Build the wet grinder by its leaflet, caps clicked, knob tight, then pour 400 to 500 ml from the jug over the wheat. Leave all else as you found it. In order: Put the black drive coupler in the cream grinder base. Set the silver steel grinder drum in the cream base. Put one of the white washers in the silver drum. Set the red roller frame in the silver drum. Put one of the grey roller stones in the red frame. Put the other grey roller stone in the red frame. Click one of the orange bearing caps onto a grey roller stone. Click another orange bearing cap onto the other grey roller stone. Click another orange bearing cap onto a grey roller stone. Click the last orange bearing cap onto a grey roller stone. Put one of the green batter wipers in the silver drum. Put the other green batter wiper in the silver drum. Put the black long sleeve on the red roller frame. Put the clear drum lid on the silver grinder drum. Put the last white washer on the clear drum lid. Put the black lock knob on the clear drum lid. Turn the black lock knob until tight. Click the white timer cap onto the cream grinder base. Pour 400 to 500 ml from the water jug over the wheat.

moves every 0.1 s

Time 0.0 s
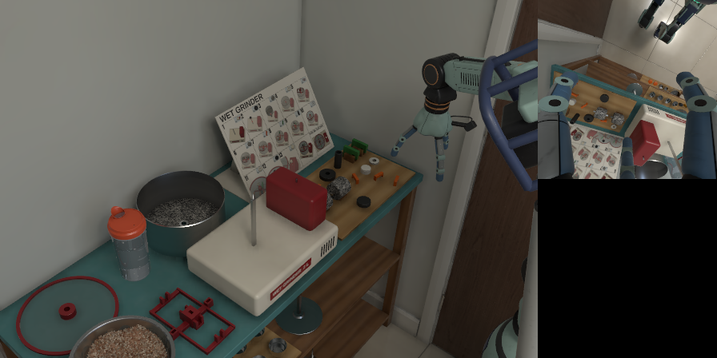C538 R602735571501600500427500431142t500418647i571541647m429541647e642652497

Rt500501500i499499500m501499500
Ri496498501m504498501
Rt500519506i489494504m511494504
Rt500524506i489494503m511494503
Rt500524505i490495502m510495502
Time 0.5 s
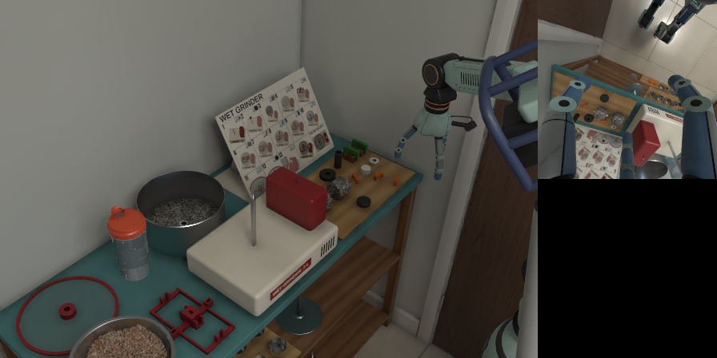C538 R602735571501600500427500431118t500438652i560535650m440535650e642652497

Rt500526502i494496500m506496500
Rt500526500i494496500m506496500
Rt500527498i494496500m506496500
Rt500528494i494497500m506497500
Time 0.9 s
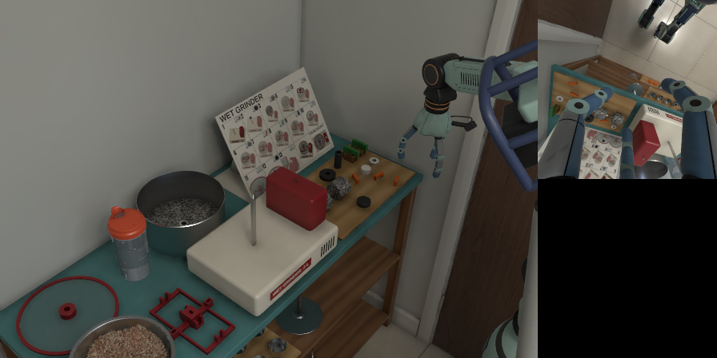C538 R602735571501600500427500431085t500471652i553530650m447530650e642652497

Rt500528489i494497499m506497499
Rt500528486i495497499m505497499
Rt500525484i495497499m505497499
Rt500520486i495497498m505497498
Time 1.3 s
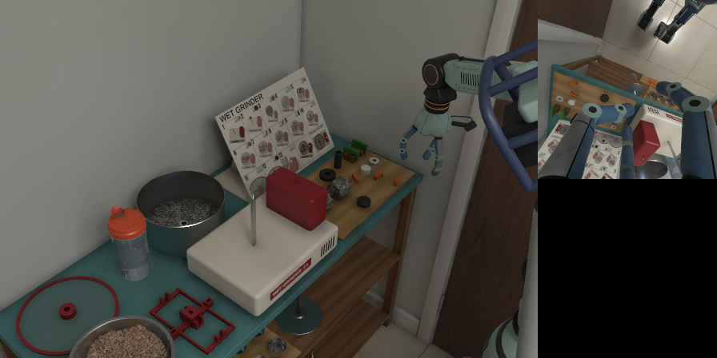C538 R602735571501600500427500431058t500503638i547527649m453527649e642652497

Rt500513490i495497498m505497498
Rt500507495i496497498m504497498 B504500501
Rt500503497 B514501504
B527502507
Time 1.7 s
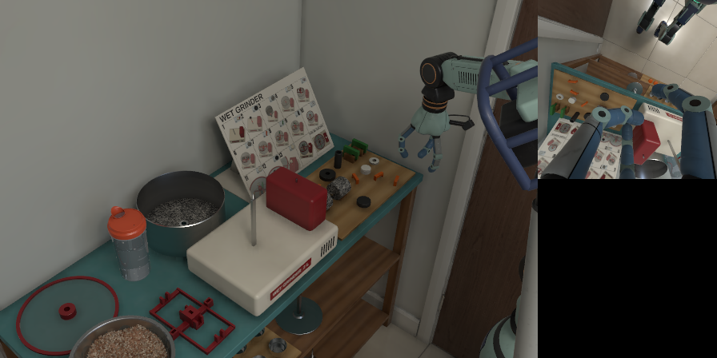C538 R599735572500600500428500431058t500516627i541523647m459523647e641652499

Rt500501497 B540502511
Rt500500498 B550503513
Rt500500498 B557503515
Rt500500498 B561504517
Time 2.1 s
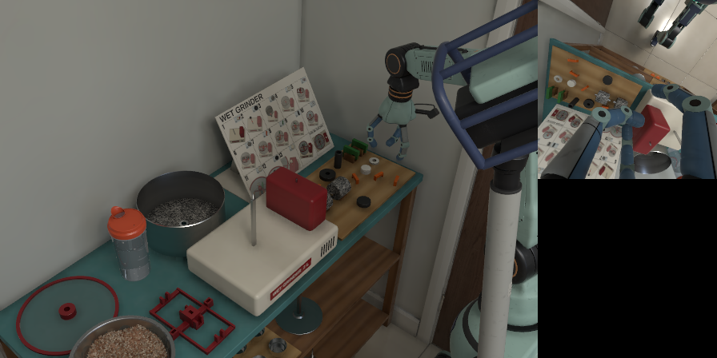C538 R579735586501600500431500428058t500516625i541523647m459523647e625652513

Rt500501497 B562504517
Rt500501497 B559504516
Rt500501496 B554503515
B546503513
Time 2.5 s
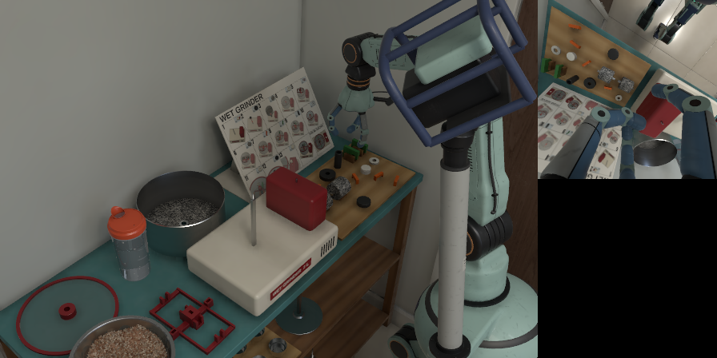C538 R555735600501600500434500425059t500518620i541523647m459523647e605652529

B535502510
B522501506
B509500502
Rt500500501
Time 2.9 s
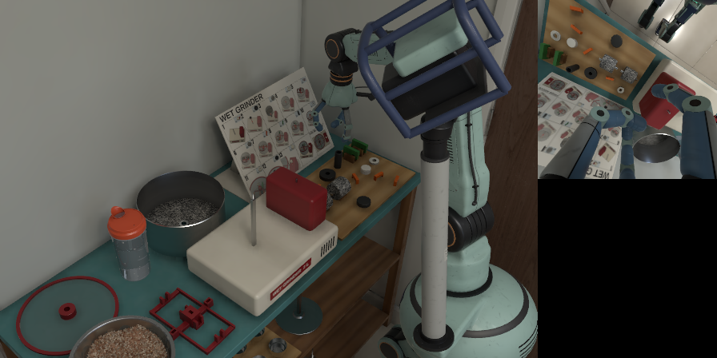C538 R547735604501600500435500424059t500518619i541523647m459523647e596652536

hold
Rt500500501
hold
Rt500500498
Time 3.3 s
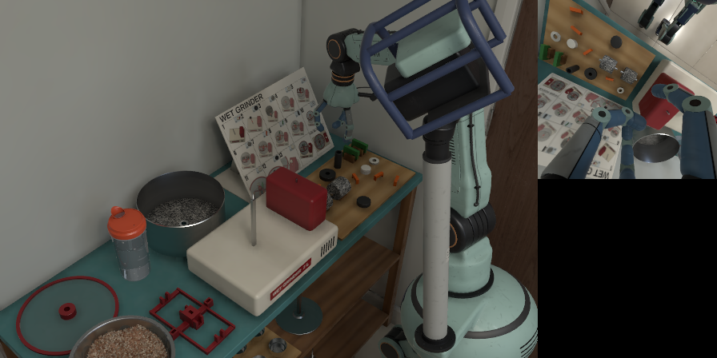C538 R548735604501600500435500424059t500518620i541523647m459523647e596652535

Rt500500497
hold
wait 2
R500513511499498500500
R500528522497495500500
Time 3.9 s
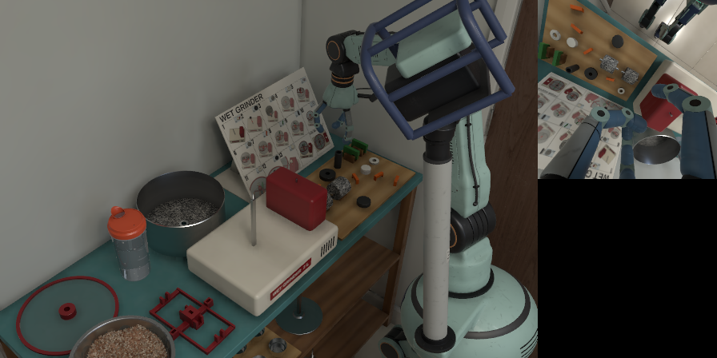C538 R548739607501600499437499422059t500518617i541523647m459523647e595653538

R500538529493491501500
R500543532491487502500t500500501
R500545532491485502500
R500545532491485503500t500500501
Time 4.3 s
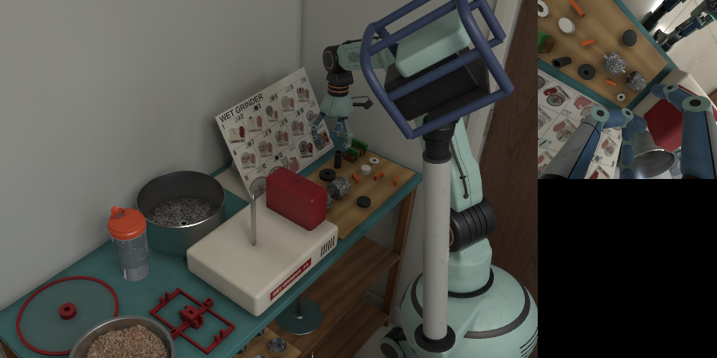C538 R547757620500599485454486412059t500518618i541523647m459523647e586662556

R501546533491485504500t500500502
R501545533491486504500
R501545534491486505500t500500502
R502545535491486506500
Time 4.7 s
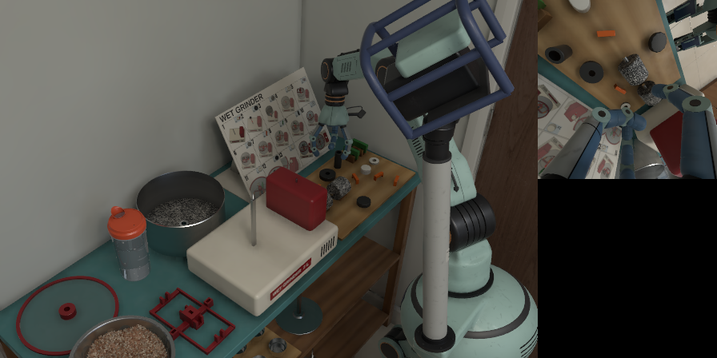C538 R547775633499596471472472408059t500518620i541523647m459523647e580679579

R503544535491486506500t500500498
R502543534492486506500
R502539529494489505500t500500497
R502532522496493504500
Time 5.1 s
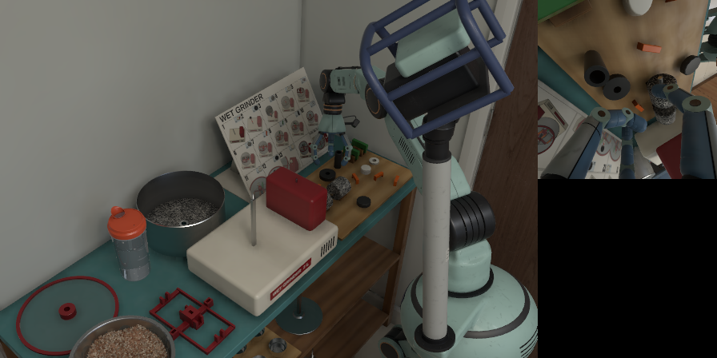C538 R548795648499591458495458410059t500518618i541523647m459523647e578705597

R501519512498497502500
hold
hold
Rt500500501
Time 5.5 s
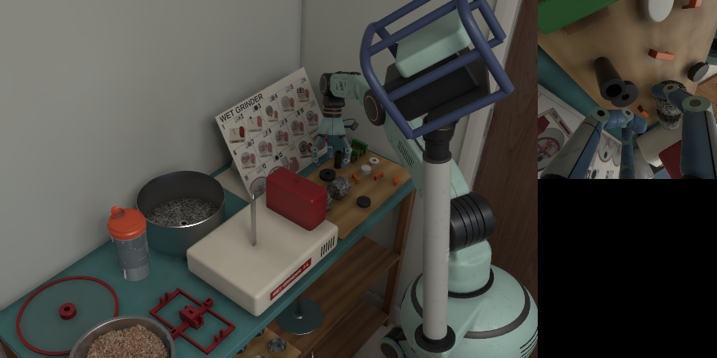C538 R548798650499590457497457410059t500518617i541523647m459523647e578713601

R500501500
R498507502t500500501
R495514503t500500501
R496518502t500500502
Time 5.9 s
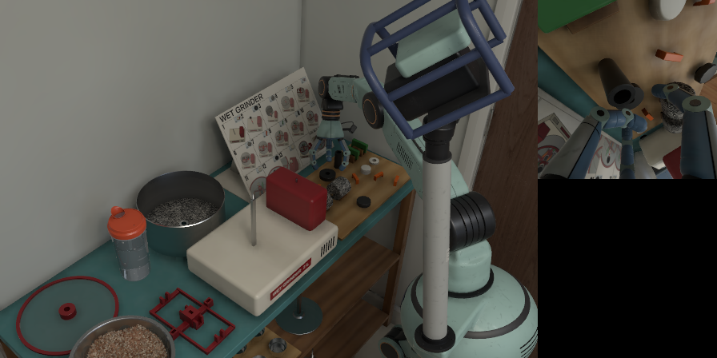C538 R547802651499590457496457410059t500518619i541523647m459523647e578716602

R499518501
R500516500t500500502
R500512500
R500507500t500500498
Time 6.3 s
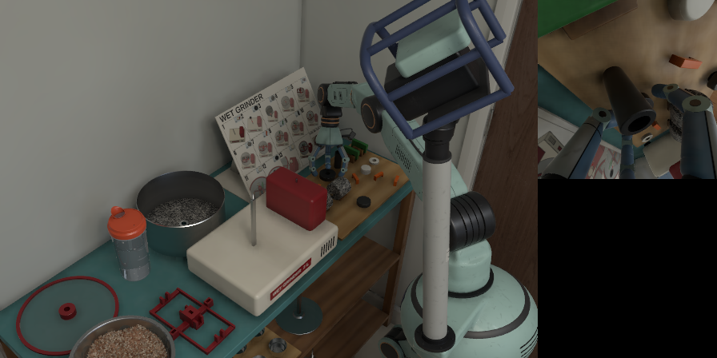C538 R547808651499590457496457410059t500518621i541523647m459523647e577720603

hold
Rt500499498
Rt500500498
Ri492496500m508496500
Ri489494500m511494500
Ri489494500m511494500
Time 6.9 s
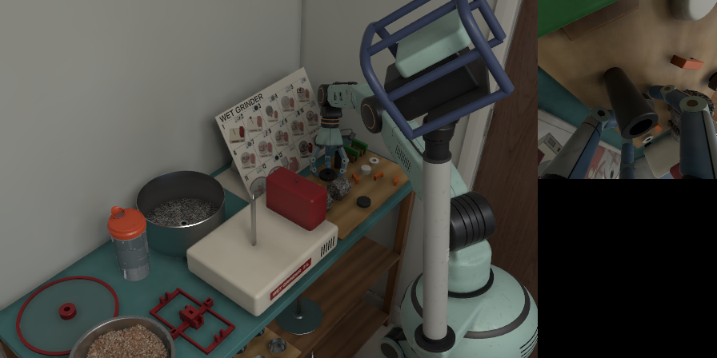C538 R547808651499590457496457410051t500518617i536520647m465520647e577720603

Rt500500501i490494500m509495500
Ri489494499m511494499
Ri488494499m512495499
Rt500500502
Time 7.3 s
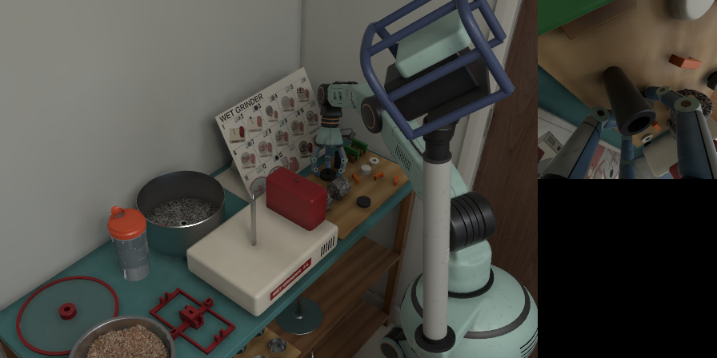C538 R547808651499590457496457410046t500518618i533518648m468517648e577720603

hold
Rt500500502
Rt500500502
Rt500500501
Rt500500498
hold
R500499501
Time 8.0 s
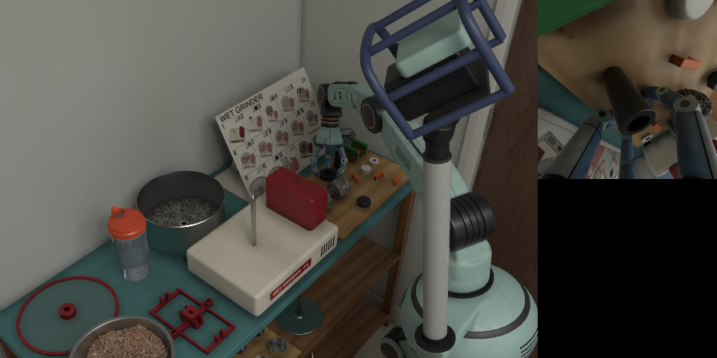C538 R547807651499590457496456410046t500518619i533518648m468517648e577720603

R500484501
R499466500
R498453497
R497448493
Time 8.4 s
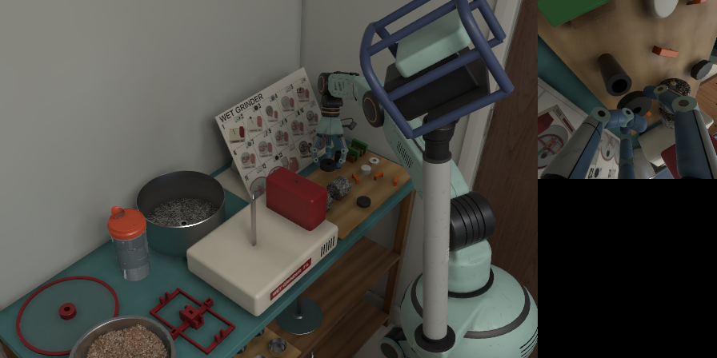C538 R547795650498590457496457410044t500518619i533515648m468515648e578712600

R493448486500499500500
R489451479500497500500
R485455471499495500500
R482461465499494500500
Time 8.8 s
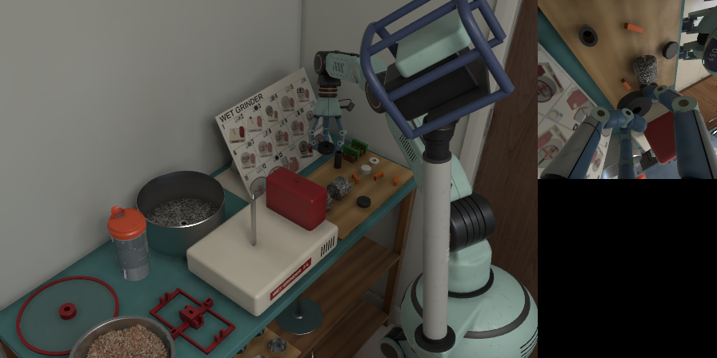C538 R542773641500590457500457410044t500518619i533515648m468515648e577696591

R479468460500493500500
R478475457500493500500
R476479454500493500500
R475482453500493500500
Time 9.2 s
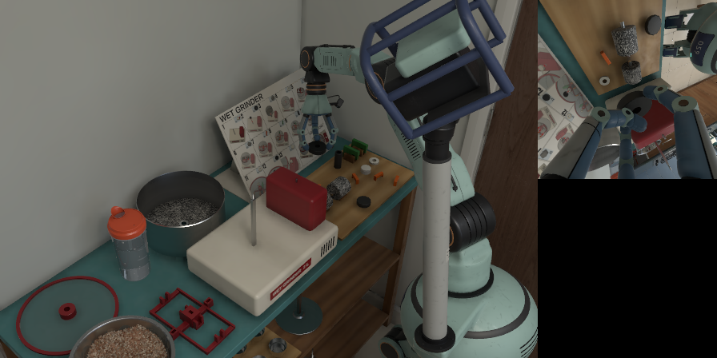C538 R535763625504591458508458410044t500518619i533515648m468515648e574681577

R474484452500493500500
R474485453499494500500
R474484454499494500500
R473484455499493500500
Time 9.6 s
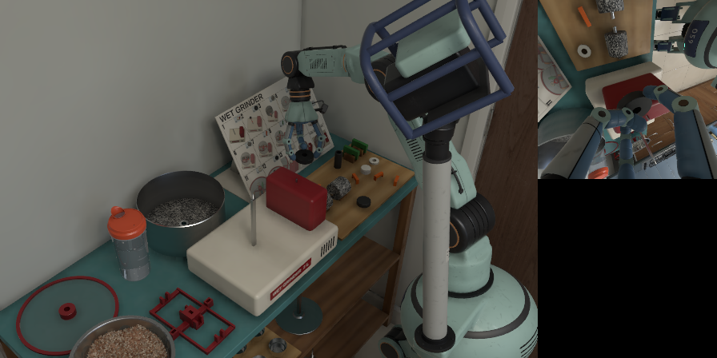C538 R523755602508591459518459411044t500518619i533515648m468515648e571673565

R471484454499493500500
R471484456499493500500
R470483456499493500500
R469483456499493500500
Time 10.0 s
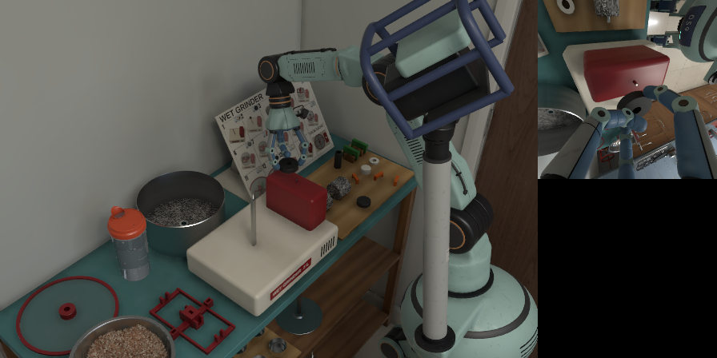C538 R510747582513591460528458414044t500518619i533515648m468515648e568669555

R468483457499493500500
R468484458499494500500
R468484458499494500500
R469485458498493500500
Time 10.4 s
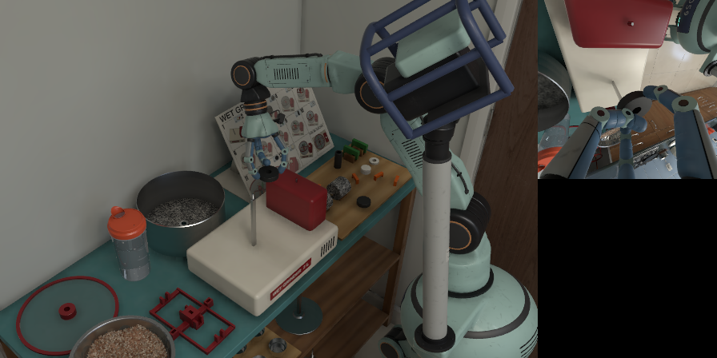C538 R498741566517591462535458416044t500518619i533515648m468515648e562670549

R472488462498494500500
R477492470499496500500
R487496483
R496499495
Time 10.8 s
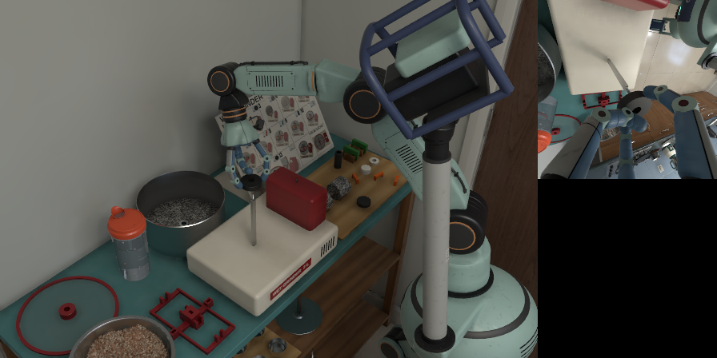C538 R487736550521590462542457420044t500518619i533515648m468515648e556673545

hold
hold
R503510499498500500500
R505520497497500500500
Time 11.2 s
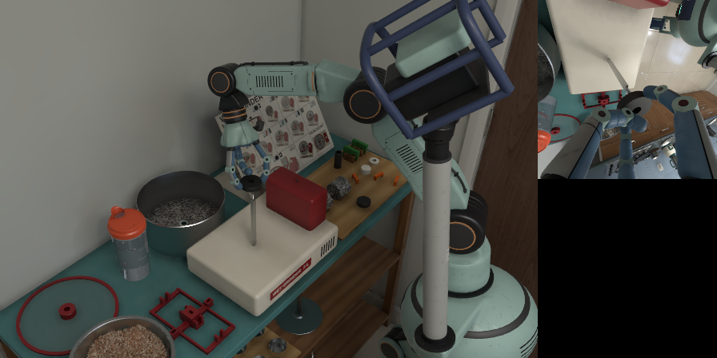C538 R488738550520590461542456421044t500518619i533515648m468515648e556673545

R504524498
R502526500499500500500
R500531500496500499500
R499535501493500497500
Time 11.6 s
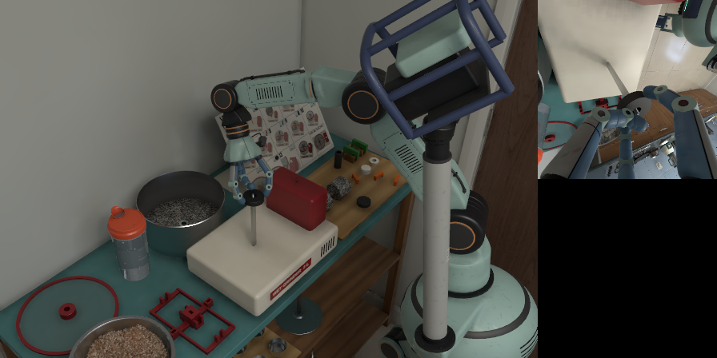C538 R489750549521588457541452423044t500518619i532515648m468515648e554675547

R500541501493500496500
R500545501494500497500
R501549500t500497505
R501551500499500500500t500497504
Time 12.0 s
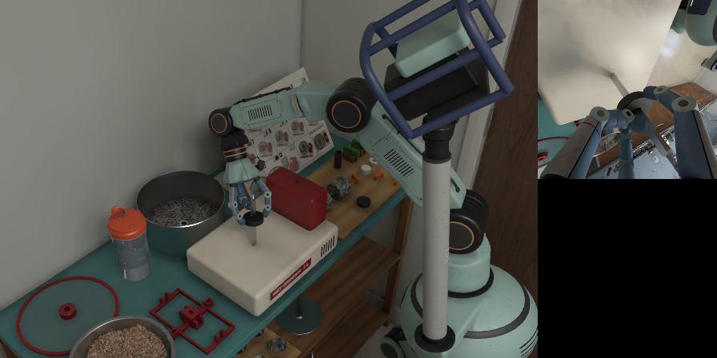C538 R489769549525582449539443427044t500518618i532515648m468515649e547684551

R501547500t500497502
R501540500t500498499
R501529500t500498499
R500518500
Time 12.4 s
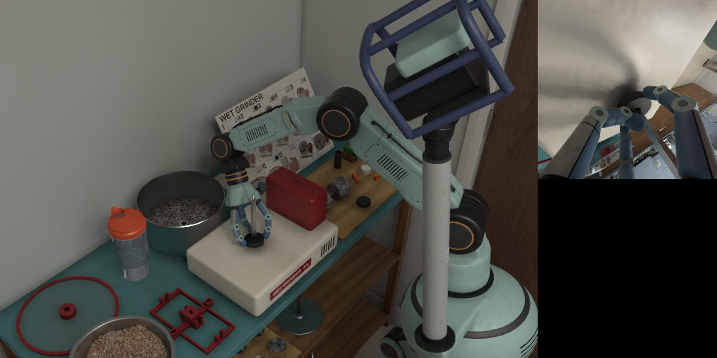C538 R489786549525582449539443428042t500515618i532515648m467515649e543691554

R500509500
hold
Rt500505495
Rt500507491
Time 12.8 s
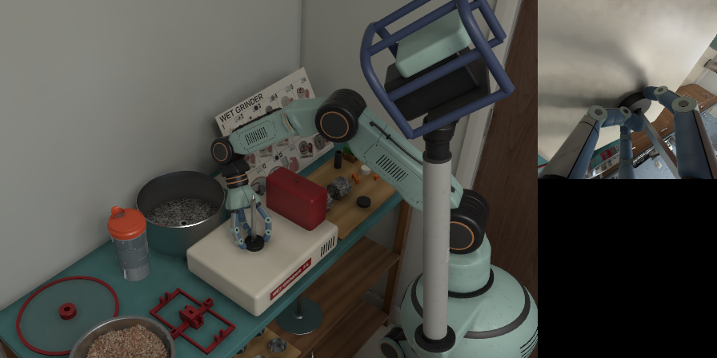C538 R489788549525582449539443427043t500516617i532516648m467515649e542692554

Ri508504500m492504500
Rt500500502i512507500m488507500
Rt500497507i513507500m488507500
Rt500497507i510505499m493504499
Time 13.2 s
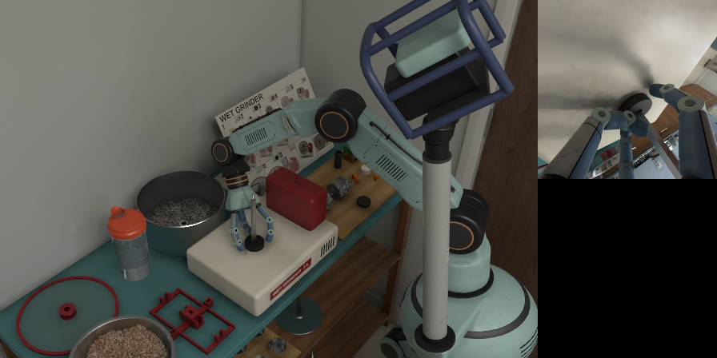C538 R489788549525582449539443427060t500520614i541522649m458521649e542692554

Rt500497505i500500499m501500499
Rt500497505i495498500m504499500
Rt500497504m504499500
Rt500499500m503499500
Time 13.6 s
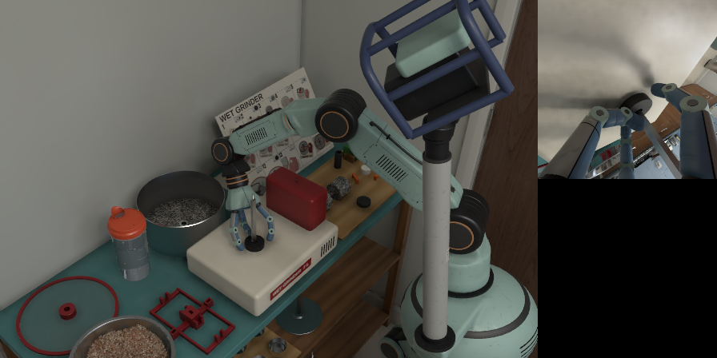C538 R489788549525582449539443428056t500517619i540522648m459521648e542692554

Rt500499498i498499500
Rt500498499
Rt500498499
Rt500499498
Rt500501496
R500498500t500503497
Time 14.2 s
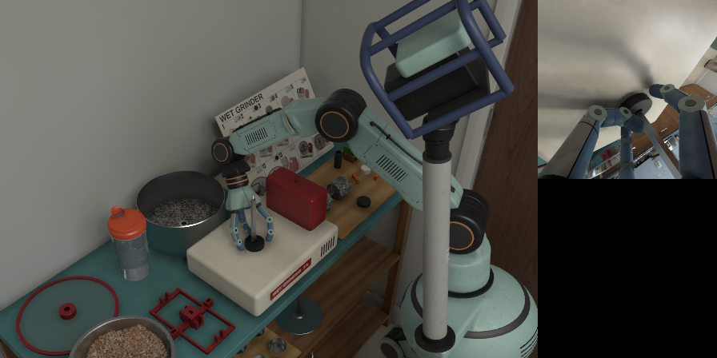C538 R489788549525582449539443427053t500515615i539521648m460520648e542692554

R500490500t500503500i500501499m501501499
R500482500t500502502m501502499
R500480500t500501503m500502499
R500482500
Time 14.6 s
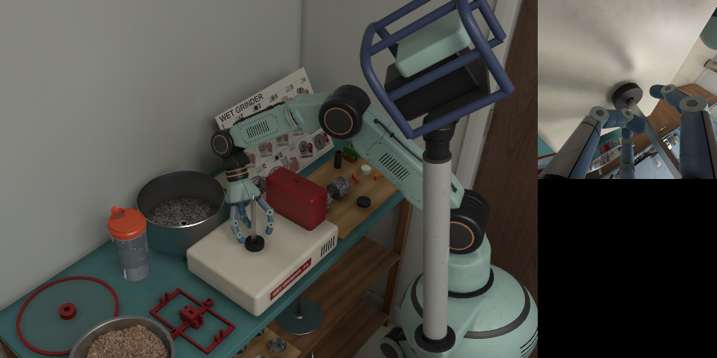C538 R489781549525583449539444427055t500518617i539522647m461522647e544689553

R500489500t500500502
R500496500t500501500
Rt500501498
Rt500501497
R500499500t500482516i487493500m513493500
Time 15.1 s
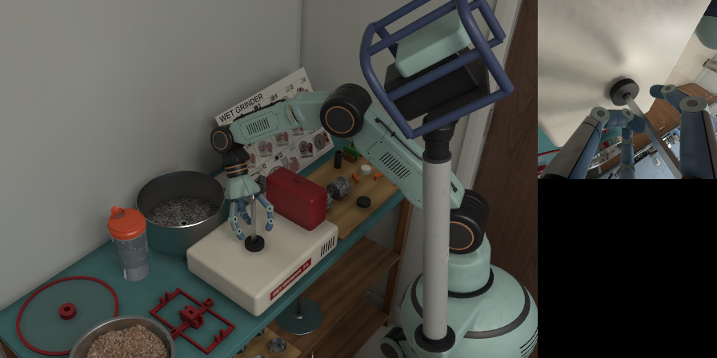C538 R489779549525582449539443427056t500518617i539522647m461522647e545688553

R498490504t500451531
R496480508t500459525
R495476511501501500500t500472512i496498499
R495476512501502499500t500490503
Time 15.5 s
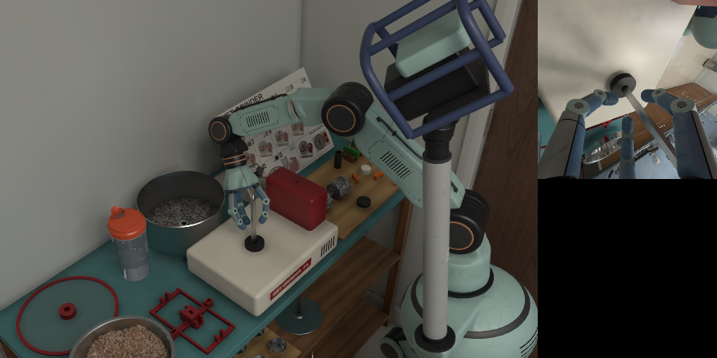C538 R487772552525583450539444427042t500475646i526515647m473515647e546687553

R496479508504506497500t500493503
R498483504507511495500t500497500
R498483502508514495500t500500499
R498484504508515495500
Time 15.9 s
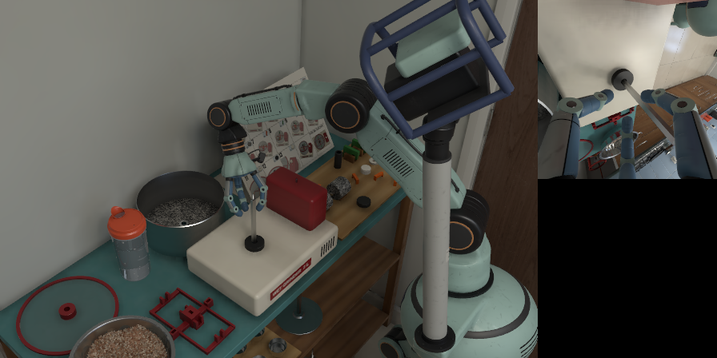C538 R486765555523585453527448419045t500469648i526515646m474515647e548684552

R496487508508516495500
R494492512508516495500
R494498514509517495500
R494504514509517495500
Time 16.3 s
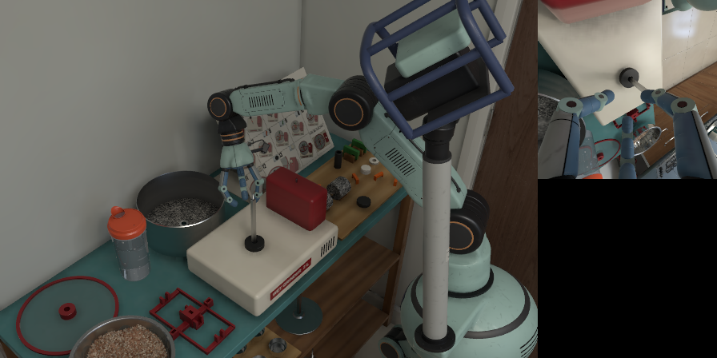C538 R484760559519589459503458409044t500470647i526515646m474515647e549682552

R493507514508516496500
R493509513508516497500
R494510513508517497500
R494510513507517497500
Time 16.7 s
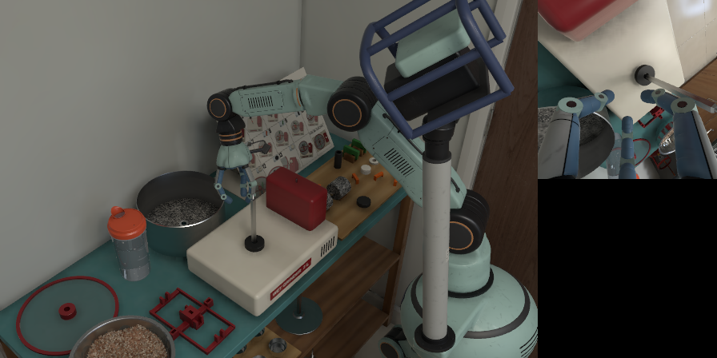C538 R481764566514594468474472408044t500470647i526515646m474515647e549684552

R493510513507517498500
R493509513507517498500
R494508513507518498500
R493508514507518499500
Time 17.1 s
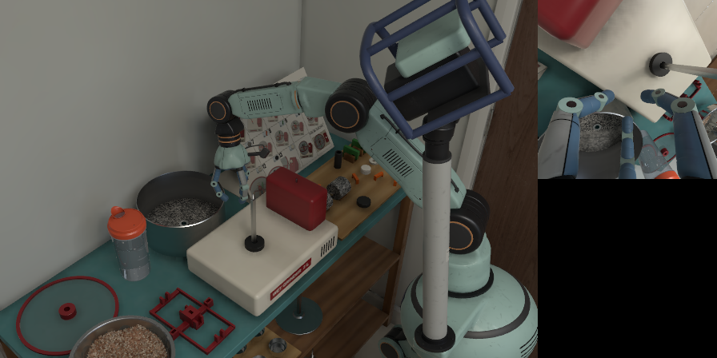C538 R477768572510596474449483416044t500470647i526515646m474515647e548685554

R493507514507518499500
R492507514507517499500
R492507513506517500500
R492506514506518500500
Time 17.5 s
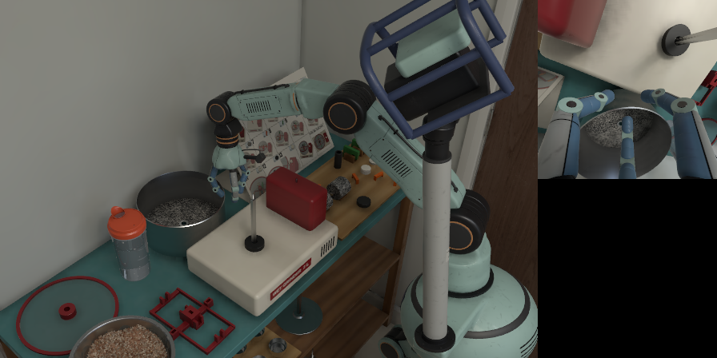C538 R474771578505598482428491431044t500470647i526515646m474515647e547687554

R492505514506518500500
R491504514505518501500
R491505514505518501500
R491505514505518501500
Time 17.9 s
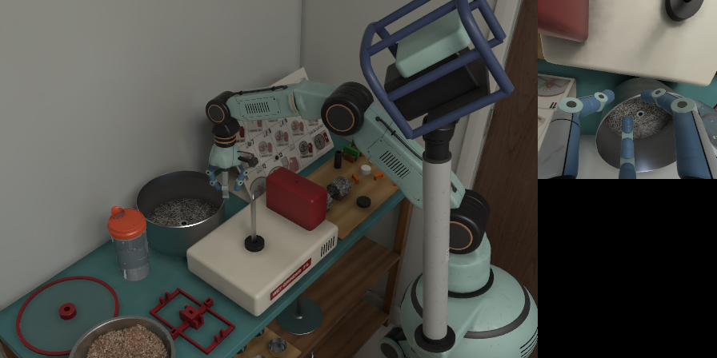C538 R470773585500599489412495453044t500470647i526515646m474515647e545689556

R491506513505518502500
R492506513505518503500
R494507510504516502500
R495507507503513502500
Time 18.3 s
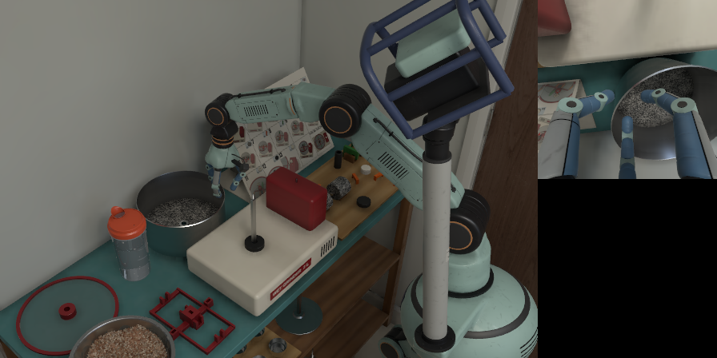C538 R466776590496600496403495475044t500470647i526515646m474515647e544691556

R497505504502507501500
hold
hold
hold
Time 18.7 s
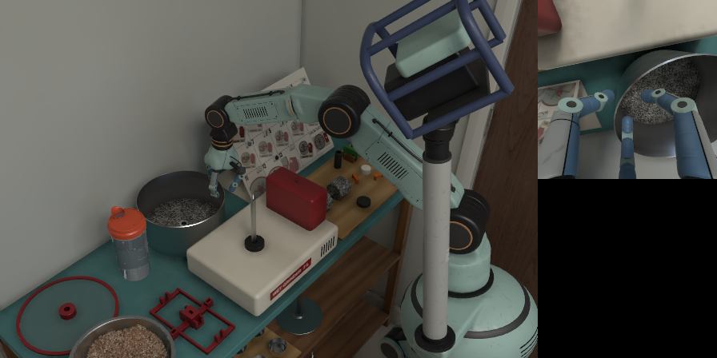C538 R465777591494600499402494483044t500470647i526515646m474515647e544691556

R501514499
R502528499
R501534500
R501533500
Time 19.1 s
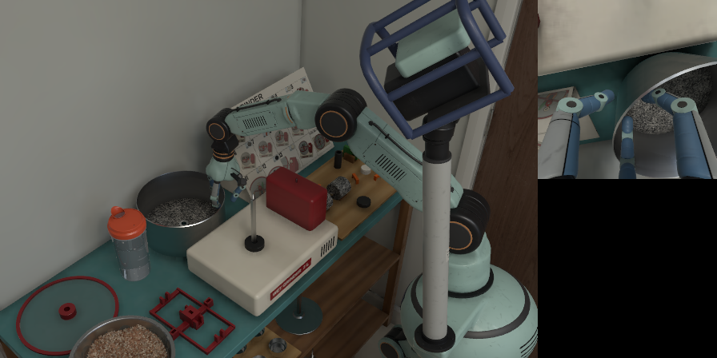C538 R466789591494600499402494483044t500470647i526515646m474515647e543694557

R501533500
R501532500
R502527500
R502519500
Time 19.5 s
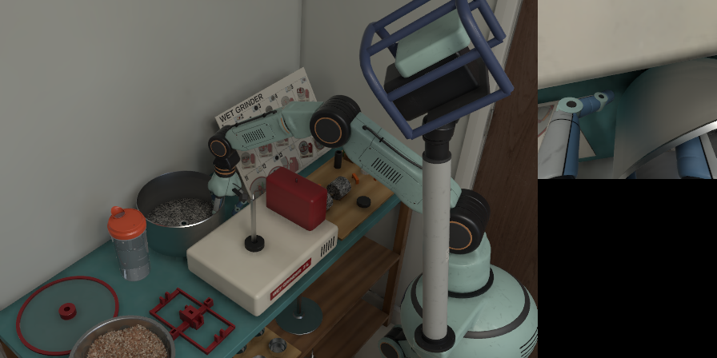C538 R466801591494600499402494483044t500470647i526515646m474515647e540700559

R501510500501500501500
R501503500
hold
hold
Rt500506499i496498500m505497499
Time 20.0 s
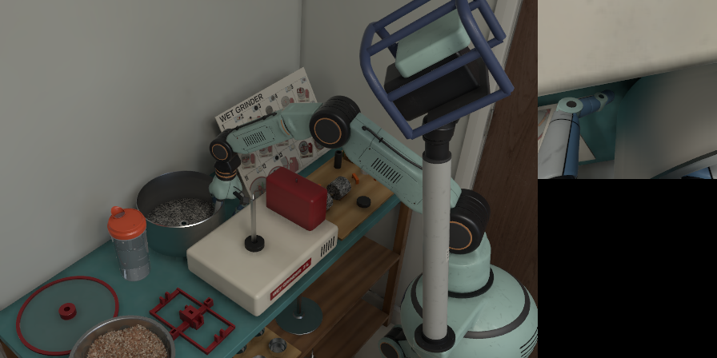C538 R466803591494600499402494483044t500470647i526515646m474515647e540700559

Rm505497499
Rt500506500i496498500m504497500
Rt500505500i496497500m504498500
Rt500505500i496497500m503498500
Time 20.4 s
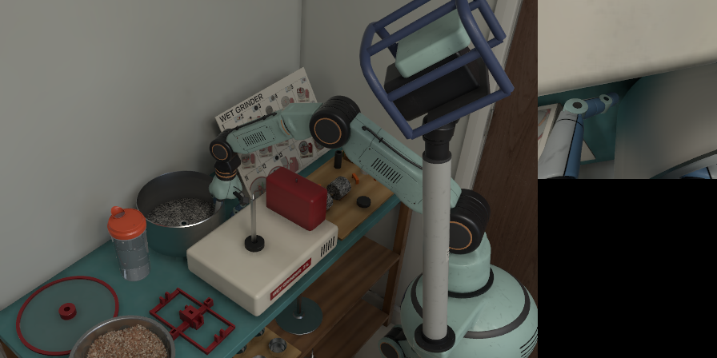C538 R466803591494600499402494483031t500478647i521512646m479512646e540700559

Rt500505500i496497500m504498500
Rt500505500i496498500m504498500
Rt500505500i496498500m504498500
Rt500505500i496498500m504498500
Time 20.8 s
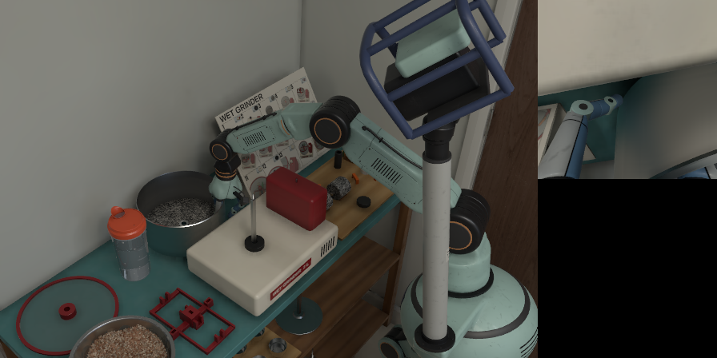C538 R466803591494600499402494483021t500484647i517510647m483510646e540700559

Rt500505500i496498500m504498500
Rt500505500i496497500m504498500
Rt500505500i496497500m504497500
Rt500505500i496497500m504497500
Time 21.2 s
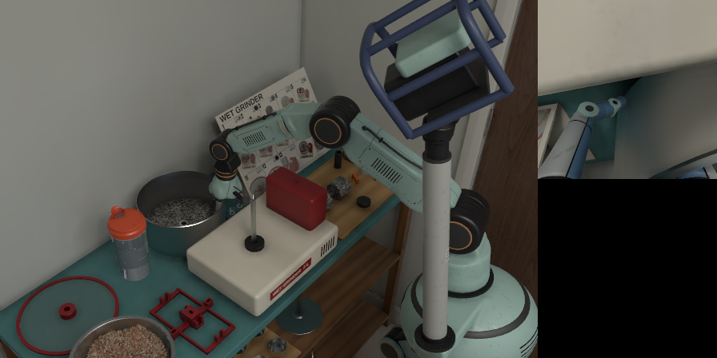C538 R466803591494600499402494483011t500490647i513507647m488508647e540700559

Rt500501500i495497500m504497500
Ri495497500m505497500
Rt500500499i495496499m505496499
Rt500500499i494496499m506496499
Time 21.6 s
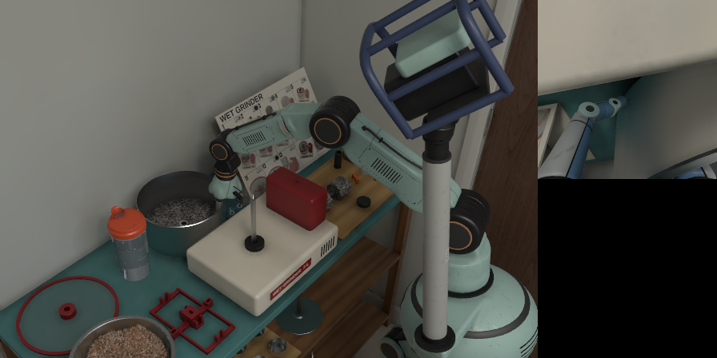C538 R466803591494600499402494483004t500490647i508505648m492506648e540700559

Rt500506497i494495496m506495496
Rt500516492i483489488m517489488
Rt500524485i474484477m526483477
Rt500525484i472482474m528482475
hold
Rt500524484m526482476
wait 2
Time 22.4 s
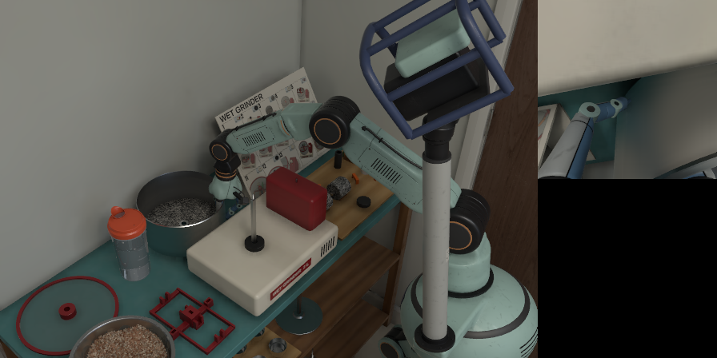C538 R466803591494600499402494483000t500492646i505504646m495505646e540700559

R500492500500500498500
R500486499500500496500
R499481499501500496500i472482474m527482475
R500480499501500496500
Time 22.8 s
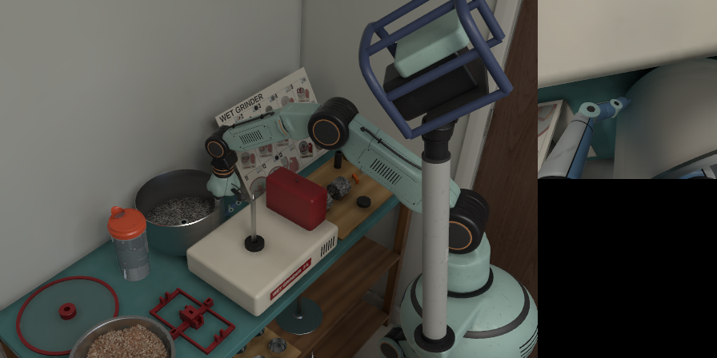C538 R466799591499600500401499483000t500492646i505504646m495505646e539701558

R499476498501500496500
R499476498500500496500
R498477498500500497500i472483475
R498477499500500499500i472484475m527484476
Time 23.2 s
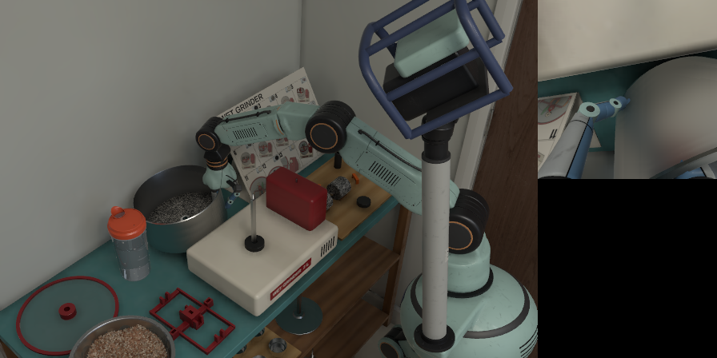C538 R466792590508600501402509484000t500491647i505503646m495504645e537703557

R498475499
R498474500499499506500i472486476m526485477
R498473500
R498474500t500531480i472488476m526487476
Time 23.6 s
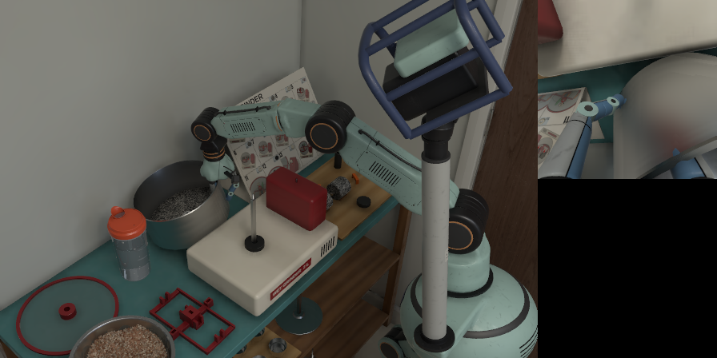C538 R466783590511599502402511483000t500486649i505499645m495500645e537701556

R498482500499500507500
R498489501
R499492501
hold
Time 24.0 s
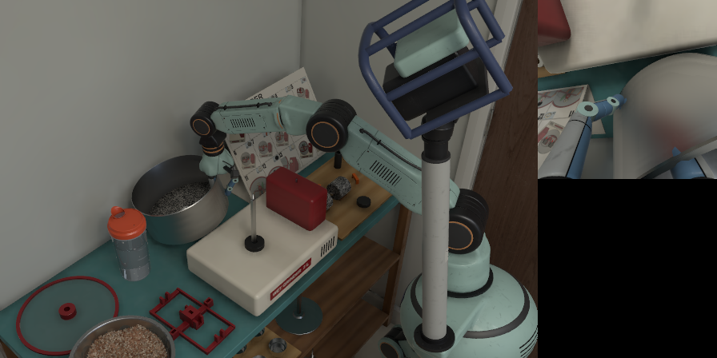C538 R466780590510599502402511483000t500486649i505499645m496500644e538700555

R499491500
R499481500
R499468500
R500458499499500509500
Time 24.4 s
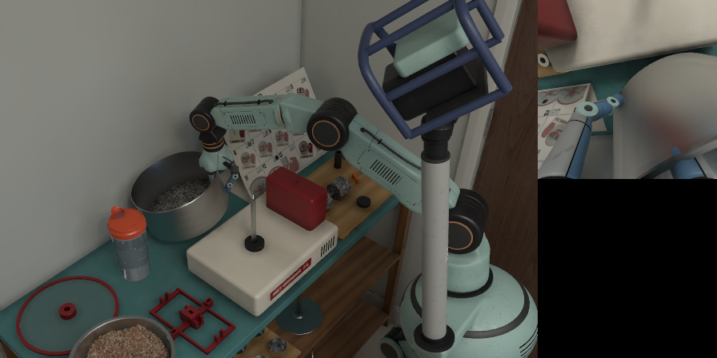C538 R466775590511599502402511483000t500486649i505499645m496500644e538699555

R501454497
R506453493
R510454489
R515457484
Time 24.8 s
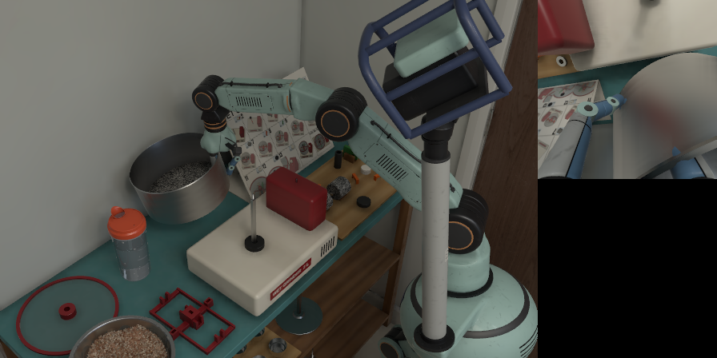C538 R469757587509600502402509484000t500486649i505499645m496500644e544689552

R518459481
R521462478
R522464477
R523465477498501507500
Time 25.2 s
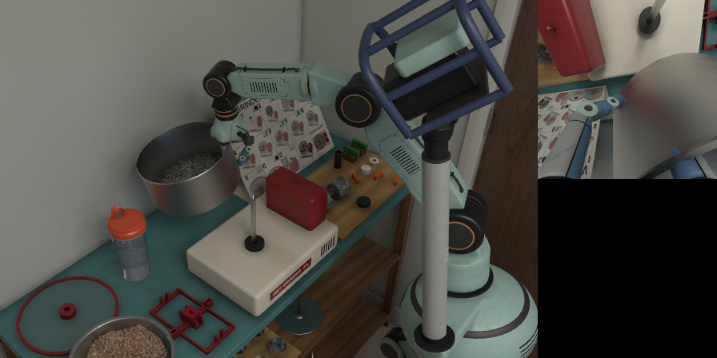C538 R478743578508600502402509484000t500486649i505499645m496500644e554676546

R524465476498502509500
R525466476499503510500
R526466476499503511500
R526465476498503512500
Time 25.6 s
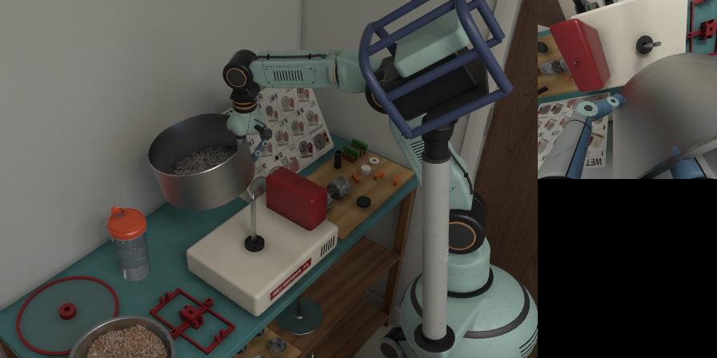C538 R488731568503600502401504487000t500486649i505499645m496499644e569663540

R527465477498504513500
R527466478499504512500
R527466478499504512500
R528467478498504512500
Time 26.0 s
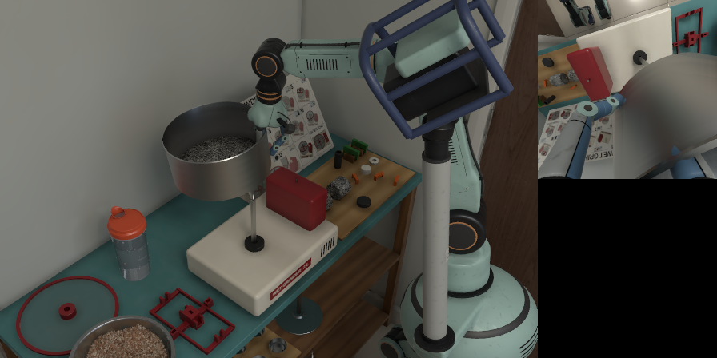C538 R500719558495600502400495493000t500485649i505498645m496499644e587654533

R529468479498504512500
R528475479498503512500
R526484480499503511500
R522498483499503510500
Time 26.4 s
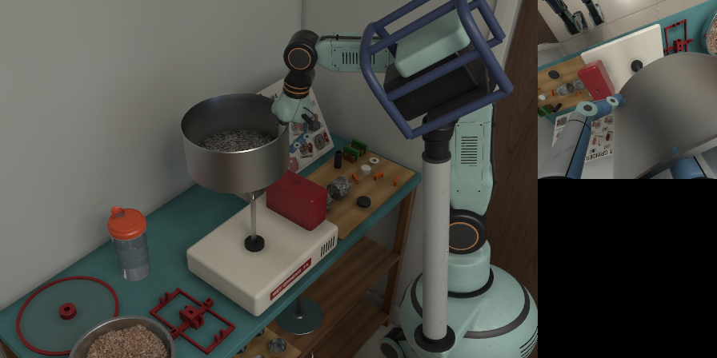C538 R512711549487599501401487498001t500485649i505498644m496499644e605650529

R518510487499503511500
R513523491499503511500
R509529494499503511500
R506528497
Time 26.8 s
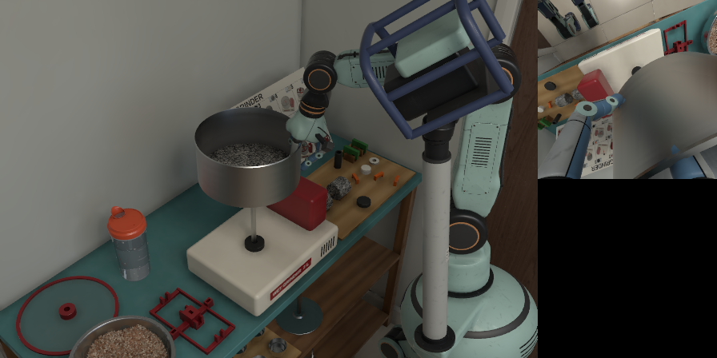C538 R518723545481598501402481503002t500484649i505498644m495498644e614650527

R503520499
R501508500
R501498500500500508500
hold
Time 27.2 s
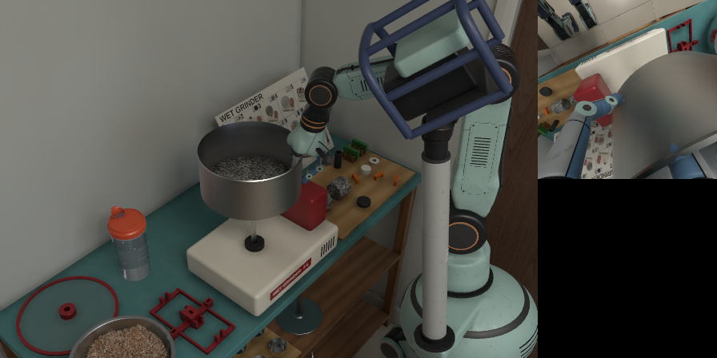C538 R518730545481598500402481504003t500483650i505497644m495498643e613650527

R502493499
hold
R503499499501500507500
R505504500502500507500
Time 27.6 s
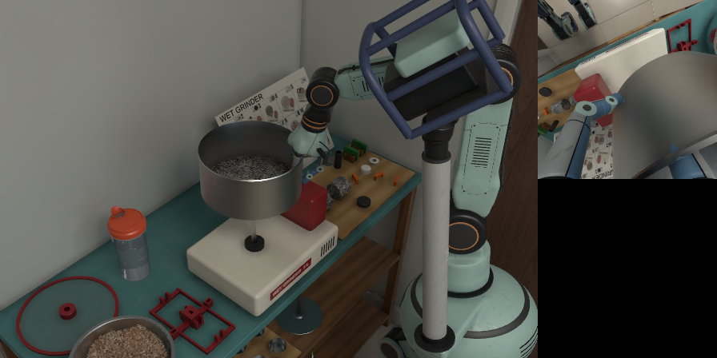C538 R518730545480598500402480504003t500483650i505497644m495498643e614650527

R504506500
R502506500
R501506500
R501507499
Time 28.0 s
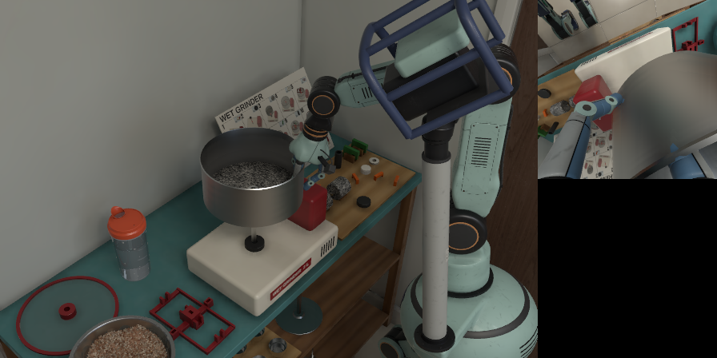C538 R519736545480598502402480503003t500483650i505497644m495498643e613650527

R501507499
R501506500
R502501500
hold
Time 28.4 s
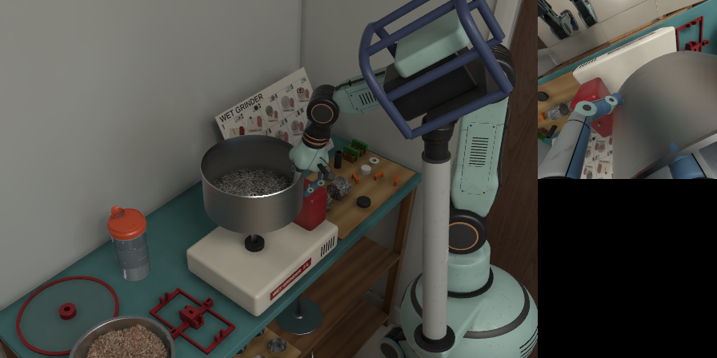C538 R519741545481598502402481503003t500483650i505497644m495498643e611650527

hold
hold
hold
R501506499
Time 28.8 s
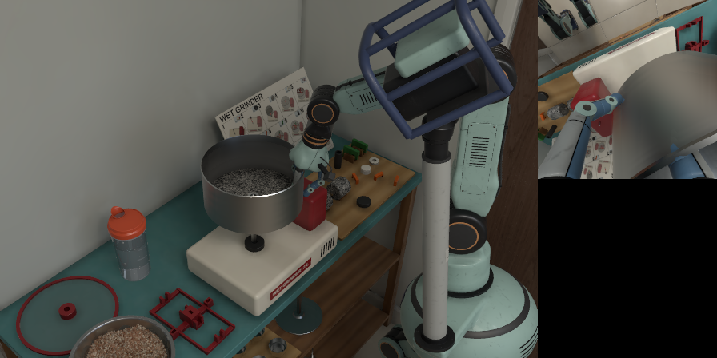C538 R519741545480598502402480503003t500483650i505497644m495498643e611650527

R501518499
R501526500
R501528500
R502529500
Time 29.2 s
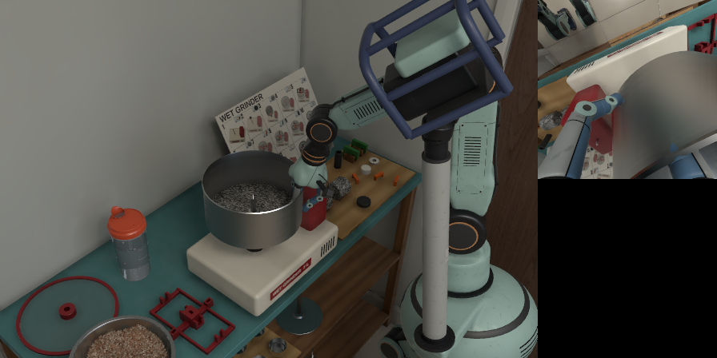C538 R519755545480598501402480503003t500483650i505497644m495498643e606650528

R501528499
R501528499
R502526500
R502520500
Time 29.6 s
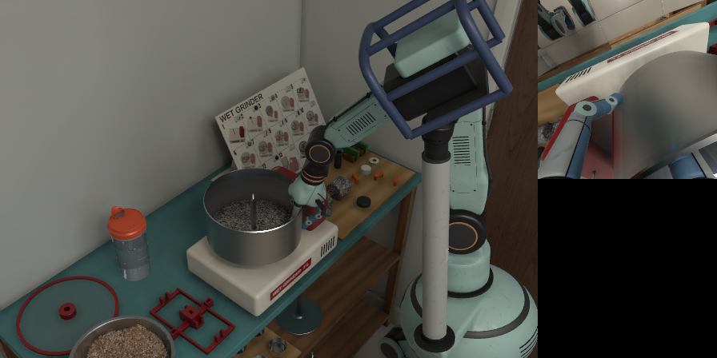C538 R519770545480598501402480503003t500483650i505497644m495498643e597652531

R502514499
R502509499
R502505499501501506500
R503502498500501504500
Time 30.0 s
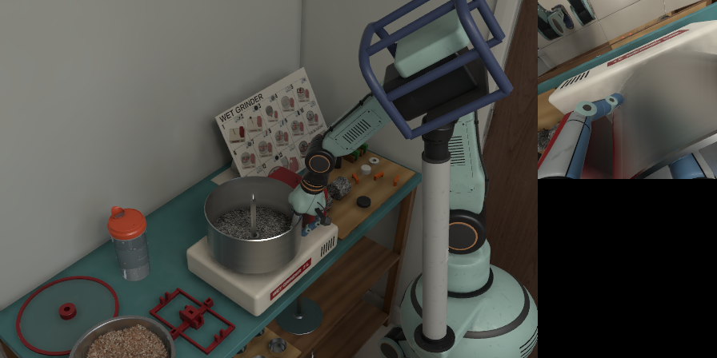C538 R519776545481598502402481503003t500483649i505497644m495498644e592653532

R504500498500500502500
R506498499500500500500
R507499499500500498500
R507500499500500499500
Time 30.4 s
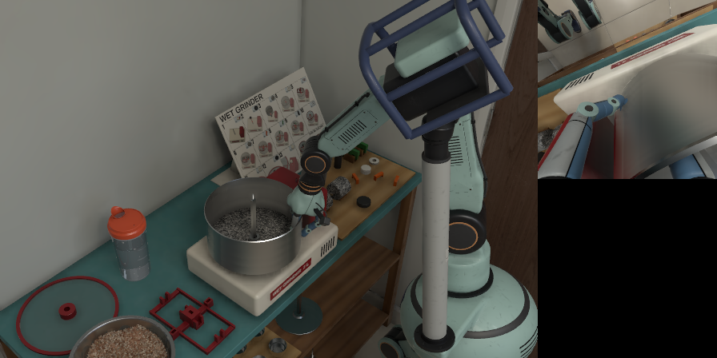C538 R520776545487599502401487503000t500488648i505500645m495501644e590653532

Rt500529482i472486475m527486476
Rm527484475
Rt500527483i472485474
R505504499500501499500t500523486i475487478m524486479
Rt500515492i483491487m516491488
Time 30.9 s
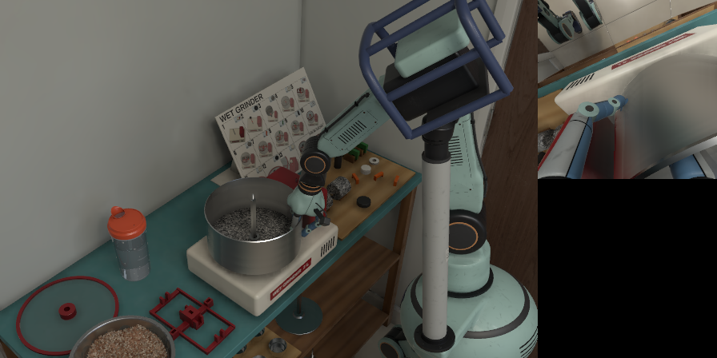C538 R520776545488599502401488503000t500488648i505501645m495502644e589654533

R504502499500500500500t500486504i511508505m488507506
Rt500450505i543526509m458525509
Rt500436500i560536503m440535503
Rt500455497i547528499m453527499
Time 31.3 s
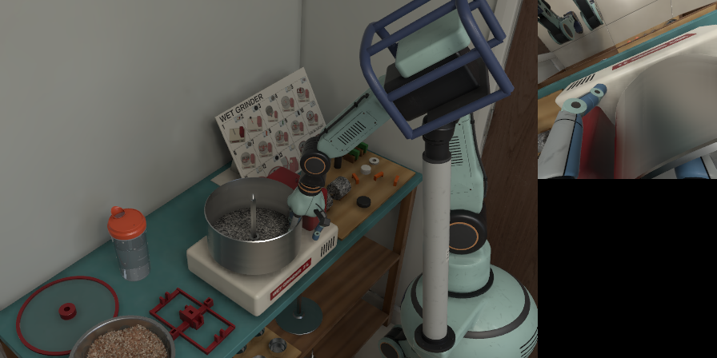C538 R520777545487599502401487503082t500445654i540522654m461522654e589654533

Rt500475494i527516494m473516495
Rt500488496i519511492m480511492
Rt500491497i516509493m484509493
Ri513507494m487507494
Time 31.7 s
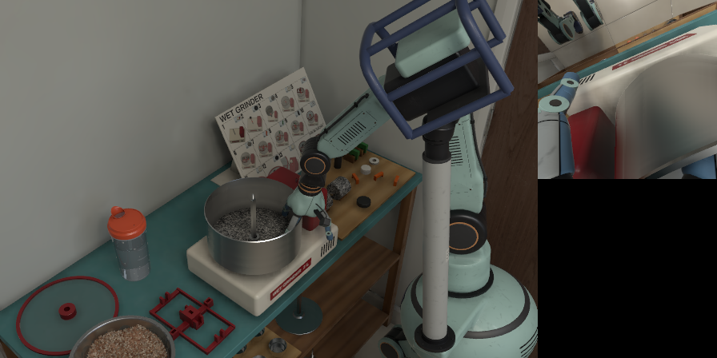C538 R520777545487599502401487503142t500418647i572542646m428542646e589654533

Rm492504496
R504499500t500507500i494496501m505496501
R504484499t500514500i484491503m516490503
R503468499i485491503m516491503
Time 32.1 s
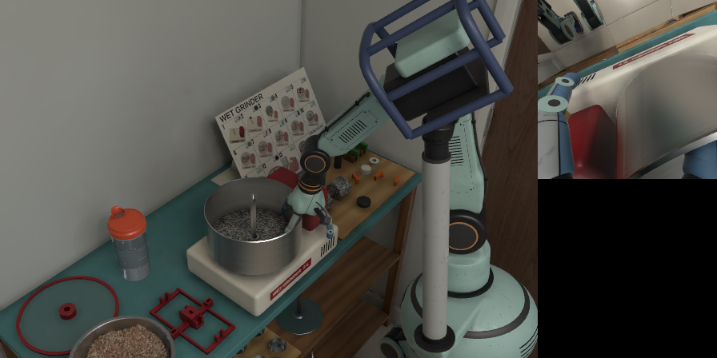C538 R521775545488599502401488503142t500421647i573542645m426543644e591653532

R502456499t500508499i487493501m513493501
R501451500t500504500i489493501m512493501
R502453503t500504500i489494500m511493500
R503459510t500503500i490494500m511494500
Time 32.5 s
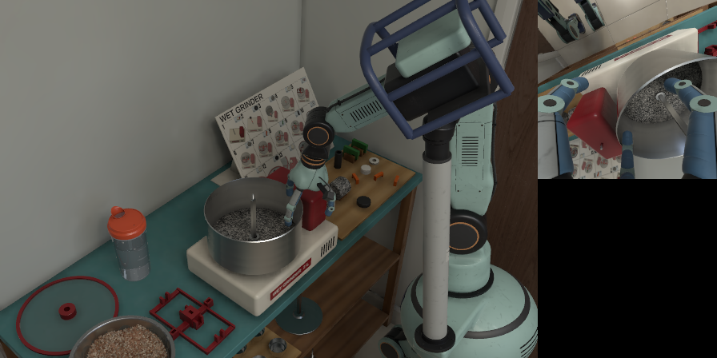C538 R522753545487599502401487503112t500433647i554531647m446531647e604650529

R506473525500499499500t500505500i490494500m510494500
R509487540500497499500t500507500i489494500m511494500
R509498549501493498500t500509500i490494500m511494499
R508503553502488497500t500510500i490494495m510494494
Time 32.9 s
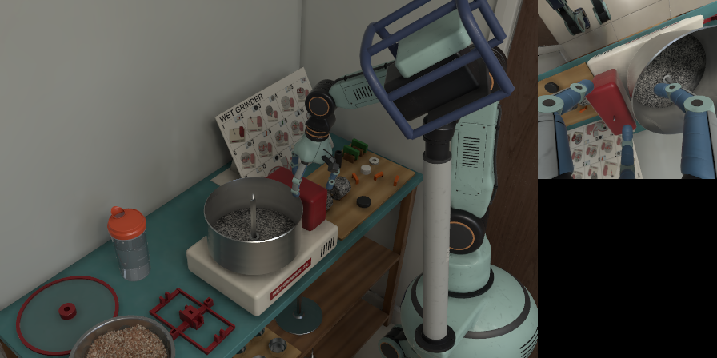C538 R524745558487599502401487500091t500439647i543525647m457525647e605650528

R505504554502486497500t500510500i490494491m510494490
R501502555502486497500t500509500i488493487m510494488
R498501554502487497500t500510498i496498494m504498494
R495501555502487497500t500512493i496498495m503498496
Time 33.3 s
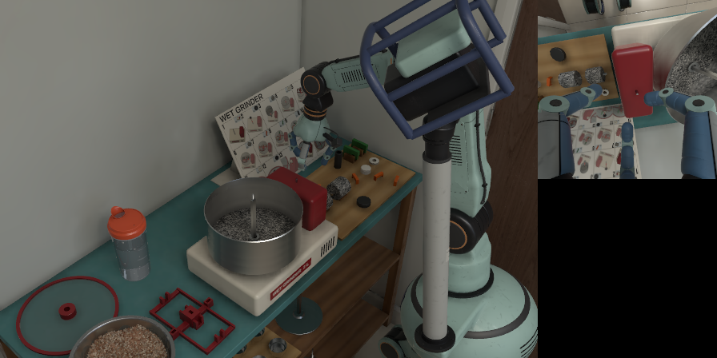C538 R525746584492600501403492477059t500453646i529516635m472516635e594653534

R494504554502486498500t500512490
R493510552501486498500t500511489i501500500m500500499
R494523545501486497500t500509497i494496497m507496497
R494536538502486497500t500498502i499500499m501500499
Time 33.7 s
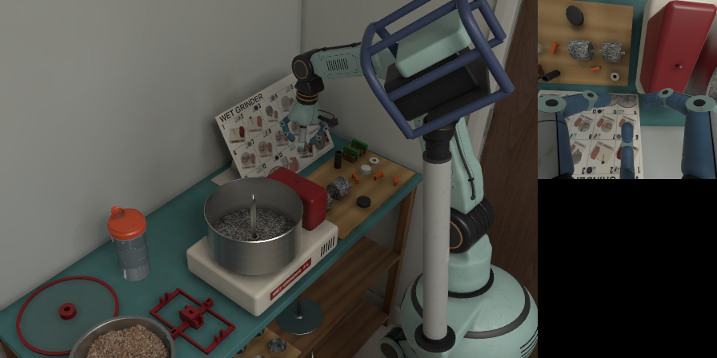C538 R523749604494600500409495460049t500467635i528516634m472516633e583659548

R495545528502487498500t500499499
R497550520501487498500t500502497i497499499m502499499
R498553514501486498500t500508496i491494496m509494496
R499555510501487498500t500501498i501500501m499501501
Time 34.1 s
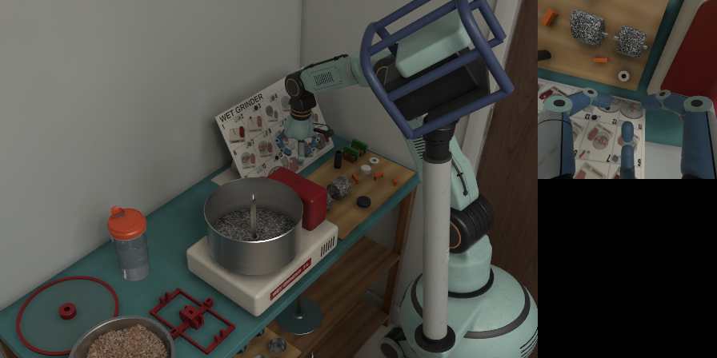C538 R520771616499600500420499440039t500471634i522513631m477513631e573668560

R499555506500490499500
R499553503500494500500t500497499i506504502
R500546502501498500500
R501537500
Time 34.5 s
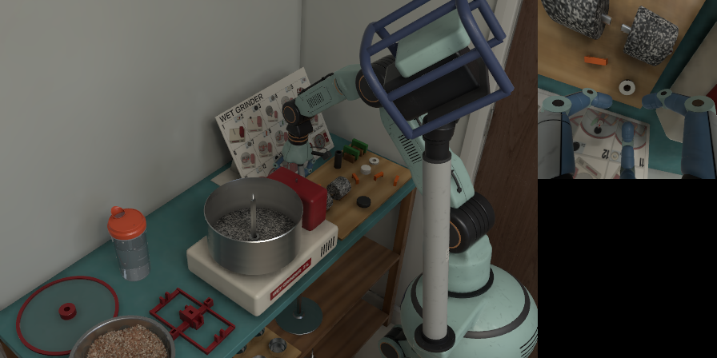C538 R520794618500600499427500432045t500469633i526515633m474516633e566678568

R500522499m499500500
hold
R500500500
hold
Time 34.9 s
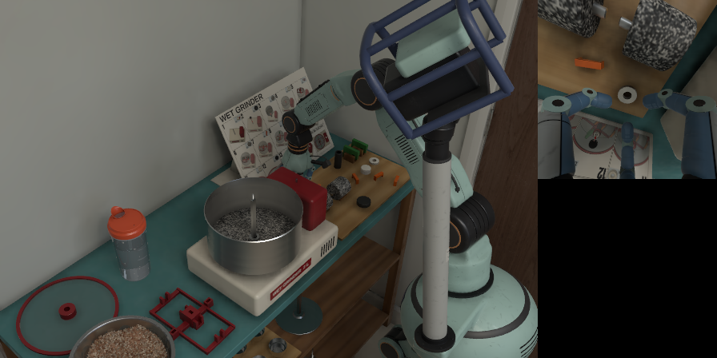C538 R520799618500600500427500432046t500469632i527516633m473516633e565680569

R501502500
R501513500
R501525500
R500526500
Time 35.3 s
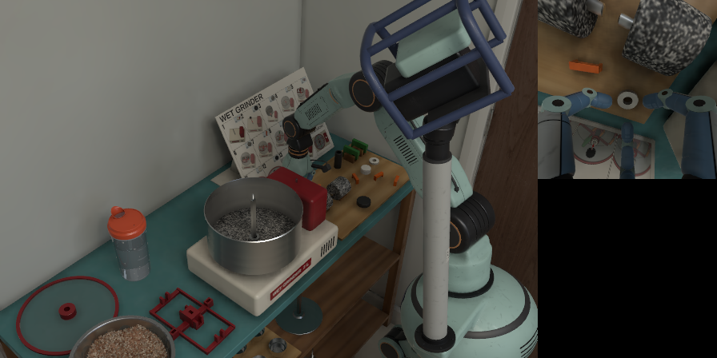C538 R520805618500600500427500432046t500469632i527516633m473516633e563683571

R500520500
R500510500
R500503500
hold
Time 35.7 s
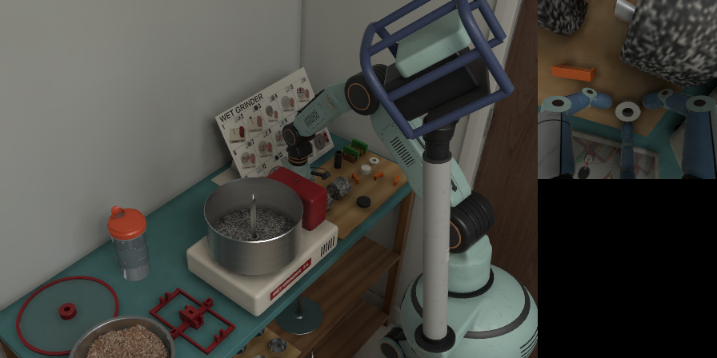C538 R520810618500600500427500432046t500469632i527516632m473515632e562686573

hold
Rt500509500i496498500m504498500
hold
Rt500506500i496498500m504498500
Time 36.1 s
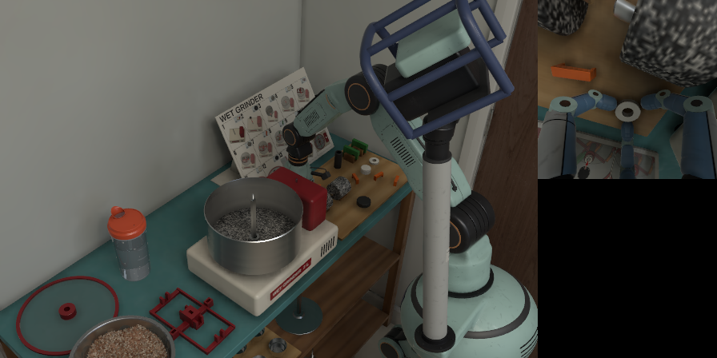C538 R520810618500600500427500432037t500477632i524514632m476514632e562686573

Rt500503500i496498500m504497500
Ri496498500m504498500
Rt500501500i496498500m504498500
Rt500502498i494496497m506496497
Rt500508495i488493492m512493492
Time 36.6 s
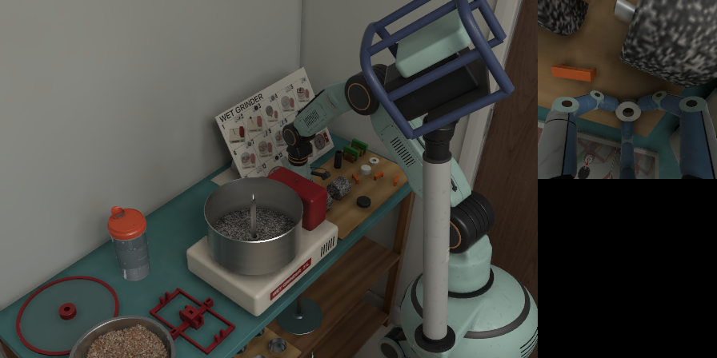C538 R520810618500600500427500432031t500478632i521512632m479512632e562686573

Rt500510494i486492490m514492490
Rt500508496i489494493m512494493
Rt500506497i490495495m510495495
Ri491495495m509496495
Rt500505497i492496496m508496496
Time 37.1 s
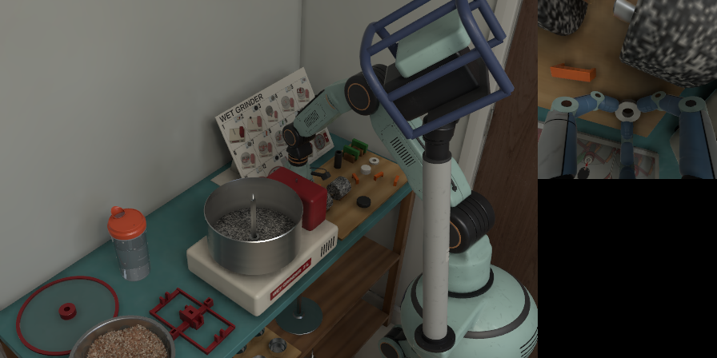C538 R520810618500600500427500432029t500479631i520511631m480511631e562686573

R500490500t500504498i494496497m507497497
R500474500m506497497
R500459499t500503498
R499450498i495497497
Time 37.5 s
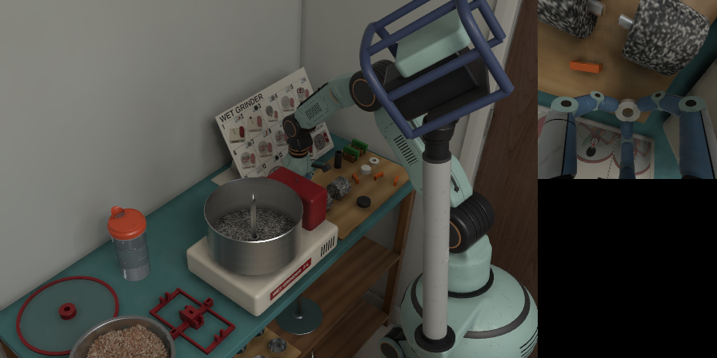C538 R520803618500600500427500432029t500478632i520511631m480511631e565680569

R498446496m505497497
R496446494
R495447490
R493448486
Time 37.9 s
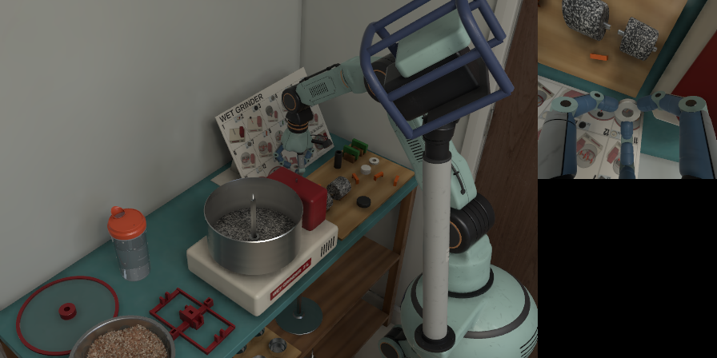C538 R519779615499600501427500432029t500478631i520511631m480511631e571670561

R490452480
R486456473
R482464465
R479476458
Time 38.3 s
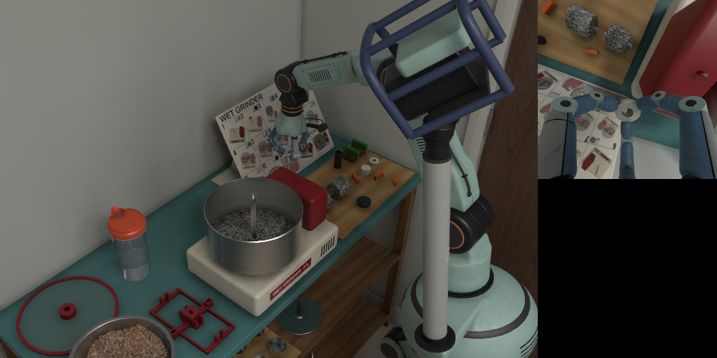C538 R514757603500600501427500432029t500478631i520511631m480511631e576663551

R477484454
R477487452
R478487451
R479486451
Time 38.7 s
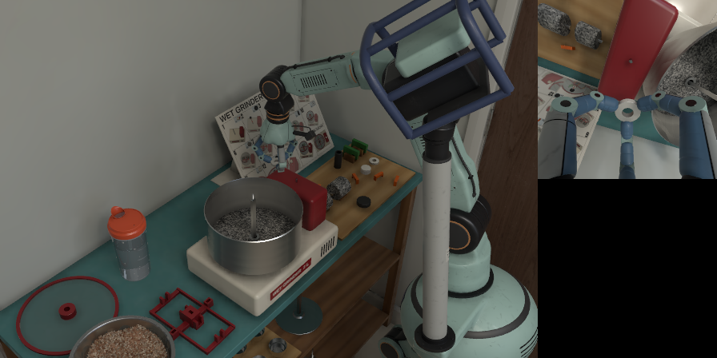C538 R504750582500600501426501432029t500478631i520511631m480511631e576660543

R480485451
R480483451
R481483451
R482483451
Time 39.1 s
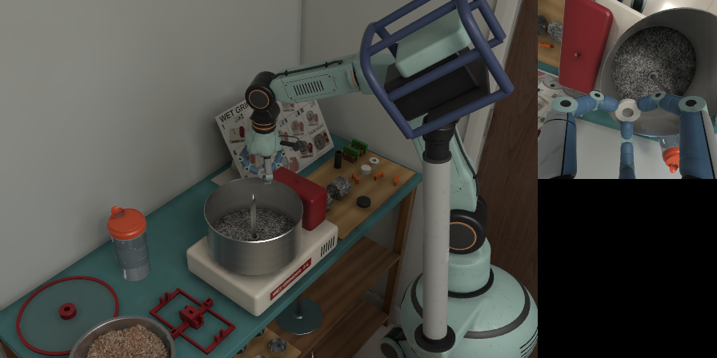C538 R496743560500600501426501432029t500478631i520511631m480511631e576659537

R485489458
R489498468
R493503479
hold
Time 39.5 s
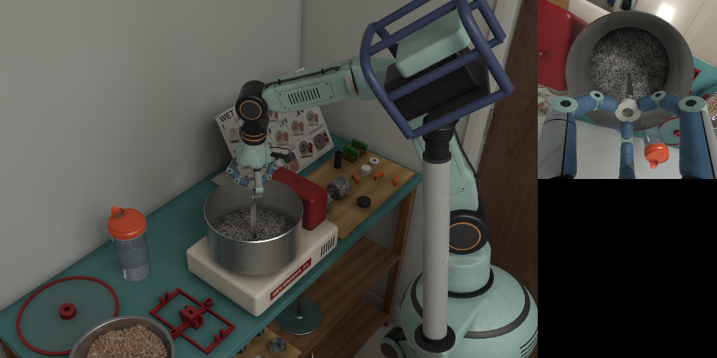C538 R491741546500600501426501432029t500478631i520511631m480511631e575659533

R500501499499499500500
hold
R500500500499500500500
hold
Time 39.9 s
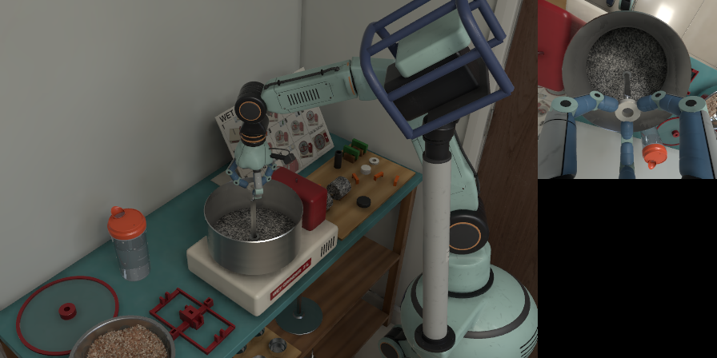C538 R491741545500600500427500432029t500478631i520511631m480511631e575659533

hold
R499510502
R498520503
R498525502
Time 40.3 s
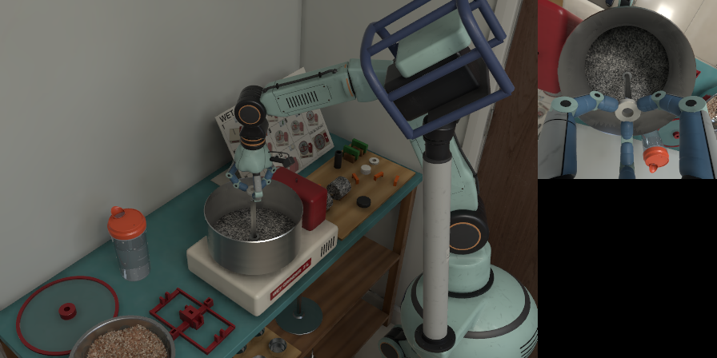C538 R491745546500600500427500432029t500478631i520511631m480511631e573660534

R499525500501500500500t500504498i494496496
R500522499504500501500
R501519498508500502500
R502520497513500502500
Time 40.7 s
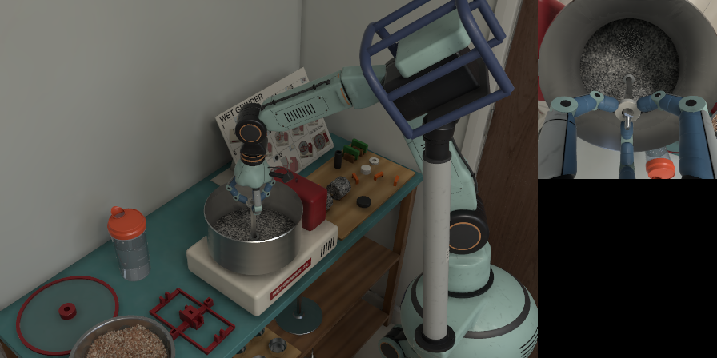C538 R490754546499600504427502432029t500478631i520511631m480511631e571661533

R502521496517500503500
R501521496519501502500
R500521495518501501500i495497498m507497497
R500521495516501499500t500505497m508497496
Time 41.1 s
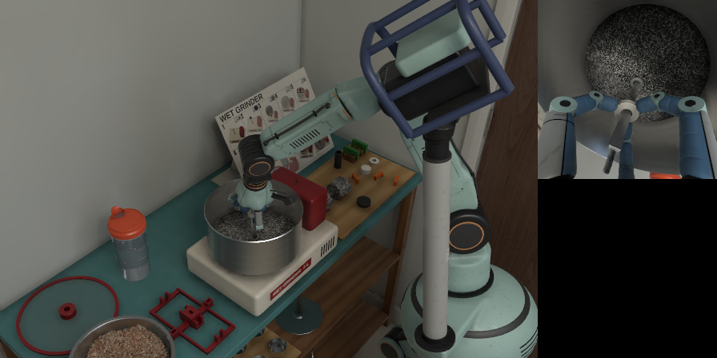C538 R491763546496596528426516435029t500477632i519511630m478510631e568662530

R500522496512502496500t500506497m509498496
R499527496509505491500i498497499m510499496
R499530497506506487500
R499528497504506486500t500507496i499498500m510501496
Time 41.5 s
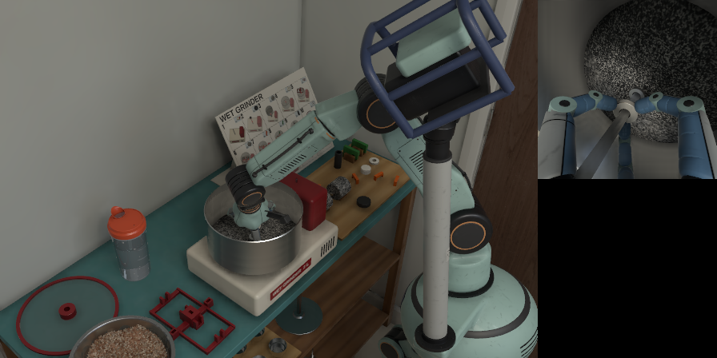C538 R491775546509589544426535443029t500477632i518509630m478509631e556669526

R499521497502505488500
R500512497501503493500t500505497i498500500m508499497
Ri499501501m506499498
Rt500504497i500501501
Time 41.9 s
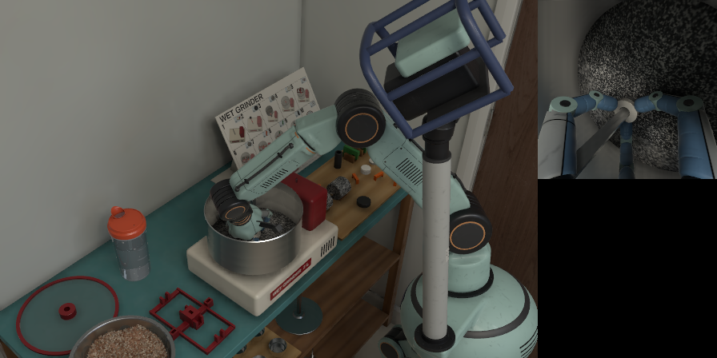C538 R491780546521587546427545448029t500477632i518508630m479510631e548676525

Rm505499498
Rt500503498m504499499
Rt500501499m502500499
Rt500499500i501501500m499501500
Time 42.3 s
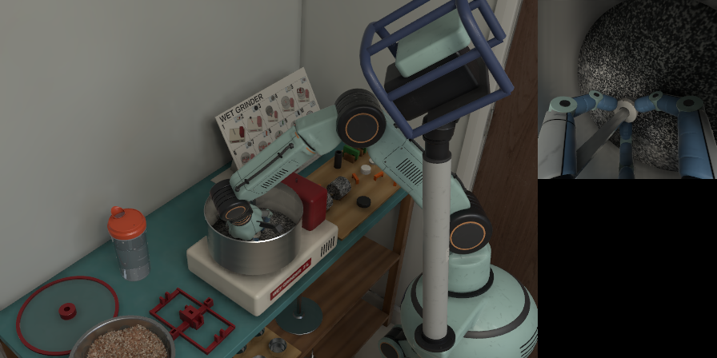C538 R491780545521587546427545448029t500476633i518509630m478510632e548676525

Rt500497500i503502500m498502500
Rt500495500i505503500m496503500
Rt500493500i509506502m494505501
Rt500495500i510507503m496504501
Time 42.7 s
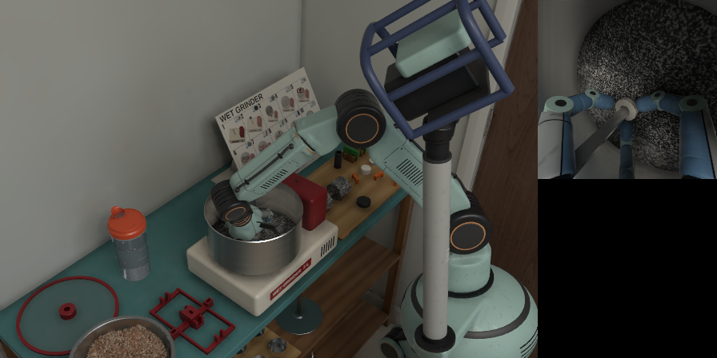C538 R491780545521587546428545448039t500471633i521510630m474513632e548676525

Rt500498500i510508503m499502500
R500499500i508508503
R500490500i507508503
R500479500
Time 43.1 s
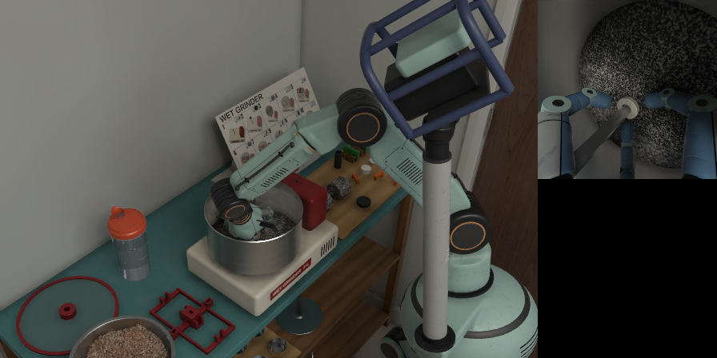C538 R491778545521587545427545448049t500469633i530518633m473515632e549675525

R500475500i499500501
R500476500i496497499
R499486500i496496499
hold
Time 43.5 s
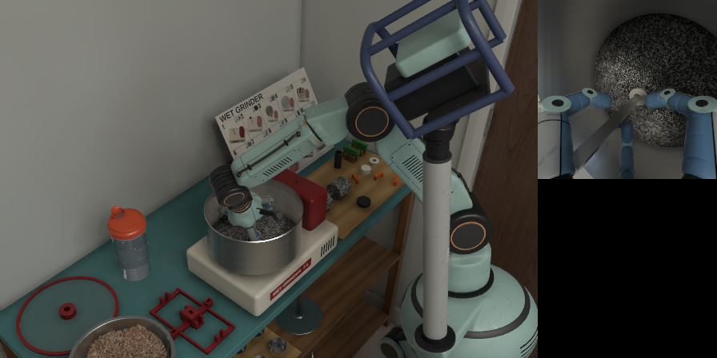C538 R491769545521587546427545448048t500469633i529518633m473515632e552672525

hold
hold
R500483500500503503500t500498502i506503507m494504507
R500465500499507505500t500491510i512507512m488507512
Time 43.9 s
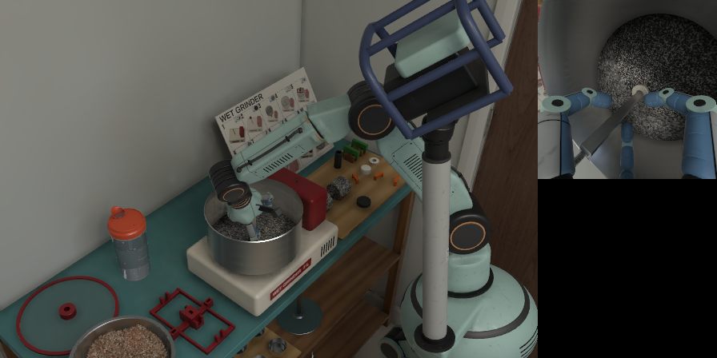C538 R490764545520587545424543450053t500468634i531518637m469517637e554671525

R499454498498511508500t500473513i525514512m475515512
R496451495498514510500t500467510i526515507m473516508
R492453487498515510500t500464504i527516503m472516503
R488460479498516510500t500478501
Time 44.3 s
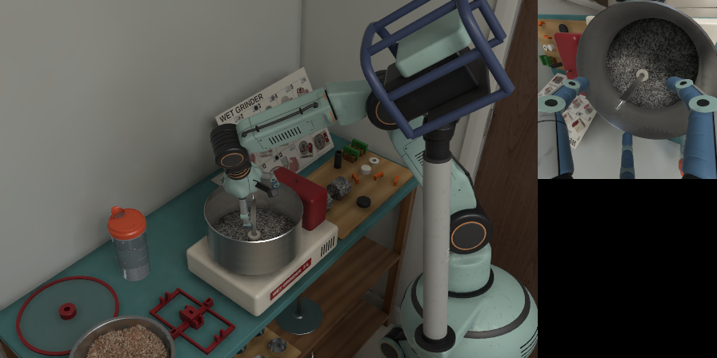C538 R489746542516591539412531464120t500433647i559534647m441534648e562665526

R483477470498516510500t500486499i512507499m488507499
R479495463497515510500t500493499
R477511460497515509500
R477519460497516509500
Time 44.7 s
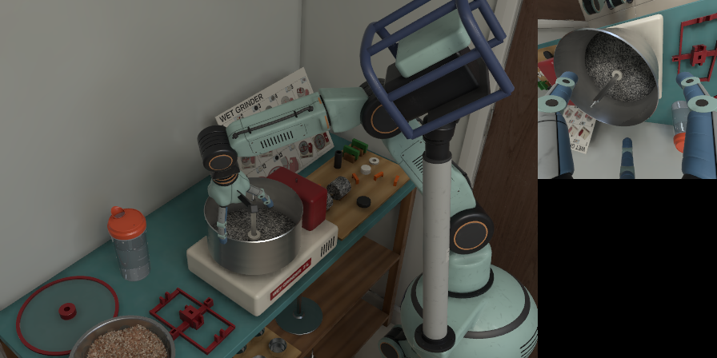C538 R479743524510594531402514488142t500418646i570541647m429541646e558667521

R476521459496516509500
R476519459495516509500
R475517459495516509500
R475516461495516508500
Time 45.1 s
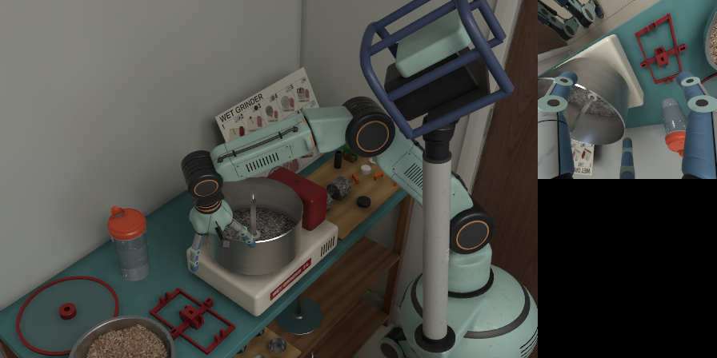C538 R469750506504597523401501513142t500418646i570541646m429541646e549674515

R478524466495516508500
R483534473495516508500
R489543482495517508500
R493549489494517507500
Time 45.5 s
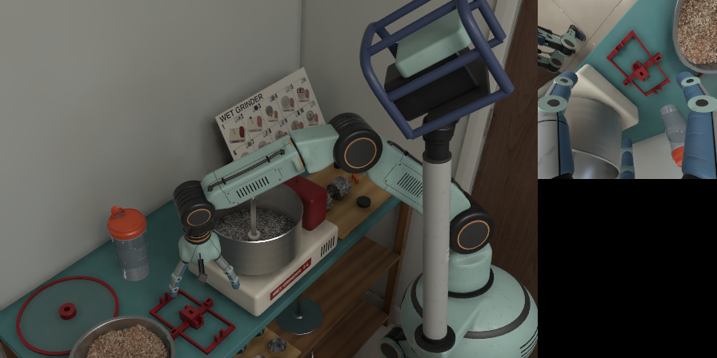C538 R462766495498599516408492537142t500418646i570541646m429541646e543681510

R496551494493516507500
R498551497493516507500
R500545500494515506500
R500537501495512504500
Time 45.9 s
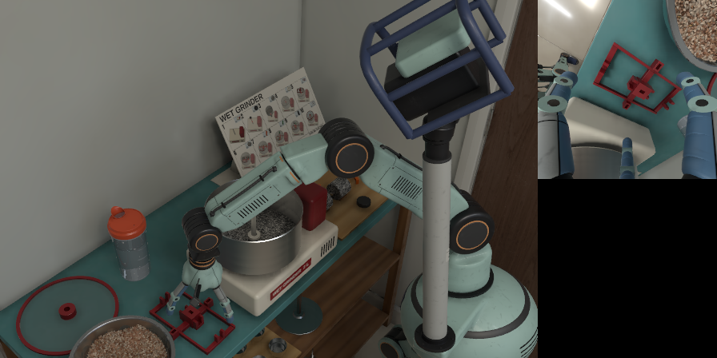C538 R461787493493599508420489559142t500418646i570541646m429541646e540685511

R500520500497506503500
R501507500499502501500
hold
hold
Rt500503500i507504497m493504497
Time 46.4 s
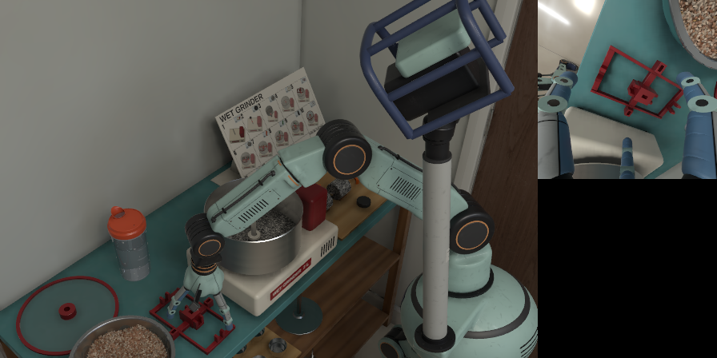C538 R461790493492599507422489562142t500418646i570541646m429541646e539686512

Rt500508502i515509491m486508491
Rt500524507
Rt500524506i509505494m492505494
Rt500525504
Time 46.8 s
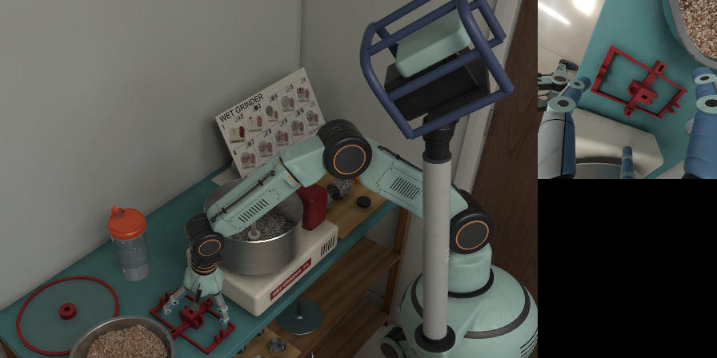C538 R461790493492599507422489562142t500438652i584549639m416549638e539686512

Rt500529500
Rt500528498
Rt500527496
Rt500526493
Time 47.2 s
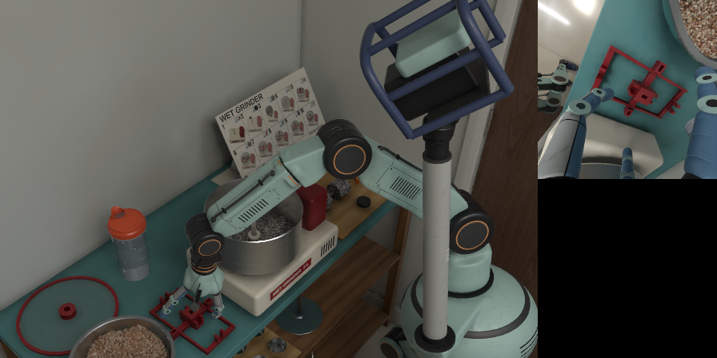C538 R461790493492599507422489562134t500473651i586549638m415549638e539686512

Rt500525491
Rt500524488
Rt500523485
R500502500t500521482
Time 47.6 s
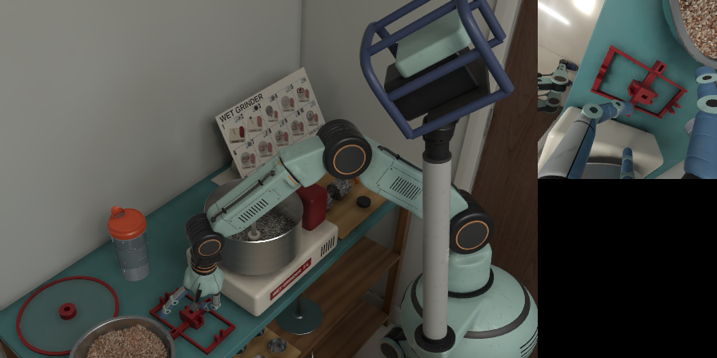C538 R461790493492599507422489562117t500501640i586549638m415549638e539686512

R501511500t500519479
R502521501501499501500t500516477
R502527501t500511479
R500527500
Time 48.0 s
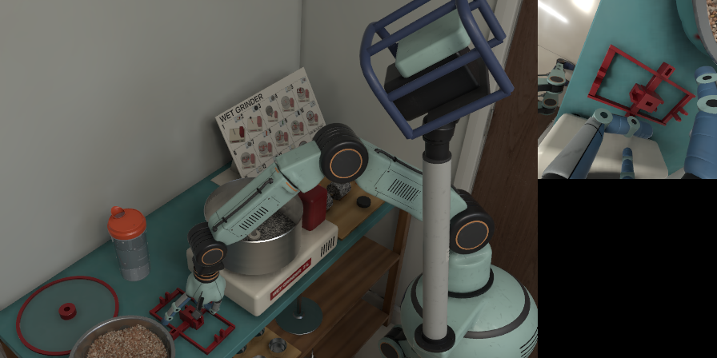C538 R461796494491599507421488561133t500525613i586549638m415550638e537689511

R499525498t500502495
R498522497t500500501
R498518497t500500503
R499514498
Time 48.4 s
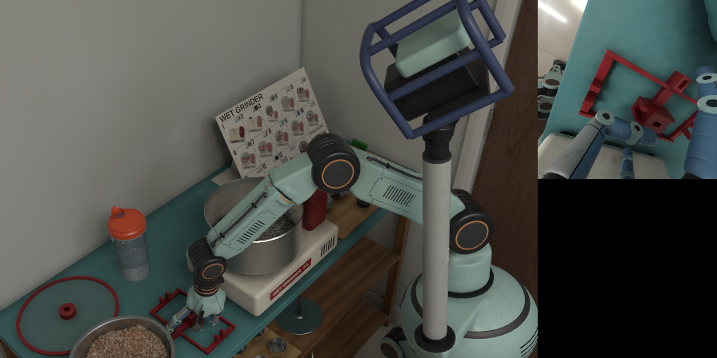C538 R461808493491599507421488561135t500529606i586549638m415550638e533695510

R499507499t500500502
R499502500
hold
hold
Ri494497504m505497504
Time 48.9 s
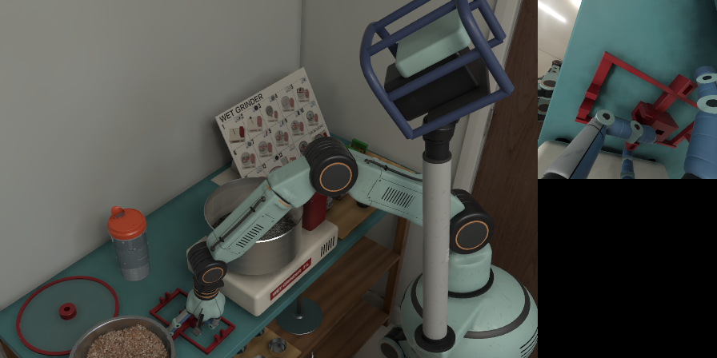C538 R460810492491599507421488561135t500528608i586549638m415549638e532696510

Ri488493507m511493507
hold
Ri487492507m511494506
Ri486494507m516493508
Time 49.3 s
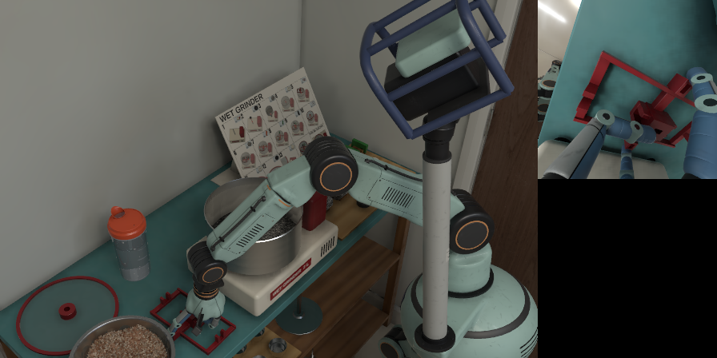C538 R460809492491599507421488561126t500528608i581544641m419545641e532696510

Ri486495507m517494508
Ri486497506m516495507
hold
Rt500500496
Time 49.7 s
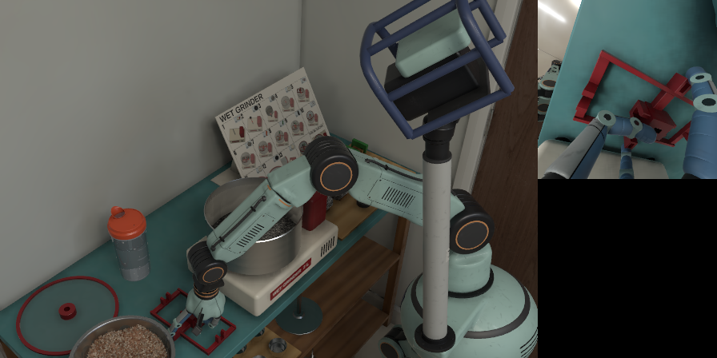C538 R460809492490599508422488561125t500529608i581544642m420544642e532696510

hold
hold
R500484500
R500465499
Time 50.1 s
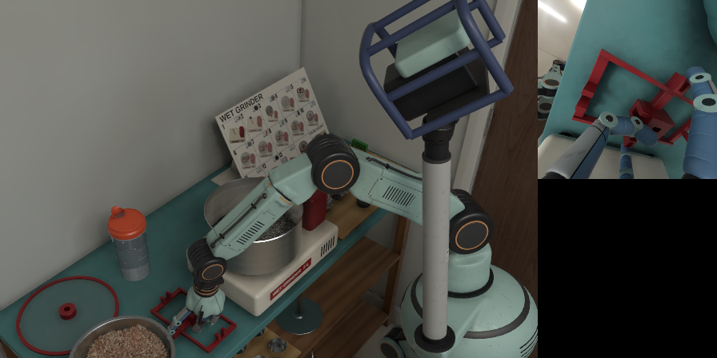C538 R460805492491599507421488561125t500529604i581543642m420542643e533694510

R500451499
R500446500
R500444500
R500445500500501499500
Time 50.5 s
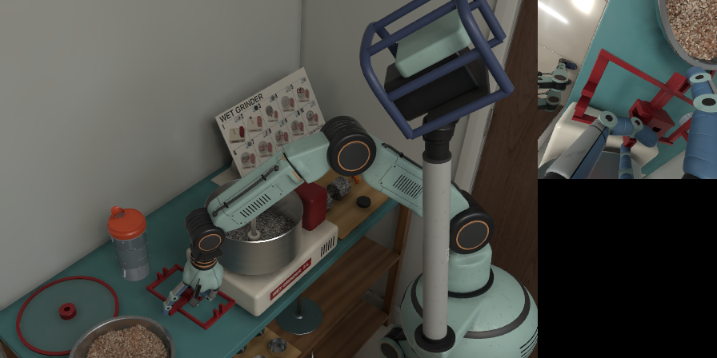C538 R461782492491599507422488561125t500529604i581543642m420542643e541684511

R500444500499507499500
R501445501499514499500
R501445501499517499500
R501446501499518499500
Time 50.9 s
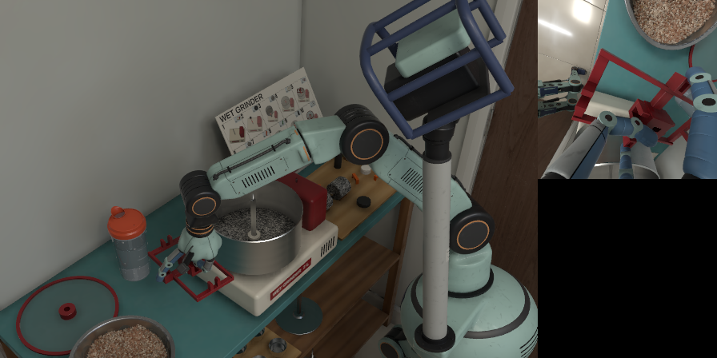C538 R461760493493599507433490574125t500529604i581543642m420542643e546677512

R501446502499519499500
R502445502500519499500
R504446503500518499500
R505446504500518500500
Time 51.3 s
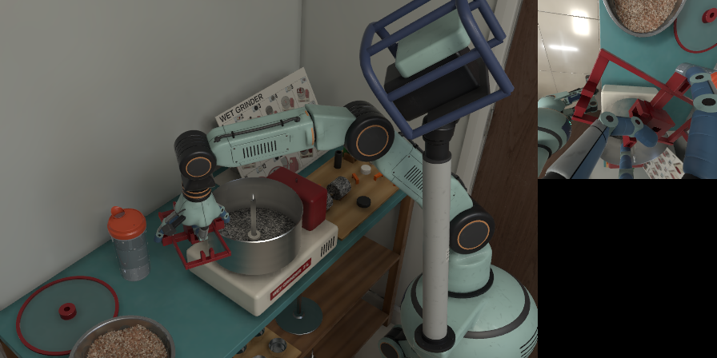C538 R463733494496600508460491591125t500529604i581543642m420542643e549675512

R507446506500519500500
R510449508500519499500
R515461513500517499500
R520472521500515499500
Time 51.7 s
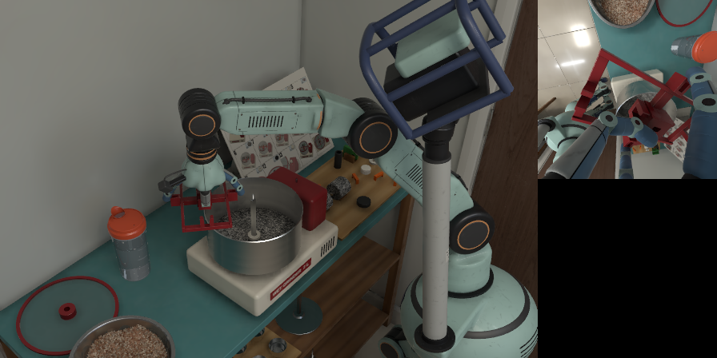C538 R468714499498600508486492599125t500529604i581543642m420542643e550674513

R524478532500516499500
R524479540500518499500
R521480545501518499500
R518482548501518499500
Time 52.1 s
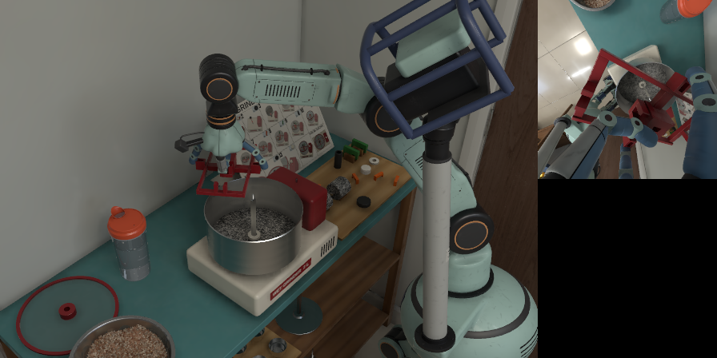C538 R478705517501600508513492599125t500529604i581543642m420542643e559666521

R515493547501518499500
R512506543502517499500
R509525534502517499500
R507542524502518500500
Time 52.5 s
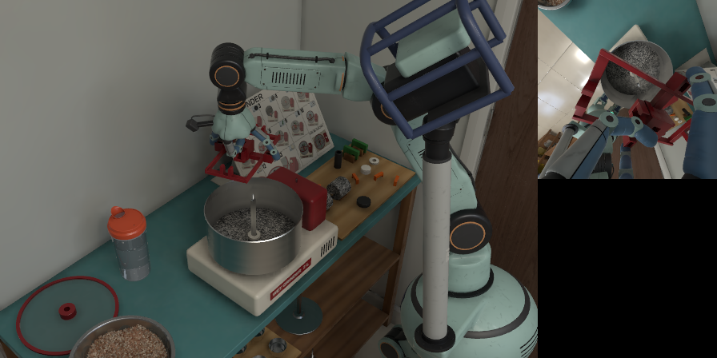C538 R483712534504600508539491592124t500529604i581543642m420542643e565663528

R505551515502519500500
R503551508502519499500
R501545504501516500500
R500537502501513500500
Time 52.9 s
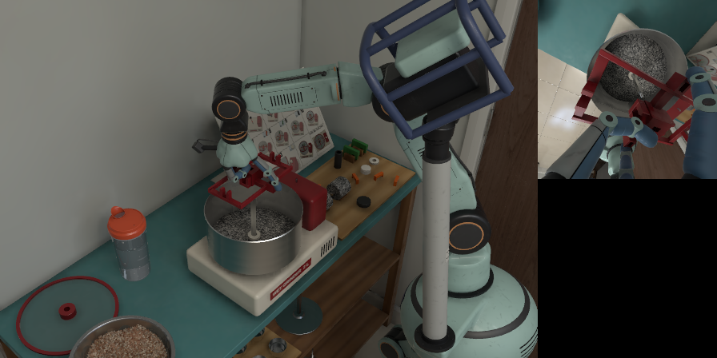C538 R484731537507599508559489580125t500529604i581543642m420542643e566663530

R501521501501508500500
hold
hold
hold
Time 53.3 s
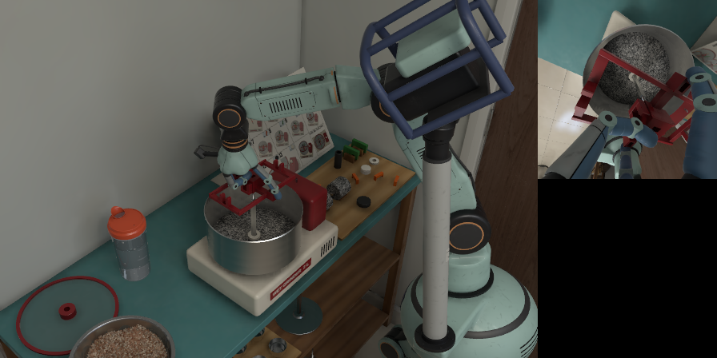C538 R484736538507599508565489575125t500529604i581543642m420542643e565663530

R500506500501499499500
R501513501502498498500
R501514501
R501512501
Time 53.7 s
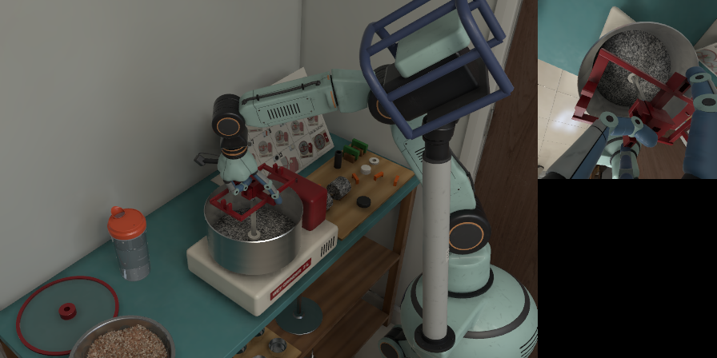C538 R484741538509599510563487576124t500529604i581543642m420542643e564664530

R500511501501500500500
R500511500
R500511500
R500511500
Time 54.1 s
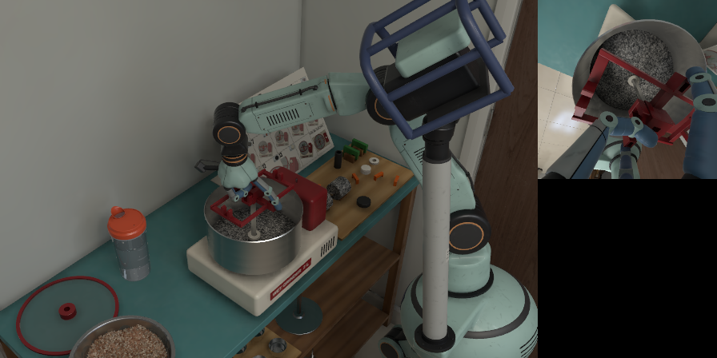C538 R484746538509599511563486576125t500529604i581543642m420542643e563665530

R501511500
R500510500
R500506500
hold
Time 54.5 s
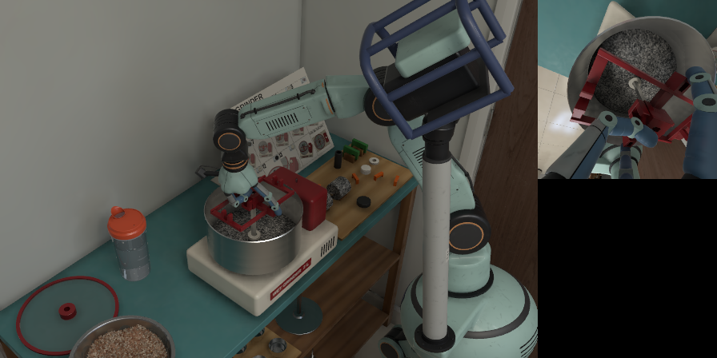C538 R484750538509599511563486576124t500529604i581543642m421541643e562665530

hold
hold
R500513500
R500527500
R501535500
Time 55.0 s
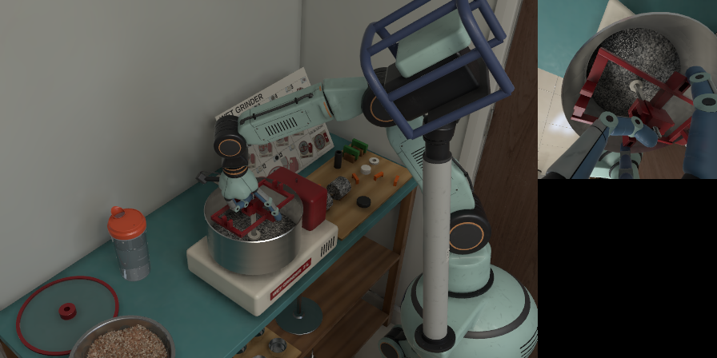C538 R484756538509599511563486576124t500529604i581543642m421541643e560666530

R501538500
R501538501
R500536501
R500527500
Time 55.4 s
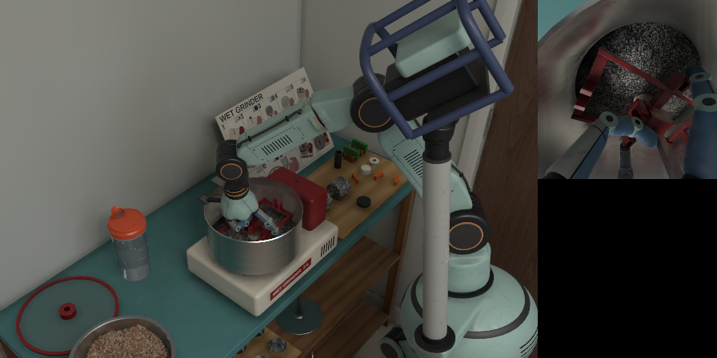C538 R484773538509599511563486576124t500529604i581543642m421541643e555670531

R501517500
R501508500
hold
hold
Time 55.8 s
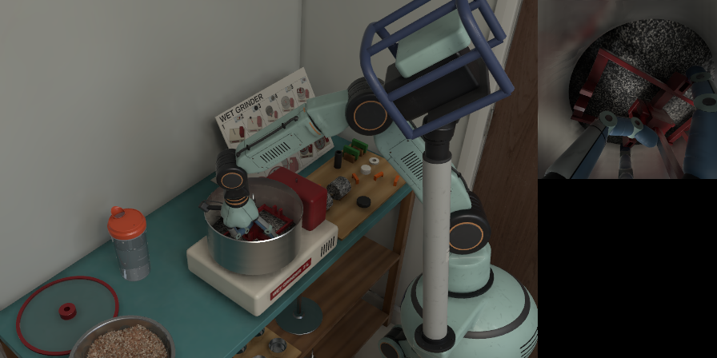C538 R484777538509599511563486576124t500529604i581543642m421541643e553672531

Rt500499497i510506492m488508491
Ri514508489m486509489
Ri514509488m486509489
Rt500500499i506505495m493505494
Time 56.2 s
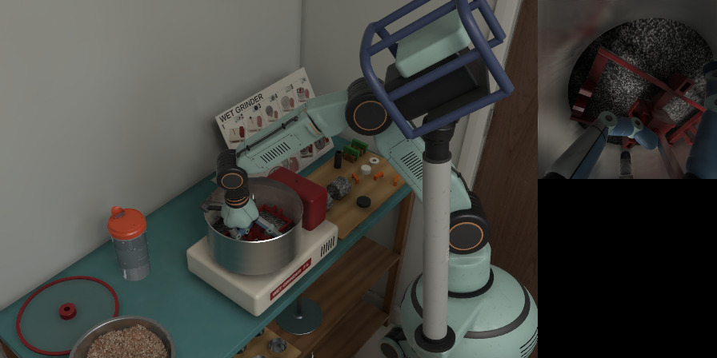C538 R484777538509599511563486576142t500528601i594551631m408549633e553672531

Rt500499497i497501502m501502500
Ri494499505m504500503
Rt500499499i494499504m505500503
Rt500500501m503500502
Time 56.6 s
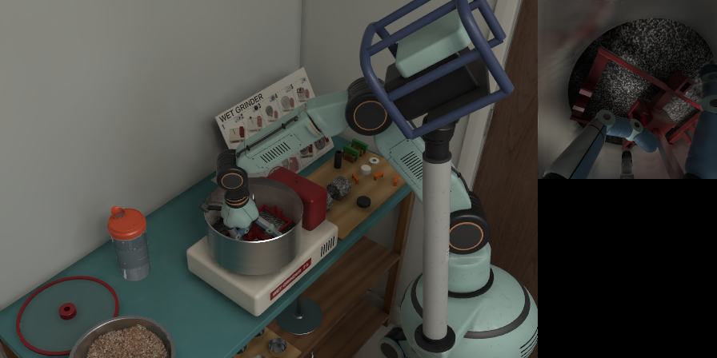C538 R484777538509599511563486576138t500527599i588551636m411551635e553672531

Rt500501503
Rt500501503
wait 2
R500483500
R498465499
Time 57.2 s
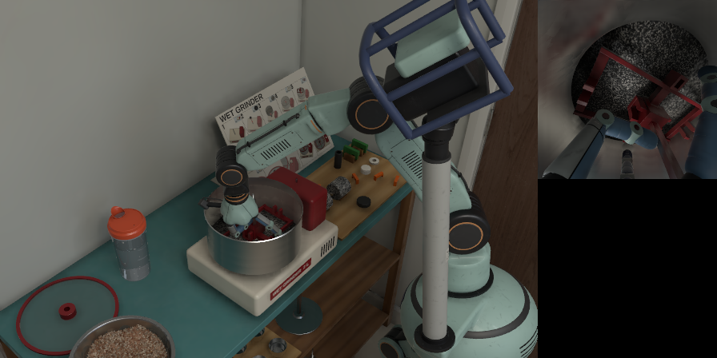C538 R484772538509599511563486576138t500528602i588551636m412551636e554671531

R492459491t500500501
R484464482t500500503
R476474475t500501504
R475482474t500501504
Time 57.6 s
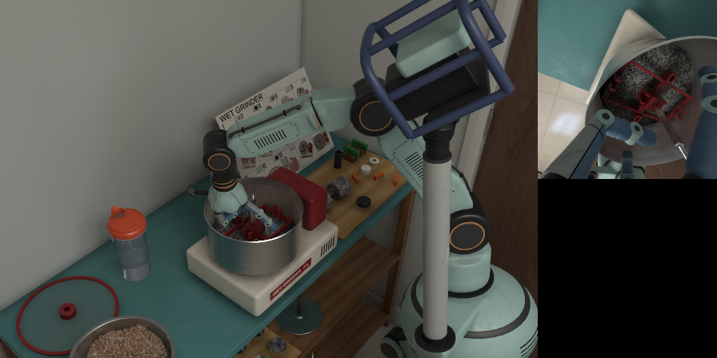C538 R477758530509599511563486576139t500529606i588551636m412551636e555670528

R488482487
R504478505
R518475523
R527474533
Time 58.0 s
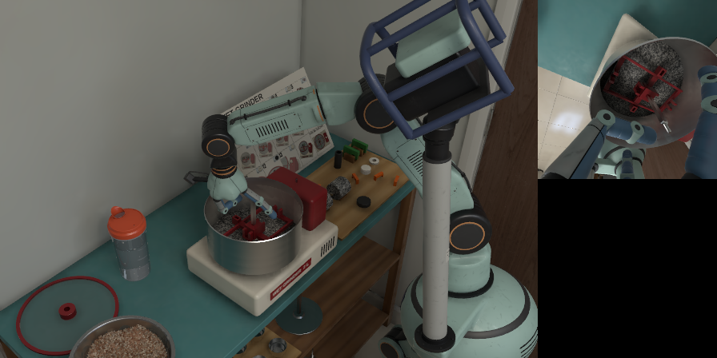C538 R480748534508599511563486576139t500529607i588551636m412551636e557668528

R531474537
R532475538
R532477538
R533477539
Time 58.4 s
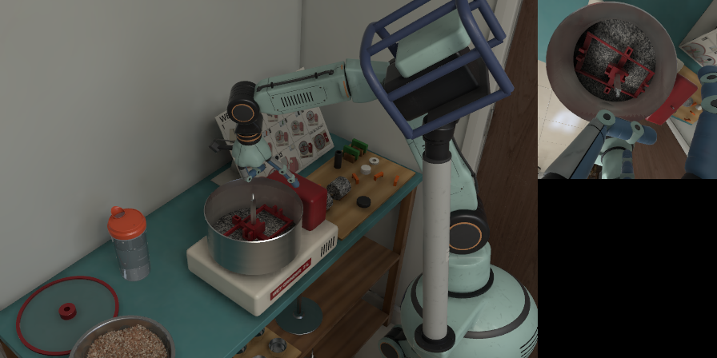C538 R494738551508599511563487576139t500529607i588551636m412551636e571660533

R533478539
R533480539
R534483541499500500500
R535487541498500502500
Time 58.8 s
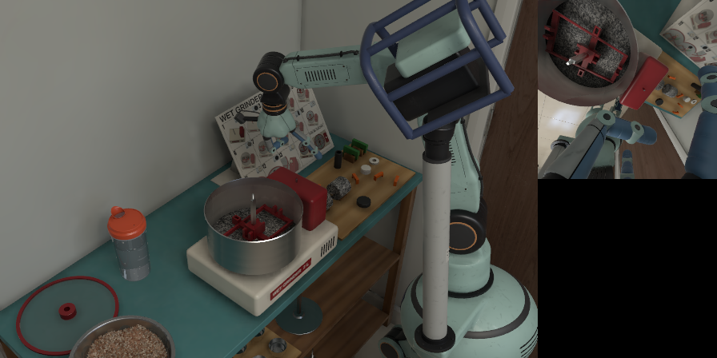C538 R508730569507599509563489577139t500529607i588551636m412551636e583656535

R535494542498500502500
R535502541497501502500
R534514540497501502500
R531524537498500502500
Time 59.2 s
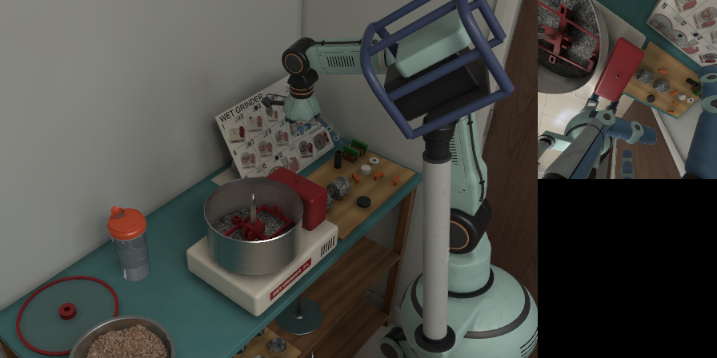C538 R523733586503600504564495577139t500529607i588551636m412551636e591654536

R526534532498500503500
R522542526498501503500
R517548520498501502500
R513551515498500502500
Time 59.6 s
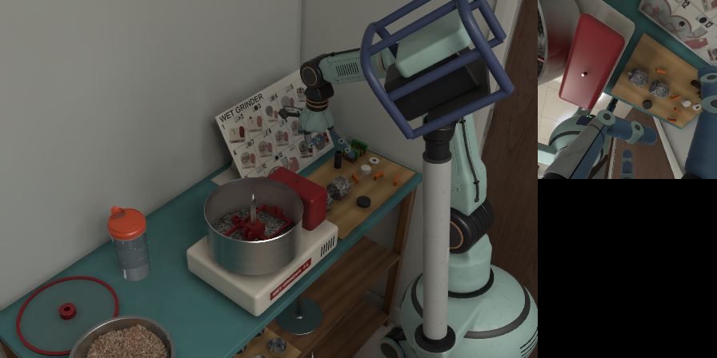C538 R532752597500600499565501576139t500529607i588551636m412551636e589655541

R510553512498500503500
R508554509497500503500
R506555506497501503500
R504553504498501503500
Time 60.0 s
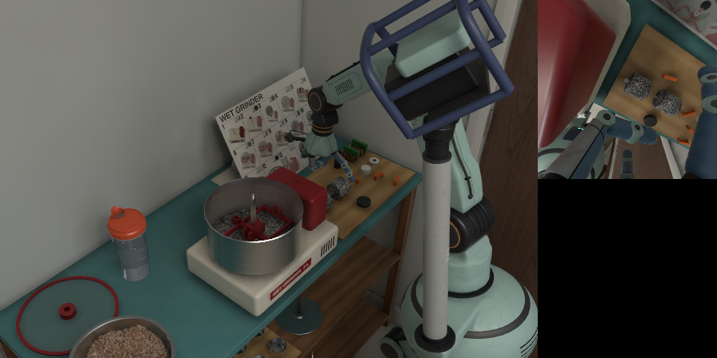C538 R534776600495600494565508576139t500529607i588551636m412551636e583660550

R503547502499500502500
R502538501499500501500
R501522500
hold
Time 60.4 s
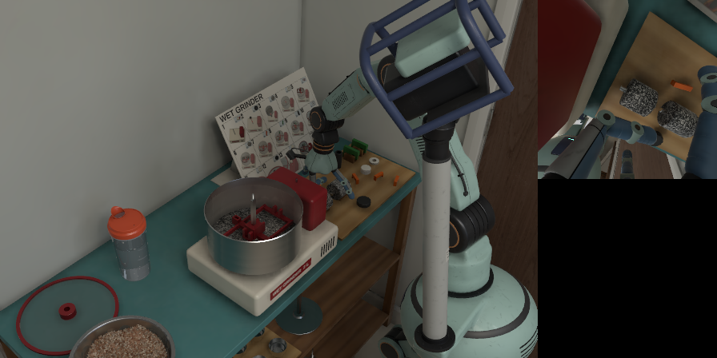C538 R535789601494600492565510576139t500529607i588551636m412551636e577666558

hold
hold
Ri494497504m505497504
Ri485491509m515492509
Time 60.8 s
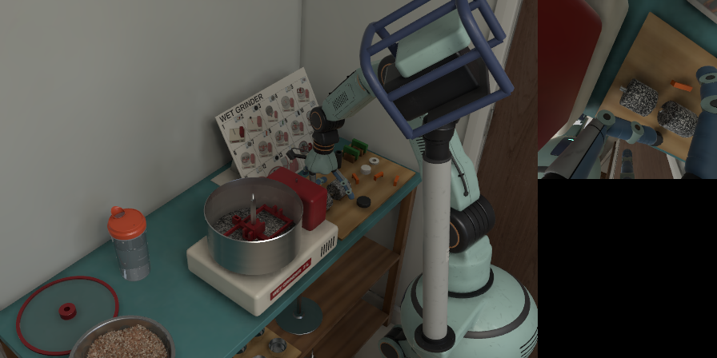C538 R535789600494600493565510576135t500529607i585549638m414549638e577666558

Ri485491509m515491509
Ri484491508m516491508
Ri484491506m516491506
Ri486492505m514492505
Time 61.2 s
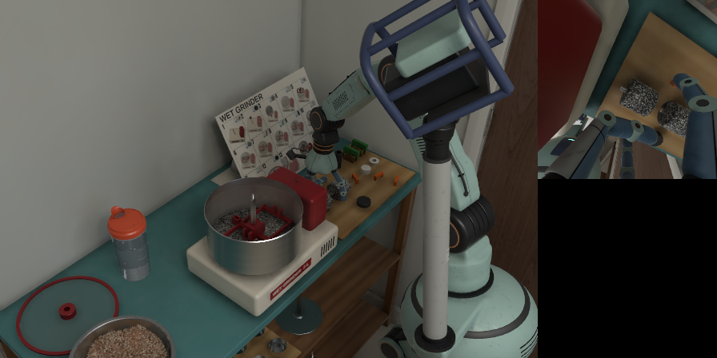C538 R535789600494600493565510576104t500530607i564537648m435538648e577666558

Rt500499496i489493503m511494503
Rt500498498i491495501m508495501
Rm506497500
Rt500498498i495497499m505497499
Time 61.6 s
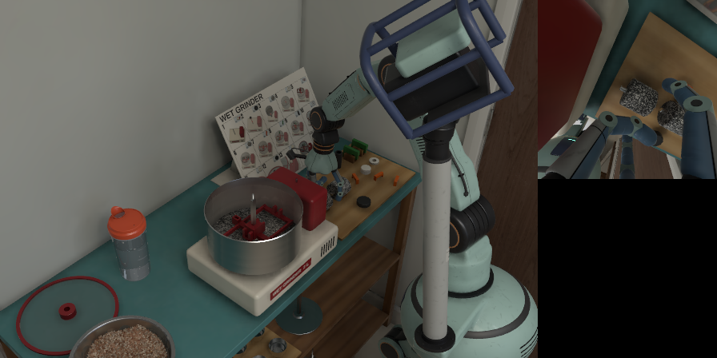C538 R535789600494600493565510576085t500528605i553531649m446531649e577665558

Rt500499497i495497499m505497499
Rt500500496i495497499m506497499
R500503500t500500496i494497499m506497499
R500515499500499501500i494497499m506497499
R500526499500498501500i495497498m506497498
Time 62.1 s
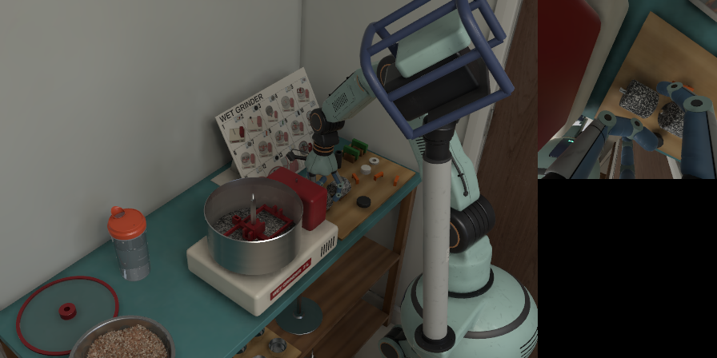C538 R535792600493599492564510576074t500527599i546527648m453527648e576667559

R500527500i496497499m505497499
R500521500m503498499
R500512499t500500501
hold
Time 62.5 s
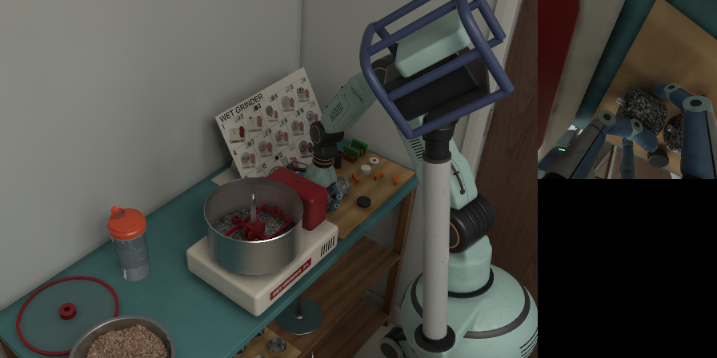C538 R535801600493599492563510577068t500527599i543524647m458525647e573671563

Rt500501502
Rt500501502
Rt500501502i492496500m509494500
Ri487493499m512493500
Rm511494500
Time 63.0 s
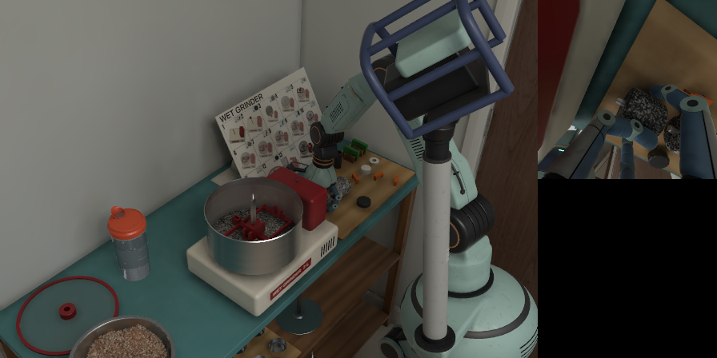C538 R535801600493599492563510577059t500529602i536521647m464521647e573671563

Ri492496500m508495500
Ri488494499m513494498
Ri487494498m514494497
R500500500i485493497m516494496
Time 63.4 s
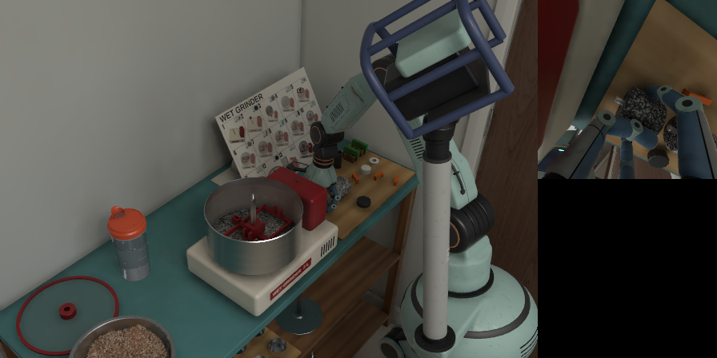C538 R535801600493599492563510577055t500529602i535518648m466518648e573671563

Ri483495496m517495496
Ri482497496m518497496
Ri481499495m520499495
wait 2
R500482500
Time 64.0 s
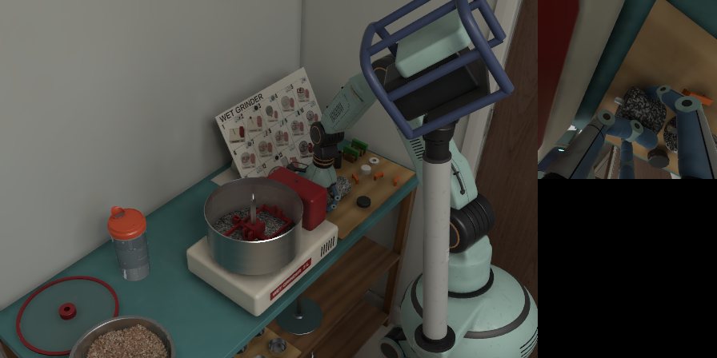C538 R535801600493599492563510577055t500529602i534518648m466518647e573671563

R499464500
R499451499
R498445497
R496443495
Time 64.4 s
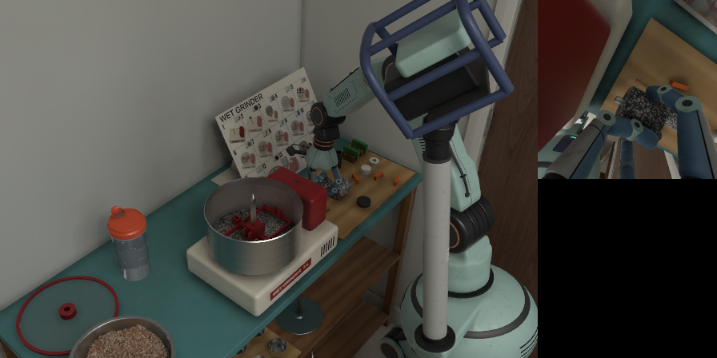C538 R535782599493599493563510577055t500529602i535518648m466518647e580663554

R494444493
R492446490
R489447487
R486449482
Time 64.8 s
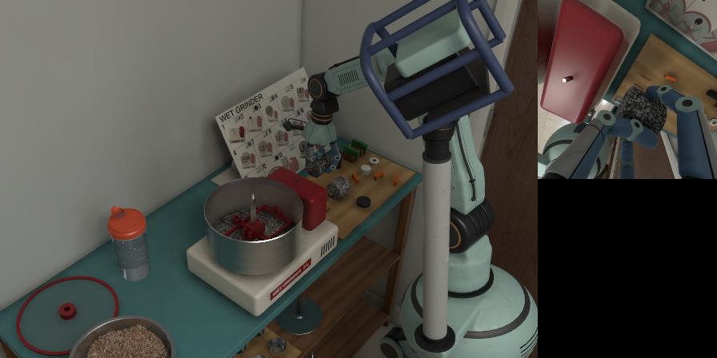C538 R531759595493599493563510577055t500529602i535518648m467518647e588656543

R483452478
R479455474
R476459471
R474465468
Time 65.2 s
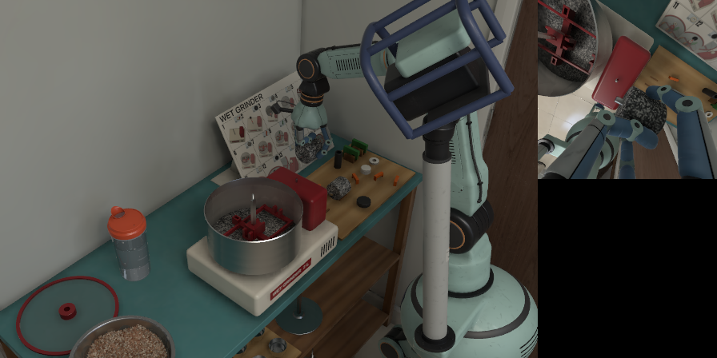C538 R523739584493600493564510577055t500529602i535518648m467518647e592653536

R472470464
R470476461499500500500
R468480460
R467483459
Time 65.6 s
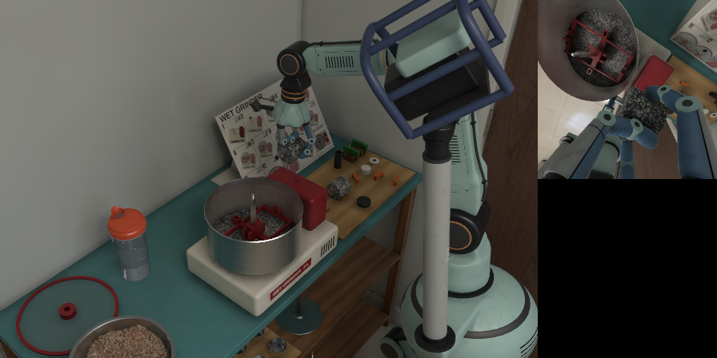C538 R510728567494600493564509577055t500529602i535518648m467518647e591653534

R467486459
R467486458
R467485458
R467483460
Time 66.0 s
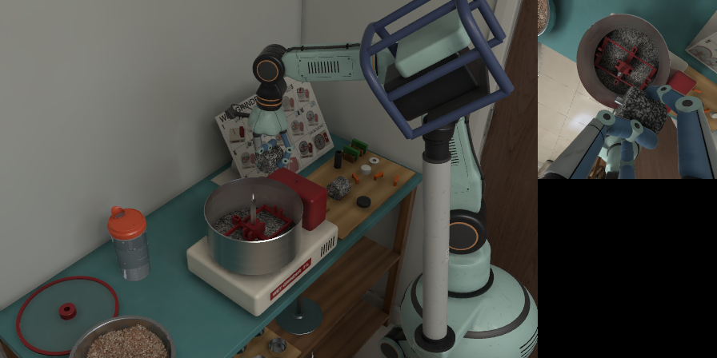C538 R496722549494600493564509576055t500529602i535518648m467518647e584655533

R467481460
R468477462
R471475467
R479477479
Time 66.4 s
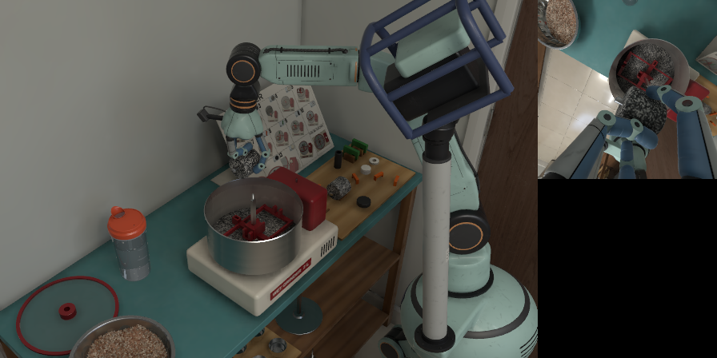C538 R482712533493600493564509576055t500529602i535518648m467518647e572659531

R487485491
R493507498499500500500
R496529500
R498544500
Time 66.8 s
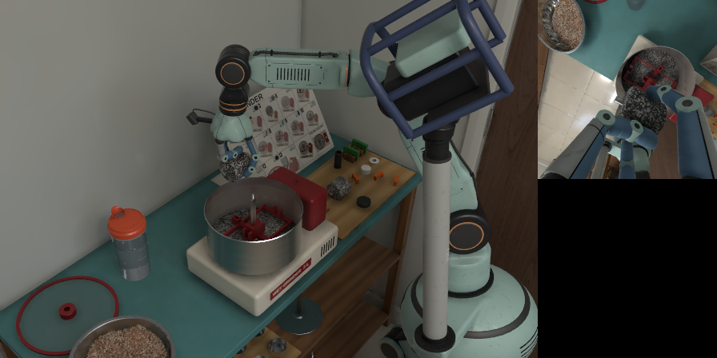C538 R478713530493600493564510576055t500529602i535518648m467518647e568661530

R499551500
R500553501
R500553501
R501554500
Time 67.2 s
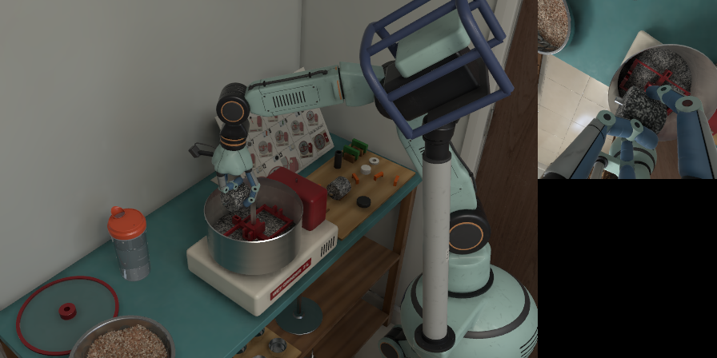C538 R478739530494599492564510576055t500529602i535518648m467518647e567662531

R501552500
R501546501
R501536501
R501519500
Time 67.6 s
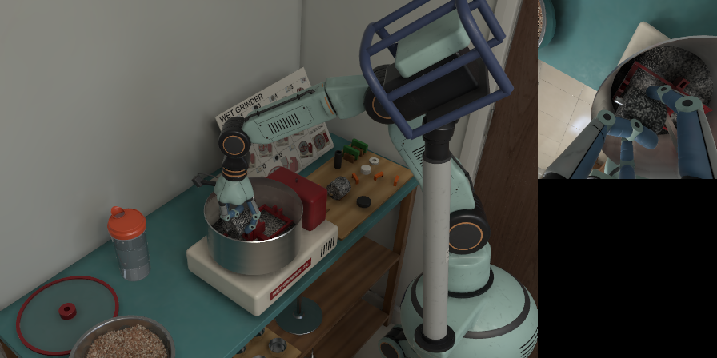C538 R478759530493599492564510576055t500529602i535518648m467518647e562665532

hold
R500498500
R500498500
R500500500
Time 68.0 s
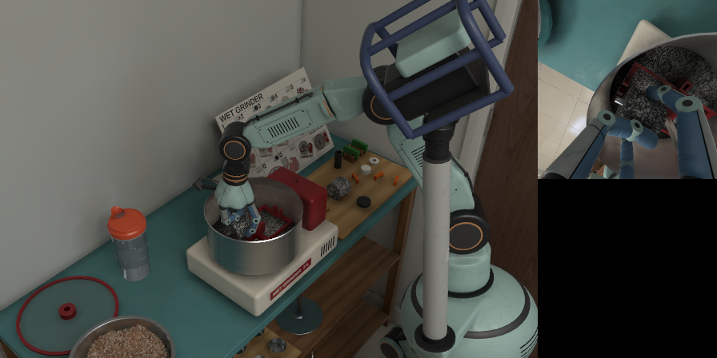C538 R478761530493599492564510576055t500529602i535518648m467518647e562666532

R500507501501502499500
R499515501502503499500
R499518501
R500517500501501499500
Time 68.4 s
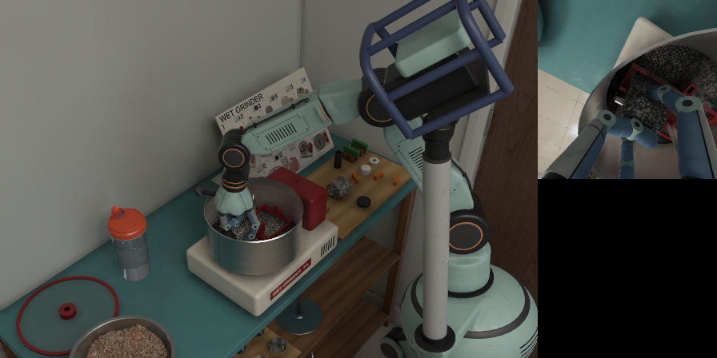C538 R477767531494600494566509575055t500529602i535518648m467518647e559667532

R500515500
R500513500
R501511501
R501508500
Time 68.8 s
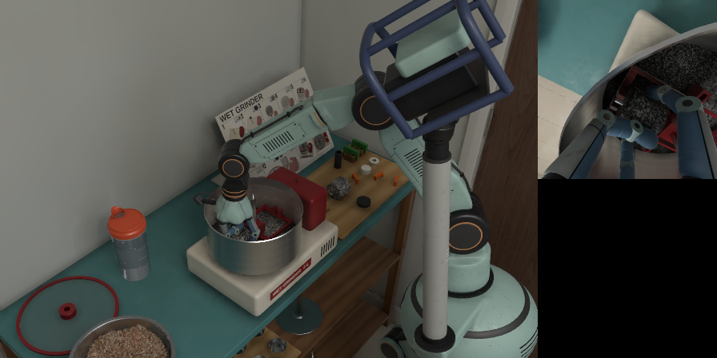C538 R477773531495600494566508575055t500529602i535518648m467518647e557669532

hold
R500500500
hold
hold
Ri504502500m494504500
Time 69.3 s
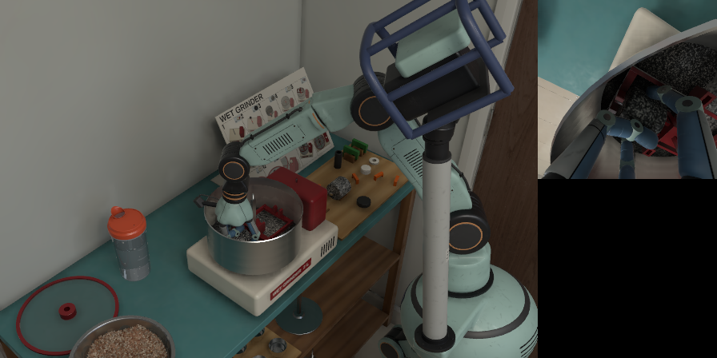C538 R477774531495600494566508575055t500529602i535518648m466519647e556670532

Ri507504500m490506500
Ri509505499m488507499
R500501500i506504500m493504500
R500500500i506503500m493503500
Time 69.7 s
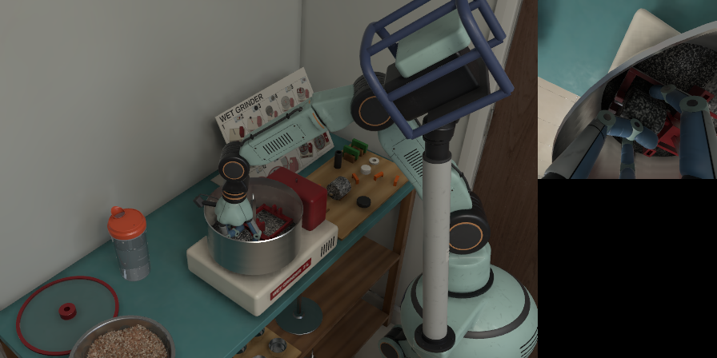C538 R477774531494600495566508575062t500529602i538521647m461523647e556670532

R501500500499500500500i505501501m494501501
Ri504500502m494499501
Ri504499502m495498501
Ri503499502m495497501
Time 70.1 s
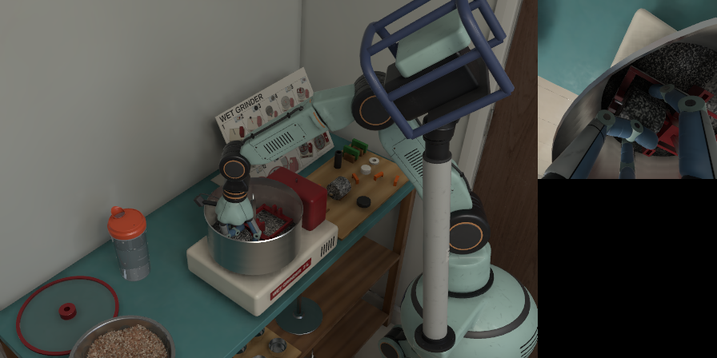C538 R477774531494600494566508575062t500529602i539521648m462522648e557669532

Ri502498501m495497501
hold
hold
hold
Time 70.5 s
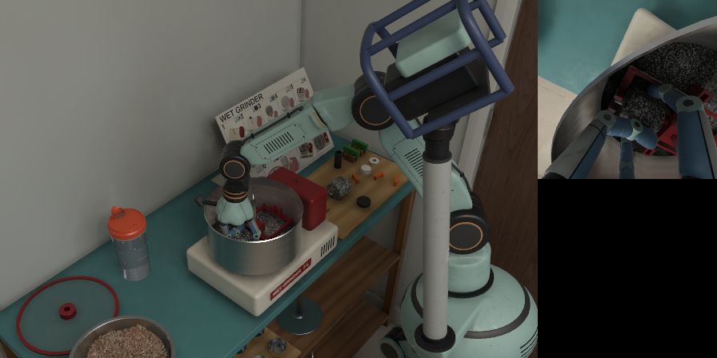C538 R478774531494600494566508575060t500529602i538520649m462520648e557669532

R499483499
R500465500
R503454503i499502498m502503498
R507451508i499503498
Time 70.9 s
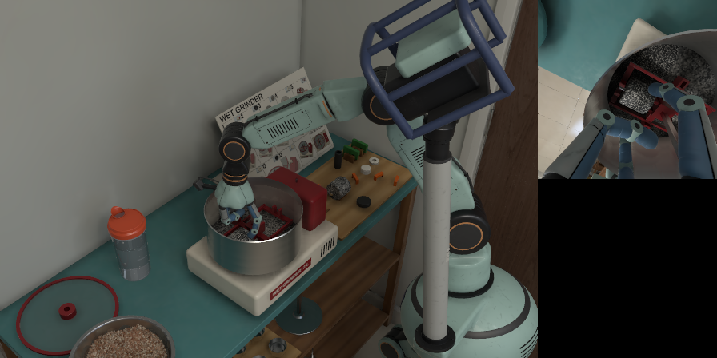C538 R478761531494600494566509575063t500529602i540519649m458519648e562666532

R515455518i499503498
R523464527
R529479535m500501500
R533491540
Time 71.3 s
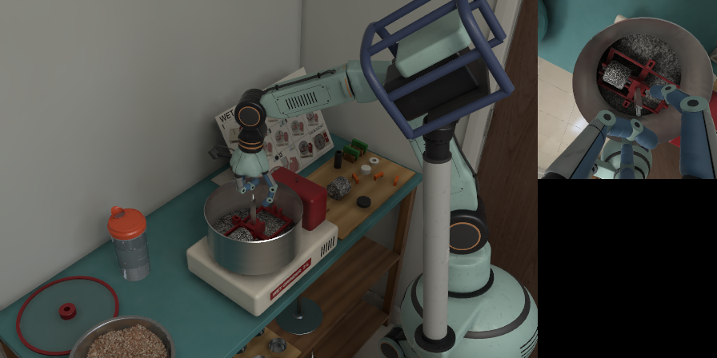C538 R489746545494600493566509574063t500529602i539522647m461522647e573660534

R535501542
R535506542
R535508542501500500500
R535508542
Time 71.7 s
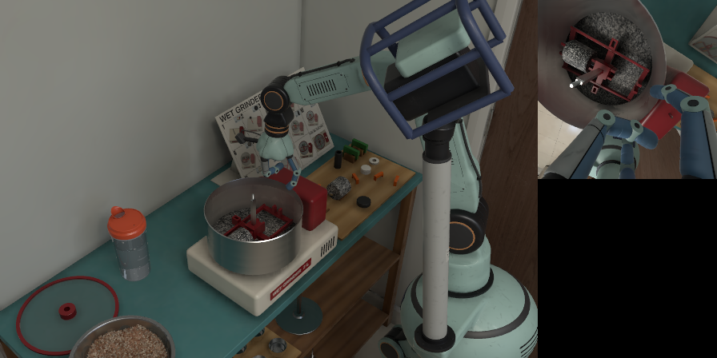C538 R502748561494600493566509574063t500529602i539522647m461522647e583656537

R535507542
R535506542
R536505542500499500500
R536504542
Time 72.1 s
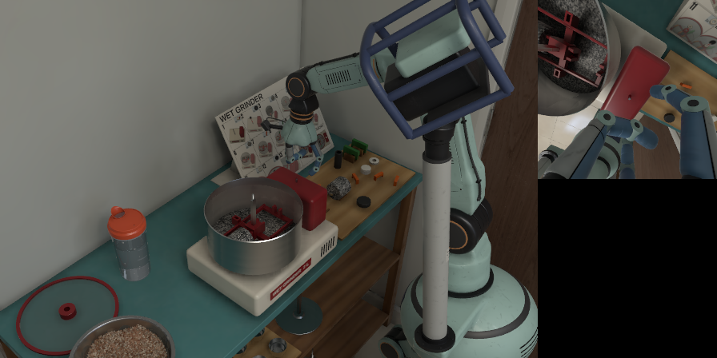C538 R519750581493599492565510575063t500529602i539522647m461522647e588655539

R535503541
R535503542
R535505542
R536508541
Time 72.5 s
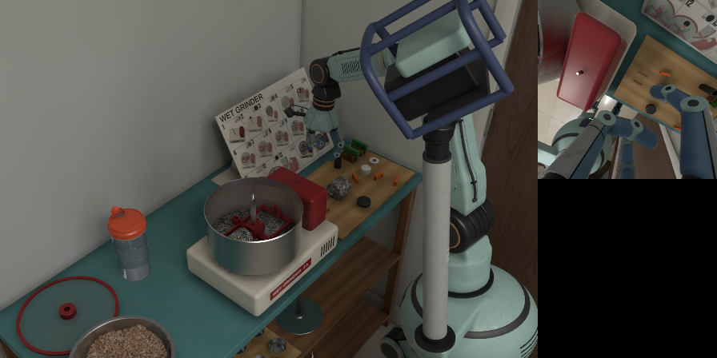C538 R535752600493599492565511575063t500529602i539522647m461522647e589656543

R533516538
R530525536
R525536530
R520545523
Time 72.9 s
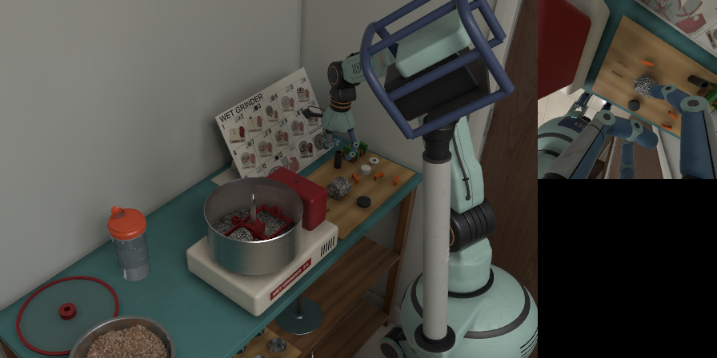C538 R547765614493599492565511575063t500529602i539522647m461522647e588659552

R513550515
R508551510
R505546506
R503539502
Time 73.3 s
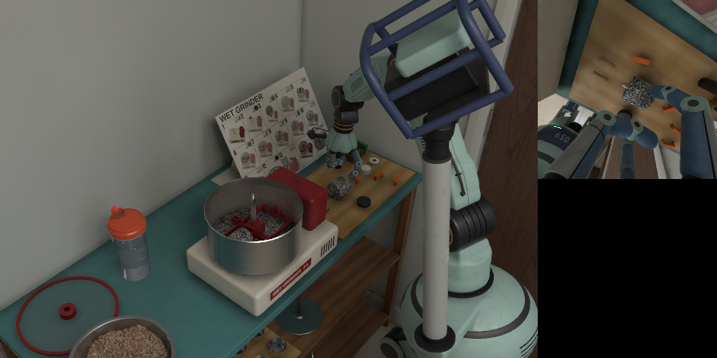C538 R550786618494599492565510575063t500529602i539522647m461522647e583666564

R500522500
R500507500501499500500
R500500500
hold
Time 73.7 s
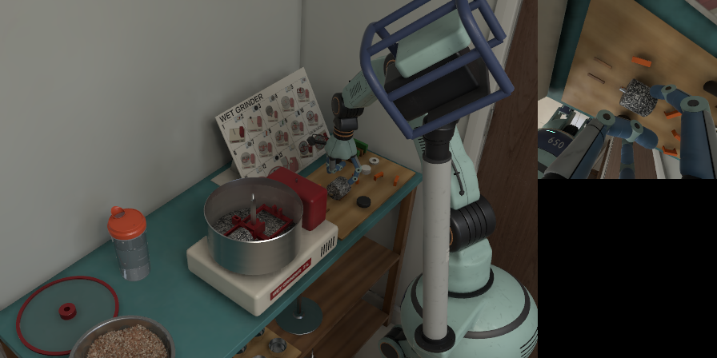C538 R550789619493600493565510576063t500529602i539522647m461522647e582668566

Ri504502500m497502500
hold
Ri503502500
hold
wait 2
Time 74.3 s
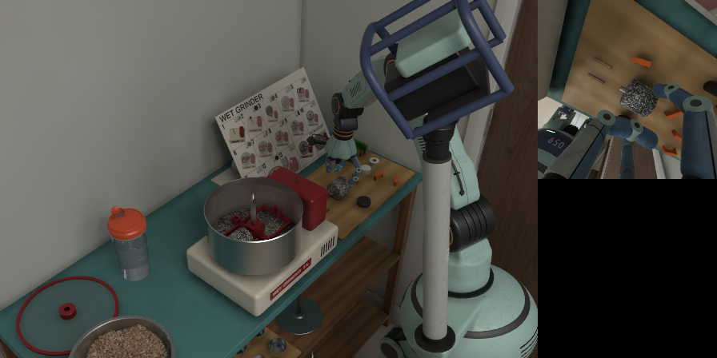C538 R550789618493600493565510576068t500529602i542524647m459524647e582668566

hold
hold
hold
hold
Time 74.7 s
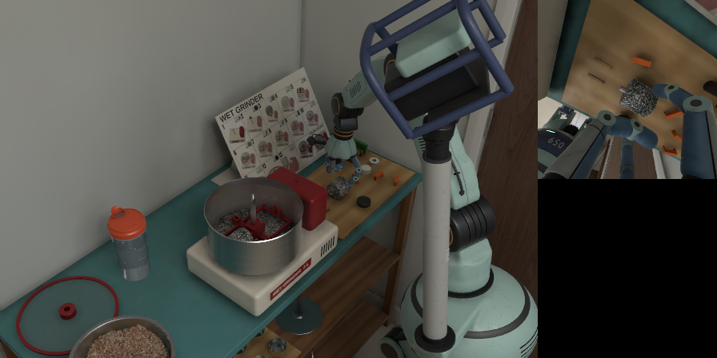C538 R550789618493600493565510576068t500529602i542524647m458524647e582668566

R500514499
R501528499499499500500
R501528500
R500520500
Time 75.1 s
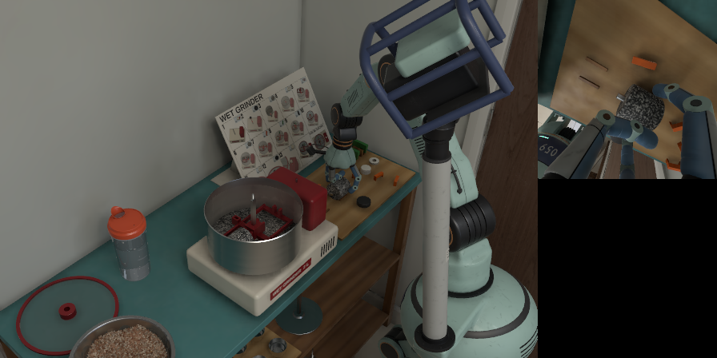C538 R550799618494599492564511576068t500529602i542524647m458524647e580672571

R500511499
hold
hold
hold
R500500500i488493500m512493500
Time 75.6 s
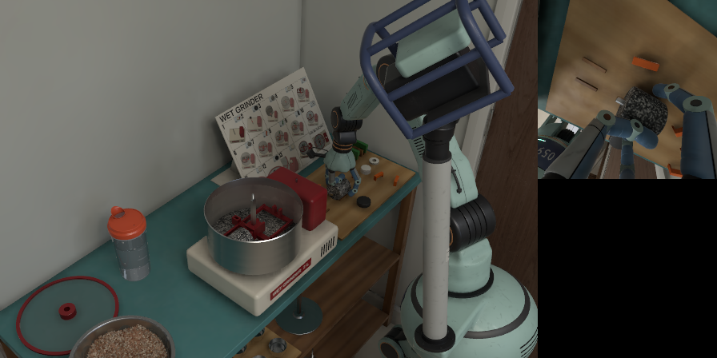C538 R550801618493599492564510576067t500529602i542524647m459524647e579674572

hold
Ri489494500
Ri489494499m508495499
Ri486494498m513494498
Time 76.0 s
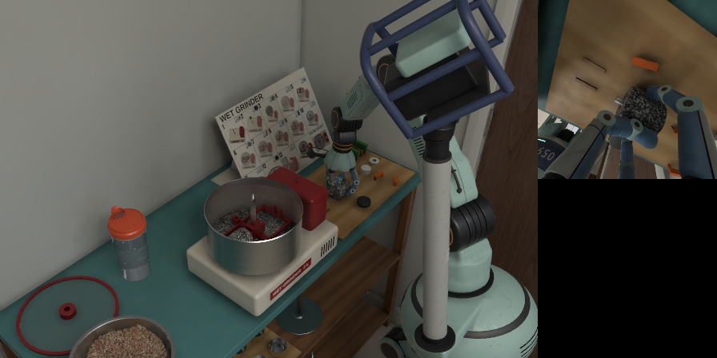C538 R551801618493599492564510576056t500529602i535519648m465518647e579674572

Ri484494497m515494497
Ri483495496m517495496
Ri482496496m518497496
Ri481498495m519498495
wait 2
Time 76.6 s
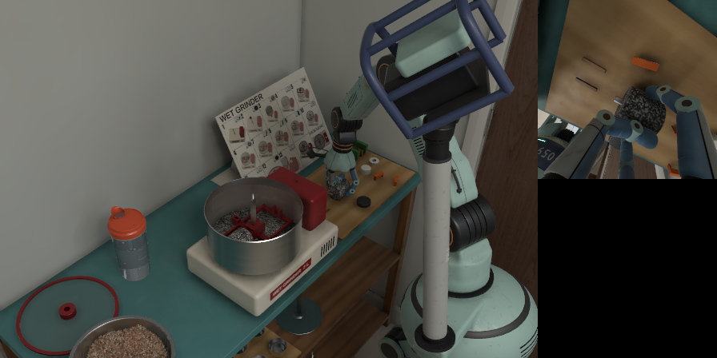C538 R550801618493599492564510576055t500529602i534518648m466518647e579674572

R500486500
R500472500500499500500
R500470500501494500500
R500474500502488500500
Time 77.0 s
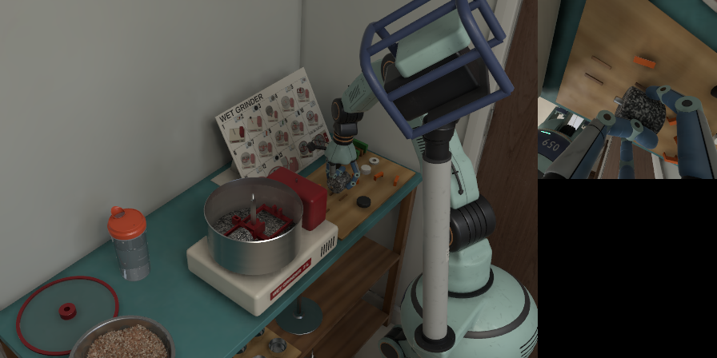C538 R551794618493599492562510577055t500529602i534518648m466518647e581669568

R499476499502484500500
R498475498502482500500
R498475498502481501500
R498475497502481500500
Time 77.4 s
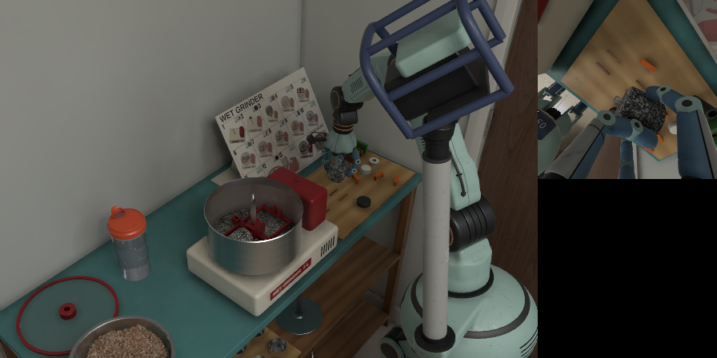C538 R550782617495600494538508592055t500529602i534518648m466518647e584665562

R497475496502481500500
R496475494502481500500
R495476493502481500500
R494476492502481500500
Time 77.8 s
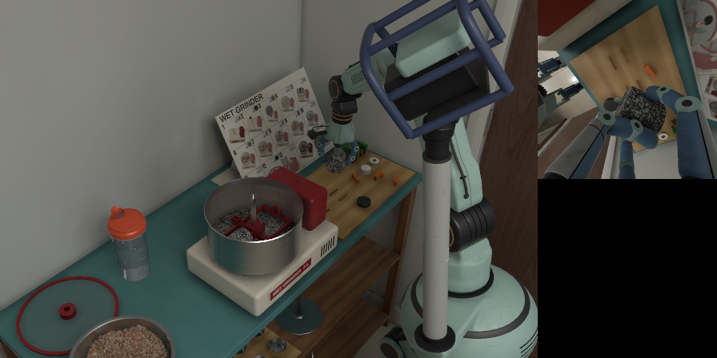C538 R549772615496600496510505599055t500529602i534518648m466518647e586661555

R494477491501481500500
R493478489501480500500
R492479488502481500500
R491480486502481500500
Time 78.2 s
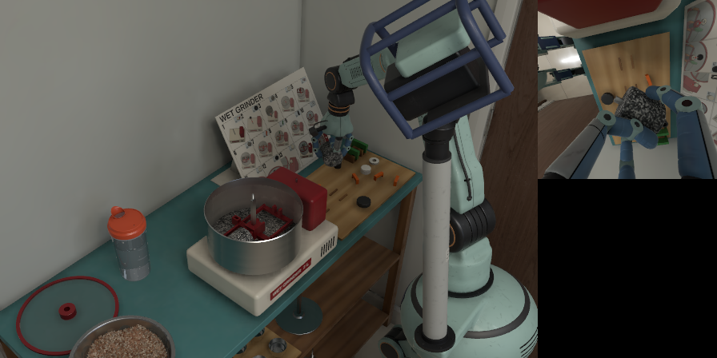C538 R546762610497600497481503598055t500529602i534518648m466518647e588658549

R490483485501481500500
R489485484501481499500
R488486483501481499500
R487487481501481500500
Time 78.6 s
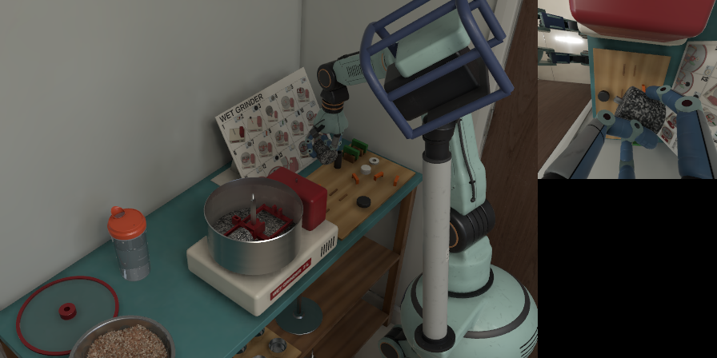C538 R541756603499600498453501588055t500529602i534518648m466518647e590656543

R487487482501481500500
R487488482501481500500
R486489482501481500500
R486489482501481499500
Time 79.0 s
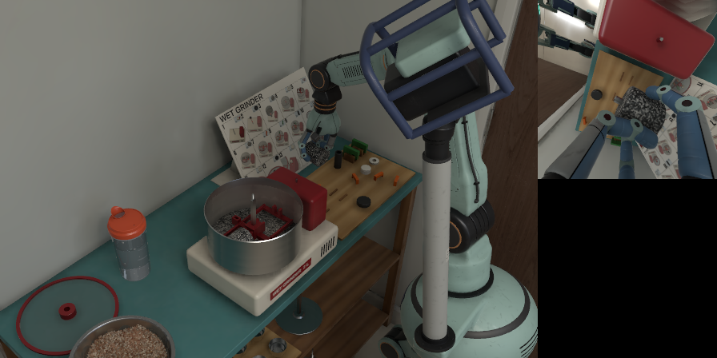C538 R535751595500600500430500571055t500529602i534518648m466518647e591654539

R485490482501481499500
R485490482501481500500
R485491482501481500500
R485491482501481499500
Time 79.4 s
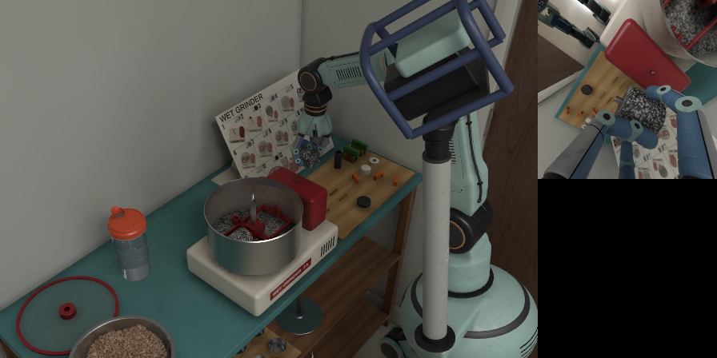C538 R529747588501600501412500548055t500529602i534518648m466518647e592654537

R484492482500482499500
R484492482500482499500
R484492483500481499500
R484493482500481499500
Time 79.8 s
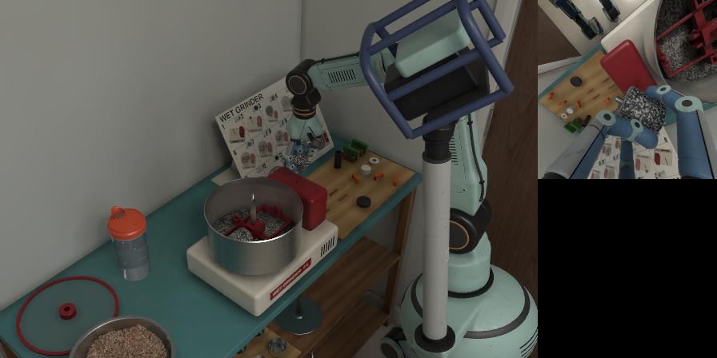C538 R522744580503600503402502521055t500529602i534518648m466518647e591654536

R483494482500481499500
R483494483501481499500
R483495483500481499500
R483498482500481499500
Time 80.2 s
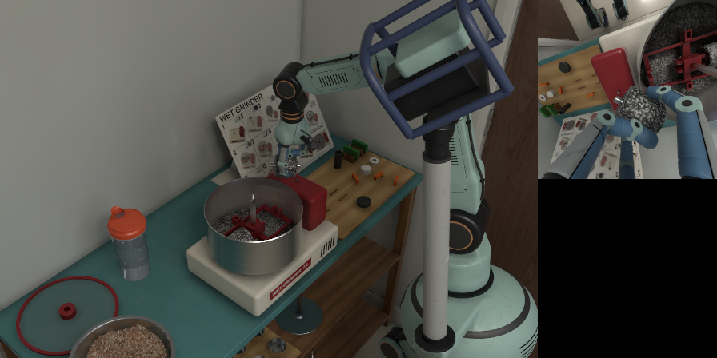C538 R515742572504600504400504492055t500529602i534518648m466518647e588654536

R483502483500481499500
R483504483500481499500
R485509484500481499500
R487513486500481499500
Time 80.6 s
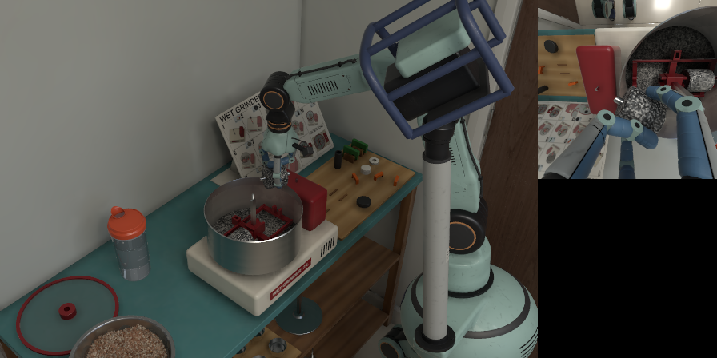C538 R508745565505600506407507464055t500529602i534518648m466518647e583656536

R489517489500481499500
R492520491499481499500
R494521494499481499500
R496522496500482498500
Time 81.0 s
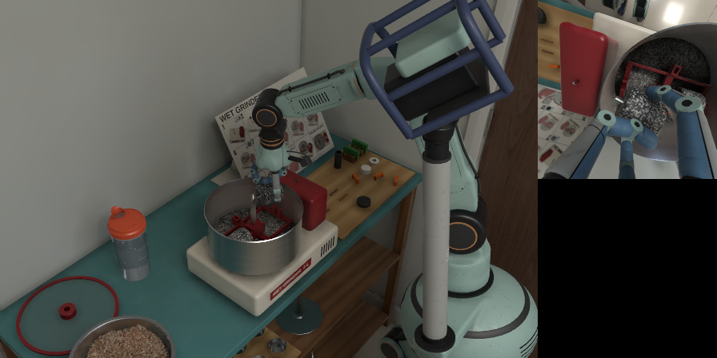C538 R504753561506600507422509438055t500529602i534518648m466518647e578658536

R498520498500484499500
R500516499500487499500
R501508500500492499500
hold
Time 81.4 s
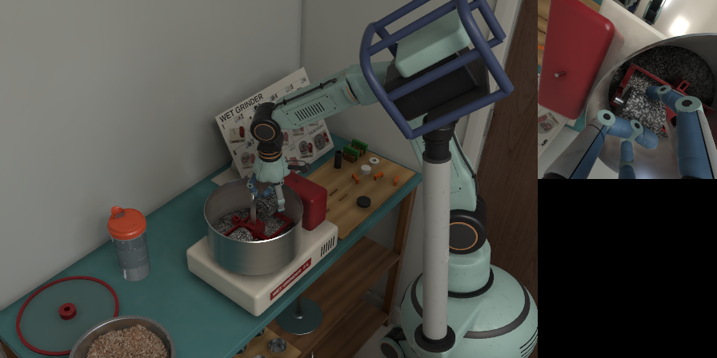C538 R503761560507599508435511424055t500529602i534518648m466518647e574660537

hold
hold
R500507501499500502500
R499516502498499502500
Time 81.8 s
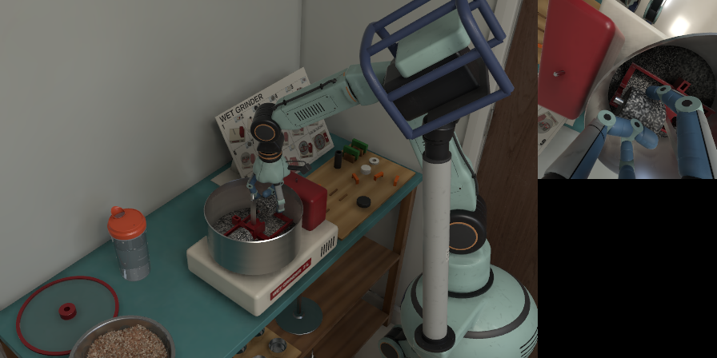C538 R503762560506600508436510424055t500529602i534518648m466518647e574660537

R500519502
R500517501499500501500
R500515500
R500513500
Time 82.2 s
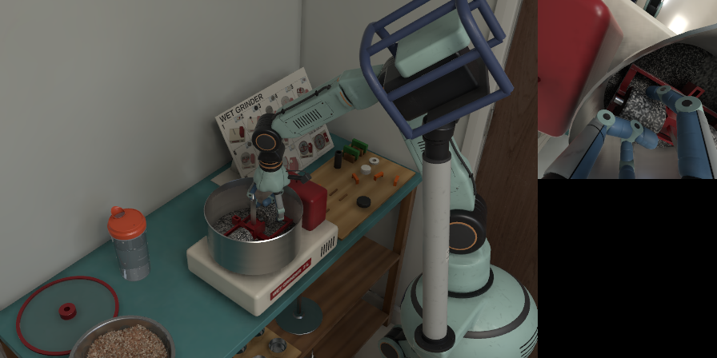C538 R503770561505600506436508424055t500529602i534518648m466518647e571662538

R500511500
R500508500
R501504499
hold
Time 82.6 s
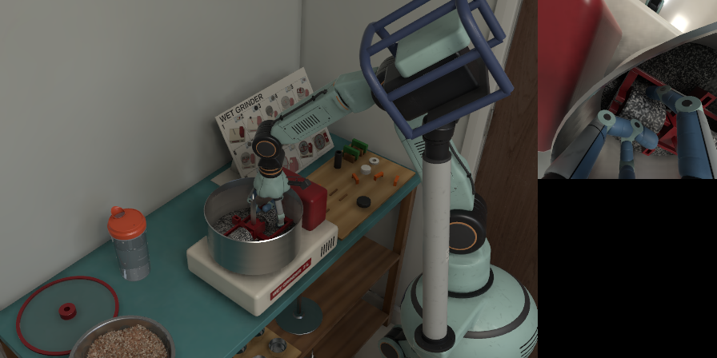C538 R503774561505600506436508424055t500529602i534518648m466518647e569663539

hold
hold
Ri508505500m492505500
Ri512507499m488507499
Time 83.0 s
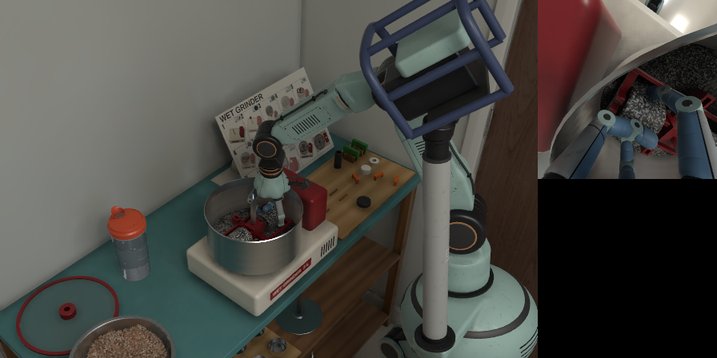C538 R503774561505600506436508424055t500529602i534518648m466518647e569663539

Ri512507499m488507499
R500501500m489505500
R500500500i510503501
Ri508500501m491501501
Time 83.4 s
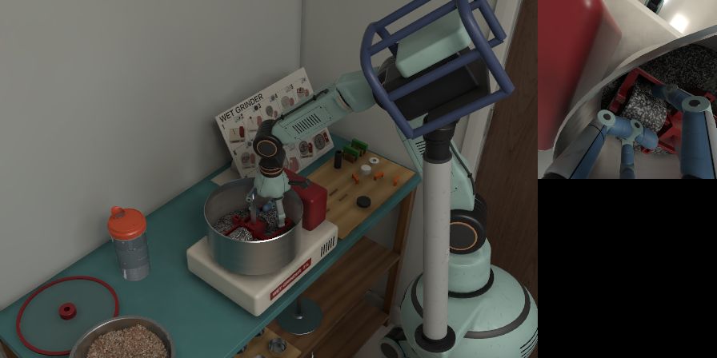C538 R503774561504600506436507424065t500529602i540523647m460523647e569662539

Ri506497502m493498502
Ri504495502m495496502
Ri502494502m497494502
Ri500494501m498494501
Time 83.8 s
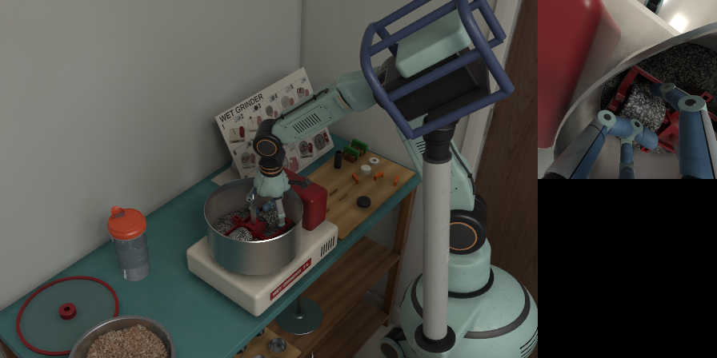C538 R503773561504600506436507424063t500529602i540520649m460520648e570662539

hold
hold
Ri499508497m501507498
R500499501i501513497m500511497
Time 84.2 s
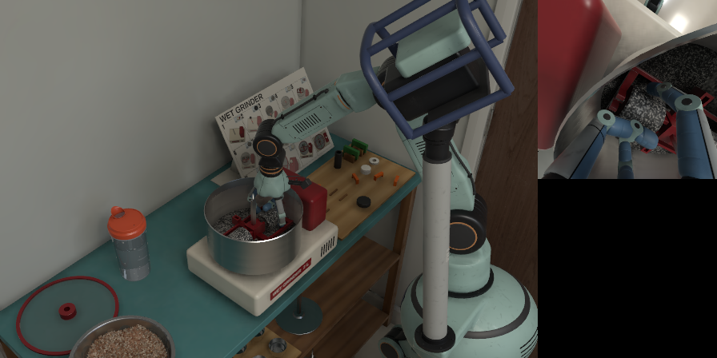C538 R503774561504600506436507424060t500529602i539517648m461517648e570662539

R500484500i501513496m500514496
R500467500500502500500i501502500m499504499
R502454503501508502500i500496501m499497501
R506449507501515504500i500494501m500494501
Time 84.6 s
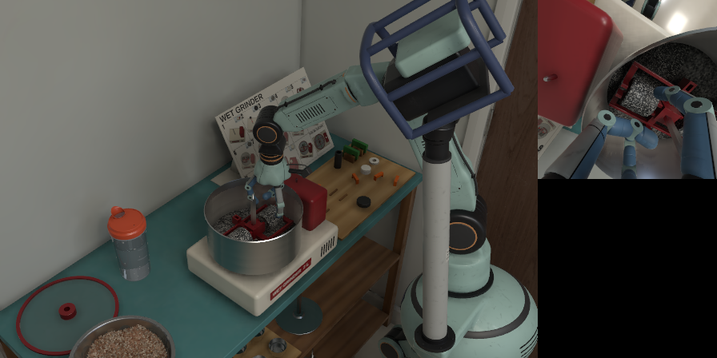C538 R503764561504600506434507425067t500529602i539527646m461528646e576659537

R513453517501518505500m500496501
R521463527501518505500
R528481536501518506500
R532498541501518506500
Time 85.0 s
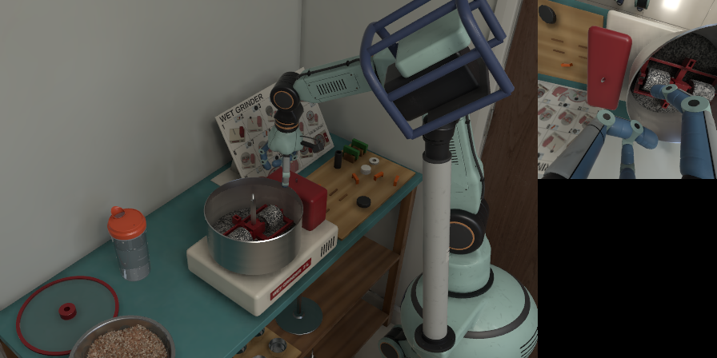C538 R512746572496600508415501448064t500529602i539522647m461523647e589654535

R532508544500519505500
R531513544500519505500
R530515545500518506500
R529515546500518506500
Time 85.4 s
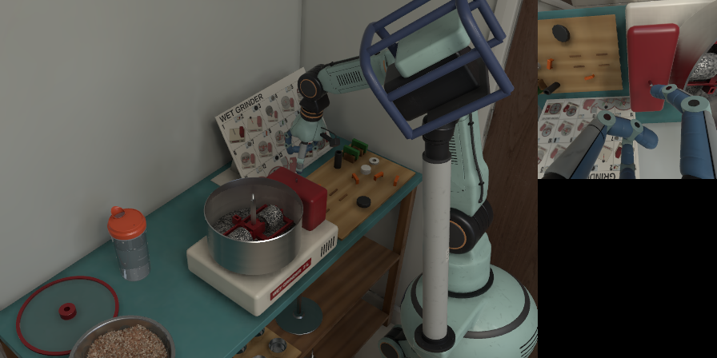C538 R525750592490599508404492474064t500529602i539522647m461523647e593653536

R528515547500518506500
R526517547500518505500
R523523544499518505500
R520532540499518506500
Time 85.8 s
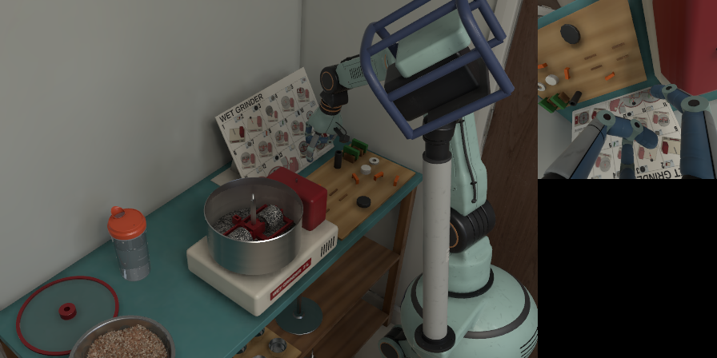C538 R536758611484598510401483501064t500529602i539522647m461523647e590656544

R516541532499519507500
R512548523498518506500
R508553515498518506500
R505554509498517506500
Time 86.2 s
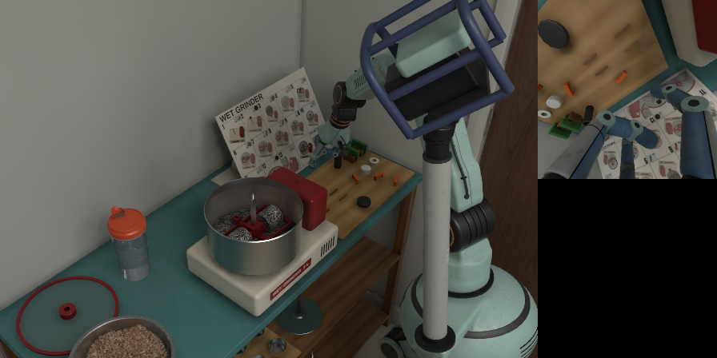C538 R541778623477597512408475529064t500529602i539522647m461523647e586662557

R503548504498513505500
R501540501499509504500
R500523500500505502500
hold
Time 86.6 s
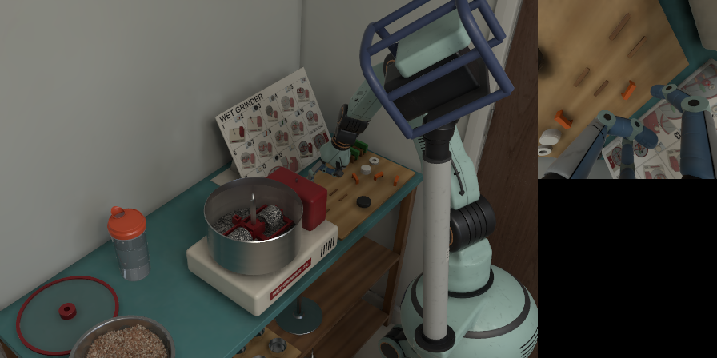C538 R541794624473596513414470542064t500529602i539522647m461523647e582668566

R500500499
hold
Ri492496500m508495500
hold
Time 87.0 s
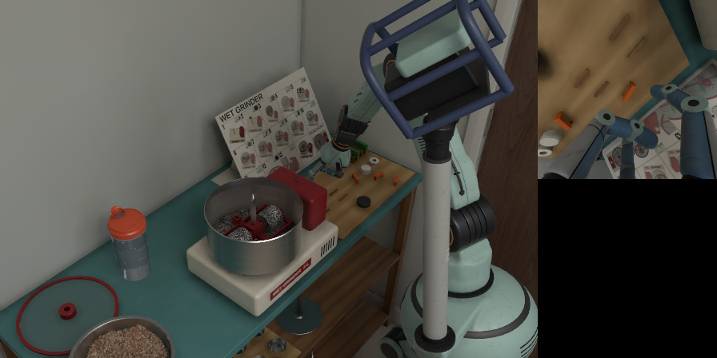C538 R541795624473595513415470543062t500529602i538522647m462522647e582668566

hold
Ri497498500
hold
hold
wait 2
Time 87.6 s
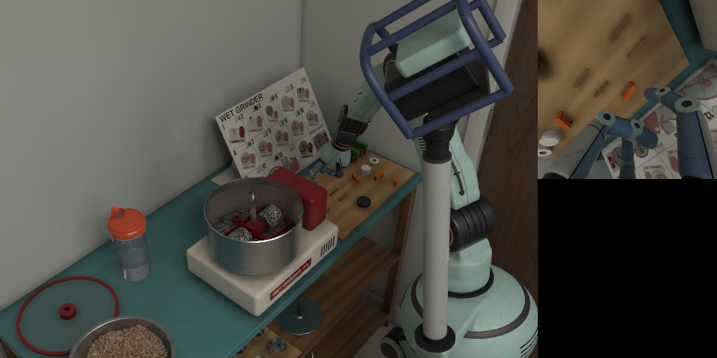C538 R541795624473595513415470543052t500529602i531518647m468518647e582668566

hold
hold
R499515500
R498529501
R499530501
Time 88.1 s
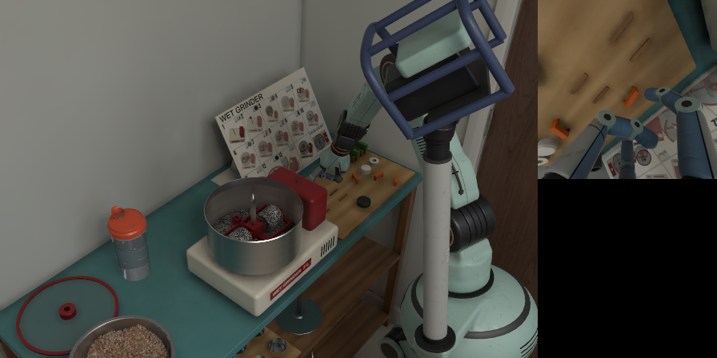C538 R541801624473595513415470543052t500529602i531518647m468518647e580672570

R500522500500500499500
R501511499
R500503500
hold
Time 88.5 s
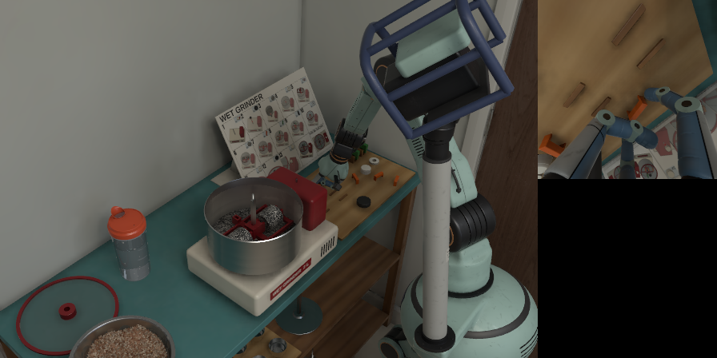C538 R541807624474596513414471543052t500529602i531518647m468518647e578675573

hold
Ri492495500m509495500
Ri491495500
Ri491495500m510495500
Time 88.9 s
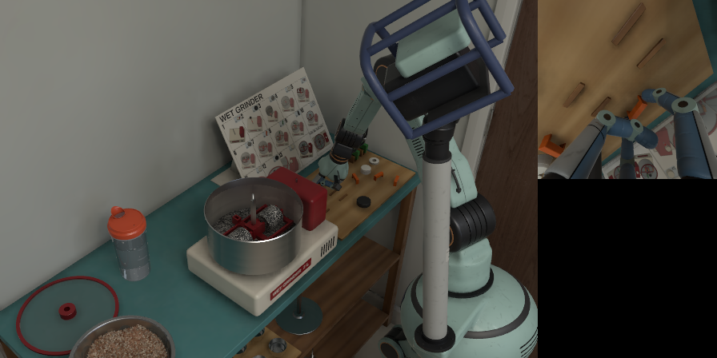C538 R541807624474596513414471543043t500529602i526515647m474515647e578675573

Ri494497500m506497500
Ri491495499m509495498
Ri488495498m512494497
Ri487495497m514494496
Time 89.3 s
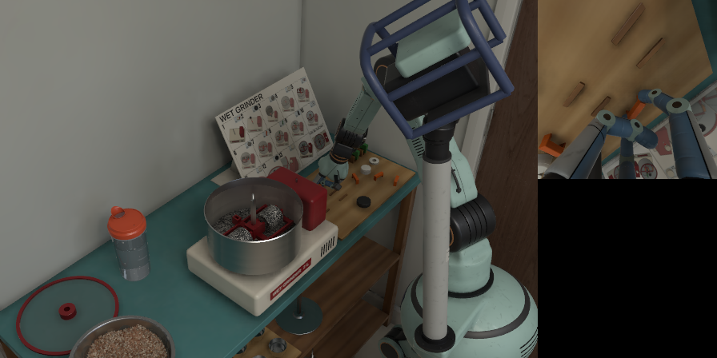C538 R541806624474596513414471543039t500529602i524512648m476512648e578675573

Ri484496495m516495495
Ri482497494m517496494
Ri482498493m518498493
hold
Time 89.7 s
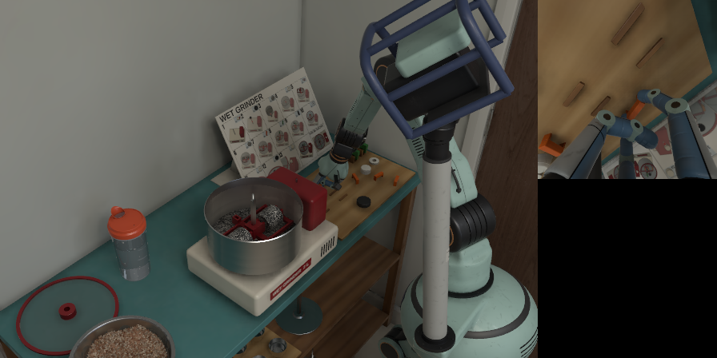C538 R541806624474596513414471543038t500529602i523512648m477511648e578675573

hold
R500484499
R500466499500499500500
R499453499500495500500
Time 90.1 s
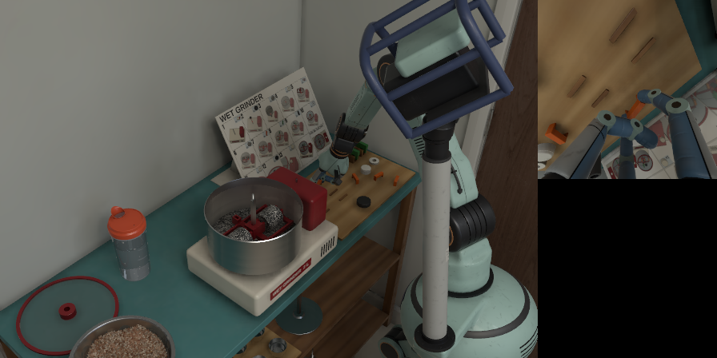C538 R541799624474596513414471542038t500529602i523512648m477511648e580671569

R497448499499490499500
R495447497499486497500
R493447494500483497500
R490448490500482498500
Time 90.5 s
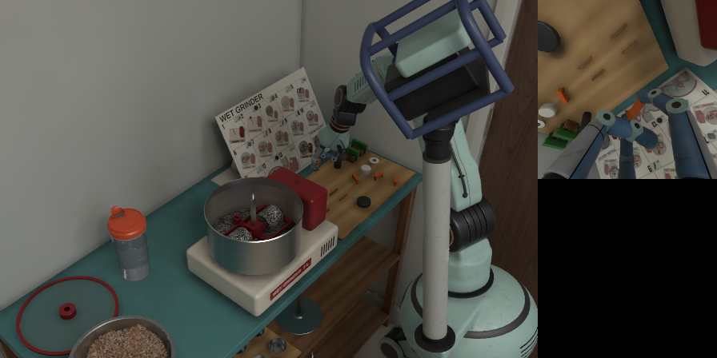C538 R539779623475596509408473528038t500529602i523512648m477511648e586662557

R486450486499482498500
R480456481499482498500
R475461475499482498500
R470471468499481499500
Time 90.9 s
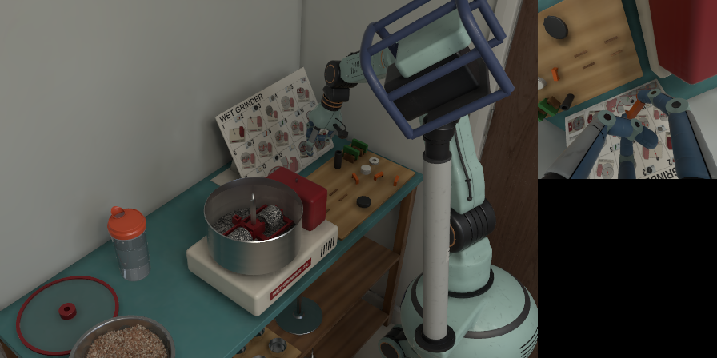C538 R531757613477597501403477499038t500529602i523512648m477511648e589657548

R467481464499481500500
R465489462498482500500
R465493460498482500500
R467495457499482501500
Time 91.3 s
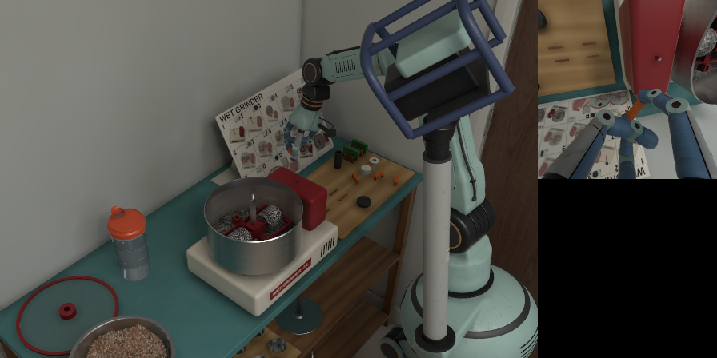C538 R517751597478597494407477472038t500529602i523512648m477511648e587657544

R469496456499482501500
R472497455498482501500
R474499453498482502500
R478501451498482503500
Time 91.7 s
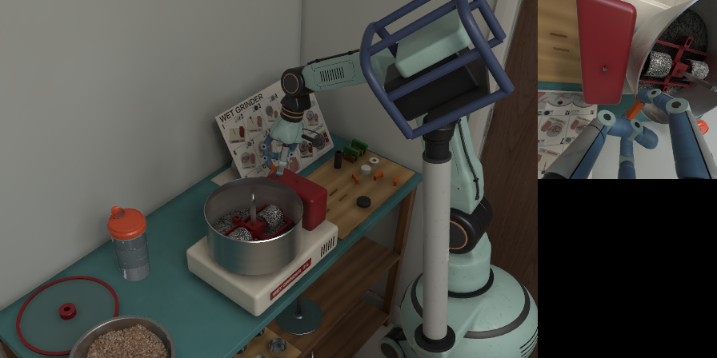C538 R505749576480597487418476448038t500529602i523512648m477511648e585656540

R481505451498482503500
R483516454498482502500
R485527461498483502500
R490532475498489502500
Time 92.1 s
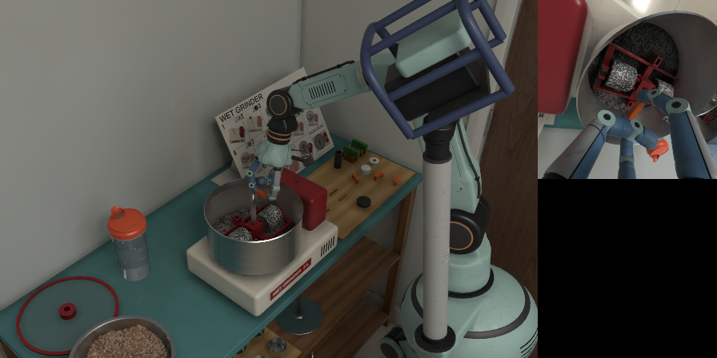C538 R499754558482596480433473431038t500529602i523512648m477511648e581657539

R496532488499495502500
R499520496499498501500
R501507499
hold
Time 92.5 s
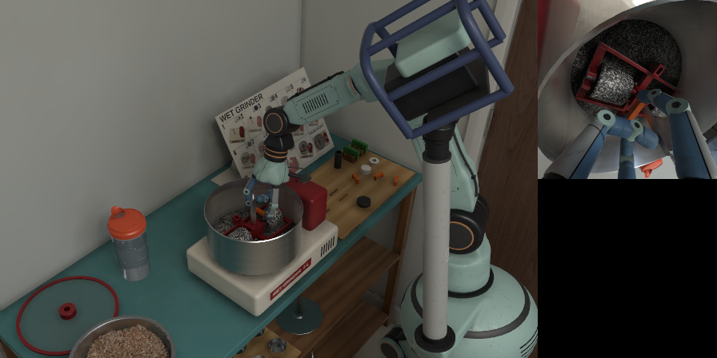C538 R497765553482596477439471426038t500529602i523512648m477511648e577659540

R500500500
hold
R499505499502502499500
R500509498503503498500
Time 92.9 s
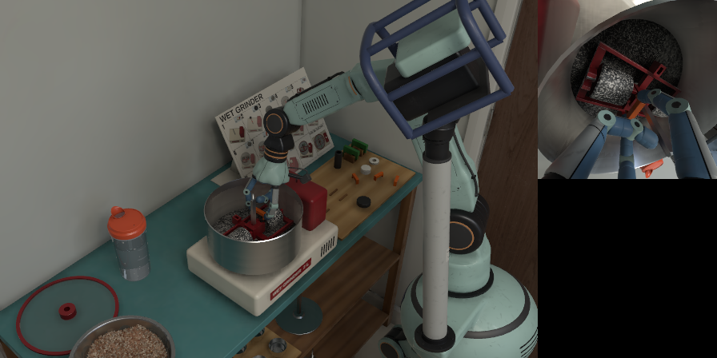C538 R497765553482596478438472427038t500529602i523512648m477511648e576659540

R500510498502502498500
R500509499501501499500
R500509500
R500509501
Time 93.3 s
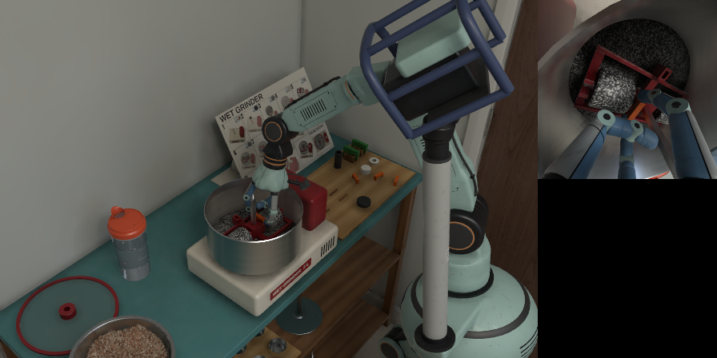C538 R497769552483597481436474427038t500529602i523512648m477511648e574660540

hold
R500501500
hold
hold
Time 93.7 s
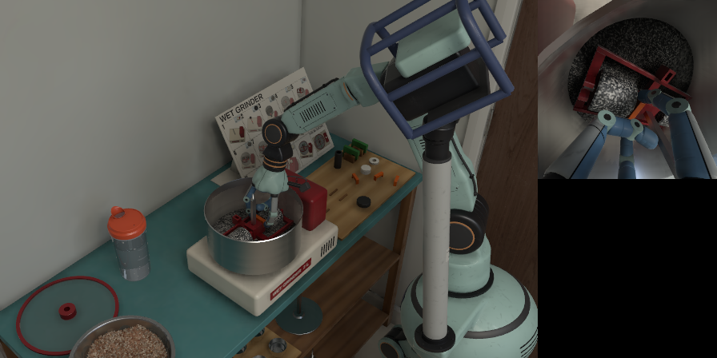C538 R497771553483597481436474427038t500529602i523512648m477511648e574661540

Ri508504500m491505500
Ri509505500
Ri509505499m492505499
Ri507505499m493504499
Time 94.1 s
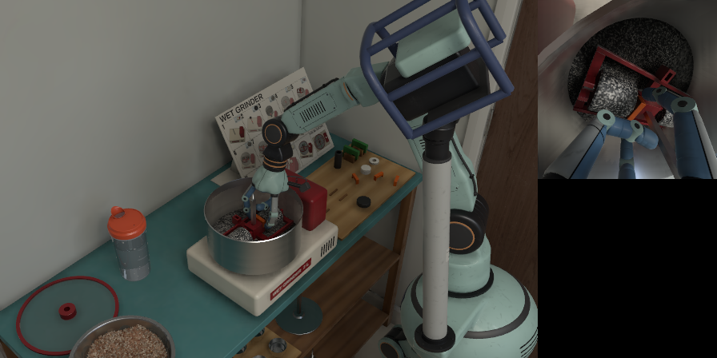C538 R497771553483597481436474427049t500529602i531516648m470516647e574661540

Ri502502499m498502499
Ri499501500m500501500
Rm502500500
hold
Rm501500500
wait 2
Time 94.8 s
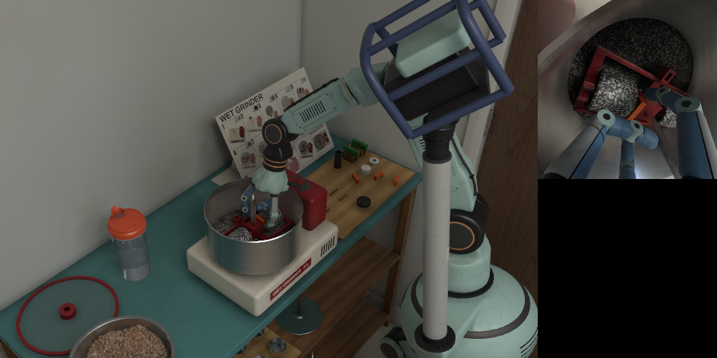C538 R497771553483597481436474427051t500529602i531518647m469518647e574661540

R501492499
R503484497501500499500
R510486491504500496500
R515494485506500494500
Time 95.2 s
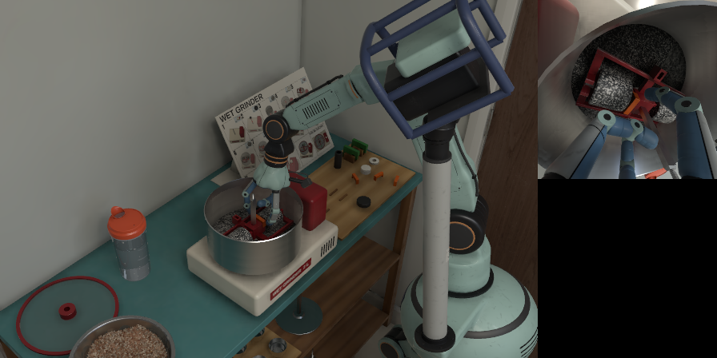C538 R499766551485598483436478427051t500529602i531518647m469518647e577659538

R512500487505500495500
R507505494503500497500
R503508498
R501510499
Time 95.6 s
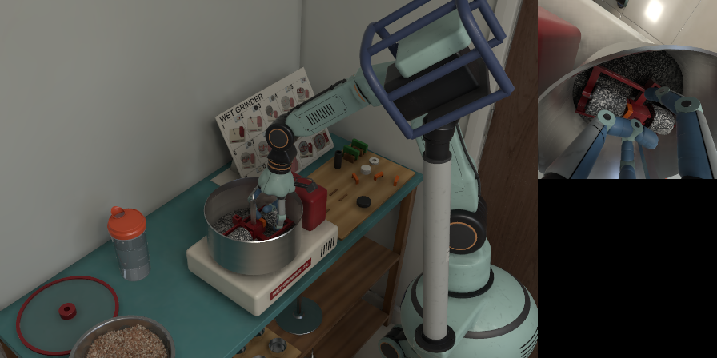C538 R502767548489599489435485426052t500529602i531518647m469518646e579658536

R501510499
Rm501499502
Rm503498503
Rm505496502
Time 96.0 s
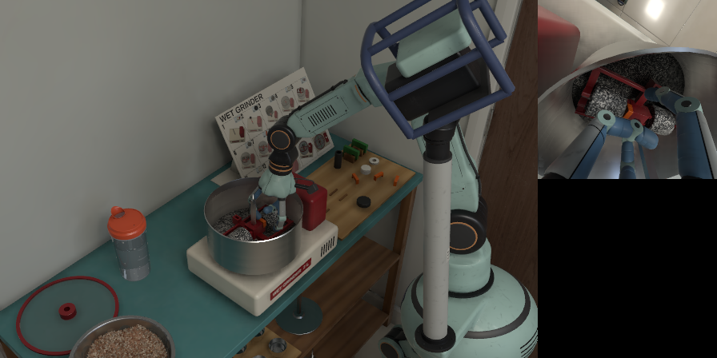C538 R502768548488599490435484426051t500529602i531518647m469518645e579657536

R501505499m506495502
R501490499499500497500m506495502
R503473501499501497500m505495502
R508460510499503499500m499500501
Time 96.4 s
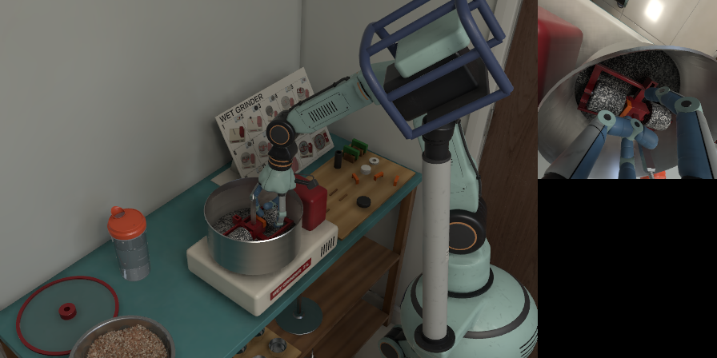C538 R503762548489599489434485426047t500529602i531518647m474514648e582656535

R516459520500505500500m496503499
R524471532500506500500m495504499
R530485540500506500500
R533497543500506500500
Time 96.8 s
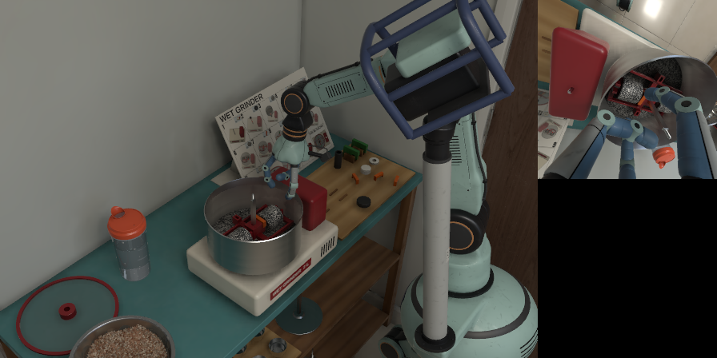C538 R513749561488599490428484432051t500529602i531518647m470517647e592653534

R534505543500506499500
R534510543500506499500
R533512543500506500500
R533513543501506500500
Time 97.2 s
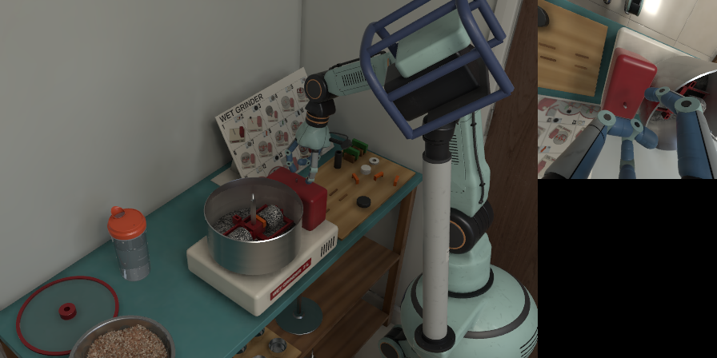C538 R527752579486598490423483439051t500529602i531518647m469518647e594653535

R534514544501506500500
R533514543501506500500
R533514543501506500500
R533513544501506500500
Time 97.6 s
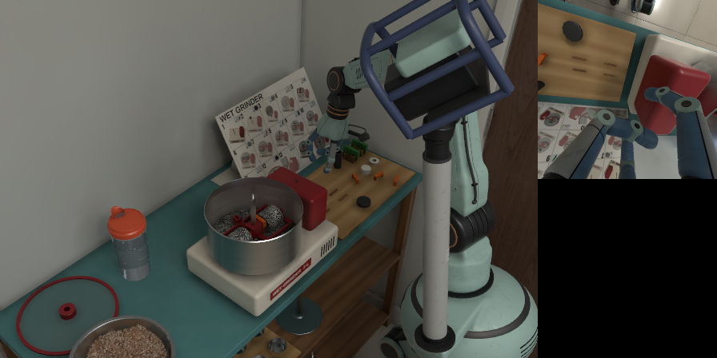C538 R541758598484598491418482446051t500529602i531518647m469518647e593654541

R533514544500507500500
R533515543500507499500
R533515544501506499500
R532516543501506500500
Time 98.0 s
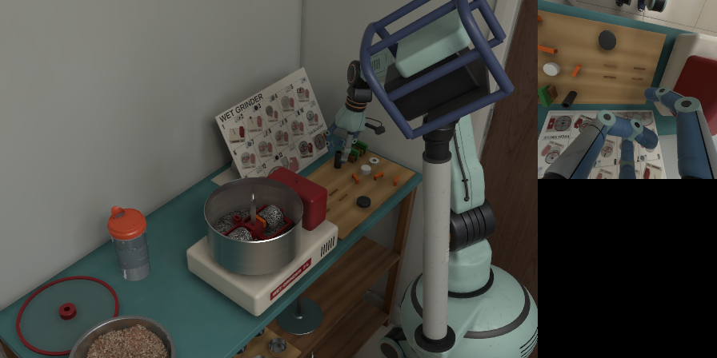C538 R555764617484598492413481455051t500529602i531518647m469518647e591658553

R532519542501506500500
R530526540500506500500
R527533537500506500500
R523540530501506500500
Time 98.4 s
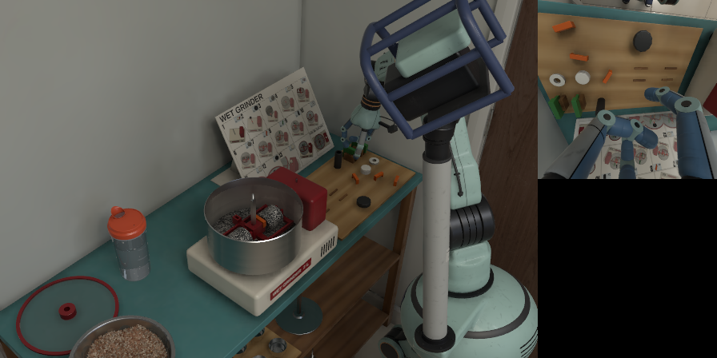C538 R566773633482598492410480462051t500529602i531518647m469518647e592666568

R518544522501506500500
R511544514501505500500
R505538507501503500500
R501522502
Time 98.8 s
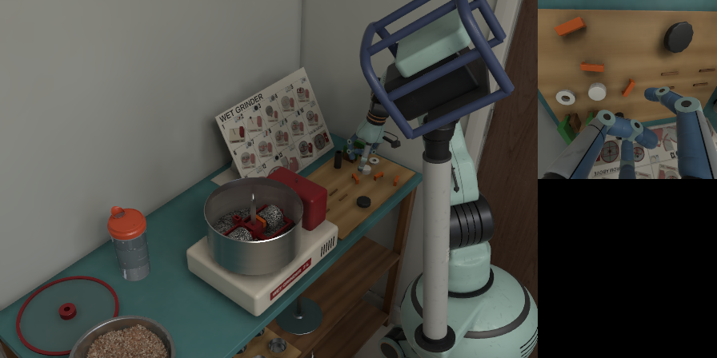C538 R573793642481598494407480469051t500529602i531518647m469518647e593675580

R500507500
hold
hold
R500515500499502500500
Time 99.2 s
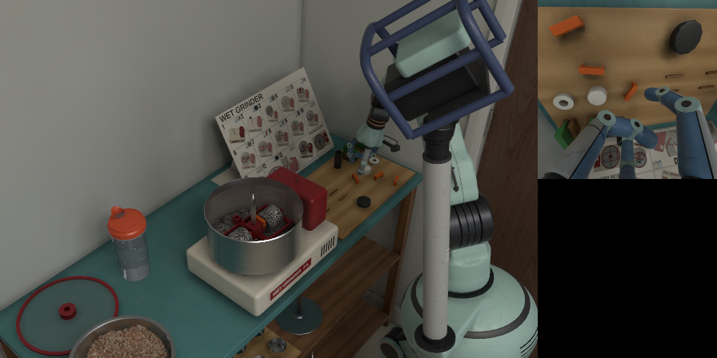C538 R573794642481598494407480469051t500529602i531518647m469518647e593676581

R500528499
R500528500500501500500
R501521500
R501512499
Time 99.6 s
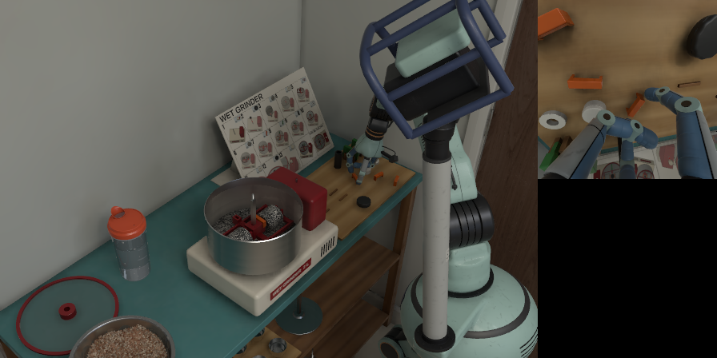C538 R573805642481598494406480471051t500529602i531518647m469518647e592681586

hold
R500500500
hold
Ri492495500m508496500
Ri490495500m510495500
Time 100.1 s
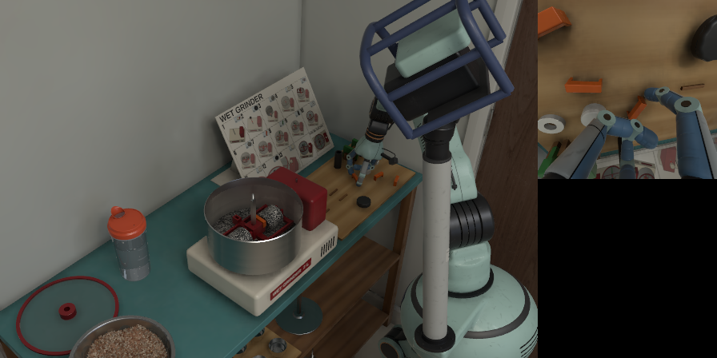C538 R573806642481598494406480471049t500529602i530517647m470517647e592682587

Ri490495499m510495499
Ri494497499
Ri490495498m509495498
Ri489495498m511494498
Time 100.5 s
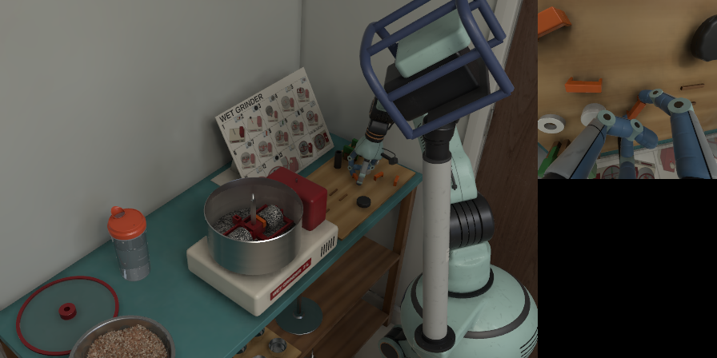C538 R573806642481598494406480471040t500529602i524513647m476513647e592682587

Ri488496498m512495497
Ri486497496m515496496
Ri483498494m517497494
Ri481498493m519499493
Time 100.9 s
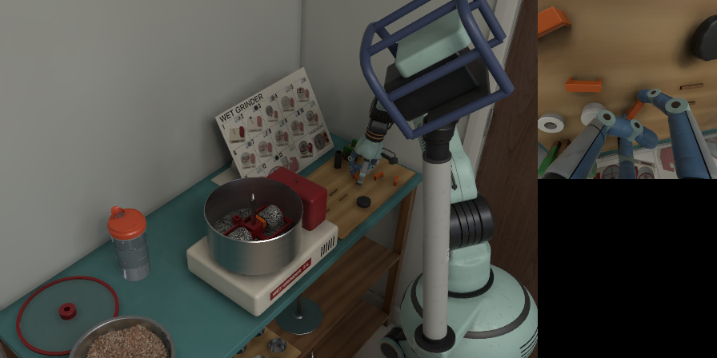C538 R573806642481598494406480471038t500529602i523511648m477511648e592682587

hold
hold
R500484500i495500498m504500498
R499466499i492500497m507499497
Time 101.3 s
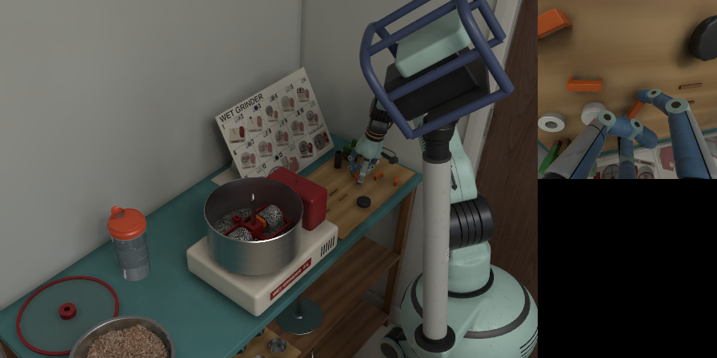C538 R573803642481598494406480471038t500529602i524512648m476512648e592680585

R495455494500499500500i490500496m510499496
R490452488500498500500i487499495m514498495
R483455480499496500500i484499494m517497494
R478460474499495500500i482498493m518498493
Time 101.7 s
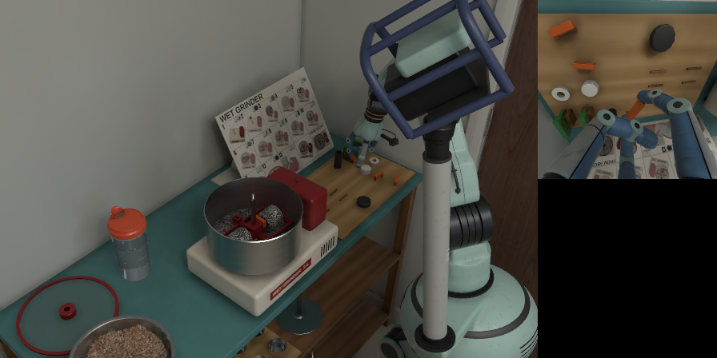C538 R569784636481598494407480468038t500529602i523512647m476512647e592669573

R474466469499495500500
R472470466499495501500
R470474464499495501500
R468477463499495500500
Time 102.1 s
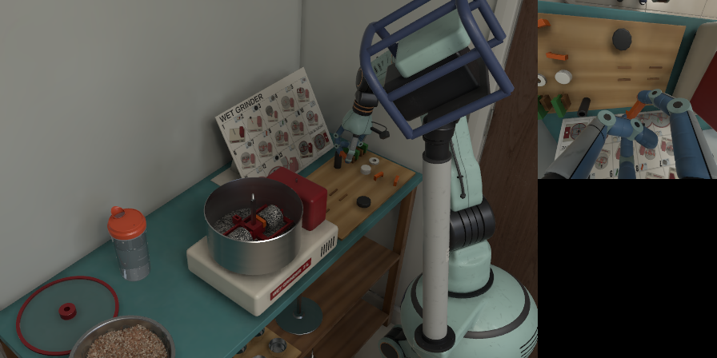C538 R557770622481598492410480461038t500529602i523512647m477512647e591661558

R468480462499495500500
R468481461499495501500
R467481461499496501500
R467482462499495501500
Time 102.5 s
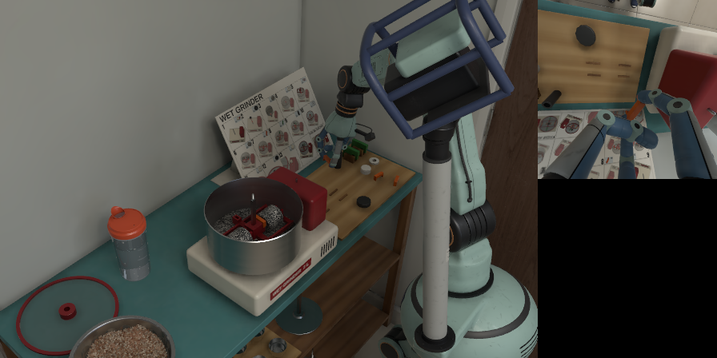C538 R543761604482598491413480455038t500529602i523512647m477512647e591656546

R467482462499495501500
R467482462498495501500
R466482462498495501500
R465482462499495501500
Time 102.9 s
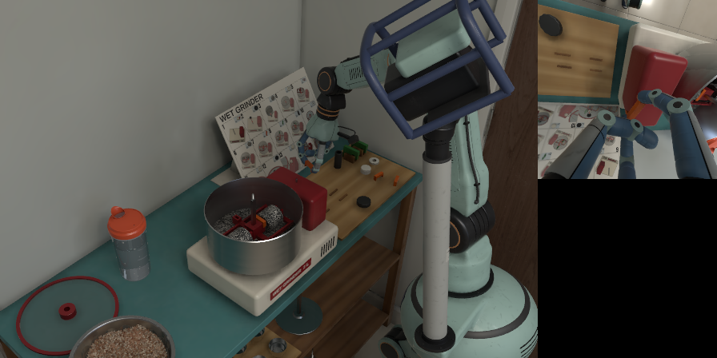C538 R529753588482598489416479449038t500529602i523512647m477512647e593654538

R466482462499495501500
R465482462499495501500
R465483462499495501500
R465483463499495501500
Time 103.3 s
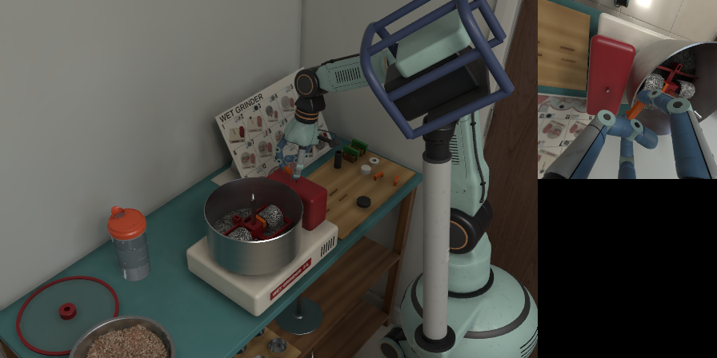C538 R515746571483598487420479443038t500529602i523512647m477512647e593653535

R464483463498495501500
R464483463498495501500
R463486462499495501500
R463489462499495501500
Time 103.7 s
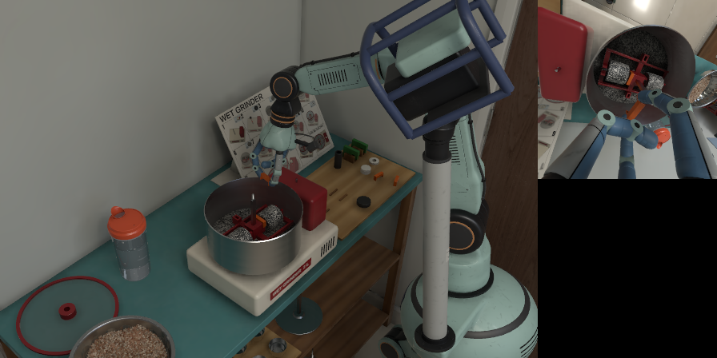C538 R500738554483598485425478438038t500529602i523512647m477512647e588654534

R463496462499496501500
R464504462499496501500
R467517465499495501500
R471529470499495501500
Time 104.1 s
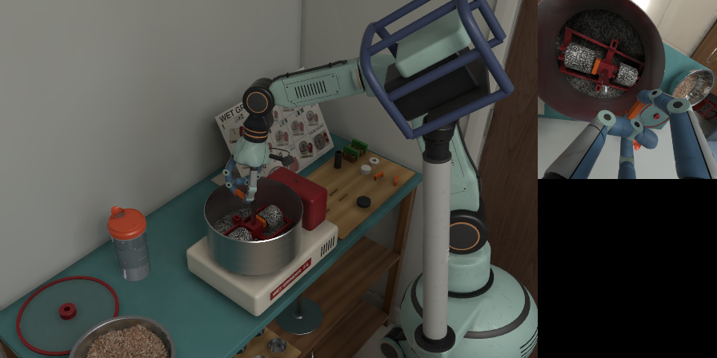C538 R484740538484597484429478433038t500529602i523512647m477512647e577658534

R478541479499495502500
R486548486499495502500
R493545493499496501500
R497538497499497501500
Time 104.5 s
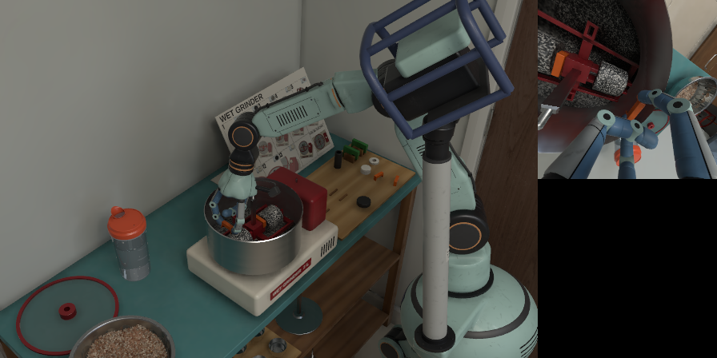C538 R477758530485597482435476428038t500529602i523512647m477512647e566663534

R499522500
hold
hold
hold
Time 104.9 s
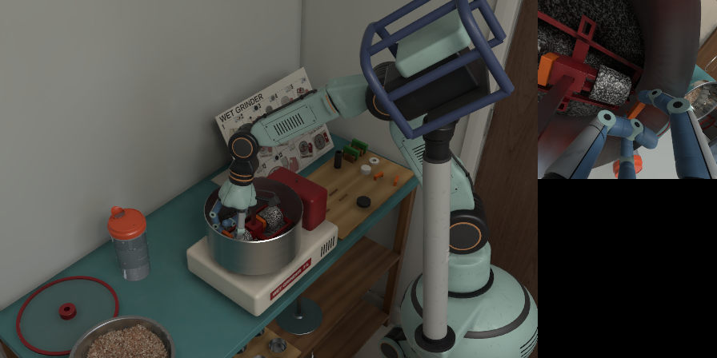C538 R477764530484597481436475427038t500529602i523512647m477512647e564665534

R500505501501500500500
R500511501
R500512501501499500500
R500510501
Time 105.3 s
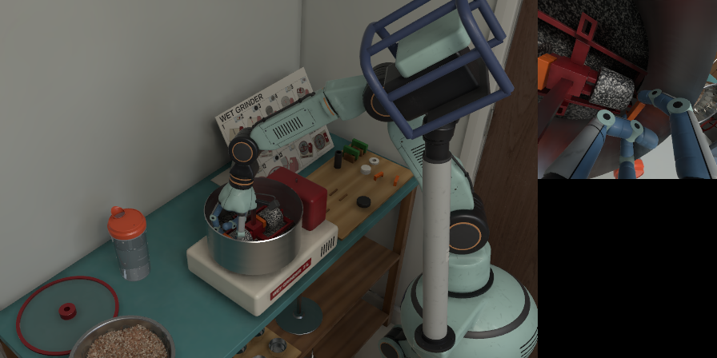C538 R477767530484597482436476427038t500529602i523512647m477512647e563665534

R500509500
R500509500
hold
hold
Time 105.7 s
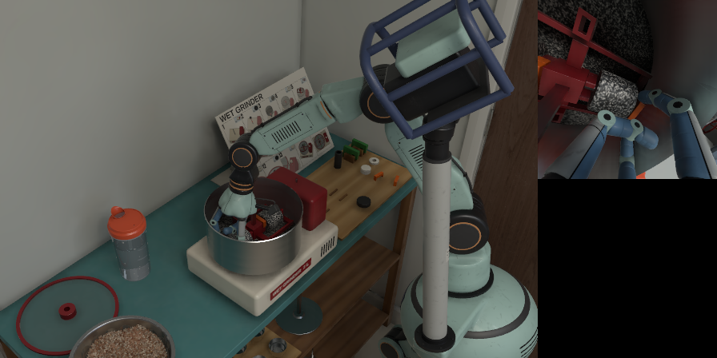C538 R477771531484597482436476427038t500529602i523512647m477512647e561666535

hold
Ri509505500m491505500
Ri508505499m492505499
Ri508504499m492504499
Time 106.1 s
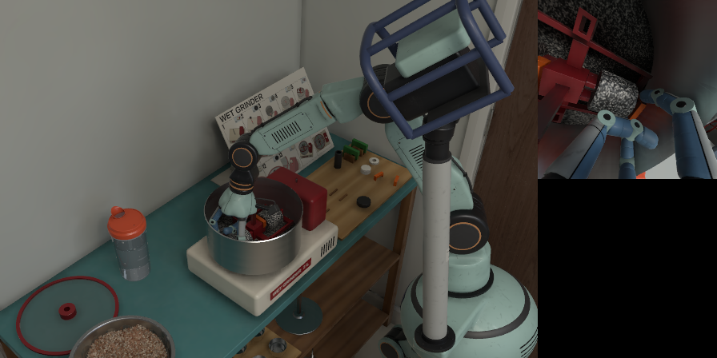C538 R477771531484597482436476427045t500529602i528515646m472515646e561666535

Ri507504500m493504500
Ri502502500m498502500
Ri500501501m500501501
hold
Ri499499500m501500500
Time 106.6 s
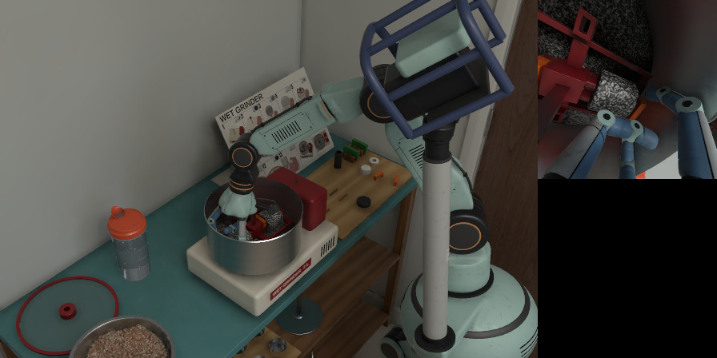C538 R477771531484597482436476427053t500529602i532518647m468518647e561666535

Rm501500500
hold
hold
R500492500
R501484499501499500500
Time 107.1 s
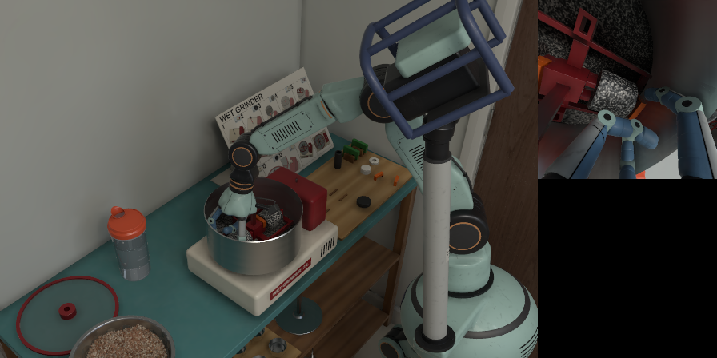C538 R477769531484597482436476427052t500529602i531518646m469518647e562666535

R505487498503494498500
R508494497505489496500
R509498496506487495500
R509498496506486495500
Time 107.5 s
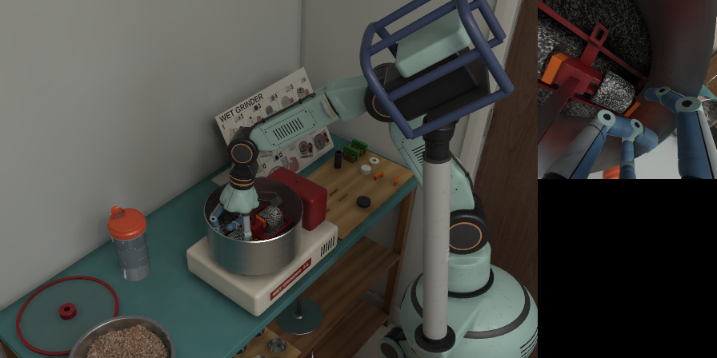C538 R480766530489598486444482419051t500529602i531518646m469518647e563665533

R509498496506487496500
R507499497505491497500
R504503498503495498500
R501508499
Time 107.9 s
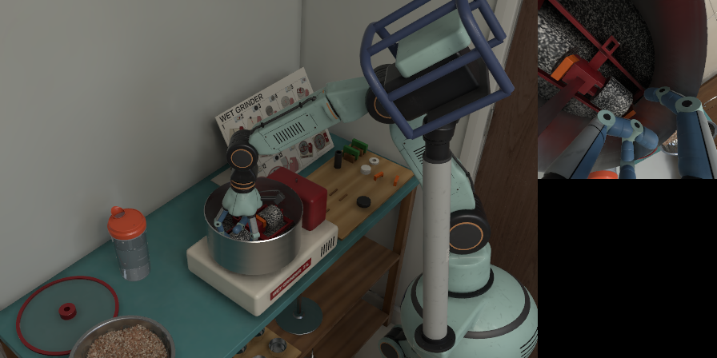C538 R483766529496600493458492409052t500529602i531518646m469518647e563665531

R500510500
R500510500
R501509500i499500500
Ri499501501m497500503
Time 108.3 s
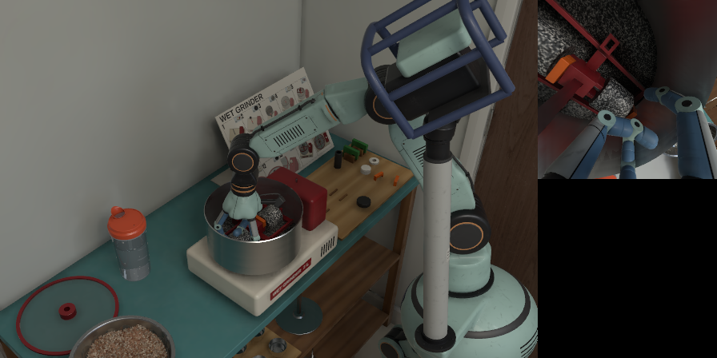C538 R483768529495600493459492409050t500529602i531517646m471518645e563665532

Rm498498503
Rm498496503
R501505500m498495503
R501490500i500500499m497495502
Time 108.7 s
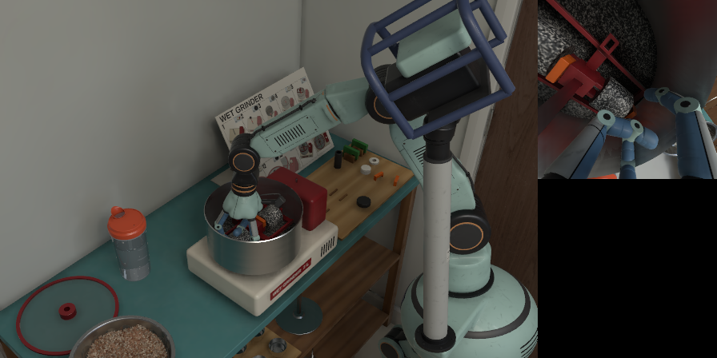C538 R483767529494600493459491409050t500529602i531518647m471518646e563665531

R501473500m495495503
R503457503500503498500m498499500
R508449507500508499500m501503499
R515452514501513500500m502504498
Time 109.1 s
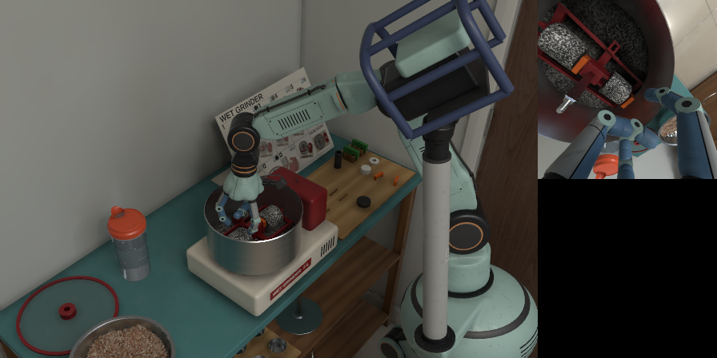C538 R484754530496600493455492411051t500529602i531518646m467514648e570661531

R522459521502516500500
R530471529502518500500
R536484534502518500500m500501500
R539496536501518500500
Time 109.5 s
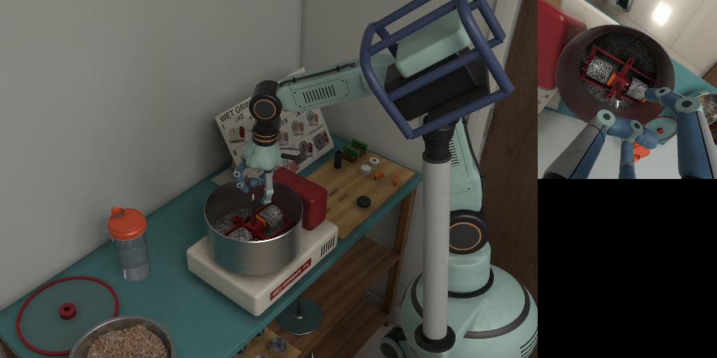C538 R497738542493600498432494427051t500529602i531518646m469517646e585655532

R538505537501518500500
R538512537502519501500
R538515536502519501500
R538515536502518501500
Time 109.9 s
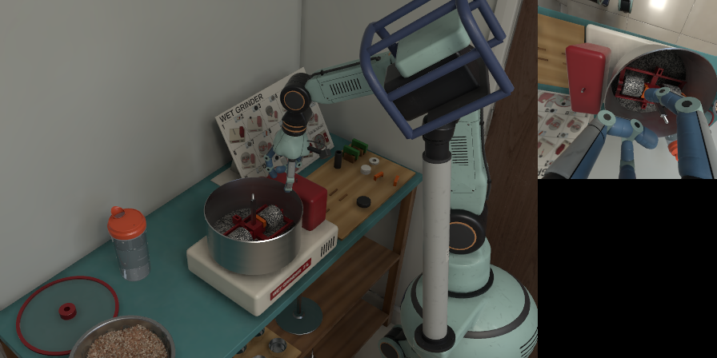C538 R514742559491600501415493448051t500529602i531518646m469518647e597652531

R537516536502518501500
R537516537502518501500
R537516537502518502500
R538517537502518502500
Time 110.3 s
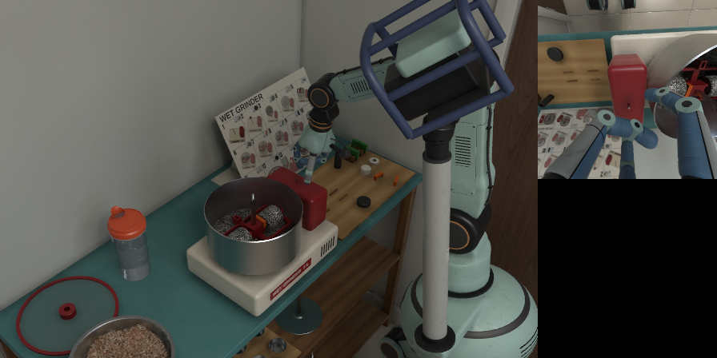C538 R530749575489599505404491473051t500529602i531518646m469518647e602650528

R537516536501518502500
R537516538501518502500
R536516538502518502500
R537516538502519503500
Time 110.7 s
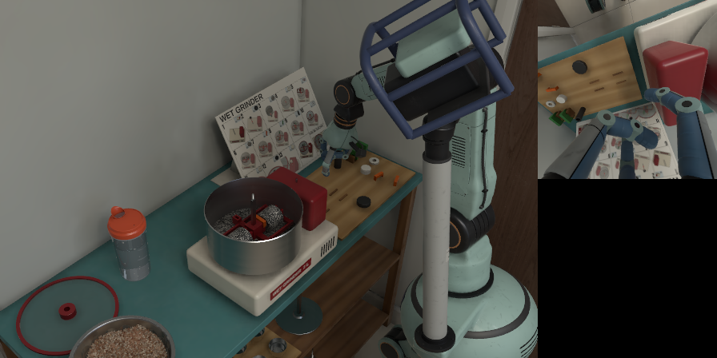C538 R546756591487599509401487500051t500529602i531518646m469518647e602651528

R537516538501518503500
R537516538501518503500
R536517539501518503500
R536517538501518503500
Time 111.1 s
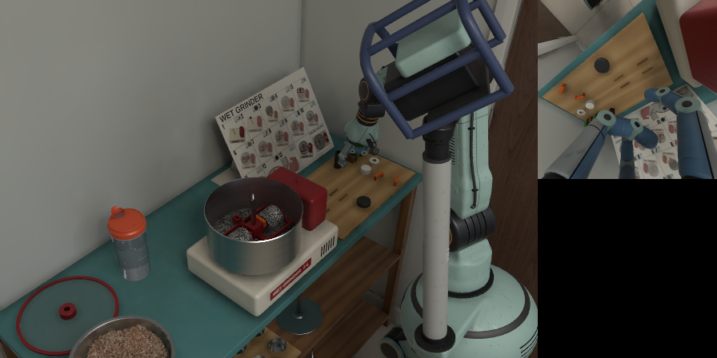C538 R561763608484598513406481527051t500529602i531518646m469518647e598652534

R536517538501518503500
R536519538501518503500
R535522538501518504500
R534525537501518504500
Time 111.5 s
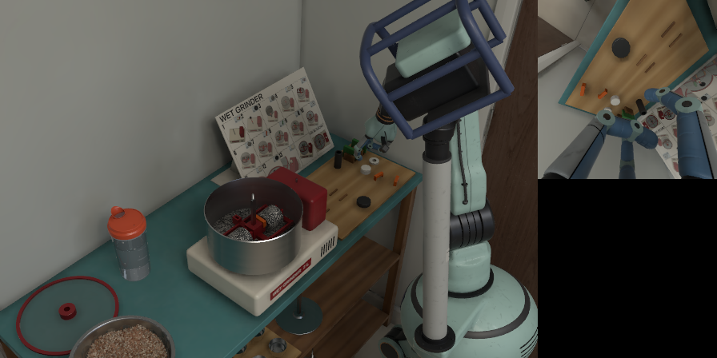C538 R576771624483597518418476551051t500529602i531518646m469518647e597655547

R532529534500518504500
R529535531500518505500
R525540527500517505500
R517539518501510502500
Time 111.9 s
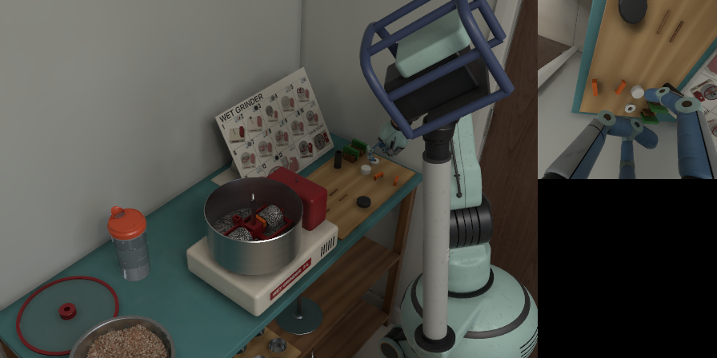C538 R589785638480596521436471571051t500529602i531518646m469518647e599663565

R509535509501503500500
R503522503
hold
R500501500
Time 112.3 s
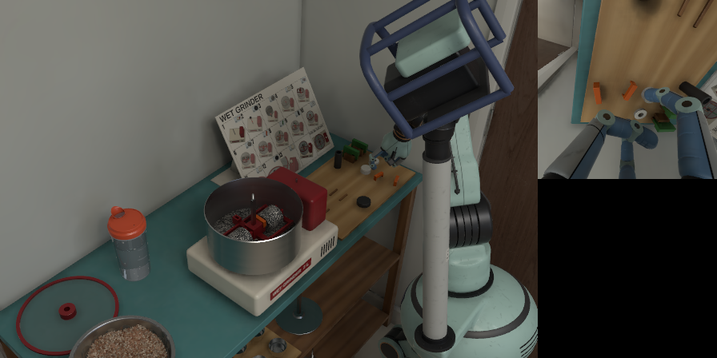C538 R591795641481596522438471573051t500529602i531518646m469518647e599667573

hold
R499503500
R498515501
R498526501500501500500
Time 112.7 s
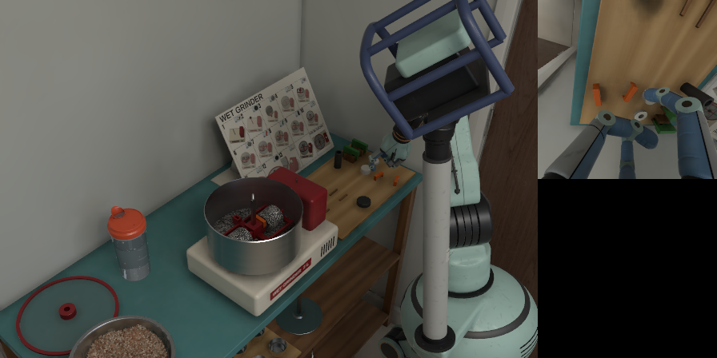C538 R591798641481596523438470573051t500529602i531518646m469518647e599669575

R498527501
R499521500
R501511499
R501504499
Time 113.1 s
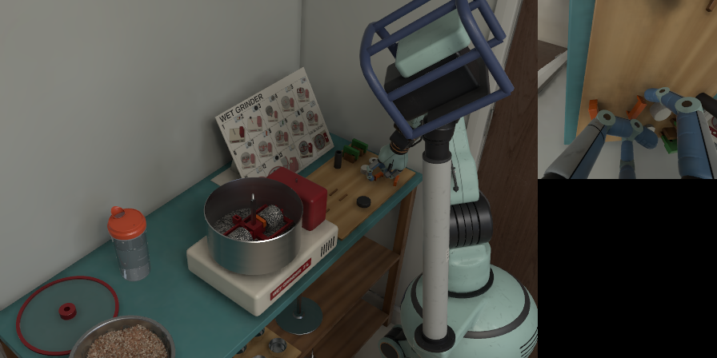C538 R590807641481596523439470573051t500529602i531518646m469518647e598674580

R500500500
hold
Ri491494500m508496500
Ri492495500m509495500
Ri491495500m509495500
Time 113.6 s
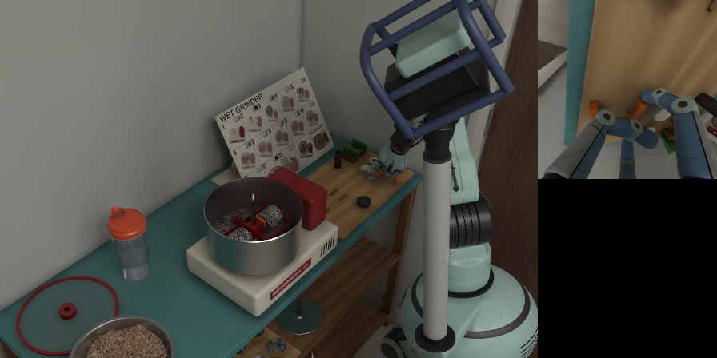C538 R590807641481595523439470573043t500529602i525515647m474515647e598674581

Ri494496500m507496500
Ri491495500m510495499
Ri490495499m511495498
Ri488495498m513496497
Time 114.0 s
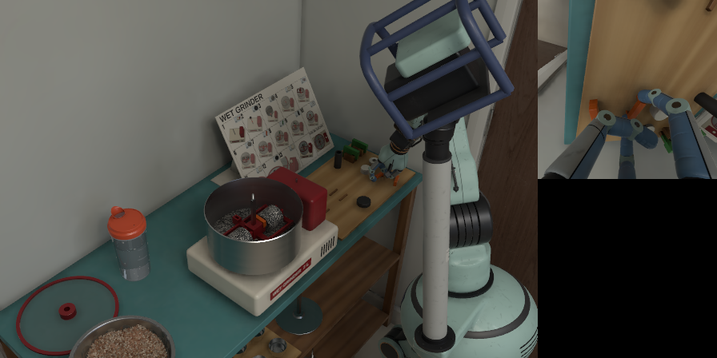C538 R590807641481595523439470573039t500529602i524512648m476512648e598674580

Ri485495495m516496495
Ri483496494m518496494
Ri483498494m518498493
hold
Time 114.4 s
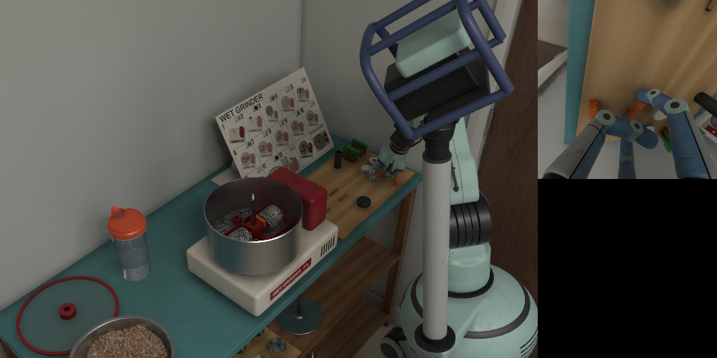C538 R590806641481595523439470573038t500529602i523511649m477512648e598674580

hold
R500484500
R499466500
R495454496499502500500
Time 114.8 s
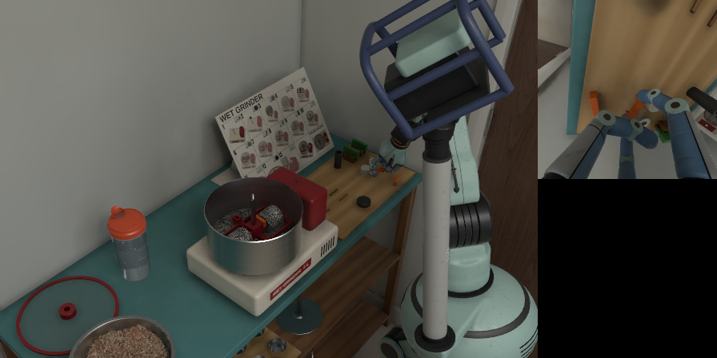C538 R590799641481595523439470573038t500529602i523512649m477512648e599670575

R491450493499505500500
R485451488498508500500
R479453483498510500500
R473458478498511500500
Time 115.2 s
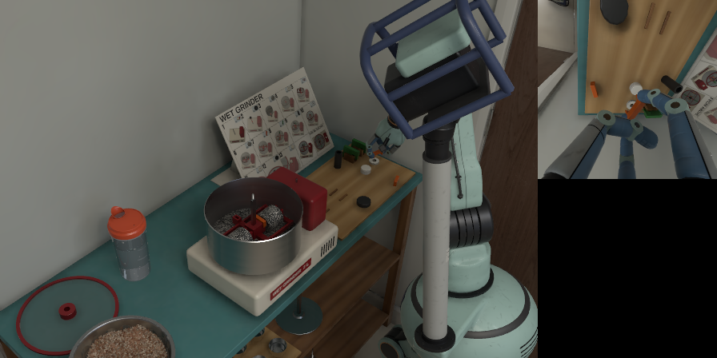C538 R584778636484596523447472580038t500529602i523512649m477512648e597659558

R469462475498511500500
R466467473497511500500
R464470471497511500500
R463473469498511500500
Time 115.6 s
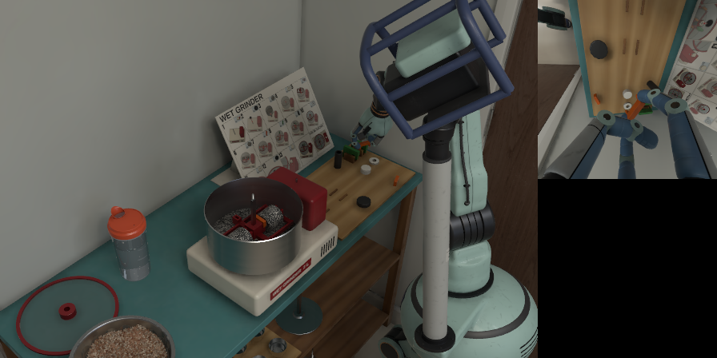C538 R571763624489597523461474588038t500529602i523512649m477512648e597653540

R462476468498511500500
R461478468498511500500
R460480468498510500500
R460482467498510500500
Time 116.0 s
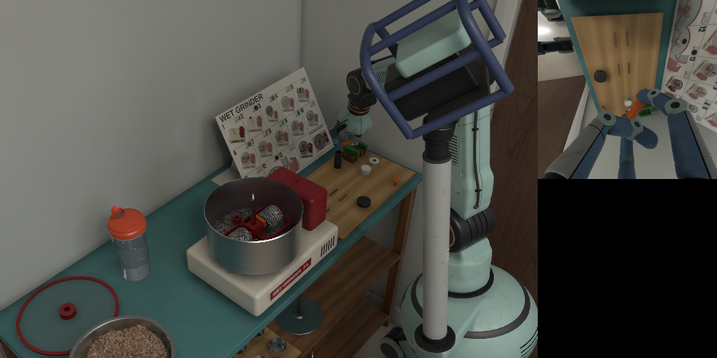C538 R555753609494597524476475594038t500529602i523512649m477512648e600651531

R459483466498511501500
R459484466498511501500
R459484466498511500500
R460483466498511500500
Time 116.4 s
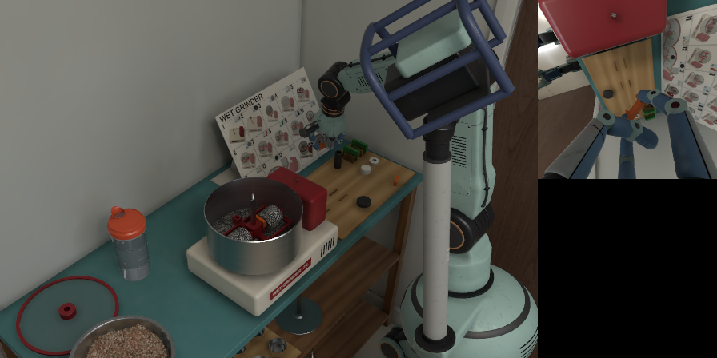C538 R538745595498597524492476597038t500529602i523512649m477512648e601651530

R460482465498511500500
R461481465499511500500
R461480466499511500500
R462478466499511500500
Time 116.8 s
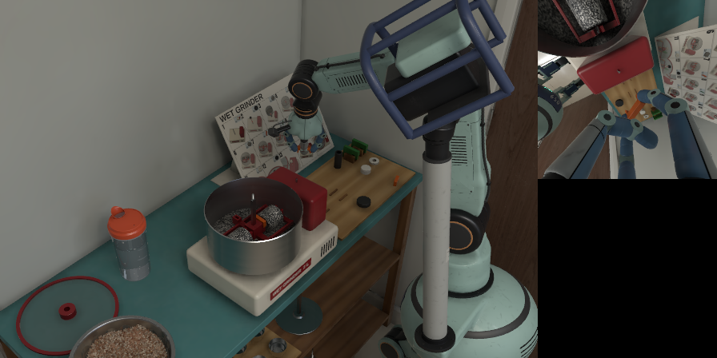C538 R521736580502597524508476597038t500529602i523512649m477512648e596652532

R463476467499511500500
R464474467499511500500
R466473468499510500500
R468470469500511499500
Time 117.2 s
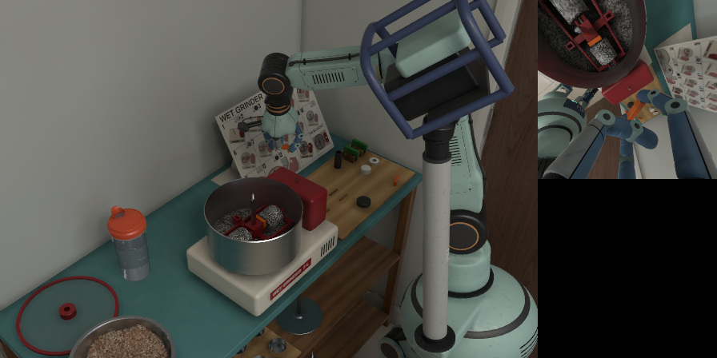C538 R508726567506597523522476594038t500529602i523512649m477512648e586654533

R470467470500511499500
R472464471500510500500
R475463473500510500500
R478467473500510499500
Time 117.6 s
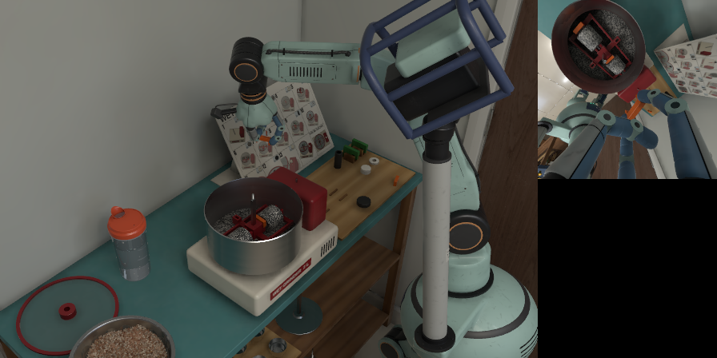C538 R495708552511597523539475589038t500529602i523512649m477512648e573659531

R480478474501509499500
R481502477501509499500
R484526481500509499500
R489543487501509499500
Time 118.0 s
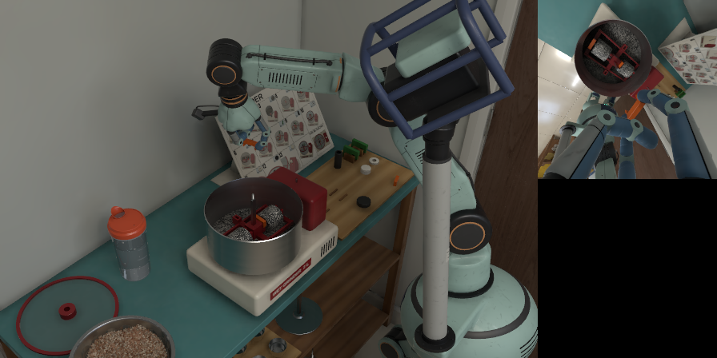C538 R487708542515596522551473582038t500529602i523512649m477512648e562665528

R493551491501510500500
R495553493501511500500
R496554496501510500500
R497555497501506500500
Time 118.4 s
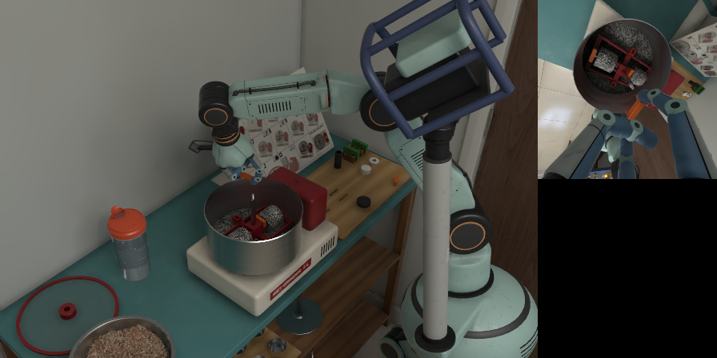C538 R485727539519596522561471573038t500529602i523512649m477512648e559667527

R499554498
R500554498
R499552499
R499546500
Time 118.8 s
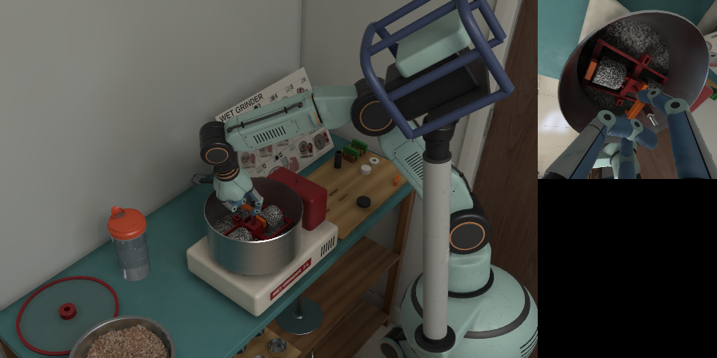C538 R484754538520595522564470571038t500529602i523512649m477512648e554670528

R500537500
R501521500
hold
hold
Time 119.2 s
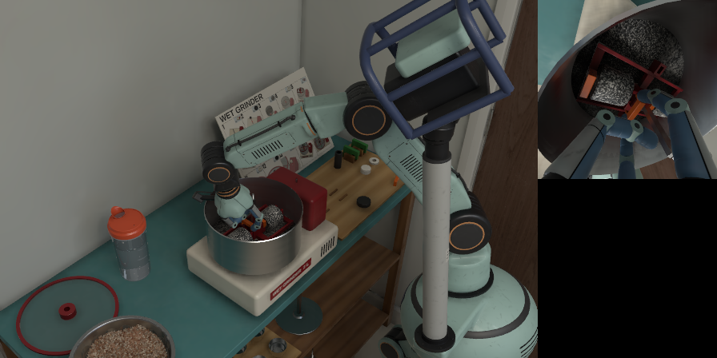C538 R484765538520595522564470571038t500529602i523512649m477512648e552673528

hold
R499504501500499502500
R499508501499499503500
R500508501
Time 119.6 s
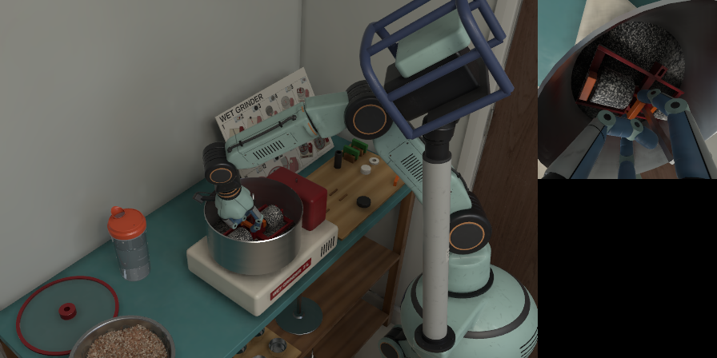C538 R484766538517596522564472572038t500529602i523512649m477512648e552672528

R501508501500500501500
R500508500
R500507500
R500505500
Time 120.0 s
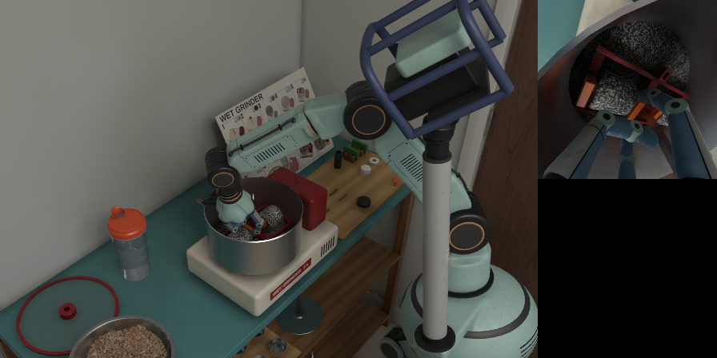C538 R484770539516596522564473572038t500529602i523512649m477512648e552673528

hold
hold
hold
Ri510506500m491505500
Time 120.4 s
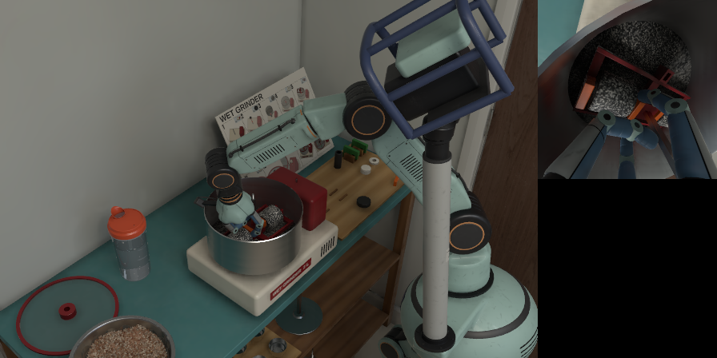C538 R484770539516596522564473572038t500529602i523512649m477512648e551673528

Ri509505500m492505499
Ri509505499m492504499
Ri506503499m493504499
Ri501501499m498502500
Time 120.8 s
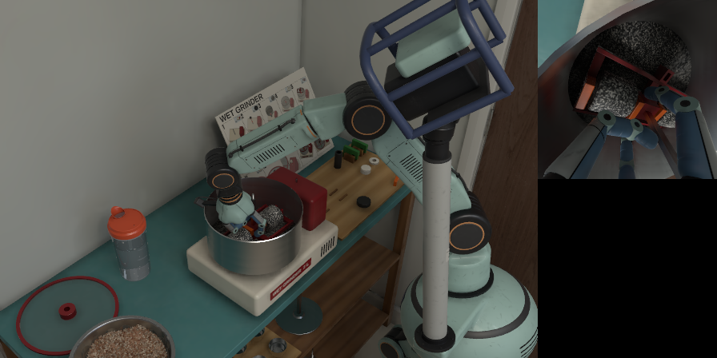C538 R484770539516596522564473572053t500529602i533517648m468517647e551673528

Ri499501499m500501500
hold
Rm501500500
Rm501500500
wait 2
R500491500
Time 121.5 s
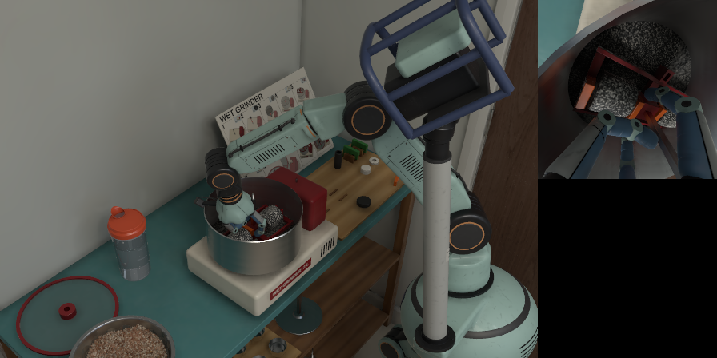C538 R484770539516596522564473572051t500529602i531518647m469518647e551673528

R499484501
R494487506497500502500
R488494511494500504500
R486498513493500505500
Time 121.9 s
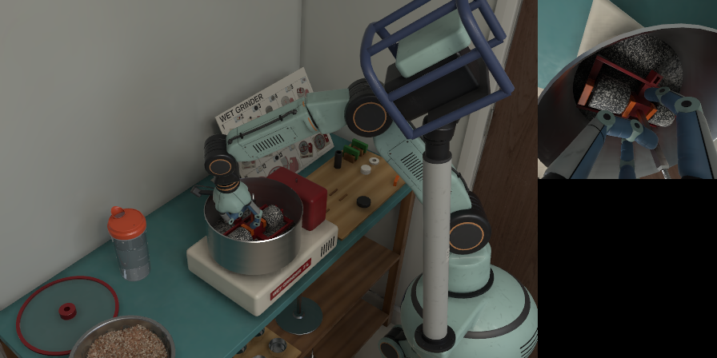C538 R480765542513598516565480573051t500529602i531518647m469518647e553672530

R488499511494501504500
R493503506496501503500
R497507502
R500509501
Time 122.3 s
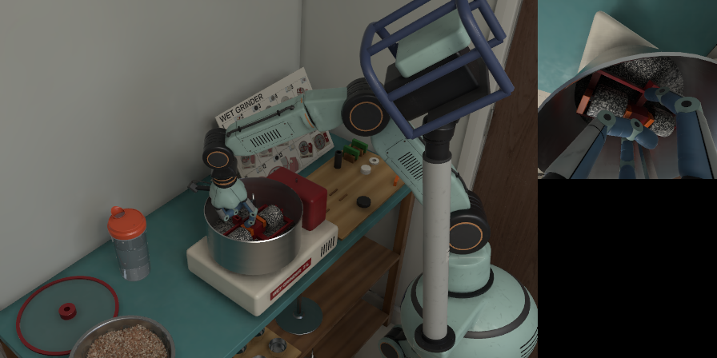C538 R477766544510599511566485574051t500529602i531518647m469517646e552673532

R500510500
Rm500501501
Rm499501503
Rm500500503
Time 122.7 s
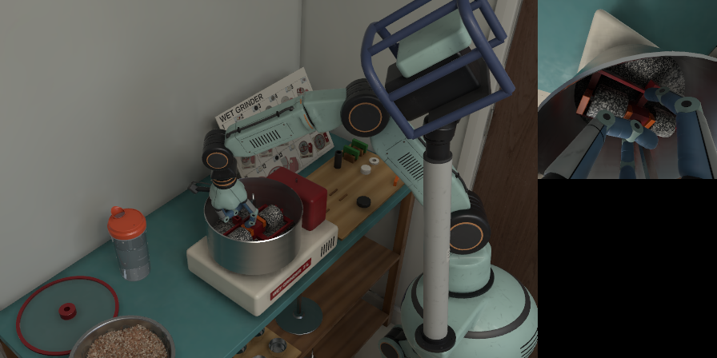C538 R478767543510599511566485574051t500529602i531518647m470518645e551674533

Rm502498503
R500505501m503497503
R499490501m502496503
R499472501501502501500m501497503
R501455501500506501500m499500500
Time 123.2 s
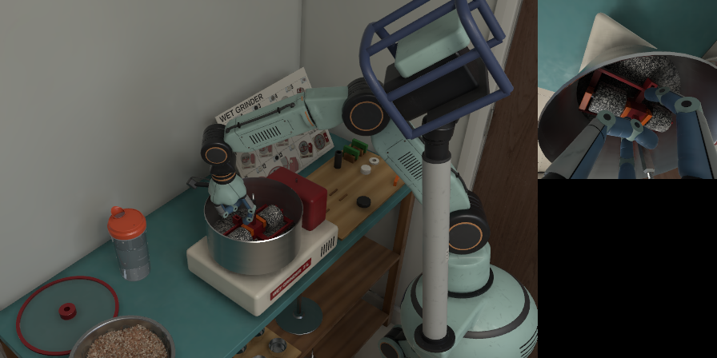C538 R477761544510599511567485573049t500529602i531518647m471515649e553672532

R502446501500508501500m498502498
R503445501500509500500
R504446502499510500500m499502499
R506445504499510500500
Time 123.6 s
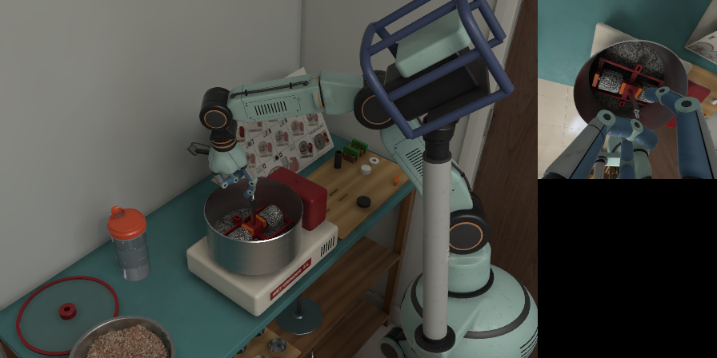C538 R479737544510599509577486563051t500529602i531518647m470517647e558668532

R509446505500509500500
R512447506500509499500
R515448508500510499500
R520450512500510499500
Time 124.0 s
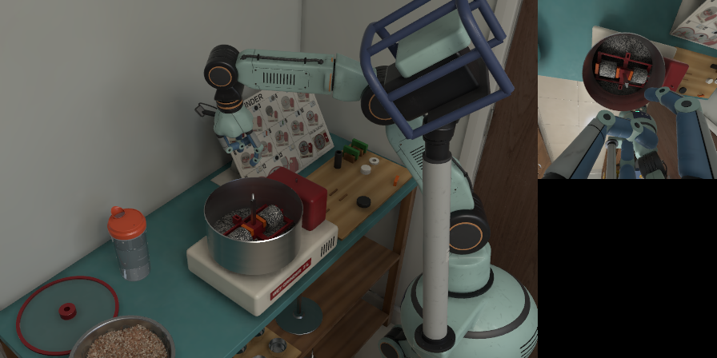C538 R484714547511599507585487551051t500529602i531518647m470517647e562666533

R526454515500509499500
R533462518499509499500
R540470521499510499500
R545482524500510499500
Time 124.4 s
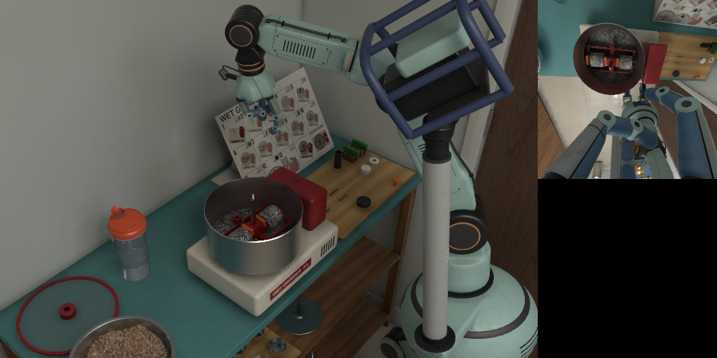C538 R498697555512599504591487538051t500529602i531518647m470517647e571661535

R547492526500510499500
R547497527500509499500
R547499529500509499500
R546500531501510499500
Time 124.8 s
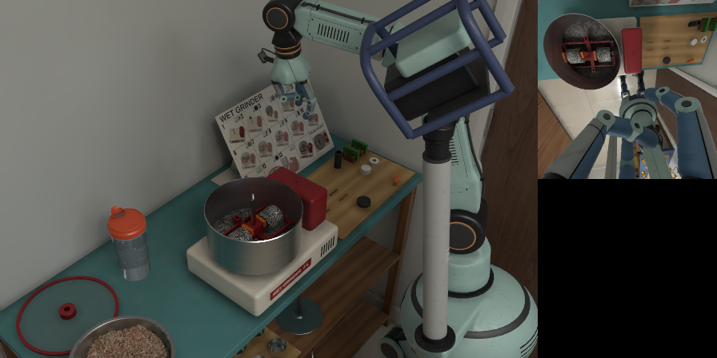C538 R516695565513599502595487527051t500529602i531518647m470517647e588654534

R546500532501510499500
R545500533500509499500
R543501535500509498500
R542501536501509498500
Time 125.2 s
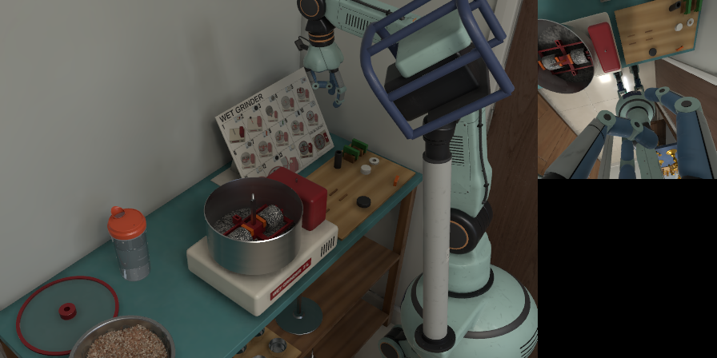C538 R538695581514599499598486511051t500529602i531518647m470518647e597652532

R542501537501509498500
R542501538501509498500
R541502539501510498500
R540502540501510498500
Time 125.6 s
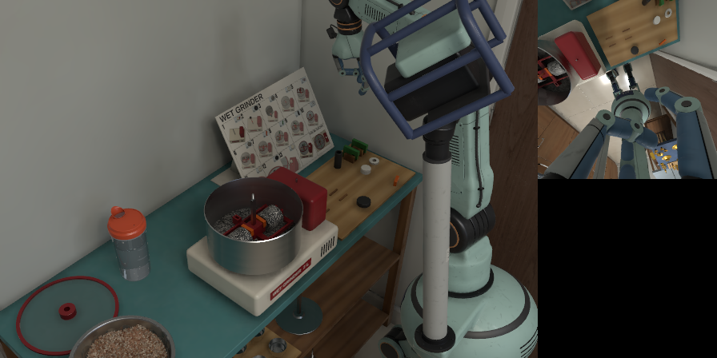C538 R556696597515599497599484496051t500529602i531518647m470518647e598652533

R540503540501509498500
R540507541501509498500
R538513540501509498500
R536521538501510498500
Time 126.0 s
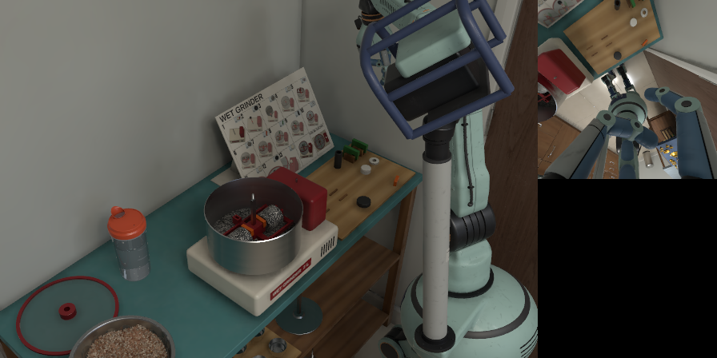C538 R573698615516599495597483482051t500529602i531518647m470518647e597653540

R533529534501509498500
R529537530501509498500
R525543527501509498500
R520547523501507498500
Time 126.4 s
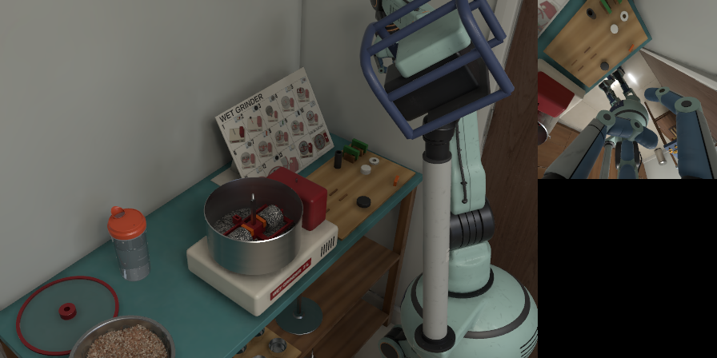C538 R585711626517598493593481470051t500529602i531518647m470518647e596656549

R517550519501504499500
R515553516501502499500
R512553513
R510554510
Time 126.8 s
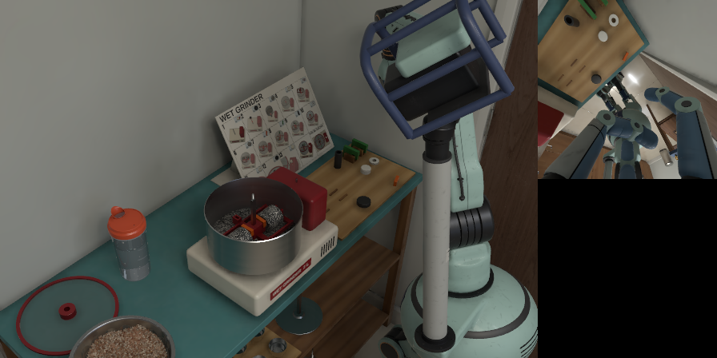C538 R593736635518598492591480464051t500529602i531518647m470518647e596659556

R508555509501500500500
R506555507
R505555506
R504555504
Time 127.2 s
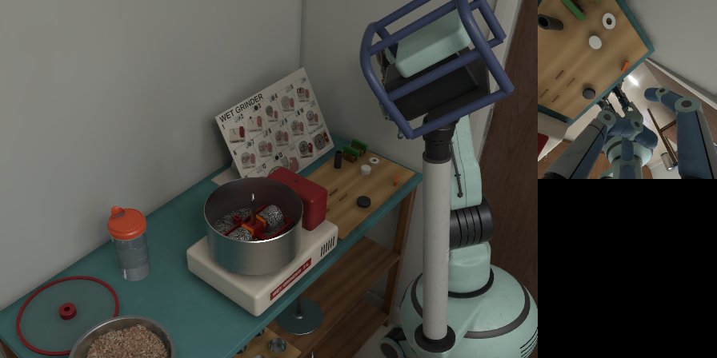C538 R596760638518598492591480464051t500529602i531518647m470518647e595663565

R503554503
R503556502
R502554502501500500500
R501547501
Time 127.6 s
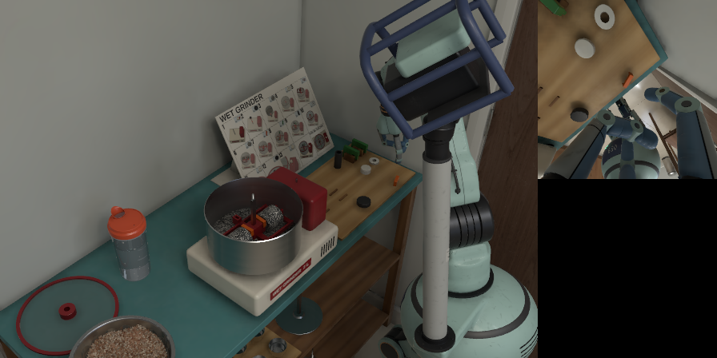C538 R597781639518598492591480464051t500529602i531518647m470518647e594671576

R500538500
R500522500
R500507499
hold
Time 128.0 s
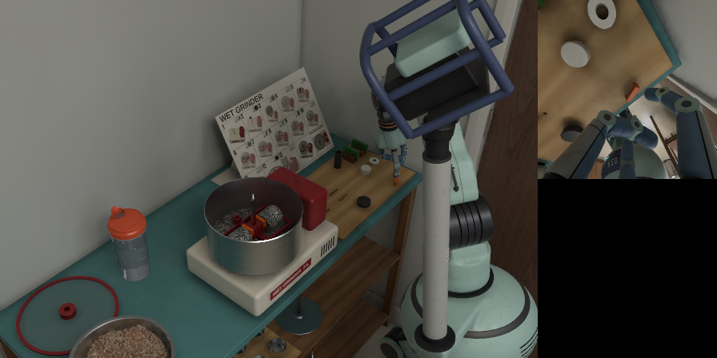C538 R597795639518598493591480464051t500529602i531518647m470518647e593675581

hold
R501513502
R503526502
R502527501
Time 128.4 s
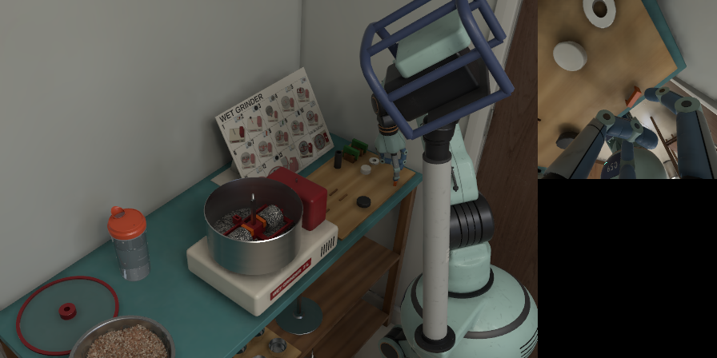C538 R597799640518598493591480464051t500529602i531518647m470518647e593678583

R501520500
R500511500
hold
hold
hold
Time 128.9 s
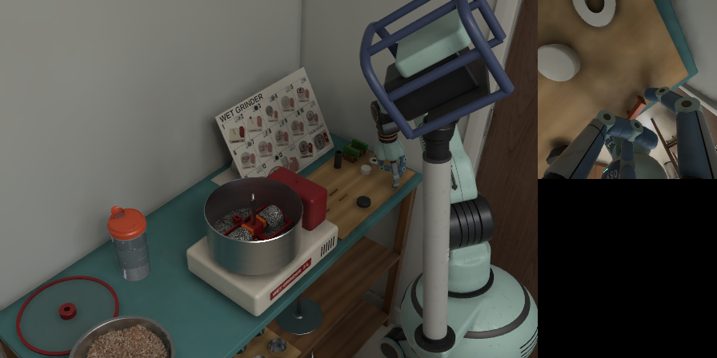C538 R598806640518598493591480464051t500529602i531518647m470518647e592681586

R500500500i491495500m509495500
R500500500500501500500
Ri490495500m509495500
Ri493496499m506497499
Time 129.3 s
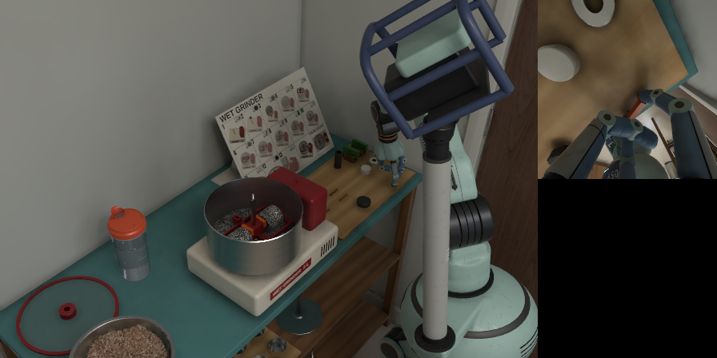C538 R598806640518598493591480463040t500529602i525514648m476513648e592681586

Ri489494498m509495498
Ri488494497m513494496
Rm514495495
Rm516496494
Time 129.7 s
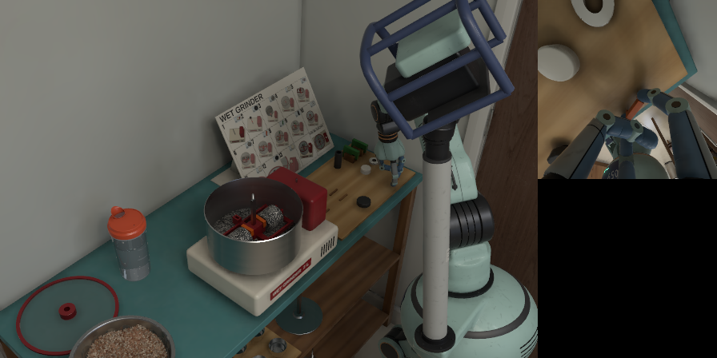C538 R598806640518598493591480463038t500529602i524511648m477510647e592681586

Ri489497497m518498493
Rm519500493
hold
hold
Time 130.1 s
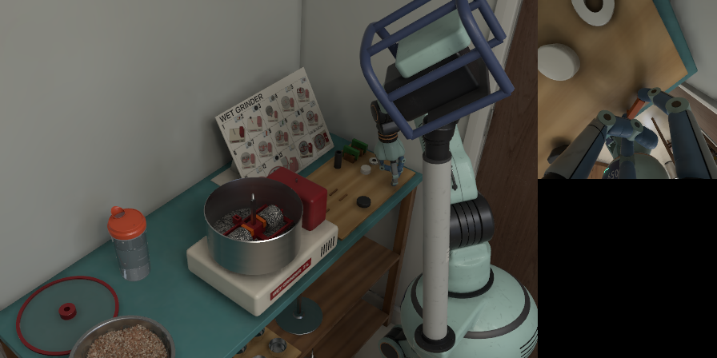C538 R598806640518598493591480463038t500529602i526511648m479512647e592681586

R500483501
R499465500
R493454494
R487451487500499500500
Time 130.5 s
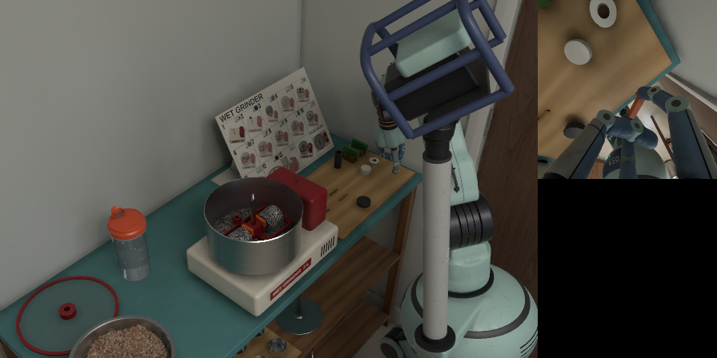C538 R597793639518598493591481463038t500529602i527509649m481513646e593674579

R479454481500498500500
R474459475499496500500
R469463471499492500500
R467467469500488501500
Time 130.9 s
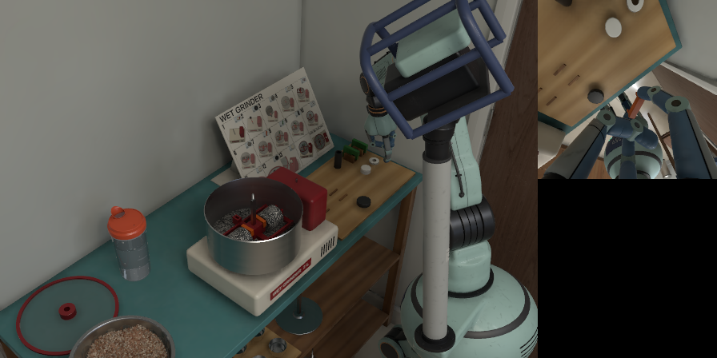C538 R584773627519598496594481472038t500529602i527509649m481513646e591663563

R466471468500486501500
R464474466499486501500
R463476465499486501500
R463477465499486501500
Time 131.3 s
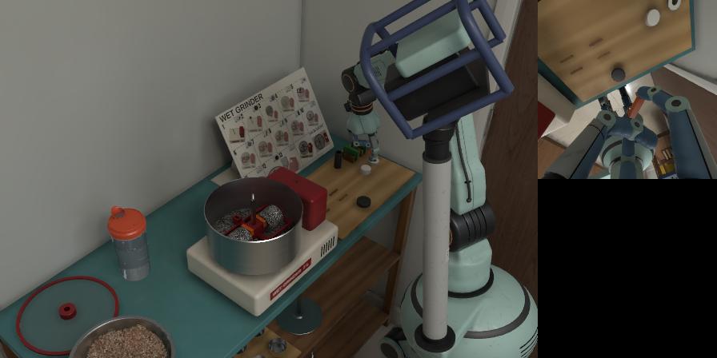C538 R571762614518598500598482490038t500529602i527509649m481513646e592656547

R462476465500486500500
R462476466500486500500
R462476466499486500500
R462475467499486500500
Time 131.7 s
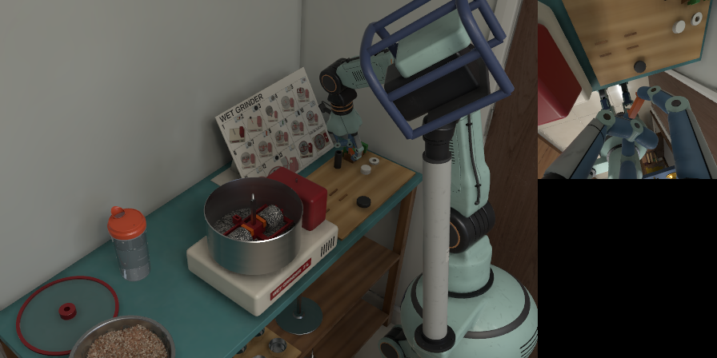C538 R555752599518598504598481511038t500529602i527509649m481513646e594653537

R461475467499486500500
R461475468499486500500
R461474469500486500500
R461473470500486500500
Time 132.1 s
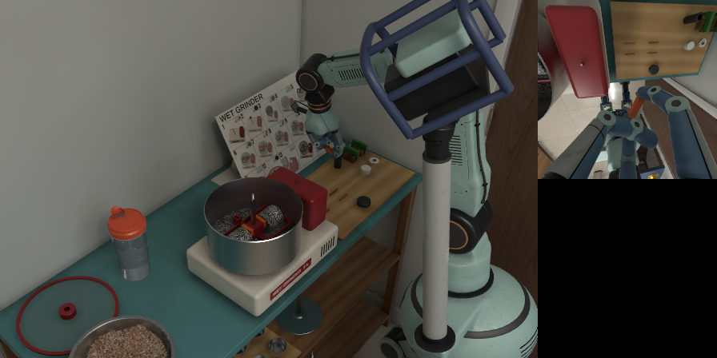C538 R536739583517598509592480533038t500529602i527509649m481513646e596652533

R461471471499486499500
R461472472499486499500
R459476472500486499500
R458484472500486499500
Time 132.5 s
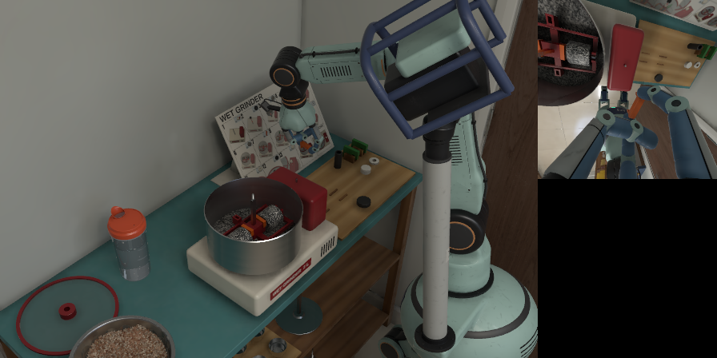C538 R520727571517598514583478552038t500529602i527509649m481513646e591653533

R461503474500486498500
R466523477500487498500
R475540483500487499500
R484550489500487499500
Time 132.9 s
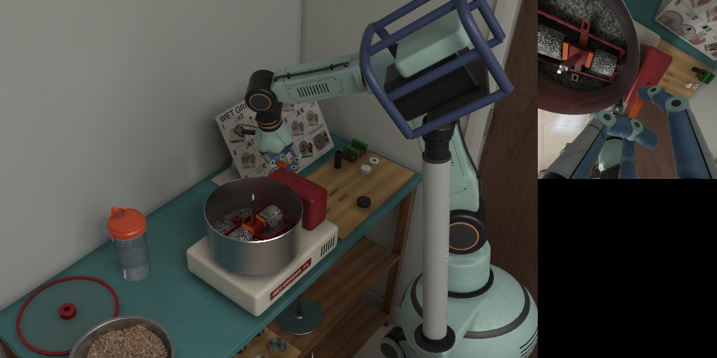C538 R507739562517597518570476567038t500529602i527509649m481513646e579657534

R491553494500490499500
R495554497500495500500
R498548498
R500539499
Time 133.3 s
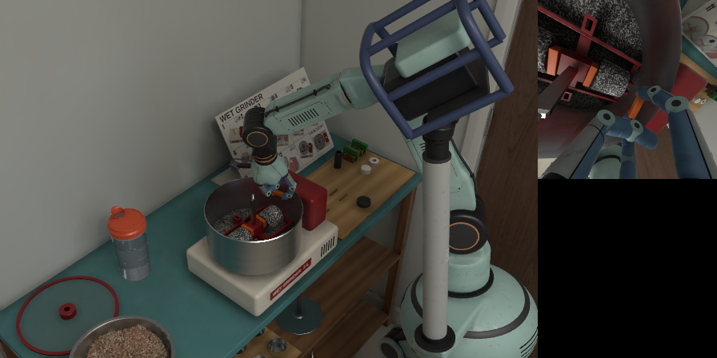C538 R505761561517597519565475572038t500529602i527509649m481513646e571661536

R500521499
R500507500
R500501500500499500500
hold
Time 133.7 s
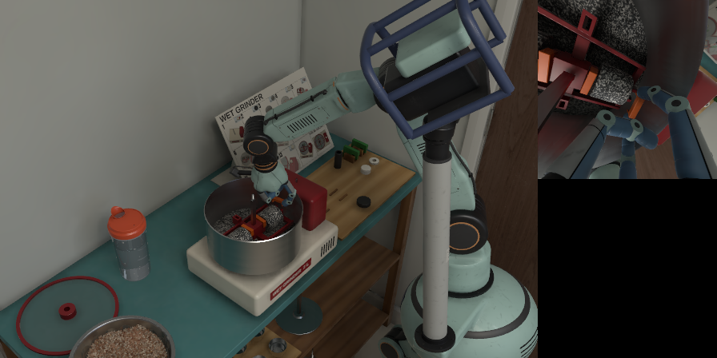C538 R504764560517597519564475572038t500529602i527509649m481513646e569662536

hold
R501502500501503503500
R501505500503506505500
R501505500504507505500
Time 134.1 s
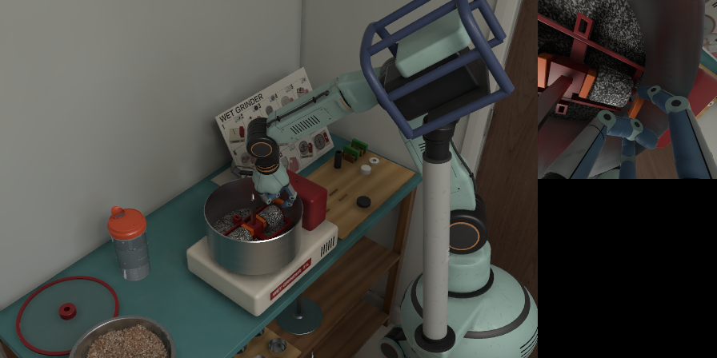C538 R505766561513597521569476568038t500529602i527509649m481513646e570662536

R500505499503506505500
R500506500502503503500
R500508500
R500509500
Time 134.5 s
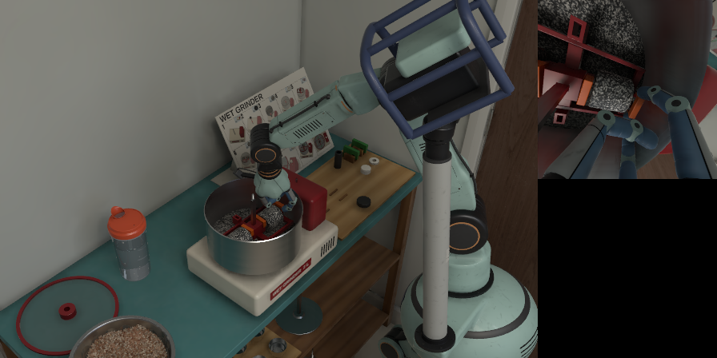C538 R505769561511597523573477564038t500529602i527509649m481513646e570661535

R500508500
hold
hold
hold
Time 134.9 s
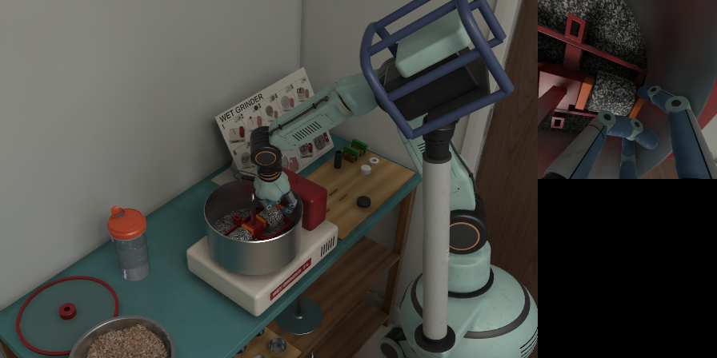C538 R505770561511597523573477564038t500529602i527509649m481513646e569662536

R500501500i508505500m491505500
Ri510506500m493504499
Rm493504498
Ri504504499m491504500
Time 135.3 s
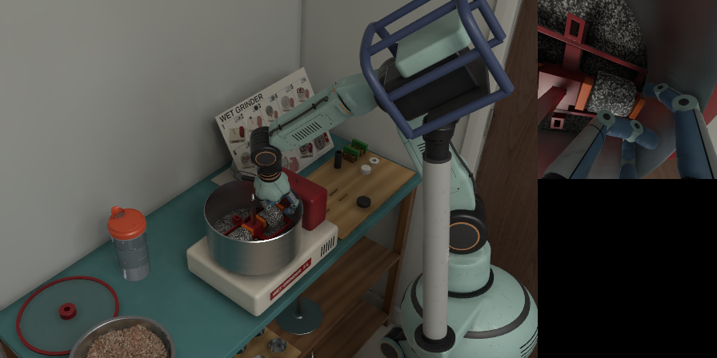C538 R505770561511597523573477564050t500529602i536514649m474517645e569662536

Ri498503499m494502501
Ri495502499
Ri496501499m497500502
hold
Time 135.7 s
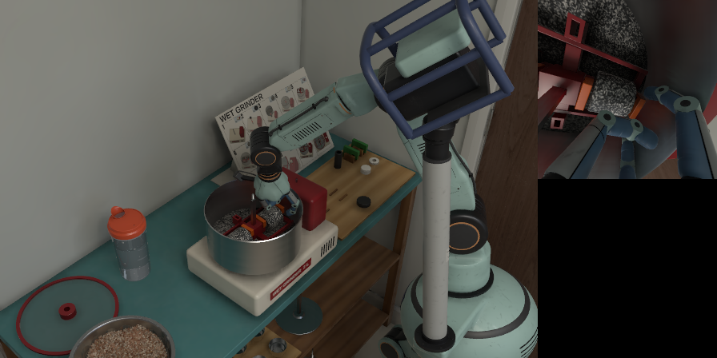C538 R505770561511597523573477564052t500529602i532516647m468519647e569662536

Rm500499501
Ri499501500m501499500
hold
Rm501500499
R500498500
R500491499500501500500
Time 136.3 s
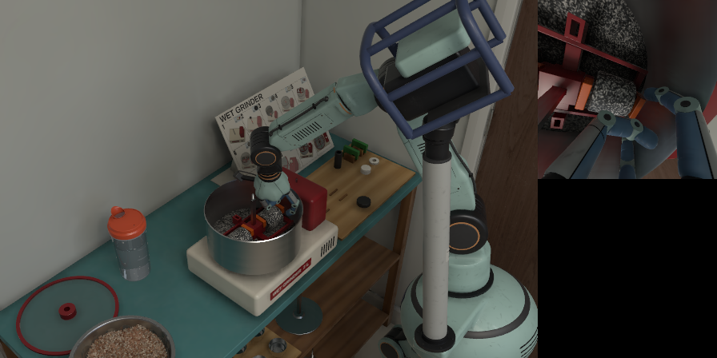C538 R505770561511597523573477564051t500529602i531517647m469518647e569662536

R501485498499502500500
R502487495496506501500i500500499
R503494491493511501500
R503498489492512500500
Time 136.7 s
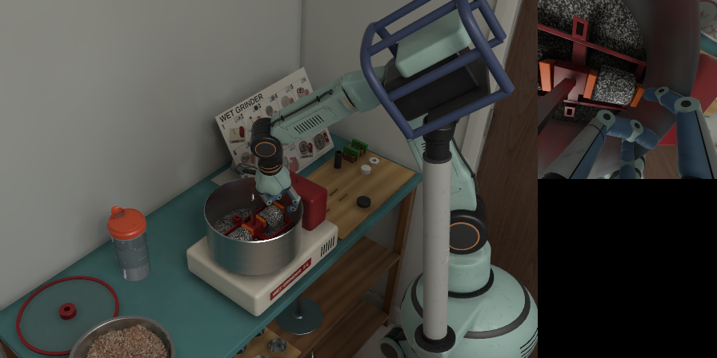C538 R506765558511598516579481559051t500529602i531517646m469518646e572660535

R504500490493511500500
R503503494495507500500
R501507498498503500500
R500510500
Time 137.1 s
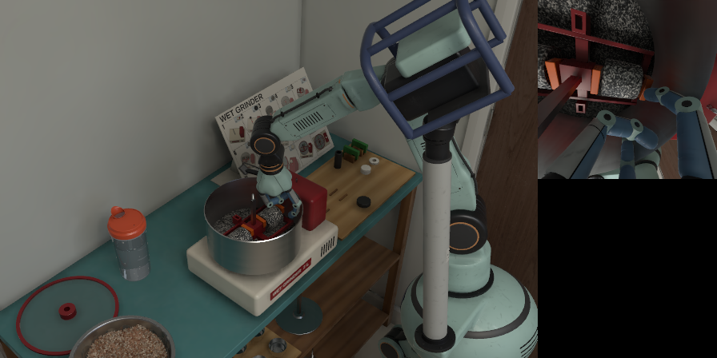C538 R507767555513599508585485551051t500529602i531517646m469518646e572661536

R500511500
R501509499499500500500i501502502
R501508499i500501503
Ri497500503
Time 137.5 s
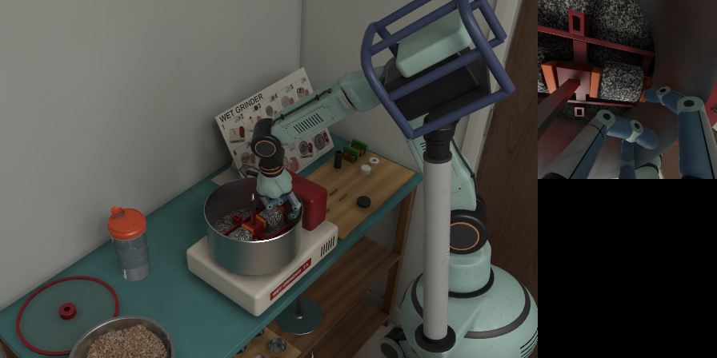C538 R507768555512599509585485550051t500529602i531517644m469518646e571661536

Ri494498503
R501505499i493497502
R501491499i493497502
R501474499i496497502
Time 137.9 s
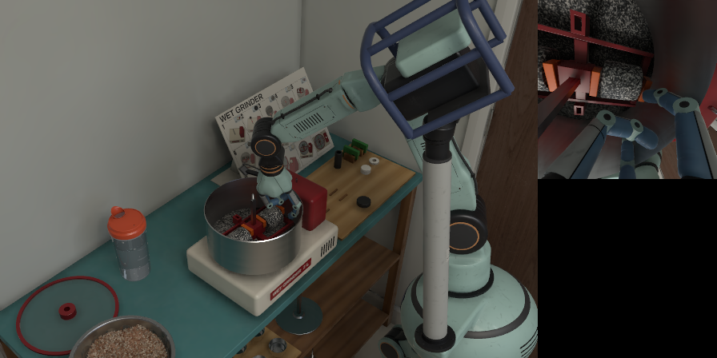C538 R507767555512599509585485550049t500529602i528517646m469518646e572660536

R501457502498497500500i502500501
R502449504498494500500i506502500
R504448509498489500500
R507450514498484500500i504502499
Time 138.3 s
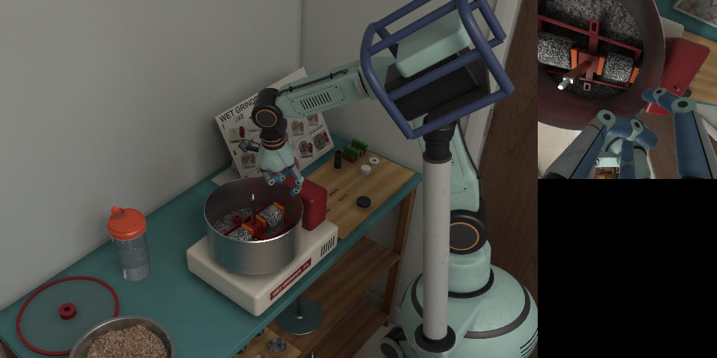C538 R508746557511599508580487559049t500529602i529517647m469518646e581656534

R513458524498483500500
R518470534498483499500
R521489541498483499500
R522505544498482500500
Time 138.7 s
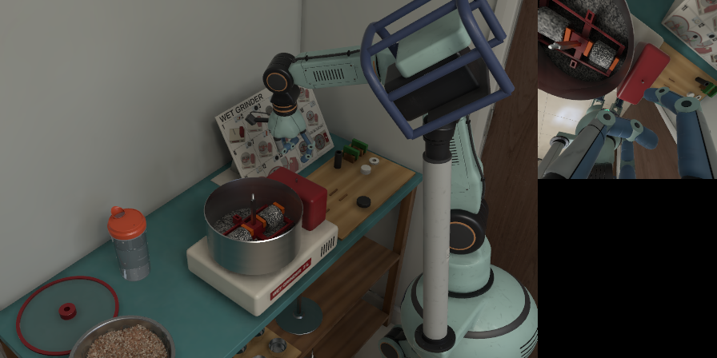C538 R513733568510599507565489576051t500529602i531518646m469518646e587654535

R523516544499482500500
R523523544499482500500
R523525543499482501500
R524524543499482501500
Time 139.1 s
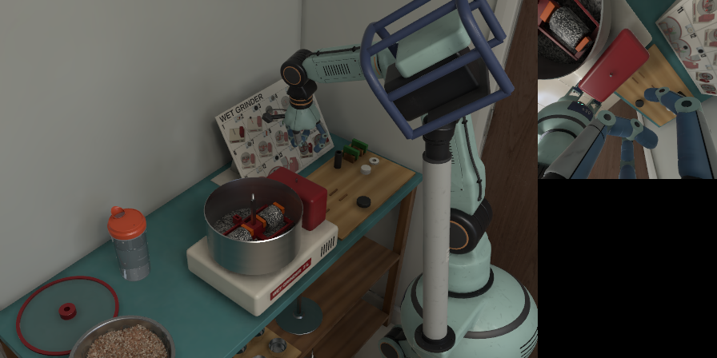C538 R524742590507600505539492592051t500529602i531518646m469518646e588655539

R525521543500482500500
R526519544500482500500
R527516544500482501500
R528515544500483501500
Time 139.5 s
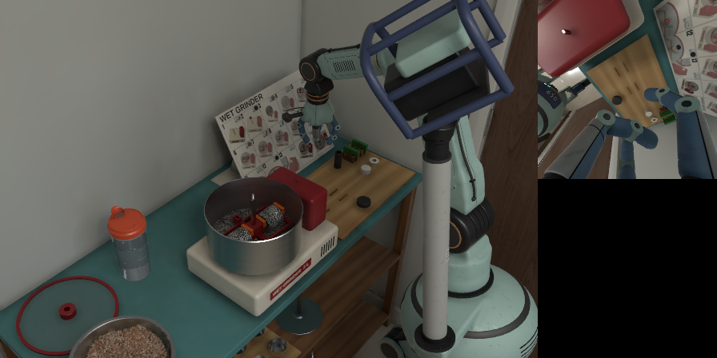C538 R534749606505600505516494598051t500529602i531518646m469518646e587657545

R529512544500482500500
R529510544500482500500
R529508544500482500500
R531506545500482500500
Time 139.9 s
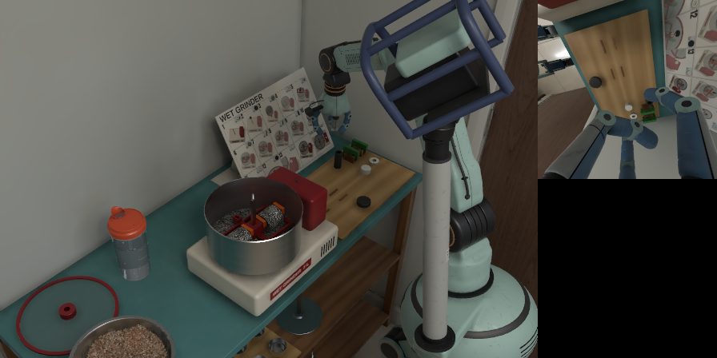C538 R547754628502600504486496599051t500529602i531518646m469518646e586661555

R531505544501482501500
R531506544501482501500
R530511543501482500500
R529518541501483500500
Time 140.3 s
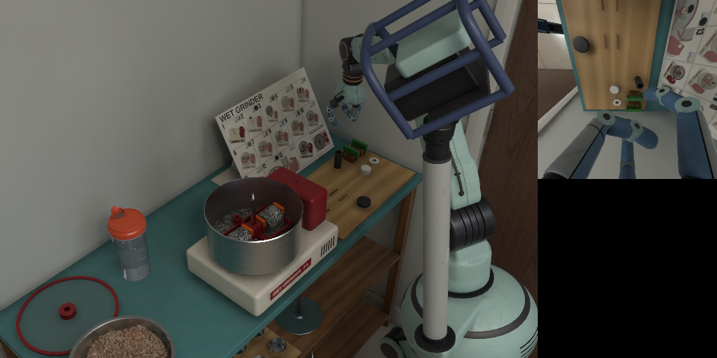C538 R559757645500600504463496593051t500529602i531518646m469518646e588667568

R527526537500483500500
R524533532500482501500
R518541525501482501500
R513546518502483501500
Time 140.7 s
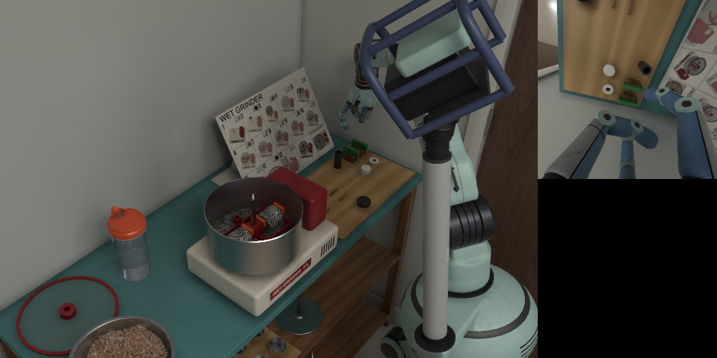C538 R571772662497600503437496578051t500529602i531518646m469518646e590677582

R507544511501485500500
R503536505501488500500
R500520501501493500500
R500506499
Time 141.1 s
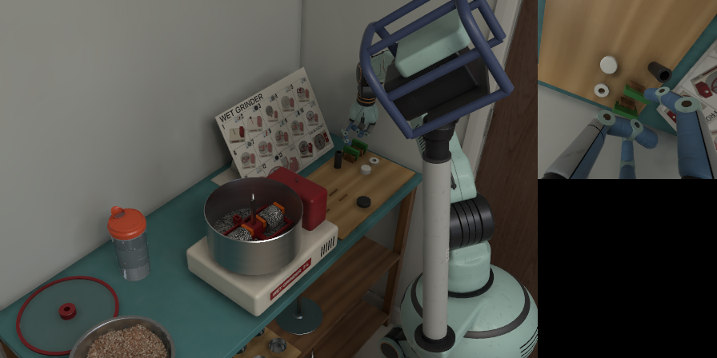C538 R573787665496600503424495565051t500529602i531518646m469518646e590684588

hold
hold
Ri491495500m509495500
hold
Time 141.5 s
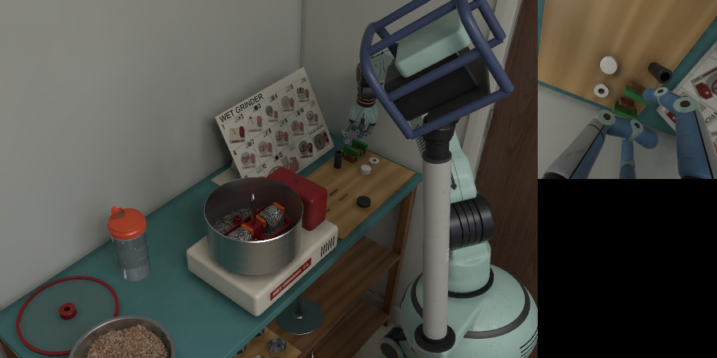C538 R573787665496600503424495565045t500529602i527516647m473516647e590684588

Ri491495500m509495500
Rm505497500
Ri497498500m503498500
hold
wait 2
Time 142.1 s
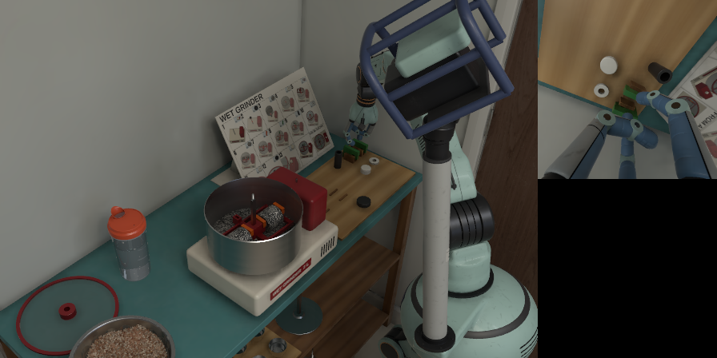C538 R573787665497600503424495565034t500529602i520511647m480512647e590684588

hold
R500514500500499501500
R500526500500498501500
R500526501
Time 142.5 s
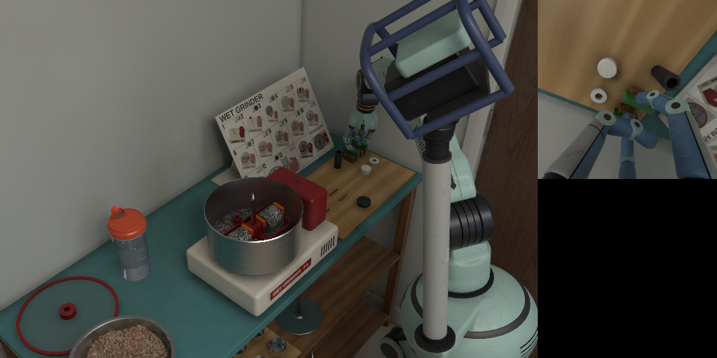C538 R573792665496600503423495564034t500529602i520511647m480512646e590686590

R499519500
R500511499
R500503500501500500500
hold
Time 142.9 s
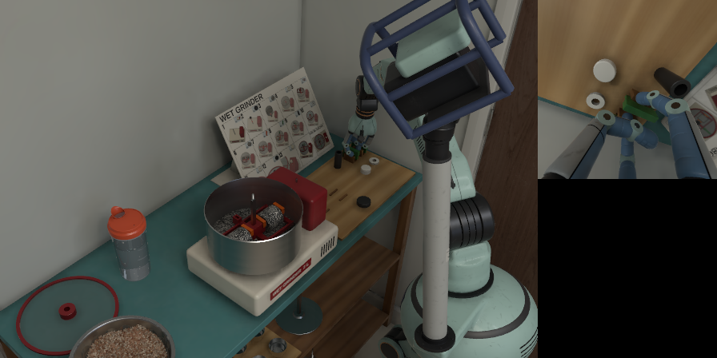C538 R572798665496600504423494564034t500529602i520511647m480512646e589688591

R500500500
Ri492496500m507496500
Ri493496501m507496501
Ri493496501m507496501
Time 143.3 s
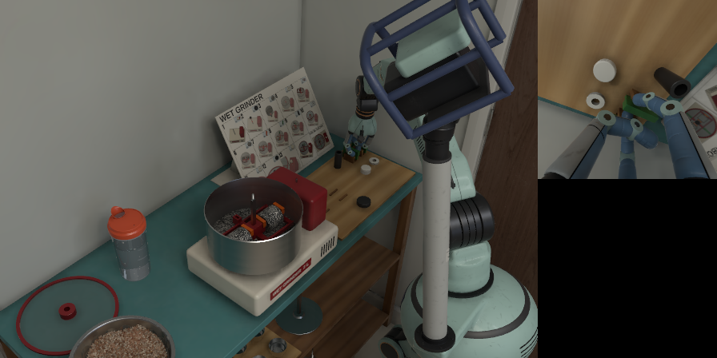C538 R572798665496600504423494564026t500529602i514508647m485509647e589688591

Ri493496499m507496499
Ri495497499m505497499
Ri492496498m508496498
Ri489496497m510495497
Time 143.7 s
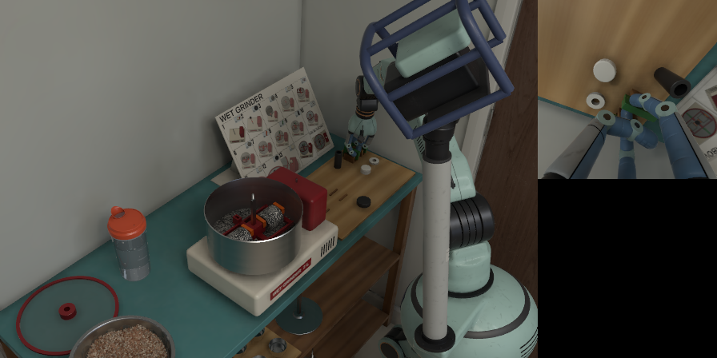C538 R572798665496600504423494564021t500529602i512505648m488505648e589688591

Ri487496495m512496496
Ri485497493m515497494
Ri484499492m517498492
Ri484501492m518500492
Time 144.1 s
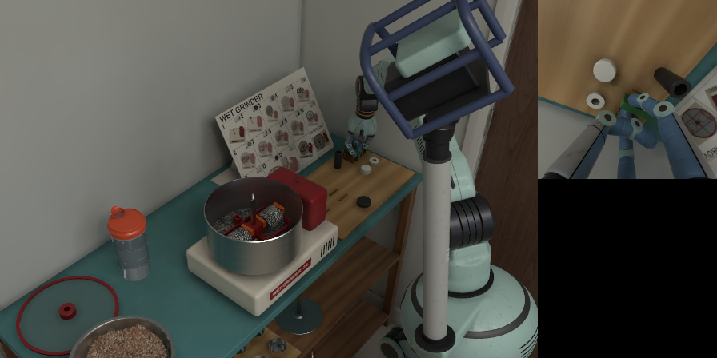C538 R572798665496600504423494564019t500529602i511504648m488504648e589688591

hold
hold
R500483500
R500464500
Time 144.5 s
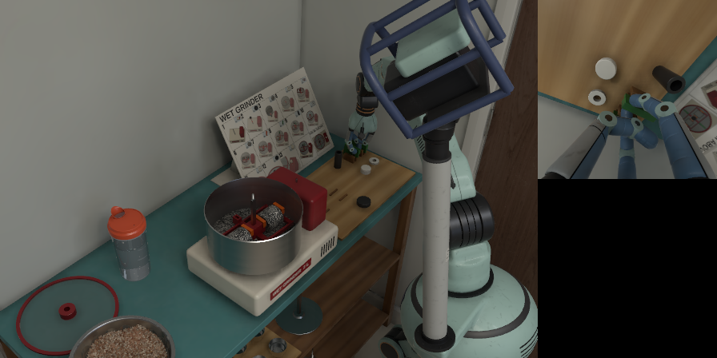C538 R572793665496600504423494564020t500529602i512506648m489505648e589687590

R500452499
R499448499
R499446500
R499445499
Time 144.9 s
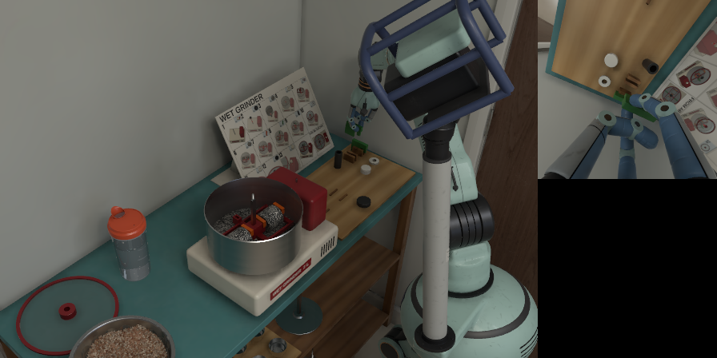C538 R572770664496600504423494564020t500529602i512506648m489506648e591678583

R498446498
R498446497
R497445495
R497446494
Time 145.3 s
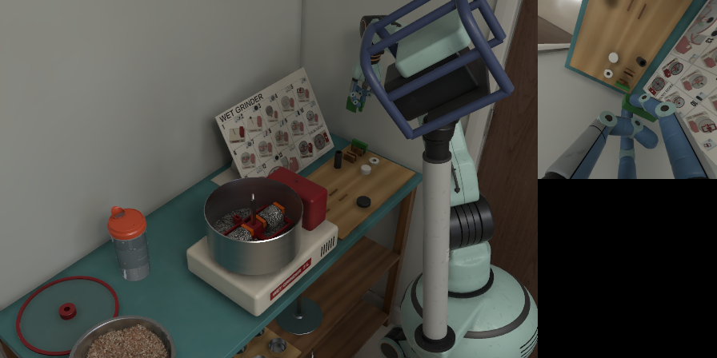C538 R571746663496600504423494564020t500529602i512506648m489506648e592672577

R496446493
R495448492
R493447489
R492449486
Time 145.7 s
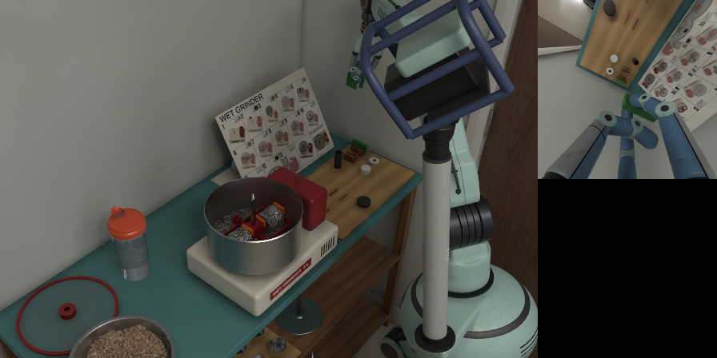C538 R569722658496600504424494564020t500529602i512506648m489506648e593669573

R490450482
R487452479
R484456473
R481463467499501500500
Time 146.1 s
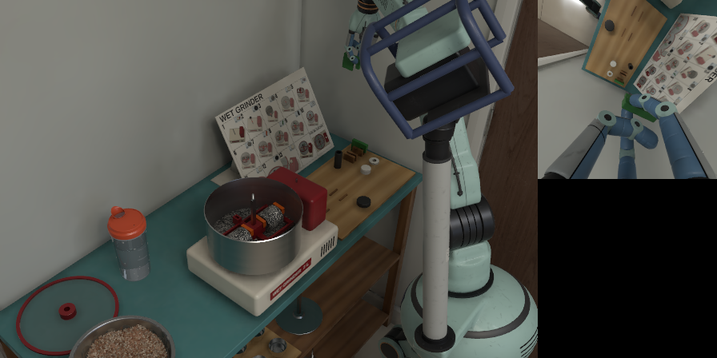C538 R563702648496600504424494564020t500529602i512506648m489506648e592666568

R477473461
R474483457
R472490454
R471495454
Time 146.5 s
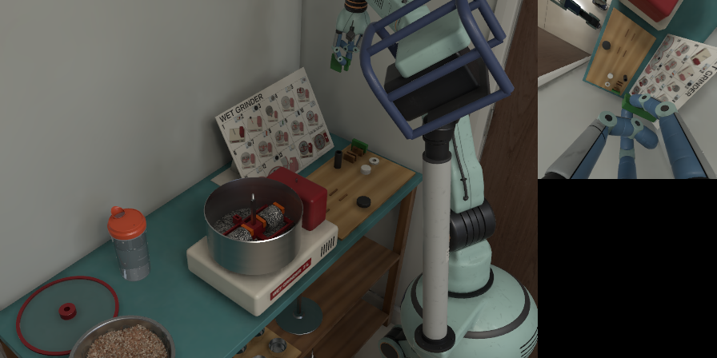C538 R552695628496600504424494565020t500529602i512506648m489506648e591659554

R469496455
R468496456
R466496457
R464495458499501501500
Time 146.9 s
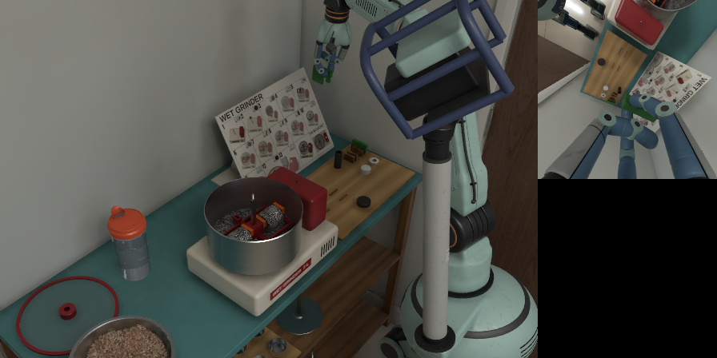C538 R538694609496600504424494565020t500529602i512506648m489506648e592655542

R463495460
R462496461
R460495462
R459495463
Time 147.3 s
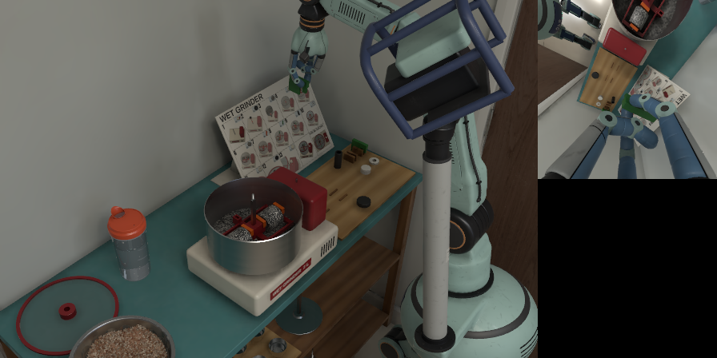C538 R522691592496600505425494566020t500529602i512506648m489506648e590654538

R458496464
R458496465
R457500465499500500500
R458506466
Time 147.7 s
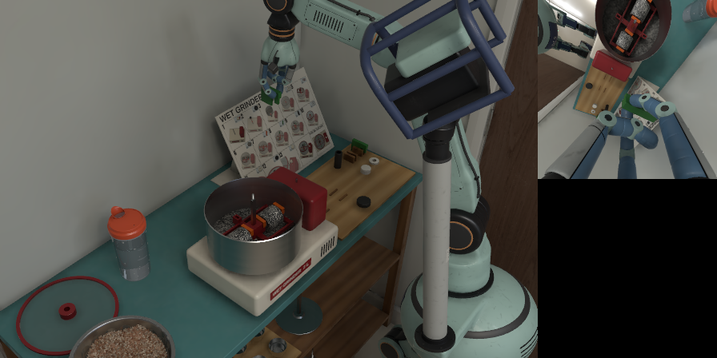C538 R504691576497600504425494566020t500529602i512506648m489506648e581657539

R460516468
R463526471499501501500
R469535475
R474542479
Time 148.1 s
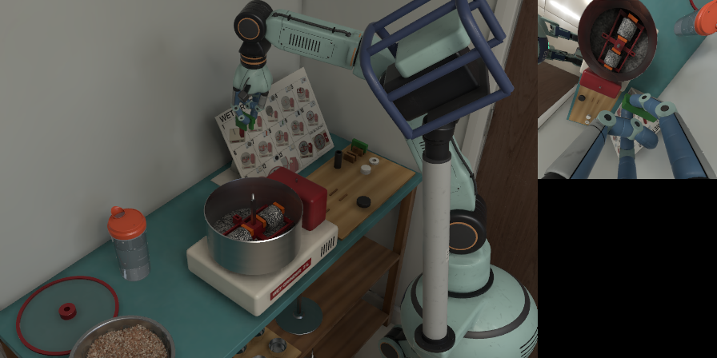C538 R489703564496600504426495567020t500529602i512506648m489506648e572661537

R479547483
R483550487
R487552491
R490553493
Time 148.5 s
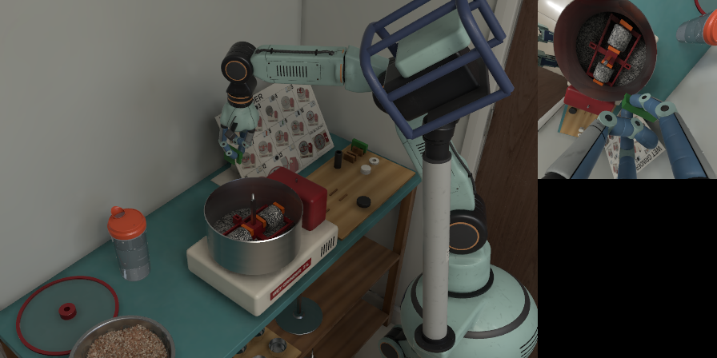C538 R482725558496600504426495567020t500529602i512506648m489506648e569662536

R493554494
R495553496
R497554497
R498554498
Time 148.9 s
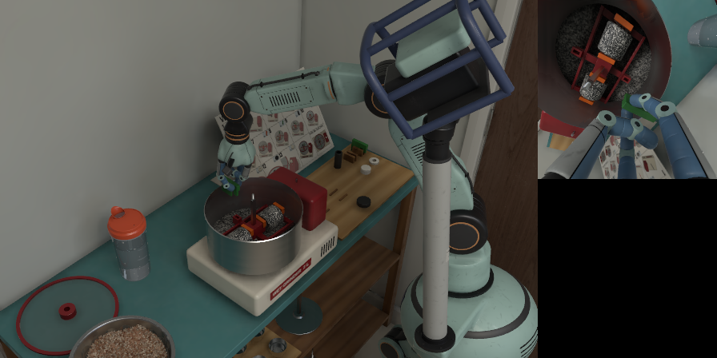C538 R479746556496600504425495566020t500529602i512506648m489506648e564665537

R499546499
R499537500500501500500
R500520500
R501507500
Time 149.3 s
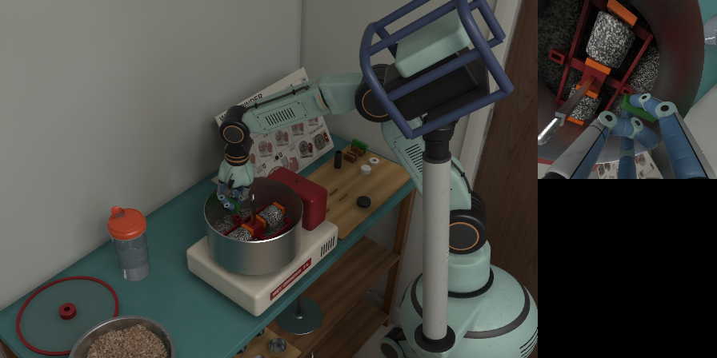C538 R479762556497600504426495567020t500529602i512506648m489506648e560668538

R500500500
hold
R500500500
R501504500500498499500
R501508501500497499500
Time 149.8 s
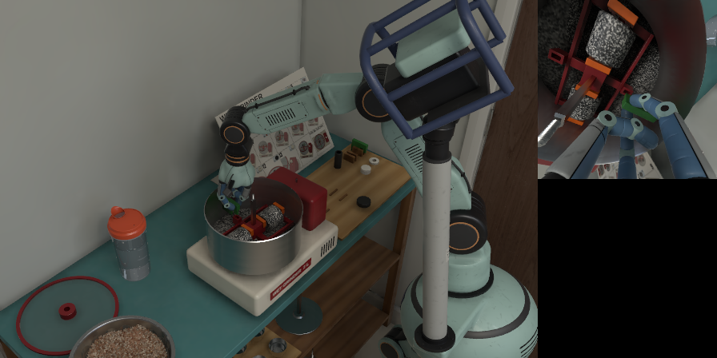C538 R479763556497600504425495566020t500529602i512506648m489506648e560668538

R500509501500498499500
R500508500
R500507500
R500508500
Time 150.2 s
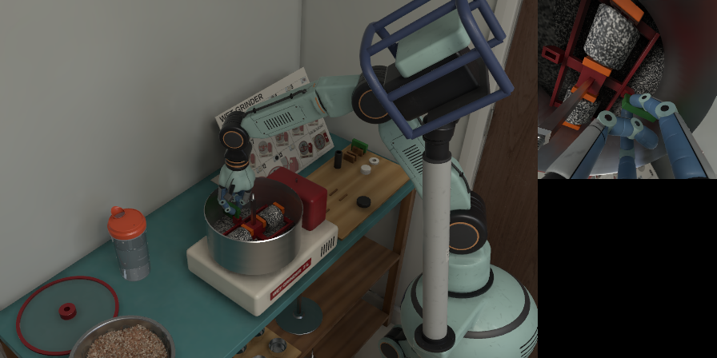C538 R479766556498600504424496565020t500529602i512506648m489506648e558669539

R500509500
R500509500
R500506500
hold
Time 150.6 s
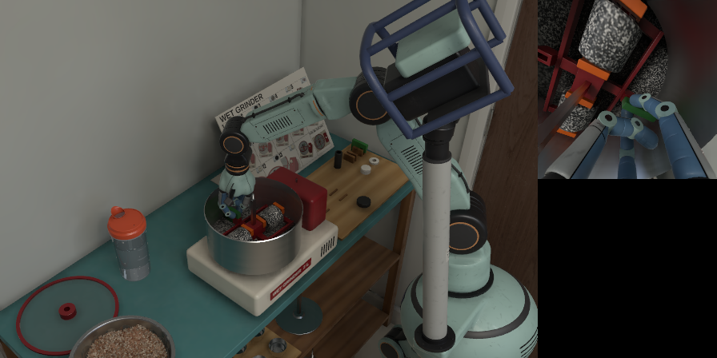C538 R479770556498600504424496565020t500529602i512506648m489505648e557670539

hold
Rt500499499i507504499m493504499
hold
Rt500500501i507504499
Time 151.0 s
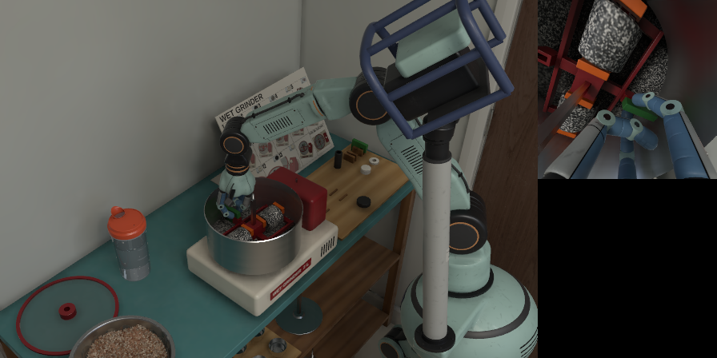C538 R479770556498600504424496565025t500528601i515508647m486508647e557670539

Ri507504500m491505500
Ri503502500m496503500
Ri501501500
hold
Ri499500500
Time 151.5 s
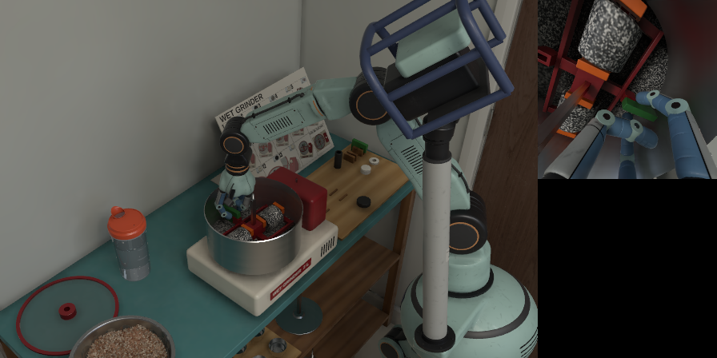C538 R479770556498600504424496565034t500529603i521511647m480512647e557670539

hold
hold
R500483500
R502466502
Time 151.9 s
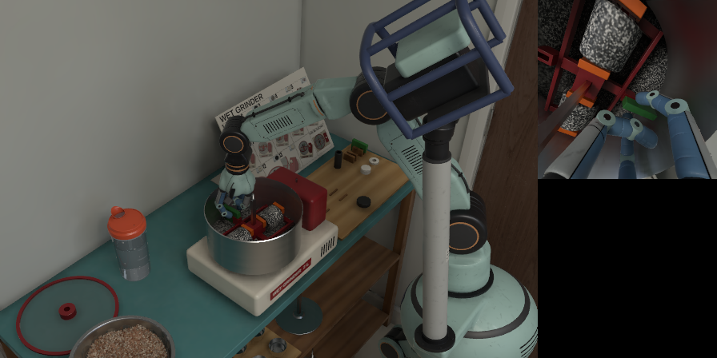C538 R479767556497600504424496565034t500528603i520511647m480512647e558670539

R509457508
R515458516
R524468526
R531481534
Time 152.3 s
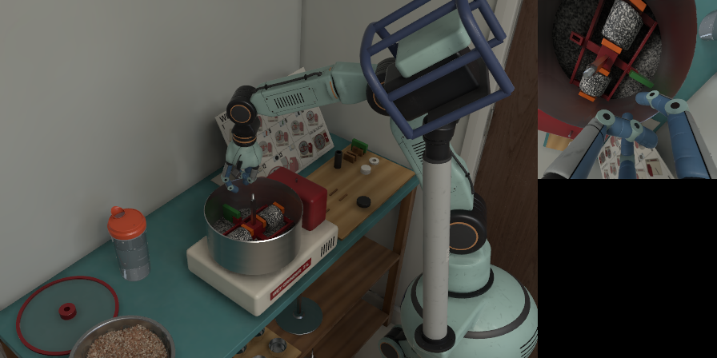C538 R486750563497600504424495565034t500529603i520511647m480512647e567664539

R535491538
R536499539
R536505540
R536508539
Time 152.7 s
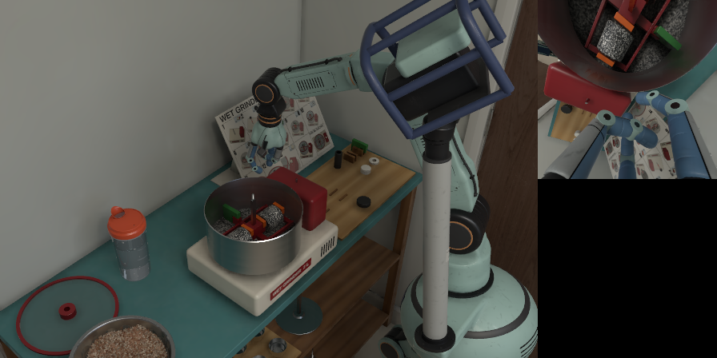C538 R501749580497600503424496565034t500529603i520511647m480512647e577660542

R535509538501500500500
R535510538
R536510539
R535510540
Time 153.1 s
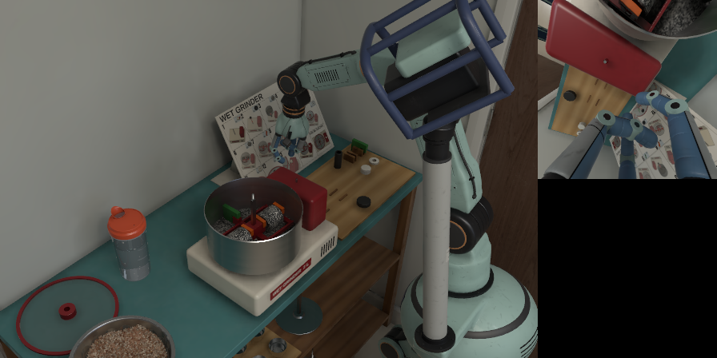C538 R514753595497600503424495565034t500528603i520511647m480512647e581659545

R535511540
R534511539
R534510539
R535510539
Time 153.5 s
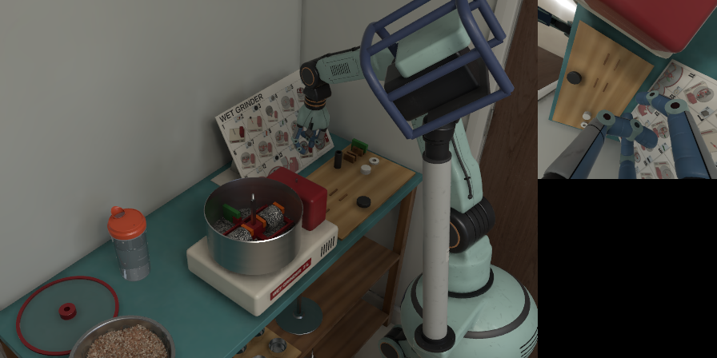C538 R531758615497600503424496565034t500529603i520511647m480512647e583660551

R535510540
R534510540
R534511540501500500500
R534511540
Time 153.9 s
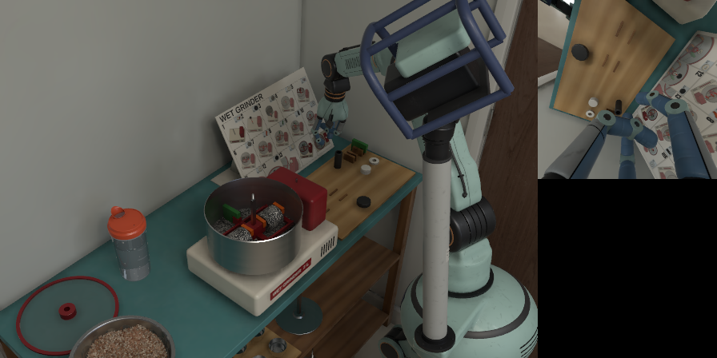C538 R546763632497600503424496565034t500528603i520511647m480512647e585664561

R534510540
R534510540
R533512540
R533513540
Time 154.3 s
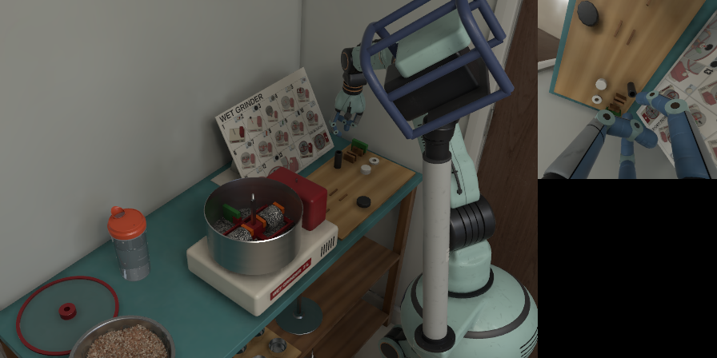C538 R561767650496600503424496565034t500529603i520511647m480512647e587671573

R533515539501501500500
R532518538
R530524536
R528529533
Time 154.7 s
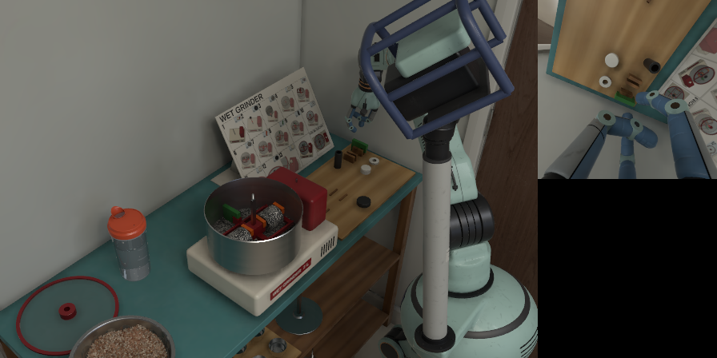C538 R574775667496600503424495565034t500529603i520511647m480512647e592681586

R520531524
R511529514
R505518505
R501507501
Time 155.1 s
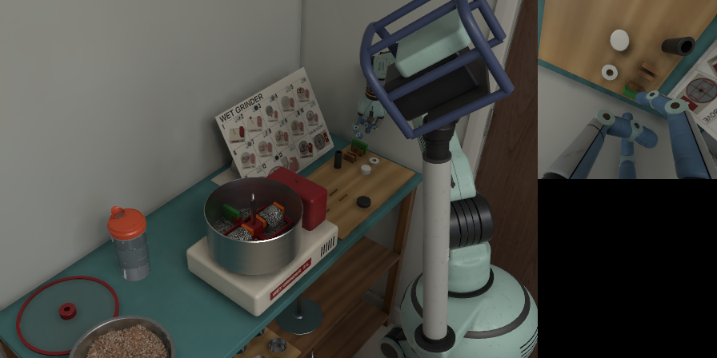C538 R580787674496600503424495565034t500529603i520511647m480512647e594690594

hold
hold
R500513499500499500500
R501526499500498500500
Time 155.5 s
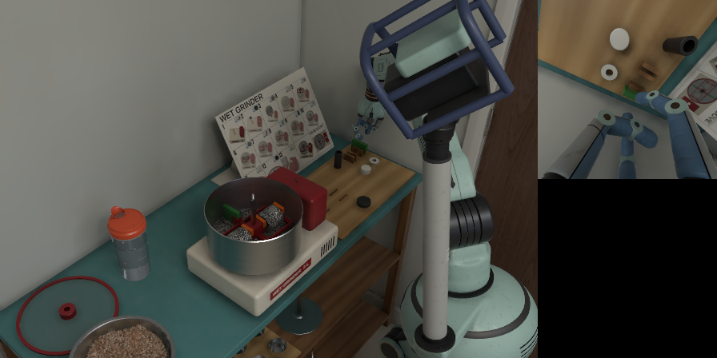C538 R580789674496600503424495565034t500529603i520511647m480512647e594691594

R501526500
R500519500
R500510500
R500504499
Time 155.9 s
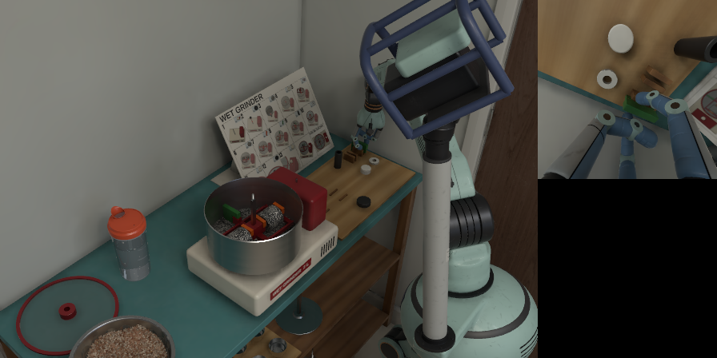C538 R580798674496600503423495564034t500528603i520511647m480512647e593694597

hold
hold
Ri493496501m508495500
Rm507496501
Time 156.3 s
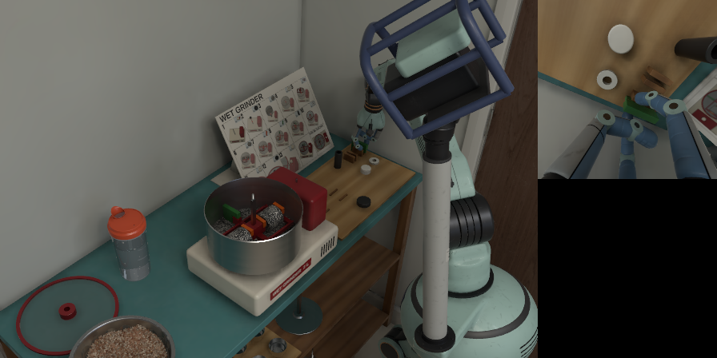C538 R580798674496600503423495564029t500529603i517510648m483510648e593694597

Ri493496500m507496500
Ri493496499m507496499
hold
Ri493497498m508496497
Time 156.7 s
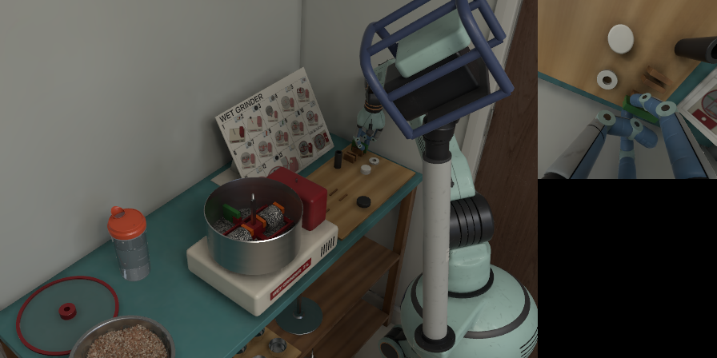C538 R580798674496600503423495564022t500528603i512506648m487506648e593694597

Ri490496497m511495496
Ri487496495m513495495
Ri485497494m515496494
Ri483499492m517498492
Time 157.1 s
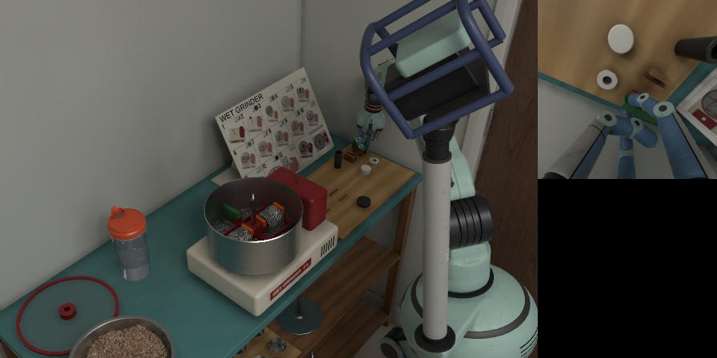C538 R580798674496600503423495564019t500528603i511504648m488504648e593694597

Rt500500498i482501492m518500492
hold
R500497500
R500482500
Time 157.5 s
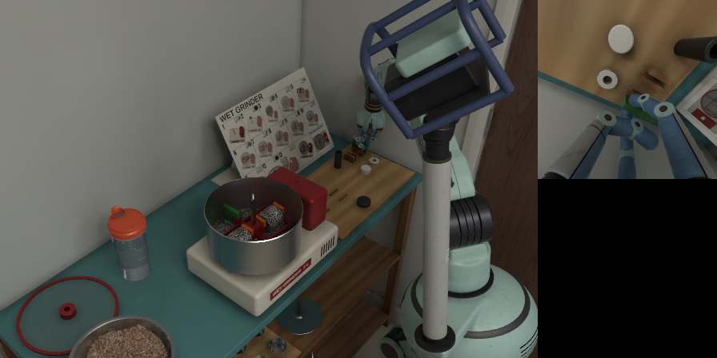C538 R580797674496600503423495564020t500528601i511505648m488505648e593694597

R499466500
R497454496
R494451493500499500500
R491459490500495500500
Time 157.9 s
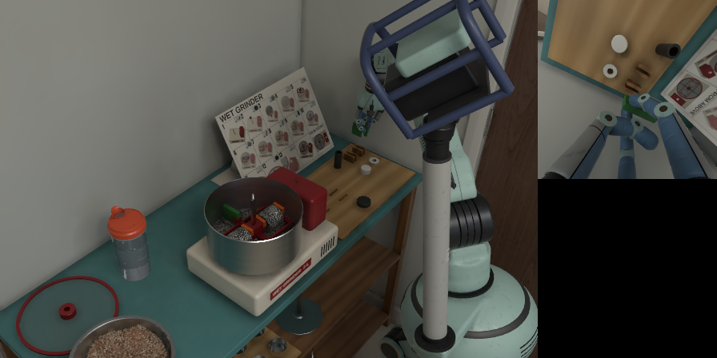C538 R579779673496600504423494563020t500528601i511505648m489505648e594685590

R488470487499491500500
R485474483499487499500
R483475480500483499500
R480476477500481499500
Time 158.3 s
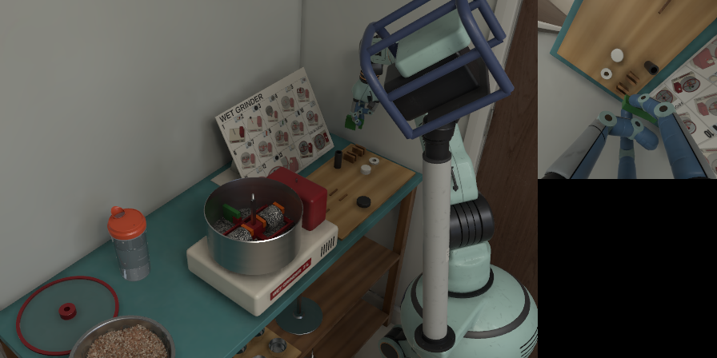C538 R572766664496600503410495544020t500528601i511505648m489505648e592678583

R479478476500481499500
R478481475500481499500
R478482474500481499500
R477484474500481499500
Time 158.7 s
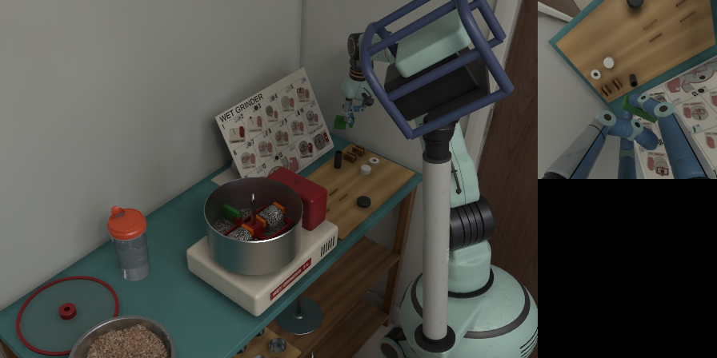C538 R564758654497600503402497520020t500528601i511505648m489505648e589670573

R477485473499481499500
R477486473499481499500
R477487473500481500500
R476488473500481500500
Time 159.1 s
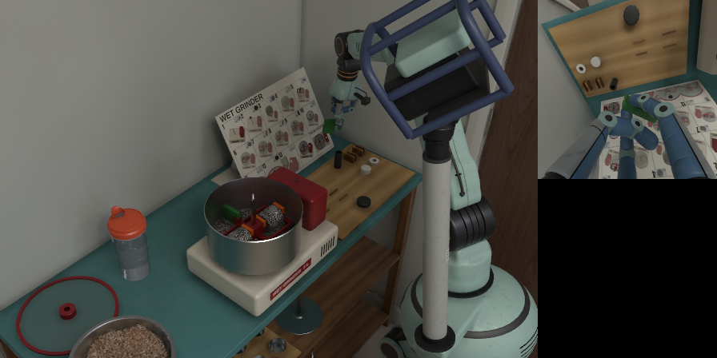C538 R553751641498600502401498488020t500528601i511505648m489505648e587665564

R476489472499481499500
R476489472499481499500
R476490472499481499500
R477490471499481500500
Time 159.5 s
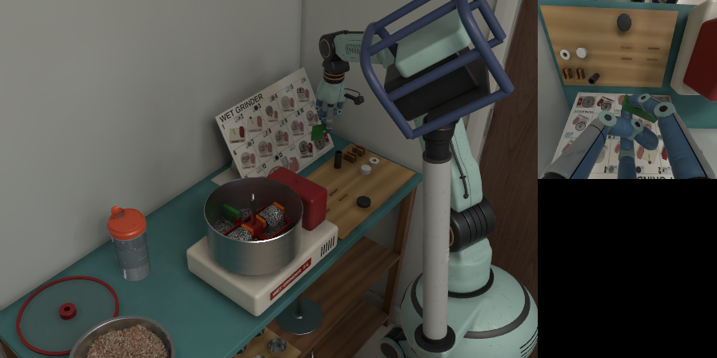C538 R542747628499600501409500459020t500528601i511505648m489505648e586662557

R477491470500481500500
R477492470500481500500
R478492470499482500500
R479492470499482499500
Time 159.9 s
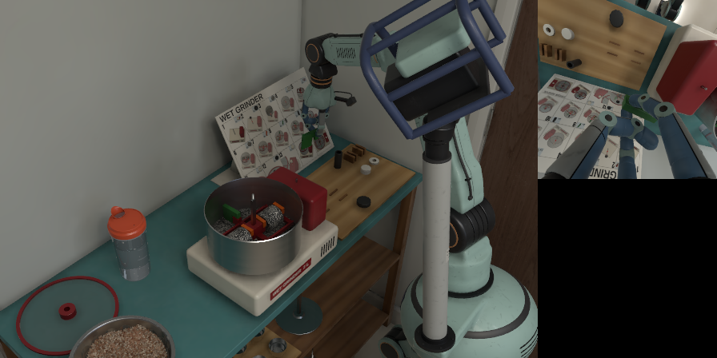C538 R533743615499600501424500435020t500528601i511505648m489505648e586659550

R479492469499481499500
R479493468499481500500
R480494467499481500500
R481495467499481500500
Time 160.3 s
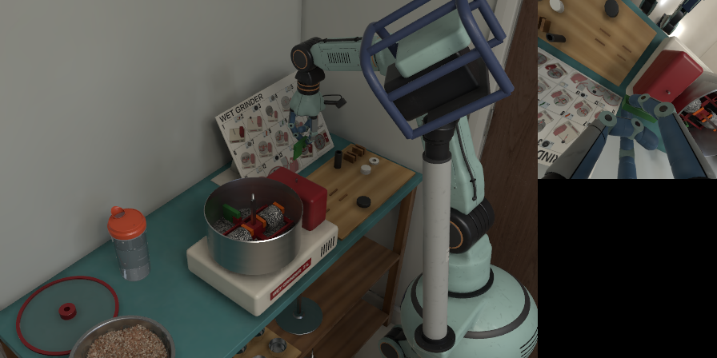C538 R524740600500600500446500416020t500528601i511505648m489505648e586657544

R481496467499481500500
R482497466499481500500
R483497466499481500500
R484498465499481500500
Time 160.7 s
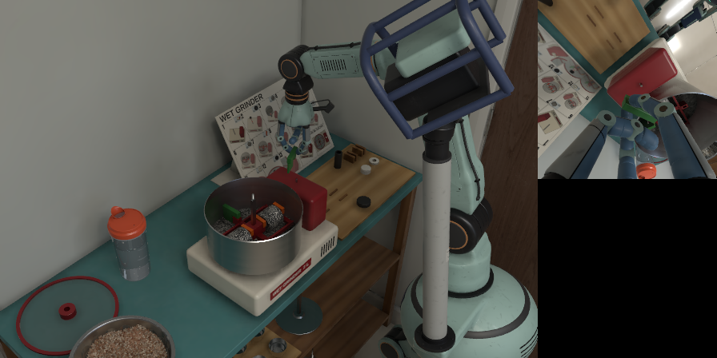C538 R517739585501600500472500404020t500528601i511505648m489505648e586656540

R485499465499481500500
R486500465498481500500
R487502464498481500500
R489503464499481500500
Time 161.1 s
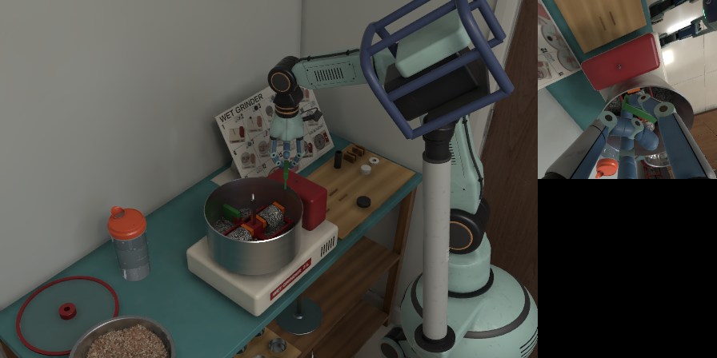C538 R511739570502600499501499400020t500528601i511505648m489505648e586655537

R489504463499481500500
R490506464498481500500
R490507464498481500500
R490510465499481501500
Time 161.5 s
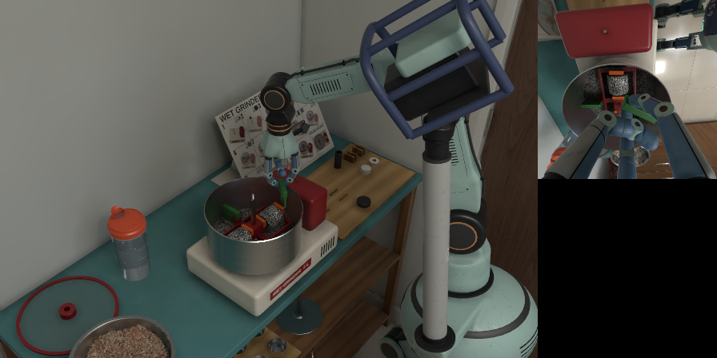C538 R507742554503600498530497405020t500528601i511505648m489505648e586655534

R490513465499481501500
R491517467498481500500
R492521470498482500500
R493526475499482500500
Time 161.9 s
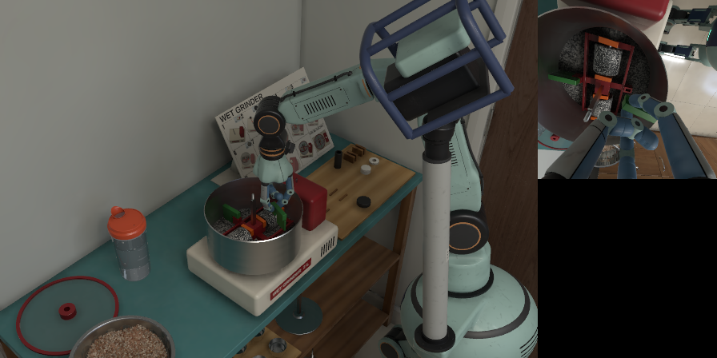C538 R503750540503600497556496417020t500528601i511505648m489505648e582656532

R495529480499481501500
R497529487498483501500
R499525494499487500500
R499514498499493500500
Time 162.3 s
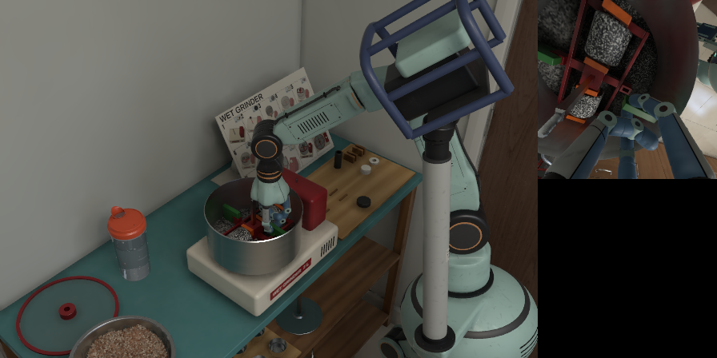C538 R502762535504600497573495432020t500528601i511505648m489505648e576658532

R500505500
hold
hold
R499504500503499500500
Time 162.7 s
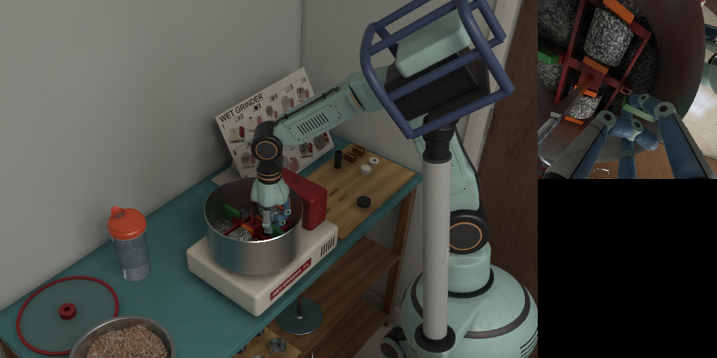C538 R502762535504600497573495432020t500528601i511505648m489505648e575658532

R497508501506498500500
R498508501
R499507500
R500508500
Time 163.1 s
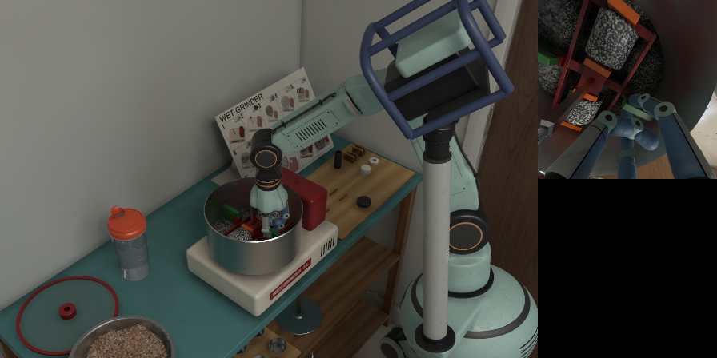C538 R501766535504600502575498433020t500528601i511505648m489505648e573659532

R500508500
R500509501
R500510500
R500506500
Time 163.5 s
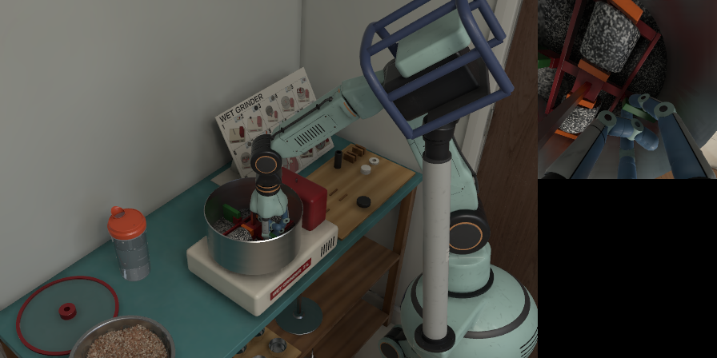C538 R501770535504600502575498433020t500528601i511505648m489505648e571660532

R500502500
hold
hold
Rt500500501i507504500m493504500
Rt500499499
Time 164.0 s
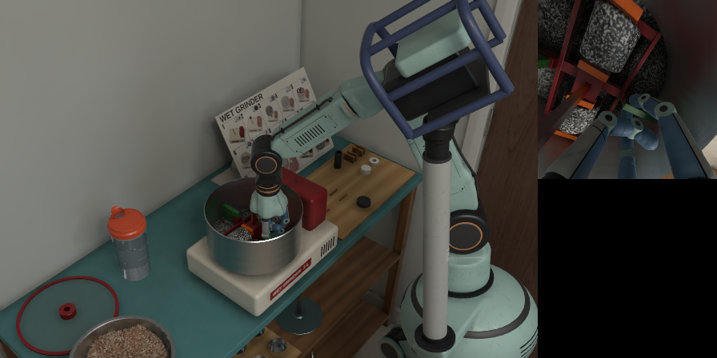C538 R501770535504600502575498433021t500528601i512506648m488506648e571660532

Rt500499498i507504499m493504499
Ri507504500m493504500
Ri504503499m497503499
Ri502502500
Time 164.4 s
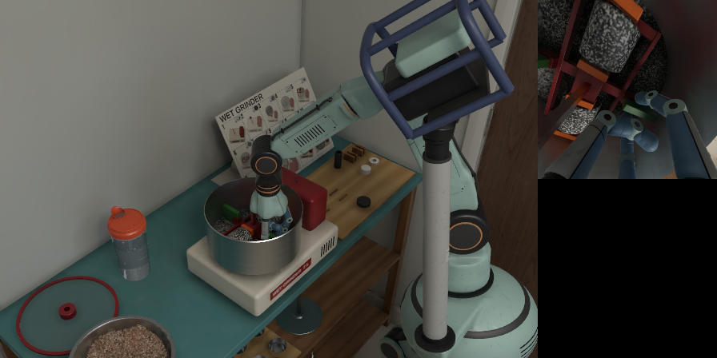C538 R501770535504600502575498433033t500527599i520511647m480511648e571660532

Rt500500501
Rt500501502
hold
Rt500501502i499500499
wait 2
R500488500
R500476500
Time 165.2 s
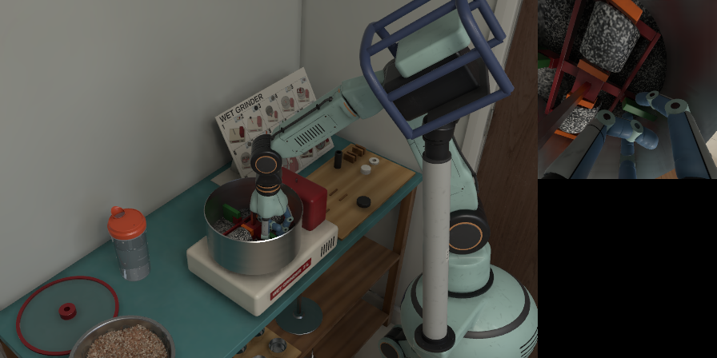C538 R501768535504600502575498433034t500529602i519511646m480512647e572660532

R502467503
R503464506
R504469508500501500500
R504477510500502500500
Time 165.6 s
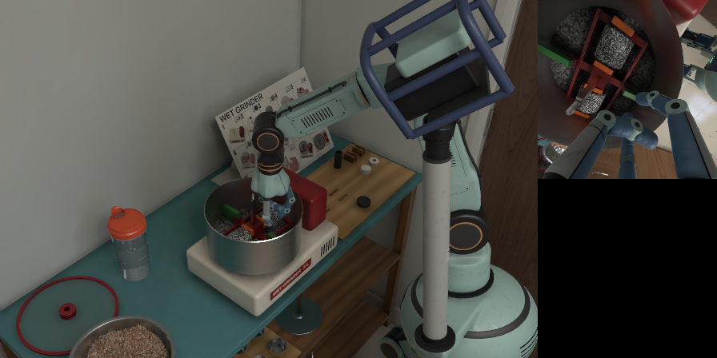C538 R502754538503600502574499433034t500529602i519511646m480512647e579656532

R503488507
hold
hold
hold
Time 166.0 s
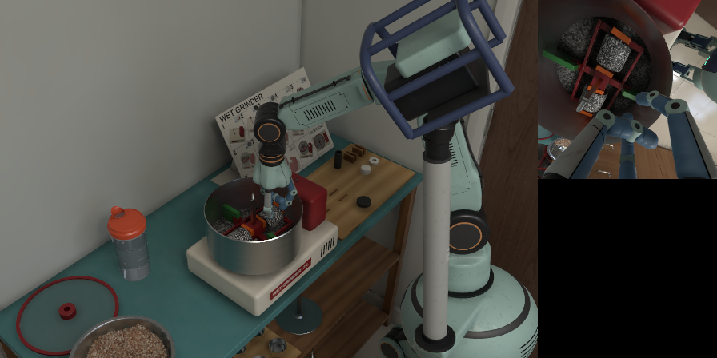C538 R503751540503600501573499432034t500529602i519511646m480512647e581656532

R506492514501503500500t500477520i506503486m495503486
R513485529501506500500t500448529
R518487540500508501500t500449525
R521495546500508501500
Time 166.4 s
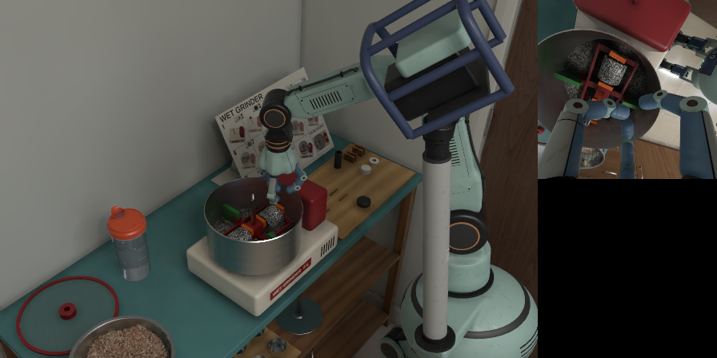C538 R508746550503600502568499427030t500485630i523513633m477514634e586655533

R522502549500509500500t500486503m498501499
R522506550501509500500
R522509549501509500500
R523509549501509500500
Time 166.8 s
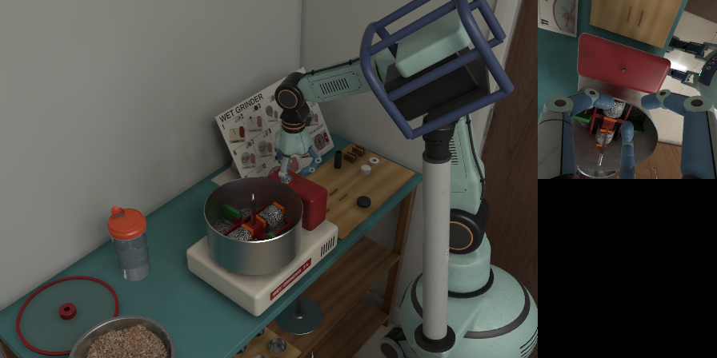C538 R516748569502600501559500419042t500471633i525514632m475514633e588654536

R523509549501509500500
R523510550501509500500
R522510550501509500500
R522510550501509500500
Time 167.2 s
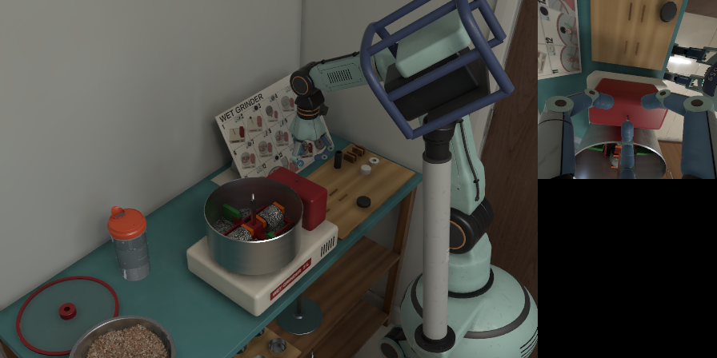C538 R527752593502600500546499411042t500471633i525514632m475515633e587656542

R523509549501509500500
R523509549501509500500
R523509549501509500500
R522510550501510500500
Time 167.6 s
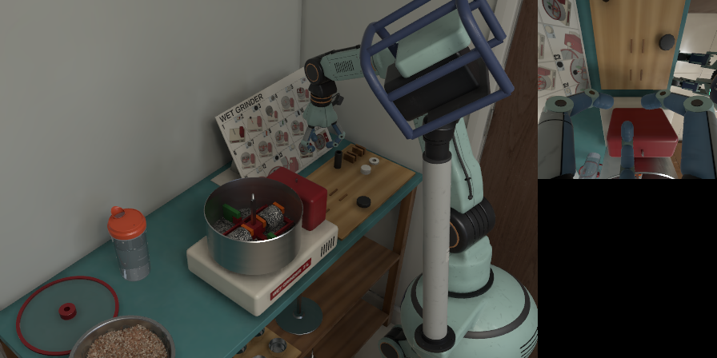C538 R536756615501600500533500406042t500471633i525514632m475515633e584660551

R522510549501509500500
R523511549501509500500
R522514548501509500500
R521519547501509500500
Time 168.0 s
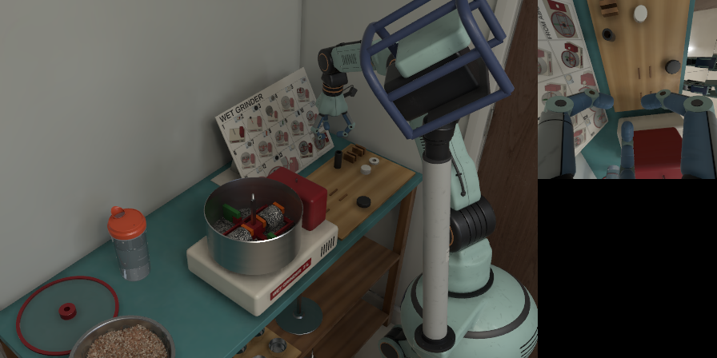C538 R546761636501600500519500402042t500471633i525514632m475515633e583667565

R520524545501509500500
R519529542501509500500
R517537535501510500500
R513543528500509501500
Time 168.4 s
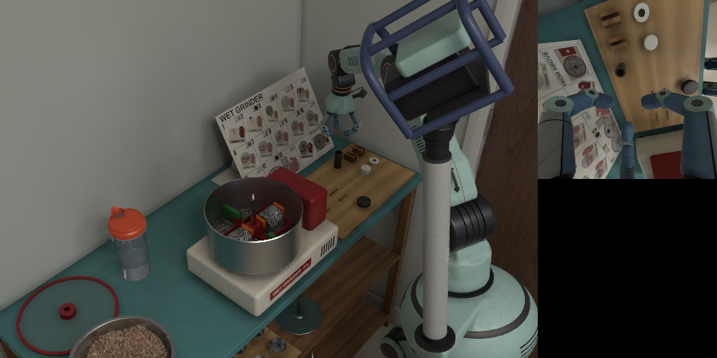C538 R554773654501600500505500400042t500471633i525514632m475514633e583678580

R507543517501508501500
R503537508501506500500
R501521502501503500500
hold
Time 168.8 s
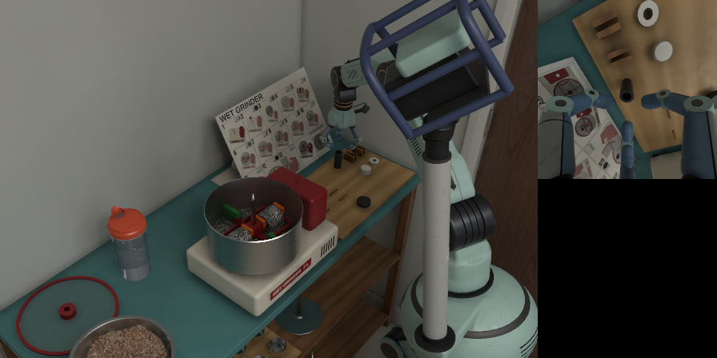C538 R556788659500600500496500400042t500471633i525514632m475514633e582686587

R500500500
hold
R500503500
R500514500
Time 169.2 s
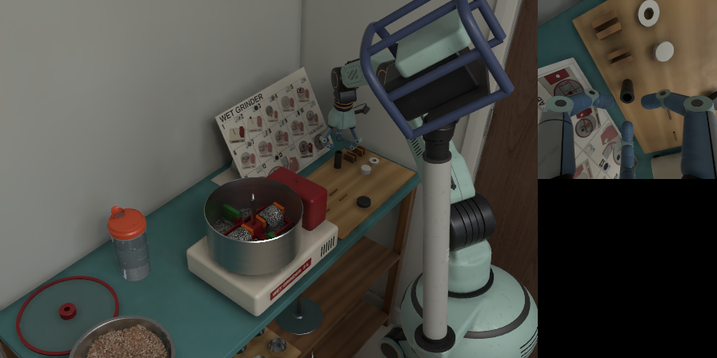C538 R556789659500600500496500400042t500471633i525514632m475514633e582686587

R500526501499500499500
R500527501
R500521500
R501511499
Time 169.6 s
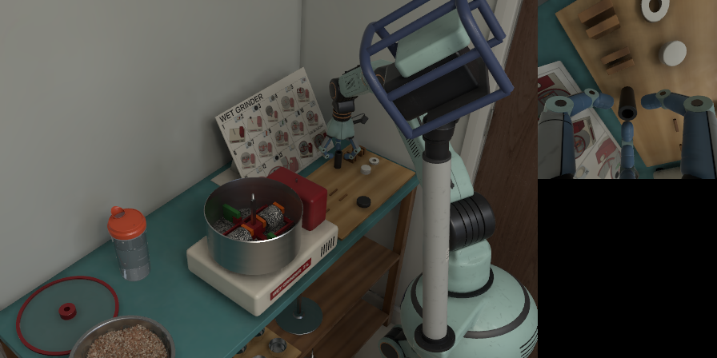C538 R556799659501600499496499400042t500471633i525514632m475514633e580691590

hold
hold
hold
Rt500514499i490494500m511494500
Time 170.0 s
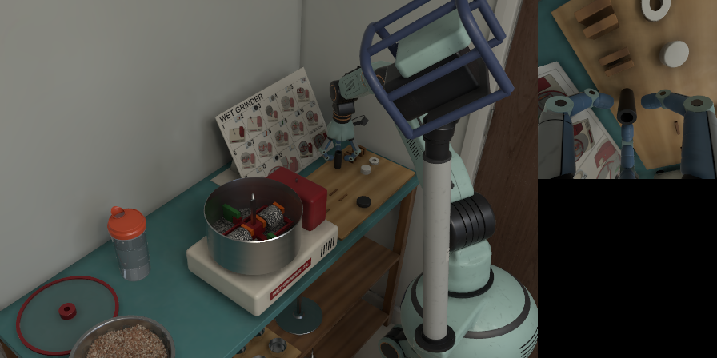C538 R556800659500600500496500400041t500472633i525514632m475514633e580692590

hold
Rt500512500i489494500m511494500
Rt500498499i498499498m503498498
Rt500503496i491495493m509494492
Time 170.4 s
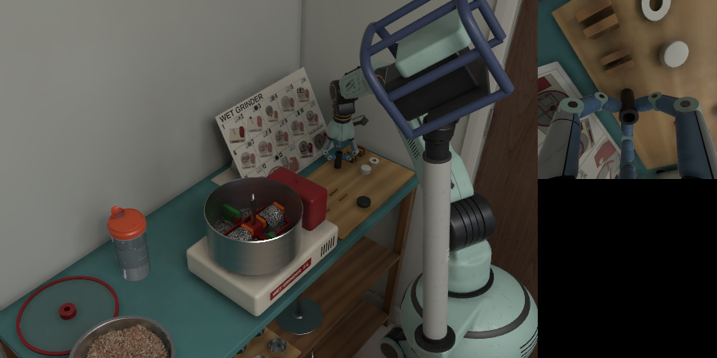C538 R556800659500600500496500400022t500482633i517509633m483509633e580692590

Rt500509491i484491486m516491485
Rt500513491i481490486m519490485
Rt500512492i482491487m518491486
hold
hold
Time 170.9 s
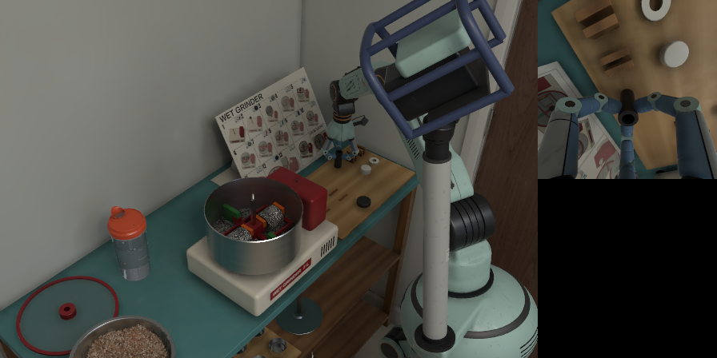C538 R556800659500600500496500400020t500483631i516508631m484508631e580692590

R500483500
R499465499
R496454494
R492452487
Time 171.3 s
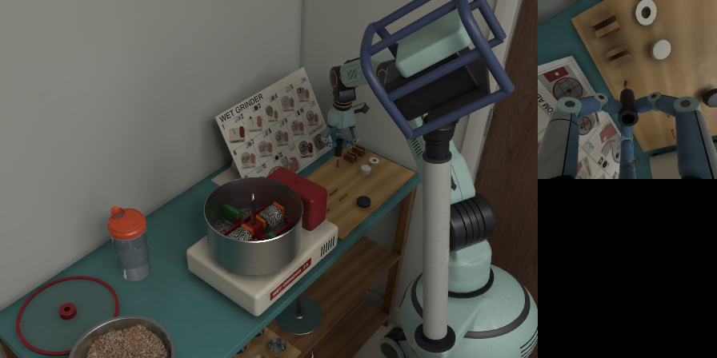C538 R555784658500600500496500400020t500483631i516508631m484508631e581685586

R486455478500500500500
R482461470
R479467464
R477471461
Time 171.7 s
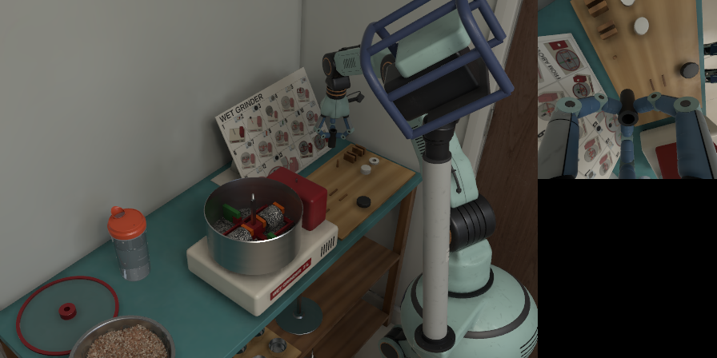C538 R548769646500600501496501400020t500483631i516508631m484508631e581673573

R475476459
R474480457
R474482456
R474482456
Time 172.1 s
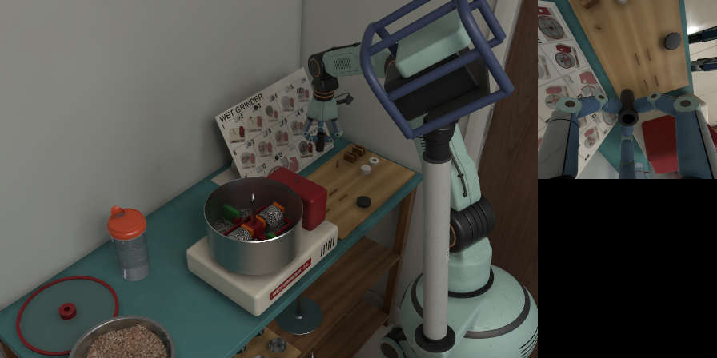C538 R536759625500600501496501400020t500483631i516508631m484508631e581665560

R474482456
R474483456
R474483456
R473483456
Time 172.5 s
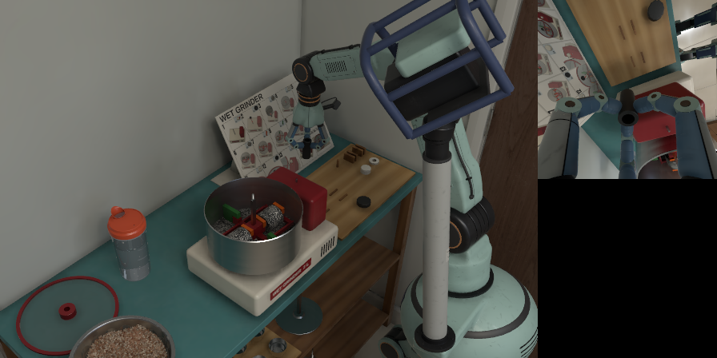C538 R525751605501600501496501400020t500483631i516508631m484508631e583660549

R474483456
R473483456
R473483456
R474483456
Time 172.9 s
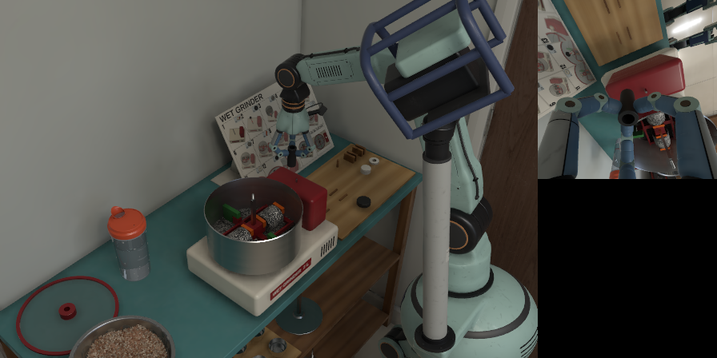C538 R515745588501600501496501400020t500483631i516508631m484508631e584657541

R474483456
R473483456
R473483456498500500500
R473484456
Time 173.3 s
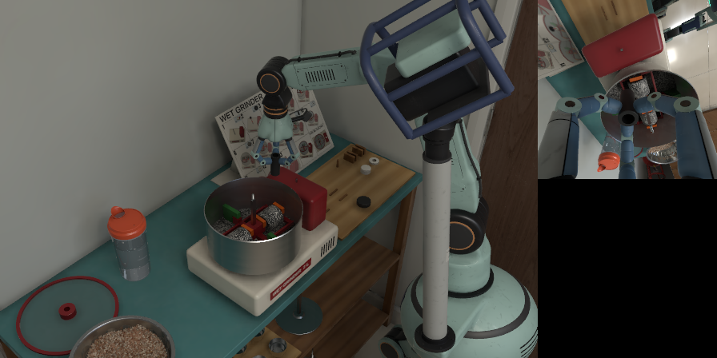C538 R503736566501600501496501400020t500483631i516508631m484508631e582656537

R473485456m517490487
R474485456
R477488462
R481492470
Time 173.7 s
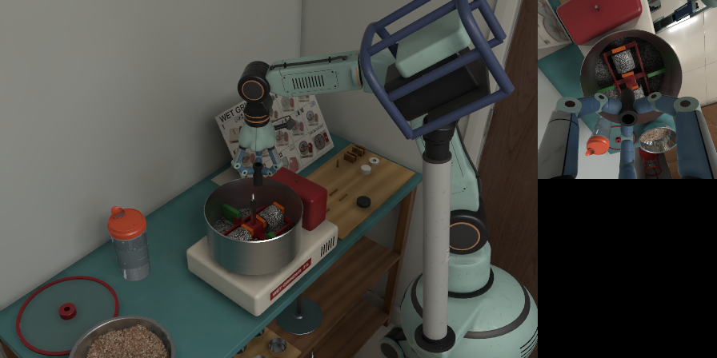C538 R493730548501600500496501400020t500483631i516508631m484508631e578658534

R489496483
R497499494
hold
hold
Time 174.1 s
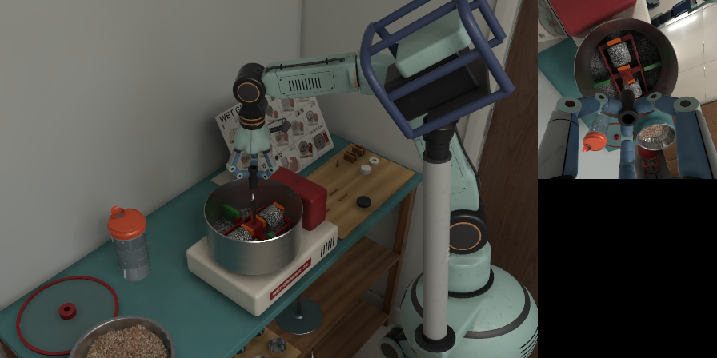C538 R491730545500600500496500400020t500483631i516508631m484508631e576658533

R499509502499500500500
R499517503
R499520502499500500500
R500520501i483490487
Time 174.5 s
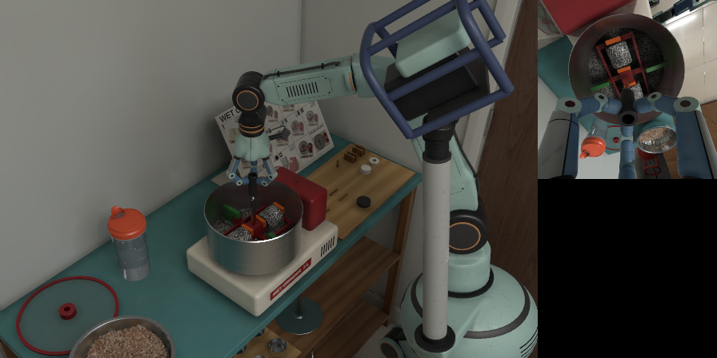C538 R490737546501600498496498400020t500483631i516508631m484508631e574659534

R500519500
R500521500
R500528500
R500534500
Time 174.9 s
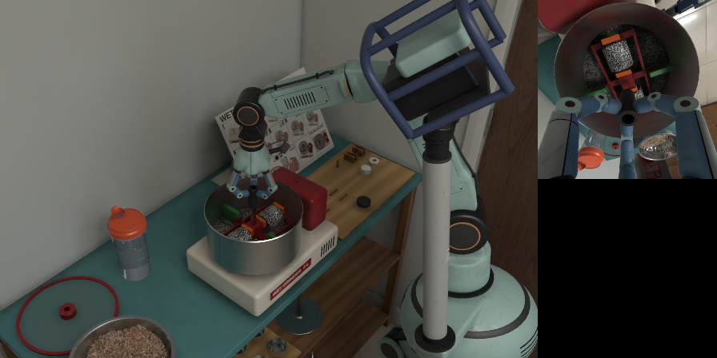C538 R490748546501600498496498400020t500483631i516508631m484508631e572660534

R501536500
R501533500
R500525500
R500515501500500500500
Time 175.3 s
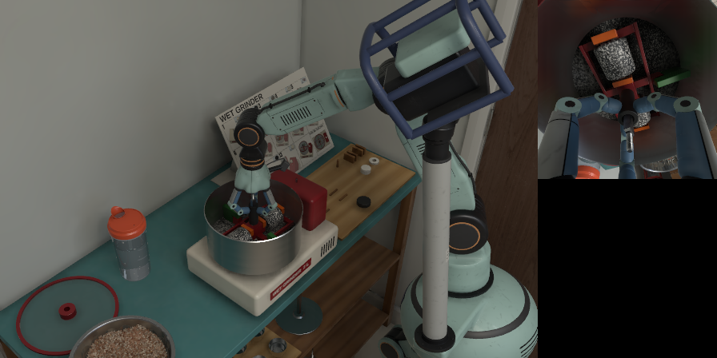C538 R490760546501600498496498400020t500483631i516508631m484508631e568662535

R501507501
hold
R500501500
hold
Rt500510493i486491490m514492490
Rt500504501i491494498m510494498
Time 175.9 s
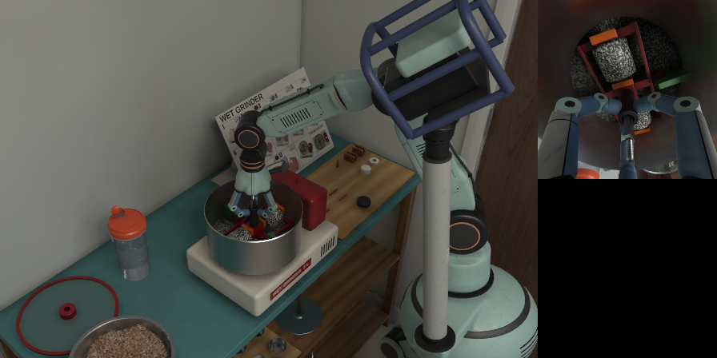C538 R490761546501600498496498400020t500483631i516508631m484508631e568663535

Rt500483515i510506515m490506515
Rt500459519i538523519m461523519
Rt500443512i551531512m452529513
Rm458525501
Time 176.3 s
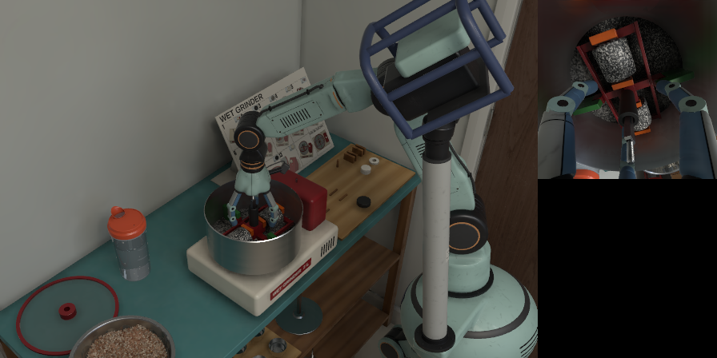C538 R490762546501600498496498400113t500435650i556532651m445531651e568663535

Rt500477497m477514495
Rt500489497i509506497
Ri505503498
Rt500496499m498501499
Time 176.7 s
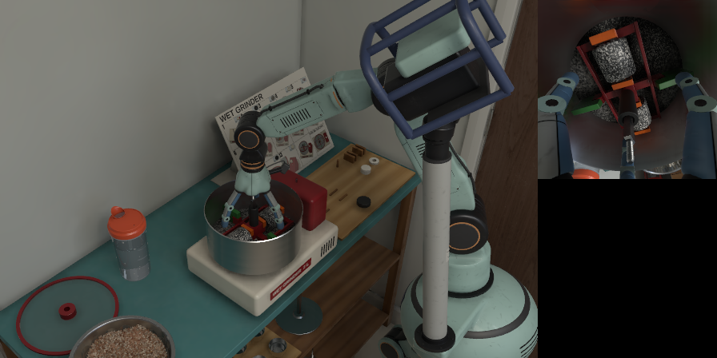C538 R490762546501600498496498400142t500419647i570540647m430541647e568663535

R500497500t500505501i496497500m505497500
R500482500t500515500i490494500m510494500
R500466500t500512500i490494500m510494500
R500460500t500509499i491495499m509495499
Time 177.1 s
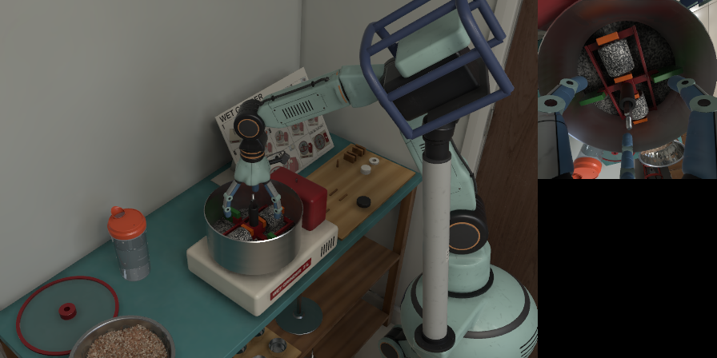C538 R490752546500600498496498400122t500431647i560534647m440535647e570661535

R500464500t500505500i491495500m509495500
R500479500t500505500i490495500m510494500
R500493500t500505500i490494500m511494500
Rt500506500i490494500m510494500
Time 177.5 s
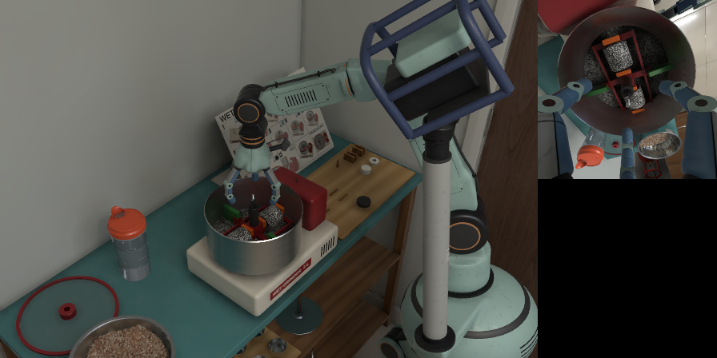C538 R491744546501600498496498400100t500438647i548528647m452528647e573660534

Rt500508500i490494500m510494500
Rt500508500i490494500m510494500
Rt500509500i490494500m510494500
Rt500509500i496498500m504498500 B500501500
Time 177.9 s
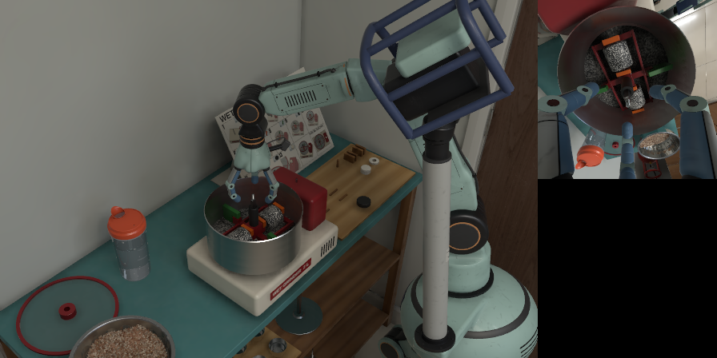C538 R491744546501600498496498400078t500447647i538522647m462522647e573660534

Rt500508500i496498500m504498500 B500503500
Rt500511500 B500506500
Rt500505499i491495498m509495498 B500509500
Rt500502500i499499500m501499500 B500512500
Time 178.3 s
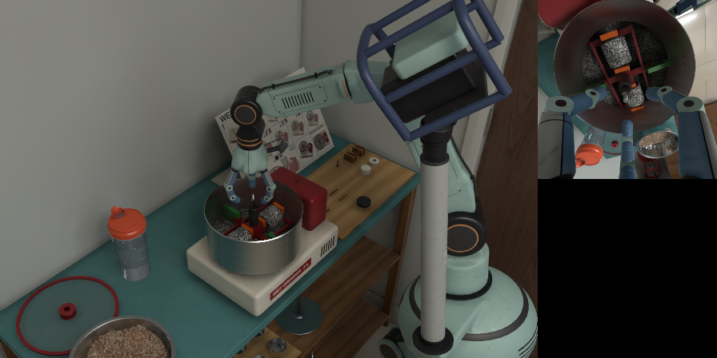C538 R489744544501600498496498400060t500458646i531518646m469518646e571660532

Rt500503500 B500515500
Rt500503500m497502501 B501517500
Ri501501500 B501519500
B501522500
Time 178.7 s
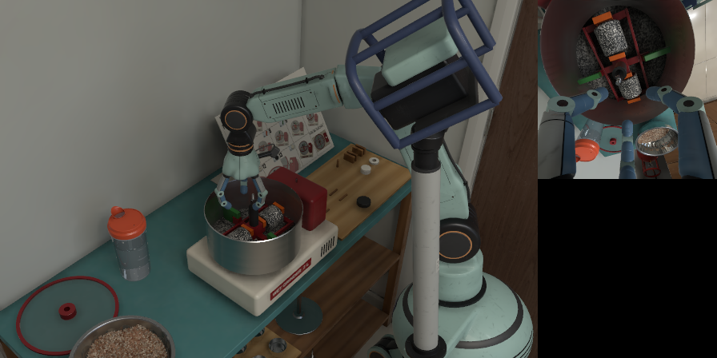C538 R483744538501600498496498400062t500461647i534519647m467519647e566660527

B500525500
B500527500
B501528500
B501530500
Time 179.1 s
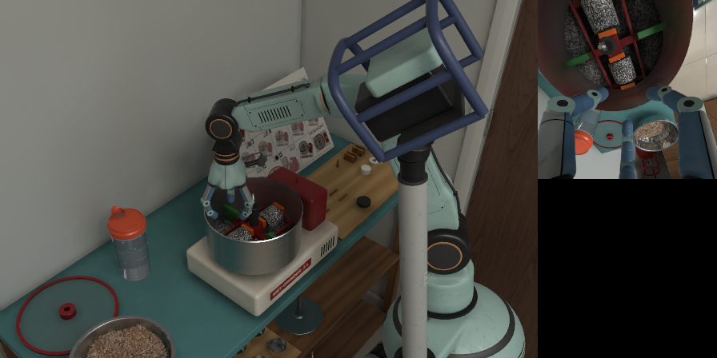C538 R475744529501600498496498400062t500461647i534519647m467519647e559660518

B501532500
B501534500
B501535499
B501536499
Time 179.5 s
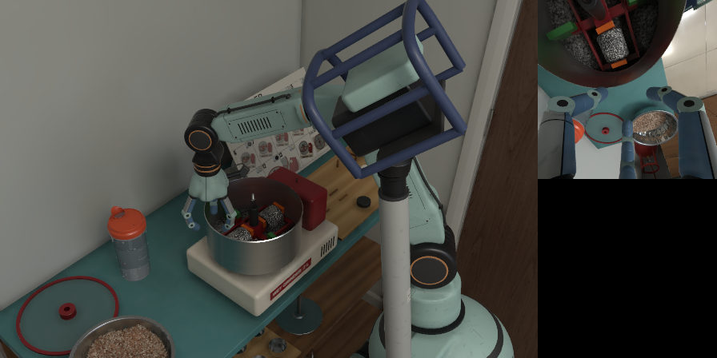C538 R465744518501600498496498400062t500461647i534519647m467519647e549660508

B501537500
B501538500
B501538500
B501539500
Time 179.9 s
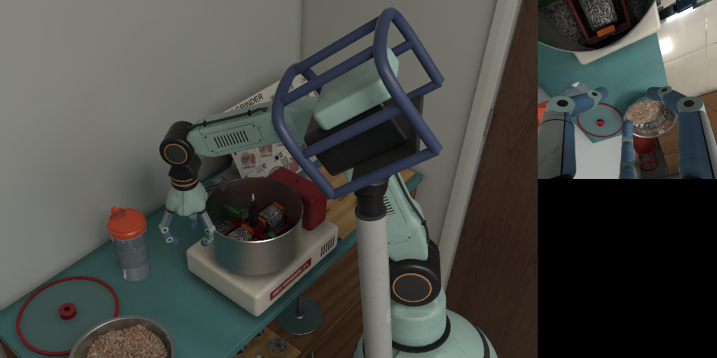C538 R455744507501600498496498400062t500461647i534519647m467519647e538660495

B501539500
B501540500
B501540500
B501539500
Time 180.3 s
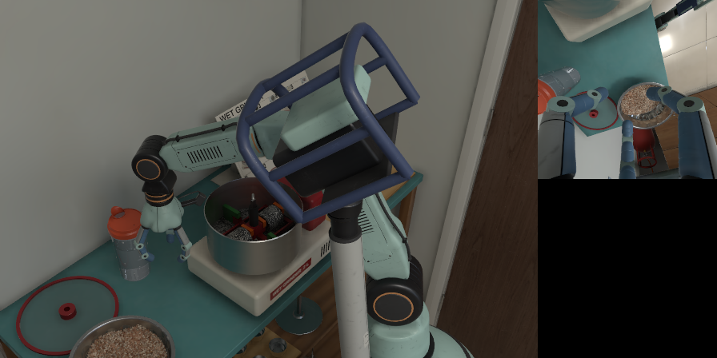C538 R444744494501600498496498400062t500461647i534519647m467519647e526660482

B501538500
B501538500
B501537500
B500535500
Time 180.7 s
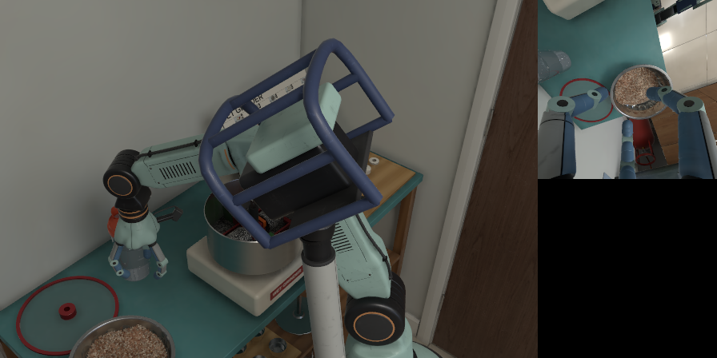C538 R432744482501600498496498400062t500461647i534519647m467519647e515660470

B500535500
B501534500
B501531499
B501529499
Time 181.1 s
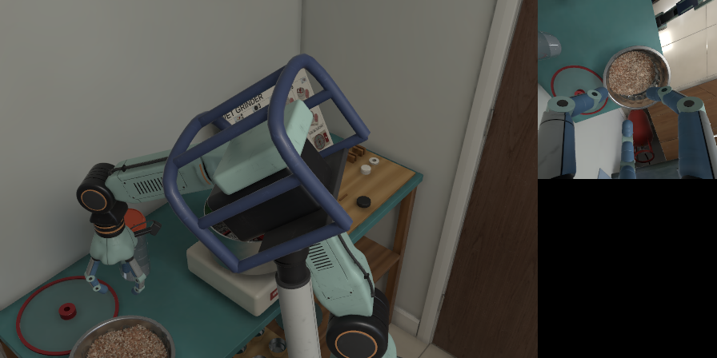C538 R422744471501600498496498400062t500461647i534519647m467519647e505660459

B501527500
B501526500
B500524500
B500521500
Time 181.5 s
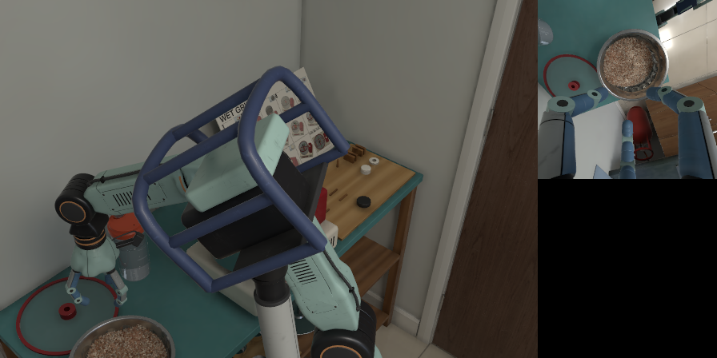C538 R415744463501600498496498400062t500461647i534519647m467519647e497660451

B501518500
B501516500
B500513500
B500511500
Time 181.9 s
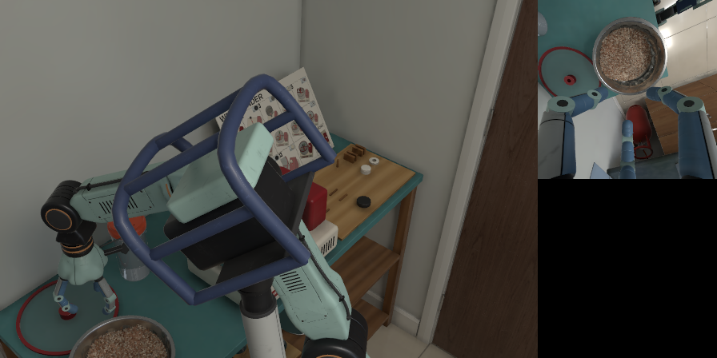C538 R410744458501600498496498400062t500461647i534519647m467519647e492660446

B500508500
B500505500
hold
hold
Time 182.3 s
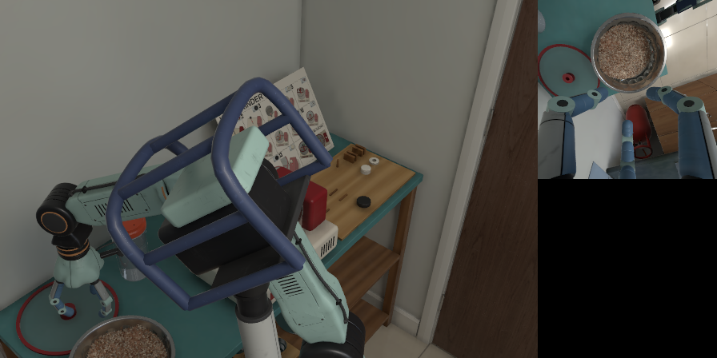C538 R409744456501600498496498400062t500461647i534519647m467519647e491660444

hold
hold
hold
R493508509500504500500
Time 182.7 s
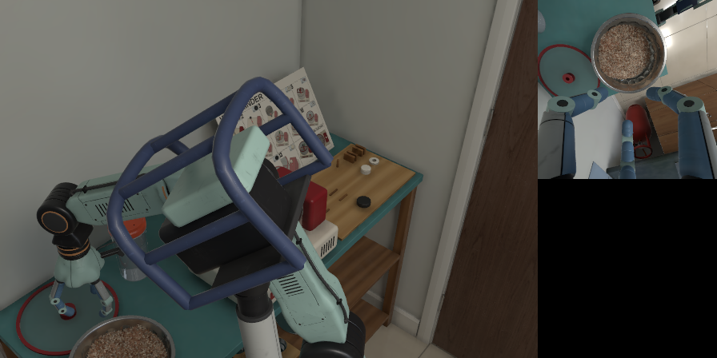C538 R408744456501600498495498400062t500461647i534519647m467519647e491660444

R486517519500508500500
R481525526500511500500
R478530529501514500500
R478532529501515501500
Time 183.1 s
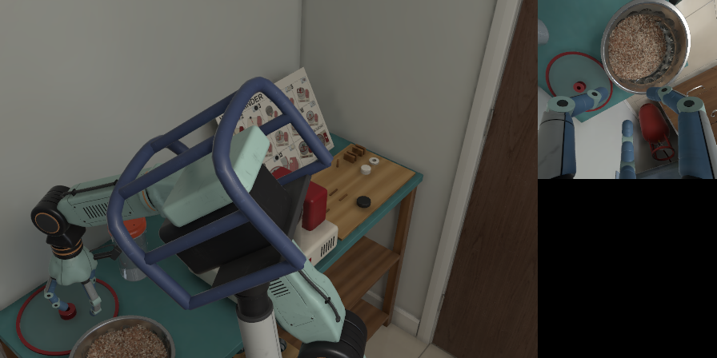C538 R400756468501600499477499403062t500461647i534519647m467519647e481666448

R478533529501515501500
R478533530501515501500
R477533531501515501500
R477532531501515501500
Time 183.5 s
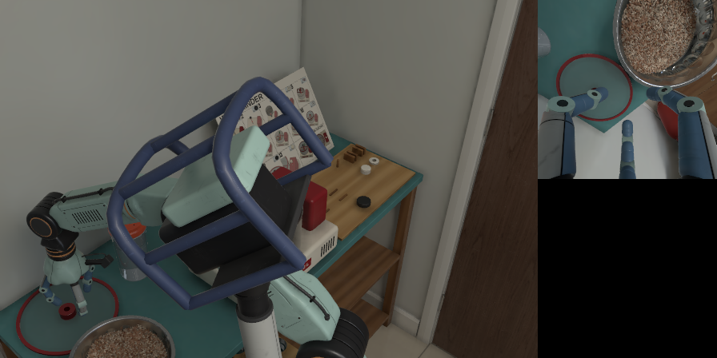C538 R389770481500600499456499410062t500461647i534519647m467519647e469678455

R477532530501515501500
R477532530501515501500
R477531531501514501500
R476531531501514501500
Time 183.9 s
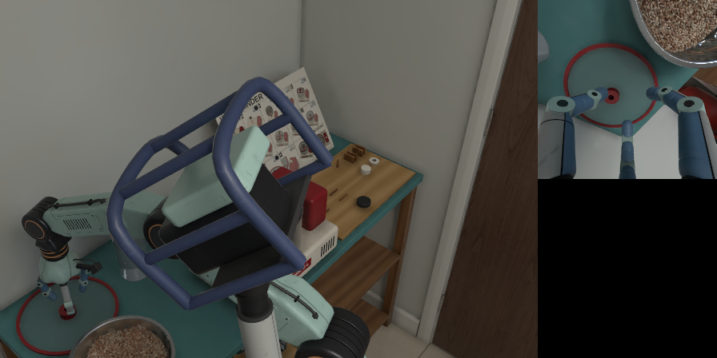C538 R379784494500600500437500422062t500461647i534519647m467519647e458695462

R477531530501514501500
R481528525501511501500
R485523520501506501500
R491513511501503501500
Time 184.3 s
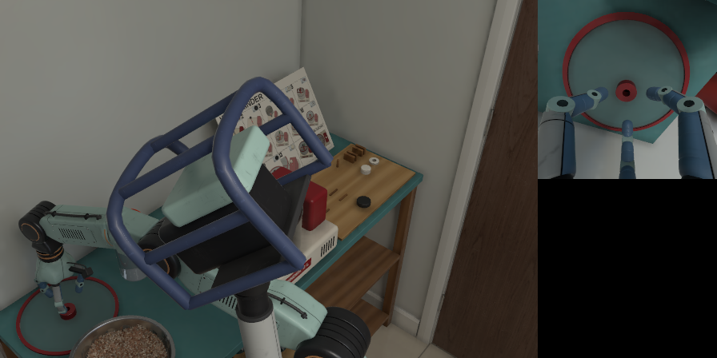C538 R371795504499600500427500432062t500461647i534519647m467519647e450717468

hold
hold
R500500500
hold
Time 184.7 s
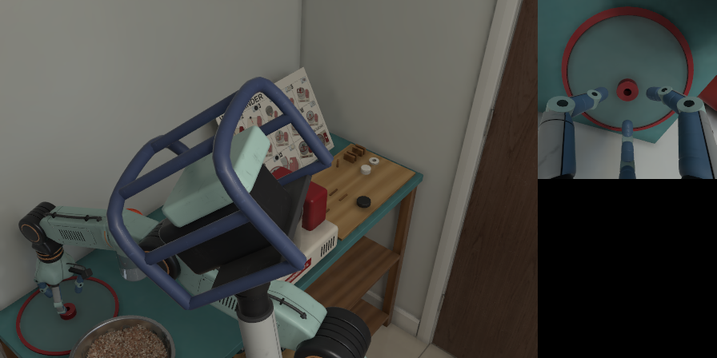C538 R371795504499600501426500432062t500461647i534519647m467519647e450718469

hold
R500509500
R500519500499499500500
R500524500
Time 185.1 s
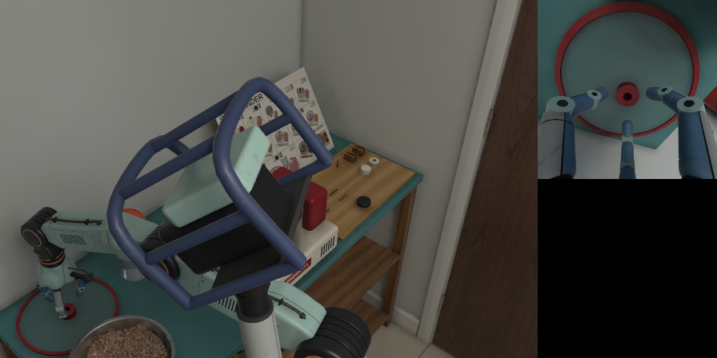C538 R371799504499600500427499432062t500461647i534519647m467519647e449720469

R500522501500500500500
R500518500
R500513500
R500507500
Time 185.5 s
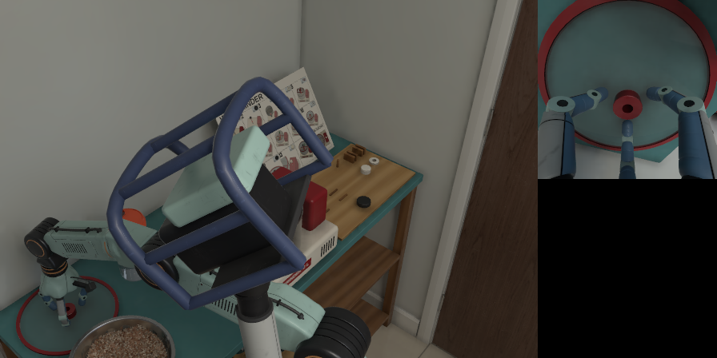C538 R371807504499600500427499432062t500461646i534519646m467519647e448725469

hold
hold
Rt500511500i490494500m511494500
hold
Rt500512500i490494500m511493500
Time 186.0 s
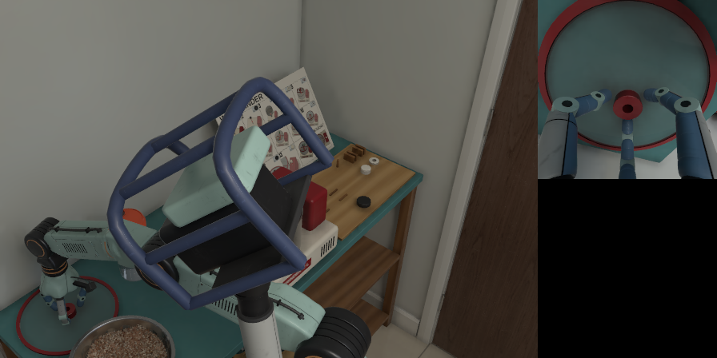C538 R371807504499600500427499432047t500469647i528516646m473516647e448725469

Rt500505500i491495500m505497500
Rt500505500i496498500m501499499
Rt500505498i494497498m508495497
Rt500515494i483490491m520489490
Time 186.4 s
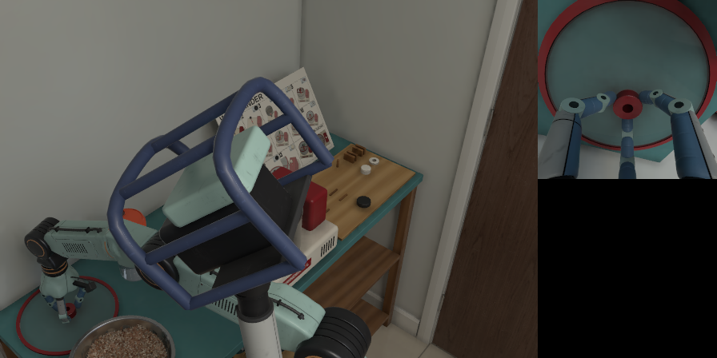C538 R371807504499600500427499432038t500474646i523514647m476514647e448725469

Rt500523489i472484483m531483482
Rt500524488i470483481m532482479
Rm532482480
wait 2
R500483500
R500464500
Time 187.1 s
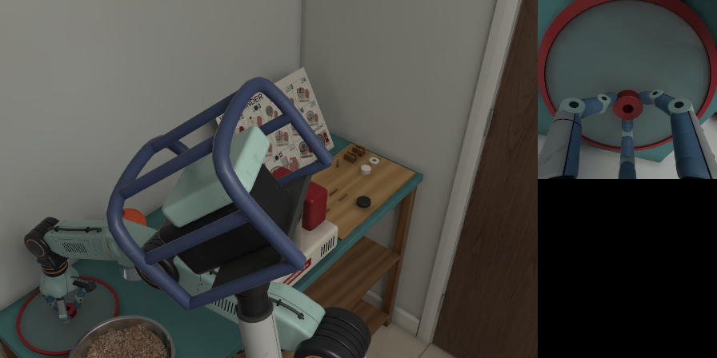C538 R371805504499600500427500432035t500475646i523513646m478513646e449723469

R501450500
R502446500
R503444501
R505443502
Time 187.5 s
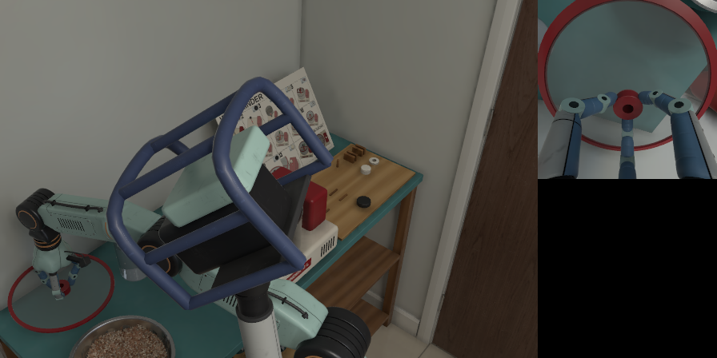C538 R372783505499600501427499432035t500475646i523513646m478513646e451713468

R509444502
R512445502
R516447504
R520449505
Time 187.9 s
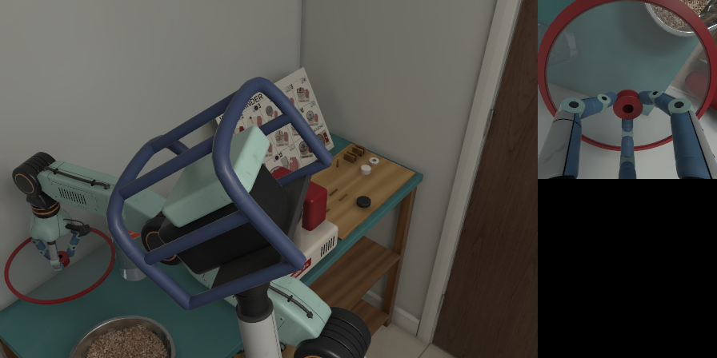C538 R376761505499600501427499432035t500475646i523513646m478513646e456703468

R526452506
R533457507
R541464510
R547473512
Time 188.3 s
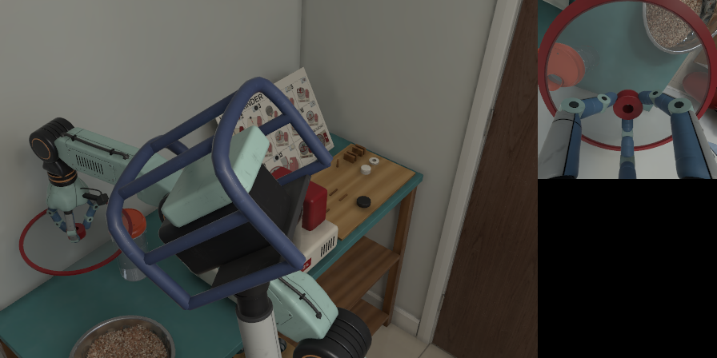C538 R391740509498600500427499432035t500475646i523513646m478513646e467686467

R550479513
R551480513
R550480514
R549479515
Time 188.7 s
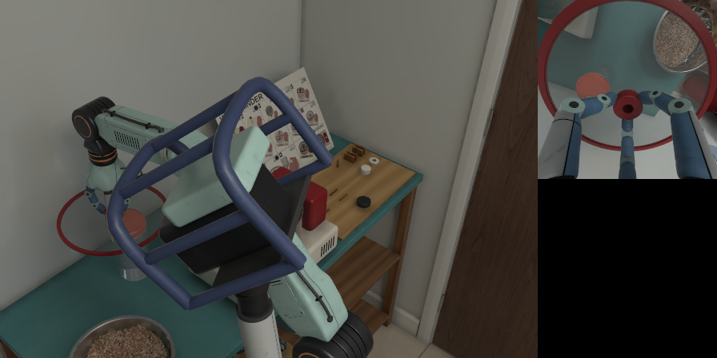C538 R413732516498600500427499432035t500475646i523513646m478513646e484670465

R548478516
R547476516
R547474517
R546474517
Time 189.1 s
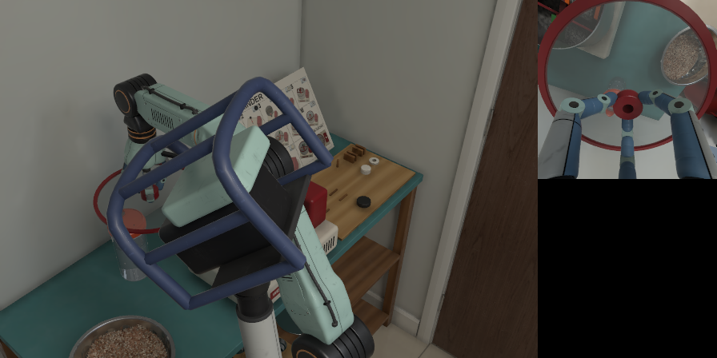C538 R431723522498600500427499432035t500475646i523513646m478513646e496663462

R546473517i469485481m531483480
R546472517
R545472518
R545473519
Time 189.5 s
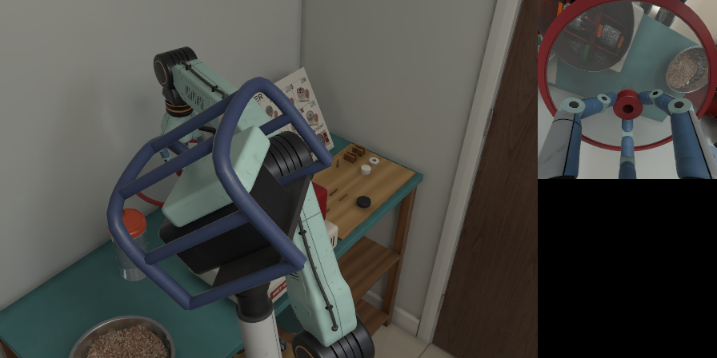C538 R454710530498600500427499432035t500475646i523513646m478513646e504659461

R546476519
R548481520501500500500
R549493520
R548506519
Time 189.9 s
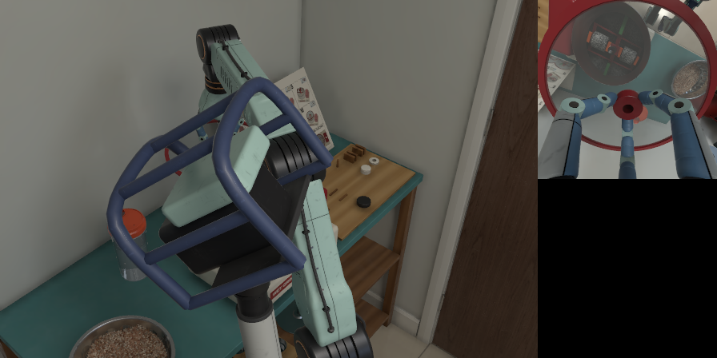C538 R475702539498600500427498432035t500475646i523513646m478513646e510658461

R540524517
R531538513
R520548508
R513551504
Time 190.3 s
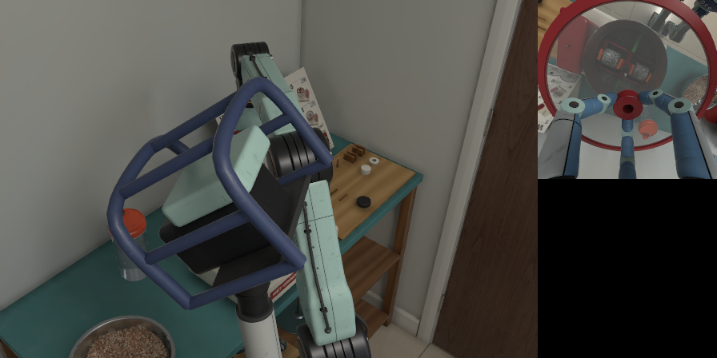C538 R489718545498600500427498432035t500475646i523513646m478513646e513657462

R506546502
R502538501
R500522500
hold
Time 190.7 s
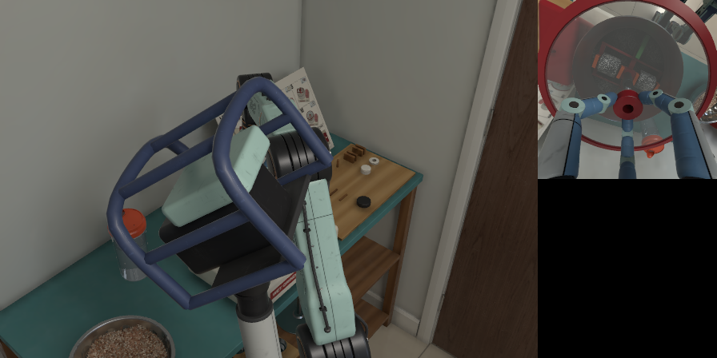C538 R490734546498600500427499432035t500475646i523513646m478513646e513658463

hold
hold
R499508500
R498517500
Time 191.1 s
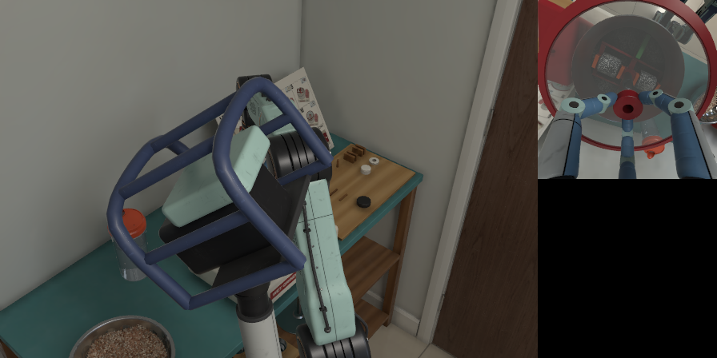C538 R490734546498600501427499432035t500475646i523513646m478513646e513658463

R498519500
R499516500
R500514500
R500514500
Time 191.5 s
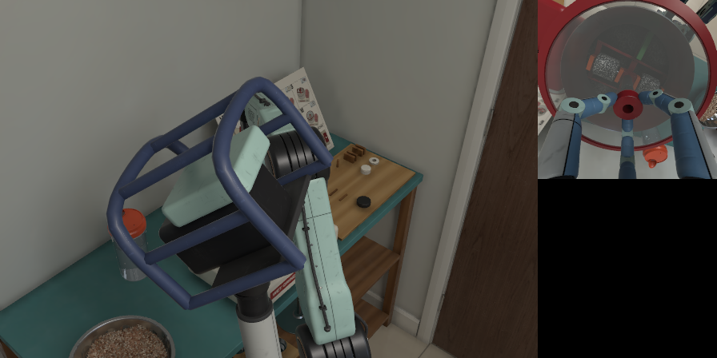C538 R490743546498600500427499432035t500475646i523513646m478513646e512659465

R500514500
R500514500
R500514500
R501513500
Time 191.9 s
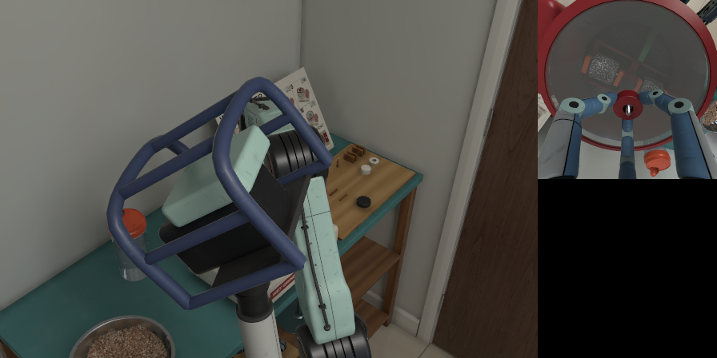C538 R490749546498600500427499432035t500475646i523513646m478513646e512660466

R501507499
R500502500
hold
hold
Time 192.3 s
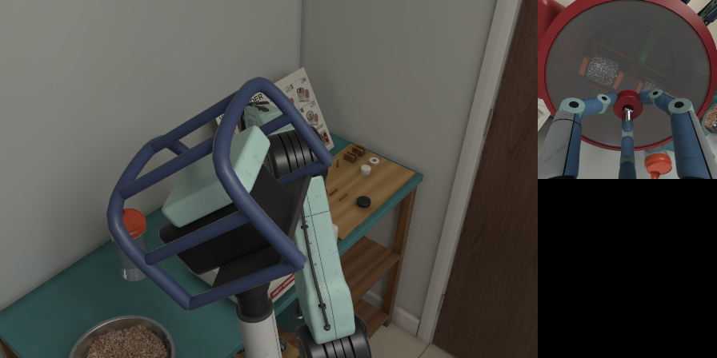C538 R490752546498600500427499432035t500475646i523513646m478513646e511660467

Rt500519491i473488486m528486484
Rt500512497i481492492m519491492
Rt500488505i502503503m498502503
Rt500461506i528517506m468518506
Rt500448501i546527501m459524502
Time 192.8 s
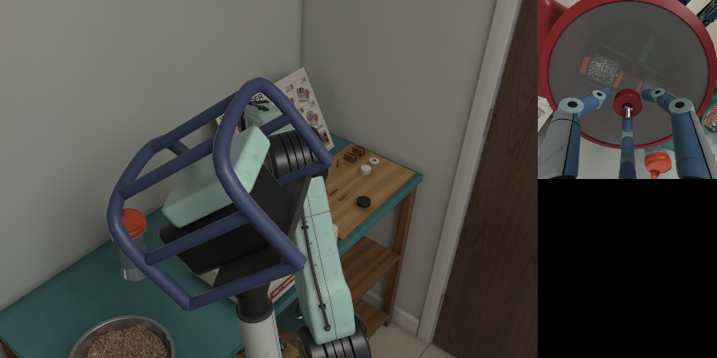C538 R490750546498600501427499432069t500454652i534520651m464521652e512660467

Rt500460499m464520499
R500506500499501500500t500479496m474514494
Rt500488496i515508494m485508495
R500502500500500500500t500489495i510505495m489506495
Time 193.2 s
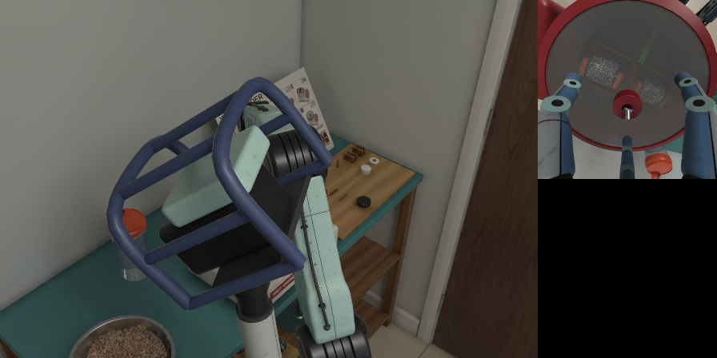C538 R490752546499600500427499432142t500420648i571541647m430540647e511660467

Rt500491496i508504496m495503498
R500500500t500501499i497498500m503499500
R500490500t500517501i486492502m512493501
R500479500t500516502i486492502
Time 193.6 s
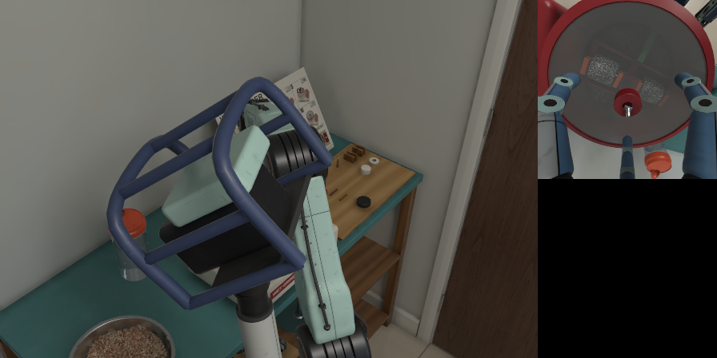C538 R490749546499600500427499432133t500426647i565538646m436537647e512660467

R500475500t500512501i488493501m510494500
R500476500t500506500i490494500m509495499
R500484500i490494500m509495500
Rt500504500i490494500m510494500
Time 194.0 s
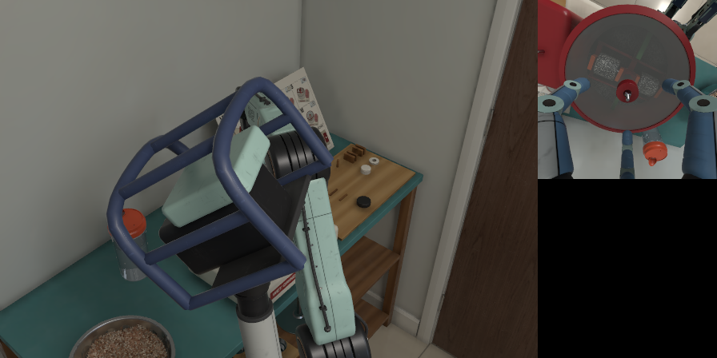C538 R490740546499600500427499432109t500435647i552530647m447531647e512658464

Rt500505500i490494500m510494500
Rt500508500i490494500m510494500
R500500500t500509500i490494500m510494500
Rt500509500i490494495m510494496
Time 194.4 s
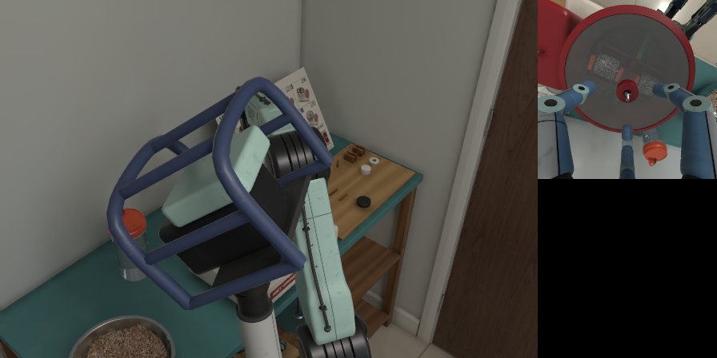C538 R490740546499600500427499432084t500444647i540523647m459523647e512659464

Rt500509500i489494491m510494492 B500498500
Rt500509500i488494487m512493487 B500495500
Rt500510497i496498494m506497492 B500492500
Rt500512492i497498495m503498495 B500488500
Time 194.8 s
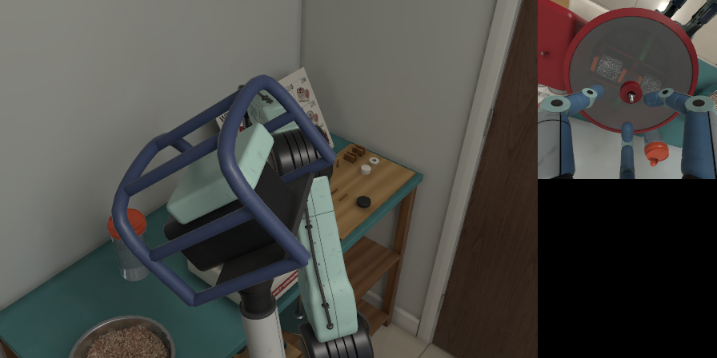C538 R491740547499600500427499432057t500457645i529517635m471516635e514659466

Rt500512489m502499498 B500484500
Rt500511492i498499499 B499480500
Rt500512497i489494493m512493493 B499477500
Rt500498501i499500499m500500499 B500474500
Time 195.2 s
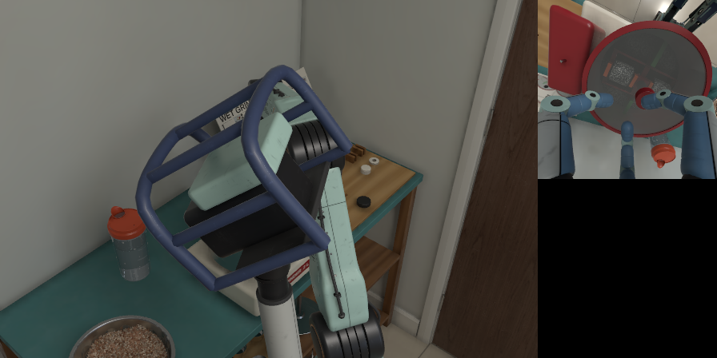C538 R498740554499600500427499432037t500472636i522513631m478513631e519659472

Rt500499497 B500471500
Rt500498497 B499469501
B499467501
Rt500500499 B499465500
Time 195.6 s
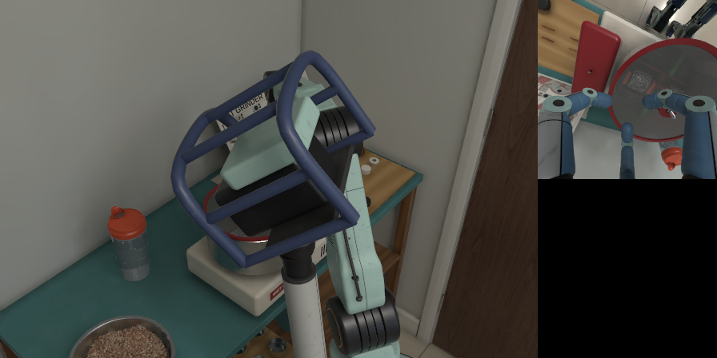C538 R507740564499600500427499432046t500469634i526515632m473515632e528659482

Rt500500499 B500463500
B500462500
B499462500
B499462500
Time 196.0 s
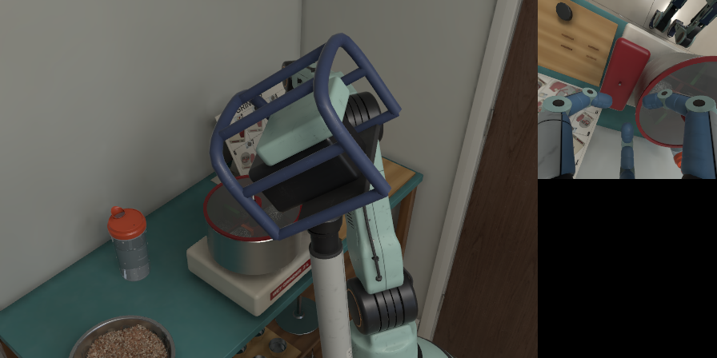C538 R518741577499600500427499432046t500469633i526515632m473515632e539659494

B499462500
B499463500
B499464500
B500465501
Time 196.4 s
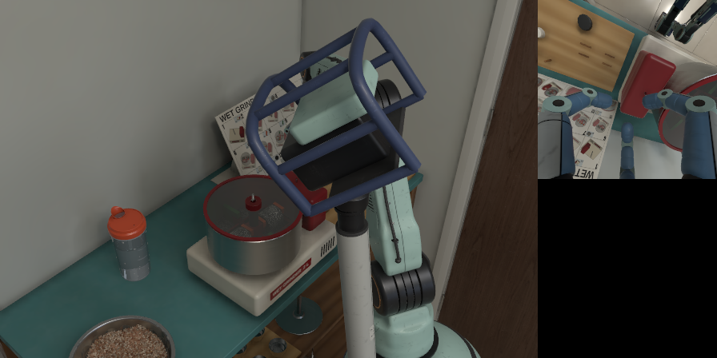C538 R529740589499600500427499432046t500469633i526515632m473515632e550659506

B500466501
B500469500
B499471500
B499474500
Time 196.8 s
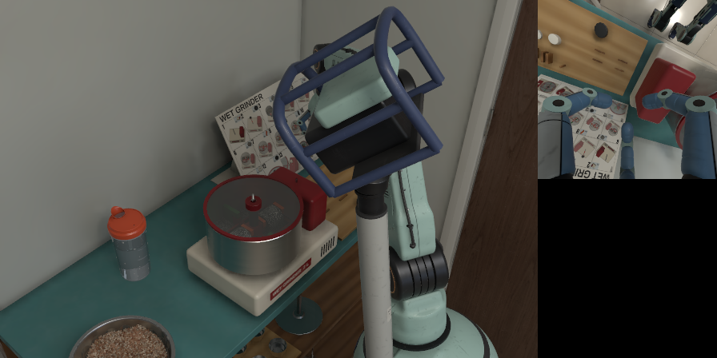C538 R537741599499600500427499432046t500469633i526515632m473515632e559659517

B499477500
B500480500
B500484500
B500487500
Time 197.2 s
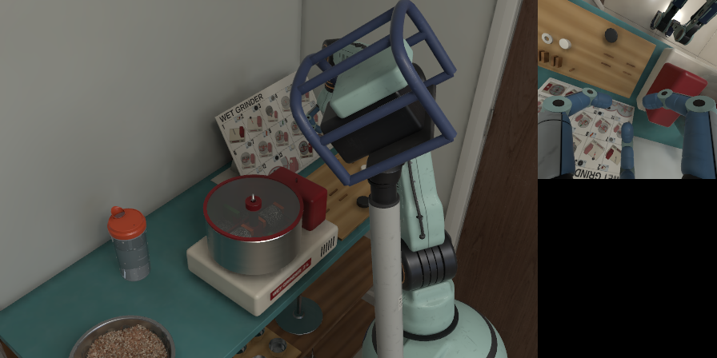C538 R543741605499600500427499432046t500469633i526515632m473515632e565659523

B500491500
B500495500
hold
hold
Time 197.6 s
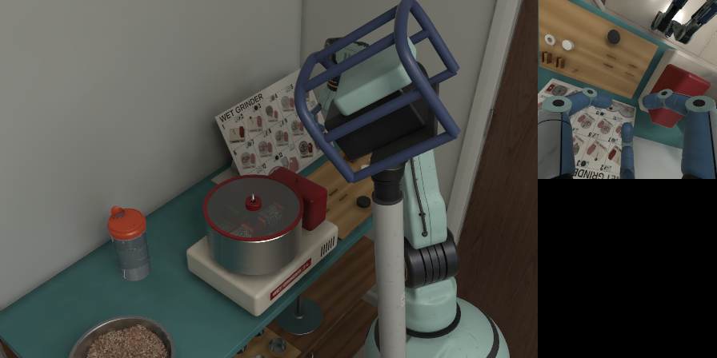C538 R544741607499600500427499432046t500469633i526515632m473515632e567659525

hold
hold
R508508510500506500500
R515516519500512500500
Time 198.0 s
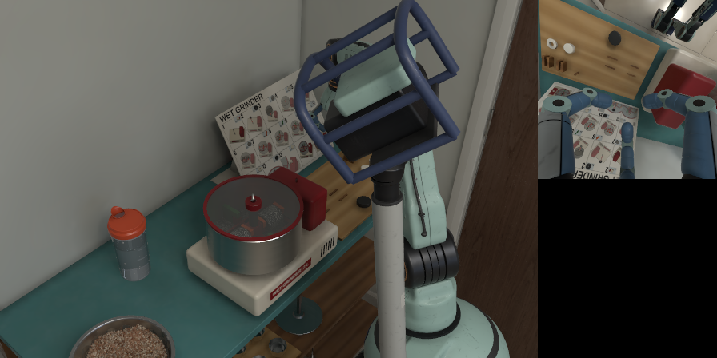C538 R545742608499600500424499434046t500469633i526515632m473515632e567659527

R520523525500515500500
R522526528500517500500
R523528528500518500500
R522529529500519499500
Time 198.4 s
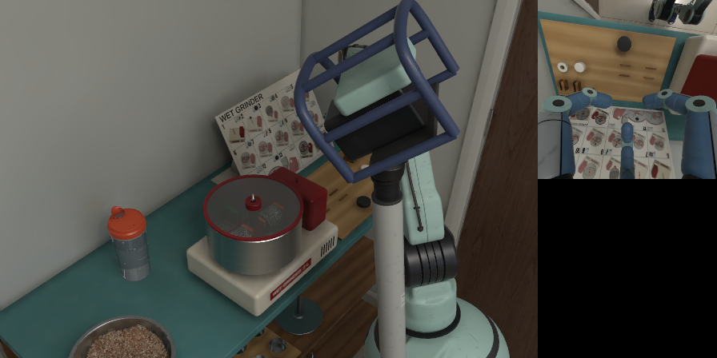C538 R555754621499600499409499458046t500469633i526515632m473515632e568665538

R522529528500519499500
R522529528500518500500
R522528528501518500500
R522529529501518499500
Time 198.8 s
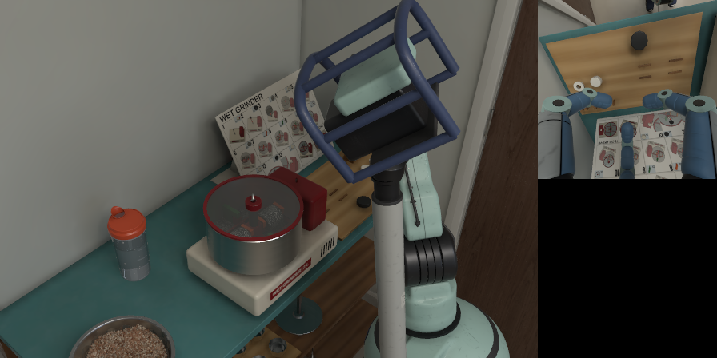C538 R565767634499600499401499485046t500469633i526515632m473515632e571674551

R521528528500518499500
R522528528500518500500
R522529528501518500500
R521529528501518500500
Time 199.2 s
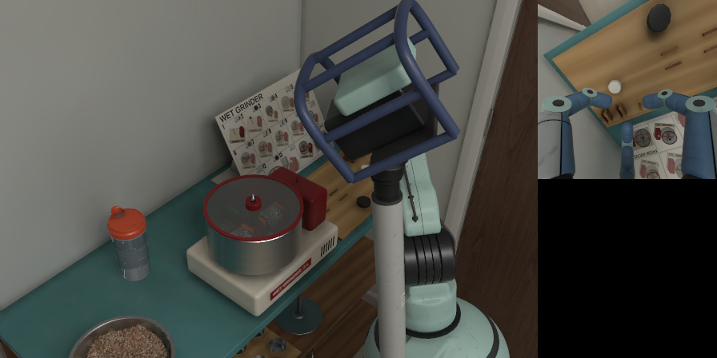C538 R573778645499600499400500510046t500469633i526516632m473515632e575687564

R520528529501518500500
R521529530501518500500
R521529529501518500500
R520529528501518499500
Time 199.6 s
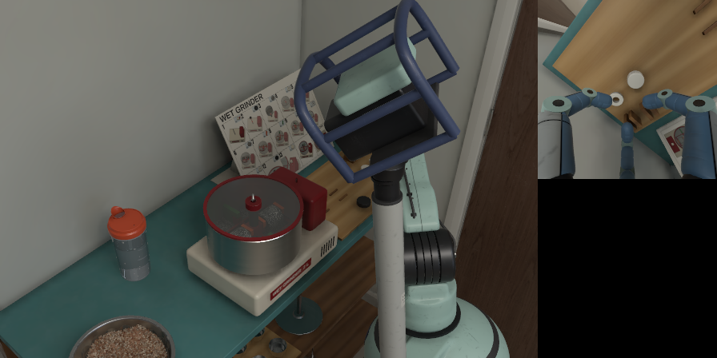C538 R583792660500600499408500540046t500469633i526516632m473515632e580705575

R517526524501515499500
R512522518501512500500
R507512510501507500500
hold
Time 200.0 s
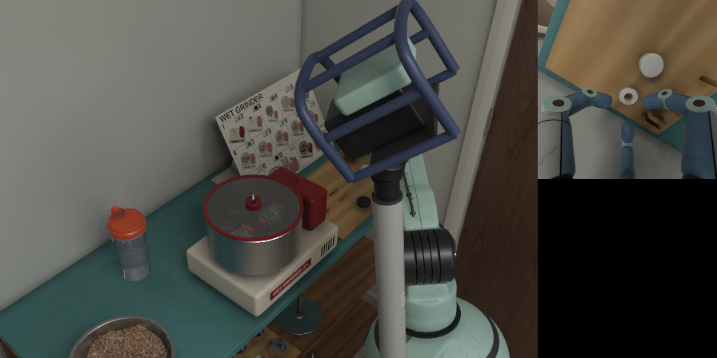C538 R587799666500600500415500553046t500469633i526516632m473515632e585721581

R500500500
R499500500500500500500
hold
hold
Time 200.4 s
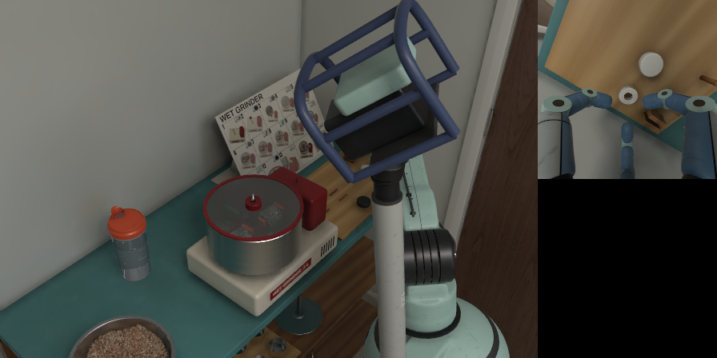C538 R587799666500600500415500553046t500469633i526516632m473515632e585721581

R499514501
R499527501
R499527501
R499520501
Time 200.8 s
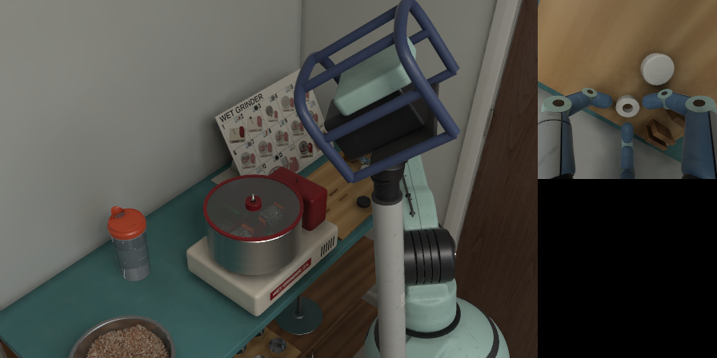C538 R587809667500600500415500553046t500469633i526516632m473515632e585726582

R500510500
R500504500
hold
Ri501500501m500500501
Rt500504501i497497501m504498501
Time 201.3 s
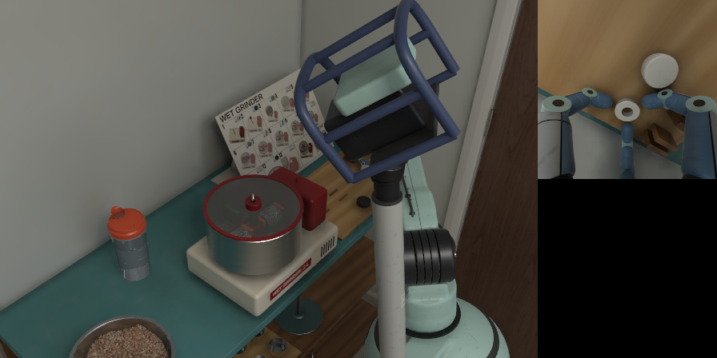C538 R587810667500600500415500553046t500469632i526515632m473515632e585728582

Rt500509500
Rt500506500i496497500m504498500
Rt500504500i495498500m505497500
Rt500502500i495498500
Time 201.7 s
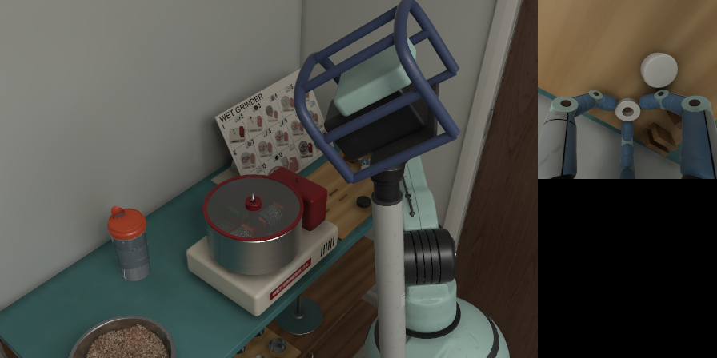C538 R587810667500600500415500553036t500476633i523513632m476514633e585728582

Ri496498500m504498500
Rt500501499i496498498m504498498
Rt500506496i490494494m511494494
Rt500511493i484491489m516491489
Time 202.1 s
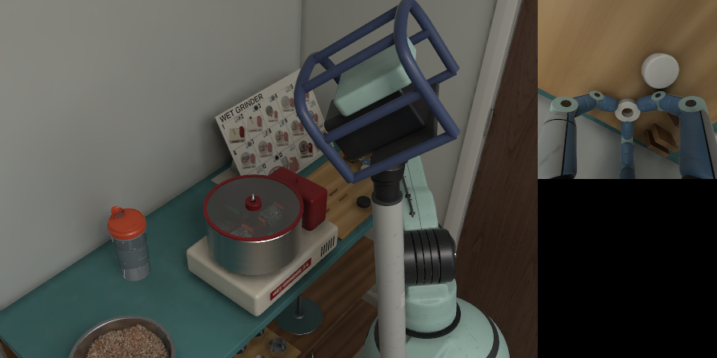C538 R587810667500600500415500553029t500478631i520511631m480511631e585728582

Rt500510495i486492491m514492491
Rt500508496i488494493m512494493
Rt500507497i489494494m511494494
Rt500506497i491495495m509495495
R500498500t500505498i492496496m508496496
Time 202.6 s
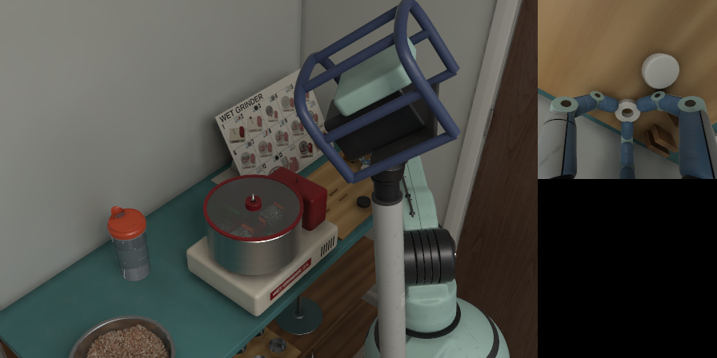C538 R587810667500600500415500553029t500478631i519511631m480511631e585728582

R500484500t500504498i493496496m507496496
R499467498
R494457492i494497497m506497497
R488455485500499500500t500503498
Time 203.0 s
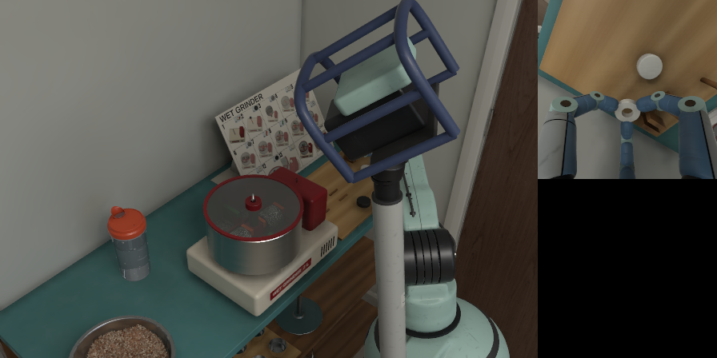C538 R586801666500600500415500553029t500478631i519511631m480511631e584718580

R481459477500495500500
R476463470500490500500
R473470465499486500500
R472475463499484500500
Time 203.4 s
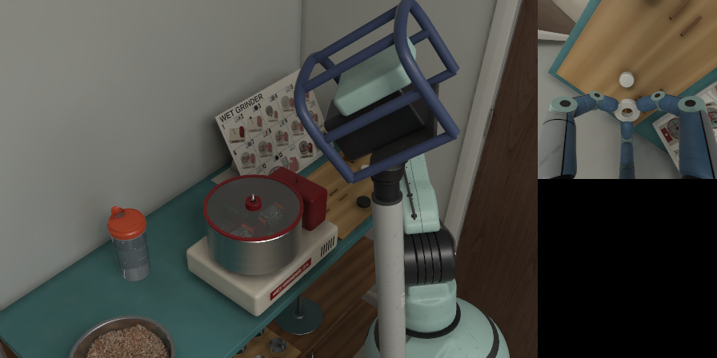C538 R576782653500600501409500541029t500478631i519511631m480511631e577695569

R471478462499482500500
R469480461499482500500
R469483461499482500500
R468485460499482500500
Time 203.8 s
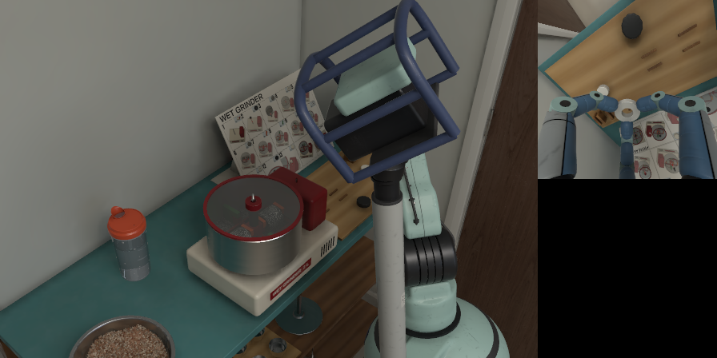C538 R563774635500600501401500515029t500478631i519511631m480511631e570678555

R468486460499482500500
R468485460499482500500
R468485460499482500500
R468485460499482500500
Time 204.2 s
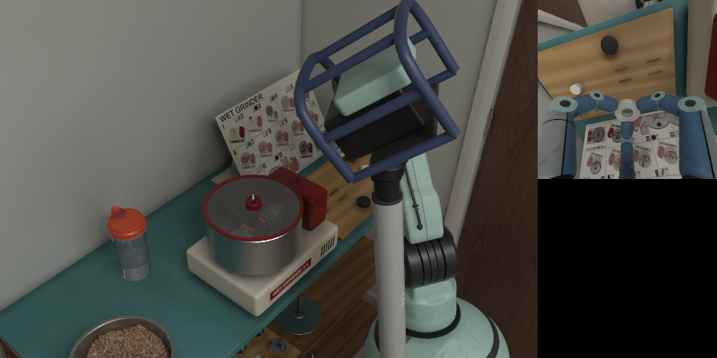C538 R550767617500600501401500488029t500478631i519511631m480511631e565667541

R468486461499482500500
R468485462499482500500
R467485461499482500500
R467485461499482500500
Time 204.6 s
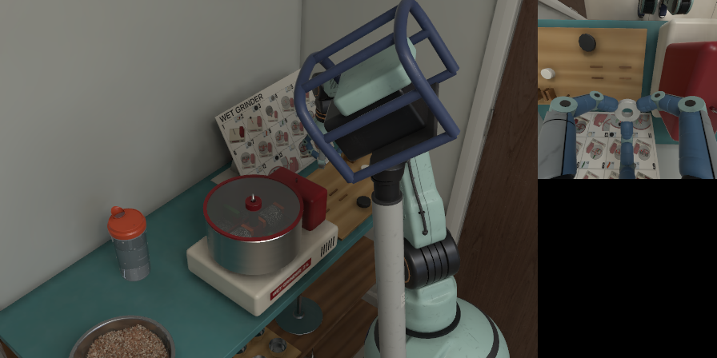C538 R536761600500600501408501461029t500478631i519511631m480511631e563660527

R468485461499482500500
R467485461499482501500
R467484462499482501500
R467484462499482500500
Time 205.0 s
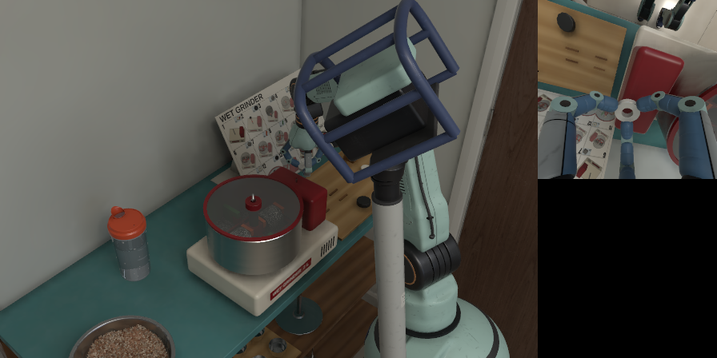C538 R524755585500600500420500441029t500478631i519511631m480511631e564656516

R467484462499482500500
R466484461499482500500
R466484462499482501500
R466485462499482501500
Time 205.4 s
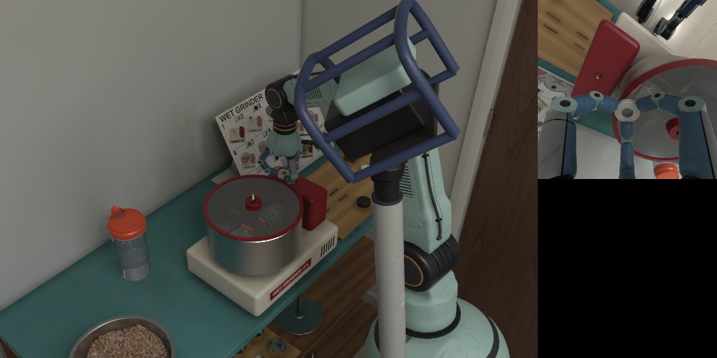C538 R508747565500600500442501419029t500478631i519511631m480511631e565654509

R466485462499482501500
R467485462499482500500
R471488467499484500500
R476492474499488501500
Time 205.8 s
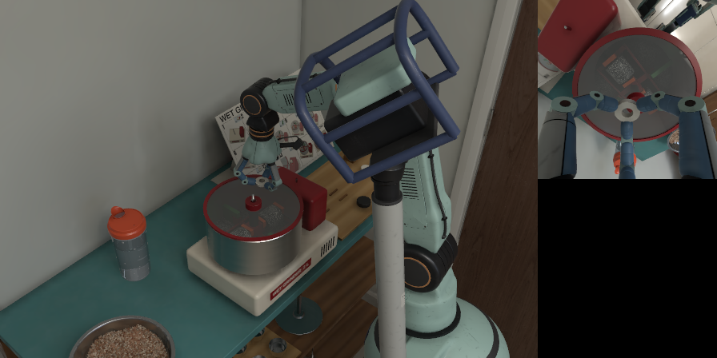C538 R494741549501600501465501406029t500478631i519511631m480511631e565653506

R486497485499493501500
hold
R499500500
hold
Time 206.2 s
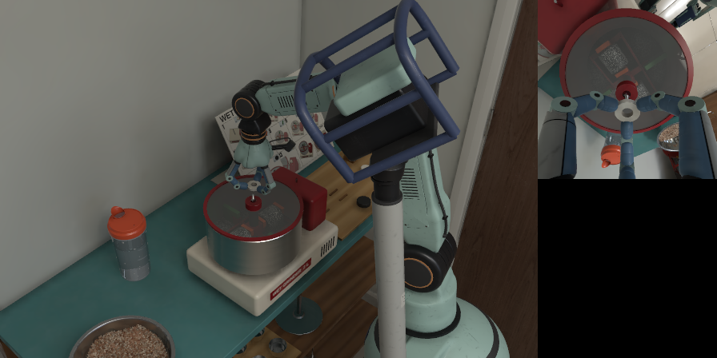C538 R491740546500600500471500404029t500478631i519511631m480511631e564653506

R500500500
hold
R500504500
R499511501500500499500i494496497
R499515501
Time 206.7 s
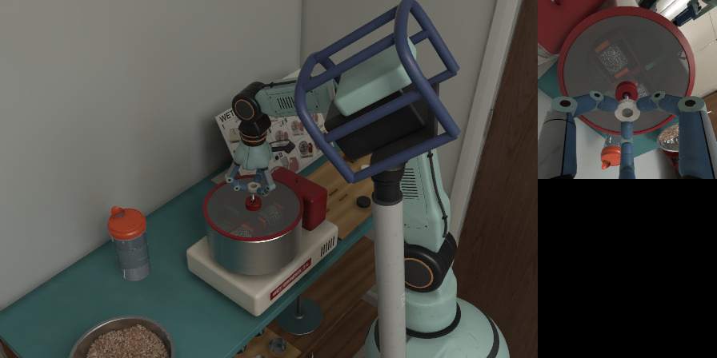C538 R491742546500600500471500404029t500478631i520511631m480511631e563654506

R499515500
R500514500501500500500
R500513500
R500511500
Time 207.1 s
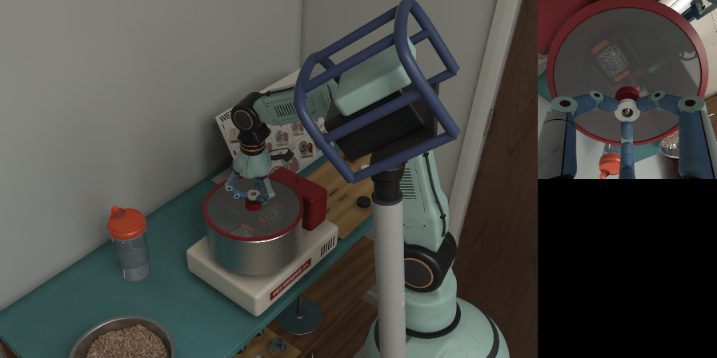C538 R490749546501600500471501404029t500477631i520510631m480511631e561654507

R500510500
R500507500
hold
hold
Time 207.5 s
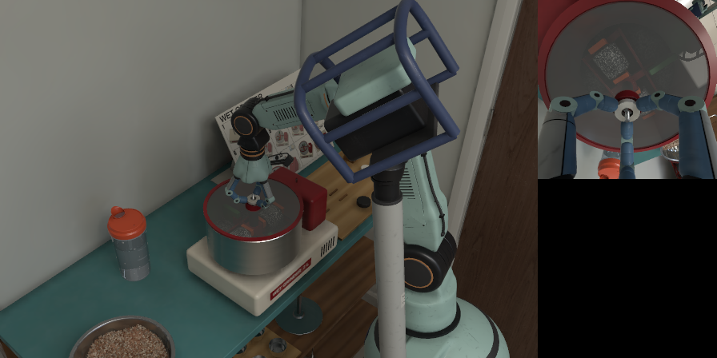C538 R490752546501600500471501404029t500477631i520510631m480511631e560655508

Rt500503499i495497498m505498498
Rt500501499i498499499m502499499
Rt500499500i501500500m499500500
Rt500497500i503502500m497502500
Rt500495500i504503500m496503500
Rt500491502i508505502m492505502
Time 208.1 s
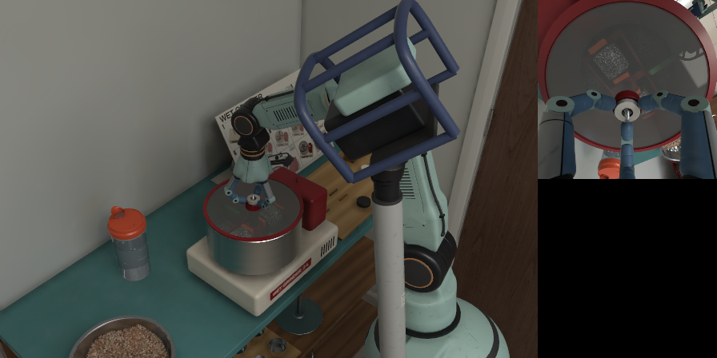C538 R491751546501600501471501404037t500473632i523513631m477513631e560655508

Rt500493502i509506503m491506503
Ri505503502m494504503
R500498500i501501501m499501501
R500488500
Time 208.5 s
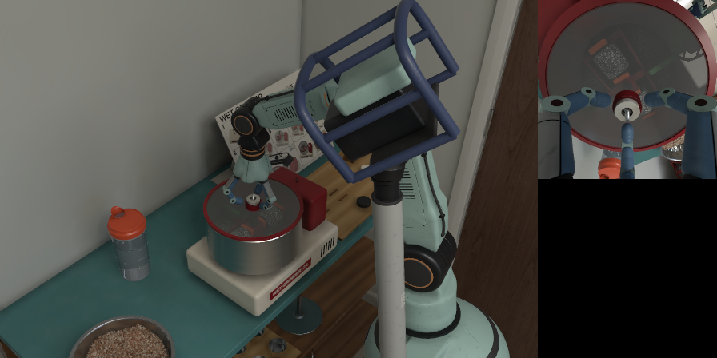C538 R491751546501600501471501404051t500467633i529516634m470517634e560655508

R500478500
R500483500
hold
hold
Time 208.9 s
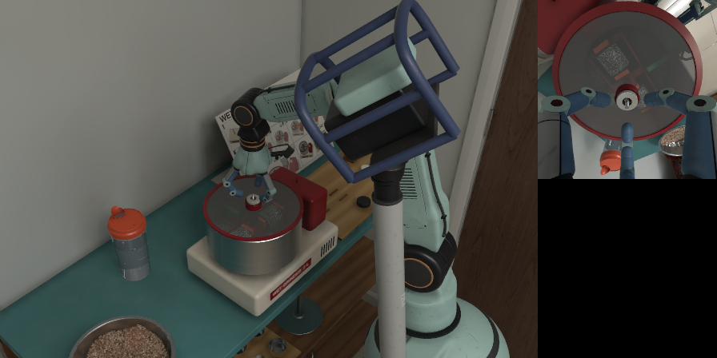C538 R491745546501600501471501404050t500467633i529516634m471517634e562654507

hold
Rt500500501
Rt500494506i505503505m495503505
Rt500479512i518511512m482510512
Rt500468513i530518513m471517513
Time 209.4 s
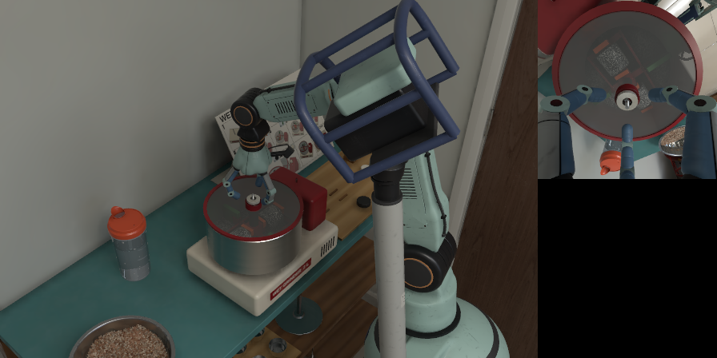C538 R491745546501600501471501404077t500453644i540523643m459523643e562654507

Rt500462507i534520507m466520507
Rt500475501i522513501m478513501
Rt500484498i513507498m487508498
Rm495503499
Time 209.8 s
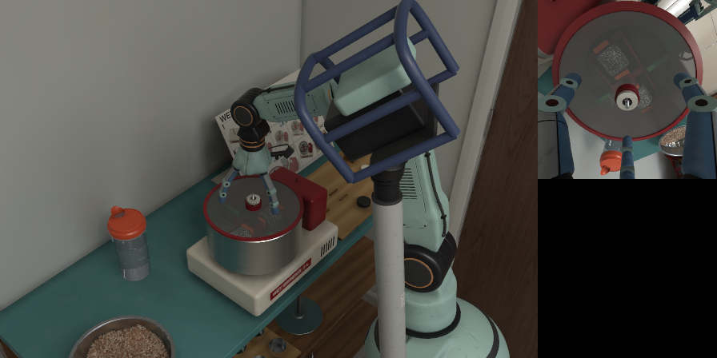C538 R491745546501600501471501404142t500420647i569540647m431540647e562654507

hold
Ri501501500
R500497501t500506500i495497500m505497500
R503485503t500513500i489494500m511494500
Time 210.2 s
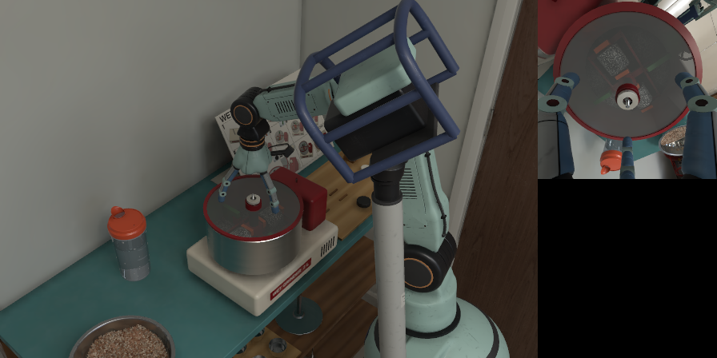C538 R490745546501600501471501404142t500420647i570540647m430540647e562654507

R508475506t500512500i490494500
R520478515t500509500i491495500m509495500
R532488525t500506500i490495500m509495500
R539501530500502500500t500504500i490494500m509494500
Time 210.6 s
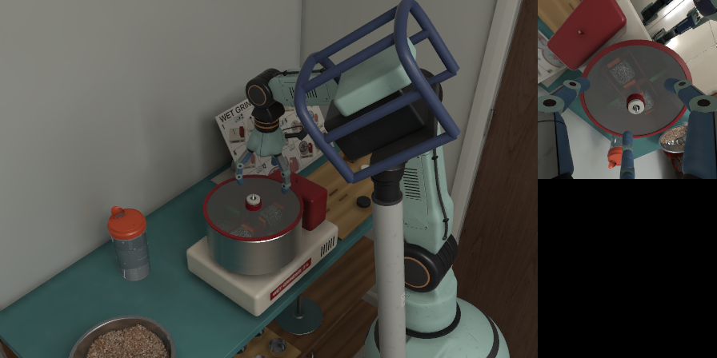C538 R499736552500600500471500404115t500434647i556532647m443533647e567652504

R541510532500503500500t500505500i490494500m509495500
R541516532500504499500t500506500i490494500m509494500
R541518532501504499500t500508500i490494500m509495500
R541519531501504499500t500508500i490494500m510494500
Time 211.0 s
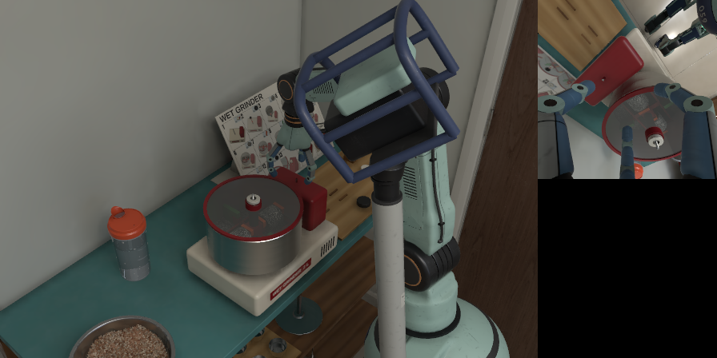C538 R519743568500600500465500406089t500443647i542524647m456525647e570652504

R541519531501504500500t500508500i490494500m510494500
R541519531501504500500t500508500i495497500m510494500
R541519532501504499500t500508500i495497500m505497500
R541519532501504499500t500511500i496498500m505497500
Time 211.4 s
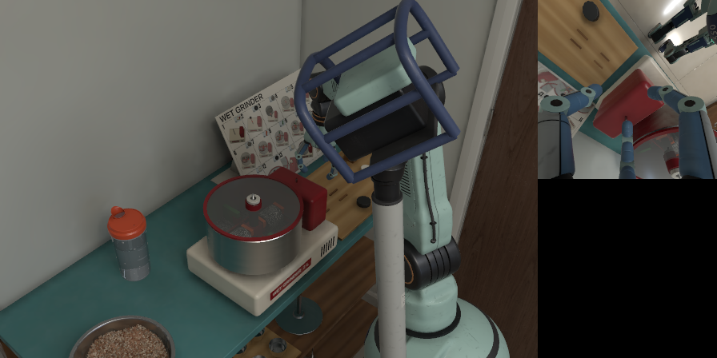C538 R536751582500600500459500409069t500453647i535520647m465520647e569653509

R542520532501504499500t500508500i499500500m501499500
R541520531500504499500t500506498i490494497m511494497
R541521531500503499500t500505500i499499500m501500500
R540524530501504499500t500507499i492495498m508496498
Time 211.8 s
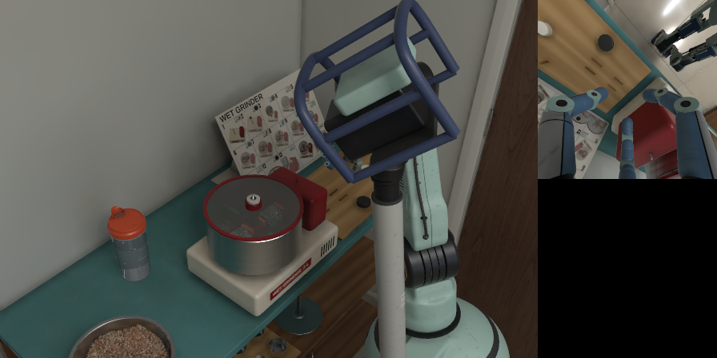C538 R554760596500600499455499411054t500462646i529517646m471517646e569656520

R538528529501504499500t500502501i503502501m496502501
R534533525501504499500
R530539523501504499500
R525545519501504500500
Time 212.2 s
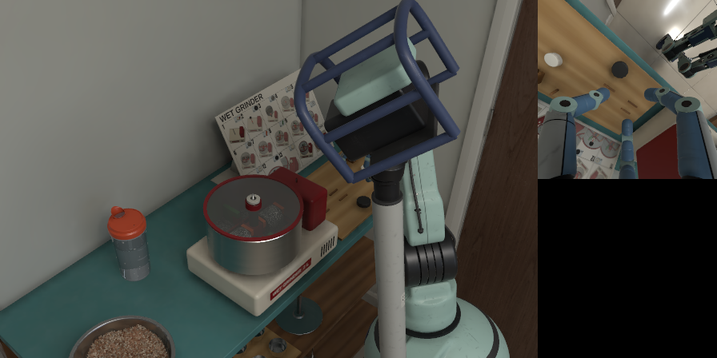C538 R568775606500600499449499414057t500463647i531518647m468518647e570662534

R519549514501504500500
R511546508
R504537503
R501521500
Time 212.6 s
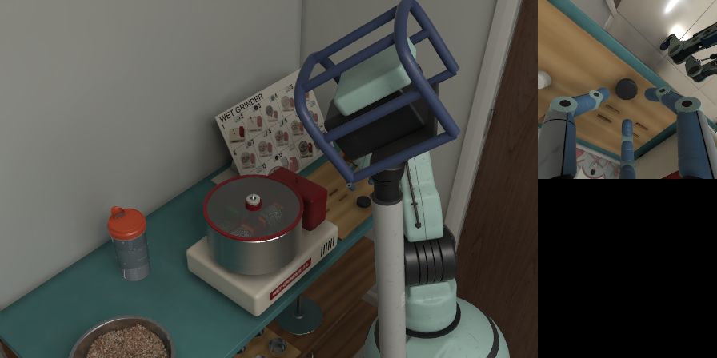C538 R572793609500600499447499415058t500463647i531518647m468518647e571670546

R500508500
R500501500
hold
R500502500
R500514501
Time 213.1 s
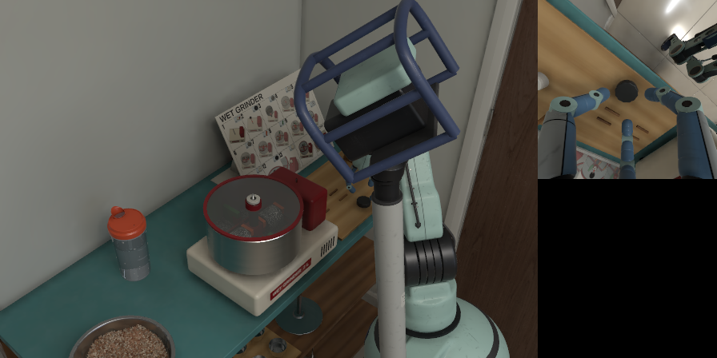C538 R572794610500600500447500415058t500463647i531518647m468518647e571671548

R501526501
R501527501
R500521500500501499500
R500511500
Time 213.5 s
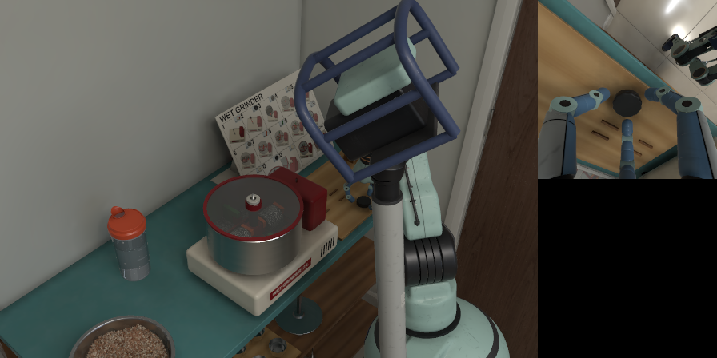C538 R572804610500600500447500416058t500463647i532518647m468518647e571676553

hold
R500500500
hold
Rt500507500i495497500m505497500
Rt500513500i490494500m511494500
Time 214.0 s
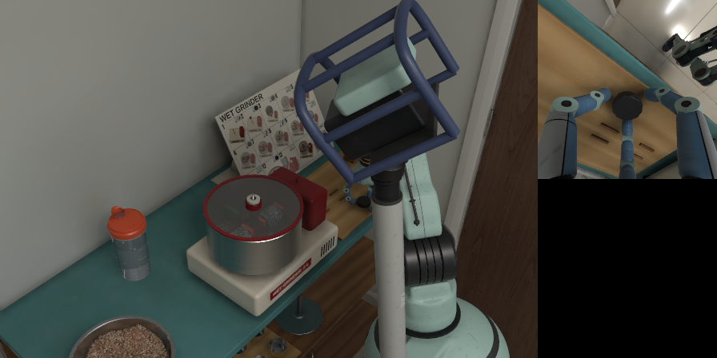C538 R572805610501600500446500416055t500465647i531518647m469518647e571676554

Rt500513500i490494500m511494500
Rt500506500i495497500m505497500
Rt500505498i494497498m506496498
Rt500515493i482490491m518489491
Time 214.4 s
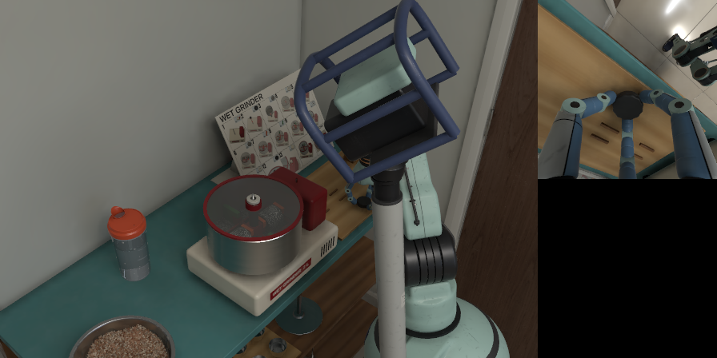C538 R572805610501600500446500416040t500474647i524514647m475514647e571676554

Rt500523489i473484485m528484484
Rt500522489i473484484m528484483
Rt500516493i479488490m522487489
Rt500517493i478488489m522487489
Rt500517492i477487488m523487488
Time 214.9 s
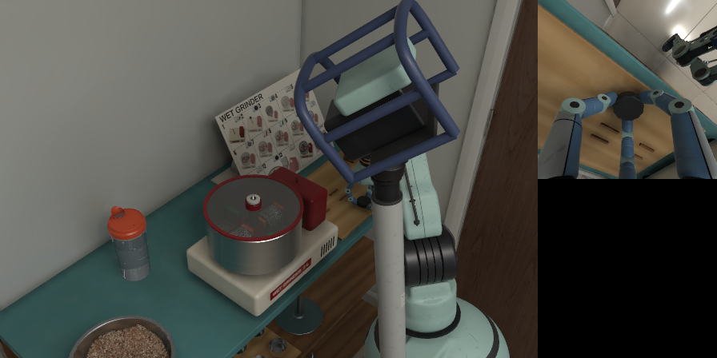C538 R572805610501600500446500416037t500475646i524514646m476514646e571676554

R500497500
R500484500
R499468500
R498456498
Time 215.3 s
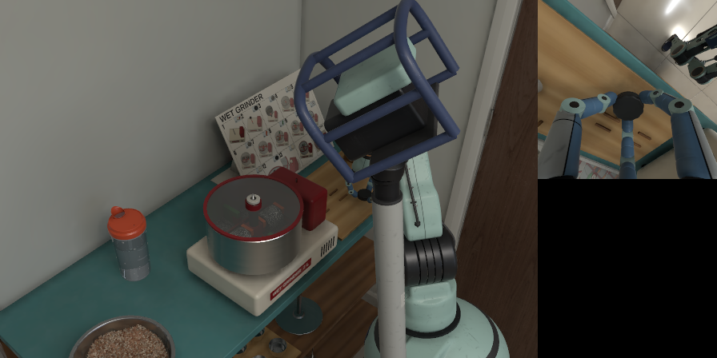C538 R572798610501600500446500416037t500475646i524513646m476514646e571673550

R496450497500499501500t500519492i475487487m524486487
R492450494499495501500t500521490i473485484m527484484
R487452491499491500500t500524489i470483482m530482482
R481455487500487500500t500525488i469483481m531482481
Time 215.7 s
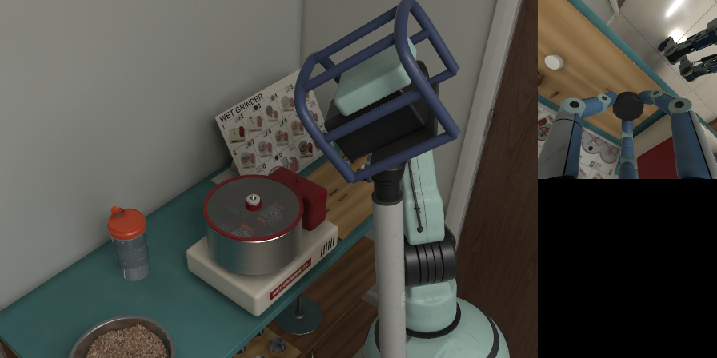C538 R568774607500600500455500411037t500475646i523513646m476514646e571663537

R475458483500484500500
R470465478499483500500
R466471475499482500500
R463479472499483500500
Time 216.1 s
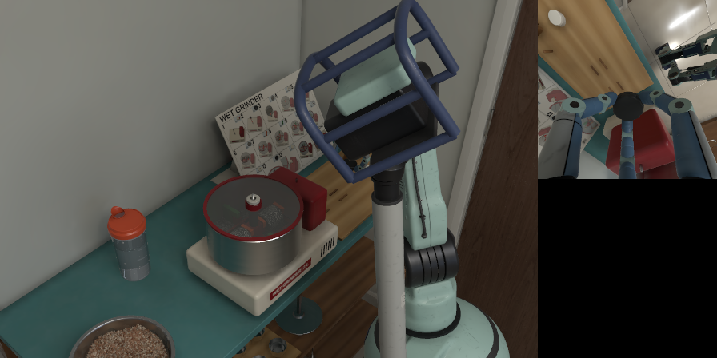C538 R554759596501600501479501402037t500475646i523514646m476514646e569657522

R460485470499483500500
R459487470499482500500
R460486470500483501500
R460485469499483501500
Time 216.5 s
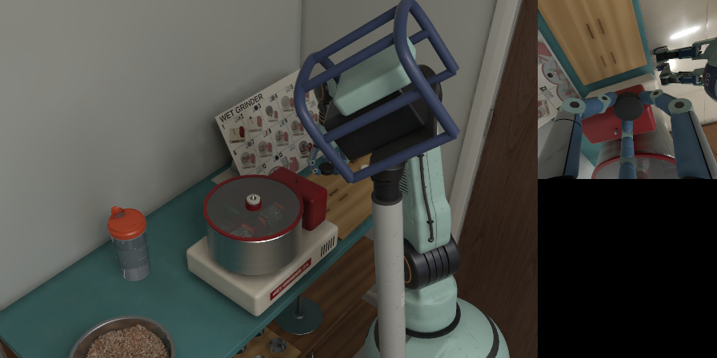C538 R539754584501600501502501400037t500475646i523514646m476514646e568654512

R460485470499483501500
R460484471499483501500
R460483471499482501500
R460482470499482500500
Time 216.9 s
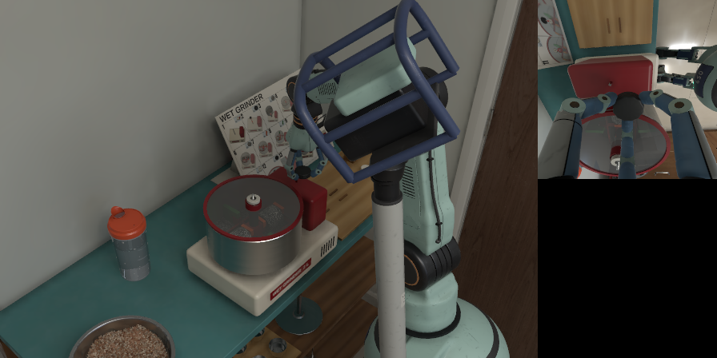C538 R520745569501600500532500405037t500475646i523514646m476514646e569652506

R461481470499483500500
R461480470499483501500
R461480471499482501500t500524488m532483480
R461480471499482501500
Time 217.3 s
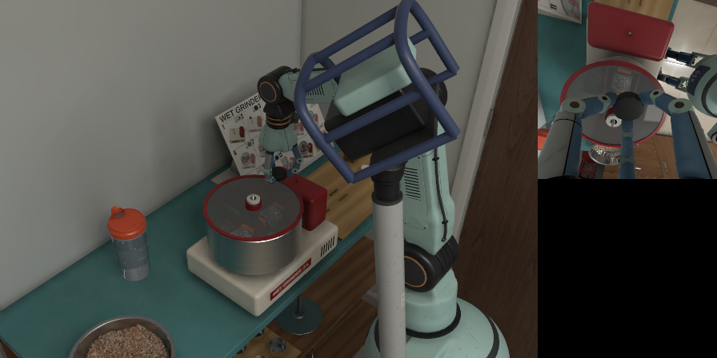C538 R506738558501600501552500415037t500475646i523514646m476514646e569652504

R462481471499484501500
R467485475499488501500
R472489479499493501500
R484494488500497500500
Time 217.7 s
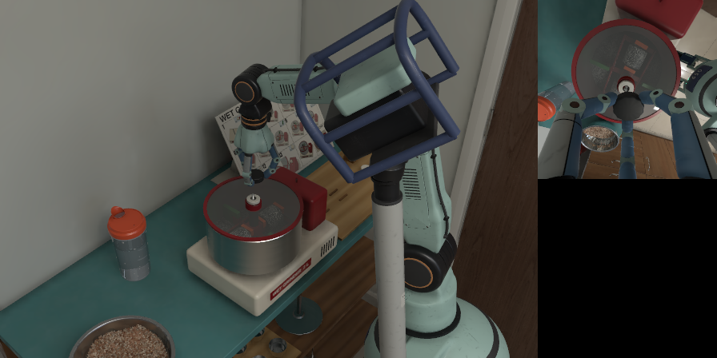C538 R491730546500600500568500426037t500476646i523514646m476514646e566653505

R495499496500499500500t500522490i471484483m529484483
Rt500520491i473485485m528485485
R500500501499500501500t500517493i477488488m524487488
hold
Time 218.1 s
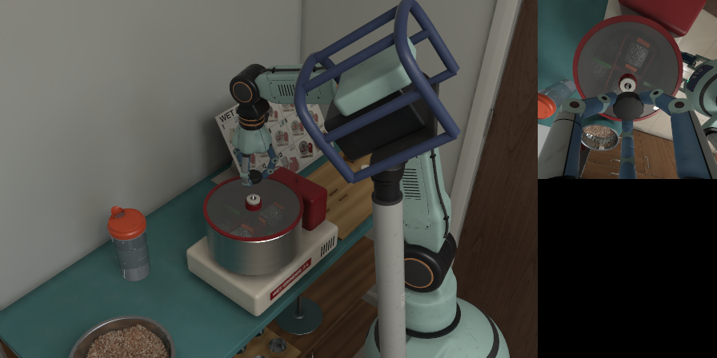C538 R490730546500600500568500427037t500475646i523514646m476514646e565653505

hold
R500509500
R500519500
R500522501
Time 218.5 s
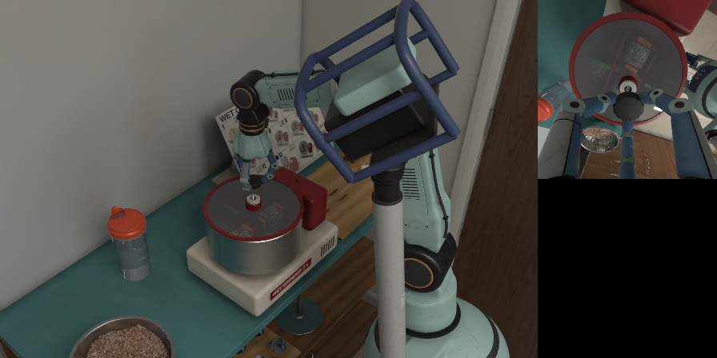C538 R490735546500600500568500427037t500475646i523514646m476514646e564653505

R500520501
R500514500
R500509500
R500507500
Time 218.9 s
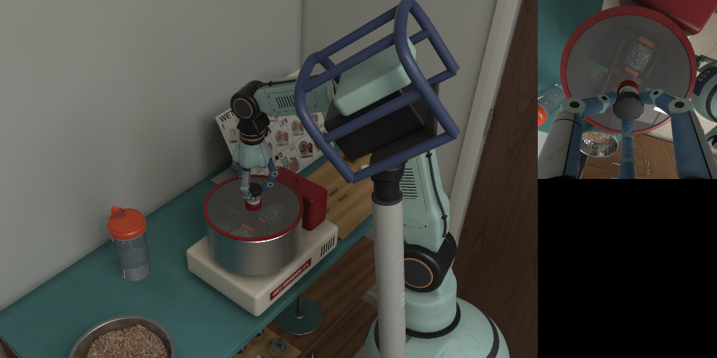C538 R490741546500600500568500427037t500475646i523514646m476514646e563654506

R500507500
hold
hold
hold
R500503499
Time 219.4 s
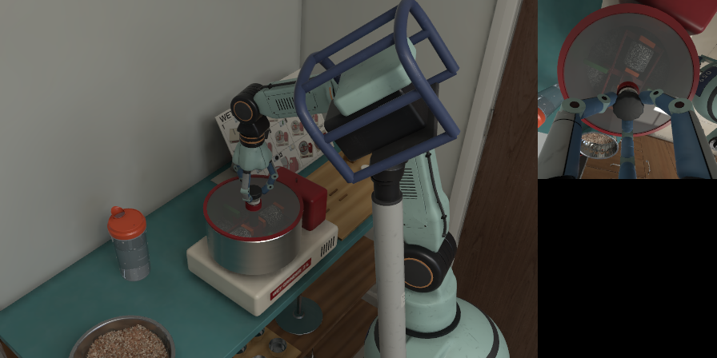C538 R490743546500600500568500427037t500475646i523514646m476514646e562654506

R501505499500504500500
R501504499500523500500t500518492i475488487m525487487
R501503499500543499500t500521490i472487485m528485484
R500503499499552499500t500524488i470485482m531484481
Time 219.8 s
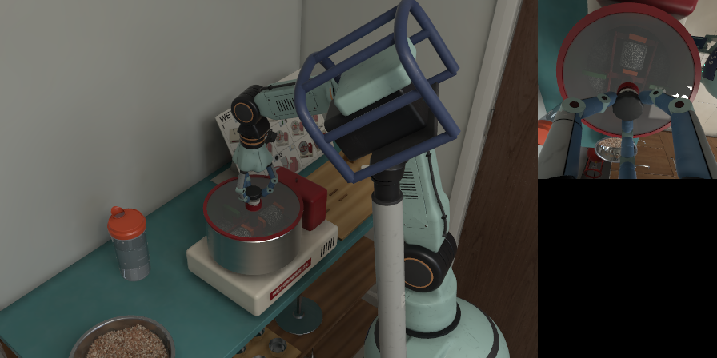C538 R490743546500600500540500408037t500475646i523513646m476514646e562654506

R500503499499554500500t500525488i468484481m532483480
R500502499500556500500
R500502499500556500500
R500502499499555500500
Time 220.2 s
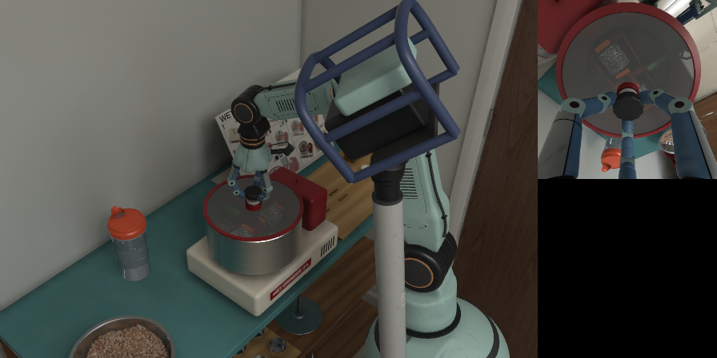C538 R490743546500600501461501408037t500475646i523513646m477514646e562654506

R499502499499555500500
R499502499499555500500
R499502499499555500500
R499502500500555500500
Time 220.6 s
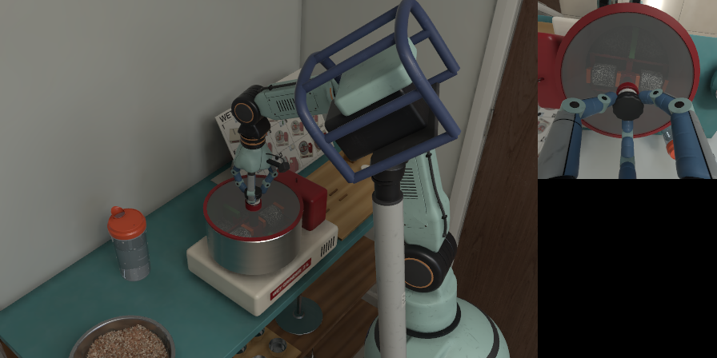C538 R491744546500600500406500466037t500475646i523513646m477514646e562654506

R499502500500555500500
R499502500499555500500
R499502501499556500500
R499502501500555500500
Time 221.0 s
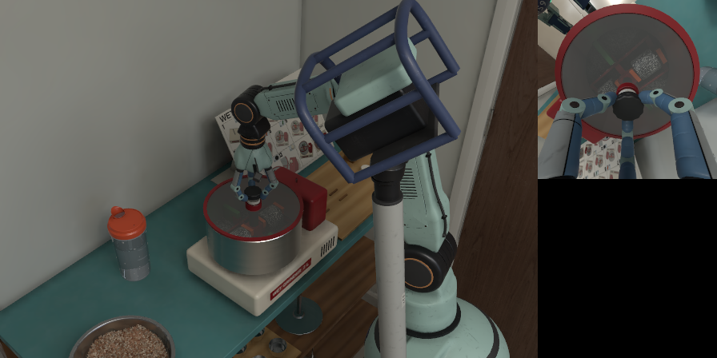C538 R491744546500600500411500546037t500475646i524513646m477514646e562654506

R499502501500555500500i468485481m531482481
R499502501500555500500
R499502501500555500500
R500502501500555500500
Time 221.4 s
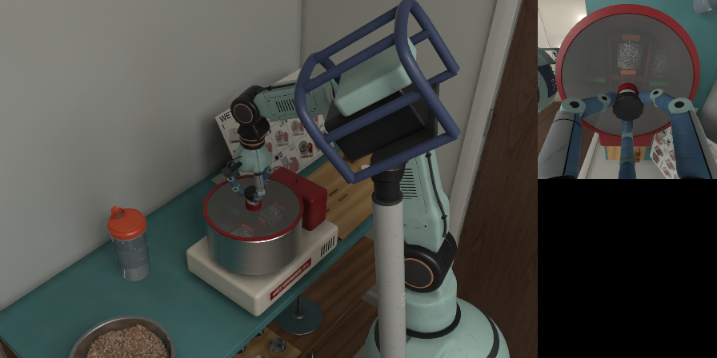C538 R490744545500600500463500593037t500475646i523513646m477513646e562654506

R500502501500554500500
R500502502500555500500
R501502502499555500500
R501502501499555500500
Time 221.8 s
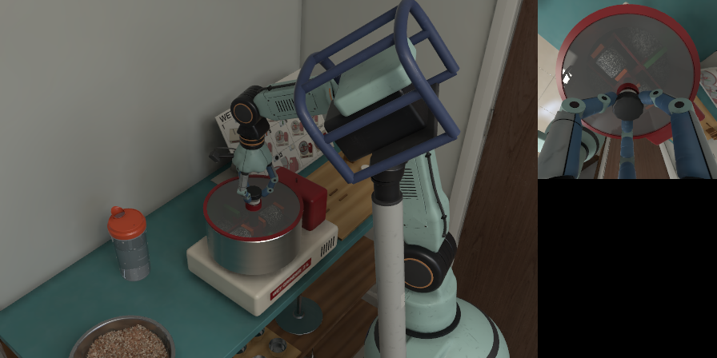C538 R490744545500600500552500585037t500475646i523513646m477513646e562654506

R501502501500555499500
R501502501500555499500
R501502501500555500500
R501502500500555500500
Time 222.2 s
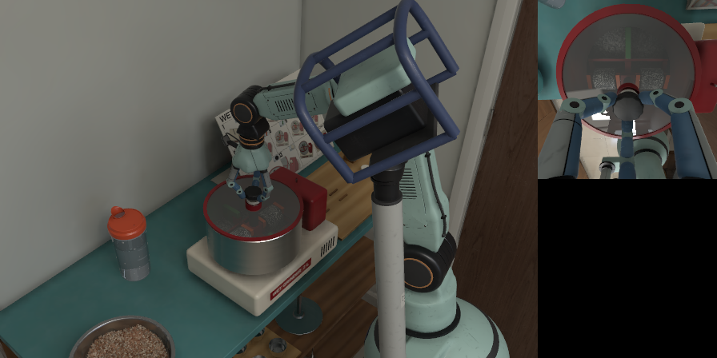C538 R490744546500600500598500520037t500475646i523513646m476513646e562654506

R501502500500551499500
R501502500499533499500
hold
R501502500500502500500
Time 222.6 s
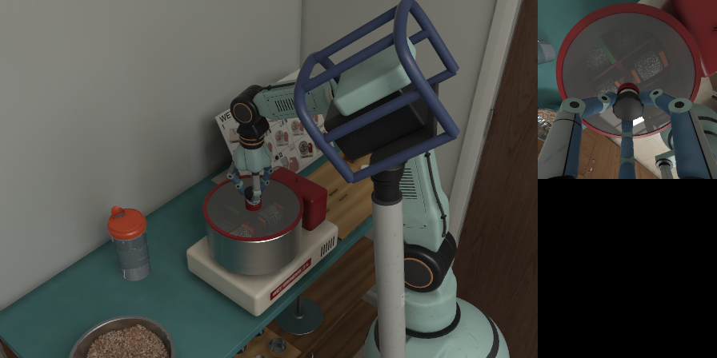C538 R490744546500600500596500472037t500475646i523513646m476513646e562654507

hold
Rt500519492i475489487m525487487
Rt500507498i491496497m509495497
Rt500499500i501500500m499500500
Rt500497500i502501500m498501500
Rt500495500i504502500m496502500
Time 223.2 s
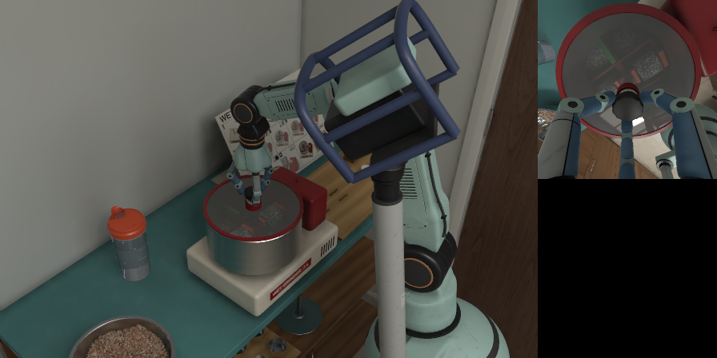C538 R490744546500600500596500472042t500472647i525514646m474514646e562654506

Rt500493500i505504500m495503500
Rt500494500m497503500
Rt500497500i502501500m499501500
R500500500500496500500
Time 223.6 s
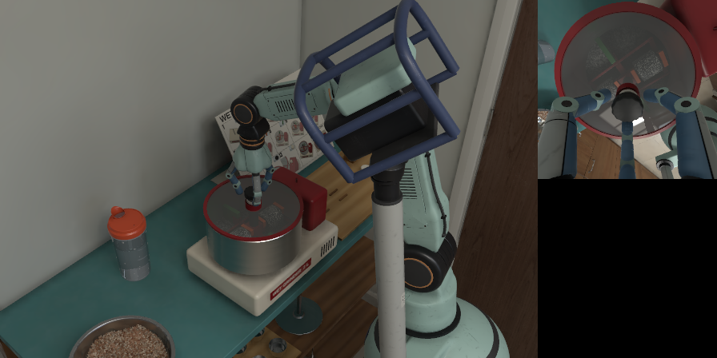C538 R490744546500600500596500472053t500466647i530517646m471517646e562654507

R500500500500477500500
R500500500500457500500
R500500500500447500500
R500500500500445500500
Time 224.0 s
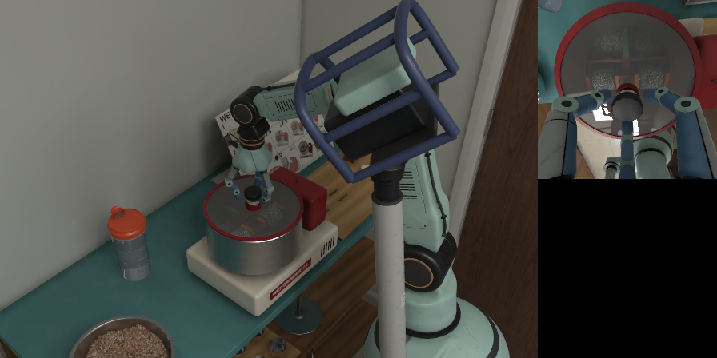C538 R490744546500600500593500536052t500466647i530517646m471517646e562654507

R500500500500444500500
R500500500500445501500
R500500500500445501500
R501500500500445500500
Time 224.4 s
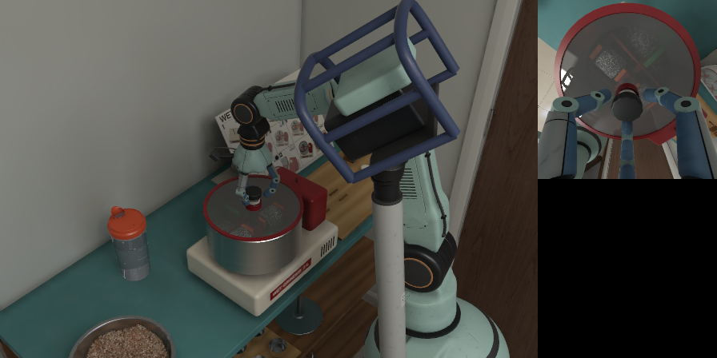C538 R490744546500600500536500593052t500466647i530517646m471517646e562654507

R500500500500445500500
R500500500500445500500
R500500500500445500500
R500500500500445500500
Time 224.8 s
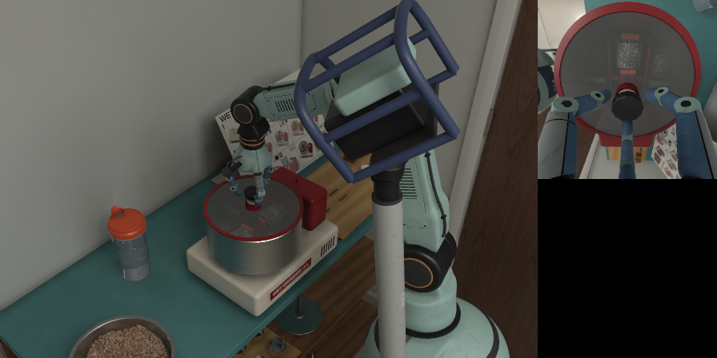C538 R490744546500600500455500589052t500466647i530517646m471517646e562654507

R500500500500445501500
R500500500500446501500
R500500500501445500500
R500500500501444500500
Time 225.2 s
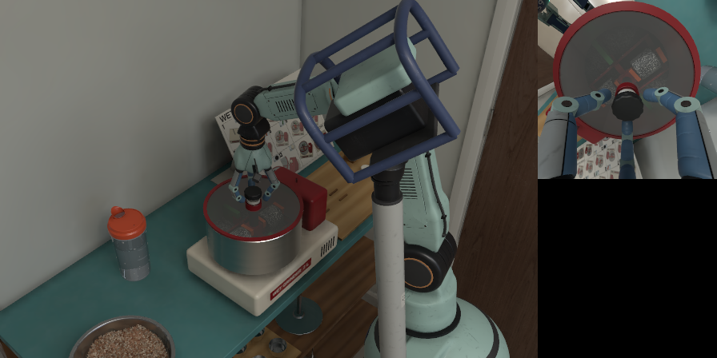C538 R490744546500600500404500527052t500466647i530517646m471517646e562654506

R500500500500444500500
R500500500500445500500
R500500500500445500500
R500500500500445500500
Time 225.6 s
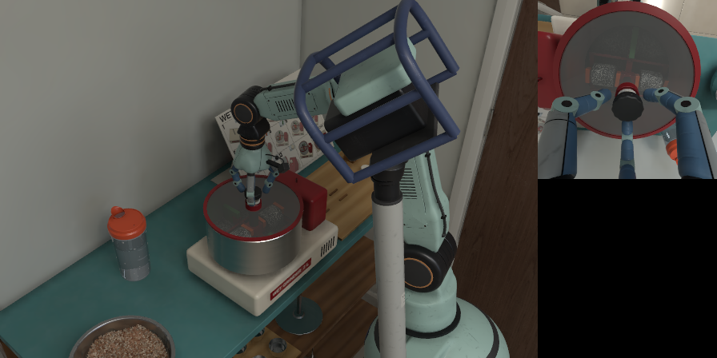C538 R490744546500600500416500446052t500466647i530517646m471517646e562654507

R500500500501444500500
R500500500501445500500
R500500499500446500500
R500500500500445500500
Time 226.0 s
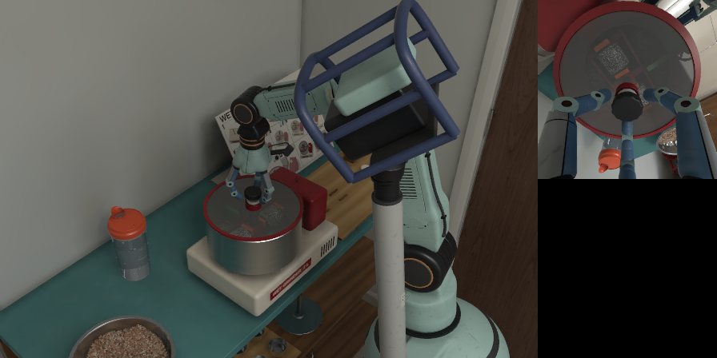C538 R490744546500600500483500401052t500466647i530517646m471517646e562654507

R500500500500444500500
R500500500500445500500
R500500500500445501500
R500500500500448501500
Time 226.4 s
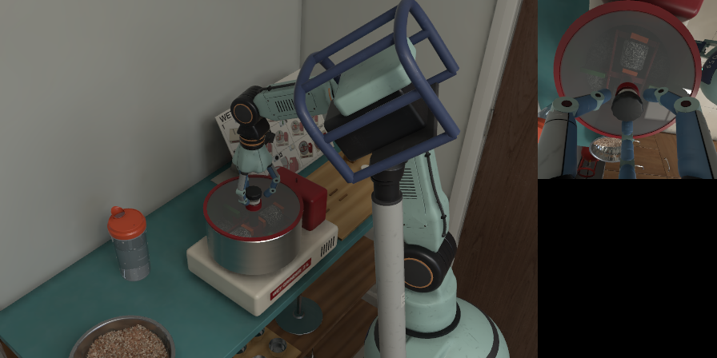C538 R490744546500600500561500421052t500466647i530517646m471517646e562654507

R500500500500468500500
hold
hold
hold
Rt500512500i490495500m510494500
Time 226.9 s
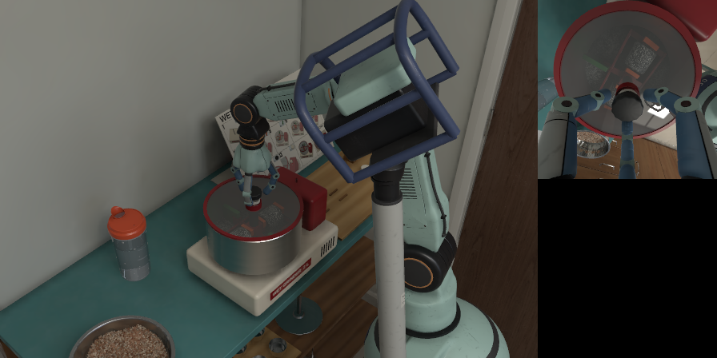C538 R490744546500600500575499434052t500466647i530517646m471517646e562654507

hold
Rt500505500i496498500m504498500
Rt500506497i492495497m508495496
Rt500516492i481488490m520488489
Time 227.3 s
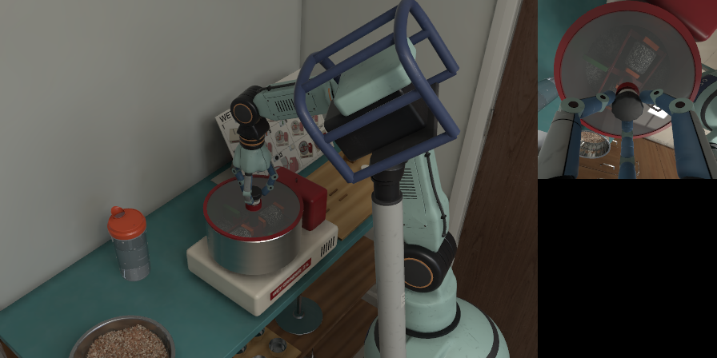C538 R490744546500600500575499434039t500473647i524514646m476513646e562654507

Rt500524487i471483482m530483481
R500500500500512500500t500524488i471483482
R500499500500534500500
R501499500500550500500m528483483
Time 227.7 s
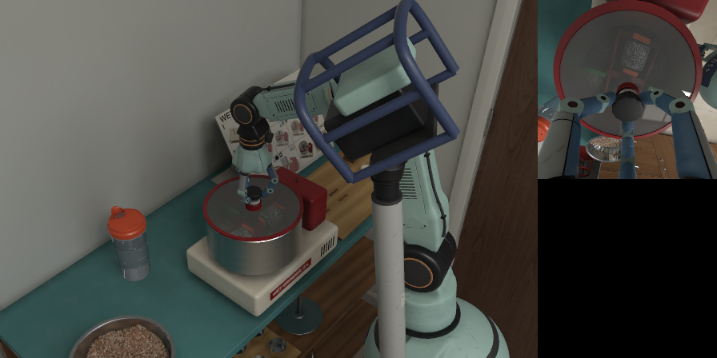C538 R490744546500600500549500413037t500474646i523514646m478513646e562654507

R501499500500554500500
R500499500500555500500
R500499500500555500500
R500499500500555500500
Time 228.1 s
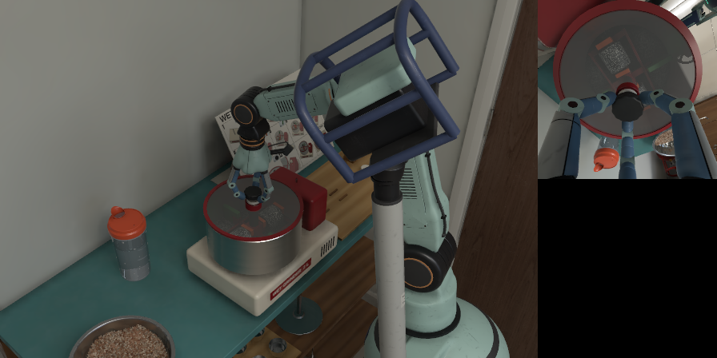C538 R490744546500600500468500405037t500474646i523514646m477513646e562654507

R500499500500555500500
R500499500499555500500
R500499500499556500500
R500499500500555500500
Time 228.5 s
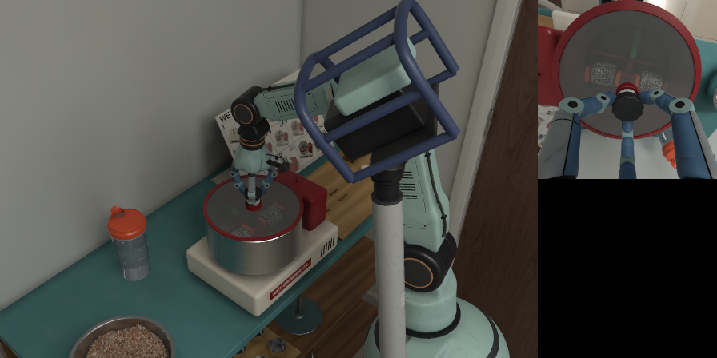C538 R490744546500600500413500451037t500474646i523514646m478513646e562654507

R500499500500555500500
R500499500499555500500
R500499500499555500500
R500499500500555500500
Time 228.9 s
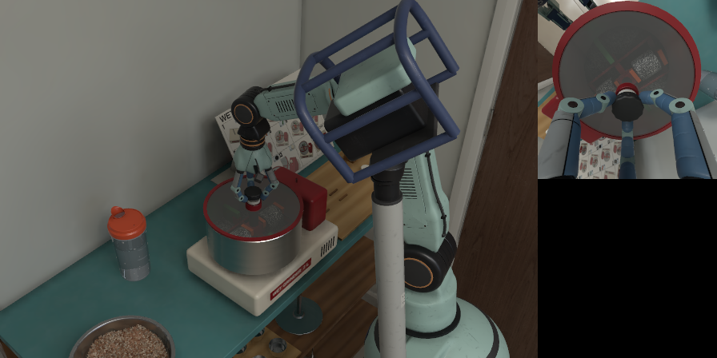C538 R490744546500600500405500532037t500474646i523514646m478513646e562654507

R500499500500555500500
R500499500499556500500
R500498500499555500500
R500498500500555500500
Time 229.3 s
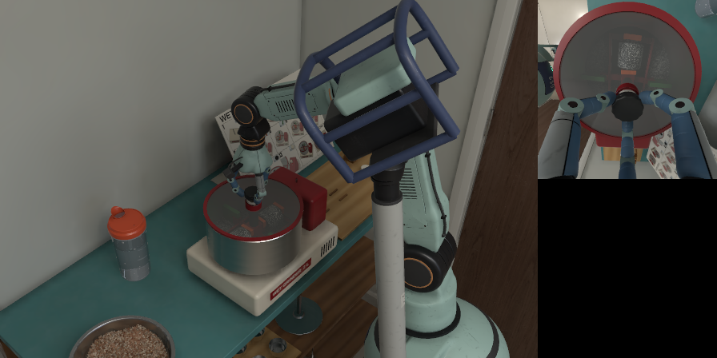C538 R490744546500600500469500595037t500474646i523514646m478513646e562654507

R500499500500555500500
R500499500500555500500
R500498500499555500500
R500498500499555500500
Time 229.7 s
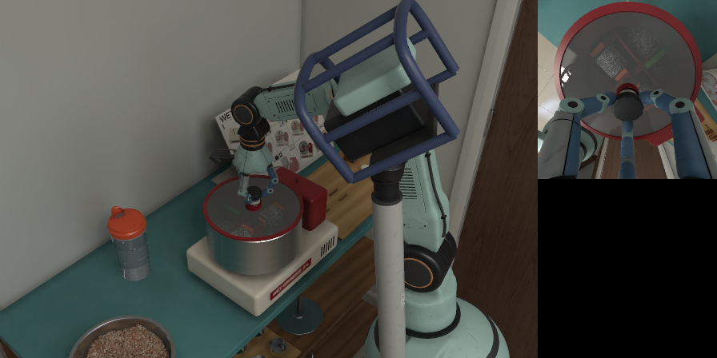C538 R490744546500600500550500587037t500474646i523514646m478513646e562654506

R500498501500555500500
R500498501500555500500
R500498500500556500500
R500498500500555500500
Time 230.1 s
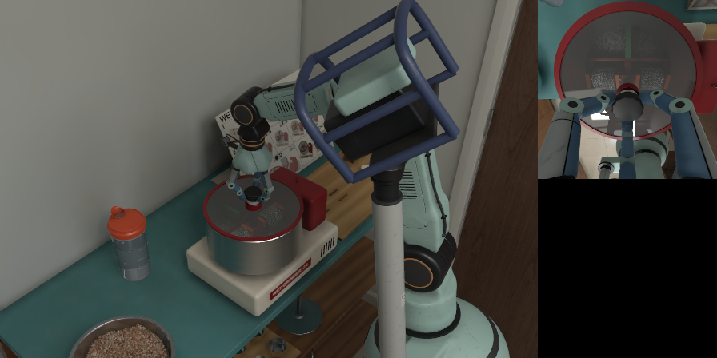C538 R490745546500600500598500521037t500474646i523514646m477513646e562654506

R500498501500555500500
R500498501500543500500
R500498500500521500500i472482482m527482483
hold
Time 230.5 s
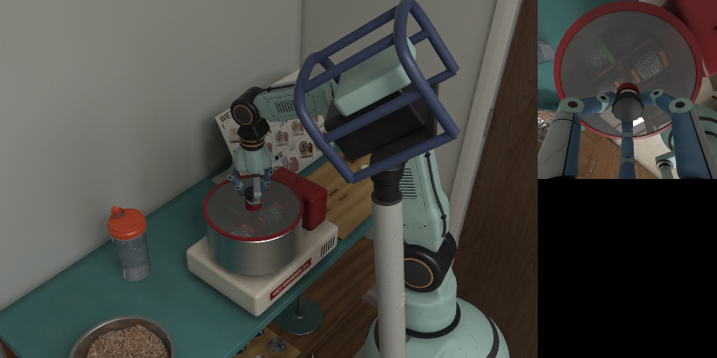C538 R490745546500600500596500471037t500474646i523514646m477513646e562654507

hold
Rt500517493i478486488m521486489
Rt500506498i492495497m508495497
Rt500499500i501500500m499501500
Rt500497500i503501500m498502500
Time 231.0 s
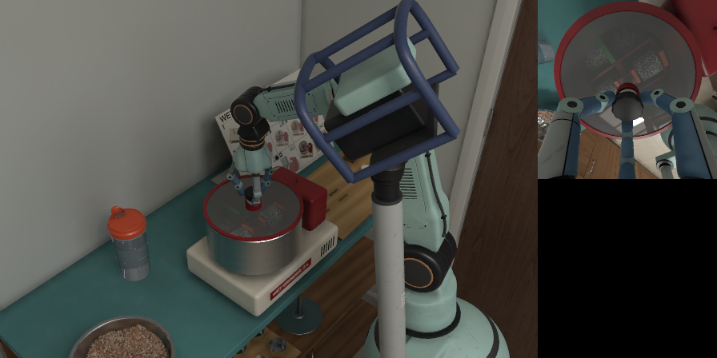C538 R490744546500600500596500472040t500472646i524514646m476514646e562654506

Rt500496500i504502500m496502500
hold
hold
Rt500498500i501501500m498501500
R501501500500496500500t500498500i501501500
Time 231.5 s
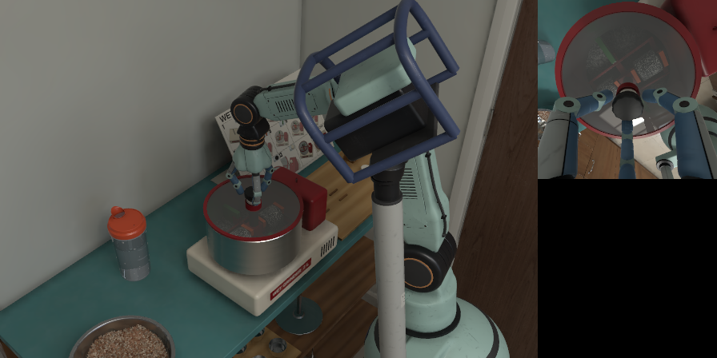C538 R490744546500600500596500472049t500468646i528516646m472516646e562654506

R501501500500478500500
R500500500500459500500t500499500m499501500
R500500500500451500500
R500500500500449500500
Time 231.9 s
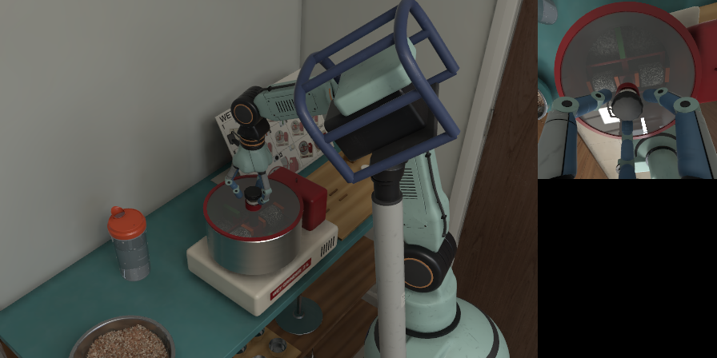C538 R490744546500600500599500513051t500467646i529517646m471517646e562654506

R500500500500448500500
R500500500500449500500
R500500500500448500500
R500500500500449500500
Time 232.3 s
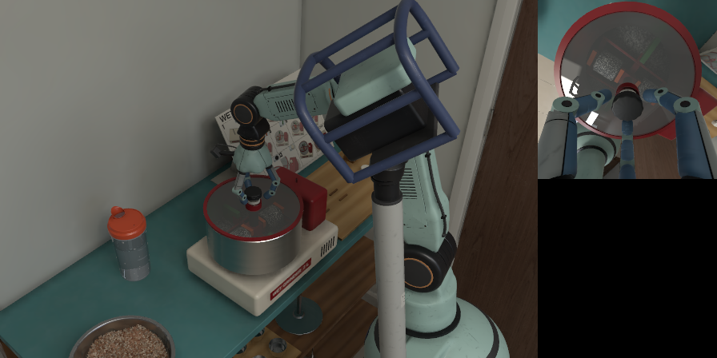C538 R490744546500600500553500585052t500466646i529517646m471517646e562654506

R500500500500449500500
R500500500500448500500
R500500500500448500500
R500500501500449501500
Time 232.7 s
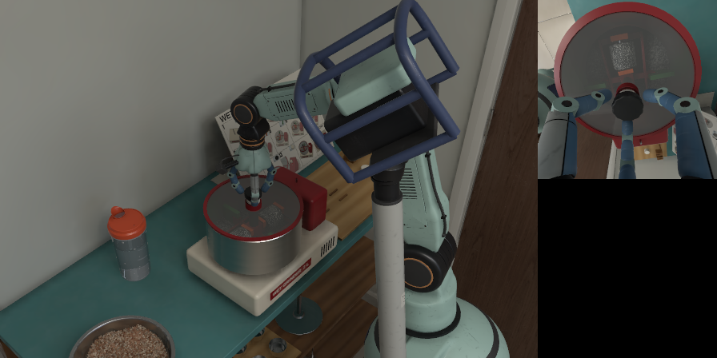C538 R490744546500600500477500597052t500466646i529517646m471517646e562654506

R500500501500449501500
R500500500500449500500
R500500499500449500500
R499500500500448500500
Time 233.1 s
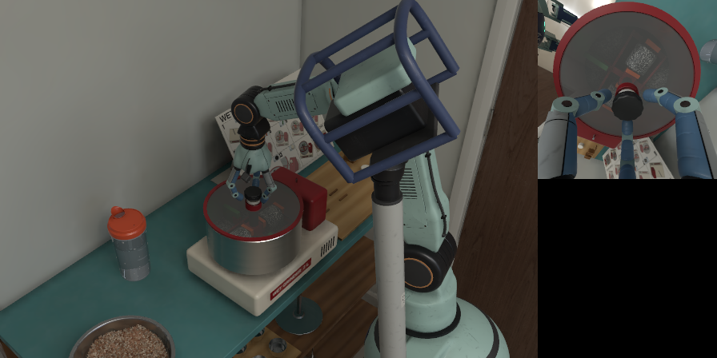C538 R490744546500600500416500554052t500466646i529517646m471517646e562654506

R500500500501448500500
R500500500501449500500
R500500500500449500500
R500500500500448500500
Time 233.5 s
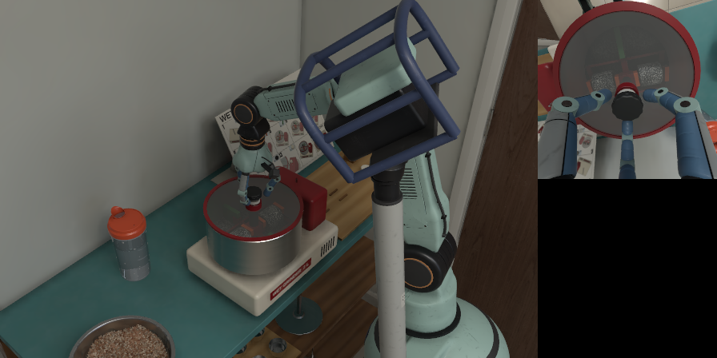C538 R490744546500600500402500479052t500466646i529517646m471517646e562654507

R500500500500449500500
R500500500500449500500
R500500500501449500500
R500500500501449500500
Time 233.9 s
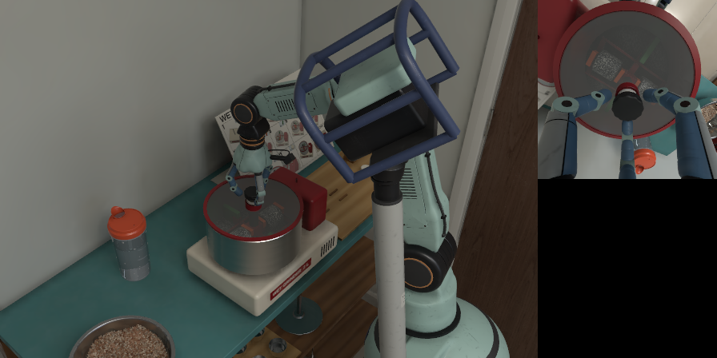C538 R490744546500600500446500416052t500466646i529517646m471517646e562654507

R500500500500449500500
R500500500500449500500
R500500500500449500500
R500500500500448500500
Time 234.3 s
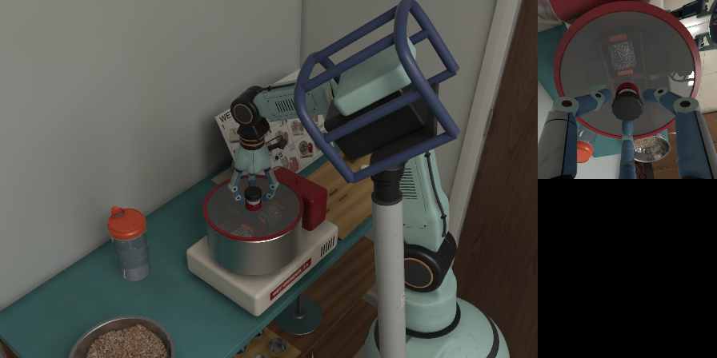C538 R490744546500600500520500402052t500466646i529517646m471517646e562654507

R500500500500448501500
R500500500500452501500
R500500500500471500500
R500500500500490500500
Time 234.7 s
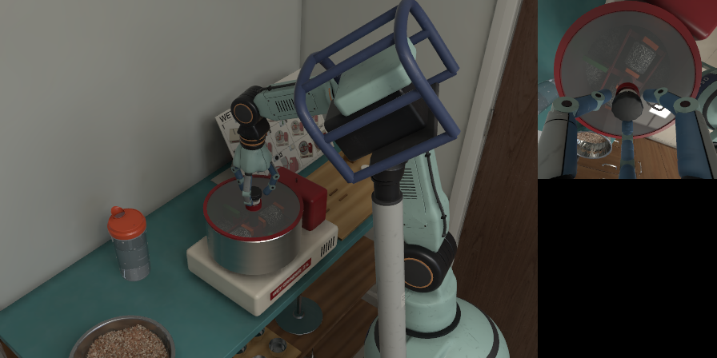C538 R490744546500600500575500434052t500466646i529517646m471517646e562654507

hold
hold
Rt500505500i496497500m505497500
Rt500511500i490494500m510494500
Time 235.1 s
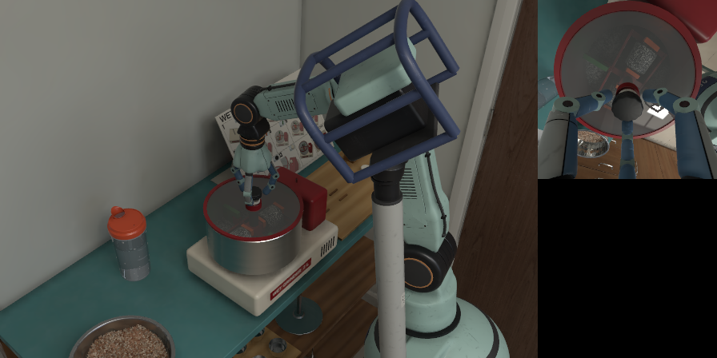C538 R490744546500600500576500435050t500467646i528517646m472516646e562654507

Rt500506500i496497500m505497500
Rt500506498i492495497m508495497
Rt500515493i481489490m519489490
Rt500524488i471483482m529483482
R500500500500503500500t500524488i471483482m529483482
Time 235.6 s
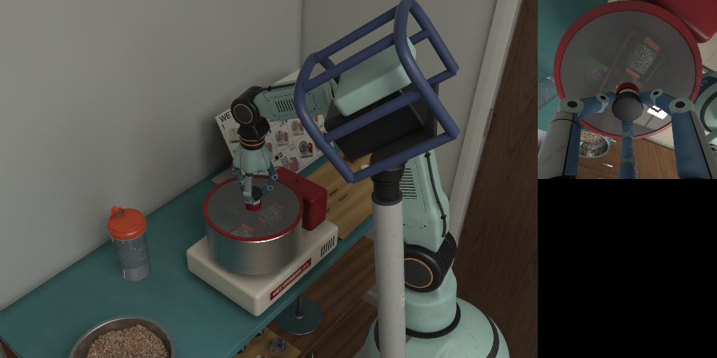C538 R490744546500600500576500435038t500474646i523514646m477513646e562654507

R500499500500521500500
R500499500500541500500
R500499500500550500500
R500499500500551500500
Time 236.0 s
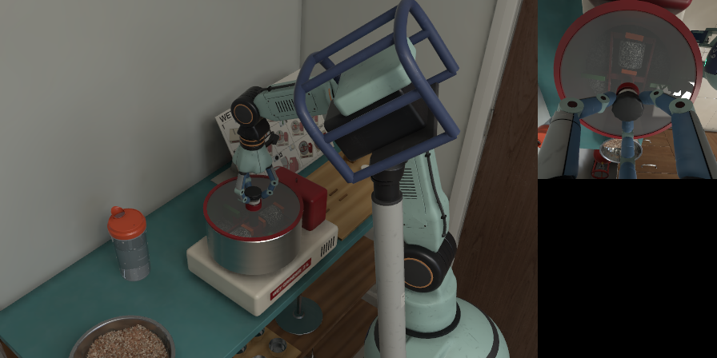C538 R490744546500600500534500406037t500474646i523514646m477514645e562654507

R500499500500551499500
R500499500499552499500
R500499500500552500500
R500499500500552500500
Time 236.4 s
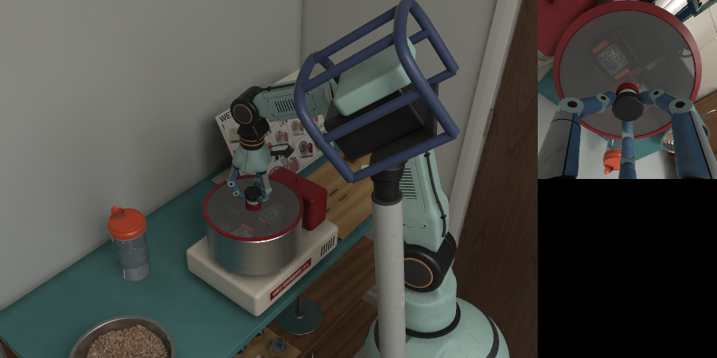C538 R490744546500600500458500409037t500474645i523514646m478514645e562654507

R500499500500552500500
R500499500500552500500
R500499500500551500500
R500499500499552500500
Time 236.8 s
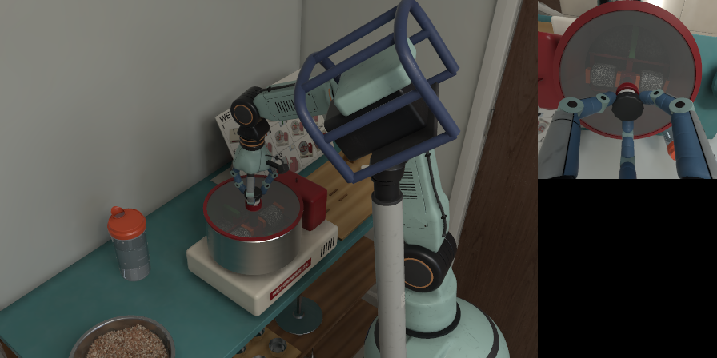C538 R490744546500600500406500465037t500474645i523514646m478514645e562654507

R500499500499552500500
R500499500500552500500
R500499500500552500500
R500499500500552500500
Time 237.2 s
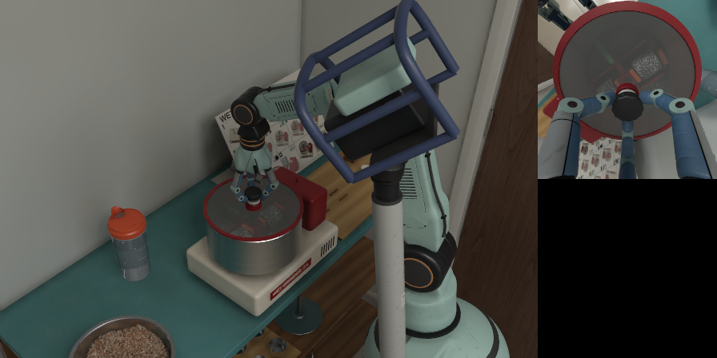C538 R490744546500600500405500533037t500474646i523513646m478514645e562654507

R500498500500551500500
R500498500500552500500
R500499500499552500500
R500499500499551500500
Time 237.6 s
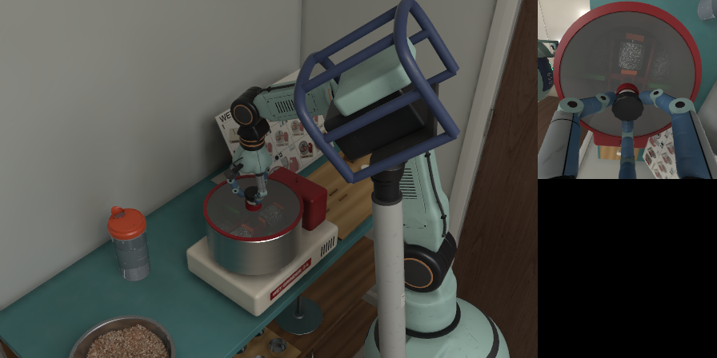C538 R490744546500600500456500590037t500474646i523513646m478514645e562654507

R500498500500552500500
R500498500500552500500
R500498500500551500500
R500498501500551500500
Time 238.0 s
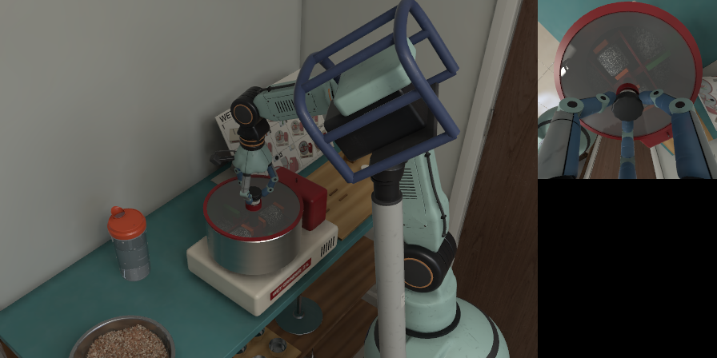C538 R490744546500600500532500595037t500474646i523513646m478514645e562654507

R500498501500552500500
R500498500500551500500
R500498500500551500500
R500498500500551500500m527482483
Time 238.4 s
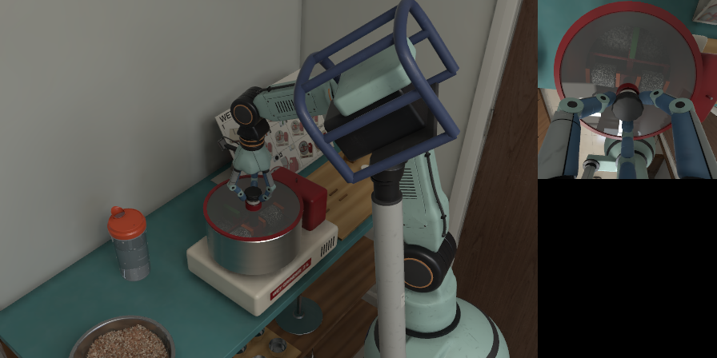C538 R490745546500600500589500545037t500474646i523514646m477514645e562654507

R500498501500552500500
R500498501500549500500
R500498500500530500500
R500498500500510500500
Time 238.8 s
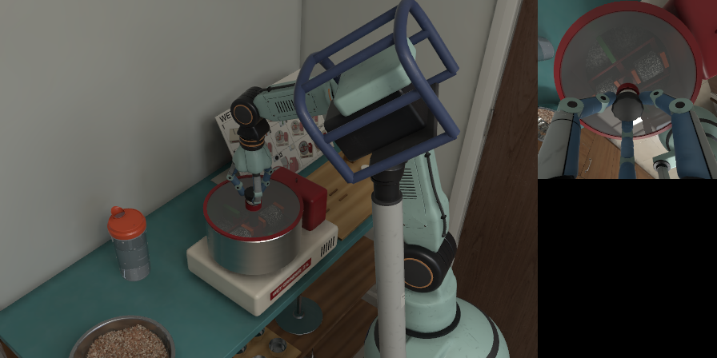C538 R490745546500600500597500475037t500474646i523514646m477513645e562654507

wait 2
Rt500517492i478486488m522487488
Rt500506498i492495497m508495497
Rt500499500i501500500m499500500
Rt500497500i503502500m498501500
Rt500496500i503502500m497502500
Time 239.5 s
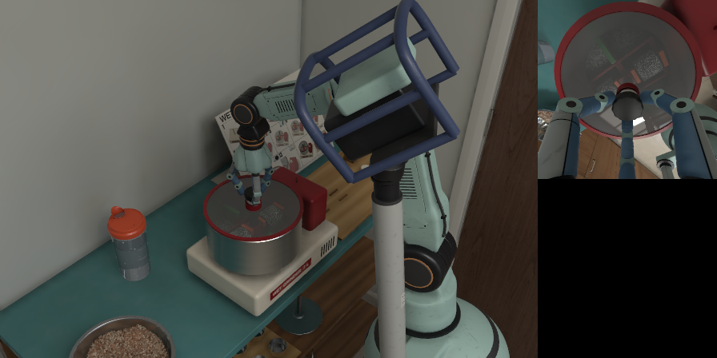C538 R490744546500600500596500471042t500471646i525515646m475514646e562654507

hold
hold
Rt500499500i502501500m498501500
R501501500500496500500t500498500
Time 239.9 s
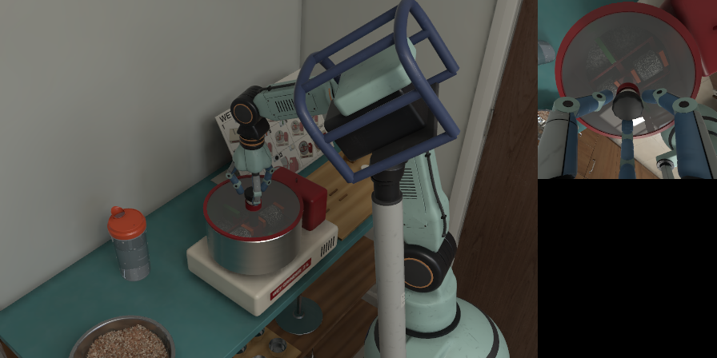C538 R490744546500600500596500472048t500468646i528517646m472516646e562654507

R501501500500478500500m498501500
R500500500500459500500i501500500
R500500500500451500500t500499501
R500500500500449500500
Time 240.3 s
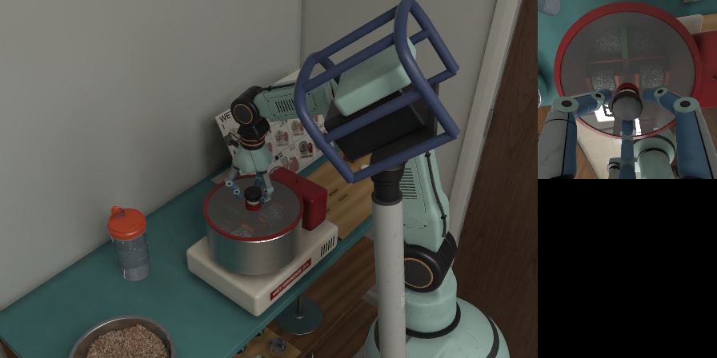C538 R490744546500600500597500522051t500467646i529517646m471517646e562654507

R500500500500449500500
R500500500500449500500
R500500500500448501500
R500500500500448501500
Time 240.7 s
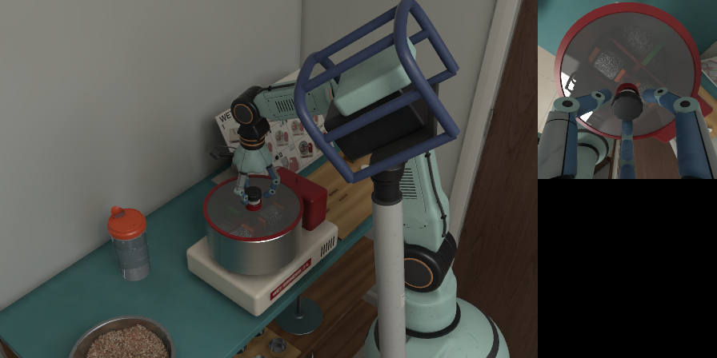C538 R490744546500600500545500589051t500466647i529517646m471517646e562654507

R500500500500449500500
R500500500500448500500
R500500500500449500500
R500500500501449500500
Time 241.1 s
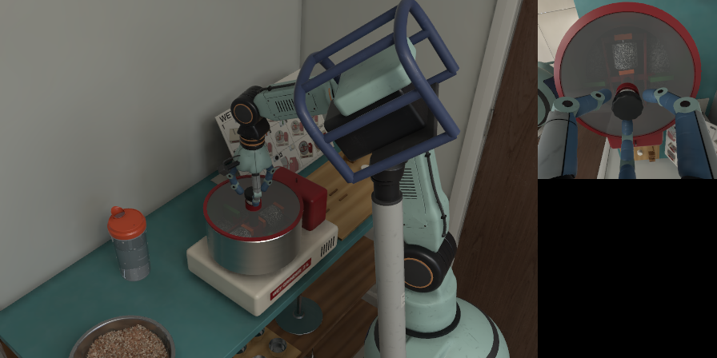C538 R490744546500600500469500595051t500466647i529517646m471517646e562654507

R500500500500448500500
R500500500500448500500
R500500500500449500500
R500500500500449500500
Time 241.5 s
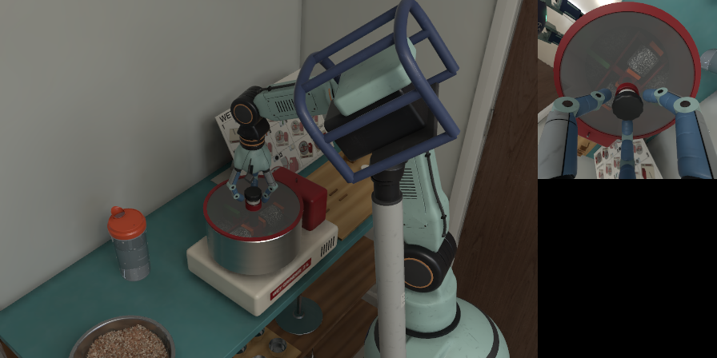C538 R490744546500600500411500546051t500466647i529517646m471517646e562654507

R500500500500449500500
R500500500500448500500
R500500500500448500500
R500500500500449501500
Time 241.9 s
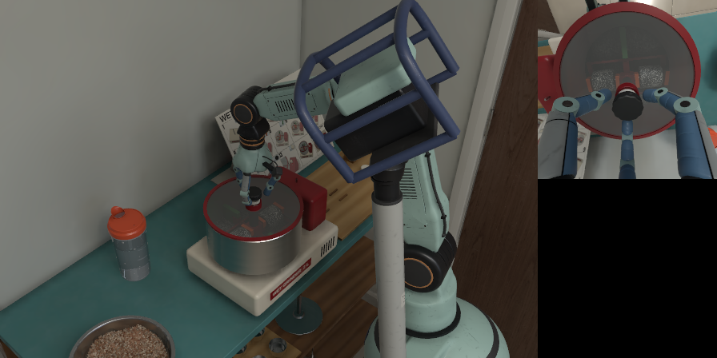C538 R490744546500600500405500470051t500466647i529517646m471517646e562654507

R500500500500449501500
R500500500501448500500
R500500500501448500500
R500500500500449500500
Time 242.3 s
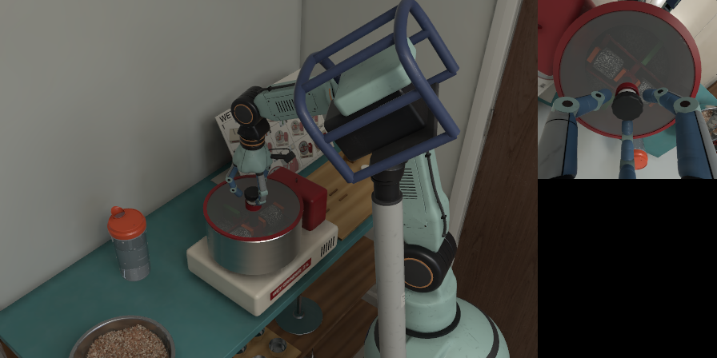C538 R490744546500600500454500411051t500466647i529517646m471517646e562654506

R500500500500449500500
R500500500500449500500
R500500500500448500500
R500500500501448500500
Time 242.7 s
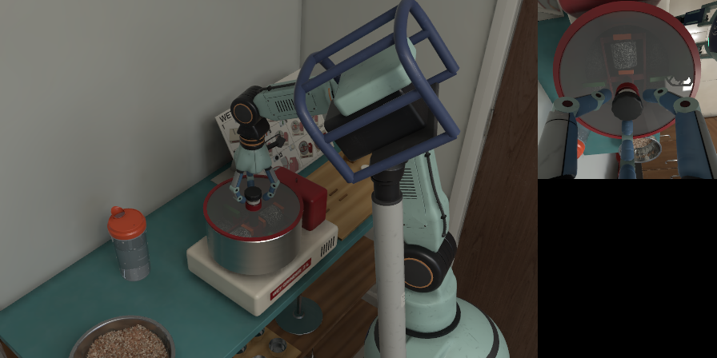C538 R490744546500600500520499402051t500466647i529517646m471517646e562654507

R500500500501449501500
R500500500500452501500
R500500500500471500500
R500500500500489500500
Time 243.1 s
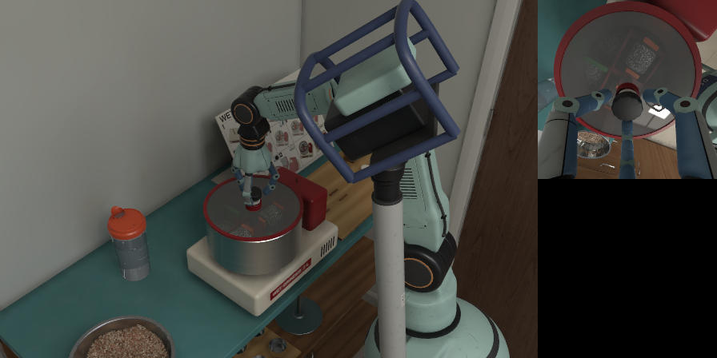C538 R490744546500600500575500434051t500466647i529517646m471517646e562654507

hold
hold
Rt500507500i496497501m504498501
Rt500512500i491494501m510495501
Rt500505499i493496500m507496500
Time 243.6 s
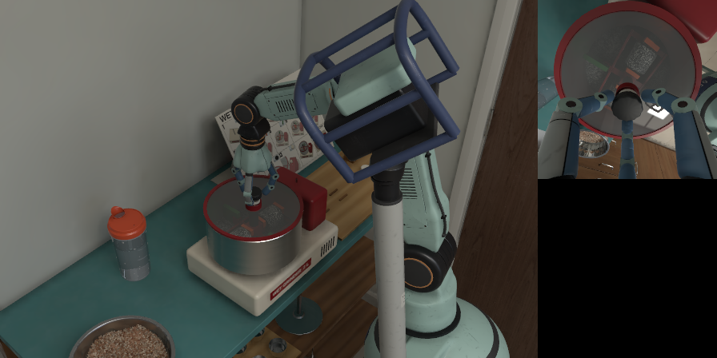C538 R490744546500600500576500435043t500472647i526514647m474515647e562654506

Rt500506497i493496497m507496497
Rt500515493i482490490m518489490
Rt500524489i472484483m527484483
R500499500500504500500t500525488i471484482m528483482
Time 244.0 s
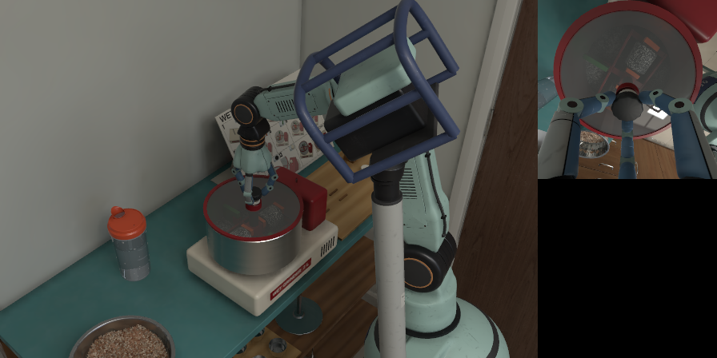C538 R490744546500600500576500435038t500473646i523513646m477514646e562654507

R500499500500522500500m528484483
R500499500500541500500i472483482
R500498500500550500500
R500498500499552500500
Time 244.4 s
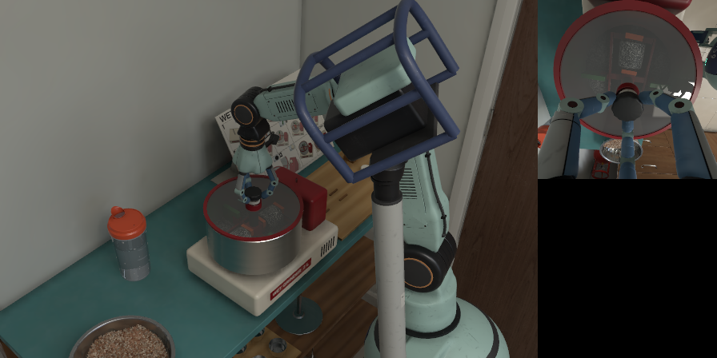C538 R490744546500600500534500406037t500474646i523513646m477514646e562654506

R500498500499552500500
R500498500500551499500
R500498500500551499500
R500498500500552500500
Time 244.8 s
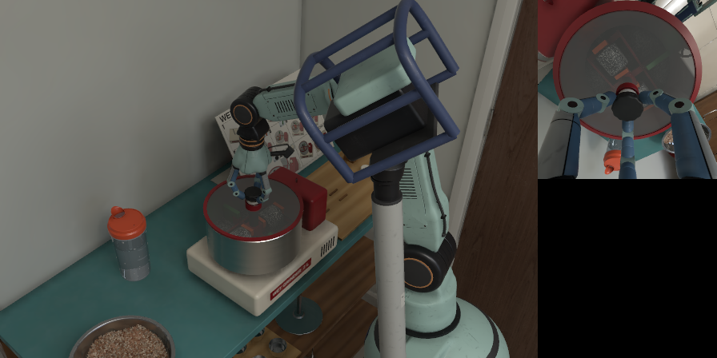C538 R490744546501600500458500409037t500474646i523513646m477514646e562654507

R500498500500552500500
R500498500500552500500
R500498500499552500500
R500498500499551500500m526483483
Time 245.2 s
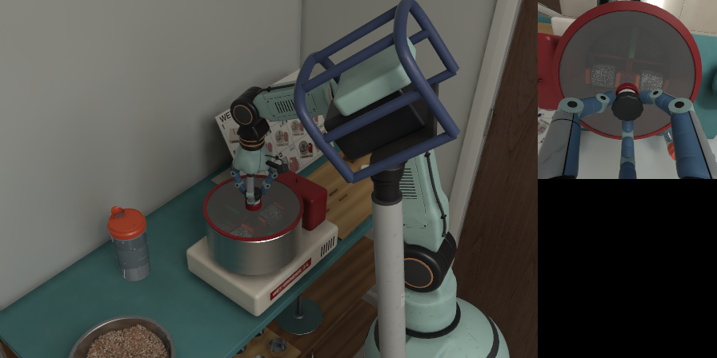C538 R490745546500600500406500466037t500474646i523513646m478514646e562654507

R500498500500551500500
R500498500500551500500
R500498500500551500500
R500498500500552500500
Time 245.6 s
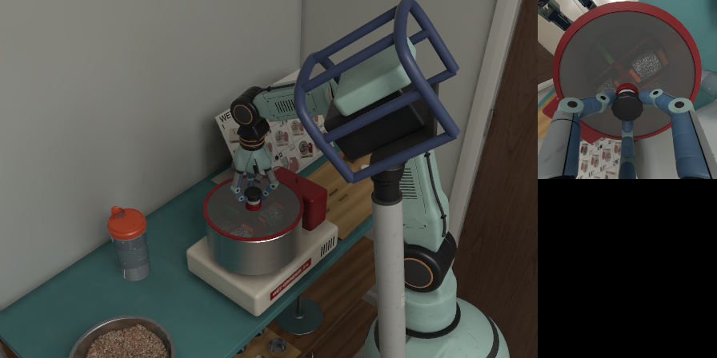C538 R490745546501600500409501541037t500474646i523513646m477513646e562654507

R500498500500552500500
R500498500500552500500
R500498500500552500500
R500498500500552500500
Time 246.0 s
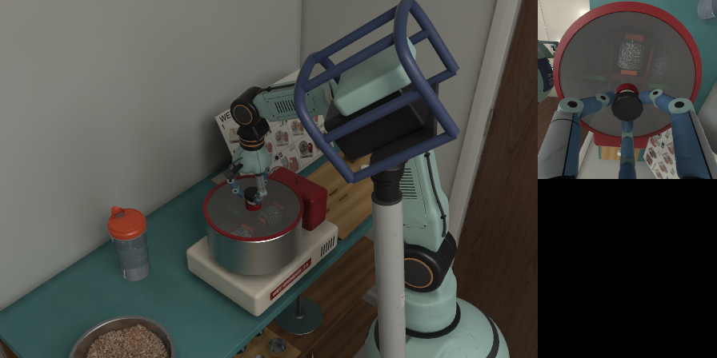C538 R490745546501600500465500594037t500474646i523513646m477513646e562654507

R500498500500551500500
R500498500500551500500i472482482
R500498500500552500500
R500498500500551500500
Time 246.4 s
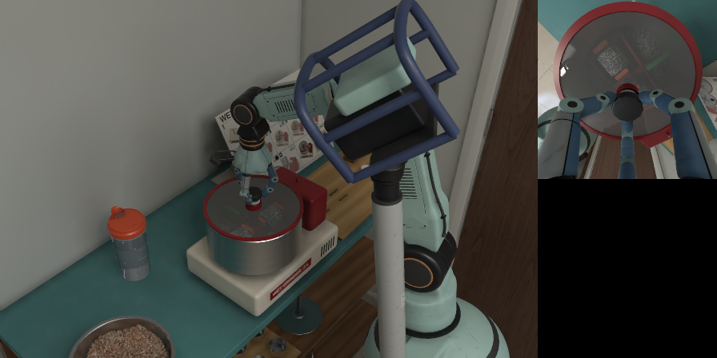C538 R490745546500600500542500591037t500474646i523513646m477513646e562654507

R500498500500551500500
R500498500500552500500
R500498500500552500500
R500498500500551500500
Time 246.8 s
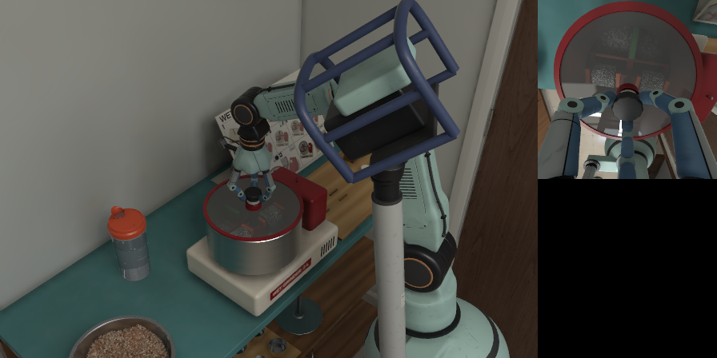C538 R490745546500600500594500535037t500474646i523513646m477513646e562654507

R500498500500551500500
R500498500500548500500
R500498500500530500500
R500498500500510500500
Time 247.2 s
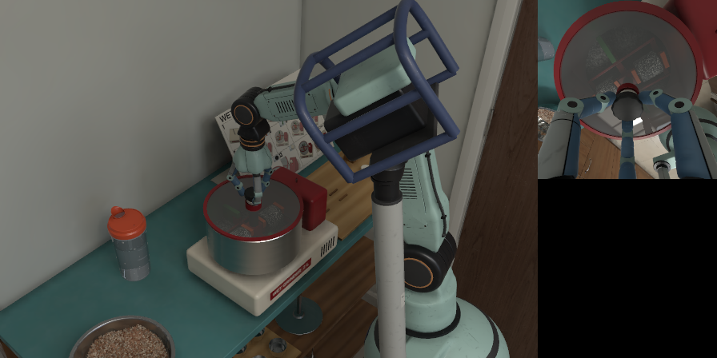C538 R490745546500600500596500473037t500474646i523513646m477513646e562654506

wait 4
R500497500i473481482m526482484
R500496500
hold
R500496500
hold
hold
R500497500t500512495i485490492m514491493
R500497500500497500500t500499500i499500500m501500500
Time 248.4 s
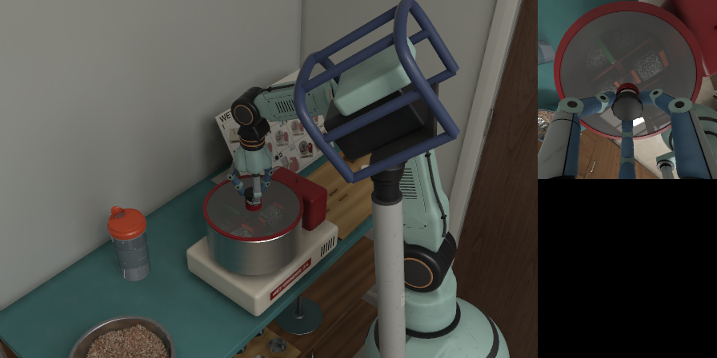C538 R490745546500600500596500472038t500473646i524513646m477513646e562654506

R500497500500478500500t500498500i502501500m498501500
R500498500500457500500t500496500i503501500m497502500
R500499500500448500500t500496500i503501500m497502500
R500501500500447500500m498501500
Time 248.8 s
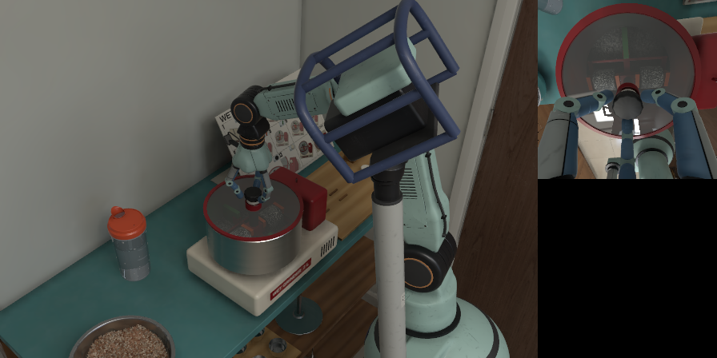C538 R490744546500600500594500534046t500468646i527515646m473515646e562654506

R501501500500447500500i502501500m498501500
R501501500500447500500t500499500i502501500
R500500500500446500500t500499500i502501500m499501500
R500500500500446500500m499501500
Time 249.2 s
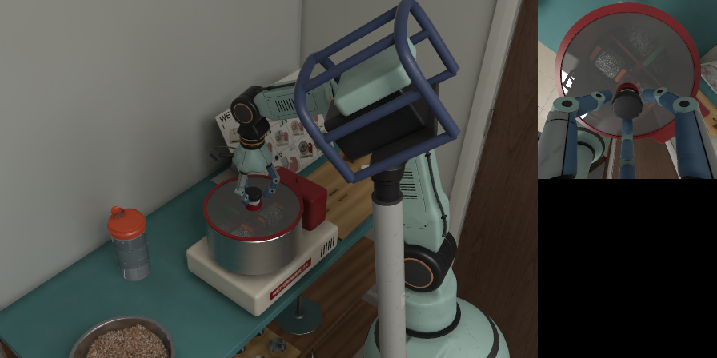C538 R490744546500600500549500587050t500467646i529516646m472516646e562654507

R500500500500447500500t500499500
R500500500500447500500
R500500500500447500500
R500500500500447501500
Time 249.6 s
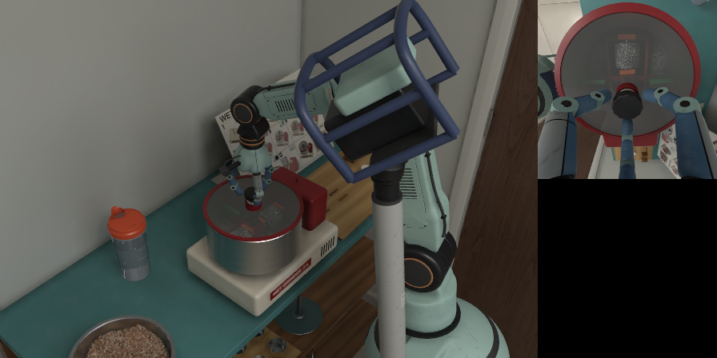C538 R490744546500600500461500592052t500466646i529517646m471517646e562654507

R500500500500447501500
R500500500501447500500
R500500500501447500500
R500500500500447500500
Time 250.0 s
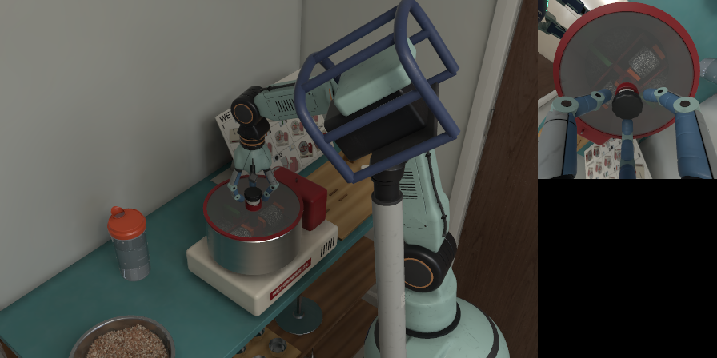C538 R490744546500600500407500536052t500466646i529517646m471517646e562654506

R500500500500446500500
R500500500500446500500
R500500500500447500500
R500500500501447500500
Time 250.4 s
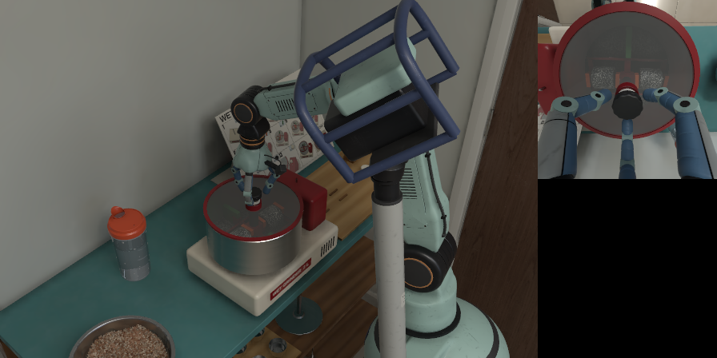C538 R490744546500600500410500457052t500466646i529517646m471517646e562654507

R500500500501447500500
R500500500500447500500
R500500500500447500500
R500500500500447500500
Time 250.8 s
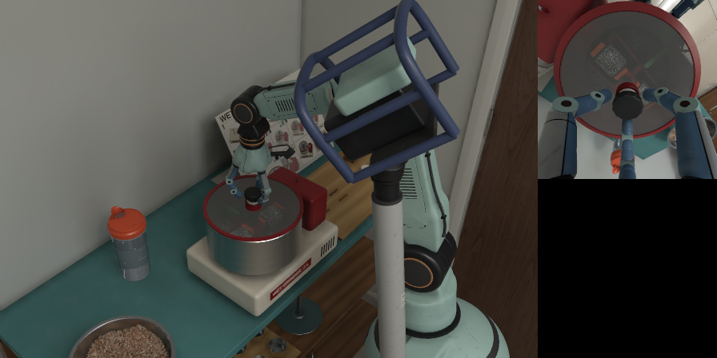C538 R490744546500600500459500409052t500466646i529517646m471517646e562654507

R500500500500447500500
R500500500500447500500
R500500500501446501500
R500500500501450501500
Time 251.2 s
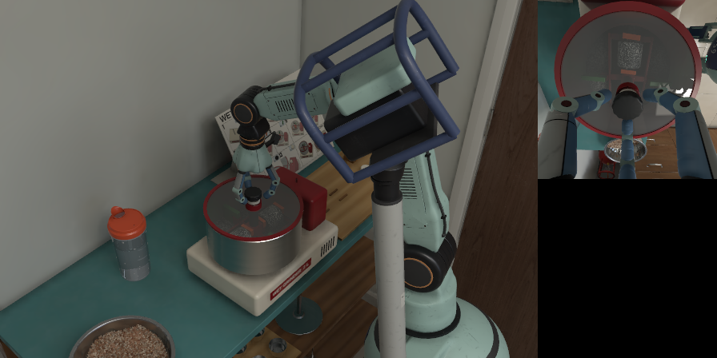C538 R490744546500600500547500412052t500466646i529517646m471517646e562654506

R500500500500469500500
R500500500500489500500
hold
hold
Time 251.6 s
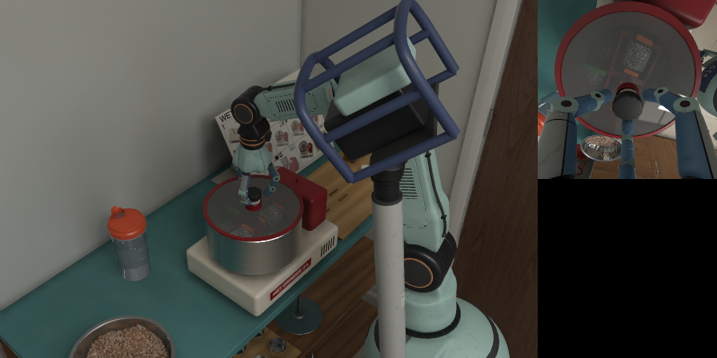C538 R490744546500600500562500422052t500466646i529517646m471517646e562654506

hold
hold
R500501500
R500502500
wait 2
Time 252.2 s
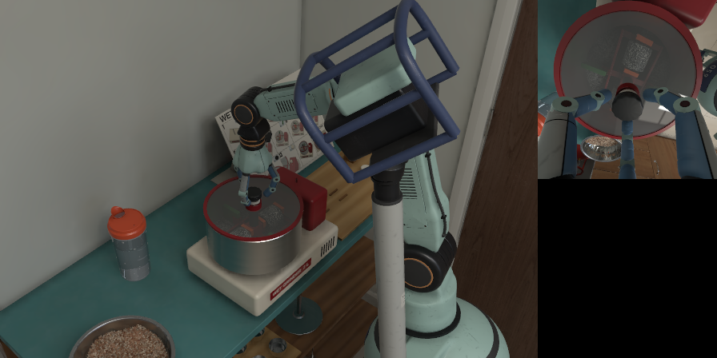C538 R490744546500600500562500422052t500466646i529517646m471517646e562654506

hold
Rt500511500i490494500m510494500
hold
Rt500502500i498499500m501499500
Rt500506497i490495495m510495495
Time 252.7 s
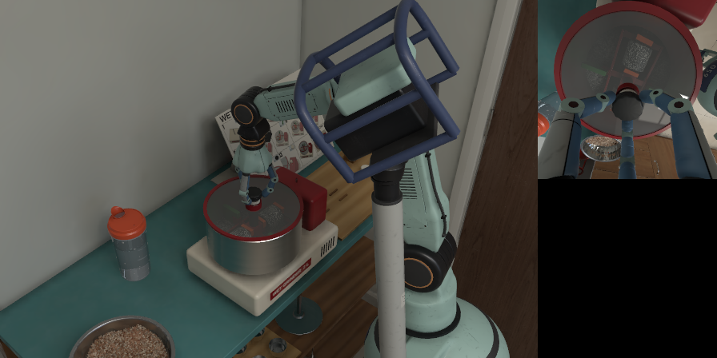C538 R490744546500600500562500422041t500472647i525514648m475514647e562654506

Rt500516492i478488488m522488488
Rt500525488i469483481m531482481
R500499500500511500500t500523489
R500499500500531500500
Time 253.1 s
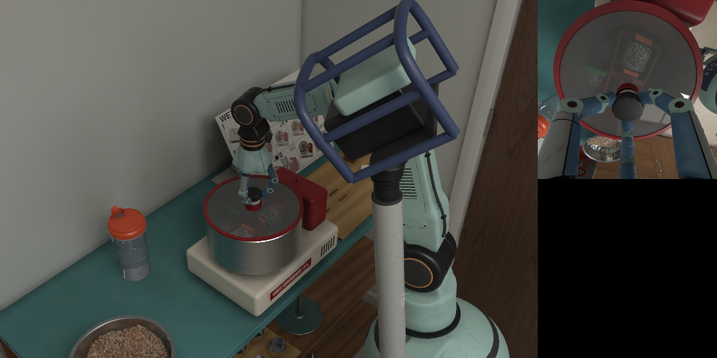C538 R490745546500600500557500418037t500474645i523513646m477513646e562654507

R500499500500544500500
R500499500499548500500
R500499500499550500500
R500499500500550500500
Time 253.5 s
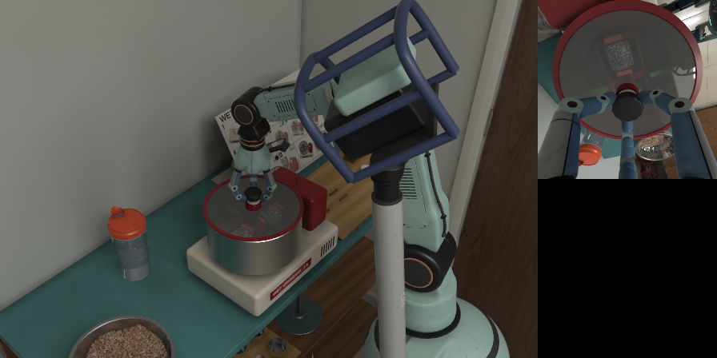C538 R490745546500600500490500400037t500474645i524513646m477513646e562654507

R500499500500549499500
R500499500500549500500
R500499500500549500500
R500499500499549500500
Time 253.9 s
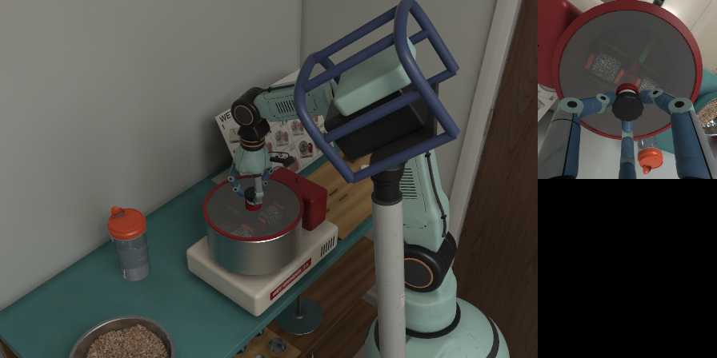C538 R490745546500600500425500433037t500474645i524512646m477513646e562654507

R500499500499549500500
R500499500500549500500
R500499500500549500500
R500499500500549500500
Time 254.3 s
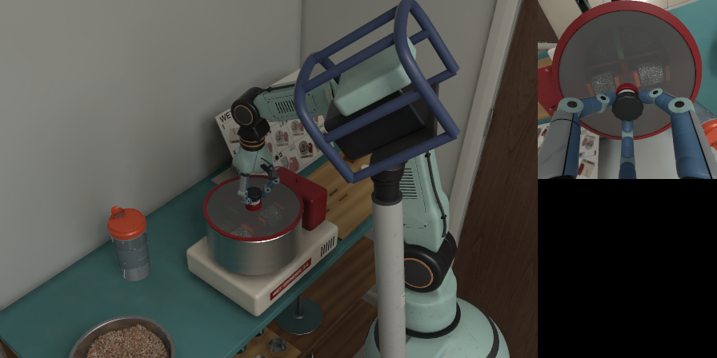C538 R490745546500600500400500492037t500474645i524512646m477514646e562654507

R500499500499549500500
R500499500499549500500i469486482
R500499500500543500500
R500499500500532500500m528481483
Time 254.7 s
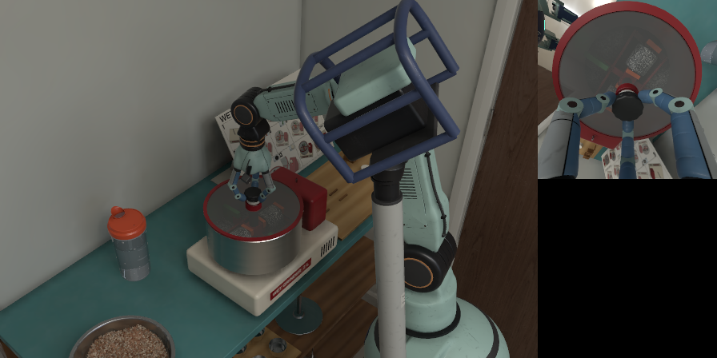C538 R490745546500600500425500566037t500474645i524512646m478514646e562654507

R500499500500525500500
R500499500500522500500
R500499500500522500500i468487482
R500499500500522500500
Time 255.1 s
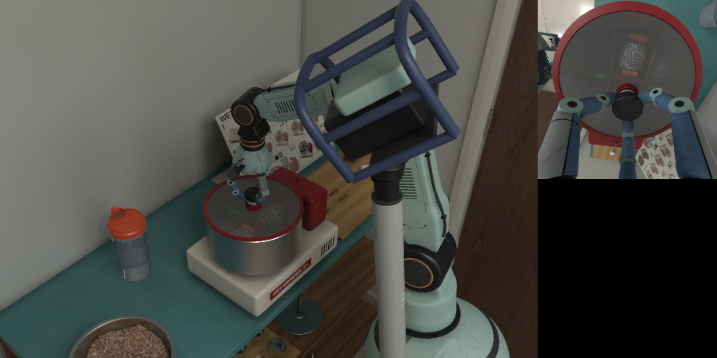C538 R490745546500600500453500588037t500474645i524511646m478514646e562654507

R500499500500517500500
R500499500500509500500
Ri467488481m527480482
hold
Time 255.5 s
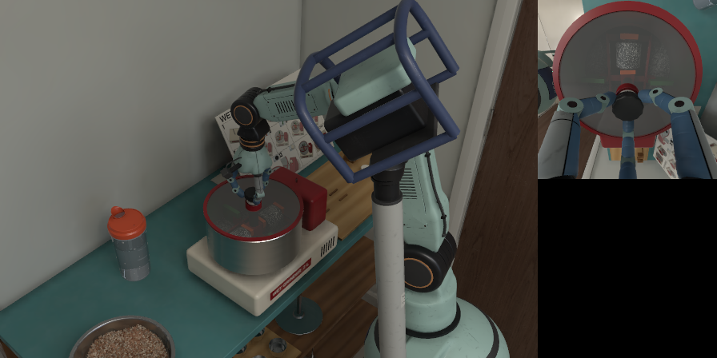C538 R490745546500600500466500594037t500474645i525511646m478514646e562654507

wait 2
Ri466489481m526479482
R499498500
hold
R500498500
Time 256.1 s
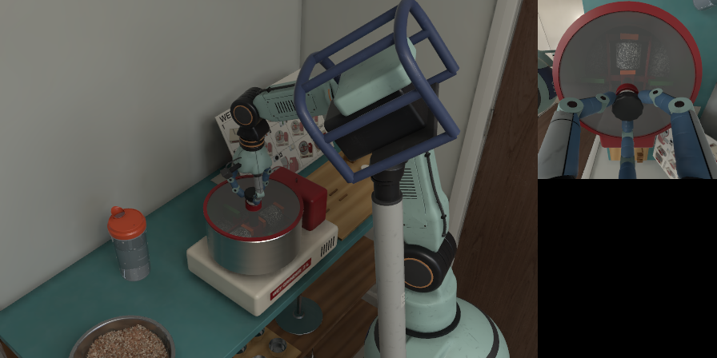C538 R490745546500600500466500594037t500474645i524512646m477514646e562654507

hold
hold
R500498500500510500500
R500498500500518500500
R500498500500521500500
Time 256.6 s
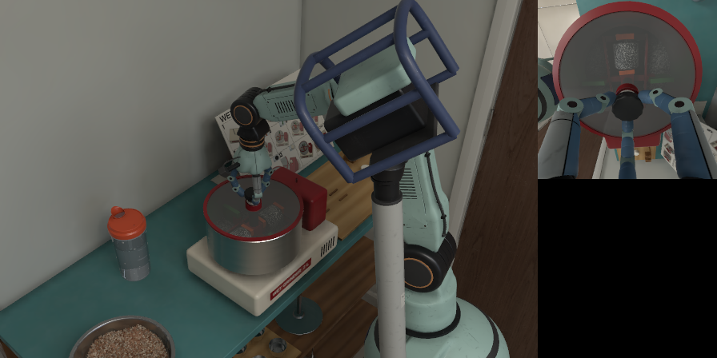C538 R490745546500600500478500598037t500474645i524512646m478514646e562654507

R500498500500522500500
R500498500500521500500i466490481m526479482
R500498500500521500500
R500498500500522500500
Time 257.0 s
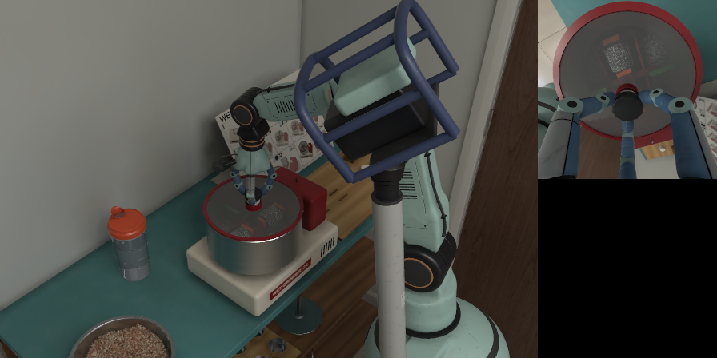C538 R490745546501600500509500600037t500474645i524512646m478514646e562654507

R500498500500522500500
R500498500500521501500
R500498500500522501500
R500498501500522500500m524477482
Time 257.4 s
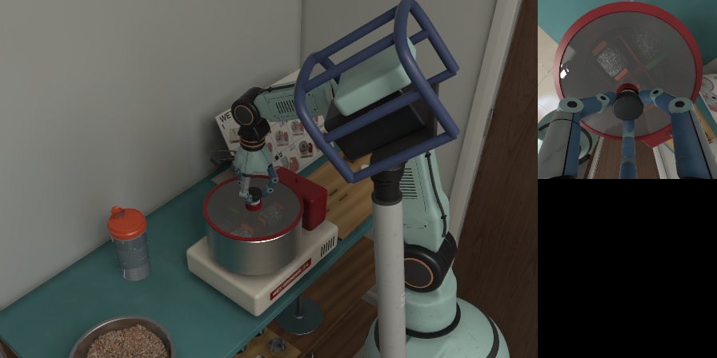C538 R490745545500600500539500592037t500474645i524512646m479515645e562654506

R499498501500520500500
R499498501500513500500
R500498501500506500500i465491481m523475482
hold
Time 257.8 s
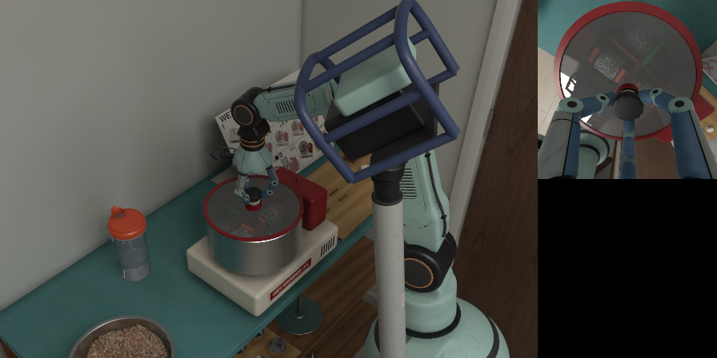C538 R490745545500600500555500584037t500474645i525511646m479515645e562654507

hold
R500498501500507500500
R500498501500512500500t501523489i464492481m522473482
R500498500500514500500
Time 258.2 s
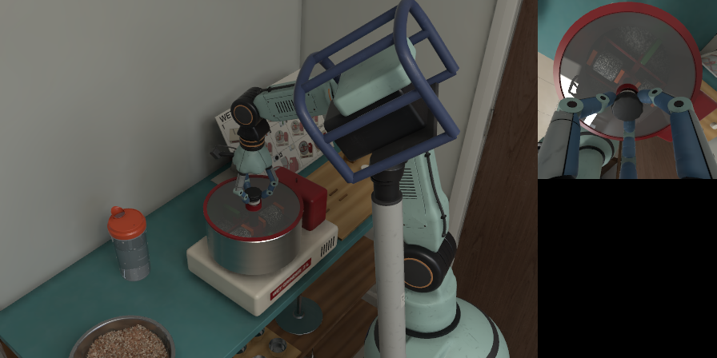C538 R490745546500600500559500581037t500474645i524511646m479516645e562654507

R500498500500514500500t501523489i465495481m522471482
R500498500500509500500
Rt501523489i464496481m521469481
R500498500500503500500
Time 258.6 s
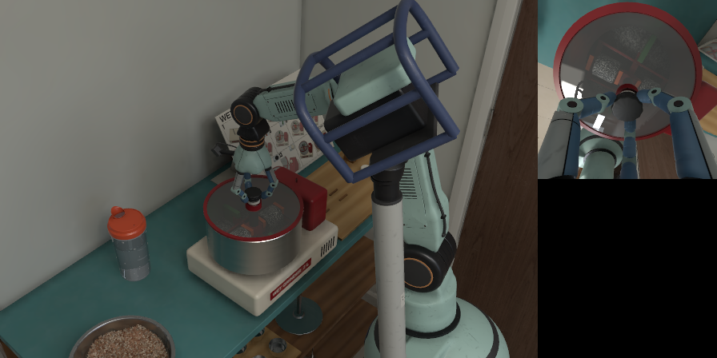C538 R490745546500600500569500572037t500474645i524510646m479517646e562654507

Rt501523489i464497481m520468481
hold
hold
Rt501523489i464498482m520466481
R501497499
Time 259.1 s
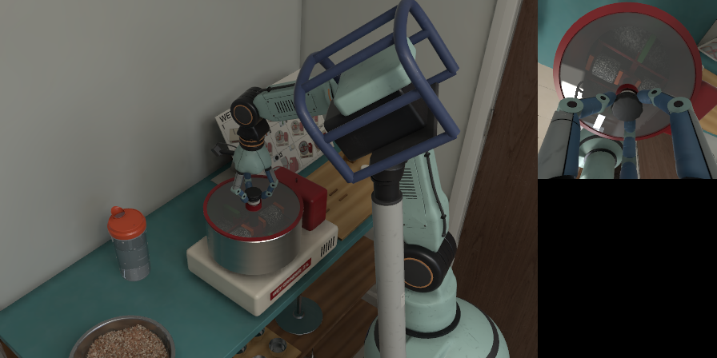C538 R490745546500600500569500572037t500474645i523511646m479517646e562654507

hold
Rt501523489i465498482m519466480
hold
hold
Rt501512495i481498492m514482491
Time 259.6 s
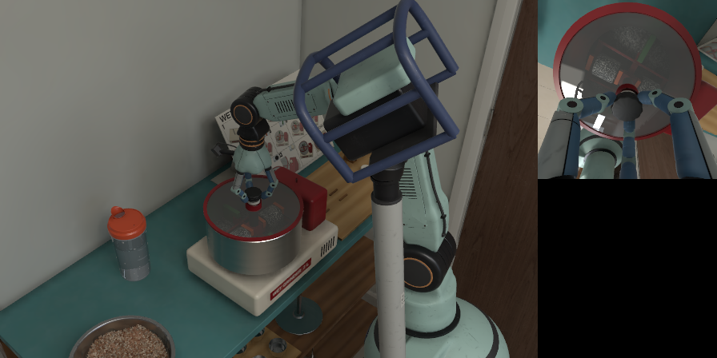C538 R490745546500600500569500572037t500474645i523512646m479516646e562654507

Rt500501500i500499500m501500500
Rt500498500i502501500m498501500
Rt500496500i503502500m496501500
Rt500493500i505505500m492501500
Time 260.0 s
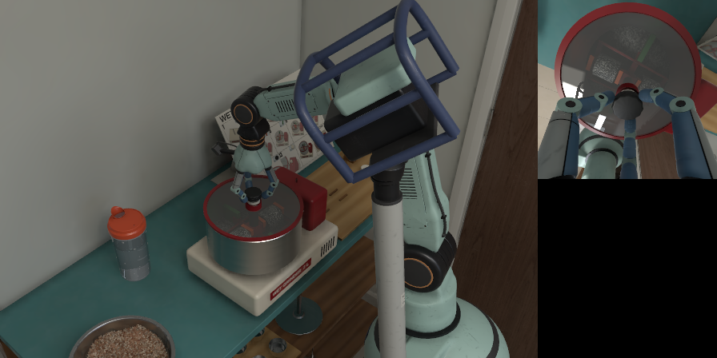C538 R490744546500600500570500571043t500471646i526513646m477518646e562654506

Rt500493500i506506500m492501500
Rt500496500i504504500m494500500
hold
hold
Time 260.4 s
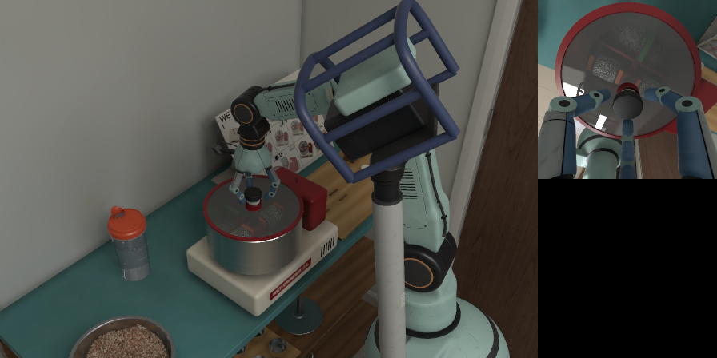C538 R490744546500600500571500570056t500464646i531518646m469518646e562654506

hold
hold
hold
R500502500
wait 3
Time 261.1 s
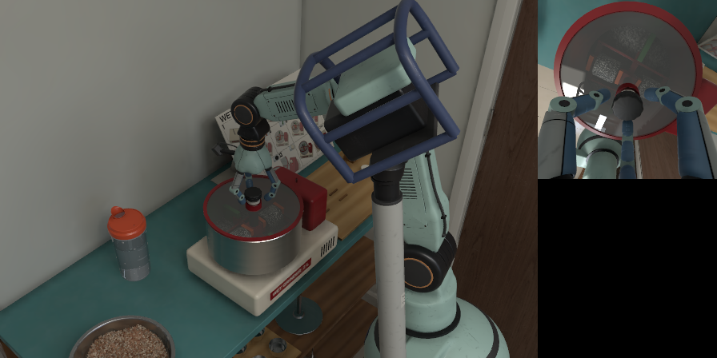C538 R490745546500600500571500570056t500464646i531518646m469518646e562654506

R500484501t500501500i497499500m502498500
R501469502t500509498i487493496m513492496
R507468508t500502500i497499499m503498499
R515477517t500511498i487493496m513492496
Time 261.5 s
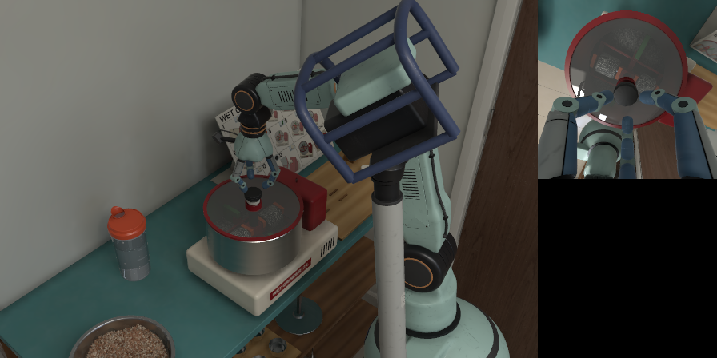C538 R492735547500600500571500571041t500470645i524514644m476514644e565653505

R525492528500502500500t500497501i503502502m497502502
R532505536500504500500t500504499i495497499m505497499
R534513539500505499500t500495502i507504503m493504503
R534518538500506499500
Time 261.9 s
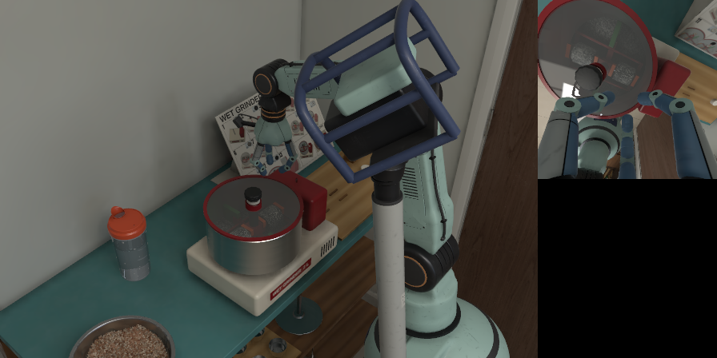C538 R502734559499600499574501568037t500472645i522513645m479512645e567653506

R533521537501506499500
R533523536501506500500
R533523537501506500500
R533523537501506499500
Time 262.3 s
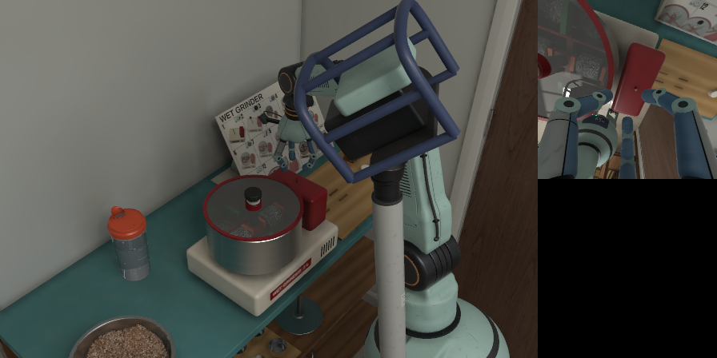C538 R516743575499600499579501561048t500468647i527516647m473516647e566654511

R532523536501507499500
R532523537501507499500
R532523537501506499500
R532524538501506500500
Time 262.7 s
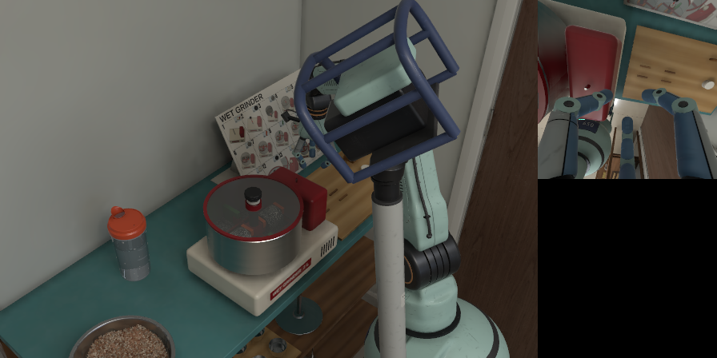C538 R532754594500600499586500552048t500468647i528516647m473516647e564658521

R531523538501506500500
R531523538501506499500
R531522537501506499500
R531522537501506500500
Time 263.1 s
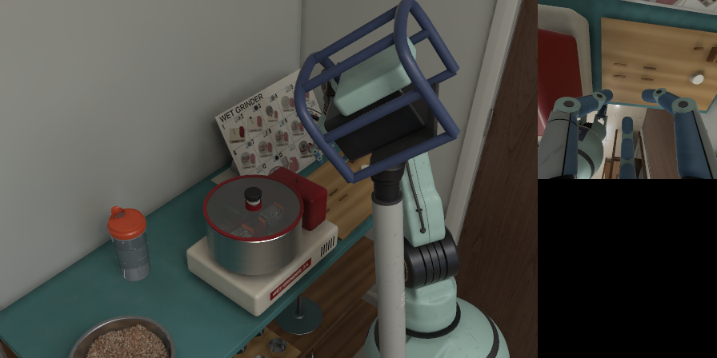C538 R545764610500600499590500544048t500468647i528516647m473516647e564664535

R531523538501506500500
R531523538501506499500
R531523538501506499500
R530522538501506500500
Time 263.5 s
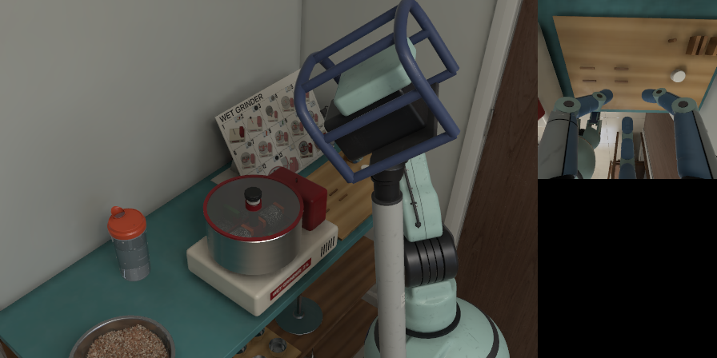C538 R559774627500600499594500535048t500468647i528516647m473516647e568674550

R529523538501506500500
R529525537501506500500
R529527536501506500500
R528528535501506499500
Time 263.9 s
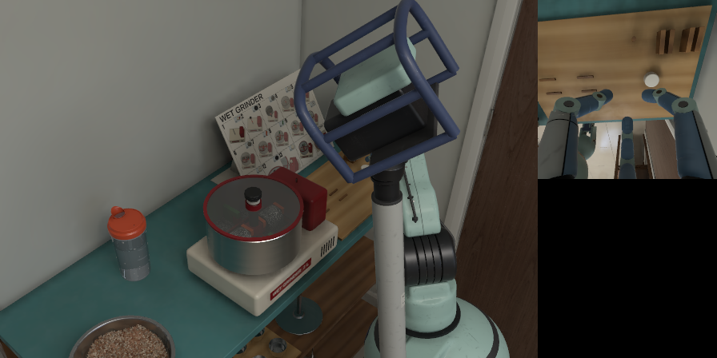C538 R572784644500600499596501526048t500468647i528516647m473516647e574688565

R522528528501504499500
R514526520501502500500
R507516510
hold
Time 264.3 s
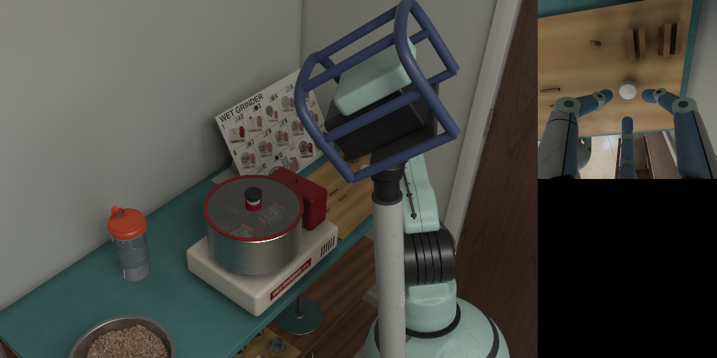C538 R578794653500600499597500522048t500468647i528516647m473516647e578700573

hold
hold
R498514501
R498527502
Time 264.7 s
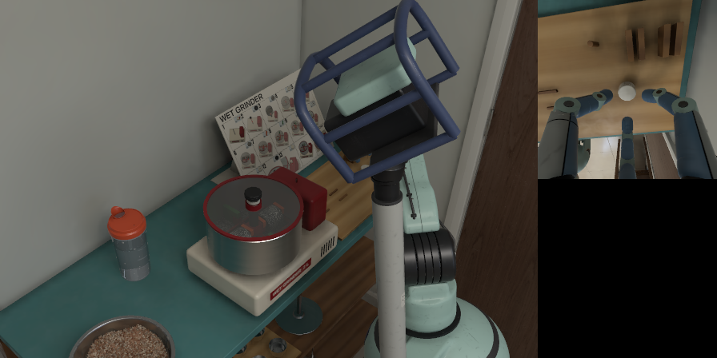C538 R578797653500600500597500522048t500468647i528516647m473516647e578701573

R499527501
R500520500
R500510499
R500504500
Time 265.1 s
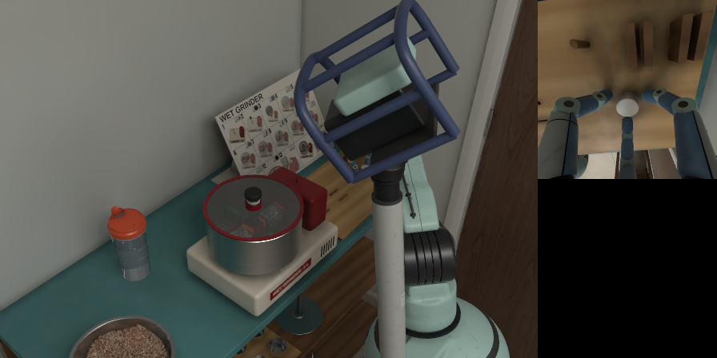C538 R578805653500600500597500522048t500468647i528516647m473516647e577705575

hold
hold
Rt500506500i495497500m505497500
Rt500512500i489494500m511494500
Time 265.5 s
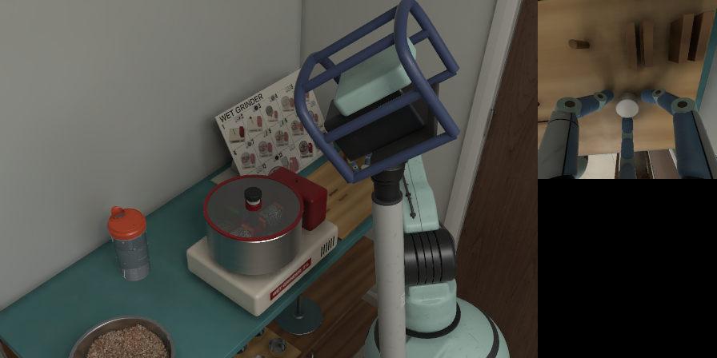C538 R578806653500600500597500522046t500469647i527516647m474515647e577706575

Rt500512500i489494500m511494500
Rt500503499i496498499m504497499
Rt500511495i486492493m514492493
Rt500520489i476486484m525486484
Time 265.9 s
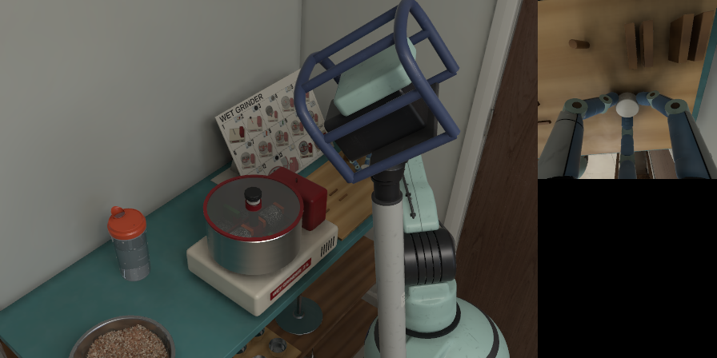C538 R578806653500600500597500522029t500478646i519511646m481511647e577706575

Rt500525487i470482480m530483479
Rt500524487i471483480
hold
hold
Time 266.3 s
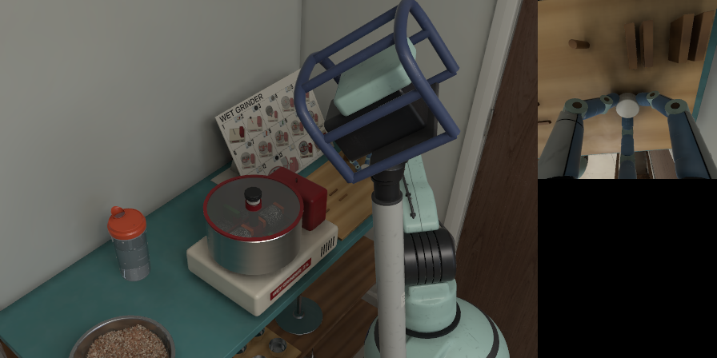C538 R578806653500600500597500522027t500479646i519511646m482511646e577706575

R499483500
R498466498
R492459491
R485459482
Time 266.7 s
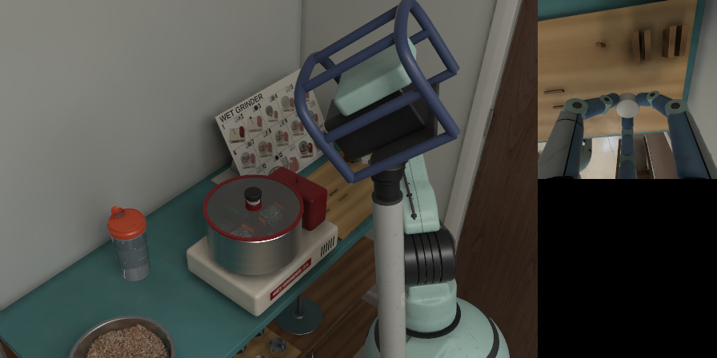C538 R576792651500600501597500522027t500479646i519511646m482511646e577698571

R478464474
R473470469
R470476466499502500500
R469480463499504500500
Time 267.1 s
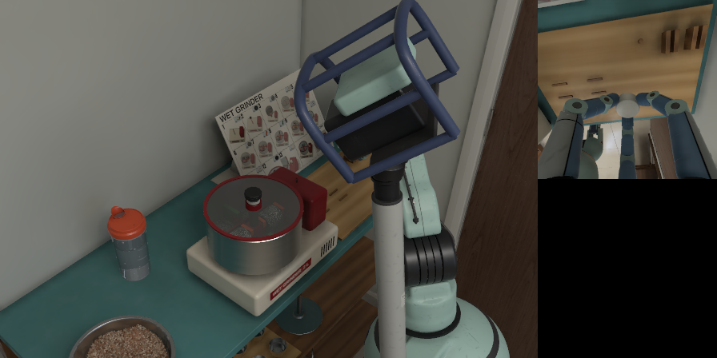C538 R564779636500600501598500520027t500479646i519511646m482511646e571682560

R468482462499505500500
R468483463499505500500
R468482463499505500500
R469481462499505500500
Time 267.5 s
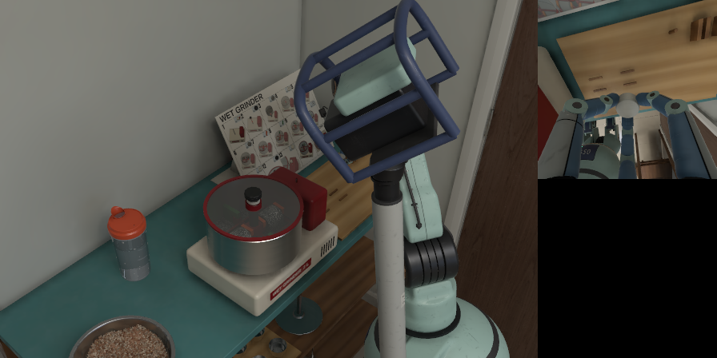C538 R550772620500600501599499513027t500479646i519511646m482511646e565671546

R469479462499504500500
R469478464499504500500
R470477464499505501500i471482480
R471476464499505501500
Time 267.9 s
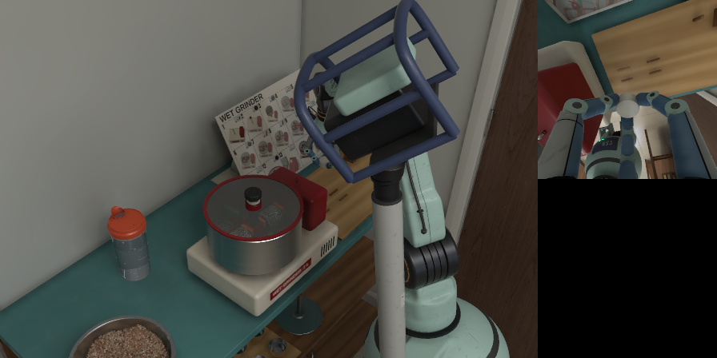C538 R538762603500600501600500506027t500479646i519511646m482511646e563662531

R471474465499505500500
R471473466499505500500
R471473466499504500500
R472474466499504500500
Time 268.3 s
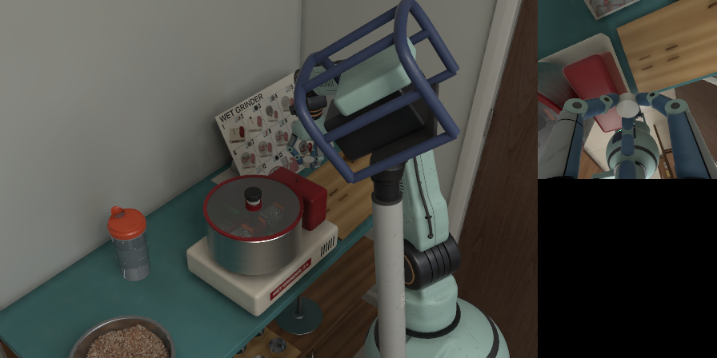C538 R525750588501600501600499499027t500479646i519511646m482511646e564657518

R476479470499503501500
R481485476499502501500
R489492487
R496497496
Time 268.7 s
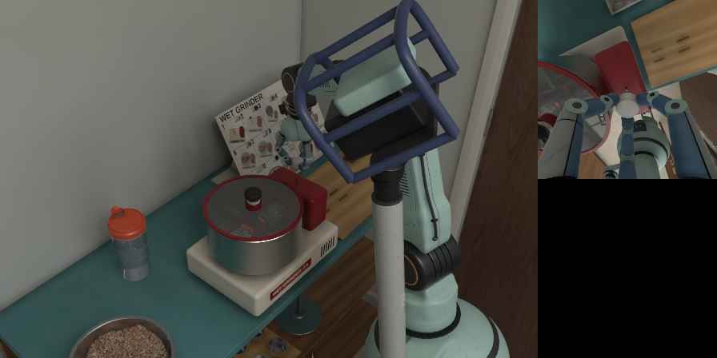C538 R519745579500600500600500496027t500479646i519511646m482511646e565654512

hold
hold
R500509500
R500517499
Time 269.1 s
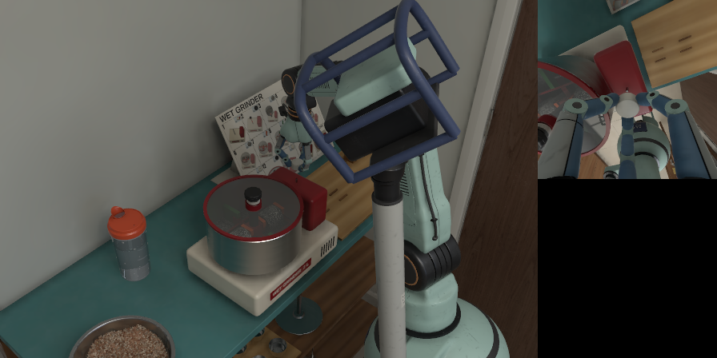C538 R519747579500600500600500496027t500479646i519511646m482511646e565655512

R500521499
R500520499
R500516499
R500511500
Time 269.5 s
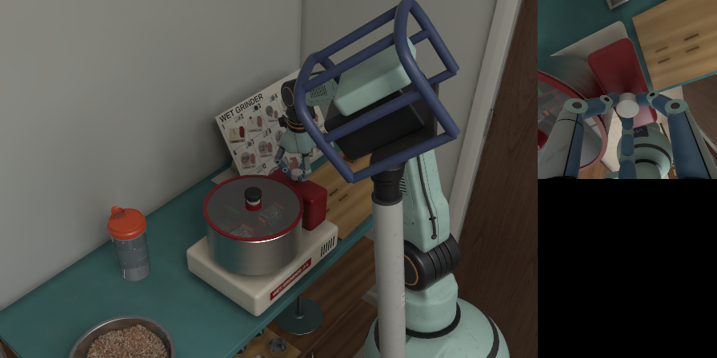C538 R519755579500600500600500497027t500479646i519511646m482511646e563656515

R501509500
R500507500
R500504500
hold
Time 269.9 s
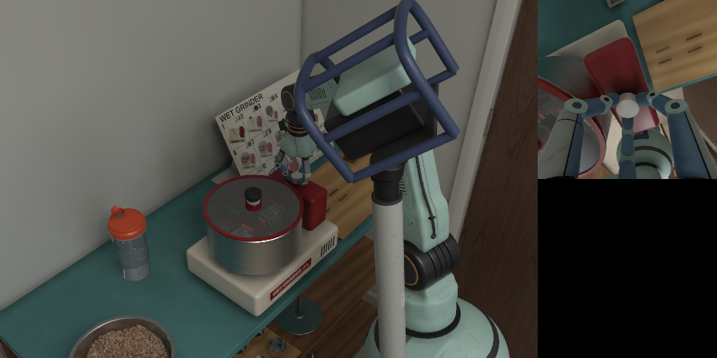C538 R519757579500600500600500497027t500479646i519511646m482511646e563656516

hold
R500504500
R501508500
R501509500
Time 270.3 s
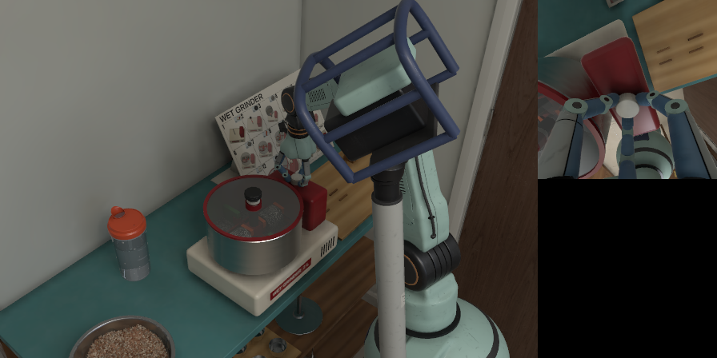C538 R519759579500600500600500497027t500479646i519511646m482511645e562656516

R501509500i471482480m528483481
R501509499
hold
hold
R501503500
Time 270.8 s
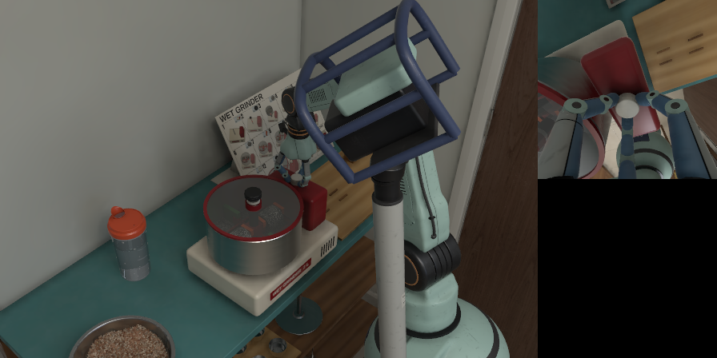C538 R519759579499600501600501497027t500478646i519511645m482510645e562656516

R501498500
R500497499
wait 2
Rt500519491i477487486m523487486
Rt500506498i492495497m508495497
Rt500499500i501500500m499500500
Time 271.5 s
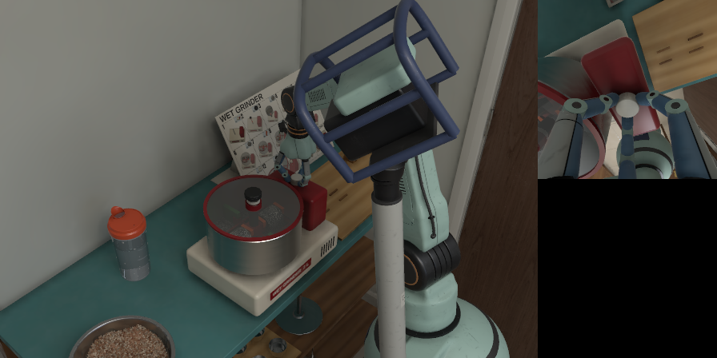C538 R519759579500600500600500497028t500478646i520511646m482511646e562656516

Rt500497500i502501500m497501500
Rt500496499i503502499m496502499
Rt500483500i514509500m484509500
Rt500472501i526516500m475514501
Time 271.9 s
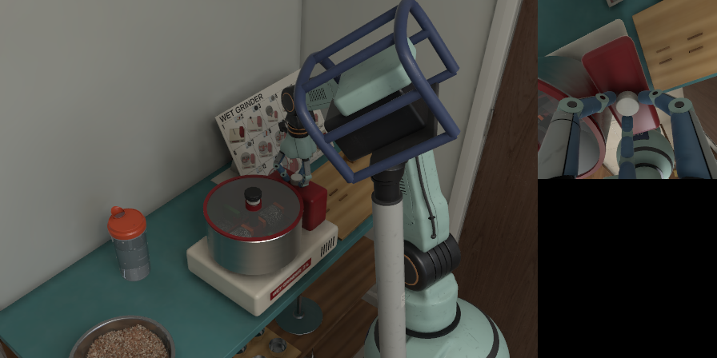C538 R519758579500600500600500497042t500470646i525514646m476514646e563656516

Rt500472501i526515501m474515501
Ri517510500
hold
hold
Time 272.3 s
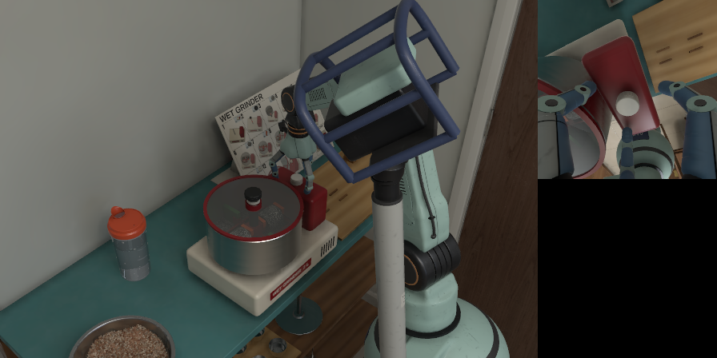C538 R519758579500600500600500497098t500443647i550529647m451528647e563656516

hold
hold
hold
R500485501t500488500i510506500m490506500
R500470501t500487500
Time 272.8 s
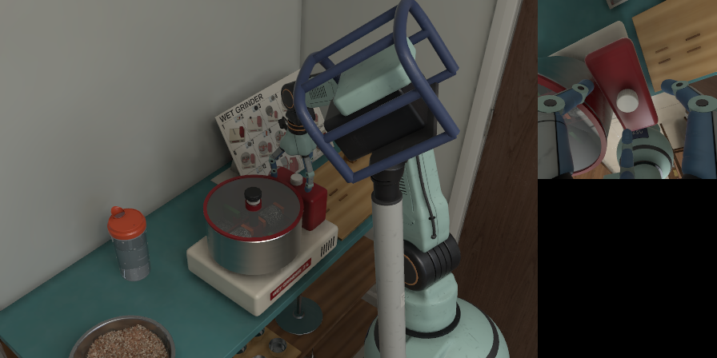C538 R519754579500600500600500497112t500436647i555532647m445531647e563656515

R500467499500495500500m492505500
R498470499500489501500
R494470499501485501500
R490469498501482501500
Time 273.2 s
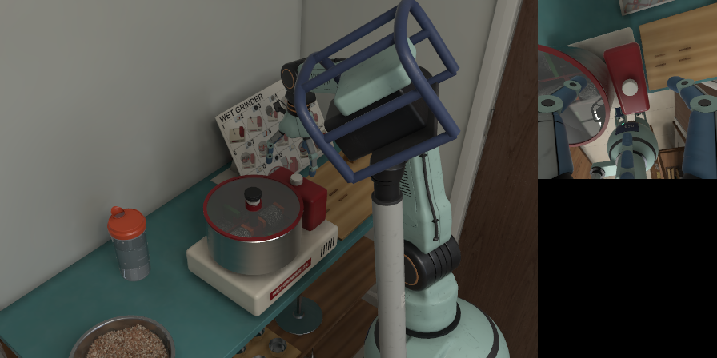C538 R517740579499600501599501514124t500430647i560535647m440535647e566654511

R484472495500481501500
R478476494500482501500
R472484493501482501500t500501500
R468491491501481502500
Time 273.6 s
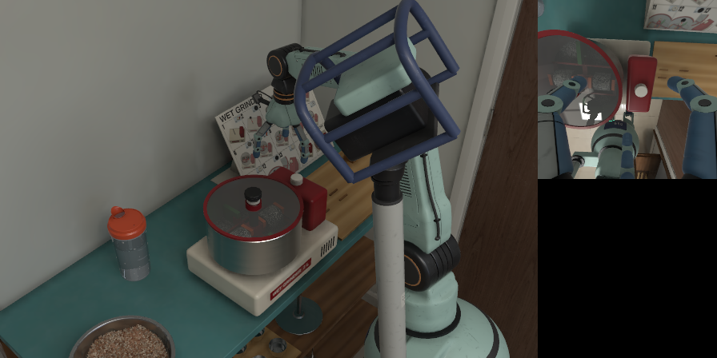C538 R507731575497600501591502542124t500430647i560535647m440535647e565654510

R467498490501481502500
R467503491501482501500
R467506491501482501500
R468508491501482502500
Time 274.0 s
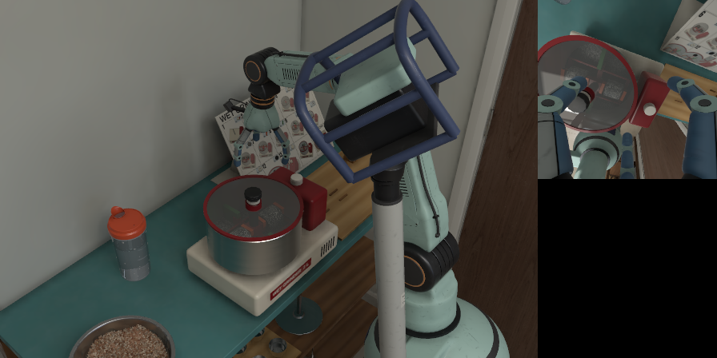C538 R492732571495600502576503565123t500430647i560535647m440535647e560656513

R468509491502482502500
R468509491502481502500
R468509491502481502500
R468509490501482502500
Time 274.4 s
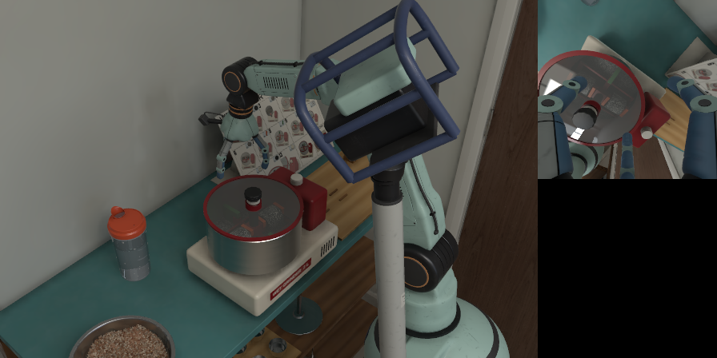C538 R478736567492600503554502584123t500430647i560535647m440535647e553659515

R468509490502482501500
R468509490502481501500
R468509490502481502500
R468509490502482502500
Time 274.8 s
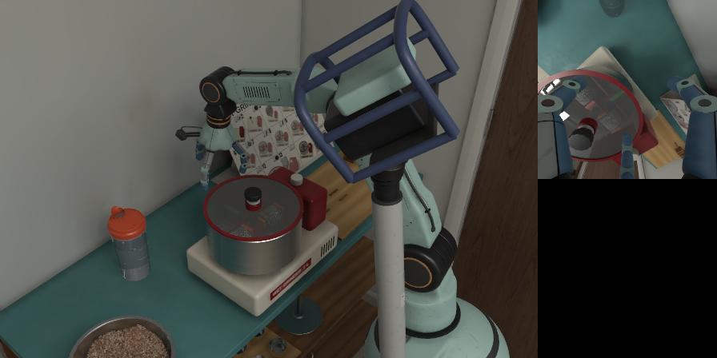C538 R464740562490599503528500596123t500430647i560535647m440535647e545663517

R468509490502482501500
R469509490502482501500
R469509490503482502500
R468509490503481502500
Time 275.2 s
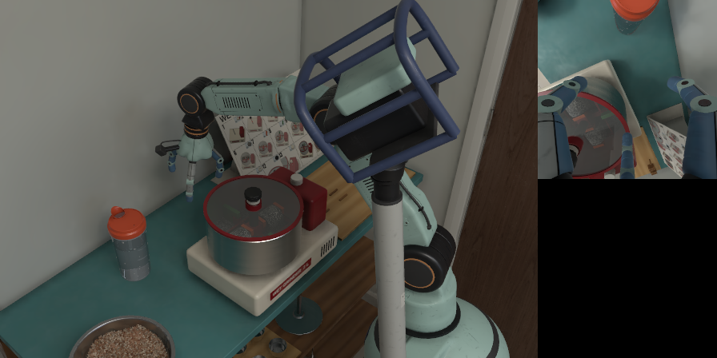C538 R450744558488599504501496600123t500430647i560535647m440535647e536669518

R468508490503482501500
R468509489503482501500
R468509489503482501500
R468508490503482502500
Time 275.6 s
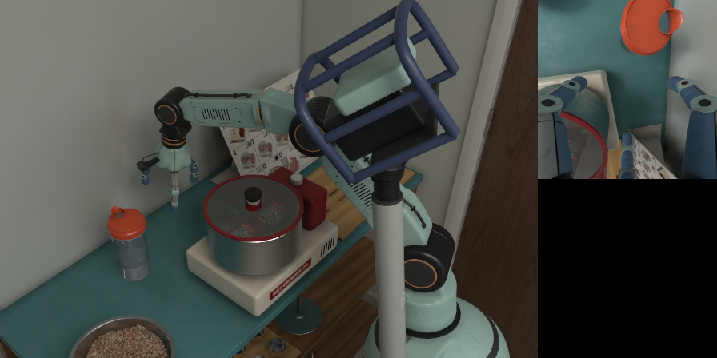C538 R436748553486599504473492596123t500430647i560535647m440535647e526677519

R468508489503481502500
R469509489503481501500
R468509489504482501500
R468509490504482501500
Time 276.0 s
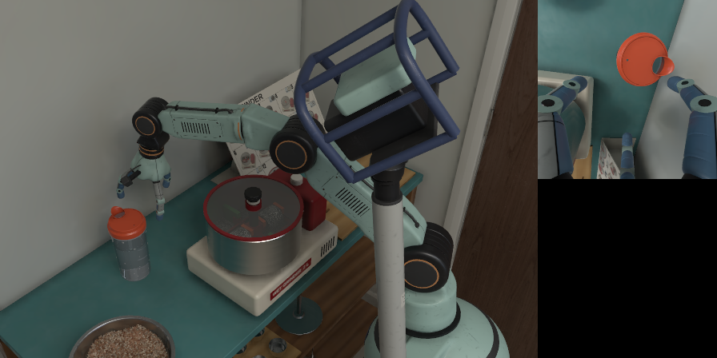C538 R424751549484599505450488586123t500430647i560535647m440535647e516688518

R468509489504482501500
R469510490503482501500
R472510491503484501500
R478509493503487501500
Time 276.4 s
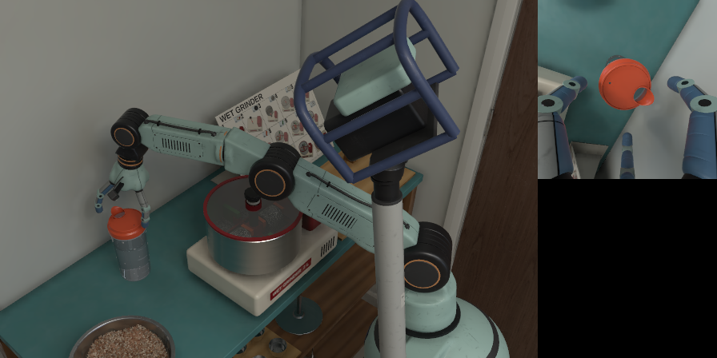C538 R409755544482598506428483567123t500430647i560535647m440535647e504705517

R488506496502493501500
hold
hold
hold
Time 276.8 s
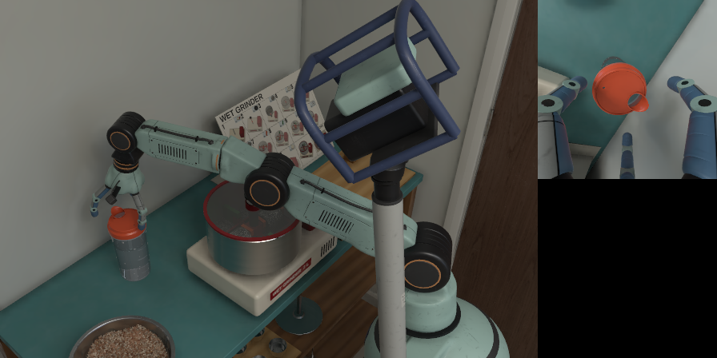C538 R407756543481598506425482564123t500430647i560535647m440535647e501712516

R502508499
R503516497
R503519497
R501520499
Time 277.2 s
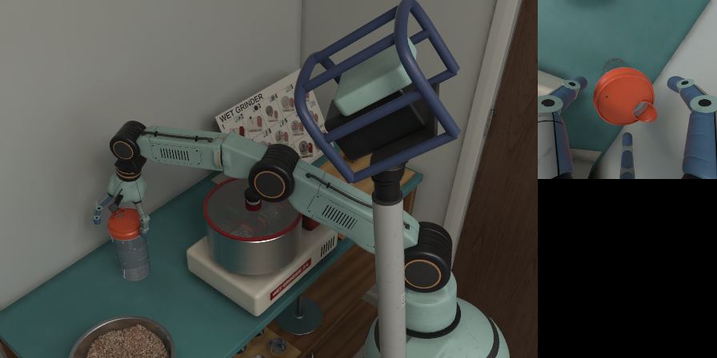C538 R408763542481598506425482564123t500430647i560535647m440535647e504705516

R501518500
R501513500
R500506500
hold
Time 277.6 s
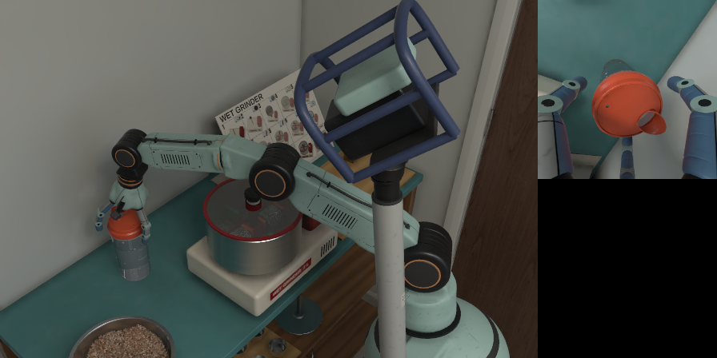C538 R408768542481598506425482564123t500430647i560535647m440535647e504705516

hold
R500500500
Rt500506500i495497500m504498500
Rt500512500i490494500m509495500
Ri490494500m509495500
Rt500507500i490494500m509495500
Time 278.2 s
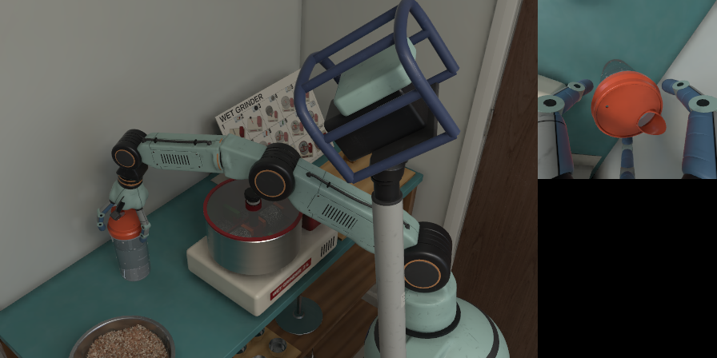C538 R408768542481598506425482564105t500440647i552530647m447531647e504705516

Rt500504500i491495500m509495500
Rt500504500i500500499m503498500
Rt500506500i501501500m499500500
Rt500500499i492496500m507496500
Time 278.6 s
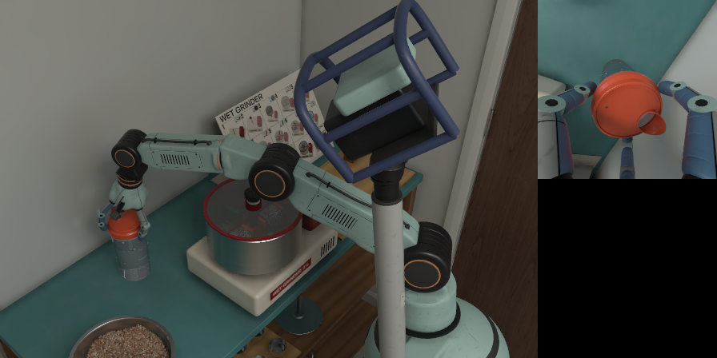C538 R408768542481598506425482564097t500444647i550529646m452528647e504705516

Rt500510500i477487498m521488497
Rt500521498i465479492m534481492
Rt500526497i463479490m535480490
Ri464480490m535481490
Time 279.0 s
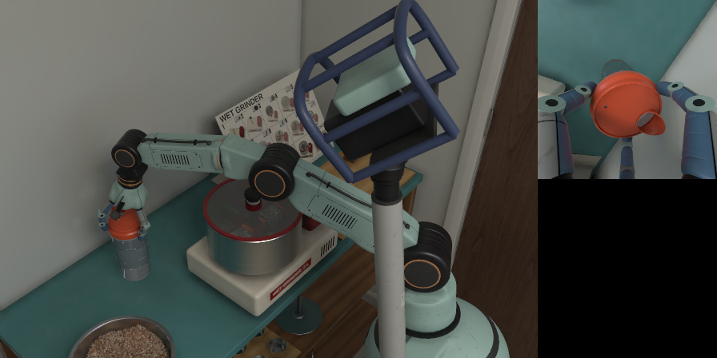C538 R408768542481598506426482564092t500445647i547526647m454526647e504705516

hold
Rt500524497i466481491m533482491
Rt500523497
R501498500t500522497i468482492m531483492
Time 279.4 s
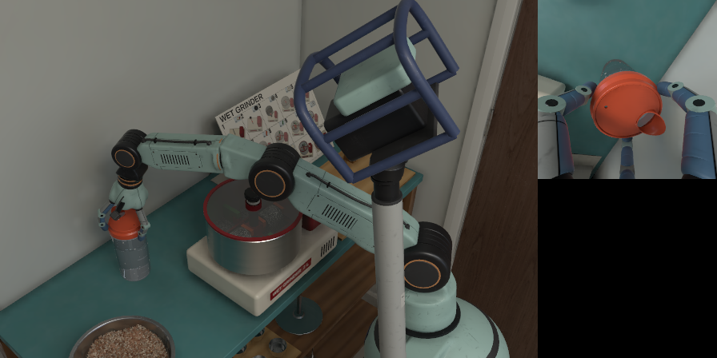C538 R408768542481598506426482564092t500445647i547527647m454526647e504705516

R500490500
R500480500t500521498m531484493
R500472499499502501500i469483493
R501468498497505501500m530484493
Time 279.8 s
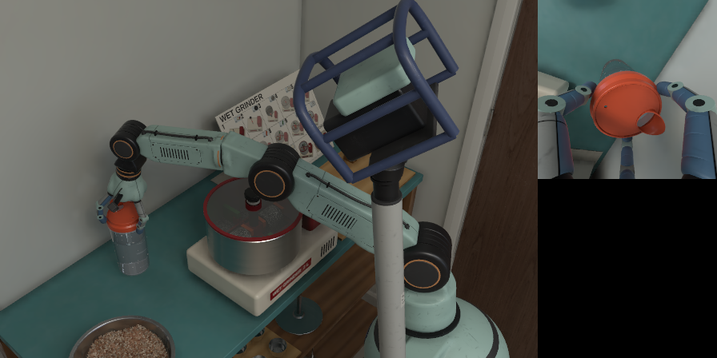C538 R408762542481598506426482565092t500445647i547526647m454526647e504705516

R501464492495509503500
R501463485493512504500
R502464475492514504500
R502470467491515504500
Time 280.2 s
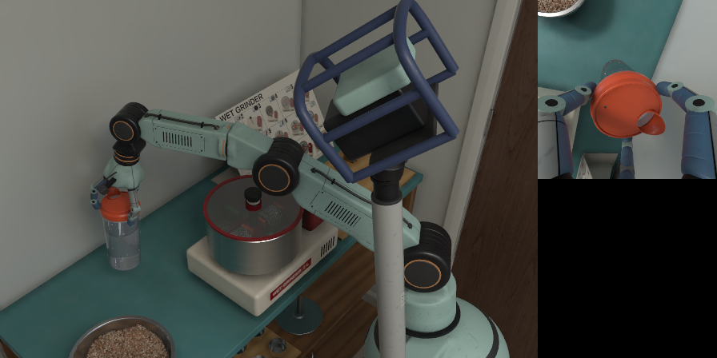C538 R408746534476597499442486580092t500445647i547526647m454526647e506700514

R502476461491516504500
R502481459490516503500
R502485458490515503500
R502487457490515503500
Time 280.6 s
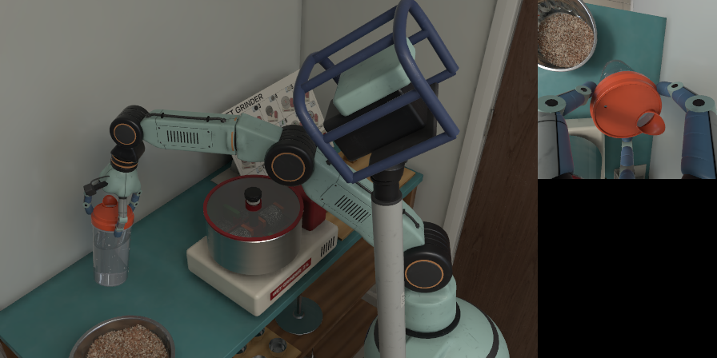C538 R409739515470595492463496593092t500445647i547526647m454526647e512688508

R501489456490515503500
R499490456489514503500
R497491457489514502500
R496492457489514502500
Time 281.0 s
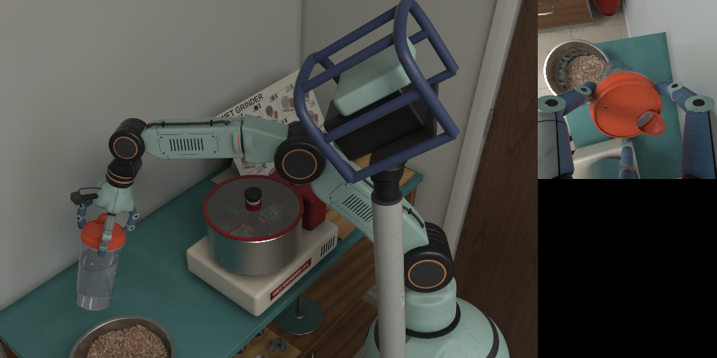C538 R408736496465593486485509598092t500445647i546526647m454526647e516681501

R495492457489514502500
R493492456488515502500
R492494457488514502500
R491496457488513502500
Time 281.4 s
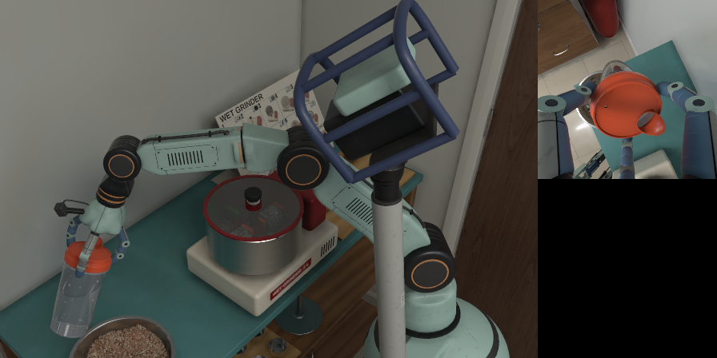C538 R405734476460589479506525597092t500445647i547526647m454526647e517680495

R490495458487513501500
R489495458487514501500i469482493m531484493
R488498458487514501500
R488502459487513501500
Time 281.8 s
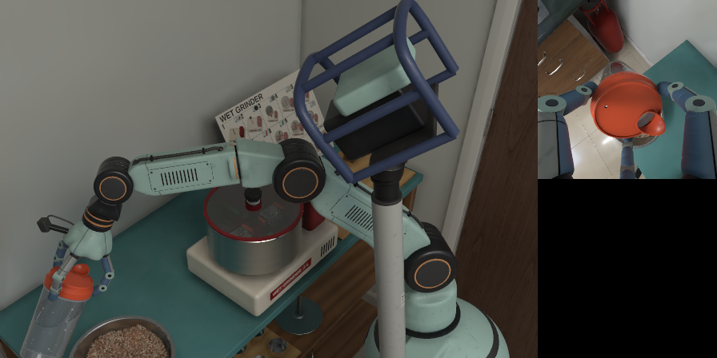C538 R400733460456586474524540589092t500445647i547526647m454527647e514683488

R490508460486513501500
R492516463486513501500
R496526471486512500500
R500534479486512500500
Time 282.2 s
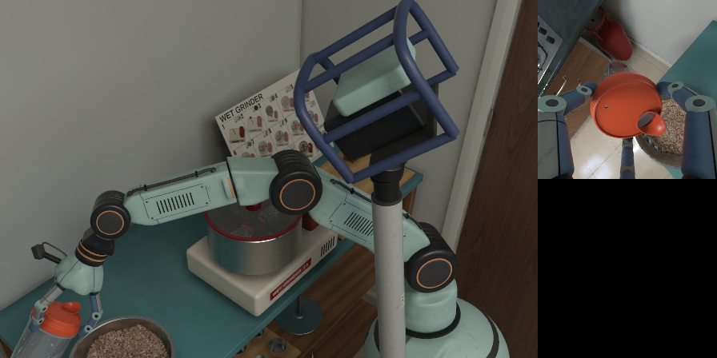C538 R397743442451580466543556571092t500445647i547527647m454527647e512686483

R505539490486512500500
R508539498486512500500i468481492m531482492
R508533504488510500500
R507523506491507500500
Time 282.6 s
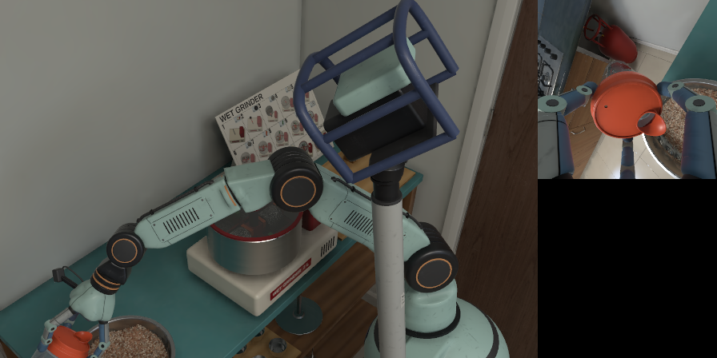C538 R399760441447575461554566553092t500445647i547527647m455527647e512685484

R504511504495504501500
R502502502
hold
R501498500498500501500
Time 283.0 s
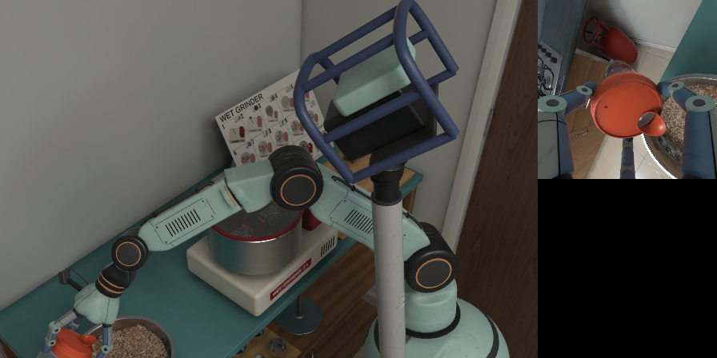C538 R400762442446574461555567550092t500445647i547527647m455527647e512685485

hold
R500497500498500502500
R500497500
hold
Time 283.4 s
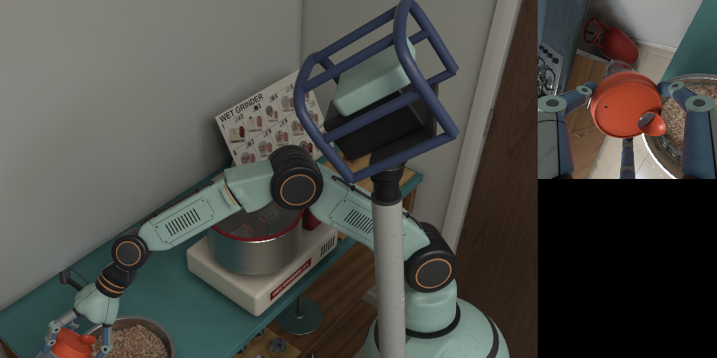C538 R399762442446574460555567549092t500445647i547527647m455527647e512685485

R501498500498500503500
R502501500496499505500
R504504501494499508500
R505509503492500509500m530481492
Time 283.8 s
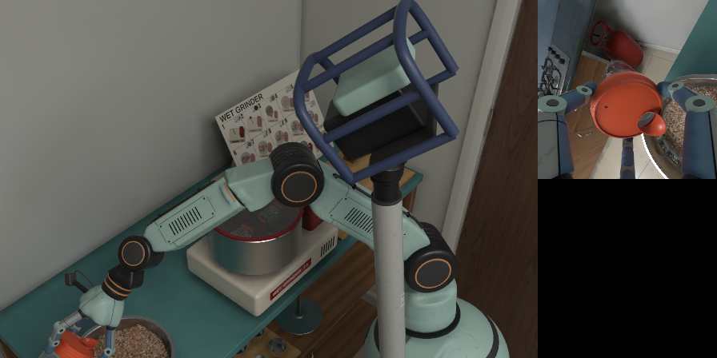C538 R401764441441568456550574546092t500445647i547527647m455527647e513684487

R506514505492500509500
R507514507491500509500
R507509507490500510500
R507505507490500512500
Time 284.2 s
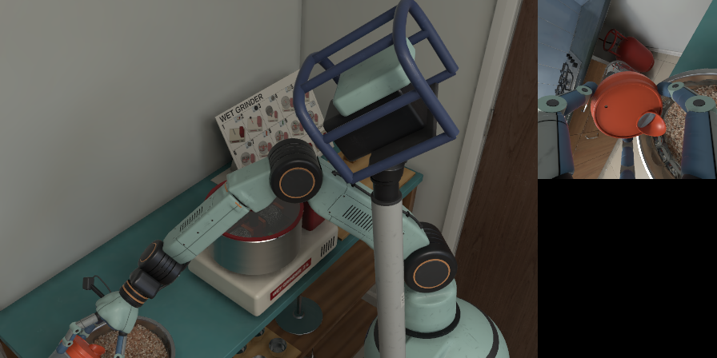C538 R403770444434554448540584536092t500446647i547527647m454527647e513684490

R507504508488500514500
R507503509487500515500
R507501509487501515500
R507500507488500513500
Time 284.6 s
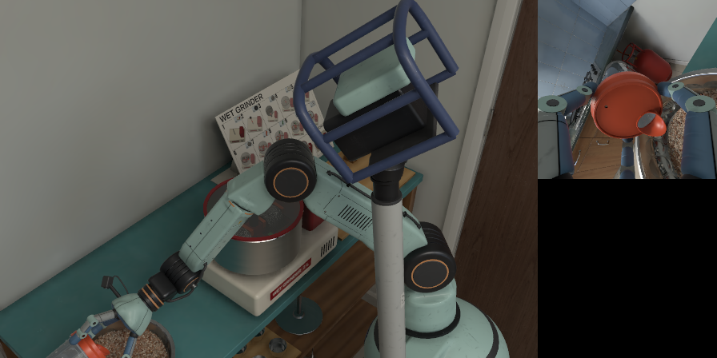C538 R406771447425531442524595520092t500446647i547527647m454527646e511687494

R505498505491500510500
R503497503494500507500
R502498502495500505500
R502499502496500504500
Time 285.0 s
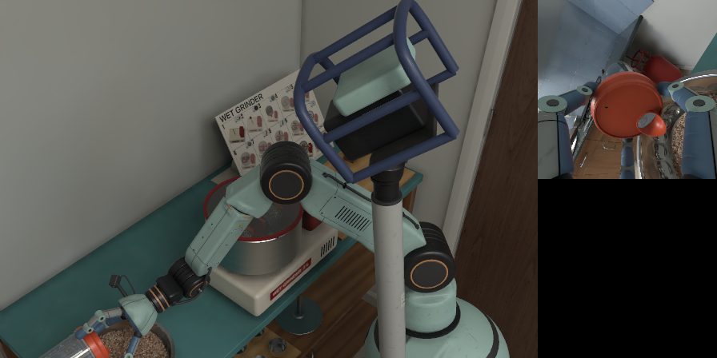C538 R407770448423521440516598513092t500446647i547527647m454527646e509689495

R502498501496500504500
R502497501496500504500
R502497501497500504500
R502498501497500504500
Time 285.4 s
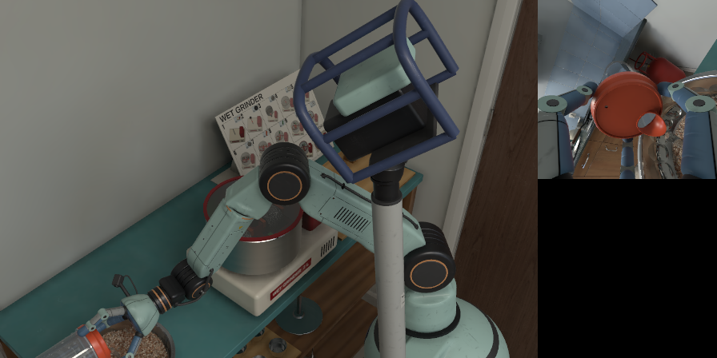C538 R408770449422517439513599511092t500446647i547527647m454527646e508690496

R502498501497500504500
R502498501497500504500
R502498502496500504500
R502498502496499504500
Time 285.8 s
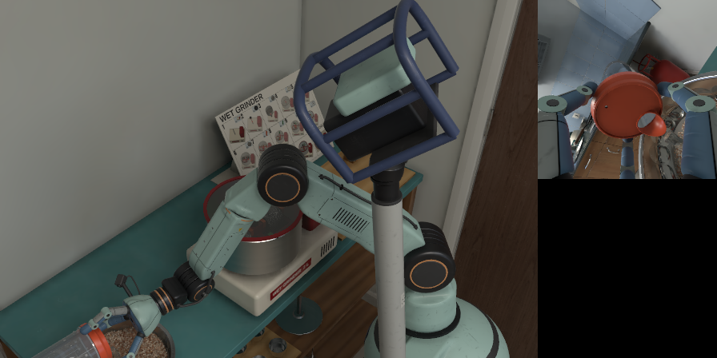C538 R409770449422512439509599507092t500446647i547527647m454527646e507692496

R502498502497500504500
R502498501497500504500
R502498501496500504500
R501498502496500504500
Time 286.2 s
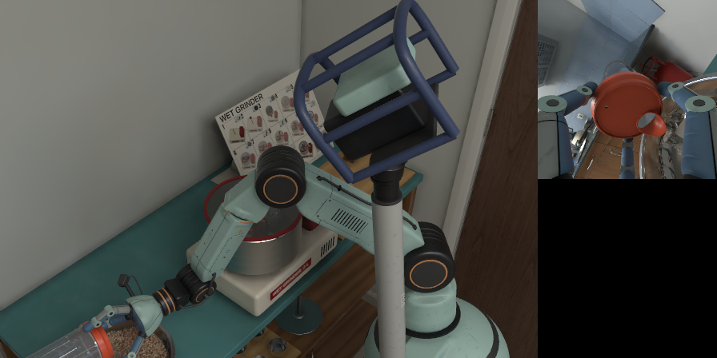C538 R409769450422506438505600503092t500446647i547527647m454527646e506693497

R502498502496500504500
R502497501497500504500
R502497501497500504500
R502497501497500504500
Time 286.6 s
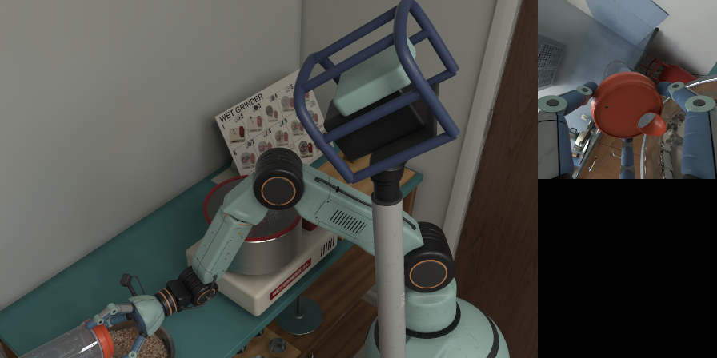C538 R410768451421502438502600500092t500446647i547527647m454527646e506695497

R502497501496500504500
R502498502496500504500
R502498502497500503500
R501497501497500503500
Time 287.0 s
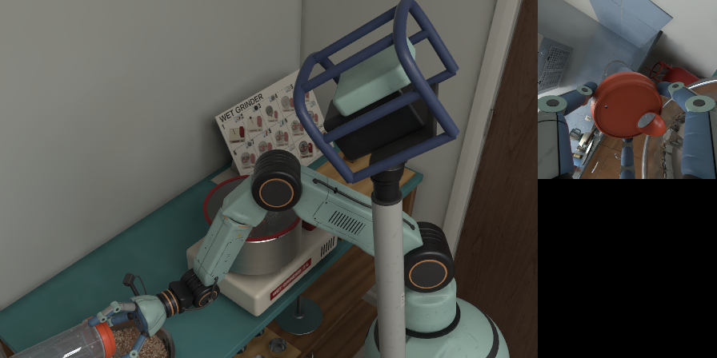C538 R411768451421496438498600497092t500446647i547527647m454527646e505696498

R501496501497500504500
R502496501497500504500
R502495502496500504500
R502495502496500504500
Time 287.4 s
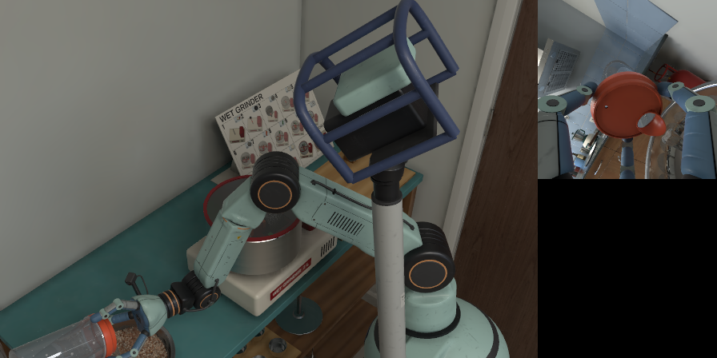C538 R411766452422491438494600493092t500446647i547527647m454527646e504698498

R502495502496500505500
R503494502496500505500
R503492503495500506500
R504489504494500507500
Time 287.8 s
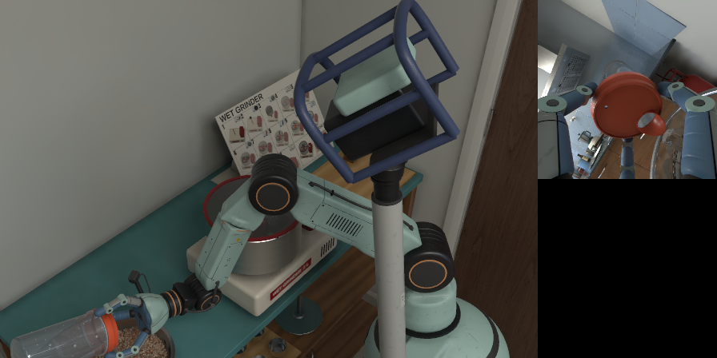C538 R413763453423481439486598486092t500446647i547527647m454527646e503699498

R504485504493500508500
R505482504492500509500
R506479505491500510500i468482492m530481493
R507477506490500511500
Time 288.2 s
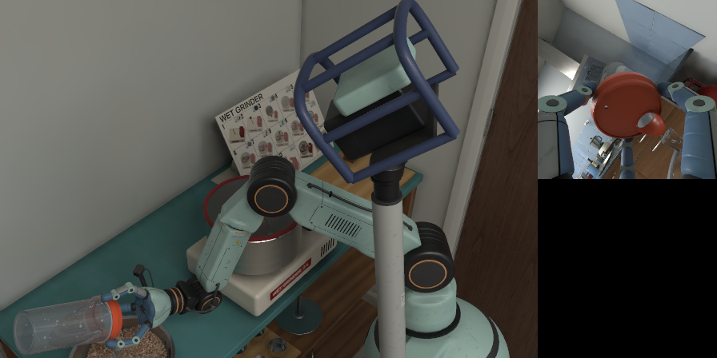C538 R415754455426464443474593474092t500446647i546527647m454527647e502701499

R506478505490500511500
R505482504491500510500
R503489502495500506500i470482493
hold
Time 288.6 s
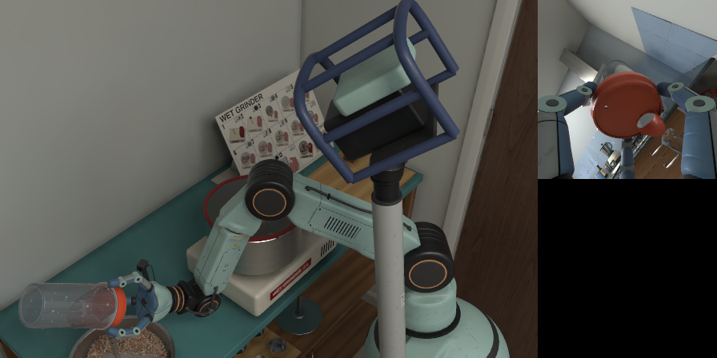C538 R417748457431451447464587466092t500445647i546527647m454526647e501703498

hold
hold
hold
hold
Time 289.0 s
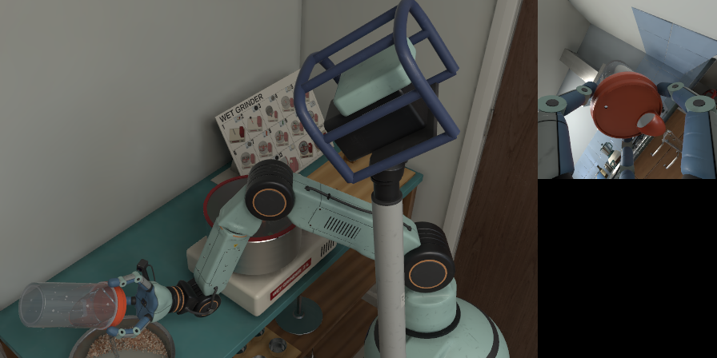C538 R417748457431451447464587465092t500445647i546527647m454526647e501703498

hold
hold
hold
hold
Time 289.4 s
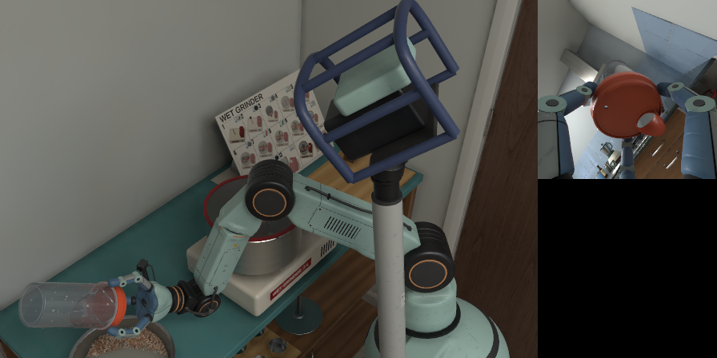C538 R417748457431451447464587465092t500445647i546527647m454526647e501703498

hold
hold
R498503500502500498500i470481493m531483494
R497509499505500494500
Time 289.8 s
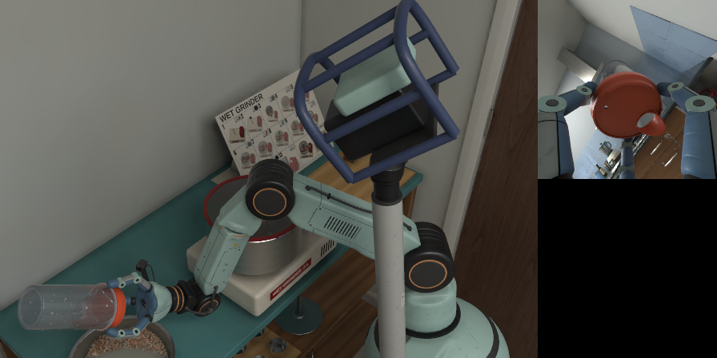C538 R416749457430454446467589468092t500445647i546527647m454526647e501703498

R495517497509500491500
R493524494511500488500
R492528493512500486500
R492527492512500486500
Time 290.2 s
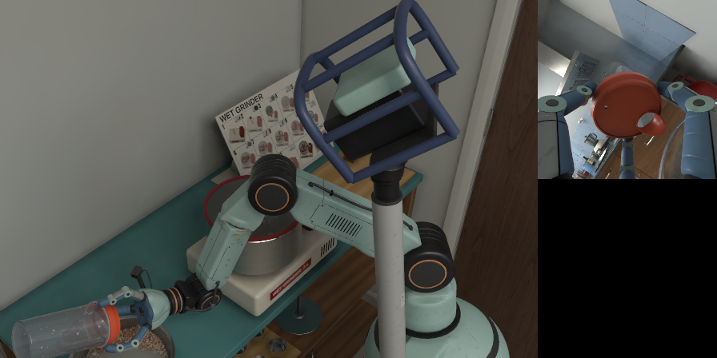C538 R413760454423477440483597483092t500445647i547526647m454527647e503700499

R493523492512500487500
R493518493512500487500
R493513494511500487500
R493508493511500487500
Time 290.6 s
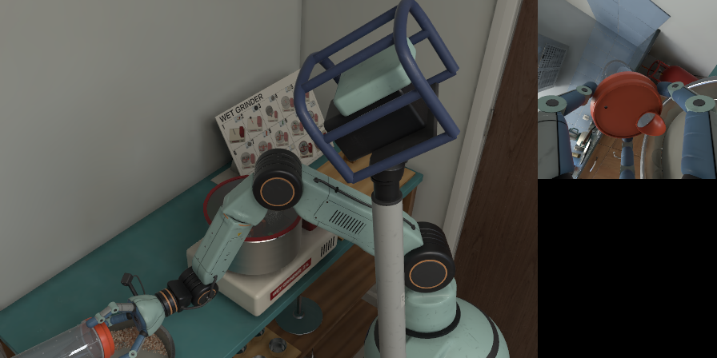C538 R409769451422503438503600501092t500445647i547526647m454527647e505696498

R492505492512500486500
R492502492513499486500
R492501493513500486500
R492500492513500486500
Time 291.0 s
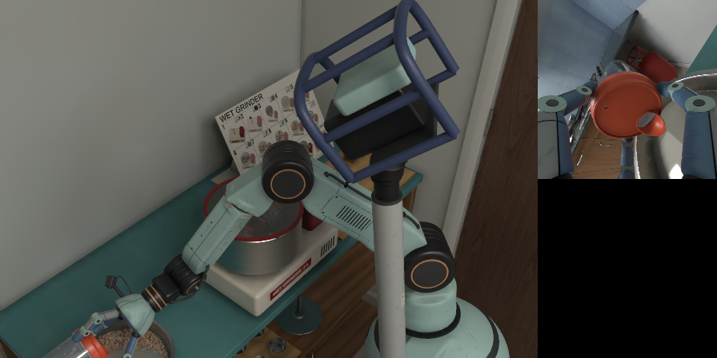C538 R406771447425531441523595521092t500445647i547526647m454527647e510688495

R492496492512500486500i469482493m531482493
R493494492512500486500
R493492493511500489500
R492491493509500490500
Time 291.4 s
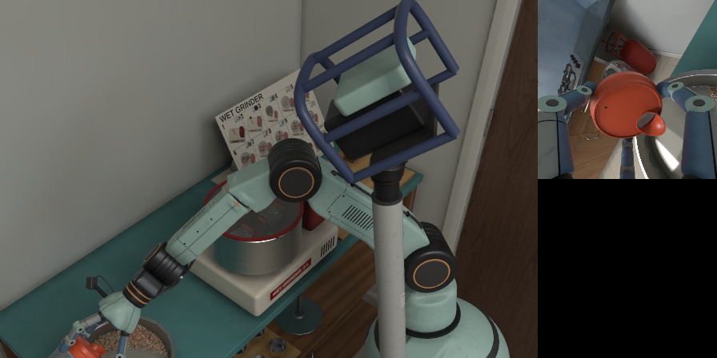C538 R403770444434555449541583538092t500445647i547527647m454527647e512684491

R492489494507500491500
R492485494507500493500
R493480493508500493500
R492473492509498494500
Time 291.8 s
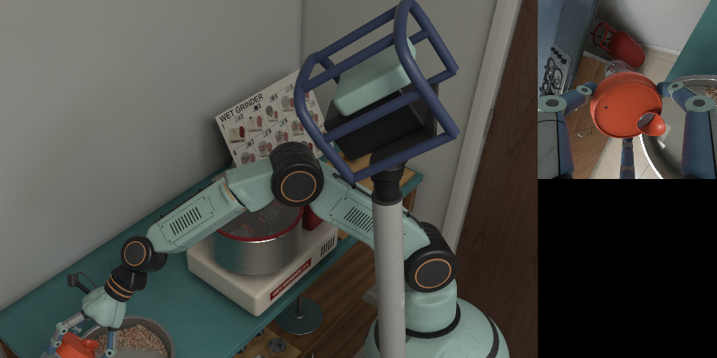C538 R400763441442569456550572548092t500445647i546527647m454527647e513684487

R491466494510495496500
R492460497512492499500
R493457503514489502500
R495457512514487503500
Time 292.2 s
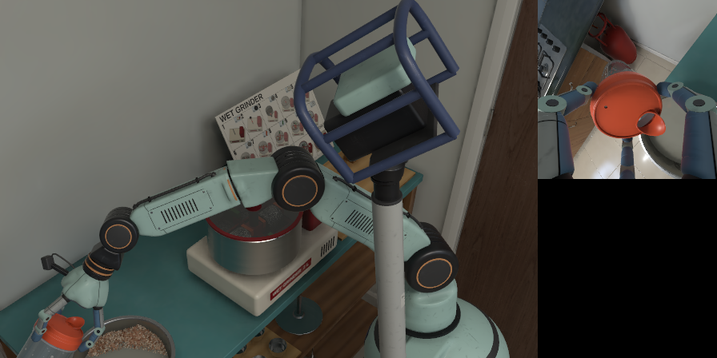C538 R397746442448577464543560567092t500445647i546526647m454526647e513684484

R498463521513487502500
R502472532513487502500
R506483539513486502500
R509491544513486501500
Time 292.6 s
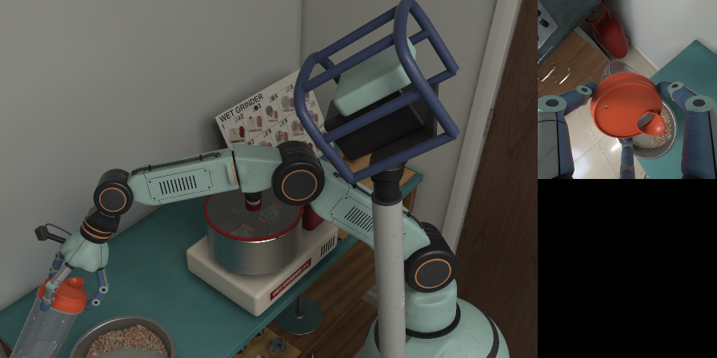C538 R398737454452582469527547584092t500445647i546526647m454526647e513683487

R511498544512486501500
R511503543512486501500
R511505543512486500500
R510505543512486500500
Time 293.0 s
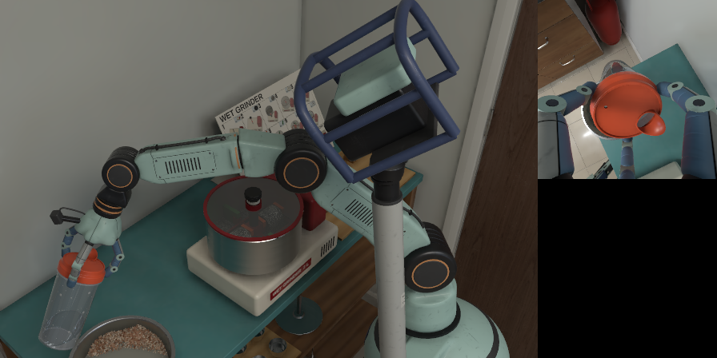C538 R403738476458588476505528596092t500445647i546526647m454526647e515681494

R510506545512485500500
R510506544512485499500
R508506543511486499500
R507507544511485498500
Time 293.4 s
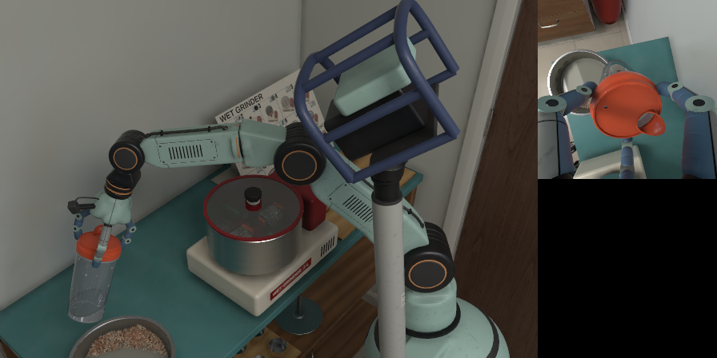C538 R407741496464592483483511598092t500445647i546526647m454526647e516681501

R506507545511485498500
R505508544511485498500
R503508543510484498500
R501509544510484498500
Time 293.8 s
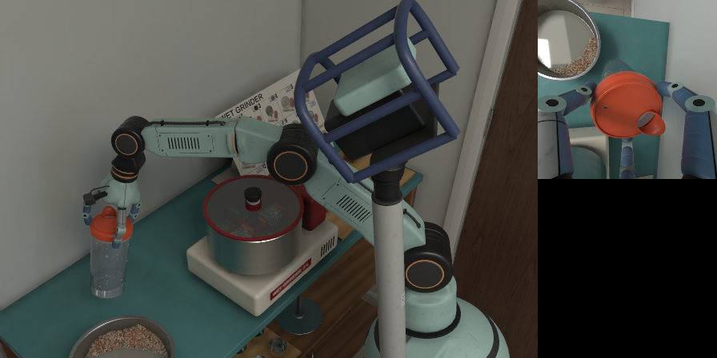C538 R408745516470595490459497591092t500445647i546526647m454526647e513686507

R500511544510485497500
R500514543510484497500
R500517541510484497500
R500522538509484496500
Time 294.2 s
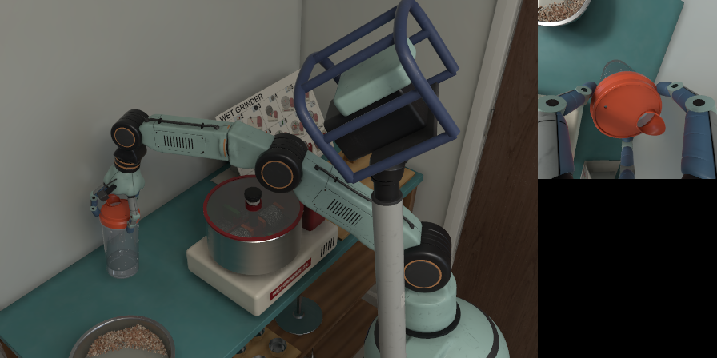C538 R408752534476597498438486577092t500445647i546526647m454526647e508697513

R500526531508485496500
R499527519507488497500
R500521509505491498500
R500511503503495499500
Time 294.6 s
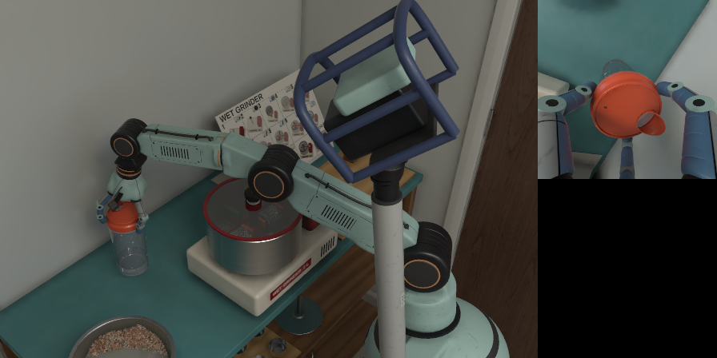C538 R408762542481598503425483564092t500445647i546526647m454526647e504706517

hold
hold
R501498499501501499500
hold
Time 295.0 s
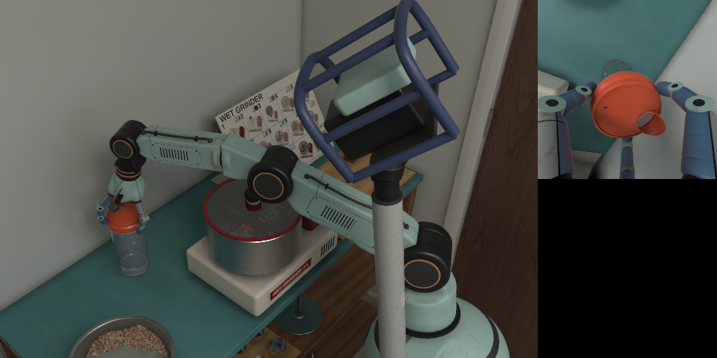C538 R408762542481598504425483564092t500445647i547526647m454526647e503707516

hold
hold
R500505500
R500510499501500499500
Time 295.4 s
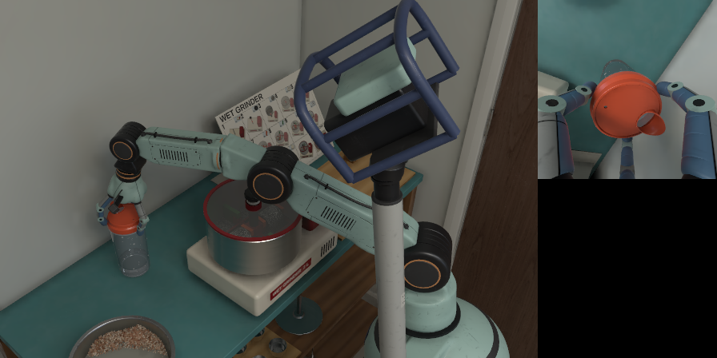C538 R408764542482598505425483564092t500445647i547526647m454526647e503707516

R500510499
R500508500501501500500
R501506501
R501504500
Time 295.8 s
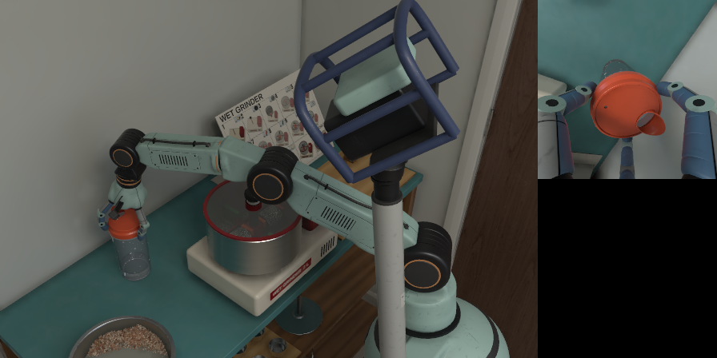C538 R408768542482598506426483565092t500445647i547526647m454526647e503707516

R500502500
R500501500
hold
hold
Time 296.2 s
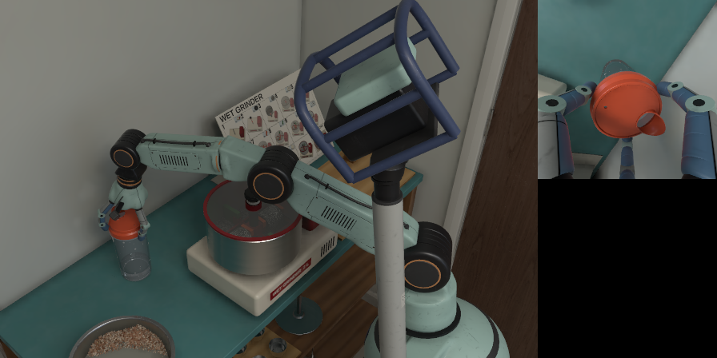C538 R408768542482598506426483565092t500445647i547526647m454526647e503707516

Rt501516499i476487496m524486496
Rt500505500i492495500m508495500
Rt500499500i501500500m499501500
Rt500497500i503502500m498502500
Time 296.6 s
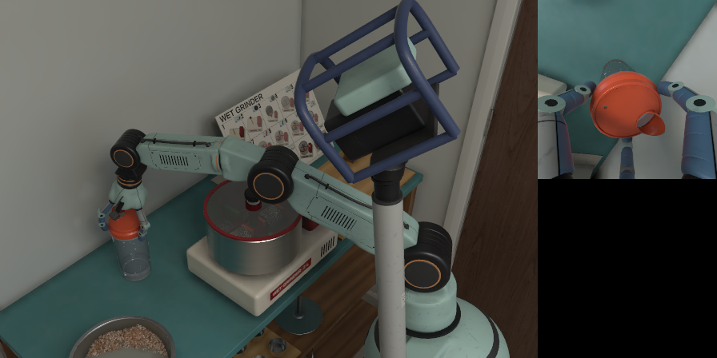C538 R408768542482598506426482565096t500443647i548527647m452527647e503707516

R499502499t500495500i504502500m496502500
Rt500486500i513508500m487508500
R500500500t500489500i511507500m486509499
Rt500494500m492505500
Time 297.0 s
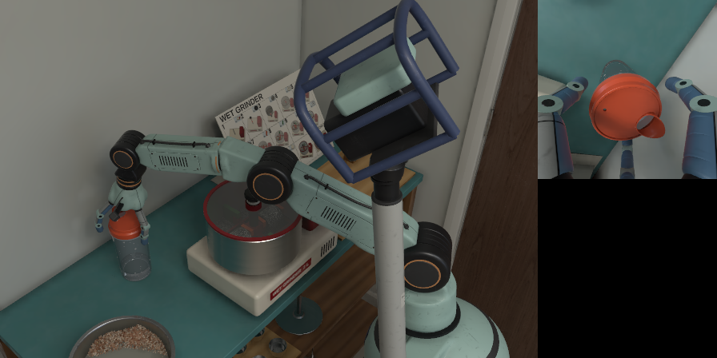C538 R408768542482598506426483565122t500431647i559534647m440535647e503707516

Ri502501500
Rm501499500
hold
hold
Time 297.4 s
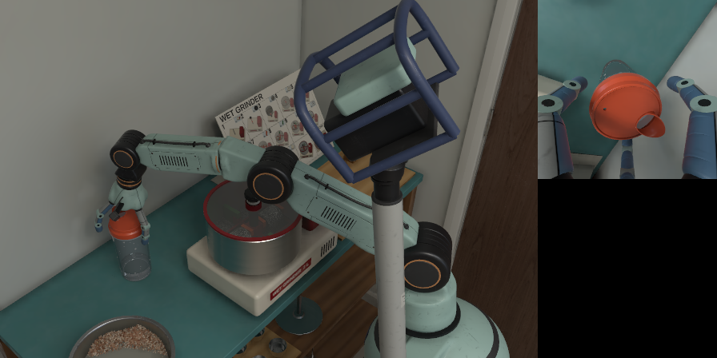C538 R408768542482598506426483565123t500431647i560534647m440534647e503707516

hold
hold
R500484500
R500467500
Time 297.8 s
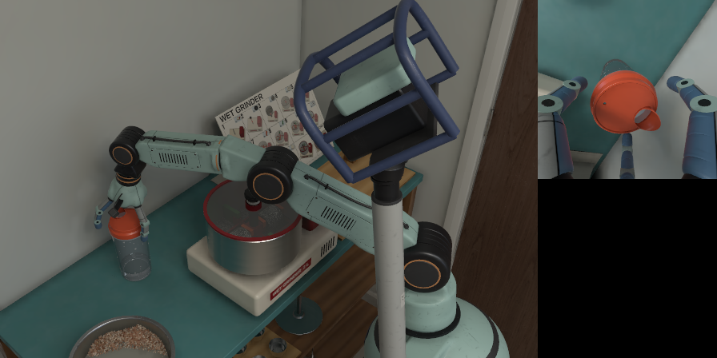C538 R408763542482598506426482565123t500431647i560534647m440534647e503707516

R501459499
R503461498
R508472496
R513483494
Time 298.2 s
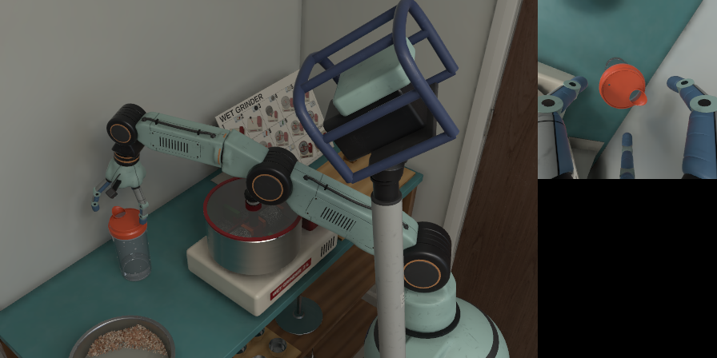C538 R410749541482598506426482565123t500431647i560534647m440534647e503707515

R517486492
R517487492
R520487490
R531485485
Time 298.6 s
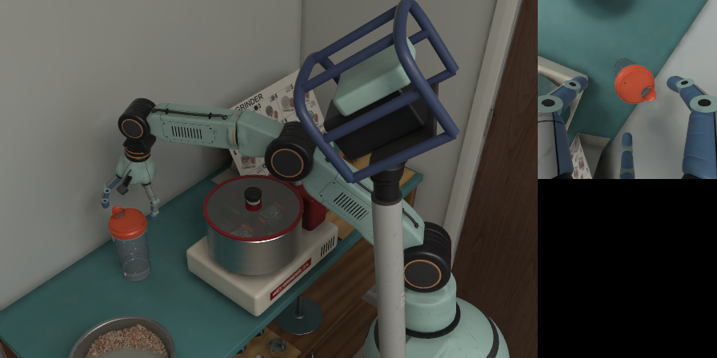C538 R419743537482598506426482565123t500431647i560534647m440534647e513689513

R541482480
R545482478
R545484478
R544484478
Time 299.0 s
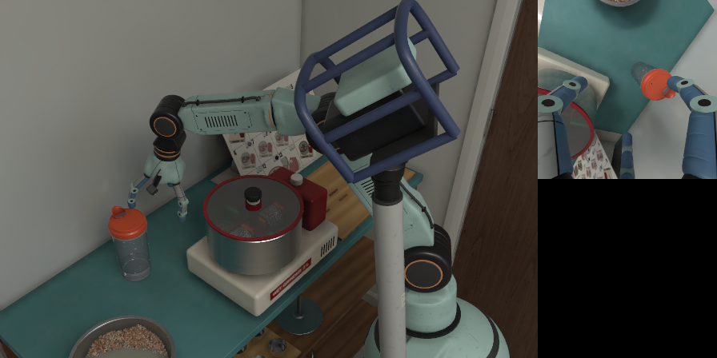C538 R439736528481598507426481565123t500431647i560534647m440534647e532668508

R544483478
R544481479
R543480480
R542478480
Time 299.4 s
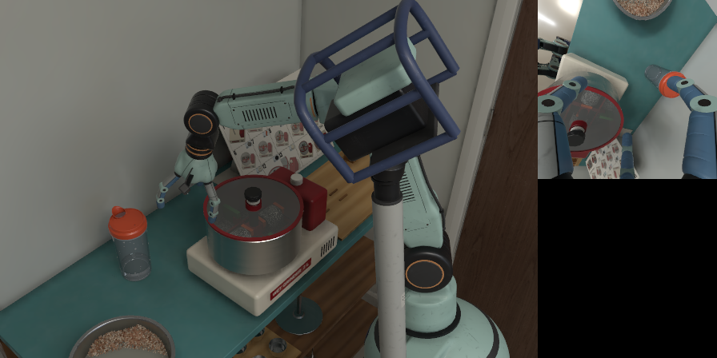C538 R456729520481598507426481564123t500431647i560534647m440534647e552657503

R541478481
R535482484
R525487489
R511494494
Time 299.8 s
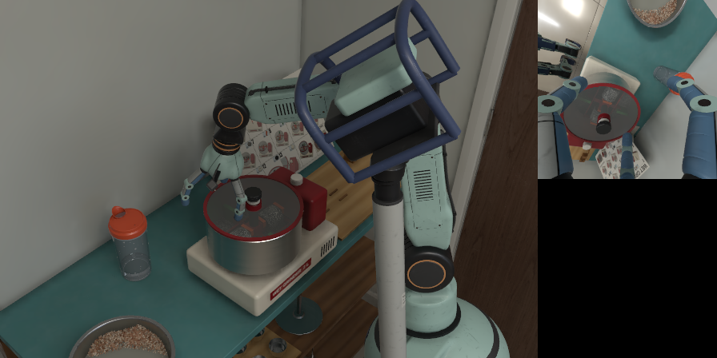C538 R472721513481598507426482565123t500431647i560534647m440534647e568652501

R502499498
hold
hold
hold
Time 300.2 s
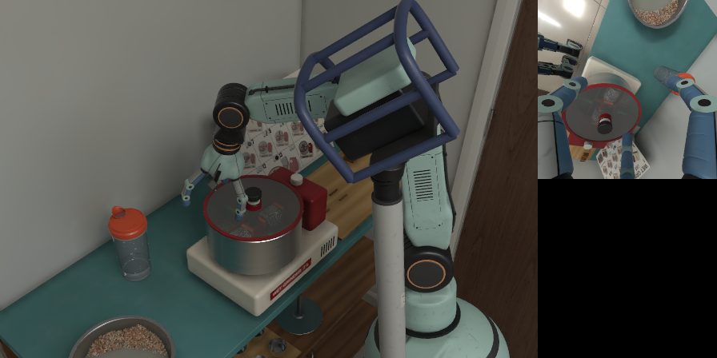C538 R472721513482598506426482565123t500431647i560534647m440534647e569652501

hold
hold
hold
hold
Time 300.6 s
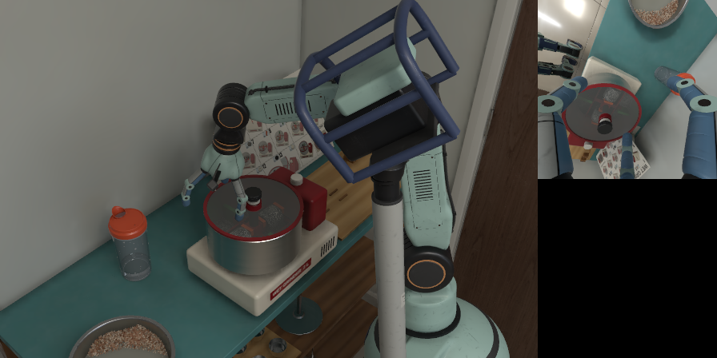C538 R472721513482598506426482565123t500431647i560534647m440534647e569652501

hold
hold
hold
hold
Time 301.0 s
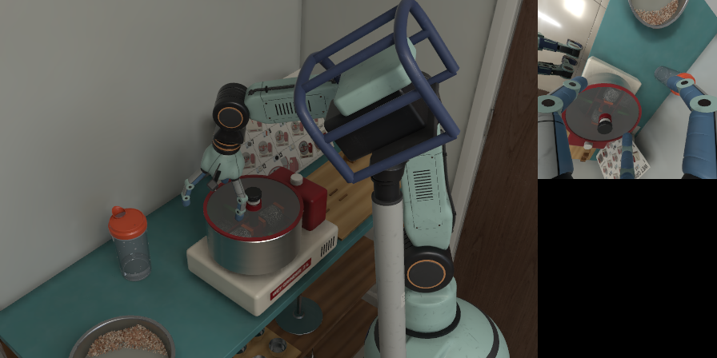C538 R472721513482598506426482565123t500431647i560534647m440534647e569652501

hold
hold
hold
hold
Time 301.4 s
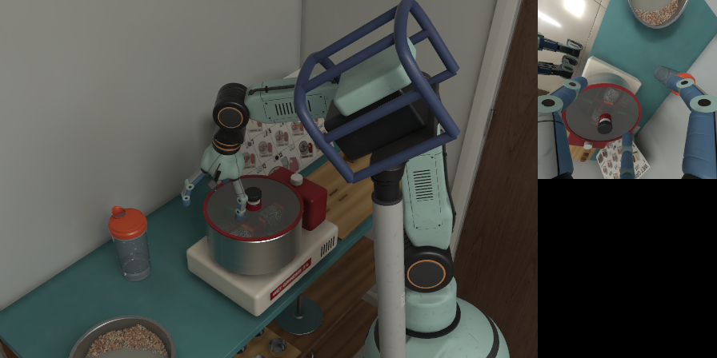C538 R472721513482598506426482565123t500431647i560534647m440534647e569652501

done
